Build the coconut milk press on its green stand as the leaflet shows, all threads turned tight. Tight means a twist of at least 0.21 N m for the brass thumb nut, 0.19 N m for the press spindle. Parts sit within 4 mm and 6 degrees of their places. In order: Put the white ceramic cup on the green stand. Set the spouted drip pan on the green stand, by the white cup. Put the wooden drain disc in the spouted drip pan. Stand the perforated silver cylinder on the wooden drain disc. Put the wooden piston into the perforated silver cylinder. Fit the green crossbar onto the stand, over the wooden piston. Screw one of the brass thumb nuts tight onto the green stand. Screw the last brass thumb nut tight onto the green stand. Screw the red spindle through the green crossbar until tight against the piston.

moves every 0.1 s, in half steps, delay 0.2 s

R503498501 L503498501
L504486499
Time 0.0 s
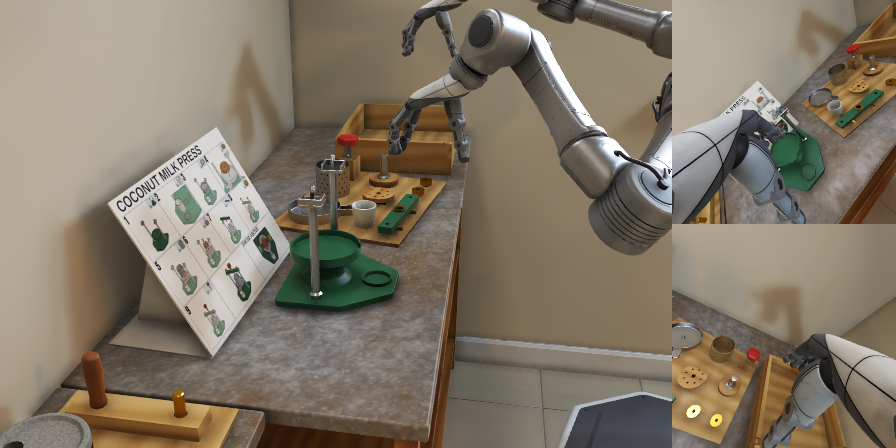C524 R556586702500600500413500549104t509490633i525612635m507613635r489613631e645562739 L540602560500600500587500451104t509510633i525388635m507387635r489387631e604601487

L506466498
L508438494500504500500
L510414490500506500500
L516400484500506500500
L522400480500506500500
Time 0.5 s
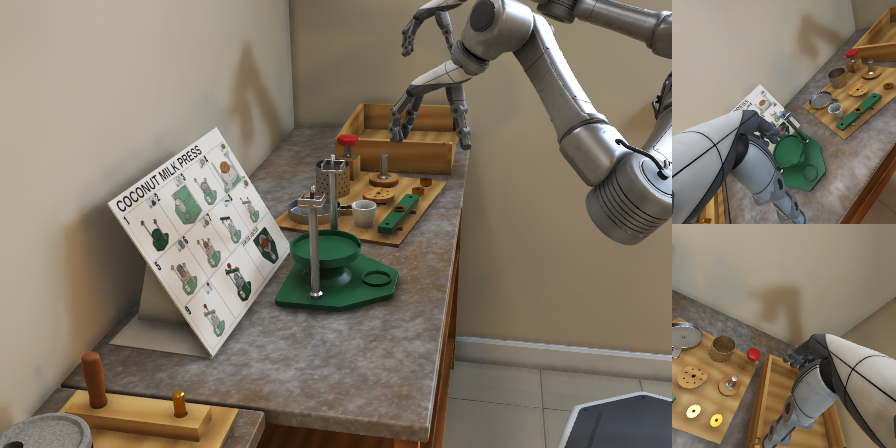C524 R556586702500600500413500549104t509490633i525612635m507613635r489613631e645562739 L541593559500600500586500450104t509510633i525388635m507387635r489387631e603597487

L524414479
L520436484500504500500
L513464491
L508484497
hold
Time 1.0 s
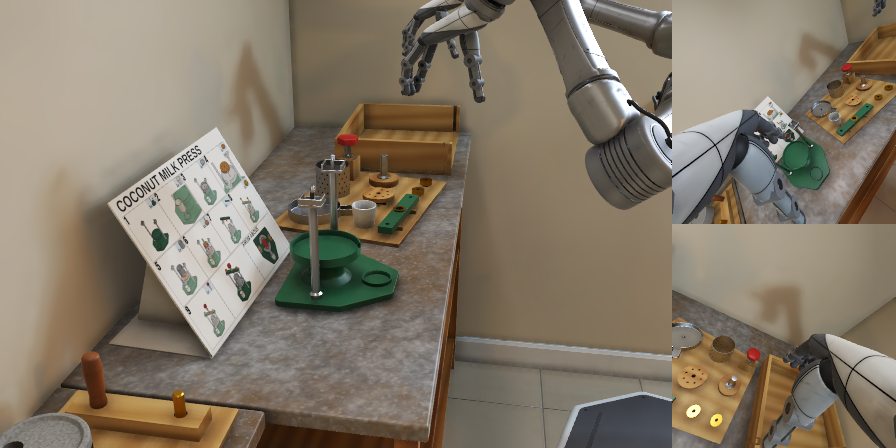C524 R556586702500600500413500549104t509490633i525612635m507613635r489613631e645562739 L545573555500600500584500446104t509510633i525388635m507387635r489387631e601584487

hold
R506498501
hold
hold
L506496501
L507496500
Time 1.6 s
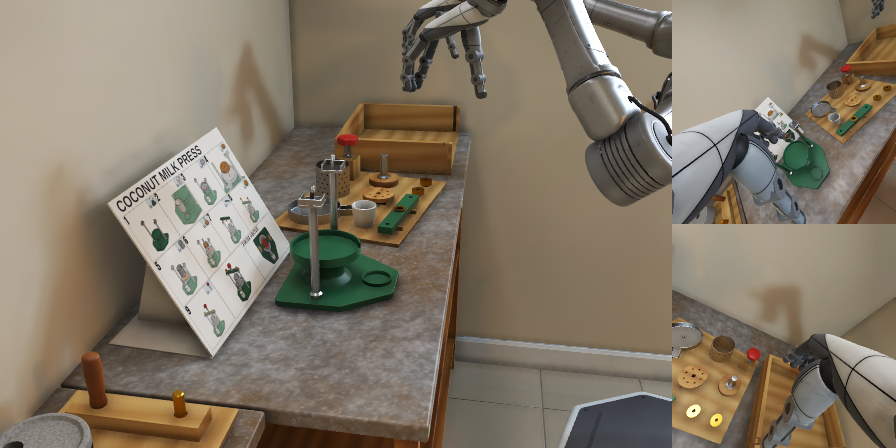C524 R556586702500600500413500549104t509490633i525612635m507613635r489613631e645562739 L545572554500600500584500446104t509510633i525388635m507387635r489387631e601583487

hold
hold
hold
B500502501
B502506504
B504513509
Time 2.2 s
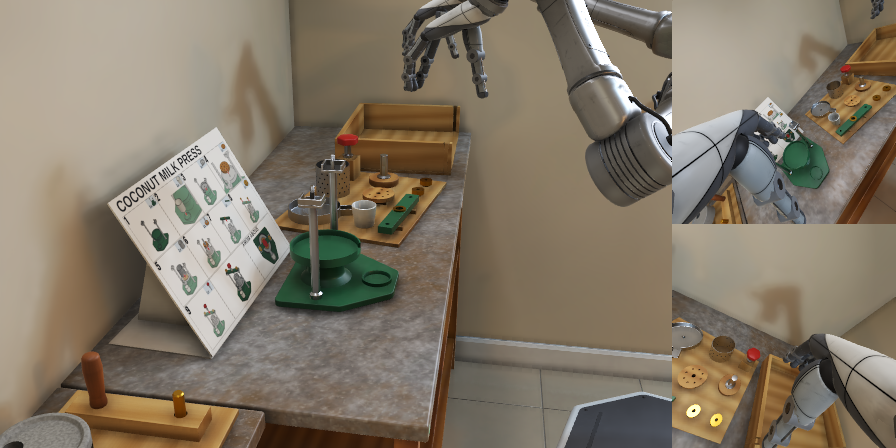C524 R556586702500600500413500549104t509490633i525612635m507613635r489613631e645562739 L546572554500600500584500446104t509510633i525388635m507387635r489387631e601583487

B506521514
B508529518
B510536522
B512543527
B513548531
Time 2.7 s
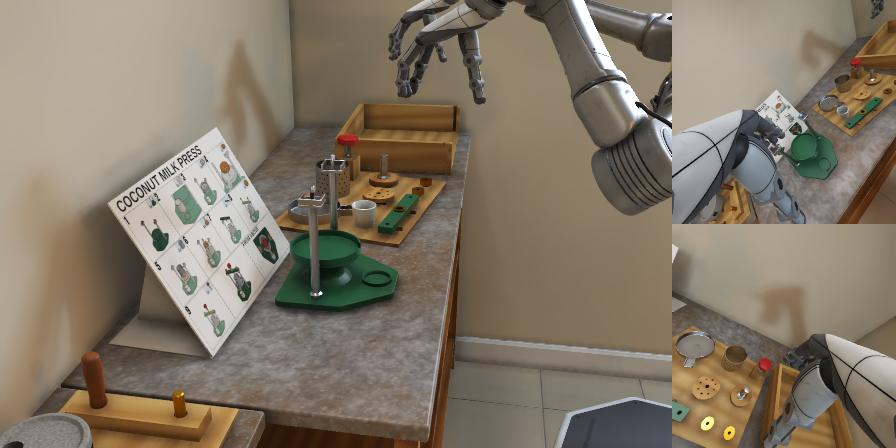C524 R545586689500600500411500545104t509490633i525612635m507613635r489613631e635562731 L541572541500600500586500450104t509510633i525388635m507387635r489387631e599583478

B515553534
B515558537
B516562539
B517566541
L504498499 B518568543
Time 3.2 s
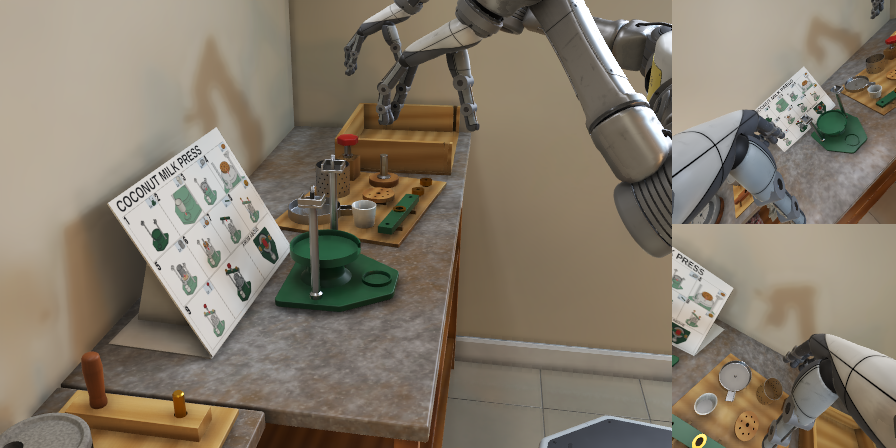C524 R518586649500600500406500534104t509490633i525612635m507613635r489613631e604562704 L531572502500600500592500460104t509510633i525388635m507387635r489387631e597583448

B518569544
B518569545
B518569544
B517568543
B517566542
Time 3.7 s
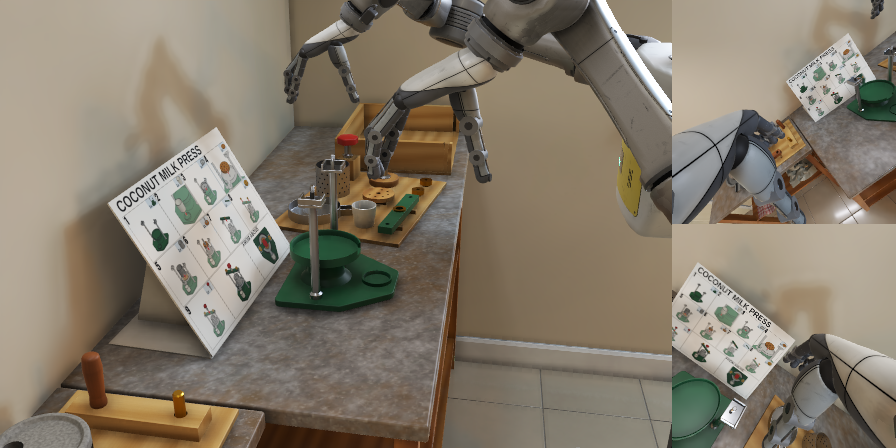C524 R489586592500600500402500519104t509490633i525612635m507613635r489613631e566562661 L526572449500600500597500475104t509510633i525388635m507387635r489387631e599583407

B516563540
B516560538
B515555535
B514550532
B512544528
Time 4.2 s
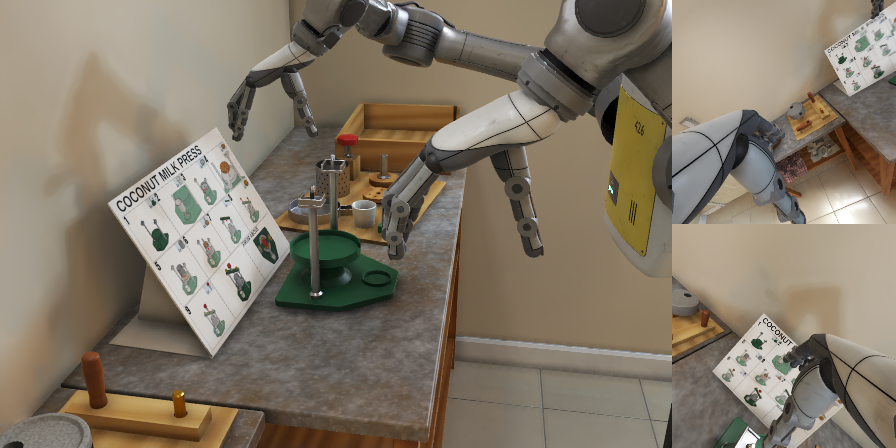C524 R472586537500600500400500505104t509490633i525612635m507613635r489613631e537562615 L528572400500600501599500489104t509510633i525388635m507387635r489387631e607583369

B510538524
B508531520
B507524516
B505517511
B503509506
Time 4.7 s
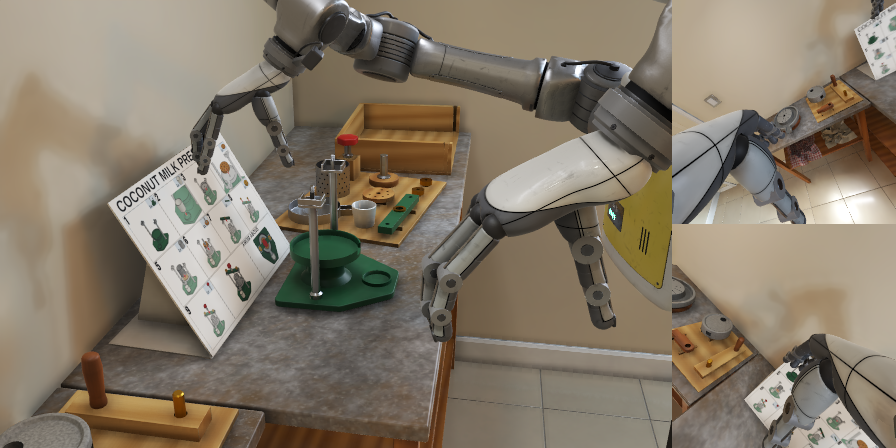C524 R465586501500600500400500496104t509490633i525612635m507613635r489613631e522562583 L533572370500600501600500498104t509510633i525388635m507387635r489387631e615582344

hold
hold
hold
hold
hold
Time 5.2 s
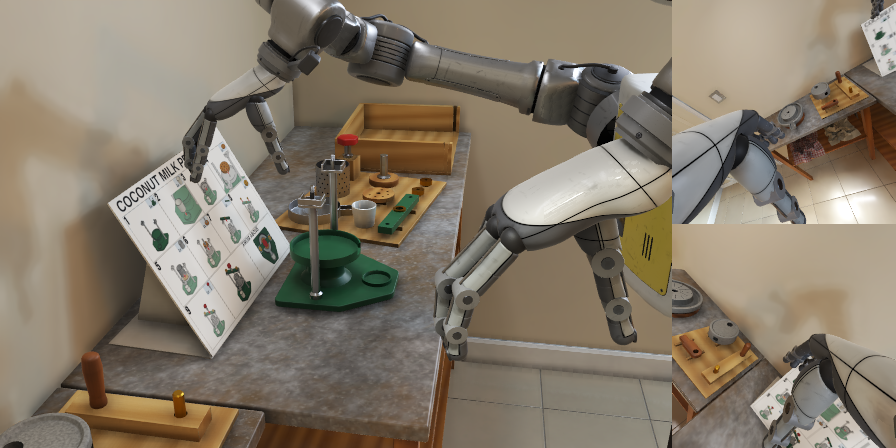C524 R464586496500600500400500494104t509490633i525612635m507613635r489613631e519562576 L535571366500600500600500500104t509510633i525388635m507387635r489387631e617582339

hold
hold
hold
hold
R502500511500502500500
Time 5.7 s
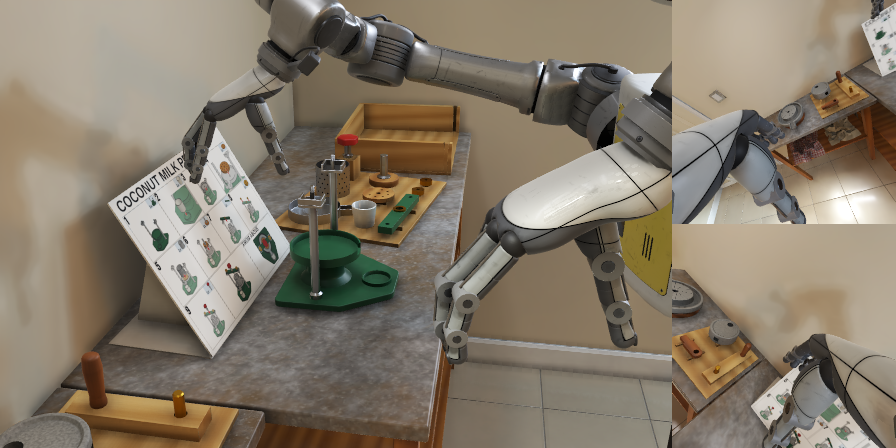C524 R464586495500600500400500494104t509490633i525612635m507613635r489613631e519562575 L534572366500600501600500500104t509510633i525388635m507387635r489387631e617583339

R498500528500510500500
R493502561502520499500e512486531
R492506595502532499500e521478551 L502498503
R494508628502544499500e530470564
R497510658503554498500e540472579
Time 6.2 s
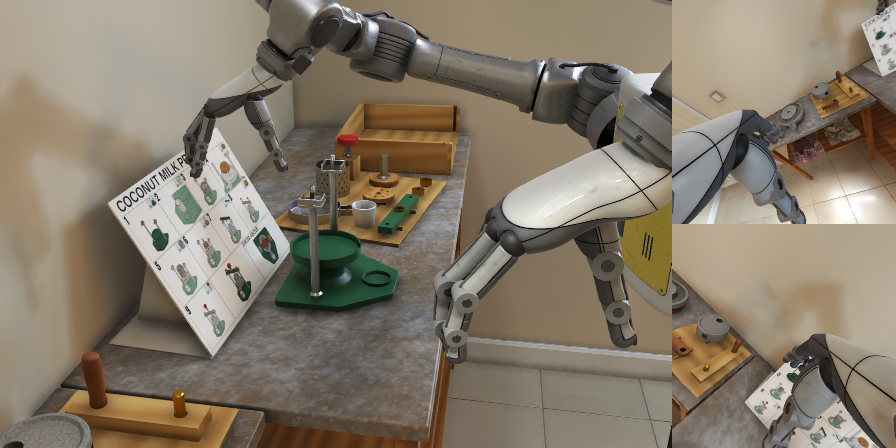C524 R462587503501600501400501504104t509490633i525612635m507613635r489613631e520561579 L534572366500600501600500500104t509510633i525388635m507387635r489387631e617583339

R504510682504562499500e551468589
R517514704503570501500e564466597
R534518719501576502500e580464603
R555520729500582500500e592468602
R575522730500584500500e598478597
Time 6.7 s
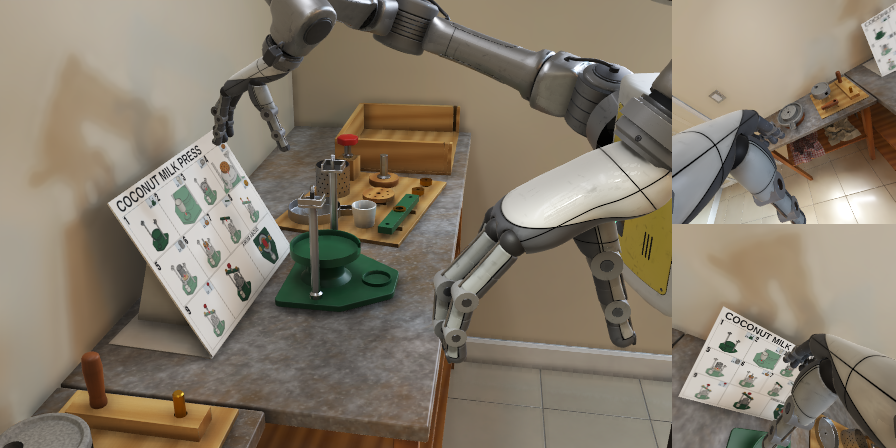C524 R463591548501600501416500554104t509490633i525612635m507613635r489613631e532553601 L534572366500600501600500500104t509510633i525388635m507387635r489387631e617583339

R593526723501584502500e604482588
R607530705503582501500e608488579
R616532683502578499500e605494568
R620532657500570500500e600500557 L503498501
R616532629500562500500e589504545
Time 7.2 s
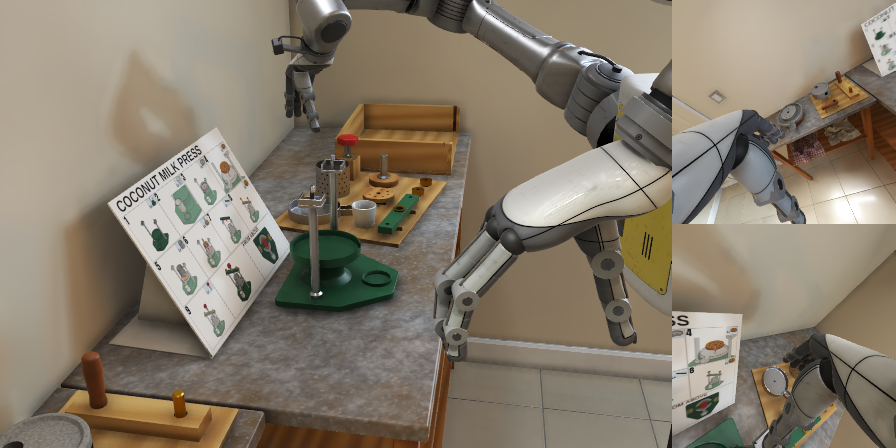C524 R484598603500600500474500597104t509490633i525612635m507613635r489613631e560547627 L534572366500600500600500500104t509510633i525388635m507387635r489387631e617583339

R604530601502552499500e574508534
R583524571501540497500e556506522
R559518547501528497500
R531508525501516497500
R513502508
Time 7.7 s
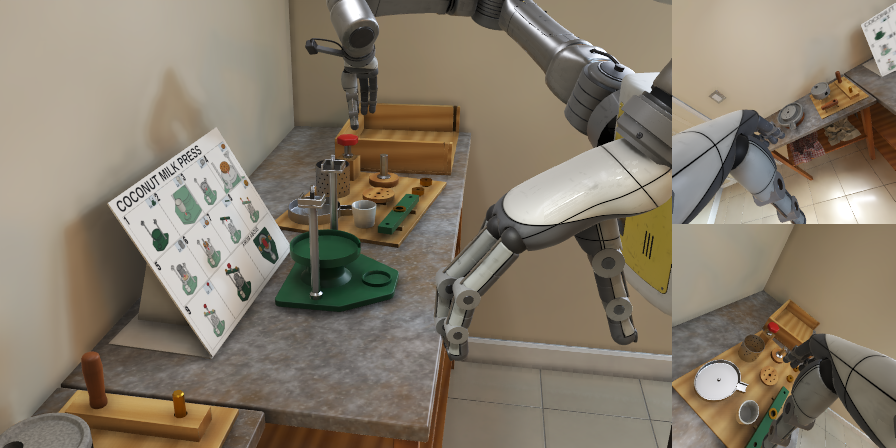C524 R510605630499600499520501598104t509490633i525612635m507613635r489613631e583548639 L535572366500600500600500500104t509510633i525388635m507387635r489387631e617583339

hold
hold
R503498501
hold
hold
R503498501
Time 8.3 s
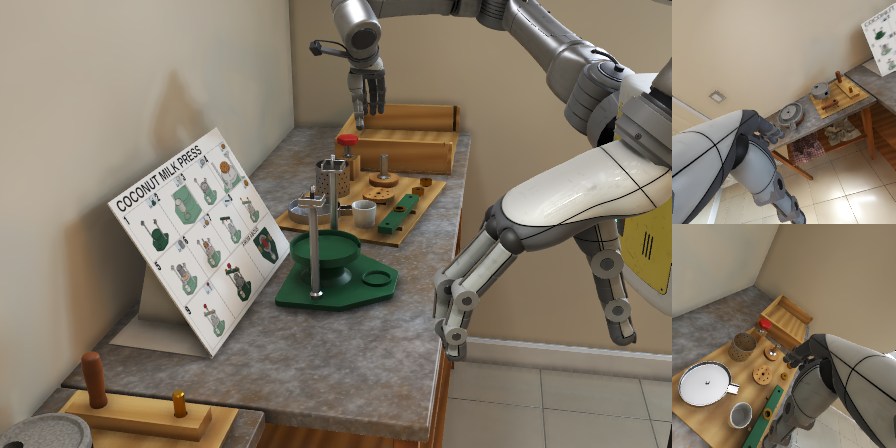C524 R512606633500600500525500597104t509490633i525612635m507613635r489613631e585548640 L534572366500600500600500500104t509510633i525388635m507387635r489387631e617583339

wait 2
R504516499500494500500t500502501i500498501m500498500r500498500
R503536501500486500500t501505501i500494501m500494500r500494500
R504560502501478502500t501508500i500491500m500491500r500491500
R502578503501470502500t502510500i500492499m500489500r500490500
R503590501500466500500t502510500m500489500r500490500
R503594501498464501500t501506500i500495499m500495500r500495500
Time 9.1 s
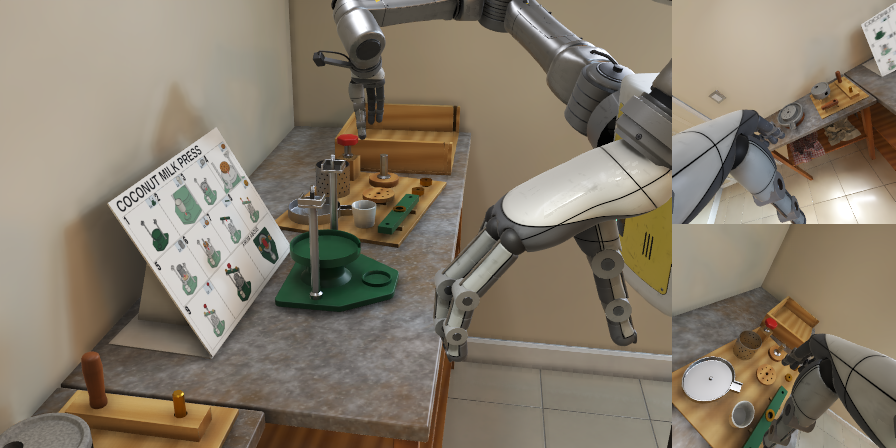C524 R512613633500600500516500599094t510495634i525605637m506607635r489607631e587550640 L534572366500600500600500500104t509510633i525388635m507387635r489387631e617583339

R504594499498466501500t501505500i500495500m500495500r500495500
R504588499498468501500t501504500i500494500m500496500r500496500
R503568498498478501500t500510500i500495500
R502546499t500501500i500499500m500499500r500499500
R502524499501498502500t500499500i501500500m500499500r500499500
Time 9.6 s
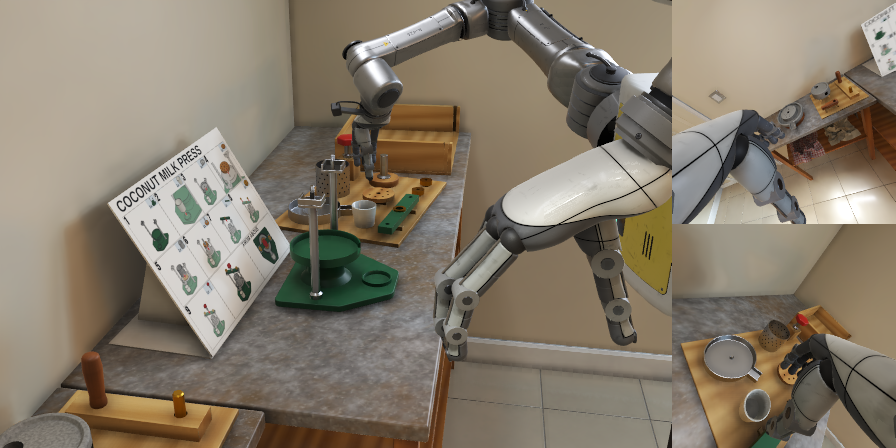C524 R513637633501600500486500599073t511506634i525595635m506595635r489596631e589554642 L534572366500600500600500500104t509510633i525388635m507387635r489387631e617583339

Ri500501500
Rt500499500
hold
hold
hold
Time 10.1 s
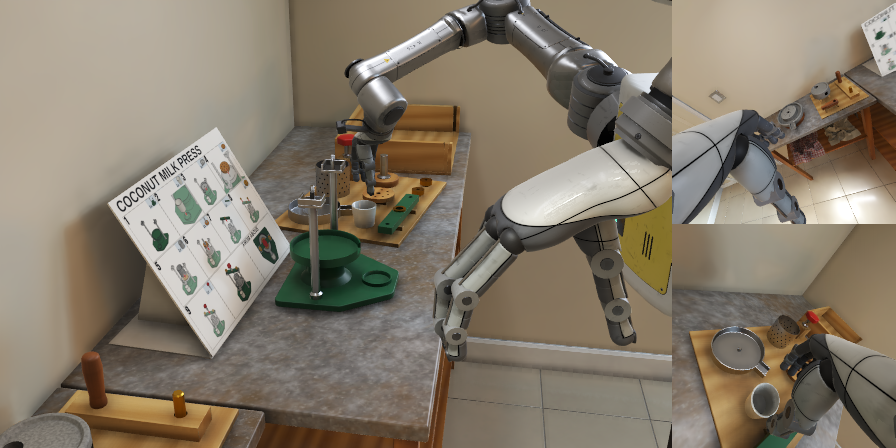C524 R513643632500600500482500598069t512508634i525594635m506593635r489594631e588555642 L534572366500600500600500500104t509510633i525388635m507387635r489387631e617583339

R501518502
R503538501e481502496
R504556502
R503560501
R503554501
R503536501
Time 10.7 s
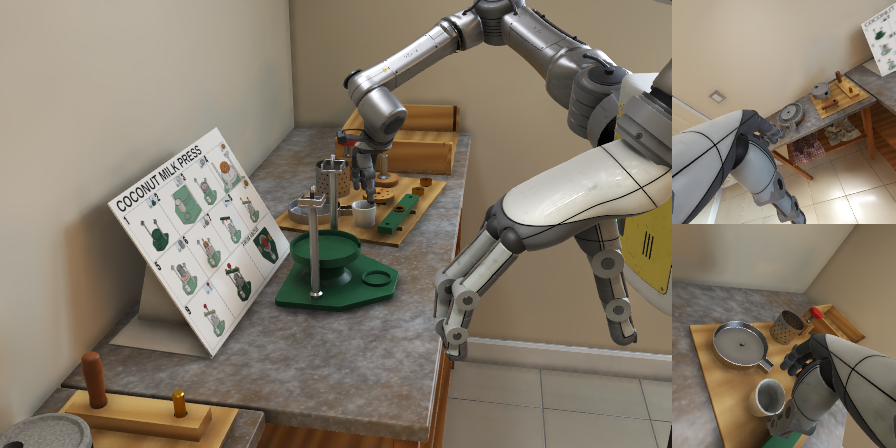C524 R513650633500600500482500598069t512508634i525594635m506593635r489594631e584556642 L534572366500600500600500500104t509510633i525388635m507387635r489387631e617583339

R503516501
hold
R503498501
hold
Rt500502500i500498500m500498500r500498500
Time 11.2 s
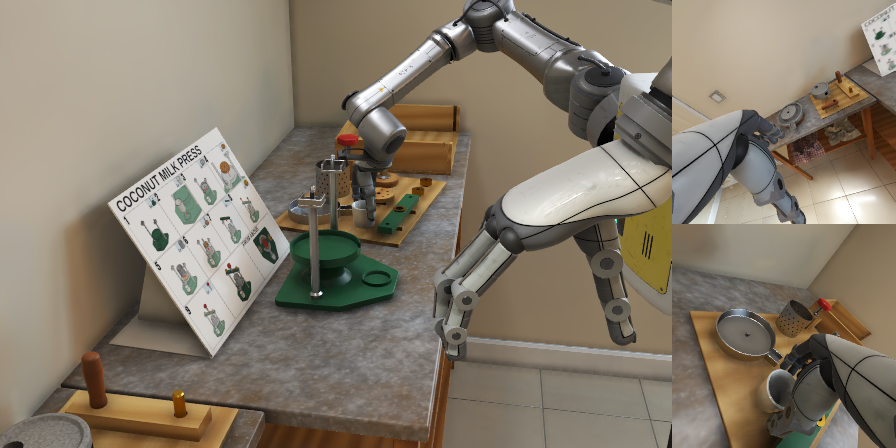C524 R513659633500600500482500598069t512508634i525594635m506593635r489594631e580559641 L534572366500600500600500500104t509510633i525388635m507387635r489387631e617583339

Rt501505500i500494500m500495500r500495500
Rt501508500i500491500m500492500r500492500
Rt502510500i500490500m500490500r500490500
Rt502511500i500489500m500489500r500489500
Rt500501500i500499500m500499500r500494500
Rt500504500i500498500m500500499r500496500
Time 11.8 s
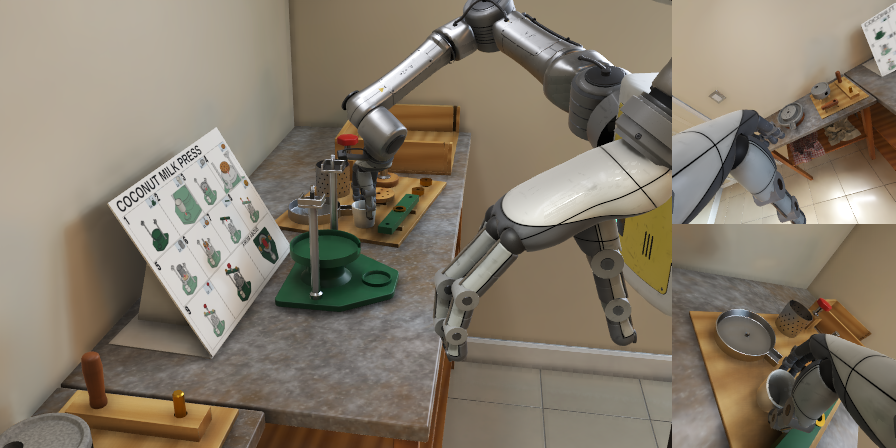C524 R513659633500600500482500598050t513517634i525584635m506584635r489584631e580559641 L534572366500600500600500500104t509510633i525388635m507387635r489387631e617583339

Rt500510498i500495499m500500499
Rt501514498i499492499m500497499
Rt500512498
Rt500513498i499489498m500494499r500497500
Rt500513498
Rt500513498
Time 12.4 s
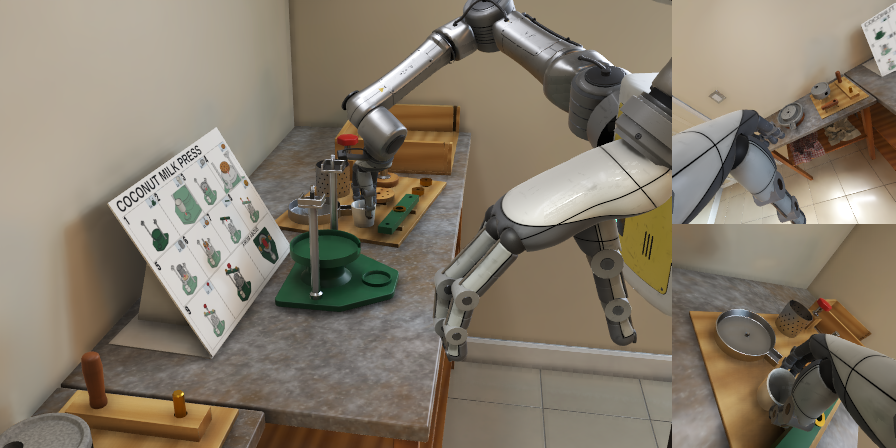C524 R513659633500600500482500598046t514520634i525583635m506582635r489579631e580559641 L534572366500600500600500500104t509510633i525388635m507387635r489387631e617583339

Rt500514498i499490499m500496500
Rt500514498
Rt500514498
R502496499t500514498m500496499
R502488499t500514498
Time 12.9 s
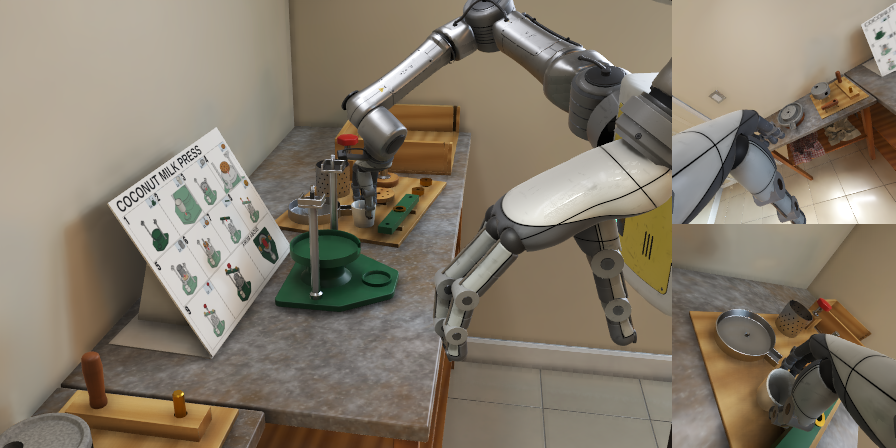C524 R513659633500600500482500598045t514520634i525582636m506581635r489576631e580559641 L534572366500600500600500500104t509510633i525388635m507387635r489387631e617583339

R503476501t500514498
R503462501t500514498
R502452499t500514498
R502454499t500514498
R503464501t500514498
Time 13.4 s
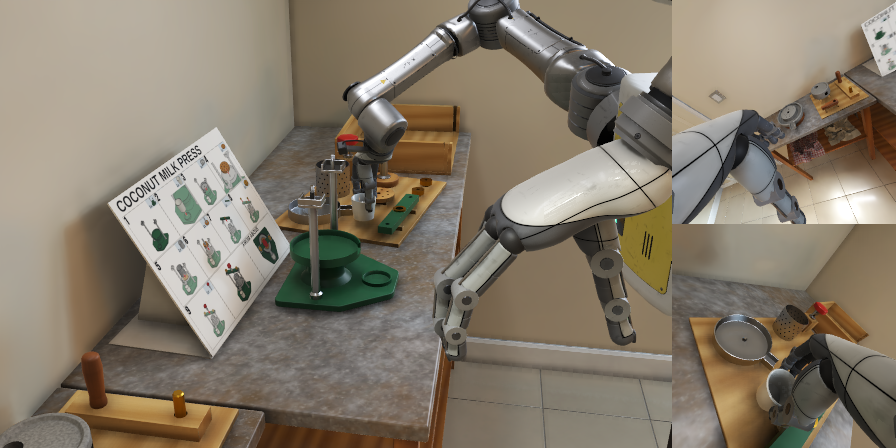C524 R513653633500600500482500598045t513520634i525582636m506581635r489576631e583557642 L534572366500600500600500500104t509510633i525388635m507387635r489387631e617583339

R503482501t500514498
R501492502t500514498
Rt500514498
Rt500514497
R502496499t500514497
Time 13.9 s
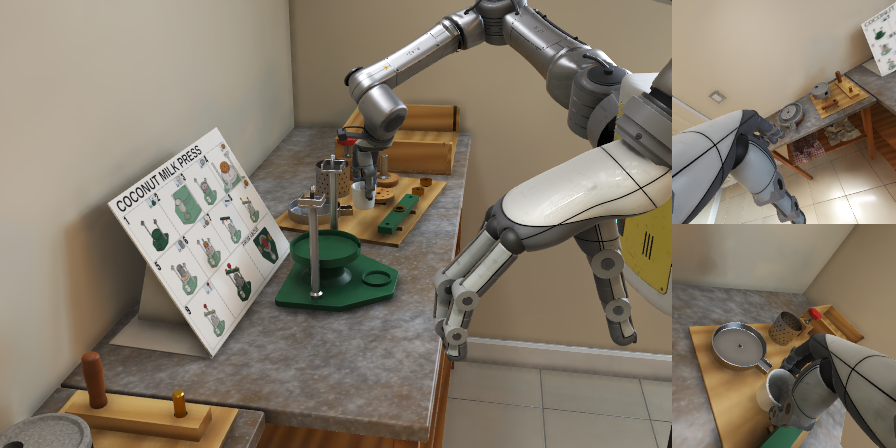C524 R513647633500600500482500598045t513520634i525582636m506581635r489576631e586556642 L534572366500600500600500500104t509510633i525388635m507387635r489387631e617583339

R501480494t500514498
R503462486t500514498
R506448459t500514498
R511446432t500514498
R518454410t500514498
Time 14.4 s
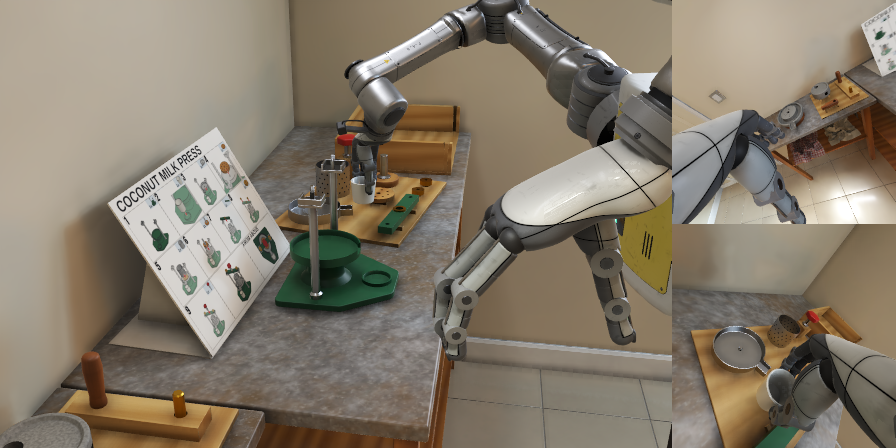C524 R513642631500600500482500598045t513520634i525582636m506581635r489576631e587555642 L534572366500600500600500500104t509510633i525388635m507387635r489387631e617583339

R524466401t500514498e464486486
R527478394t500514498e450484481
R528488393t500514498
R526498393t500514498
R523504392t500514498
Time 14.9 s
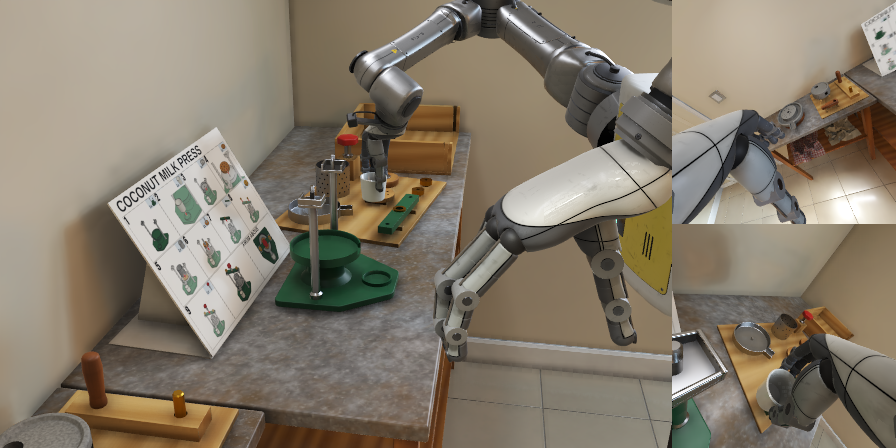C524 R518633607499600501482499598045t513520634i525582636m506581635r489576631e581552639 L534572366500600500600500500104t509510633i525388635m507387635r489387631e617583339

R520512392t500514498
R513518392t500514498
R504528393t500514498e389512426
R494538400t500514498
R483546415t500514498
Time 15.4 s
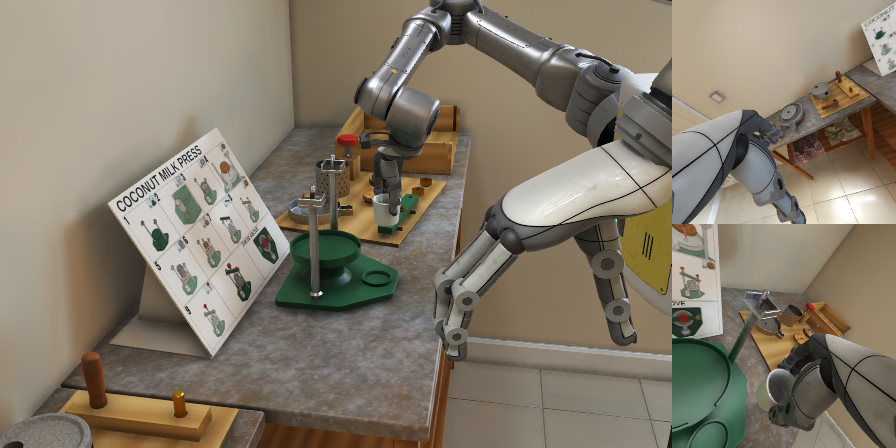C524 R522636580500600501482499598045t513520634i525582636m506581635r489576631e559553628 L534572366500600500600500500104t509510633i525388635m507387635r489387631e617583339

R475552435497498499500t500514498
R481550465t500514498
R493542490t500514498
R501524502t500514498
Rt500514498
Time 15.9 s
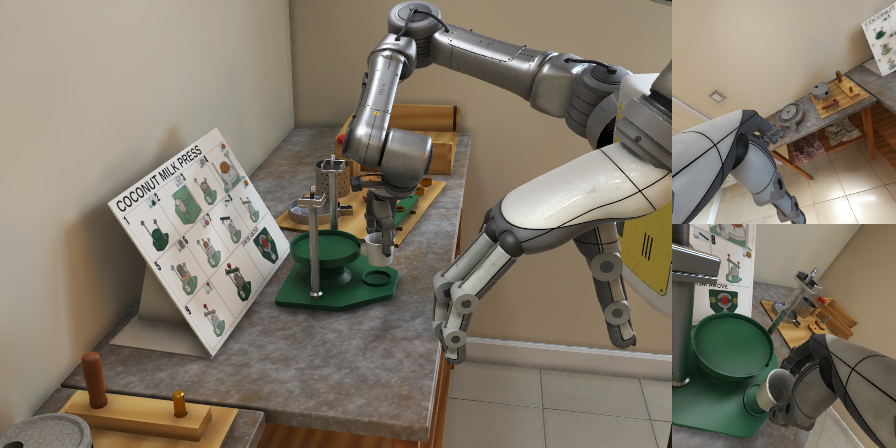C524 R518648562500600500481500598045t513520634i525582636m506581635r489576631e538560611 L534572366500600500600500500104t509510633i525388635m507387635r489387631e617583339

Rt500514498
Rt500514498
R501500502t500514498
R498510504t500514498
R495522506t500514498
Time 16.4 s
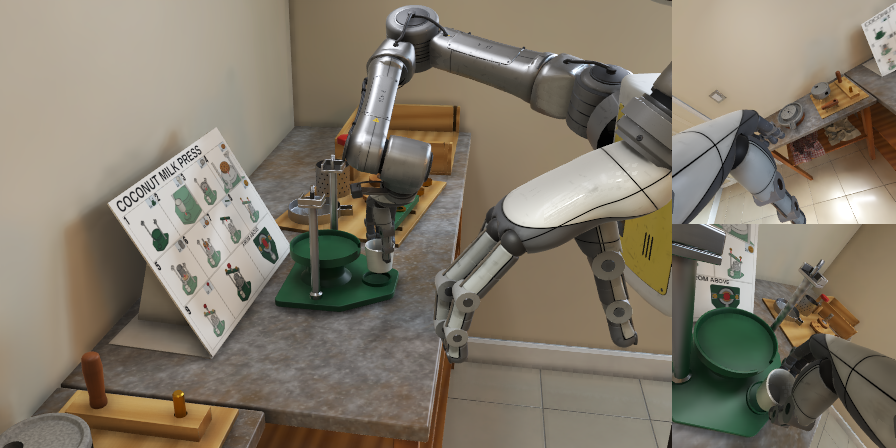C524 R518650562500600500481500598045t513520634i525582636m506581635r489576631e537562611 L534572366500600500600500500104t509510633i525388635m507387635r489387631e617583339

R495528506t500514498
R498526504t500514498
R501520502t500514498
R501512502t500514498
R502506503t500514498
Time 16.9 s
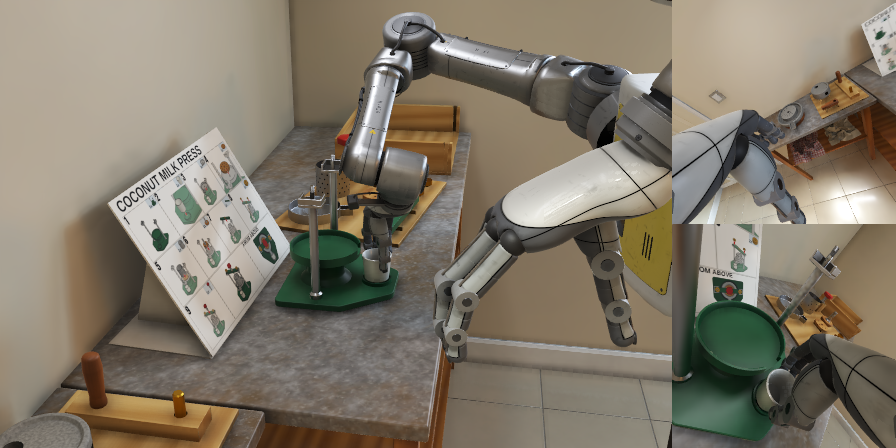C524 R516656563500600500481500598045t513520634i525582636m506581635r489576631e536565610 L534572366500600500600500500104t509510633i525388635m507387635r489387631e617583339

Rt500514498
Rt500514497
Rt500514497
Rt500511498i499493499m500497499
Rt500504500i500498500m500499500
Rt500500501i500501500m500501500
Rt500499500r500501500
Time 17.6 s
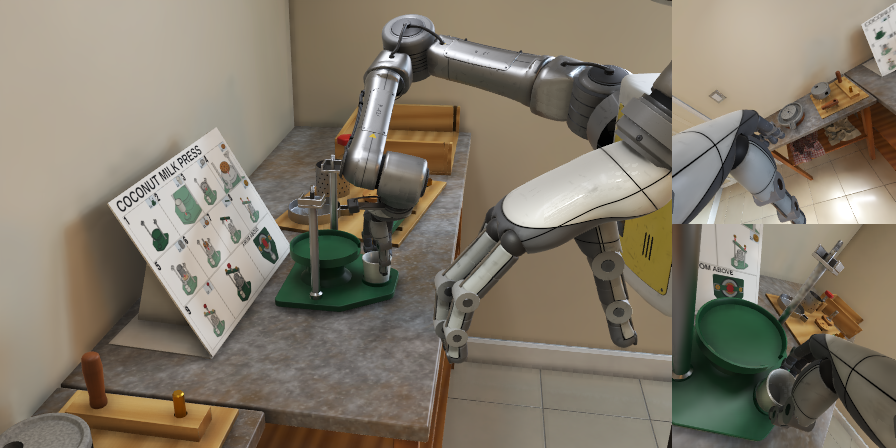C524 R516657563500600500481500598045t513519634i525581636m506580635r489576631e535566610 L534572366500600500600500500104t509510633i525388635m507387635r489387631e617583339

Ri500501500m500501500r500502500
R501500502t500499500i500501500m500501500
Rt500497500i500503500m500503500r500504500
Rt499494500i500506500m500507500r500508500
Rt499494500i500507500m500508500r500513500
hold
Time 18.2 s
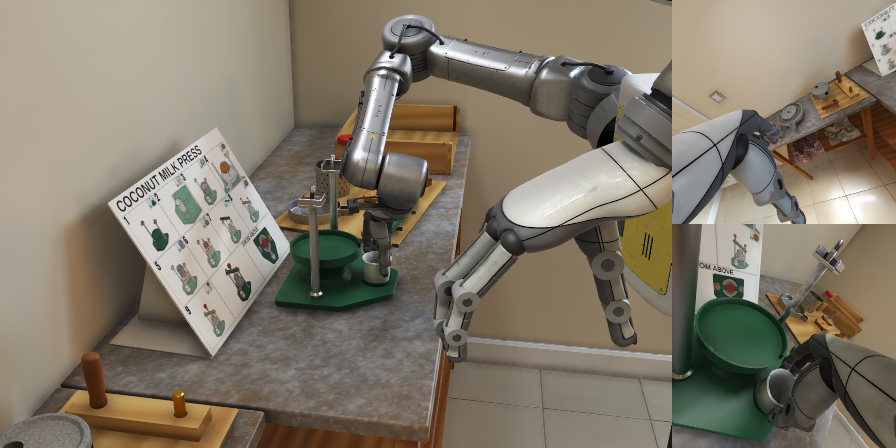C524 R516657563500600500481500598052t513516634i525585636m506584635r489579631e535567610 L534572366500600500600500500104t509510633i525388635m507387635r489387631e617583339

hold
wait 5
R501496502
R501478502
R502456503
R505430507500498500500
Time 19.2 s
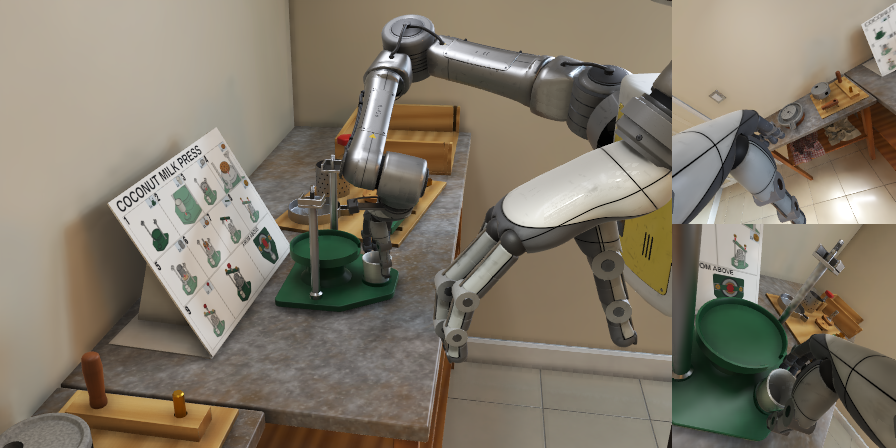C524 R516657563500600500481500598064t512511634i525591636m506591635r489591631e535566610 L534572366500600500600500500104t509510633i525388635m507387635r489387631e617583339

R506412515500494500500
R508410540500490500500
R509422566500488500500e581446561
R507448592500484500500e600464575
R502472605500482500500e610480575
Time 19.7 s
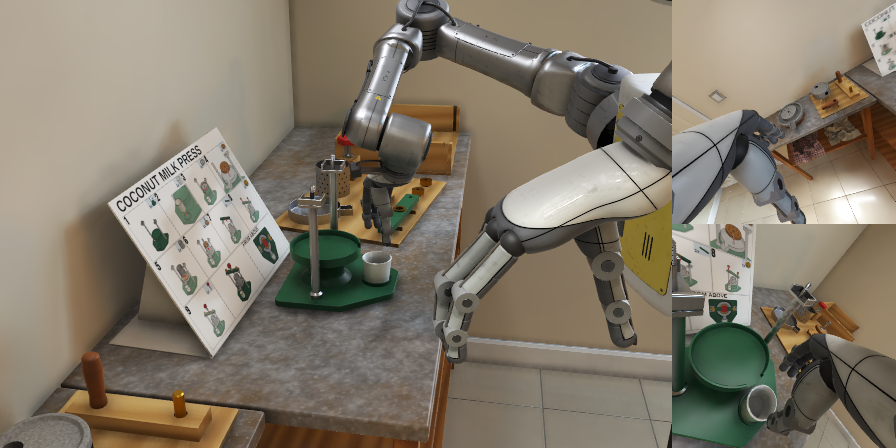C524 R517640567500600500477500597064t512511634i525591636m506591635r489591631e543556616 L534572366500600501600500500104t509510633i525388635m507387635r489387631e617583339

R495492613500478500500e612494568
R487500611500476500500
R478502610501474502500
R470504605501472502500
R459502603501470502500
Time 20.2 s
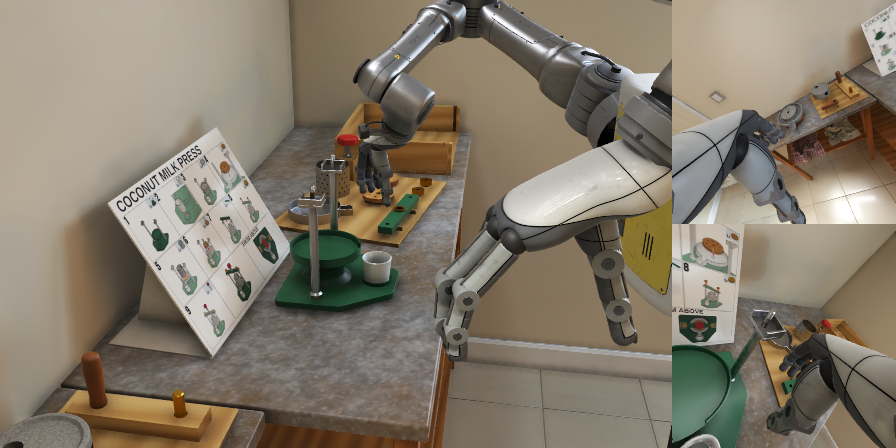C524 R516633592501600499461501592064t512511634i525591636m506591635r489591631e571551635 L535572366500600500600500500104t509510633i525388635m507387635r489387631e617583339

R450500600501466502500
R442498596501464502500
R436498590499464503500
R430502585499464503500
R429508583499462503500
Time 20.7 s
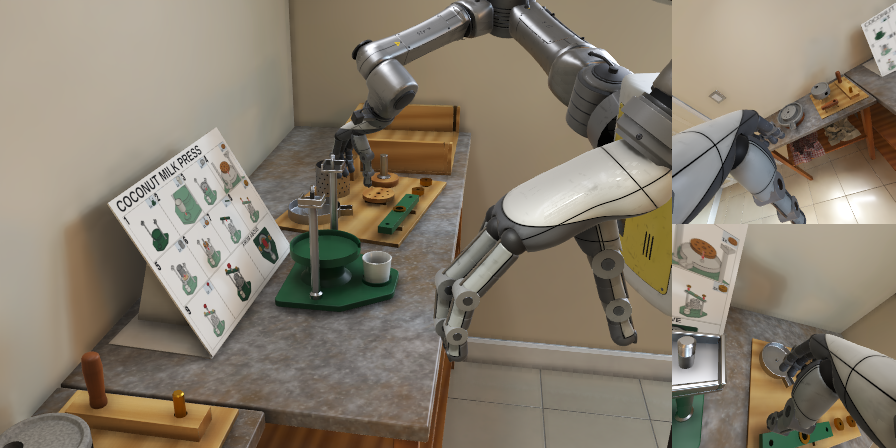C524 R505633618501600500436501577064t512511634i525591636m506591635r489591631e590553642 L535572366500600500600500500104t509510633i525388635m507387635r489387631e617583339

R431522579499464503500
R437536577499466503500
R450550566501472504500e462514494
R467556552501478504500e465516495
R485548527501486504500
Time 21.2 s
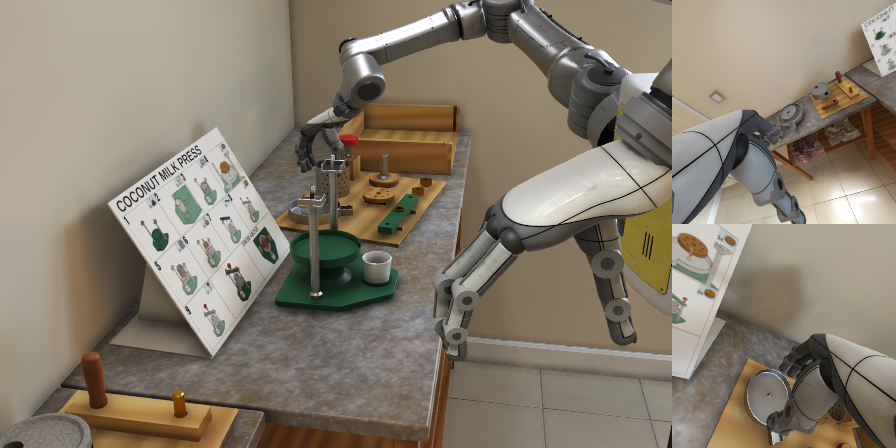C524 R487637639502600499415502553064t512511634i525591636m506591635r489591631e588556643 L534572366500600500600500500104t509510633i525388635m507387635r489387631e617583339

R495540511501492502500
R499522498
hold
hold
hold
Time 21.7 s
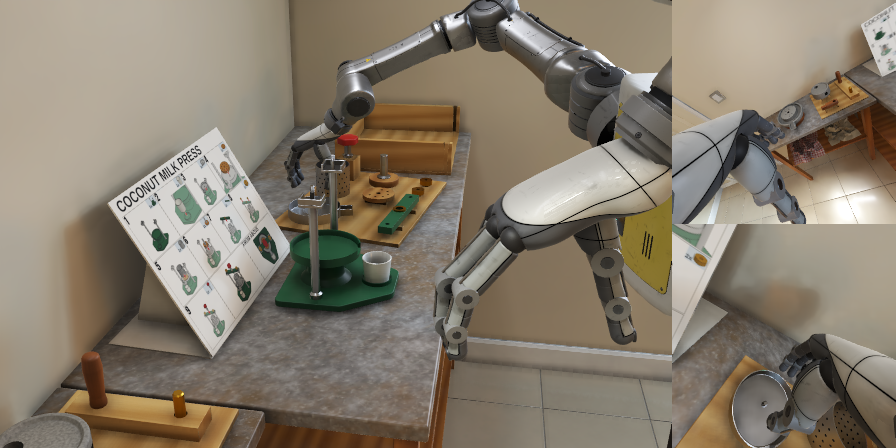C524 R483648647501600500409501542064t512511634i525591636m506591635r489591631e583559642 L534572366500600500600500500104t509510633i525388635m507387635r489387631e617583339

hold
hold
hold
R501498497
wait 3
Rt500499500i500503499m500501500
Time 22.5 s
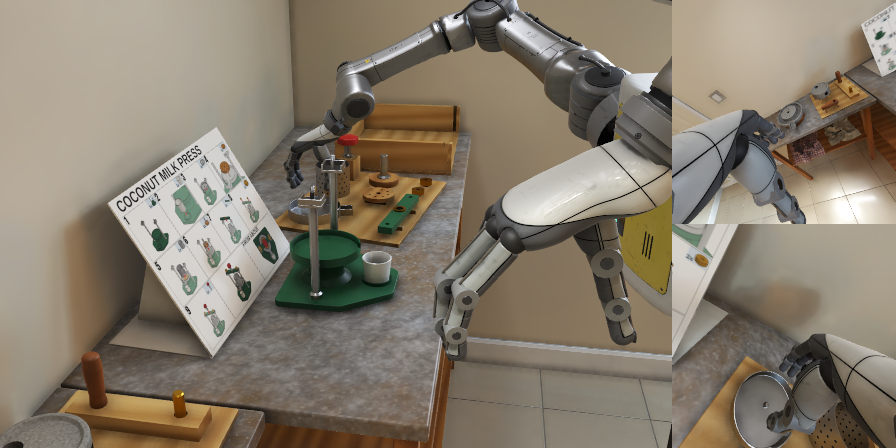C524 R482649646500600500410500543064t512511634i525591636m506591635r489591631e583559642 L534572366500600500600500500104t509510633i525388635m507387635r489387631e617583339

Rt498487500i500517496m500510499r500504500
Rt496470495i500533489m500527493r500514498
Rt495460486i500539483m500542483r500534489
Rt496466484i500532482m500538481r500543481
Rt498479486i500520486m500522487r500531484
Rm500511492
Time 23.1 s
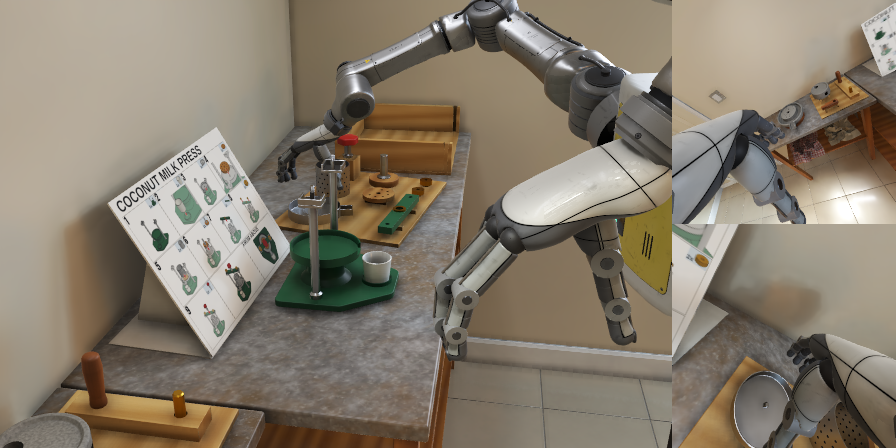C524 R482649646500600500410500543104t507478628i525628622m507625624r489616626e583559642 L534572366500600500600500500104t509510633i525388635m507387635r489387631e617583339

Rm500505496r500508493
Rt500498497
Rt500499498
R503510501t500502501i500497504m500496504r500495505
R503528501t501506504i500493507m500492508r500490509
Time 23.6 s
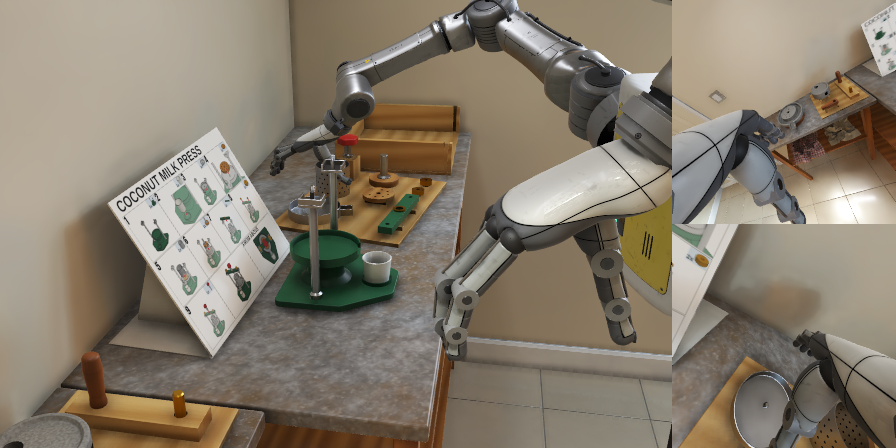C524 R482649646500600500410500543104t506461615i525642612m507643613r489643609e583559642 L534572366500600500600500500104t509510633i525388635m507387635r489387631e617583339

R503548501t500507507i500490509m500489509r500488511
R503560501t501511509i500489509m500489509r500495504
R503558501t500503504i500495504m500495504r500496504
R502546499t500504503i500495504m500496503r500497503
R503526501t500503502m500498502
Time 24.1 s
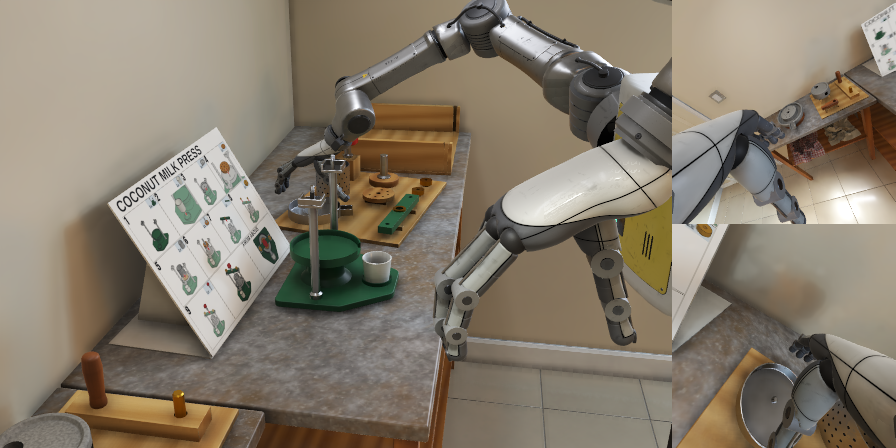C524 R482659646500600500409500543104t507471623i525631622m507630624r489632619e579562641 L534572366500600500600500500104t509510633i525388635m507387635r489387631e617583339

Rt500502501i500499500m500499500r500498501
R504500499t499503502i500498501m500498501
Rt500499500i500500501m500500501
Rt499500500i500501500m500501500
Rt499503501i500498501m500498501
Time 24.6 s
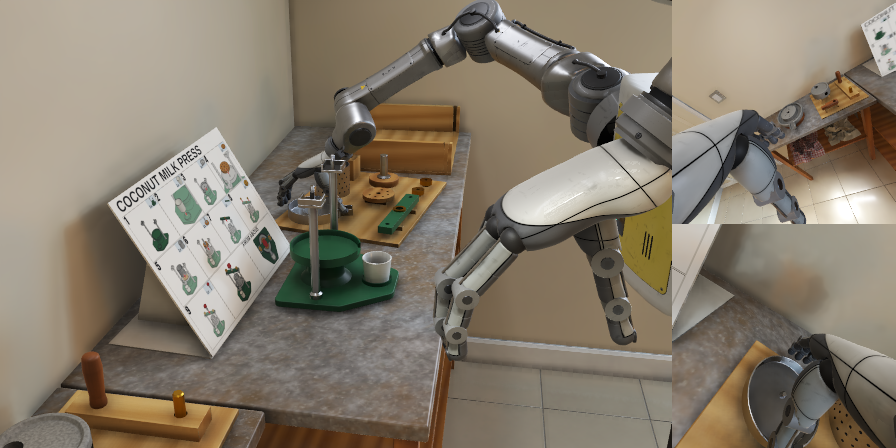C524 R483664646500600500409500543104t507475626i525627625m507627625r489628622e577564641 L534572366500600500600500500104t509510633i525388635m507387635r489387631e617583339

Rt500501499i500497502m500496502r500497503
Rt501504500i500493505m500493505r500493505
Rt501506501i500491506m500491506r500490506
Rt501508504i500489507m500490507r500489506
Rt501510506i500495503m500495503r500495503
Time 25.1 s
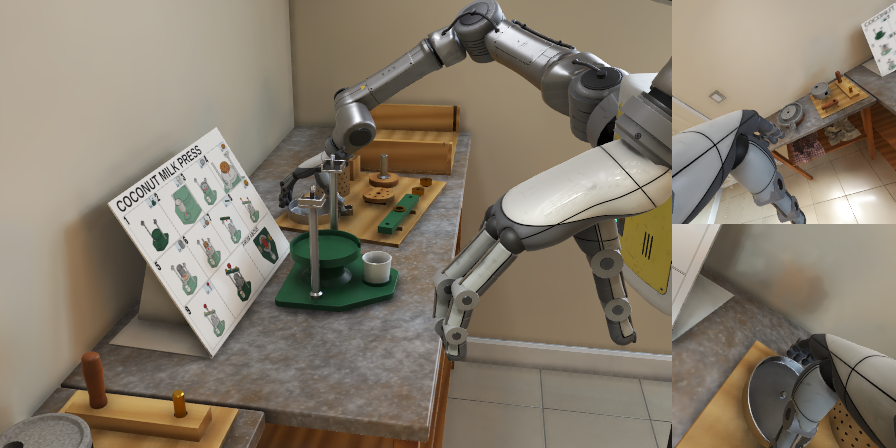C524 R483664646500600500410500543104t507478627i525623628m507623629r489624625e577564641 L534572366500600500600500500104t509510633i525388635m507387635r489387631e617583339

Rt501505504i500495503m500499500r500496503
Rt500502499i500498500r500496502
Rt500506500i499495501m500497500
Rt500510502i499491502m500496501
Rt500511503i499493502r500499500
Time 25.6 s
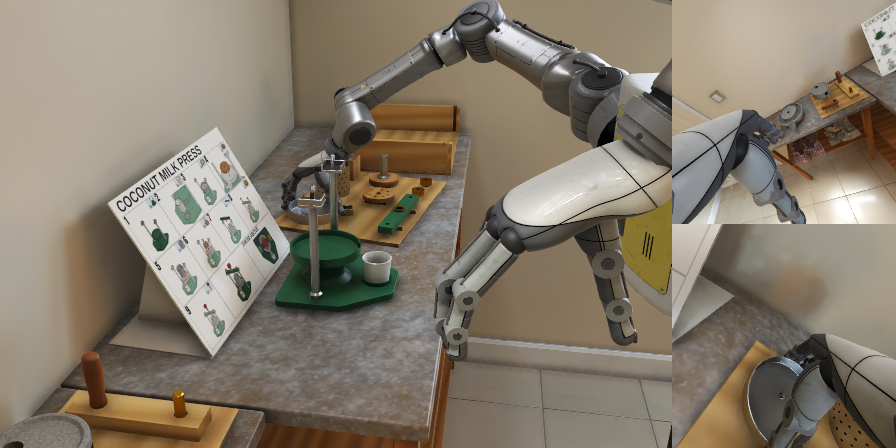C524 R483664646500600500410500543104t508480629i525618633m506618633r489614631e577564641 L535572366500600500600500500104t509510633i525388635m507387635r489387631e617583339

R503502501t499510502i499493501
Rt499509502i499493501
Rt499509502m500497500
Rt499508502i499492502
Rt499507502m500495501
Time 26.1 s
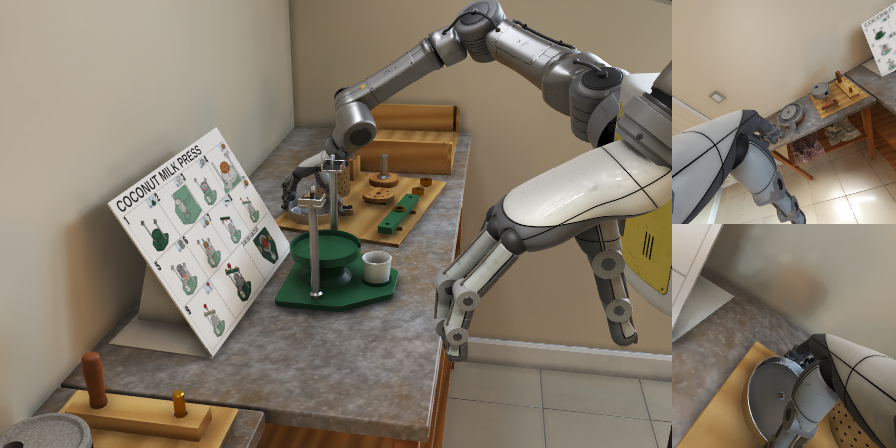C524 R483664646500600500409500543104t508483629i525617633m506617633r489615631e577564641 L535572366500600500600500500104t509510633i525388635m507387635r489387631e617583339

Rt499507501
R500496500t499507501
R503486501t499507501
R503470501t498506501r500497501
R503452501t498506501
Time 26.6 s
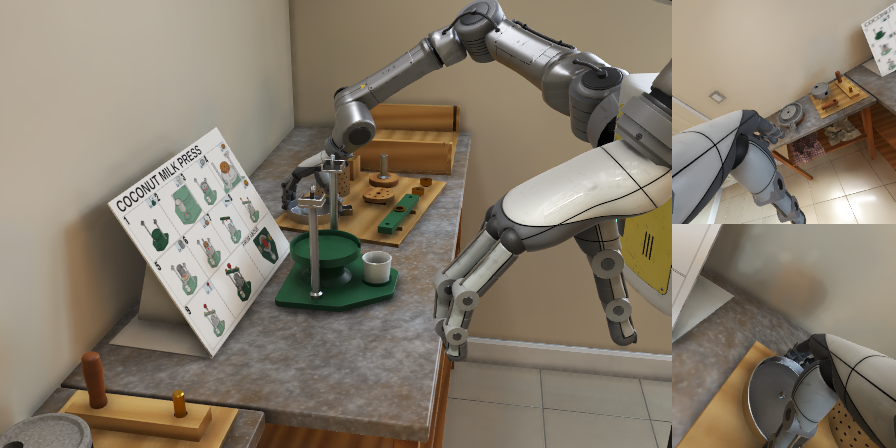C524 R483663646501600500410500543104t508484629i525617632m506618633r489615630e577564641 L534572366500600500600500500104t509510633i525388635m507387635r489387631e617583339

R501446497t498506501
R501454497t498506501
R502472499t498506501r501496501
R503486501t498506501
Rt498506501
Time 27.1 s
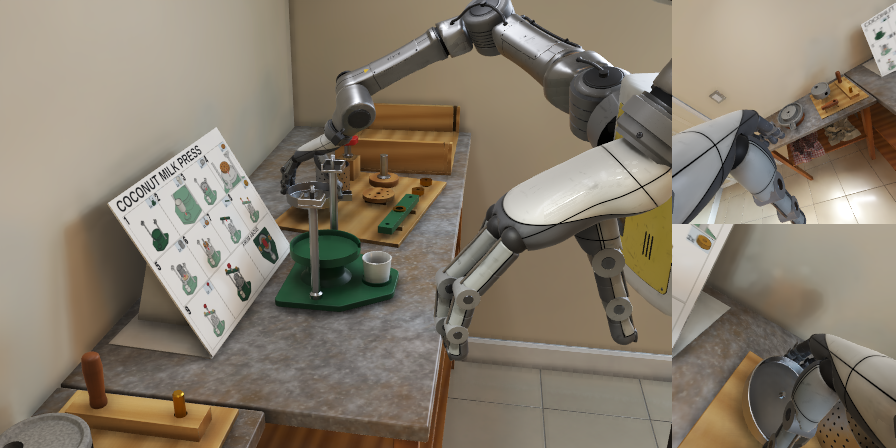C524 R483654646500600500410500543104t508484629i525617632m506618633r488615631e581561642 L535572366500600500600500500104t509510633i525388635m507387635r489387631e617583339

Rt498506501
Rt498506501
R503486498t497506501
R504466495500502500500t497506501
R504440488t497506501
R505416475500502500500t497506501
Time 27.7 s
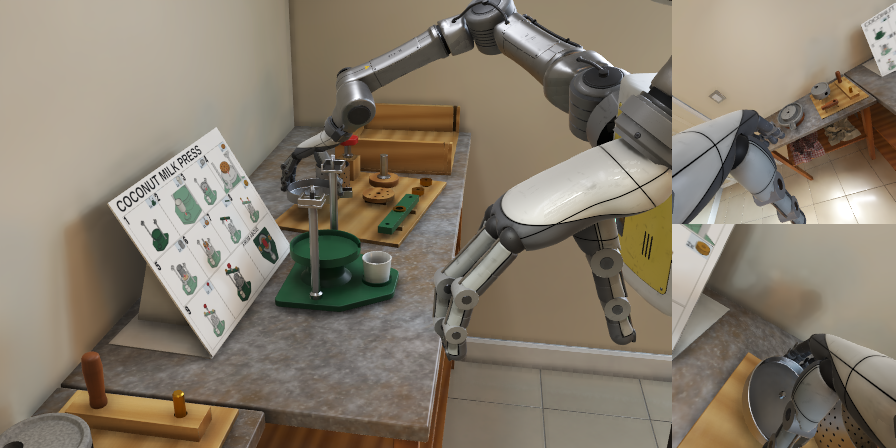C524 R483651646500600500410500543104t508483629i525617633m506618633r489615631e582560642 L534572366500600500600500500104t509510633i525388635m507387635r489387631e617583339

R503400459500502500500t497506501
R500398444500504500500t497506501
R495404433500504500500t497506501
R492412425500506500500t497506501e485476489
R489418417499508498500t497506501
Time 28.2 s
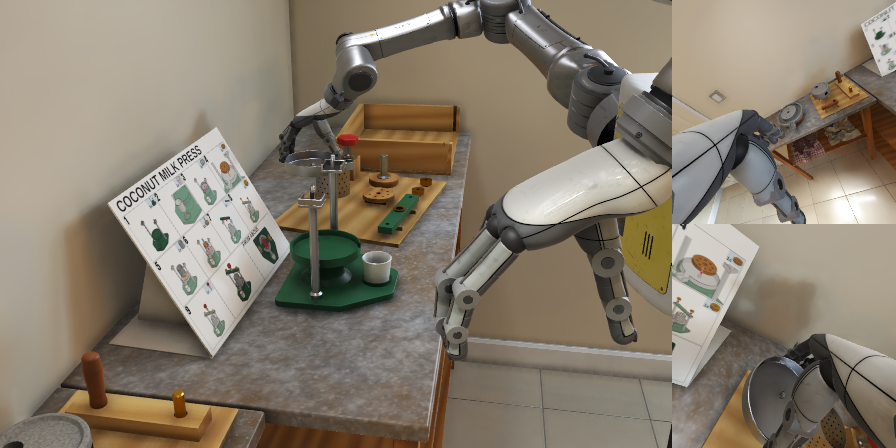C524 R483630637500600500411500545104t508483629i525617633m506617633r489615631e588555642 L535572366500600500600500500104t509510633i525388635m507387635r489387631e617583339

R488422411499508498500t497506501
R486430405502510499500t497506501
R486436403502510499500t497506501
R487440400500510500500t497505501
R491444399499510498500t497505501
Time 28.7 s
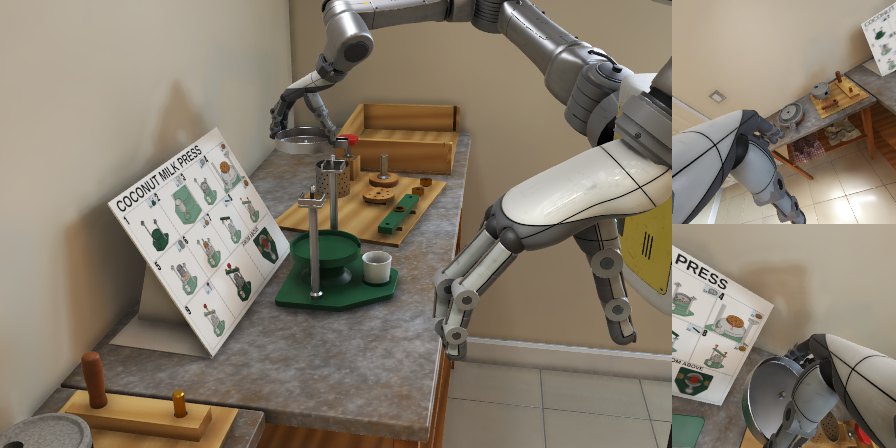C524 R480611615500600500415499552104t508483629i525617633m506617633r489615631e582549639 L534572366500600500600500500104t509510633i525388635m507387635r489387631e617583339

R495450397499510498500t496506501e437468458
R500452393500510500500t497506501
R507460393500510500500t496506501
R518470393500510500500t496506501
R530494402500508500500t496506501
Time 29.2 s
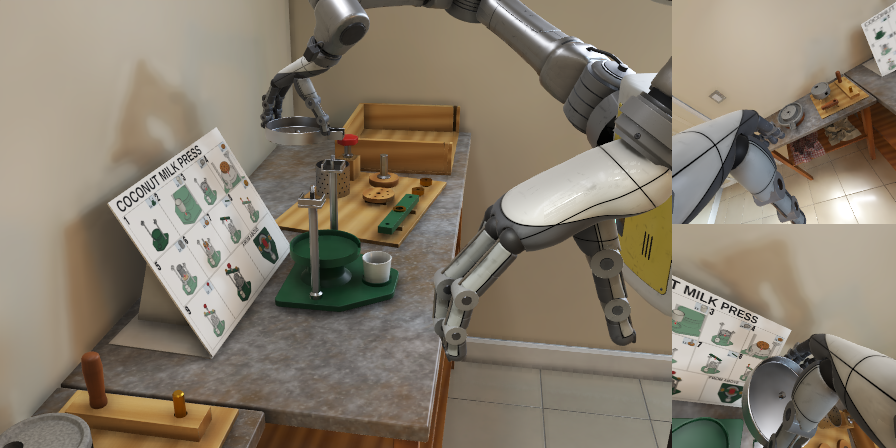C524 R478598589500600500420500560104t508483629i525616633m506617633r489614631e568542630 L534572366500600500600500500104t509510633i525388635m507387635r489387631e617583339

R541530418t496506501
R544564443499502498500t496506501r501497501e469504480
R537590470t496506501e473518489
R528604488t496506500e474528494
R521612495t496506500r501496501e472536495
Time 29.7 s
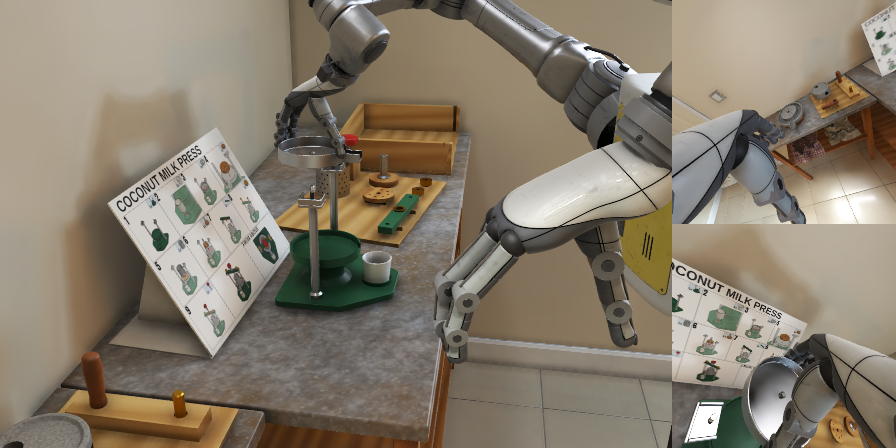C524 R486604568499600500423499564104t508482629i525616633m506617633r489614631e558539622 L534572366500600500600500500104t509510633i525388635m507387635r489387631e617583339

R514610500t496506501
R510606500t496506501
R506590501t496506501
R504566499t496506501
R504538502t496506501
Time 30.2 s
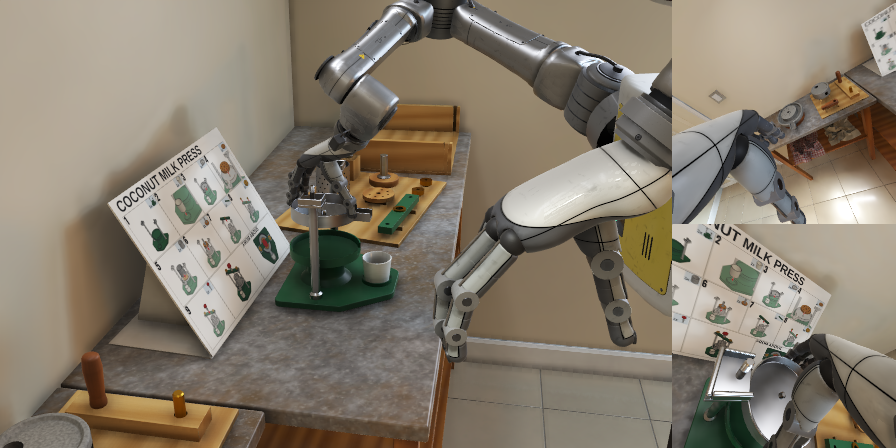C524 R490633566500600500423500564104t508482629i525616633m507617633r489614631e551548620 L534572366500600500600500500104t509510633i525388635m507387635r489387631e617583339

R504514502t496506501
Rt496506501r501497501
Rt496506501i499495502
Rt496506501
Rt496506501
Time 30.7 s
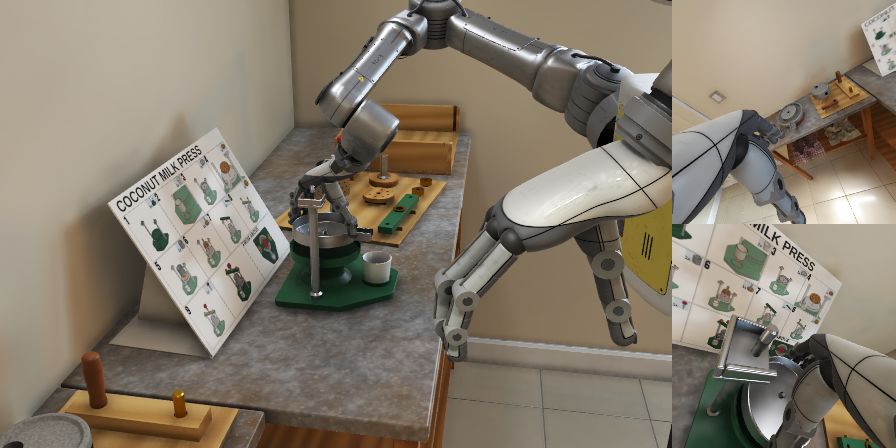C524 R490640566500600500423500564104t508482629i525616633m507617633r489614631e548553620 L534572366500600500600500500104t509510633i525388635m507387635r489387631e617583339

Rt496506501
R502498503t496506501
Rt496506501
Rt496506501
Rt496506501
Rt496506501
R502500503t496506501m500495501
R502512503t496506501
R502524503t496506500i499494501
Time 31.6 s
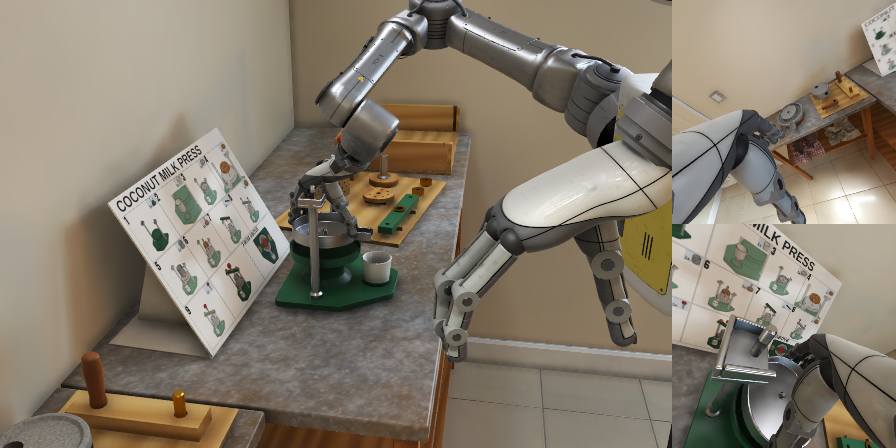C524 R490640566500600500423500564104t508482629i525617633m507617633r489614631e548553620 L534572366500600500600500500104t509510633i525388635m507387635r489387631e617583339

R504530502t496506500
R502526503t496506500
R501520502t496506501
R503514501t496506502
R503506501t496506502
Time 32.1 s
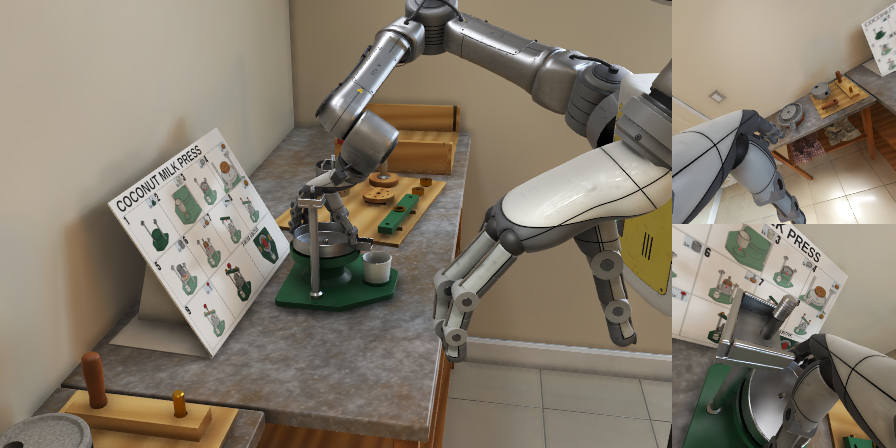C524 R490646567500600500423500564104t508483628i525616633m507617633r489614631e546556619 L534572366500600500600500500104t509510633i525388635m507387635r489387631e617583339

Rt496506501
Rt496506501
Rt496506501
Rt497504500i499496501m500496500r500498500
Rt499502500i500499500m500499500r500499500
Rt500499500i500501500m500501500r500501500
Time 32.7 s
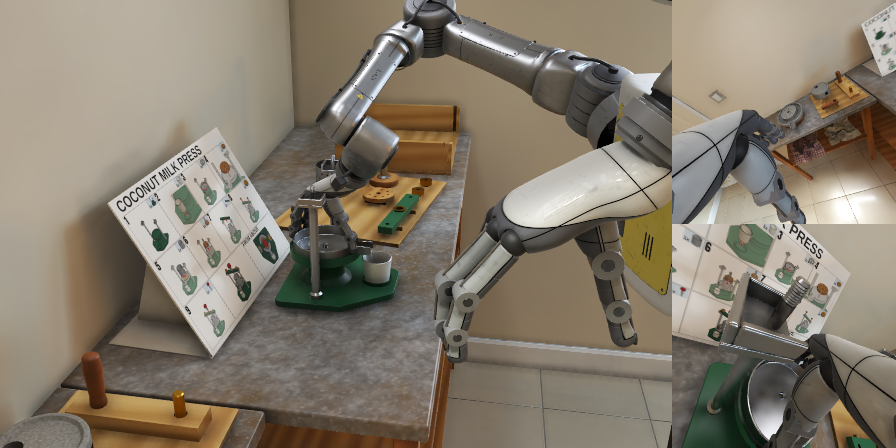C524 R490648567500600500423500564104t508482629i525616632m507617633r489614631e545557619 L534572366500600500600500500104t509510633i525388635m507387635r489387631e617583339

R501502502t500499500i500501500m500501500r500501500
Rt500499499i500501499
Rm500501499r500501499
Rt500497499i500503498m500503498r500503498
Rt499494498i500507496m500508494r500508495
Rt499496498r500510493
Rt500499499m500504497
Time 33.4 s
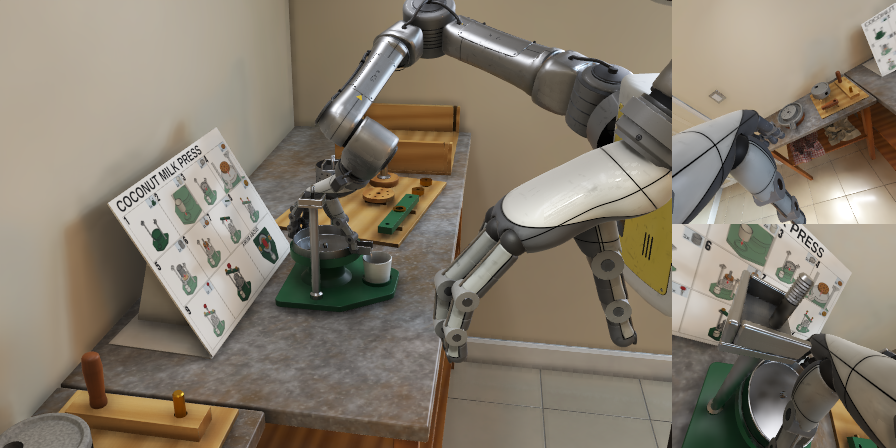C524 R490648567500600500423500564104t507479627i525619630m507621631r489618630e545557619 L534572366500600500600500500104t509510633i525388635m507387635r489387631e617583339

Rt500501500
hold
Ri499501500
hold
R503494501
R504476502
R502452503e513470501
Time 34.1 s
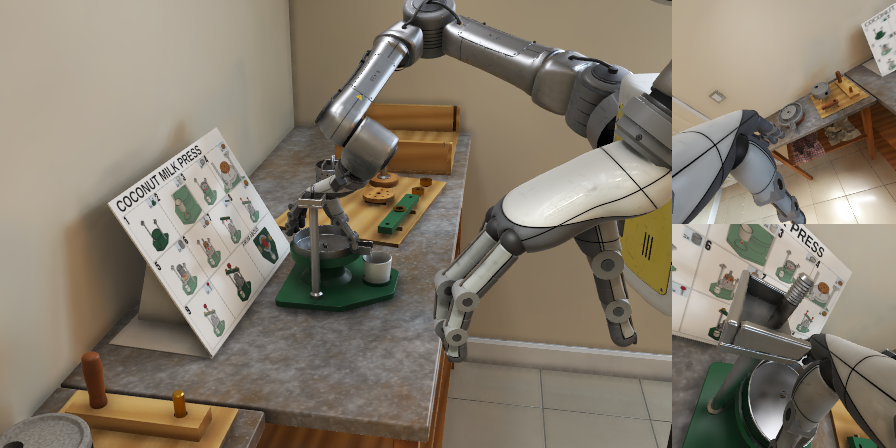C524 R490648567500600500423500564104t507478626i525626627m507626627r489627623e545557619 L534572366500600500600500500104t509510633i525388635m507387635r489387631e617583339

R501422504500498500500
R498400508
R500394529500498500500
R505404553
R515430582500504500500
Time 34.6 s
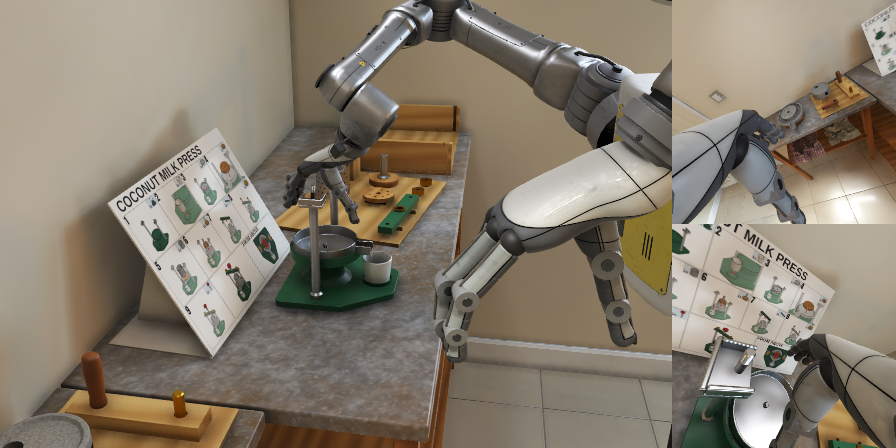C524 R489631568500600500422500563104t507478626i524626627m507626627r489627623e551549621 L534572366500600500600500500104t509510633i525388635m507387635r489387631e617583339

R524454602500510500500
R532476614500516500500
R538486615500520500500
R539496614502520499500
R540502611502518499500
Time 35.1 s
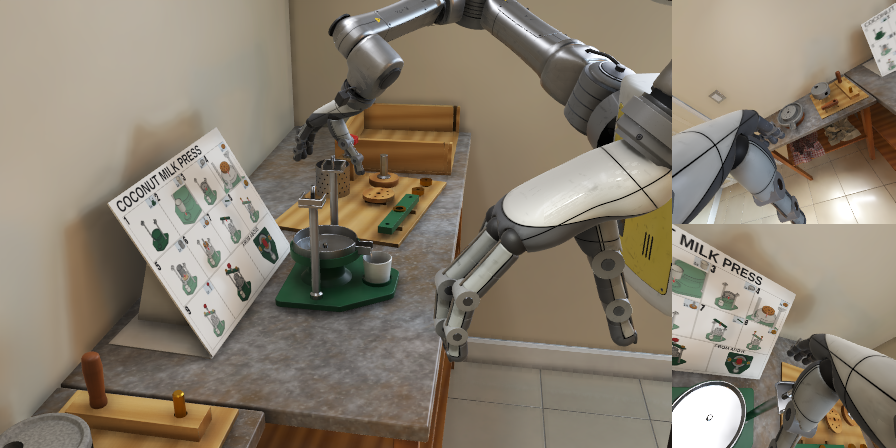C524 R494617591500600499427500569104t507478626i524626627m507626627r489627623e571546633 L535572366500600500600500500104t509510633i525388635m507387635r489387631e617583339

R542510610500518500500
R544514610500518500500
R543520609500516500500
R543524609503514501500
R542530607503512501500
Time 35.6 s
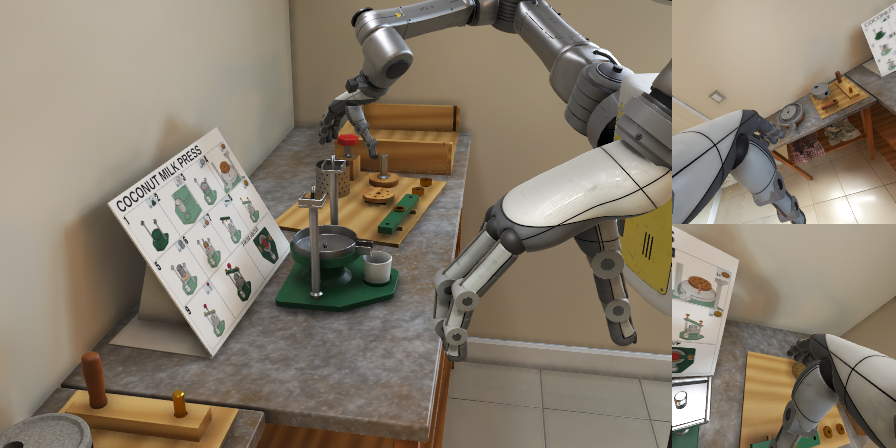C524 R504619619500600499440501580104t507478626i524626627m507626627r489627623e593550642 L534572366500600500600500500104t509510633i525388635m507387635r489387631e617583339

R543534604500510500500
R541542603500510500500
R542546600501508502500
R540552597e534514503
R539556592501502502500
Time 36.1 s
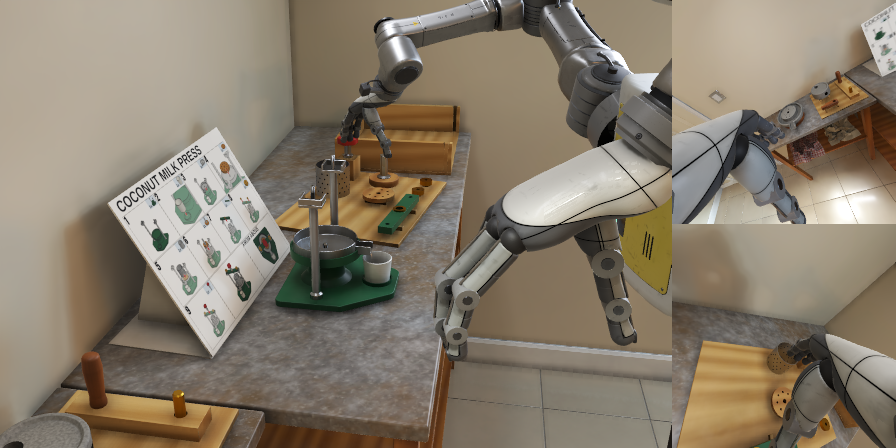C524 R515629647500600499448501585104t507478626i524626627m507626627r489627623e609553644 L535572366500600500600500500104t509510633i525388635m507387635r489387631e617583339

R533558579
R527558564
R516550537
R507538514500502500500
R504520502
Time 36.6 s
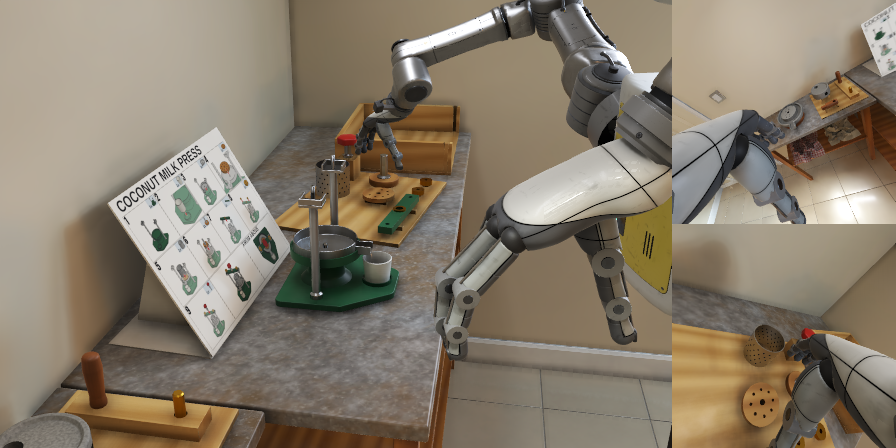C524 R522643667500600500449500586104t507478626i524626627m507626627r489627623e615555645 L535572366500600500600500500104t509510633i525388635m507387635r489387631e617583339

hold
R502498499
R502498499
hold
hold
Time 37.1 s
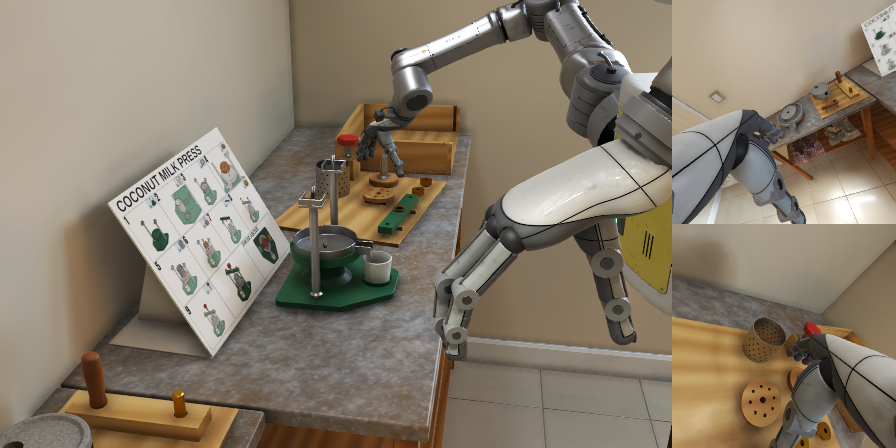C524 R523647668500600499449501586104t507478626i524626627m507626627r489627623e613555645 L535572366500600500600500500104t509510633i525388635m507387635r489387631e617583339

R501498497
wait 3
Ri500499500m500498501
Rt500502502i498496502m499487502r499490503
Rt501507504i495492505m498446492r498455501
Rt501511506i493489506m499429467r499424475
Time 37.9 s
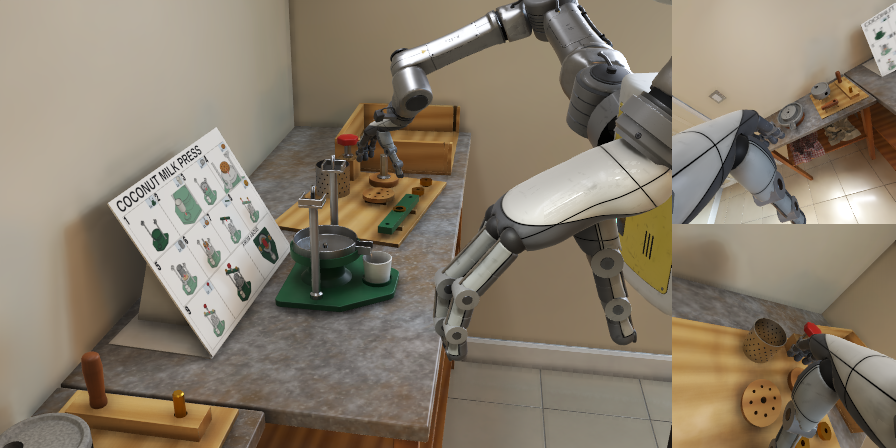C524 R523648668500600500449500586104t507477626i524625627m507625628r489626623e613555645 L534572366500600500600500500104t509510633i525388635m507387635r489387631e617583339

Rt501512505i494490505m501443454r501433450
Rt501507503m502475464r501466454
Rm501494484r502492476
Rm501498494r501499493
Rr501500494
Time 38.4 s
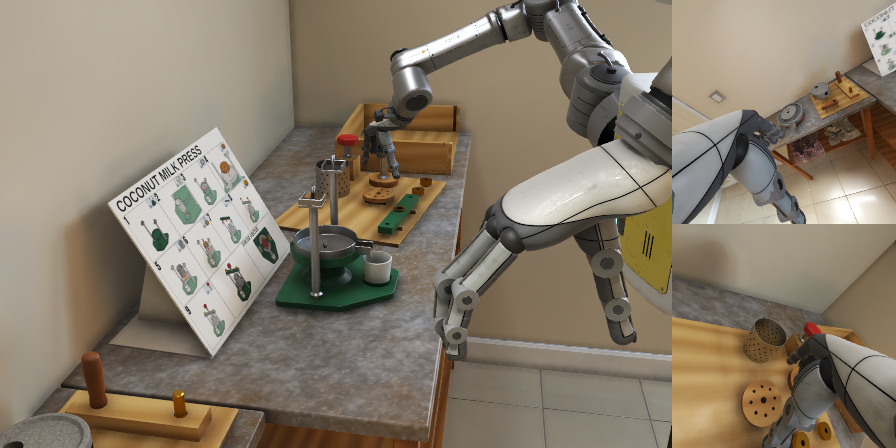C524 R523648668500600500449500586074t509490633i516613634m506548584r488544579e613555645 L534572366500600500600500500104t509510633i525388635m507387635r489387631e617583339

R502508499t501505501i500497501
R502528499i500496501r500500497
R502548499t501505500i500496501
R503560501t501504500i500495500
R503558501t501503500i500495500
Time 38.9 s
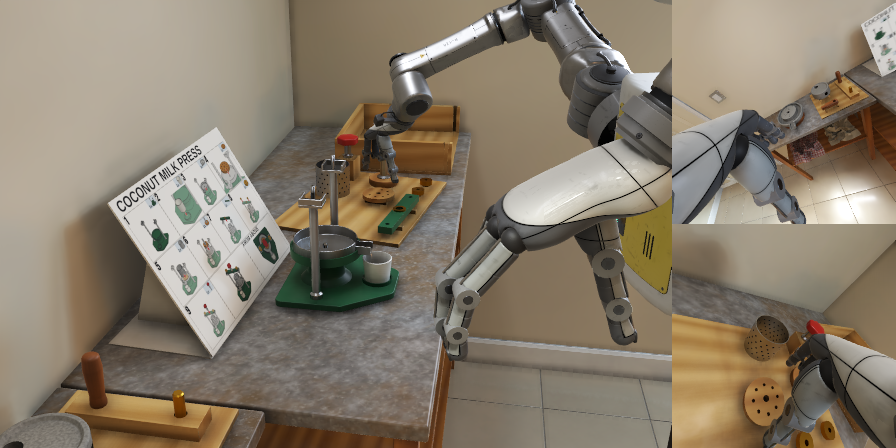C524 R523651668500600500449500586066t509495634i516608635m507547580r490544571e611555645 L535572366500600500600500500104t509510633i525388635m507387635r489387631e617583339

R503544501t500503501i500496501
R502526499t500501500i500499500
Rt500502500i500497500
Rt500506500i500493500m500500498r500500498
Rt500511501i500489501m500500496r500500497
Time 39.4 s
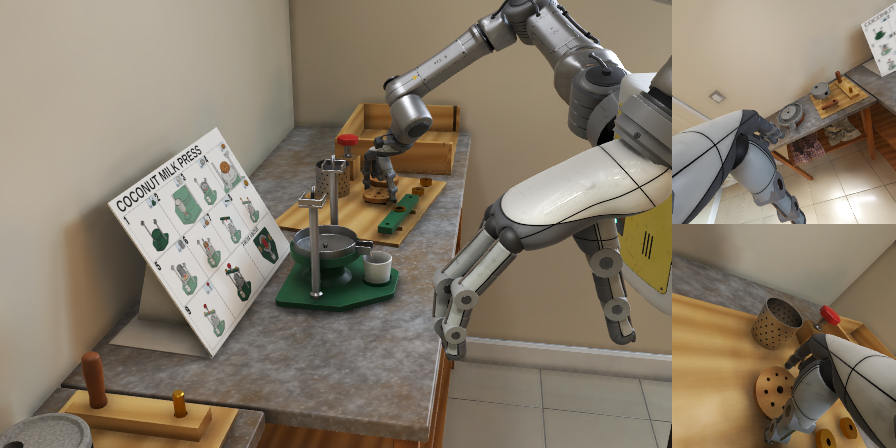C524 R523663668500600499449501586059t510499634i516603636m507547580r489543571e603556645 L534572366500600500600500500104t509510633i525388635m507387635r489387631e617583339

Rt500498500i500503500m500500501r500500501
R502498499t500496499i500504499r500500502
Rt499501499i500499499m500500502r500500501
Rt500509500i500490500m500500497r500500497
Rt500499500i500501500m499500500r500500501
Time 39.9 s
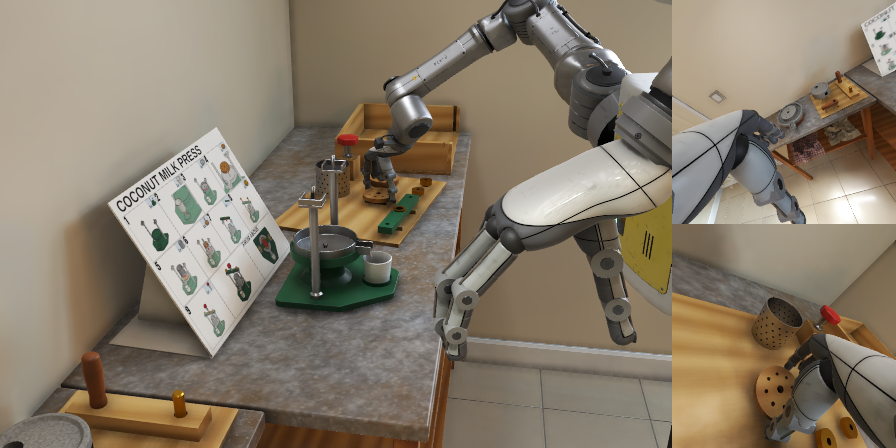C524 R523663668500600499449500586056t510501634i516600636m507547580r489543571e603556645 L534572366500600500600500500104t509510633i525388635m507387635r489387631e617583339

Rt500499500i500500499r500500501
Rt500505500i500495500m500500501r500500501
Rt500512500i500488500m500500497r500500497
Rt501514500i501487500
Rt500513500m500500496r500500497
Rt500514500i501486500m500500497r500500497
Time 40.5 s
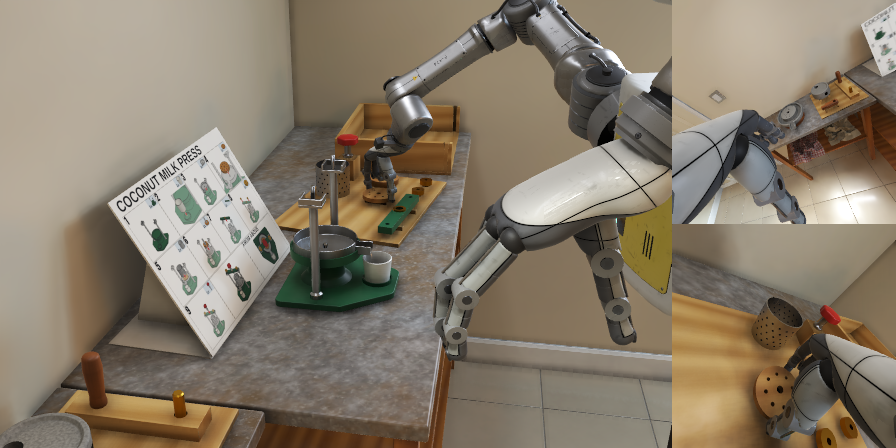C524 R523663668500600500449500586048t511506634i516594635m507547578r489543569e603556645 L534572366500600500600500500104t509510633i525388635m507387635r489387631e617583339

Rt500514500m501500497r500500497
Rt500514500m500500497r500500497
Rt500514500m500500497r500501497
Rt500514500m500500497r500501497
R502492499t500514500m500500497r500501497
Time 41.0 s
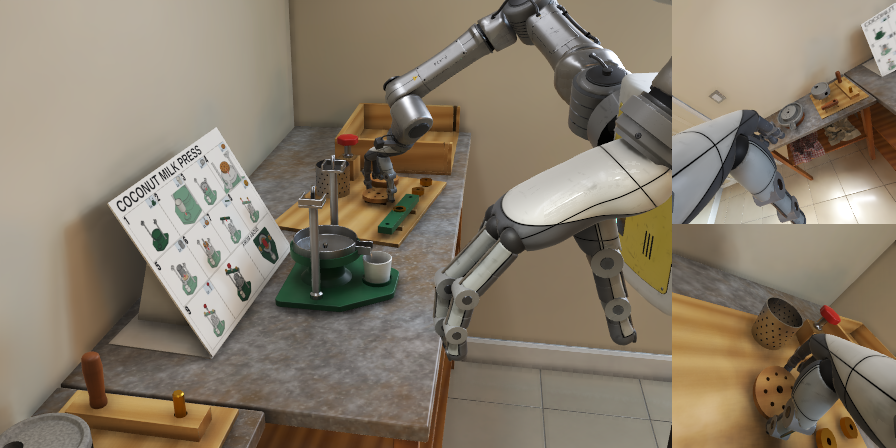C524 R523663668500600500449500586048t511506634i517594636m507547573r489543565e603556645 L534572366500600500600500500104t509510633i525388635m507387635r489387631e617583339

R502482499t500514500m500501497r500501498
R503468501t500514500
R503456501t500514500m500501498r500502499
R502452499t500514500m500501499
R502458499t500514500
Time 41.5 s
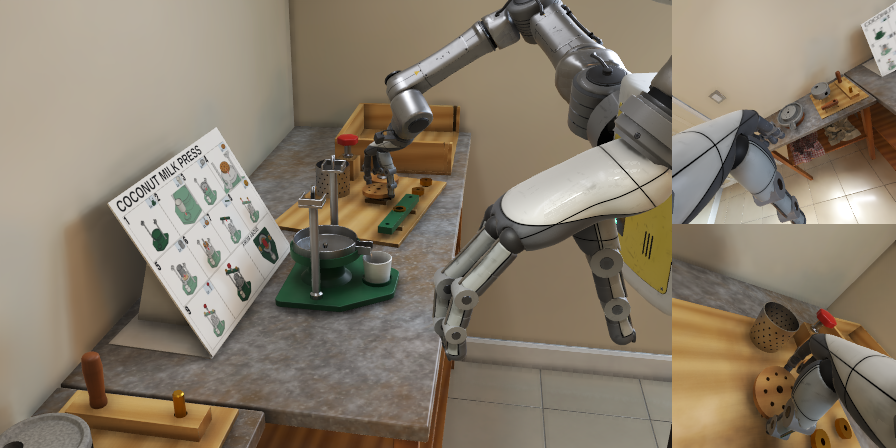C524 R523659668500600500449500586048t511506634i517594636m507548569r489545561e605556645 L534572366500600500600500500104t509510633i525388635m507387635r489387631e617583339

R502472499t500514500
Rt500514500
R502496499t500514500
Rt500514499
Rt500514499
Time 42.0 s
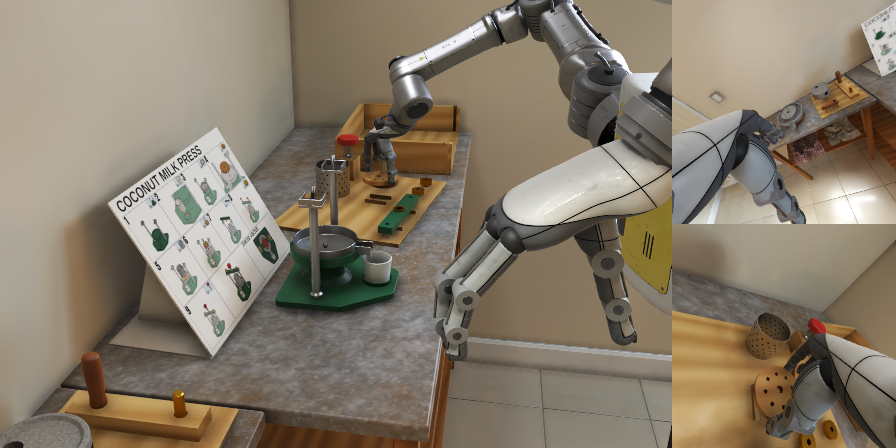C524 R523652668500600500449500586049t511506634i517594636m507548568r489547560e610555645 L534572366500600500600500500104t509510633i525388635m507387635r489387631e617583339

R501488497500498500500t500514500
R499470491500496500500t500514500
R495448475500494500500t500514500
R490430451500490500500t500514500
R487420431500486500500t500514500e526504499
R485420418500484500500t500514500
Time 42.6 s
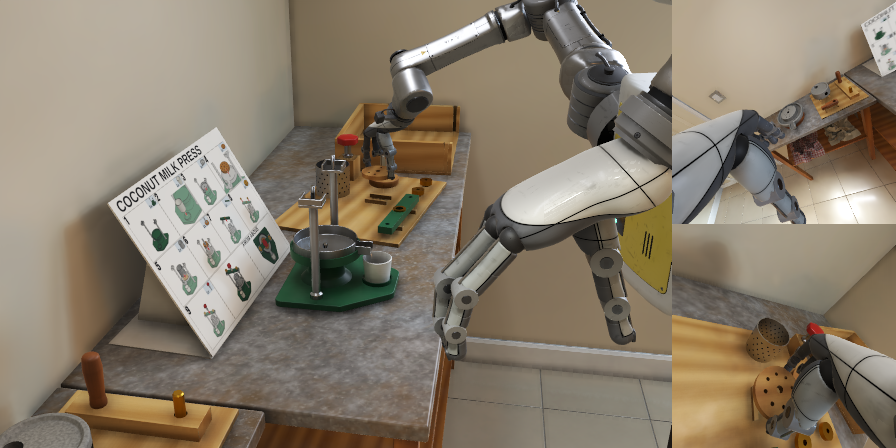C524 R522646666500600500447500585049t511506634i516594636m507548568r489547560e613554645 L534572366500600500600500500104t509510633i525388635m507387635r489387631e617583339

R482424410500484500500t500514500
R480430404500482500500t500514500
R478436401500482500500t500514500
R477440399499482498500t500514500
R476444398499484498500t500514500
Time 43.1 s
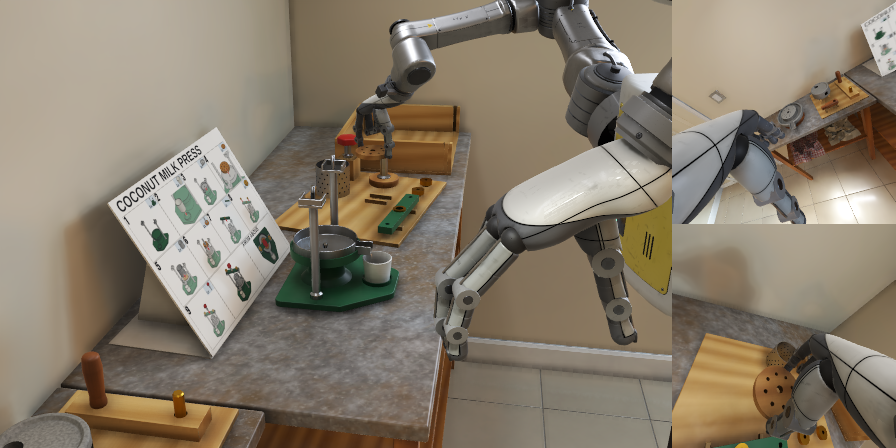C524 R518627645500600500436500577049t511506634i516594636m507548568r489547560e617554645 L535572366500600500600500500104t509510633i525388635m507387635r489387631e617582339

R473446397499486498500t500514500
R472448396498488501500t500514500
R470448397500488500500t500514499
R470446399499490498500t500514499
R468446401499492498500t500514500e415470478
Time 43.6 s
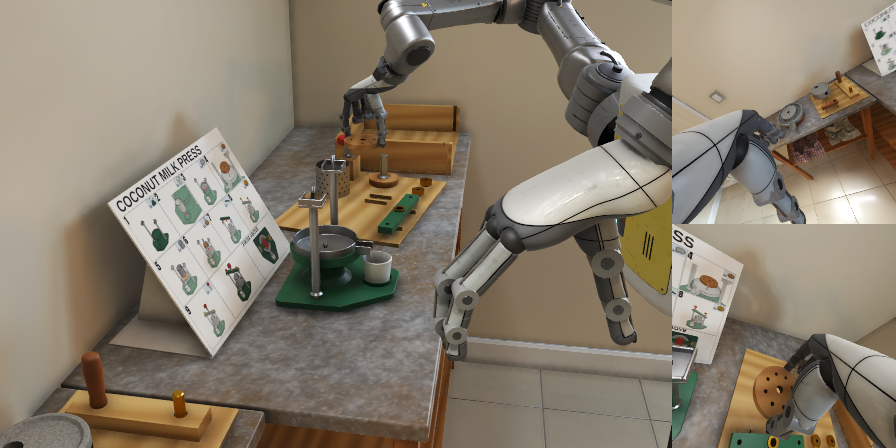C524 R511613619500600500427500568049t511506634i516594636m507548568r489547560e606552644 L534572366500600500600500500104t509510633i525388635m507387635r489387631e617582339

R464450398t500514500e409464470
R461454398t500514500
R459474397t500514500
R457496399t500514500
R461532408t500514500
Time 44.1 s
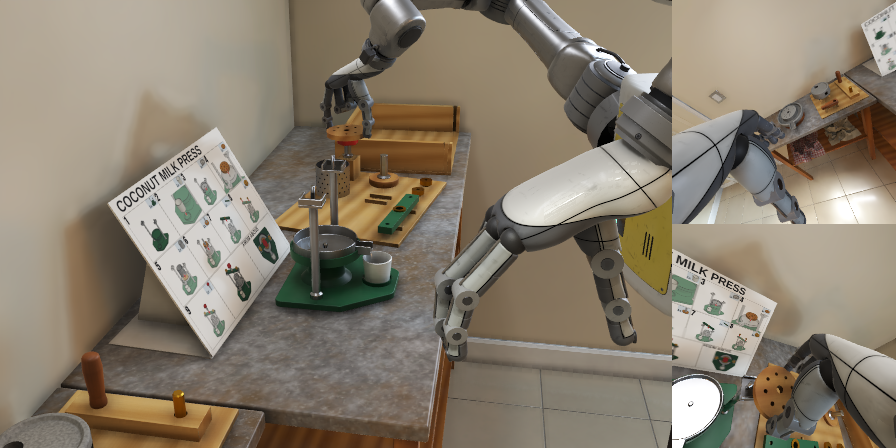C524 R502600593500600500423500564048t511506634i516594636m507548568r489547560e584544638 L534572366500600500600500500104t509510633i525388635m507387635r489387631e617583339

R470568428t500514500
R480596453t500514500e430516466
R488610472t500514500
R494612485t500514500
R500612493t500514500
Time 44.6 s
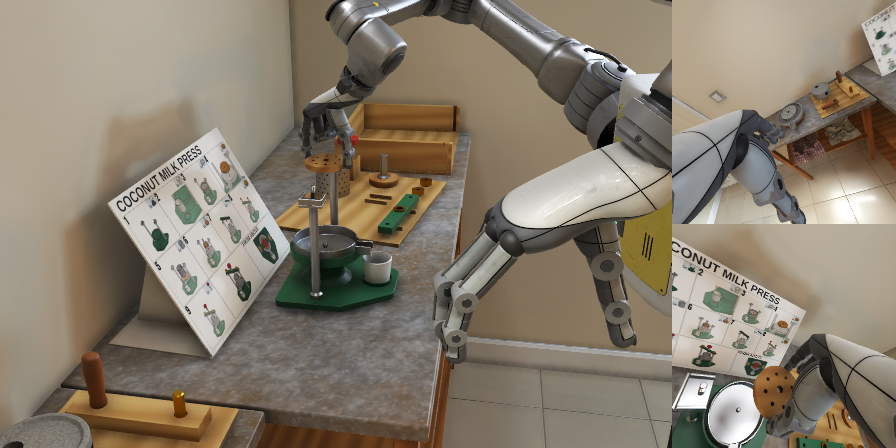C524 R493611571501600501423500564048t511506634i516594636m507548568r489547560e561543626 L534572366500600500600500500104t509510633i525388635m507387635r489387631e617583339

R502596499t500514500
R503574501t500514499
R501544502t500514499
Rt500514500
Rt500514500
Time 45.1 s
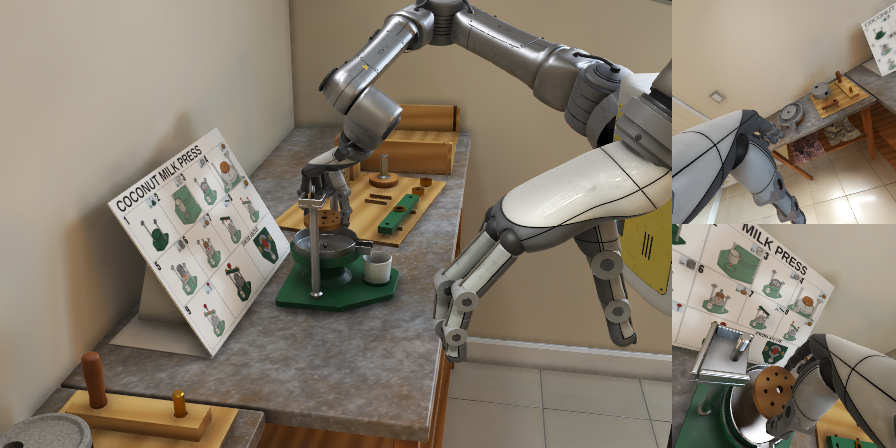C524 R492637569501600500423500564048t511506634i516594636m507548568r489547560e551552622 L534572366500600500600500500104t509510633i525388635m507387635r489387631e617583339

R503498501t500514500
Rt500514500
R503508501t500514500
R504522502t500514500e491504494
R504532502t500514500
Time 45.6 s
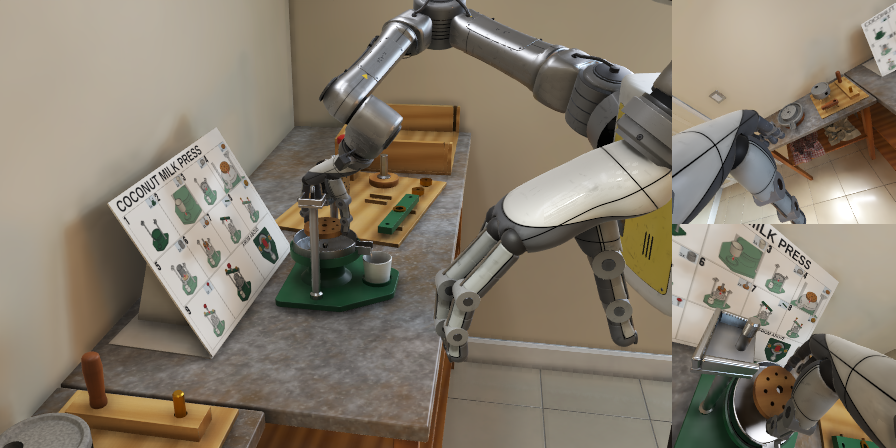C524 R492639569500600500423500564048t511506634i516594636m507548568r489547560e550554622 L535572366500600500600500500104t509510633i525388635m507387635r489387631e617583339

R502534503t500514500
R502530503t500514500
R502524503t500514500
R501514502t500514499
Rt500514499
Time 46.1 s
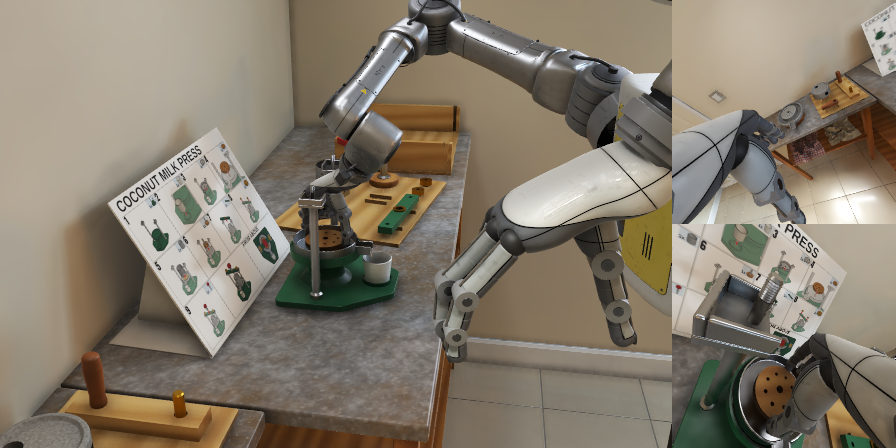C524 R492647569501600500423500564048t511506634i516594636m507548568r489547560e548556621 L534572366500600500600500500104t509510633i525388635m507387635r489387631e617583339

R503502501t499514500
Rt499514500
Rt499513500
Rt500507500i501493500
Rt500500499i500501500
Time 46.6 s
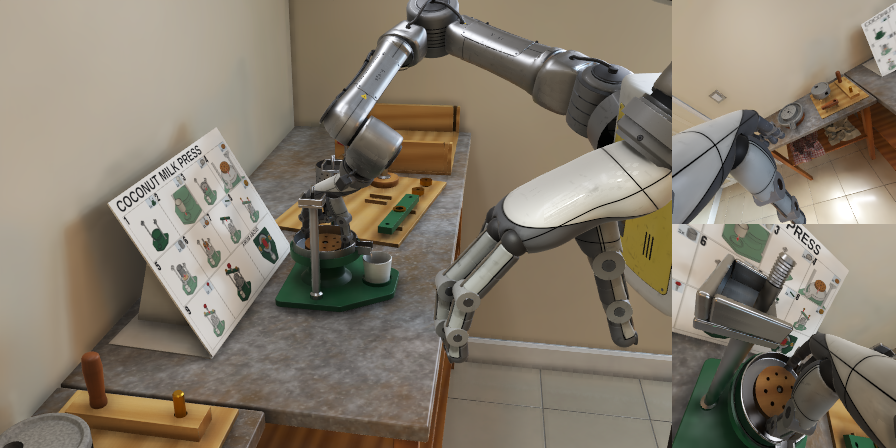C524 R492648569500600500423500564048t511506634i516594636m507548568r489547560e547557621 L535572366500600500600500500104t509510633i525388635m507387635r489387631e617583339

Rt500499500
Ri500501500
Rt500500501i500501500
Rt500499500i500502500
Rt499498500i500504500
Ri500504500
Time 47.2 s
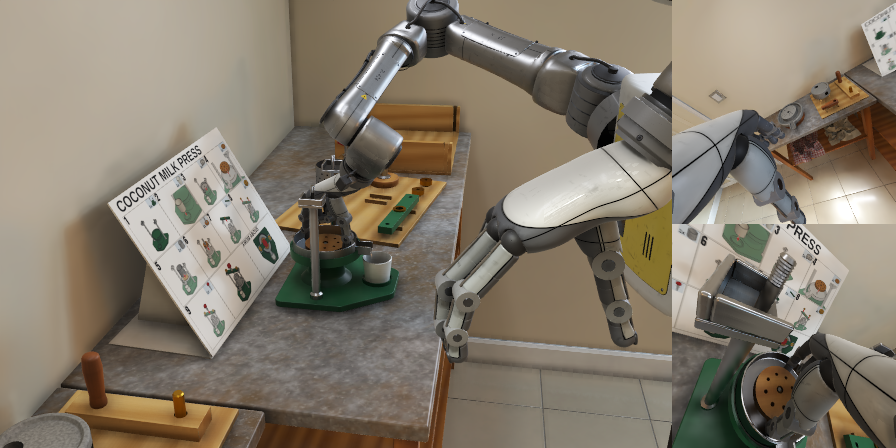C524 R492648569500600500423500564051t511504634i516595635m507548568r489547560e547557621 L534572366500600500600500500104t509510633i525388635m507387635r489387631e617583339

Rt499497500i500504500
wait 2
Rt500498499i501501500
Ri501502500m500499512r500497511
Rt500501500i501497500
R503490501t500507501i500492501m500499507r500498506
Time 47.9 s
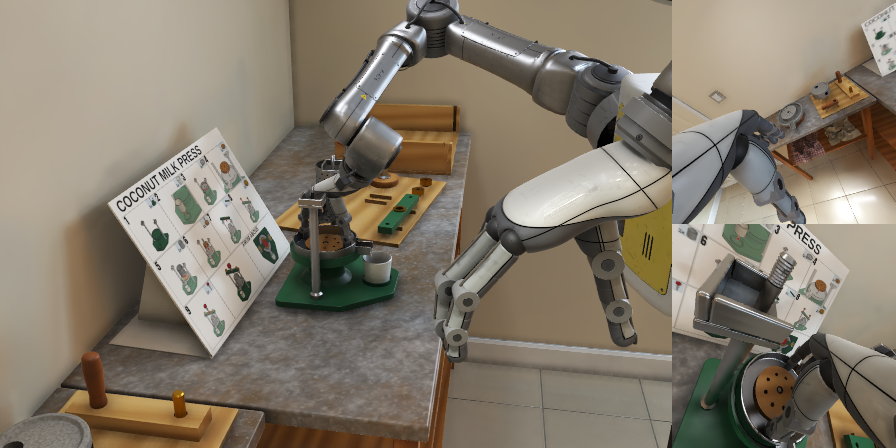C524 R492648569500600500423500564055t511503634i516599636m507548568r489547561e547557621 L534572366500600500600500500104t509510633i525388635m507387635r489387631e617583339

R503470501t500507501m500500497r500500497
R503438501t500498500i500503500m500500502r500500501
R504410502t499495499i500506499
R503390505
R504386509
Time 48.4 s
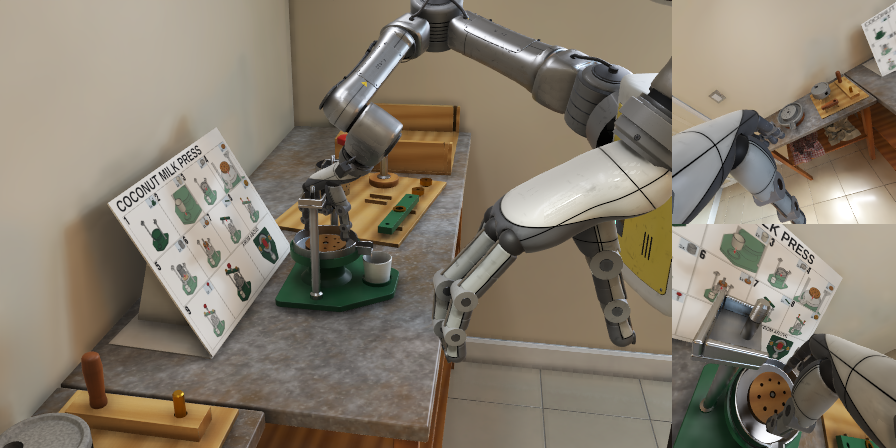C524 R492640569500600500423500564049t511506635i516596636m507547578r490543569e549554622 L534572366500600500600500500104t509510633i525388635m507387635r489387631e617583339

R505386518500498500500e547454516
R510392532
R511408555500496500500
R513438583
R511466604
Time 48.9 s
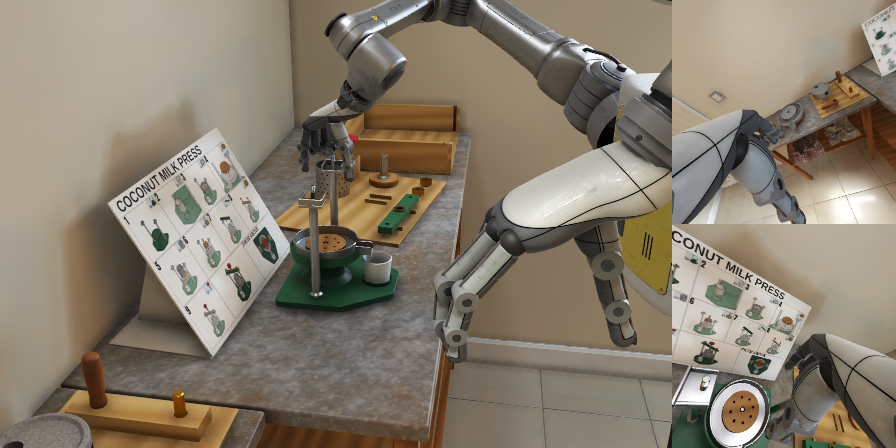C524 R493612573500600500422500563055t511502634i516600635m507547580r489544571e561543626 L534572366500600500600500500104t509510633i525388635m507387635r489387631e617583339

R507488616500504500500
R504500619500506500500
R500506616500508500500
R499506615500510500500
R499506615501512502500
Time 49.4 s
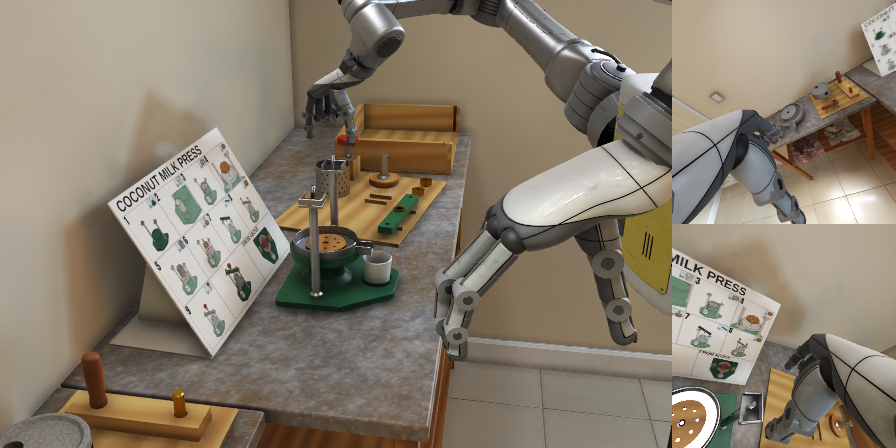C524 R494606601500600500423501564055t511502634i516600635m507547580r489544571e581546637 L534572366500600500600500500104t509510633i525388635m507387635r489387631e617583339

R499506615501514502500
R500510616501514502500
R499514615501514502500
R499518615501514502500
R499524612501514502500
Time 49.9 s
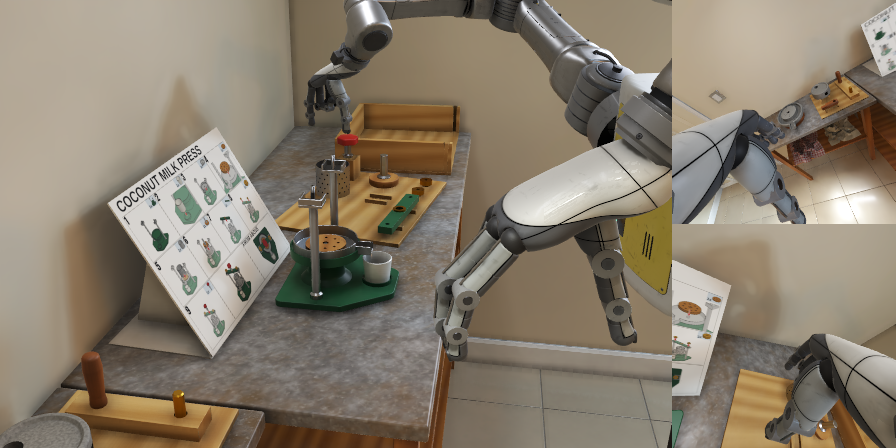C524 R493608630500600499430501572055t511502634i516600635m507547580r489544571e593550642 L534572366500600500600500500104t509510633i525388635m507387635r489387631e617583339

R503528610501514502500
R504536609501514502500
R505542606501514502500
R506550600503512501500e482504498
R507558595503512501500
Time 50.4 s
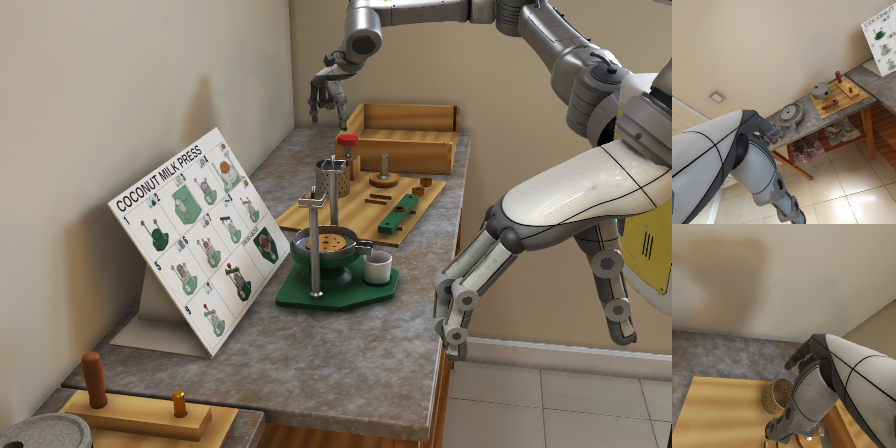C524 R493616659500600499440501580055t511502634i516600635m507547580r489544571e596552643 L534572366500600500600500500104t509510633i525388635m507387635r489387631e617583339

R507560585501510502500
R510564571501510502500
R507556549
R504546524501504502500
R501530504
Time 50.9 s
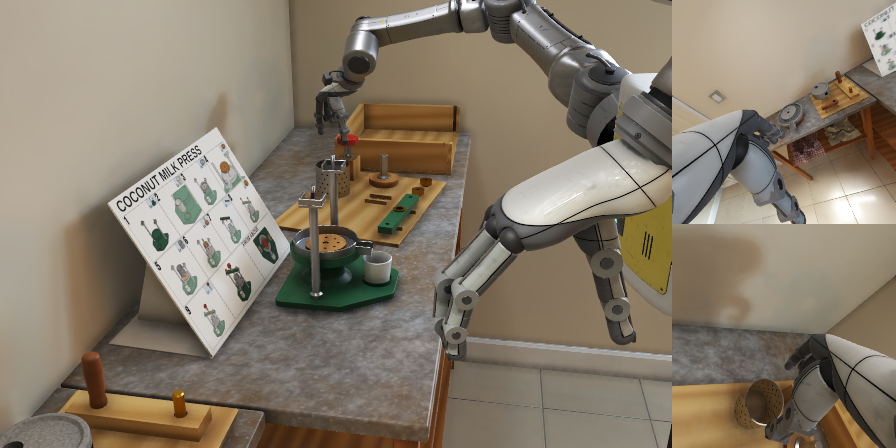C524 R495631682501600500448501585055t511502634i516600635m507547580r489544571e591555643 L534572366500600500600500500104t509510633i525388635m507387635r489387631e617583339

hold
R502502496
hold
hold
hold
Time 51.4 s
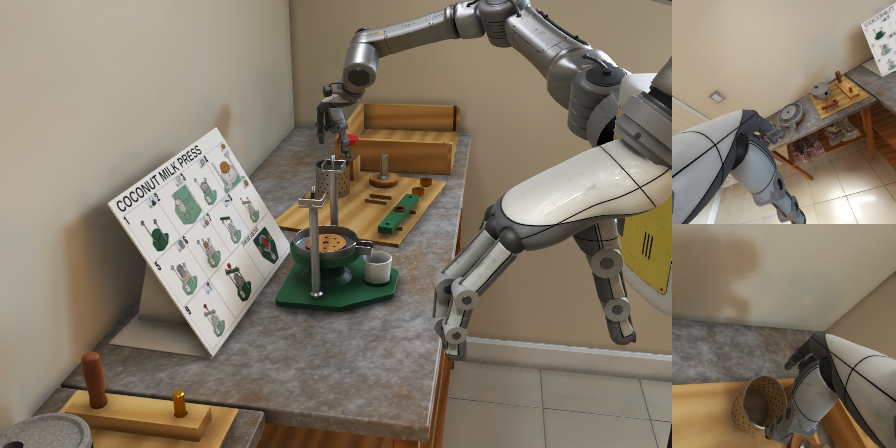C524 R495637683500600500448500586055t511502634i516600635m507547580r489544571e588557643 L534572366500600500600500500104t509510633i525388635m507387635r489387631e617583339

hold
Rt500499500i501502500m500500504
Rt499495501i504503501m499502521
Rt499492500i506510500m498524544
Rt499494500i506506500m500557547
Rt499493499i506507499m501555531
Rm502536509
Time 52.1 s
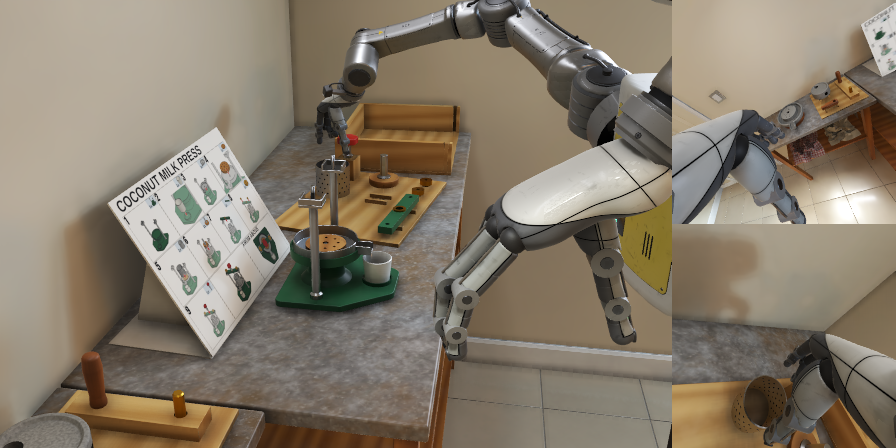C524 R495637683500600500448500586071t510496634i521608636m505558616r489544571e588557643 L534572366500600500600500500104t509510633i525388635m507387635r489387631e617583339

Rm501516500
Rm500509500
Rm500506500
R503500501t500503500i500497500m500498500
R503516501t500504501i500497501m500498500
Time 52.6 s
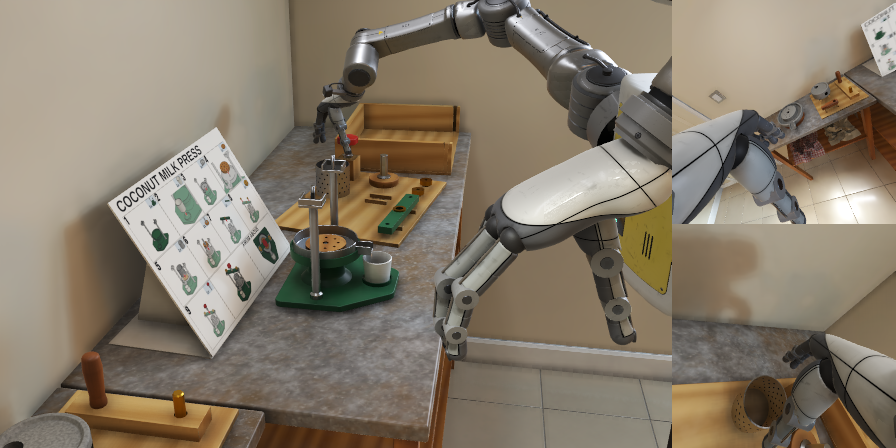C524 R495637683500600500448500586104t509490633i526612635m507611635r489544571e588557643 L534572366500600500600500500104t509510633i525388635m507387635r489387631e617583339

R502536499t500509502i500496501m500495500r500500498
R502554499t500501500i500499500m500499500r499500500
R502562499t500504500i500497500m500498500r500500499
R504552499t500497499i500500499m500501500r500500501
R503536498
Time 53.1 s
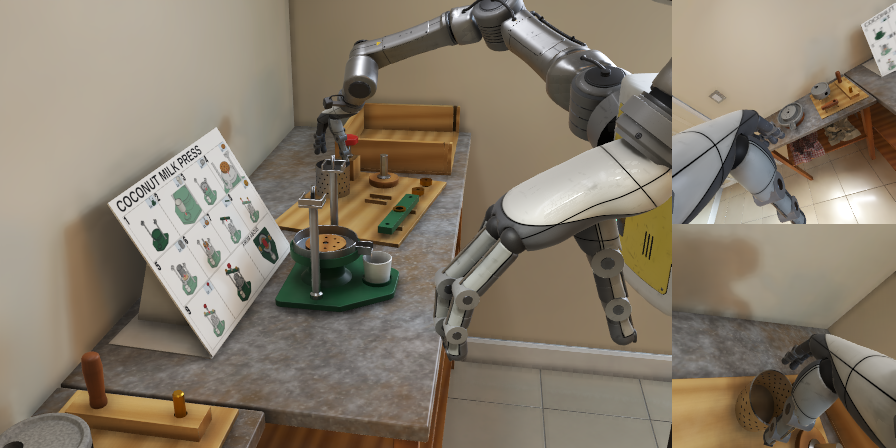C524 R495645683500600500448500586095t510496634i526608636m507608635r489544570e586559643 L534572366500600500600500500104t509510633i525388635m507387635r489387631e617583339

R504516499i500501500
hold
hold
hold
hold
Rt500502500i500499500m500498500
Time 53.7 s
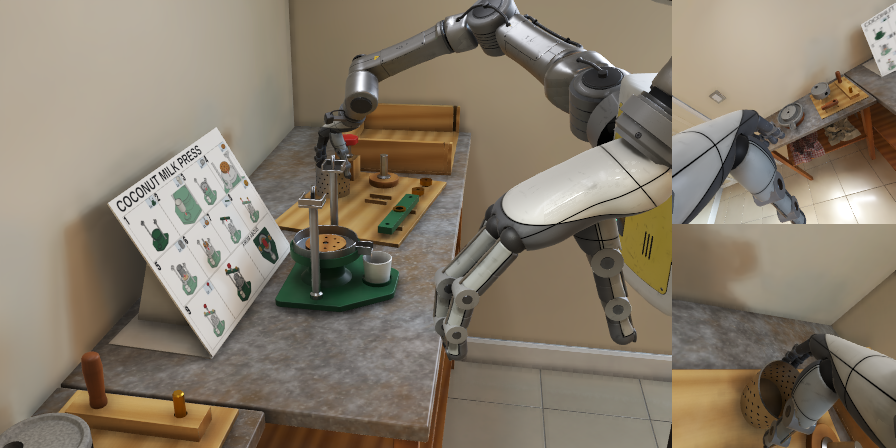C524 R495652683500600500448500586098t509494634i526608636m507609635r489544571e583561643 L534572366500600500600500500104t509510633i525388635m507387635r489387631e617583339

Rt501505500i500495500m500495500
Rt501508500i500492500m500491500
Rt502510500i500490500m500490500
Rt500503500i500499500m500498500
Rt500507501i499499500m500498500r500500499
Rt500515501i499496501m500496500r500500497
Rt500518501i499492501m500493500
Rt500516500r500500497
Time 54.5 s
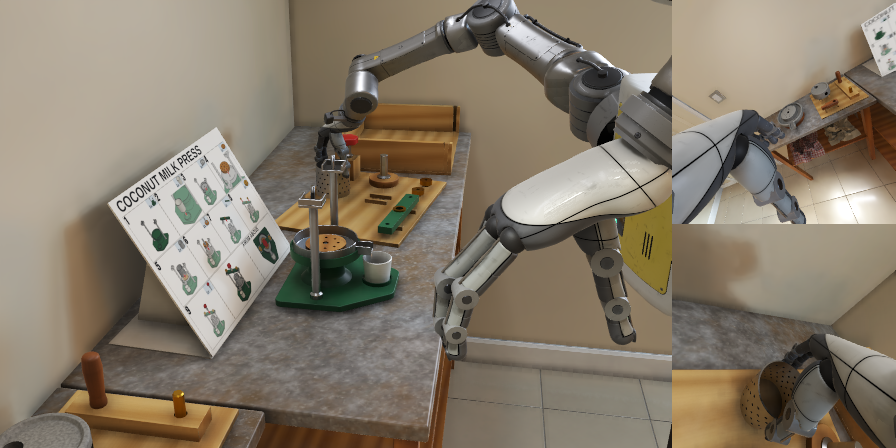C524 R495652683500600500448500586083t511501634i526601636m507601635r489544571e583561643 L534572366500600500600500500104t509510633i525388635m507387635r489387631e617583339

R500498500t500517500i500490501m500490500r500500497
Rt500516500r500500497
Rt500516500r500500497
Rt500517500r500501497
Rt500517500i499491500r500501497
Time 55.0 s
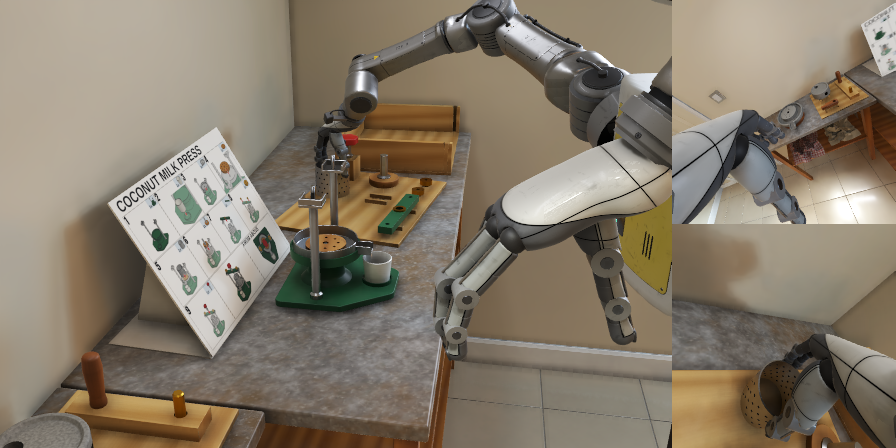C524 R495652683500600500448500586081t511503634i526600636m507600635r489544566e583561643 L534572366500600500600500500104t509510633i525388635m507387635r489387631e617583339

R502496499t500517500m500492499r500501497
R502486499t500517500r500501498
R503474498t500517500
R503458498t500518500r500502499
R504448499t500518500
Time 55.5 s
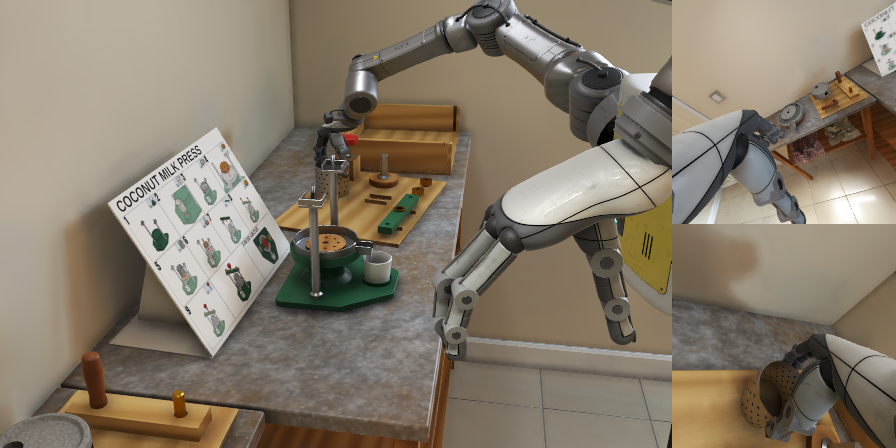C524 R495652683500600500448500586081t511503634i526600636m507600635r489545561e583561643 L534572366500600500600500500104t509510633i525388635m507387635r489387631e617583339

R502450499t500517500
R502464499t500517500
R502478499t500517500
R502490499t500517500
Rt500517500
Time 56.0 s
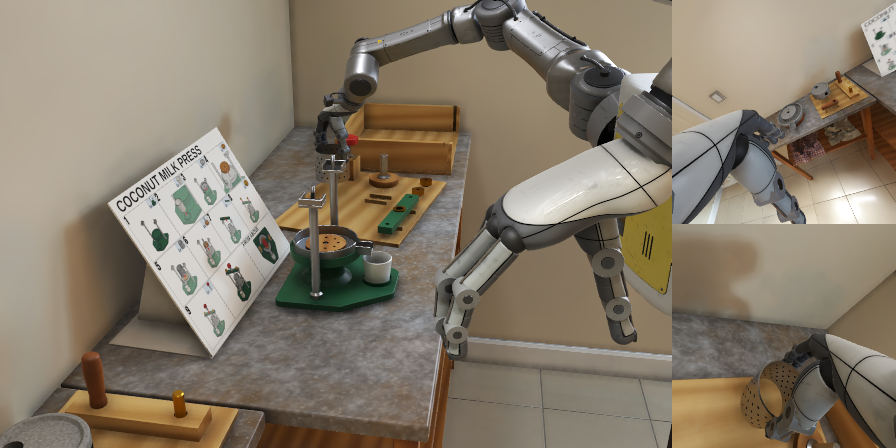C524 R495642683500600500448500586081t511503634i526600635m507600635r489547560e587558643 L535572366500600500600500500104t509510633i525388635m507387635r489387631e617583339

Rt500517500
R503494498t500517500
R504480492t500517500
R505462482t500517500
R506444459500502500500t500517500
R503434434t500517500
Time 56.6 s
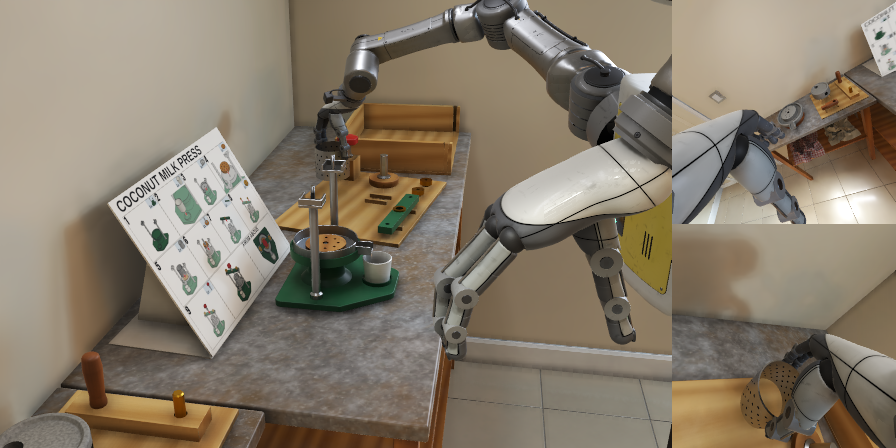C524 R495640683500600500448500586081t511503634i526600635m507600635r489547560e588558643 L534572366500600500600500500104t509510633i525388635m507387635r489387631e617583339

R497432415t500517500
R490436405t500517500m500492500
R482442400t500517500
R476450398499498498500t500517500e473482489
R470456397t500517500
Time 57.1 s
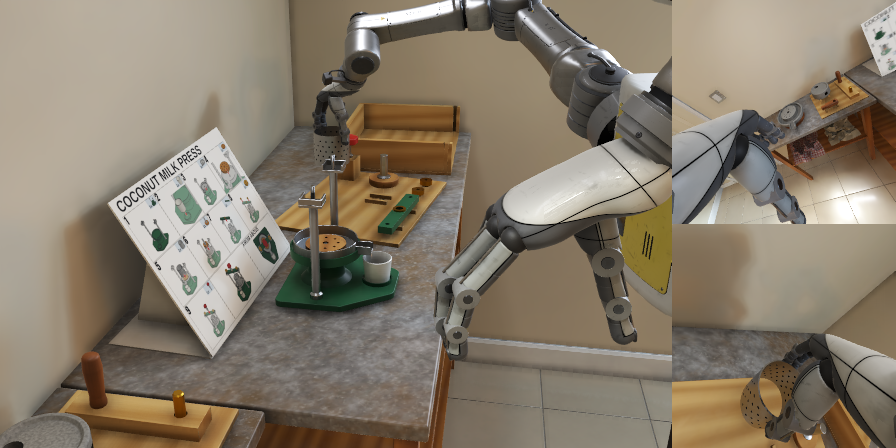C524 R495625667499600500449499586081t511503634i526600635m507600635r489547560e593554643 L535572366500600500600500500104t509510633i525388635m507387635r489387631e617583339

R467458396499496498500t500517500
R466464395t500517500
R465468396500496500500t500517500
R464472394500496500500t500517500
R464476394t500517500
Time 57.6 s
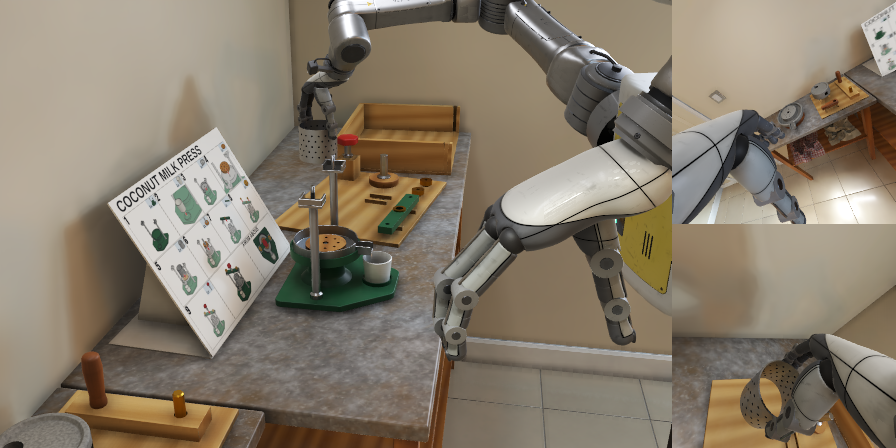C524 R487615641500600500448500585081t511503634i526600635m507600635r489547560e585550640 L534572366500600500600500500104t509510633i525388635m507387635r489387631e617583339

R465480393499496498500t500517500e431482463
R466484395t500517500e430480458
R470486392500496500500t500517500
R474492392t500517500
R482498389498496501500t500517500
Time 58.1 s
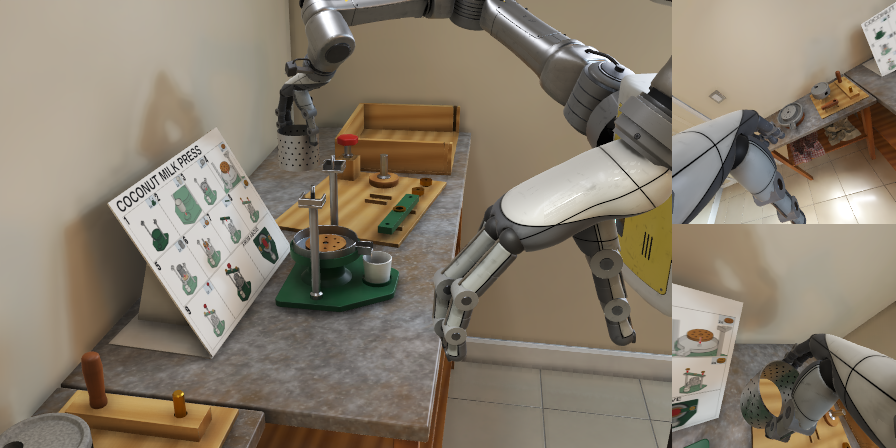C524 R477609613500600500445500584081t511503634i526600635m507600635r489547560e569546632 L534572366500600500600500500104t509510633i525388635m507387635r489387631e617583339

R492502389t500517500
R507508391t500517500
R525514395500502500500t500517500e451490454
R551524412500506500500t500517500e463494464
R571534430500508500500t500517500e476498475
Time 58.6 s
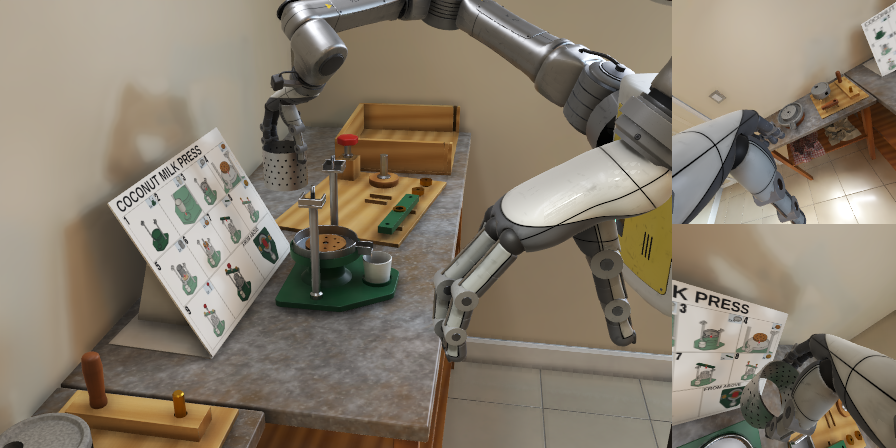C524 R474610585500600500443500582081t511503634i526600635m507600635r489547560e553544621 L534572366500600500600500500104t509510633i525388635m507387635r489387631e617583339

R578550454499508498500t500517500
R572560475499506498500t499517500
R549560493499504498500t499517500
R522548500t499517500
R505528504t499517500
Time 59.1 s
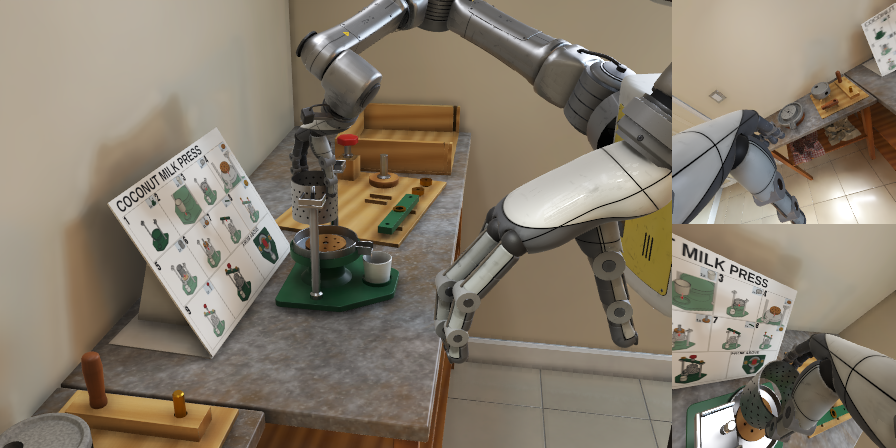C524 R489620568499600500448499585081t511503634i526600635m507600635r489547560e548544616 L535572366500600500600500500104t509510633i525388635m507387635r489387631e617583339

Rt499517500
Rt499517500
R503496501t499517500
Rt499517500
Rt499517500
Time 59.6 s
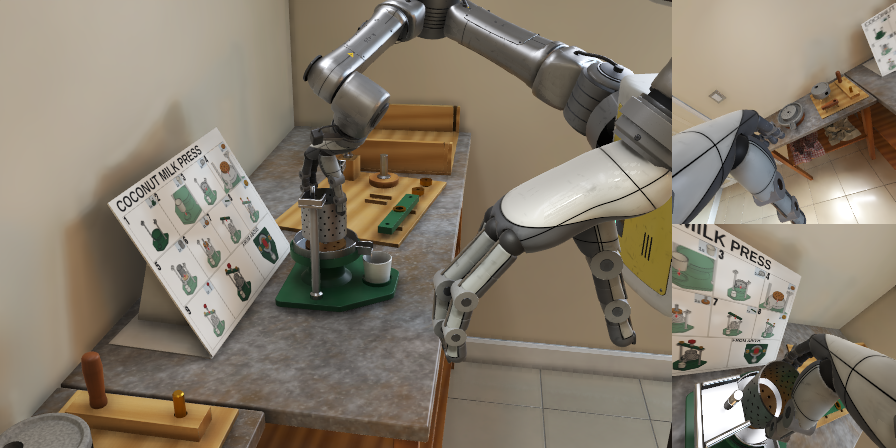C524 R492627568500600500449500586081t511503634i526600635m507600635r489547560e546547616 L534572366500600500600500500104t509510633i525388635m507387635r489387631e617583339

R501506502t499517500
R504518502t499517500
R504528502t499517500
R504530502t499517500
R502526503t499517500
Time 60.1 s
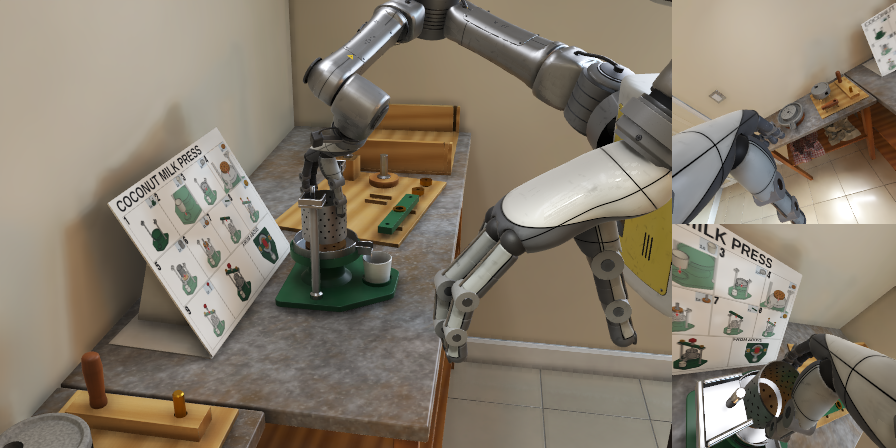C524 R492629568500600500449500586081t511503634i526600635m507600635r489547560e546548616 L534572366500600500600500500104t509510633i525388635m507387635r489387631e617583339

R502520503t499517500
R501510502t499517500
R503502501t499517500
Rt499517500
Rt499517500
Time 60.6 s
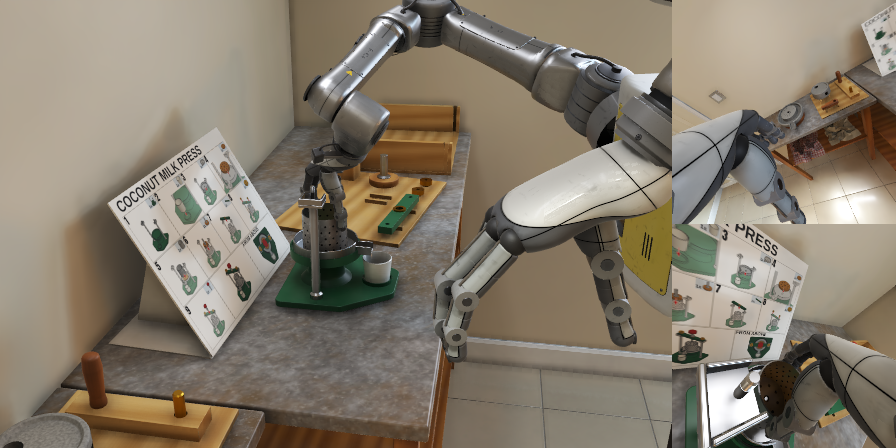C524 R492635568500600500449500586081t511503634i526600635m507600635r489547560e544551615 L534572366500600500600500500104t509510633i525388635m507387635r489387631e617583339

Rt499517500
Rt500509500i499496500m500496500
Rt500501500i500500501m500499500
Rt500499500i500501500m500501500
hold
Rt500499500i500501499m500501500
R501500502i500501500m500502500
Rt499496500i500505500m500505500
Rt499495500r500498505
hold
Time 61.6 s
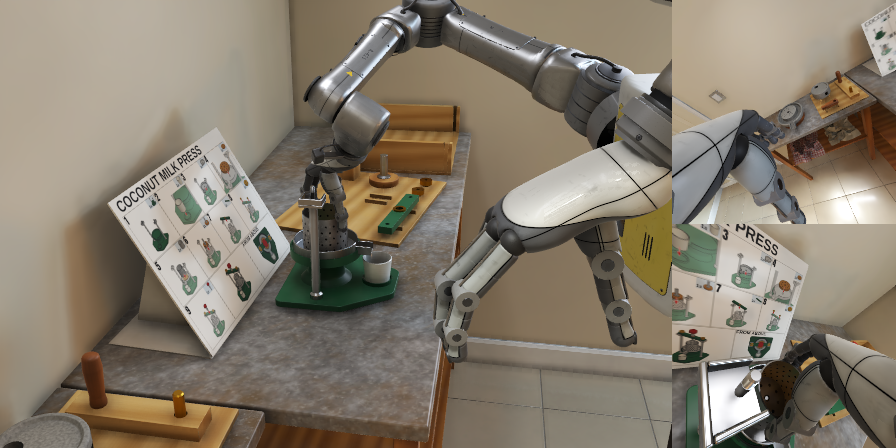C524 R492636568500600500449500586086t510500634i526603635m507603635r489547560e544551615 L534572366500600500600500500104t509510633i525388635m507387635r489387631e617583339

Rr500499506
Rr500499506
hold
Ri499500500r500499504
Rr500499502
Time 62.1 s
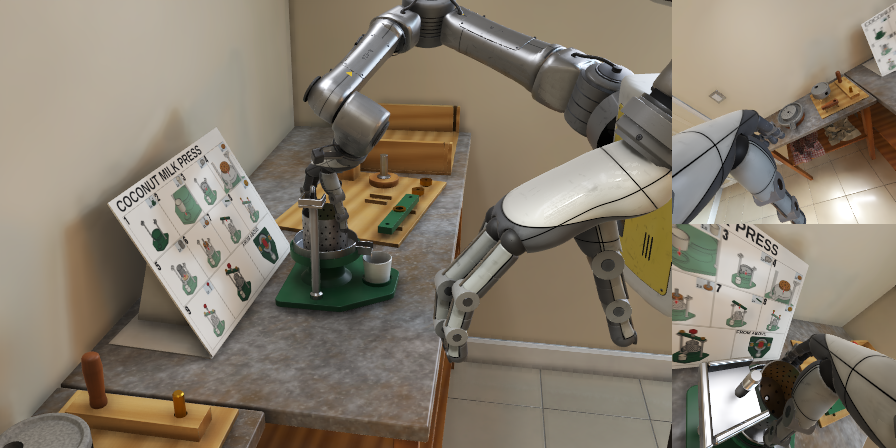C524 R492636568500600500449500586095t510495634i526607635m507606635r489545569e544551615 L534572366500600500600500500104t509510633i525388635m507387635r489387631e617583339

R502490503
R502474503
R503460501
R503456501
R504466502500502500500
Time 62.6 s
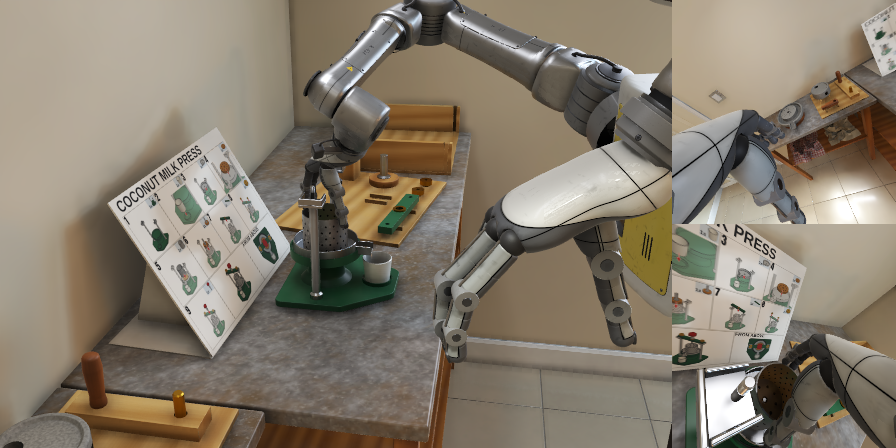C524 R492632568500600500449500586095t510495634i525607635m507606635r489543571e545550615 L534572366500600500600500500104t509510633i525388635m507387635r489387631e617583339

hold
R501496502
hold
hold
hold
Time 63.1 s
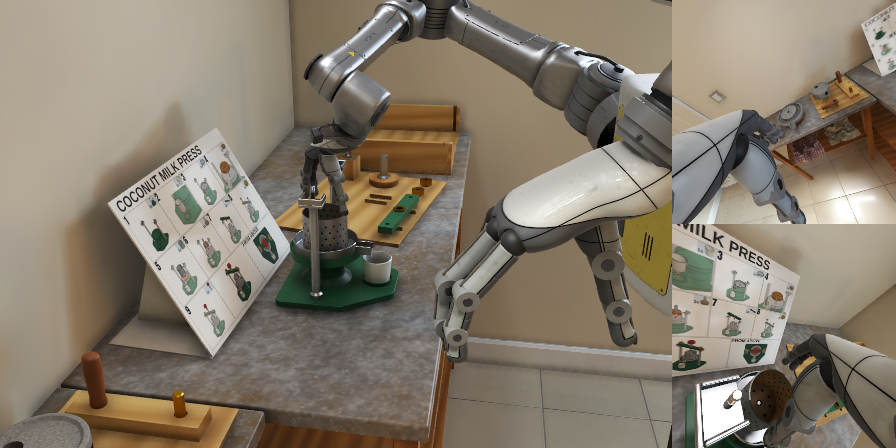C524 R492627568500600500449500586095t510495634i525607635m507606635r489543571e546547616 L534572366500600500600500500104t509510633i525388635m507387635r489387631e617583339

hold
R503500505
hold
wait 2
R503476505t500503500i500496500m500496500e507484500
R504452509t501506500i500492500m500493500
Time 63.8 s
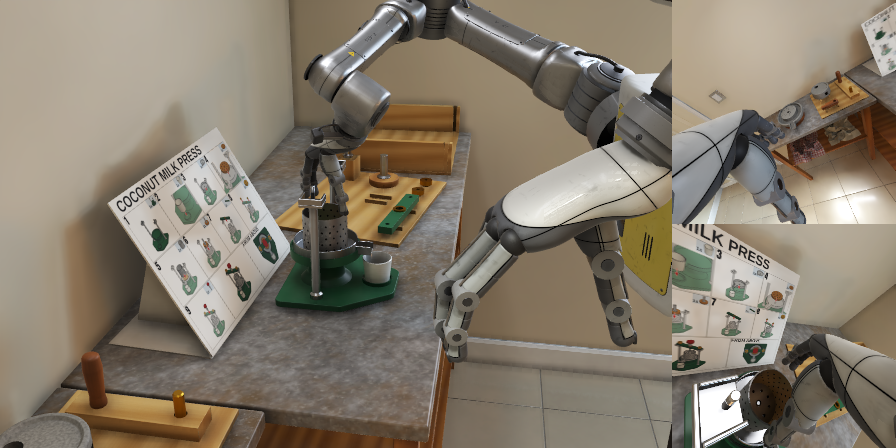C524 R492627568500600500449500586095t510495634i525607635m507606635r489543571e547547616 L534572366500600500600500500104t509510633i525388635m507387635r489387631e617583339

R508420519t501509500i500490500m500490500
R510402529t502510500i500490500m500490500
R513394544t502511500i500489500m500489500
R518400558t502511500i500489500m500489500
R523418579t502511500i500489500m500489500
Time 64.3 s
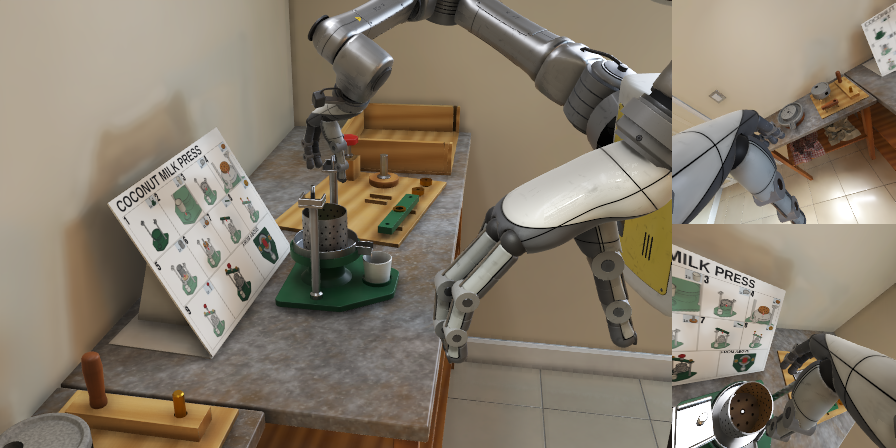C524 R493610572500600500449500586072t511506634i525594635m507594635r489543571e553541619 L534572366500600500600500500104t509510633i525388635m507387635r489387631e617583339

R526442594t502510500i500489500m500489500
R530472608500502500500t502510500i500495500m500495500
R532494614t501508500i500495500m500495500
R531514615t500502500i500496500m500496500
R531526612t500499500i501500500m500499500
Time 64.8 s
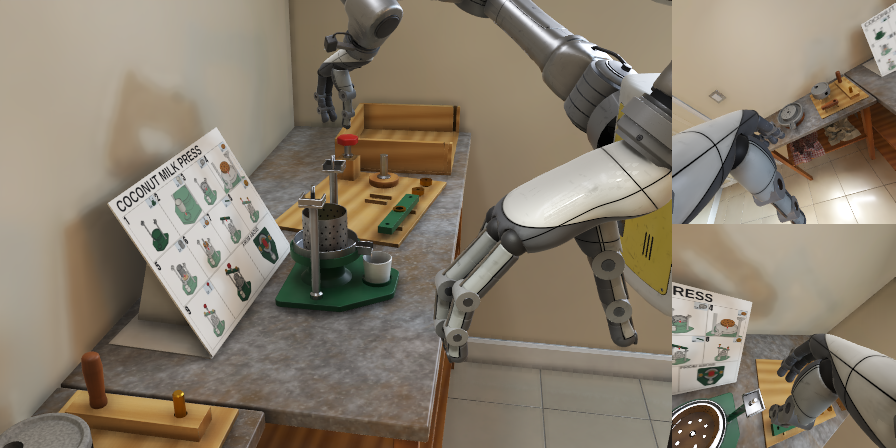C524 R499595595500600500450500586041t514522634i525579635m507580635r489543571e573540631 L535572366500600501600500500104t509510633i525388635m507387635r489387631e617583339

R532534609t500504499i500498499m500498499r500500499
R533538608t500501500i500499500m500499500r499500500
R530540608t500501500i500499500m500499500r500501500
R530540608t500506499i500497500m500496499r500500499
R530538608t500500501i500500501m500499500r501500500
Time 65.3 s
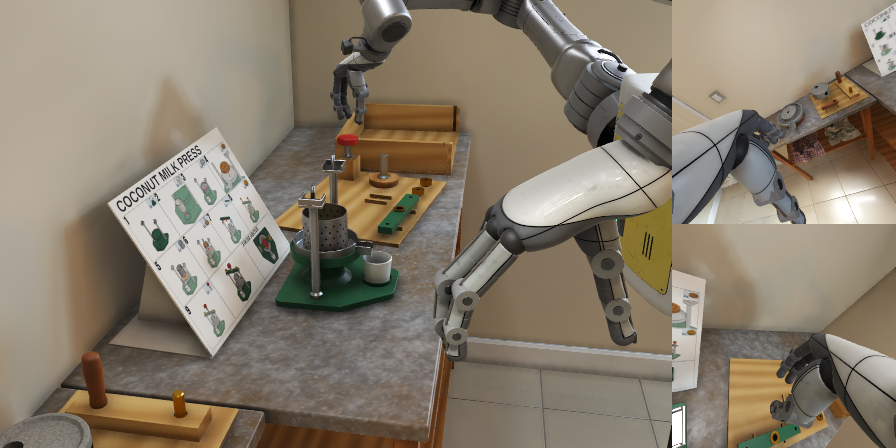C524 R506603623500600500450500587034t514526634i525576635m507576635r489543571e595548642 L534572366500600500600500500104t509510633i525388635m507387635r489387631e617583339

R533536608t500503500i500499500m500498500
R533534608t499497501i500501500m500502501r500500501e556522508
R534530610501498502500e549520505
R533526608e543516502
R535524612
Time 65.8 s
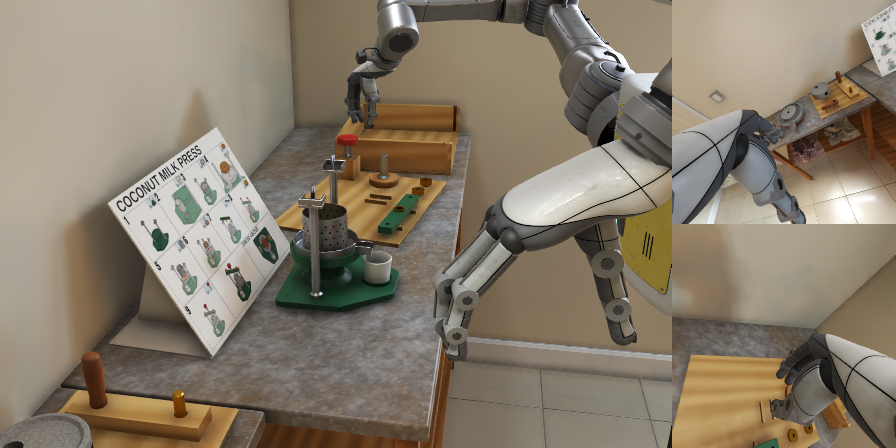C524 R514613651500600500450501586032t515527634i526575635m507575635r489544571e612553645 L534572366500600500600500500104t509510633i525388635m507387635r489387631e617583339

R535520612
R535518612
R536524609
R534532603e504510502
R528550587
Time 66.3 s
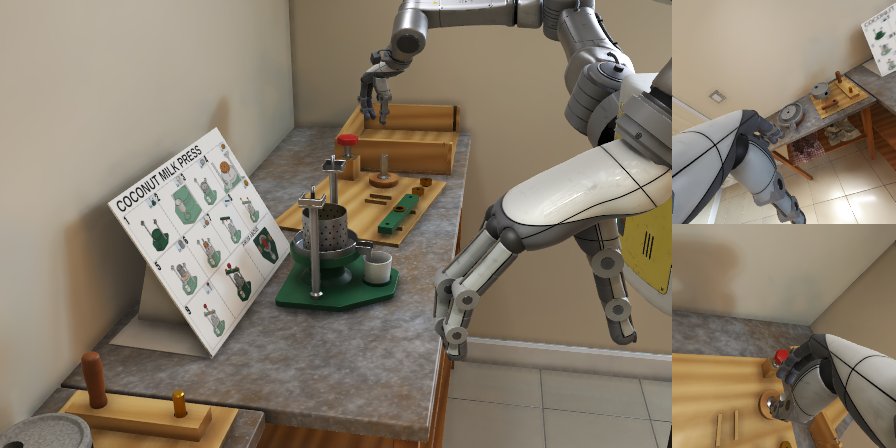C524 R522619680500600500449500586034t514526635i526575635m507576635r489544571e621556645 L534572366500600500600500500104t509510633i525388635m507387635r489387631e617583339

R522562567
R516562540
R507548514
R502524499
R501506497
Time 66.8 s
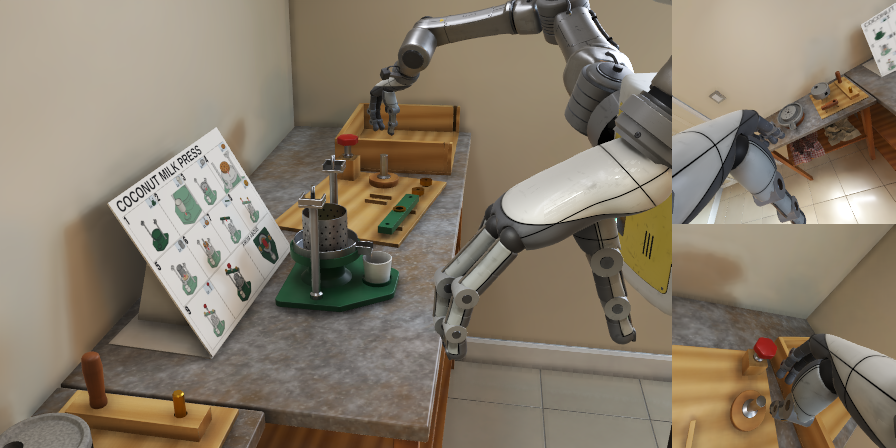C524 R528633698500600500449500586034t514526635i526575635m507576635r489544571e619557645 L534572366500600500600500500104t509510633i525388635m507387635r489387631e617583339

R501498497
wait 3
R501496497
R499496496
hold
hold
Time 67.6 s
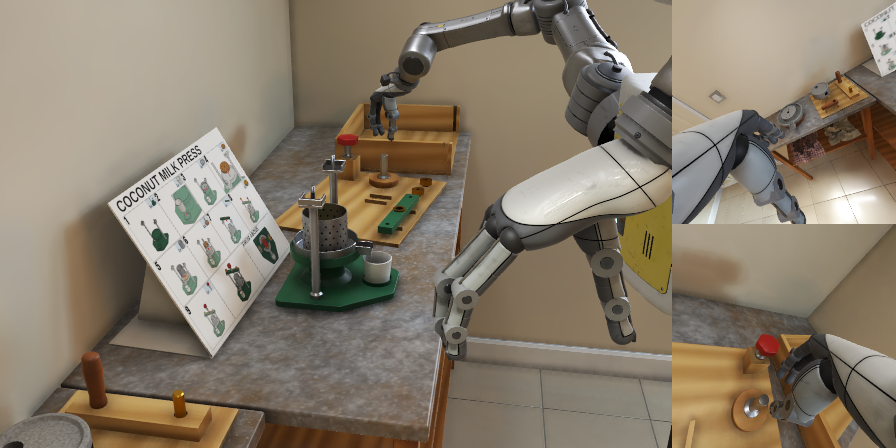C524 R528635698500600500449500586034t514526635i526575635m507576635r489544571e618557645 L534572366500600500600500500104t509510633i525388635m507387635r489387631e617583339

hold
R503518498
R503538498
R502556499
R503560501
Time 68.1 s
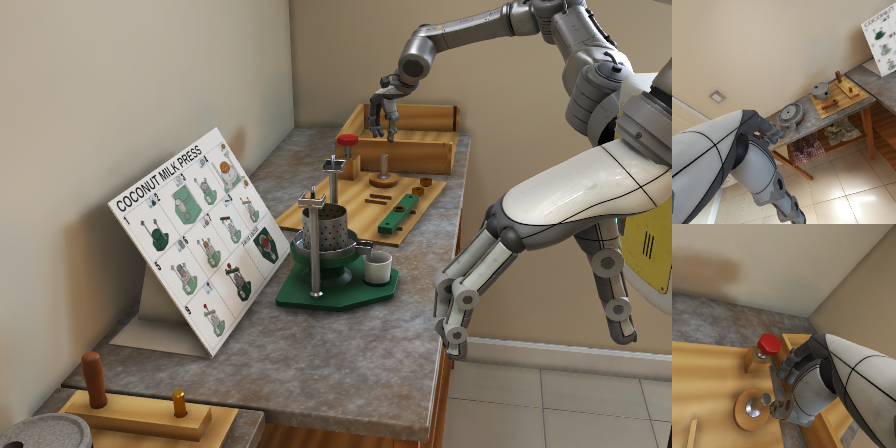C524 R528637698500600500449500586034t514526635i526575635m507576635r489544571e617557645 L535572366500600500600500500104t509510633i525388635m507387635r489387631e617583339

R503552501
R504536499
R503516498
R503504498
R502498499500500500500
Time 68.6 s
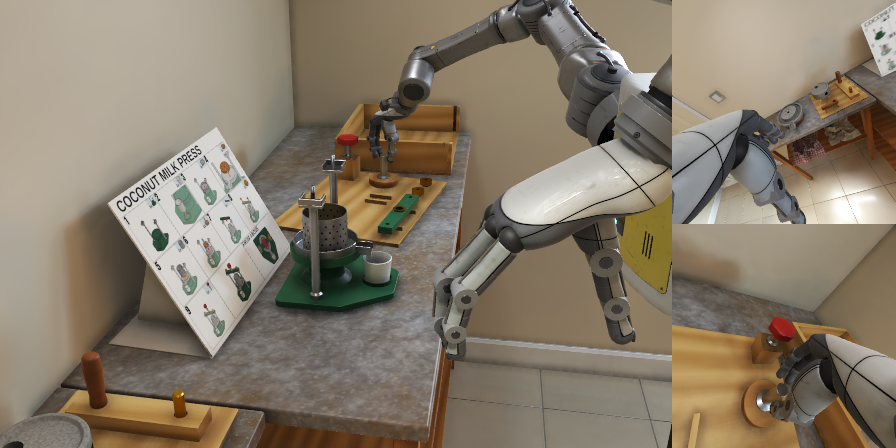C524 R528650698500600500449500586034t514526635i526575635m507576635r489544571e610556645 L534572366500600500600500500104t509510633i525388635m507387635r489387631e617583339

hold
hold
Rt501503500i500499500m500498500
R502496499t501507500i500496500m500495500
Rm500495500
Rt501505500i500496500m500495500
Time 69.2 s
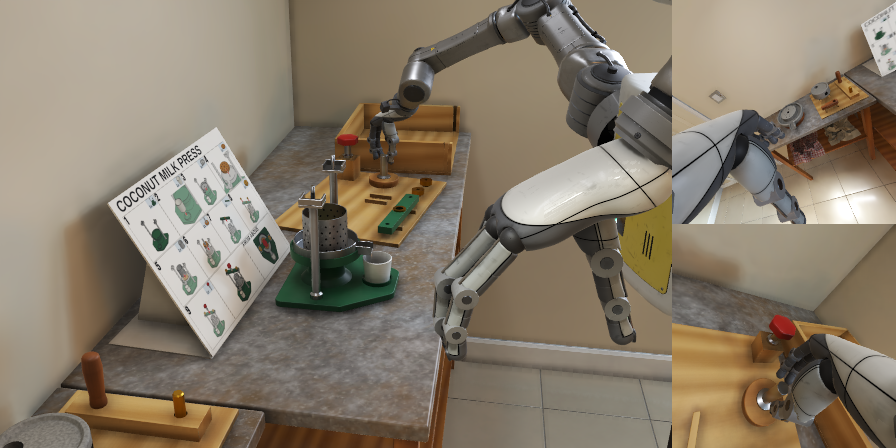C524 R528650698500600500449500586033t514526635i526575635m507575635r489544571e610556645 L534572366500600500600500500104t509510633i525388635m507387635r489387631e617583339

Rt501505500i500495500m500495500
Rt501505500m500495500
Rt500500499i500495500m500495500
Rt500499500i500495500m500495500
Ri500498500m500499500
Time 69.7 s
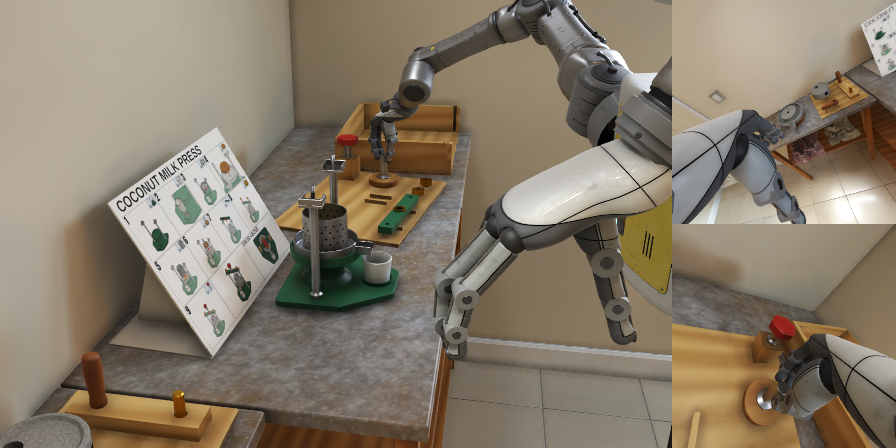C524 R528650698500600500449500586017t516535635i526568635m507567635r489544571e610556645 L534572366500600500600500500104t509510633i525388635m507387635r489387631e617583339

Rt501508498i499498499m500498498r500500499
Rt502514496i499497498m500496497r500500497
Rt502517495i499495498m500494497
Rt501514496i499493498r500500497
Rt501513496r500500497
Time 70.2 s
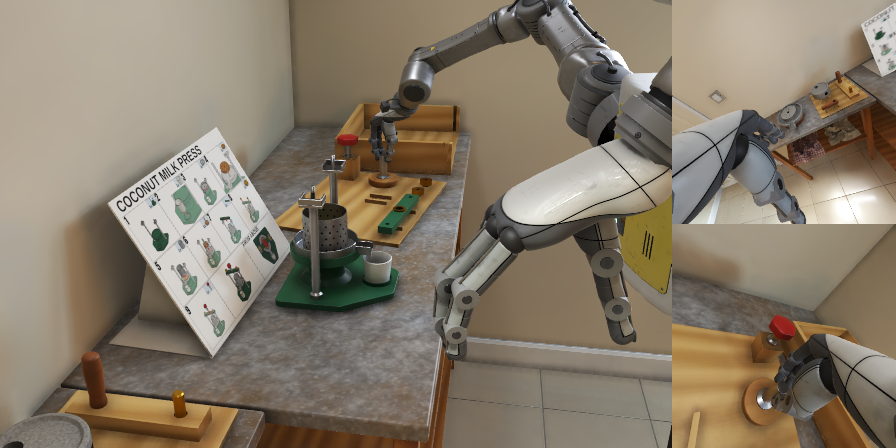C524 R528650698500600500449500586013t516536634i525566635m507564635r489544570e610556645 L534572366500600500600500500104t509510633i525388635m507387635r489387631e617583339

Rt501513496r500500497
Rt501514496m499494498r500500497
Rt501514495i499492497r500501497
Rt501515495r500501497
R502496499t501515495r500501497
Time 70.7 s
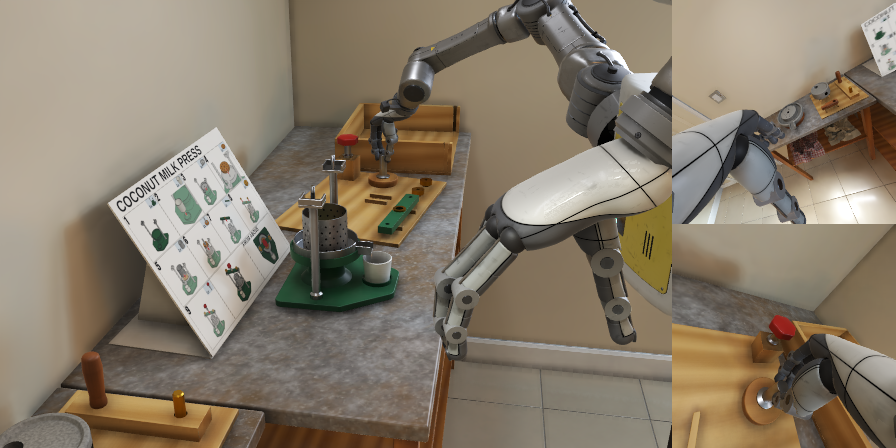C524 R528650698500600500449500586011t516537634i526566635m507563635r489544565e610556645 L534572366500600500600500500104t509510633i525388635m507387635r489387631e617583339

R502486499t501515495
R502474499t500515495r500501498
R502460499t500515495
R503450498t500515495r500501499
R503452498t500515495
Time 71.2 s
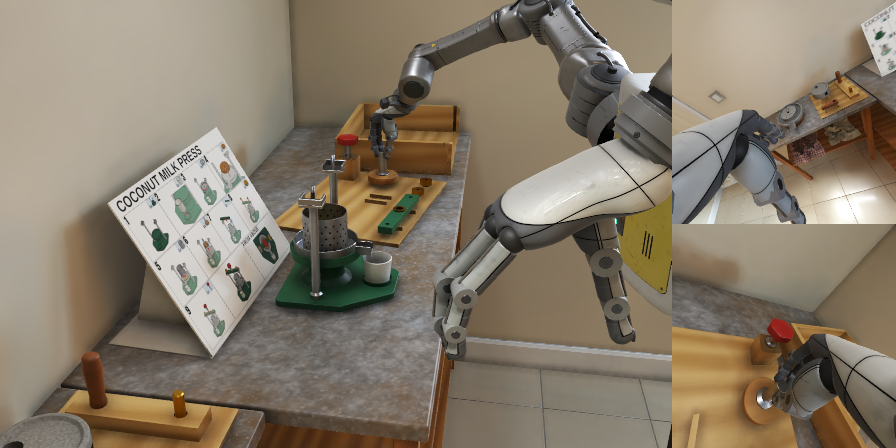C524 R528647698500600500449500586011t516537634i526566635m506563635r489545561e611556645 L534572366500600500600500500104t509510633i525388635m507387635r489387631e617583339

R503462498t500515495
R501478497t500515495
Rt500515495
Rt500515495
Rt500515495
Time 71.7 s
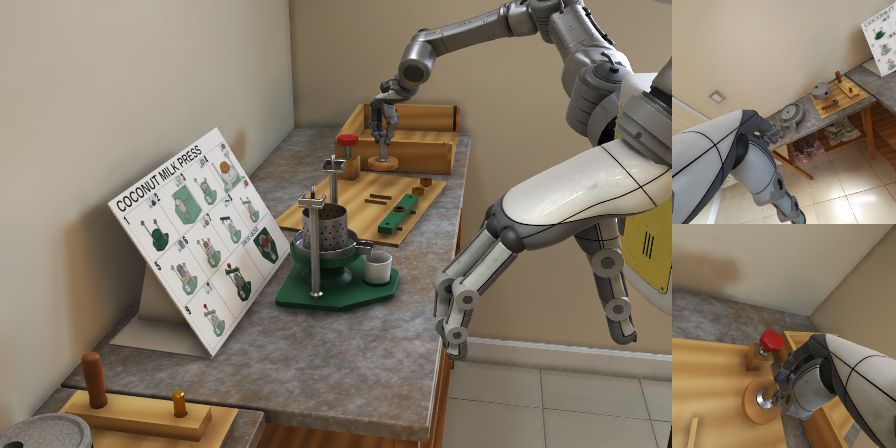C524 R528639697500600500449500586011t516537634i526566635m506563635r489546560e616556645 L534572366500600500600500500104t509510633i525388635m507387635r489387631e617583339

Rt500515495
Rt500515495
Rt500515495
R504496499t499515495
Rt499515495
Rt499515495
R502498499t499515495
Rt499515495
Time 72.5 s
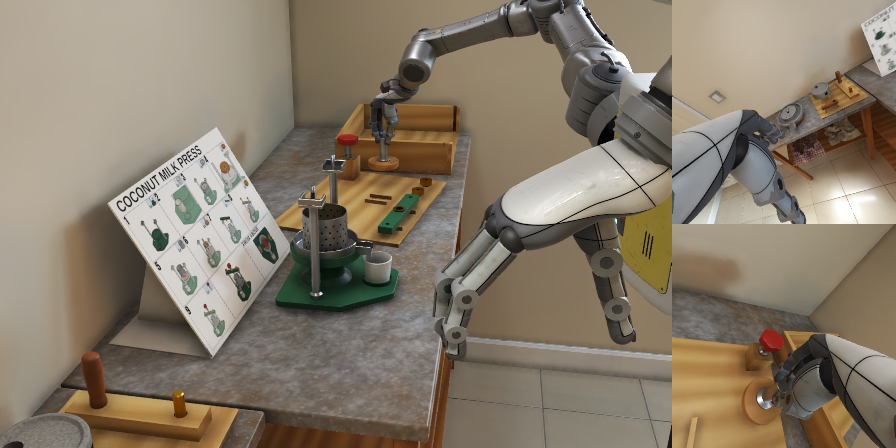C524 R528639698500600500449500586011t516537634i526566635m506563635r489546560e616556645 L534572366500600500600500500104t509510633i525388635m507387635r489387631e617583339

R499490496t499515495
R496478488t499515495
R490464471t499515495
R479454449t499515495i498491497
R467448428500502500500t499515495
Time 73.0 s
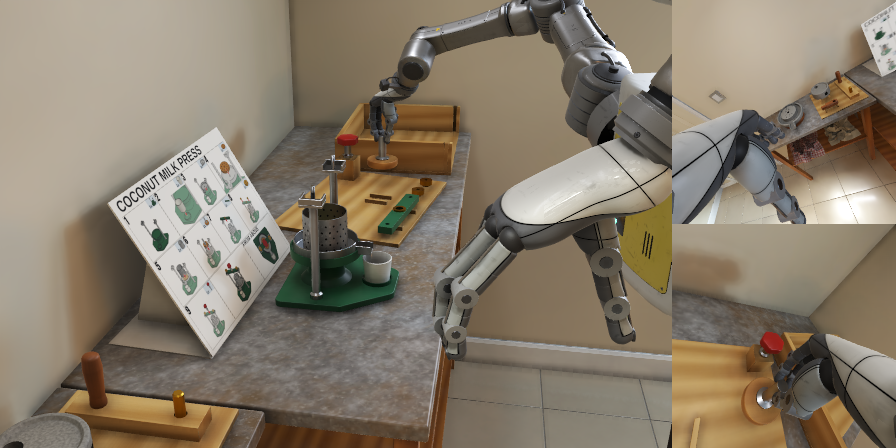C524 R527637696500600500449500586011t516537634i526566635m506563635r489546560e616556645 L534572366500600500600500500104t509510633i525388635m507387635r489387631e617583339

R461444415t499515495
R458442410t499515495
R458444407t498515495
R458444407t498515495
R460446406t498515495
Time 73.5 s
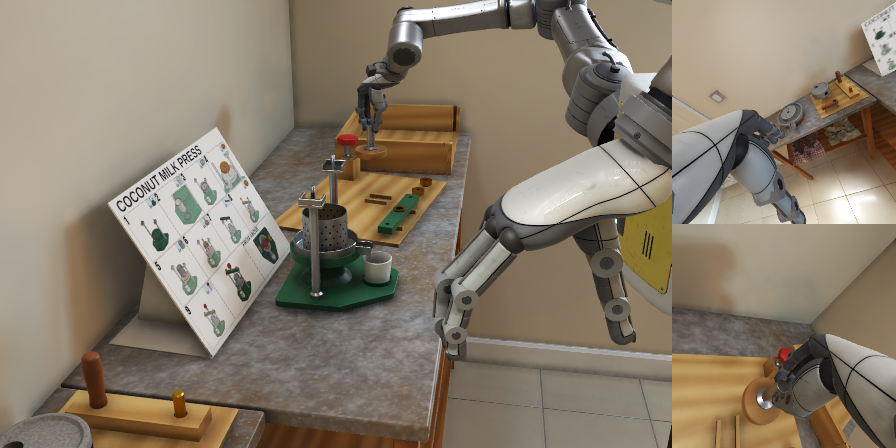C524 R518624677500600500450500587011t516537634i526566635m506563635r489546560e617555645 L534572366500600500600500500104t509510633i525388635m507387635r489387631e617582339

R460446406t498515495
R461448405t498515495
R461448405t498515495
R461448405t498515495
R463450404t498515495
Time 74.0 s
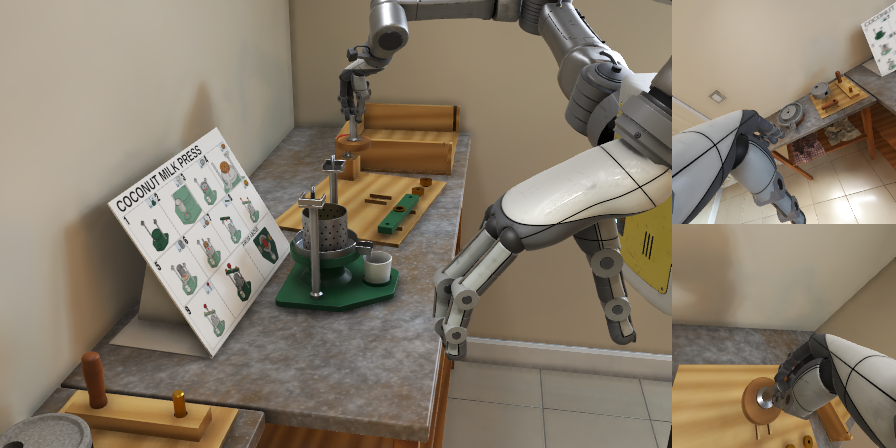C524 R508610653500600500450500587011t516537634i526566635m506563635r489546560e608552644 L534572366500600500600500500104t509510633i525388635m507387635r489387631e617583339

R465452403t498515495
R465452403t498515495
R465454403t498515495
R466456402500498500500t497515495e427472472
R470458399t497515495
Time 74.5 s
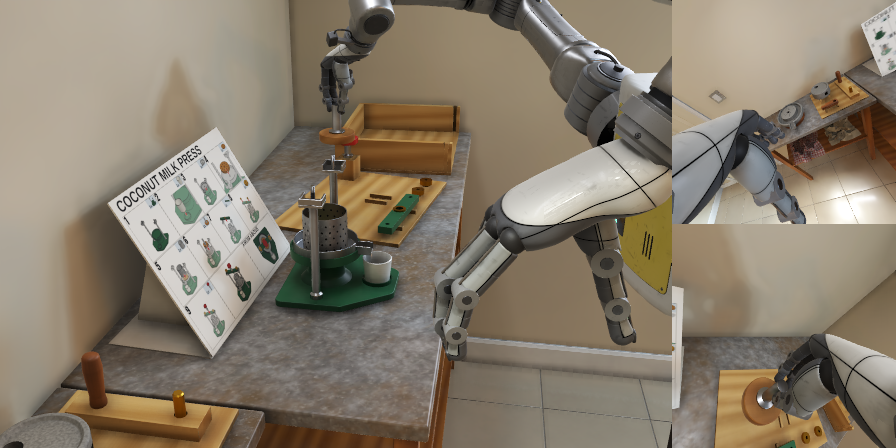C524 R498598629500600500450500587011t516537634i526566635m506563635r489546560e593549642 L534572366500600500600500500104t509510633i525388635m507387635r489387631e617583339

R474458399500498500500t497515495
R476464398499498498500t497515495
R476468395t497515495
R481474392500498500500t497515495
R490488393500496500500t497515495
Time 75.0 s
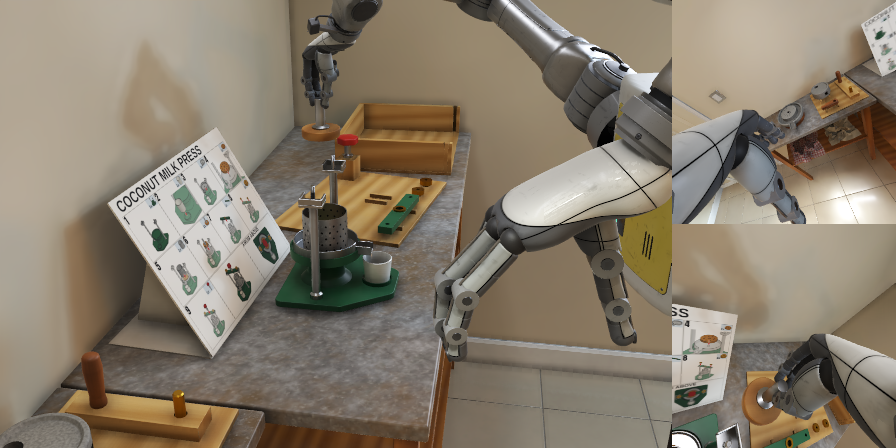C524 R490589602500600500449500586011t516537634i526566635m506563635r489546560e575542634 L534572366500600500600500500104t509510633i525388635m507387635r489387631e617583339

R500504393t497515495e437482451
R510528401t497515495e444488454
R520554416500502500500t497515495
R523578438t496515495
R520590462497502499500t496515495
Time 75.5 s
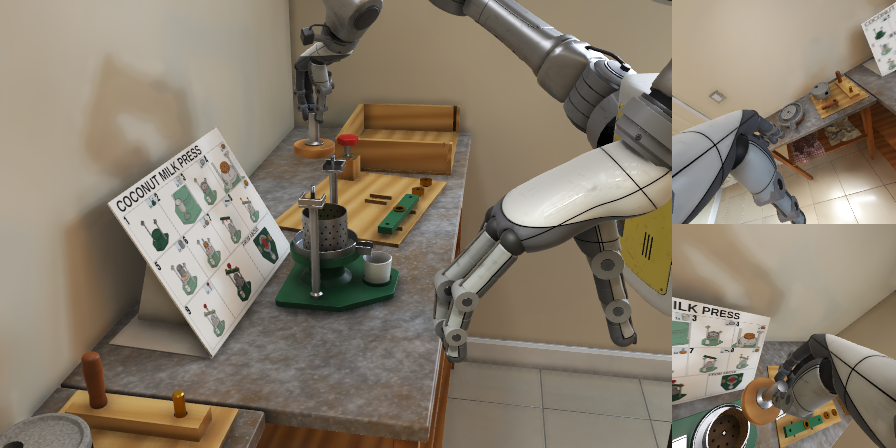C524 R489590575500600501448499585011t516537634i526566635m506563635r489546560e559537622 L534572366500600500600500500104t509510633i525388635m507387635r489387631e617583339

R514584481497502499500t496515495
R508566494t496515495
R506540501t496515495
Rt496515495
Rt496515495
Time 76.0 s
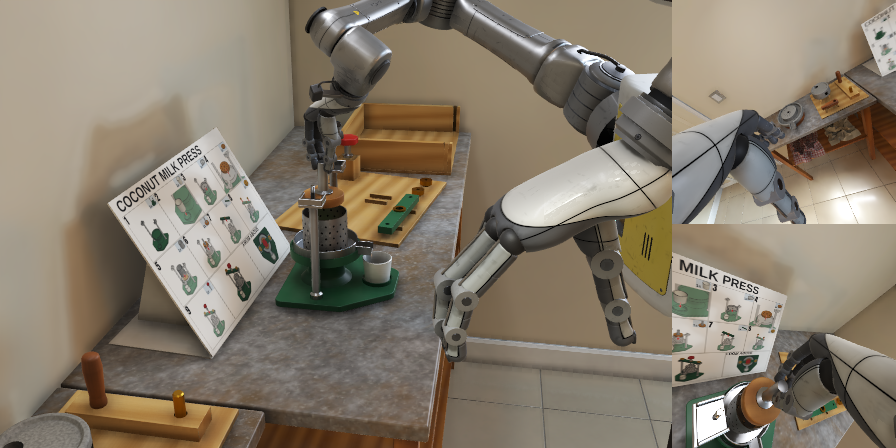C524 R492611567500600500449500586011t516537634i526566635m506563635r489546560e550543618 L534572366500600500600500500104t509510633i525388635m507387635r489387631e617583339

R501496502t496515495m501495498
Rt496515495
R501506502t496515495
R502518503t496515495m500496498
R501528504t496515495
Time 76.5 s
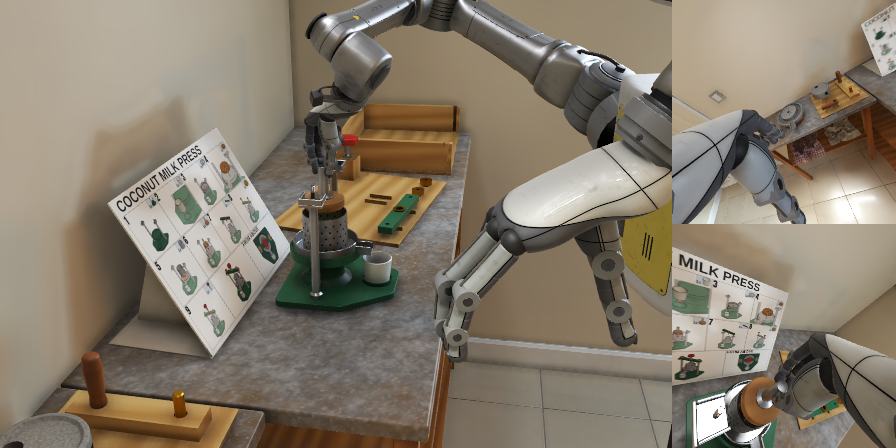C524 R492612568500600500449500586011t516537634i526566635m507563635r489546560e550544618 L534572366500600500600500500104t509510633i525388635m507387635r489387631e617583339

R501532504t495515495
R501534502t495514495
R503536501t495514495
R503536501t495515495e488510494
R503536501t495515495
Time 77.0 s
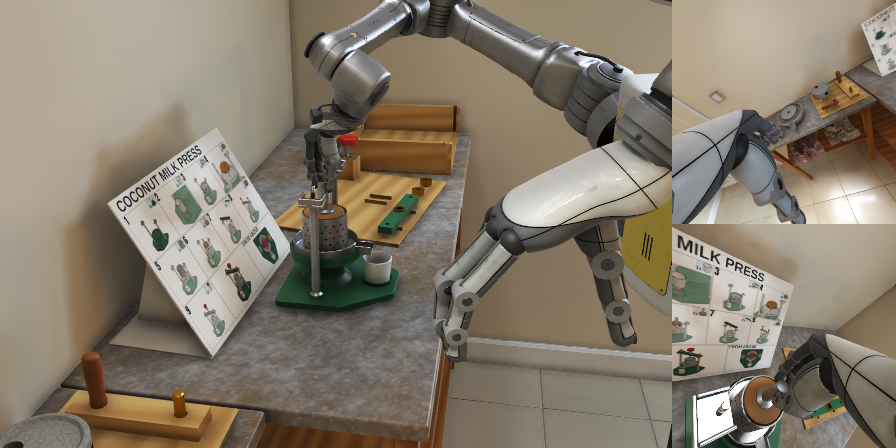C524 R492620568500600500449500586011t516537634i526566635m507563635r489546560e548547618 L534572366500600500600500500104t509510633i525388635m507387635r489387631e617583339

R503532501t495515495
R504530502t495514495
R504524502t495514495
R503520501t495515495
R501512502t495515495
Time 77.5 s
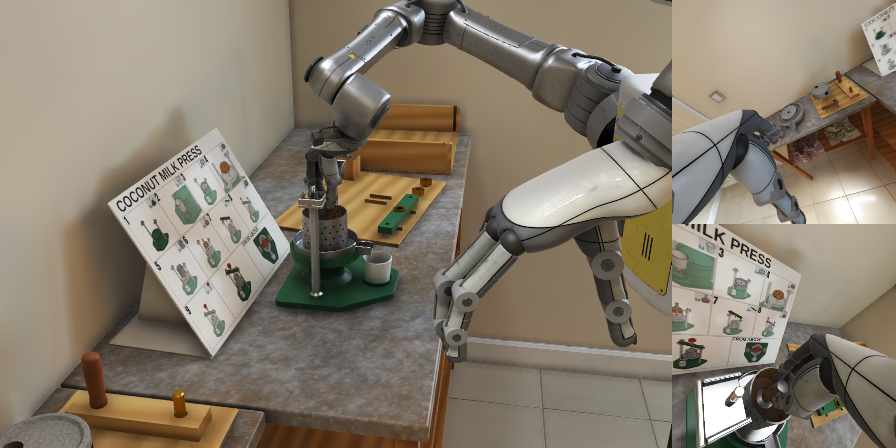C524 R492629568500600500449500586011t516537634i526566635m507563635r489546560e546550617 L534572366500600500600500500104t509510633i525388635m507387635r489387631e617583339

Rt495515495
Rt495515495
Rt495515495
Rt495515495
Rt497507498i499496499m500498499
Rt500501500i500499500m500499500
Rt500499500i500501500m500501500
hold
Rt500500499i500501500m500502500
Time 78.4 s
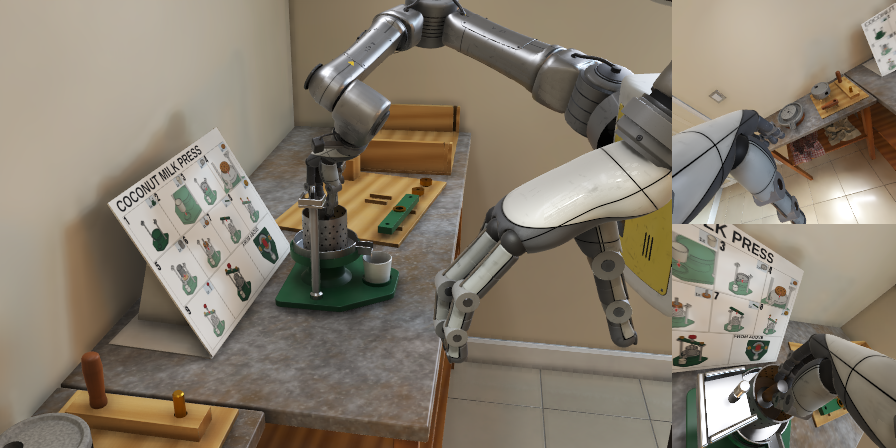C524 R492631568500600500449500586012t516536634i526566635m507563635r489546560e545552617 L534572366500600500600500500104t509510633i525388635m507387635r489387631e617583339

R503500501t500499500i500501500m500502500
Rt499495500i500505500m500506500r500500501
Rt499491500i500510500m500510500r500498505
Rt499491500m500510500r500497507
Ri500505500r500498507
Ri499500500r500499505
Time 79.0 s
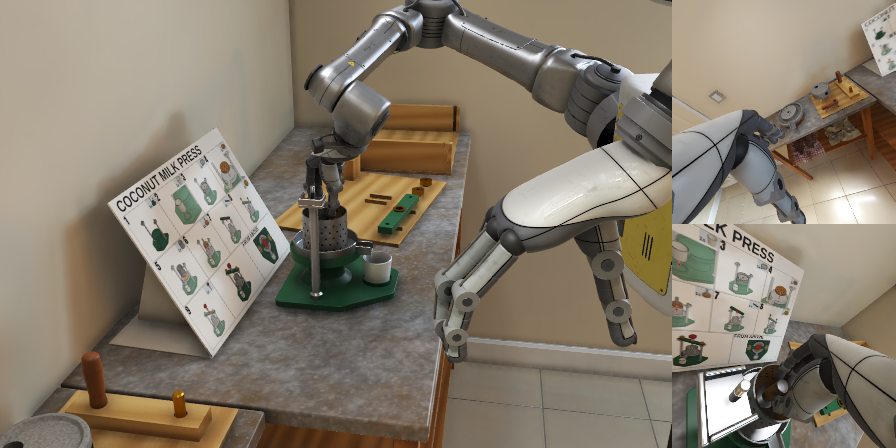C524 R492631568500600500449500586025t515531634i526573635m507570635r489545562e545552617 L534572366500600500600500500104t509510633i525388635m507387635r489387631e617583339

Rr500500504
hold
hold
hold
hold
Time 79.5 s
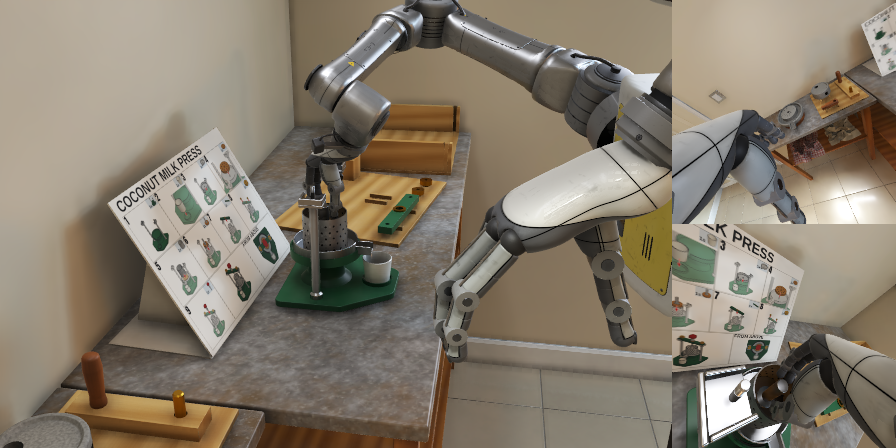C524 R492631568500600500449500586036t514525634i525577635m507577635r489543571e545552617 L534572366500600500600500500104t509510633i525388635m507387635r489387631e617583339

R502488503
R502468503
R502440503
R506416505500498500500
R511400516
R520398530500498500500
R531412552500498500500
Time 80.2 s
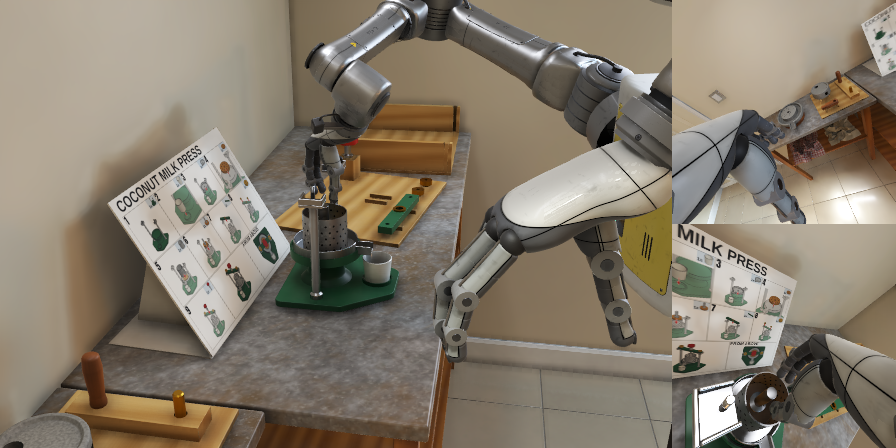C524 R492620568500600500449500586036t514525634i525577635m507577635r489543571e548548618 L534572366500600500600500500104t509510633i525388635m507387635r489387631e617583339

R544438574
R551470589500498500500e593496557
R552500597500496500500
R550522597500490500500
R547538596502484499500
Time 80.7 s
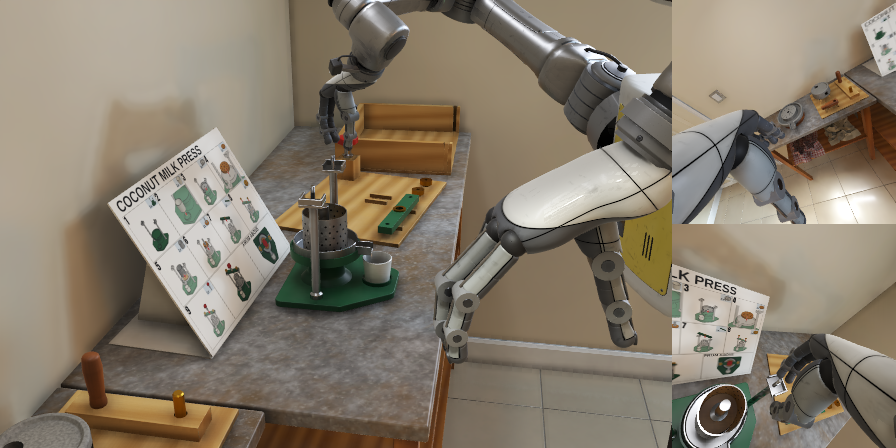C524 R501602582500600500447500585036t514525634i525577635m507577635r489543571e567542629 L534572366500600501600500500104t509510633i525388635m507387635r489387631e617583339

R545548593502476499500
R544556589500470500500
R545562583500468500500
R549564578500468500500
R549566575500468500500
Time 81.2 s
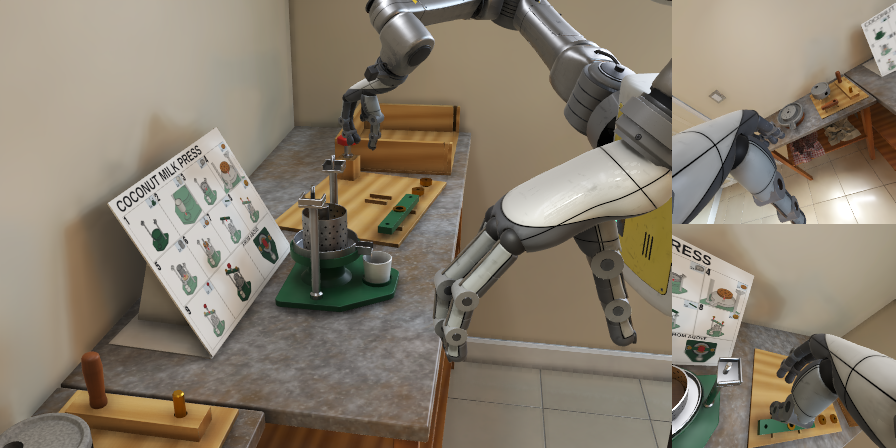C524 R512612606500600500433500575036t514525634i525577635m507577635r489543571e596550642 L534572366500600500600500500104t509510633i525388635m507387635r489387631e617583339

R551570574498470501500
R550572573498472501500e590516496
R550572570498474501500
R547570562499476503500
R543566555501480502500
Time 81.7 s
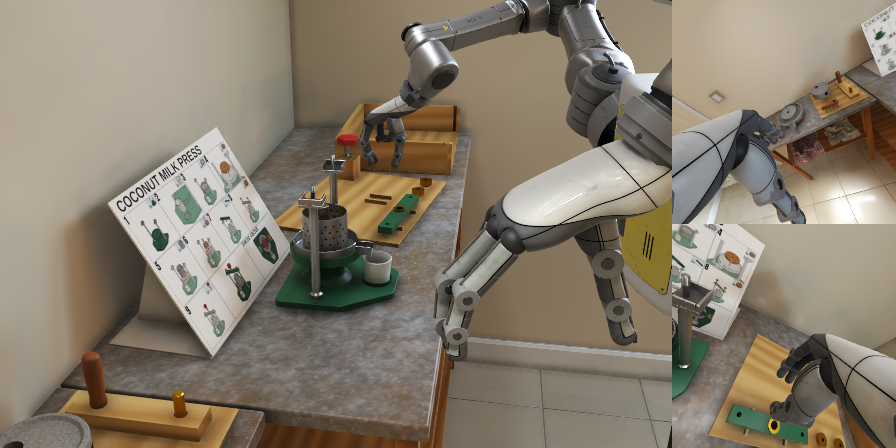C524 R524629626501600500416501554036t514525634i525577635m507577635r489543571e623554644 L535572366500600500600500500104t509510633i525388635m507387635r489387631e617583339

R532556539500484500500
R516544520
R506530505
R503514501500500500500
hold
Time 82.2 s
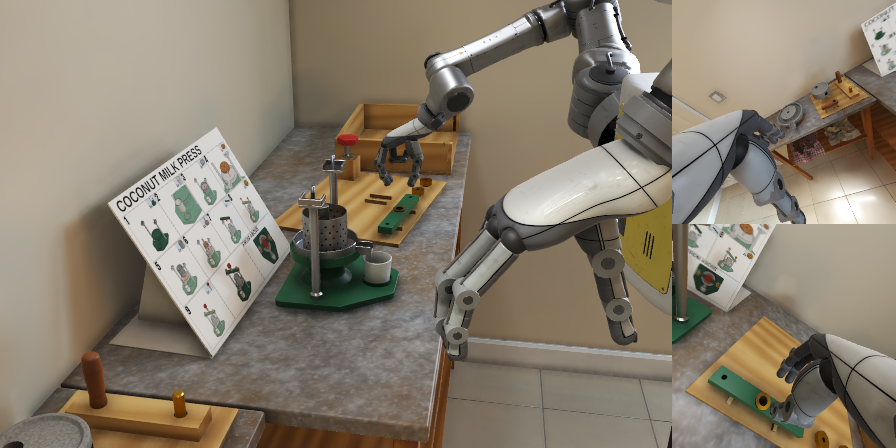C524 R533645638500600500408500539036t514525634i525577635m507577635r489543571e631554643 L535572366500600500600500500104t509510633i525388635m507387635r489387631e617582339

hold
R502516499t500497500i500503500m499502500
R500538500t499496500i500504500m499504500e478508508
R500556500
R500560500
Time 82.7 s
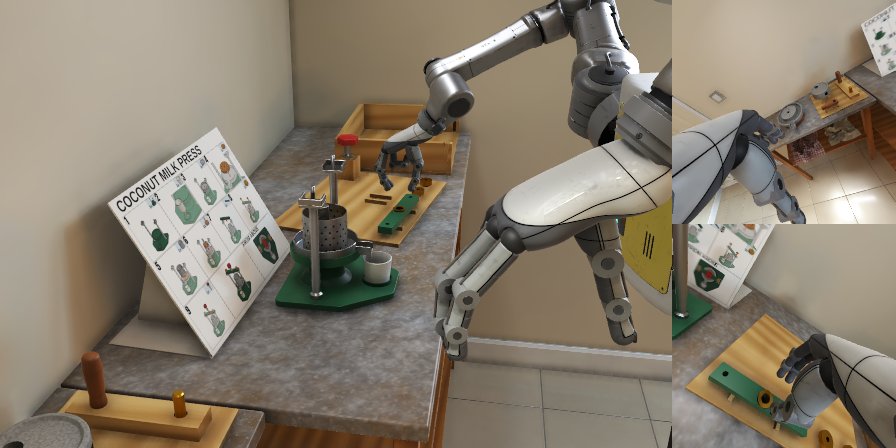C524 R533648638500600500408500539036t514524634i525577635m507577635r489543571e630554643 L535572366500600500600500500104t509510633i525388635m507387635r489387631e617583339

R503552498
R503536498
R503518501
hold
hold
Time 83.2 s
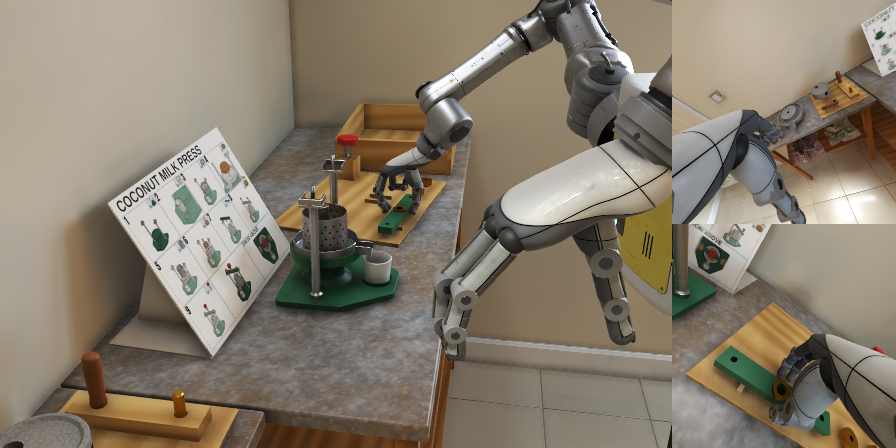C524 R533662637501600500408501539043t514521634i525580635m506581635r489543571e621556645 L534572366500600500600500500104t509510633i525388635m507387635r489387631e617583339

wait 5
Rt501504500i500497500m500498500
Rt501507500i500494500m500494500
Rt502510500i500491500m500491500
Rt501509500i500490500m500489500
Rt500504499i500499500m501500500
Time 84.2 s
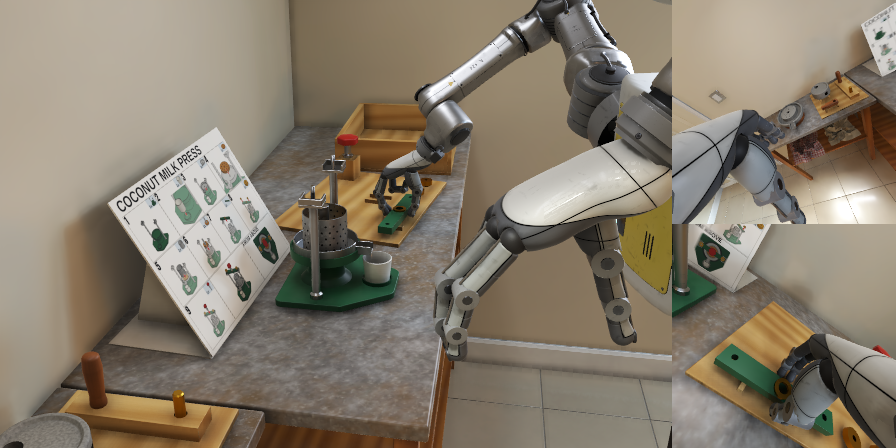C524 R533663638500600500408500539037t514524634i525578635m506578635r489543571e620556645 L534572366500600500600500500104t509510633i525388635m507387635r489387631e617583339

Rt501513496i499497498m500498498r500500497
Rt502522493i499492497m500494496
Rt502522493i499490497m499492497r500500497
Rt502523493i499487497m499489497r500500497
Rt502522493r500500497
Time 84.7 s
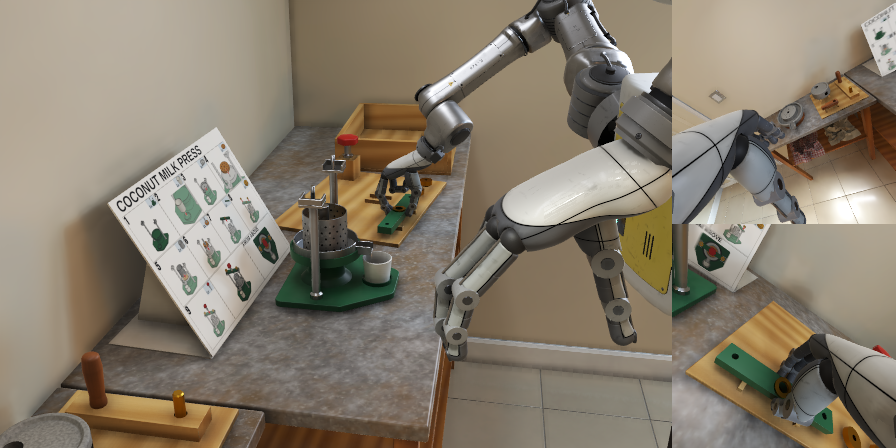C524 R533663638501600500408501539027t515530633i525573635m507574634r489543569e620556645 L534572366500600500600500500104t509510633i525388635m507387635r489387631e617583339

Rt502523493r500500497
Rt502523493r500501497
Rt502523493r500501497
Rt502523493r500501497
R501492502t502523493
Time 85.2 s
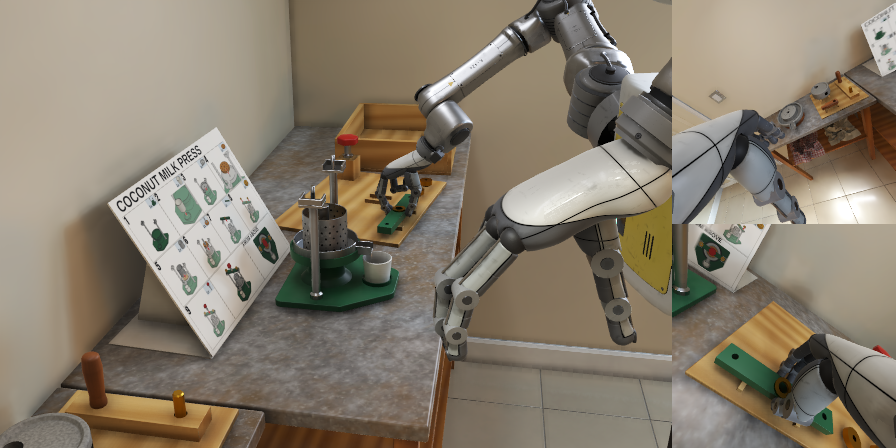C524 R533663638500600500408500539026t515530634i526572635m506573635r489544564e620556645 L534572366500600500600500500104t509510633i525388635m507387635r489387631e617582339

R501482502t502523493r500501498
R502468499t502523493m500490496
R502450496t501523493r500502499
R502442496t501523493
R503448498t501523493
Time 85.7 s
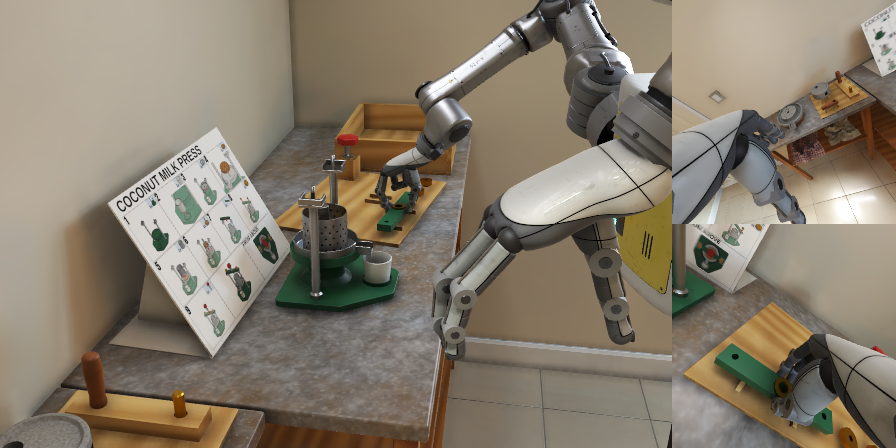C524 R532660638501600500408501539027t515530634i526573635m506573635r489545561e622555645 L534572366500600500600500500104t509510633i525388635m507387635r489387631e617583339

R502466499t501523493
Rt501523493
R500492500t501523493
Rt501523493
Rt501523493
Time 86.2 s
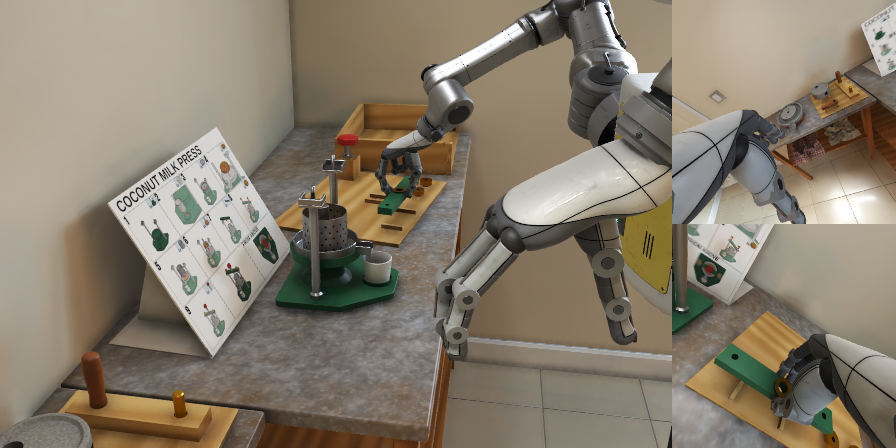C524 R533651638501600500408501539027t515530634i526573635m507573635r489547560e628554643 L534572366500600500600500500104t509510633i525388635m507387635r489387631e617583339

R502486496501498502500t501523493
R499472491t501523493e513504498
R494452477500496500500t501523493e518504498
R486434459500494500500t501523493e513502498
R479420441500492500500t501523493
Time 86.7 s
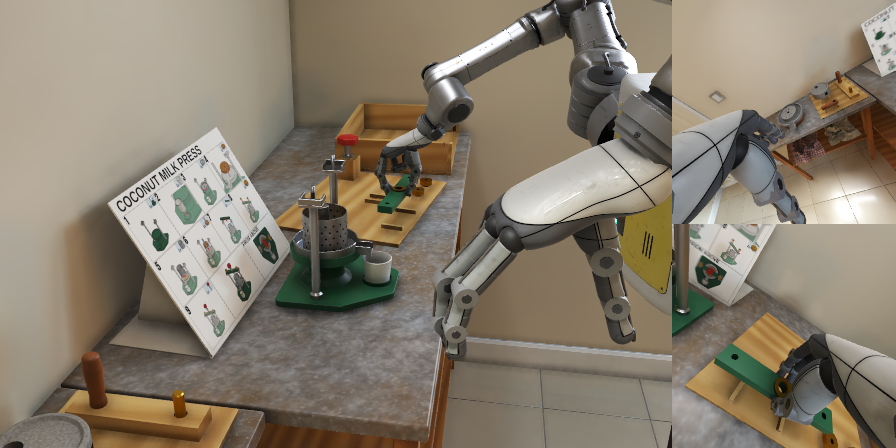C524 R532649637500600500408500538027t515530634i526573635m507573635r489547560e629555643 L534572366500600500600500500104t509510633i525388635m507387635r489387631e617583339

R475416432500492500500t501523493
R472416427498492501500t501523493
R469418427498492501500t501523493
R467420428500492500500t501523493
R466420426500492500500t501523493
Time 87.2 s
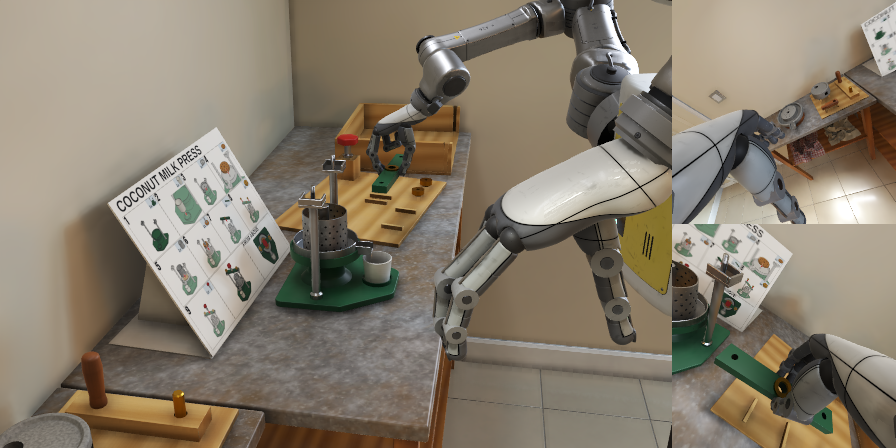C524 R527631623500600500405500533027t515530634i526573635m507573635r489547560e629554643 L534572366500600500600500500104t509510633i525388635m507387635r489387631e617582339

R462422424500494500500t501523493
R460426423500494500500t501523493
R457430423500494500500t501523493
R457432423t501523492
R453436421498496501500t501523492
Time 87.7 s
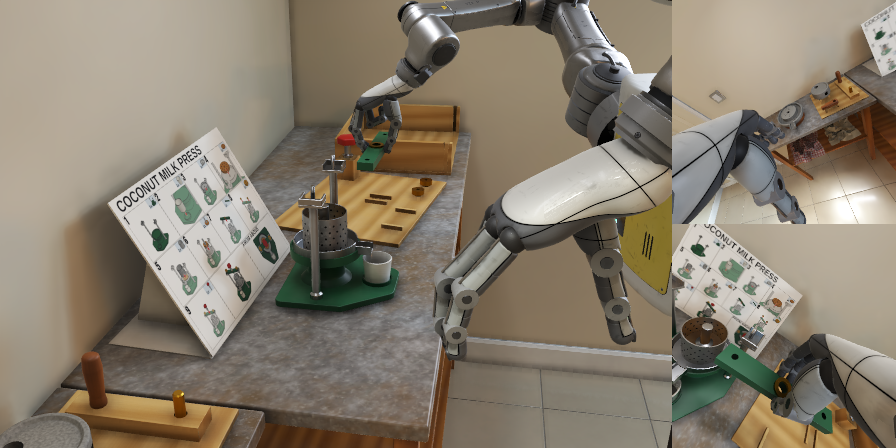C524 R517612604500600501404500527027t515530634i526573635m507573635r489547560e615552644 L534572366500600500600500500104t509510633i525388635m507387635r489387631e617583339

R449442419t501523493e399474480
R445452416500496500500t501523493e393470472
R442464416t501523493e392470463
R440488420t501523492e398476461
R444514429498498501500t501523492
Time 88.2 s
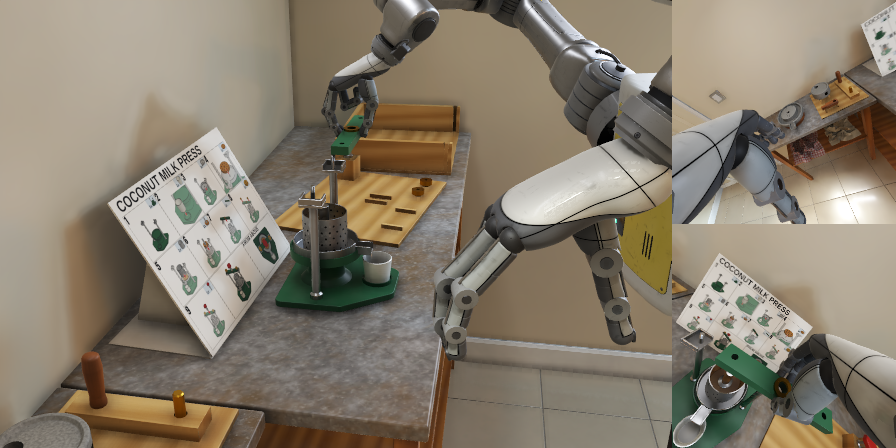C524 R504598584500600500403500524026t515530634i526573635m507573635r489547560e590547640 L534572366500600500600500500104t509510633i525388635m507387635r489387631e617583339

R459530448t501523493
R483538475501498502500t501523493
R498530497501498502500t501523493
Rt501523492
R505498504t501523492
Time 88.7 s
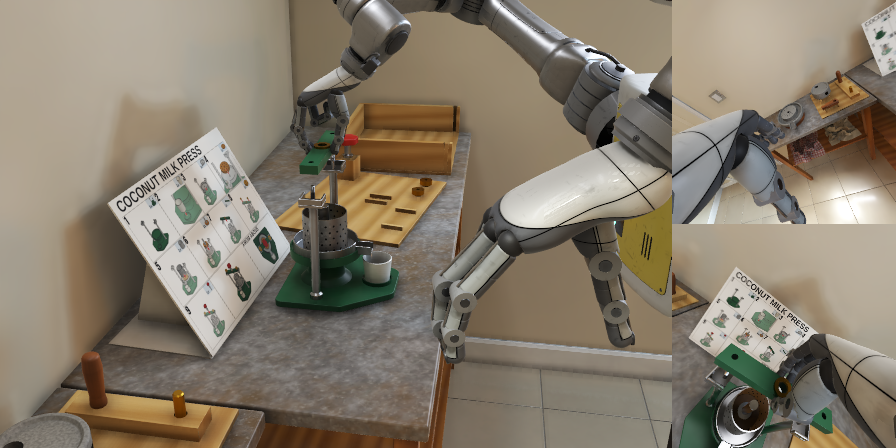C524 R491603568501600500402501522026t515530634i526573635m507573635r489547560e570544632 L534572366500600500600500500104t509510633i525388635m507387635r489387631e617583339

Rt501523492
Rt501523493
R502502499t501523493
R503514501498502501500t501523493
R504524502t501523492
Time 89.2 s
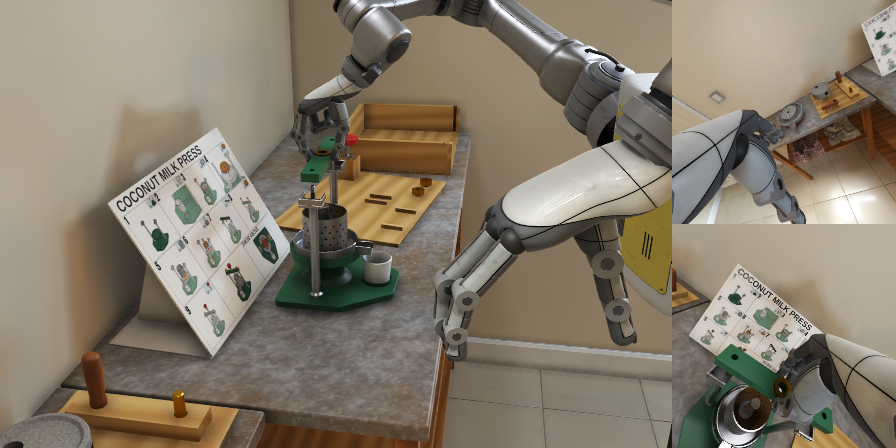C524 R492605568500600500402500521026t515530634i526573635m507573635r489547560e570545632 L534572366500600500600500500104t509510633i525388635m507387635r489387631e617583339

R504524502t501523492
R503520501t501523492
R503516501t501523493
R503508501t501523493
Rt501523493
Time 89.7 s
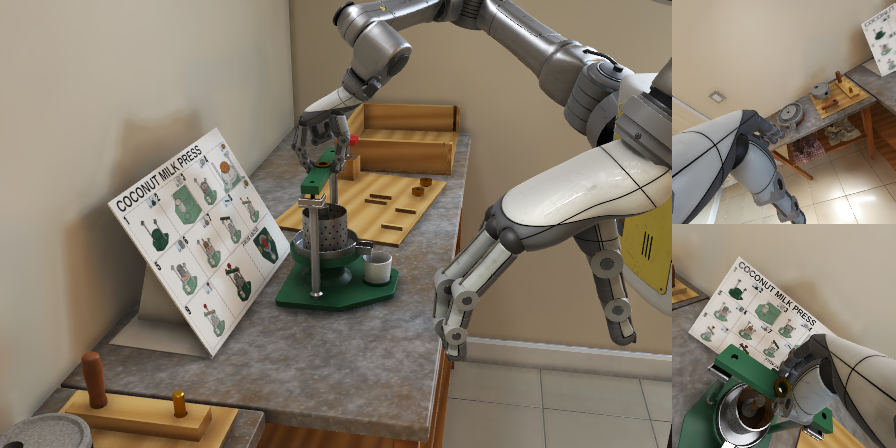C524 R492611568500600500402500522026t515530634i526573635m507573635r489547560e569547632 L534572366500600500600500500104t509510633i525388635m507387635r489387631e617583339

Rt501523493
Rt501523493
Rt501523493
Rt501523492
Rt501523492
Rt501523492
Rt501523493
Rt501523493m500489496
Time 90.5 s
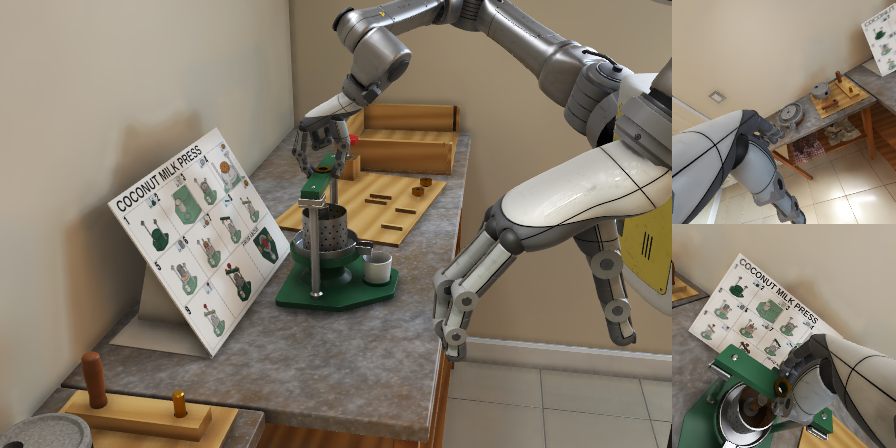C524 R492613568500600500402500522026t515530634i526573635m507573635r489547560e569547632 L534572366500600500600500500104t509510633i525388635m507387635r489387631e617583339

Rt501523493
Rt501523493
Rt501523493
R504500499t501523492
R504506499t501523492
R503508501t501523492
R503508501t501523493
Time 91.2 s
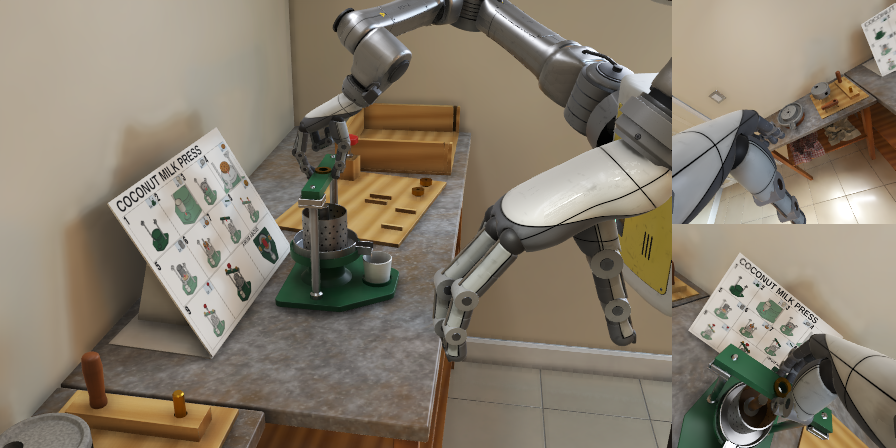C524 R492614568500600500402500522026t515530634i526573635m507573635r489547560e569547632 L534572366500600500600500500104t509510633i525388635m507387635r489387631e617583339

Rt501523493
Rt501523493
Rt501523493
Rt501523493
R503500501t501517495i499491498m499492497
Rt500506498i500497499m500497499
R503500501t500499500i500501500m500501500
hold
Rt500499500i500501500m500501500
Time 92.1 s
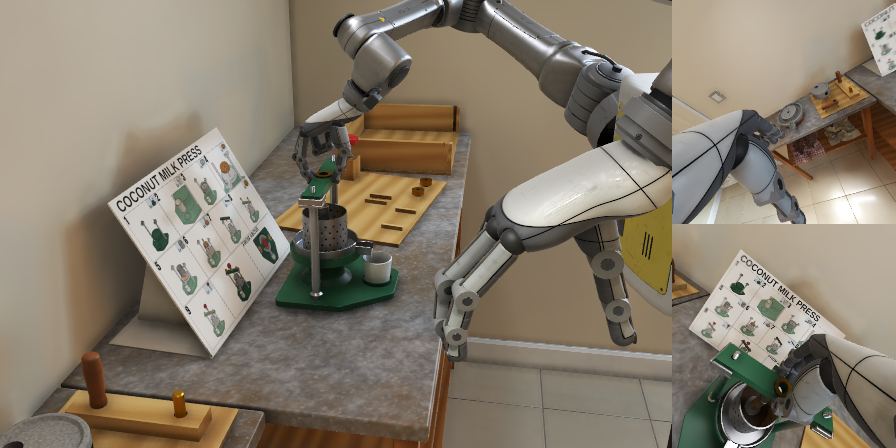C524 R492616568500600500402500522028t515529634i526573635m507574635r489547560e568548632 L534572366500600500600500500104t509510633i525388635m507387635r489387631e617583339

Ri500501500
Rt500498500i500503500m500503500
Rt499493500i500506500m500507500r500499503
Rr500499505
Rm500503500r500499506
Rr500499506
Rr500499505
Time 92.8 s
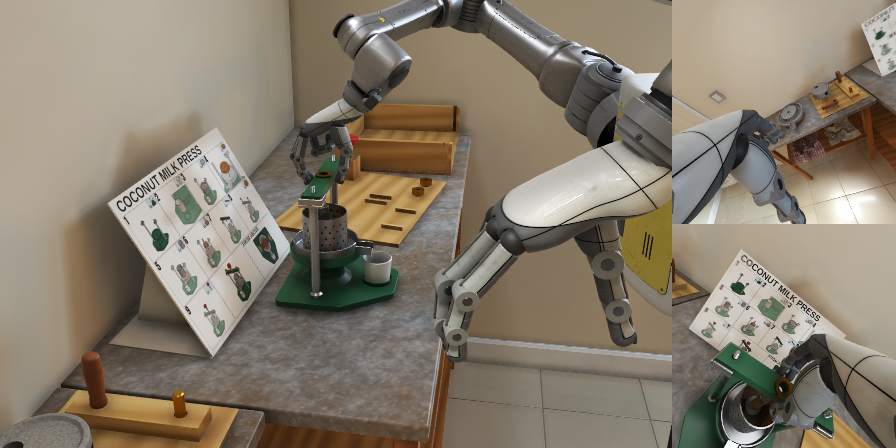C524 R492616568500600500402500522043t514522634i526580635m507582635r489546564e568548632 L534572366500600500600500500104t509510633i525388635m507387635r489387631e617583339

Rr500498504
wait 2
Rr500500501
R501496502
R503480501
R503464501
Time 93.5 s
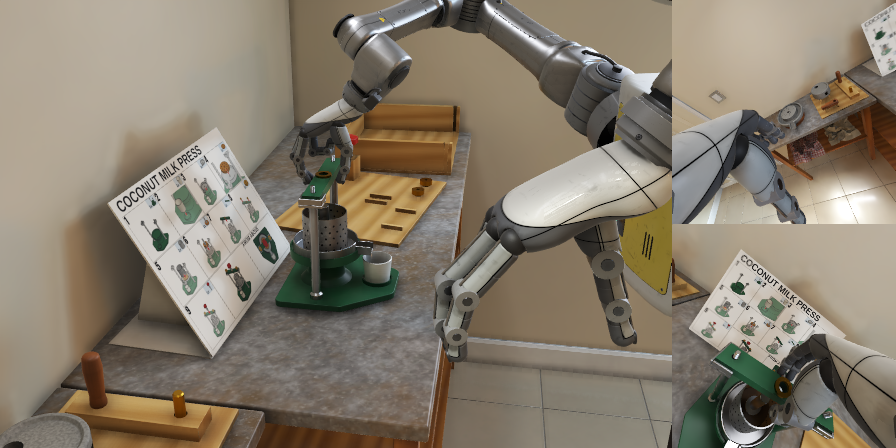C524 R492616568500600500402500522044t514521634i526581635m507581635r489543571e568548632 L534572366500600500600500500104t509510633i525388635m507387635r489387631e617583339

R503456501
R503458501
R502472503
hold
hold
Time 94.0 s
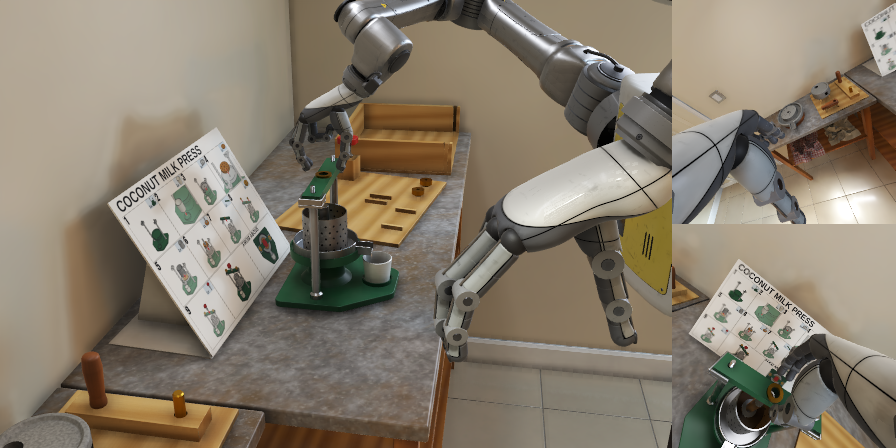C524 R492608568500600500402500522044t514521634i526581635m507581635r489544571e569546632 L535572366500600500600500500104t509510633i525388635m507387635r489387631e617583339

hold
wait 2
R503492501e495488496 L503492501e500492500
R503482501e495478496 L503480501e500480500
R503468501e495466496 L504468502e500468500
R503460501e496458498 L504458502e500458500
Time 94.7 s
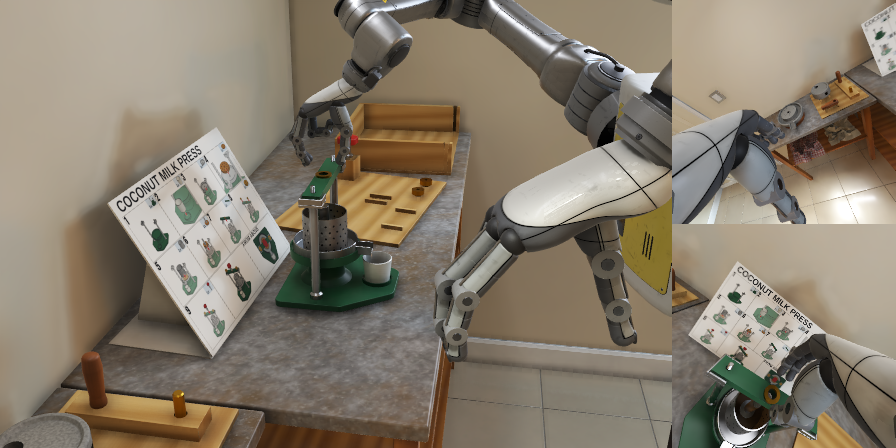C524 R492606568500600500402500522044t514521634i526581635m507581635r489544571e570545632 L534571366500600500600500500104t509510633i525388635m507387635r489387631e617582339

R501448502e498450497 L504448502e500446500
R501440502e498450497 L501438502e498438501
R501440502e499452498 L501440502e498440501
R504448502e496456498 L503448501e500448500
R504454502e496456498 L504454502e500454500
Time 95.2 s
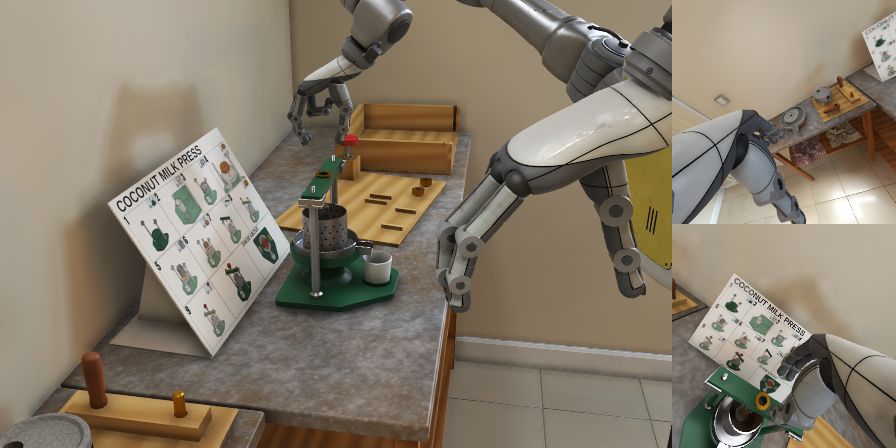C524 R492595568500600500402500522044t514521634i526581635m507581635r489544571e570534632 L534560366500600500600500500104t509510633i525388635m507387635r489387631e617571339

R503456501e496456498 L504454502e500454500
R503454501e496456498 L503454501e500454500
R501454502e496456498 L503454501e500454500
R502456503e496456498 L501456502e500454500
R504456502e496456498 L502454503e500452500
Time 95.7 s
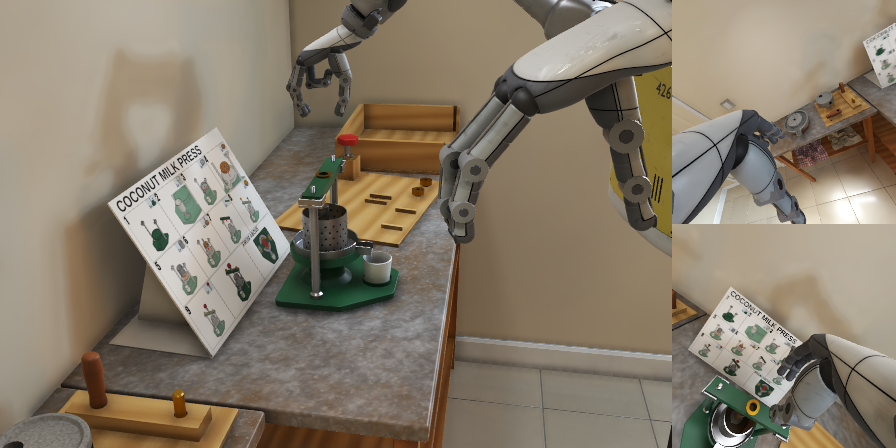C524 R492583568500600500402500522044t514521634i526581635m507581635r489544571e570522632 L534548366500600500600500500104t509510633i525388635m507387635r489387631e617559339

R504454502e496456498 L504452502e500452500
R503454501e496456498 L504454502e500454500
R503456501e495458496 L504458502e500456500
R503460501e495460496 L503460501e500458500
R501464502e494462499 L503462501e500462500
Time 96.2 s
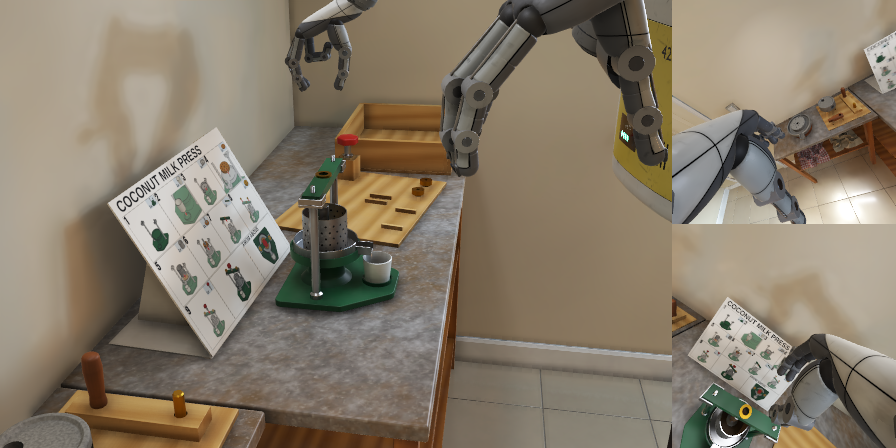C524 R492571568500600500402500522044t514521634i526581635m507581635r489544571e570511632 L534536366500600500600500500104t509510633i525388635m507387635r489387631e617547339

R501472502e493462497 L503470501e500470500
R504484502 L502482503
R504492502
L504498502
R501496502
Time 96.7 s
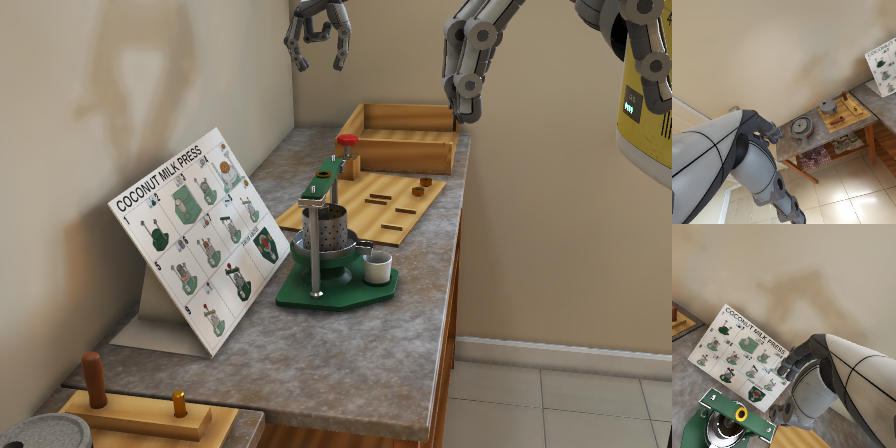C524 R492563568500600500402500522044t514521634i526581635m507581635r489544571e570501632 L534528366500600500600500500104t509510633i525388635m507387635r489387631e617539339

hold
hold
R508506512500504500500
R515518526500508500500
R525534551500514500500
R534548571500516500500
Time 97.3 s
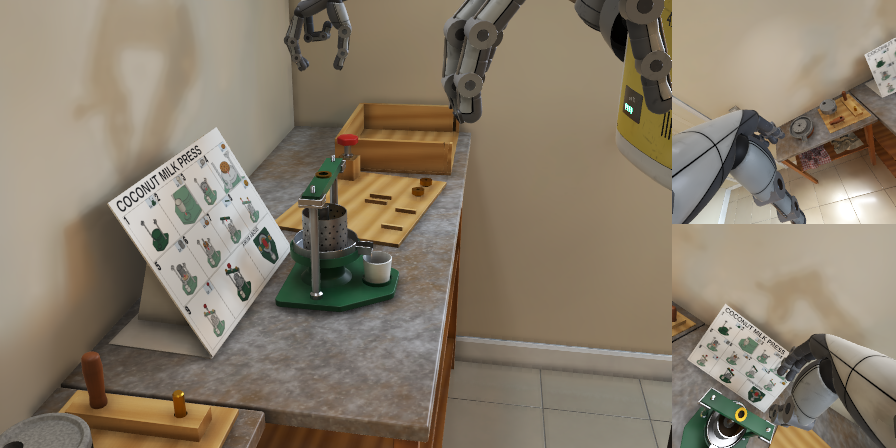C524 R492564569500600500403500523044t514521634i526581635m507581635r489544571e570502632 L534529366500600500600500500104t509510633i525388635m507387635r489387631e617539339

R542558585500518500500
R545560590500520500500
R546558592500524500500
R548556591502528499500
R548554591502532499500
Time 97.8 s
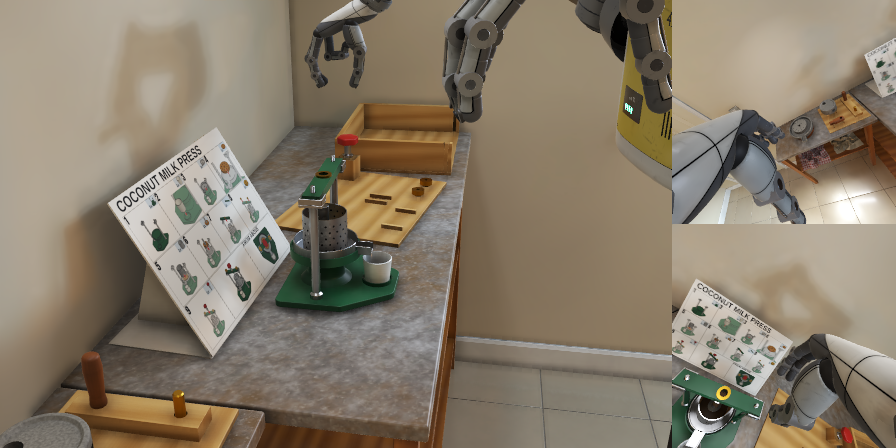C524 R500576586500600499407500537044t514521634i526581635m507581635r489544571e583507639 L535528366500600500600500500104t509510633i525388635m507387635r489387631e617539339

R552552590500536500500
R554552589500538500500
R554554589502538499500
R554556589502536499500
R553556587502534499500
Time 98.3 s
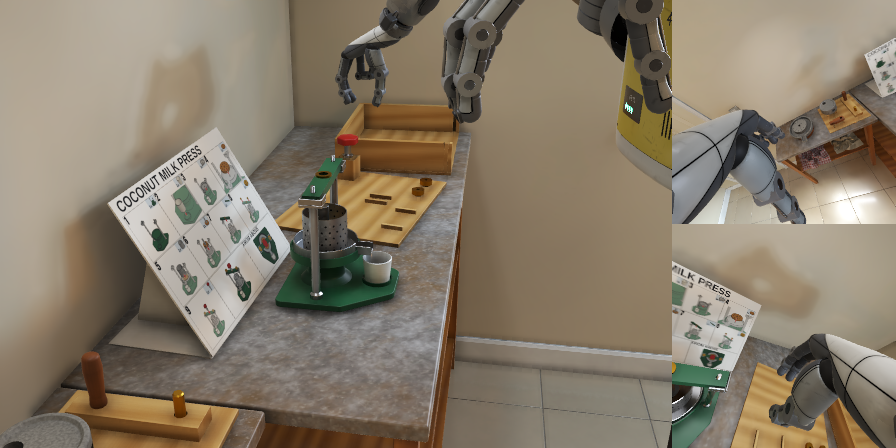C524 R513591609500600499422500562044t514521634i526581635m507581635r489544571e599510644 L534528366500600500600500500104t509510633i525388635m507387635r489387631e617539339

R552558586503530501500
R551562584503528501500
R549564585500524500500
R548564584500520500500
R548566584500516500500
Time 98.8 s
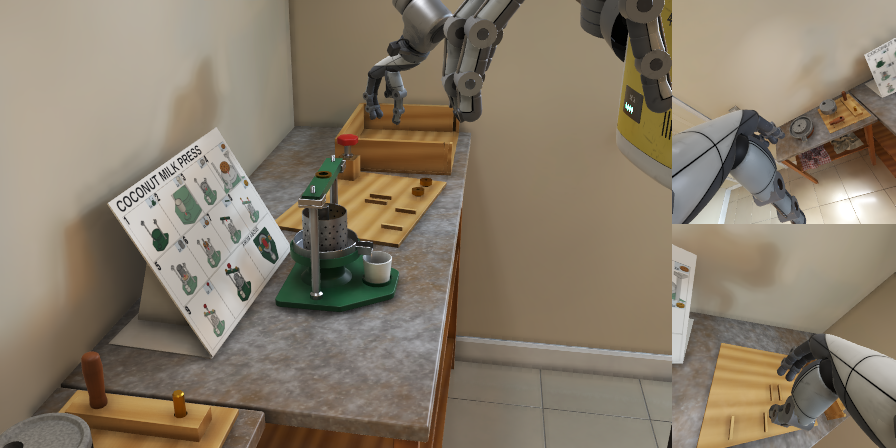C524 R525606632500600500443500582044t514521634i526581635m507581635r489544571e607511645 L535528366500600500600500500104t509510633i525388635m507387635r489387631e617539339

R547566582503514501500
R546568580501514502500
R544570579500512500500
R543570580500510500500
R543570580503508501500
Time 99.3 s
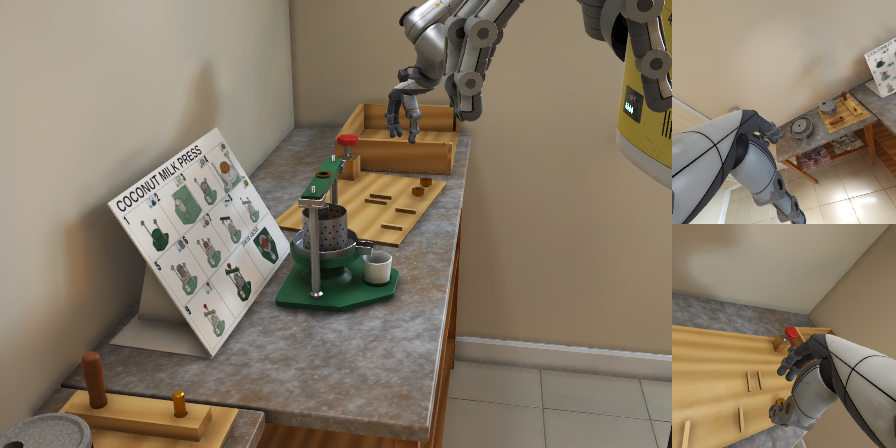C524 R537624653500600500455500590044t514521634i526581635m507581635r489544571e608512645 L535528366500600500600500500104t509510633i525388635m507387635r489387631e617539339

R538568573503508501500e456522503
R534564564500508500500e451526502
R521552544500506500500
R513542523503504501500
R506524505503502501500
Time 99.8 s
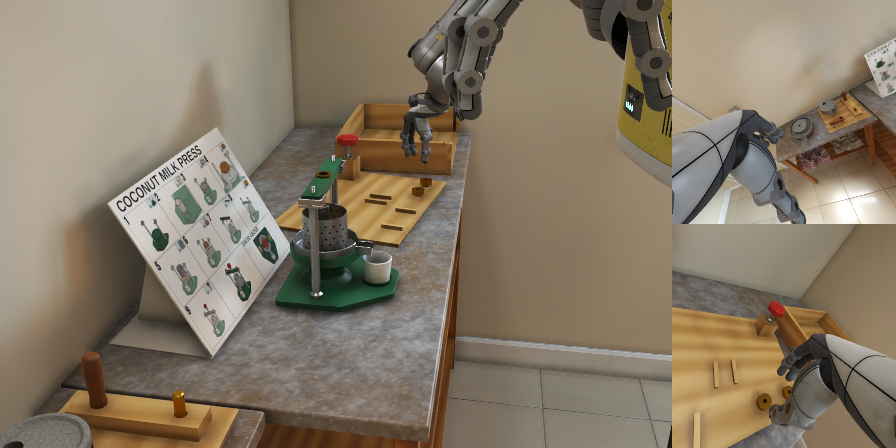C524 R546642673500600499463501593044t514521634i526581635m507581635r489544571e599517646 L535528366500600500600500500104t509510633i525388635m507387635r489387631e617539339

R503510498 L503498498
hold
hold
hold
R500498500
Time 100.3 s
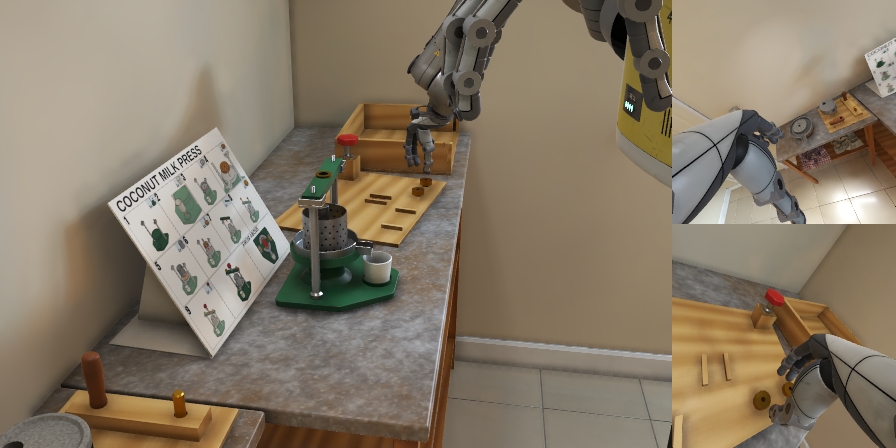C524 R548649676500600500464500593044t514521634i526581635m507581635r489544571e594521646 L534528366500600500600500500104t509510633i525388635m507387635r489387631e617539339

R500502500t500502500i500498500m499498500
R502520499t500504500i499498500
R502538499t501512498i499494499m500495499r500500498
R502556499t500501500i500499500m500499500r500500499
R500560500t500497500r500500501
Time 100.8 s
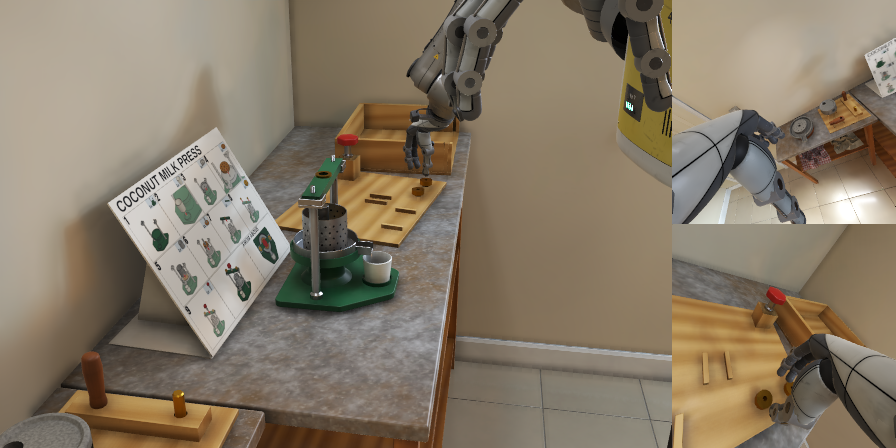C524 R548652676500600500464500593039t514524634i525579635m506579635r489544571e593522646 L535528366500600500600500500104t509510633i525388635m507387635r489387631e617539339

R502550499t499494501r500500501
R502534499
R503516498
hold
hold
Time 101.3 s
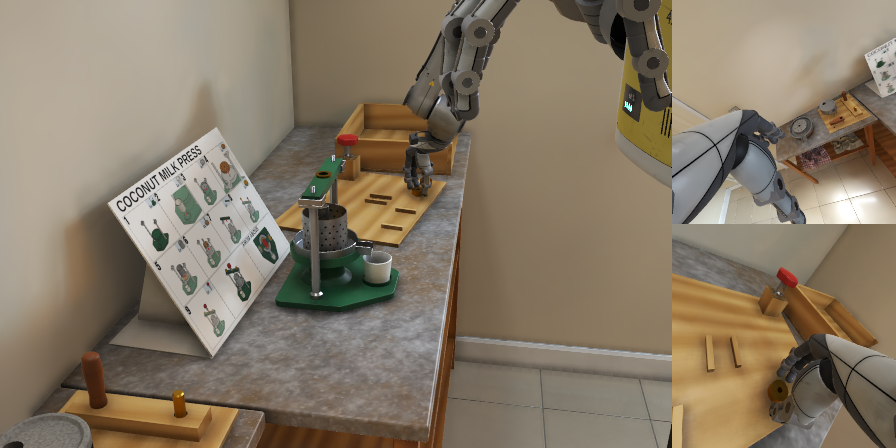C524 R548664676500600500464500593039t514523634i526578635m507579635r489544571e584532645 L534528366500600500600500500104t509510633i525388635m507387635r489387631e617539339

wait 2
Rt500501500
R503498501t501504500i500496500m500497500
Rt501508500i500493500m500493500
Rt502510500i500490500m500490500
Rt501504500i500495500m500494500
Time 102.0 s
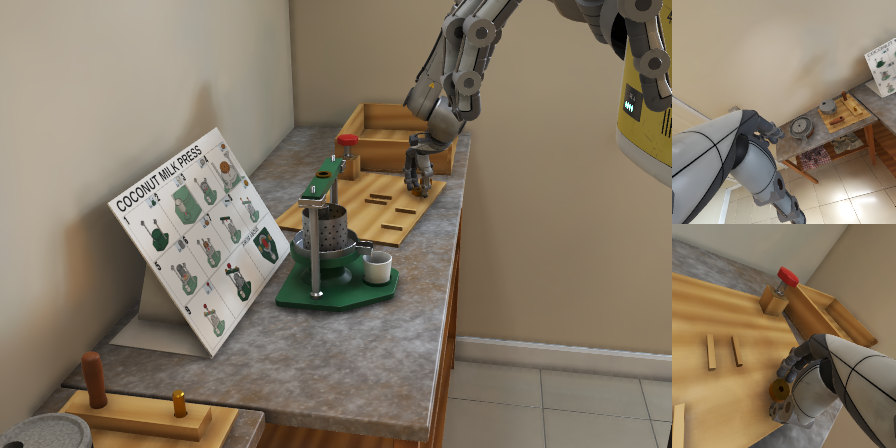C524 R548664676500600500464500593038t514524634i526578635m507578635r489544571e584532645 L534528366500600500600500500104t509510633i525388635m507387635r489387631e617539339

Rt500498500i500499500m500496500
Rt500505498i499497499m500499499
Rt501515496i499493498m500495498r500500497
Rt502524493i498489497m500492497
Rt502523493i498488496m500491496r500500497
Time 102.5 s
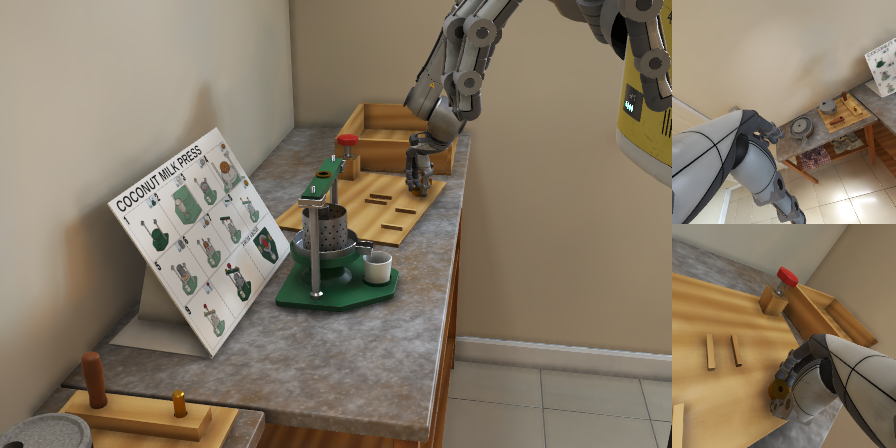C524 R548664676500600500464500593026t515528634i526571636m507570635r489544571e584532645 L534528366500600500600500500104t509510633i525388635m507387635r489387631e617539339

Rt502522493i498487496r500500497
Rt502521493m499491496r500500497
Rt502521494r500500497
Rt502521493r500501497
Rt502521493r500501497
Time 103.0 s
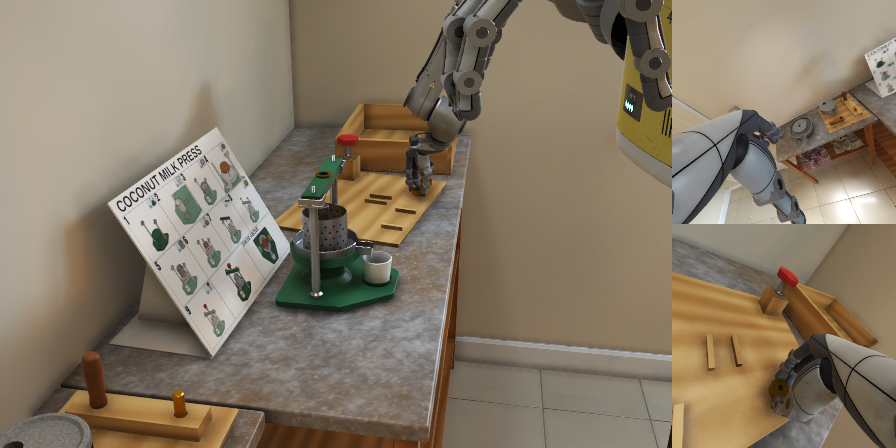C524 R548664676500600500464500593022t515531634i526571635m507569634r489544566e584532645 L534528366500600500600500500104t509510633i525388635m507387635r489387631e617539339

R502490499t501521493m500492497r500501497
R502482499t501521493
R502468499t501521493r500501498
R502454499t501521493
R503450501t501521493r500501499
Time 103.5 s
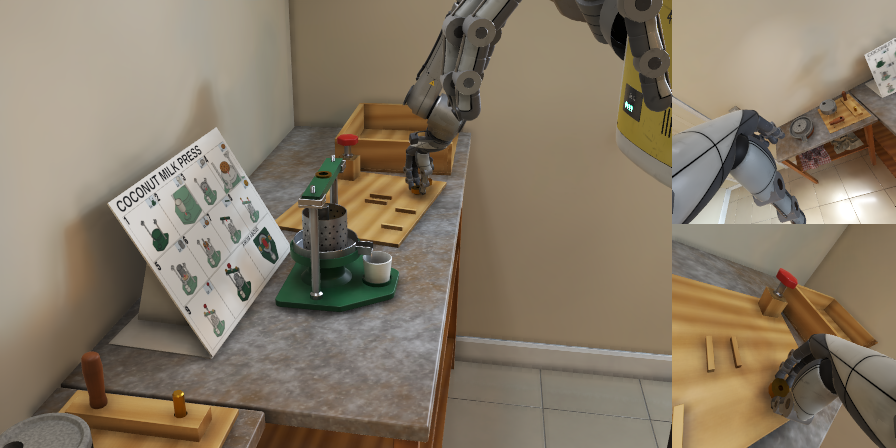C524 R548663676500600500464500593022t515532634i526571635m506569634r489545562e585531645 L534528366500600500600500500104t509510633i525388635m507387635r489387631e617539339

R504458499t501521493r500501499
R502474499t501521493
Rt501521493
Rt501521493
Rt501521493
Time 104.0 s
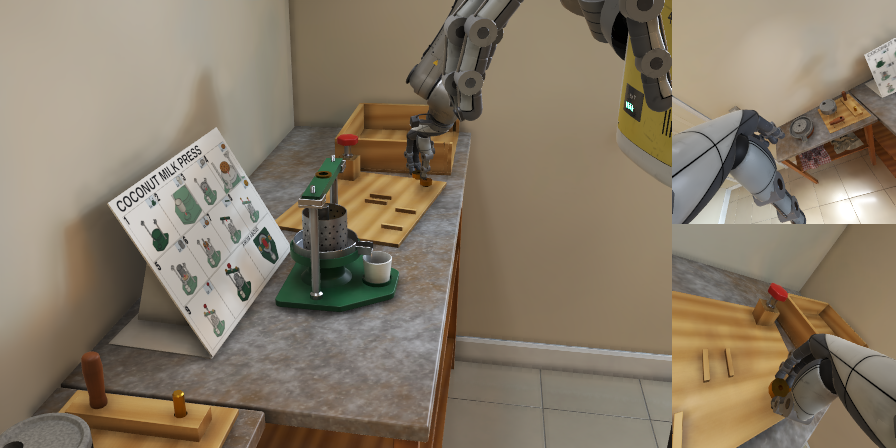C524 R548653676500600500464500593022t515532634i526571635m506569634r489546560e591524646 L535528366500600500600500500104t509510633i525388635m507387635r489387631e617539339

Rt501521493
R503484498t500521493
R500466493500496500500t500521493
R491446477500488500500t500521493
R480434453500478500500t500521493
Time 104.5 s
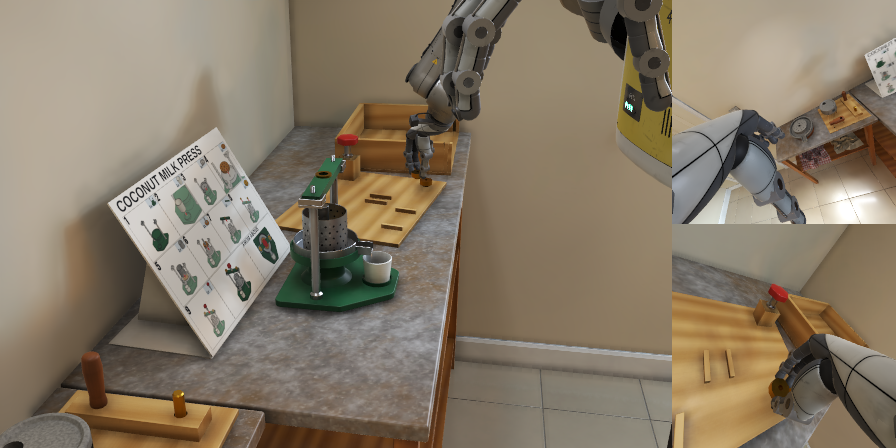C524 R548652676500600500464500593022t515532634i526571635m506569634r489546560e592523646 L534528366500600500600500500104t509510633i525388635m507387635r489387631e617539339

R470430431500472500500t500521493
R463436418498470501500t500521493
R460442413498468501500t500521493
R458446410498468501500t500521493
R458450410500468500500t500521493
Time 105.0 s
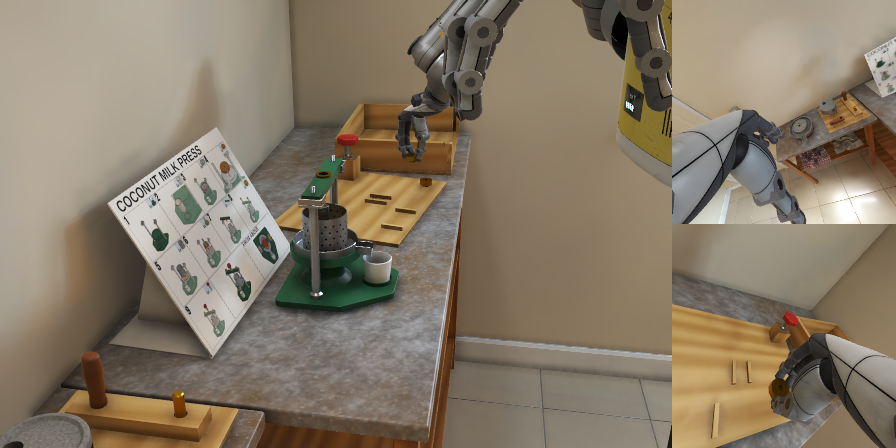C524 R542637663500600500448500585022t515532634i526571635m506569634r489546560e603515646 L535528366500600500600500500104t509510633i525388635m507387635r489387631e617539339

R458452410500468500500t500521493
R459454409498466501500t500521493
R458454407497466499500t500521493
R458454407497466499500t499521493
R458454407498466501500t499521493
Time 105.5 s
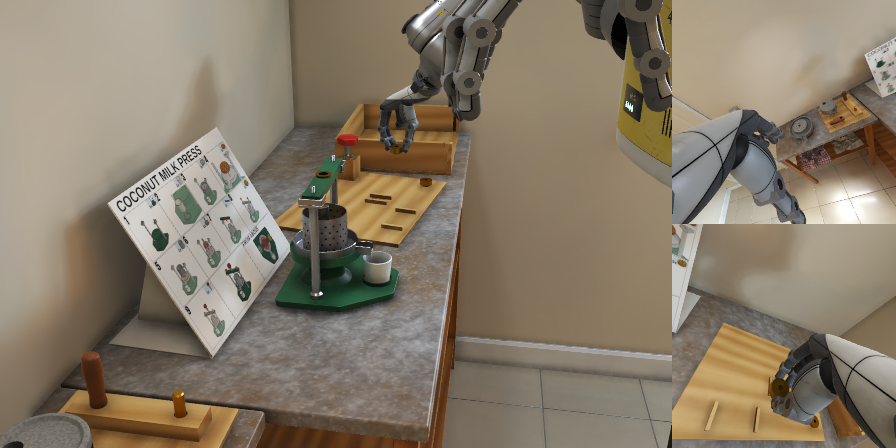C524 R531624640500600501425499567022t515532634i526571635m506569634r489546560e607512645 L534528366500600500600500500104t509510633i525388635m507387635r489387631e617539339

R455456407498464501500t499521493
R458456407500464500500t499521493
R457456406500464500500t499521493
R458458407498464501500t499521493
R457458409498462501500t499521493e450496491
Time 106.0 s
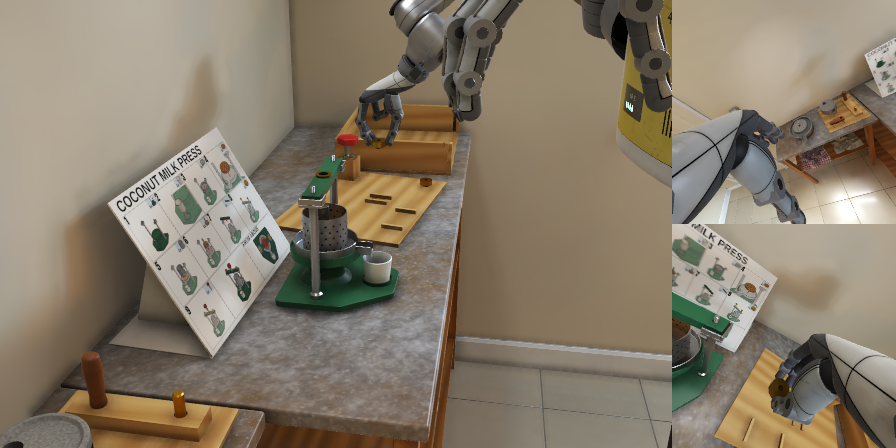C524 R519613616500600501409500540022t515532634i526571635m506569634r489546560e602512645 L534528366500600500600500500104t509510633i525388635m507387635r489387631e617539339

R458458407498462501500t499521493
R457456406498462501500t499521493
R458462407499462498500t499521493
R455462407498462501500t499521493
R456464404498464501500t499521493e426492473
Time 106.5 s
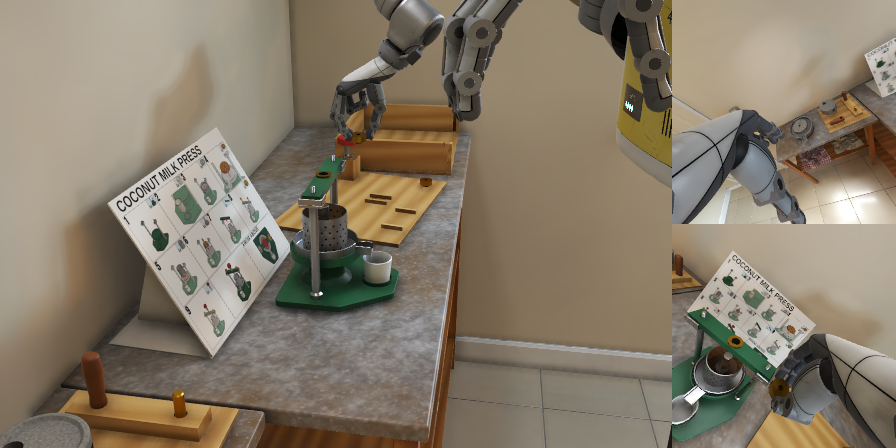C524 R508602591500600501400500508022t515532634i526571635m506569634r489546560e590511643 L534528366500600500600500500104t509510633i525388635m507387635r489387631e617539339

R458468403498466501500t498521493e421490467
R456472404498466501500t498521493
R456486404498472501500t498521493
R456502404498480501500t498521493
R463522418500488500500t498521493
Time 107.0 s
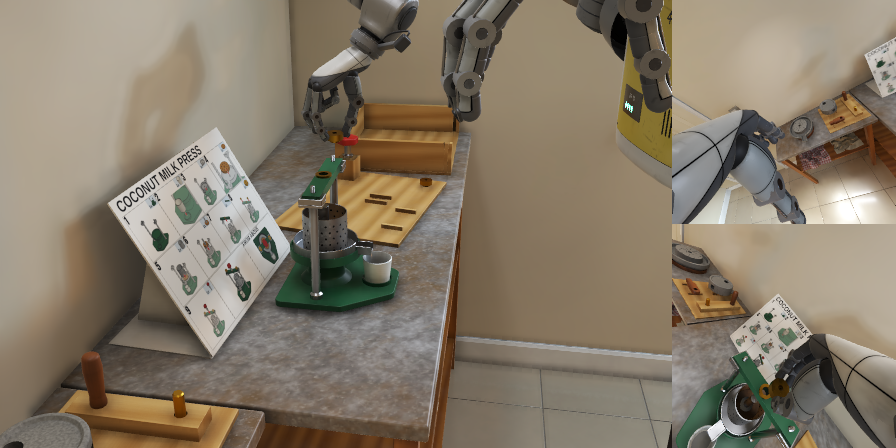C524 R496594567500600501403500476022t515532634i526571635m506569634r489546560e571509635 L534528366500600500600500500104t509510633i525388635m507387635r489387631e617539339

R474536440t498521493
R487540467498498501500t498521493
R498536489498498501500t498521493e475514485
R504524502498498501500t498521493
Rt498521493
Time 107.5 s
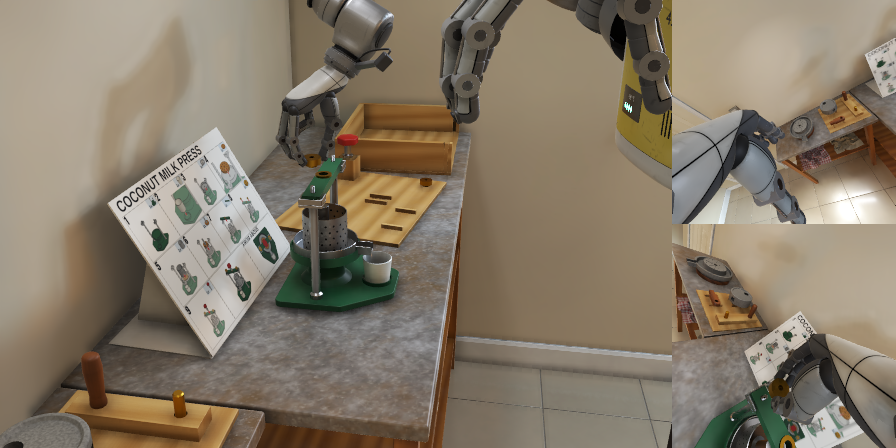C524 R487600548501600501406501466022t515532634i526571635m506569634r489546560e552513625 L534529365500600500600500500104t509510633i525388635m507387635r489387631e617539339

Rt498521493
Rt498521493
Rt497521493
Rt497521493
R502498503t497521493
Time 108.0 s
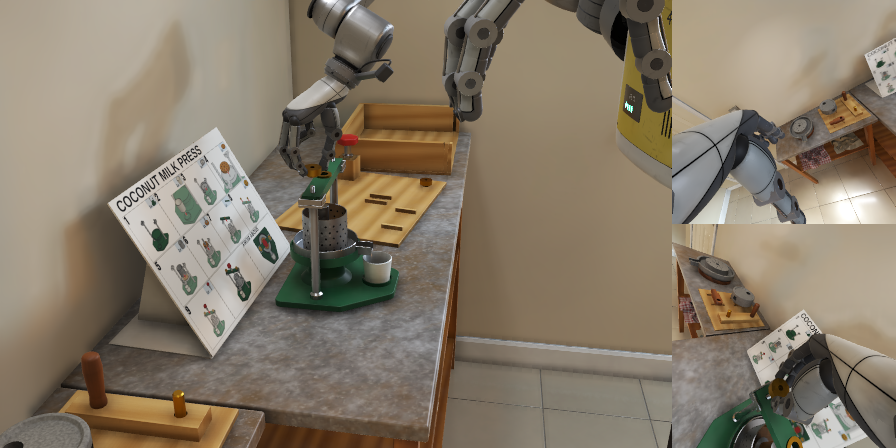C524 R488603548500600500406500465022t515532634i526571635m506569634r489546560e551514624 L534528366500600500600500500104t509510633i525388635m507387635r489387631e617539339

Rt497521493
R502500503t497521493
Rt497521493
Rt497521493
Rt497521493m501492498
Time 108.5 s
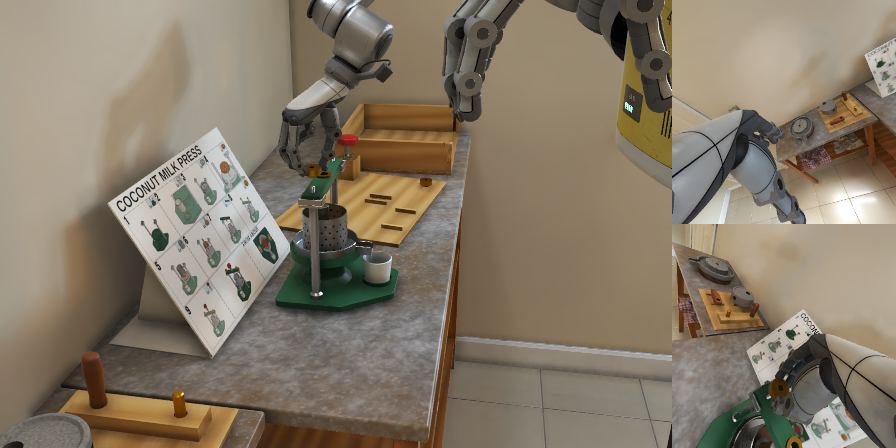C524 R487603548500600500406500465022t515532634i526571635m506569634r489546560e551514624 L534528366500600500600500500104t509510633i525388635m507387635r489387631e617539339

R503500501t497521493
R503512501t497520493
R503524501t497520493
R502526503t497520493
R502518503t497521493
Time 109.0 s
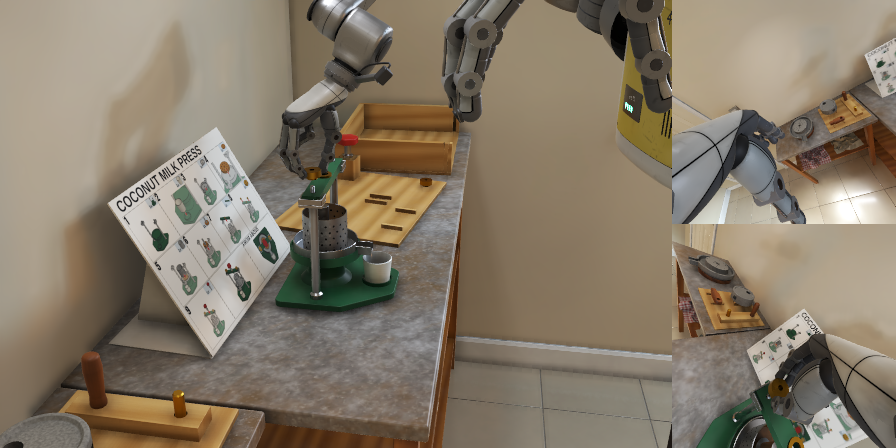C524 R487605548500600500406500465022t515531634i526570635m507569635r489546560e551514624 L534528366500600500600500500104t509510633i525388635m507387635r489387631e617539339

R503508501t497521494
Rt497520494
Rt497521493
Rt497521493
Rt497521493
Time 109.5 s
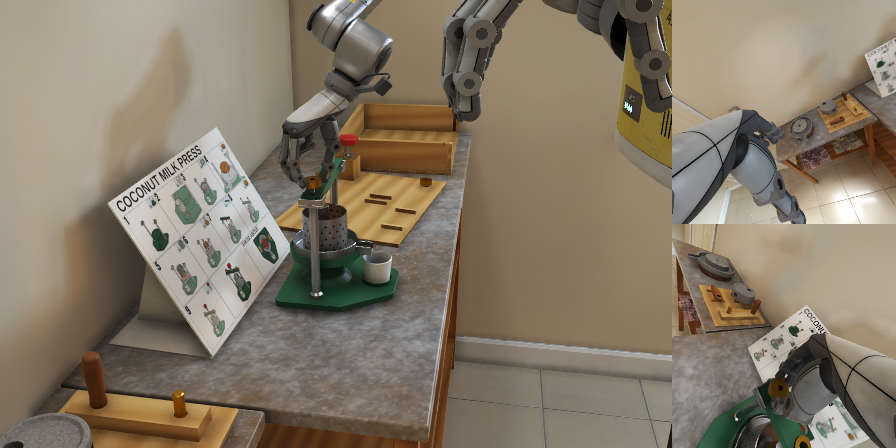C524 R487609548500600500406500465022t515531634i526570635m507569635r489546560e549517624 L534528366500600500600500500104t509510633i525388635m507387635r489387631e617539339

Rt497521493
Rt497521493
Rt497521493
Rt497521493
Rt497521493m499492496
Rt497521493
Rt497521493
R503502501t497521493m500492497
R503506501t497521493
R504508499500530500500t497521493
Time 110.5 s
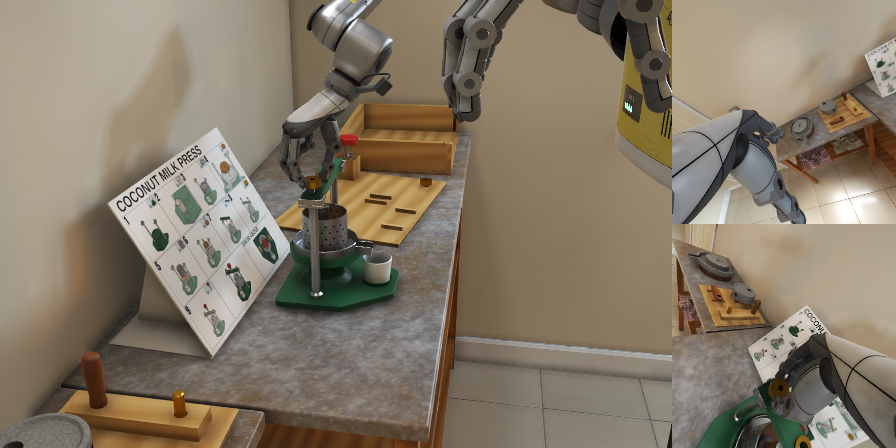C524 R487609548500600500406500465022t515531634i526570635m507569634r489546560e549517624 L534528366500600500600500500104t509510633i525388635m507387635r489387631e617539339

R504504499500576500500t497521493
R503502498500608500500t497521493
R502500496501618502500t497521493
R502500496503620501500t497521493
R502502496503620501500t497521493
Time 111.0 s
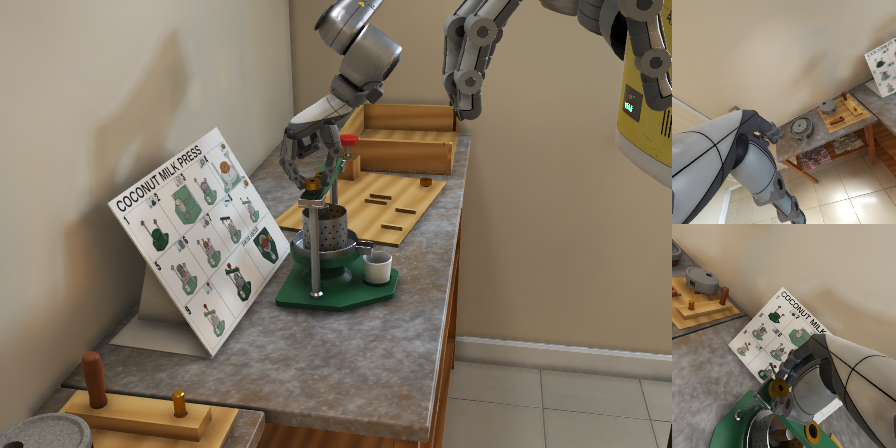C524 R487610548501600499400501508022t515531634i526570635m507569635r489546560e543520619 L535528366500600500600500500104t509510633i525388635m507387635r489387631e617539339

R501500497502620499500t497521493
R502500499502620499500t497521493e444534415
R502502499502620499500t497521493e452502412
R502502499502620499500t497521493e460476413
R502500499502620499500t496521493e469474424
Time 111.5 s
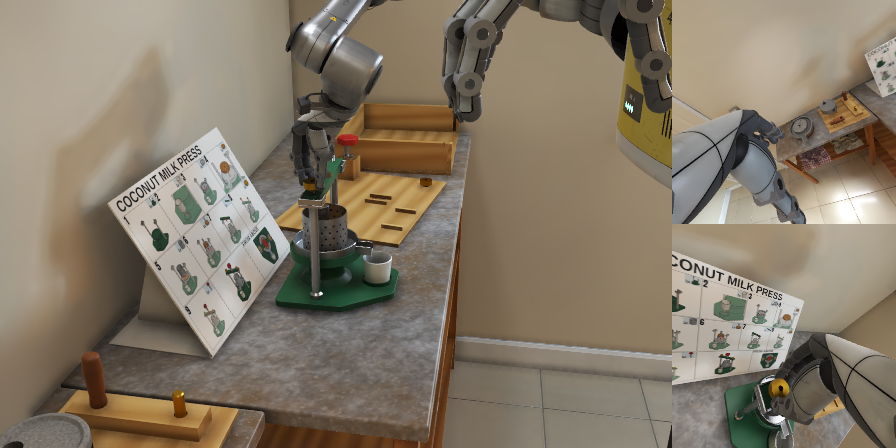C524 R488610548500600499458501591022t515531634i526570635m507569635r489546560e527528599 L534528366500600500600500500104t509510633i525388635m507387635r489387631e617539339

R500500500500620500500t496521493e479498449
R500500500500620500500t496520493
R501500502500620500500t496520494
R499502503500620500500t496520494
R501500502498620501500t496520494
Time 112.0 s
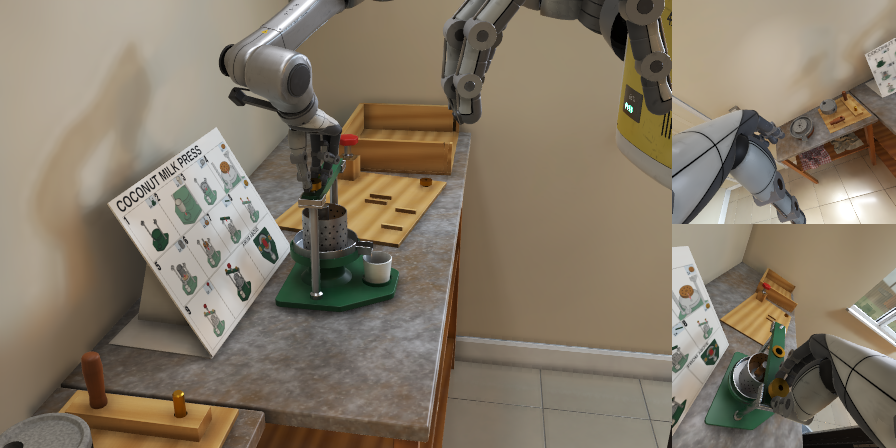C524 R488610547500600500558500582022t515531633i526570635m507569635r489546560e521526585 L534528365500600500600500500104t509510633i525388635m507387635r489387631e617539339

R501500502498620501500t496521493
R501500502498620501500t496521493
R502500503497618499500t496521493
R502500503497620499500t496521493
R502500503498620501500t497521493
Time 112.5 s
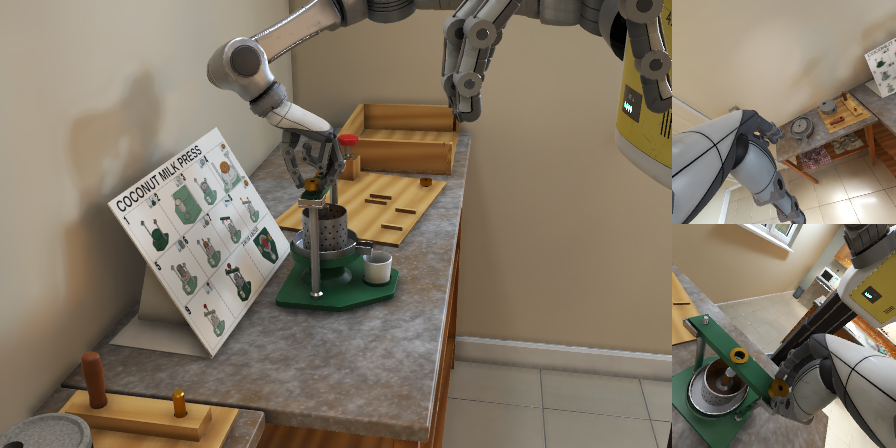C524 R487610547500600501600500490022t515531634i526570635m507569634r489546560e524536595 L534528366500600500600500500104t509510633i525388635m507387635r489387631e617539339

R502500503498620501500t497522494i499489497m499493498
R504500502498620501500t497522494
R504502502498620501500t497522493
R504500502497590502500t497523493
R504500502496544501500t497523493
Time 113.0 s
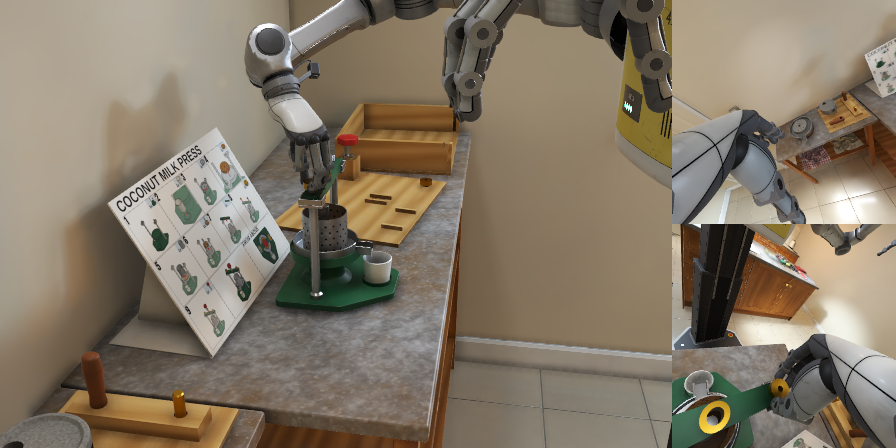C524 R487610547500600502541501409022t515530634i527569635m507568635r489546560e539537616 L534528366500600500600500500104t509510633i525388635m507387635r489387631e617539339

Rt497523493
Rt497522493
Rt497521493i498490497m500494497
Rt498510498i499495499m500497499
Rt500500501i500501500m500500501
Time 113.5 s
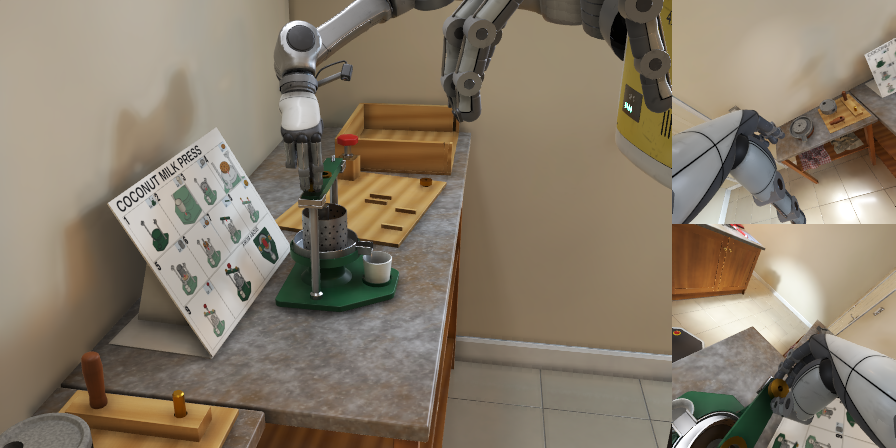C524 R487610548500600500501500400022t515530634i527569635m507568635r489546560e546535624 L534528366500600500600500500104t509510633i525388635m507387635r489387631e617539339

Rt500499500m500501500
Ri500501500
R503500501500498500500t500500499i500501500m500501499
Rt500500499i500502500m500502500
R503498501501468502500t499496499i500505500m500506500r500499501
R503500501501420502500t499495500i499506500m500507501r500498505
R502500499500386500500t499497500r500499507e426522420
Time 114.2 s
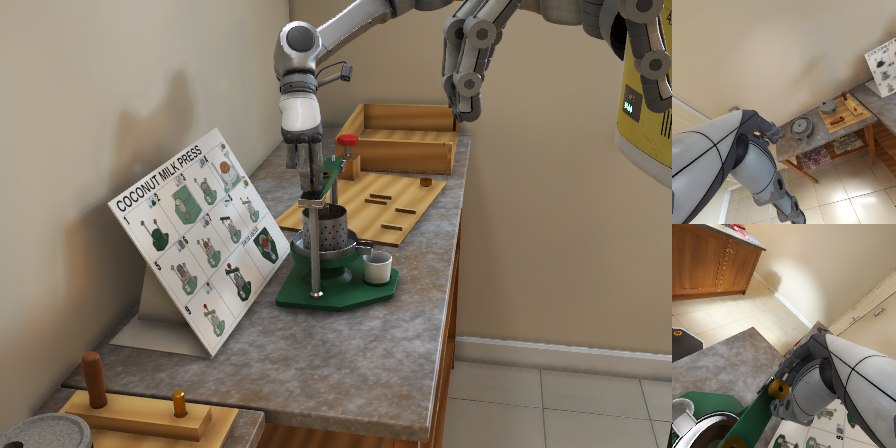C524 R487610547501600500502500400027t515527634i527571635m507570635r489546560e546535624 L534528366500600500600500500104t509510633i525388635m507387635r489387631e617539339

R501498497499374498500r500500507
R501496497500374500500t500501500m500501500r500499506
R503498501503374501500
R506496501503374501500r500499503
R506496501503372501500
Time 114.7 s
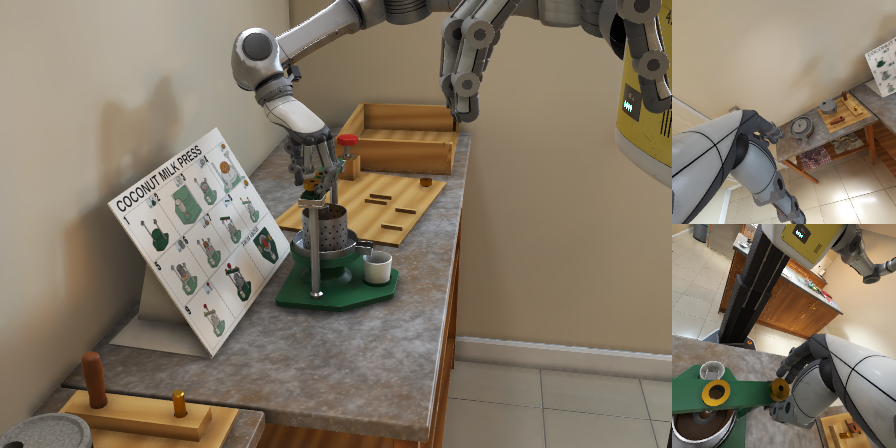C524 R487610547500600499580500440037t514524634i526577635m507577636r489545568e531539607 L534529366500600500600500500104t509510633i525388635m507387635r489387631e617539339

R503496501503372501500e464468423
R503496501504374499500e474448433
R503496501504374499500e484438448
R502496503503374501500
R503498505503374501500
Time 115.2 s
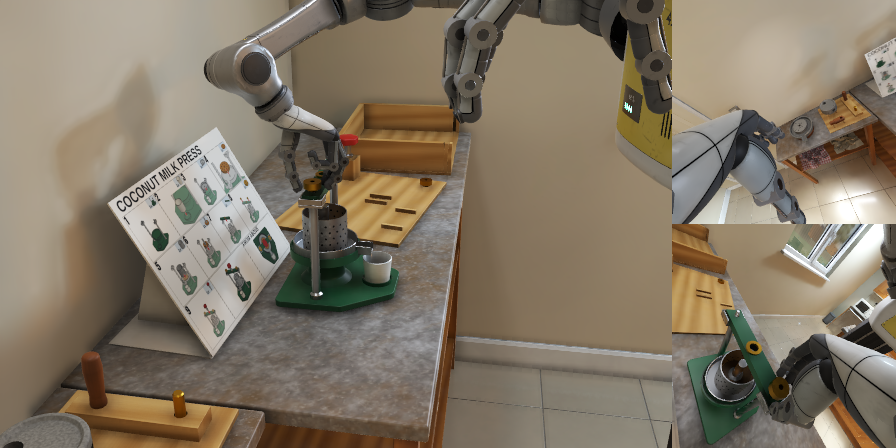C524 R487610547500600499589501545037t514524634i526577635m507577635r489544571e522532588 L534528366500600500600500500104t509510633i525388635m507387635r489387631e617539339

R503496505501374502500e509448503
R502496506500372500500
R502496503502374499500
R502498503501376502500
R502498503501376502500
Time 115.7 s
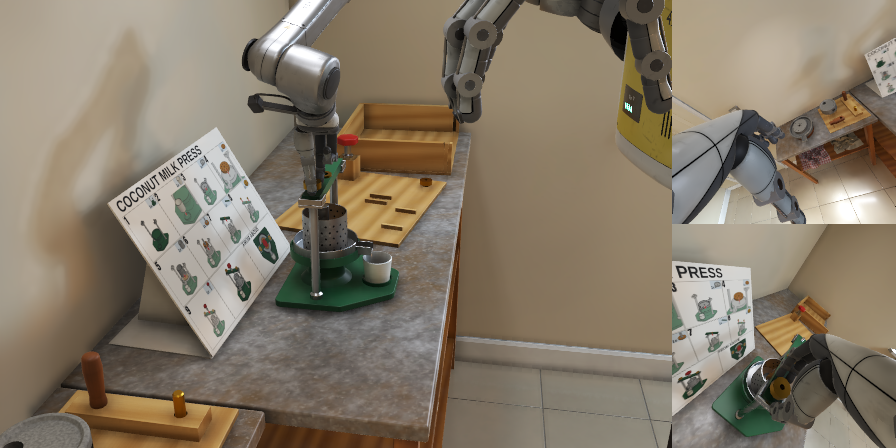C524 R487610547500600499498501600037t514524634i526577635m507577635r489544571e523518587 L534528366500600500600500500104t509510633i525388635m507387635r489387631e617539339

R502498503500374500500
R502498503500376500500
R503496505498406501500
R503496505497454502500
R501498502498488501500
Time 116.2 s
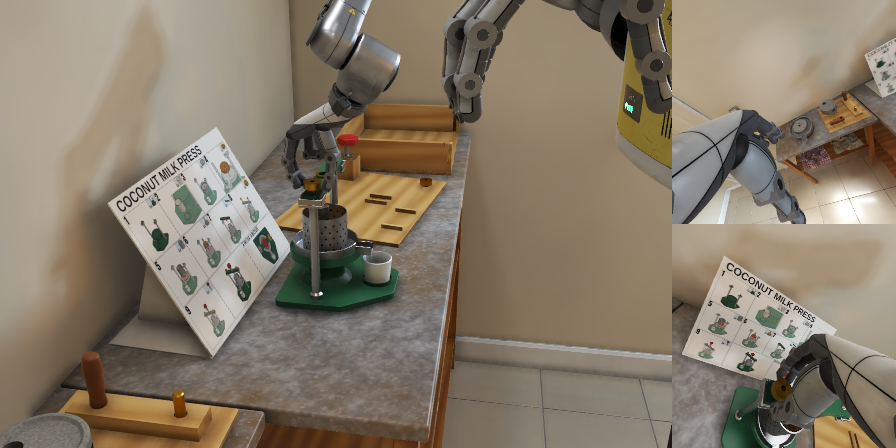C524 R487610547501600501409500543037t514524634i526577635m507577635r489544571e534510604 L534528366500600501600500500104t509510633i525388635m507387635r489387631e617539339

hold
R500498500m500499500
Rt500503500i500496500m500496500
Rt501506500i500493500m500492500
Rt501509500i500495500m500495500
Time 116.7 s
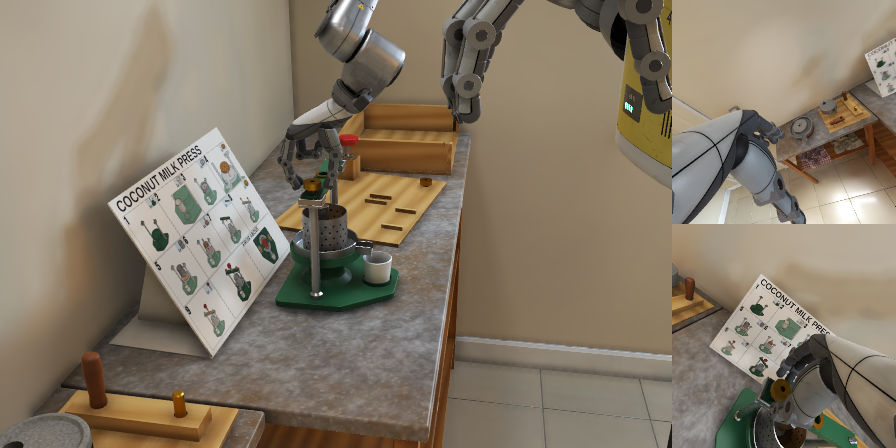C524 R487610547500600501403500523037t514524634i526577635m507577635r489544571e537509608 L534529365500600500600500500104t509510633i525388635m507387635r489387631e617539339

R502498503498502501500t501503500i500495500m500494500
R501500502t500499500i500499500m500498499
R501500502500502500500t500508498i499495499m500494498r500500498
R501500502499532498500t501518495i498492498m500491496r500500497
R503500501499580498500t502522493i498490497m500489496r500500497
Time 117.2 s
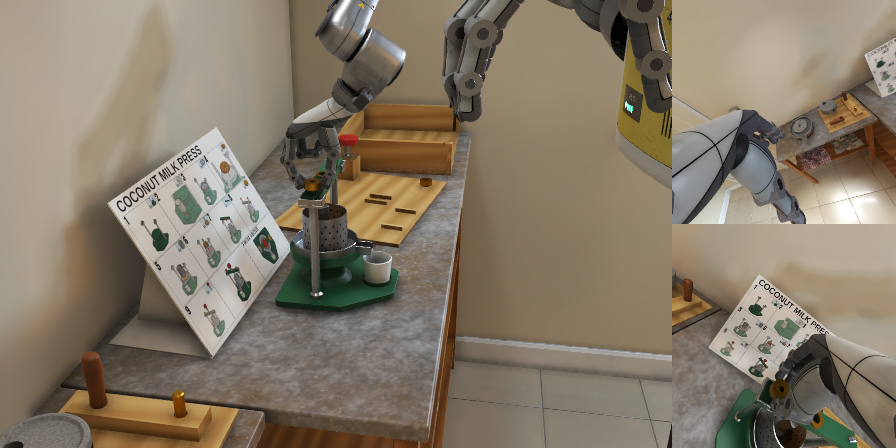C524 R487610548500600500403500524026t515528634i526571636m507571636r489544571e538509609 L534528366500600500600500500104t509510633i525388635m507387635r489387631e617539339

R503500501500614500500t502521494r500500497e439524418
R503498501503624501500t502522494i499489497m499488496r500500497
R503498501502626499500t502521494r500500497
R503500501502626499500t502522493r500500497
R504500502500628500500t501521493m499487495r500501497
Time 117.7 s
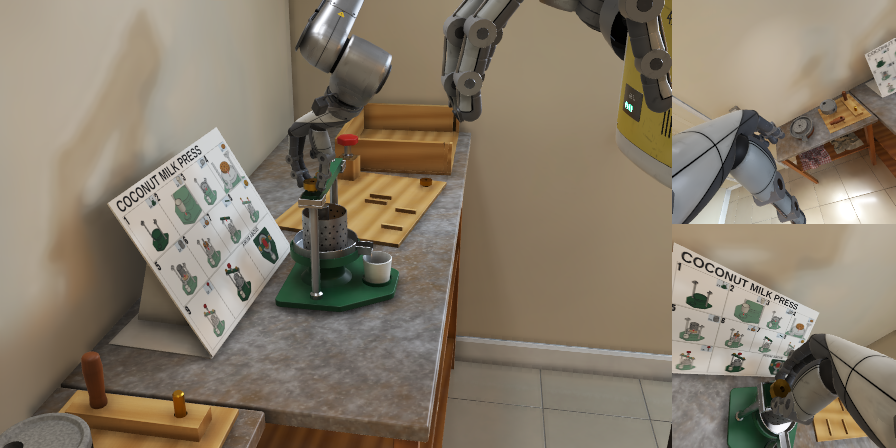C524 R487610548500600499440500580023t515531634i526569635m507570635r489544567e528513596 L534528366500600500600500500104t509510633i525388635m507387635r489387631e617539339

R503500501500626500500t501521494r500501497e476550461
R503500501500626500500t501521494r500501497e483534468
R503500501500626500500t501521494r500501498
R502500499500626500500t501521493e497540502
R503500501497626499500t501520493r500501499
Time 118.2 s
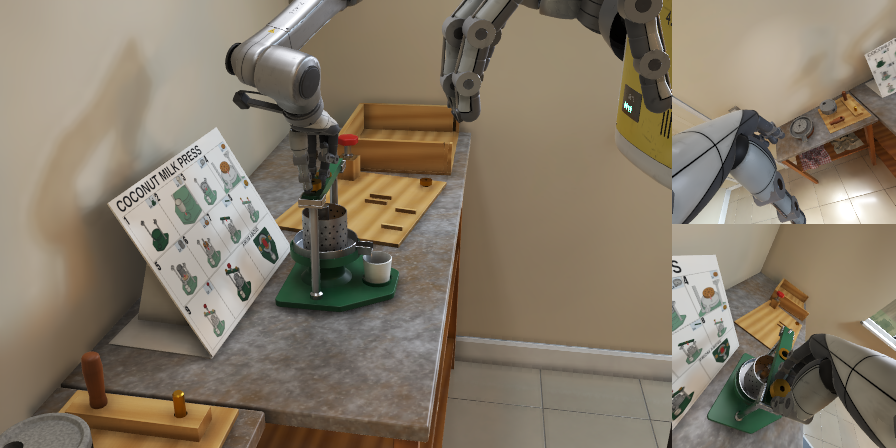C524 R487610548500600500545500589022t515531634i526569635m506571636r489545562e521524585 L534528366500600500600500500104t509510633i525388635m507387635r489387631e617539339

R503500501497626499500t501520493
R503500501498626501500t501520493
R502500499498624501500t501521493m500487495
R502500499498624501500t501521493
R500500500498626501500t501521493
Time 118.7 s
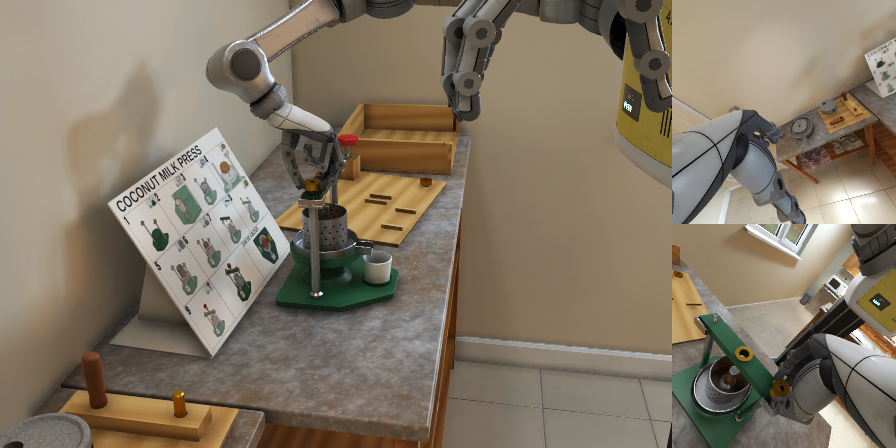C524 R487610548500600501600500498022t515531634i527569636m506570636r489546560e523533593 L534528366500600500600500500104t509510633i525388635m507387635r489387631e617539339

R500500500498626501500t501521493
R500500500497626502500t501521493
R500500500497624502500t501522493
R500498500497594502500t501522493m500488495
R500498500498546501500t501522493
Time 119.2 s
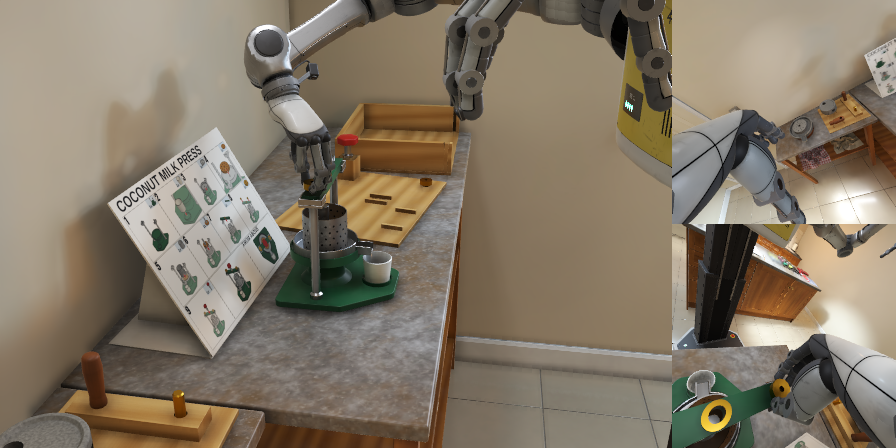C524 R487610548501600501543501409022t515530634i527568635m507570635r489546560e538535616 L535528366500600500600500500104t509510633i525388635m507387635r489387631e617539339

Rt501522493
Rt501522493i498491497
Rt501521494m499489496
Rt500510498i499496499m499495499
Rt500499500i500500501m500499500
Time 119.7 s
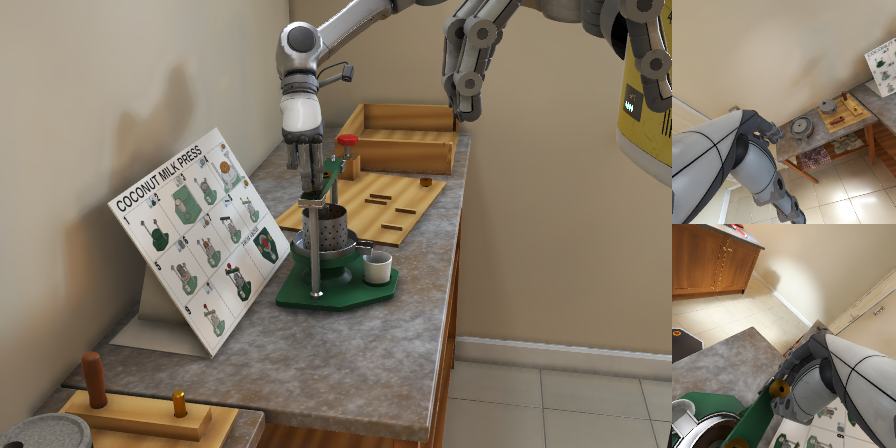C524 R487610548501600500501500400022t515530634i526568635m507570635r489546560e546532623 L534528366500600500600500500104t509510633i525388635m507387635r489387631e617539339

Ri500501500m500501500
hold
Rt500500499i500501499m500501499
R501500502500496500500i500502500m500502500
R501500502500466500500t499496500i500506500m500506500r500500501
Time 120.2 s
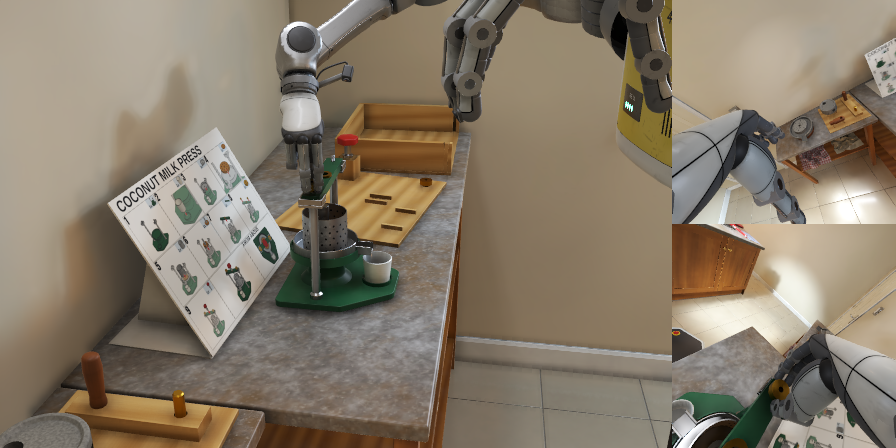C524 R487610547500600500501500400027t515527634i527570636m507571636r489546560e546532623 L534528366500600500600500500104t509510633i525388635m507387635r489387631e617539339

R503498501501420502500t499495500i499509500m500506500r500498505e449518450
R502500499500386500500t499496501i499507500r500497507
R501498497500374500500t500499500i499502500r500498507
R503500498502372499500t500501500r500499506
R504496499502372499500r500500504
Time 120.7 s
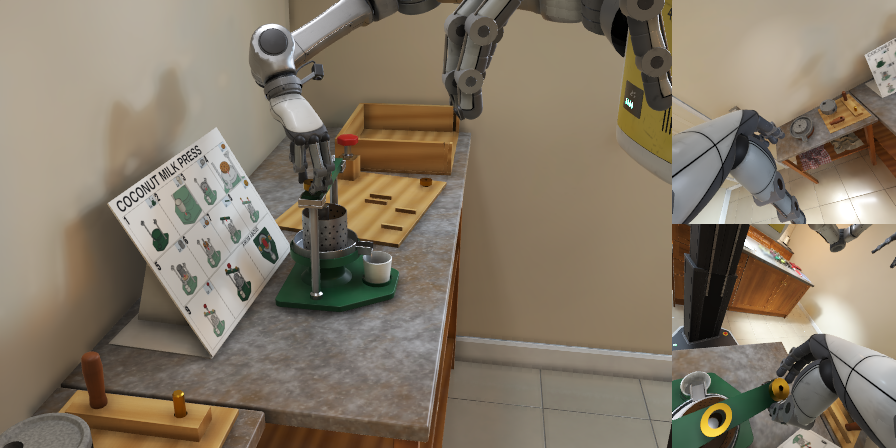C524 R487610548500600499556500417039t514523634i526579635m507577635r489544566e538535615 L534528366500600500600500500104t509510633i525388635m507387635r489387631e617539339

R506496501502374499500t500501500
R506496501503374501500e454474408
R506498501503374501500
R504496502504372499500
R504496502504372499500
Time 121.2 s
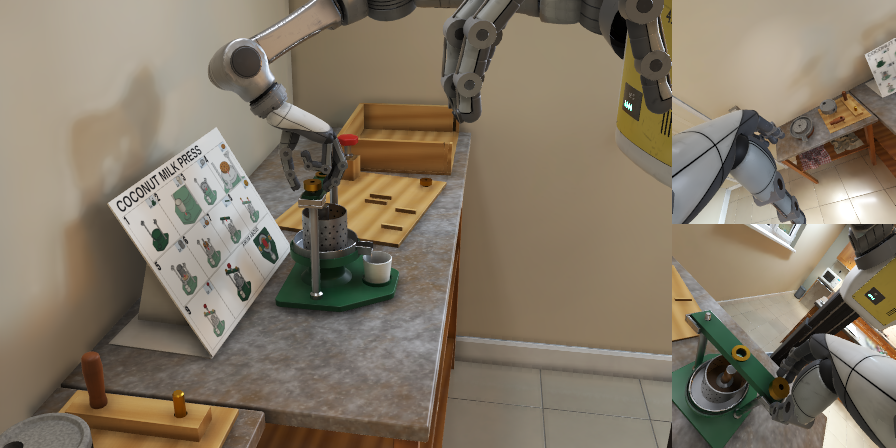C524 R487611547499600499599501514037t514524634i526577635m507577635r489543571e524534593 L534529366500600500600500500104t509510633i525388635m507387635r489387631e617539339

R505498504503374501500
R503498505503374501500
R503498505503374501500
R503498505503374501500e515448514
R503498505502374499500
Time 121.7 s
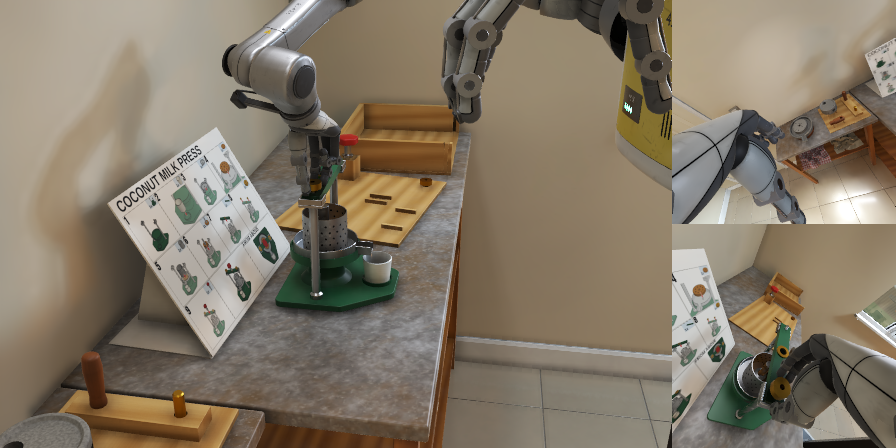C524 R487610547500600499531501595037t514524634i526577635m507577635r489543571e521524585 L534528366500600500600500500104t509510633i525388635m507387635r489387631e617539339

R502496503500374500500
R502498503500374500500
R503498505500376500500e550466573
R503498505500376500500
R503496505498406501500
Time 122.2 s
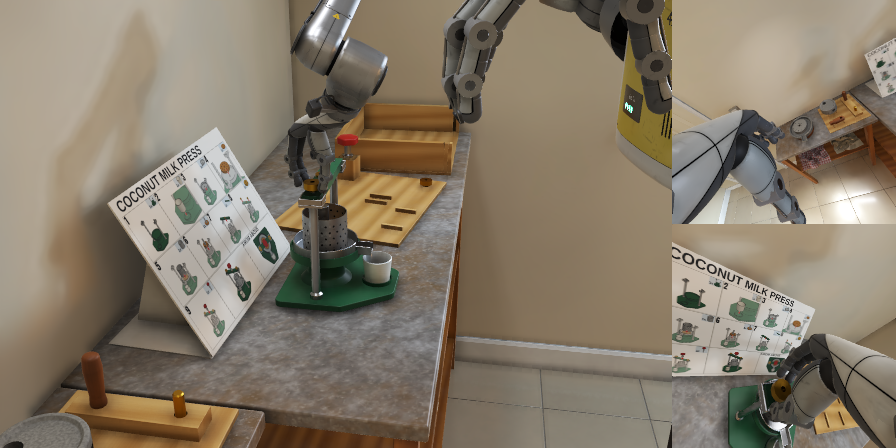C524 R487610547501600500428500570037t514524634i526577635m507577635r489543571e528512595 L534528366500600501600500500104t509510633i525388635m507387635r489387631e617539339

R503498505498454501500
R501500502498488501500
R500500500
hold
hold
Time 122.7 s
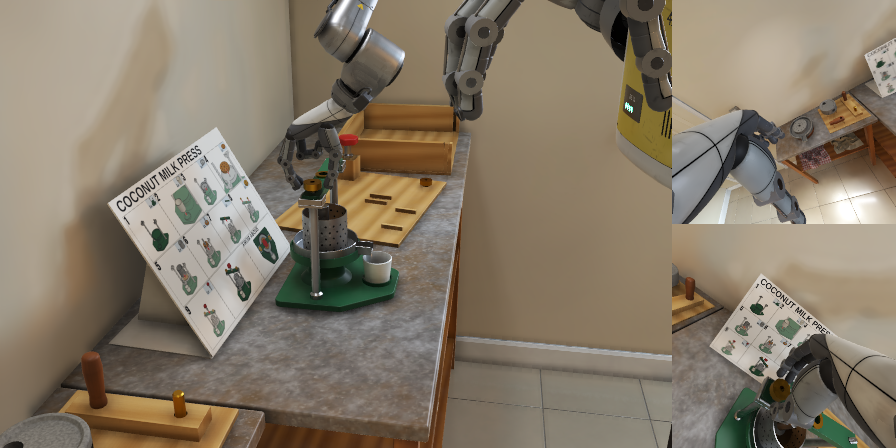C524 R487610548500600500403500523037t514524634i526577635m507577635r489543571e537508608 L534528366500600500600500500104t509510633i525388635m507387635r489387631e617539339

hold
R505498507
hold
hold
R501500502
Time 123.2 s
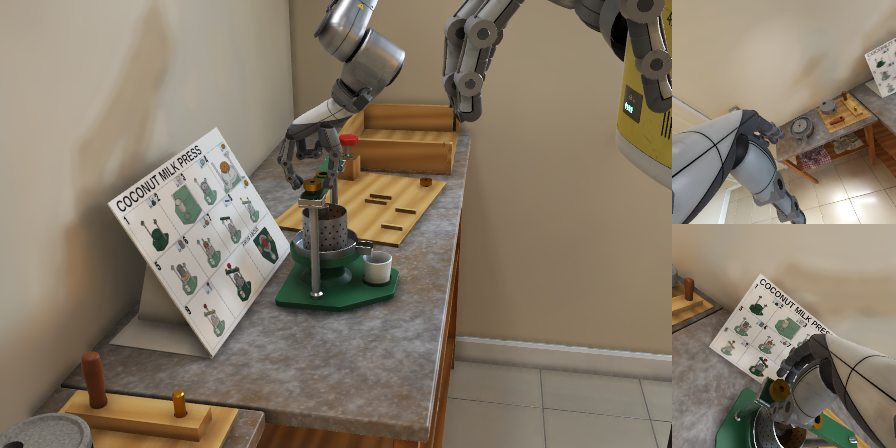C524 R487610548500600500403500523037t514524634i526577635m507577635r489543571e538508608 L534528366500600500600500500104t509510633i525388635m507387635r489387631e617539339

hold
Rt500501500i500498500m500498500
Rt501505500i500494500m500494500
Rt501508500i500491500m500491500
R502498503500502500500t501509500i500495500m500495500
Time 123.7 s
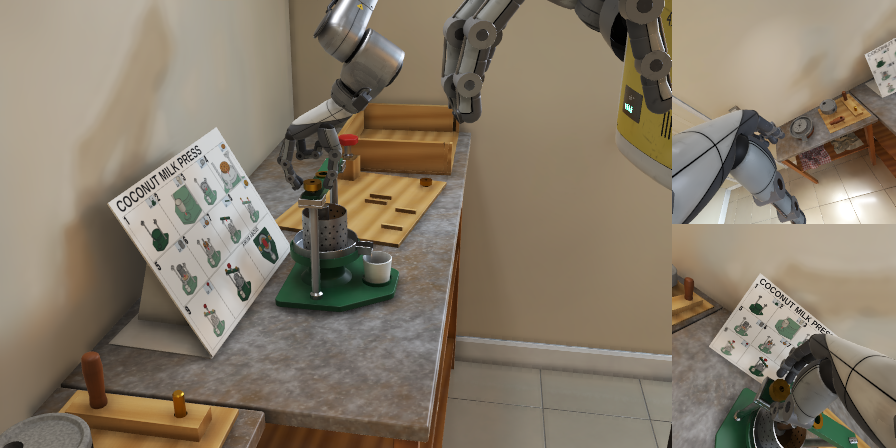C524 R487610548500600500403500523036t514525634i526576635m507576635r489543571e538509608 L534528366500600500600500500104t509510633i525388635m507387635r489387631e617539339

Rt500500501i500495500m500495500
Rt500504499i499497499m500498499
R501500502500512500500t501513496i499493498m499494497r500500497
R503500501500556500500t502522492i498490496m499491495e465506456
R503500501498598501500t502522493i498489497r500500497
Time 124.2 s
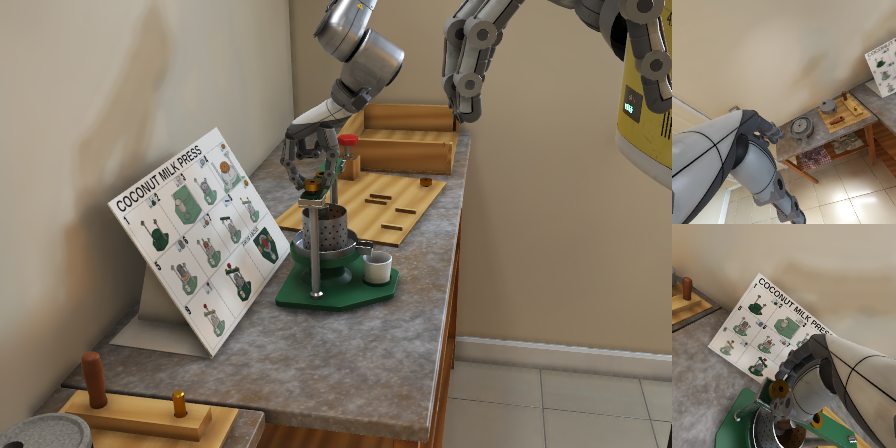C524 R487610548500600500403500525025t515529635i526570636m507570636r489543571e538508608 L534528366500600500600500500104t509510633i525388635m507387635r489387631e617539339

R502498499501620502500t502522493i498487496m500491497r500500497
R500498500503626501500t502522493r500500497
R500498500502628499500t502522493r500500497e455540431
R500498500500626500500t502522493r500501497
R500498500500626500500t502522493r500501497
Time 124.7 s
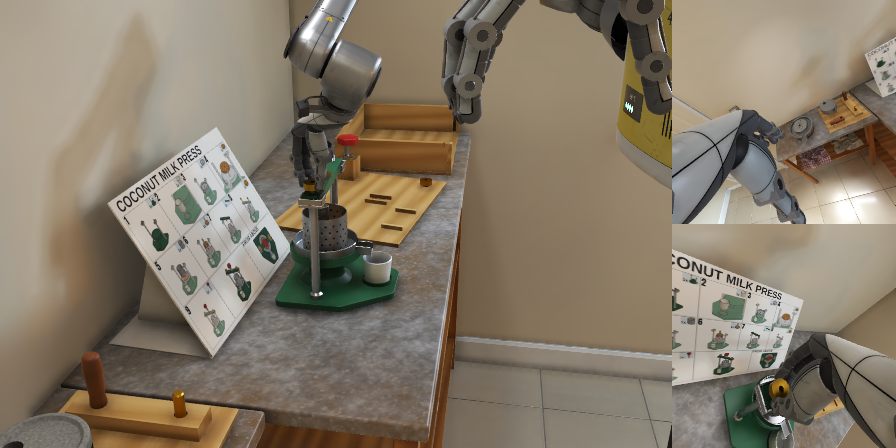C524 R488610548500600500459500591022t515531634i526570635m507568634r489543566e527514594 L534529365500600500600500500104t509510633i525388635m507387635r489387631e617539339

R500498500500626500500t501522493r500501497
R498498501500626500500t501522493r500501498
R498498501500626500500t501522493r500501498
R499498503500626500500t501522493r500501499e501544512
R499498503498626501500t501522493r500501499
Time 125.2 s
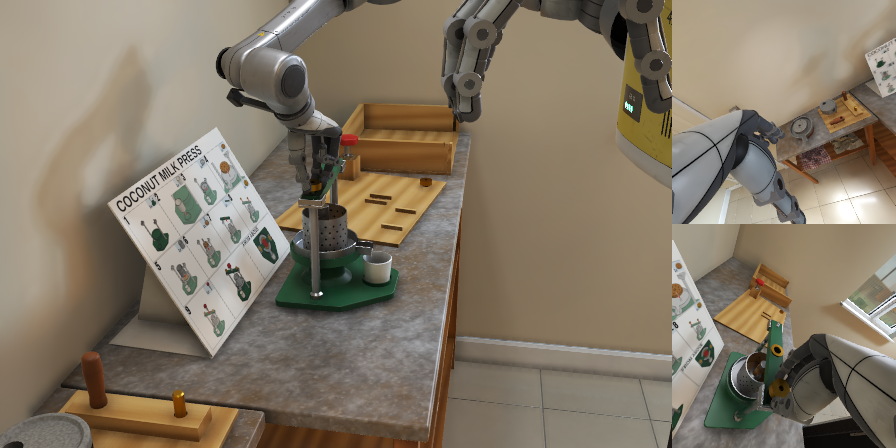C524 R487610547500600500564500577022t515531634i526570635m507568635r489545561e521526585 L534528366500600500600500500104t509510633i525388635m507387635r489387631e617539339

R499498503498626501500t501522493
R499498506498628501500t501522493
R499498506498628501500t501521493
R502498506498628501500t501521493
R502500506498626501500t501521493
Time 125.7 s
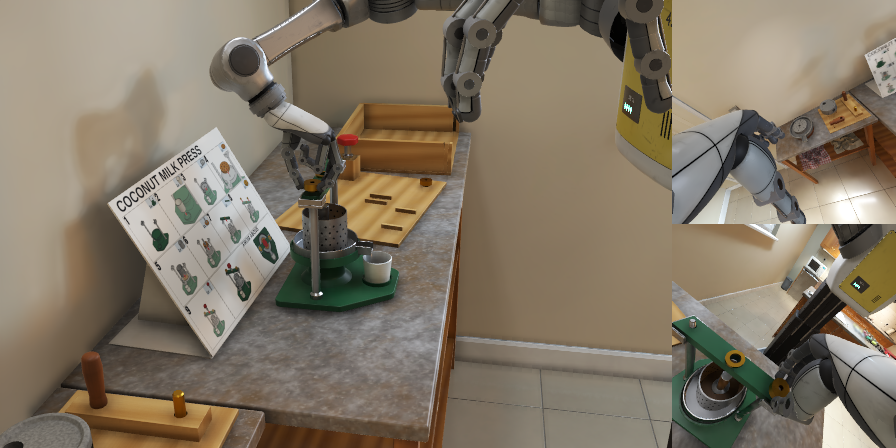C524 R487611547500600501597500477022t515531634i526570635m507568635r489546560e524536595 L534528366500600500600500500104t509510633i525388635m507387635r489387631e617539339

R502498506498626501500t501522493e570492591
R502498506498628501500t501522493
R503498505497618502500t501522493m500492497
R503498505497574502500t501522493
Rt501522493
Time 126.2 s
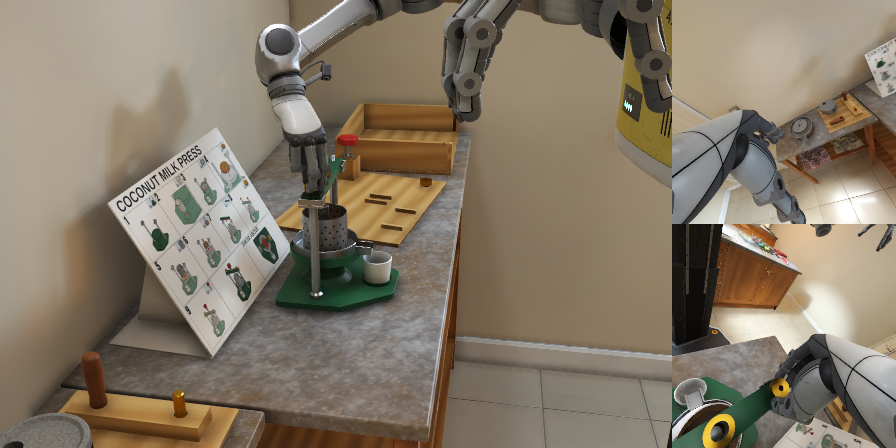C524 R487611548501600502523501403022t515531634i526570635m507568635r489546560e540535618 L534528366500600500600500500104t509510633i525388635m507387635r489387631e617539339

Rt501521493
Rt501521493
Rt500515496i498491498m499494498
Rt500504499i500497499m500498499
Rt500499500i500501500m500501500
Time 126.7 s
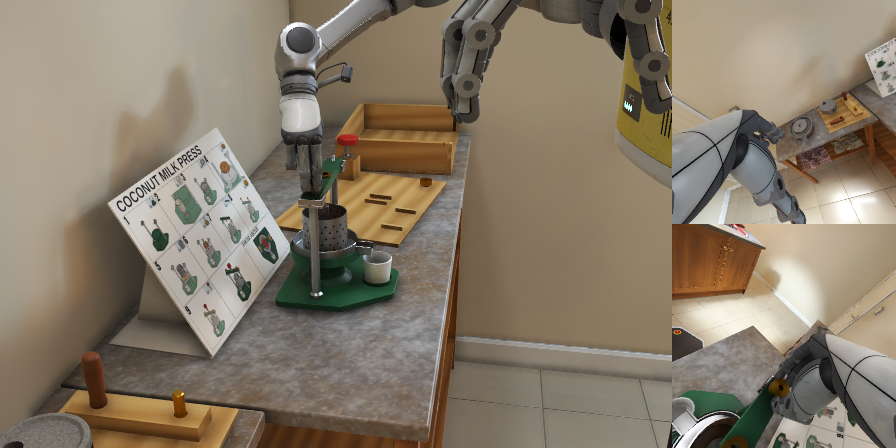C524 R487611548500600500502500400022t515531634i526570635m507568635r489546560e546533624 L534528366500600500600500500104t509510633i525388635m507387635r489387631e617539339

hold
R504498502500498500500t500499500m500501500
Ri500501500
R503498501500486500500t500497500i500503500m500503500
R501500502500444500500t499495500i500506500m500507500r500499504
R501500502500402500500i500504500m500508500r500499506
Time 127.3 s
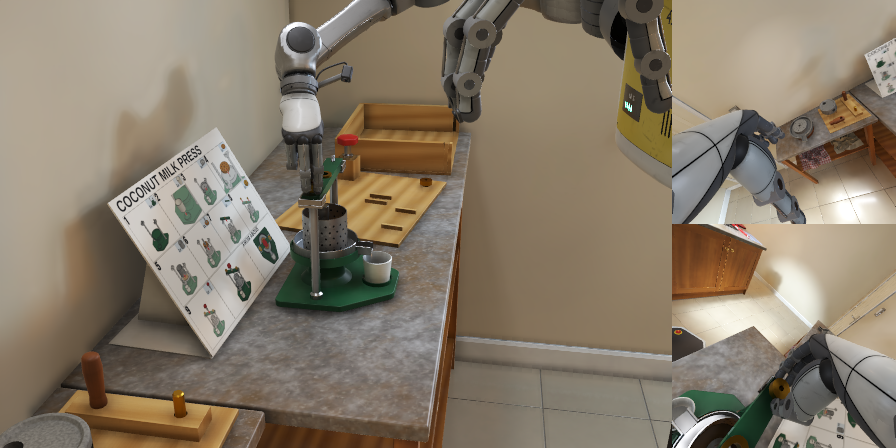C524 R487610548500600500503500400027t515529634i526573636m507571635r489546560e546533624 L534528366500600500600500500104t509510633i525388635m507387635r489387631e617539339

R500500500500380500500r500499507e423520412
R501498497500374500500m500501500r500499506
R502496496502372499500r500499505
R503496498503374501500i499500500r500499503
R504496499503374501500m500499500
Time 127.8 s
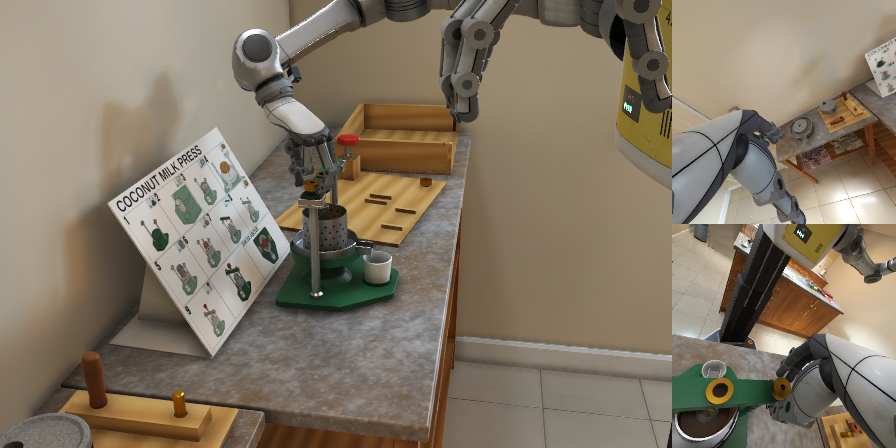C524 R487611548499600499581500441037t514524634i526577636m507578635r489544569e533537609 L534528366500600500600500500104t509510633i525388635m507387635r489387631e617539339

R506496501503374501500e459470416
R504498502503374501500r500500501
R502498503503374501500
R502498503503374501500
R502496503503374501500
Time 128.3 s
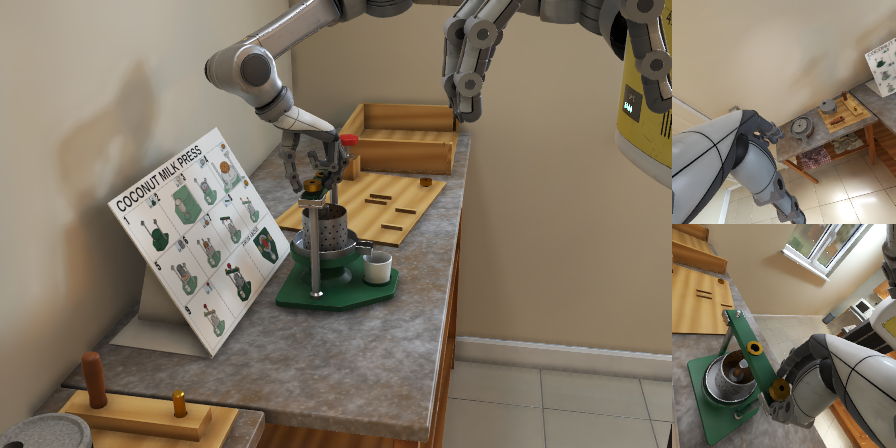C524 R487611547500600499589501546037t514524634i525577636m507577635r489544571e522532589 L534528366500600500600500500104t509510633i525388635m507387635r489387631e617539339

R502496503503374501500
R502496503501374502500
R504498502501374502500e519448524
R502498503501374502500
R502498503500374500500
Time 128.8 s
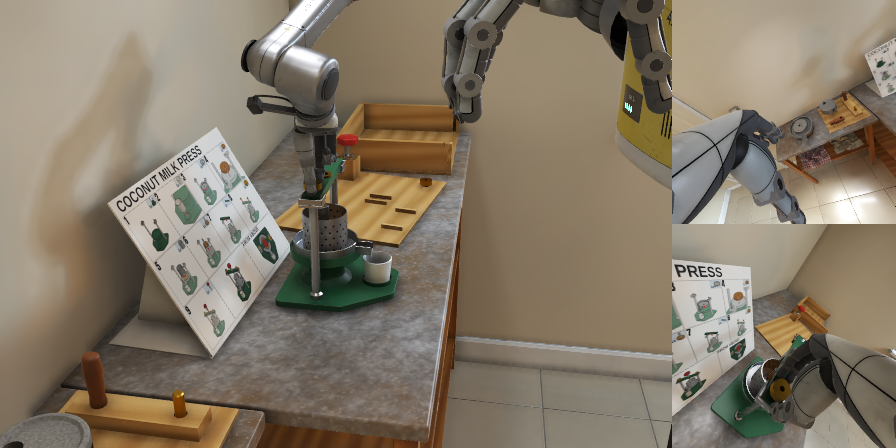C524 R487611548500600499498501600037t514524634i525577636m507577635r489544572e522521587 L534528366500600500600500500104t509510633i525388635m507387635r489387631e617539339

R502498503500374500500
R502496503498376501500e556468578
R502498503498386501500
R504496502498430501500
R504496502498472501500
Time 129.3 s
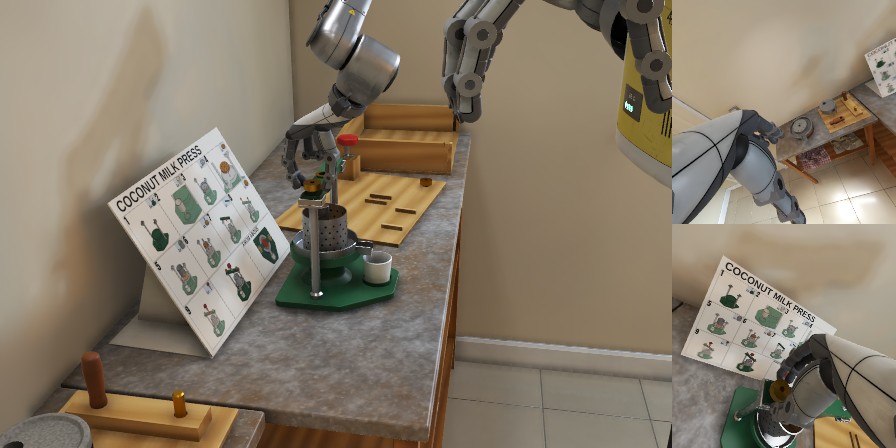C524 R487611548500600501410500543037t514524634i525577636m507577635r489544572e532510602 L534528366500600500600500500104t509510633i525388635m507387635r489387631e617539339

hold
R500500500
R501500502
Ri500499500
Rt501503500i500495500m500497500
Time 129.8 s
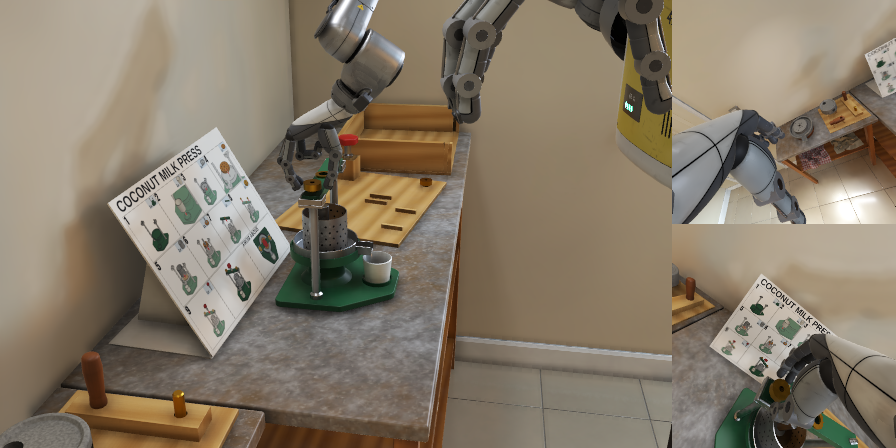C524 R487611548500600500403500522037t514524634i525577636m507577635r489544572e538509609 L534529365500600500600500500104t509510633i525388635m507387635r489387631e617539339

R502498503500502500500t501507500i500494499m500493500
Rt502510500i500494499m500490500
R501498502500502500500t501504500i500495500m500495500
Rt500499500i500501500m500499500
R501500502498502501500t501509497i500497499m500497498r500500498
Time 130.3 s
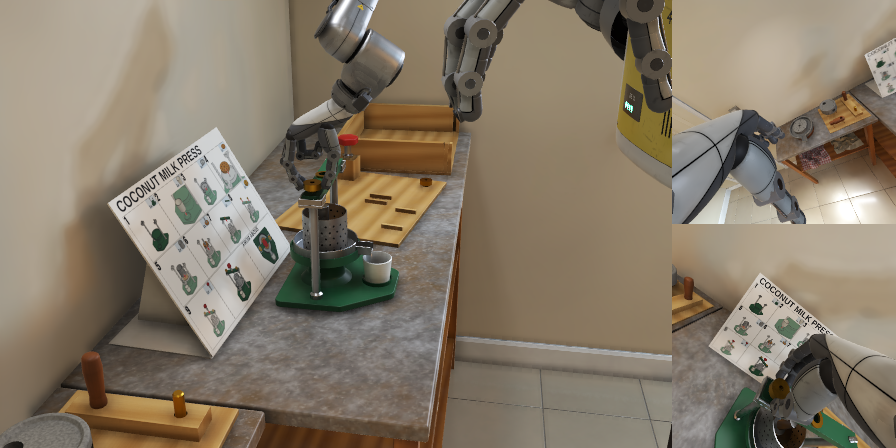C524 R487610548500600500403500523026t515529634i525571635m507570635r489544572e538509608 L534528366500600500600500500104t509510633i525388635m507387635r489387631e617539339

R503500501500532500500t502518495i499494498m500493497r500500497
R503500501500580500500t502524493i499490497m499491496r500500497
R500498500500614500500t502522493r500500497e439524415
R500498500500626500500t502522493i499490497m499491496r500500497
R500498500503626501500t502522493m500491497r500500497
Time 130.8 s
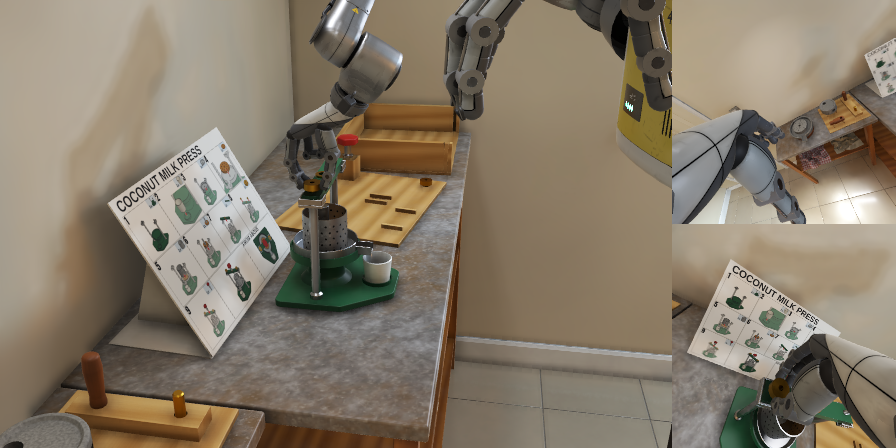C524 R488611548500600499417501556023t515530634i526570635m507569635r489544569e534511604 L535528366500600500600500500104t509510633i525388635m507387635r489387631e617539339

R500498500502626499500t502522493r500500497
R499498503500626500500t502522493r500501497
R499498503500628500500t502522493r500501497
R499500503502628499500t502522493r500501497e483550475
R499500503500628500500t502522493
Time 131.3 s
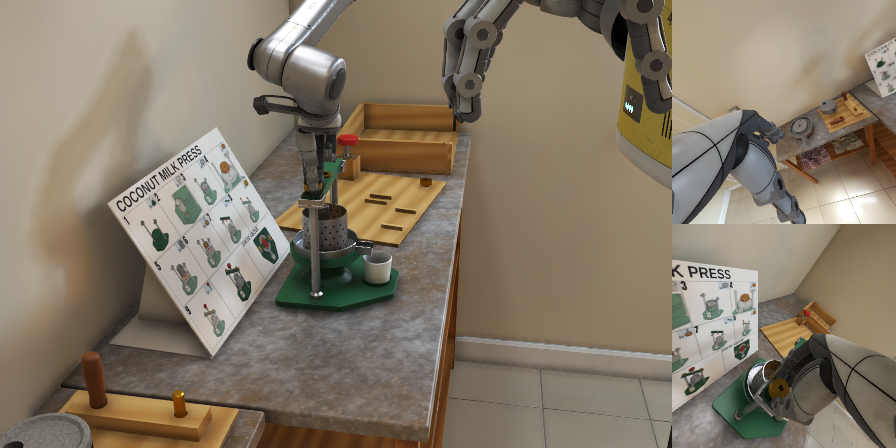C524 R488611548500600499513501599023t515530634i526570635m506568635r489544564e523520588 L534528366500600500600500500104t509510633i525388635m507387635r489387631e617539339

R499498503500626500500t502522493r500501498
R499498506500626500500t501521493
R499500506500626500500t501521493r500501499
R501500504498628501500t501521493
R502498506498628501500t501521493i498489497
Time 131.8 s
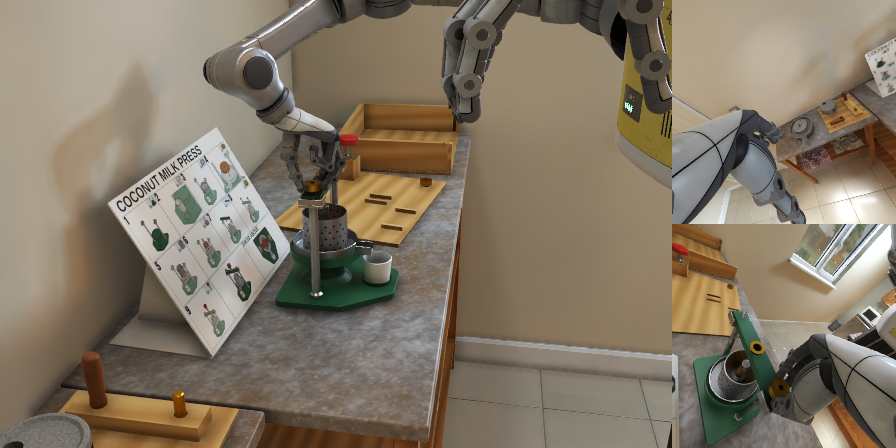C524 R487611547500600501595500532022t515531634i526570635m507569635r489546560e521533588 L534528366500600500600500500104t509510633i525388635m507387635r489387631e617539339

R502498506498628501500t501521494e544514581 Le498496501
R502500506498626501500t501521493
R503500505498628501500t501521494
R503498505497628499500t501521493
R503498505497626499500t501521493
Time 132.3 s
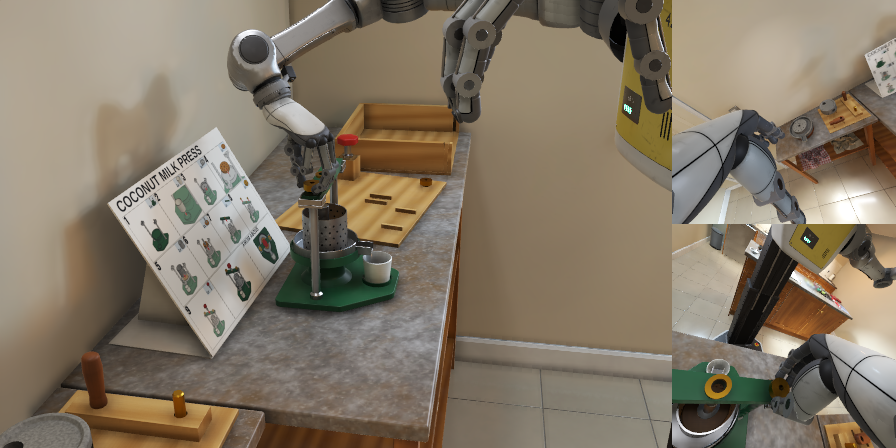C524 R487611547500600501571501429022t515531634i526570635m507569635r489546560e531538606 L534528366500600501600500500104t509510633i525388635m507387635r489387631e617540339

R503498505496596501500t501522493i498490497
R505498504497548502500t501522493
R504498502498514501500t501521493
Rt501521493
Rt501520494
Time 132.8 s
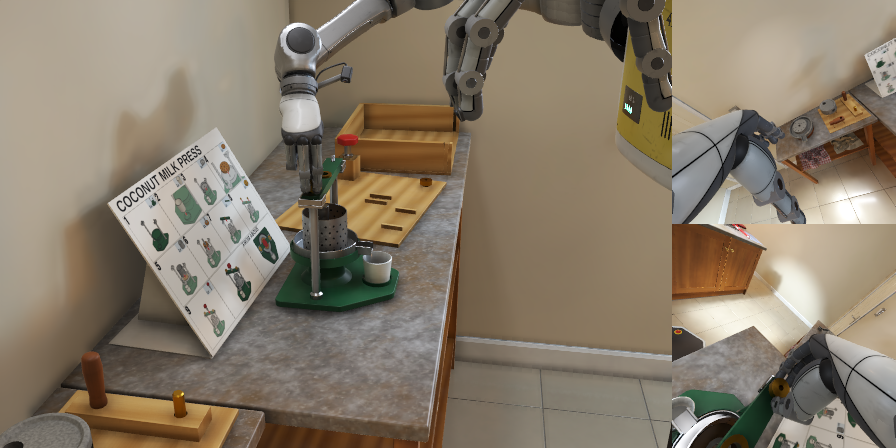C524 R487611548500600500502500400022t515531634i525570635m506569635r489546560e546534623 L535528366500600500600500500104t509510633i525388635m507387635r489387631e617539339

Rt500510498i499495499m500496499
Rt500499500i500501500m500500501
Rm500501500
R504500502500498500500i500501500
Rt500500499m500501499
R503498501500498500500t500499500i500501500m500501500
R503498501500468500500t499495500i500505500m500506500r500499501
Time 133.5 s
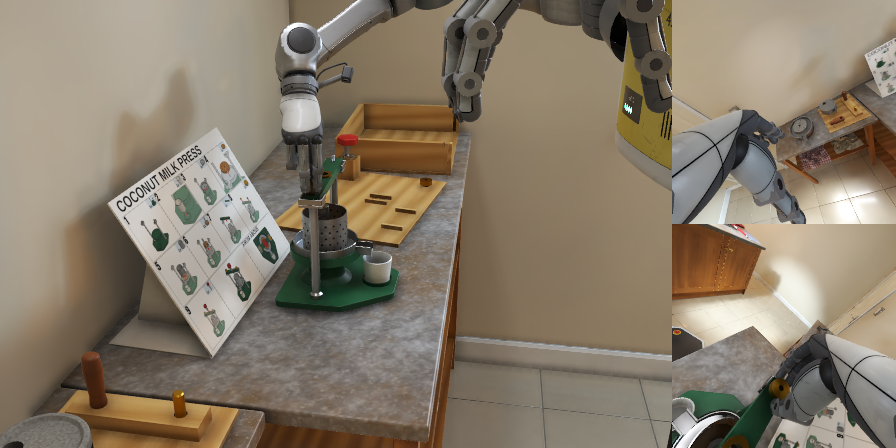C524 R487611548500600500502500400026t515529634i525572635m506570635r489546560e546534624 L534528366500600500600500500104t509510633i525388635m507387635r489387631e617539339

R503498501500420500500t499495500i500506500m500507500r500498505e447518451
R500500500500386500500t499497500i500504500m500505500r500497507
R499500498500376500500i500501500r500498507
R501500497502374499500r500500506
R503496498503374501500
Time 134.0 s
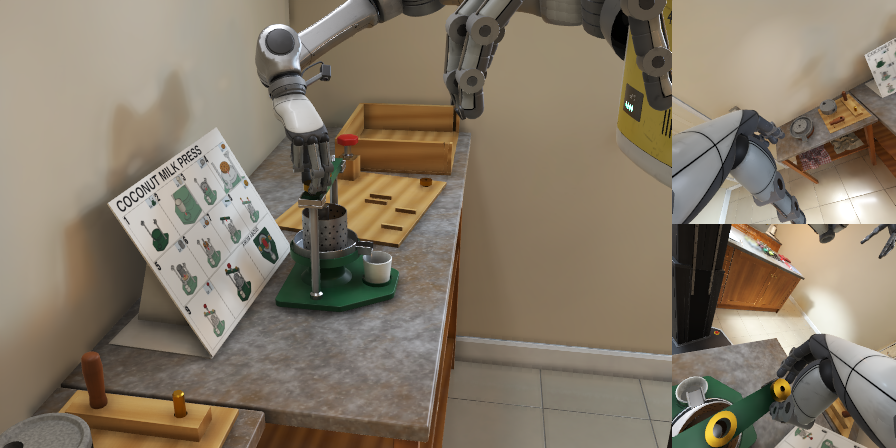C524 R487611548500600500547500412037t514524634i525578635m506577635r489544565e538537616 L535528366500600500600500500104t509510633i525388635m507387635r489387631e617539339

R504496499503374501500
R504496499503374501500r500500501e454478412
R503496501503372501500
R503496501503372501500
R504498502502374499500
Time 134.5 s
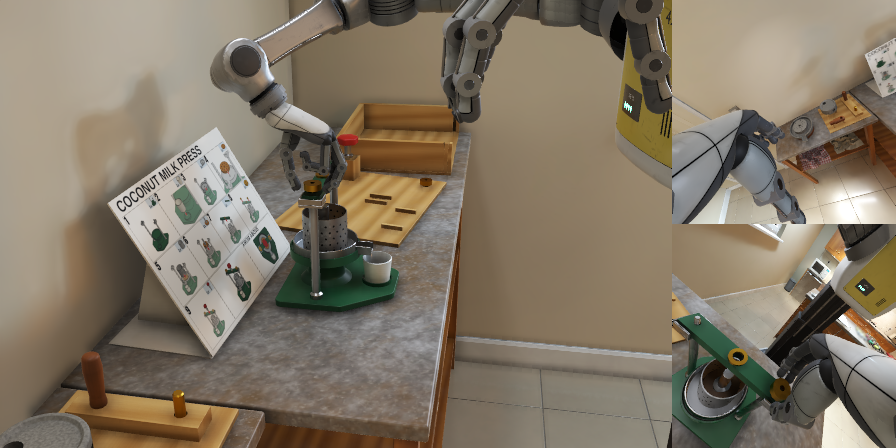C524 R487611548499600499600501503037t514524634i525578635m506577635r489544571e524536594 L534528366500600500600500500104t509510633i525388635m507387635r489387631e617539339

R504498502503374501500e492454471
R502498503503374501500
R502496503503374501500
R503496505500374500500
R502498503500374500500e524450535
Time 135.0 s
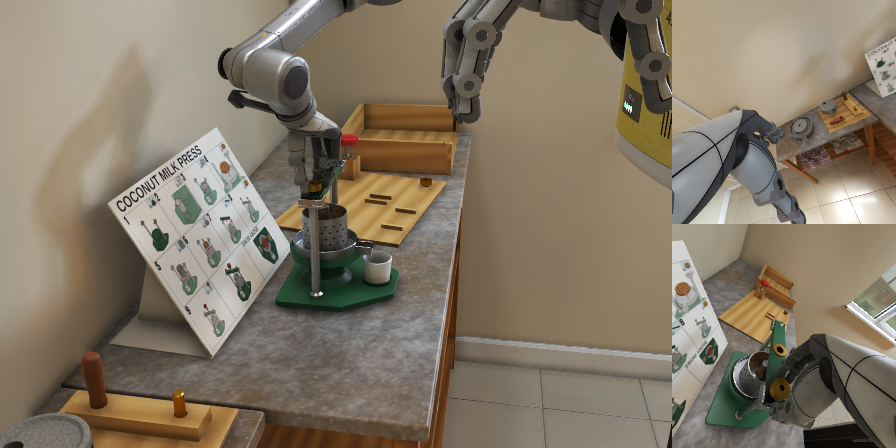C524 R487611547500600499541501591037t514524634i525578635m506577635r489544571e521525586 L534528366500600500600500500104t509510633i525388635m507387635r489387631e617539339

R502498503501374502500
R502498503501376502500
R502498503498376501500
R502498503497376499500e561472582
R502498503498374501500
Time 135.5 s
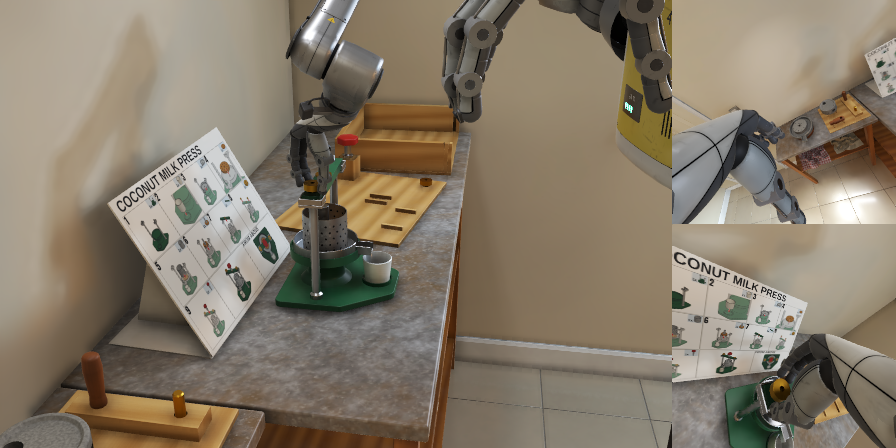C524 R487611548500600501436500577037t514524634i525578635m506577635r489544571e528514596 L534528366500600500600500500104t509510633i525388635m507387635r489387631e617539339

R502496503498374501500
R502496503498406501500e548484549
R501496504497454502500
hold
R500498500
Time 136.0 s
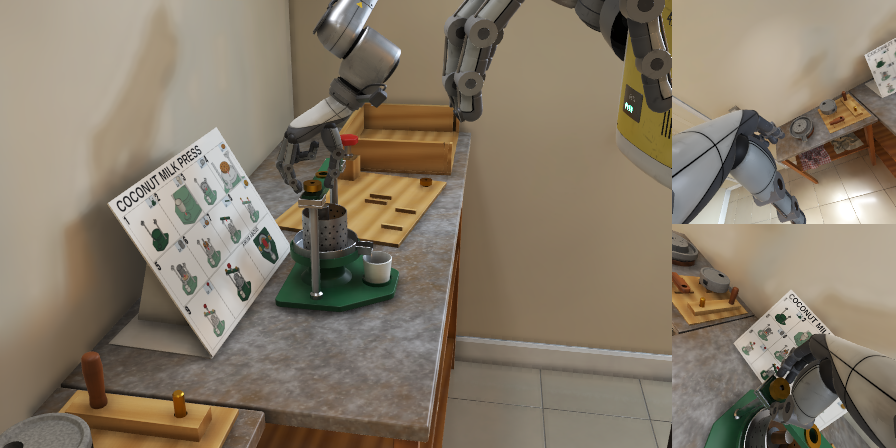C524 R488611548500600502401501483037t514524634i525578635m506577635r489544571e543508614 L535528366500600500600500500104t509510633i525388635m507387635r489387631e617539339

Rt500499500
Rt500503500i500497500m500496500
Rt501506500i500493500m500493500
R504500502500502500500t501509500i500491500
R503500501t501508500i500496500m500495500
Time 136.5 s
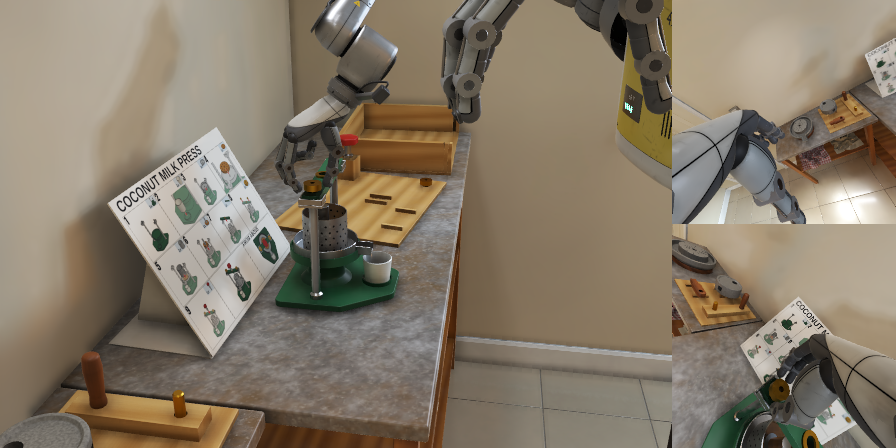C524 R487611548500600500402500478036t514524634i525577635m506577635r489544571e544507616 L534528366500600500600500500104t509510633i525388635m507387635r489387631e617539339

R501500502500502500500t500499500i501500500m500499500
Rt500506498i499496498m500496498r500500499
R503500501499532498500t501516495i499491497m500493497r500500497
R503500501499580498500t501515496i499493498e457516459
R502498499500614500500t501514496r500500497
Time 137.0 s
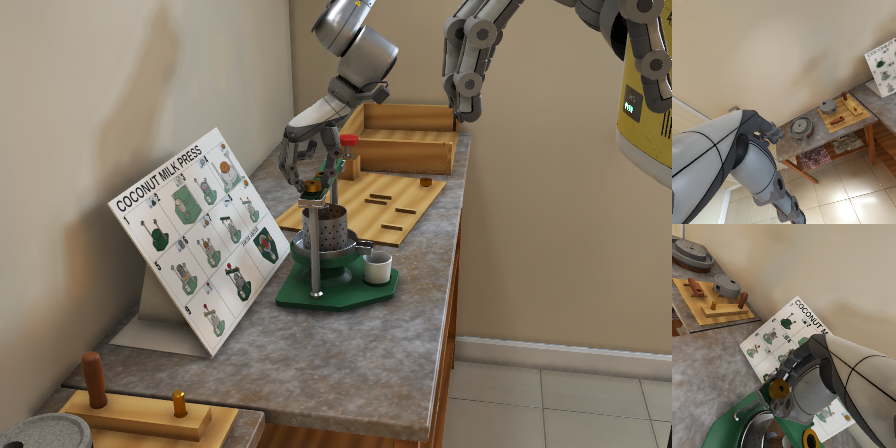C524 R487611548500600500402500480025t515529634i526571635m506570635r489544571e544508615 L534528366500600500600500500104t509510633i525388635m507387635r489387631e617539339

R501498497501626502500t501516495i499492498m500494498r500500497
R501498497503626501500t501519494i498491497m500493497r500500497e430528409
R502498499503626501500t501520494i498491498r500500497
R500498500503626501500t501520494r500501497
R500498500502628499500t501520494r500501497
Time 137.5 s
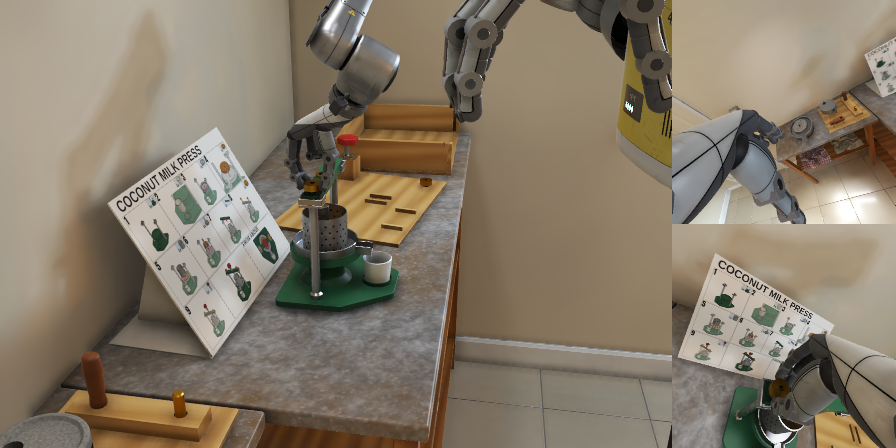C524 R487611548500600499424501565022t515531633i526570635m507568634r489544566e531513601 L534528366500600500600500500104t509510633i525388635m507387635r489387631e617539339

R500498500500626500500t501520493r500501497e467546445
R500498500500626500500t501520494
R498498501500626500500t501519494i499490497r500501498e482536466
R498500501500628500500t501519494r499502499
R498498501500628500500t501519494e497540502
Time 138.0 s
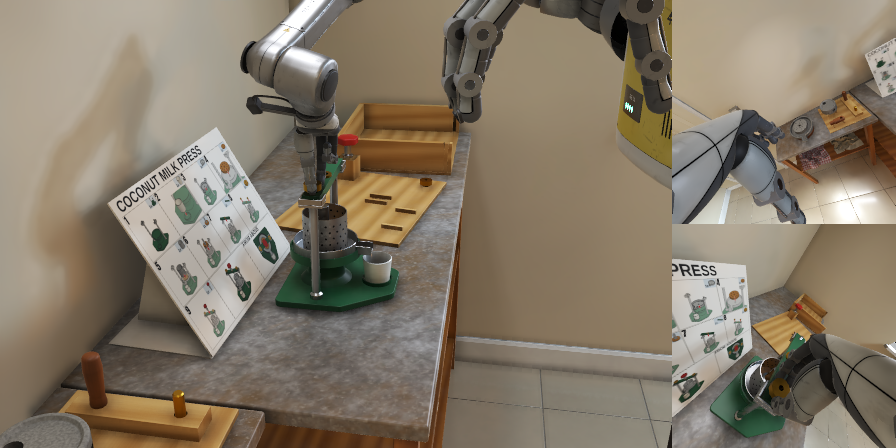C524 R488611547500600500524500597022t515531633i525571635m507568634r489545561e522523587 L534528366500600500600500500104t509510633i525388635m507387635r489387631e617539339

R499498503500626500500t501518494
R501498504498626501500t501518494
R501498504498626501500t501518494
R501498504498626501500t501518494
R501498504498628501500t501519494
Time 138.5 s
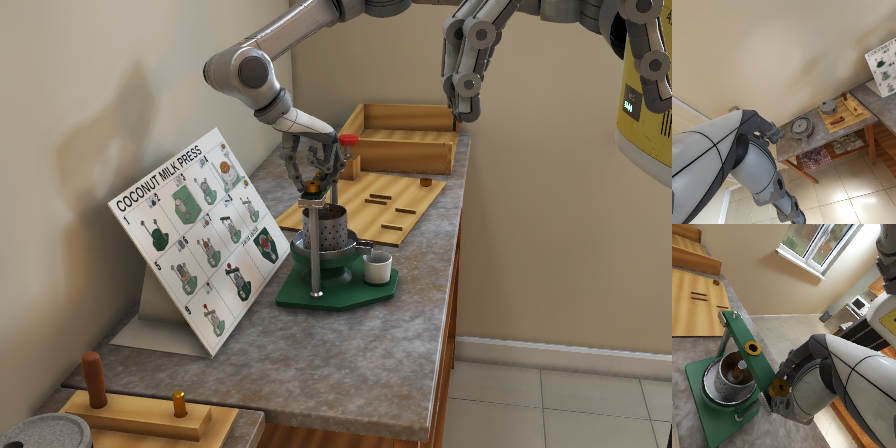C524 R487611547500600501598500521022t516532633i526571635m507569634r488547560e522533589 L534528366500600500600500500104t509510633i525388635m507387635r489387631e617539339

R501498504497628502500t501519494
R502498506497628502500t501519494
R503498505497626502500t501519494
R503498505498626501500t501519494
R504498502496596501500t501519494
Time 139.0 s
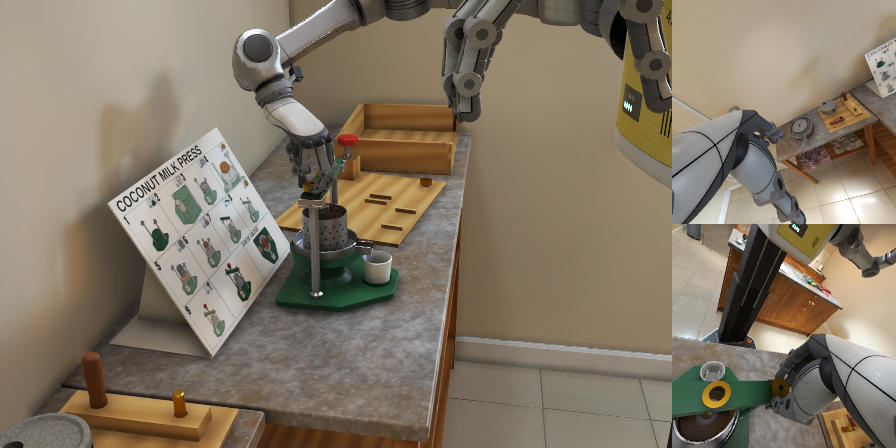C524 R487611547500600501562501422022t515531633i526570635m507568634r488547560e534537611 L534528366500600500600500500104t509510633i525388635m507387635r489387631e617540339

R504498502496550501500t501519494
Rt501519494
Rt501519494
Rt501518494m500494498
Rt500509498i499495499m500497499
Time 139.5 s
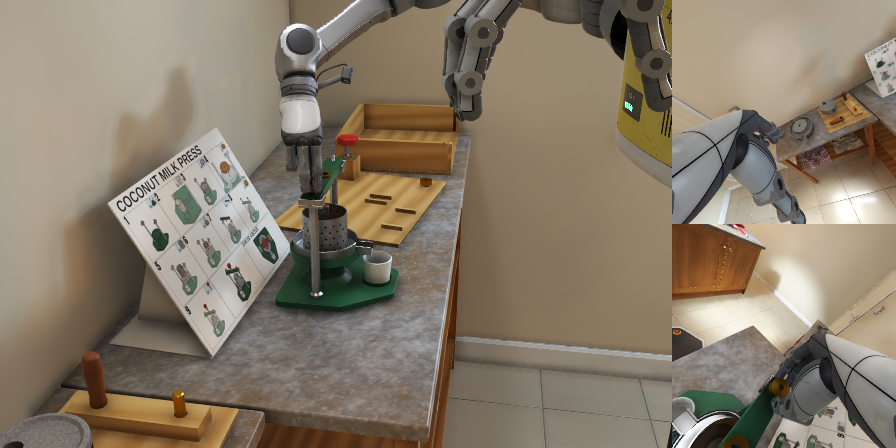C524 R487611548500600500501500400022t515531633i526570635m507568634r488547560e546534623 L534528366500600500600500500104t509510633i525388635m507387635r489387631e617539339

Rt500499500i500501500m499500500
R503498501500498500500m500501500
Ri500501500
Rt500500499i500501500m501501500
R504498502500498500500t500499500i500502500m500502500
R504498502500470500500t499496500i500504500m500505500
R503498501500426500500m500505500e452516455
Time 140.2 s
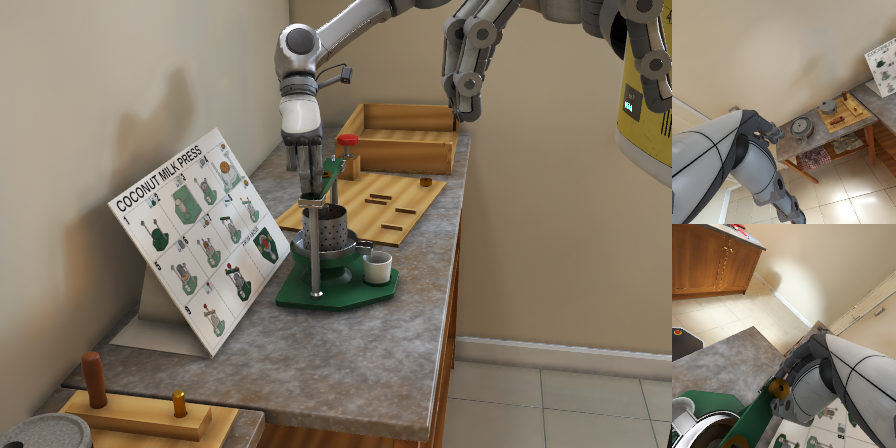C524 R487611548500600500502500400026t515529633i526572635m507570634r488547560e546534623 L534528366500600500600500500104t509510633i525388635m507387635r489387631e617539339

R500500500500396500500t500498500i500502500
R499500498500386500500t500499500i500501500m500502500r500498504
R501498497500382500500i500501500r501497507
R503496498501382502500r501497507
R504496499503382501500t500499501m500501501r500499506
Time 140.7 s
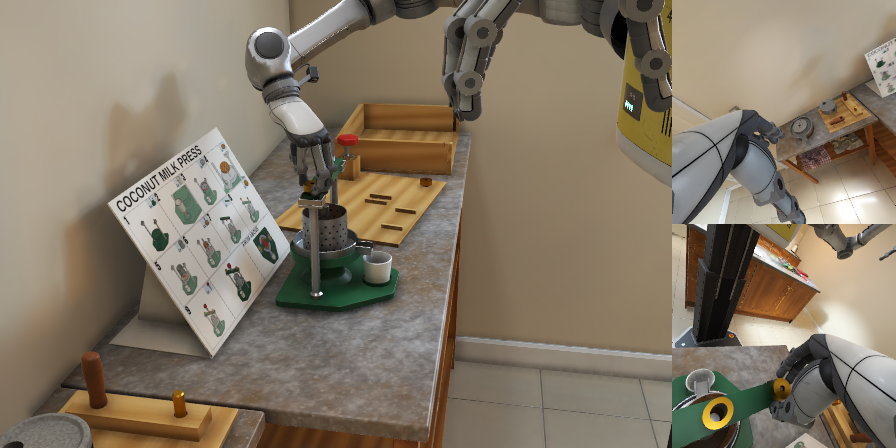C524 R487611548500600499561500421034t515525633i526576635m507576635r488546561e535537612 L534528366500600500600500500104t509510633i525388635m507387635r489387631e617539339

R504498502503384501500r500500504
R504498502503384501500r500500503e461472418
R501498502503384501500
R502496503503382501500
R502494503503382501500
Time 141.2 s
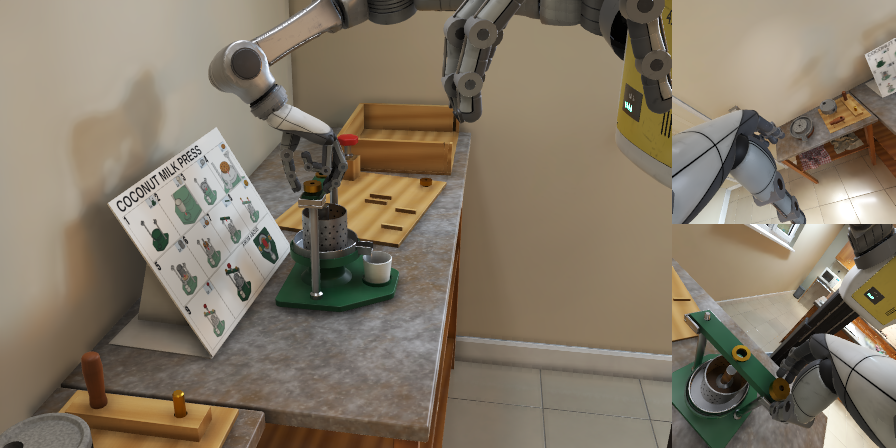C524 R487611547500600498599501512036t514524634i526577635m507577635r489544570e523535592 L534528366500600500600500500104t509510633i525388635m507387635r489387631e617539339

R504498502503382501500
R502498503503384501500
R502496503501384502500
R502498503501384502500
R502498503500384500500e518452526
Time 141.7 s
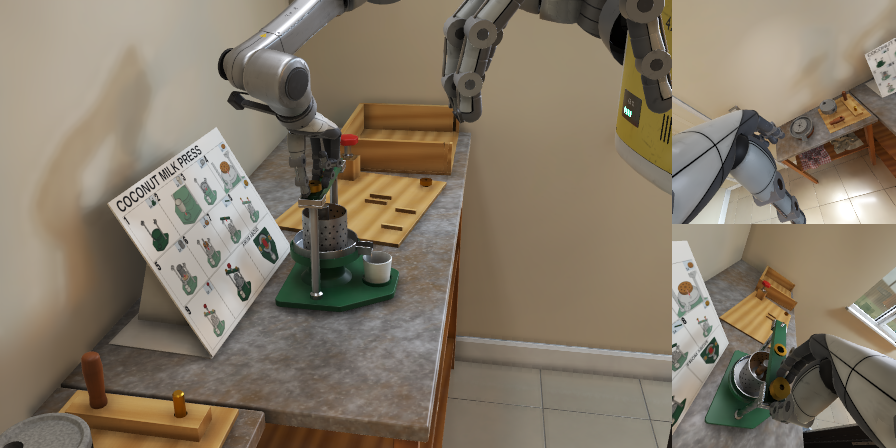C524 R487611547500600500541500591036t514524634i526577635m507577636r489543571e521525585 L534528366500600500600500500104t509510633i525388635m507387635r489387631e617539339

R503498505500384500500
R503496505500386500500
R502500503498386501500
R502498503498384501500e552474576
R502498503498384501500
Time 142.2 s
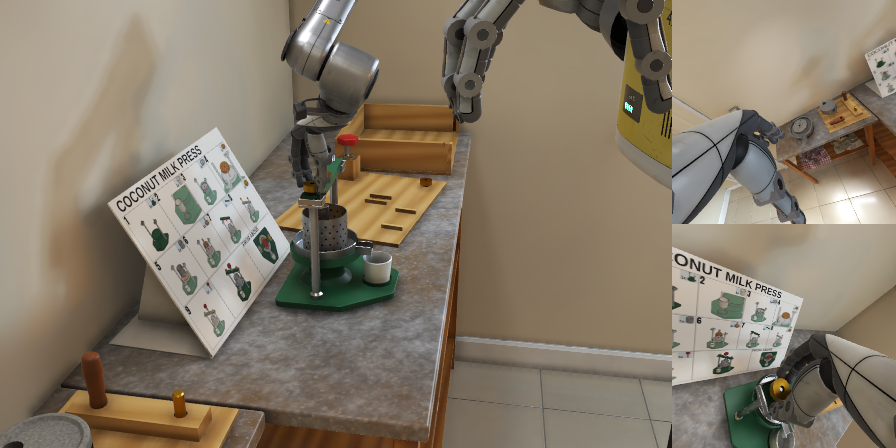C524 R487611548501600500442500582036t514524634i526577635m507577636r489543571e527513594 L534529366500600500600500500104t509510633i525388635m507387635r489387631e617539339

R503496505498414501500
R502498503498458501500
R501498502
hold
hold
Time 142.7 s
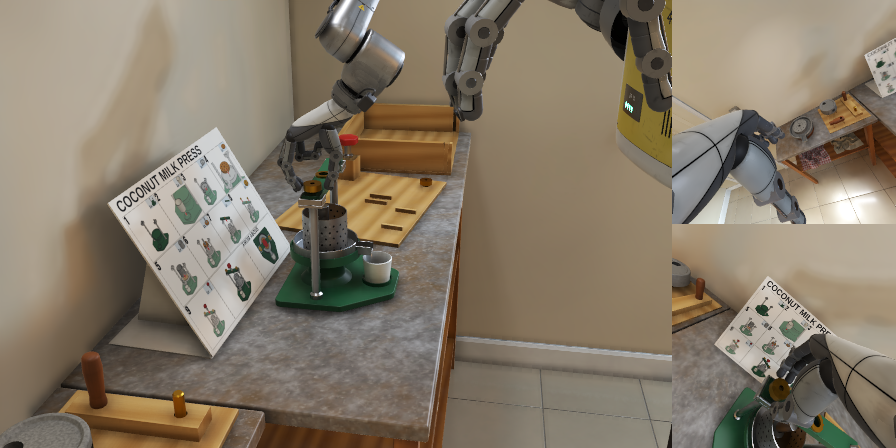C524 R487611548500600501401500515036t514524634i526577635m507577636r489543571e538509610 L535528366500600500600500500104t509510633i525388635m507387635r489387631e617539339

hold
Rt500503500i500499500m500497500
R503498505498502501500t501506500i500495500m500494500
Rt501509500i500492500m500491500
R501500502500502500500t501505500i500490500m500494500
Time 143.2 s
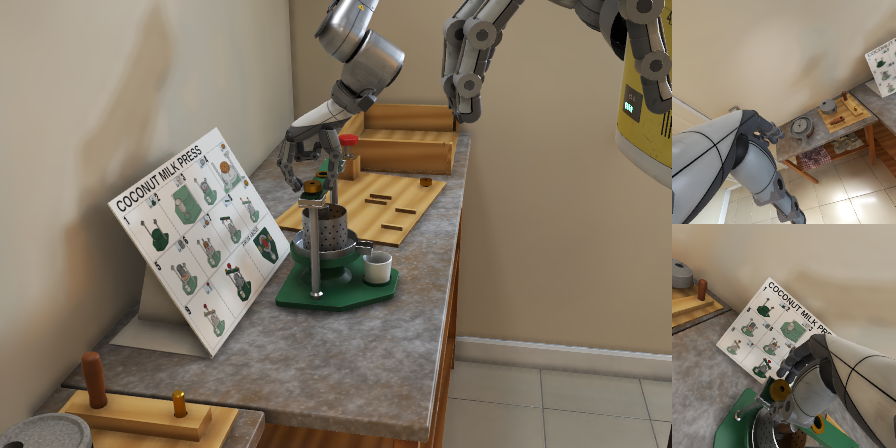C524 R487611548500600500401500515035t514525634i526577635m507576636r489543571e539509610 L534528366500600500600500500104t509510633i525388635m507387635r489387631e617539339

Rt500499500i500495500m500494500
R501500502500502500500t501508498i499498499m500497498
Rt502522493i498494497m499492496r500500497
R504500502500508500500t504533488i498488496m499487494
R503498501500546500500t504534487i498486495m499486494r500500497e471506464
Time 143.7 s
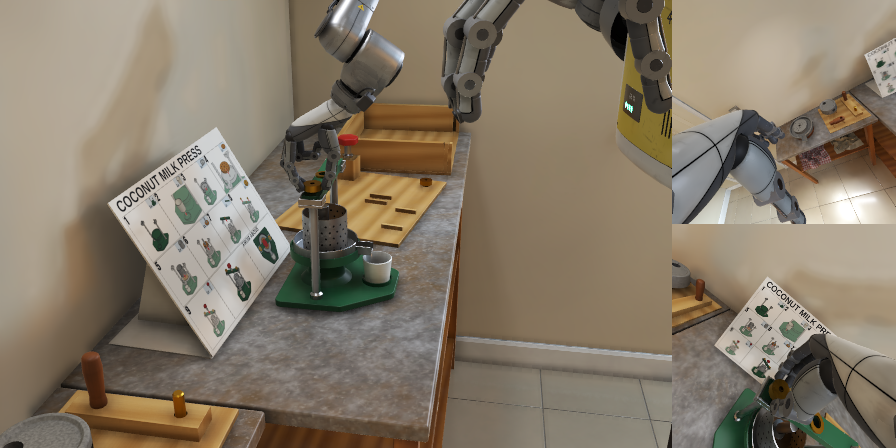C524 R487611548500600500401500516025t515528635i526569636m507569636r489543571e539509610 L534528366500600500600500500104t509510633i525388635m507387635r489387631e617539339

R501498502500588500500t503532488i498485495m500485494r500500497
R500498500500612500500t503531488r500500497e441522422
R500498500500616500500t503532488r500500497
R500498500503618501500t503532488m499486494r500501497
R500498500502616499500t503532487r500501497
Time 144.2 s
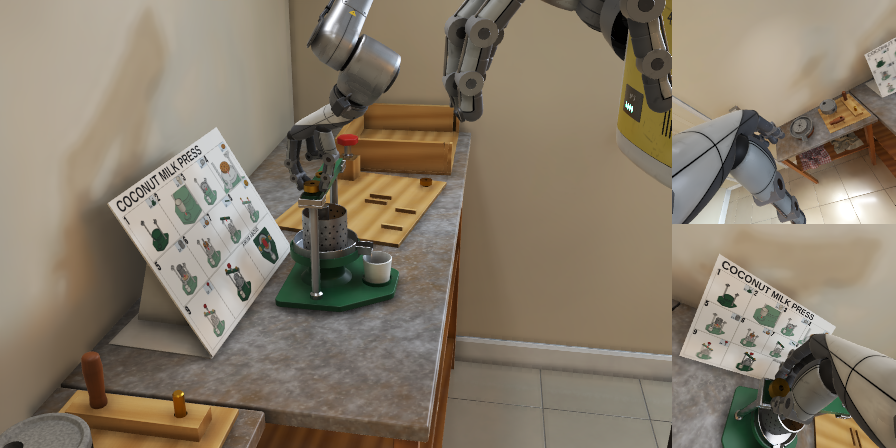C524 R488611548500600499422501562022t515531634i526569635m507568635r489544566e531512600 L534528366500600500600500500104t509510633i525388635m507387635r489387631e617539339

R500498500500616500500t503533487r500501497e467540445
R500498500500616500500t503532487
R499498503500618500500t503532487r500501498
R499498503500618500500t503532487
R499498503500616500500t503531488r500502499
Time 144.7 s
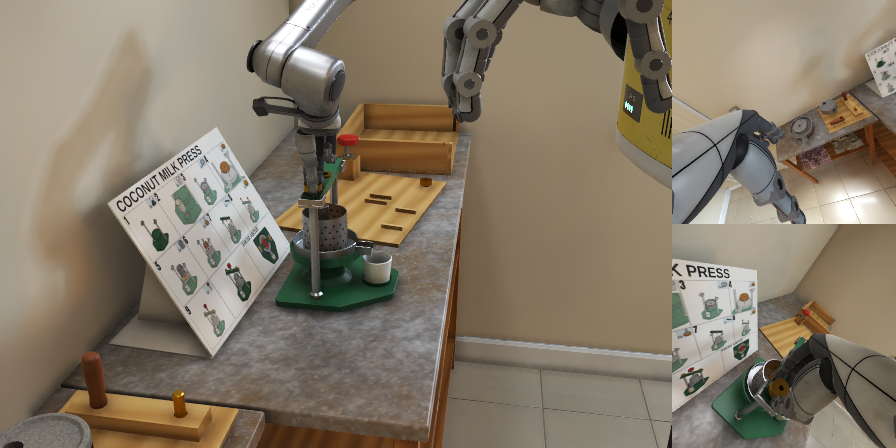C524 R488611547500600500513500599021t515531634i526570635m507568635r489545562e522521586 L534528366500600500600500500104t509510633i525388635m507387635r489387631e617539339

R499498503500616500500t503531488
R501498504498618501500t503531488m499485493
R501498504498618501500t503531488
R501498504498618501500t503532488
R501498504498618501500t503531488e529522563
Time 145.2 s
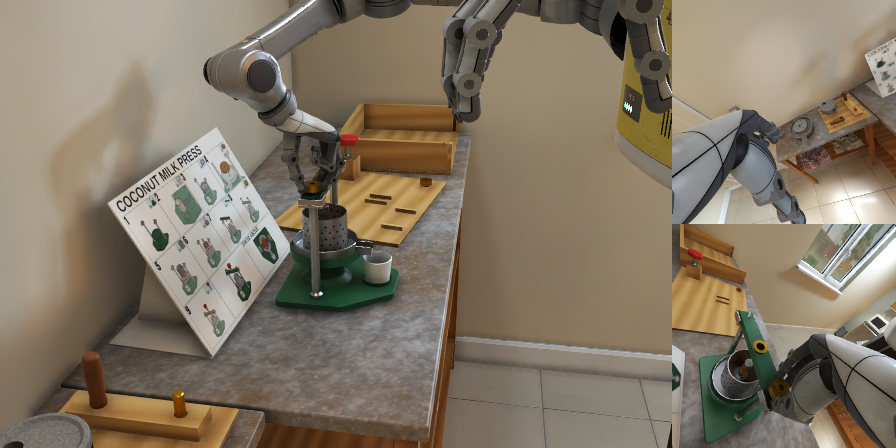C524 R487611547500600500592500540022t515531634i526570635m507569635r489547560e521533588 L534528366500600500600500500104t509510633i525388635m507387635r489387631e617539339

R502498506498618501500t503531488
R502498506498618501500t503532487
R502498503498620501500t503532488
R501498502497618502500t502531488m500484493
R500498500497618502500t502531488
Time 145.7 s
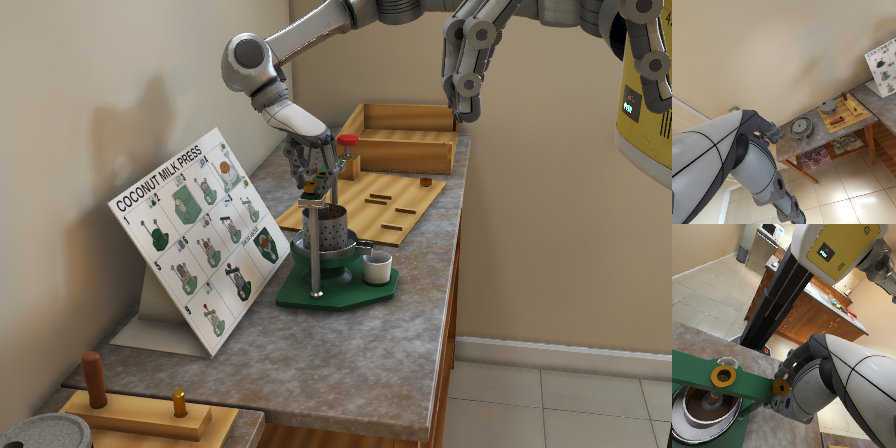C524 R487611548500600501582501443021t515532634i527569635m506569635r489547560e530538605 L534528366500600500600500500104t509510633i525388635m507387635r489387631e617540339

R501498502497612499500t503531488e568474570
R504498502497574499500t503532488
Rt503532487
R500498500498506501500t503531488
Rt503531488
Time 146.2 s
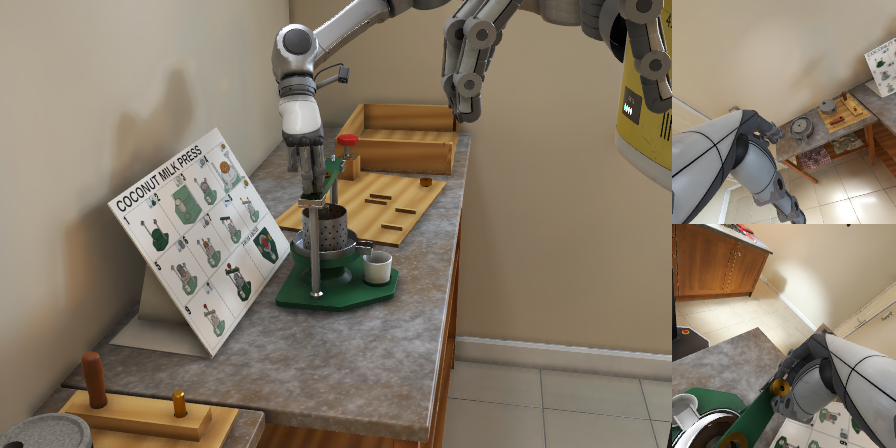C524 R487611548501600501504501400021t515532634i527569635m507570635r489547560e545534623 L535528366500600500600500500104t509510633i525388635m507387635r489387631e617539339

R500498500498508501500t503531488
R501498502501536502500t503531488
R499498503501566502500t503531488
R499498503501582502500t503531488
R501498502498578501500t503531488i496485495
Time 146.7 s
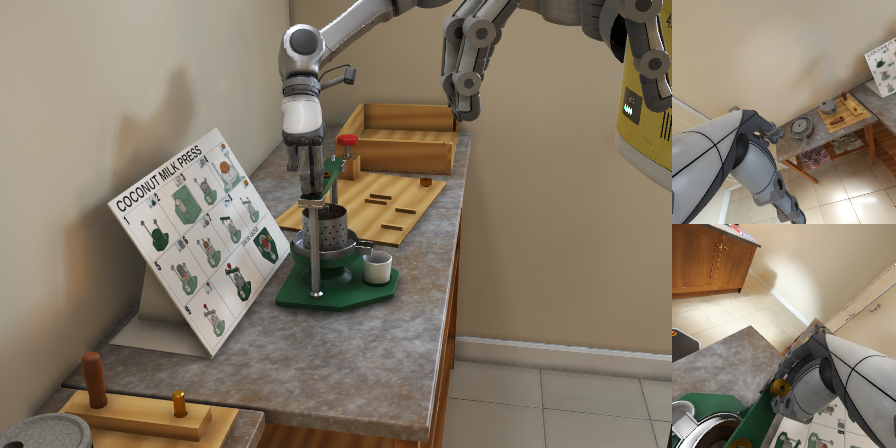C524 R487611548501600500493500400021t515532634i527568635m507570635r489547560e547533625 L534528366500600500600500500104t509510633i525388635m507387635r489387631e617539339

R506496501498552501500t503532488m499485494
Rt503532487m500489495
Rt503532488i496482494m500491496
Rt503532487m500490495
Rt502525492i497487496m500492497
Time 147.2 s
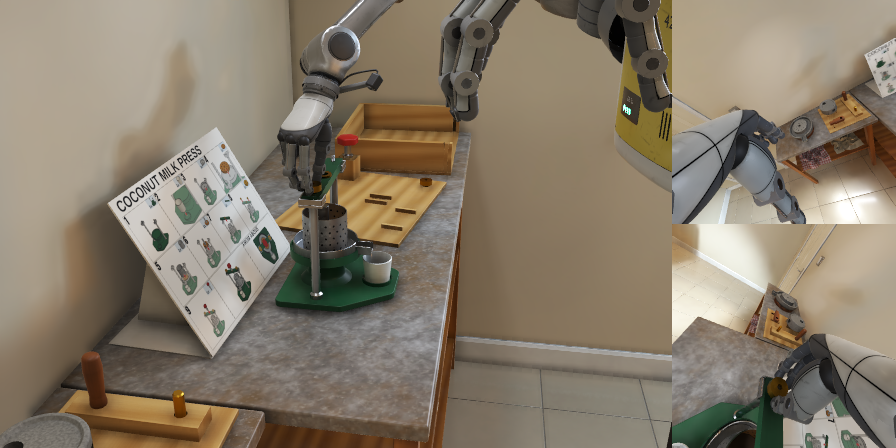C524 R486611548500600500446499416021t515531634i527571635m507566634r489547560e551522627 L534528366500600500600500500104t509510633i525388635m507387635r489387631e617539339

R506498498t500509498i498496499m500497499
Rt500499500i499500500m500499500
Ri499501500m500500499
Ri500501500m500501500
Rt500500499i500501500
Rt500498500i500503500m500503500
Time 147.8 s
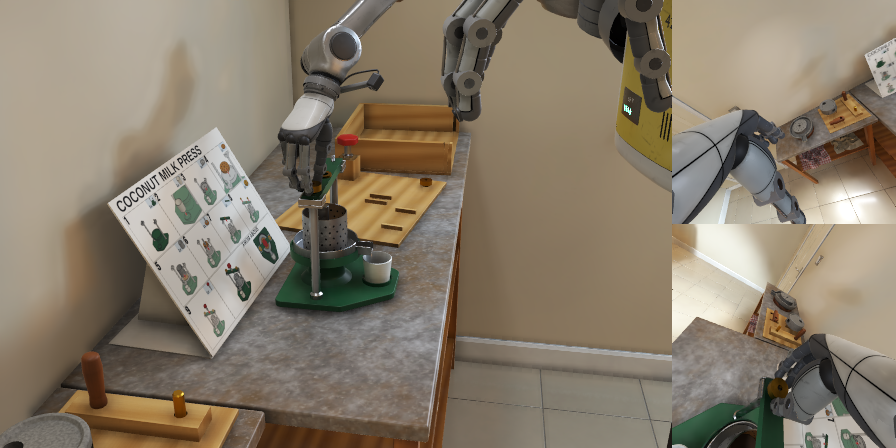C524 R486611548499600500445499416025t515529634i527572636m507567635r489547560e551522626 L534528366500600500600500500104t509510633i525388635m507387635r489387631e617539339

Rt499495500i500506500m500508500r500499503
Rt499493500i499507500m500512500r500497506
Rt499496500i499503500m500510500r500497507
Rm500504500r500498507
Ri499499500m500499500
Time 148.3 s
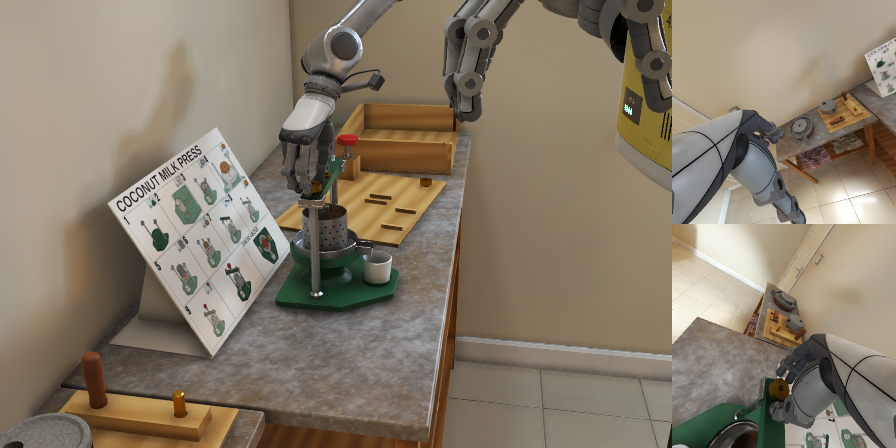C524 R487611548500600500445500416040t514523634i527579636m507578635r489545564e551522626 L534528366500600500600500500104t509510633i525388635m507387635r489387631e617539339

Rr500500503
Rr500500502
hold
R503498501
R503494501
R503478501
R502456503500498500500
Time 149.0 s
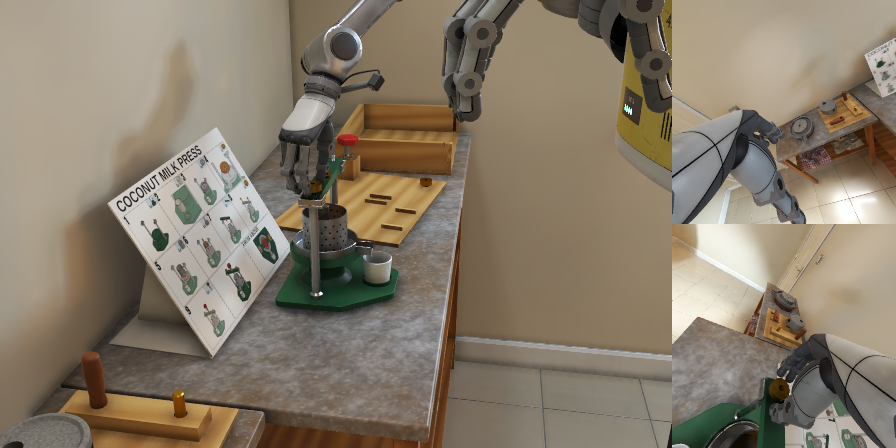C524 R487611548500600500445500416040t514522634i526579636m507579635r489543571e551522626 L534528366500600500600500500104t509510633i525388635m507387635r489387631e617539339

R507430514500486500500
R515416526500474500500
R522426543500466500500
R529446556499462498500
R531464566499460498500
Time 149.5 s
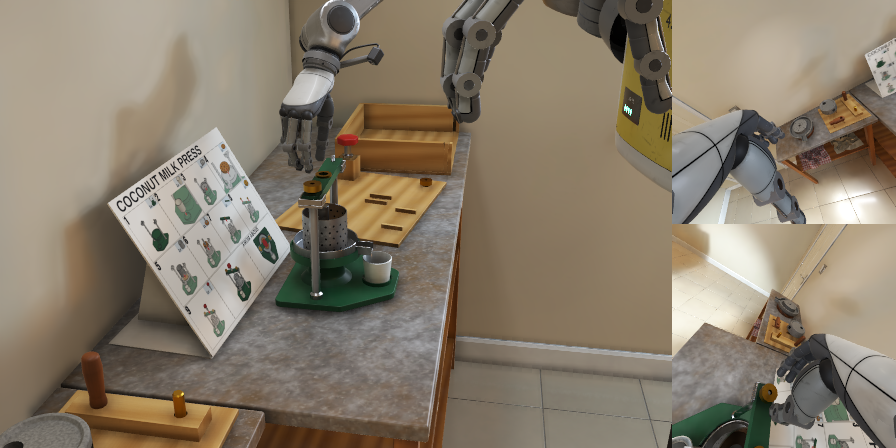C524 R488599550500600500453500412040t514522634i526579636m507579635r489543571e556518629 L534528366500600500600500500104t509510633i525388635m507387635r489387631e617539339

R533476569499460498500
R534486574500460500500
R538494576502460499500
R540500579502460499500
R541504581501460497500e520498511
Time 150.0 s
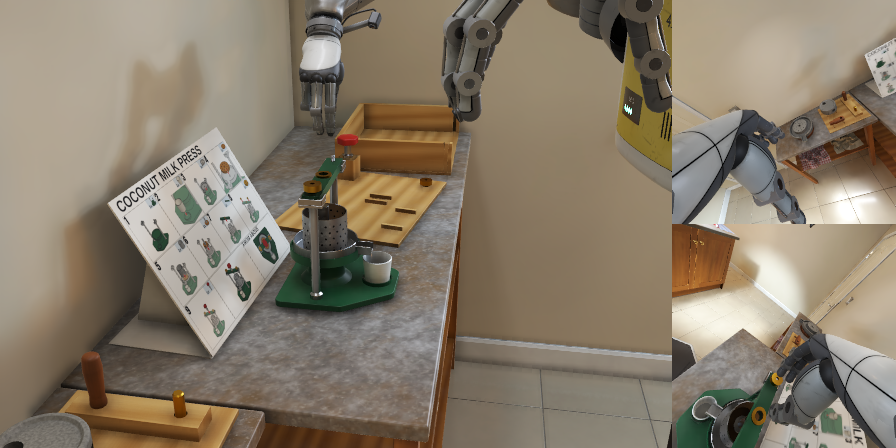C524 R495589566499600500486499401040t514522634i526579636m507579635r489543571e566520636 L534528366500600500600500500104t509510633i525388635m507387635r489387631e617539339

R540508587502460499500
R541512588502458499500
R544518589502458499500
R545518590501460497500
R546522592502460499500
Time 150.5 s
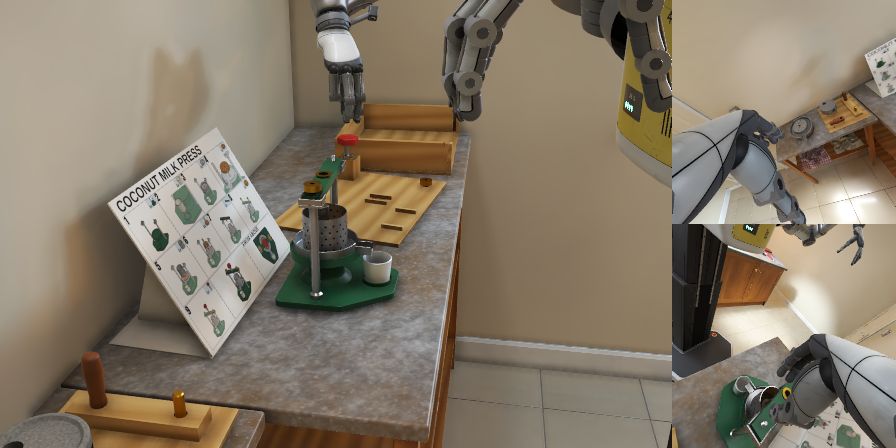C524 R505590587499600500521500402040t514522634i526579636m507579635r489543571e573519639 L534528366500600500600500500104t509510633i525388635m507387635r489387631e617539339

R546524595502460499500
R547528596502460499500
R547530596502460499500
R548534598502460499500
R549534600502460499500
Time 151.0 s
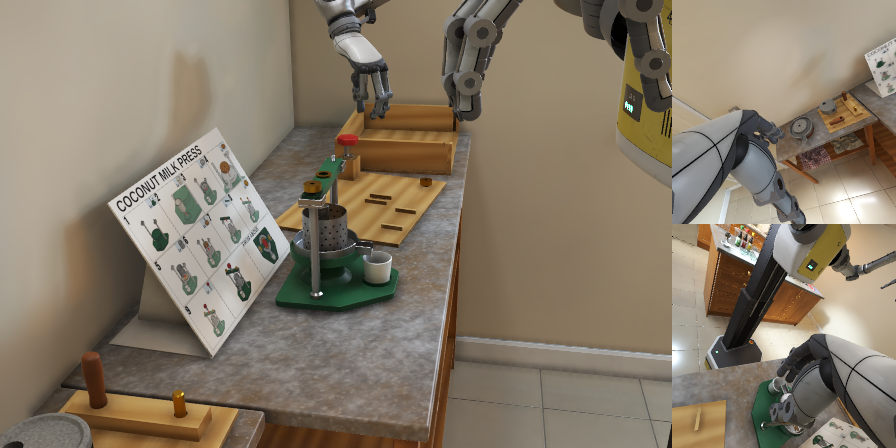C524 R516596610499600499553500415040t514522634i526579636m507579635r489543571e579521642 L534528366500600500600500500104t509510633i525388635m507387635r489387631e617539339

R551536599502460499500
R550538597502460499500
R549540595503458498500e500504500
R546540592504458499500
R543536587503460501500
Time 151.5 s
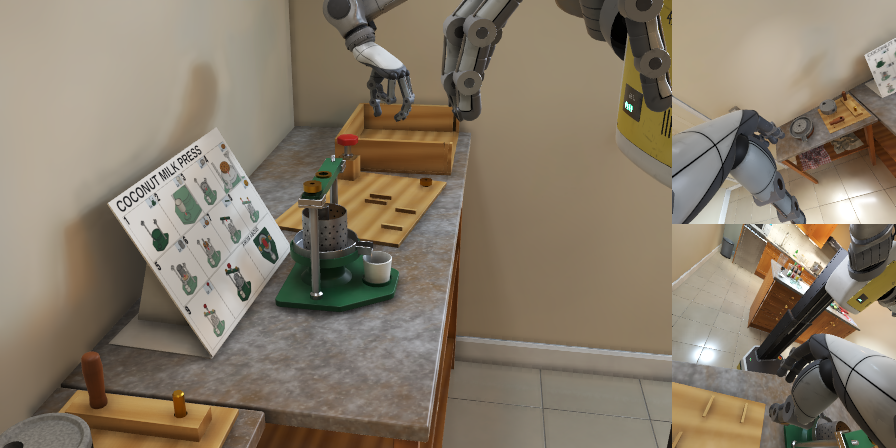C524 R528605635500600499579499439040t514522634i526579636m507579635r489543571e582523643 L534528366500600500600500500104t509510633i525388635m507387635r489387631e617539339

R541534581502460499500
R537532572502460499500
R534532564503458501500
R531528556503458501500
R527524550503460501500
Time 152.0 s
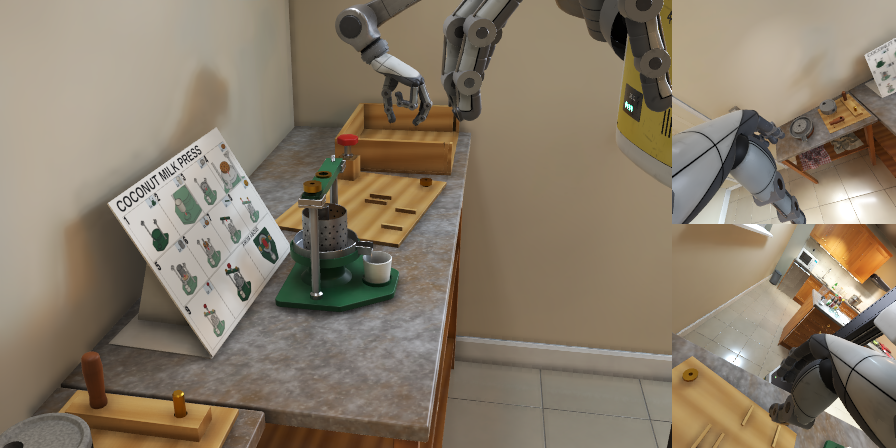C524 R537614656500600499595500470040t514522634i526579636m507579635r489543571e583524644 L534528366500600500600500500104t509510633i525388635m507387635r489387631e617539339

R525524543502460499500
R524522542503460501500
R522520539503460501500
R519520535501460502500
R519520531500460500500
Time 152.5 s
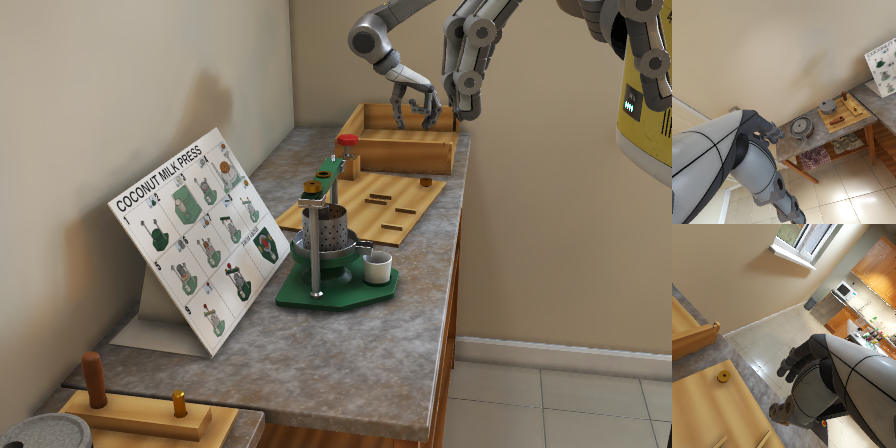C524 R544621669500600499600500506040t514522634i526579636m507579635r489543571e585525644 L534528366500600500600500500104t509510633i525388635m507387635r489387631e617539339

R519520531502460499500
R518518529502460499500
R516518528501460502500
R516520528501462502500
R515522526500462500500
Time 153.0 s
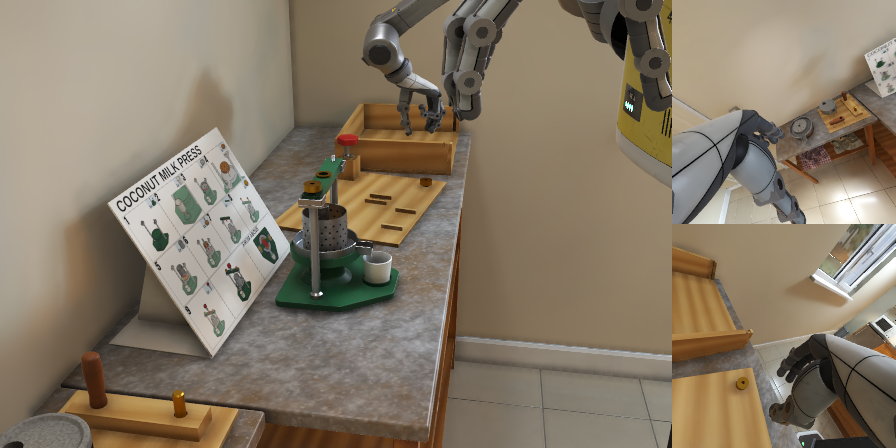C524 R548627678500600500591500541040t514522634i526579636m507579635r489543571e588524645 L534528366500600500600500500104t509510633i525388635m507387635r489387631e617539339

R515522526500462500500
R515522526501460502500
R514524524501460502500
R515526521500460500500
R515530521500462500500
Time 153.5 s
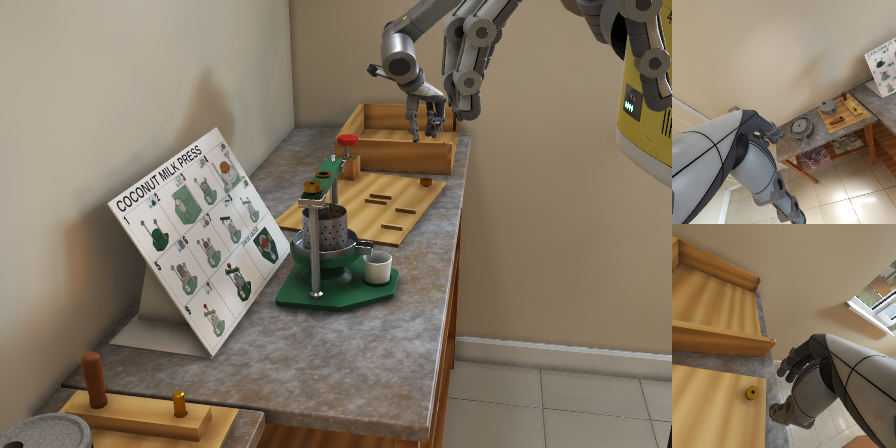C524 R551633685500600500572500569040t514522634i526579636m507579635r489543571e592523646 L534528366500600500600500500104t509510633i525388635m507387635r489387631e617539339

R512532521501462502500
R511538516501462502500
R511540512501466502500
R507542507501478502500e482514498
R505536504501488502500e477520499
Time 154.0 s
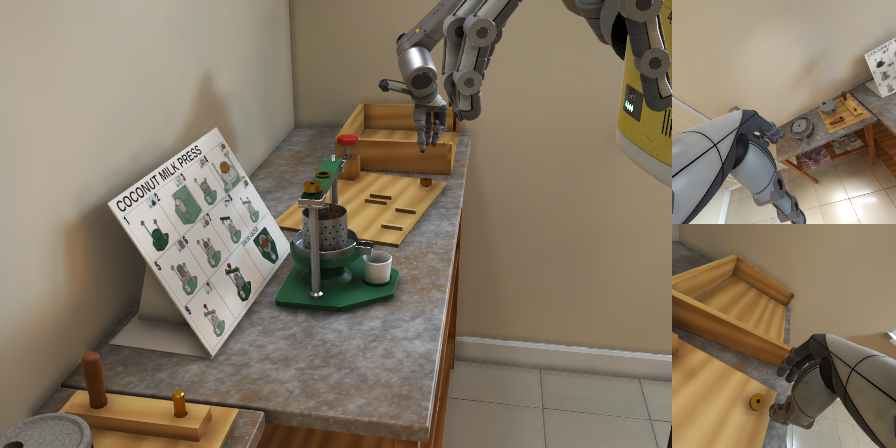C524 R554641691500600500544500590040t514522634i526579636m507579635r489543571e594524647 L534528366500600500600500500104t509510633i525388635m507387635r489387631e617539339

R500520500
R502506499
hold
hold
hold
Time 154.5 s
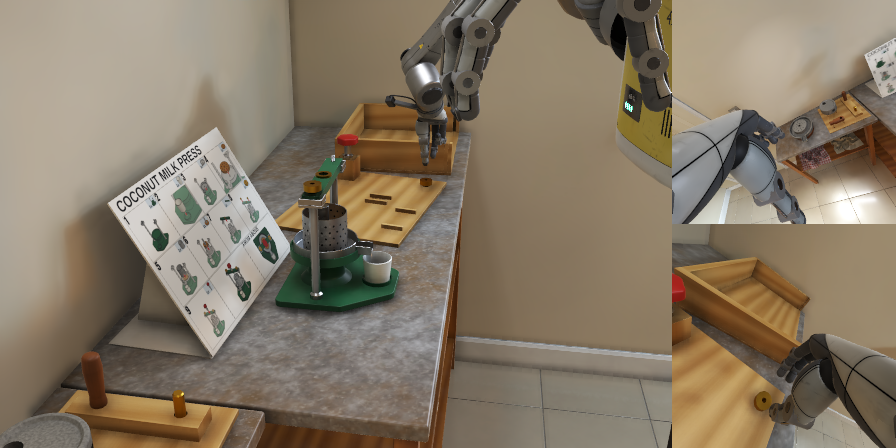C524 R554649692500600500533500594040t514522634i526579636m507579635r489543571e591528646 L534528366500600500600500500104t509510633i525388635m507387635r489387631e617539339

hold
R501498497
hold
hold
hold
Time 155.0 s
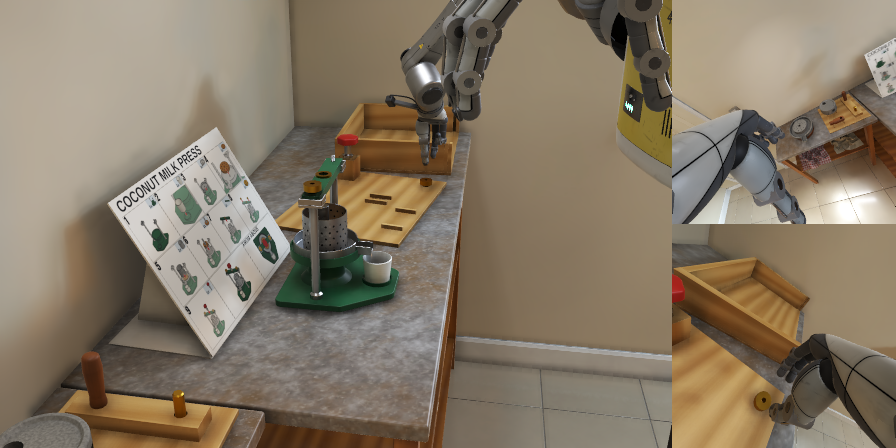C524 R554649692500600500533500594040t514522634i526579636m507579635r489543571e591528646 L534528366500600500600500500104t509510633i525388635m507387635r489387631e617539339

R503518498
R503538498
R502556499
R499562498500500500500
R502552499
R502536499
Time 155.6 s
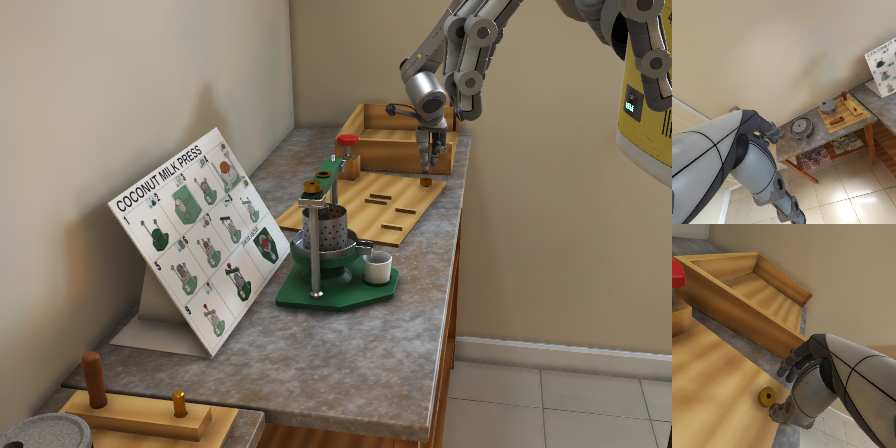C524 R555656691500600500533500594040t514522634i526579636m507579635r489543571e588533646 L534528366500600500600500500104t509510633i525388635m507387635r489387631e617539339

R503516498
hold
hold
hold
Rt500502500i500497500m500499501
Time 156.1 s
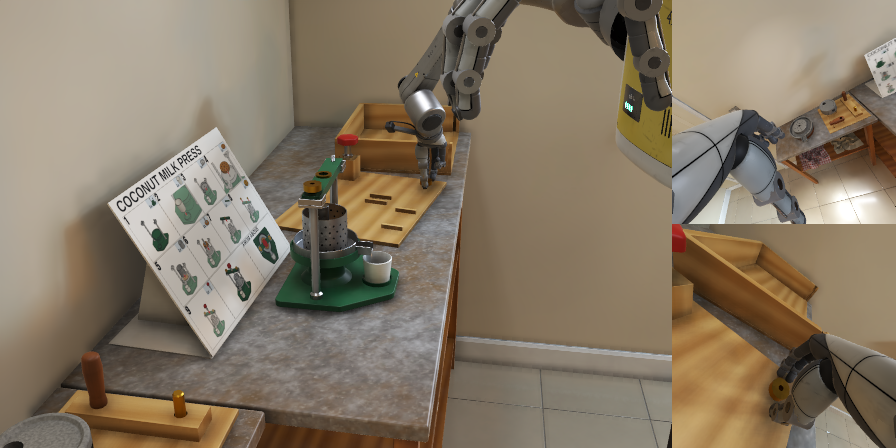C524 R555664691500600500533500594040t514522634i526579636m507579635r489543571e584539645 L534528366500600500600500500104t509510633i525388635m507387635r489387631e617539339

Rt501505500i500494500m500496501
Rt501509500i500491500m500492500
Rt502510500i500494500m500490500
Rt501504500i500494500m500494500
Rt500499500i500499500m500495500
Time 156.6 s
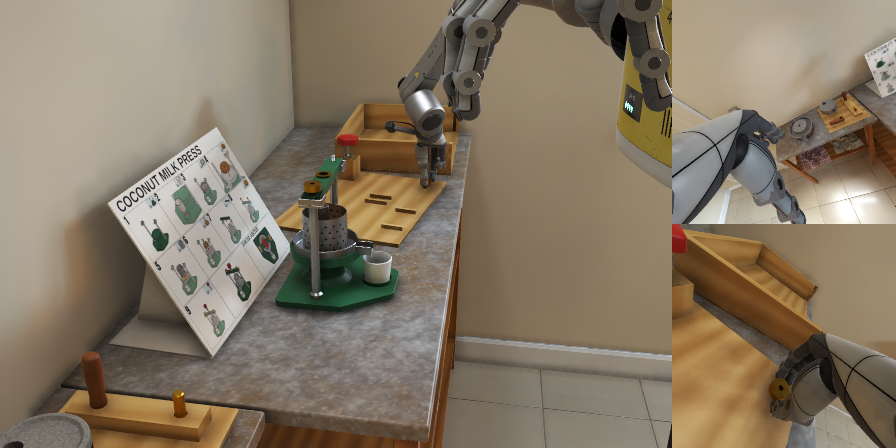C524 R555664691500600500533500594027t515529634i526572636m507573636r489543571e584539645 L534528366500600500600500500104t509510633i525388635m507387635r489387631e617539339

Rt501508498i499494498m500497498r500500499
Rt502518495i499491497m500494497r500500497
Rt503525492i498488496m500492496
Rt502524492r500500497
Rt502523493i498487496m500491496r500500497
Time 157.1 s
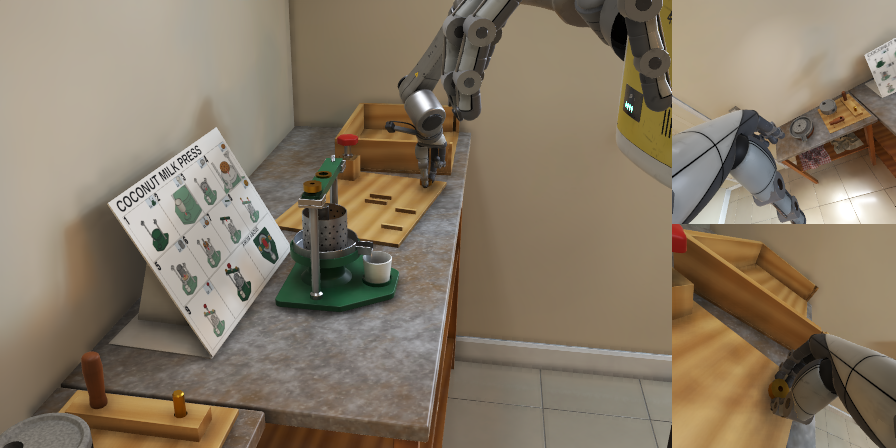C524 R555664691500600500533500594023t515530634i526570636m507569635r489543569e584539645 L534528366500600500600500500104t509510633i525388635m507387635r489387631e617539339

Rt502522493r500500497
Rt502522493r500500497
Rt502523493r500501497
R502496499t502523493r500501497
R502486499t502523493r500501497
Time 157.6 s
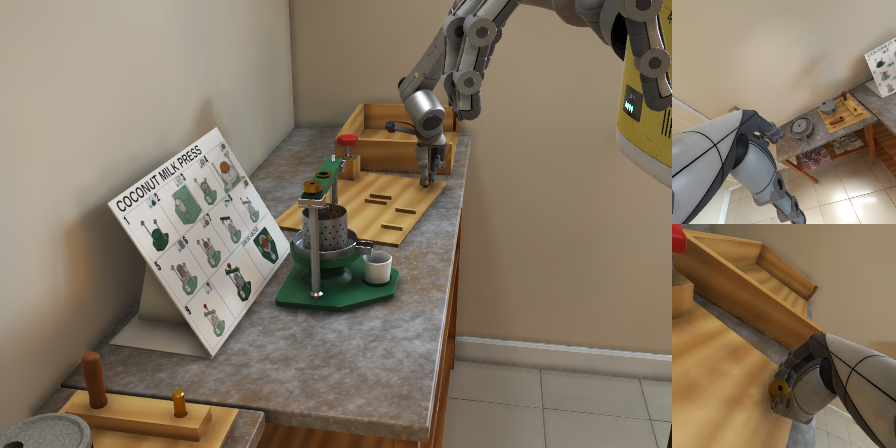C524 R555664691500600500533500594022t515531634i526570636m507568635r489544565e584539645 L534528366500600500600500500104t509510633i525388635m507387635r489387631e617539339

R502476499t502523493
R503460501t502523493r500501498
R503450501t502523493
R502452499t502523493r500502499
R502464499t502523492
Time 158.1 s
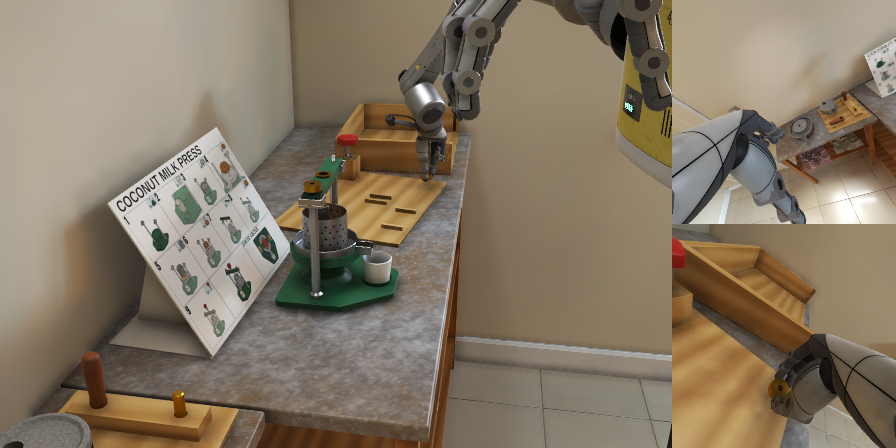C524 R555659691500600500533500594022t515531634i526570636m507568635r489545561e586536646 L534528366500600500600500500104t509510633i525388635m507387635r489387631e617539339

R502480499t502523492
Rt502523492
Rt502522493
Rt502522493
R502494499t502522493
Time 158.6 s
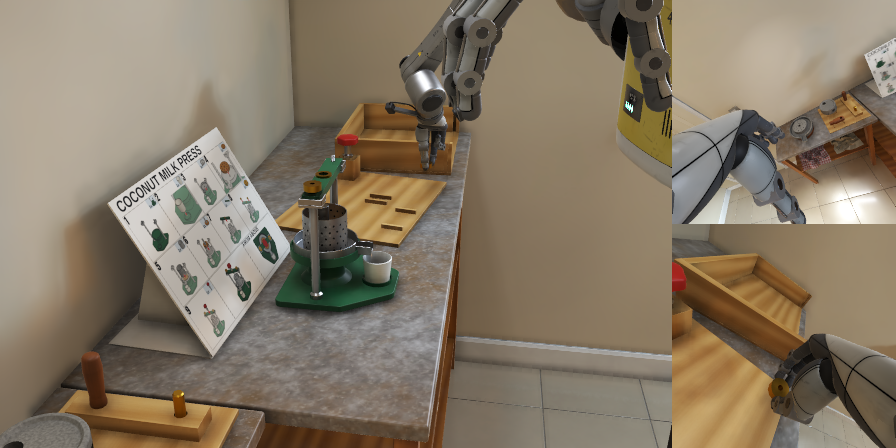C524 R554653691500600500533500594022t515531634i526570636m507569635r489547560e589531646 L534528366500600500600500500104t509510633i525388635m507387635r489387631e617539339

R502476496500494500500t502522493
R499454491500488500500t502522493
R489430476500476500500t502522493
R478414461500468500500t502522493
R473410446500462500500t502522493
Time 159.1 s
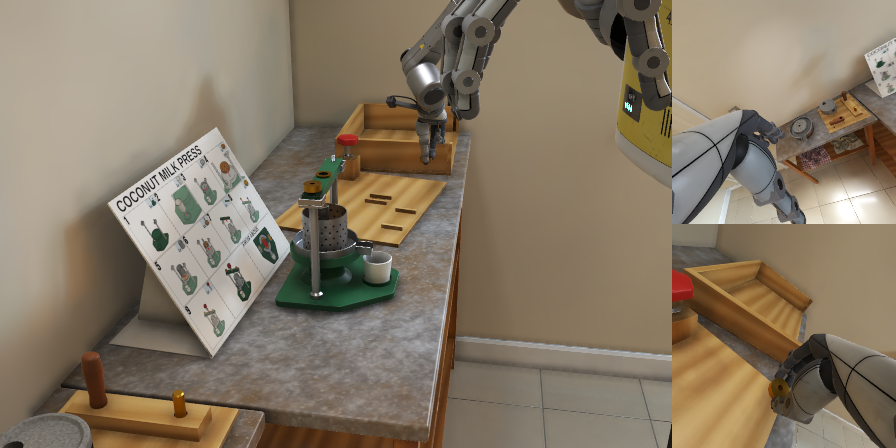C524 R554647690500600500528500596022t515531634i526570636m507569635r489547560e592527647 L534528366500600500600500500104t509510633i525388635m507387635r489387631e617539339

R466412436500460500500t502522493
R461416430500458500500t502522493
R458420429498460501500t502522493
R459422426498460501500t502522493
R457424423497460499500t503522493
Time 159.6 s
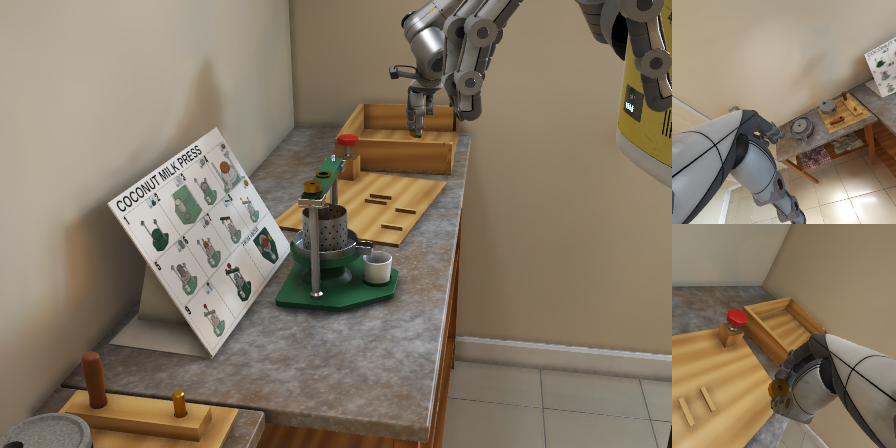C524 R545625675500600501493499600022t515531634i526570636m507569635r489547560e606513645 L534528366500600500600500500104t509510633i525388635m507387635r489387631e617539339

R454428420499460498500t503522493
R453430418500460500500t503522493
R452434416498458501500t503522493e518496498
R451436415498458501500t503522493
R450440413498460501500t503522493
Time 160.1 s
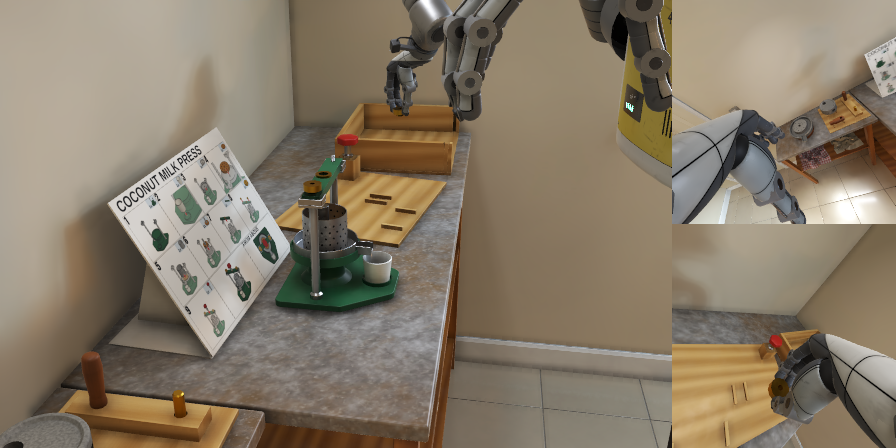C524 R533606655500600501458499591022t515531634i526570636m507569635r489547560e614507644 L534528366500600500600500500104t509510633i525388635m507387635r489387631e617539339

R452446412497460499500t503522493
R449450409497460499500t503522493
R448454410498460501500t503522493
R448462410498460501500t503522493
R449468409498458501500t503522493
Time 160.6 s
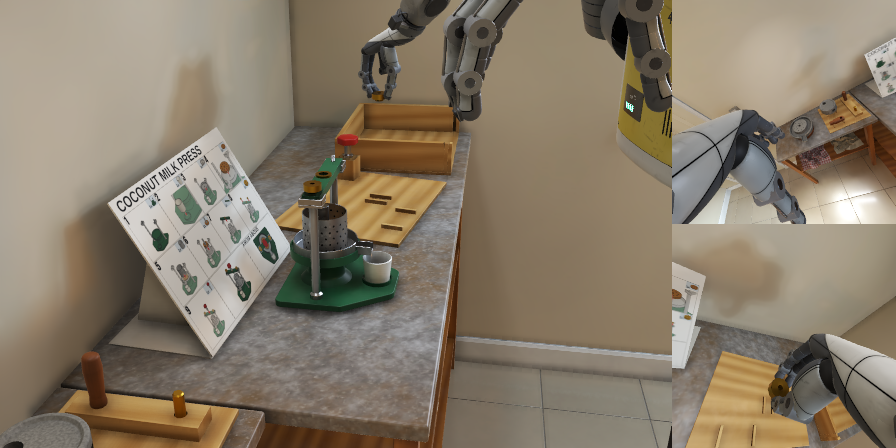C524 R520592632500600500429500570022t515531634i526570636m507569635r489547560e614507644 L534528366500600500600500500104t509510633i525388635m507387635r489387631e617539339

R451478408498458501500t503522493
R449486409500460500500t503522493
R450500410498460501500t503522493i497486496
R453512414498460501500t503522493
R458530422498460501500t503522493
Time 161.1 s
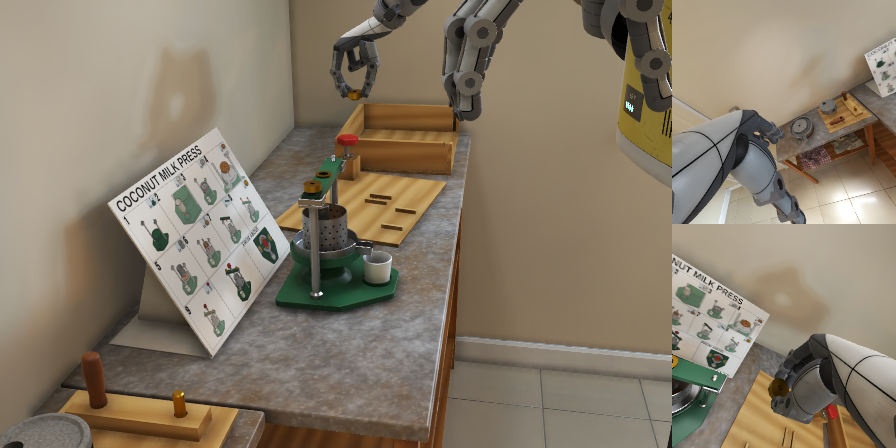C524 R506586608500600501408500540022t515531634i526570636m507569635r489547560e602509644 L534528366500600500600500500104t509510633i525388635m507387635r489387631e617539339

R464544430498460501500t503522493e433520490
R475554447498462501500t503522493
R485554464498466501500t503522493
R494550485498478501500t503522493
R501540497t503522493
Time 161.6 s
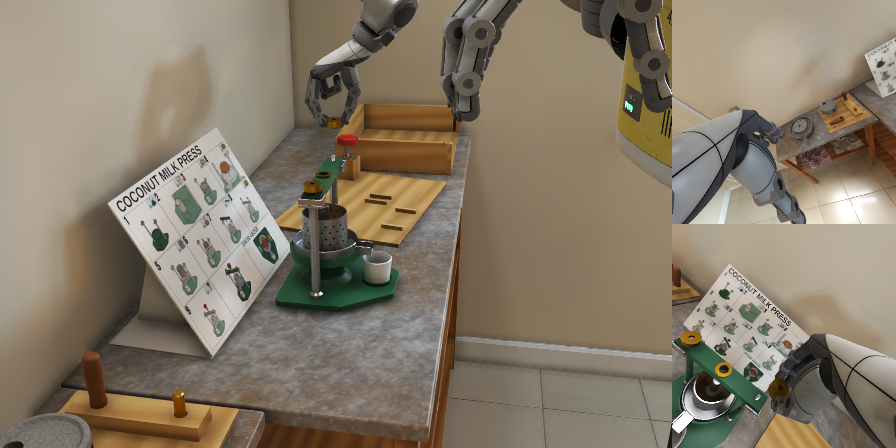C524 R497596590500600500400500506022t515531634i526570636m507569635r489547560e585514642 L534528366500600500600500500104t509510633i525388635m507387635r489387631e617539339

R504522502t503522493
R504506502500500500500t503522493
Rt503522493
R503498501t503522493
Rt503522493
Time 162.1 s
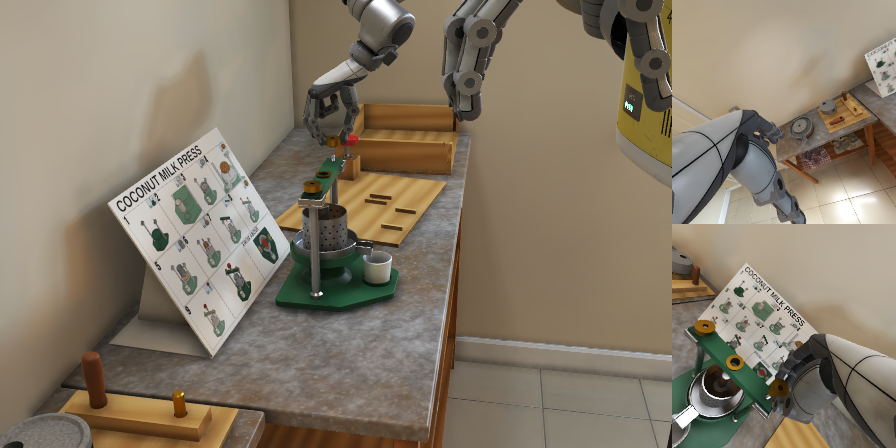C524 R496603589500600500400500499022t515531634i526570636m507569635r489547560e582517642 L534528366500600500600500500104t509510633i525388635m507387635r489387631e617539339

Rt503522493
Rt503522493m499491497
R502500503t503522493
Rt503522493
Rt503522493
Rt503522493
Rt502522493
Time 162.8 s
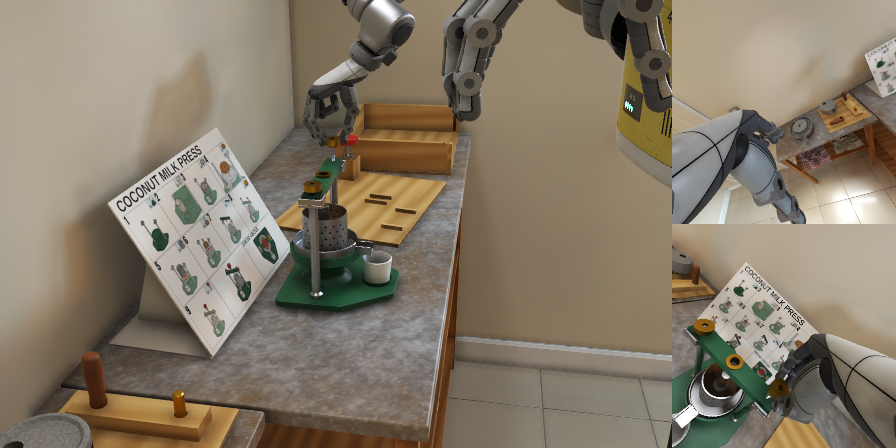C524 R496604589500600500400500499022t515531634i525570636m506568635r489547560e582517642 L534528366500600500600500500104t509510633i525388635m507387635r489387631e617539339

R503504501t502522493
R503516498t502522493
R503524498t502522493
R502524499t502522493
R503516501t502522493
Rt502522493
Rt502522493
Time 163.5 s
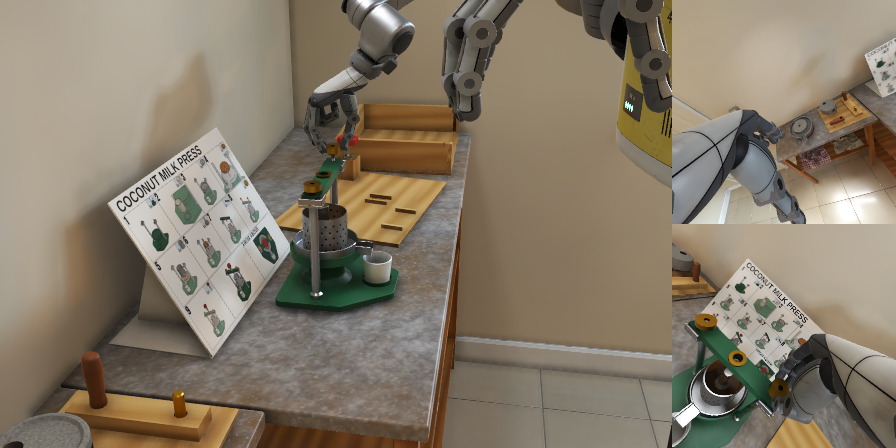C524 R496608589501600500400501499022t515531634i525570636m506568635r489547560e580519642 L534528366500600500600500500104t509510633i525388635m507387635r489387631e617539339

Rt502522493
Rt502522493
Rt502522493
Rt502522493
R503502501t502522493
R503506501500508500500t502522493
R503508501500548500500t502522493
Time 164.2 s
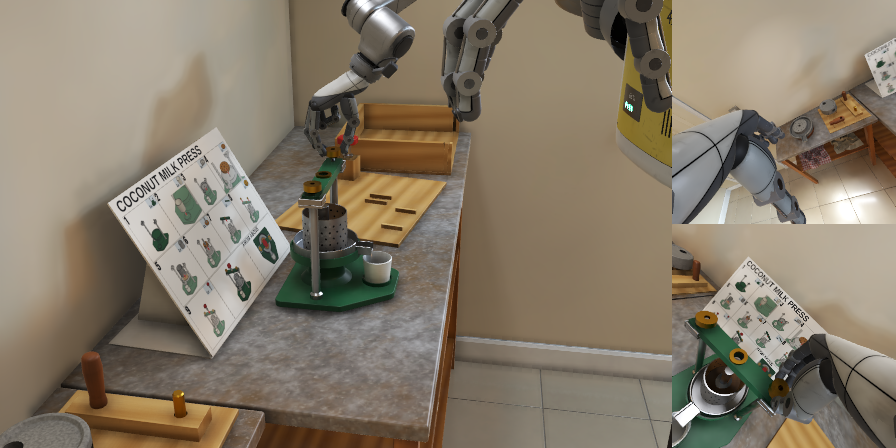C524 R496609589500600500400500499022t515531634i525570636m506568635r489547560e580519642 L534528366500600500600500500104t509510633i525388635m507387635r489387631e617539339

R503504498500592500500t502522493
R503502498502618499500t501522493
R501502497503624501500t501522493
R501502497503626501500t501522493
R502500499502624499500t501522493i499486496
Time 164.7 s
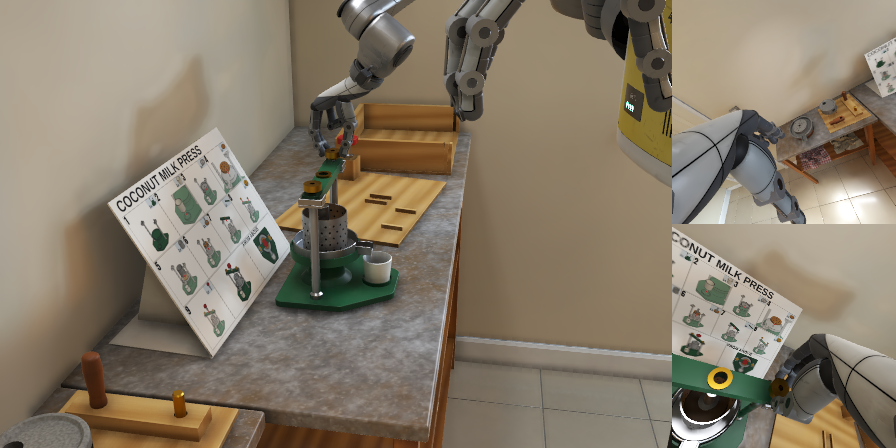C524 R496610589500600499419501559022t515531634i525570636m506568635r489547560e570524639 L535528366500600500600500500104t509510633i525388635m507387635r489387631e617539339

R502502499501624497500t501523493e413540441
R502502499501624497500t501523493i498487496e420510436
R502502499503624498500t501523493e424480431
R500502500503624498500t501523493e436464435
R500502500502624499500t501523493e458476453
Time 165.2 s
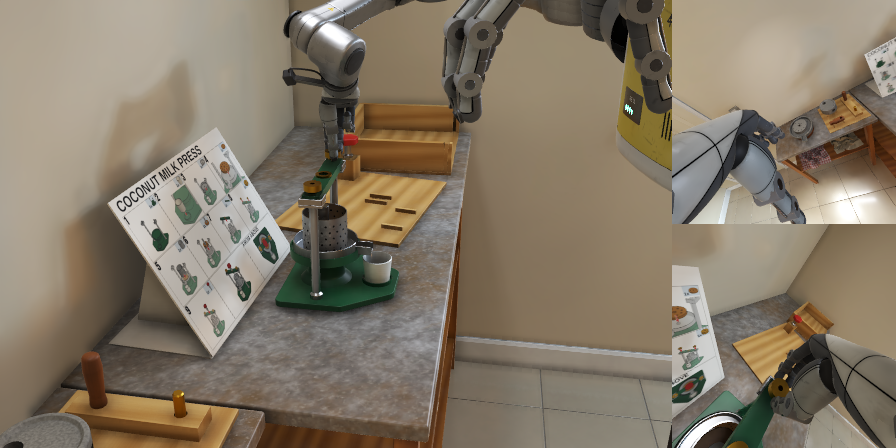C524 R497610589499600499515501599022t515531634i526570636m507568635r489547560e548532625 L534528366500600500600500500104t509510633i525388635m507387635r489387631e617539339

R501500502500624500500t501523493
R499500503500624500500t501522493
R501502504497624499500t501522493
R502502503498622501500t501522493
R502502503498622501500t501522493e529524531
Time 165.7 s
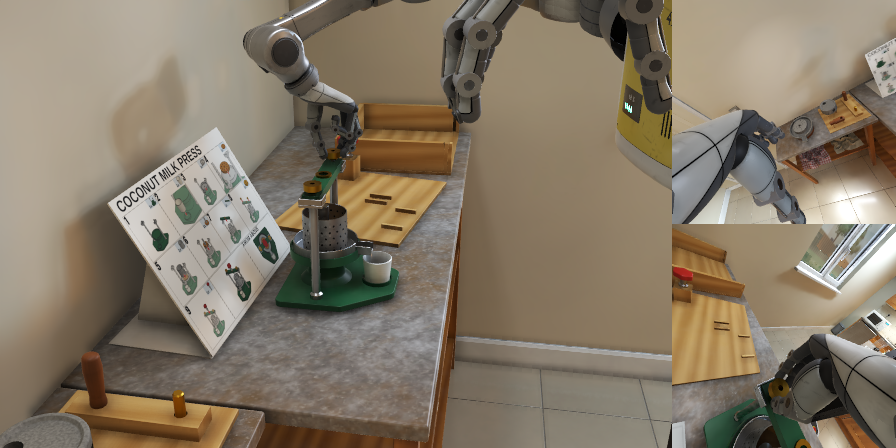C524 R496610588500600501595500532022t515531634i526570636m507568635r489547560e539530616 L534528366500600500600500500104t509510633i525388635m507387635r489387631e617539339

R502502503498622501500t501522493
R502502503498624501500t501522493
R503502505498624501500t501522493
R505502504498624501500t501523493
R505502504498624501500t501523493
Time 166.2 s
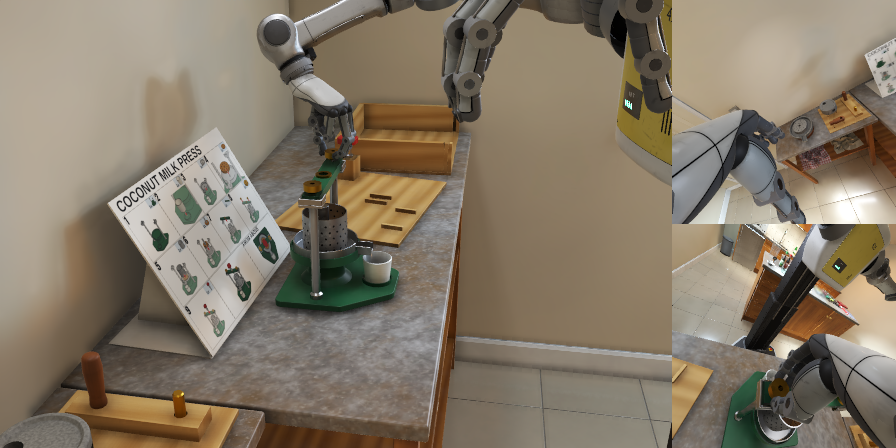C524 R496610588500600501572500431022t515531634i526570636m506568635r489547560e549535626 L534528366500600500600500500104t509510633i525388635m507387635r489387631e617539339

R505502504498624501500t501523493
R507502503499624503500t501523493
R506500501499616503500t501523493
R506500501497574502500t501523493
R506500501497530502500t501523493
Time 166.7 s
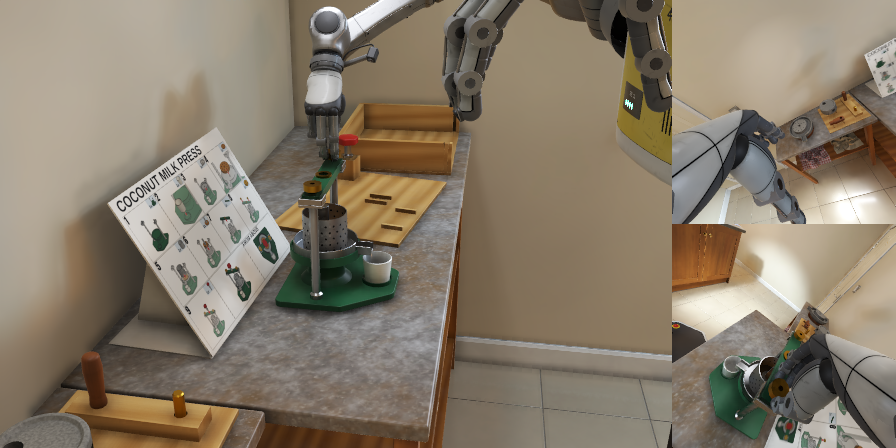C524 R496610589501600501472502404022t515531634i526570636m506568635r489547560e571530640 L535528366500600500600500500104t509510633i525388635m507387635r489387631e617539339

Rt501523493
Rt501523493
Rt501517495i499490497m500494498
Rt500506498i500497499m500498499
R504500499501498502500t500499500i500501500m500501500
hold
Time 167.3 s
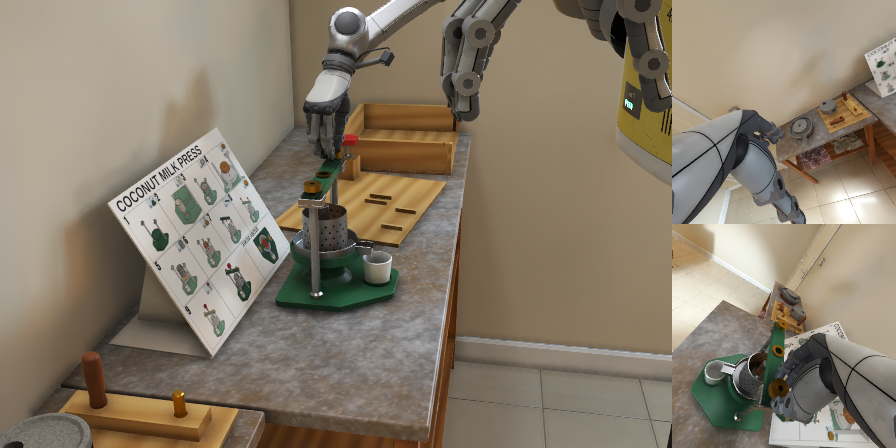C524 R496610589500600500451500413022t515531634i526570636m506568635r489547560e578527643 L534528366500600500600500500104t509510633i525388635m507387635r489387631e617539339

R504500499500498500500t500499500i499501500m500501500
R504500499500498500500
R503500501500490500500t500498500i500503500m500503500
R503500501500450500500t499494500i500506500m500507500r500499503
R502500499500404500500m500508500r500497506
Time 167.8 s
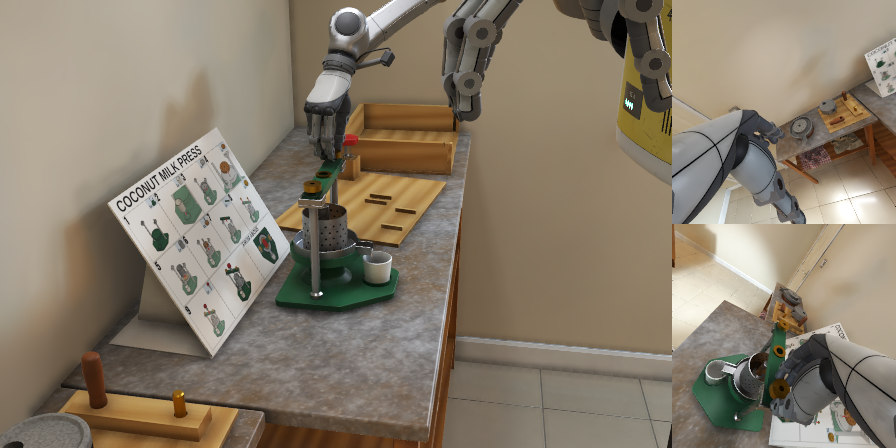C524 R496610589500600500453500412027t515528634i525572636m506571636r489547560e578527643 L534528366500600500600500500104t509510633i525388635m507387635r489387631e617539339

R499498498500380500500t500497500m500505500r500497507
R499498498500374500500m500501500r500498507e399534448
R501498497502374499500t500501500
R502496496502372499500i500499500r500500503
R503494498502374499500
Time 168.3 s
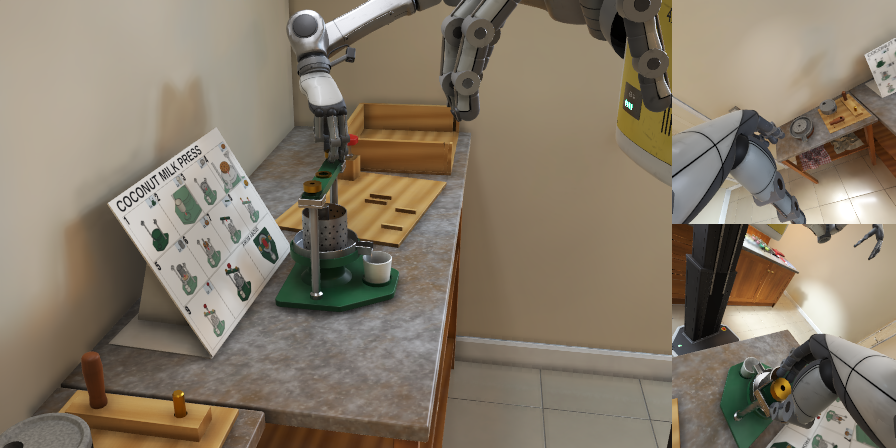C524 R496611589499600499538500407038t514523634i526578636m506578636r489543569e563535636 L534528366500600500600500500104t509510633i525388635m507387635r489387631e617539339

R503494498503374501500r500500501
R502496499503374501500
R502496499504374499500e447476447
R503498501504374499500
R503496501503374501500e476446468
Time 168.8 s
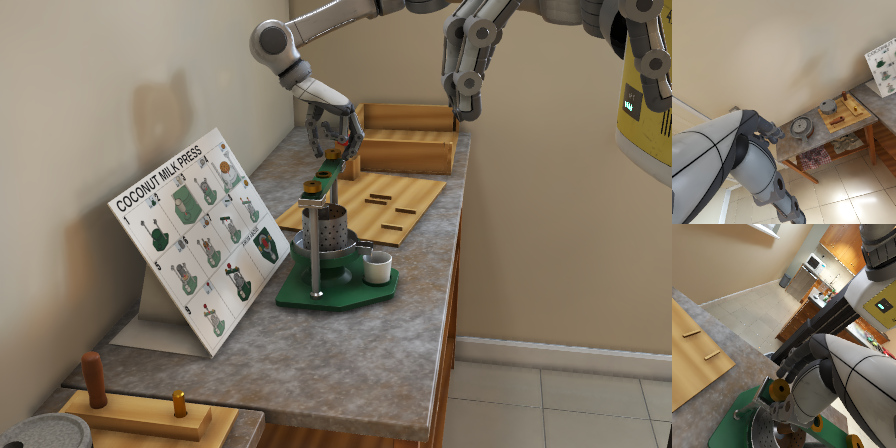C524 R496610588499600499600501493037t514524634i526577636m506578636r489543571e544536622 L534528366500600500600500500104t509510633i525388635m507387635r489387631e617539339

R503496501502372499500
R504496502502372499500
R504498502503374501500
R502498503501374502500e528458520
R502496503500374500500
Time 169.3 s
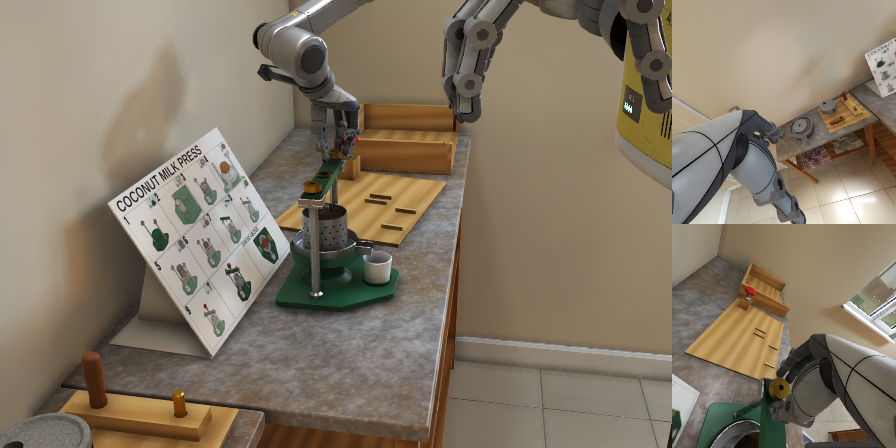C524 R496610588500600499550500586037t514524634i526577636m506578636r489543571e540525617 L534528366500600500600500500104t509510633i525388635m507387635r489387631e617539339

R502496503500374500500
R502498503501374502500
R502498503499384503500
R504496502499424503500
hold
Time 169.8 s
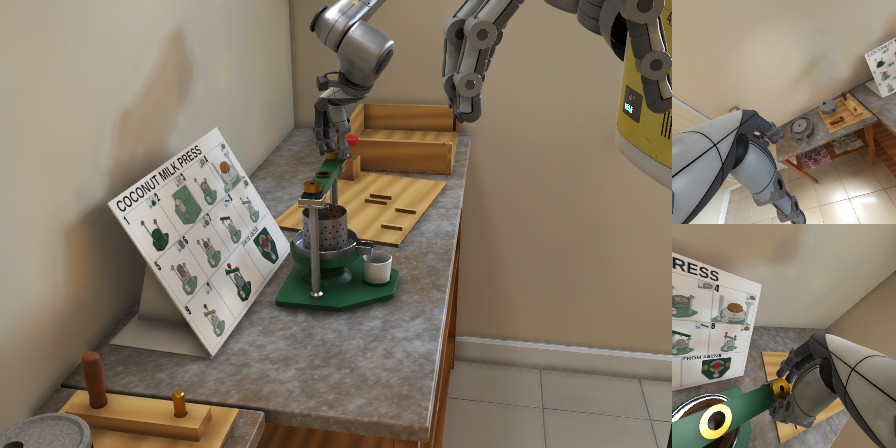C524 R496610589501600501444500583037t514524634i526577636m506577635r489543571e553516626 L534528366500600500600500500104t509510633i525388635m507387635r489387631e617539339

hold
hold
hold
hold
Rt501504500i500495500m500496500
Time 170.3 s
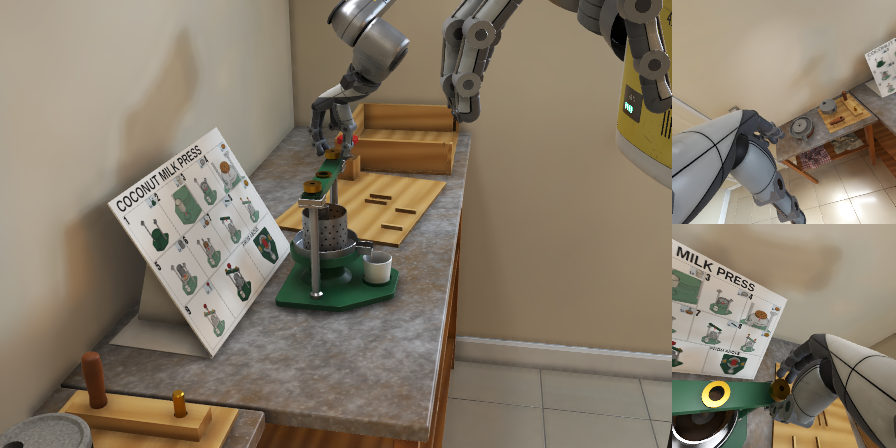C524 R496610589500600500427500568037t514524634i526577636m506577635r489543571e560515631 L534528366500600500600500500104t509510633i525388635m507387635r489387631e617539339

Rt501507500i500493500m500493500
R501500502t501505500i500493500m500495500
R500500500499502498500t501504500i500498500m500495500
Rt500501499i500497499m500499499
R503500501500510500500t501510497i499493498m500496498r500500499
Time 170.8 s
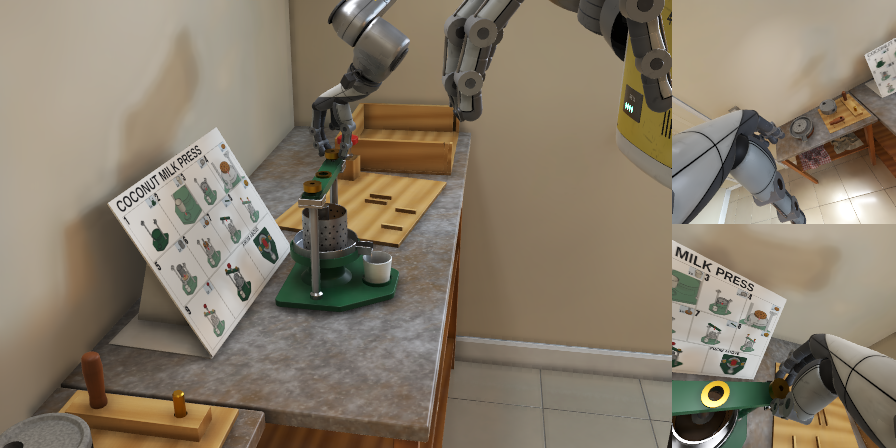C524 R496610589500600500427500569027t515529634i526572636m506572636r489543571e560515631 L534528366500600500600500500104t509510633i525388635m507387635r489387631e617539339

R503500501500550500500t502518495i499489497m500492497r500500497
R503500501500596500500t502523493i498487496m500489496
R502498499500620500500t502522493r500500497
R502498499502626499500t502522493r500500497
R502498499502626499500t502522493r500500497e440532451
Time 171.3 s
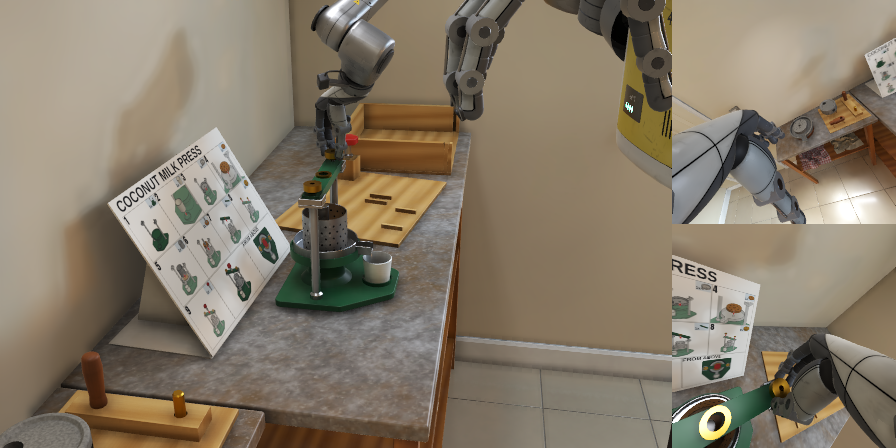C524 R496610589500600499465501594023t515531634i526570636m507570635r489543568e553517627 L535528366500600500600500500104t509510633i525388635m507387635r489387631e617539339

R503498501502626499500t502522493r500500497
R503498501500626500500t502522493r500501497
R503498501500626500500t502522493r500501497
R501498502500624500500t502522493r500501497
R501498502500624500500t502522493r500501498
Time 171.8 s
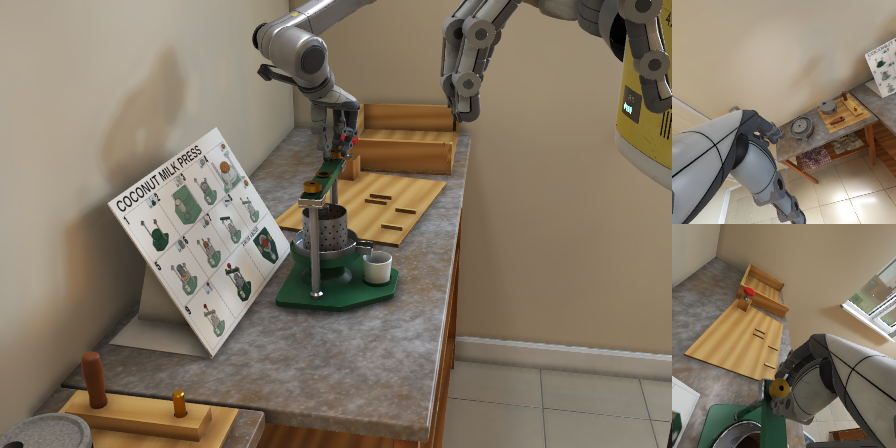C524 R496610588500600500569500573023t515531634i526570635m507570635r489544563e540526617 L534528366500600500600500500104t509510633i525388635m507387635r489387631e617539339

R503498501498624501500t502522493
R504498502498624501500t502522493r500502499e529526531
R504498502498624501500t502522493
R504498502498624501500t502522493
R504498502498624501500t502522493
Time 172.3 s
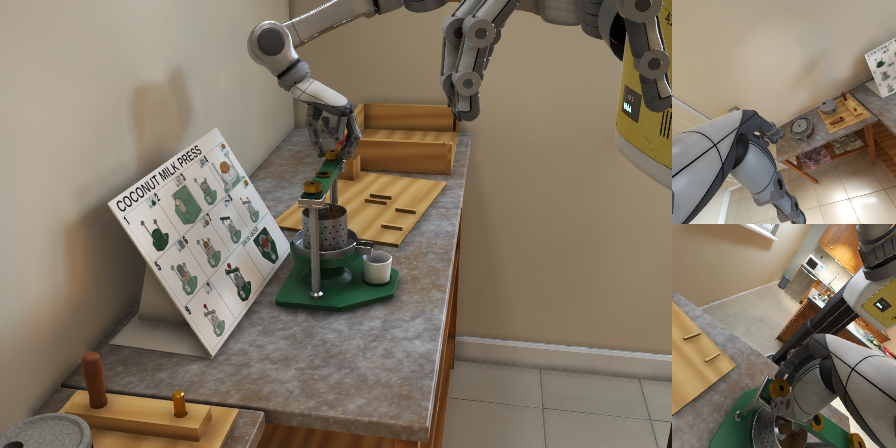C524 R496610588500600501596500471023t515531634i526570635m507570635r489546561e543535621 L534528366500600500600500500104t509510633i525388635m507387635r489387631e617540339

R504500502498624501500t502522493e582490560
R504500502499624503500t502522493
R504498502499626503500t502522493
R504498502499626503500t502522493
R506498501499618503500t502522493
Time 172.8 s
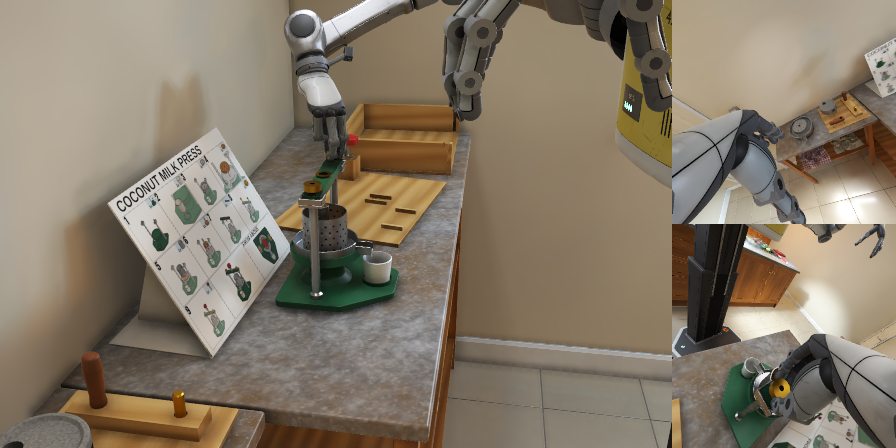C524 R496610589501600501517501401023t515531634i526570635m507570635r489547560e562534635 L535528366500600500600500500104t509510633i525388635m507387635r489387631e617539339

R504498499499576503500t502522493
R504498499498530504500t502522493
Rt502522493
Rt502522493
Rt502522493
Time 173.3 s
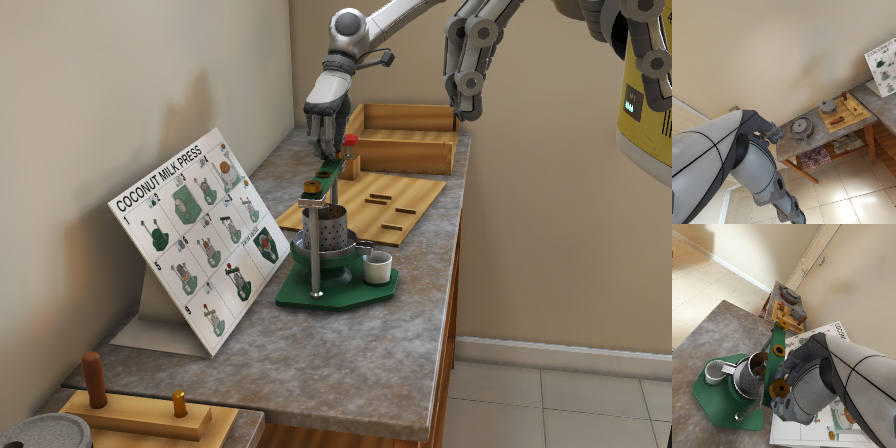C524 R496610589500600500451500413023t515531634i526570635m507570635r489547560e578527642 L534528366500600500600500500104t509510633i525388635m507387635r489387631e617539339

Rt502522493
Rt502522493
R503498498t502522493
Rt502522493
Rt502522493
Rt502522493
Rt502522493
Rt501511497i499494498m500495498
Rt500501500i500500501m500499500
R504498499500498500500t500499500i500501500m500501500
R504498499
Rt500500499i500501500m500501500
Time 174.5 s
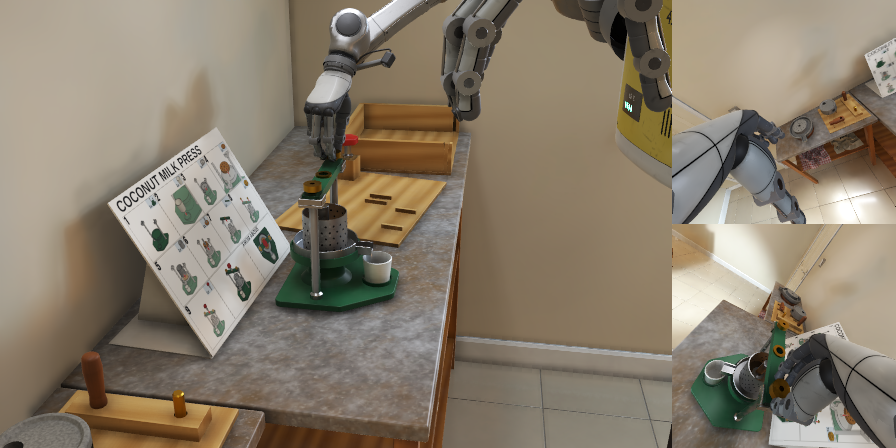C524 R496610589500600500451500413025t515529634i526570636m507570635r489547560e578527643 L534528366500600500600500500104t509510633i525388635m507387635r489387631e617539339

R503498501500498500500i500502500m500501500
R503498501500472500500t499496500i500505500m500505500
R500498500502426499500t499495501i500506500m500506500r500498505e446528481
R499500498500390500500t499496501i499504500m500504500r500497507
R499500498500376500500t500499500r500497507
R501500497500374500500r500499506e398528444
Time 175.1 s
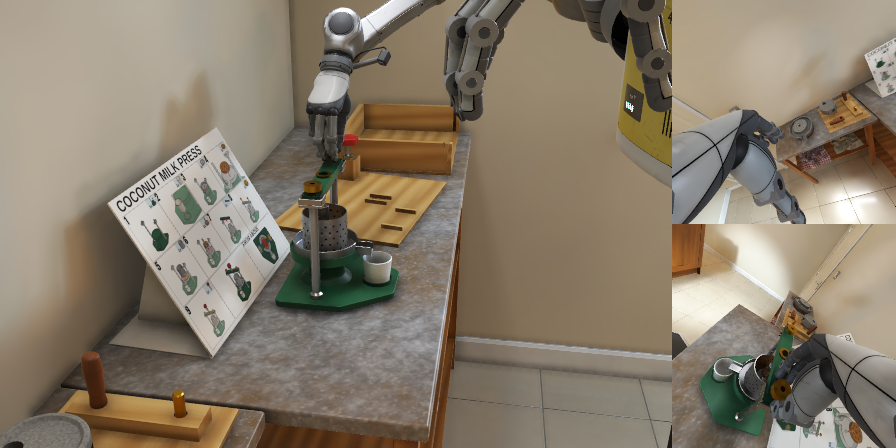C524 R497610589500600500473500404034t514525634i526575636m507576635r489546561e574529641 L535528366500600500600500500104t509510633i525388635m507387635r489387631e617539339

R501496497502374499500
R503494498502374499500r500500503
R505496497503374498500
R503498498504372499500
R502498499504374499500
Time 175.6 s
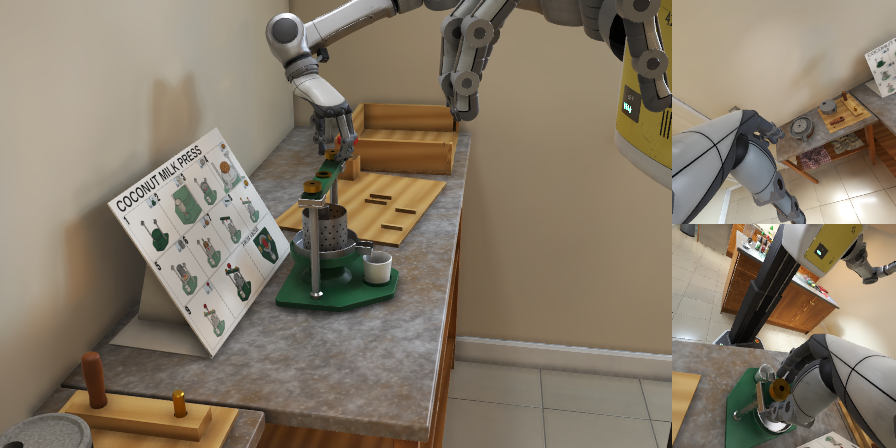C524 R496610589499600499574500433037t514524634i525577636m507577635r489544571e551536628 L534528366500600500600500500104t509510633i525388635m507387635r489387631e617539339

R503498501502374499500e457472455
R504498499502374499500
R504496502503374501500
R504498502503374501500
R504498502503374501500
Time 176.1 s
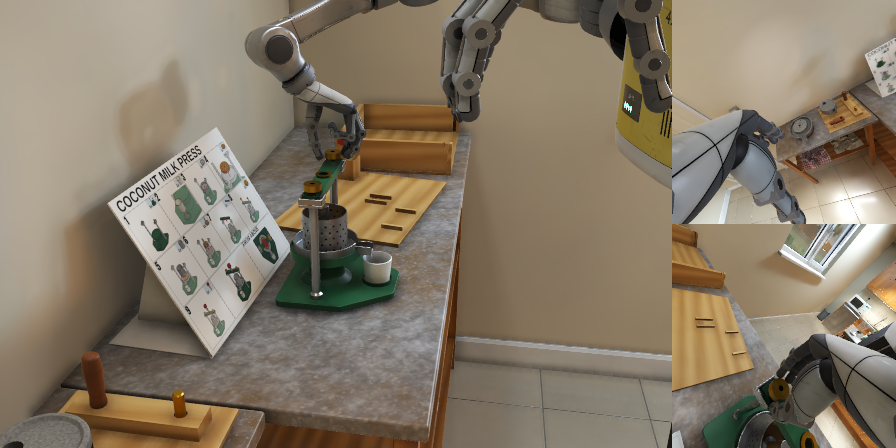C524 R496610588500600499593501537037t514524634i525577636m507577635r489543571e540531617 L534528366500600500600500500104t509510633i525388635m507387635r489387631e617539339

R503498501501374502500
R502498503501374502500
R502498503501374502500e550458538
R502498503500374500500
R504498502500374500500
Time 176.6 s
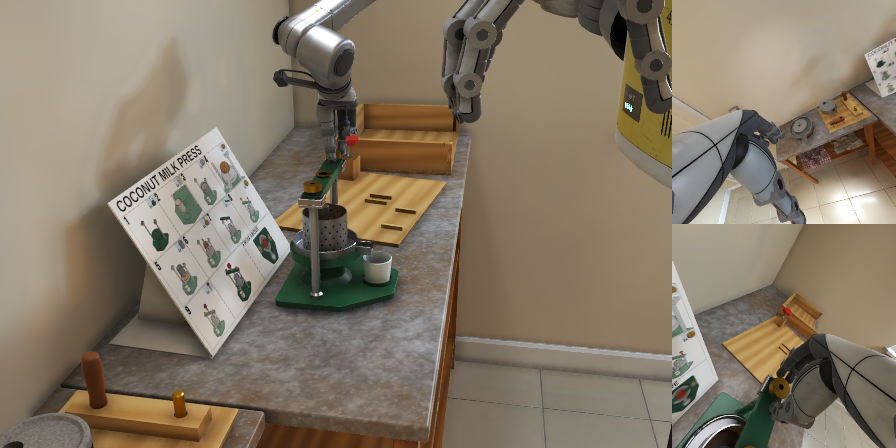C524 R496610588500600500508500600037t514524634i525577636m507577635r489543571e545522621 L534528366500600500600500500104t509510633i525388635m507387635r489387631e617539339

R504498502499402503500
R504496502499450503500
hold
R499500498498498501500
hold
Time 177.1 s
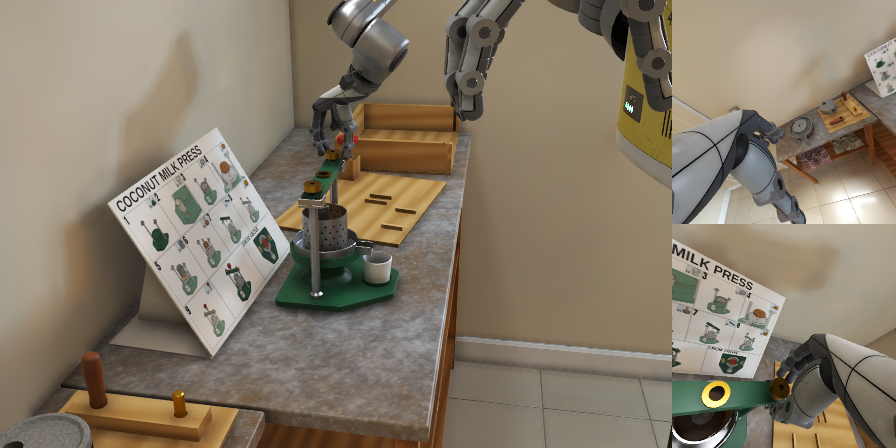C524 R497610589500600501428500569037t514524634i525577636m507577635r489543571e560516631 L535528366500600500600500500104t509510633i525388635m507387635r489387631e617539339

hold
Rt500503500i500495500m500497500
R504498502500502500500t501506500i500494500m500493500
Rt501509500i500494499m500490500
R501500502t501503500i500499499m500495500
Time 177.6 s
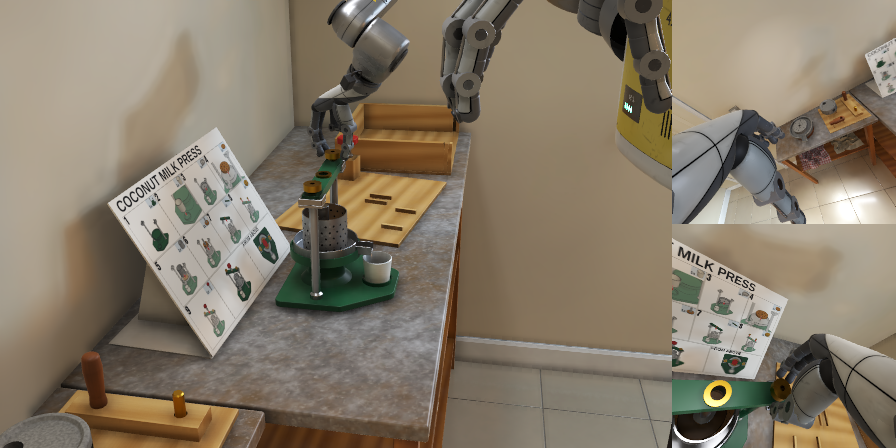C524 R496610588500600500427500568035t514525634i525576636m507577635r489543571e561516632 L534528366500600500600500500104t509510633i525388635m507387635r489387631e617539339

R503500501500502500500t500503501m500501500
R503500501500510500500t500506498i499495499m500496498r500500499
R503500501500550500500t501515496i499490499m500492497r500500497
R502500499498594501500t502521492i499487497m500488495e424520450
R501500497500620500500t502521493m500490496r500500497
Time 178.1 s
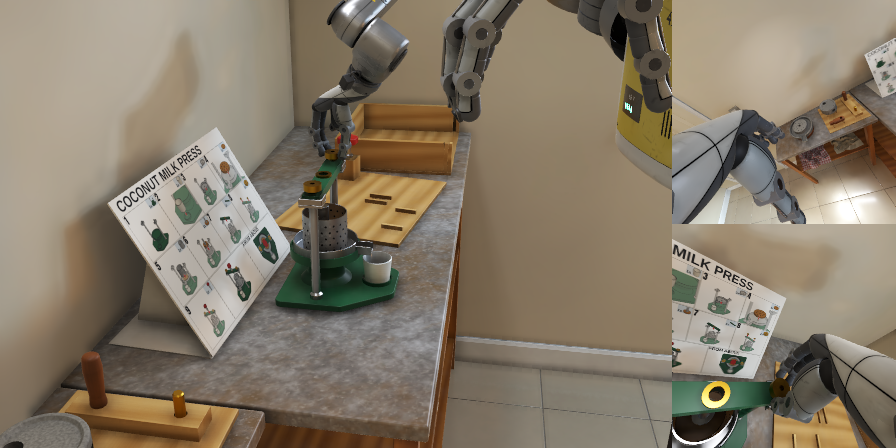C524 R496610589500600500429500571025t515531635i526573635m507571635r489543571e560516631 L534528366500600500600500500104t509510633i525388635m507387635r489387631e617539339

R499498498502626499500t502522493i498487496m499490496r500500497
R499498498502628499500t502522493m499490497r500500497
R500498500500626500500t502522493r500500497e453538460
R501498502500626500500t502522493m500491497r500501497
R501498502500626500500t502522493r500501497
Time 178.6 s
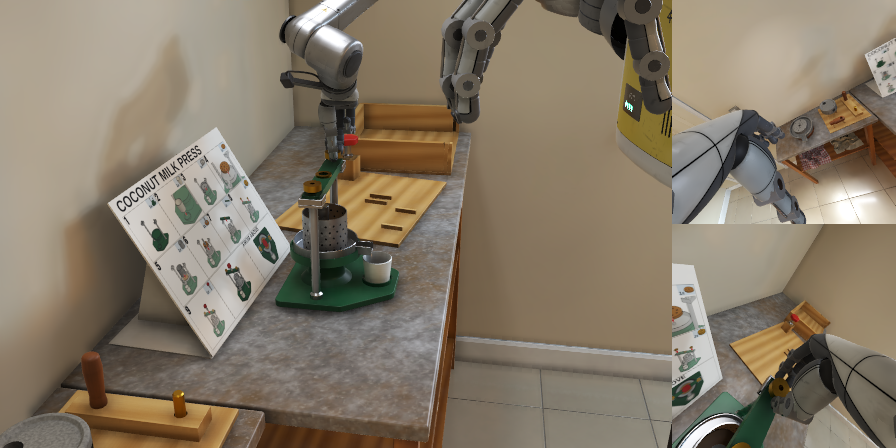C524 R496610588500600500519500598021t515532634i526571635m506568635r489543566e543523620 L534529366500600500600500500104t509510633i525388635m507387635r489387631e617539339

R501498502500626500500t502522493r500501497
R501500502498626501500t502522493
R502500503498626501500t502522493r500501498e515530519
R502498503498626501500t502522493
R502500503498626501500t502523493r500502499
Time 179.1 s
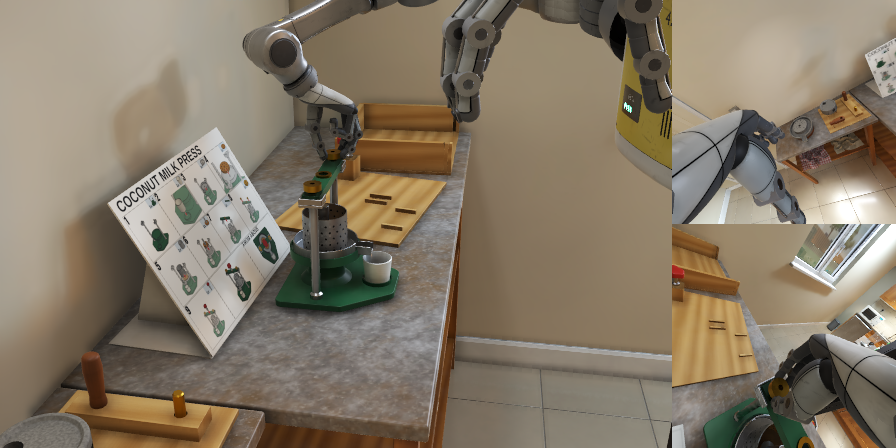C524 R496610588500600501596500527021t515532634i526571635m506568635r489545562e540533617 L534528366500600500600500500104t509510633i525388635m507387635r489387631e617539339

R502498503498626501500t502523493
R505498504498626501500t502523493
R505500504498626501500t502523492
R505500504498626501500t502523492i498489497m500492497
R507498503498628501500t502523492e598468554
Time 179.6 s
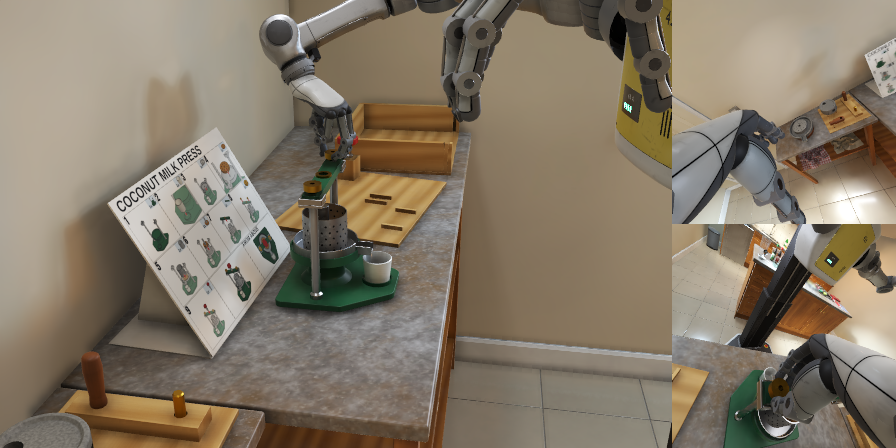C524 R496610588500600501566501425021t515531634i526570635m506567635r489547560e552536629 L534528366500600500600500500104t509510633i525388635m507387635r489387631e617540339

R506498501499626503500t502523492
R507498500499618503500t502523492
R507498500497578502500t502523492
R506498498497532502500t502523493
Rt502523493
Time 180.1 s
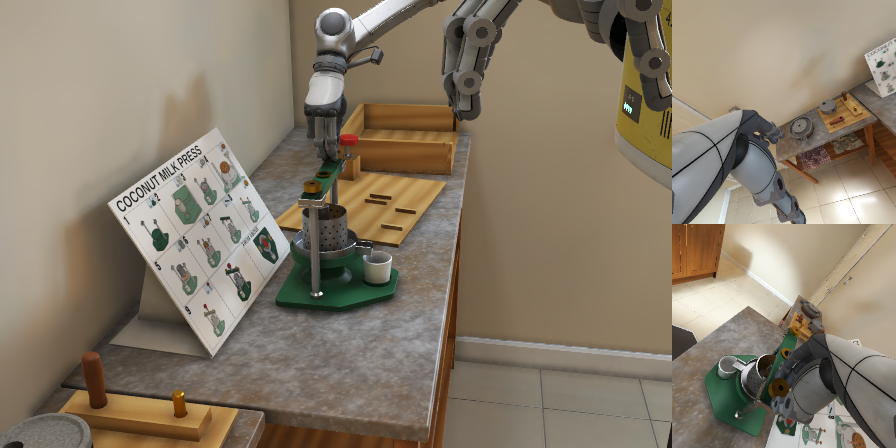C524 R496611589501600501464502407021t515531634i526570635m507568635r489547560e575528642 L534528366500600500600500500104t509510633i525388635m507387635r489387631e617539339

Rt502523493
Rt501517495i499491498m500494498
Rt500506498i500497499m500498499
Rt500499500i500501500m500501500
hold
R506500498500496500500i500501500m500501500
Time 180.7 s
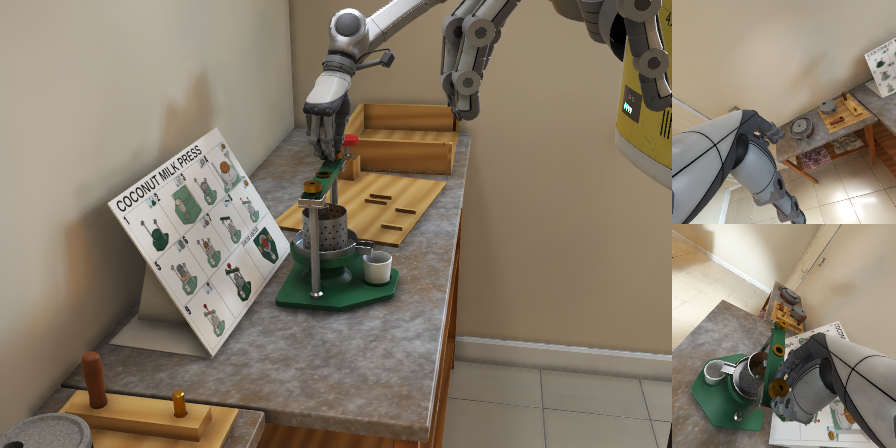C524 R496610589500600500451500413023t515530634i526571636m507568635r489547560e578527643 L534528366500600500600500500104t509510633i525388635m507387635r489387631e617539339

Rt500500499i500501500m500501500
R503498501501490502500t500498500i500503500m500503500
R502498499501450502500t499494500i500506500m500508500r500499503
R502498499500404500500t499495500i500505500m500508500r500497506
R499500498500380500500t500497500r500497507e404542459
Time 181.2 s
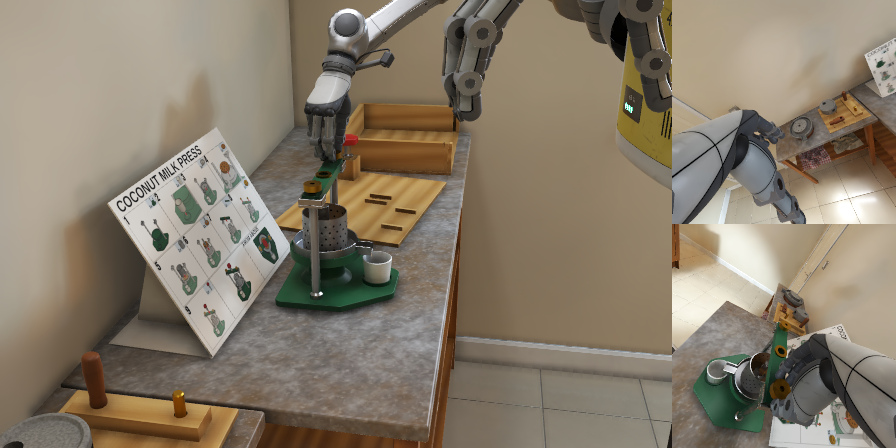C524 R496610589500600500457500410029t515528634i526574636m506572635r489547560e578527642 L534528366500600500600500500104t509510633i525388635m507387635r489387631e617539339

R497500499500374500500m500501500r500498507
R501498497502372499500m500499500
R503498498502374499500t500501500r500500503
R505496497502374499500
R503496498503374501500r500500501e423492434
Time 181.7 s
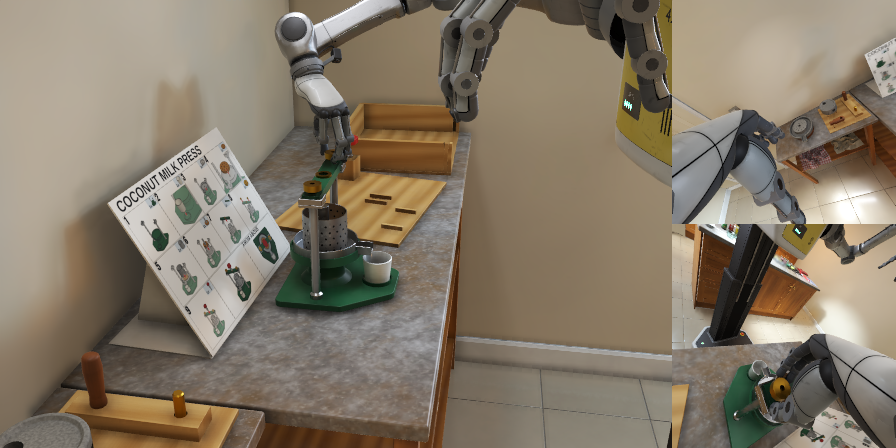C524 R496611589499600499558500418038t514524634i526578636m506578635r489543570e558536633 L534528366500600500600500500104t509510633i525388635m507387635r489387631e617539339

R503496498504372499500
R503496501504372499500
R503498501503374498500
R503498501503374501500e478454471
R503498501503374501500e488442479
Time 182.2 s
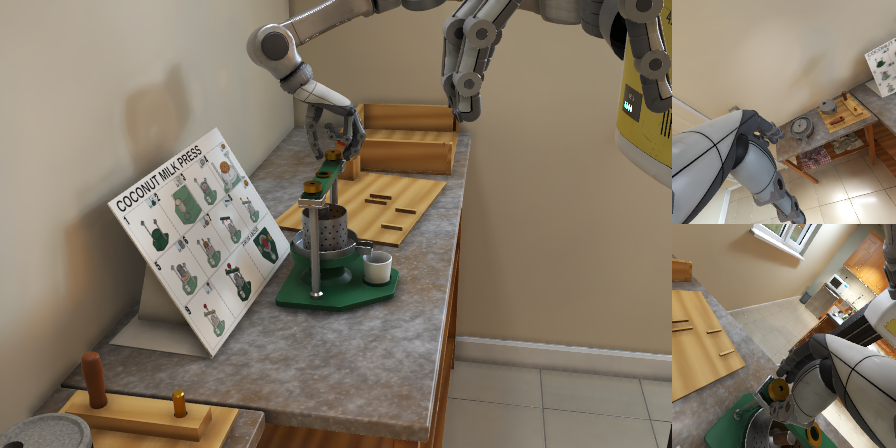C524 R496611588499600499599501515037t514524634i526578636m506578635r489543571e542534619 L534528366500600500600500500104t509510633i525388635m507387635r489387631e617539339

R504496502503374501500
R504496502502374499500
R502498503500374500500
R502498503500374500500
R502498503501374502500
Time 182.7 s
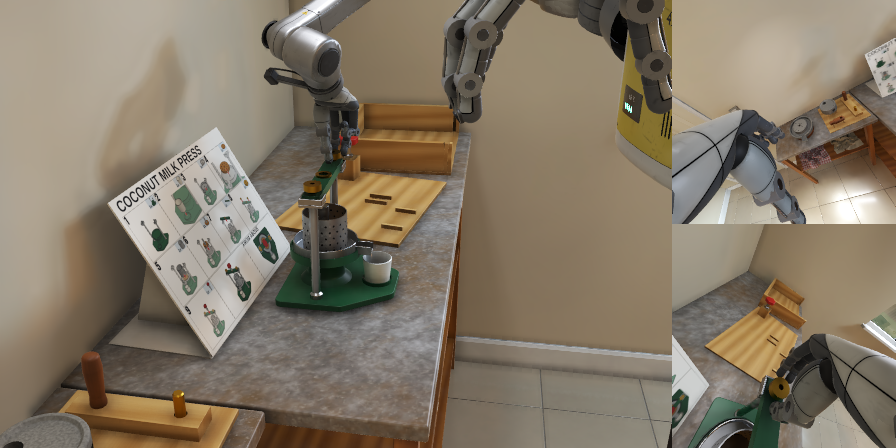C524 R496611588500600500530500595037t514524634i526578636m506578635r489543571e541523617 L534528366500600500600500500104t509510633i525388635m507387635r489387631e617539339

R502498503501374502500
R504498502500382500500
R504496502498424501500
hold
R500498500499494503500
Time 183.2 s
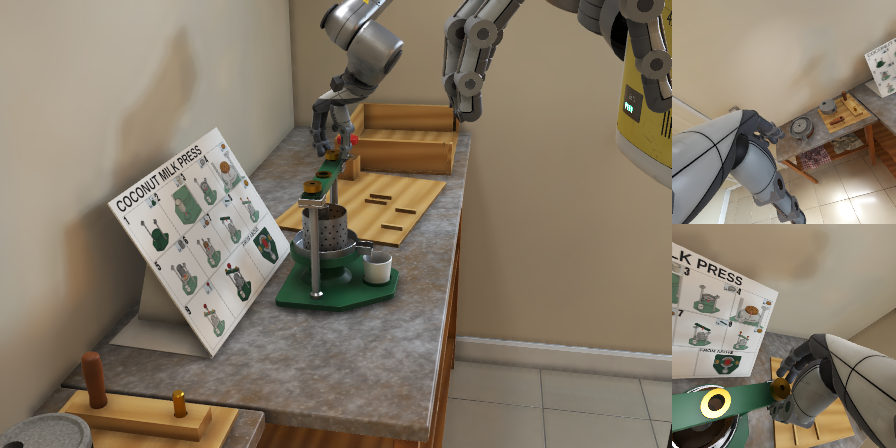C524 R497611589501600501431500573037t514524634i526578636m506578635r489543571e556516629 L535528366500600500600500500104t509510633i525388635m507387635r489387631e617539339

hold
hold
Rt500501500i500497500m500498500
R504498502500502500500t501505500i500494500m500495500
Rt501508500m500491500
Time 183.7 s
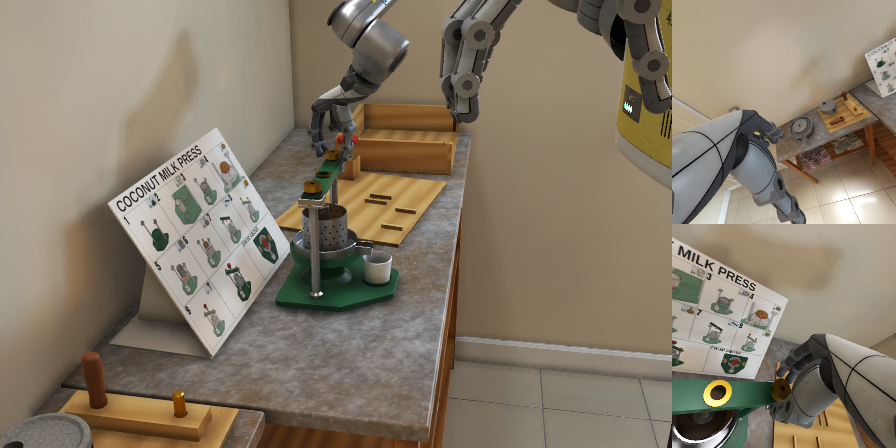C524 R496611588500600500427500568037t514524634i526578636m506577635r489543571e560515631 L534528366500600500600500500104t509510633i525388635m507387635r489387631e617539339

R501500502500502500500t501504500i500494500m500495500
Rt501503500i499494500m500495500
R501500502498510501500t500504499i499497499m500498499
R503500501498550501500t501514496i499494497m500494497r500501498
R503500501499596498500t502522493i499491496m500491495r500500497e423520448
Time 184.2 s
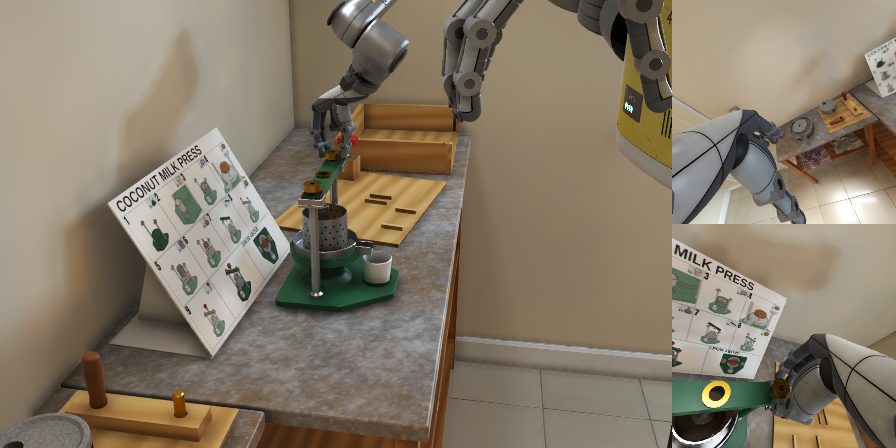C524 R496610589500600500428500569026t515529634i526571636m506571636r489543571e560515631 L534528366500600500600500500104t509510633i525388635m507387635r489387631e617539339

R502500499501620497500t502520494m500491496r500500497
R499498498502626499500t502521493i498489497m500491496r500500497
R500498500502626499500t502521493r500500497
R501498502500626500500t502521494r500500497e454538461
R501498502500626500500t501520493r500500497
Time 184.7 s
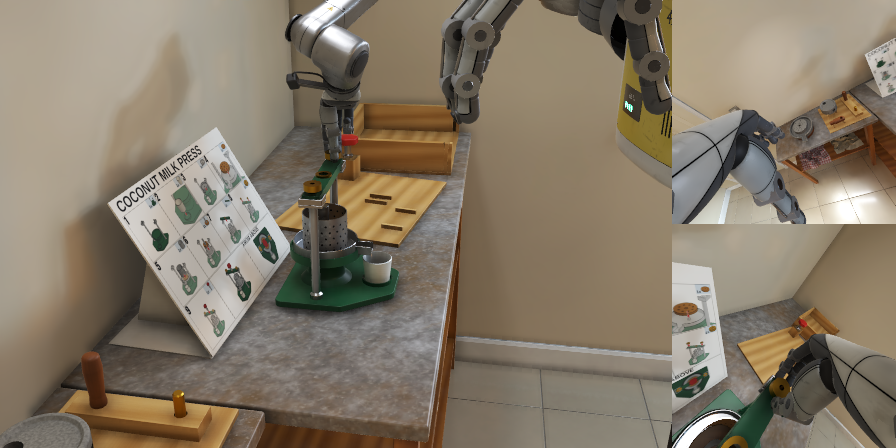C524 R496611588500600500508500600023t515531634i526571635m507570635r489544567e546520621 L534529366500600500600500500104t509510633i525388635m507387635r489387631e617539339

R501498502500626500500t501520493r500501497
R502498503500626500500t501520493r500501497
R502498503500626500500t501520494m499490497
R502498503500626500500t501521494m499491497r500501498
R504498502498626501500t501521494e528524530
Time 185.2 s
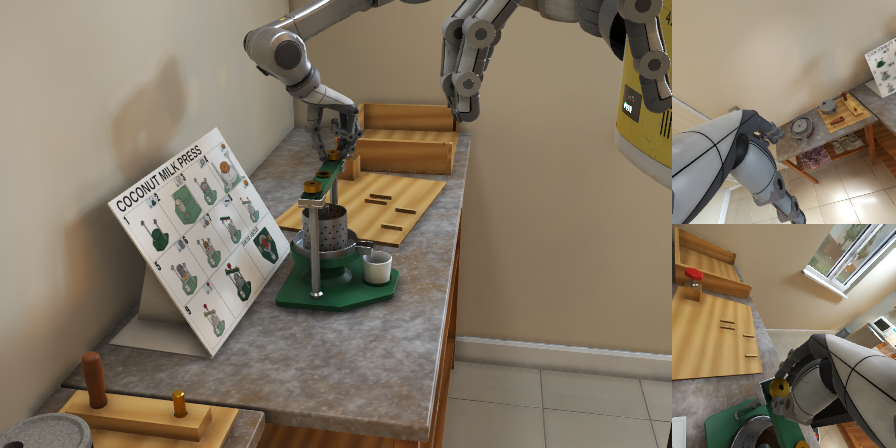C524 R496611588500600500593500537023t515531633i526571635m507570634r489545562e539530617 L534528366500600500600500500104t509510633i525388635m507387635r489387631e617539339

R504498502498626501500t501521493r500501499
R504498502498626501500t501521493i498490497r499501499
R504498502498626501500t501522493
R504498502498626501500t501522493
R504498502498628501500t501522493
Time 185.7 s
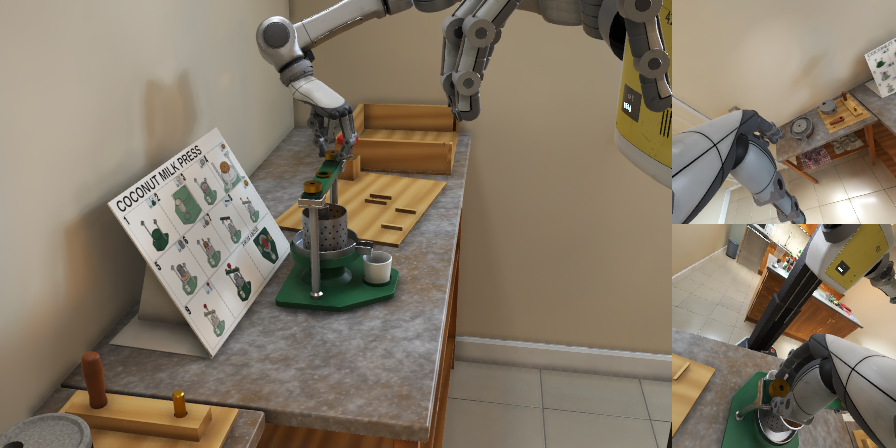C524 R496611588500600501574501433023t515530634i526570635m506569635r489546560e548536626 L534528366500600500600500500104t509510633i525388635m507387635r489387631e617540339

R506498501497628502500t501522493
R506498501498626504500t501522493e597458545
R506498501499618503500t501522493
R504498499497576502500t501522493
R503498498497532502500t501522493
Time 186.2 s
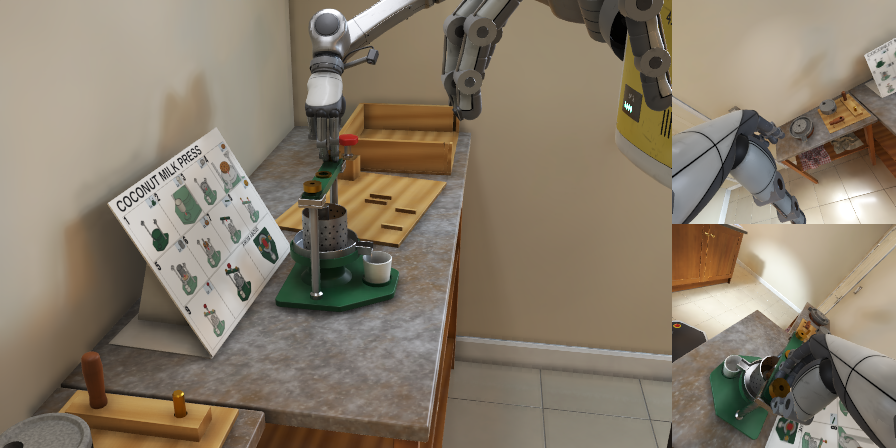C524 R496611589501600501473501404023t515531634i525570635m506569635r488546560e571530640 L535528366500600500600500500104t509510633i525388635m507387635r489387631e617539339

R503498498t501522493
Rt501522493
Rt500516495i499493498m500494498
Rt500506499i500497500m500498500
Rt500499500i500501500m500501500
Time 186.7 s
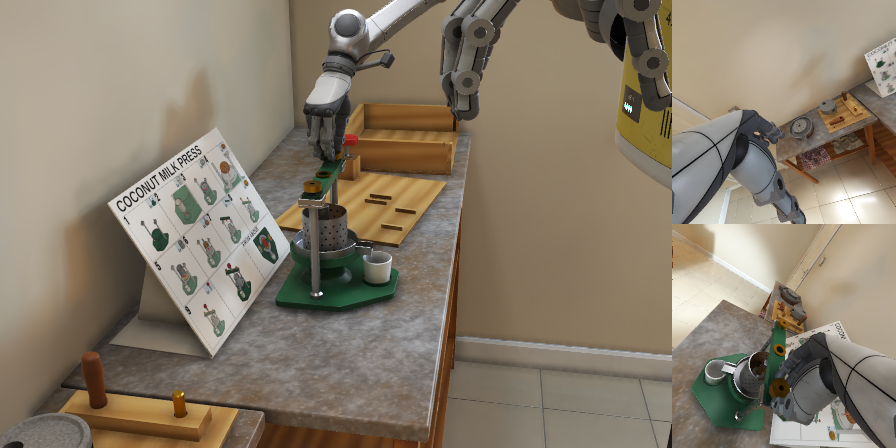C524 R496611589500600500451500413023t515531634i525570635m506569635r488546560e578526642 L534528366500600500600500500104t509510633i525388635m507387635r489387631e617539339

R503498498500498500500
Ri500501500
R503500501501498502500t500500499i500501500m500501500
R503500501501490502500t500498500i500503500m500503500
R503498501500448500500t499496500i500505500m500506500r500499503
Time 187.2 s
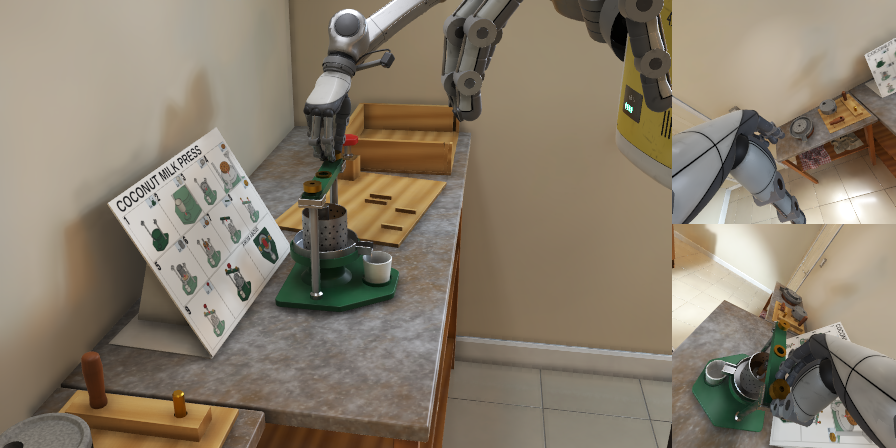C524 R496611589500600500452500412027t515528634i526572635m506570635r488546560e578527642 L534528366500600500600500500104t509510633i525388635m507387635r489387631e617539339

R502498499500404500500r500499506
R499500498500380500500m501504500r500499507
R499500498500374500500r501499506
R501498497502374499500r501499505e398524439
R503496498502374499500r501499504
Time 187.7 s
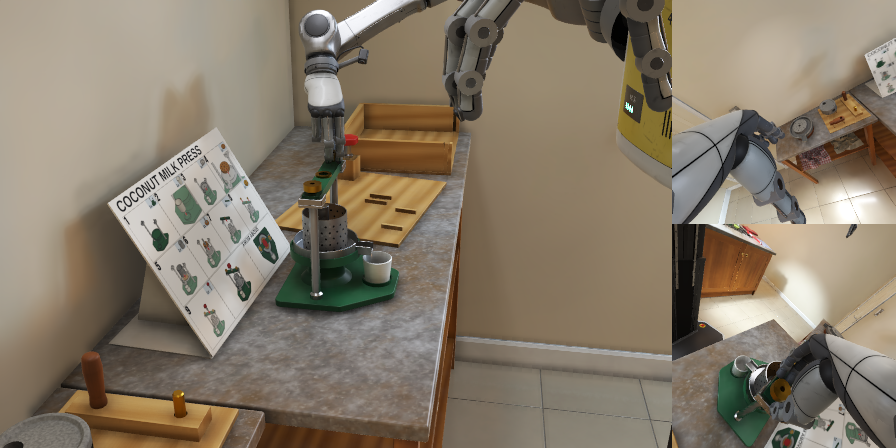C524 R496611589499600500517500401036t514524634i526577635m506577635r488545566e567533638 L534528366500600500600500500104t509510633i525388635m507387635r489387631e617539339

R503496498502372499500
R503498498503374498500
R502498499504374499500
R503496501503374501500t500501500e452474451
R503496501503374501500
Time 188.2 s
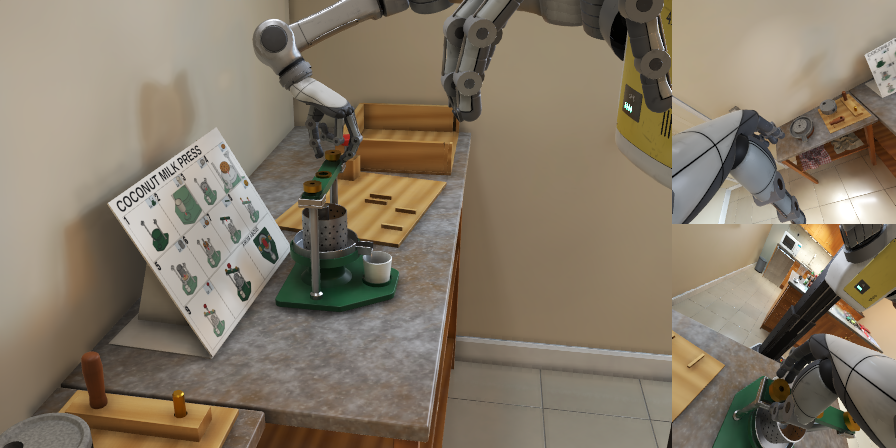C524 R496611588499600499596500471037t514524634i526577635m507577635r490544571e546536624 L534528366500600500600500500104t509510633i525388635m507387635r489387631e617539339

R504496502503374501500
R504498502504372499500
R504498502503372501500
R503498501502374499500
R502498503502374499500e524460517
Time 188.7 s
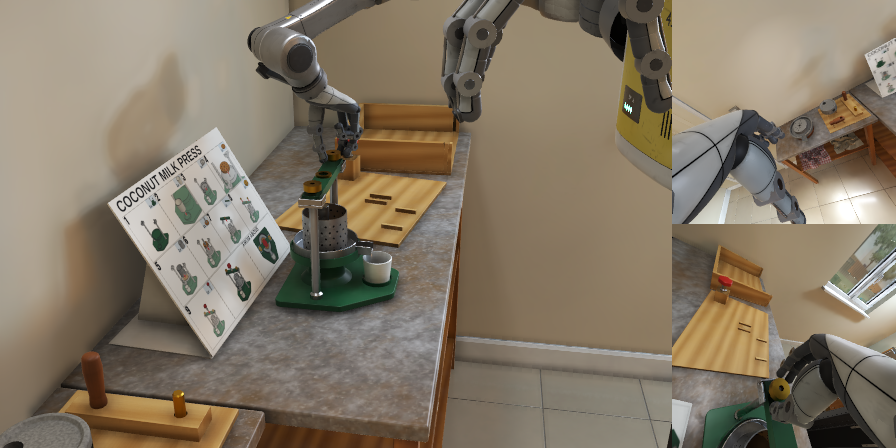C524 R496611588500600499568501573036t514525634i526577635m507577635r490544571e540529617 L534528366500600500600500500104t509510633i525388635m507387635r489387631e617539339

R502498503501374502500
R502496503499374503500
R504498502500376500500
R504498502500384500500
R504498502499424503500
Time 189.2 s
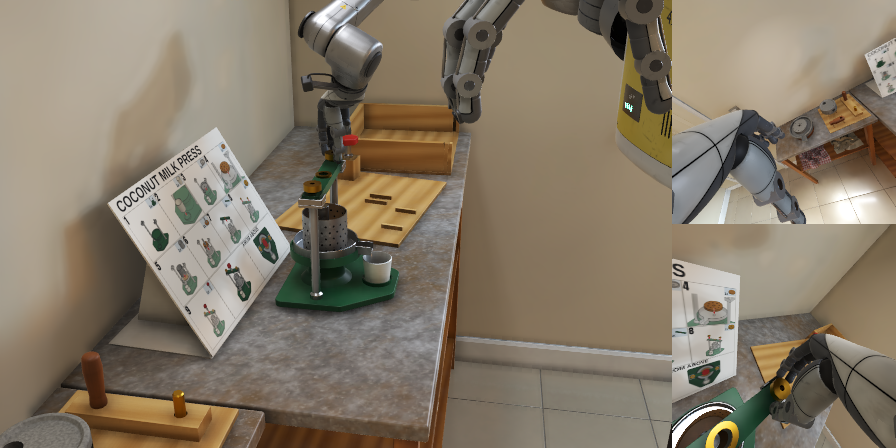C524 R496611588500600500464500593036t514525634i526577635m507577635r490544571e549519624 L534528366500600500600500500104t509510633i525388635m507387635r489387631e617539339

R502498503499468503500
hold
hold
hold
hold
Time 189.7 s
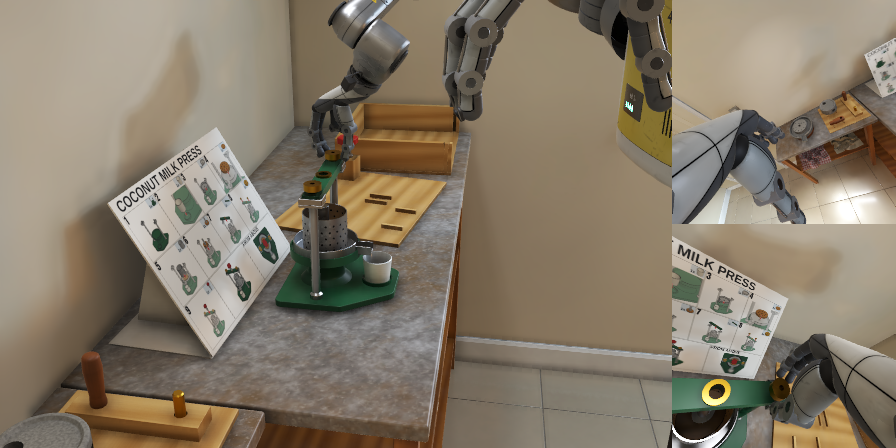C524 R496611589500600501427500568036t514525634i526577635m507577635r490544571e560516632 L534528366500600500600500500104t509510633i525388635m507387635r489387631e617539339

hold
hold
hold
hold
R501500502t500501500i500499500m500499500
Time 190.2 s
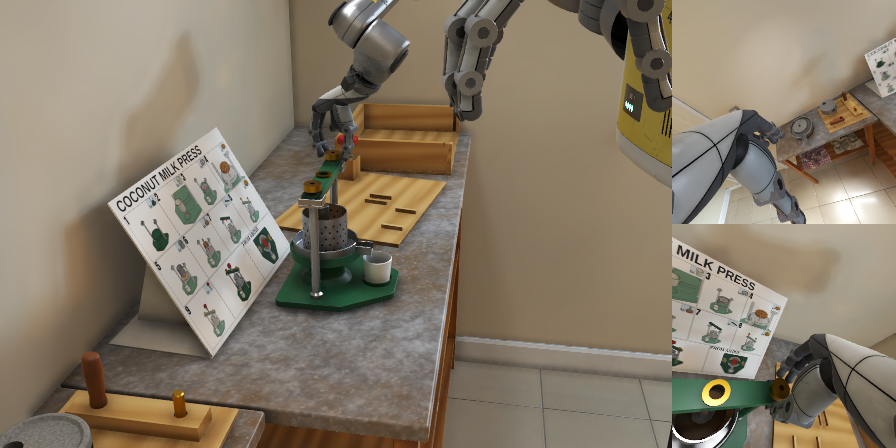C524 R496611589500600500427500568036t514525634i526577635m507577635r490544571e560516632 L535528366500600500600500500104t509510633i525388635m507387635r489387631e617539339

R501498502500502500500t501504500i500495500m500495500
Rt501508500i500492500m500492500e494494495
Rt501509500i500495500m500496500
R503500501500502500500t500500501i500495500m500496500
R503500501500510500500t500503499i499498499m500498499
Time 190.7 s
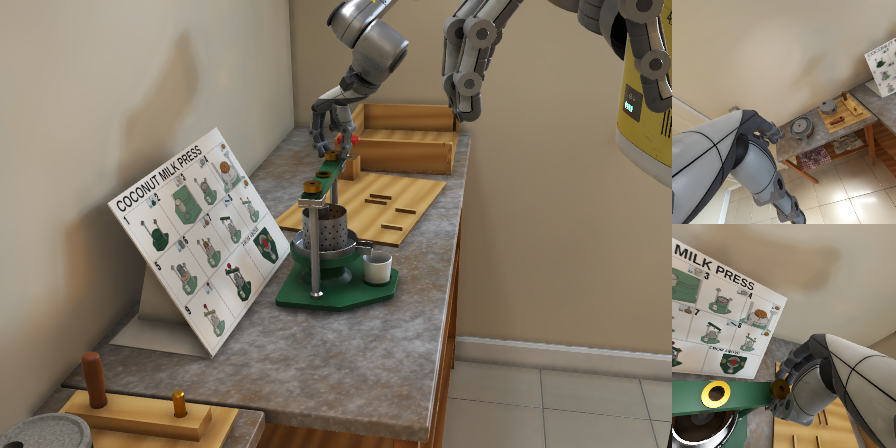C524 R496611589500600500427500569027t515529634i526571636m507572635r490544571e560516631 L534528366500600500600500500104t509510633i525388635m507387635r489387631e617539339

R501500502500550500500t501512496i499493498m500494498r500500498
R503500501497594499500t502521493i498490497m499491496r500500497
R502500499500620500500t502522493i498489497m499490496
R502500499502626499500t502522493i498489497m499490496r500500497e424534443
R502498499502626499500t502522493m500490497r500500497
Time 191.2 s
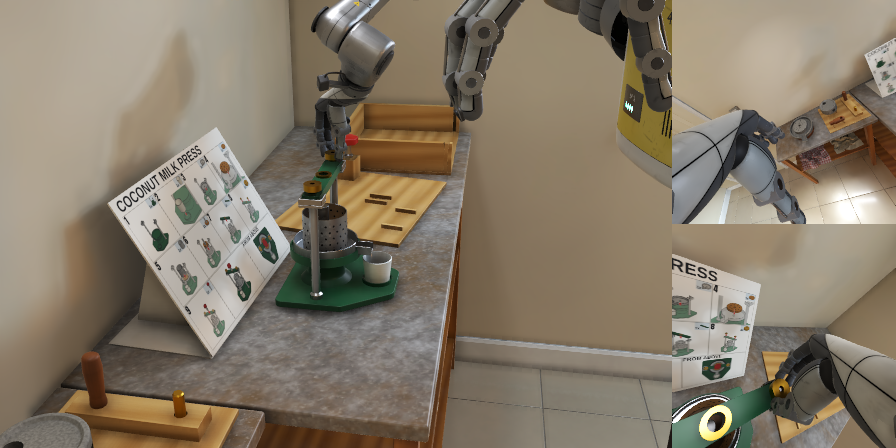C524 R496611589500600499464501593023t515531634i526570635m507570635r490544569e553518627 L534528366500600500600500500104t509510633i525388635m507387635r489387631e617539339

R503498501500626500500t502521494r500500497
R501500502500626500500t501521494i498488497r499500497
R501500502499626498500t501521493r499501497e478540481
R501500502500624500500t501521493r500501497
R501500502498624501500t501521493r500501497
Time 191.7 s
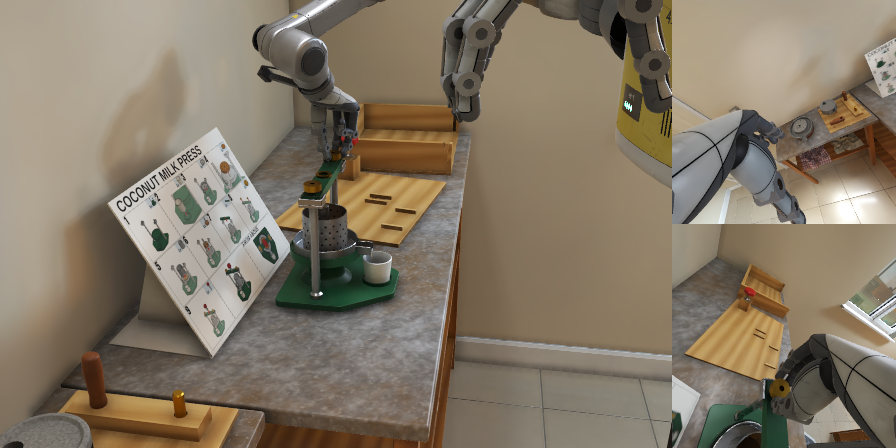C524 R496611589500600500568500573023t515531634i526570636m507570635r489544564e540527617 L534528366500600500600500500104t509510633i525388635m507387635r489387631e617539339

R501500502498624501500t501521493r500501498
R502500503498626501500t501521493i498488496
R502500503498626501500t501521493r500501499
R502500503498624501500t501521493r500501499e558508552
R501500502499624503500t501521493
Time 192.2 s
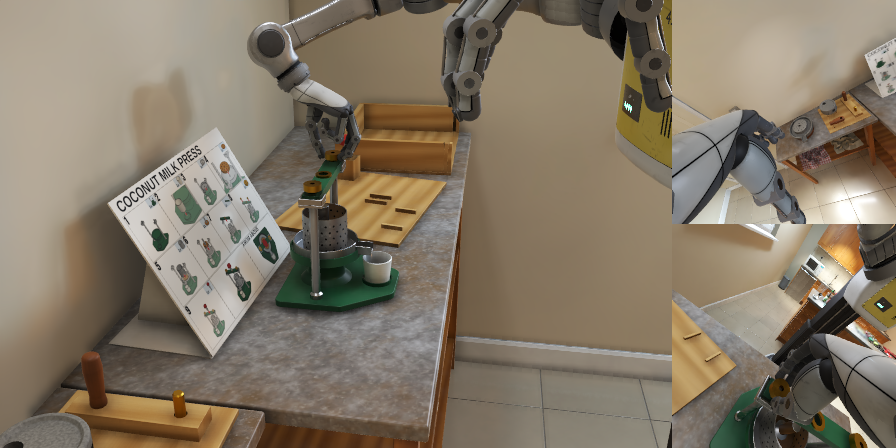C524 R496611589500600500596500471023t515531634i526570636m507570635r489546561e543536621 L534528366500600500600500500104t509510633i525388635m507387635r489387631e617539339

R501500502499624503500t501521493
R504500502499626503500t501521493
R502500503499626503500t501521493
R502500503499626503500t501521493
R504498502499616503500t501521493
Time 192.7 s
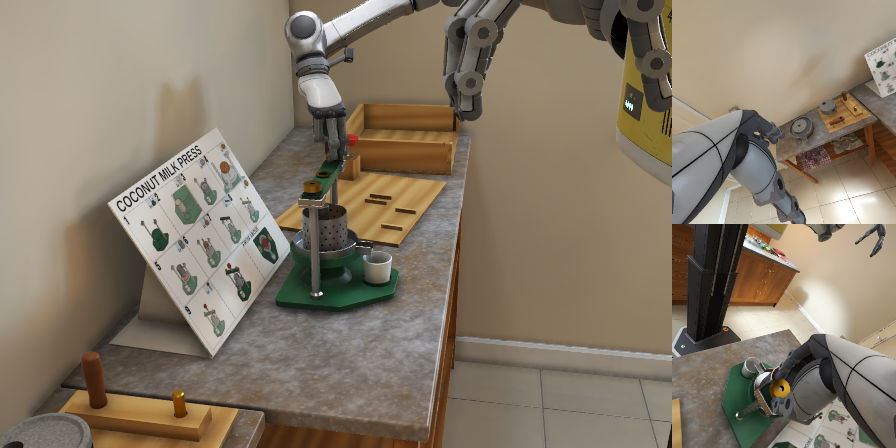C524 R496611589501600501516501401023t515531634i526570635m507570635r489547560e562535635 L535528366500600500600500500104t509510633i525388635m507387635r489387631e617539339

R503498501498574504500t501521493
R503498501498530504500t501521493
Rt500518495i498490497m500492497
Rt500518495
Rt500514496i499493498m500494498
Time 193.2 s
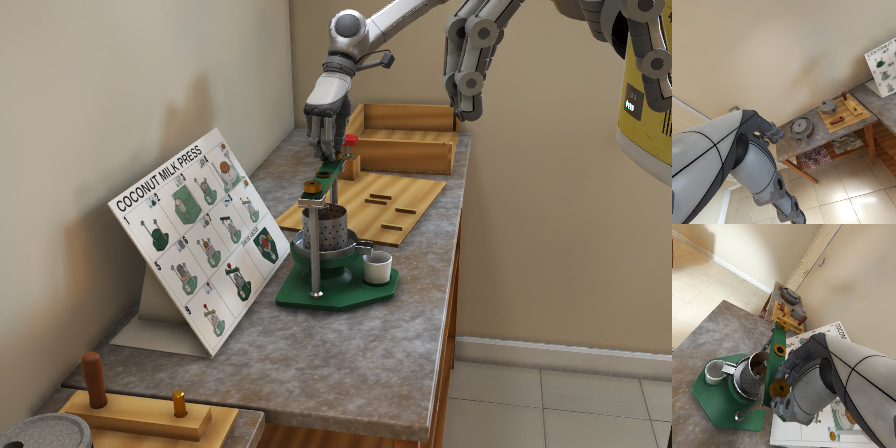C524 R496611589500600499451500413023t515531634i526570635m507570635r489547560e578528643 L534528366500600500600500500104t509510633i525388635m507387635r489387631e617539339

Rt500505499i500498499m500498499
Rt500500499i500501500m500501500
R503500501500498500500t500499500
Ri499501500
Rt500499500m500501500
R503498501500490500500t500498500i500503500m500503500
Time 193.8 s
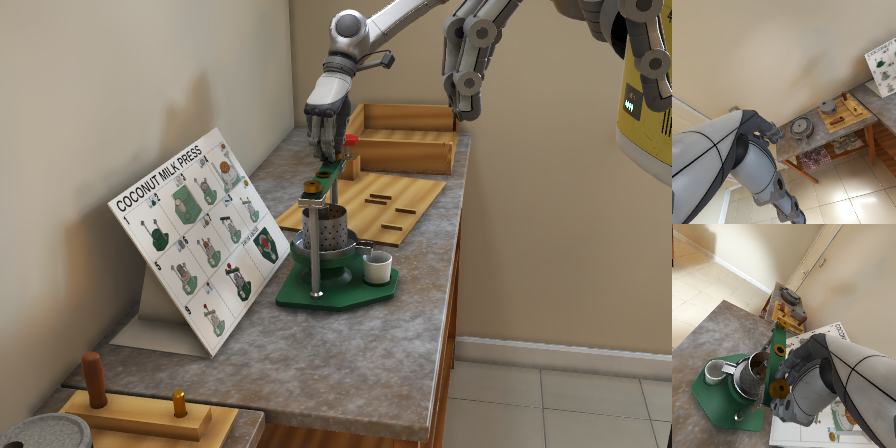C524 R496611589500600499452500412027t515529634i526572635m507571635r489547560e578528643 L534528366500600500600500500104t509510633i525388635m507387635r489387631e617539339

R501498502502450499500t499495500i500506500m500506500r500499503
R500500500503406501500t499496500i500505500r500499505e434532475
R499500498500382500500m500503500r500499506
R501498497500376500500i499500500r500499506
R501496497500376500500i500499500r500499505
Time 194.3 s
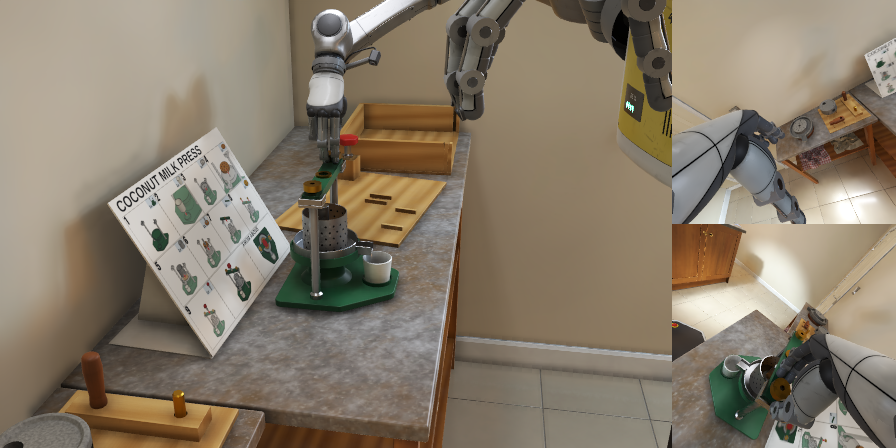C524 R496611589499600501493500400037t514524634i526578635m507577635r489546564e572531640 L535528366500600500600500500104t509510633i525388635m507387635r489387631e617539339

R503496498502376499500r500498504e403516436
R503496498503376498500r500499503
R503496498503376498500
R503500498503376498500
R502498499502376499500
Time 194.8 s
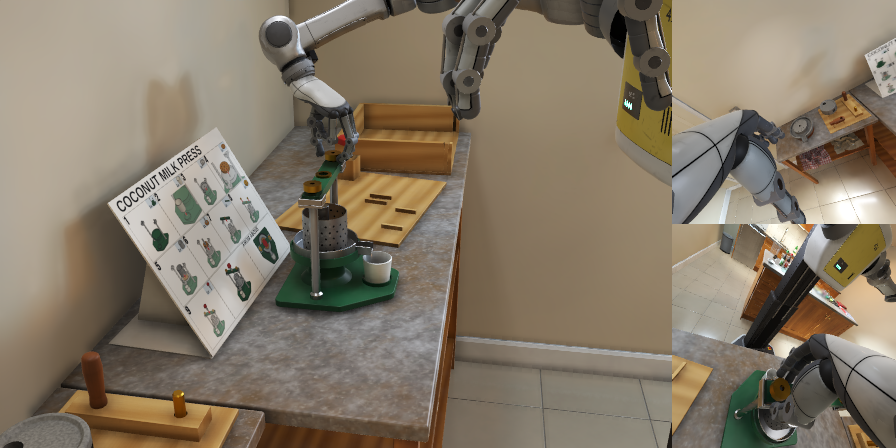C524 R496611589499600499585500448037t514524634i526577635m507578635r489543571e550537627 L534528366500600500600500500104t509510633i525388635m507387635r489387631e617539339

R503498501503376501500e463470460
R504496502503376501500
R506496501503376501500
R503496501502376499500
R504498502503376501500
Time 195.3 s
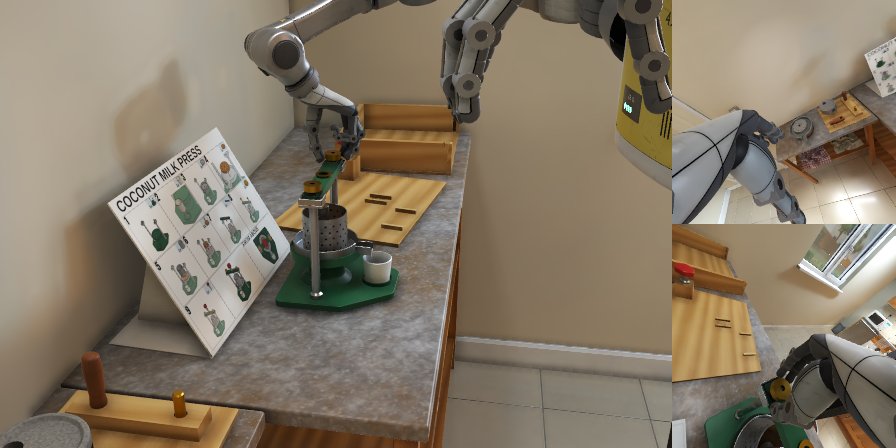C524 R496611589500600499586501552037t514524634i526577635m507578635r489544571e540531617 L534528366500600500600500500104t509510633i525388635m507387635r489387631e617540339

R502498503503376501500
R502498503501376502500e535460527
R502498503500376500500
R504496502500378500500
R504498502500378500500
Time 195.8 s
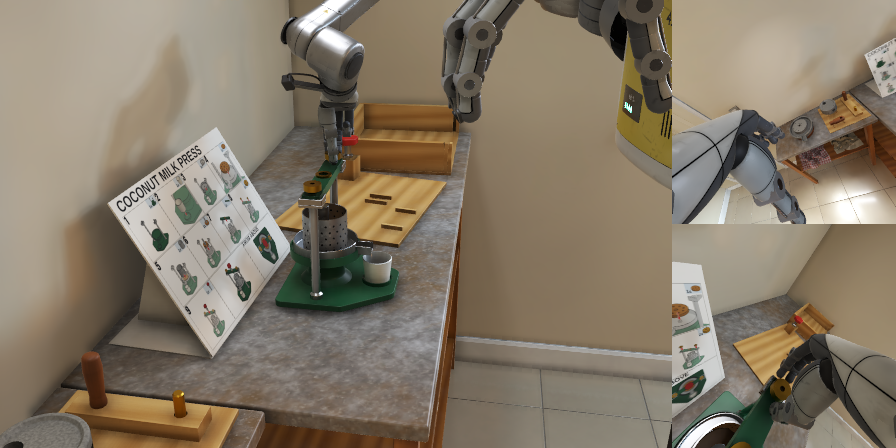C524 R496611589500600500493500600037t514524634i526577635m507578635r489544571e545522621 L534528366500600500600500500104t509510633i525388635m507387635r489387631e617539339

R504498502498376501500
R502498503498384501500e590478550
R502496503499426503500
R501496502498470504500
hold
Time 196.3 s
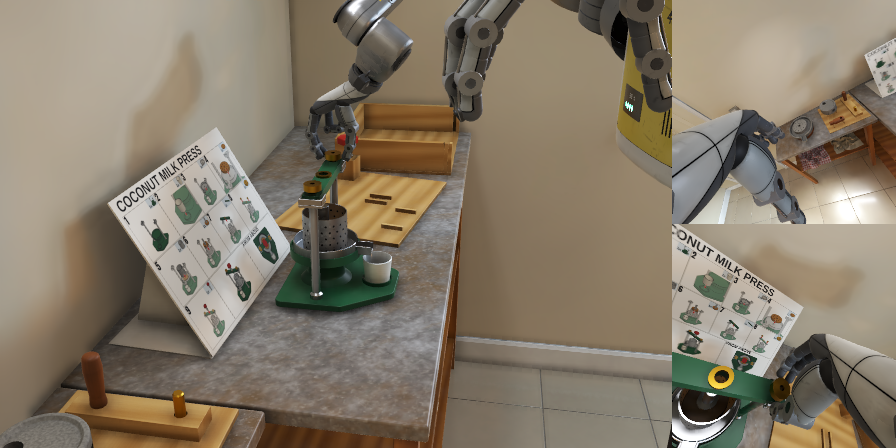C524 R496611589501600501410500544037t514524634i526577635m507578635r489544571e565515634 L535528366500600500600500500104t509510633i525388635m507387635r489387631e617539339

hold
hold
hold
Rt500502500i500497500m500497500
R504498502t501506500i500493500m500493500
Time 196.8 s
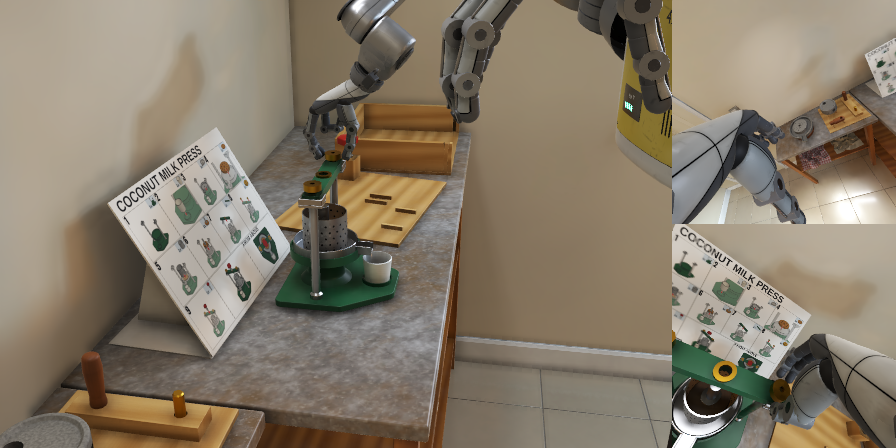C524 R496611589500600500408500539037t514524634i526577635m507578635r489544571e568515636 L534528366500600500600500500104t509510633i525388635m507387635r489387631e617539339

R503498501500502500500t501509500i500490500m500490500
Rt502510501i500495500m500495500
Rt500499500i500498500m500499500
R503500501500502500500t501510497i499494498m500495498r500500499
R503500501t502523492i498488496m499489495r500500497
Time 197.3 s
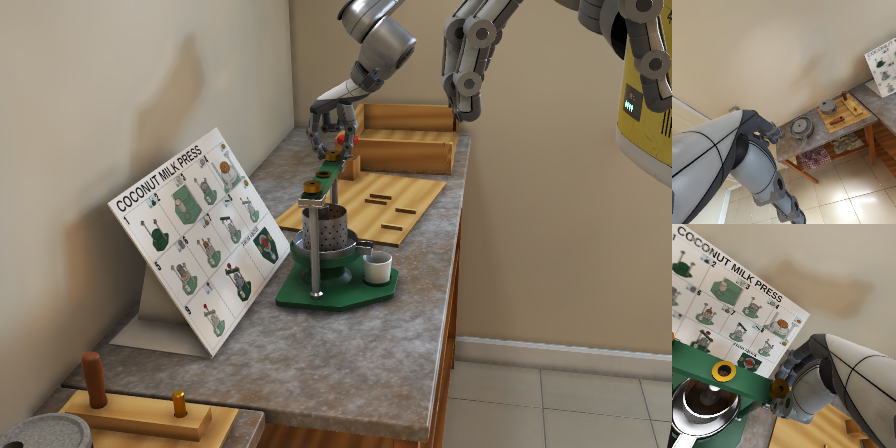C524 R496611589500600500408500540026t515529635i526571636m507571636r489544571e568514636 L534528366500600500600500500104t509510633i525388635m507387635r489387631e617539339

R503500501500510500500t503532488i497483494m499485493
R503498501500548500500t503530489r500500497
R503498501500592500500t503531489i497483495m500484494r500500497
R502498499500618500500t503530488i497483494r500500497e405518444
R502498499502624499500t503531488m500485494r500500497
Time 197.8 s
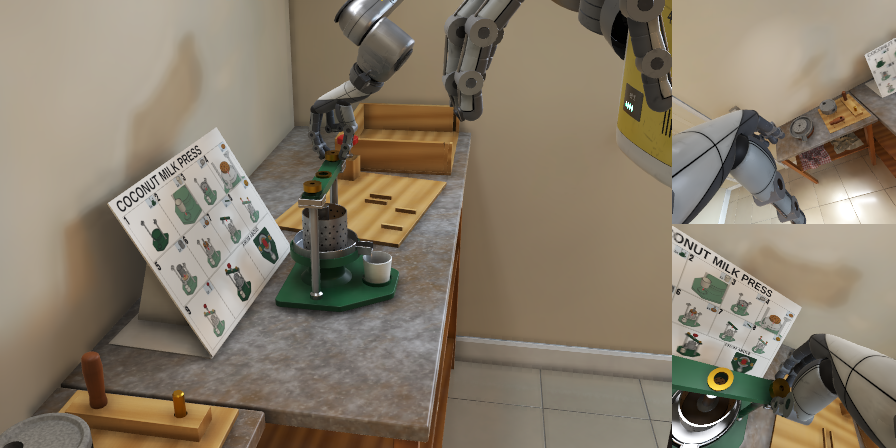C524 R496611589500600499420500560022t515531634i526570635m506569635r489544568e565515634 L535528366500600500600500500104t509510633i525388635m507387635r489387631e617539339

R502498499502624499500t503531488r500501497
R503500501502624499500t503531488r500501497
R503498501500624500500t503531488r500501497
R503498501499624498500t503531488e460536467
R503500501499622498500t503531488r500501498
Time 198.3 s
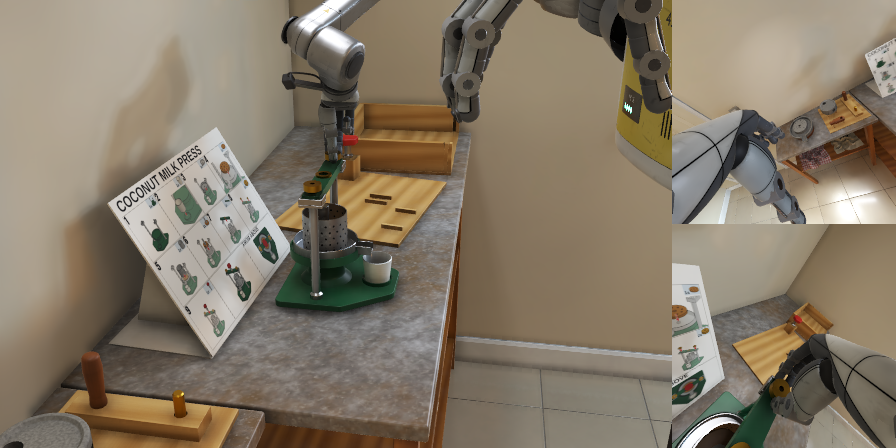C524 R496611589499600500515500599022t515530634i526569635m507569635r489545563e545522621 L534528366500600500600500500104t509510633i525388635m507387635r489387631e617539339

R503498501500622500500t503531488
R501498502500622500500t503531488r500502499
R501498502500622500500t503531488
R501498502500622500500t503531488
R501498502498622501500t502531488
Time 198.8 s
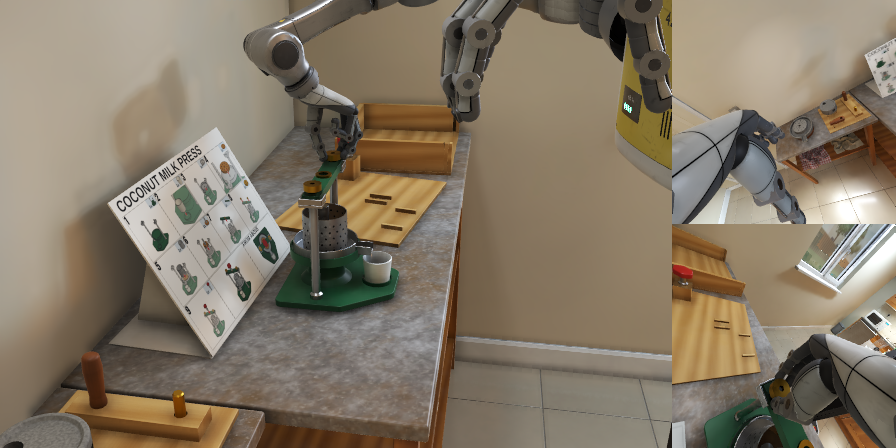C524 R496611588500600500595500531022t515531634i526569635m507569635r489547560e540532617 L534528366500600500600500500104t509510633i525388635m507387635r489387631e617540339

R501498502498622501500t502531488e545514544
R502498503499622503500t502531488
R502498503499622503500t502531488
R502498503499622503500t502531488
R501498502498622501500t502530488
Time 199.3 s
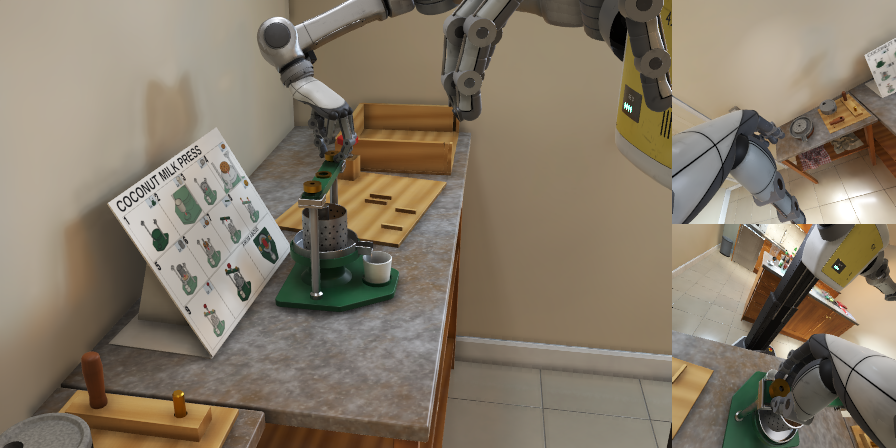C524 R496611589501600501572500431022t515531634i526569635m507569635r489547560e549537626 L534528366500600500600500500104t509510633i525388635m507387635r489387631e617540339

R501498502499624503500t502530488m499484493
R501498502499626503500t502530488
R507498503499618503500t502531488m499486494e583450533
R510498500498576504500t502531489i496481494m500491497
R514496495498530504500t502530489m500494498
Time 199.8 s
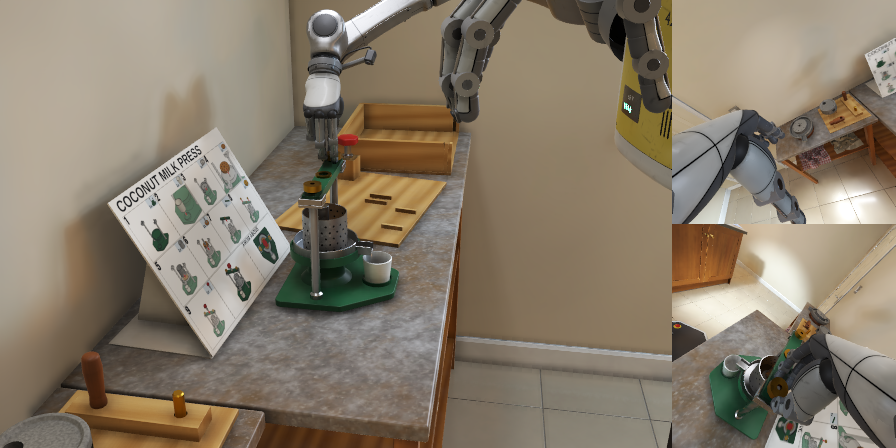C524 R495611589501600501473501404020t515531634i527571636m506564633r489547560e571532640 L534528366501600500600499500104t509510633i525388635m507387635r489387631e617539339

R509498496499506503500t502530489m500492497
R509498496t502529488i497480493
Rt501522492i497485495m500493497
Rt500508498i499495499m500498499
Rt500499500i499500500m500501500
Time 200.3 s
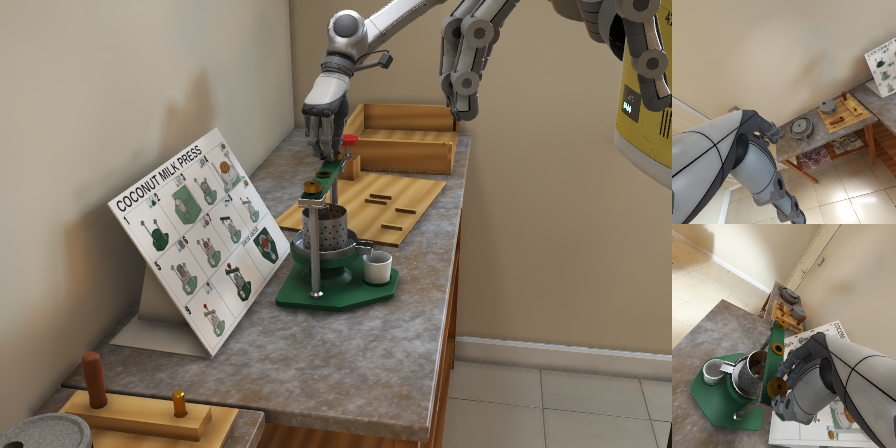C524 R495611590500600499451499413019t516532633i527570636m506565634r489547560e578527642 L534528366500600500600500500104t509510633i525388635m507387635r489387631e617539339

Ri500501500
hold
Rt500500499i500501500m500500499
Rt500498500i500503500m500502500
Rt499494500i499506499m500508500r500498503
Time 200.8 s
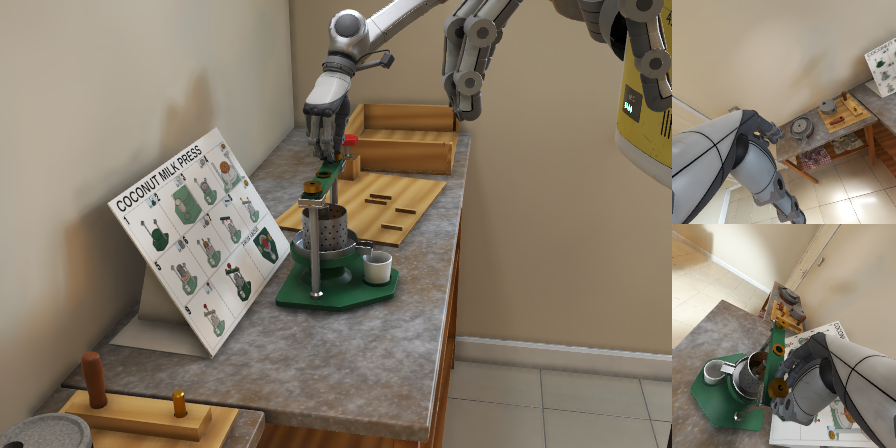C524 R495611589500600499451499413024t515530634i527572636m506568635r489547560e578527643 L534528366500600500600500500104t509510633i525388635m507387635r489387631e617539339

Rt498490500i499508499m500513500r500497507
Rt498490500i499509499m501514500r500497507
Rt498490500i500509500m501511500r500499506
Rt498490500i500510500m500510500r500500504
Ri500508500m500507500r500500503
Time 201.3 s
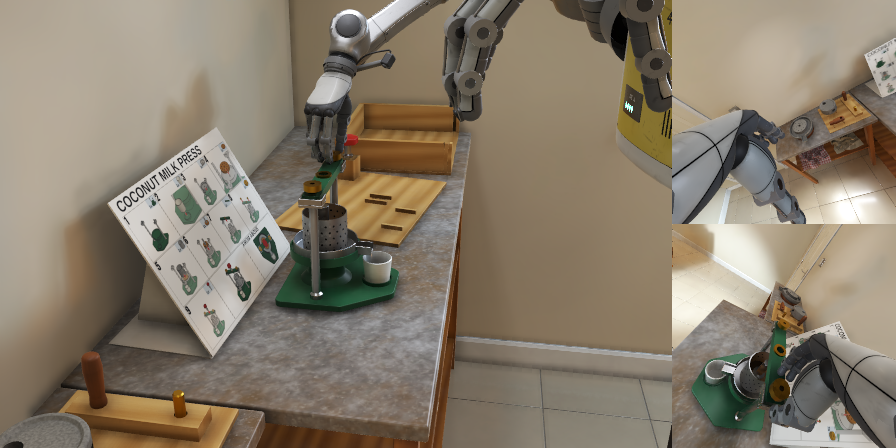C524 R496611589500600500451500413047t513519634i525582635m507583635r489544567e578527643 L534528366500600500600500500104t509510633i525388635m507387635r489387631e617539339

hold
hold
Rr500500501
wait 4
R503494501
R503476501
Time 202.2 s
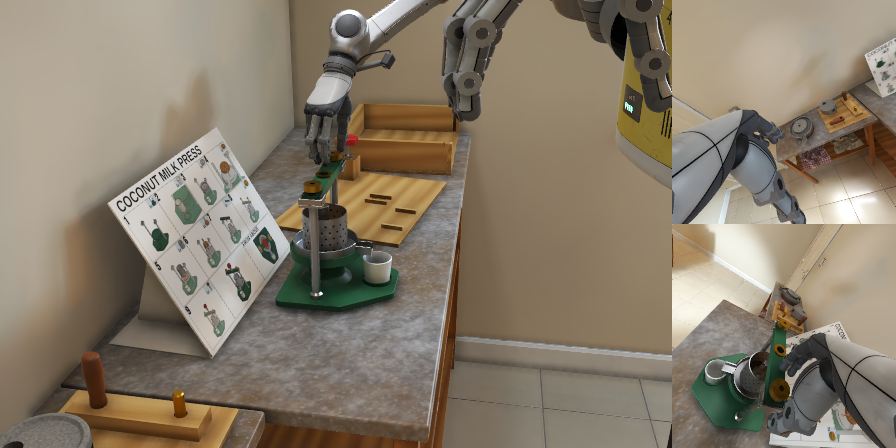C524 R496611589500600500451500413065t512510634i525592635m507591635r489544571e578527643 L534528366500600500600500500104t509510633i525388635m507387635r489387631e617539339

R504454502500496500500
R509436516500484500500
R516428530500470500500
R525438551500462500500
R533458565500458500500
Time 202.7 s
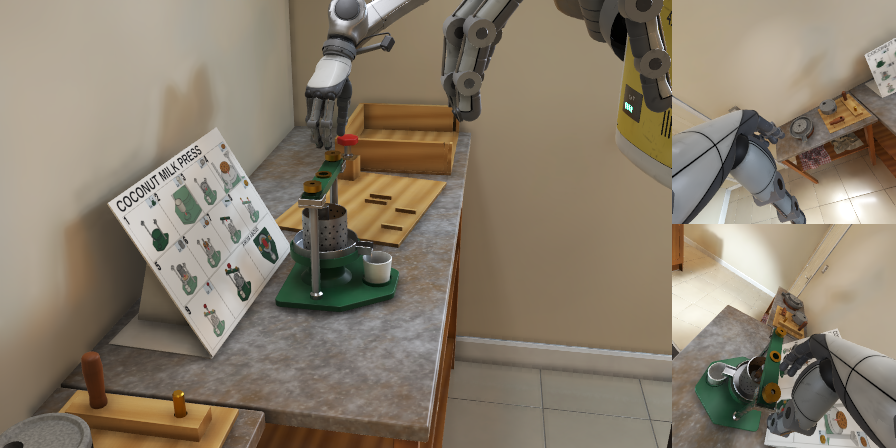C524 R497601591500600500458500409065t512510634i525592635m507591635r489544571e580524643 L534528366500600500600500500104t509510633i525388635m507387635r489387631e617539339

R538478573500458500500
R541494574501460497500
R542506571501460497500
R540512565502458499500
R539516560500458500500
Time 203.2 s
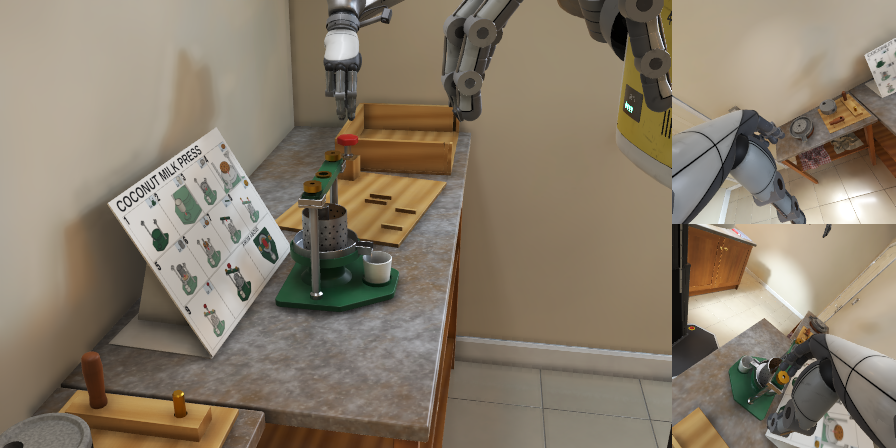C524 R505594608500600500492500400065t512510634i525592635m507591635r489544571e585522644 L534528366500600500600500500104t509510633i525388635m507387635r489387631e617539339

R536518556502458499500
R535520551502460499500
R533522548502460499500
R531522544502460499500
R528522541501458497500
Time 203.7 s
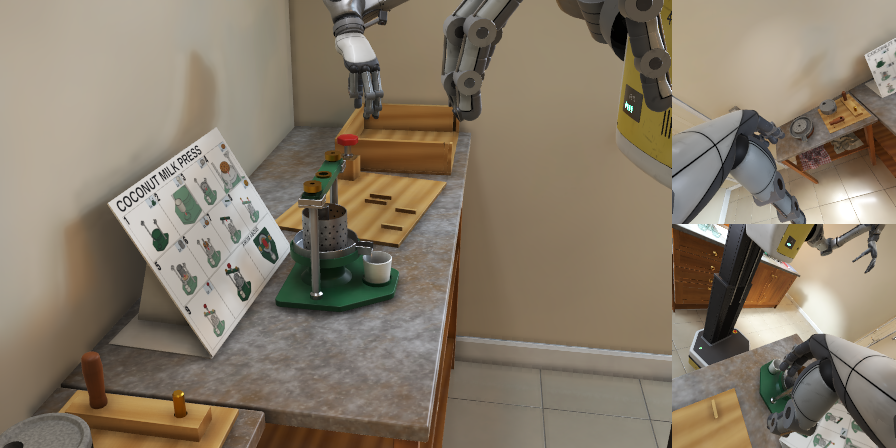C524 R514598622499600500528500404065t512510634i525592635m507591635r489544571e584524644 L534528366500600500600500500104t509510633i525388635m507387635r489387631e617539339

R526522538502458499500
R525522536502458499500
R522520536502460499500
R521520534502460499500
R519520531502458499500
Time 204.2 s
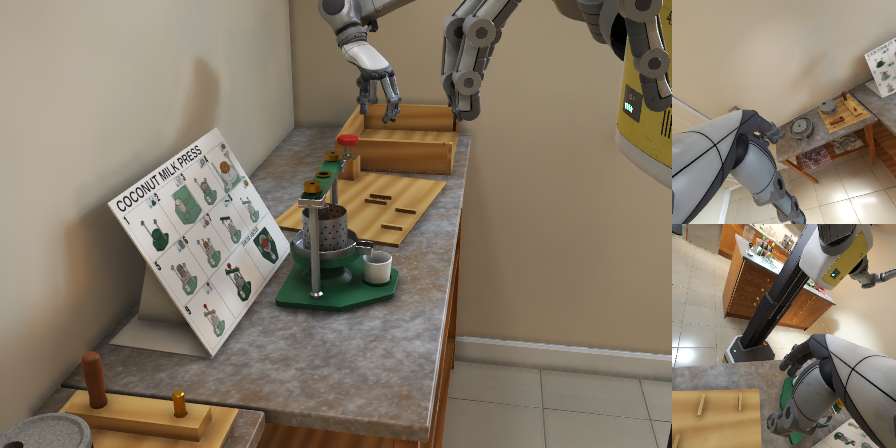C524 R520604633500600500560500420065t512510634i525592635m507591635r489544571e581527644 L534528366500600500600500500104t509510633i525388635m507387635r489387631e617539339

R516518530500458500500e478504493
R513514530500460500500
R513512530502460499500
R512512528502460499500
R510512529502460499500
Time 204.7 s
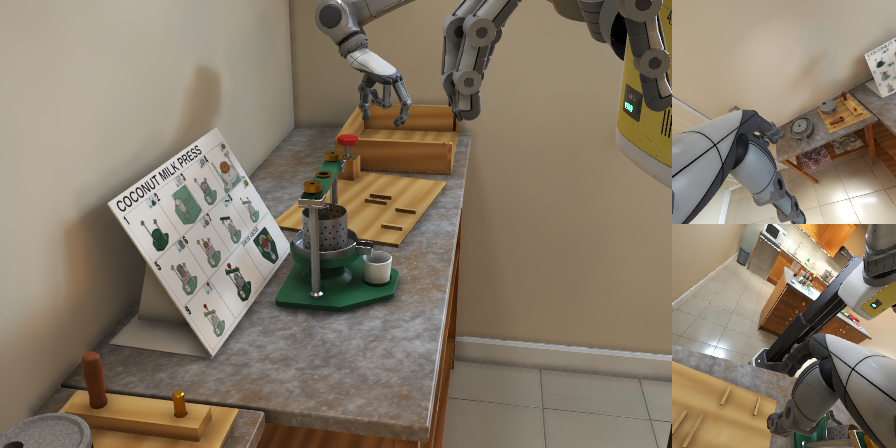C524 R524609641500600499585500447065t512510634i525592635m507591635r489544571e577528642 L534528366500600500600500500104t509510633i525388635m507387635r489387631e617539339

R508510529501460502500
R506508530501460502500
R503506529500460500500
R503506529502460499500
R502504530503460501500
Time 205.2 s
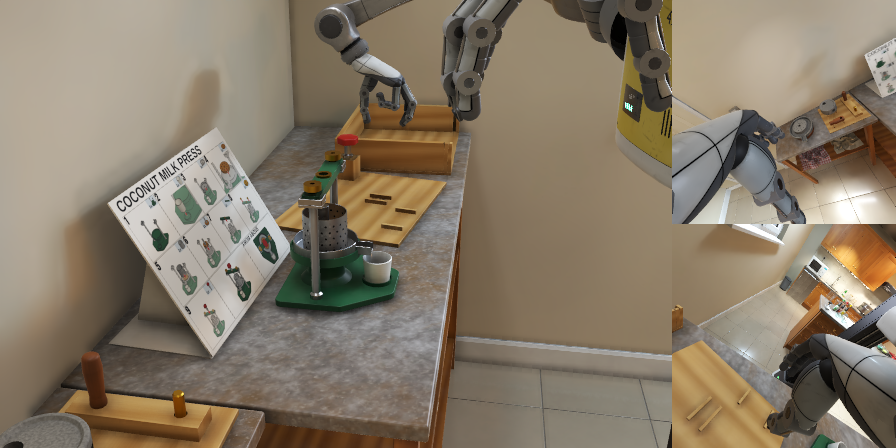C524 R525612649500600499598500480065t512510634i525592635m507591635r489544571e576529642 L534528366500600500600500500104t509510633i525388635m507387635r489387631e617539339

R500502532503460501500
R499500534500460500500
R497500534500460500500
R495500535501460502500
R493498536503460501500
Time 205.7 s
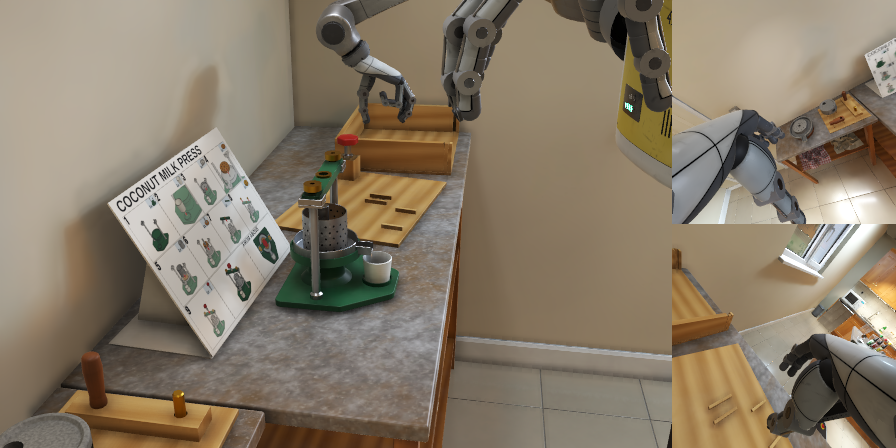C524 R525613658500600499599500516065t512510634i525592635m507591635r489544571e575528642 L534528366500600500600500500104t509510633i525388635m507387635r489387631e617539339

R493496539503460501500
R491496540500460500500
R489496541500460500500
R489494544501460502500
R487492545501460502500
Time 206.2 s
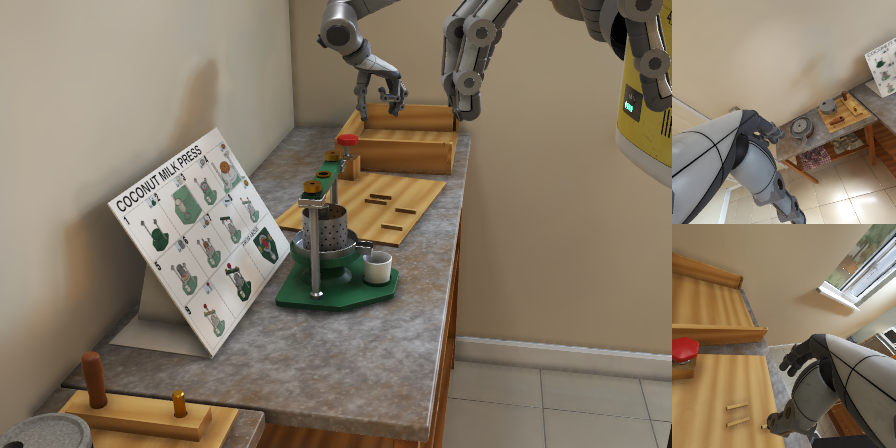C524 R522613668501600499586500550065t512510634i525592635m507591635r489544571e576527642 L534528366500600500600500500104t509510633i525388635m507387635r489387631e617539339

R486492546501460502500
R484492550501460502500
R483494553501460502500
R481494554501460502500
R480494555501460502500
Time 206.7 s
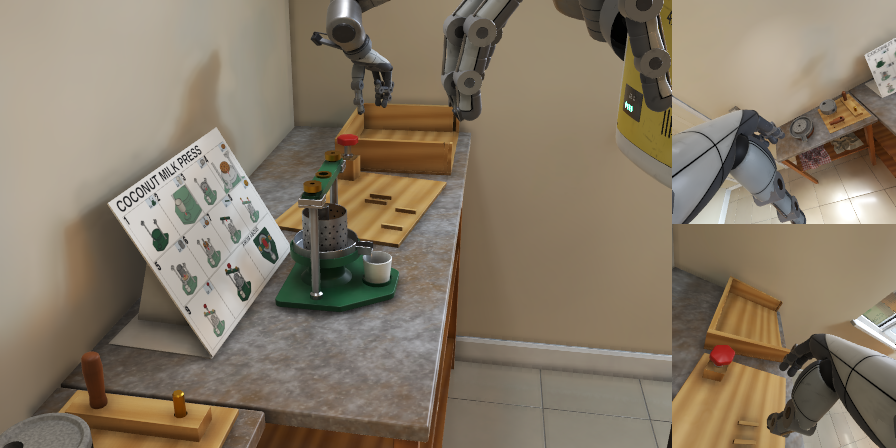C524 R518611680501600499563500577065t512510634i525592635m507591635r489544571e578525642 L534528366500600500600500500104t509510633i525388635m507387635r489387631e617539339

R479494558501460502500
R480496560501460502500
R479500561502460503500
R477506562502460503500
R476512560501460502500
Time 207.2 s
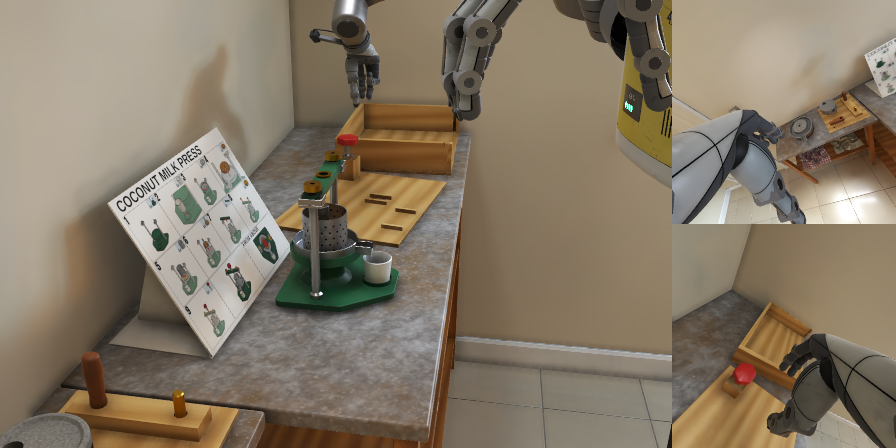C524 R512611695501600499532500595065t512510634i525592635m507591635r489544571e579526643 L534528366500600500600500500104t509510633i525388635m507387635r489387631e617539339

R479522558501460502500
R482538551501460504500
R486552539501464504500
R491554523499476503500
R498548508501488502500
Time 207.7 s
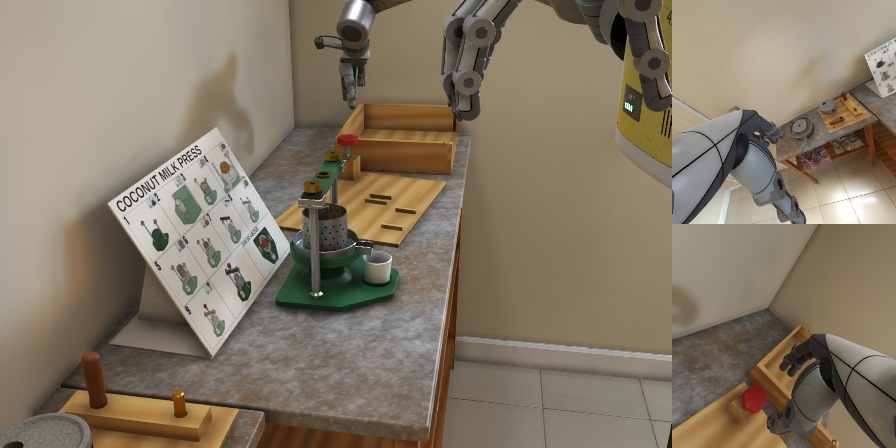C524 R506617709501600500496501600065t512510634i525592635m507591635r489544571e577533643 L534528366500600500600500500104t509510633i525388635m507387635r489387631e617539339

R503530501
R503510498502498503500
hold
hold
hold
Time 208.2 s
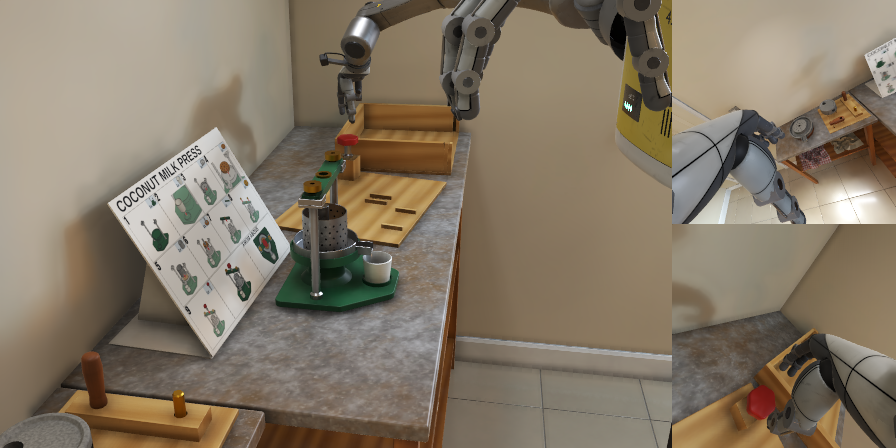C524 R505626712500600500487500599065t512510634i525592635m507591635r489544571e576540643 L534528366500600500600500500104t509510633i525388635m507387635r489387631e617539339

hold
R499496498
R499496496
hold
hold
hold
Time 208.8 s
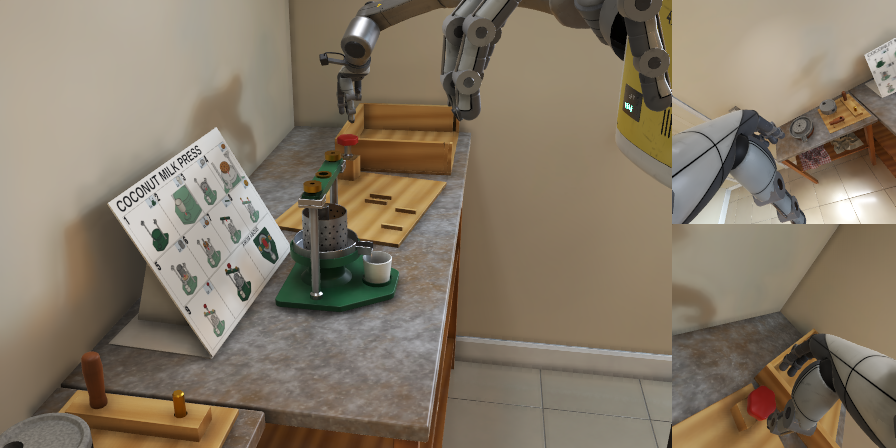C524 R505626711500600500487500599065t512510634i525592635m507591635r489544571e576540643 L534528366500600500600500500104t509510633i525388635m507387635r489387631e617539339

R502516499
R502538499
R501558497
R503560501
R502552499500500500500
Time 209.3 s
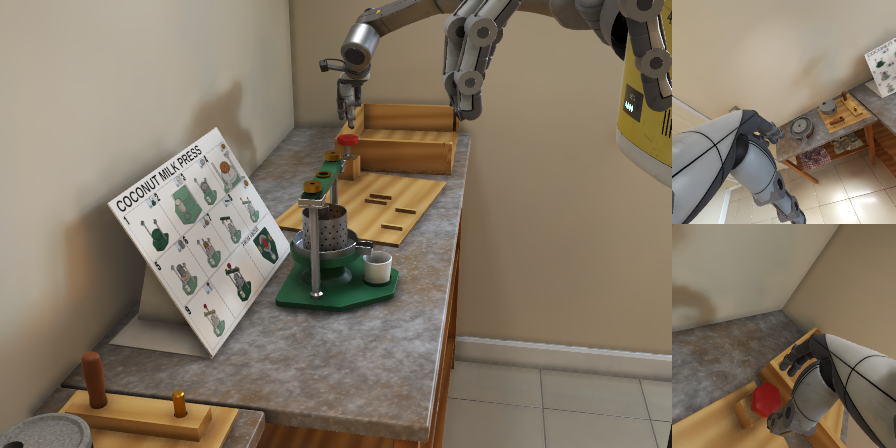C524 R505631711500600500487500599065t512510634i525592635m507591635r489544571e575542642 L534528366500600500600500500104t509510633i525388635m507387635r489387631e617539339

R503536498
R503516498
hold
hold
hold
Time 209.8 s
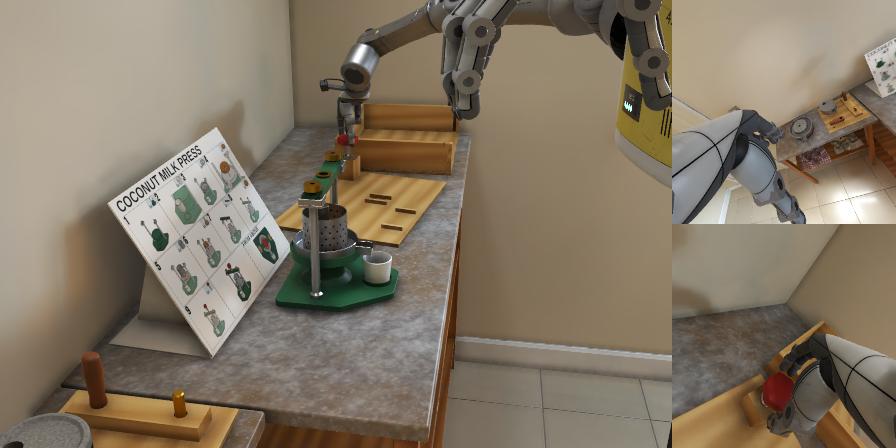C524 R505641711500600500487500599065t512510634i525592635m507591635r489544571e572551640 L534528366500600500600500500104t509510633i525388635m507387635r489387631e617539339

Rt500503500i500497500m500499500
Rt501506500i500494500m500495500
Rt501509500i500491500m500492500
Rt502510500i500490500m500490500
Rt501505501i500494501m500493501
Rt500504500i500499500m500501500r500500499
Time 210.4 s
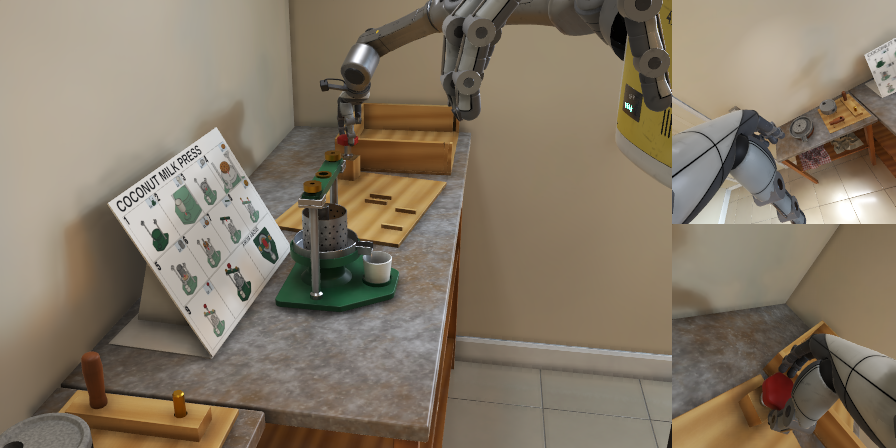C524 R505641711500600500487500599054t513516634i525586635m507587635r489544571e572551640 L534528366500600500600500500104t509510633i525388635m507387635r489387631e617539339

Rt501512498i499497499m500498499r500500497
Rt501519497i499494499m500495498
Rt501516497i499492499m500493498r500500497
Rt501517497i499488499m500490498r500500497
Rt501517497i499487498r500500497
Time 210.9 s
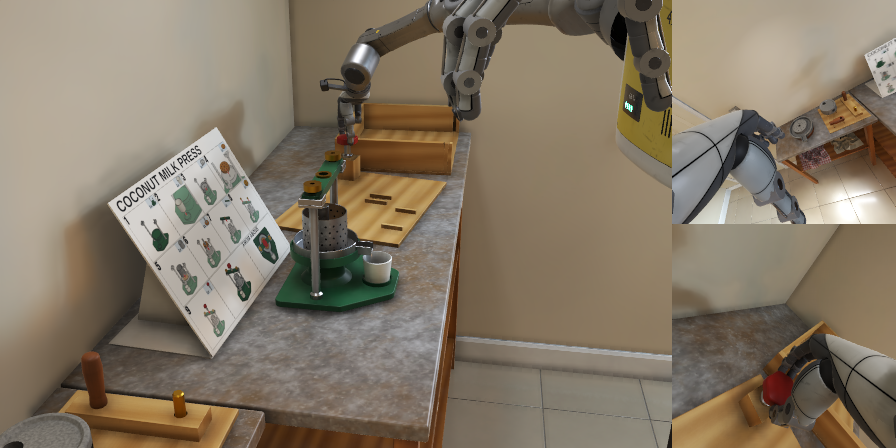C524 R505641711500600500487500599047t514521634i526584635m507584635r489544569e572551640 L534528366500600500600500500104t509510633i525388635m507387635r489387631e617539339

Rt501518497i499488498r500500497
Rt501518496r500501497
Rt501519496r500501497
R502496499t501519496i499490498r500501497
R502488499t501519496
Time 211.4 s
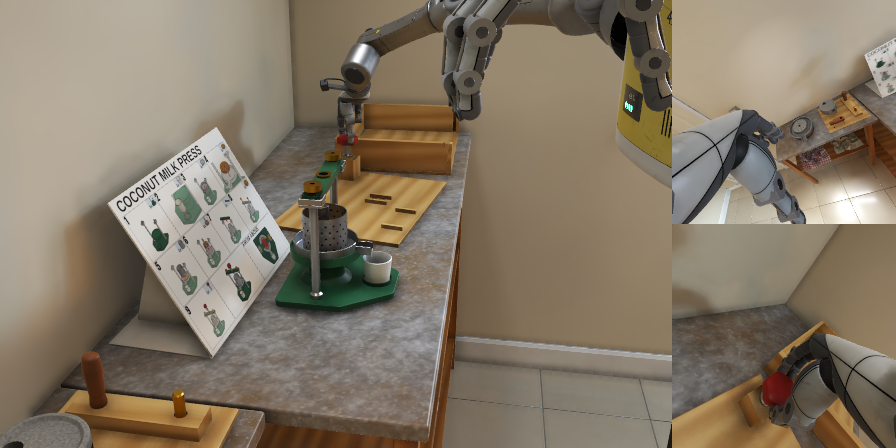C524 R505641711500600500487500599046t514520634i526582635m507582635r489544564e572551640 L534528366500600500600500500104t509510633i525388635m507387635r489387631e617539339

R502476499t501519496r500501498
R503458498t501519496e502466506
R503446498t501519496r500501499
R503438498t501519496
R502440496t501519496
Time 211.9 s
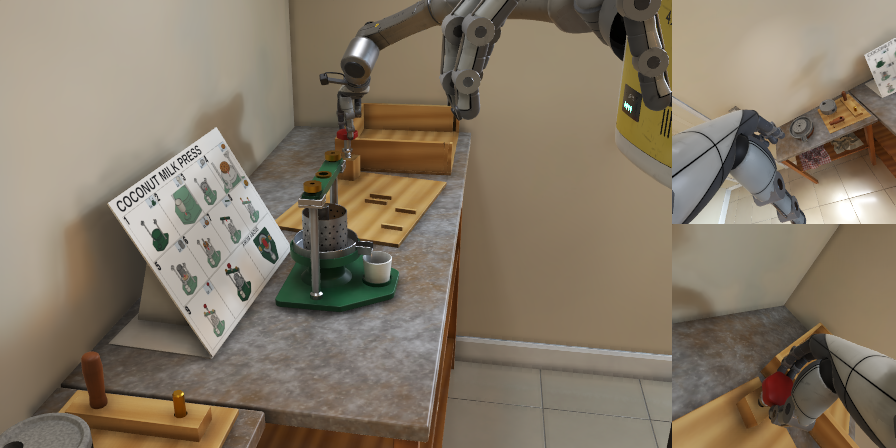C524 R505636711500600500487500599046t514520634i526582635m507582635r489546561e572548641 L534528367500600500600500500104t509510633i525388635m507387635r489387631e617539339

R502448499t501519496
R502464499t501519496
R501480497t501519496
Rt501519496
Rt501519496
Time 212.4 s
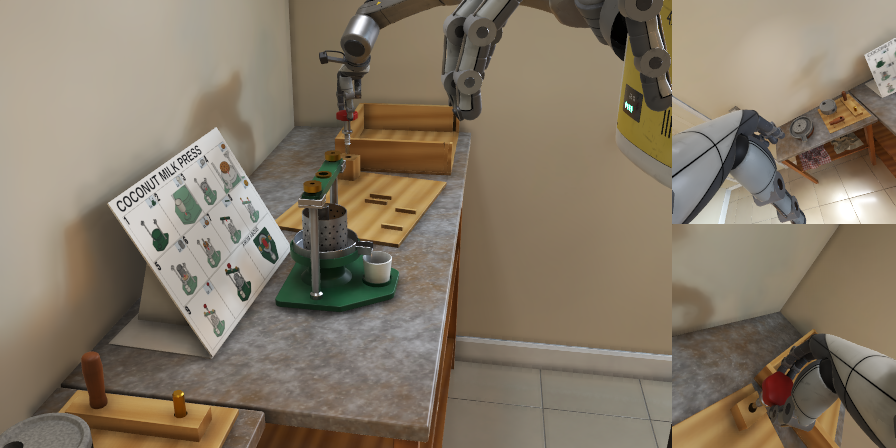C524 R505624711500600500487500599046t514520634i526582635m507582635r489546560e575538642 L534528366500600500600500500104t509510633i525388635m507387635r489387631e617539339

R504496499t501519496
Rt501519496
Rt501519496
Rt501519496
R503494498t501519496
Rt501519496
Rt501519496
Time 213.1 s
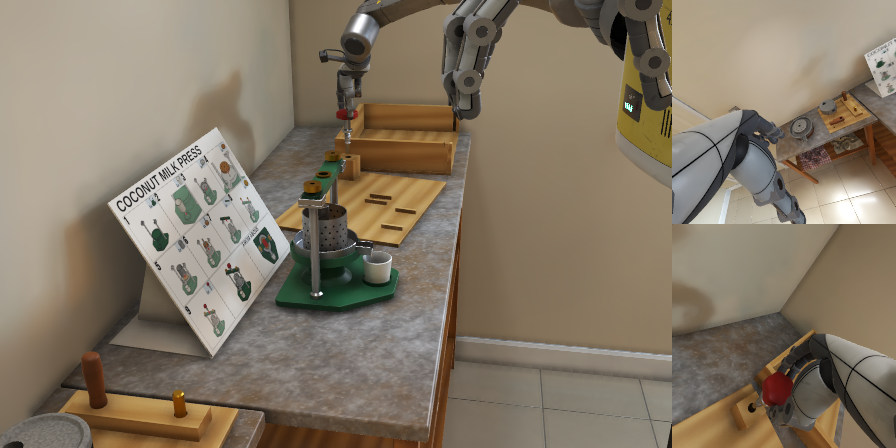C524 R505624711500600500487500599046t514520634i526582635m507582635r489546560e576538642 L534528366500600500600500500104t509510633i525388635m507387635r489387631e617539339

Rt501519496
Rt501519496
R504486495500498500500t501519496
R503466491500496500500t501519496
R501446473500488500500t501519496
R496432445500478500500t501519496
R495428419500472500500t501519496
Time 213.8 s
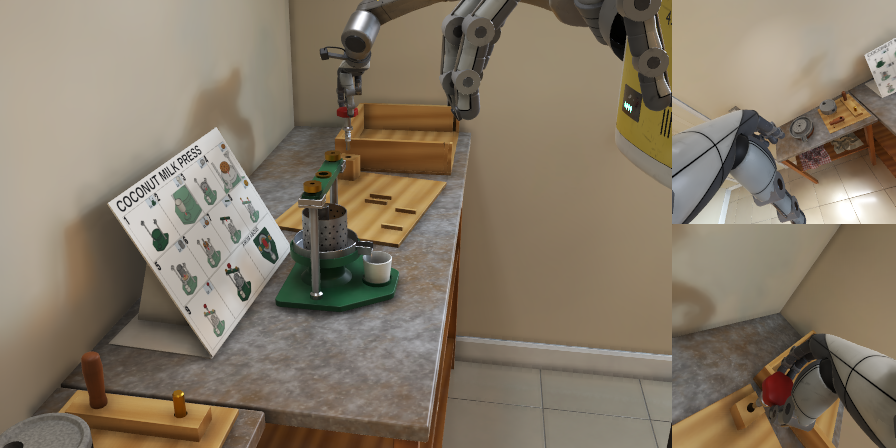C524 R505621711500600500486500599046t514520634i526582635m507582635r489546560e577536643 L534528366500600500600500500104t509510633i525388635m507387635r489387631e617539339

R494432402500468500500t501519496
R492442394498468501500t501519496
R490450390497468499500t501519496
R490454390497468499500t501519496
R490456390497466499500t501519496
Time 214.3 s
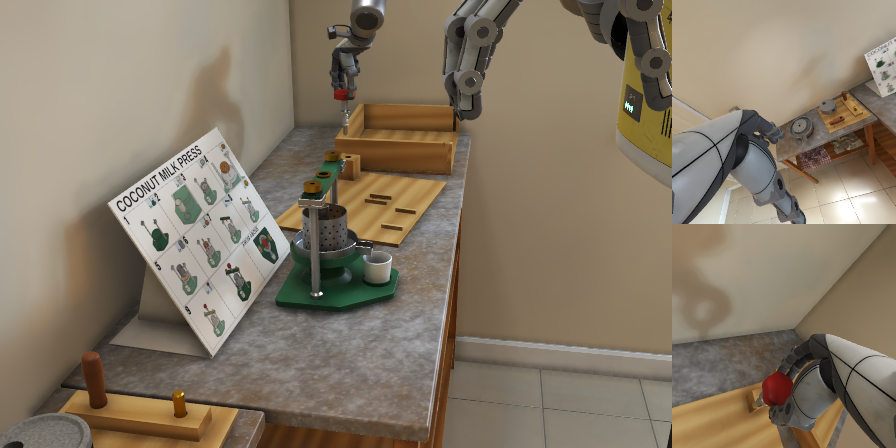C524 R503606691500600501463499593046t514520634i526582635m507582635r489546560e590520645 L535528366500600500600500500104t509510633i525388635m507387635r489387631e617539339

R490456390497466499500t501519496
R491458388499466498500t501519496
R489460386499466498500t501519496
R489462386497466499500t501519496
R491462388497466499500t501519496
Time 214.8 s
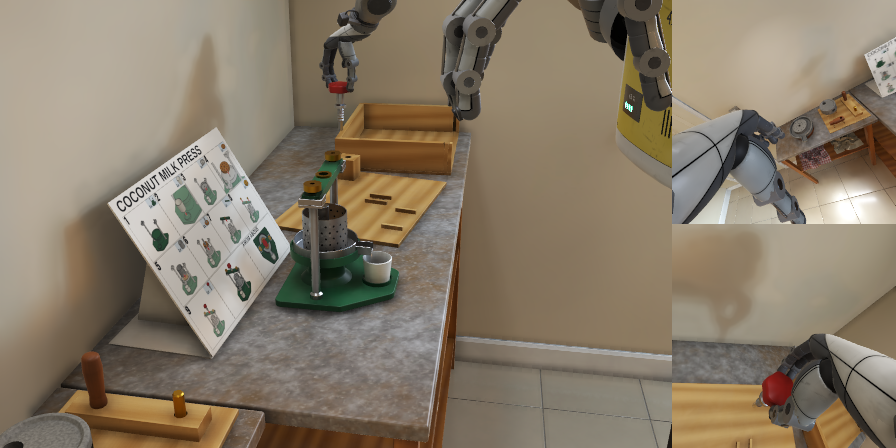C524 R501595663500600501438499578046t514520634i526582635m507582635r489546560e599513645 L534528366500600500600500500104t509510633i525388635m507387635r489387631e617539339

R491464388497466499500t501519496
R491464388500464500500t501519496
R491464388500464500500t501519496
R489464386497464499500t501519496
R489464386497462499500t501519496
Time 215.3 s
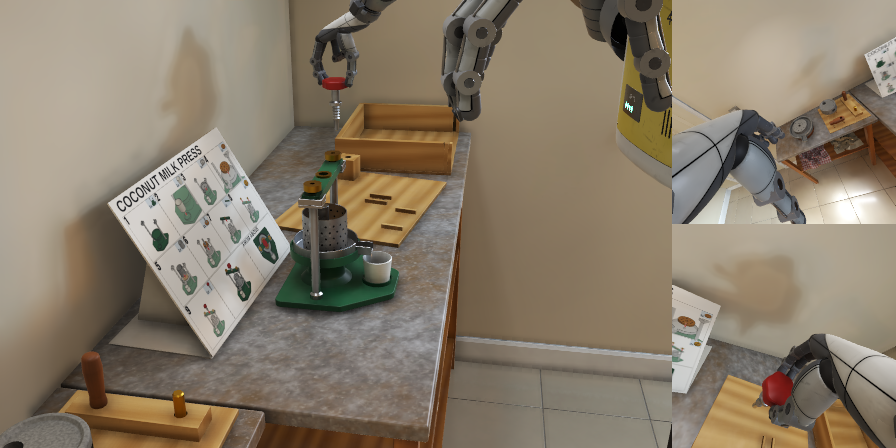C524 R498586635500600501417499556046t514520634i526582635m507582635r489546560e600511644 L534528366500600500600500500104t509510633i525388635m507387635r489387631e617539339

R489466389497462499500t501519496
R490466390499462498500t501519496e462500494
R491466388499460498500t501519496
R491466388498460501500t501519496
R492474389498462501500t501519496
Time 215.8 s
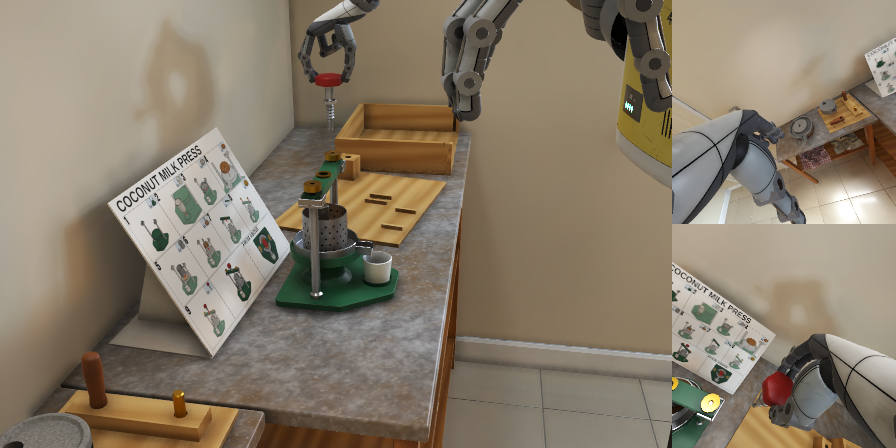C524 R495577606500600500404500527046t514520634i526582635m507582635r489546560e594511644 L534528366500600500600500500104t509510633i525388635m507387635r489387631e617539339

R492484386498464501500t501519496
R494506392500466500500t501519496
R495534404499470498500t501519496
R498550431497478499500t501519496e448520485
R501552466498486501500t501519496
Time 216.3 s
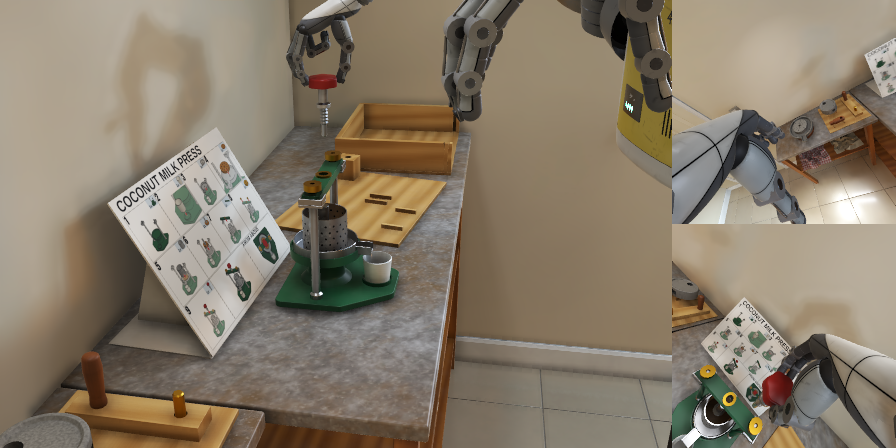C524 R492573577500600501400500493046t514520634i526582635m507582635r489546560e579514640 L534528366500600500600500500104t509510633i525388635m507387635r489387631e617539339

R504536492t501519496
R507516503498498501500t501519496
R505502504t501519496
Rt501519496
Rt501519496
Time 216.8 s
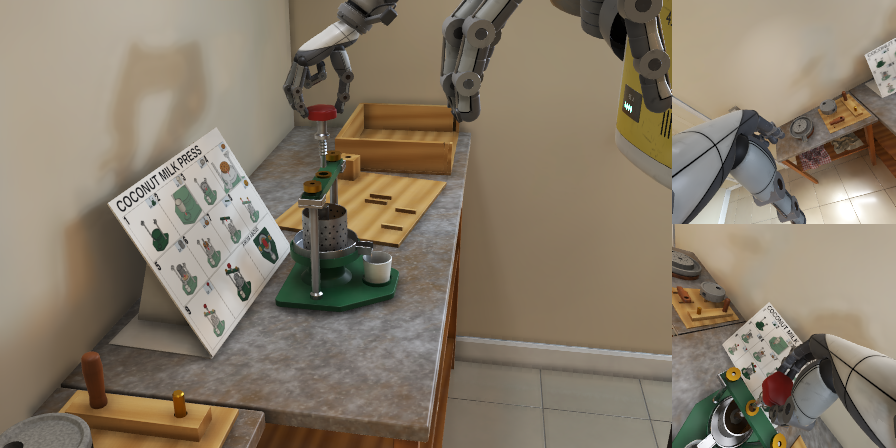C524 R492583568500600500402500482046t514520634i526582635m507582635r489546560e572517638 L534528366500600500600500500104t509510633i525388635m507387635r489387631e617539339

R500498500t501519496
Rt501519496
R499498503t501519496
Rt501519496
Rt501519496
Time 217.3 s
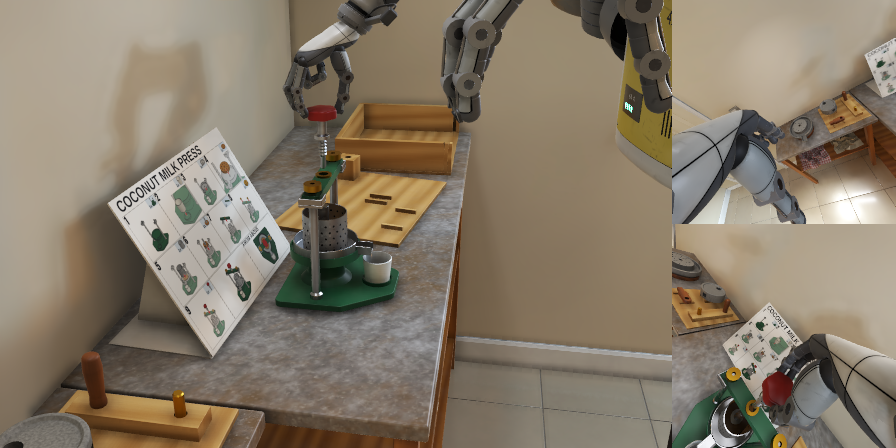C524 R492584568500600500402500482046t514520634i526582635m507582635r489546560e573517638 L534528366500600500600500500104t509510633i525388635m507387635r489387631e617539339

Rt501519496
Rt502519496
R503502501t502519496
R504514502t502519496i498490499
R504528502t502519496
R503536501t502519496
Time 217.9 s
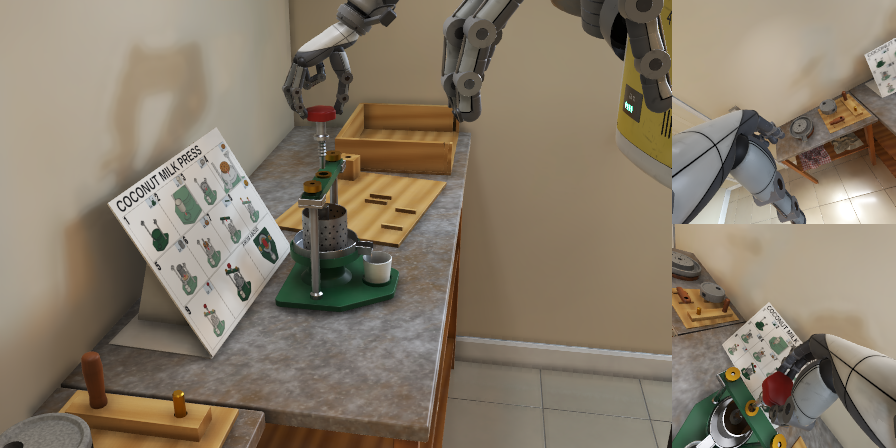C524 R491584568500600500402500482046t514520634i526582635m507582635r489546560e572518638 L534528366500600500600500500104t509510633i525388635m507387635r489387631e617539339

R503538501t501519496i499489498
R503530501t501519496
R503520501t501519496
Rt501519496
Rt502520496i499491499m500494499
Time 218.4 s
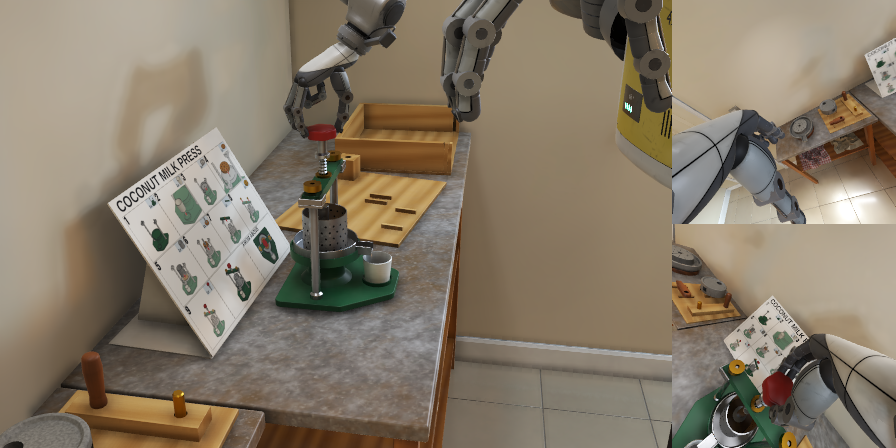C524 R492593568500600500402500482046t514520634i526582635m507582635r489546560e571521638 L534528366500600500600500500104t509510633i525388635m507387635r489387631e617539339

Rt502520496
Rt502520496
Rt502520496
Rt502520496
R501502502501508497500t502520496
R501504502501542497500t502520496
R501504502502580499500t502520496
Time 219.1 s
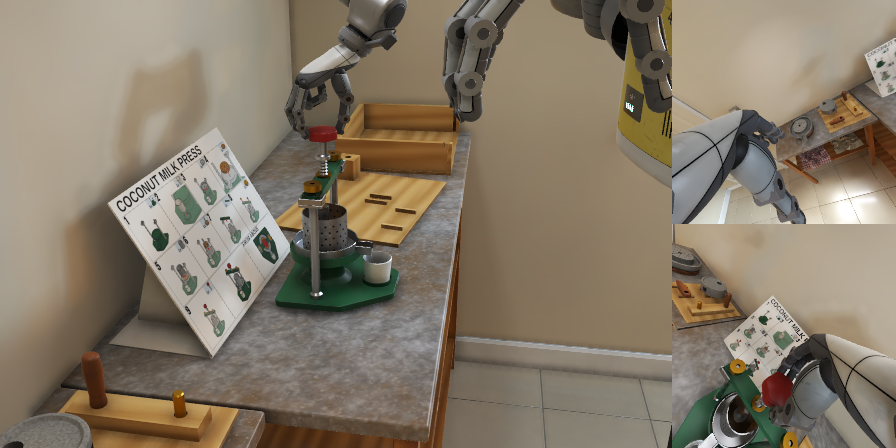C524 R492593568499600500402499482046t513519634i526581635m507581635r489546560e571521638 L535528366500600500600500500104t509510633i525388635m507387635r489387631e617539339

R501504502500602500500t502520496
R499504503500606500500t502520496e409518446
R499504503502606499500t502520496
R499504503503608498500t502520497
R501504502503608498500t502521497e413512426
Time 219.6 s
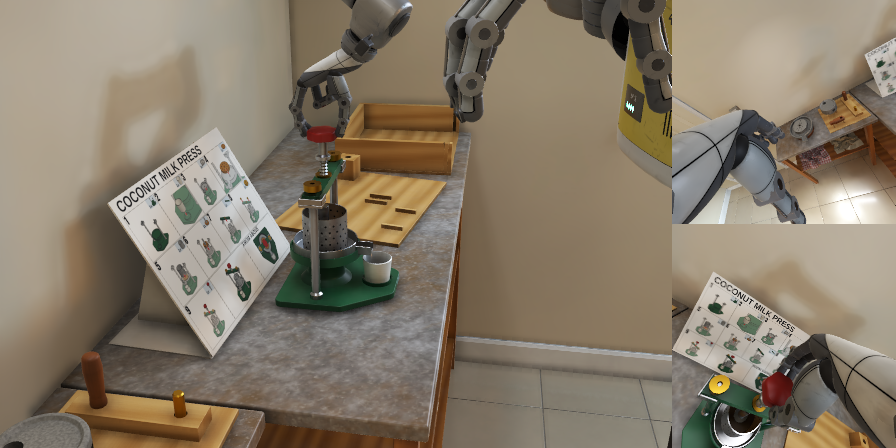C524 R492593568500600499411500545046t513519634i526581635m507581635r489546560e558523632 L535528366500600500600500500104t509510633i525388635m507387635r489387631e617539339

R501504502502600499500t502521496e427484426
R499504503502564499500t502521496
R501502504502528499500t502521496
Rt502521496
Rt502521496
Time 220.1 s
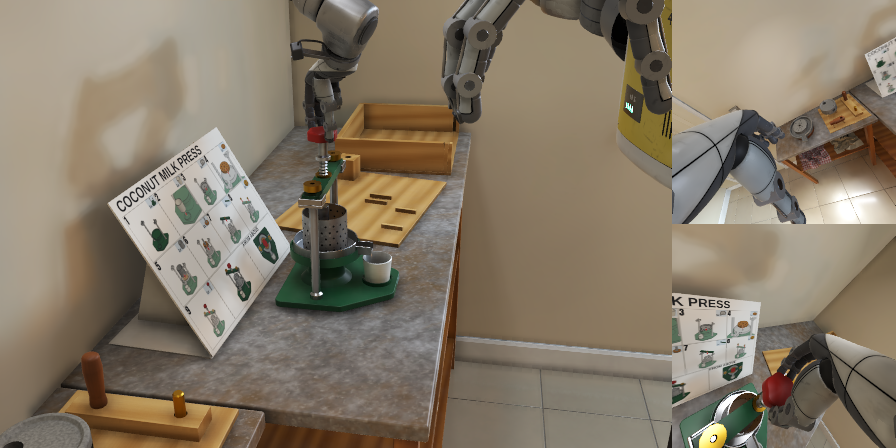C524 R492594568499600500472500596046t513519634i526581635m507581635r489546560e540523616 L534529365500600500600500500104t509510633i525388635m507387635r489387631e617539339

Rt501516497i499494499m500495499e497494495
Rt500505500i500498500m500498500
R499500503t500499500i500501500m500501500e497484492
R501500504500498500500e498484494
R501500504500490500500i500501500m500501500e504486502
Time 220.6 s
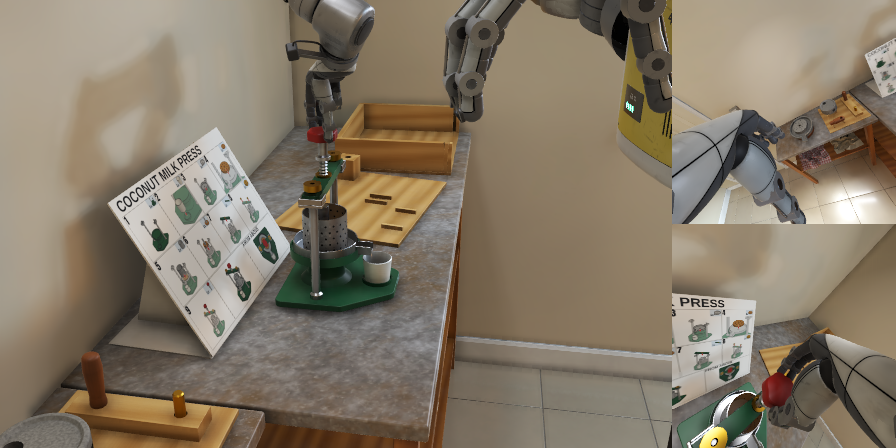C524 R492594568500600500475500597047t513518634i526581635m507581635r489546560e539523615 L535528366500600500600500500104t509510633i525388635m507387635r489387631e617539339

R499500503498450501500t500500499i500501500m500501500e526482523
R502500503497406499500t500498500i500503500m500503500
R505498504500380500500t499496500i500506500m500506500r500499503
R506496505500374500500r500498506
R505498504498374501500t500499500m500503500r500497507
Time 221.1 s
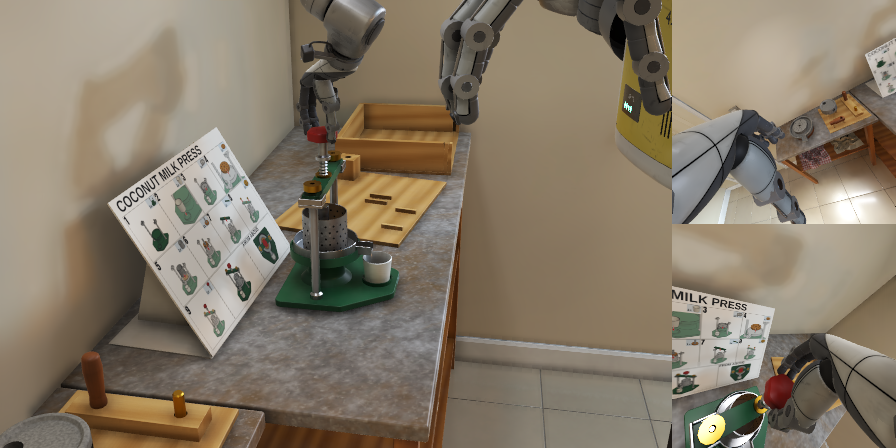C524 R491594568500600500445500583052t513515634i526583636m507583635r489546560e545518620 L534529365500600501600500500104t509510633i525388635m507387635r489387631e617539339

R503498501498382501500t500501500r500499507
R501496502498424504500
R499496503497470502500r500500503
hold
hold
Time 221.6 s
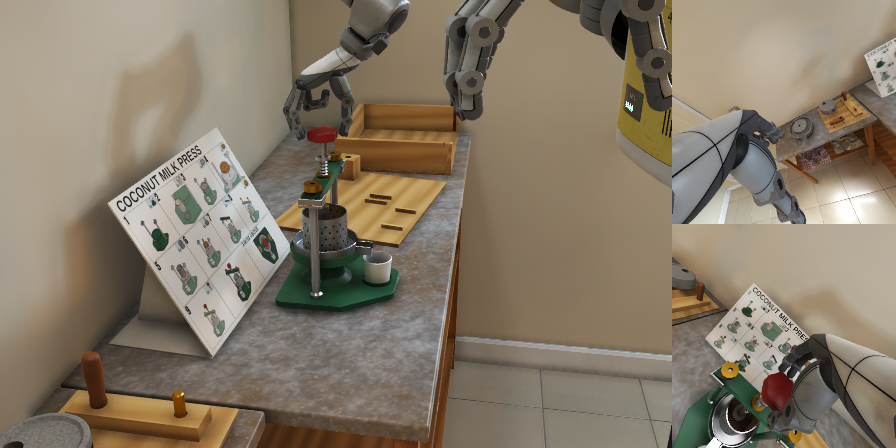C524 R491594568500600501400500500059t512513634i526588636m507588635r489544570e566516635 L535528366500600500600500500104t509510633i525388635m507387635r489387631e617539339

hold
hold
R504498502
R506500501
R506500501
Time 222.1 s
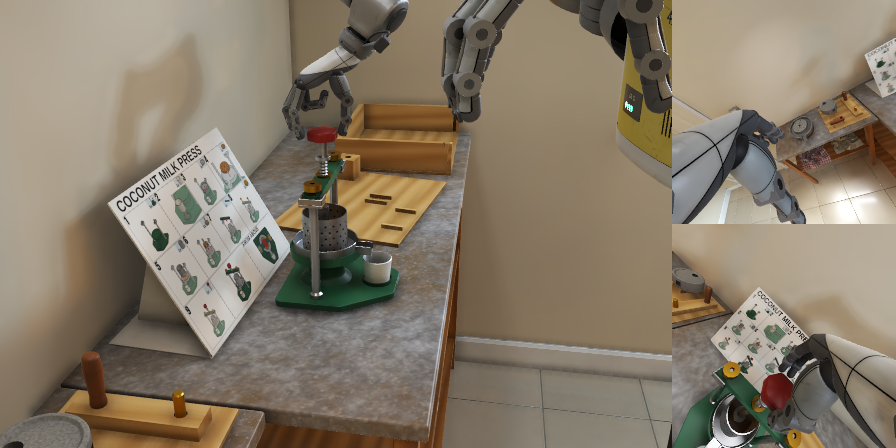C524 R491594568500600500400500498059t512513634i526588636m507588635r489543571e567516635 L534528366500600500600500500104t509510633i525388635m507387635r489387631e617539339

hold
hold
R501498502t501504500i499496500m500497500
Rt501505500i499495500m500493500
Ri500495500m500496500
R503498501500502500500t501504500i500495500m500496500
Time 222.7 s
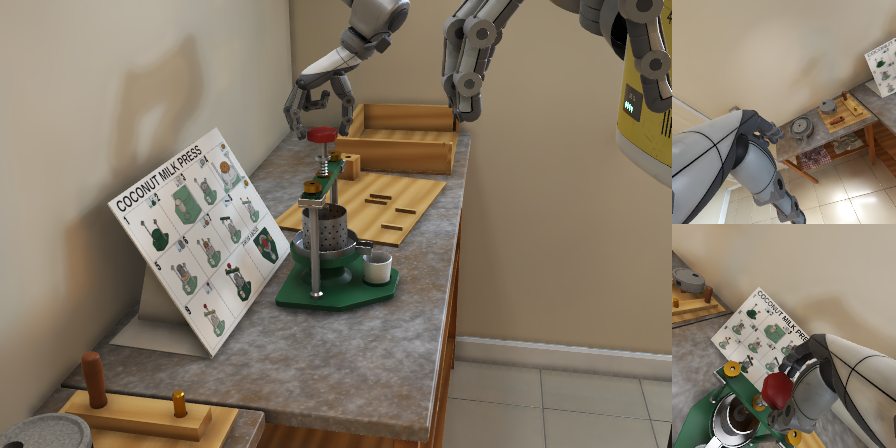C524 R492594568500600500400500498057t513514634i526587636m507588635r489543571e567516636 L534528366500600500600500500104t509510633i525388635m507387635r489387631e617539339

Rt500499500i500495500m500496501
R502498499500510500500i500500499
R503500501500550500500t500507499i500497499m500498499
R504500502500594500500t501516498i499494499m500496498r500500497
R503500501500620500500t502520496i499490499m500493497
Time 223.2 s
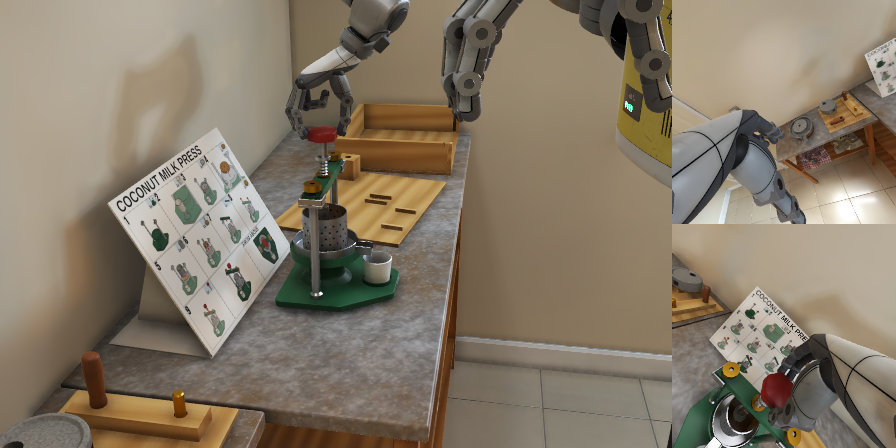C524 R491594568500600500400500501049t513516634i526582636m507581636r489543571e567516635 L534528366500600500600500500104t509510633i525388635m507387635r489387631e617539339

R502500499503624501500t501519497r500500497e393514423
R500500500504626499500t501519497i499489499m500491498r500500497
R501498502503618498500t501519496r500500497e414514421
R501498502502576499500t501520496m500492498r500500497
R501498502503530501500t501520496r500501497
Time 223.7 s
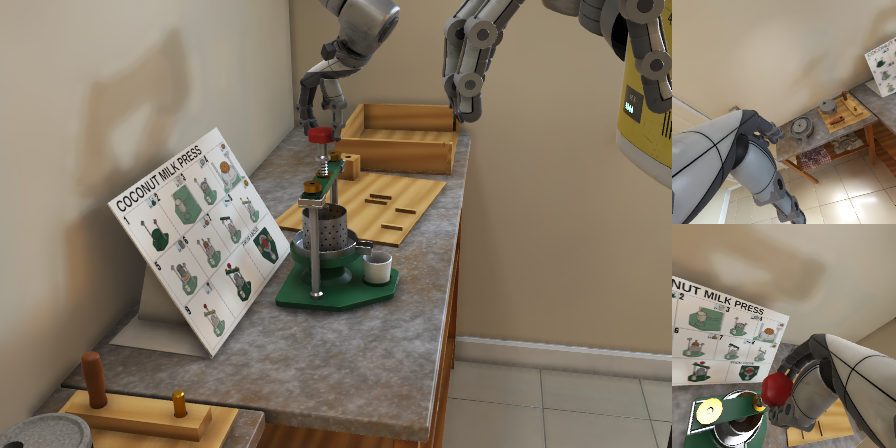C524 R492594568500600499444501583046t513518634i526581635m507581635r489543567e546519621 L534528366500600500600500500104t509510633i525388635m507387635r489387631e617539339

Rt501520496r500501497
R501498504500502500500t501520496r500501497
Rt501515498i499493499m500494499
Rt500505500i500498500m500498500r500500501
Rt500499500i500501500m500501500
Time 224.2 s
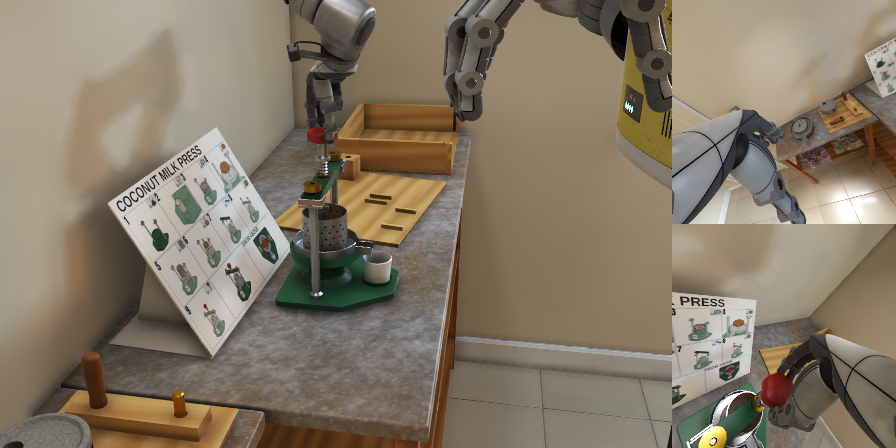C524 R492594568500600500475500597046t513518634i526581636m507580635r489544562e540520615 L535528366500600500600500500104t509510633i525388635m507387635r489387631e617539339

R501500502500498500500
R501500502500490500500i500501500m500501500
R501500502500450500500t500500499i500501500m500501500
R502498503500406500500t500498500i500503500m500503500
R505498504498380501500t499495500i500506500m500506500r500499503
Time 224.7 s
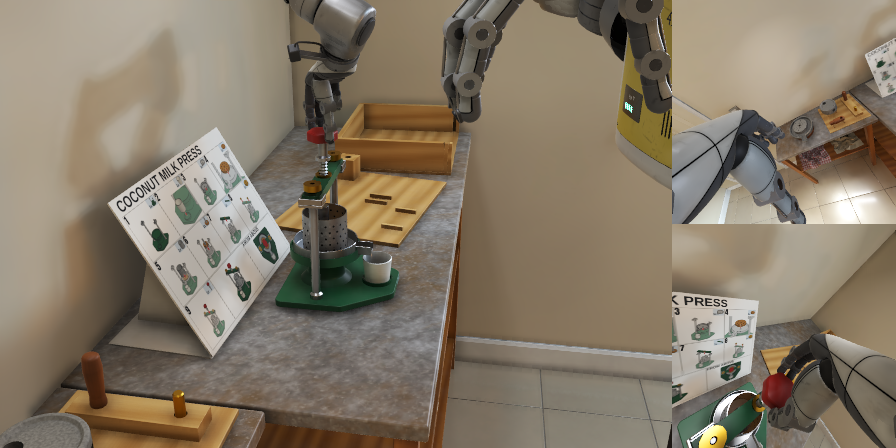C524 R492594568500600500469500595050t513516634i526583636m507582635r489544563e540520615 L534528366500600500600500500104t509510633i525388635m507387635r489387631e617539339

R506498505498374501500m500506500r500499505
R505498504498374501500t500499500i499503500m500503500r500499506
R501498502498382501500r500500505e591488554
R499496503497424502500
R498496501497468502500t500501500
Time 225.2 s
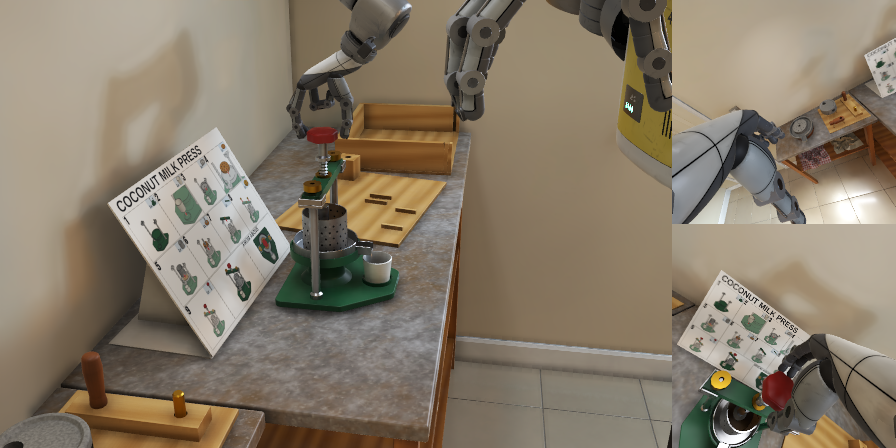C524 R492594568501600501402501521060t512512634i526588636m507588635r489543569e559516631 L535528366500600500600500500104t509510633i525388635m507387635r489387631e617539339

Rr500500501
hold
Rt500502500i500499500m500498500
Rt501505500i500495500m500495500
R503498501500502500500m500495500
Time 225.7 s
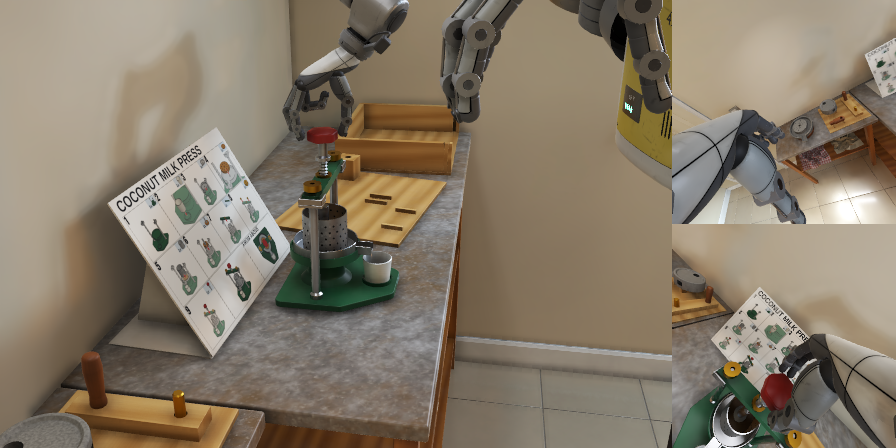C524 R491594568500600500400500497059t512513634i525588636m507588635r489543571e567515635 L534528366500600500600500500104t509510633i525388635m507387635r489387631e617539339

Rt501504500i500495500m500495500
Rt500499500i500494500m500495500
R501498502500502500500t500502500i500498500m500499500
R503498501500510500500t501511499i500496499m500497499r500500498
R506500501500550500500t501519497i499494498m500494498r500500497
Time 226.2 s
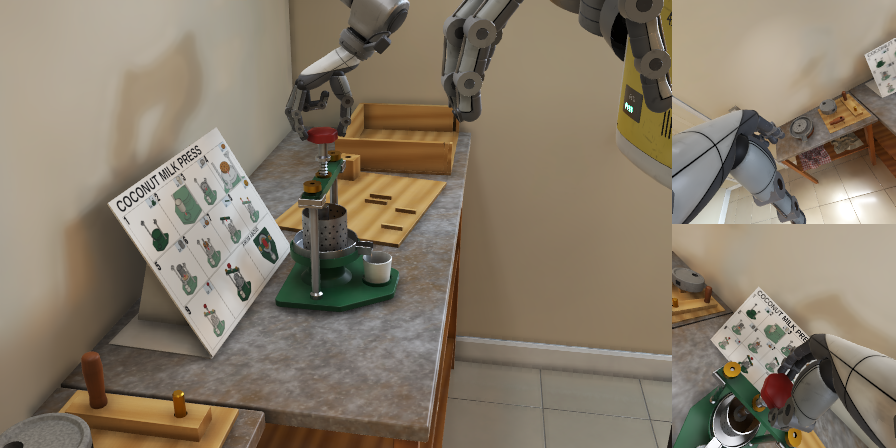C524 R491594568500600500400500498049t513516634i526582636m507582636r489543571e567515635 L534528366500600500600500500104t509510633i525388635m507387635r489387631e617539339

R503500501500594500500t501520497i499492499m500492498r500500497
R500500500500620500500t501519496i499489498m500490497r500500497
R500500500503626501500t501518497r500500497e393512423
R501500502503626501500t501519497r500500497
R501500502503616501500t501520496m499491498r500501497e416516424
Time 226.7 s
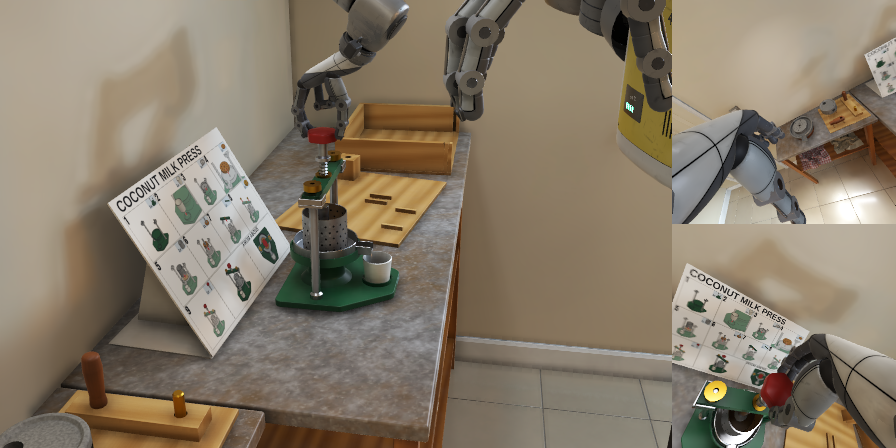C524 R492594568500600499420501560046t513519634i526581635m507581635r489543567e555517628 L535528366500600500600500500104t509510633i525388635m507387635r489387631e617539339

R503500501502576499500t501520496r500501497
R501498502502532499500t501520496m500492498r500501497
Rt501519497r500501497
Rt501520497
Rt501515498i499493499m500494499
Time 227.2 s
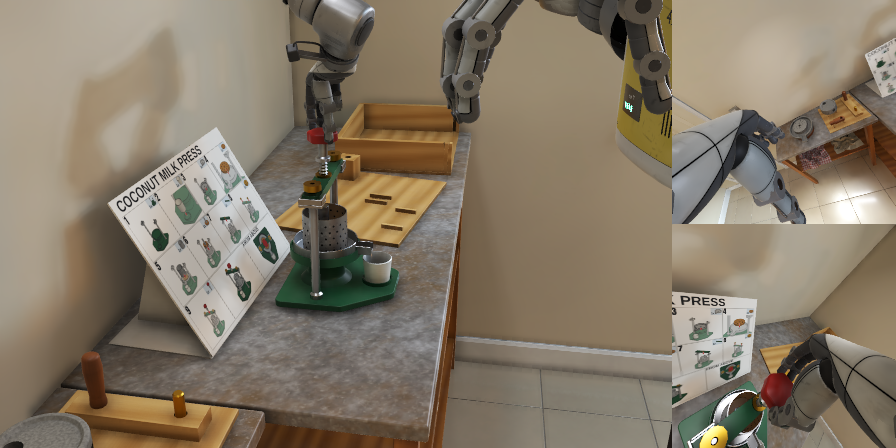C524 R492594568500600499475501597046t513519634i526581635m507581635r489545562e540519615 L534528366500600500600500500104t509510633i525388635m507387635r489387631e617539339

Rt500505500i500498500m500498500r500500501
Rt500499500i500501500m499500500
Rm500501500
R501500502500490500500i500501500
R501500502500450500500t500500499i500501500m500501500
R502500503500406500500t500498500i500503500m500503500
R505498504500380500500t499495500i500505500m500506500r500499503
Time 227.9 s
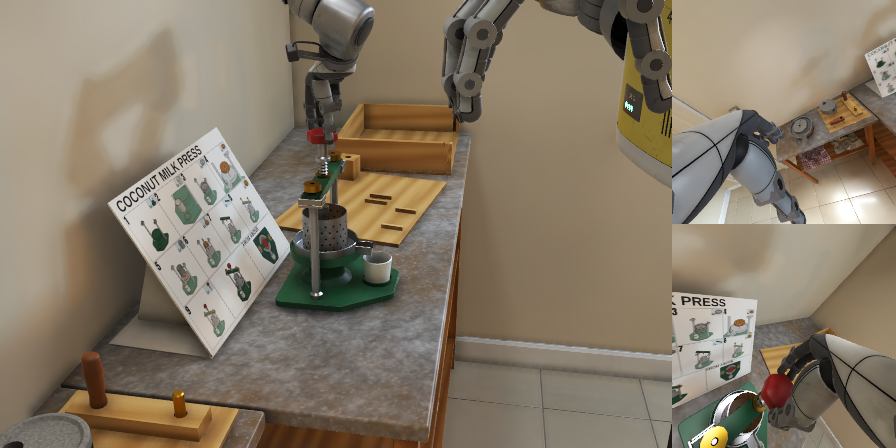C524 R492594568500600500472500596050t513516634i526582635m507582635r489545562e540519615 L534528366500600500600500500104t509510633i525388635m507387635r489387631e617539339

R505498504498374501500r500499506e596480572
R505498504498374501500t500498500m500503500r500499506
R504498502498382501500t500501500r500499505
R501496502497424502500r500499504
R499496503497470502500
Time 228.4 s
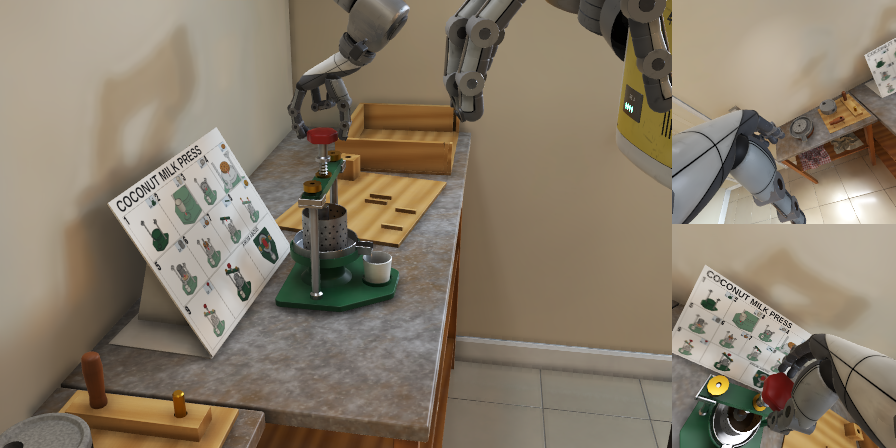C524 R492594568501600501405501531060t512512634i526588635m507588635r489544567e559515630 L535528366500600500600500500104t509510633i525388635m507387635r489387631e617540339

R500498500497494502500
hold
hold
R504500502t500502500i499498500m500498500
R504500502500502500500t501505500i499495500m500495500
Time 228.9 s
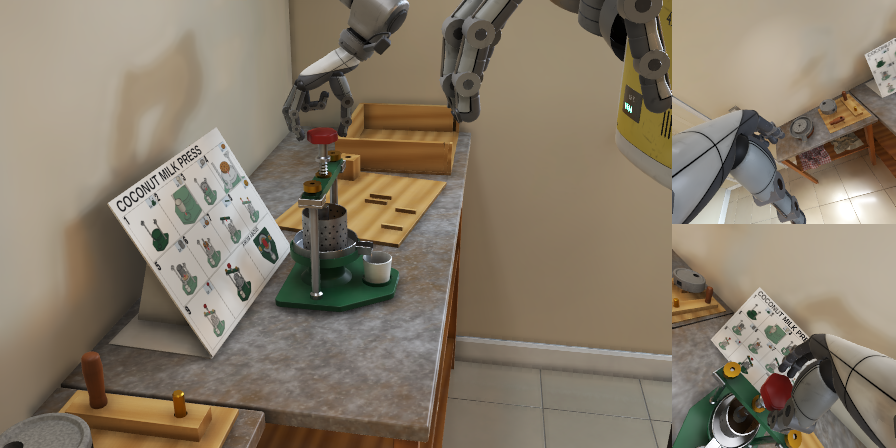C524 R491594568500600500400500497058t512513634i526588635m507588635r489543571e567515635 L534528366500600500600500500104t509510633i525388635m507387635r489387631e617539339

R504500502m500495500
Rt501504500i500495500m500495500
R503500501500502500500t500499500i500495500m500495500
R503500501500510500500t500503500i500499500m500499500
R503500501499550498500t501511499i500496500m500497499r500501498
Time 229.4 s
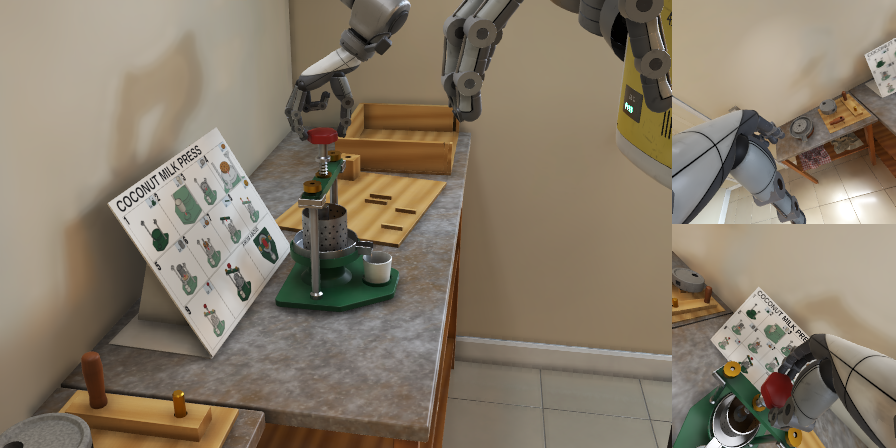C524 R492594568500600500400500498050t513517634i525583635m506583635r489543571e567515635 L534528366500600500600500500104t509510633i525388635m507387635r489387631e617539339

R503500501499594498500t501518497i499493499m500494498r500500497e422502454
R503500501500620500500t501519496i499491498m500492497r500500497
R500500500503626501500t501519496i499488498m500490497r500500497
R500500500504626499500t501519497m500490498r500500497e400520418
R501498502504618499500t501520496r500500497
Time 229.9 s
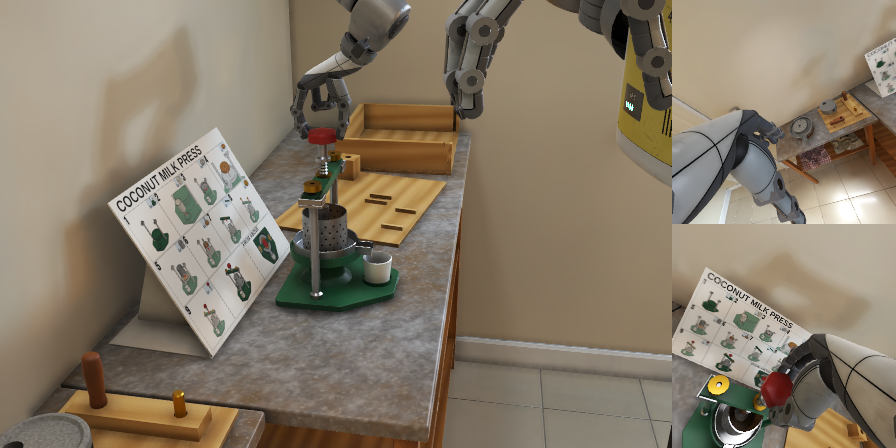C524 R492595568500600498414501551046t513519634i526582635m507582635r489543569e555515628 L535528366500600500600500500104t509510633i525388635m507387635r489387631e617539339

R503498501503576501500t502520496i498490498m500492498r500501497
R501498502502532499500t502521496r500501497
R502498503t502520497r500501497
Rt502520497r500501497
Rt501515498i499493499m500494499r500501499
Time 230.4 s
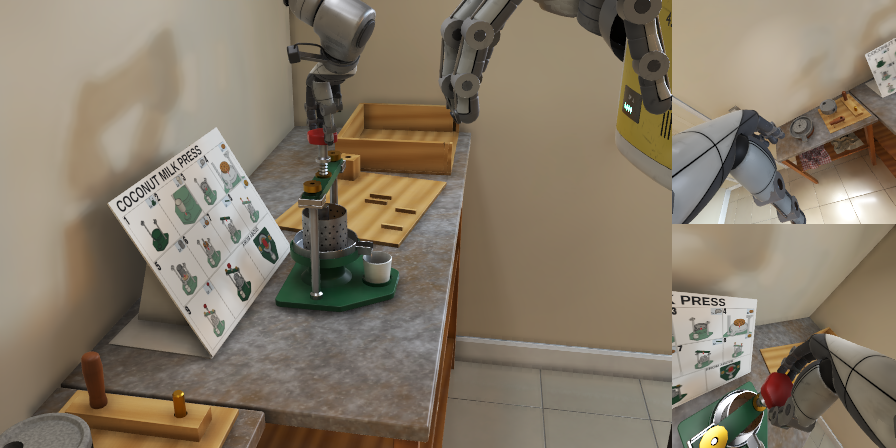C524 R492595568500600500475500597046t513518634i526581635m507580635r489544564e540519615 L534528366500600500600500500104t509510633i525388635m507387635r489387631e617539339

Rt500505500i500497500m500498500r500500501
R501498502500498500500t500499500i500501500m500501500r500499502
hold
R501498502500490500500i500501500
R501500502500450500500t500499500i500501500m500501500
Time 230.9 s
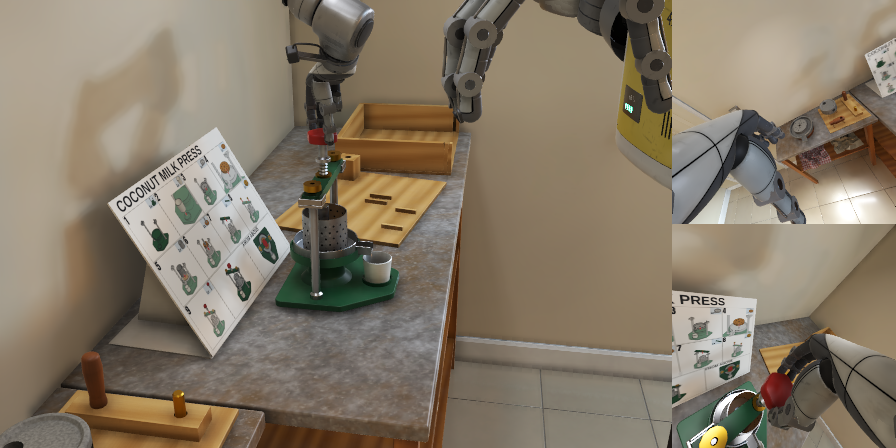C524 R492595568500600500474500597049t513517634i526582636m506582636r489545563e539519614 L534528366500600500600500500104t509510633i525388635m507387635r489387631e617539339

R502500503498406501500t500497500i500503500m500503500
R504498502498380501500t499495500i500505500m500506500r500500502
R505496504498374501500t500497500m500506500r500499505e594482574
R505498504498374501500t500499500m500503500r500499506
R504498502498382501500t500501500r500500505
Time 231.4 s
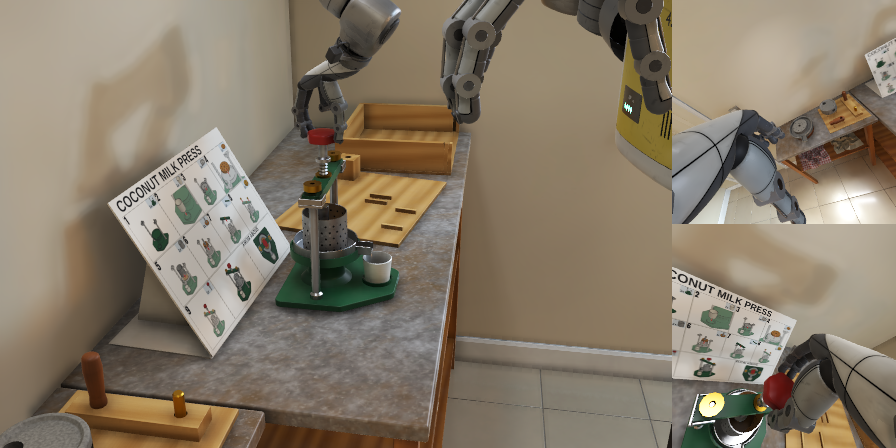C524 R492595568501600500420501561057t512513634i526587635m506587635r489544564e549517623 L534528366500600501600500500104t509510633i525388635m507387635r489387631e617540339

R499498503498424504500r500500503
Rr500500502
hold
R503498501497500499500
R504498499
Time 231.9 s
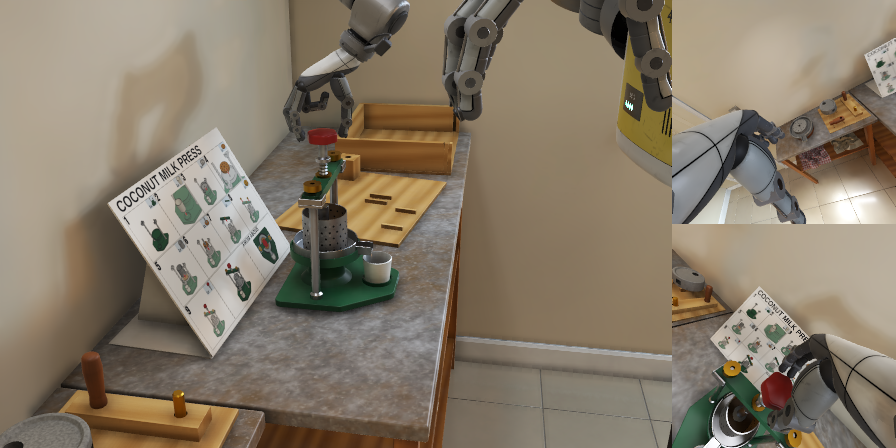C524 R491595568500600501400500498059t512513634i526588635m506588635r489543571e566515635 L534528366500600500600500500104t509510633i525388635m507387635r489387631e617539339

hold
hold
hold
R501500502
hold
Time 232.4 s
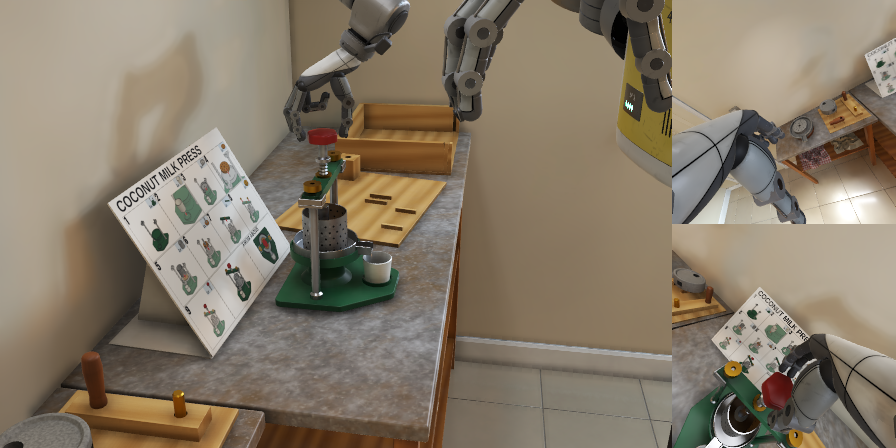C524 R492594568500600500400500498059t512513634i526588635m506588635r489543571e567515635 L534528366500600500600500500104t509510633i525388635m507387635r489387631e617539339

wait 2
Rt501503500i500496500m500496500
Rt501505500i500495500m500495500
R501500502500502500500i500495500m500495500
Rt501504500i500495500m500495500
Rt500499500i500495500m500495500
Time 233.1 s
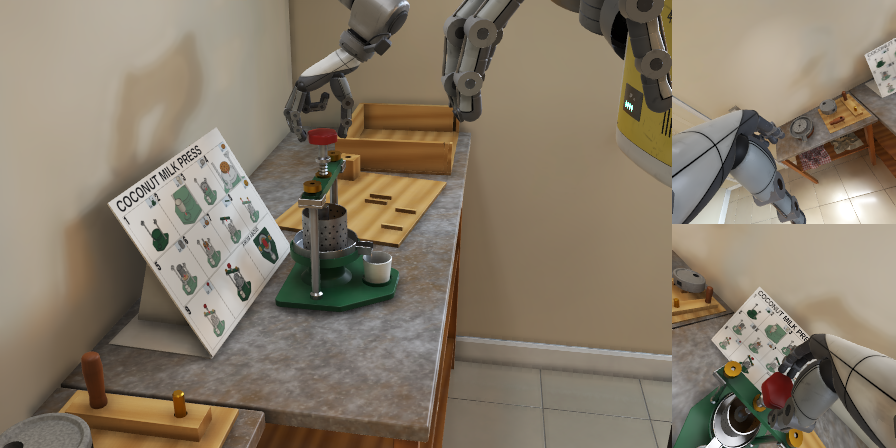C524 R492595568500600500400500498053t513516634i526585636m506585635r489543571e567515635 L534528366500600500600500500104t509510633i525388635m507387635r489387631e617539339

R503498501500510500500t500506499i500497499m500498499
R503500501500550500500t501514498i499495499m500496498r500500497e457500473
R503500501500594500500t502521497i499493499m500493498
R502498499502620499500t501518497i499492499r500500497
R500498500503626501500t501519496i499489498m500491498r500500497e394512420
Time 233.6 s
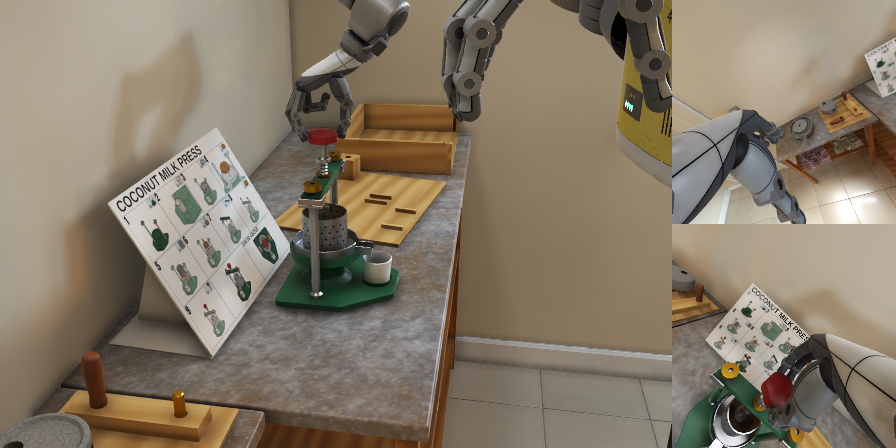C524 R492595568501600499401501512048t513518634i526582635m506581635r489543571e564515634 L534528366500600500600500500104t509510633i525388635m507387635r489387631e617539339

R500500500503626501500t501519497r500500497
R501498502503618501500t501519497r500500497
R501498502502576499500t501520496r500501497
Rt501520496r500501497
R501498502503506501500t501520496r500501497
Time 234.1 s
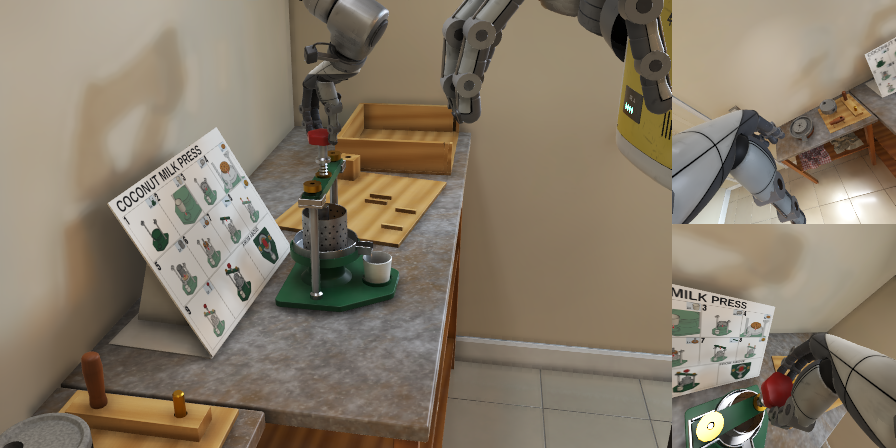C524 R492595568500600499462501592046t513518634i526581635m506580635r489543565e542519617 L534528366500600500600500500104t509510633i525388635m507387635r489387631e617539339

Rt501520496
Rt501520496r500501498
Rt501515498i499493499m500494499r500501499
Rt500505500i500498500m500498500r500500501
R499498503500498500500t500499500i500501500m500501500
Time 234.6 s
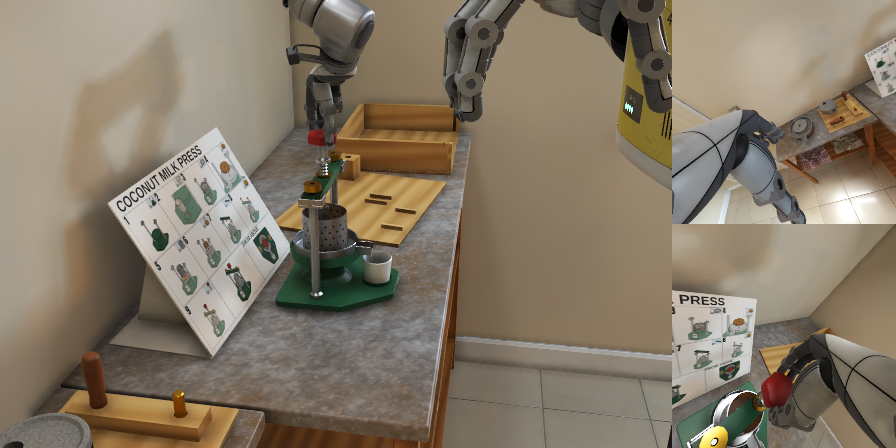C524 R492595568500600500475500597046t513518634i526581635m506580635r489545561e539520614 L534528366500600500600500500104t509510633i525388635m507387635r489387631e617539339

hold
R501498502500490500500i500501500
R501500502498450501500t500500499i500501500m500501500
R501500502498406501500t500498500i500503500m500503500
R504498502500382500500t499495500i500505500m500506500r500499502
R505496504500374500500m500506500r500499505
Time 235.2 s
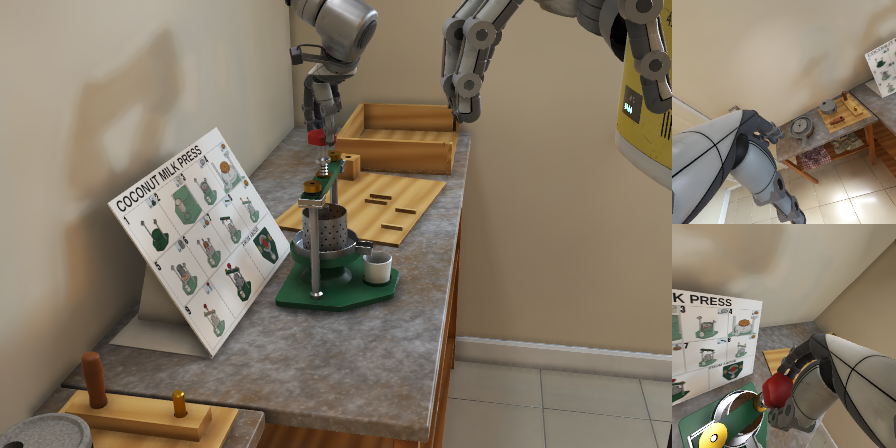C524 R491595568500600500462500592050t513516634i526583635m506583635r489545562e541519616 L534529366500600500600500500104t509510633i525388635m507387635r489387631e617539339

R505498504498374501500t500499500i499503500m500503500r500499506e602482571
R504498502498382501500t500501500r500499506
R501496502497424502500r500500504
R499498503497468502500
Rr500500501
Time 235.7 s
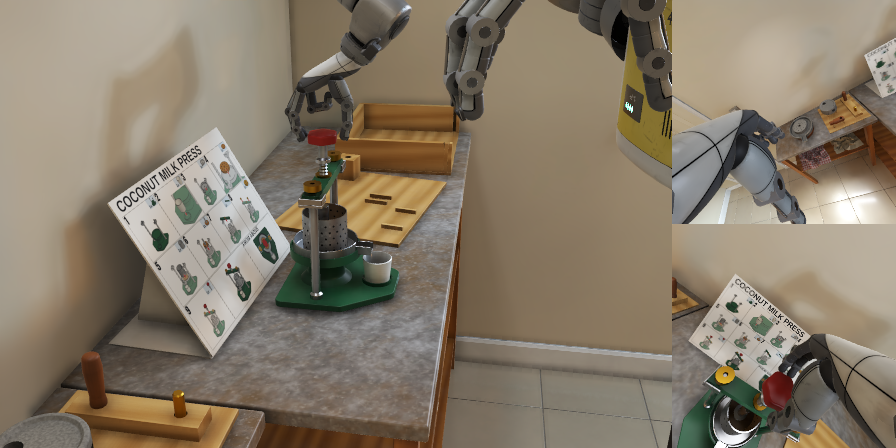C524 R492595568501600501401501511059t512512634i526588635m506588635r489543569e563514633 L535528366500600500600500500104t509510633i525388635m507387635r489387631e617539339

Rr500500501
hold
hold
hold
R504498502
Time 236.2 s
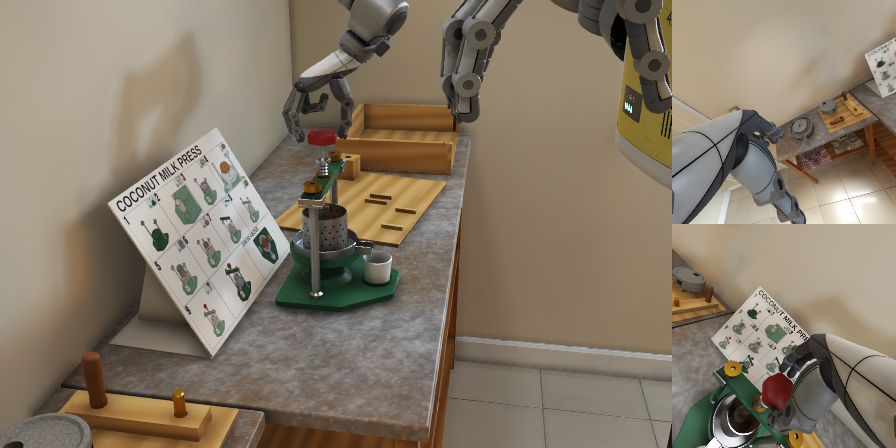C524 R491595568500600500400500497059t512513634i525588635m506588635r489543571e567515635 L534528366500600500600500500104t509510633i525388635m507387635r489387631e617539339

R503498501
hold
hold
hold
Rt501504500i500497500m500497500
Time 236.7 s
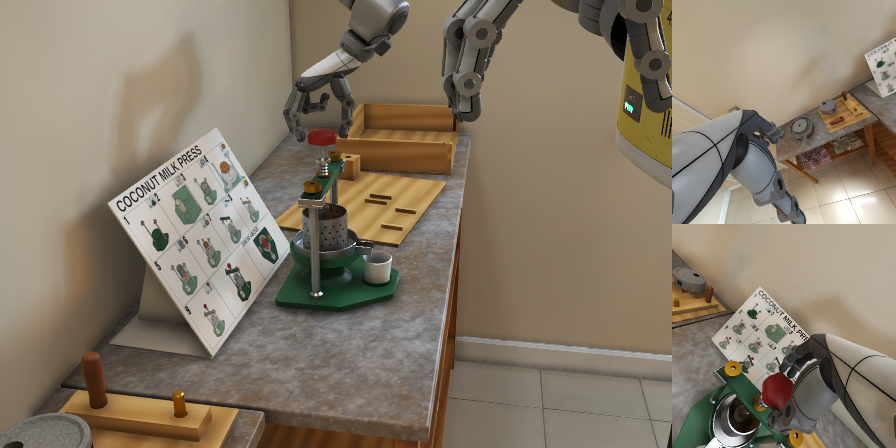C524 R491595568500600500400500498059t512513634i525588635m506588635r489544571e567515635 L534528366500600500600500500104t509510633i525388635m507387635r489387631e617539339

R503498501500502500500t501505500i500495500m500495500
Rt501505500i500495500
Rt501504500i500495500m500495500
Rt500499500i500495500m500495500
R501500502500510500500t500502500i500499500m500499500
R504502502500550500500t501510499i500497500m500497499r500500498
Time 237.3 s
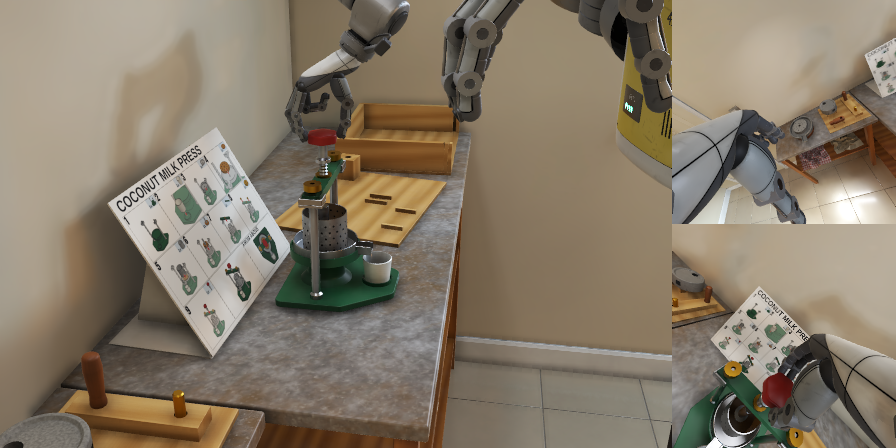C524 R492595568500600500400500498049t513517634i525582635m506583635r489544571e567515635 L534528366500600500600500500104t509510633i525388635m507387635r489387631e617539339

R504502502500594500500t501518497i499494499m500494498r500500497
R502500499500620500500t501519497i499491499m500492498r500500497e400510435
R500498500502626499500t501519497i499488498m500490498r500500497
R500498500503626501500t501519497r500500497
R503500501504618499500t501520496r500500497
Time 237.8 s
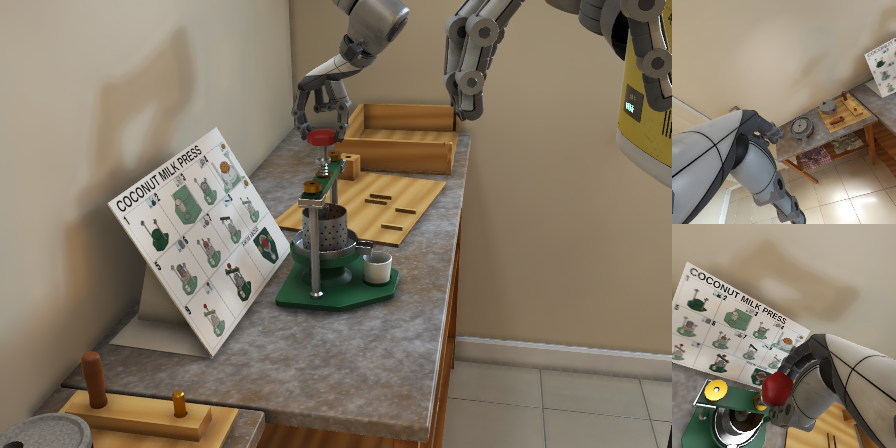C524 R492595568500600498420501560046t513519634i526582636m506581635r489544568e555516628 L535528366500600500600500500104t509510633i525388635m507387635r489387631e617539339

R503498501503576498500t502521496i499491498m500493498r500500497
R501498502502532499500t501520496r500501497
R501498502t501520496r500501497
Rt501520497m500492498r500501497
Rt501515498i499492499m500494498
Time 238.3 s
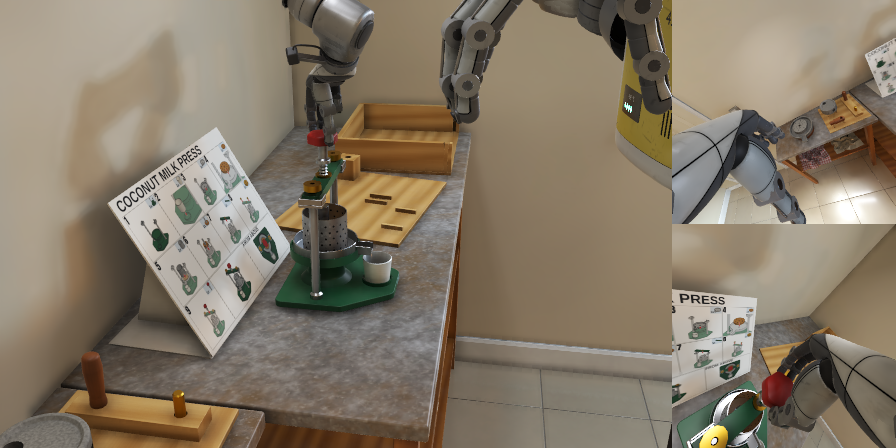C524 R492595568500600500475500597046t513519634i526581635m506580635r489544563e540520615 L534528366500600500600500500104t509510633i525388635m507387635r489387631e617539339

Rt500505500i499497500m500498500r500500501
R501498502500498500500t500499500i500501500m500501500
hold
R501498502500490500500t500499500
R501500502500450500500i500501500m500501500
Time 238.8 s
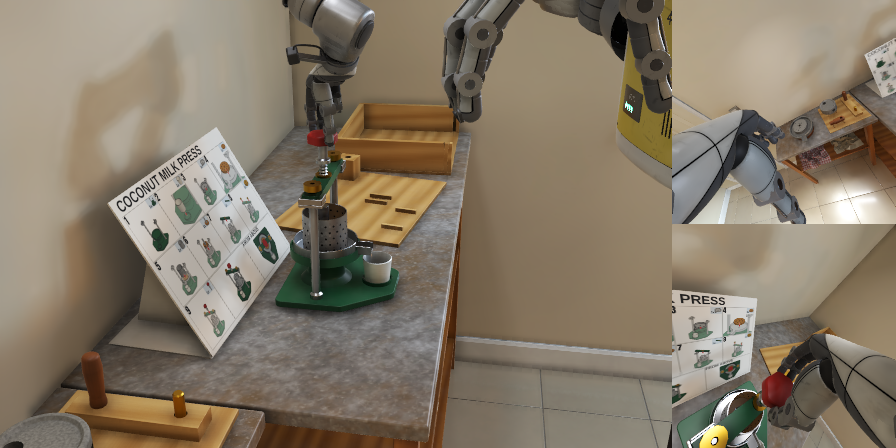C524 R492595568500600500474500597049t513517634i526583636m506582636r489545563e539520615 L534528366500600500600500500104t509510633i525388635m507387635r489387631e617539339

R501500502498406501500t500497500i500503500m500503500e554474547
R504498502498380501500t499495500i500505500m500507500r500499503
R505496504498374501500r500499505
R505498504498374501500t500499500m500503500r500499506
R502498503498382501500i499501500r500500505
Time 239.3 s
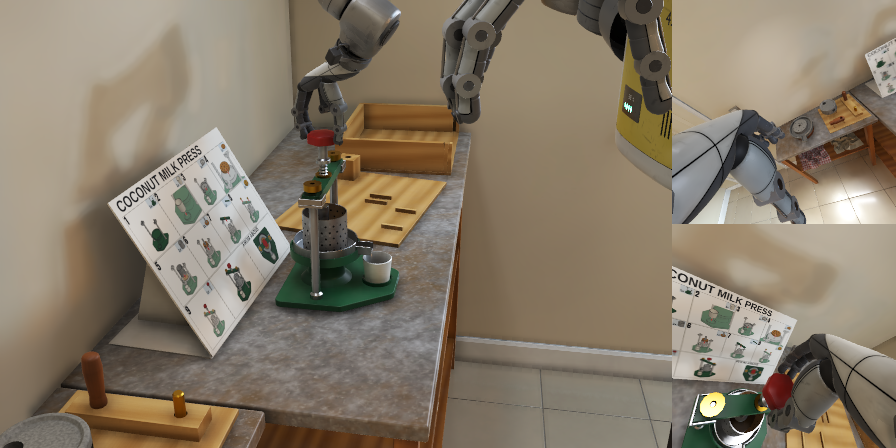C524 R492595568501600500420501560058t512513634i526587635m506587636r489544565e549516623 L534528366500600501600500500104t509510633i525388635m507387635r489387631e617540339

R499496503498424504500
Rr500500502
Rm501499500
R503500501497500499500
hold
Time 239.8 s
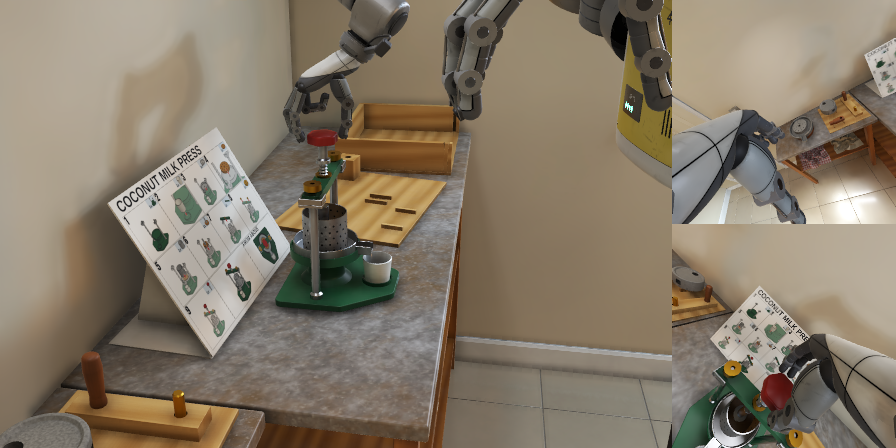C524 R491595568500600501400500498059t512513634i525588635m506589636r489544571e566515635 L534528366500600500600500500104t509510633i525388635m507387635r489387631e617539339

R504498502500500500500
hold
hold
hold
hold
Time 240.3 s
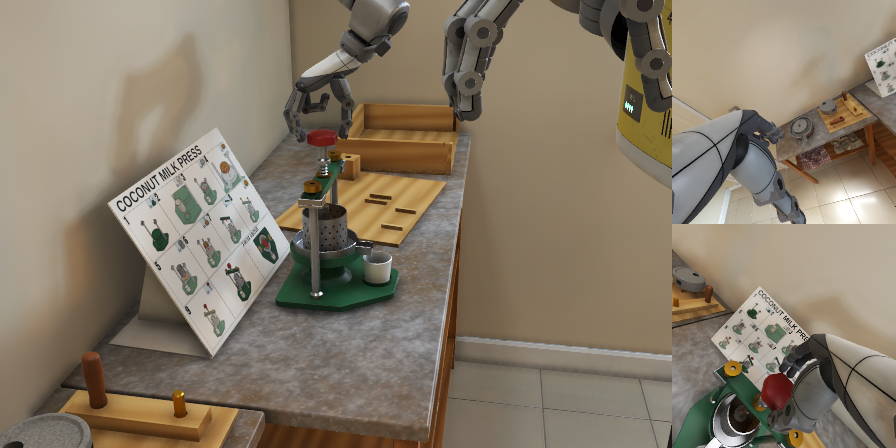C524 R492595568500600500400500498059t512513634i525588635m507588636r489543571e567515635 L534528366500600500600500500104t509510633i525388635m507387635r489387631e617539339

R503500501
R502500499
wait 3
R502498503t501503500i500497500m500496500
Rt501507500i500495500m500495500
R502500503500502500500t501505500m500494500
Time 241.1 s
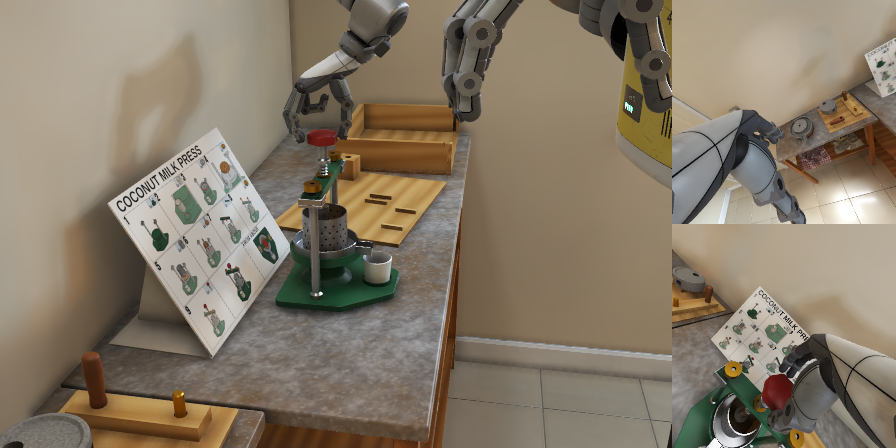C524 R491595568500600500400500498058t512513634i525588635m507588636r489543571e566515635 L534528366500600500600500500104t509510633i525388635m507387635r489387631e617539339

Rt500499500i500495500m500494500
Ri500495500
R503498501500510500500t500501500i501500500m500499500
R504500502500550500500t501509499i500498500m500496499r500500499e460500477
R504500502500594500500t501517498i499495499m499493498r500500497
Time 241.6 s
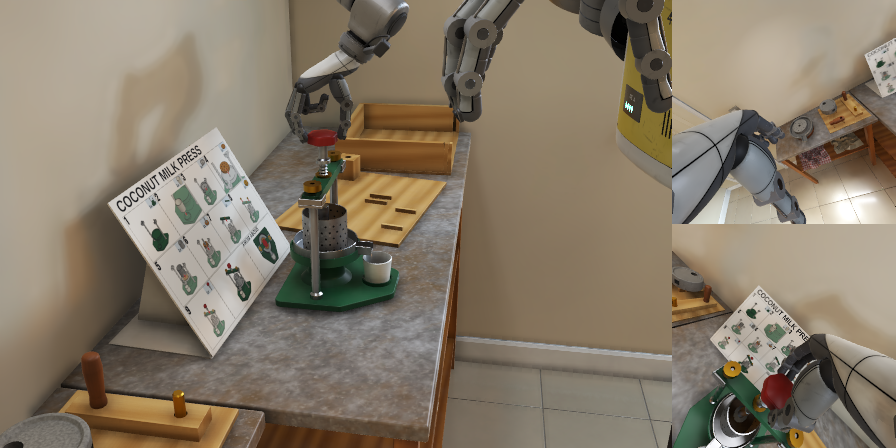C524 R491595568500600500400500499050t513515634i525581635m507581636r489543571e566516635 L534528366500600500600500500104t509510633i525388635m507387635r489387631e617539339

R502498499500618500500t501519497i499491499m499490497e400508433
R502500499502626499500t501518497i499491498r500500497
R500498500503626501500t501520496i499489498m500489497r500500497
R502498499503618501500t501520496r500500497
R502498499503576501500t501520496r500500497
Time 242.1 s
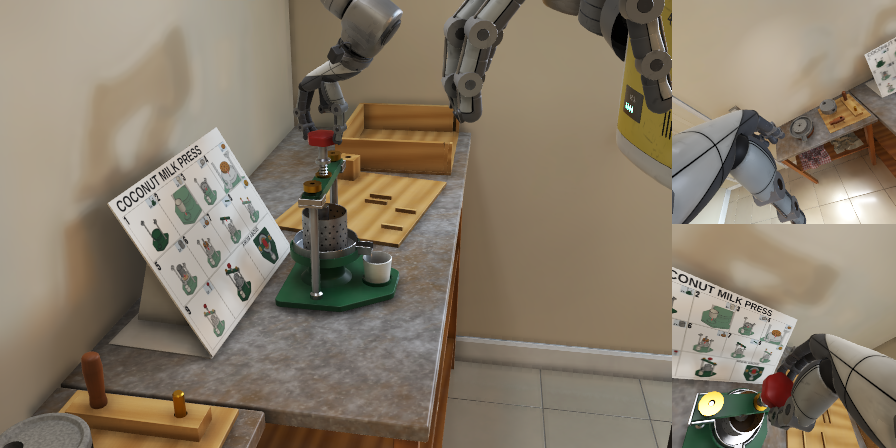C524 R492596568500600499435501576046t513518634i526581635m506580635r489544568e550517624 L534528366500600500600500500104t509510633i525388635m507387635r489387631e617539339

R502498499502532499500t501520496r500501497
Rt501520496r500501497
Rt501520496r500501497
Rt500515498i499493499m500492498
Rt500505500i500498500m500497500r500500501
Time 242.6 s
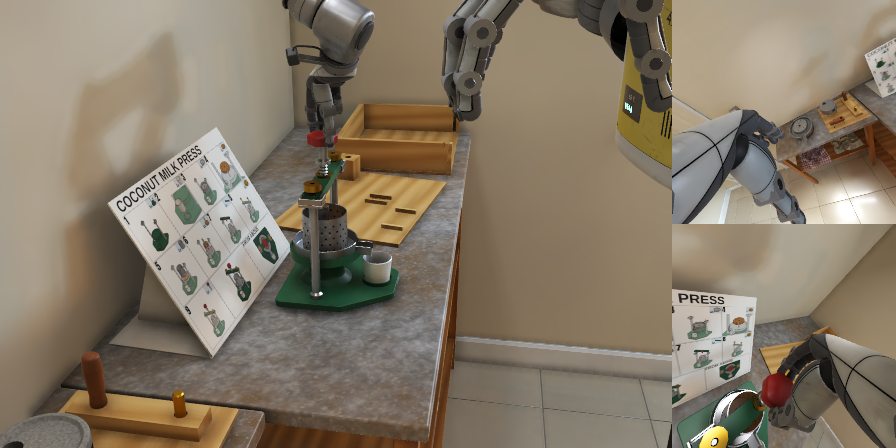C524 R492596568500600500475500597046t513518634i526581635m507580635r489544563e539521615 L534528366500600500600500500104t509510633i525388635m507387635r489387631e617539339

R500496500500498500500t500499500i500501500m500501500
hold
R500498500500490500500t500499500
R501500502500450500500i500501500m500500499
R501500502498404501500t500497500i500503500m500502500e556474549
R504498502498380501500t499496500i500506500m500507500r500499503
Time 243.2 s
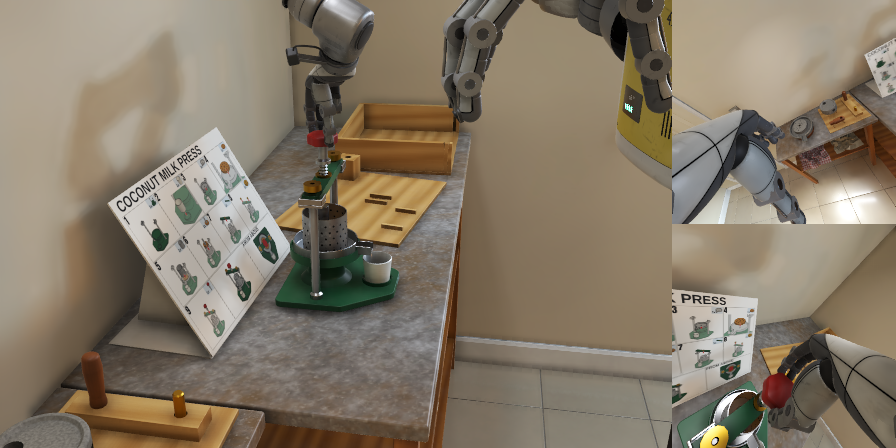C524 R492595568500600500472500596050t513516634i526582635m507582636r489545563e539521615 L534528366500600500600500500104t509510633i525388635m507387635r489387631e617539339

R505496504498376501500m500508500r500499505
R505498504498376501500t500499500i500503500m500504500r500499506
R502498503498382501500t500501500r500500505
R499498503497424502500
R499498503497470502500m500499500
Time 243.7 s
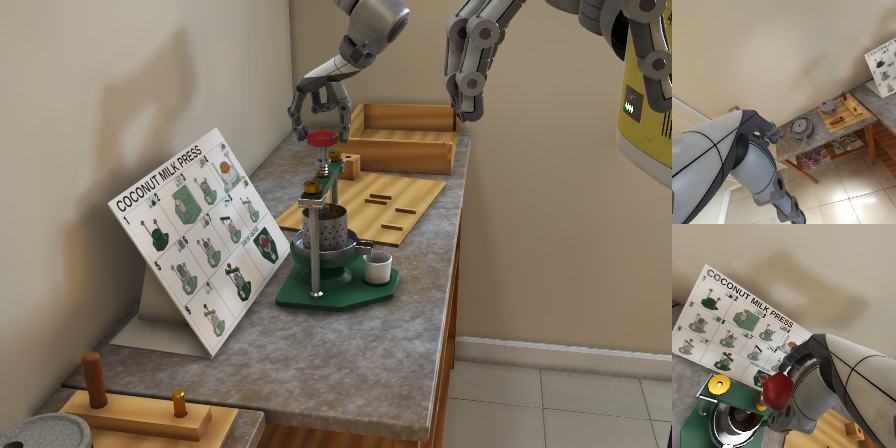C524 R492596568501600501405501531060t512512634i526588635m507590635r489543568e559516630 L535528366500600501600500500104t509510633i525388635m507387635r489387631e617540339

R500498500
R502498499498500501500
Rt500502500i500498500m500498500
Rt501505500i500495500m500495500
Rm500495500
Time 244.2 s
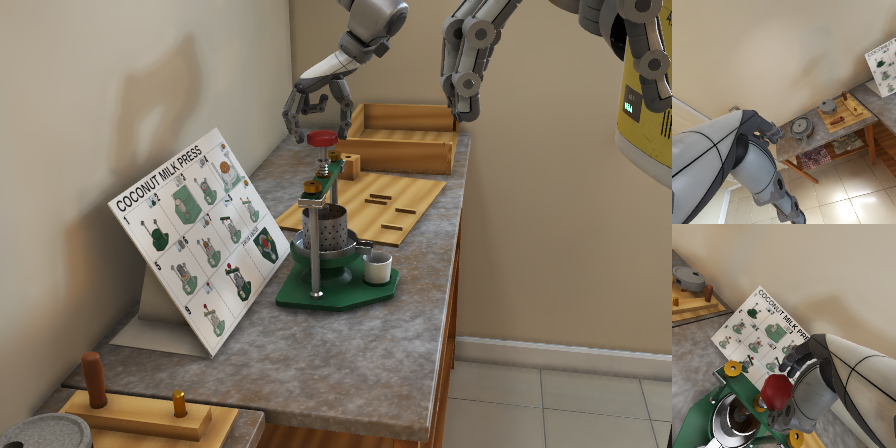C524 R491595568500600500400500498059t512513634i526588635m507588636r489544571e566516635 L534528366500600500600500500104t509510633i525388635m507387635r489387631e617539339

R504500502500502500500t501504500i500495500m500495500
Rt500499500i500495500m500495500
Rt500501500i500499500m500499500
R501500502500510500500t500508499i499497500m500497499r500500499
R503500501499550498500t501516498i499495499m500495498r500500497e460498477
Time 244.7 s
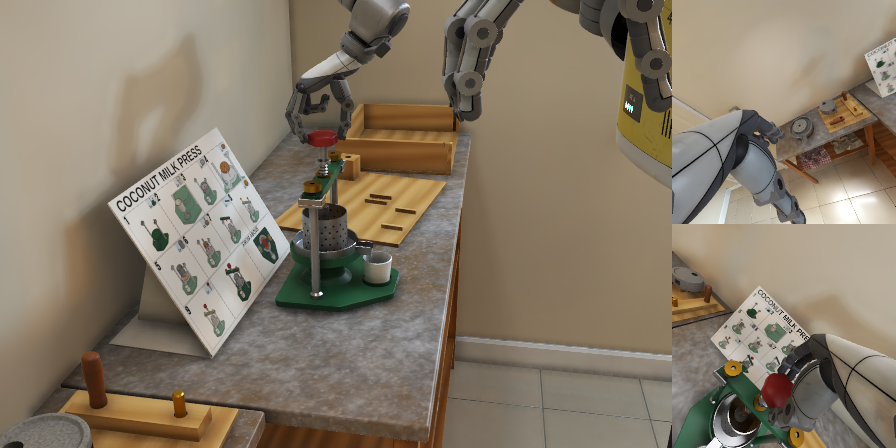C524 R492595568500600500400500499049t513517634i526582635m506582636r489544571e566516635 L534528366500600500600500500104t509510633i525388635m507387635r489387631e617539339

R503500501500594500500t501520497i499492499m500492498
R500500500502618499500t501518497m500492498r500500497
R499500498503626501500t501519496i499489498m500490497r500500497
R500500500503626501500t501519496r500500497e401522420
R500500500503618501500t501520496m500491498r500500497
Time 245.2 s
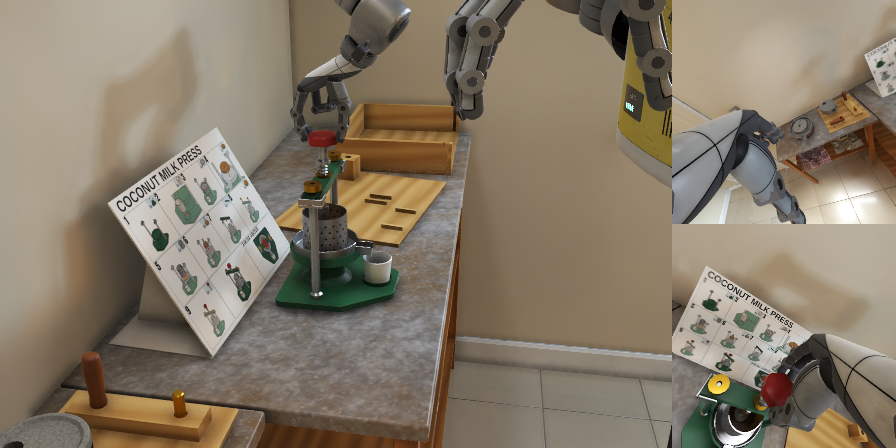C524 R492596568501600499414501551046t513519634i526582635m507581635r489544568e555517628 L535528366500600500600500500104t509510633i525388635m507387635r489387631e617539339

R502498499503576501500t501520496r500501497
R500498500502532499500t501520497i499491499r500501497
R501498502t501520497r500501497
Rt501520497r500501498
Rt501515498i499493499m500493499
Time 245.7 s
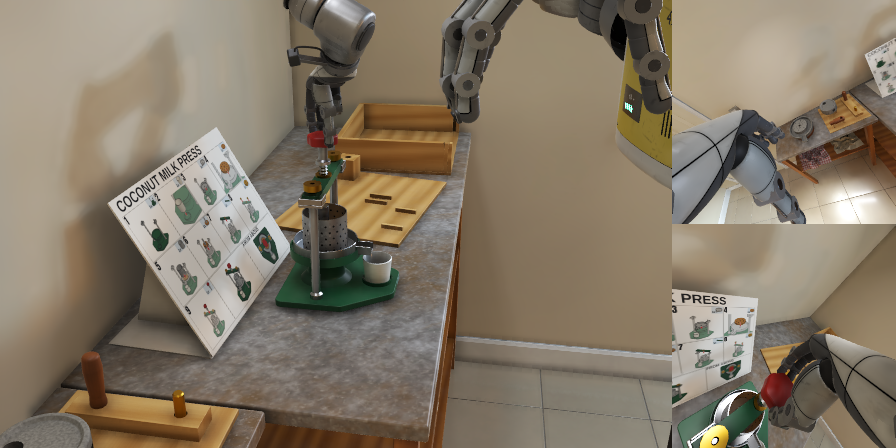C524 R492596568500600500475500597046t513518634i526581635m506580635r489545563e539521615 L534528366500600500600500500104t509510633i525388635m507387635r489387631e617539339

Rt500505499i500497499m500498499r500500501
R500498500500498500500t500499500i500500499m500500499
Ri500501500m500501500
R501498502501492502500t500499500
R501498502500458500500t500499500i500501500m500501500
R501500502498420501500t500497500i500503500m500502500
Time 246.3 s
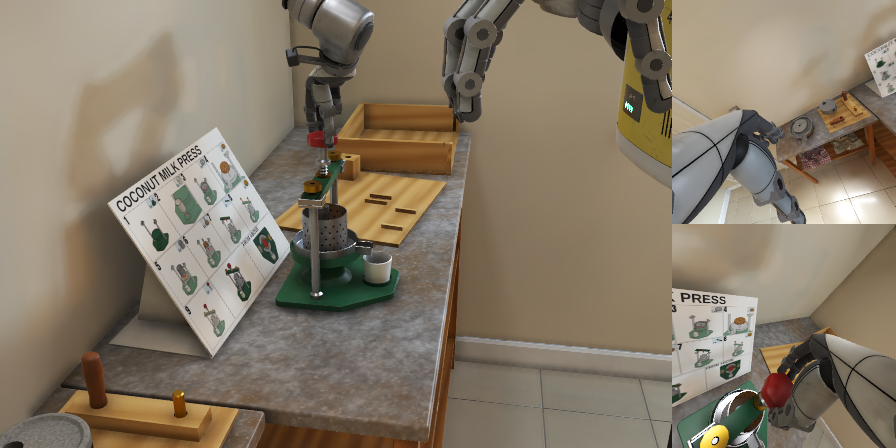C524 R492596568501600500474500597049t513517634i526583635m506582635r489545562e539521615 L534528366500600500600500500104t509510633i525388635m507387635r489387631e617539339

R502498503498400501500t499495500i500505500m500506500r500499503
R505498504498394501500t500497500r500499506e575480560
R504498502498394501500t500499500m500503500r500499506
R501498502498394501500t500501500i499501500r500499505
R501498502498396501500r500500504
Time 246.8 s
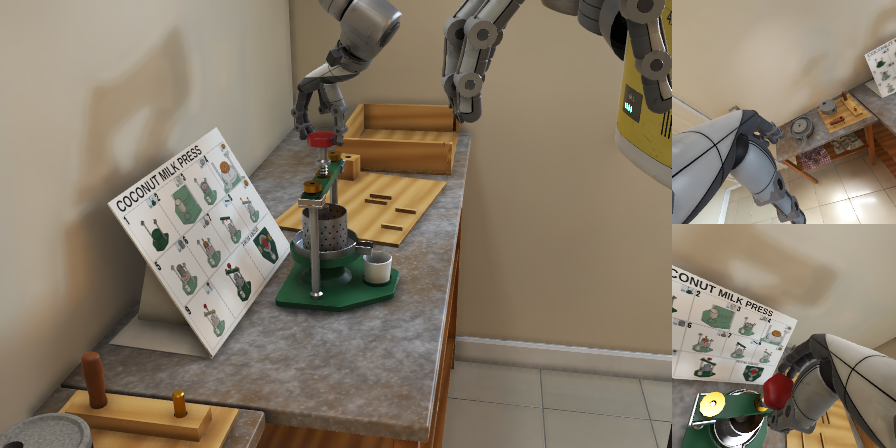C524 R491596568501600500421500561059t512513634i526587635m506588636r489544565e551517625 L535528366500600501600500500104t509510633i525388635m507387635r489387631e617539339

R502498503497402499500
R502498503497436502500r500500501
R499498503497474502500
hold
hold
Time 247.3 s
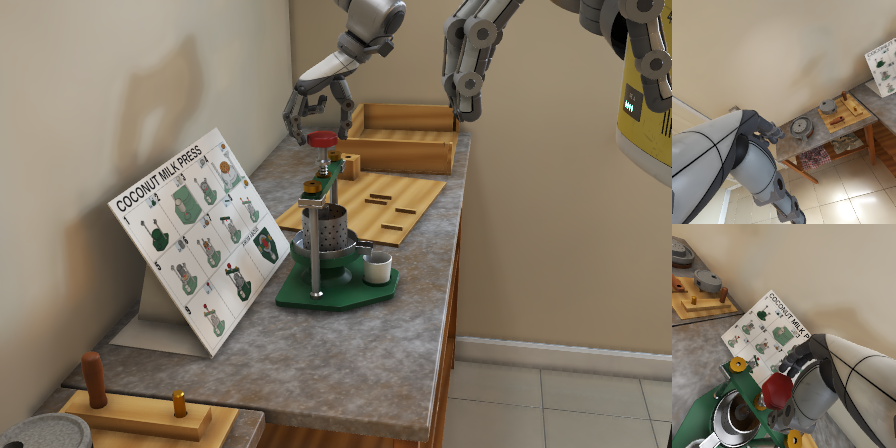C524 R491596568500600501401501483058t512513634i525588635m506588635r489544571e568516636 L534528366500600500600500500104t509510633i525388635m507387635r489387631e617539339

Rt500502500i500498500m500498500
R504498502t501505500i500495500m500495500
R504498502500502500500m500495500
Rt500500499i500495500m500495500
Rt500499500i500495500m500495500
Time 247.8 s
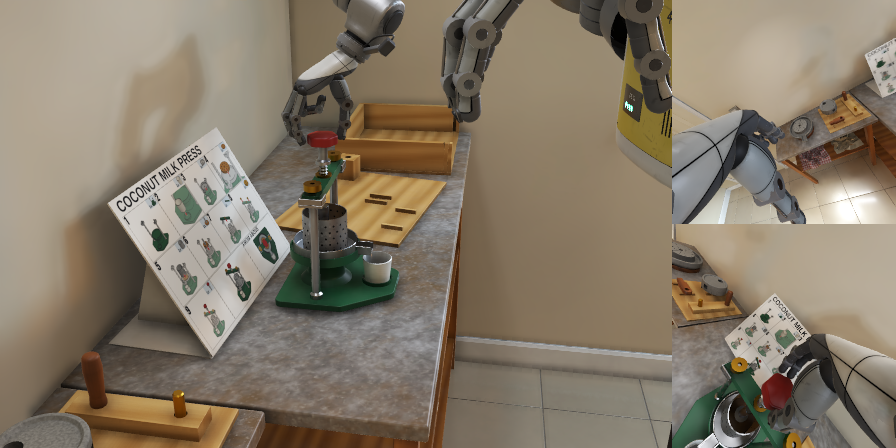C524 R491596568500600500402500481055t513515634i525586635m506586636r489543571e569516636 L534528366500600500600500500104t509510633i525388635m507387635r489387631e617539339

R503500501500508500500t500501500i500499500m500499500
R503500501500542500500t501509500i500497500m500497499r500500499
R504500502500580500500t501516498i500494499m500495498r500500497e448496470
R503500501500602500500t501519497i499491498m500491497
R503500501501606502500t501517497r500500497
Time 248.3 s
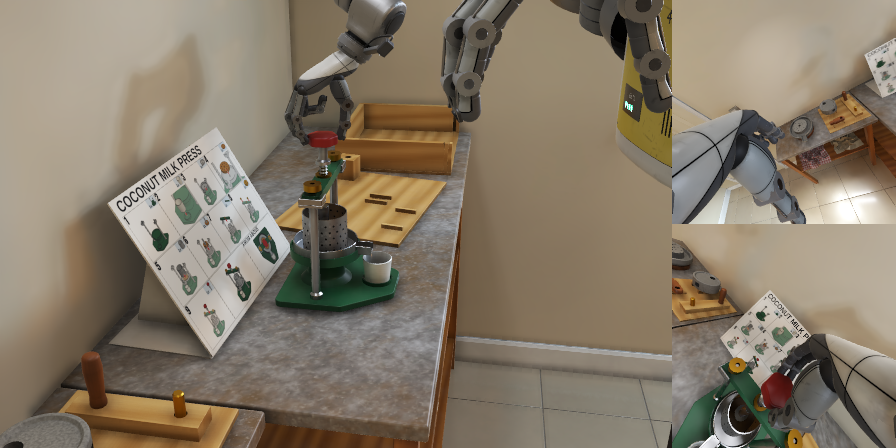C524 R491596568501600500400501493049t513517634i526582636m506582636r489543571e567516635 L534528366500600500600500500104t509510633i525388635m507387635r489387631e617539339

R501498502503606501500t501519497i499489498m500489498r500500497
R501498502503606501500t501519497r500500497
R503498501502606499500t501519497m500490498r500500497e417518429
R503500501502600499500t501520496r500501497
R503498501502566499500t501520496r500501497
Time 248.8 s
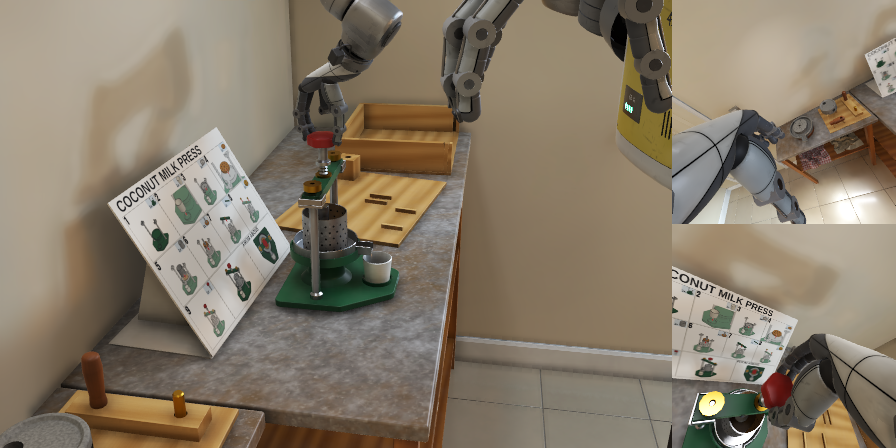C524 R492596568500600499434501575046t513518634i526580635m507580635r489544566e548518623 L534528366500600500600500500104t509510633i525388635m507387635r489387631e617539339

R503498501t501520496
Rt501520496r500501498
Rt501520496
Rt501520496r500501499
Rt501519496r500501499
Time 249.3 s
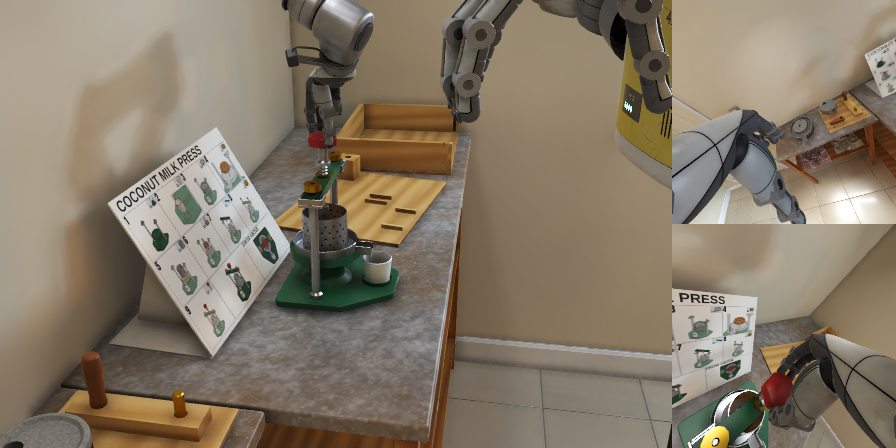C524 R492596568500600499475501597046t513518634i526580635m507580635r489545562e539521615 L534528366500600500600500500104t509510633i525388635m507387635r489387631e617539339

Rt501519496
R501498502t501519496
Rt501520496
Rt501520496
Rt501520496
Rt501520496
Rt501510499i499495500m500495499
Rt500501500i500500501m500499500
Rt500499500i500501500m500501500
R501498502500498500500
R501498502500476500500t500499500i500501499m500501500
R501498502500438500500m500501500
R504498502500408500500t499496500i500505500m500505500r500500501
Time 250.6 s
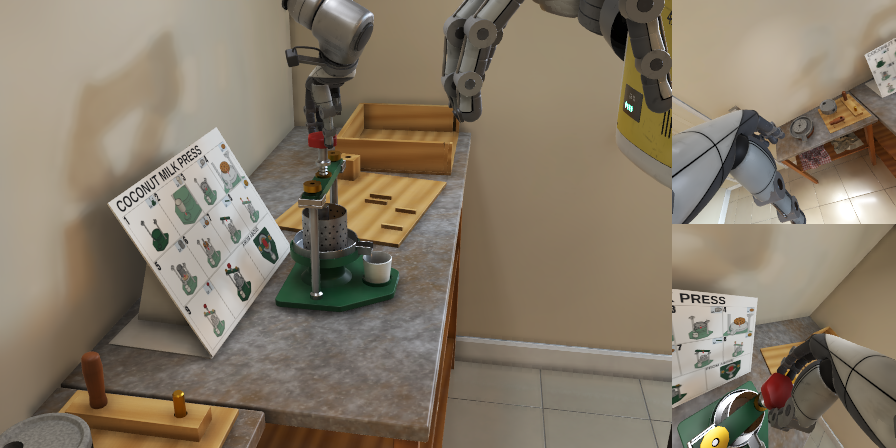C524 R492596568500600500474500597050t513516634i526582636m507582636r489546560e539521615 L534528366500600500600500500104t509510633i525388635m507387635r489387631e617539339

R505498504500396500500t499496500i500506500m500507499r500498505
R505498504498394501500t500497500i499505500m500505499r500499506
R502498503498394501500t500501500m500502500r500499506
R501500502498394501500t500501500r500499506e582488553
R503500501497396499500t500501500m500499500
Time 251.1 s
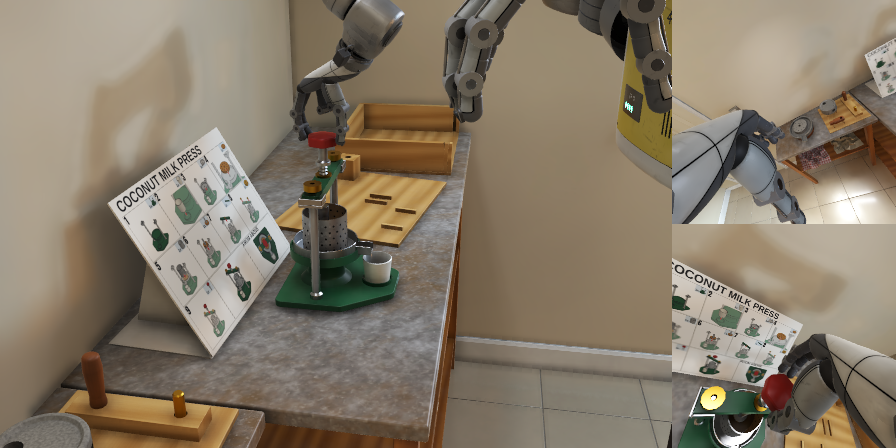C524 R491596568501600501416500554060t512512634i526588635m507589635r489545564e553517627 L535528366500600501600500500104t509510633i525388635m507387635r489387631e617539339

R501498502496418501500r500499503
R501496504497458502500
R502498503497488502500r500500501
hold
R503500501
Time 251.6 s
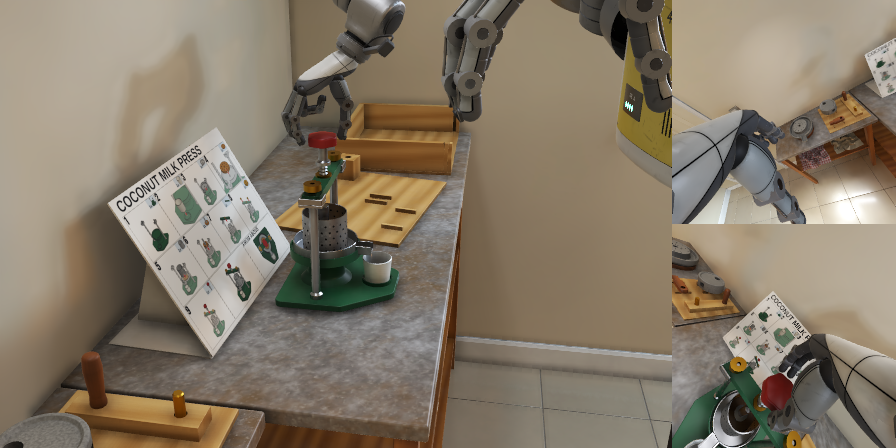C524 R491596568500600501402500482059t512513634i525588635m507588635r489543571e568515636 L534528366500600500600500500104t509510633i525388635m507387635r489387631e617539339

R503498501500500500500
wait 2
Rt501504500i500497500m500497500
R501500502t501505500i500495500m500495500
R501500502500502500500t501505500i500495500
Rt500499500i500495500m500495500
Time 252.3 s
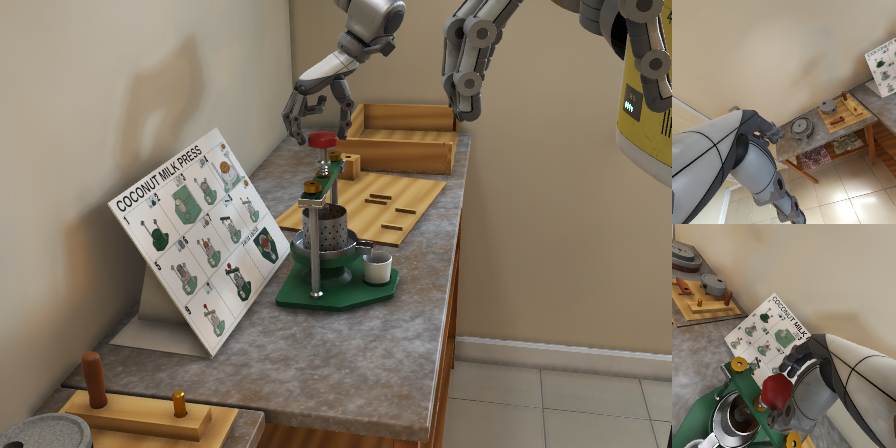C524 R491596568500600500402500482057t513514634i525588635m507587635r489544571e569516636 L534528366500600500600500500104t509510633i525388635m507387635r489387631e617539339

Rt500499500i500496500m500495500
R503500501500508500500i500496500
R504500502500542500500t500508500i500498500m500499500r500500499
R504500502500580500500t501515498i499496499m500496498r500500497
R503500501500600500500t501520497i499492499m500493498e423506456
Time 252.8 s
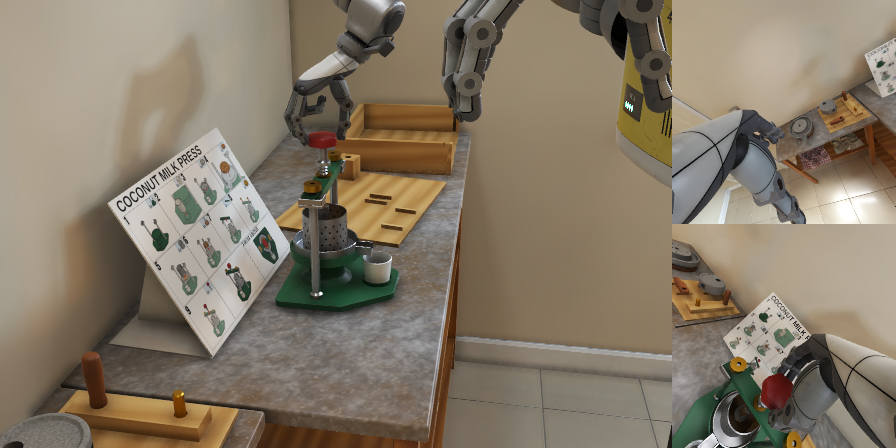C524 R491596568500600500401500484050t513515634i526581635m507580635r489544571e568516636 L534528366500600500600500500104t509510633i525388635m507387635r489387631e617539339

R502500499501606502500t501518497m500492498r500500497
R500498500503606501500t501519497i499489499m500490498r500500497
R500500500502606499500t501519497r500500497e412516432
R501500502502606499500t501520496i499490498r500500497
R503500501502598499500t501520496r500501497
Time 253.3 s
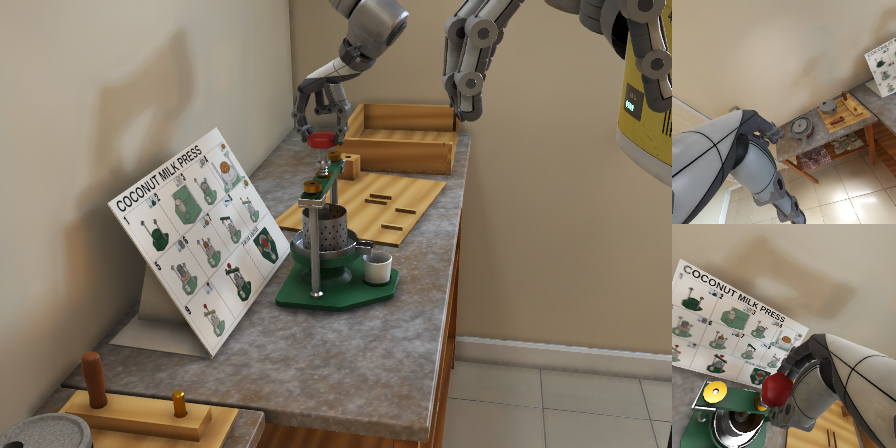C524 R492596568500600499421501561046t513518634i526581635m507580635r489544567e552518626 L534528366500600500600500500104t509510633i525388635m507387635r489387631e617539339

R502500499502564499500t501521496r500501497
R500498500502526499500t501520496r500501497
R501498502t501520496
Rt501520496r500501498
Rt501515498i499493499m500493498
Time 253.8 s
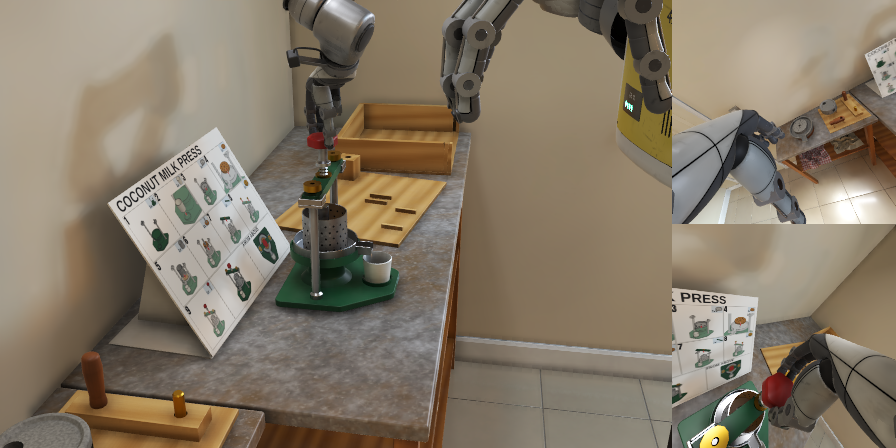C524 R492596568500600500475500597046t513518634i526580635m507580635r489545562e539521615 L534528366500600500600500500104t509510633i525388635m507387635r489387631e617539339

Rt500505500i500498500m500498500r500500501
Rt500499500i500501500m500501500
hold
R501500502500492500500i500501500m500501500
R501500502500458500500t500499500i500501500m500501500
R501500502500420500500t500497500i500503500m500503500
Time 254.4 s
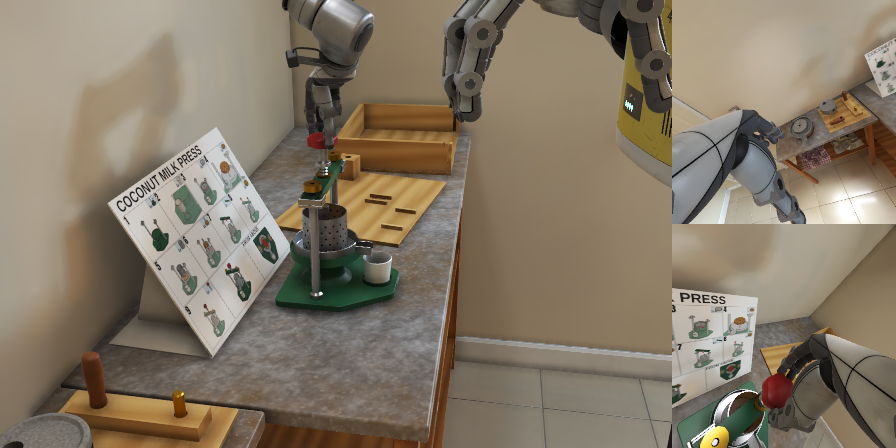C524 R492596568500600500474500597050t513516634i526582635m507581635r489545562e539521615 L534528366500600500600500500104t509510633i525388635m507387635r489387631e617539339

R504498502498398501500t499495500i500506500m500507500r500499503
R505496504498394501500t500497500m500506500r500499505
R505496504498394501500t500500499m500503500r500499506
R502498503498394501500t500502500r500499505e585482553
R501500502498394501500r500499504
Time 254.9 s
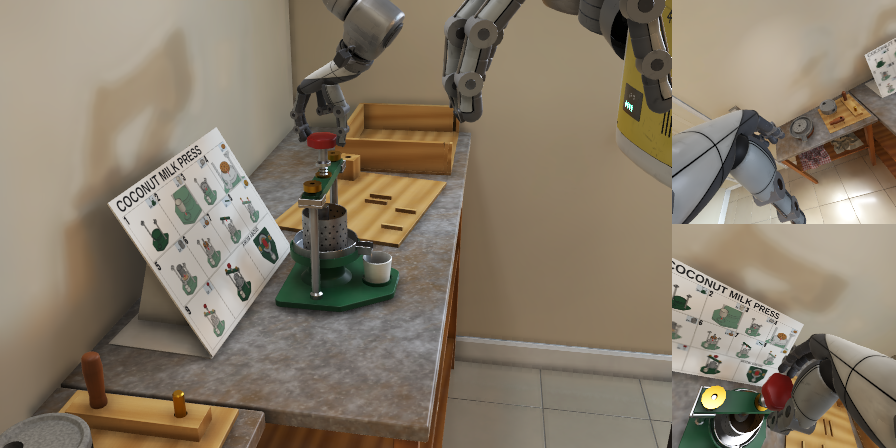C524 R491596568501600501416500554060t512512634i526588635m507588636r489544566e551518625 L535528366500600501600500500104t509510633i525388635m507387635r489387631e617539339

R500498500497402499500
R501496502497436502500
hold
hold
hold
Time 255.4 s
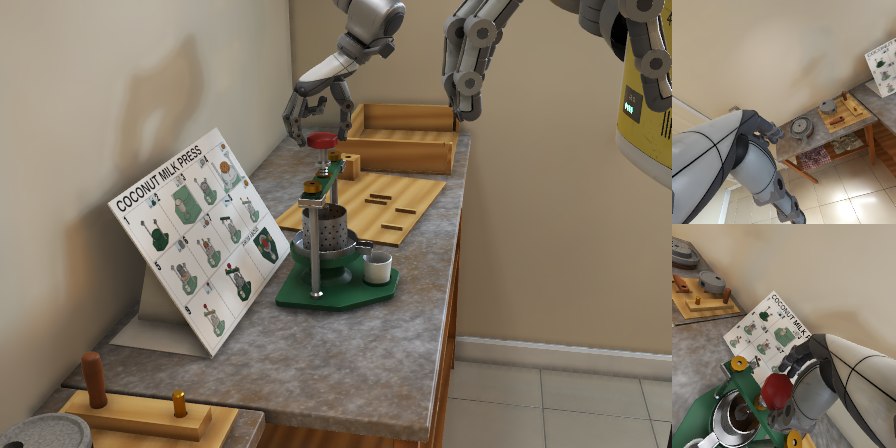C524 R491596568500600501402500481058t513514634i526588635m507588636r489543571e568515636 L534528366500600500600500500104t509510633i525388635m507387635r489387631e617539339

Rt500501500i499498500m500498500
Rt501505500i499495500m500495500
R501500502500502500500m500495500
Rt501504500i500495500m500495500
Rt500499500i500495500m500495500
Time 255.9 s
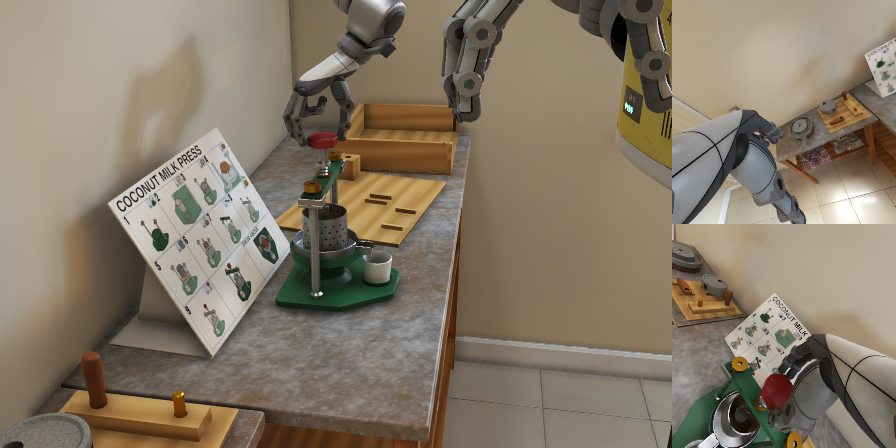C524 R491596568500600500402500482053t513516634i525585636m507585636r489543571e569516636 L534528366500600500600500500104t509510633i525388635m507387635r489387631e617539339

R503498501500508500500t500502500i500499500m500499500
R503500501499542498500t501510499i500497500m500497499r500501499
R504500502500580500500t501518497i499494499m500494498r500500497
R503500501501602502500t501519496i499492498m500492497r500500497
R502500499503606501500t501520496i499489498m500490497r500500497e410506443
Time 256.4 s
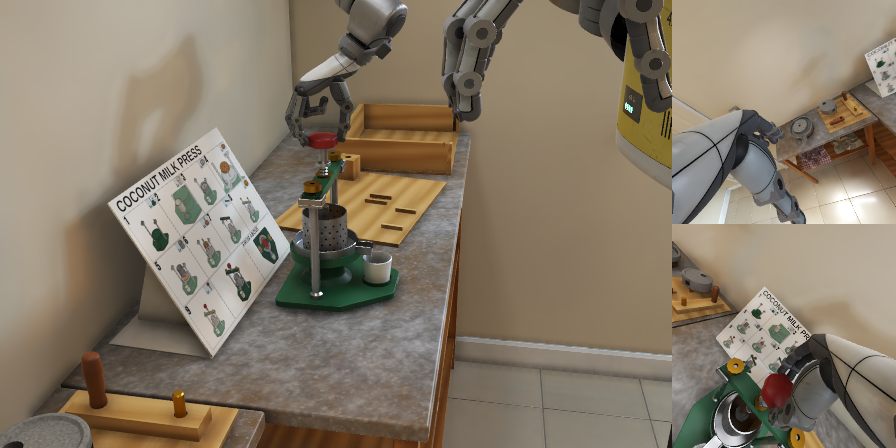C524 R491597568501600499400501501048t513518634i526582636m507582635r489543570e567516635 L534528366500600500600500500104t509510633i525388635m507387635r489387631e617539339

R500500500502606499500t501519496m500489497r500500497
R500498500502606499500t501519497m500490498r500500497
R500498500503606501500t501520497r500500497
R503498501503598501500t501520497r500501497
R502498499502564499500t502521497r500501497
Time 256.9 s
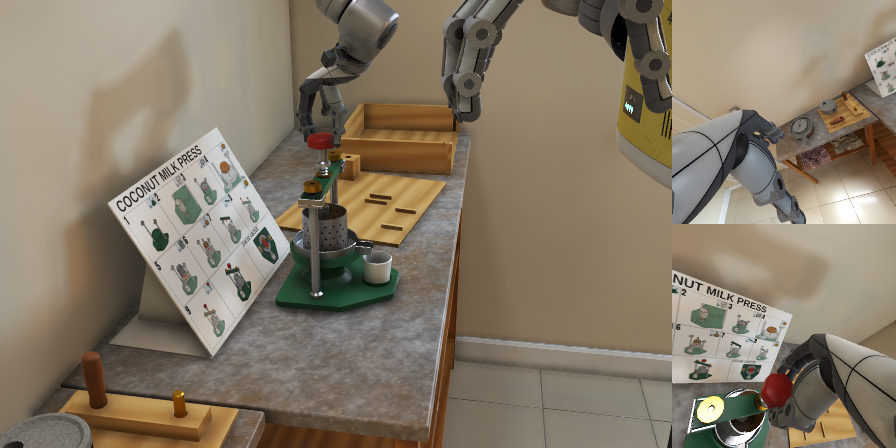C524 R492597568500600499441501581046t513518634i526580635m507580635r489543565e548518623 L534528366500600500600500500104t509510633i525388635m507387635r489387631e617539339

R500498500502526499500t502521496
Rt501520496r500501498
Rt501520496
Rt501515498i499493499m500493498
Rt500505500i500498500m500498500r500500501
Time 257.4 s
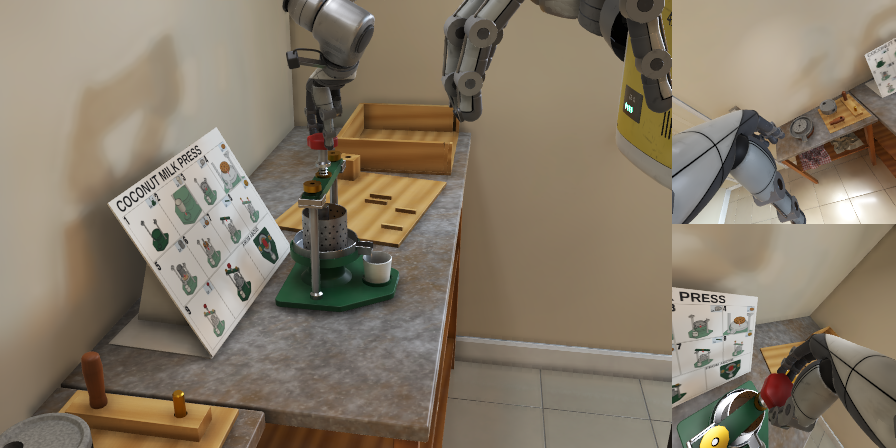C524 R492597568500600500475500597046t513518634i526581635m507580635r489545561e539522615 L535528366500600500600500500104t509510633i525388635m507387635r489387631e617539339

Rt500499500i500501500m500501500r500499501
hold
R501500502500490500500i500501500m500501500
R501500502500450500500t500499500i500501500
R501500502500406500500t500497500i500503500m500503500
R504498502498380501500t499495500i500506500m500507500r500500503
R505496504498374501500i500505500r500499506e594476574
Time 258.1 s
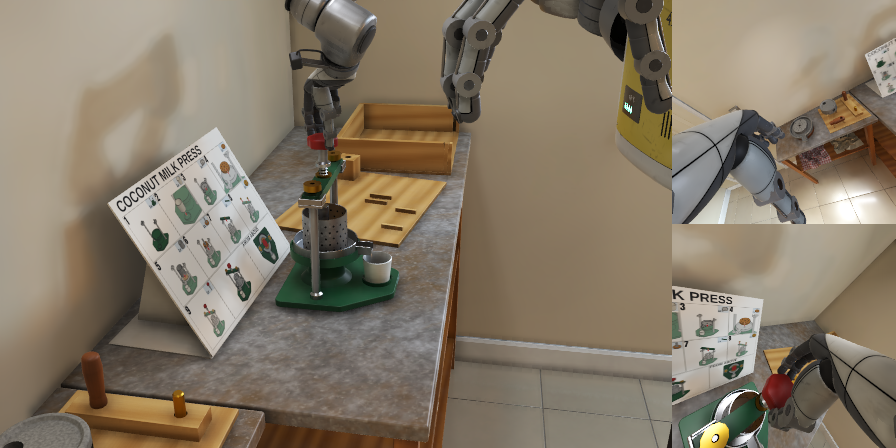C524 R491597568500600500462500592050t513516634i526583636m507583636r489544562e541521616 L534529366500600500600500500104t509510633i525388635m507387635r489387631e617539339

R505496504498374501500t500499500m500503500r500499506
R504498502498382501500t500501500r500500506
R501498502497424502500t500502500
R499496503497470502500
R500498500498494501500r500500501
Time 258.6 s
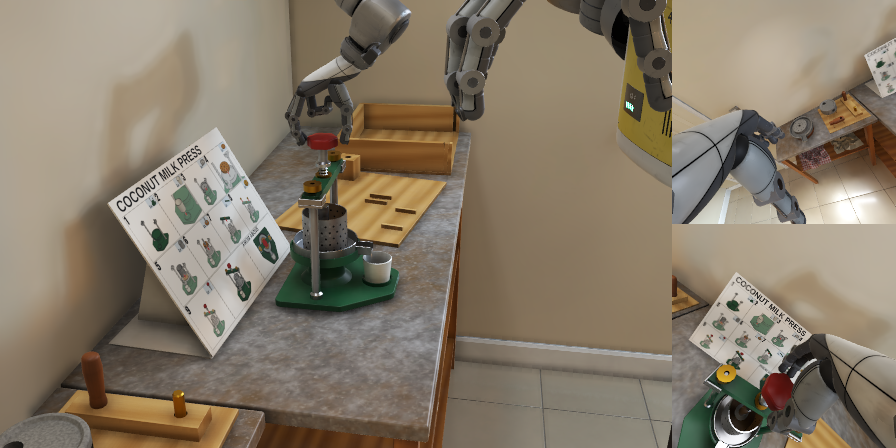C524 R492597568501600501401501511060t512512634i526588636m507589636r489543568e562516633 L535528366500600500600500500104t509510633i525388635m507387635r489387631e617539339

hold
R503498501t500502500i500498500m500498500
Rt501505500i500495500m500494500
R504500502
R504500502500502500500t501504500i500495500m500494500
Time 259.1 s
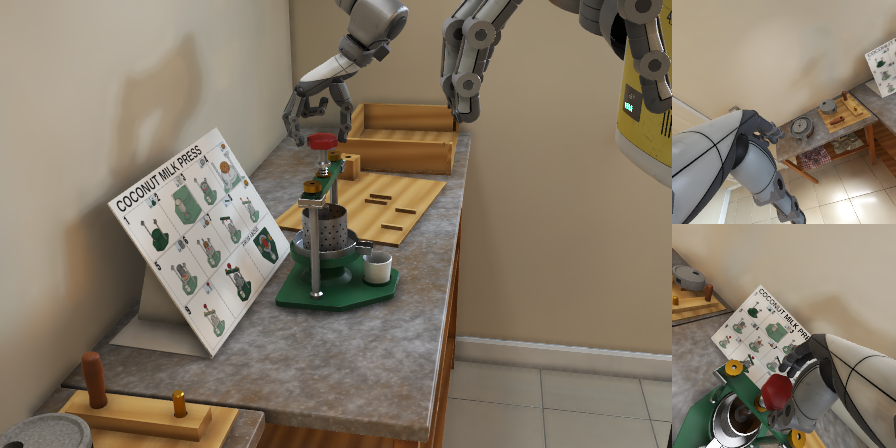C524 R491597568500600500400500498058t513514634i526588636m507588636r489544571e566516635 L534528366500600500600500500104t509510633i525388635m507387635r489387631e617539339

Rt500499500i500495500m500495500
R501498502500502500500t500503500i500498500m500498499
R501500502500510500500t501511498i499496499m500495498r500500498
R504500502499550498500t501519497i499493499m500493498r500500497
R503500501499594498500t501520497m500493498r500500497e425506454
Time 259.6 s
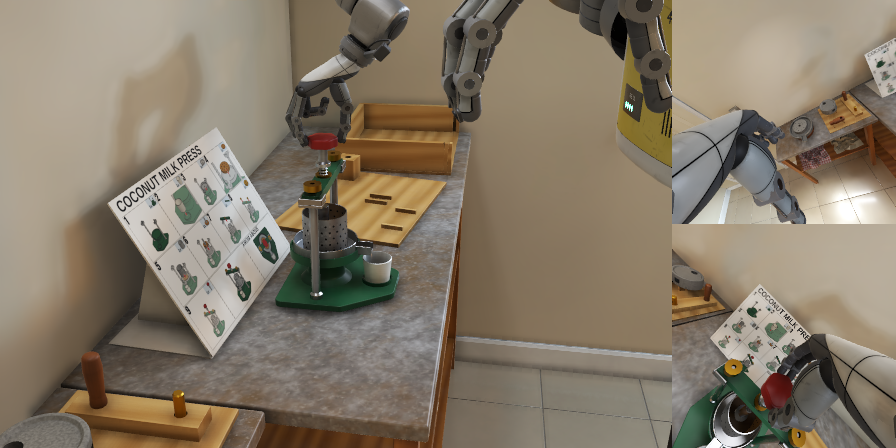C524 R491597568500600500400500499049t513516634i526582636m507581636r489544571e566516635 L534528366500600500600500500104t509510633i525388635m507387635r489387631e617539339

R500500500500620500500t501520497i499490499m500490498r500500497
R500500500503624501500t501519496i499489498r500500497
R503500501503626501500t501520496r500500497
R503500501503618501500t501520496i499491498r500500497e417524426
R503500501502576499500t501520496r500501497
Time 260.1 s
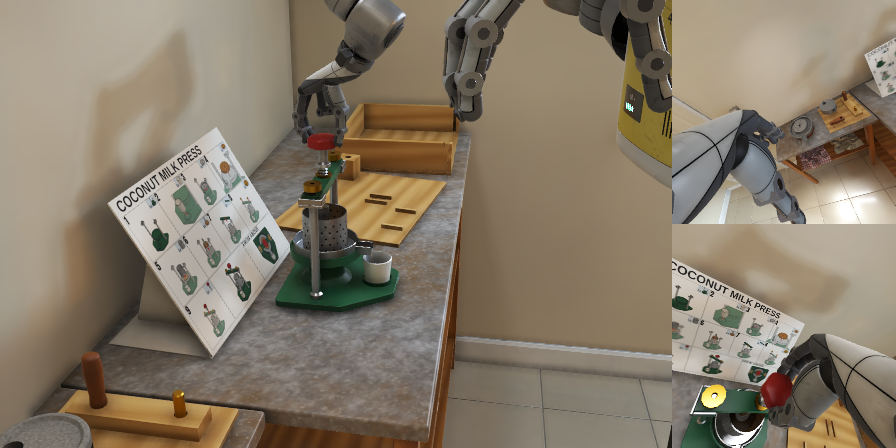C524 R492597568500600499427501569046t513518634i526581636m507580635r489544566e550518624 L534528366500600500600500500104t509510633i525388635m507387635r489387631e617539339

R503498501502532499500t501520497r500501497
R501498502t501520496
Rt501520496r500501498
Rt501515498i499493499m499493498
Rt500505500i500498500m500498500r500500501
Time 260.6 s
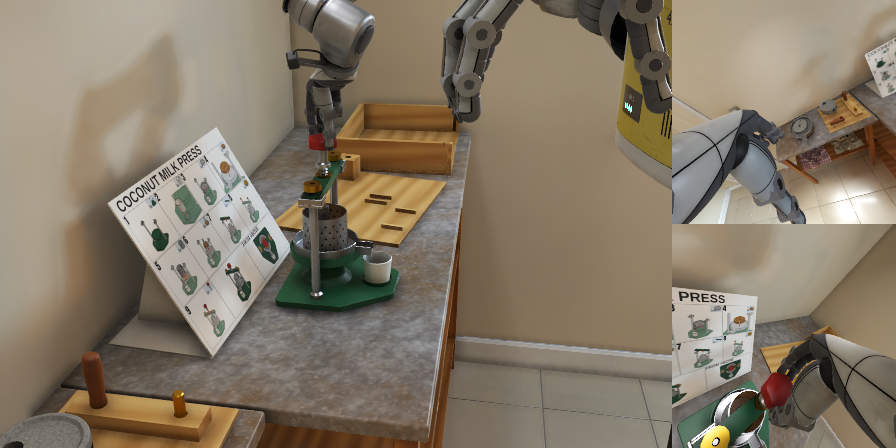C524 R492597568500600500475500597046t513518634i526581635m507581635r489545562e539522615 L534528366500600500600500500104t509510633i525388635m507387635r489387631e617539339

R501498502500498500500t500499500i500501500m500501500
hold
R501500502500492500500i500501500m500501500
R501500502500458500500t500499500i500501500
R501500502500420500500t500498500i500503500m500503500
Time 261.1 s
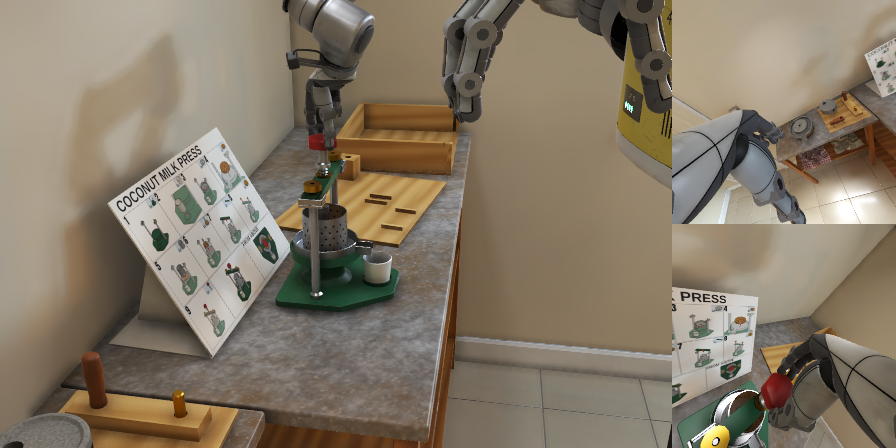C524 R492597568500600500474500597050t513516634i526582635m507582636r489545562e539522615 L534528366500600500600500500104t509510633i525388635m507387635r489387631e617539339

R504498502498400501500t499495500i500505500m500507500r500499502
R505496504498394501500r500499505
R505498504498394501500t500499500i499503500m500503500r500499506
R502498503498394501500r500499506
R501500502498394501500r500500504e578490546
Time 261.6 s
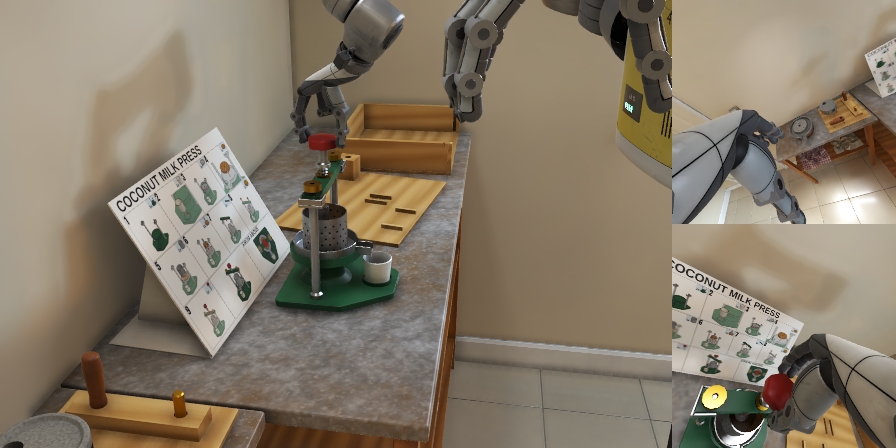C524 R491597568501600500416500554060t512512634i526587635m507589636r490544566e551518625 L535528366500600501600500500104t509510633i525388635m507387635r489387631e617539339

R501498502498400501500
R501498502497436502500
Rr500500501
R501498502
hold
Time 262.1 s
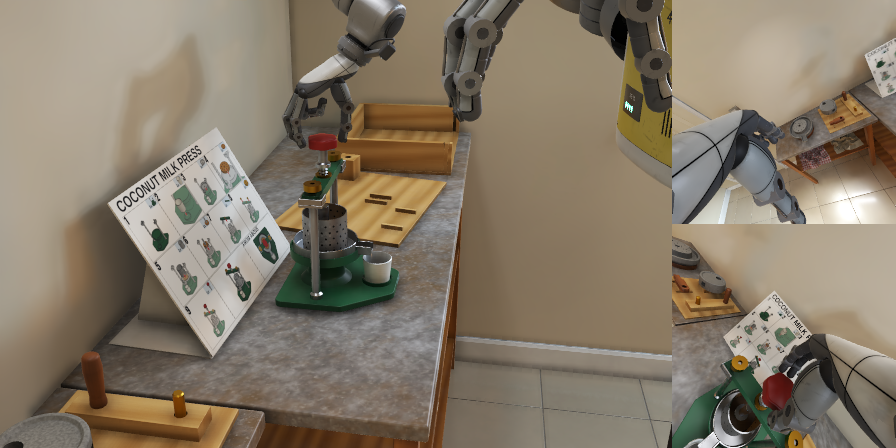C524 R491597568500600501402500481059t512513634i525588635m507589636r490544571e568516636 L534528366500600500600500500104t509510633i525388635m507387635r489387631e617539339

Rt500502500i500498500m500498500
Rt501505500i500495500m500494500
hold
Rt501504500i500495500m500494499
R501498502500502500500t500499500i500495500m500494500
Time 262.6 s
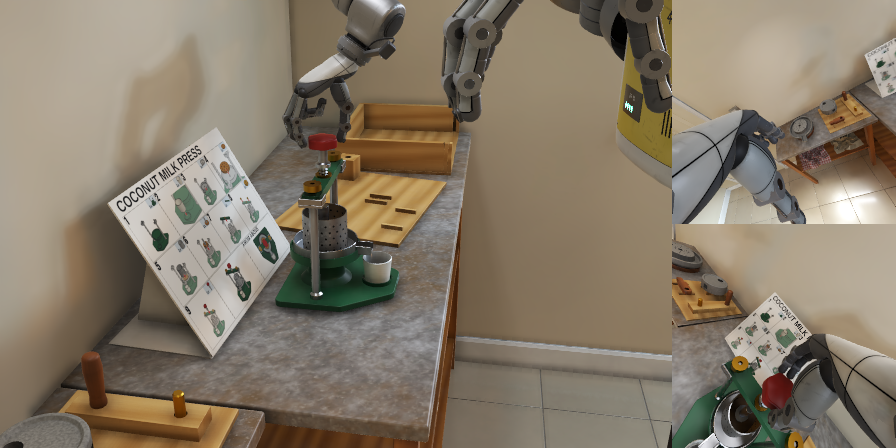C524 R491597568500600500402500482053t513516634i525585635m507585636r490544571e568516636 L534528366500600500600500500104t509510633i525388635m507387635r489387631e617539339

R501498502t500501500i500499500m500499500
R503500501500508500500t500509499i500497500m500497499r500500498
R506500501500542500500t501517498i499495499m500494498r500500497
R504500502500580500500t501520497i499492499m500492498r500500497
R501500502500602500500t501517497i499491498r500500497e422506454
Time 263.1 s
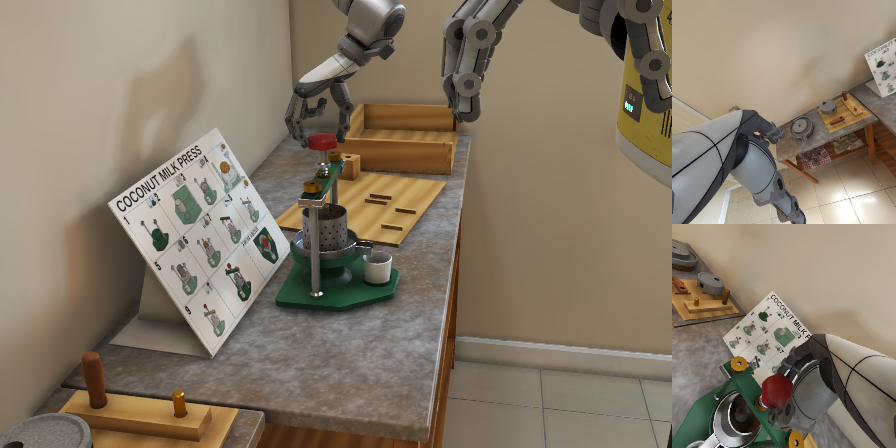C524 R491597568500600500401500487048t513517634i526581636m507581635r490544570e568516636 L534528366500600500600500500104t509510633i525388635m507387635r489387631e617539339

R500500500502606499500t501519496i499488498m500489497r500500497
R500500500503606501500t501519496r500500497
R502500499503606501500t501520496i499490498r500500497
R503500501502606499500t501520497m499491498r500501497
R503500501502600499500t501521496r500501497
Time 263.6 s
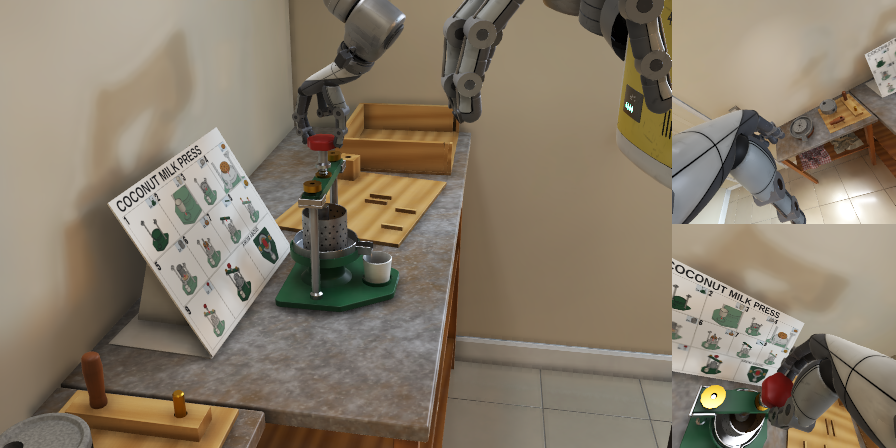C524 R492597568500600499427500568046t513518634i526580635m507580635r490544565e552518626 L534528366500600500600500500104t509510633i525388635m507387635r489387631e617539339

R502498499502566499500t501521497r500501497e457514459
Rt502521496
Rt501521497r499501498
R501498502t501520496r499502499
Rt501515498i499493499m500493498r500501500
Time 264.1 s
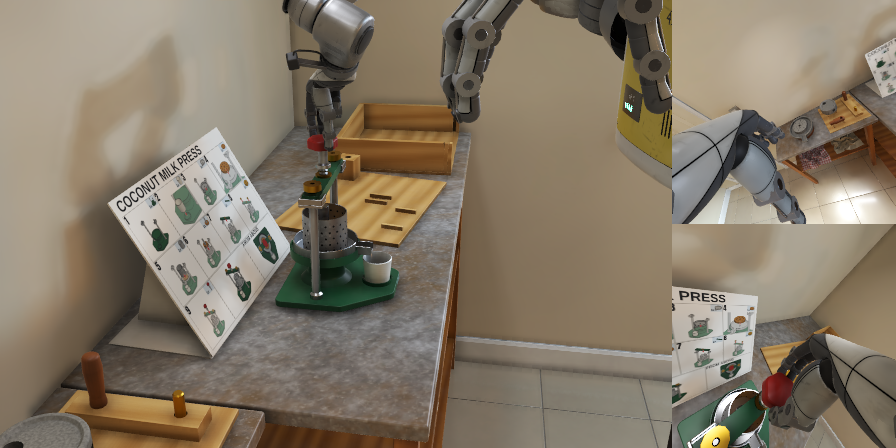C524 R492597568500600500475500597046t513518634i526580635m506580635r489545561e539522615 L534528366500600500600500500104t509510633i525388635m507387635r489387631e617539339

Rt500505500i500498500m500498500r501499501
Rt500499500i500501500m500501500
hold
R501500502500492500500i500501500m500501500
R501500502500456500500t500499500i500501500
R501500502500420500500t500497500i500503500m500503500
R504498502500400500500t499495500i500505500m500507500r500499503
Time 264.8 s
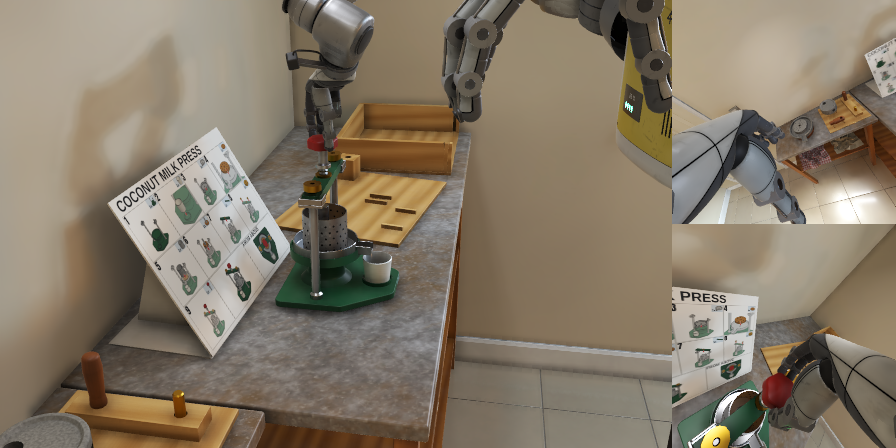C524 R492597568500600500473500596050t513516634i526582635m506582636r490545561e539522615 L534528366500600500600500500104t509510633i525388635m507387635r489387631e617539339

R505498504498396501500m501507499r500499506
R505498504498394501500t500499500i500503500m501504500r500499506
R502498503498394501500t500501500m501500500r500500506e585484556
R501498502498394501500t500502500m500499500
R501498502498400501500r500500503
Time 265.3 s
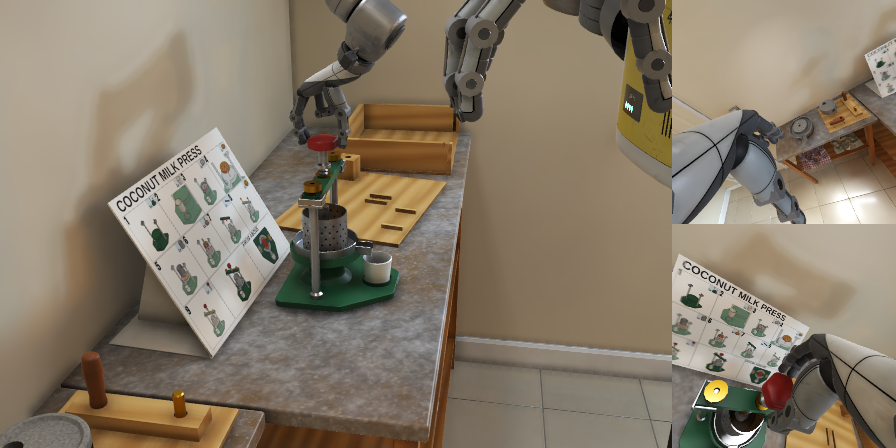C524 R492598568501600501411501546060t512512634i526587635m507589635r490544567e555518628 L535528366500600501600500500104t509510633i525388635m507387635r489387631e617539339

R499496503497436502500
hold
hold
R503500501498500501500
hold
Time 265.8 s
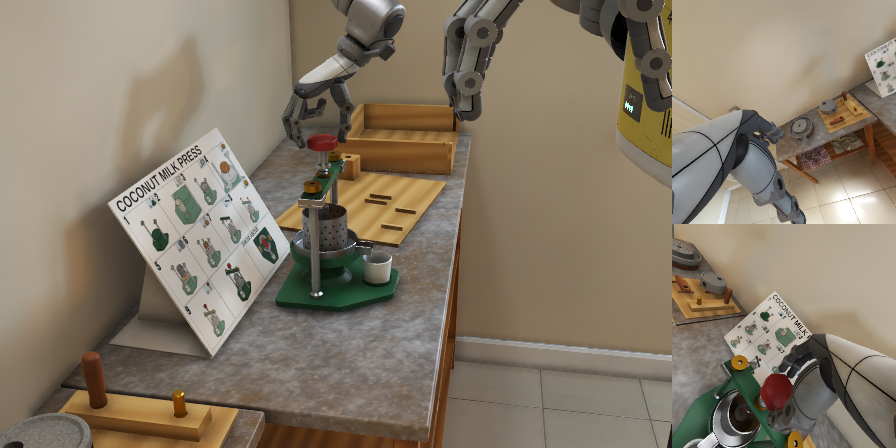C524 R491597568500600501402500482058t512513634i526588635m507588635r490544571e568516636 L534528366500600500600500500104t509510633i525388635m507387635r489387631e617539339

hold
hold
hold
R503498501t501503500i500496500m500496500
Rt501505500i500495500m500495500
R503498501500502500500i500495500m500495500
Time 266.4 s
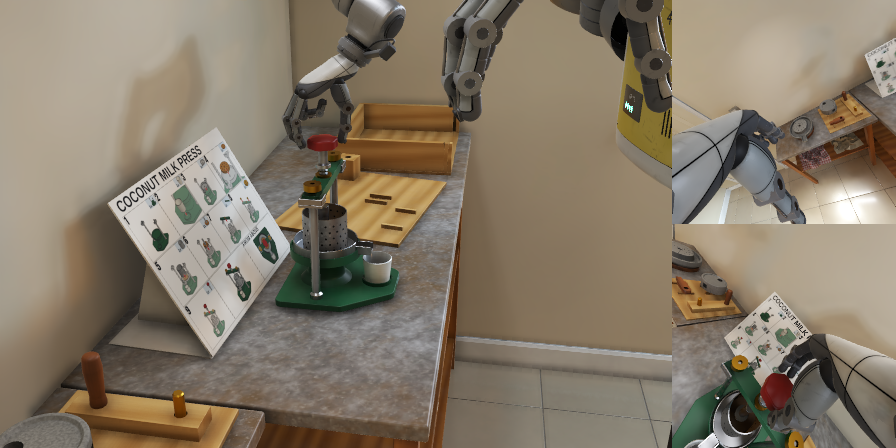C524 R491598568500600500402500482058t512514634i526588635m507588635r490544571e568516636 L534528366500600500600500500104t509510633i525388635m507387635r489387631e617539339

Rt500499500i500495500m500495500
R503498501t500499500i500495500m500495500
R503498501500508500500t500505500i500498500m500499500
R503500501499542498500t501513498i499496499m500496498r499500497
R504500502500580500500t501520497i499493499m500493498
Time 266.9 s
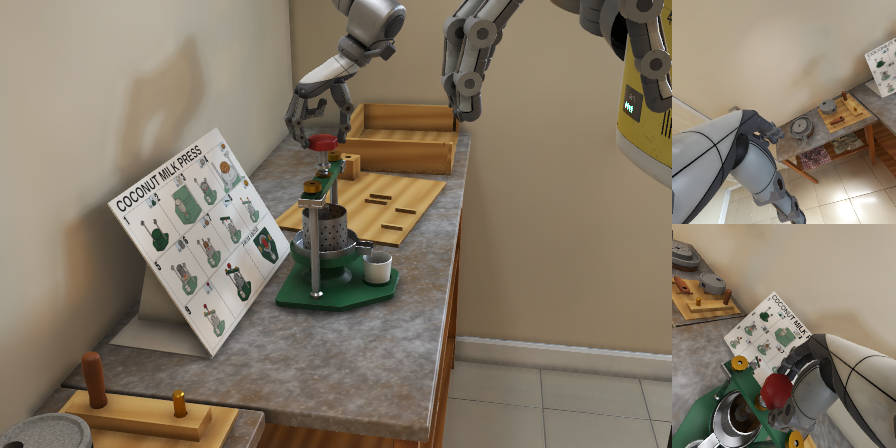C524 R491597568500600500401500483050t513515634i526581636m507581636r490544571e568516636 L534528366500600500600500500104t509510633i525388635m507387635r489387631e617539339

R503498501501600502500t501518497i499491499m500492498r500500497e422504454
R500498500503606501500t501518497i499488498m500490498r500500497
R500500500502606499500t501518497r500500497
R501500502502606499500t501519497r500500497
R503498501502606499500t501520496i498490498r500501497
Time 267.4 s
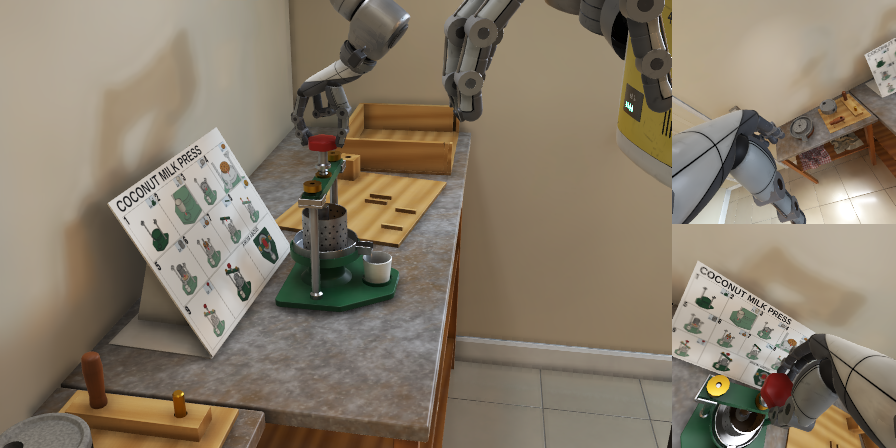C524 R492598568500600499416501554046t513518634i526581635m507580635r489544567e556517629 L534528366500600500600500500104t509510633i525388635m507387635r489387631e617539339

R503498501503598501500t501520496r500501497e431522436
R503498501503564501500t501520496r500501497
R503498501502526499500t501520496
Rt501520496r500501498
Rt501519496
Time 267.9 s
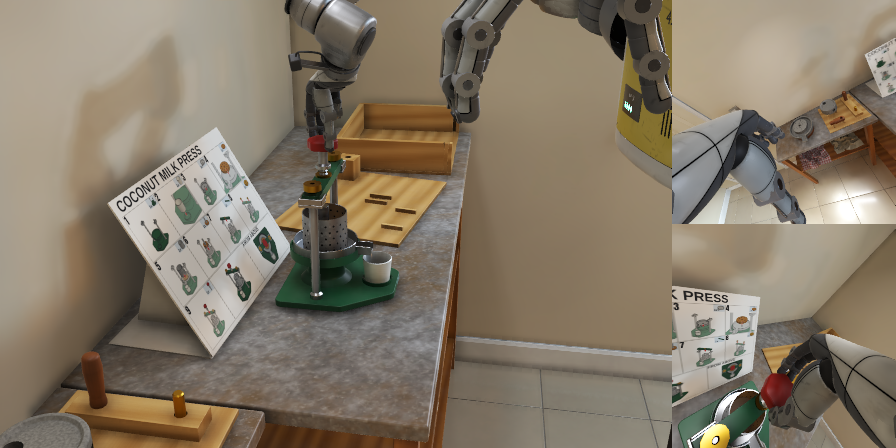C524 R492598568500600500474500597046t513518634i526580635m507580635r489545562e539522615 L534528366500600500600500500104t509510633i525388635m507387635r489387631e617539339

R501498502t500515498i499492499m500493498
Rt500505500i500497500m500498500r500500501
Rt500499500i500501500m500501500r500499501
hold
R501498502500490500500i500501500m500501500
R501500502500450500500t500499500i500501500m500501500
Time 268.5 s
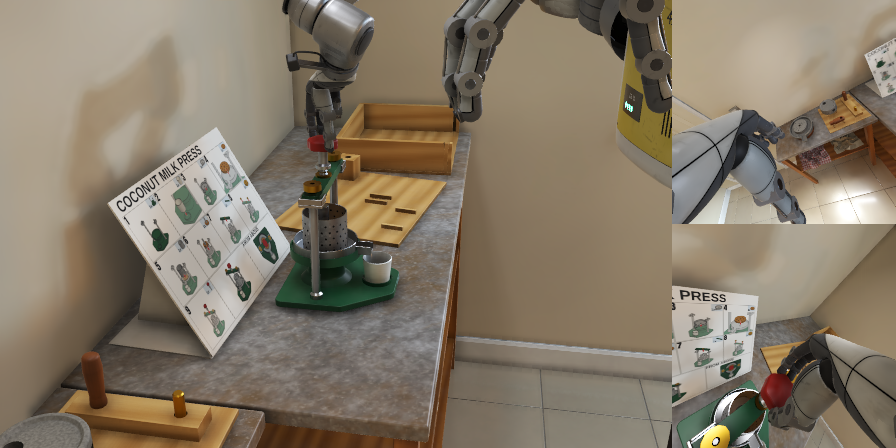C524 R492598568500600500475500597049t513516634i526582635m507582636r489545561e539522615 L534528366500600500600500500104t509510633i525388635m507387635r489387631e617539339

R501500502498406501500t500497500i500503500m500503500
R505498504498382501500t499495500i500505500m500506500r500499503
R505496504498374501500t500497500m500506500r500499506
R505498504498374501500t500499500m500503500r500499506e601478569
R502498503498382501500t500501500r500500506
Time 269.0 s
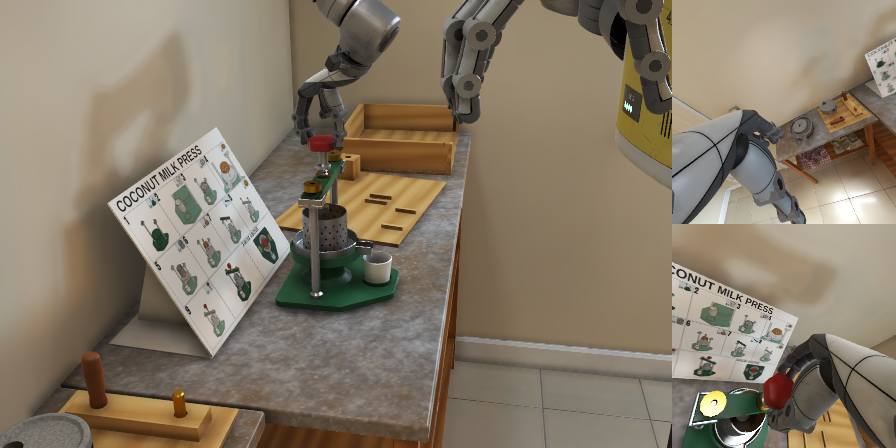C524 R491598568501600500421501561057t512513634i526586635m507587636r489544563e548519623 L534528366500600501600500500104t509510633i525388635m507387635r489387631e617539339

R499496503498424504500r500500504
R498496501498470504500
hold
Rr500500501
R504498502
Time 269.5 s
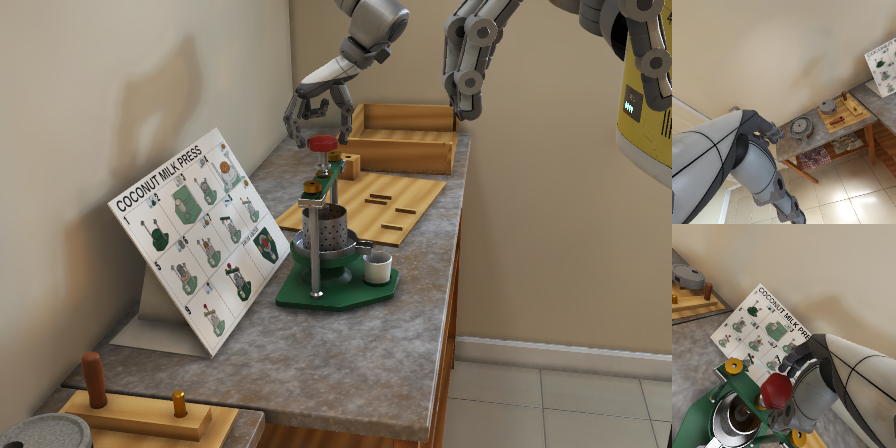C524 R491598568500600501400500498059t512513634i526587635m507588636r489544571e565516635 L534528366500600500600500500104t509510633i525388635m507387635r489387631e617539339

hold
Rt501504500i500496500m500496500
Rt501507500i500495500m500495500
Rt501505500i500495500m500495500
Rt501504500i500495500m500494500
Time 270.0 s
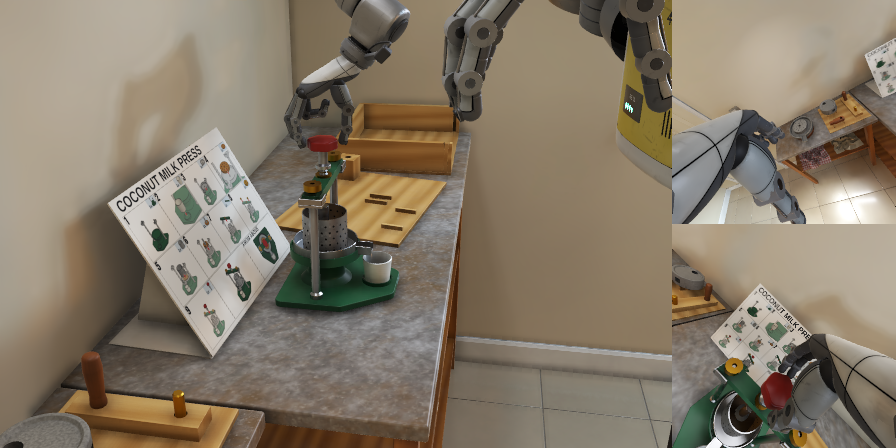C524 R492598568500600500400500498055t513515634i526585636m507586636r489544571e566516635 L534528366500600500600500500104t509510633i525388635m507387635r489387631e617539339

R503498501500502500500t500500499i499499500m500499500
Rt500507499i499497499m500497499r500500499
R503500501499528498500t501515498i499494499m500495498r500500497
R503500501499574498500t501519497i499491498m500492497
R503500501500610500500t501518497r500500497
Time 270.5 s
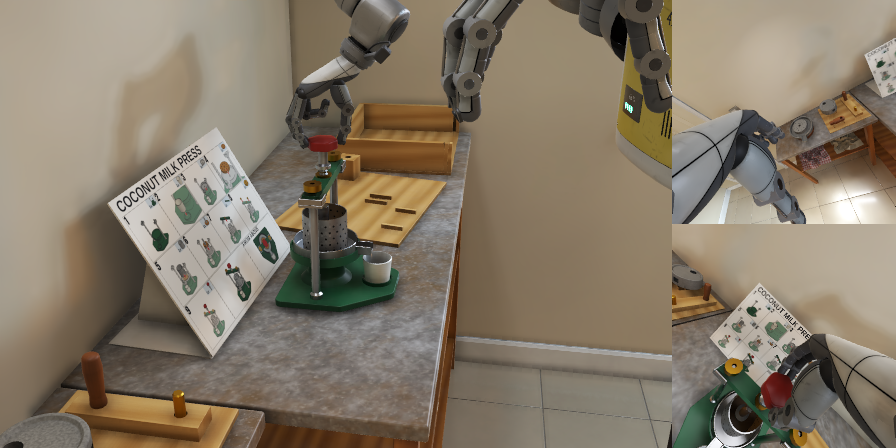C524 R492598568500600500400500501048t513518634i526582635m507582635r489544571e566516635 L534528366500600500600500500104t509510633i525388635m507387635r489387631e617539339

R500500500503622501500t501518497i499489499m500491498r500500497
R500500500503624501500t501518497r500500497e398520422
R501500502503626501500t501519497r500500497
R503500501504600499500t501520496r500501497
R503500501503552498500t501520496i499491498m500493498r500501497
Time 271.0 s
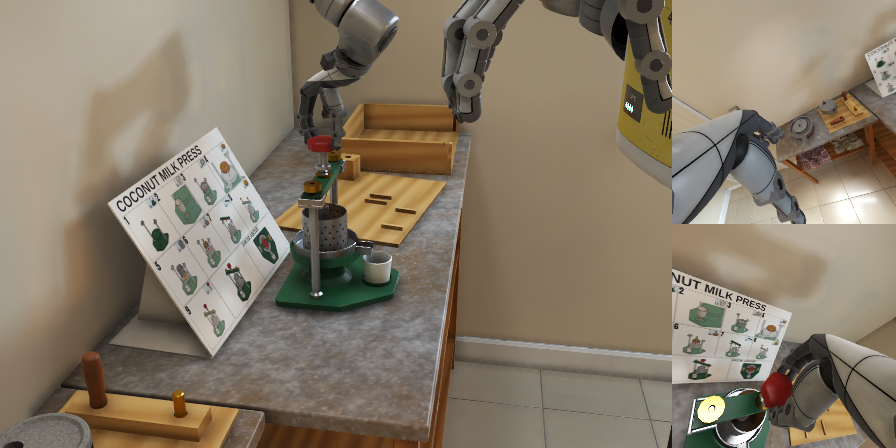C524 R492598568500600499444501583046t513519634i526581636m507580635r489544566e547520623 L534528366500600500600500500104t509510633i525388635m507387635r489387631e617539339

Rt501520496r500501497
Rt501519496
Rt501519496r500501498
Rt500510499i499495499m500496499r500501500
Rt500499500i500499500m500499500r500500501
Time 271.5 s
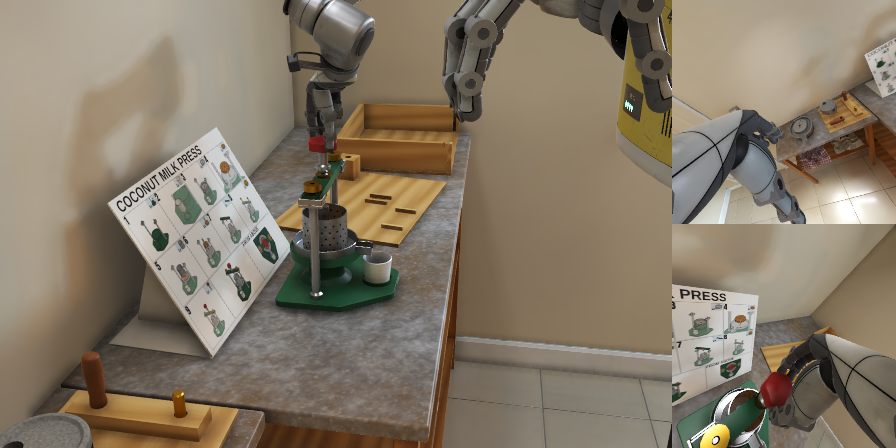C524 R492598568500600500475500597046t513519634i526581635m507581635r489545561e539523615 L535528366500600500600500500104t509510633i525388635m507387635r489387631e617539339

Ri500501500m500501500
Rt500499500r500499501
R501498502498472501500i500501500m500501500
R501498502498426501500t500499500i500501500m500501500
R502498503500390500500t499496500i500505500m500505500
R505498504500376500500m500507500r500499504
R505498504498374501500t500498500m500505500r500499506e598480571
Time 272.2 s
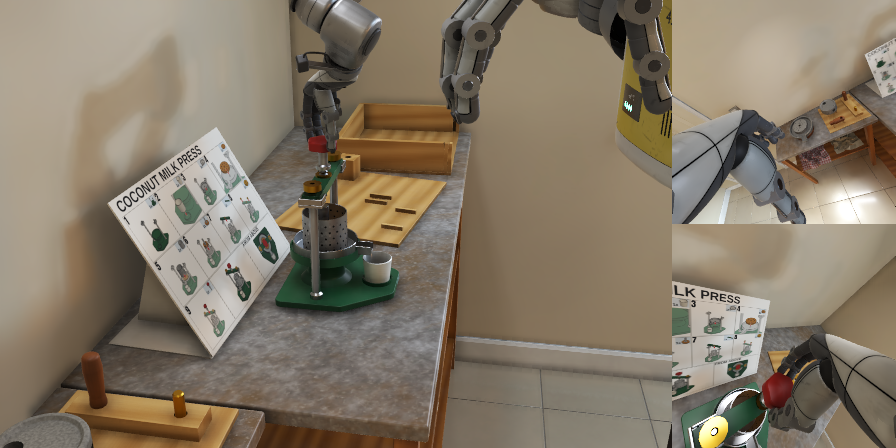C524 R491598568500600500453501588050t513516634i526583635m507583635r489545562e542521618 L534529366500600500600500500104t509510633i525388635m507387635r489387631e617539339

R504498502497374502500m500502500r500499506
R502498503497402502500i499501500m500499500r500500505
R499498503498448504500
R498498501
hold
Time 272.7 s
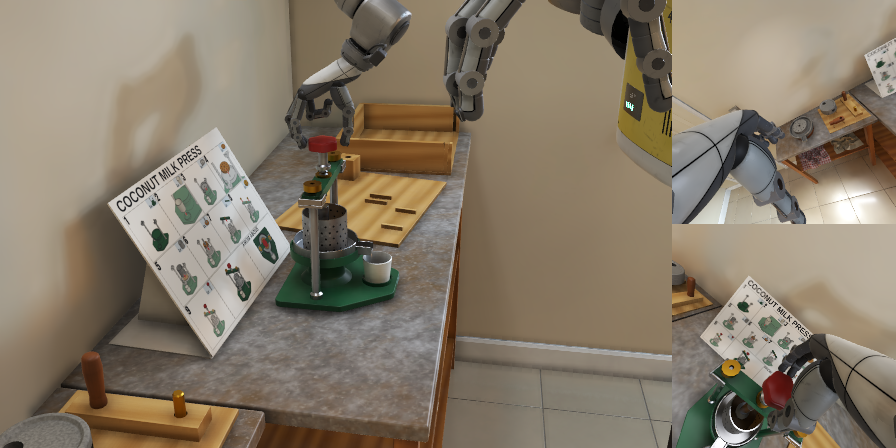C524 R492598568501600501400501504059t512513634i526588635m507589635r489543569e564517634 L535528366500600500600500500104t509510633i525388635m507387635r489387631e617539339

hold
hold
hold
R505500504499500498500
hold
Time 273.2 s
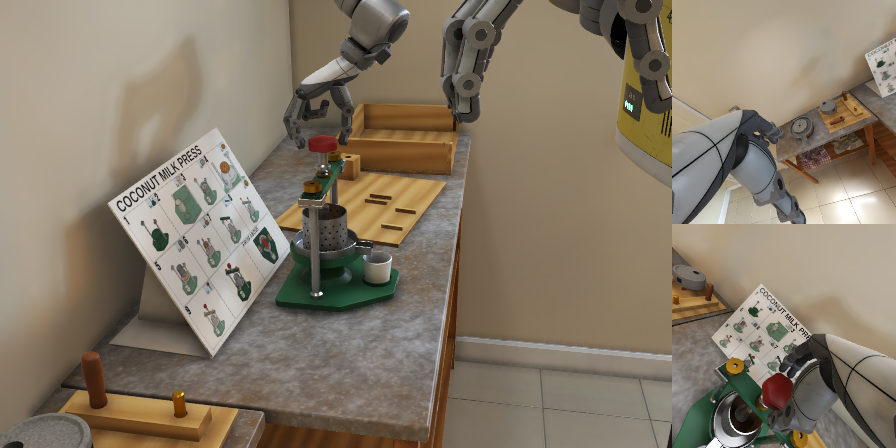C524 R491598568500600500400500498059t512513634i525588635m507588635r489544571e566517635 L534528366500600500600500500104t509510633i525388635m507387635r489387631e617539339

R504500502
hold
hold
R503498501t500502500i500498500m500498500
R502498499t501505500i500495500m500495500
R500498500500502500500m500495500
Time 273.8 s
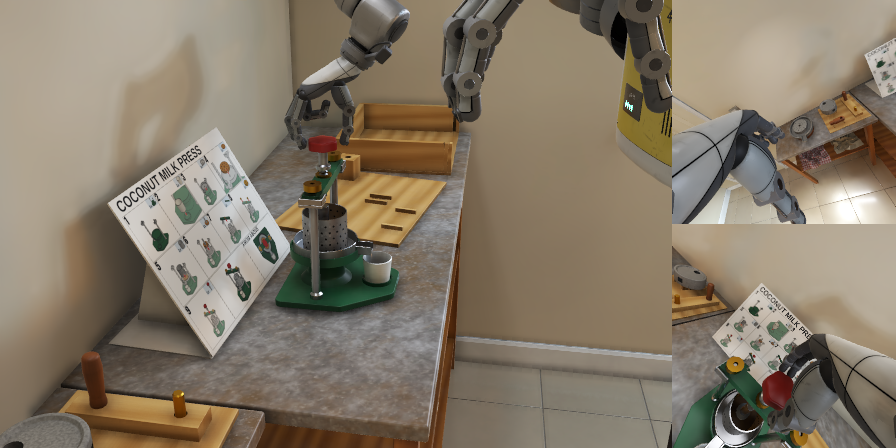C524 R492598568500600500400500498059t512513634i525588635m507588635r489544571e566517635 L534528366500600500600500500104t509510633i525388635m507387635r489387631e617539339

Rt501505500i500495500m500495500
Rt501504500i500495500m500495500
R503498501500510500500t500499500i500495500m500499500
R506500501500550500500t500506499i500498499m500497499
R506500501500594500500t501514498i499495499m500494498r500500497e425508454
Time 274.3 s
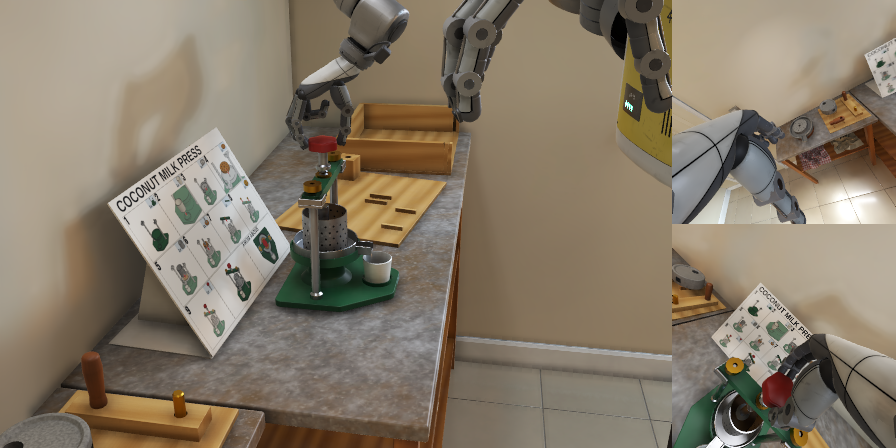C524 R492598568500600500400500499049t513517634i525582636m507582636r489544571e566517635 L534528366500600500600500500104t509510633i525388635m507387635r489387631e617539339

R503500501501620502500t501519497i499491499m500491498
R502500499503626501500t501517497i499490499m500491498r500500497
R501500502502626499500t501518497i499489499m500490498r500500497e403524419
R501500502503618498500t501519497r500500497
R504498502504576499500t501519497r500500497
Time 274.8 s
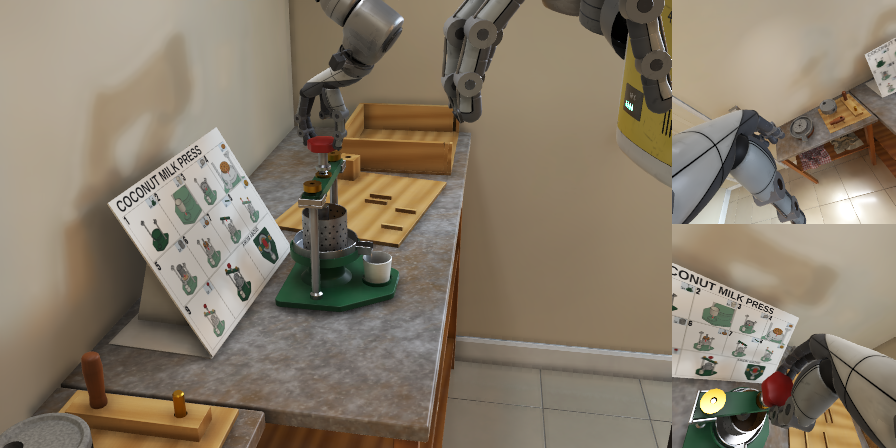C524 R492598568500600499435501576046t513519634i526582635m507582635r489544568e549520625 L534528366500600500600500500104t509510633i525388635m507387635r489387631e617539339

R504498502503530501500t501520496r500501497
R502500503500506500500t501519496r500501497
Rt501519496r500501497
Rt501519496r500501498
Rt501519496r500501498
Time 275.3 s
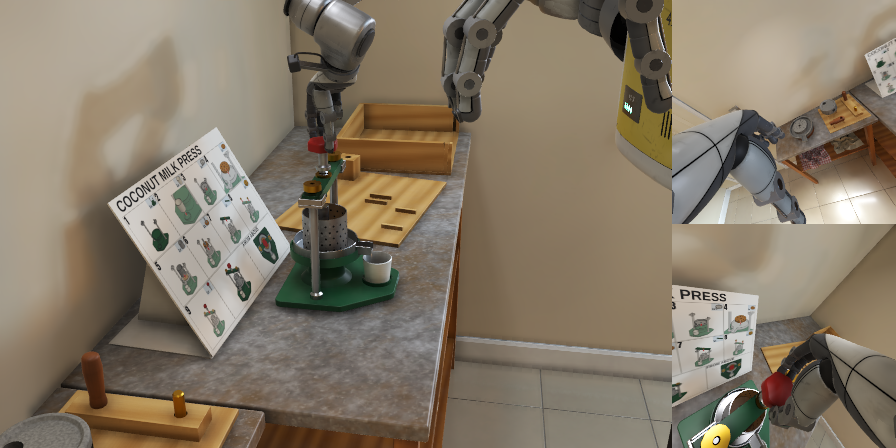C524 R492598568500600500475500597046t513519634i526581636m507581636r489545563e539523615 L535528366500600500600500500104t509510633i525388635m507387635r489387631e617539339

Rt501519496r500502499
Rt502519496
R499500503t502519497
Rt502519497
Rt502519497
Rt502520496
Rt502520496
Rt501510499i499495499m500496499
Rt500500501i500500501m500499500
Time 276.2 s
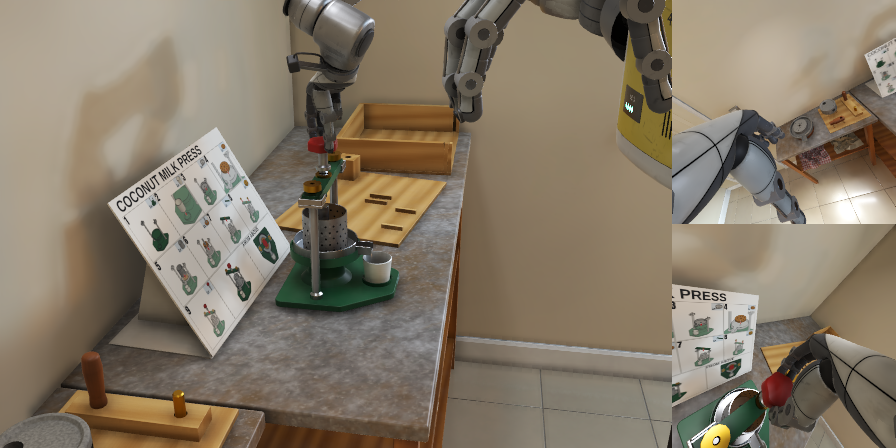C524 R492598568500600500475500597047t513518634i526582636m507581636r489547560e539523615 L534528366500600500600500500104t509510633i525388635m507387635r489387631e617539339

Rt500499500i500501500m500501500
R499500503500498500500
R501500502500472500500t500500499i500501500m500501500
R501500502500426500500i500502500m500501500
R502498503500390500500t499496500i500505500m500505500
R505498504498376501500t499495500i500506499m500507499r500498505
R506498505498374501500i500504499m500505499
R505498504498374501500t500499500r500499506e596484562
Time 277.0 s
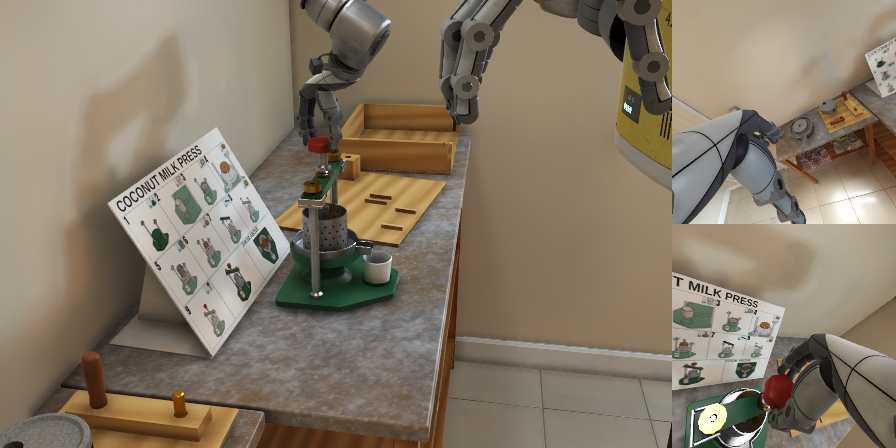C524 R491599568501600500436500576053t513515634i526585636m507584636r489547560e546520621 L534529365500600501600500500104t509510633i525388635m507387635r489387631e617539339

R501496502497402502500t500502500m500499500r500499506
R498496501497448502500
Rr500499504
hold
R503498501
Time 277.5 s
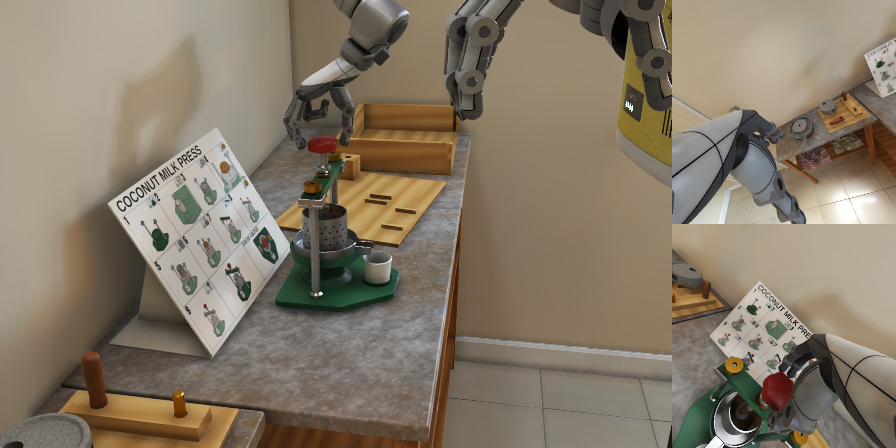C524 R491598568500600501400500498059t512513634i526588635m507588635r489544569e565517635 L535528366500600500600500500104t509510633i525388635m507387635r489387631e617539339

Rt501503500i499496500m500497500
R504498502498502501500t501505500i499495500m500495500
Ri500495500
R503498501t501504500i500495500m500495500
R503498501500502500500t500499500i500496500m500496500
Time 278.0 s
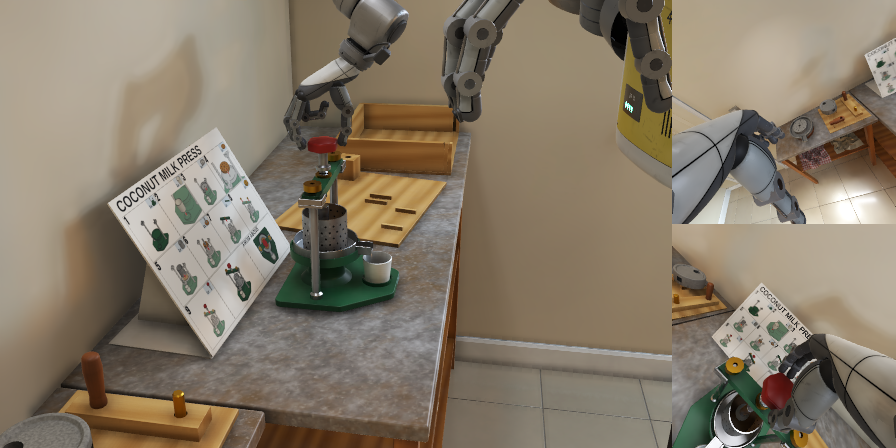C524 R491598568500600500400500498053t513516634i525585635m507585635r489544571e566517635 L534528366500600500600500500104t509510633i525388635m507387635r489387631e617539339

Ri500496500m500496500
R503500501500528500500t500507500i500498500m500498500r500500499
R503500501500574500500t501515498i499495499m500495498r500500497
R503500501500610500500t501520497i499492499m500493498e410510443
R502500499502624499500t501518497m500492498r500500497
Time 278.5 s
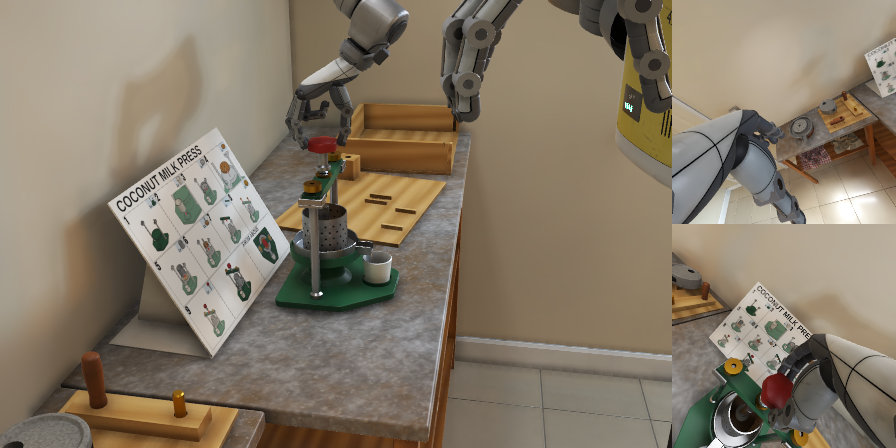C524 R491598568500600500400500505049t513516634i526581635m507581635r489544571e564517634 L534528366500600500600500500104t509510633i525388635m507387635r489387631e617539339

R500500500503626501500t501519497i499489499m500490498r500500497
R500500500504626499500t501519497r500500497
R503498501504598499500t501519497r500500497
R503498501502552499500t501520496i499491498r500501497
Rt501520497r500501497
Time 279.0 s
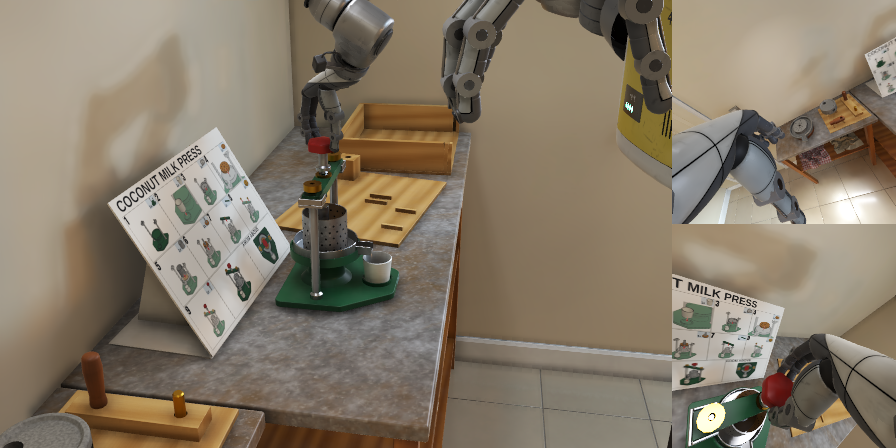C524 R492599568500600499454501589046t513518634i526580636m507580635r489544566e543522619 L534528366500600500600500500104t509510633i525388635m507387635r489387631e617539339

Rt501520496r500501497
Rt501519496r500501497
Rt500510499i499495499m500495499r500500499
Rt500499500i500499500m500499500r500499502
Ri500501500m500501500r500499502
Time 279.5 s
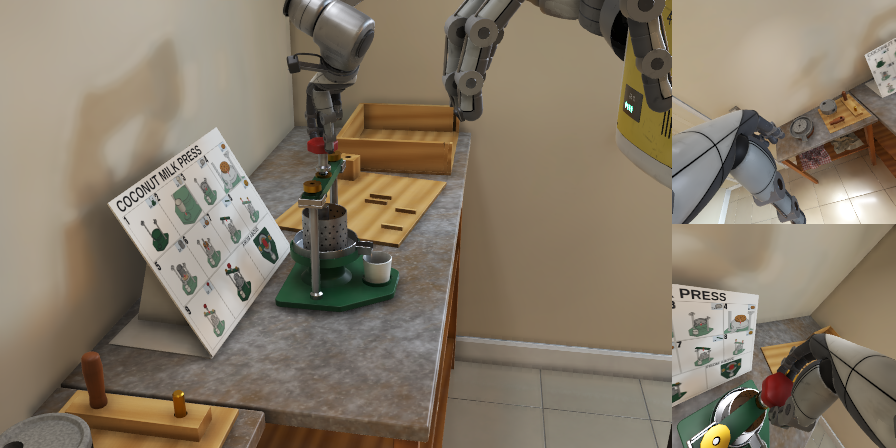C524 R492599568500600500475500597046t513518634i526581635m507580635r489545561e539524615 L535528366500600500600500500104t509510633i525388635m507387635r489387631e617539339

R501498502500498500500t500499500
R501500502500476500500i500501500m500501500
R501500502500438500500t500499500i500501500m500501500
R501498502500408500500t499496500i500505500m500505500r500500501
R504496502498396501500t499495500i500506500m500507500r500499504e569474557
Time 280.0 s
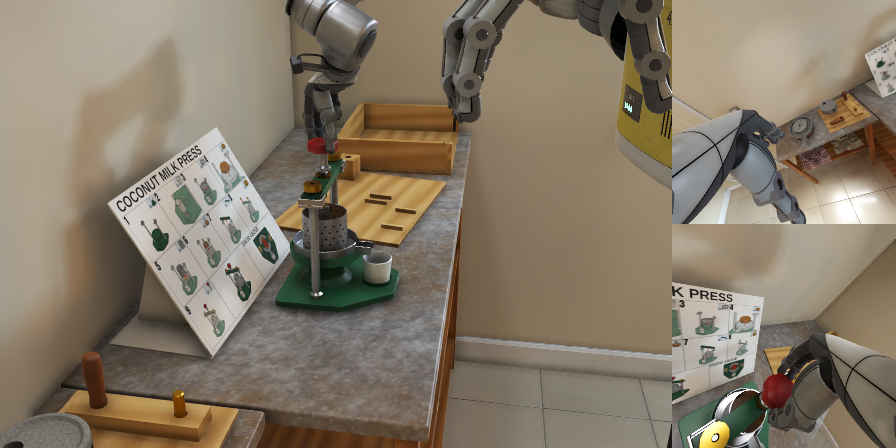C524 R491599568500600500464500593050t513516634i526583635m507583636r489544563e540523616 L534528366500600500600500500104t509510633i525388635m507387635r489387631e617539339

R505498504498394501500t500497500i500504500r500499506
R504498502498394501500t500501500m500502500r500499506
R502500503498396501500r500500504
R501500502497396499500t500501500m500499500
R501498502496418501500r500500501
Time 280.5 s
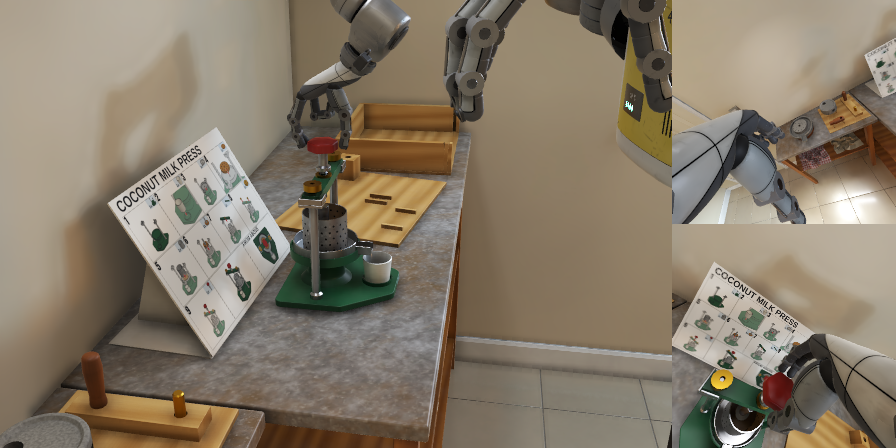C524 R492599568501600501404500528059t512513634i526588635m507589636r489543569e556518630 L535528366500600500600500500104t509510633i525388635m507387635r489387631e617539339

R499496503497456502500r500500501
hold
hold
hold
hold
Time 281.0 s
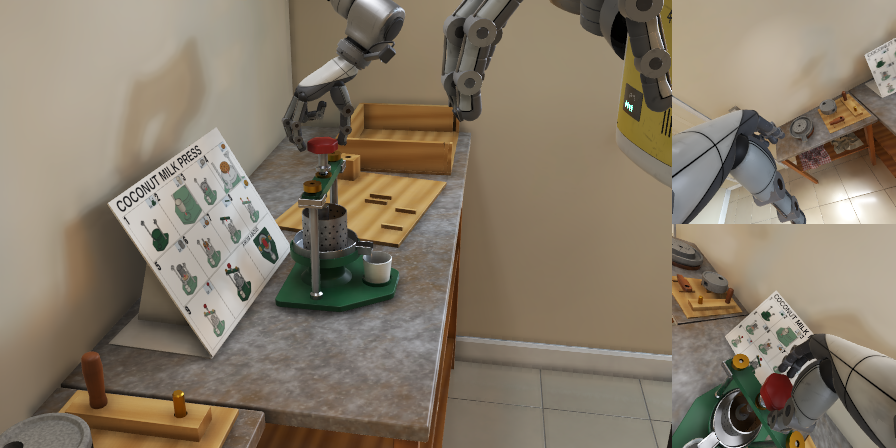C524 R491599568500600501402500481058t512513634i526588635m507588636r489543571e568517636 L534528366500600500600500500104t509510633i525388635m507387635r489387631e617539339

hold
R506498501
R504498499
hold
hold
hold
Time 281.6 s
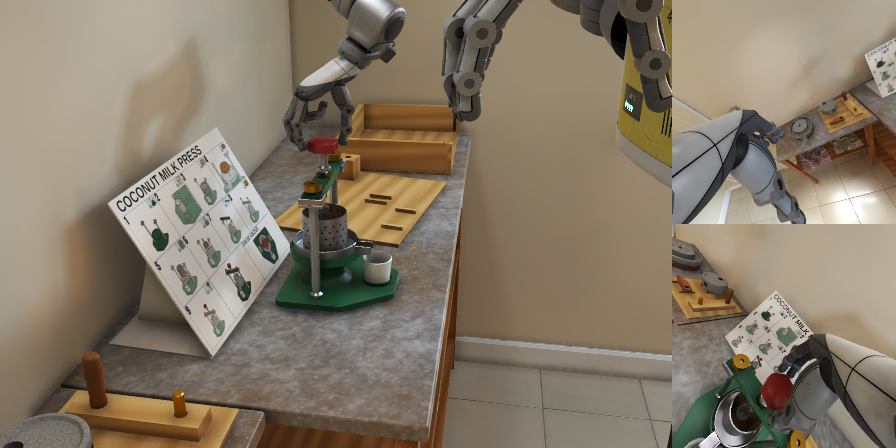C524 R492599568500600500402500482058t512513634i526588635m507588636r489543571e568517636 L534528366500600500600500500104t509510633i525388635m507387635r489387631e617539339

Rt501503500i499496500m500496500
R502500503500502500500t501505500i499495500m500495500
Ri500495500m500495500
Rt501504500i500495500m500494500
Rt500499500i500498500m500498500
R503498501500508500500t500507499i500497499m500497499r500500499
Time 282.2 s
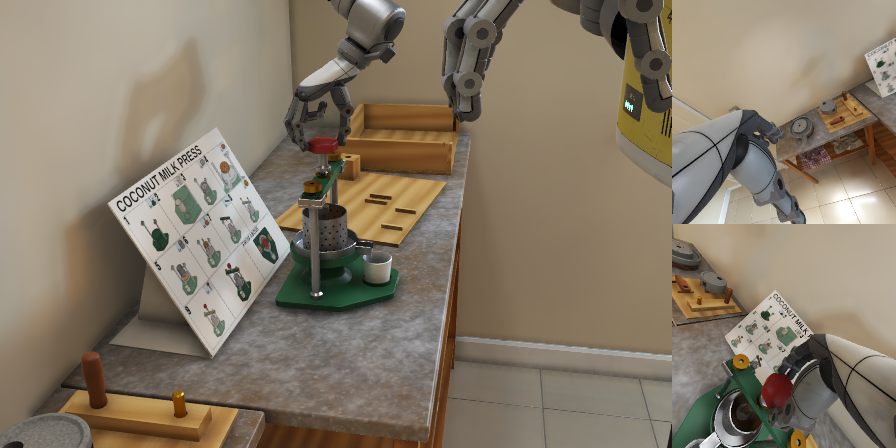C524 R492599568500600500402500483051t513517634i525583635m507584636r489543571e568517636 L534528366500600500600500500104t509510633i525388635m507387635r489387631e617539339

R503500501500542500500t501514498i499494499m500495498r500500497e471496483
R503500501500580500500t501520497i499492499m500492498
R501498502501602502500t501518497m500492498r500500497
R500498500501606502500t501519497i499489499m500490498r500500497
R500500500503606501500t501518496i499489498r500500497
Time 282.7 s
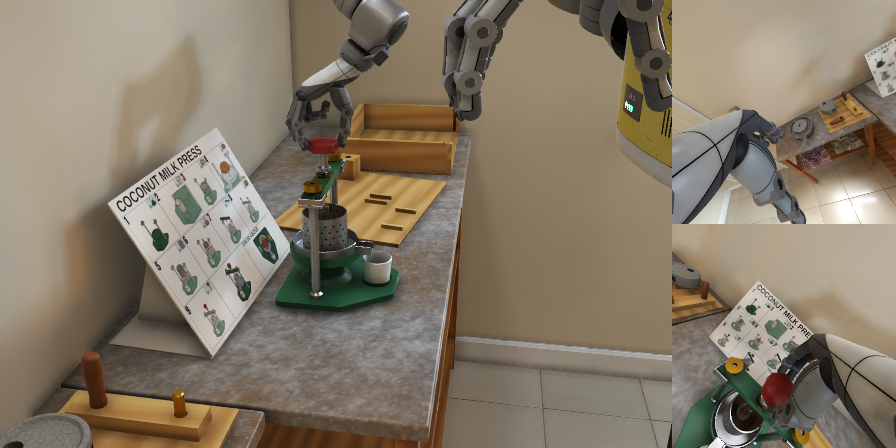C524 R492599568501600500401501510047t513519634i526582635m507582635r489543569e563517634 L535528366500600500600500500104t509510633i525388635m507387635r489387631e617539339

R501500502502606499500t501519496r500500497e412516429
R503500501502606499500t501520496i499491498r500501497
R503500501502598499500t501520497r500501497
R503498501502564499500t501520497r500501497
R503498501502528499500t501520497
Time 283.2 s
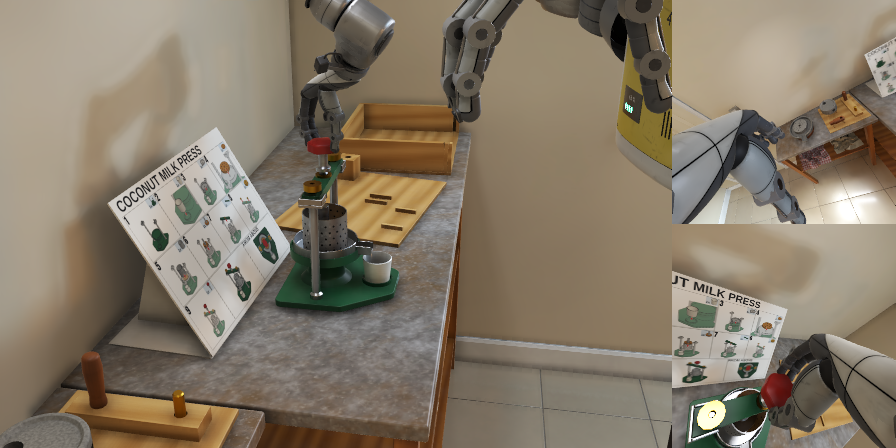C524 R492599568500600499449501586046t513518634i526580635m507581635r489544564e543521619 L534528366500600500600500500104t509510633i525388635m507387635r489387631e617539339

Rt501519496r500501498
Rt501519496
Rt501514498i499493499m499493498
Rt500505500i500498500m500498500r500500501
R501498502500498500500t500499500i500501500m500501500r500499501
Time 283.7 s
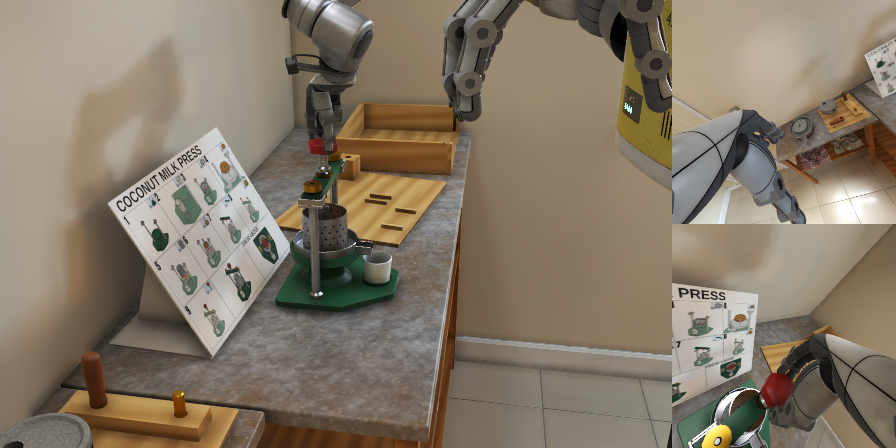C524 R492599568500600500476500597046t513519634i526581635m507581636r489545560e538524614 L534528366500600500600500500104t509510633i525388635m507387635r489387631e617539339

hold
R501500502500492500500t500499500i500501500m500501500
R501500502500458500500i500501500
R501500502498420501500t500497500i500503500m500503500
R505498504498398501500t499495500i500505500m500506500r500499503
R505498504498394501500t499496500m500506499r500499506
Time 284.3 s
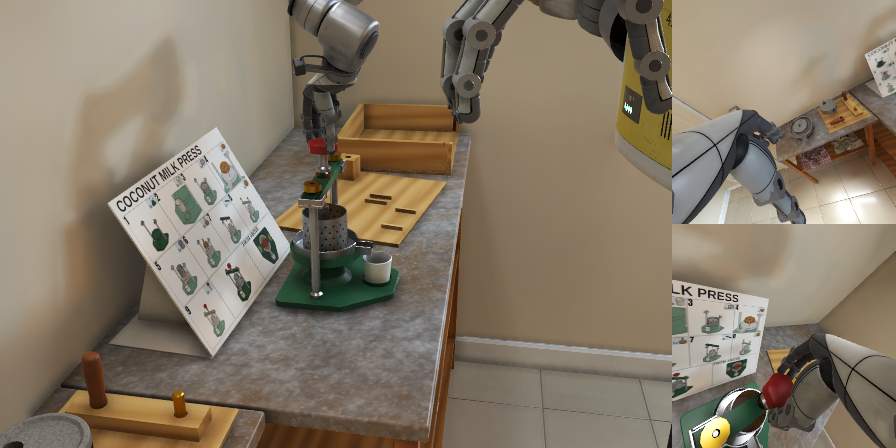C524 R491599568501600500457500590051t513516634i526583635m507584636r489545561e540523616 L534529366500600500600500500104t509510633i525388635m507387635r489387631e617539339

R505498504498394501500t500499500i499502500m500503500r500499506
R501498502498394501500i499501500r500500506e582484555
R501498502498394501500m500499500r500500504
R501498502498402501500
R502498503497438502500
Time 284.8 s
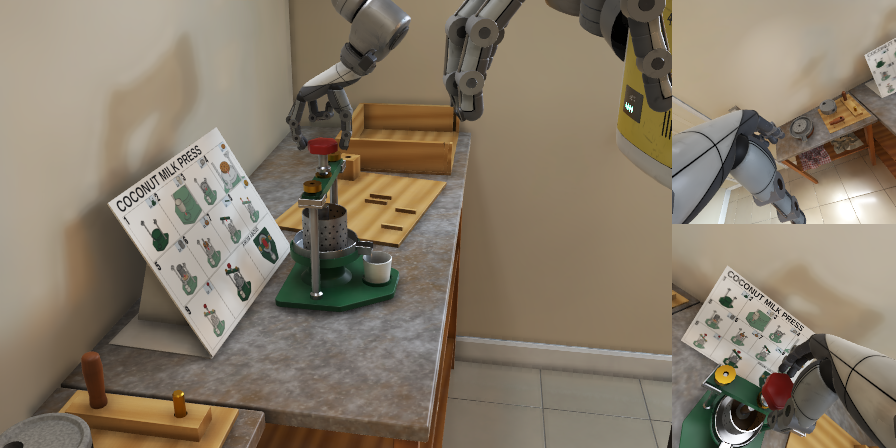C524 R492599568501600501402501519059t512513634i526588635m507589636r489543569e558518631 L535528366500600500600500500104t509510633i525388635m507387635r489387631e617539339

R499496503497474502500r500500501
R501498502
hold
Rt500502500i500498500m500498500
Rt501505500i500495500m500495500
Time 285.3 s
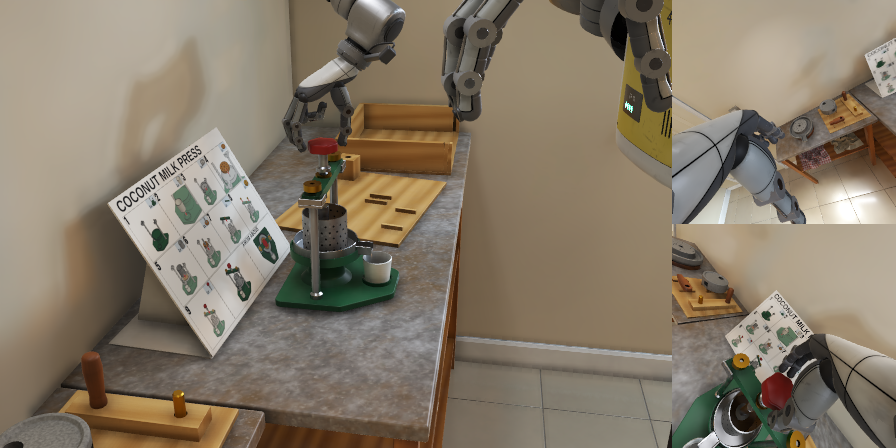C524 R491599568500600501402500481059t512513634i525588635m507589635r489543571e568517636 L534528366500600500600500500104t509510633i525388635m507387635r489387631e617539339

R503498501498502501500m500495500
Rt501504500i500495500m500495500
R501498502500502500500t500499500i500495500m500495500
Rt500502500i500499500m500499500
R503500501500508500500t501510499i500496500m500497499r500500498
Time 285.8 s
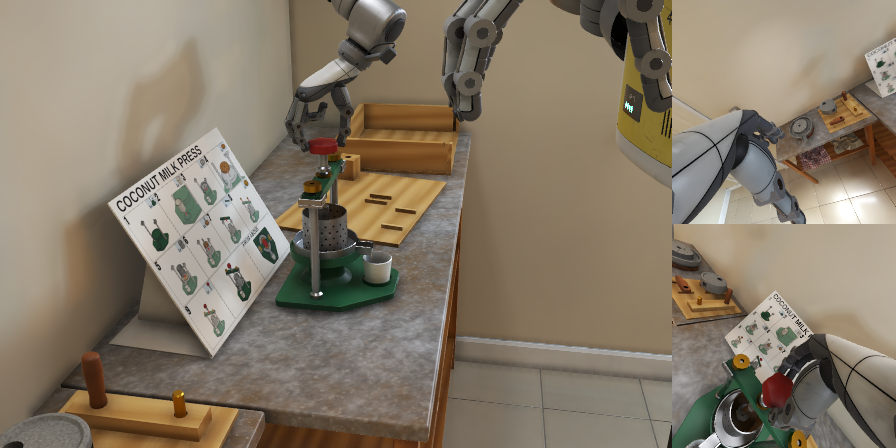C524 R492599568500600500402500482050t513517634i525583635m507583635r489543571e568517636 L534528366500600500600500500104t509510633i525388635m507387635r489387631e617539339

R504500499500542500500t501518497i499494499m500494498r500500497
R503500501500580500500t501520497i499492499m500493498r500500497e445500470
R501500502500602500500t501520496i499489498m500490497r500500497
R500500500502606499500t501519496r500500497
R500500500502606499500t501519496m499490498r500500497
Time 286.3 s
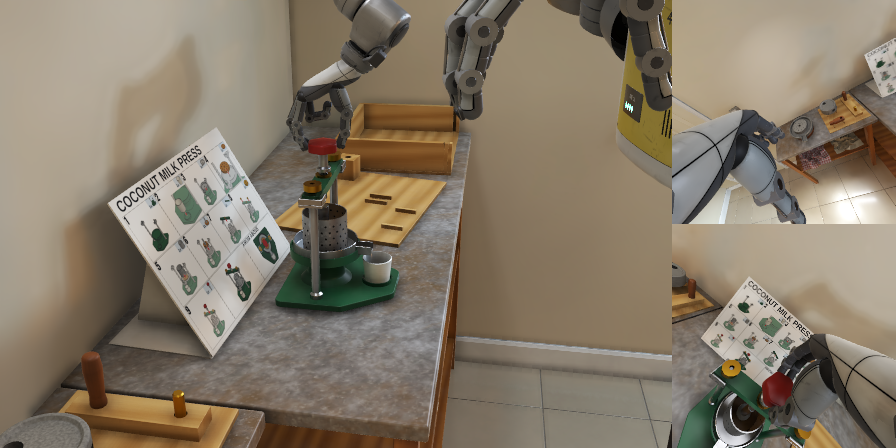C524 R492599568500600499402500519046t513519634i526582636m507582635r489543568e563517634 L535528366500600500600500500104t509510633i525388635m507387635r489387631e617539339

R503500501503606501500t501520496r500501497
R503500501503606501500t501520496r500501497
R503500501502600499500t501520496r500501497
R503500501502564499500t501520497r500501497
R503500501502526499500t501520497
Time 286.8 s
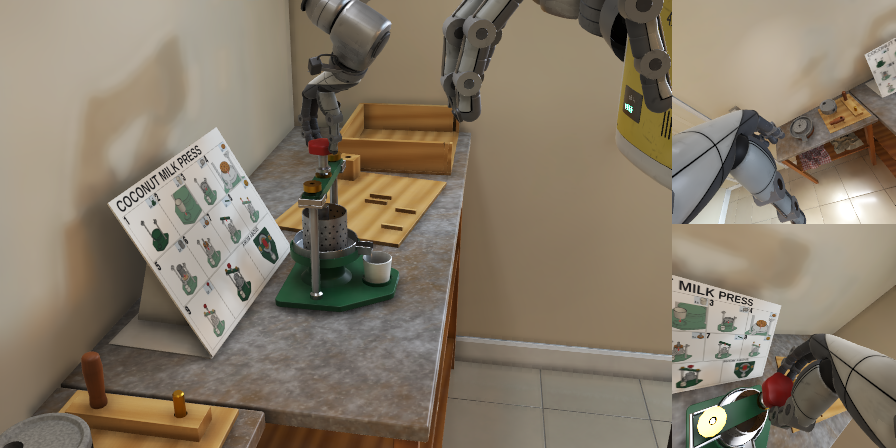C524 R492599568499600499457500590046t513519634i526581635m506581635r489544563e543522619 L534528366500600500600500500104t509510633i525388635m507387635r489387631e617539339

Rt501520496r500501498
Rt501520496r500502499
Rt501515498i499492499m500493499r500501500
Rt500505500i500497500m500498500r500500501
Rt500499500i500501500m500500499r500499501
Rm500501500
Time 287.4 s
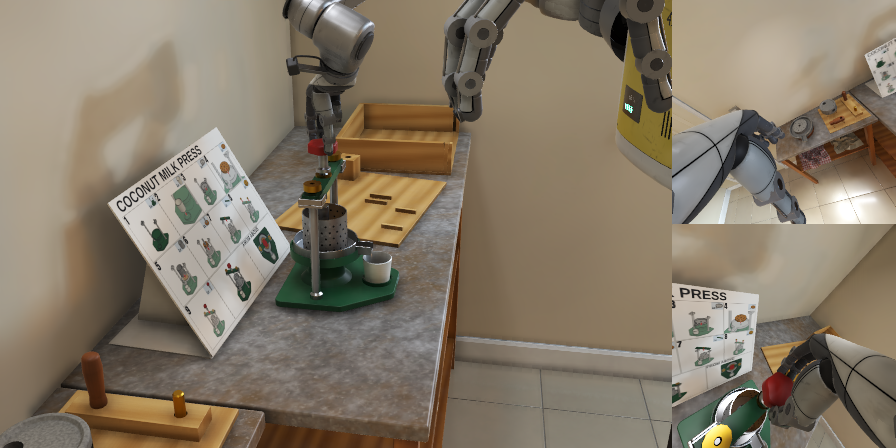C524 R492599568500600500475500597046t513519634i526581636m506581636r489547560e538525615 L534528366500600500600500500104t509510633i525388635m507387635r489387631e617539339

R501500502500492500500t500499500
R501500502500458500500t500499500i500501500m500501500
R501498502500420500500t500497500i500503500m500502500e543474541
R504498502500398500500t499495500i500505500m500506500r500499503
R505496504498394501500r500499506
R505498504498394501500t500499500m500503500r500499506
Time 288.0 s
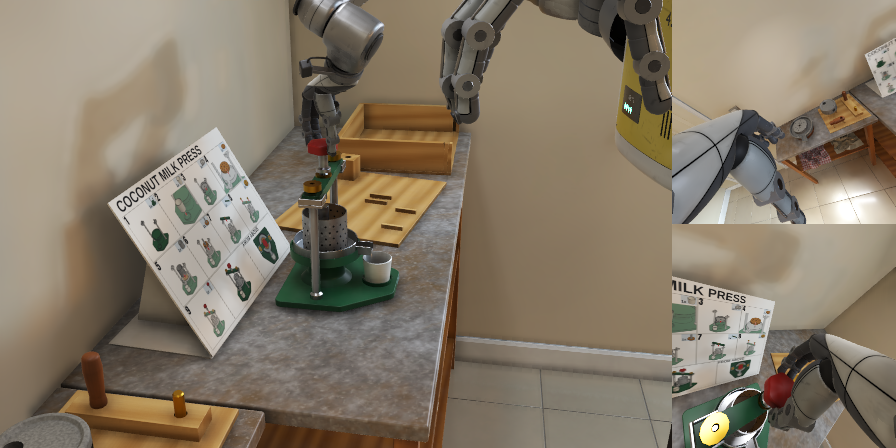C524 R491600568500600500449500586052t513516634i526584636m506584636r489546561e543522619 L534529366500600501600500500104t509510633i525388635m507387635r489387631e617539339

R502498503497394499500r500499506
R501500502497394499500r500499504
R501498502497402502500r500499503
R499496503497438502500e542490522
R499496503497474502500
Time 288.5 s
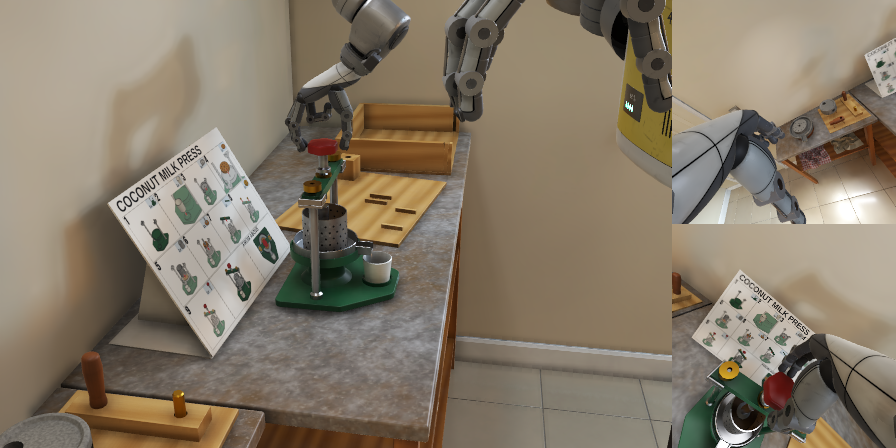C524 R492600568501600501400501510059t512513634i526588636m506589636r489544570e562518633 L535528366500600500600500500104t509510633i525388635m507387635r489387631e617539339

hold
hold
R503498501t500502500i500498500m500498500
R504498502500502500500t501505500i500495500m500495500
Rm500495500
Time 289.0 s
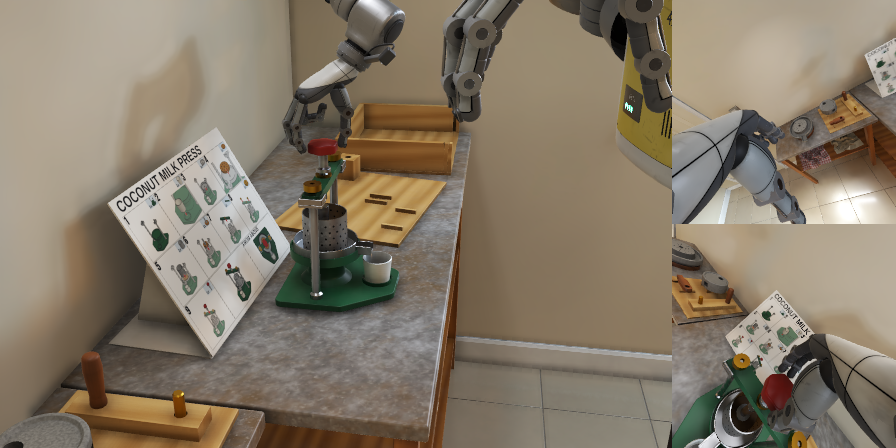C524 R491600568500600500402500482059t512513634i526588636m506589636r489543571e568517636 L534528366500600500600500500104t509510633i525388635m507387635r489387631e617539339

R503498501500502500500t501504500i500495500m500494500
Rt500499500i500495500m500494500
R502498499500508500500t500503500i499498500m500499500
R503500501500542500500t501511498i499496499m500497498r500501498
R504500502500580500500t501519497i499494499m500494498r500500497
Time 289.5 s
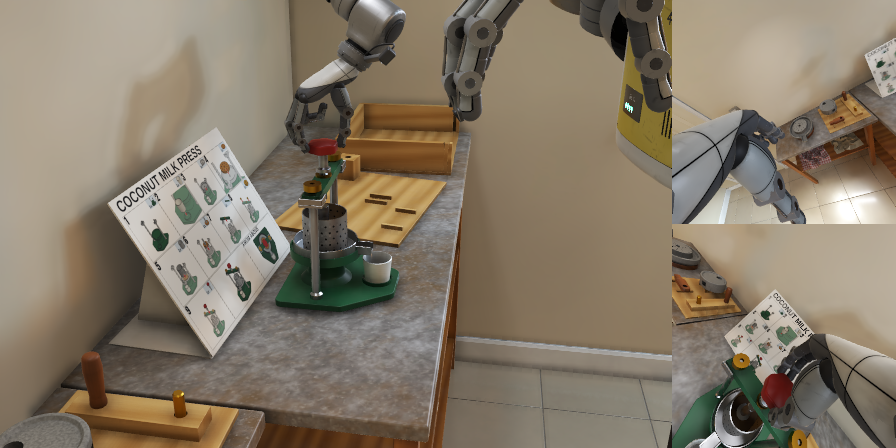C524 R491599568500600500401500483049t513516634i526582636m506582636r489543571e567517636 L534528366500600500600500500104t509510633i525388635m507387635r489387631e617539339

R501500502500602500500t501519497i499492499m500492498r500500497
R500498500501606502500t501519497i499489499m500490498r500500497
R500498500503606501500t501519497i499489498r500500497e410514436
R501500502503606501500t501519497r500500497
R503500501502606499500t501520496r500501497
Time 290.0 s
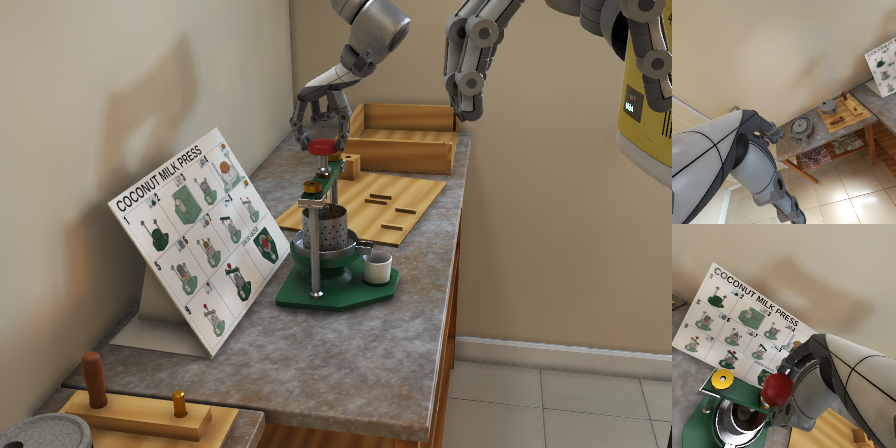C524 R492600568500600499411501546046t513519634i526581636m506581635r489544567e555519629 L535528366500600500600500500104t509510633i525388635m507387635r489387631e617539339

R503498501502600499500t501520496m500492498r500501497
R503498501502564499500t501520496r500501497
R503498501502526499500t501520496r500501497
Rt501520496
Rt501520496r500501499
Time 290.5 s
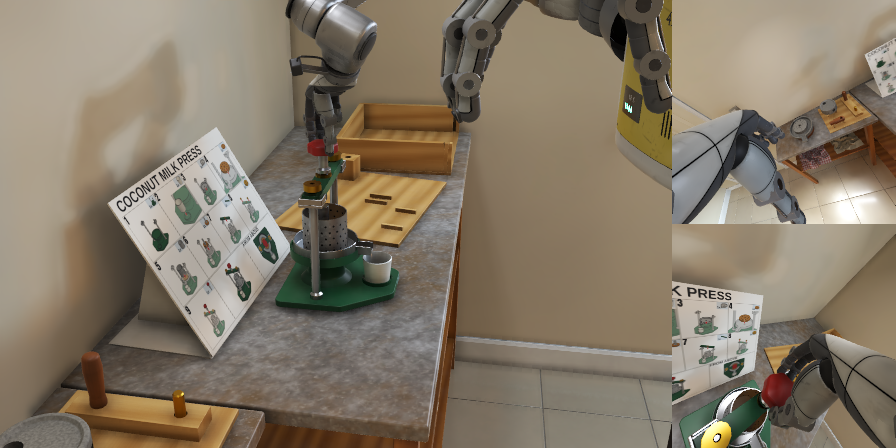C524 R492600568500600499473501596046t513518634i526581635m506581635r489545563e539524615 L534528366500600500600500500104t509510633i525388635m507387635r489387631e617539339

Rt501515498i499492499m500493498
Rt500505500i500497500m500498500
Rt500499500i500501500m500501500r500499500
R501498502500498500500
R501500502500490500500t500499500i500501500
R501500502500450500500m500501500
R501500502500406500500t500497500i500503500m500503500
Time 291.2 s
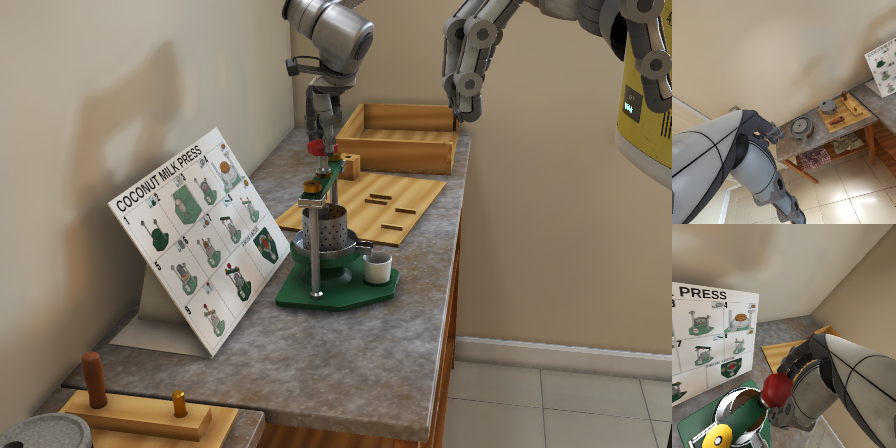C524 R492600568500600500475500597049t513517634i527583636m506583636r489545561e538525615 L534528366500600500600500500104t509510633i525388635m507387635r489387631e617539339

R504498502498380501500t499496500i500505500m500506500r500499503
R505496504498374501500i499505500r500499506e593470572
R505498504498374501500t500499500m500502500r500500507
R504498502498382501500r500499506
R502498503497424502500r500500505
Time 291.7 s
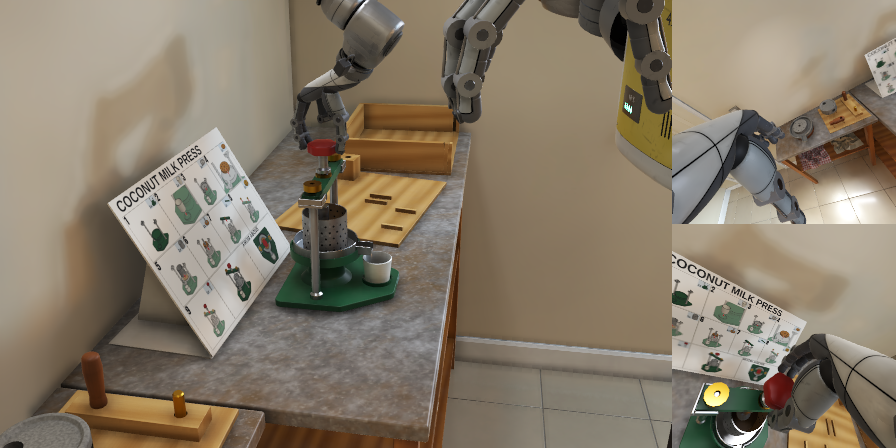C524 R491600568501600500414501552058t512513634i526587636m506588636r489544564e552520627 L535528366500600501600500500104t509510633i525388635m507387635r489387631e617540339

R499496503497470502500
Rr500500502
R502498499498500501500
R503498501t500502500i500498500m500498500
Rt501505500i500495500m500495500
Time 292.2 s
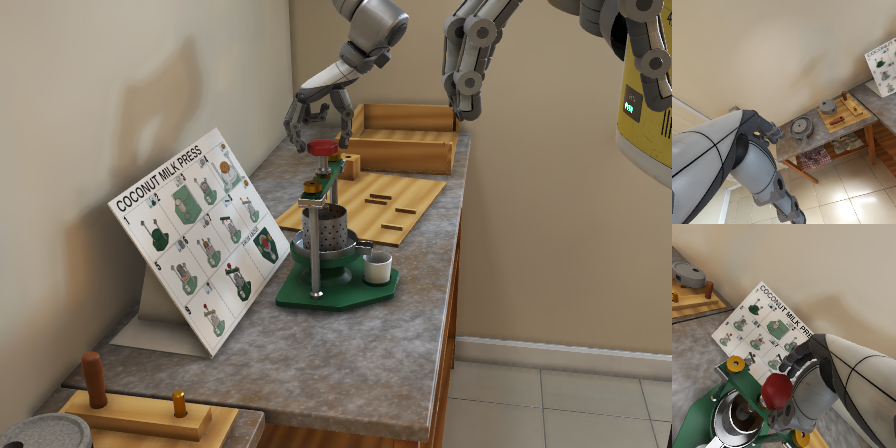C524 R491600568500600501400500498059t512513634i526588636m506588636r489544571e565518635 L534528366500600500600500500104t509510633i525388635m507387635r489387631e617539339

R504500502m500495500
R503500501500502500500t501504500i500495500m500495500
Rt500499500i500494500m500495500
R500500500500502500500t500503499i500498499m500498499
R501500502500510500500t501511498i499496499m500496498r500500498
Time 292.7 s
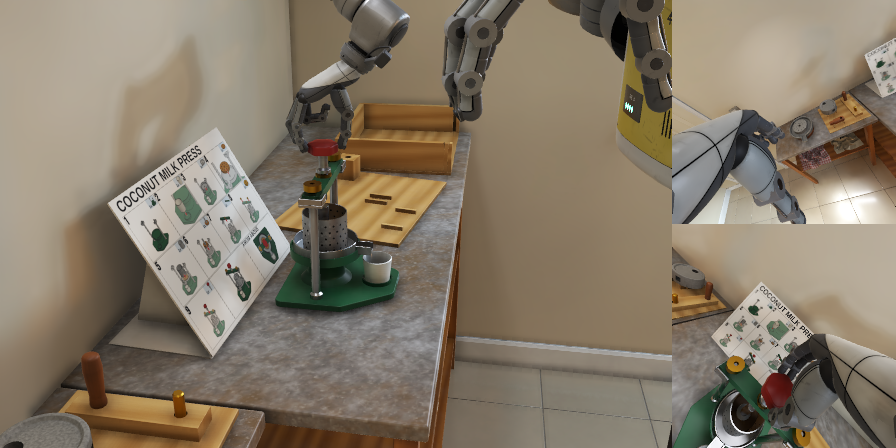C524 R492600568500600500400500499050t513517634i526583636m506583636r489543571e565518635 L535528366500600500600500500104t509510633i525388635m507387635r489387631e617539339

R504500502500550500500t502520497i499494499m500494498r500500497
R503500501500594500500t501520497i499493499m500493498r500500497e425506454
R500500500500620500500t501519497i499490499m500491498r500500497
R500500500502626499500t501519497r500500497
R500500500502626499500t501519496r500500497
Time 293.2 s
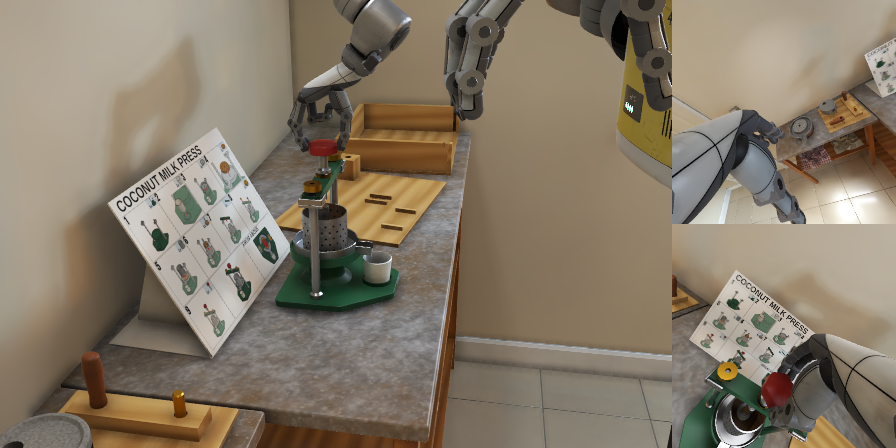C524 R492600568500600499405501531046t513519634i526582635m506581635r489543569e558519631 L535528366500600500600500500104t509510633i525388635m507387635r489387631e617539339

R503500501503618501500t501520496r500500497
R503498501503576501500t501520496r500501497
R503498501502530499500t501520496r500501497
Rt501519496r500501497
R501498502t501519497r500501498
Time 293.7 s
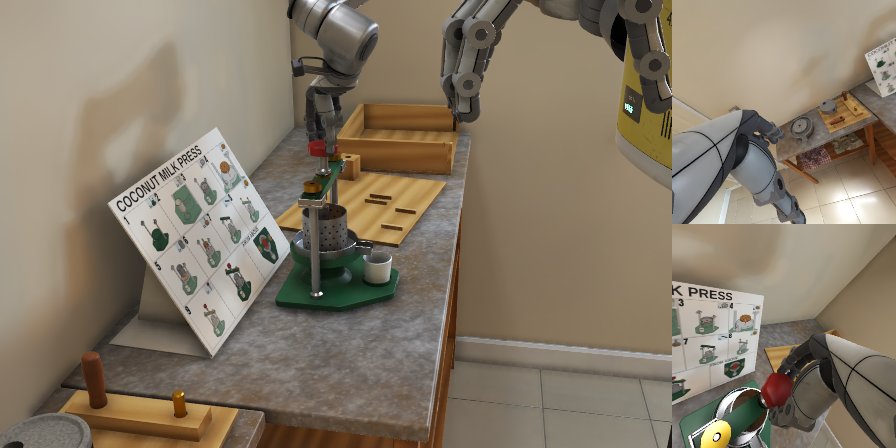C524 R492600568499600500473500596046t513519634i526581636m506581635r489544564e539525615 L534528366500600500600500500104t509510633i525388635m507387635r489387631e617539339

Rt501514498i499493499m500493499
Rt500505500i500498500m500498500r500500501
Rt500499500i500501500m500501500
hold
R501500502500490500500i500501500
R501500502500450500500t500499500i500501500m500501500
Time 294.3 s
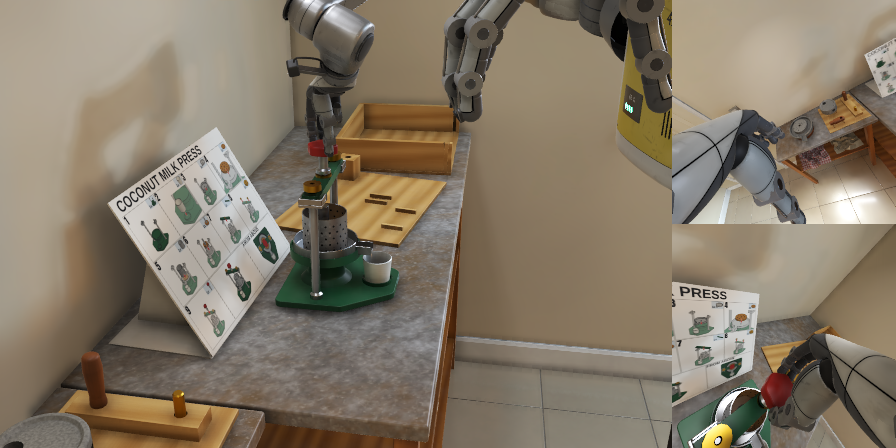C524 R492600568500600500475500597048t513518634i526582636m506582636r489545562e538525615 L534528366500600500600500500104t509510633i525388635m507387635r489387631e617539339

R501500502500406500500t500497500i500503500m500503500
R504498502498380501500t499495500i500505500m500506500r500499503
R505496504498374501500r500499506e593470572
R505498504498374501500t500499500m501502500r500499506
R504498502498382501500r500500505
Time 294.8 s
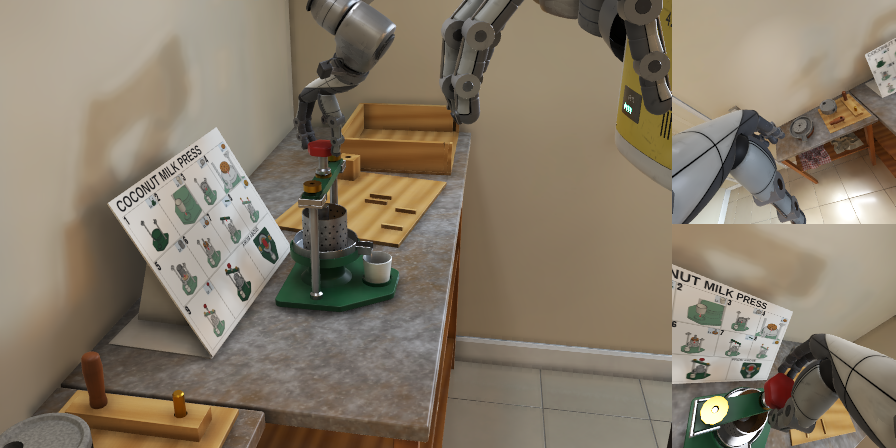C524 R491600568501600500428500569055t513514634i526586636m506586635r489545563e548521623 L534528365500600501600500500104t509510633i525388635m507387635r489387631e617540339

R502498503498424501500r500500503
R499496503497470502500r500500502
hold
Rr500500501
R503498501t500502500i500498500m500498500
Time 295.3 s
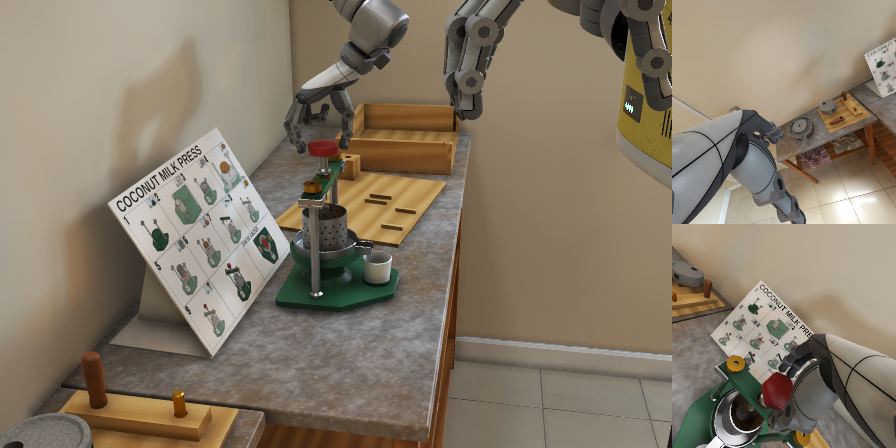C524 R491600568500600501400500498059t512513634i526588636m507588635r489544570e565518634 L535528366500600500600500500104t509510633i525388635m507387635r489387631e617539339

Rt501505500i500495500m500495500
Rm500495500
Rt501504500i500494500m500495500
R501500502500502500500t500499500i500494500m500495500
Rt500504499i500498499m500498499
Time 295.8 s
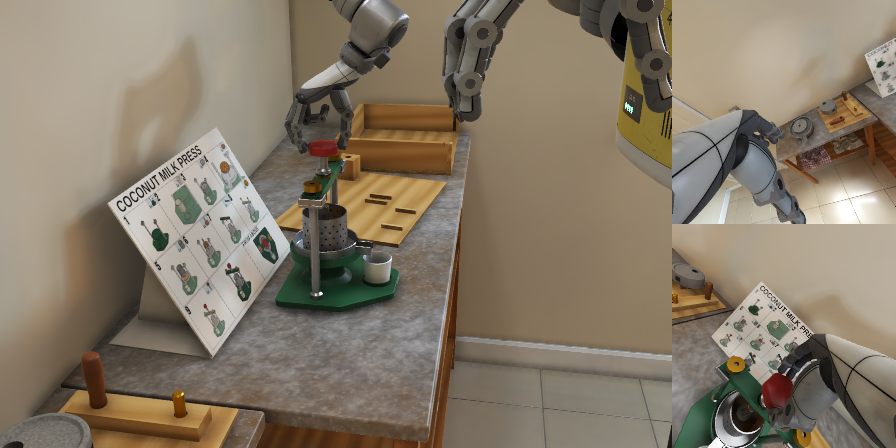C524 R491600568500600500400500499051t513516634i526584636m507584635r489544571e565518635 L534528366500600500600500500104t509510633i525388635m507387635r489387631e617539339

R503500501500510500500t501512499i499496499m500496499r500500497
R506500501500550500500t501520497i499494499m499494498
R504500502500594500500t501520497i499493499m499493498r500500497
R501500502502620499500t501519497i499489499m499490498r500500497e400518435
R500500500502626499500t501518497i499489498r500500497
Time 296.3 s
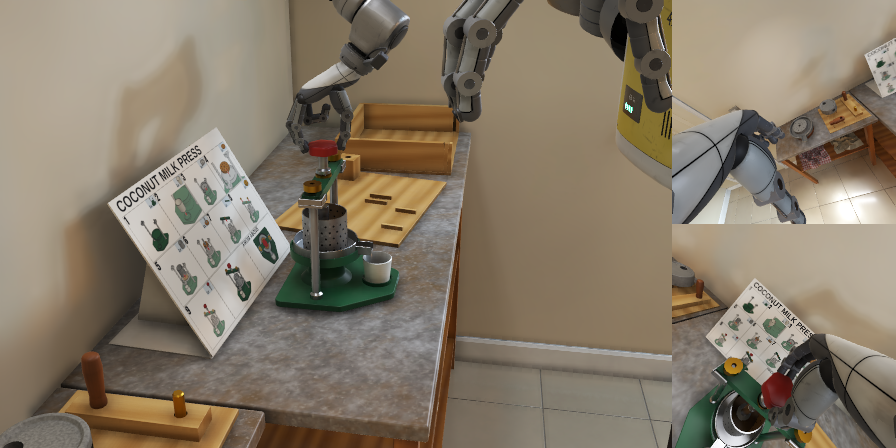C524 R492600568500600499401500512047t513519634i526582635m507582635r489544569e563518633 L535528366500600500600500500104t509510633i525388635m507387635r489387631e617539339

R501500502503626501500t501519497m500490498r500500497
R503500501503616501500t501520496r500501497e421530428
R503500501503576498500t501520496r500501497
Rt501520496m500492498r500501497
R503498501500506500500t501519496r500501497
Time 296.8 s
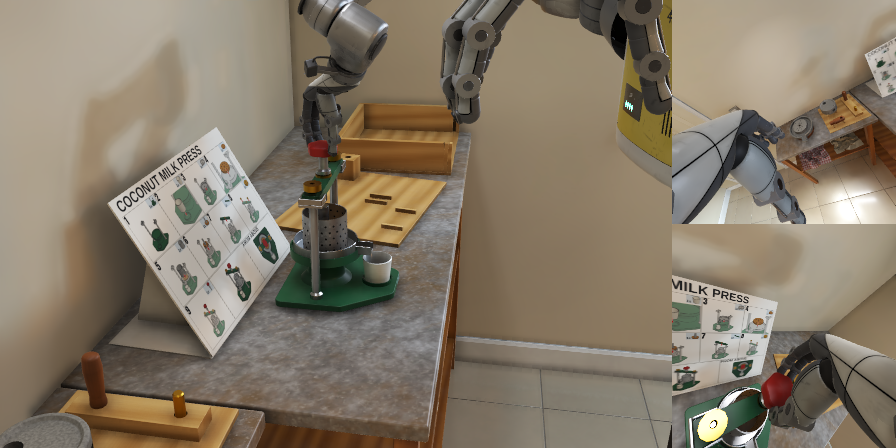C524 R492600568499600499462501593046t513518634i526581635m506581635r489544564e541524617 L534529366500600500600500500104t509510633i525388635m507387635r489387631e617539339

Rt501519496
Rt501519496r500501499
Rt500514498i499492499m500493498
Rt500505500i500497500m500498500
Rt500499500i500501500m500501500r500499500
R501500502500498500500
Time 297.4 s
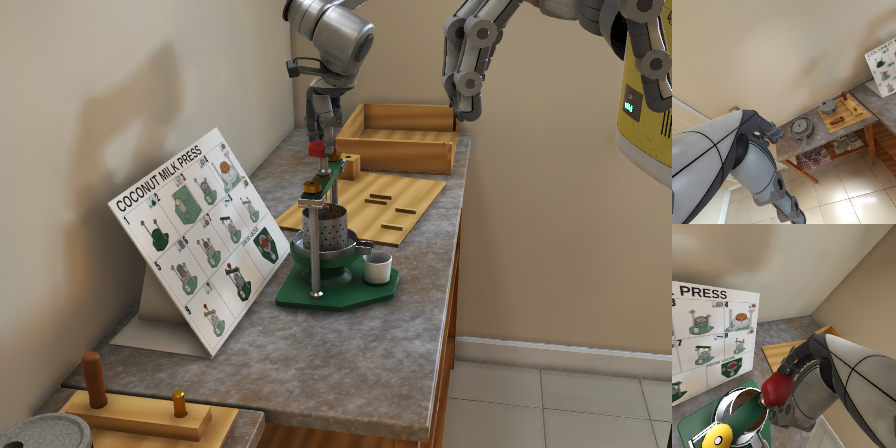C524 R492600568500600500475500597046t513519634i526581636m506581635r489546561e538525615 L534528366500600500600500500104t509510633i525388635m507387635r489387631e617539339

R501500502500492500500t500499500i500501500
R501500502500458500500m500501500
R501500502500420500500t500497500i500503500m500503500
R504498502500398500500t499496500i500505500m500506500r500499503
R505496504498394501500i499504500r500499506
R505498504498394501500m500502500r500500507
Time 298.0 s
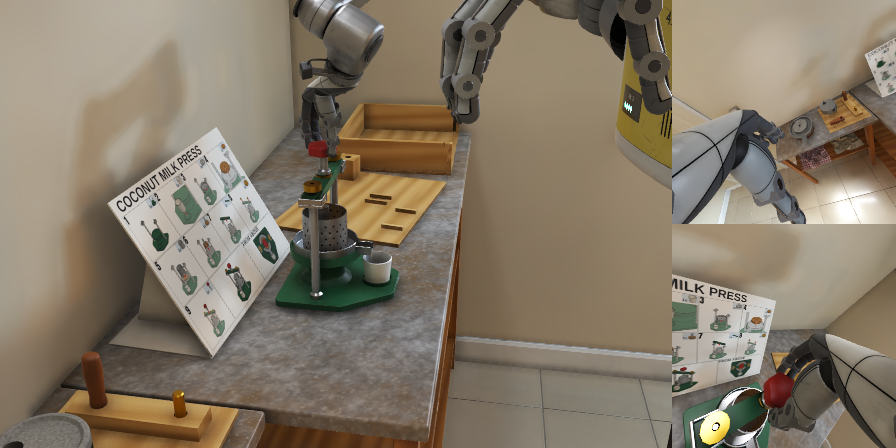C524 R491601568501600500449500586052t513516634i527584636m506584635r489545561e542523619 L534529365500600501600500500104t509510633i525388635m507387635r489387631e617539339

R502498503498394501500r500499506e586478558
R501498502497394499500t500501500r500499505
R501498502497402499500
R499498503497436502500r500500502
hold
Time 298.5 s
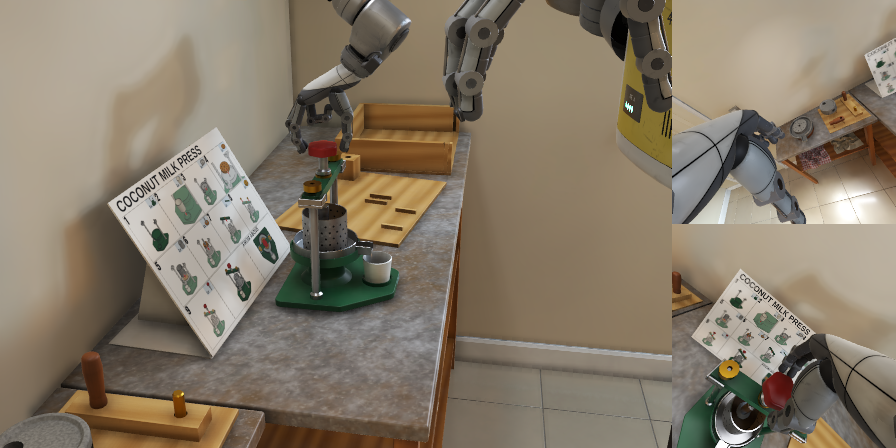C524 R492600568501600501400501509059t512513634i526588636m506588635r489543569e562518633 L535528366500600500600500500104t509510633i525388635m507387635r489387631e617539339

hold
R503498501
Rt500502500i500498500m501498500
Rt501505500i500495500m501495500
Rm500495500
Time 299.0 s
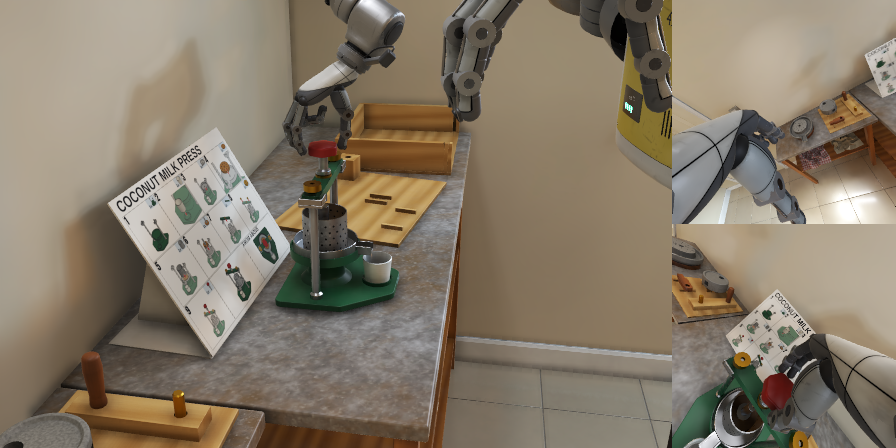C524 R491600568500600500402500481058t513514634i526588636m506588635r489543571e567518636 L534528366500600500600500500104t509510633i525388635m507387635r489387631e617539339

Rt501505500i500495500m500495500
R501498502500502500500t500499500i500495500m500495500
Rt500506499i500497499m500497499r500500499
R503498501500508500500t501514498i499494499m500495498r500500497
R503500501500542500500t502521496i499492498m500493497
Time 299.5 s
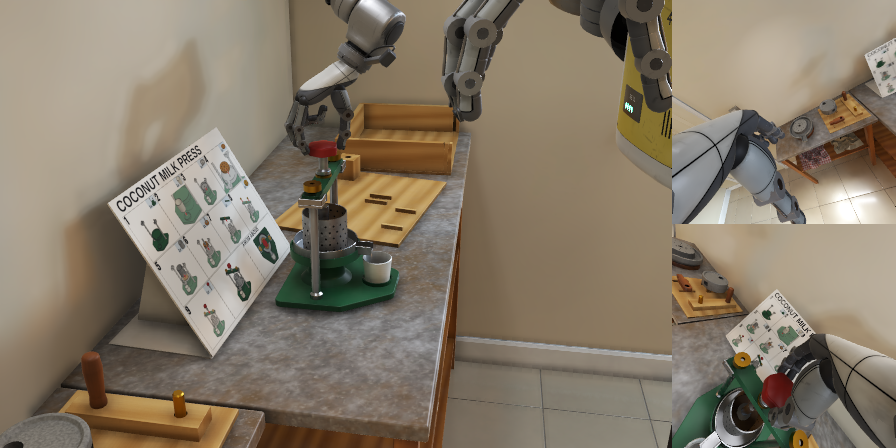C524 R491600568500600500402500482049t513517634i526582636m507582636r489543571e567518636 L534528366500600500600500500104t509510633i525388635m507387635r489387631e617539339

R503500501500580500500t501519497r500500497
R500498500501602502500t501520496i499490498m499491498r500500497
R500498500501606502500t501519497r500500497e413512444
R500500500503606501500t501519497r500500497
R501500502502606499500t501520497r500501497
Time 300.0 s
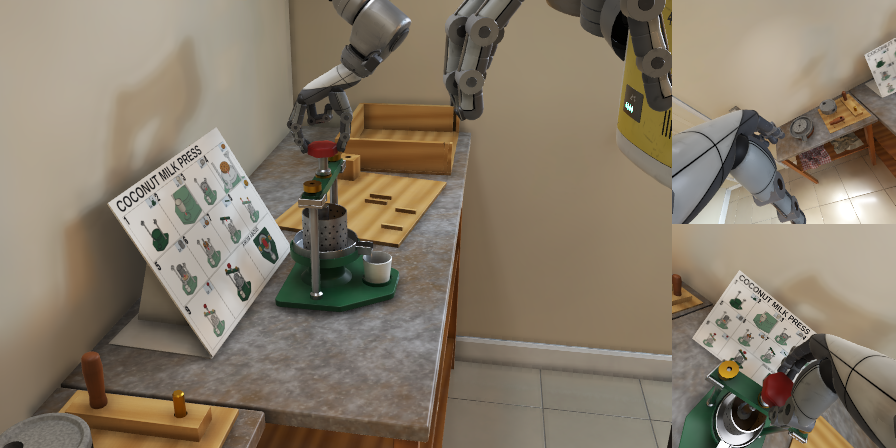C524 R492601568501600499404501528046t513519634i526581635m507581635r489543567e559519632 L535528366500600500600500500104t509510633i525388635m507387635r489387631e617539339

R503498501502606499500t501520497i499491499r500501497
R503500501503600501500t501520496r500501497
R503498501503566501500t501520496r500501498
Rt501520496r500501498
Rt501520496i499490498r500501499
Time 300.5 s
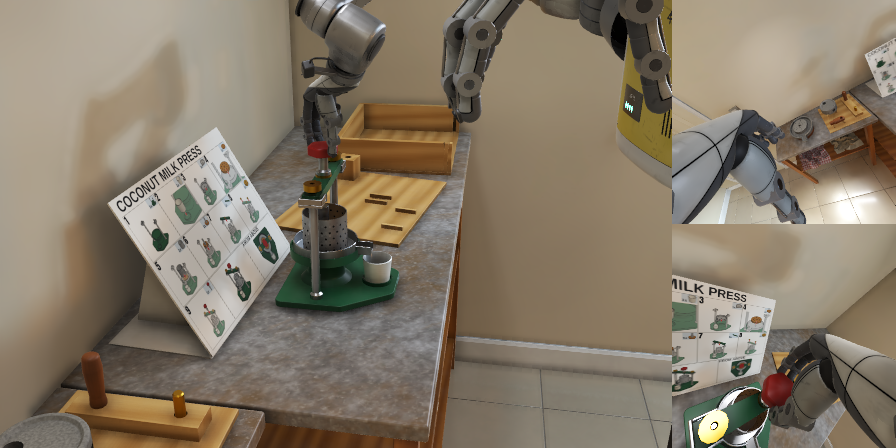C524 R492601568500600499464501593046t513519634i526581635m506581635r489544562e540525617 L534528366500600500600500500104t509510633i525388635m507387635r489387631e617539339

Rt501519496r500502499
Rt501515498i499492499m500494499r500501500
Rt500505500i499498500m500498500
Rt500499500i500501500m500501500r500499500
R501500502500500500500r500499500
R501500502500492500500i500501500m500501500
R501500502500452500500t500499500i500501500m500501500
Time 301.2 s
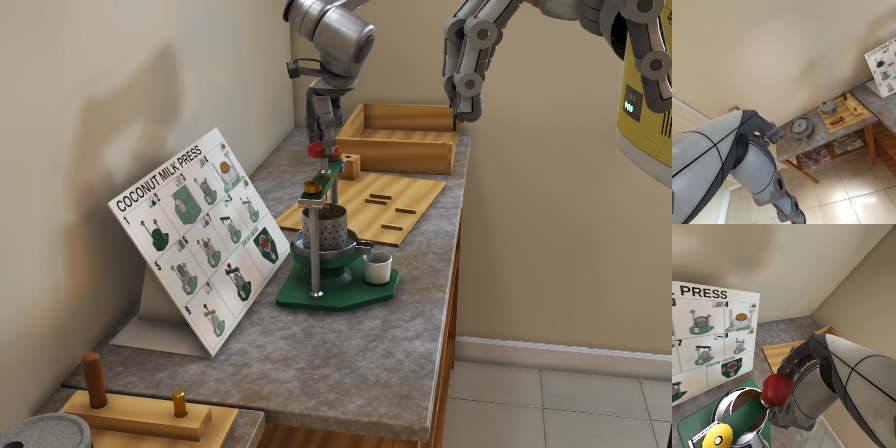C524 R492601568500600500475500597048t513518634i526582636m506582635r489546561e538526615 L534528366500600500600500500104t509510633i525388635m507387635r489387631e617539339

R502498503500410500500t500497500i500503500m500503500
R504498502500388500500t499495500i500505500m500506500r500499503
R505498504498382501500t500497500m500505500r500499506e585474568
R502498503498380501500m501502500r500498507
R502498503498388501500r500499506
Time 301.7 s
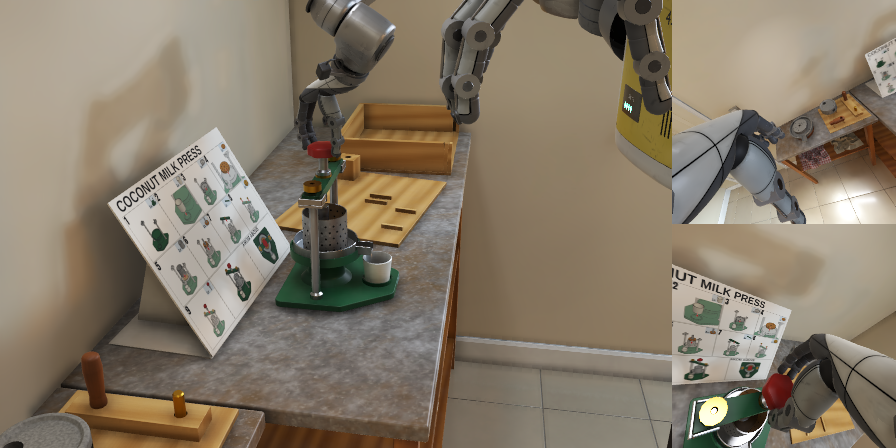C524 R491601568501600501430500572055t513514634i526586636m506586635r489545561e547522623 L534528366500600501600500500104t509510633i525388635m507387635r489387631e617539339

R502498503498428501500t500501500r500499505
R501498502497470502500i499500500r500500503
hold
hold
Rt500502500i500498500m500498500
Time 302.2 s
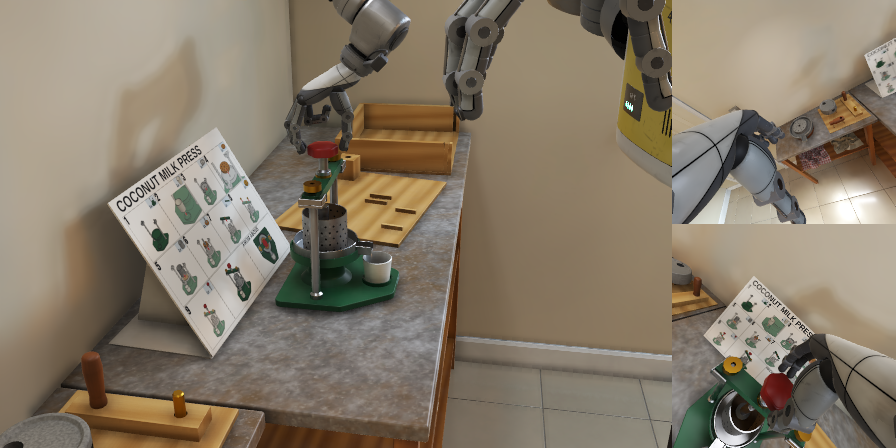C524 R491601568500600501400500505058t512513634i526588636m507588635r489543571e563519634 L535528366500600500600500500104t509510633i525388635m507387635r489387631e617539339

R504498502500502500500t501505500i500495500m500495500
Rt501508500i500492500m500492500
R503500501500502500500t502510500
R501500502t500499500i500495500m500495500
R501500502500502500500t500505499i500497499m500498499
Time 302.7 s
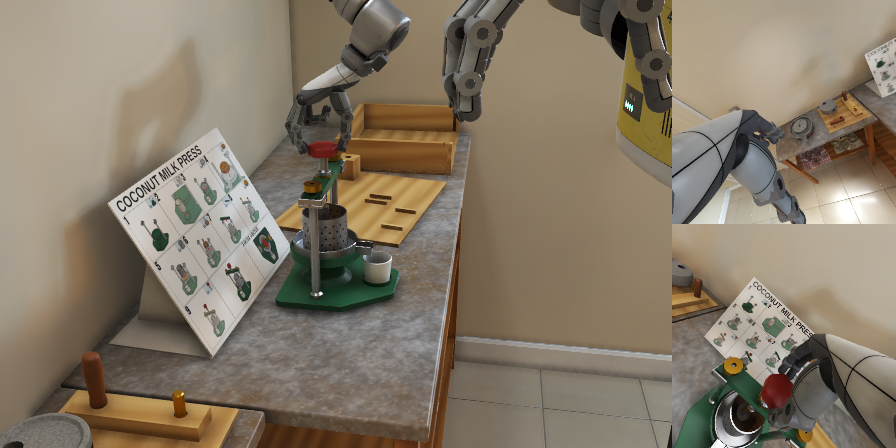C524 R491601568500600500400500506050t513517634i525583636m507583635r489543571e564519634 L534528366500600500600500500104t509510633i525388635m507387635r489387631e617539339

Rt501515498i499493499m500493498r500500498
R503500501500510500500t502526495i499489498m499490497r500500497
R504500502500548500500t502528494i499488498m499489497r500500497
R503500501500588500500t502528493i499486497m499487496r500500497e427508453
R500500500500612500500t502527493r500500497
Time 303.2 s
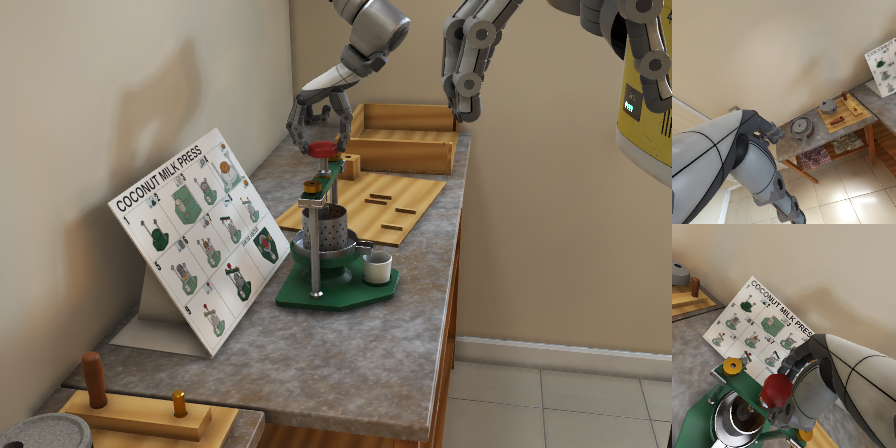C524 R491601568500600500400500509046t513518634i526580635m507581635r489543569e563519634 L534528366500600500600500500104t509510633i525388635m507387635r489387631e617539339

R500500500502618499500t502527494r500500497
R503500501502620499500t502527494m500487497r500501497
R503500501502614499500t502528493m500488497r500501497
R503500501502576499500t502528494r500501497
Rt502527494
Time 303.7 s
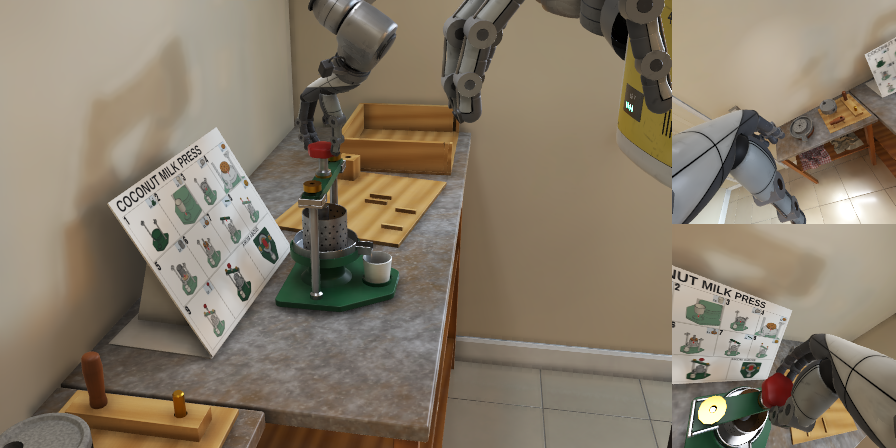C524 R491600568500600499445501584045t513519634i527579635m507580635r489544564e544523620 L534528366500600500600500500104t509510633i525388635m507387635r489387631e617539339

R507502503502508499500t502527494m499486496r500501498
Rt503527494
R507502503t502521496i497491498m499489497
Rt501507499i499497499m500496499r500500501
Rt500499500i500501500m499500500r500499501
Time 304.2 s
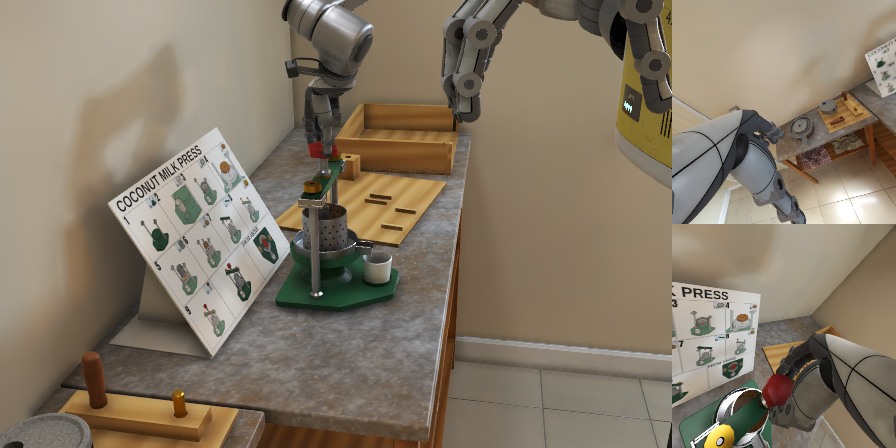C524 R491600568500600500475500597045t513519634i528579635m507581635r489545561e538526615 L534528366500600500600500500104t509510633i525388635m507387635r489387631e617540339

Rm500501500
Rt500499500
Ri499500500m500501500
Rt500497500i500502500m500503500
Rt499494500i499507500m500506500r500500503
Rt499492500i499512500m500508500r500499506
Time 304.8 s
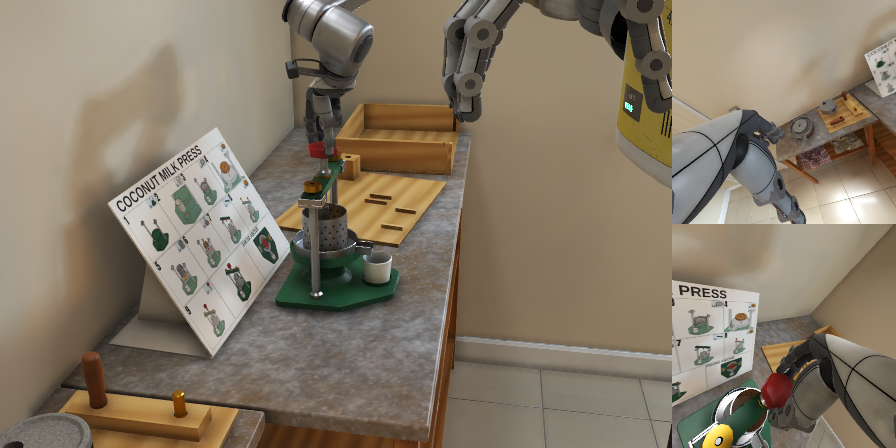C524 R492601568500600500475500597049t513517634i528581635m507583635r489545562e538526615 L534528366500600500600500500104t509510633i525388635m507387635r489387631e617539339

Rt499491500i498512500m500510500r500499506
Rt499491500i499511500m500510500r500499506
Rt498491500i499509500m499511500
Rt498490500i500510500m499511500r500500503
Rt498490500i500509500m500510500
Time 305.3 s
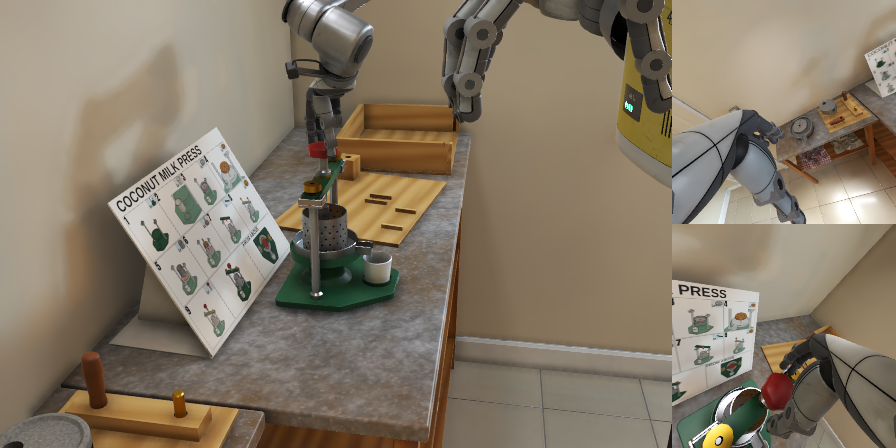C524 R492601568500600500476500597073t511506634i526596635m507596636r489543568e538526615 L534528366500600500600500500104t509510633i525388635m507387635r489387631e617539339

Ri500506500
hold
hold
hold
hold
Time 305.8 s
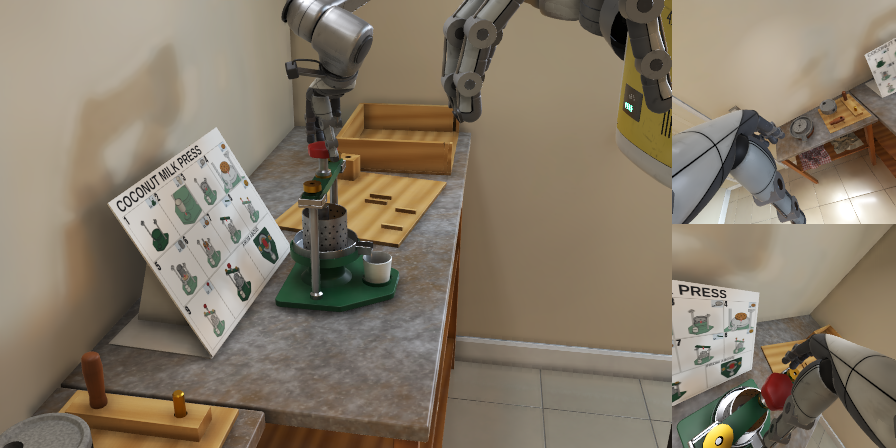C524 R492601568500600500476500597099t509493634i526608635m507609636r489543571e538526615 L534528366500600500600500500104t509510633i525388635m507387635r489387631e617539339

hold
R502496503e499494498
R502480503e500472493
R504462502e503458493
R510446500500508500500e503442486
R518440498500516500500e502434482
R529444497500526500500e502436479
R540452494500532500500e502444479
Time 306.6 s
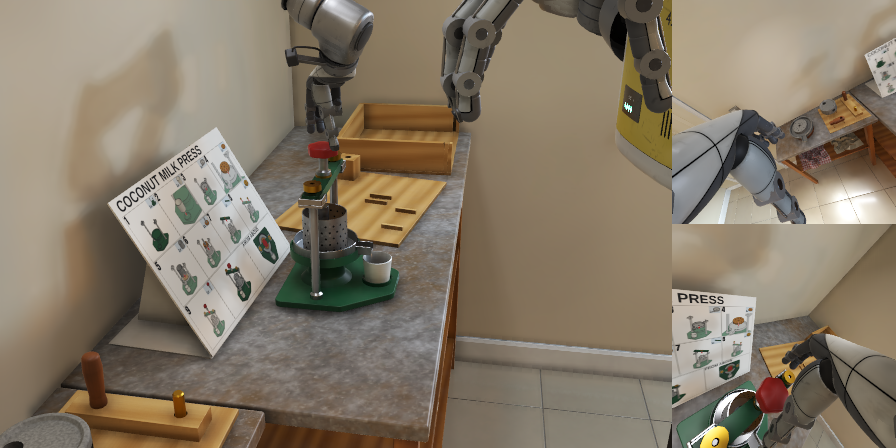C524 R492594568500600500477500597099t509493634i526608635m507609636r489543571e539518614 L534528366500600500600500500104t509510633i525388635m507387635r489387631e617539339

R543462495500534500500e501454480
R541470496502536499500e499462481
R540474499501536497500e500466483
R536476499499536498500e504466485
R532470500499534498500e507464485
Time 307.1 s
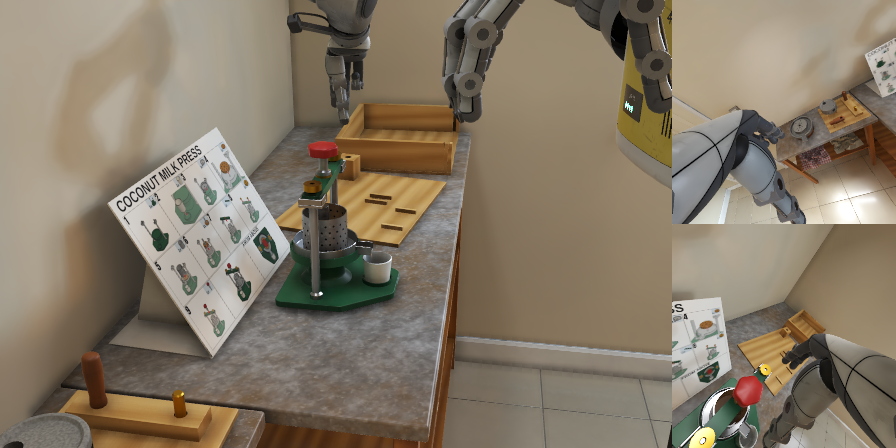C524 R501583566499600500504500600099t509493634i526608635m507609636r489543571e540504609 L534528366500600500600500500104t509510633i525388635m507387635r489387631e617539339

R529468500499532498500e509462484
R522466500500524500500e509464484
R516470501502516499500e507468485
R508482502502508499500e502480489
hold
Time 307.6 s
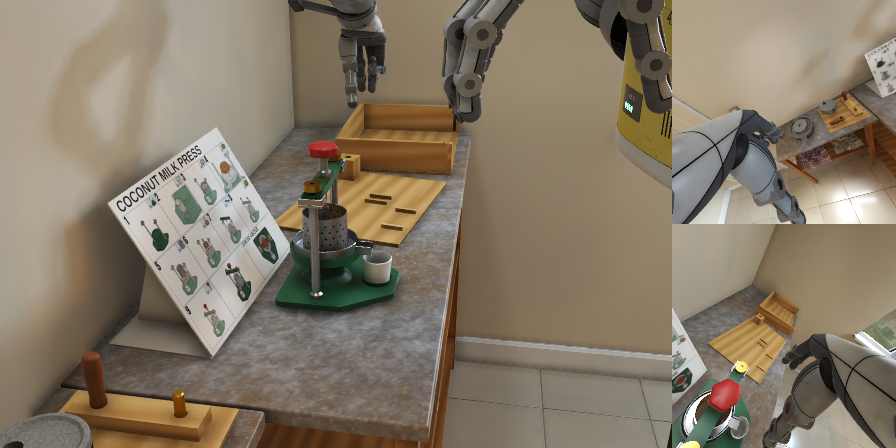C524 R508575566499600500532500595099t509493634i526608635m507609636r489543571e543494607 L534528366500600500600500500104t509510633i525388635m507387635r489387631e617539339

hold
R502500503
hold
hold
hold
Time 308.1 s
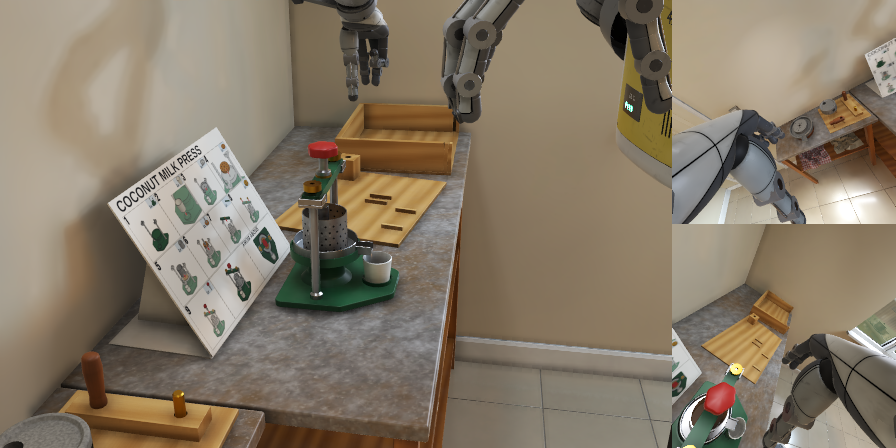C524 R509573566500600501535499593099t509493634i526608635m507609636r489543571e544491605 L534528366500600500600500500104t509510633i525388635m507387635r489387631e617539339

R503498505
hold
hold
hold
hold
hold
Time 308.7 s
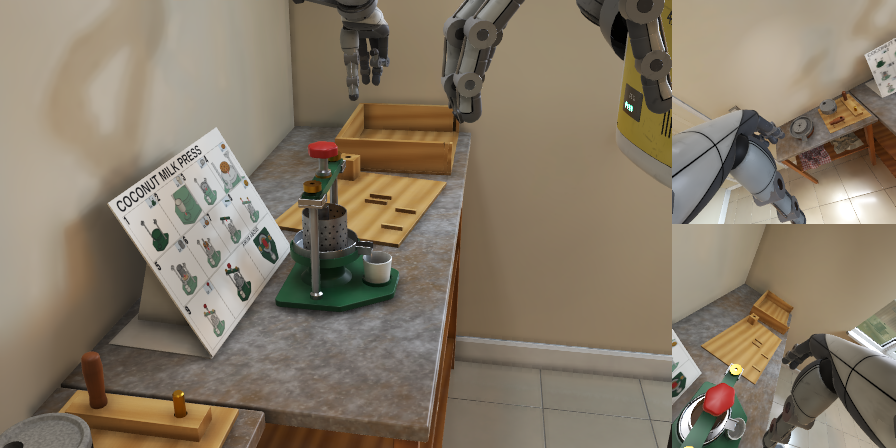C524 R509573566500600501535500594099t509493634i526608635m507609636r489543571e544491606 L534528366500600500600500500104t509510633i525388635m507387635r489387631e617539339

hold
hold
hold
hold
hold
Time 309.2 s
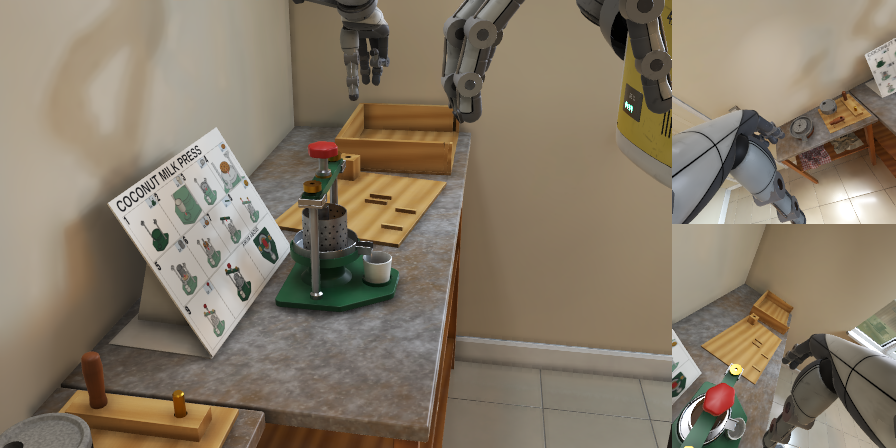C524 R509573566500600501535499594099t509493634i526608635m507609636r489543571e544491606 L534528366500600500600500500104t509510633i525388635m507387635r489387631e617539339

done
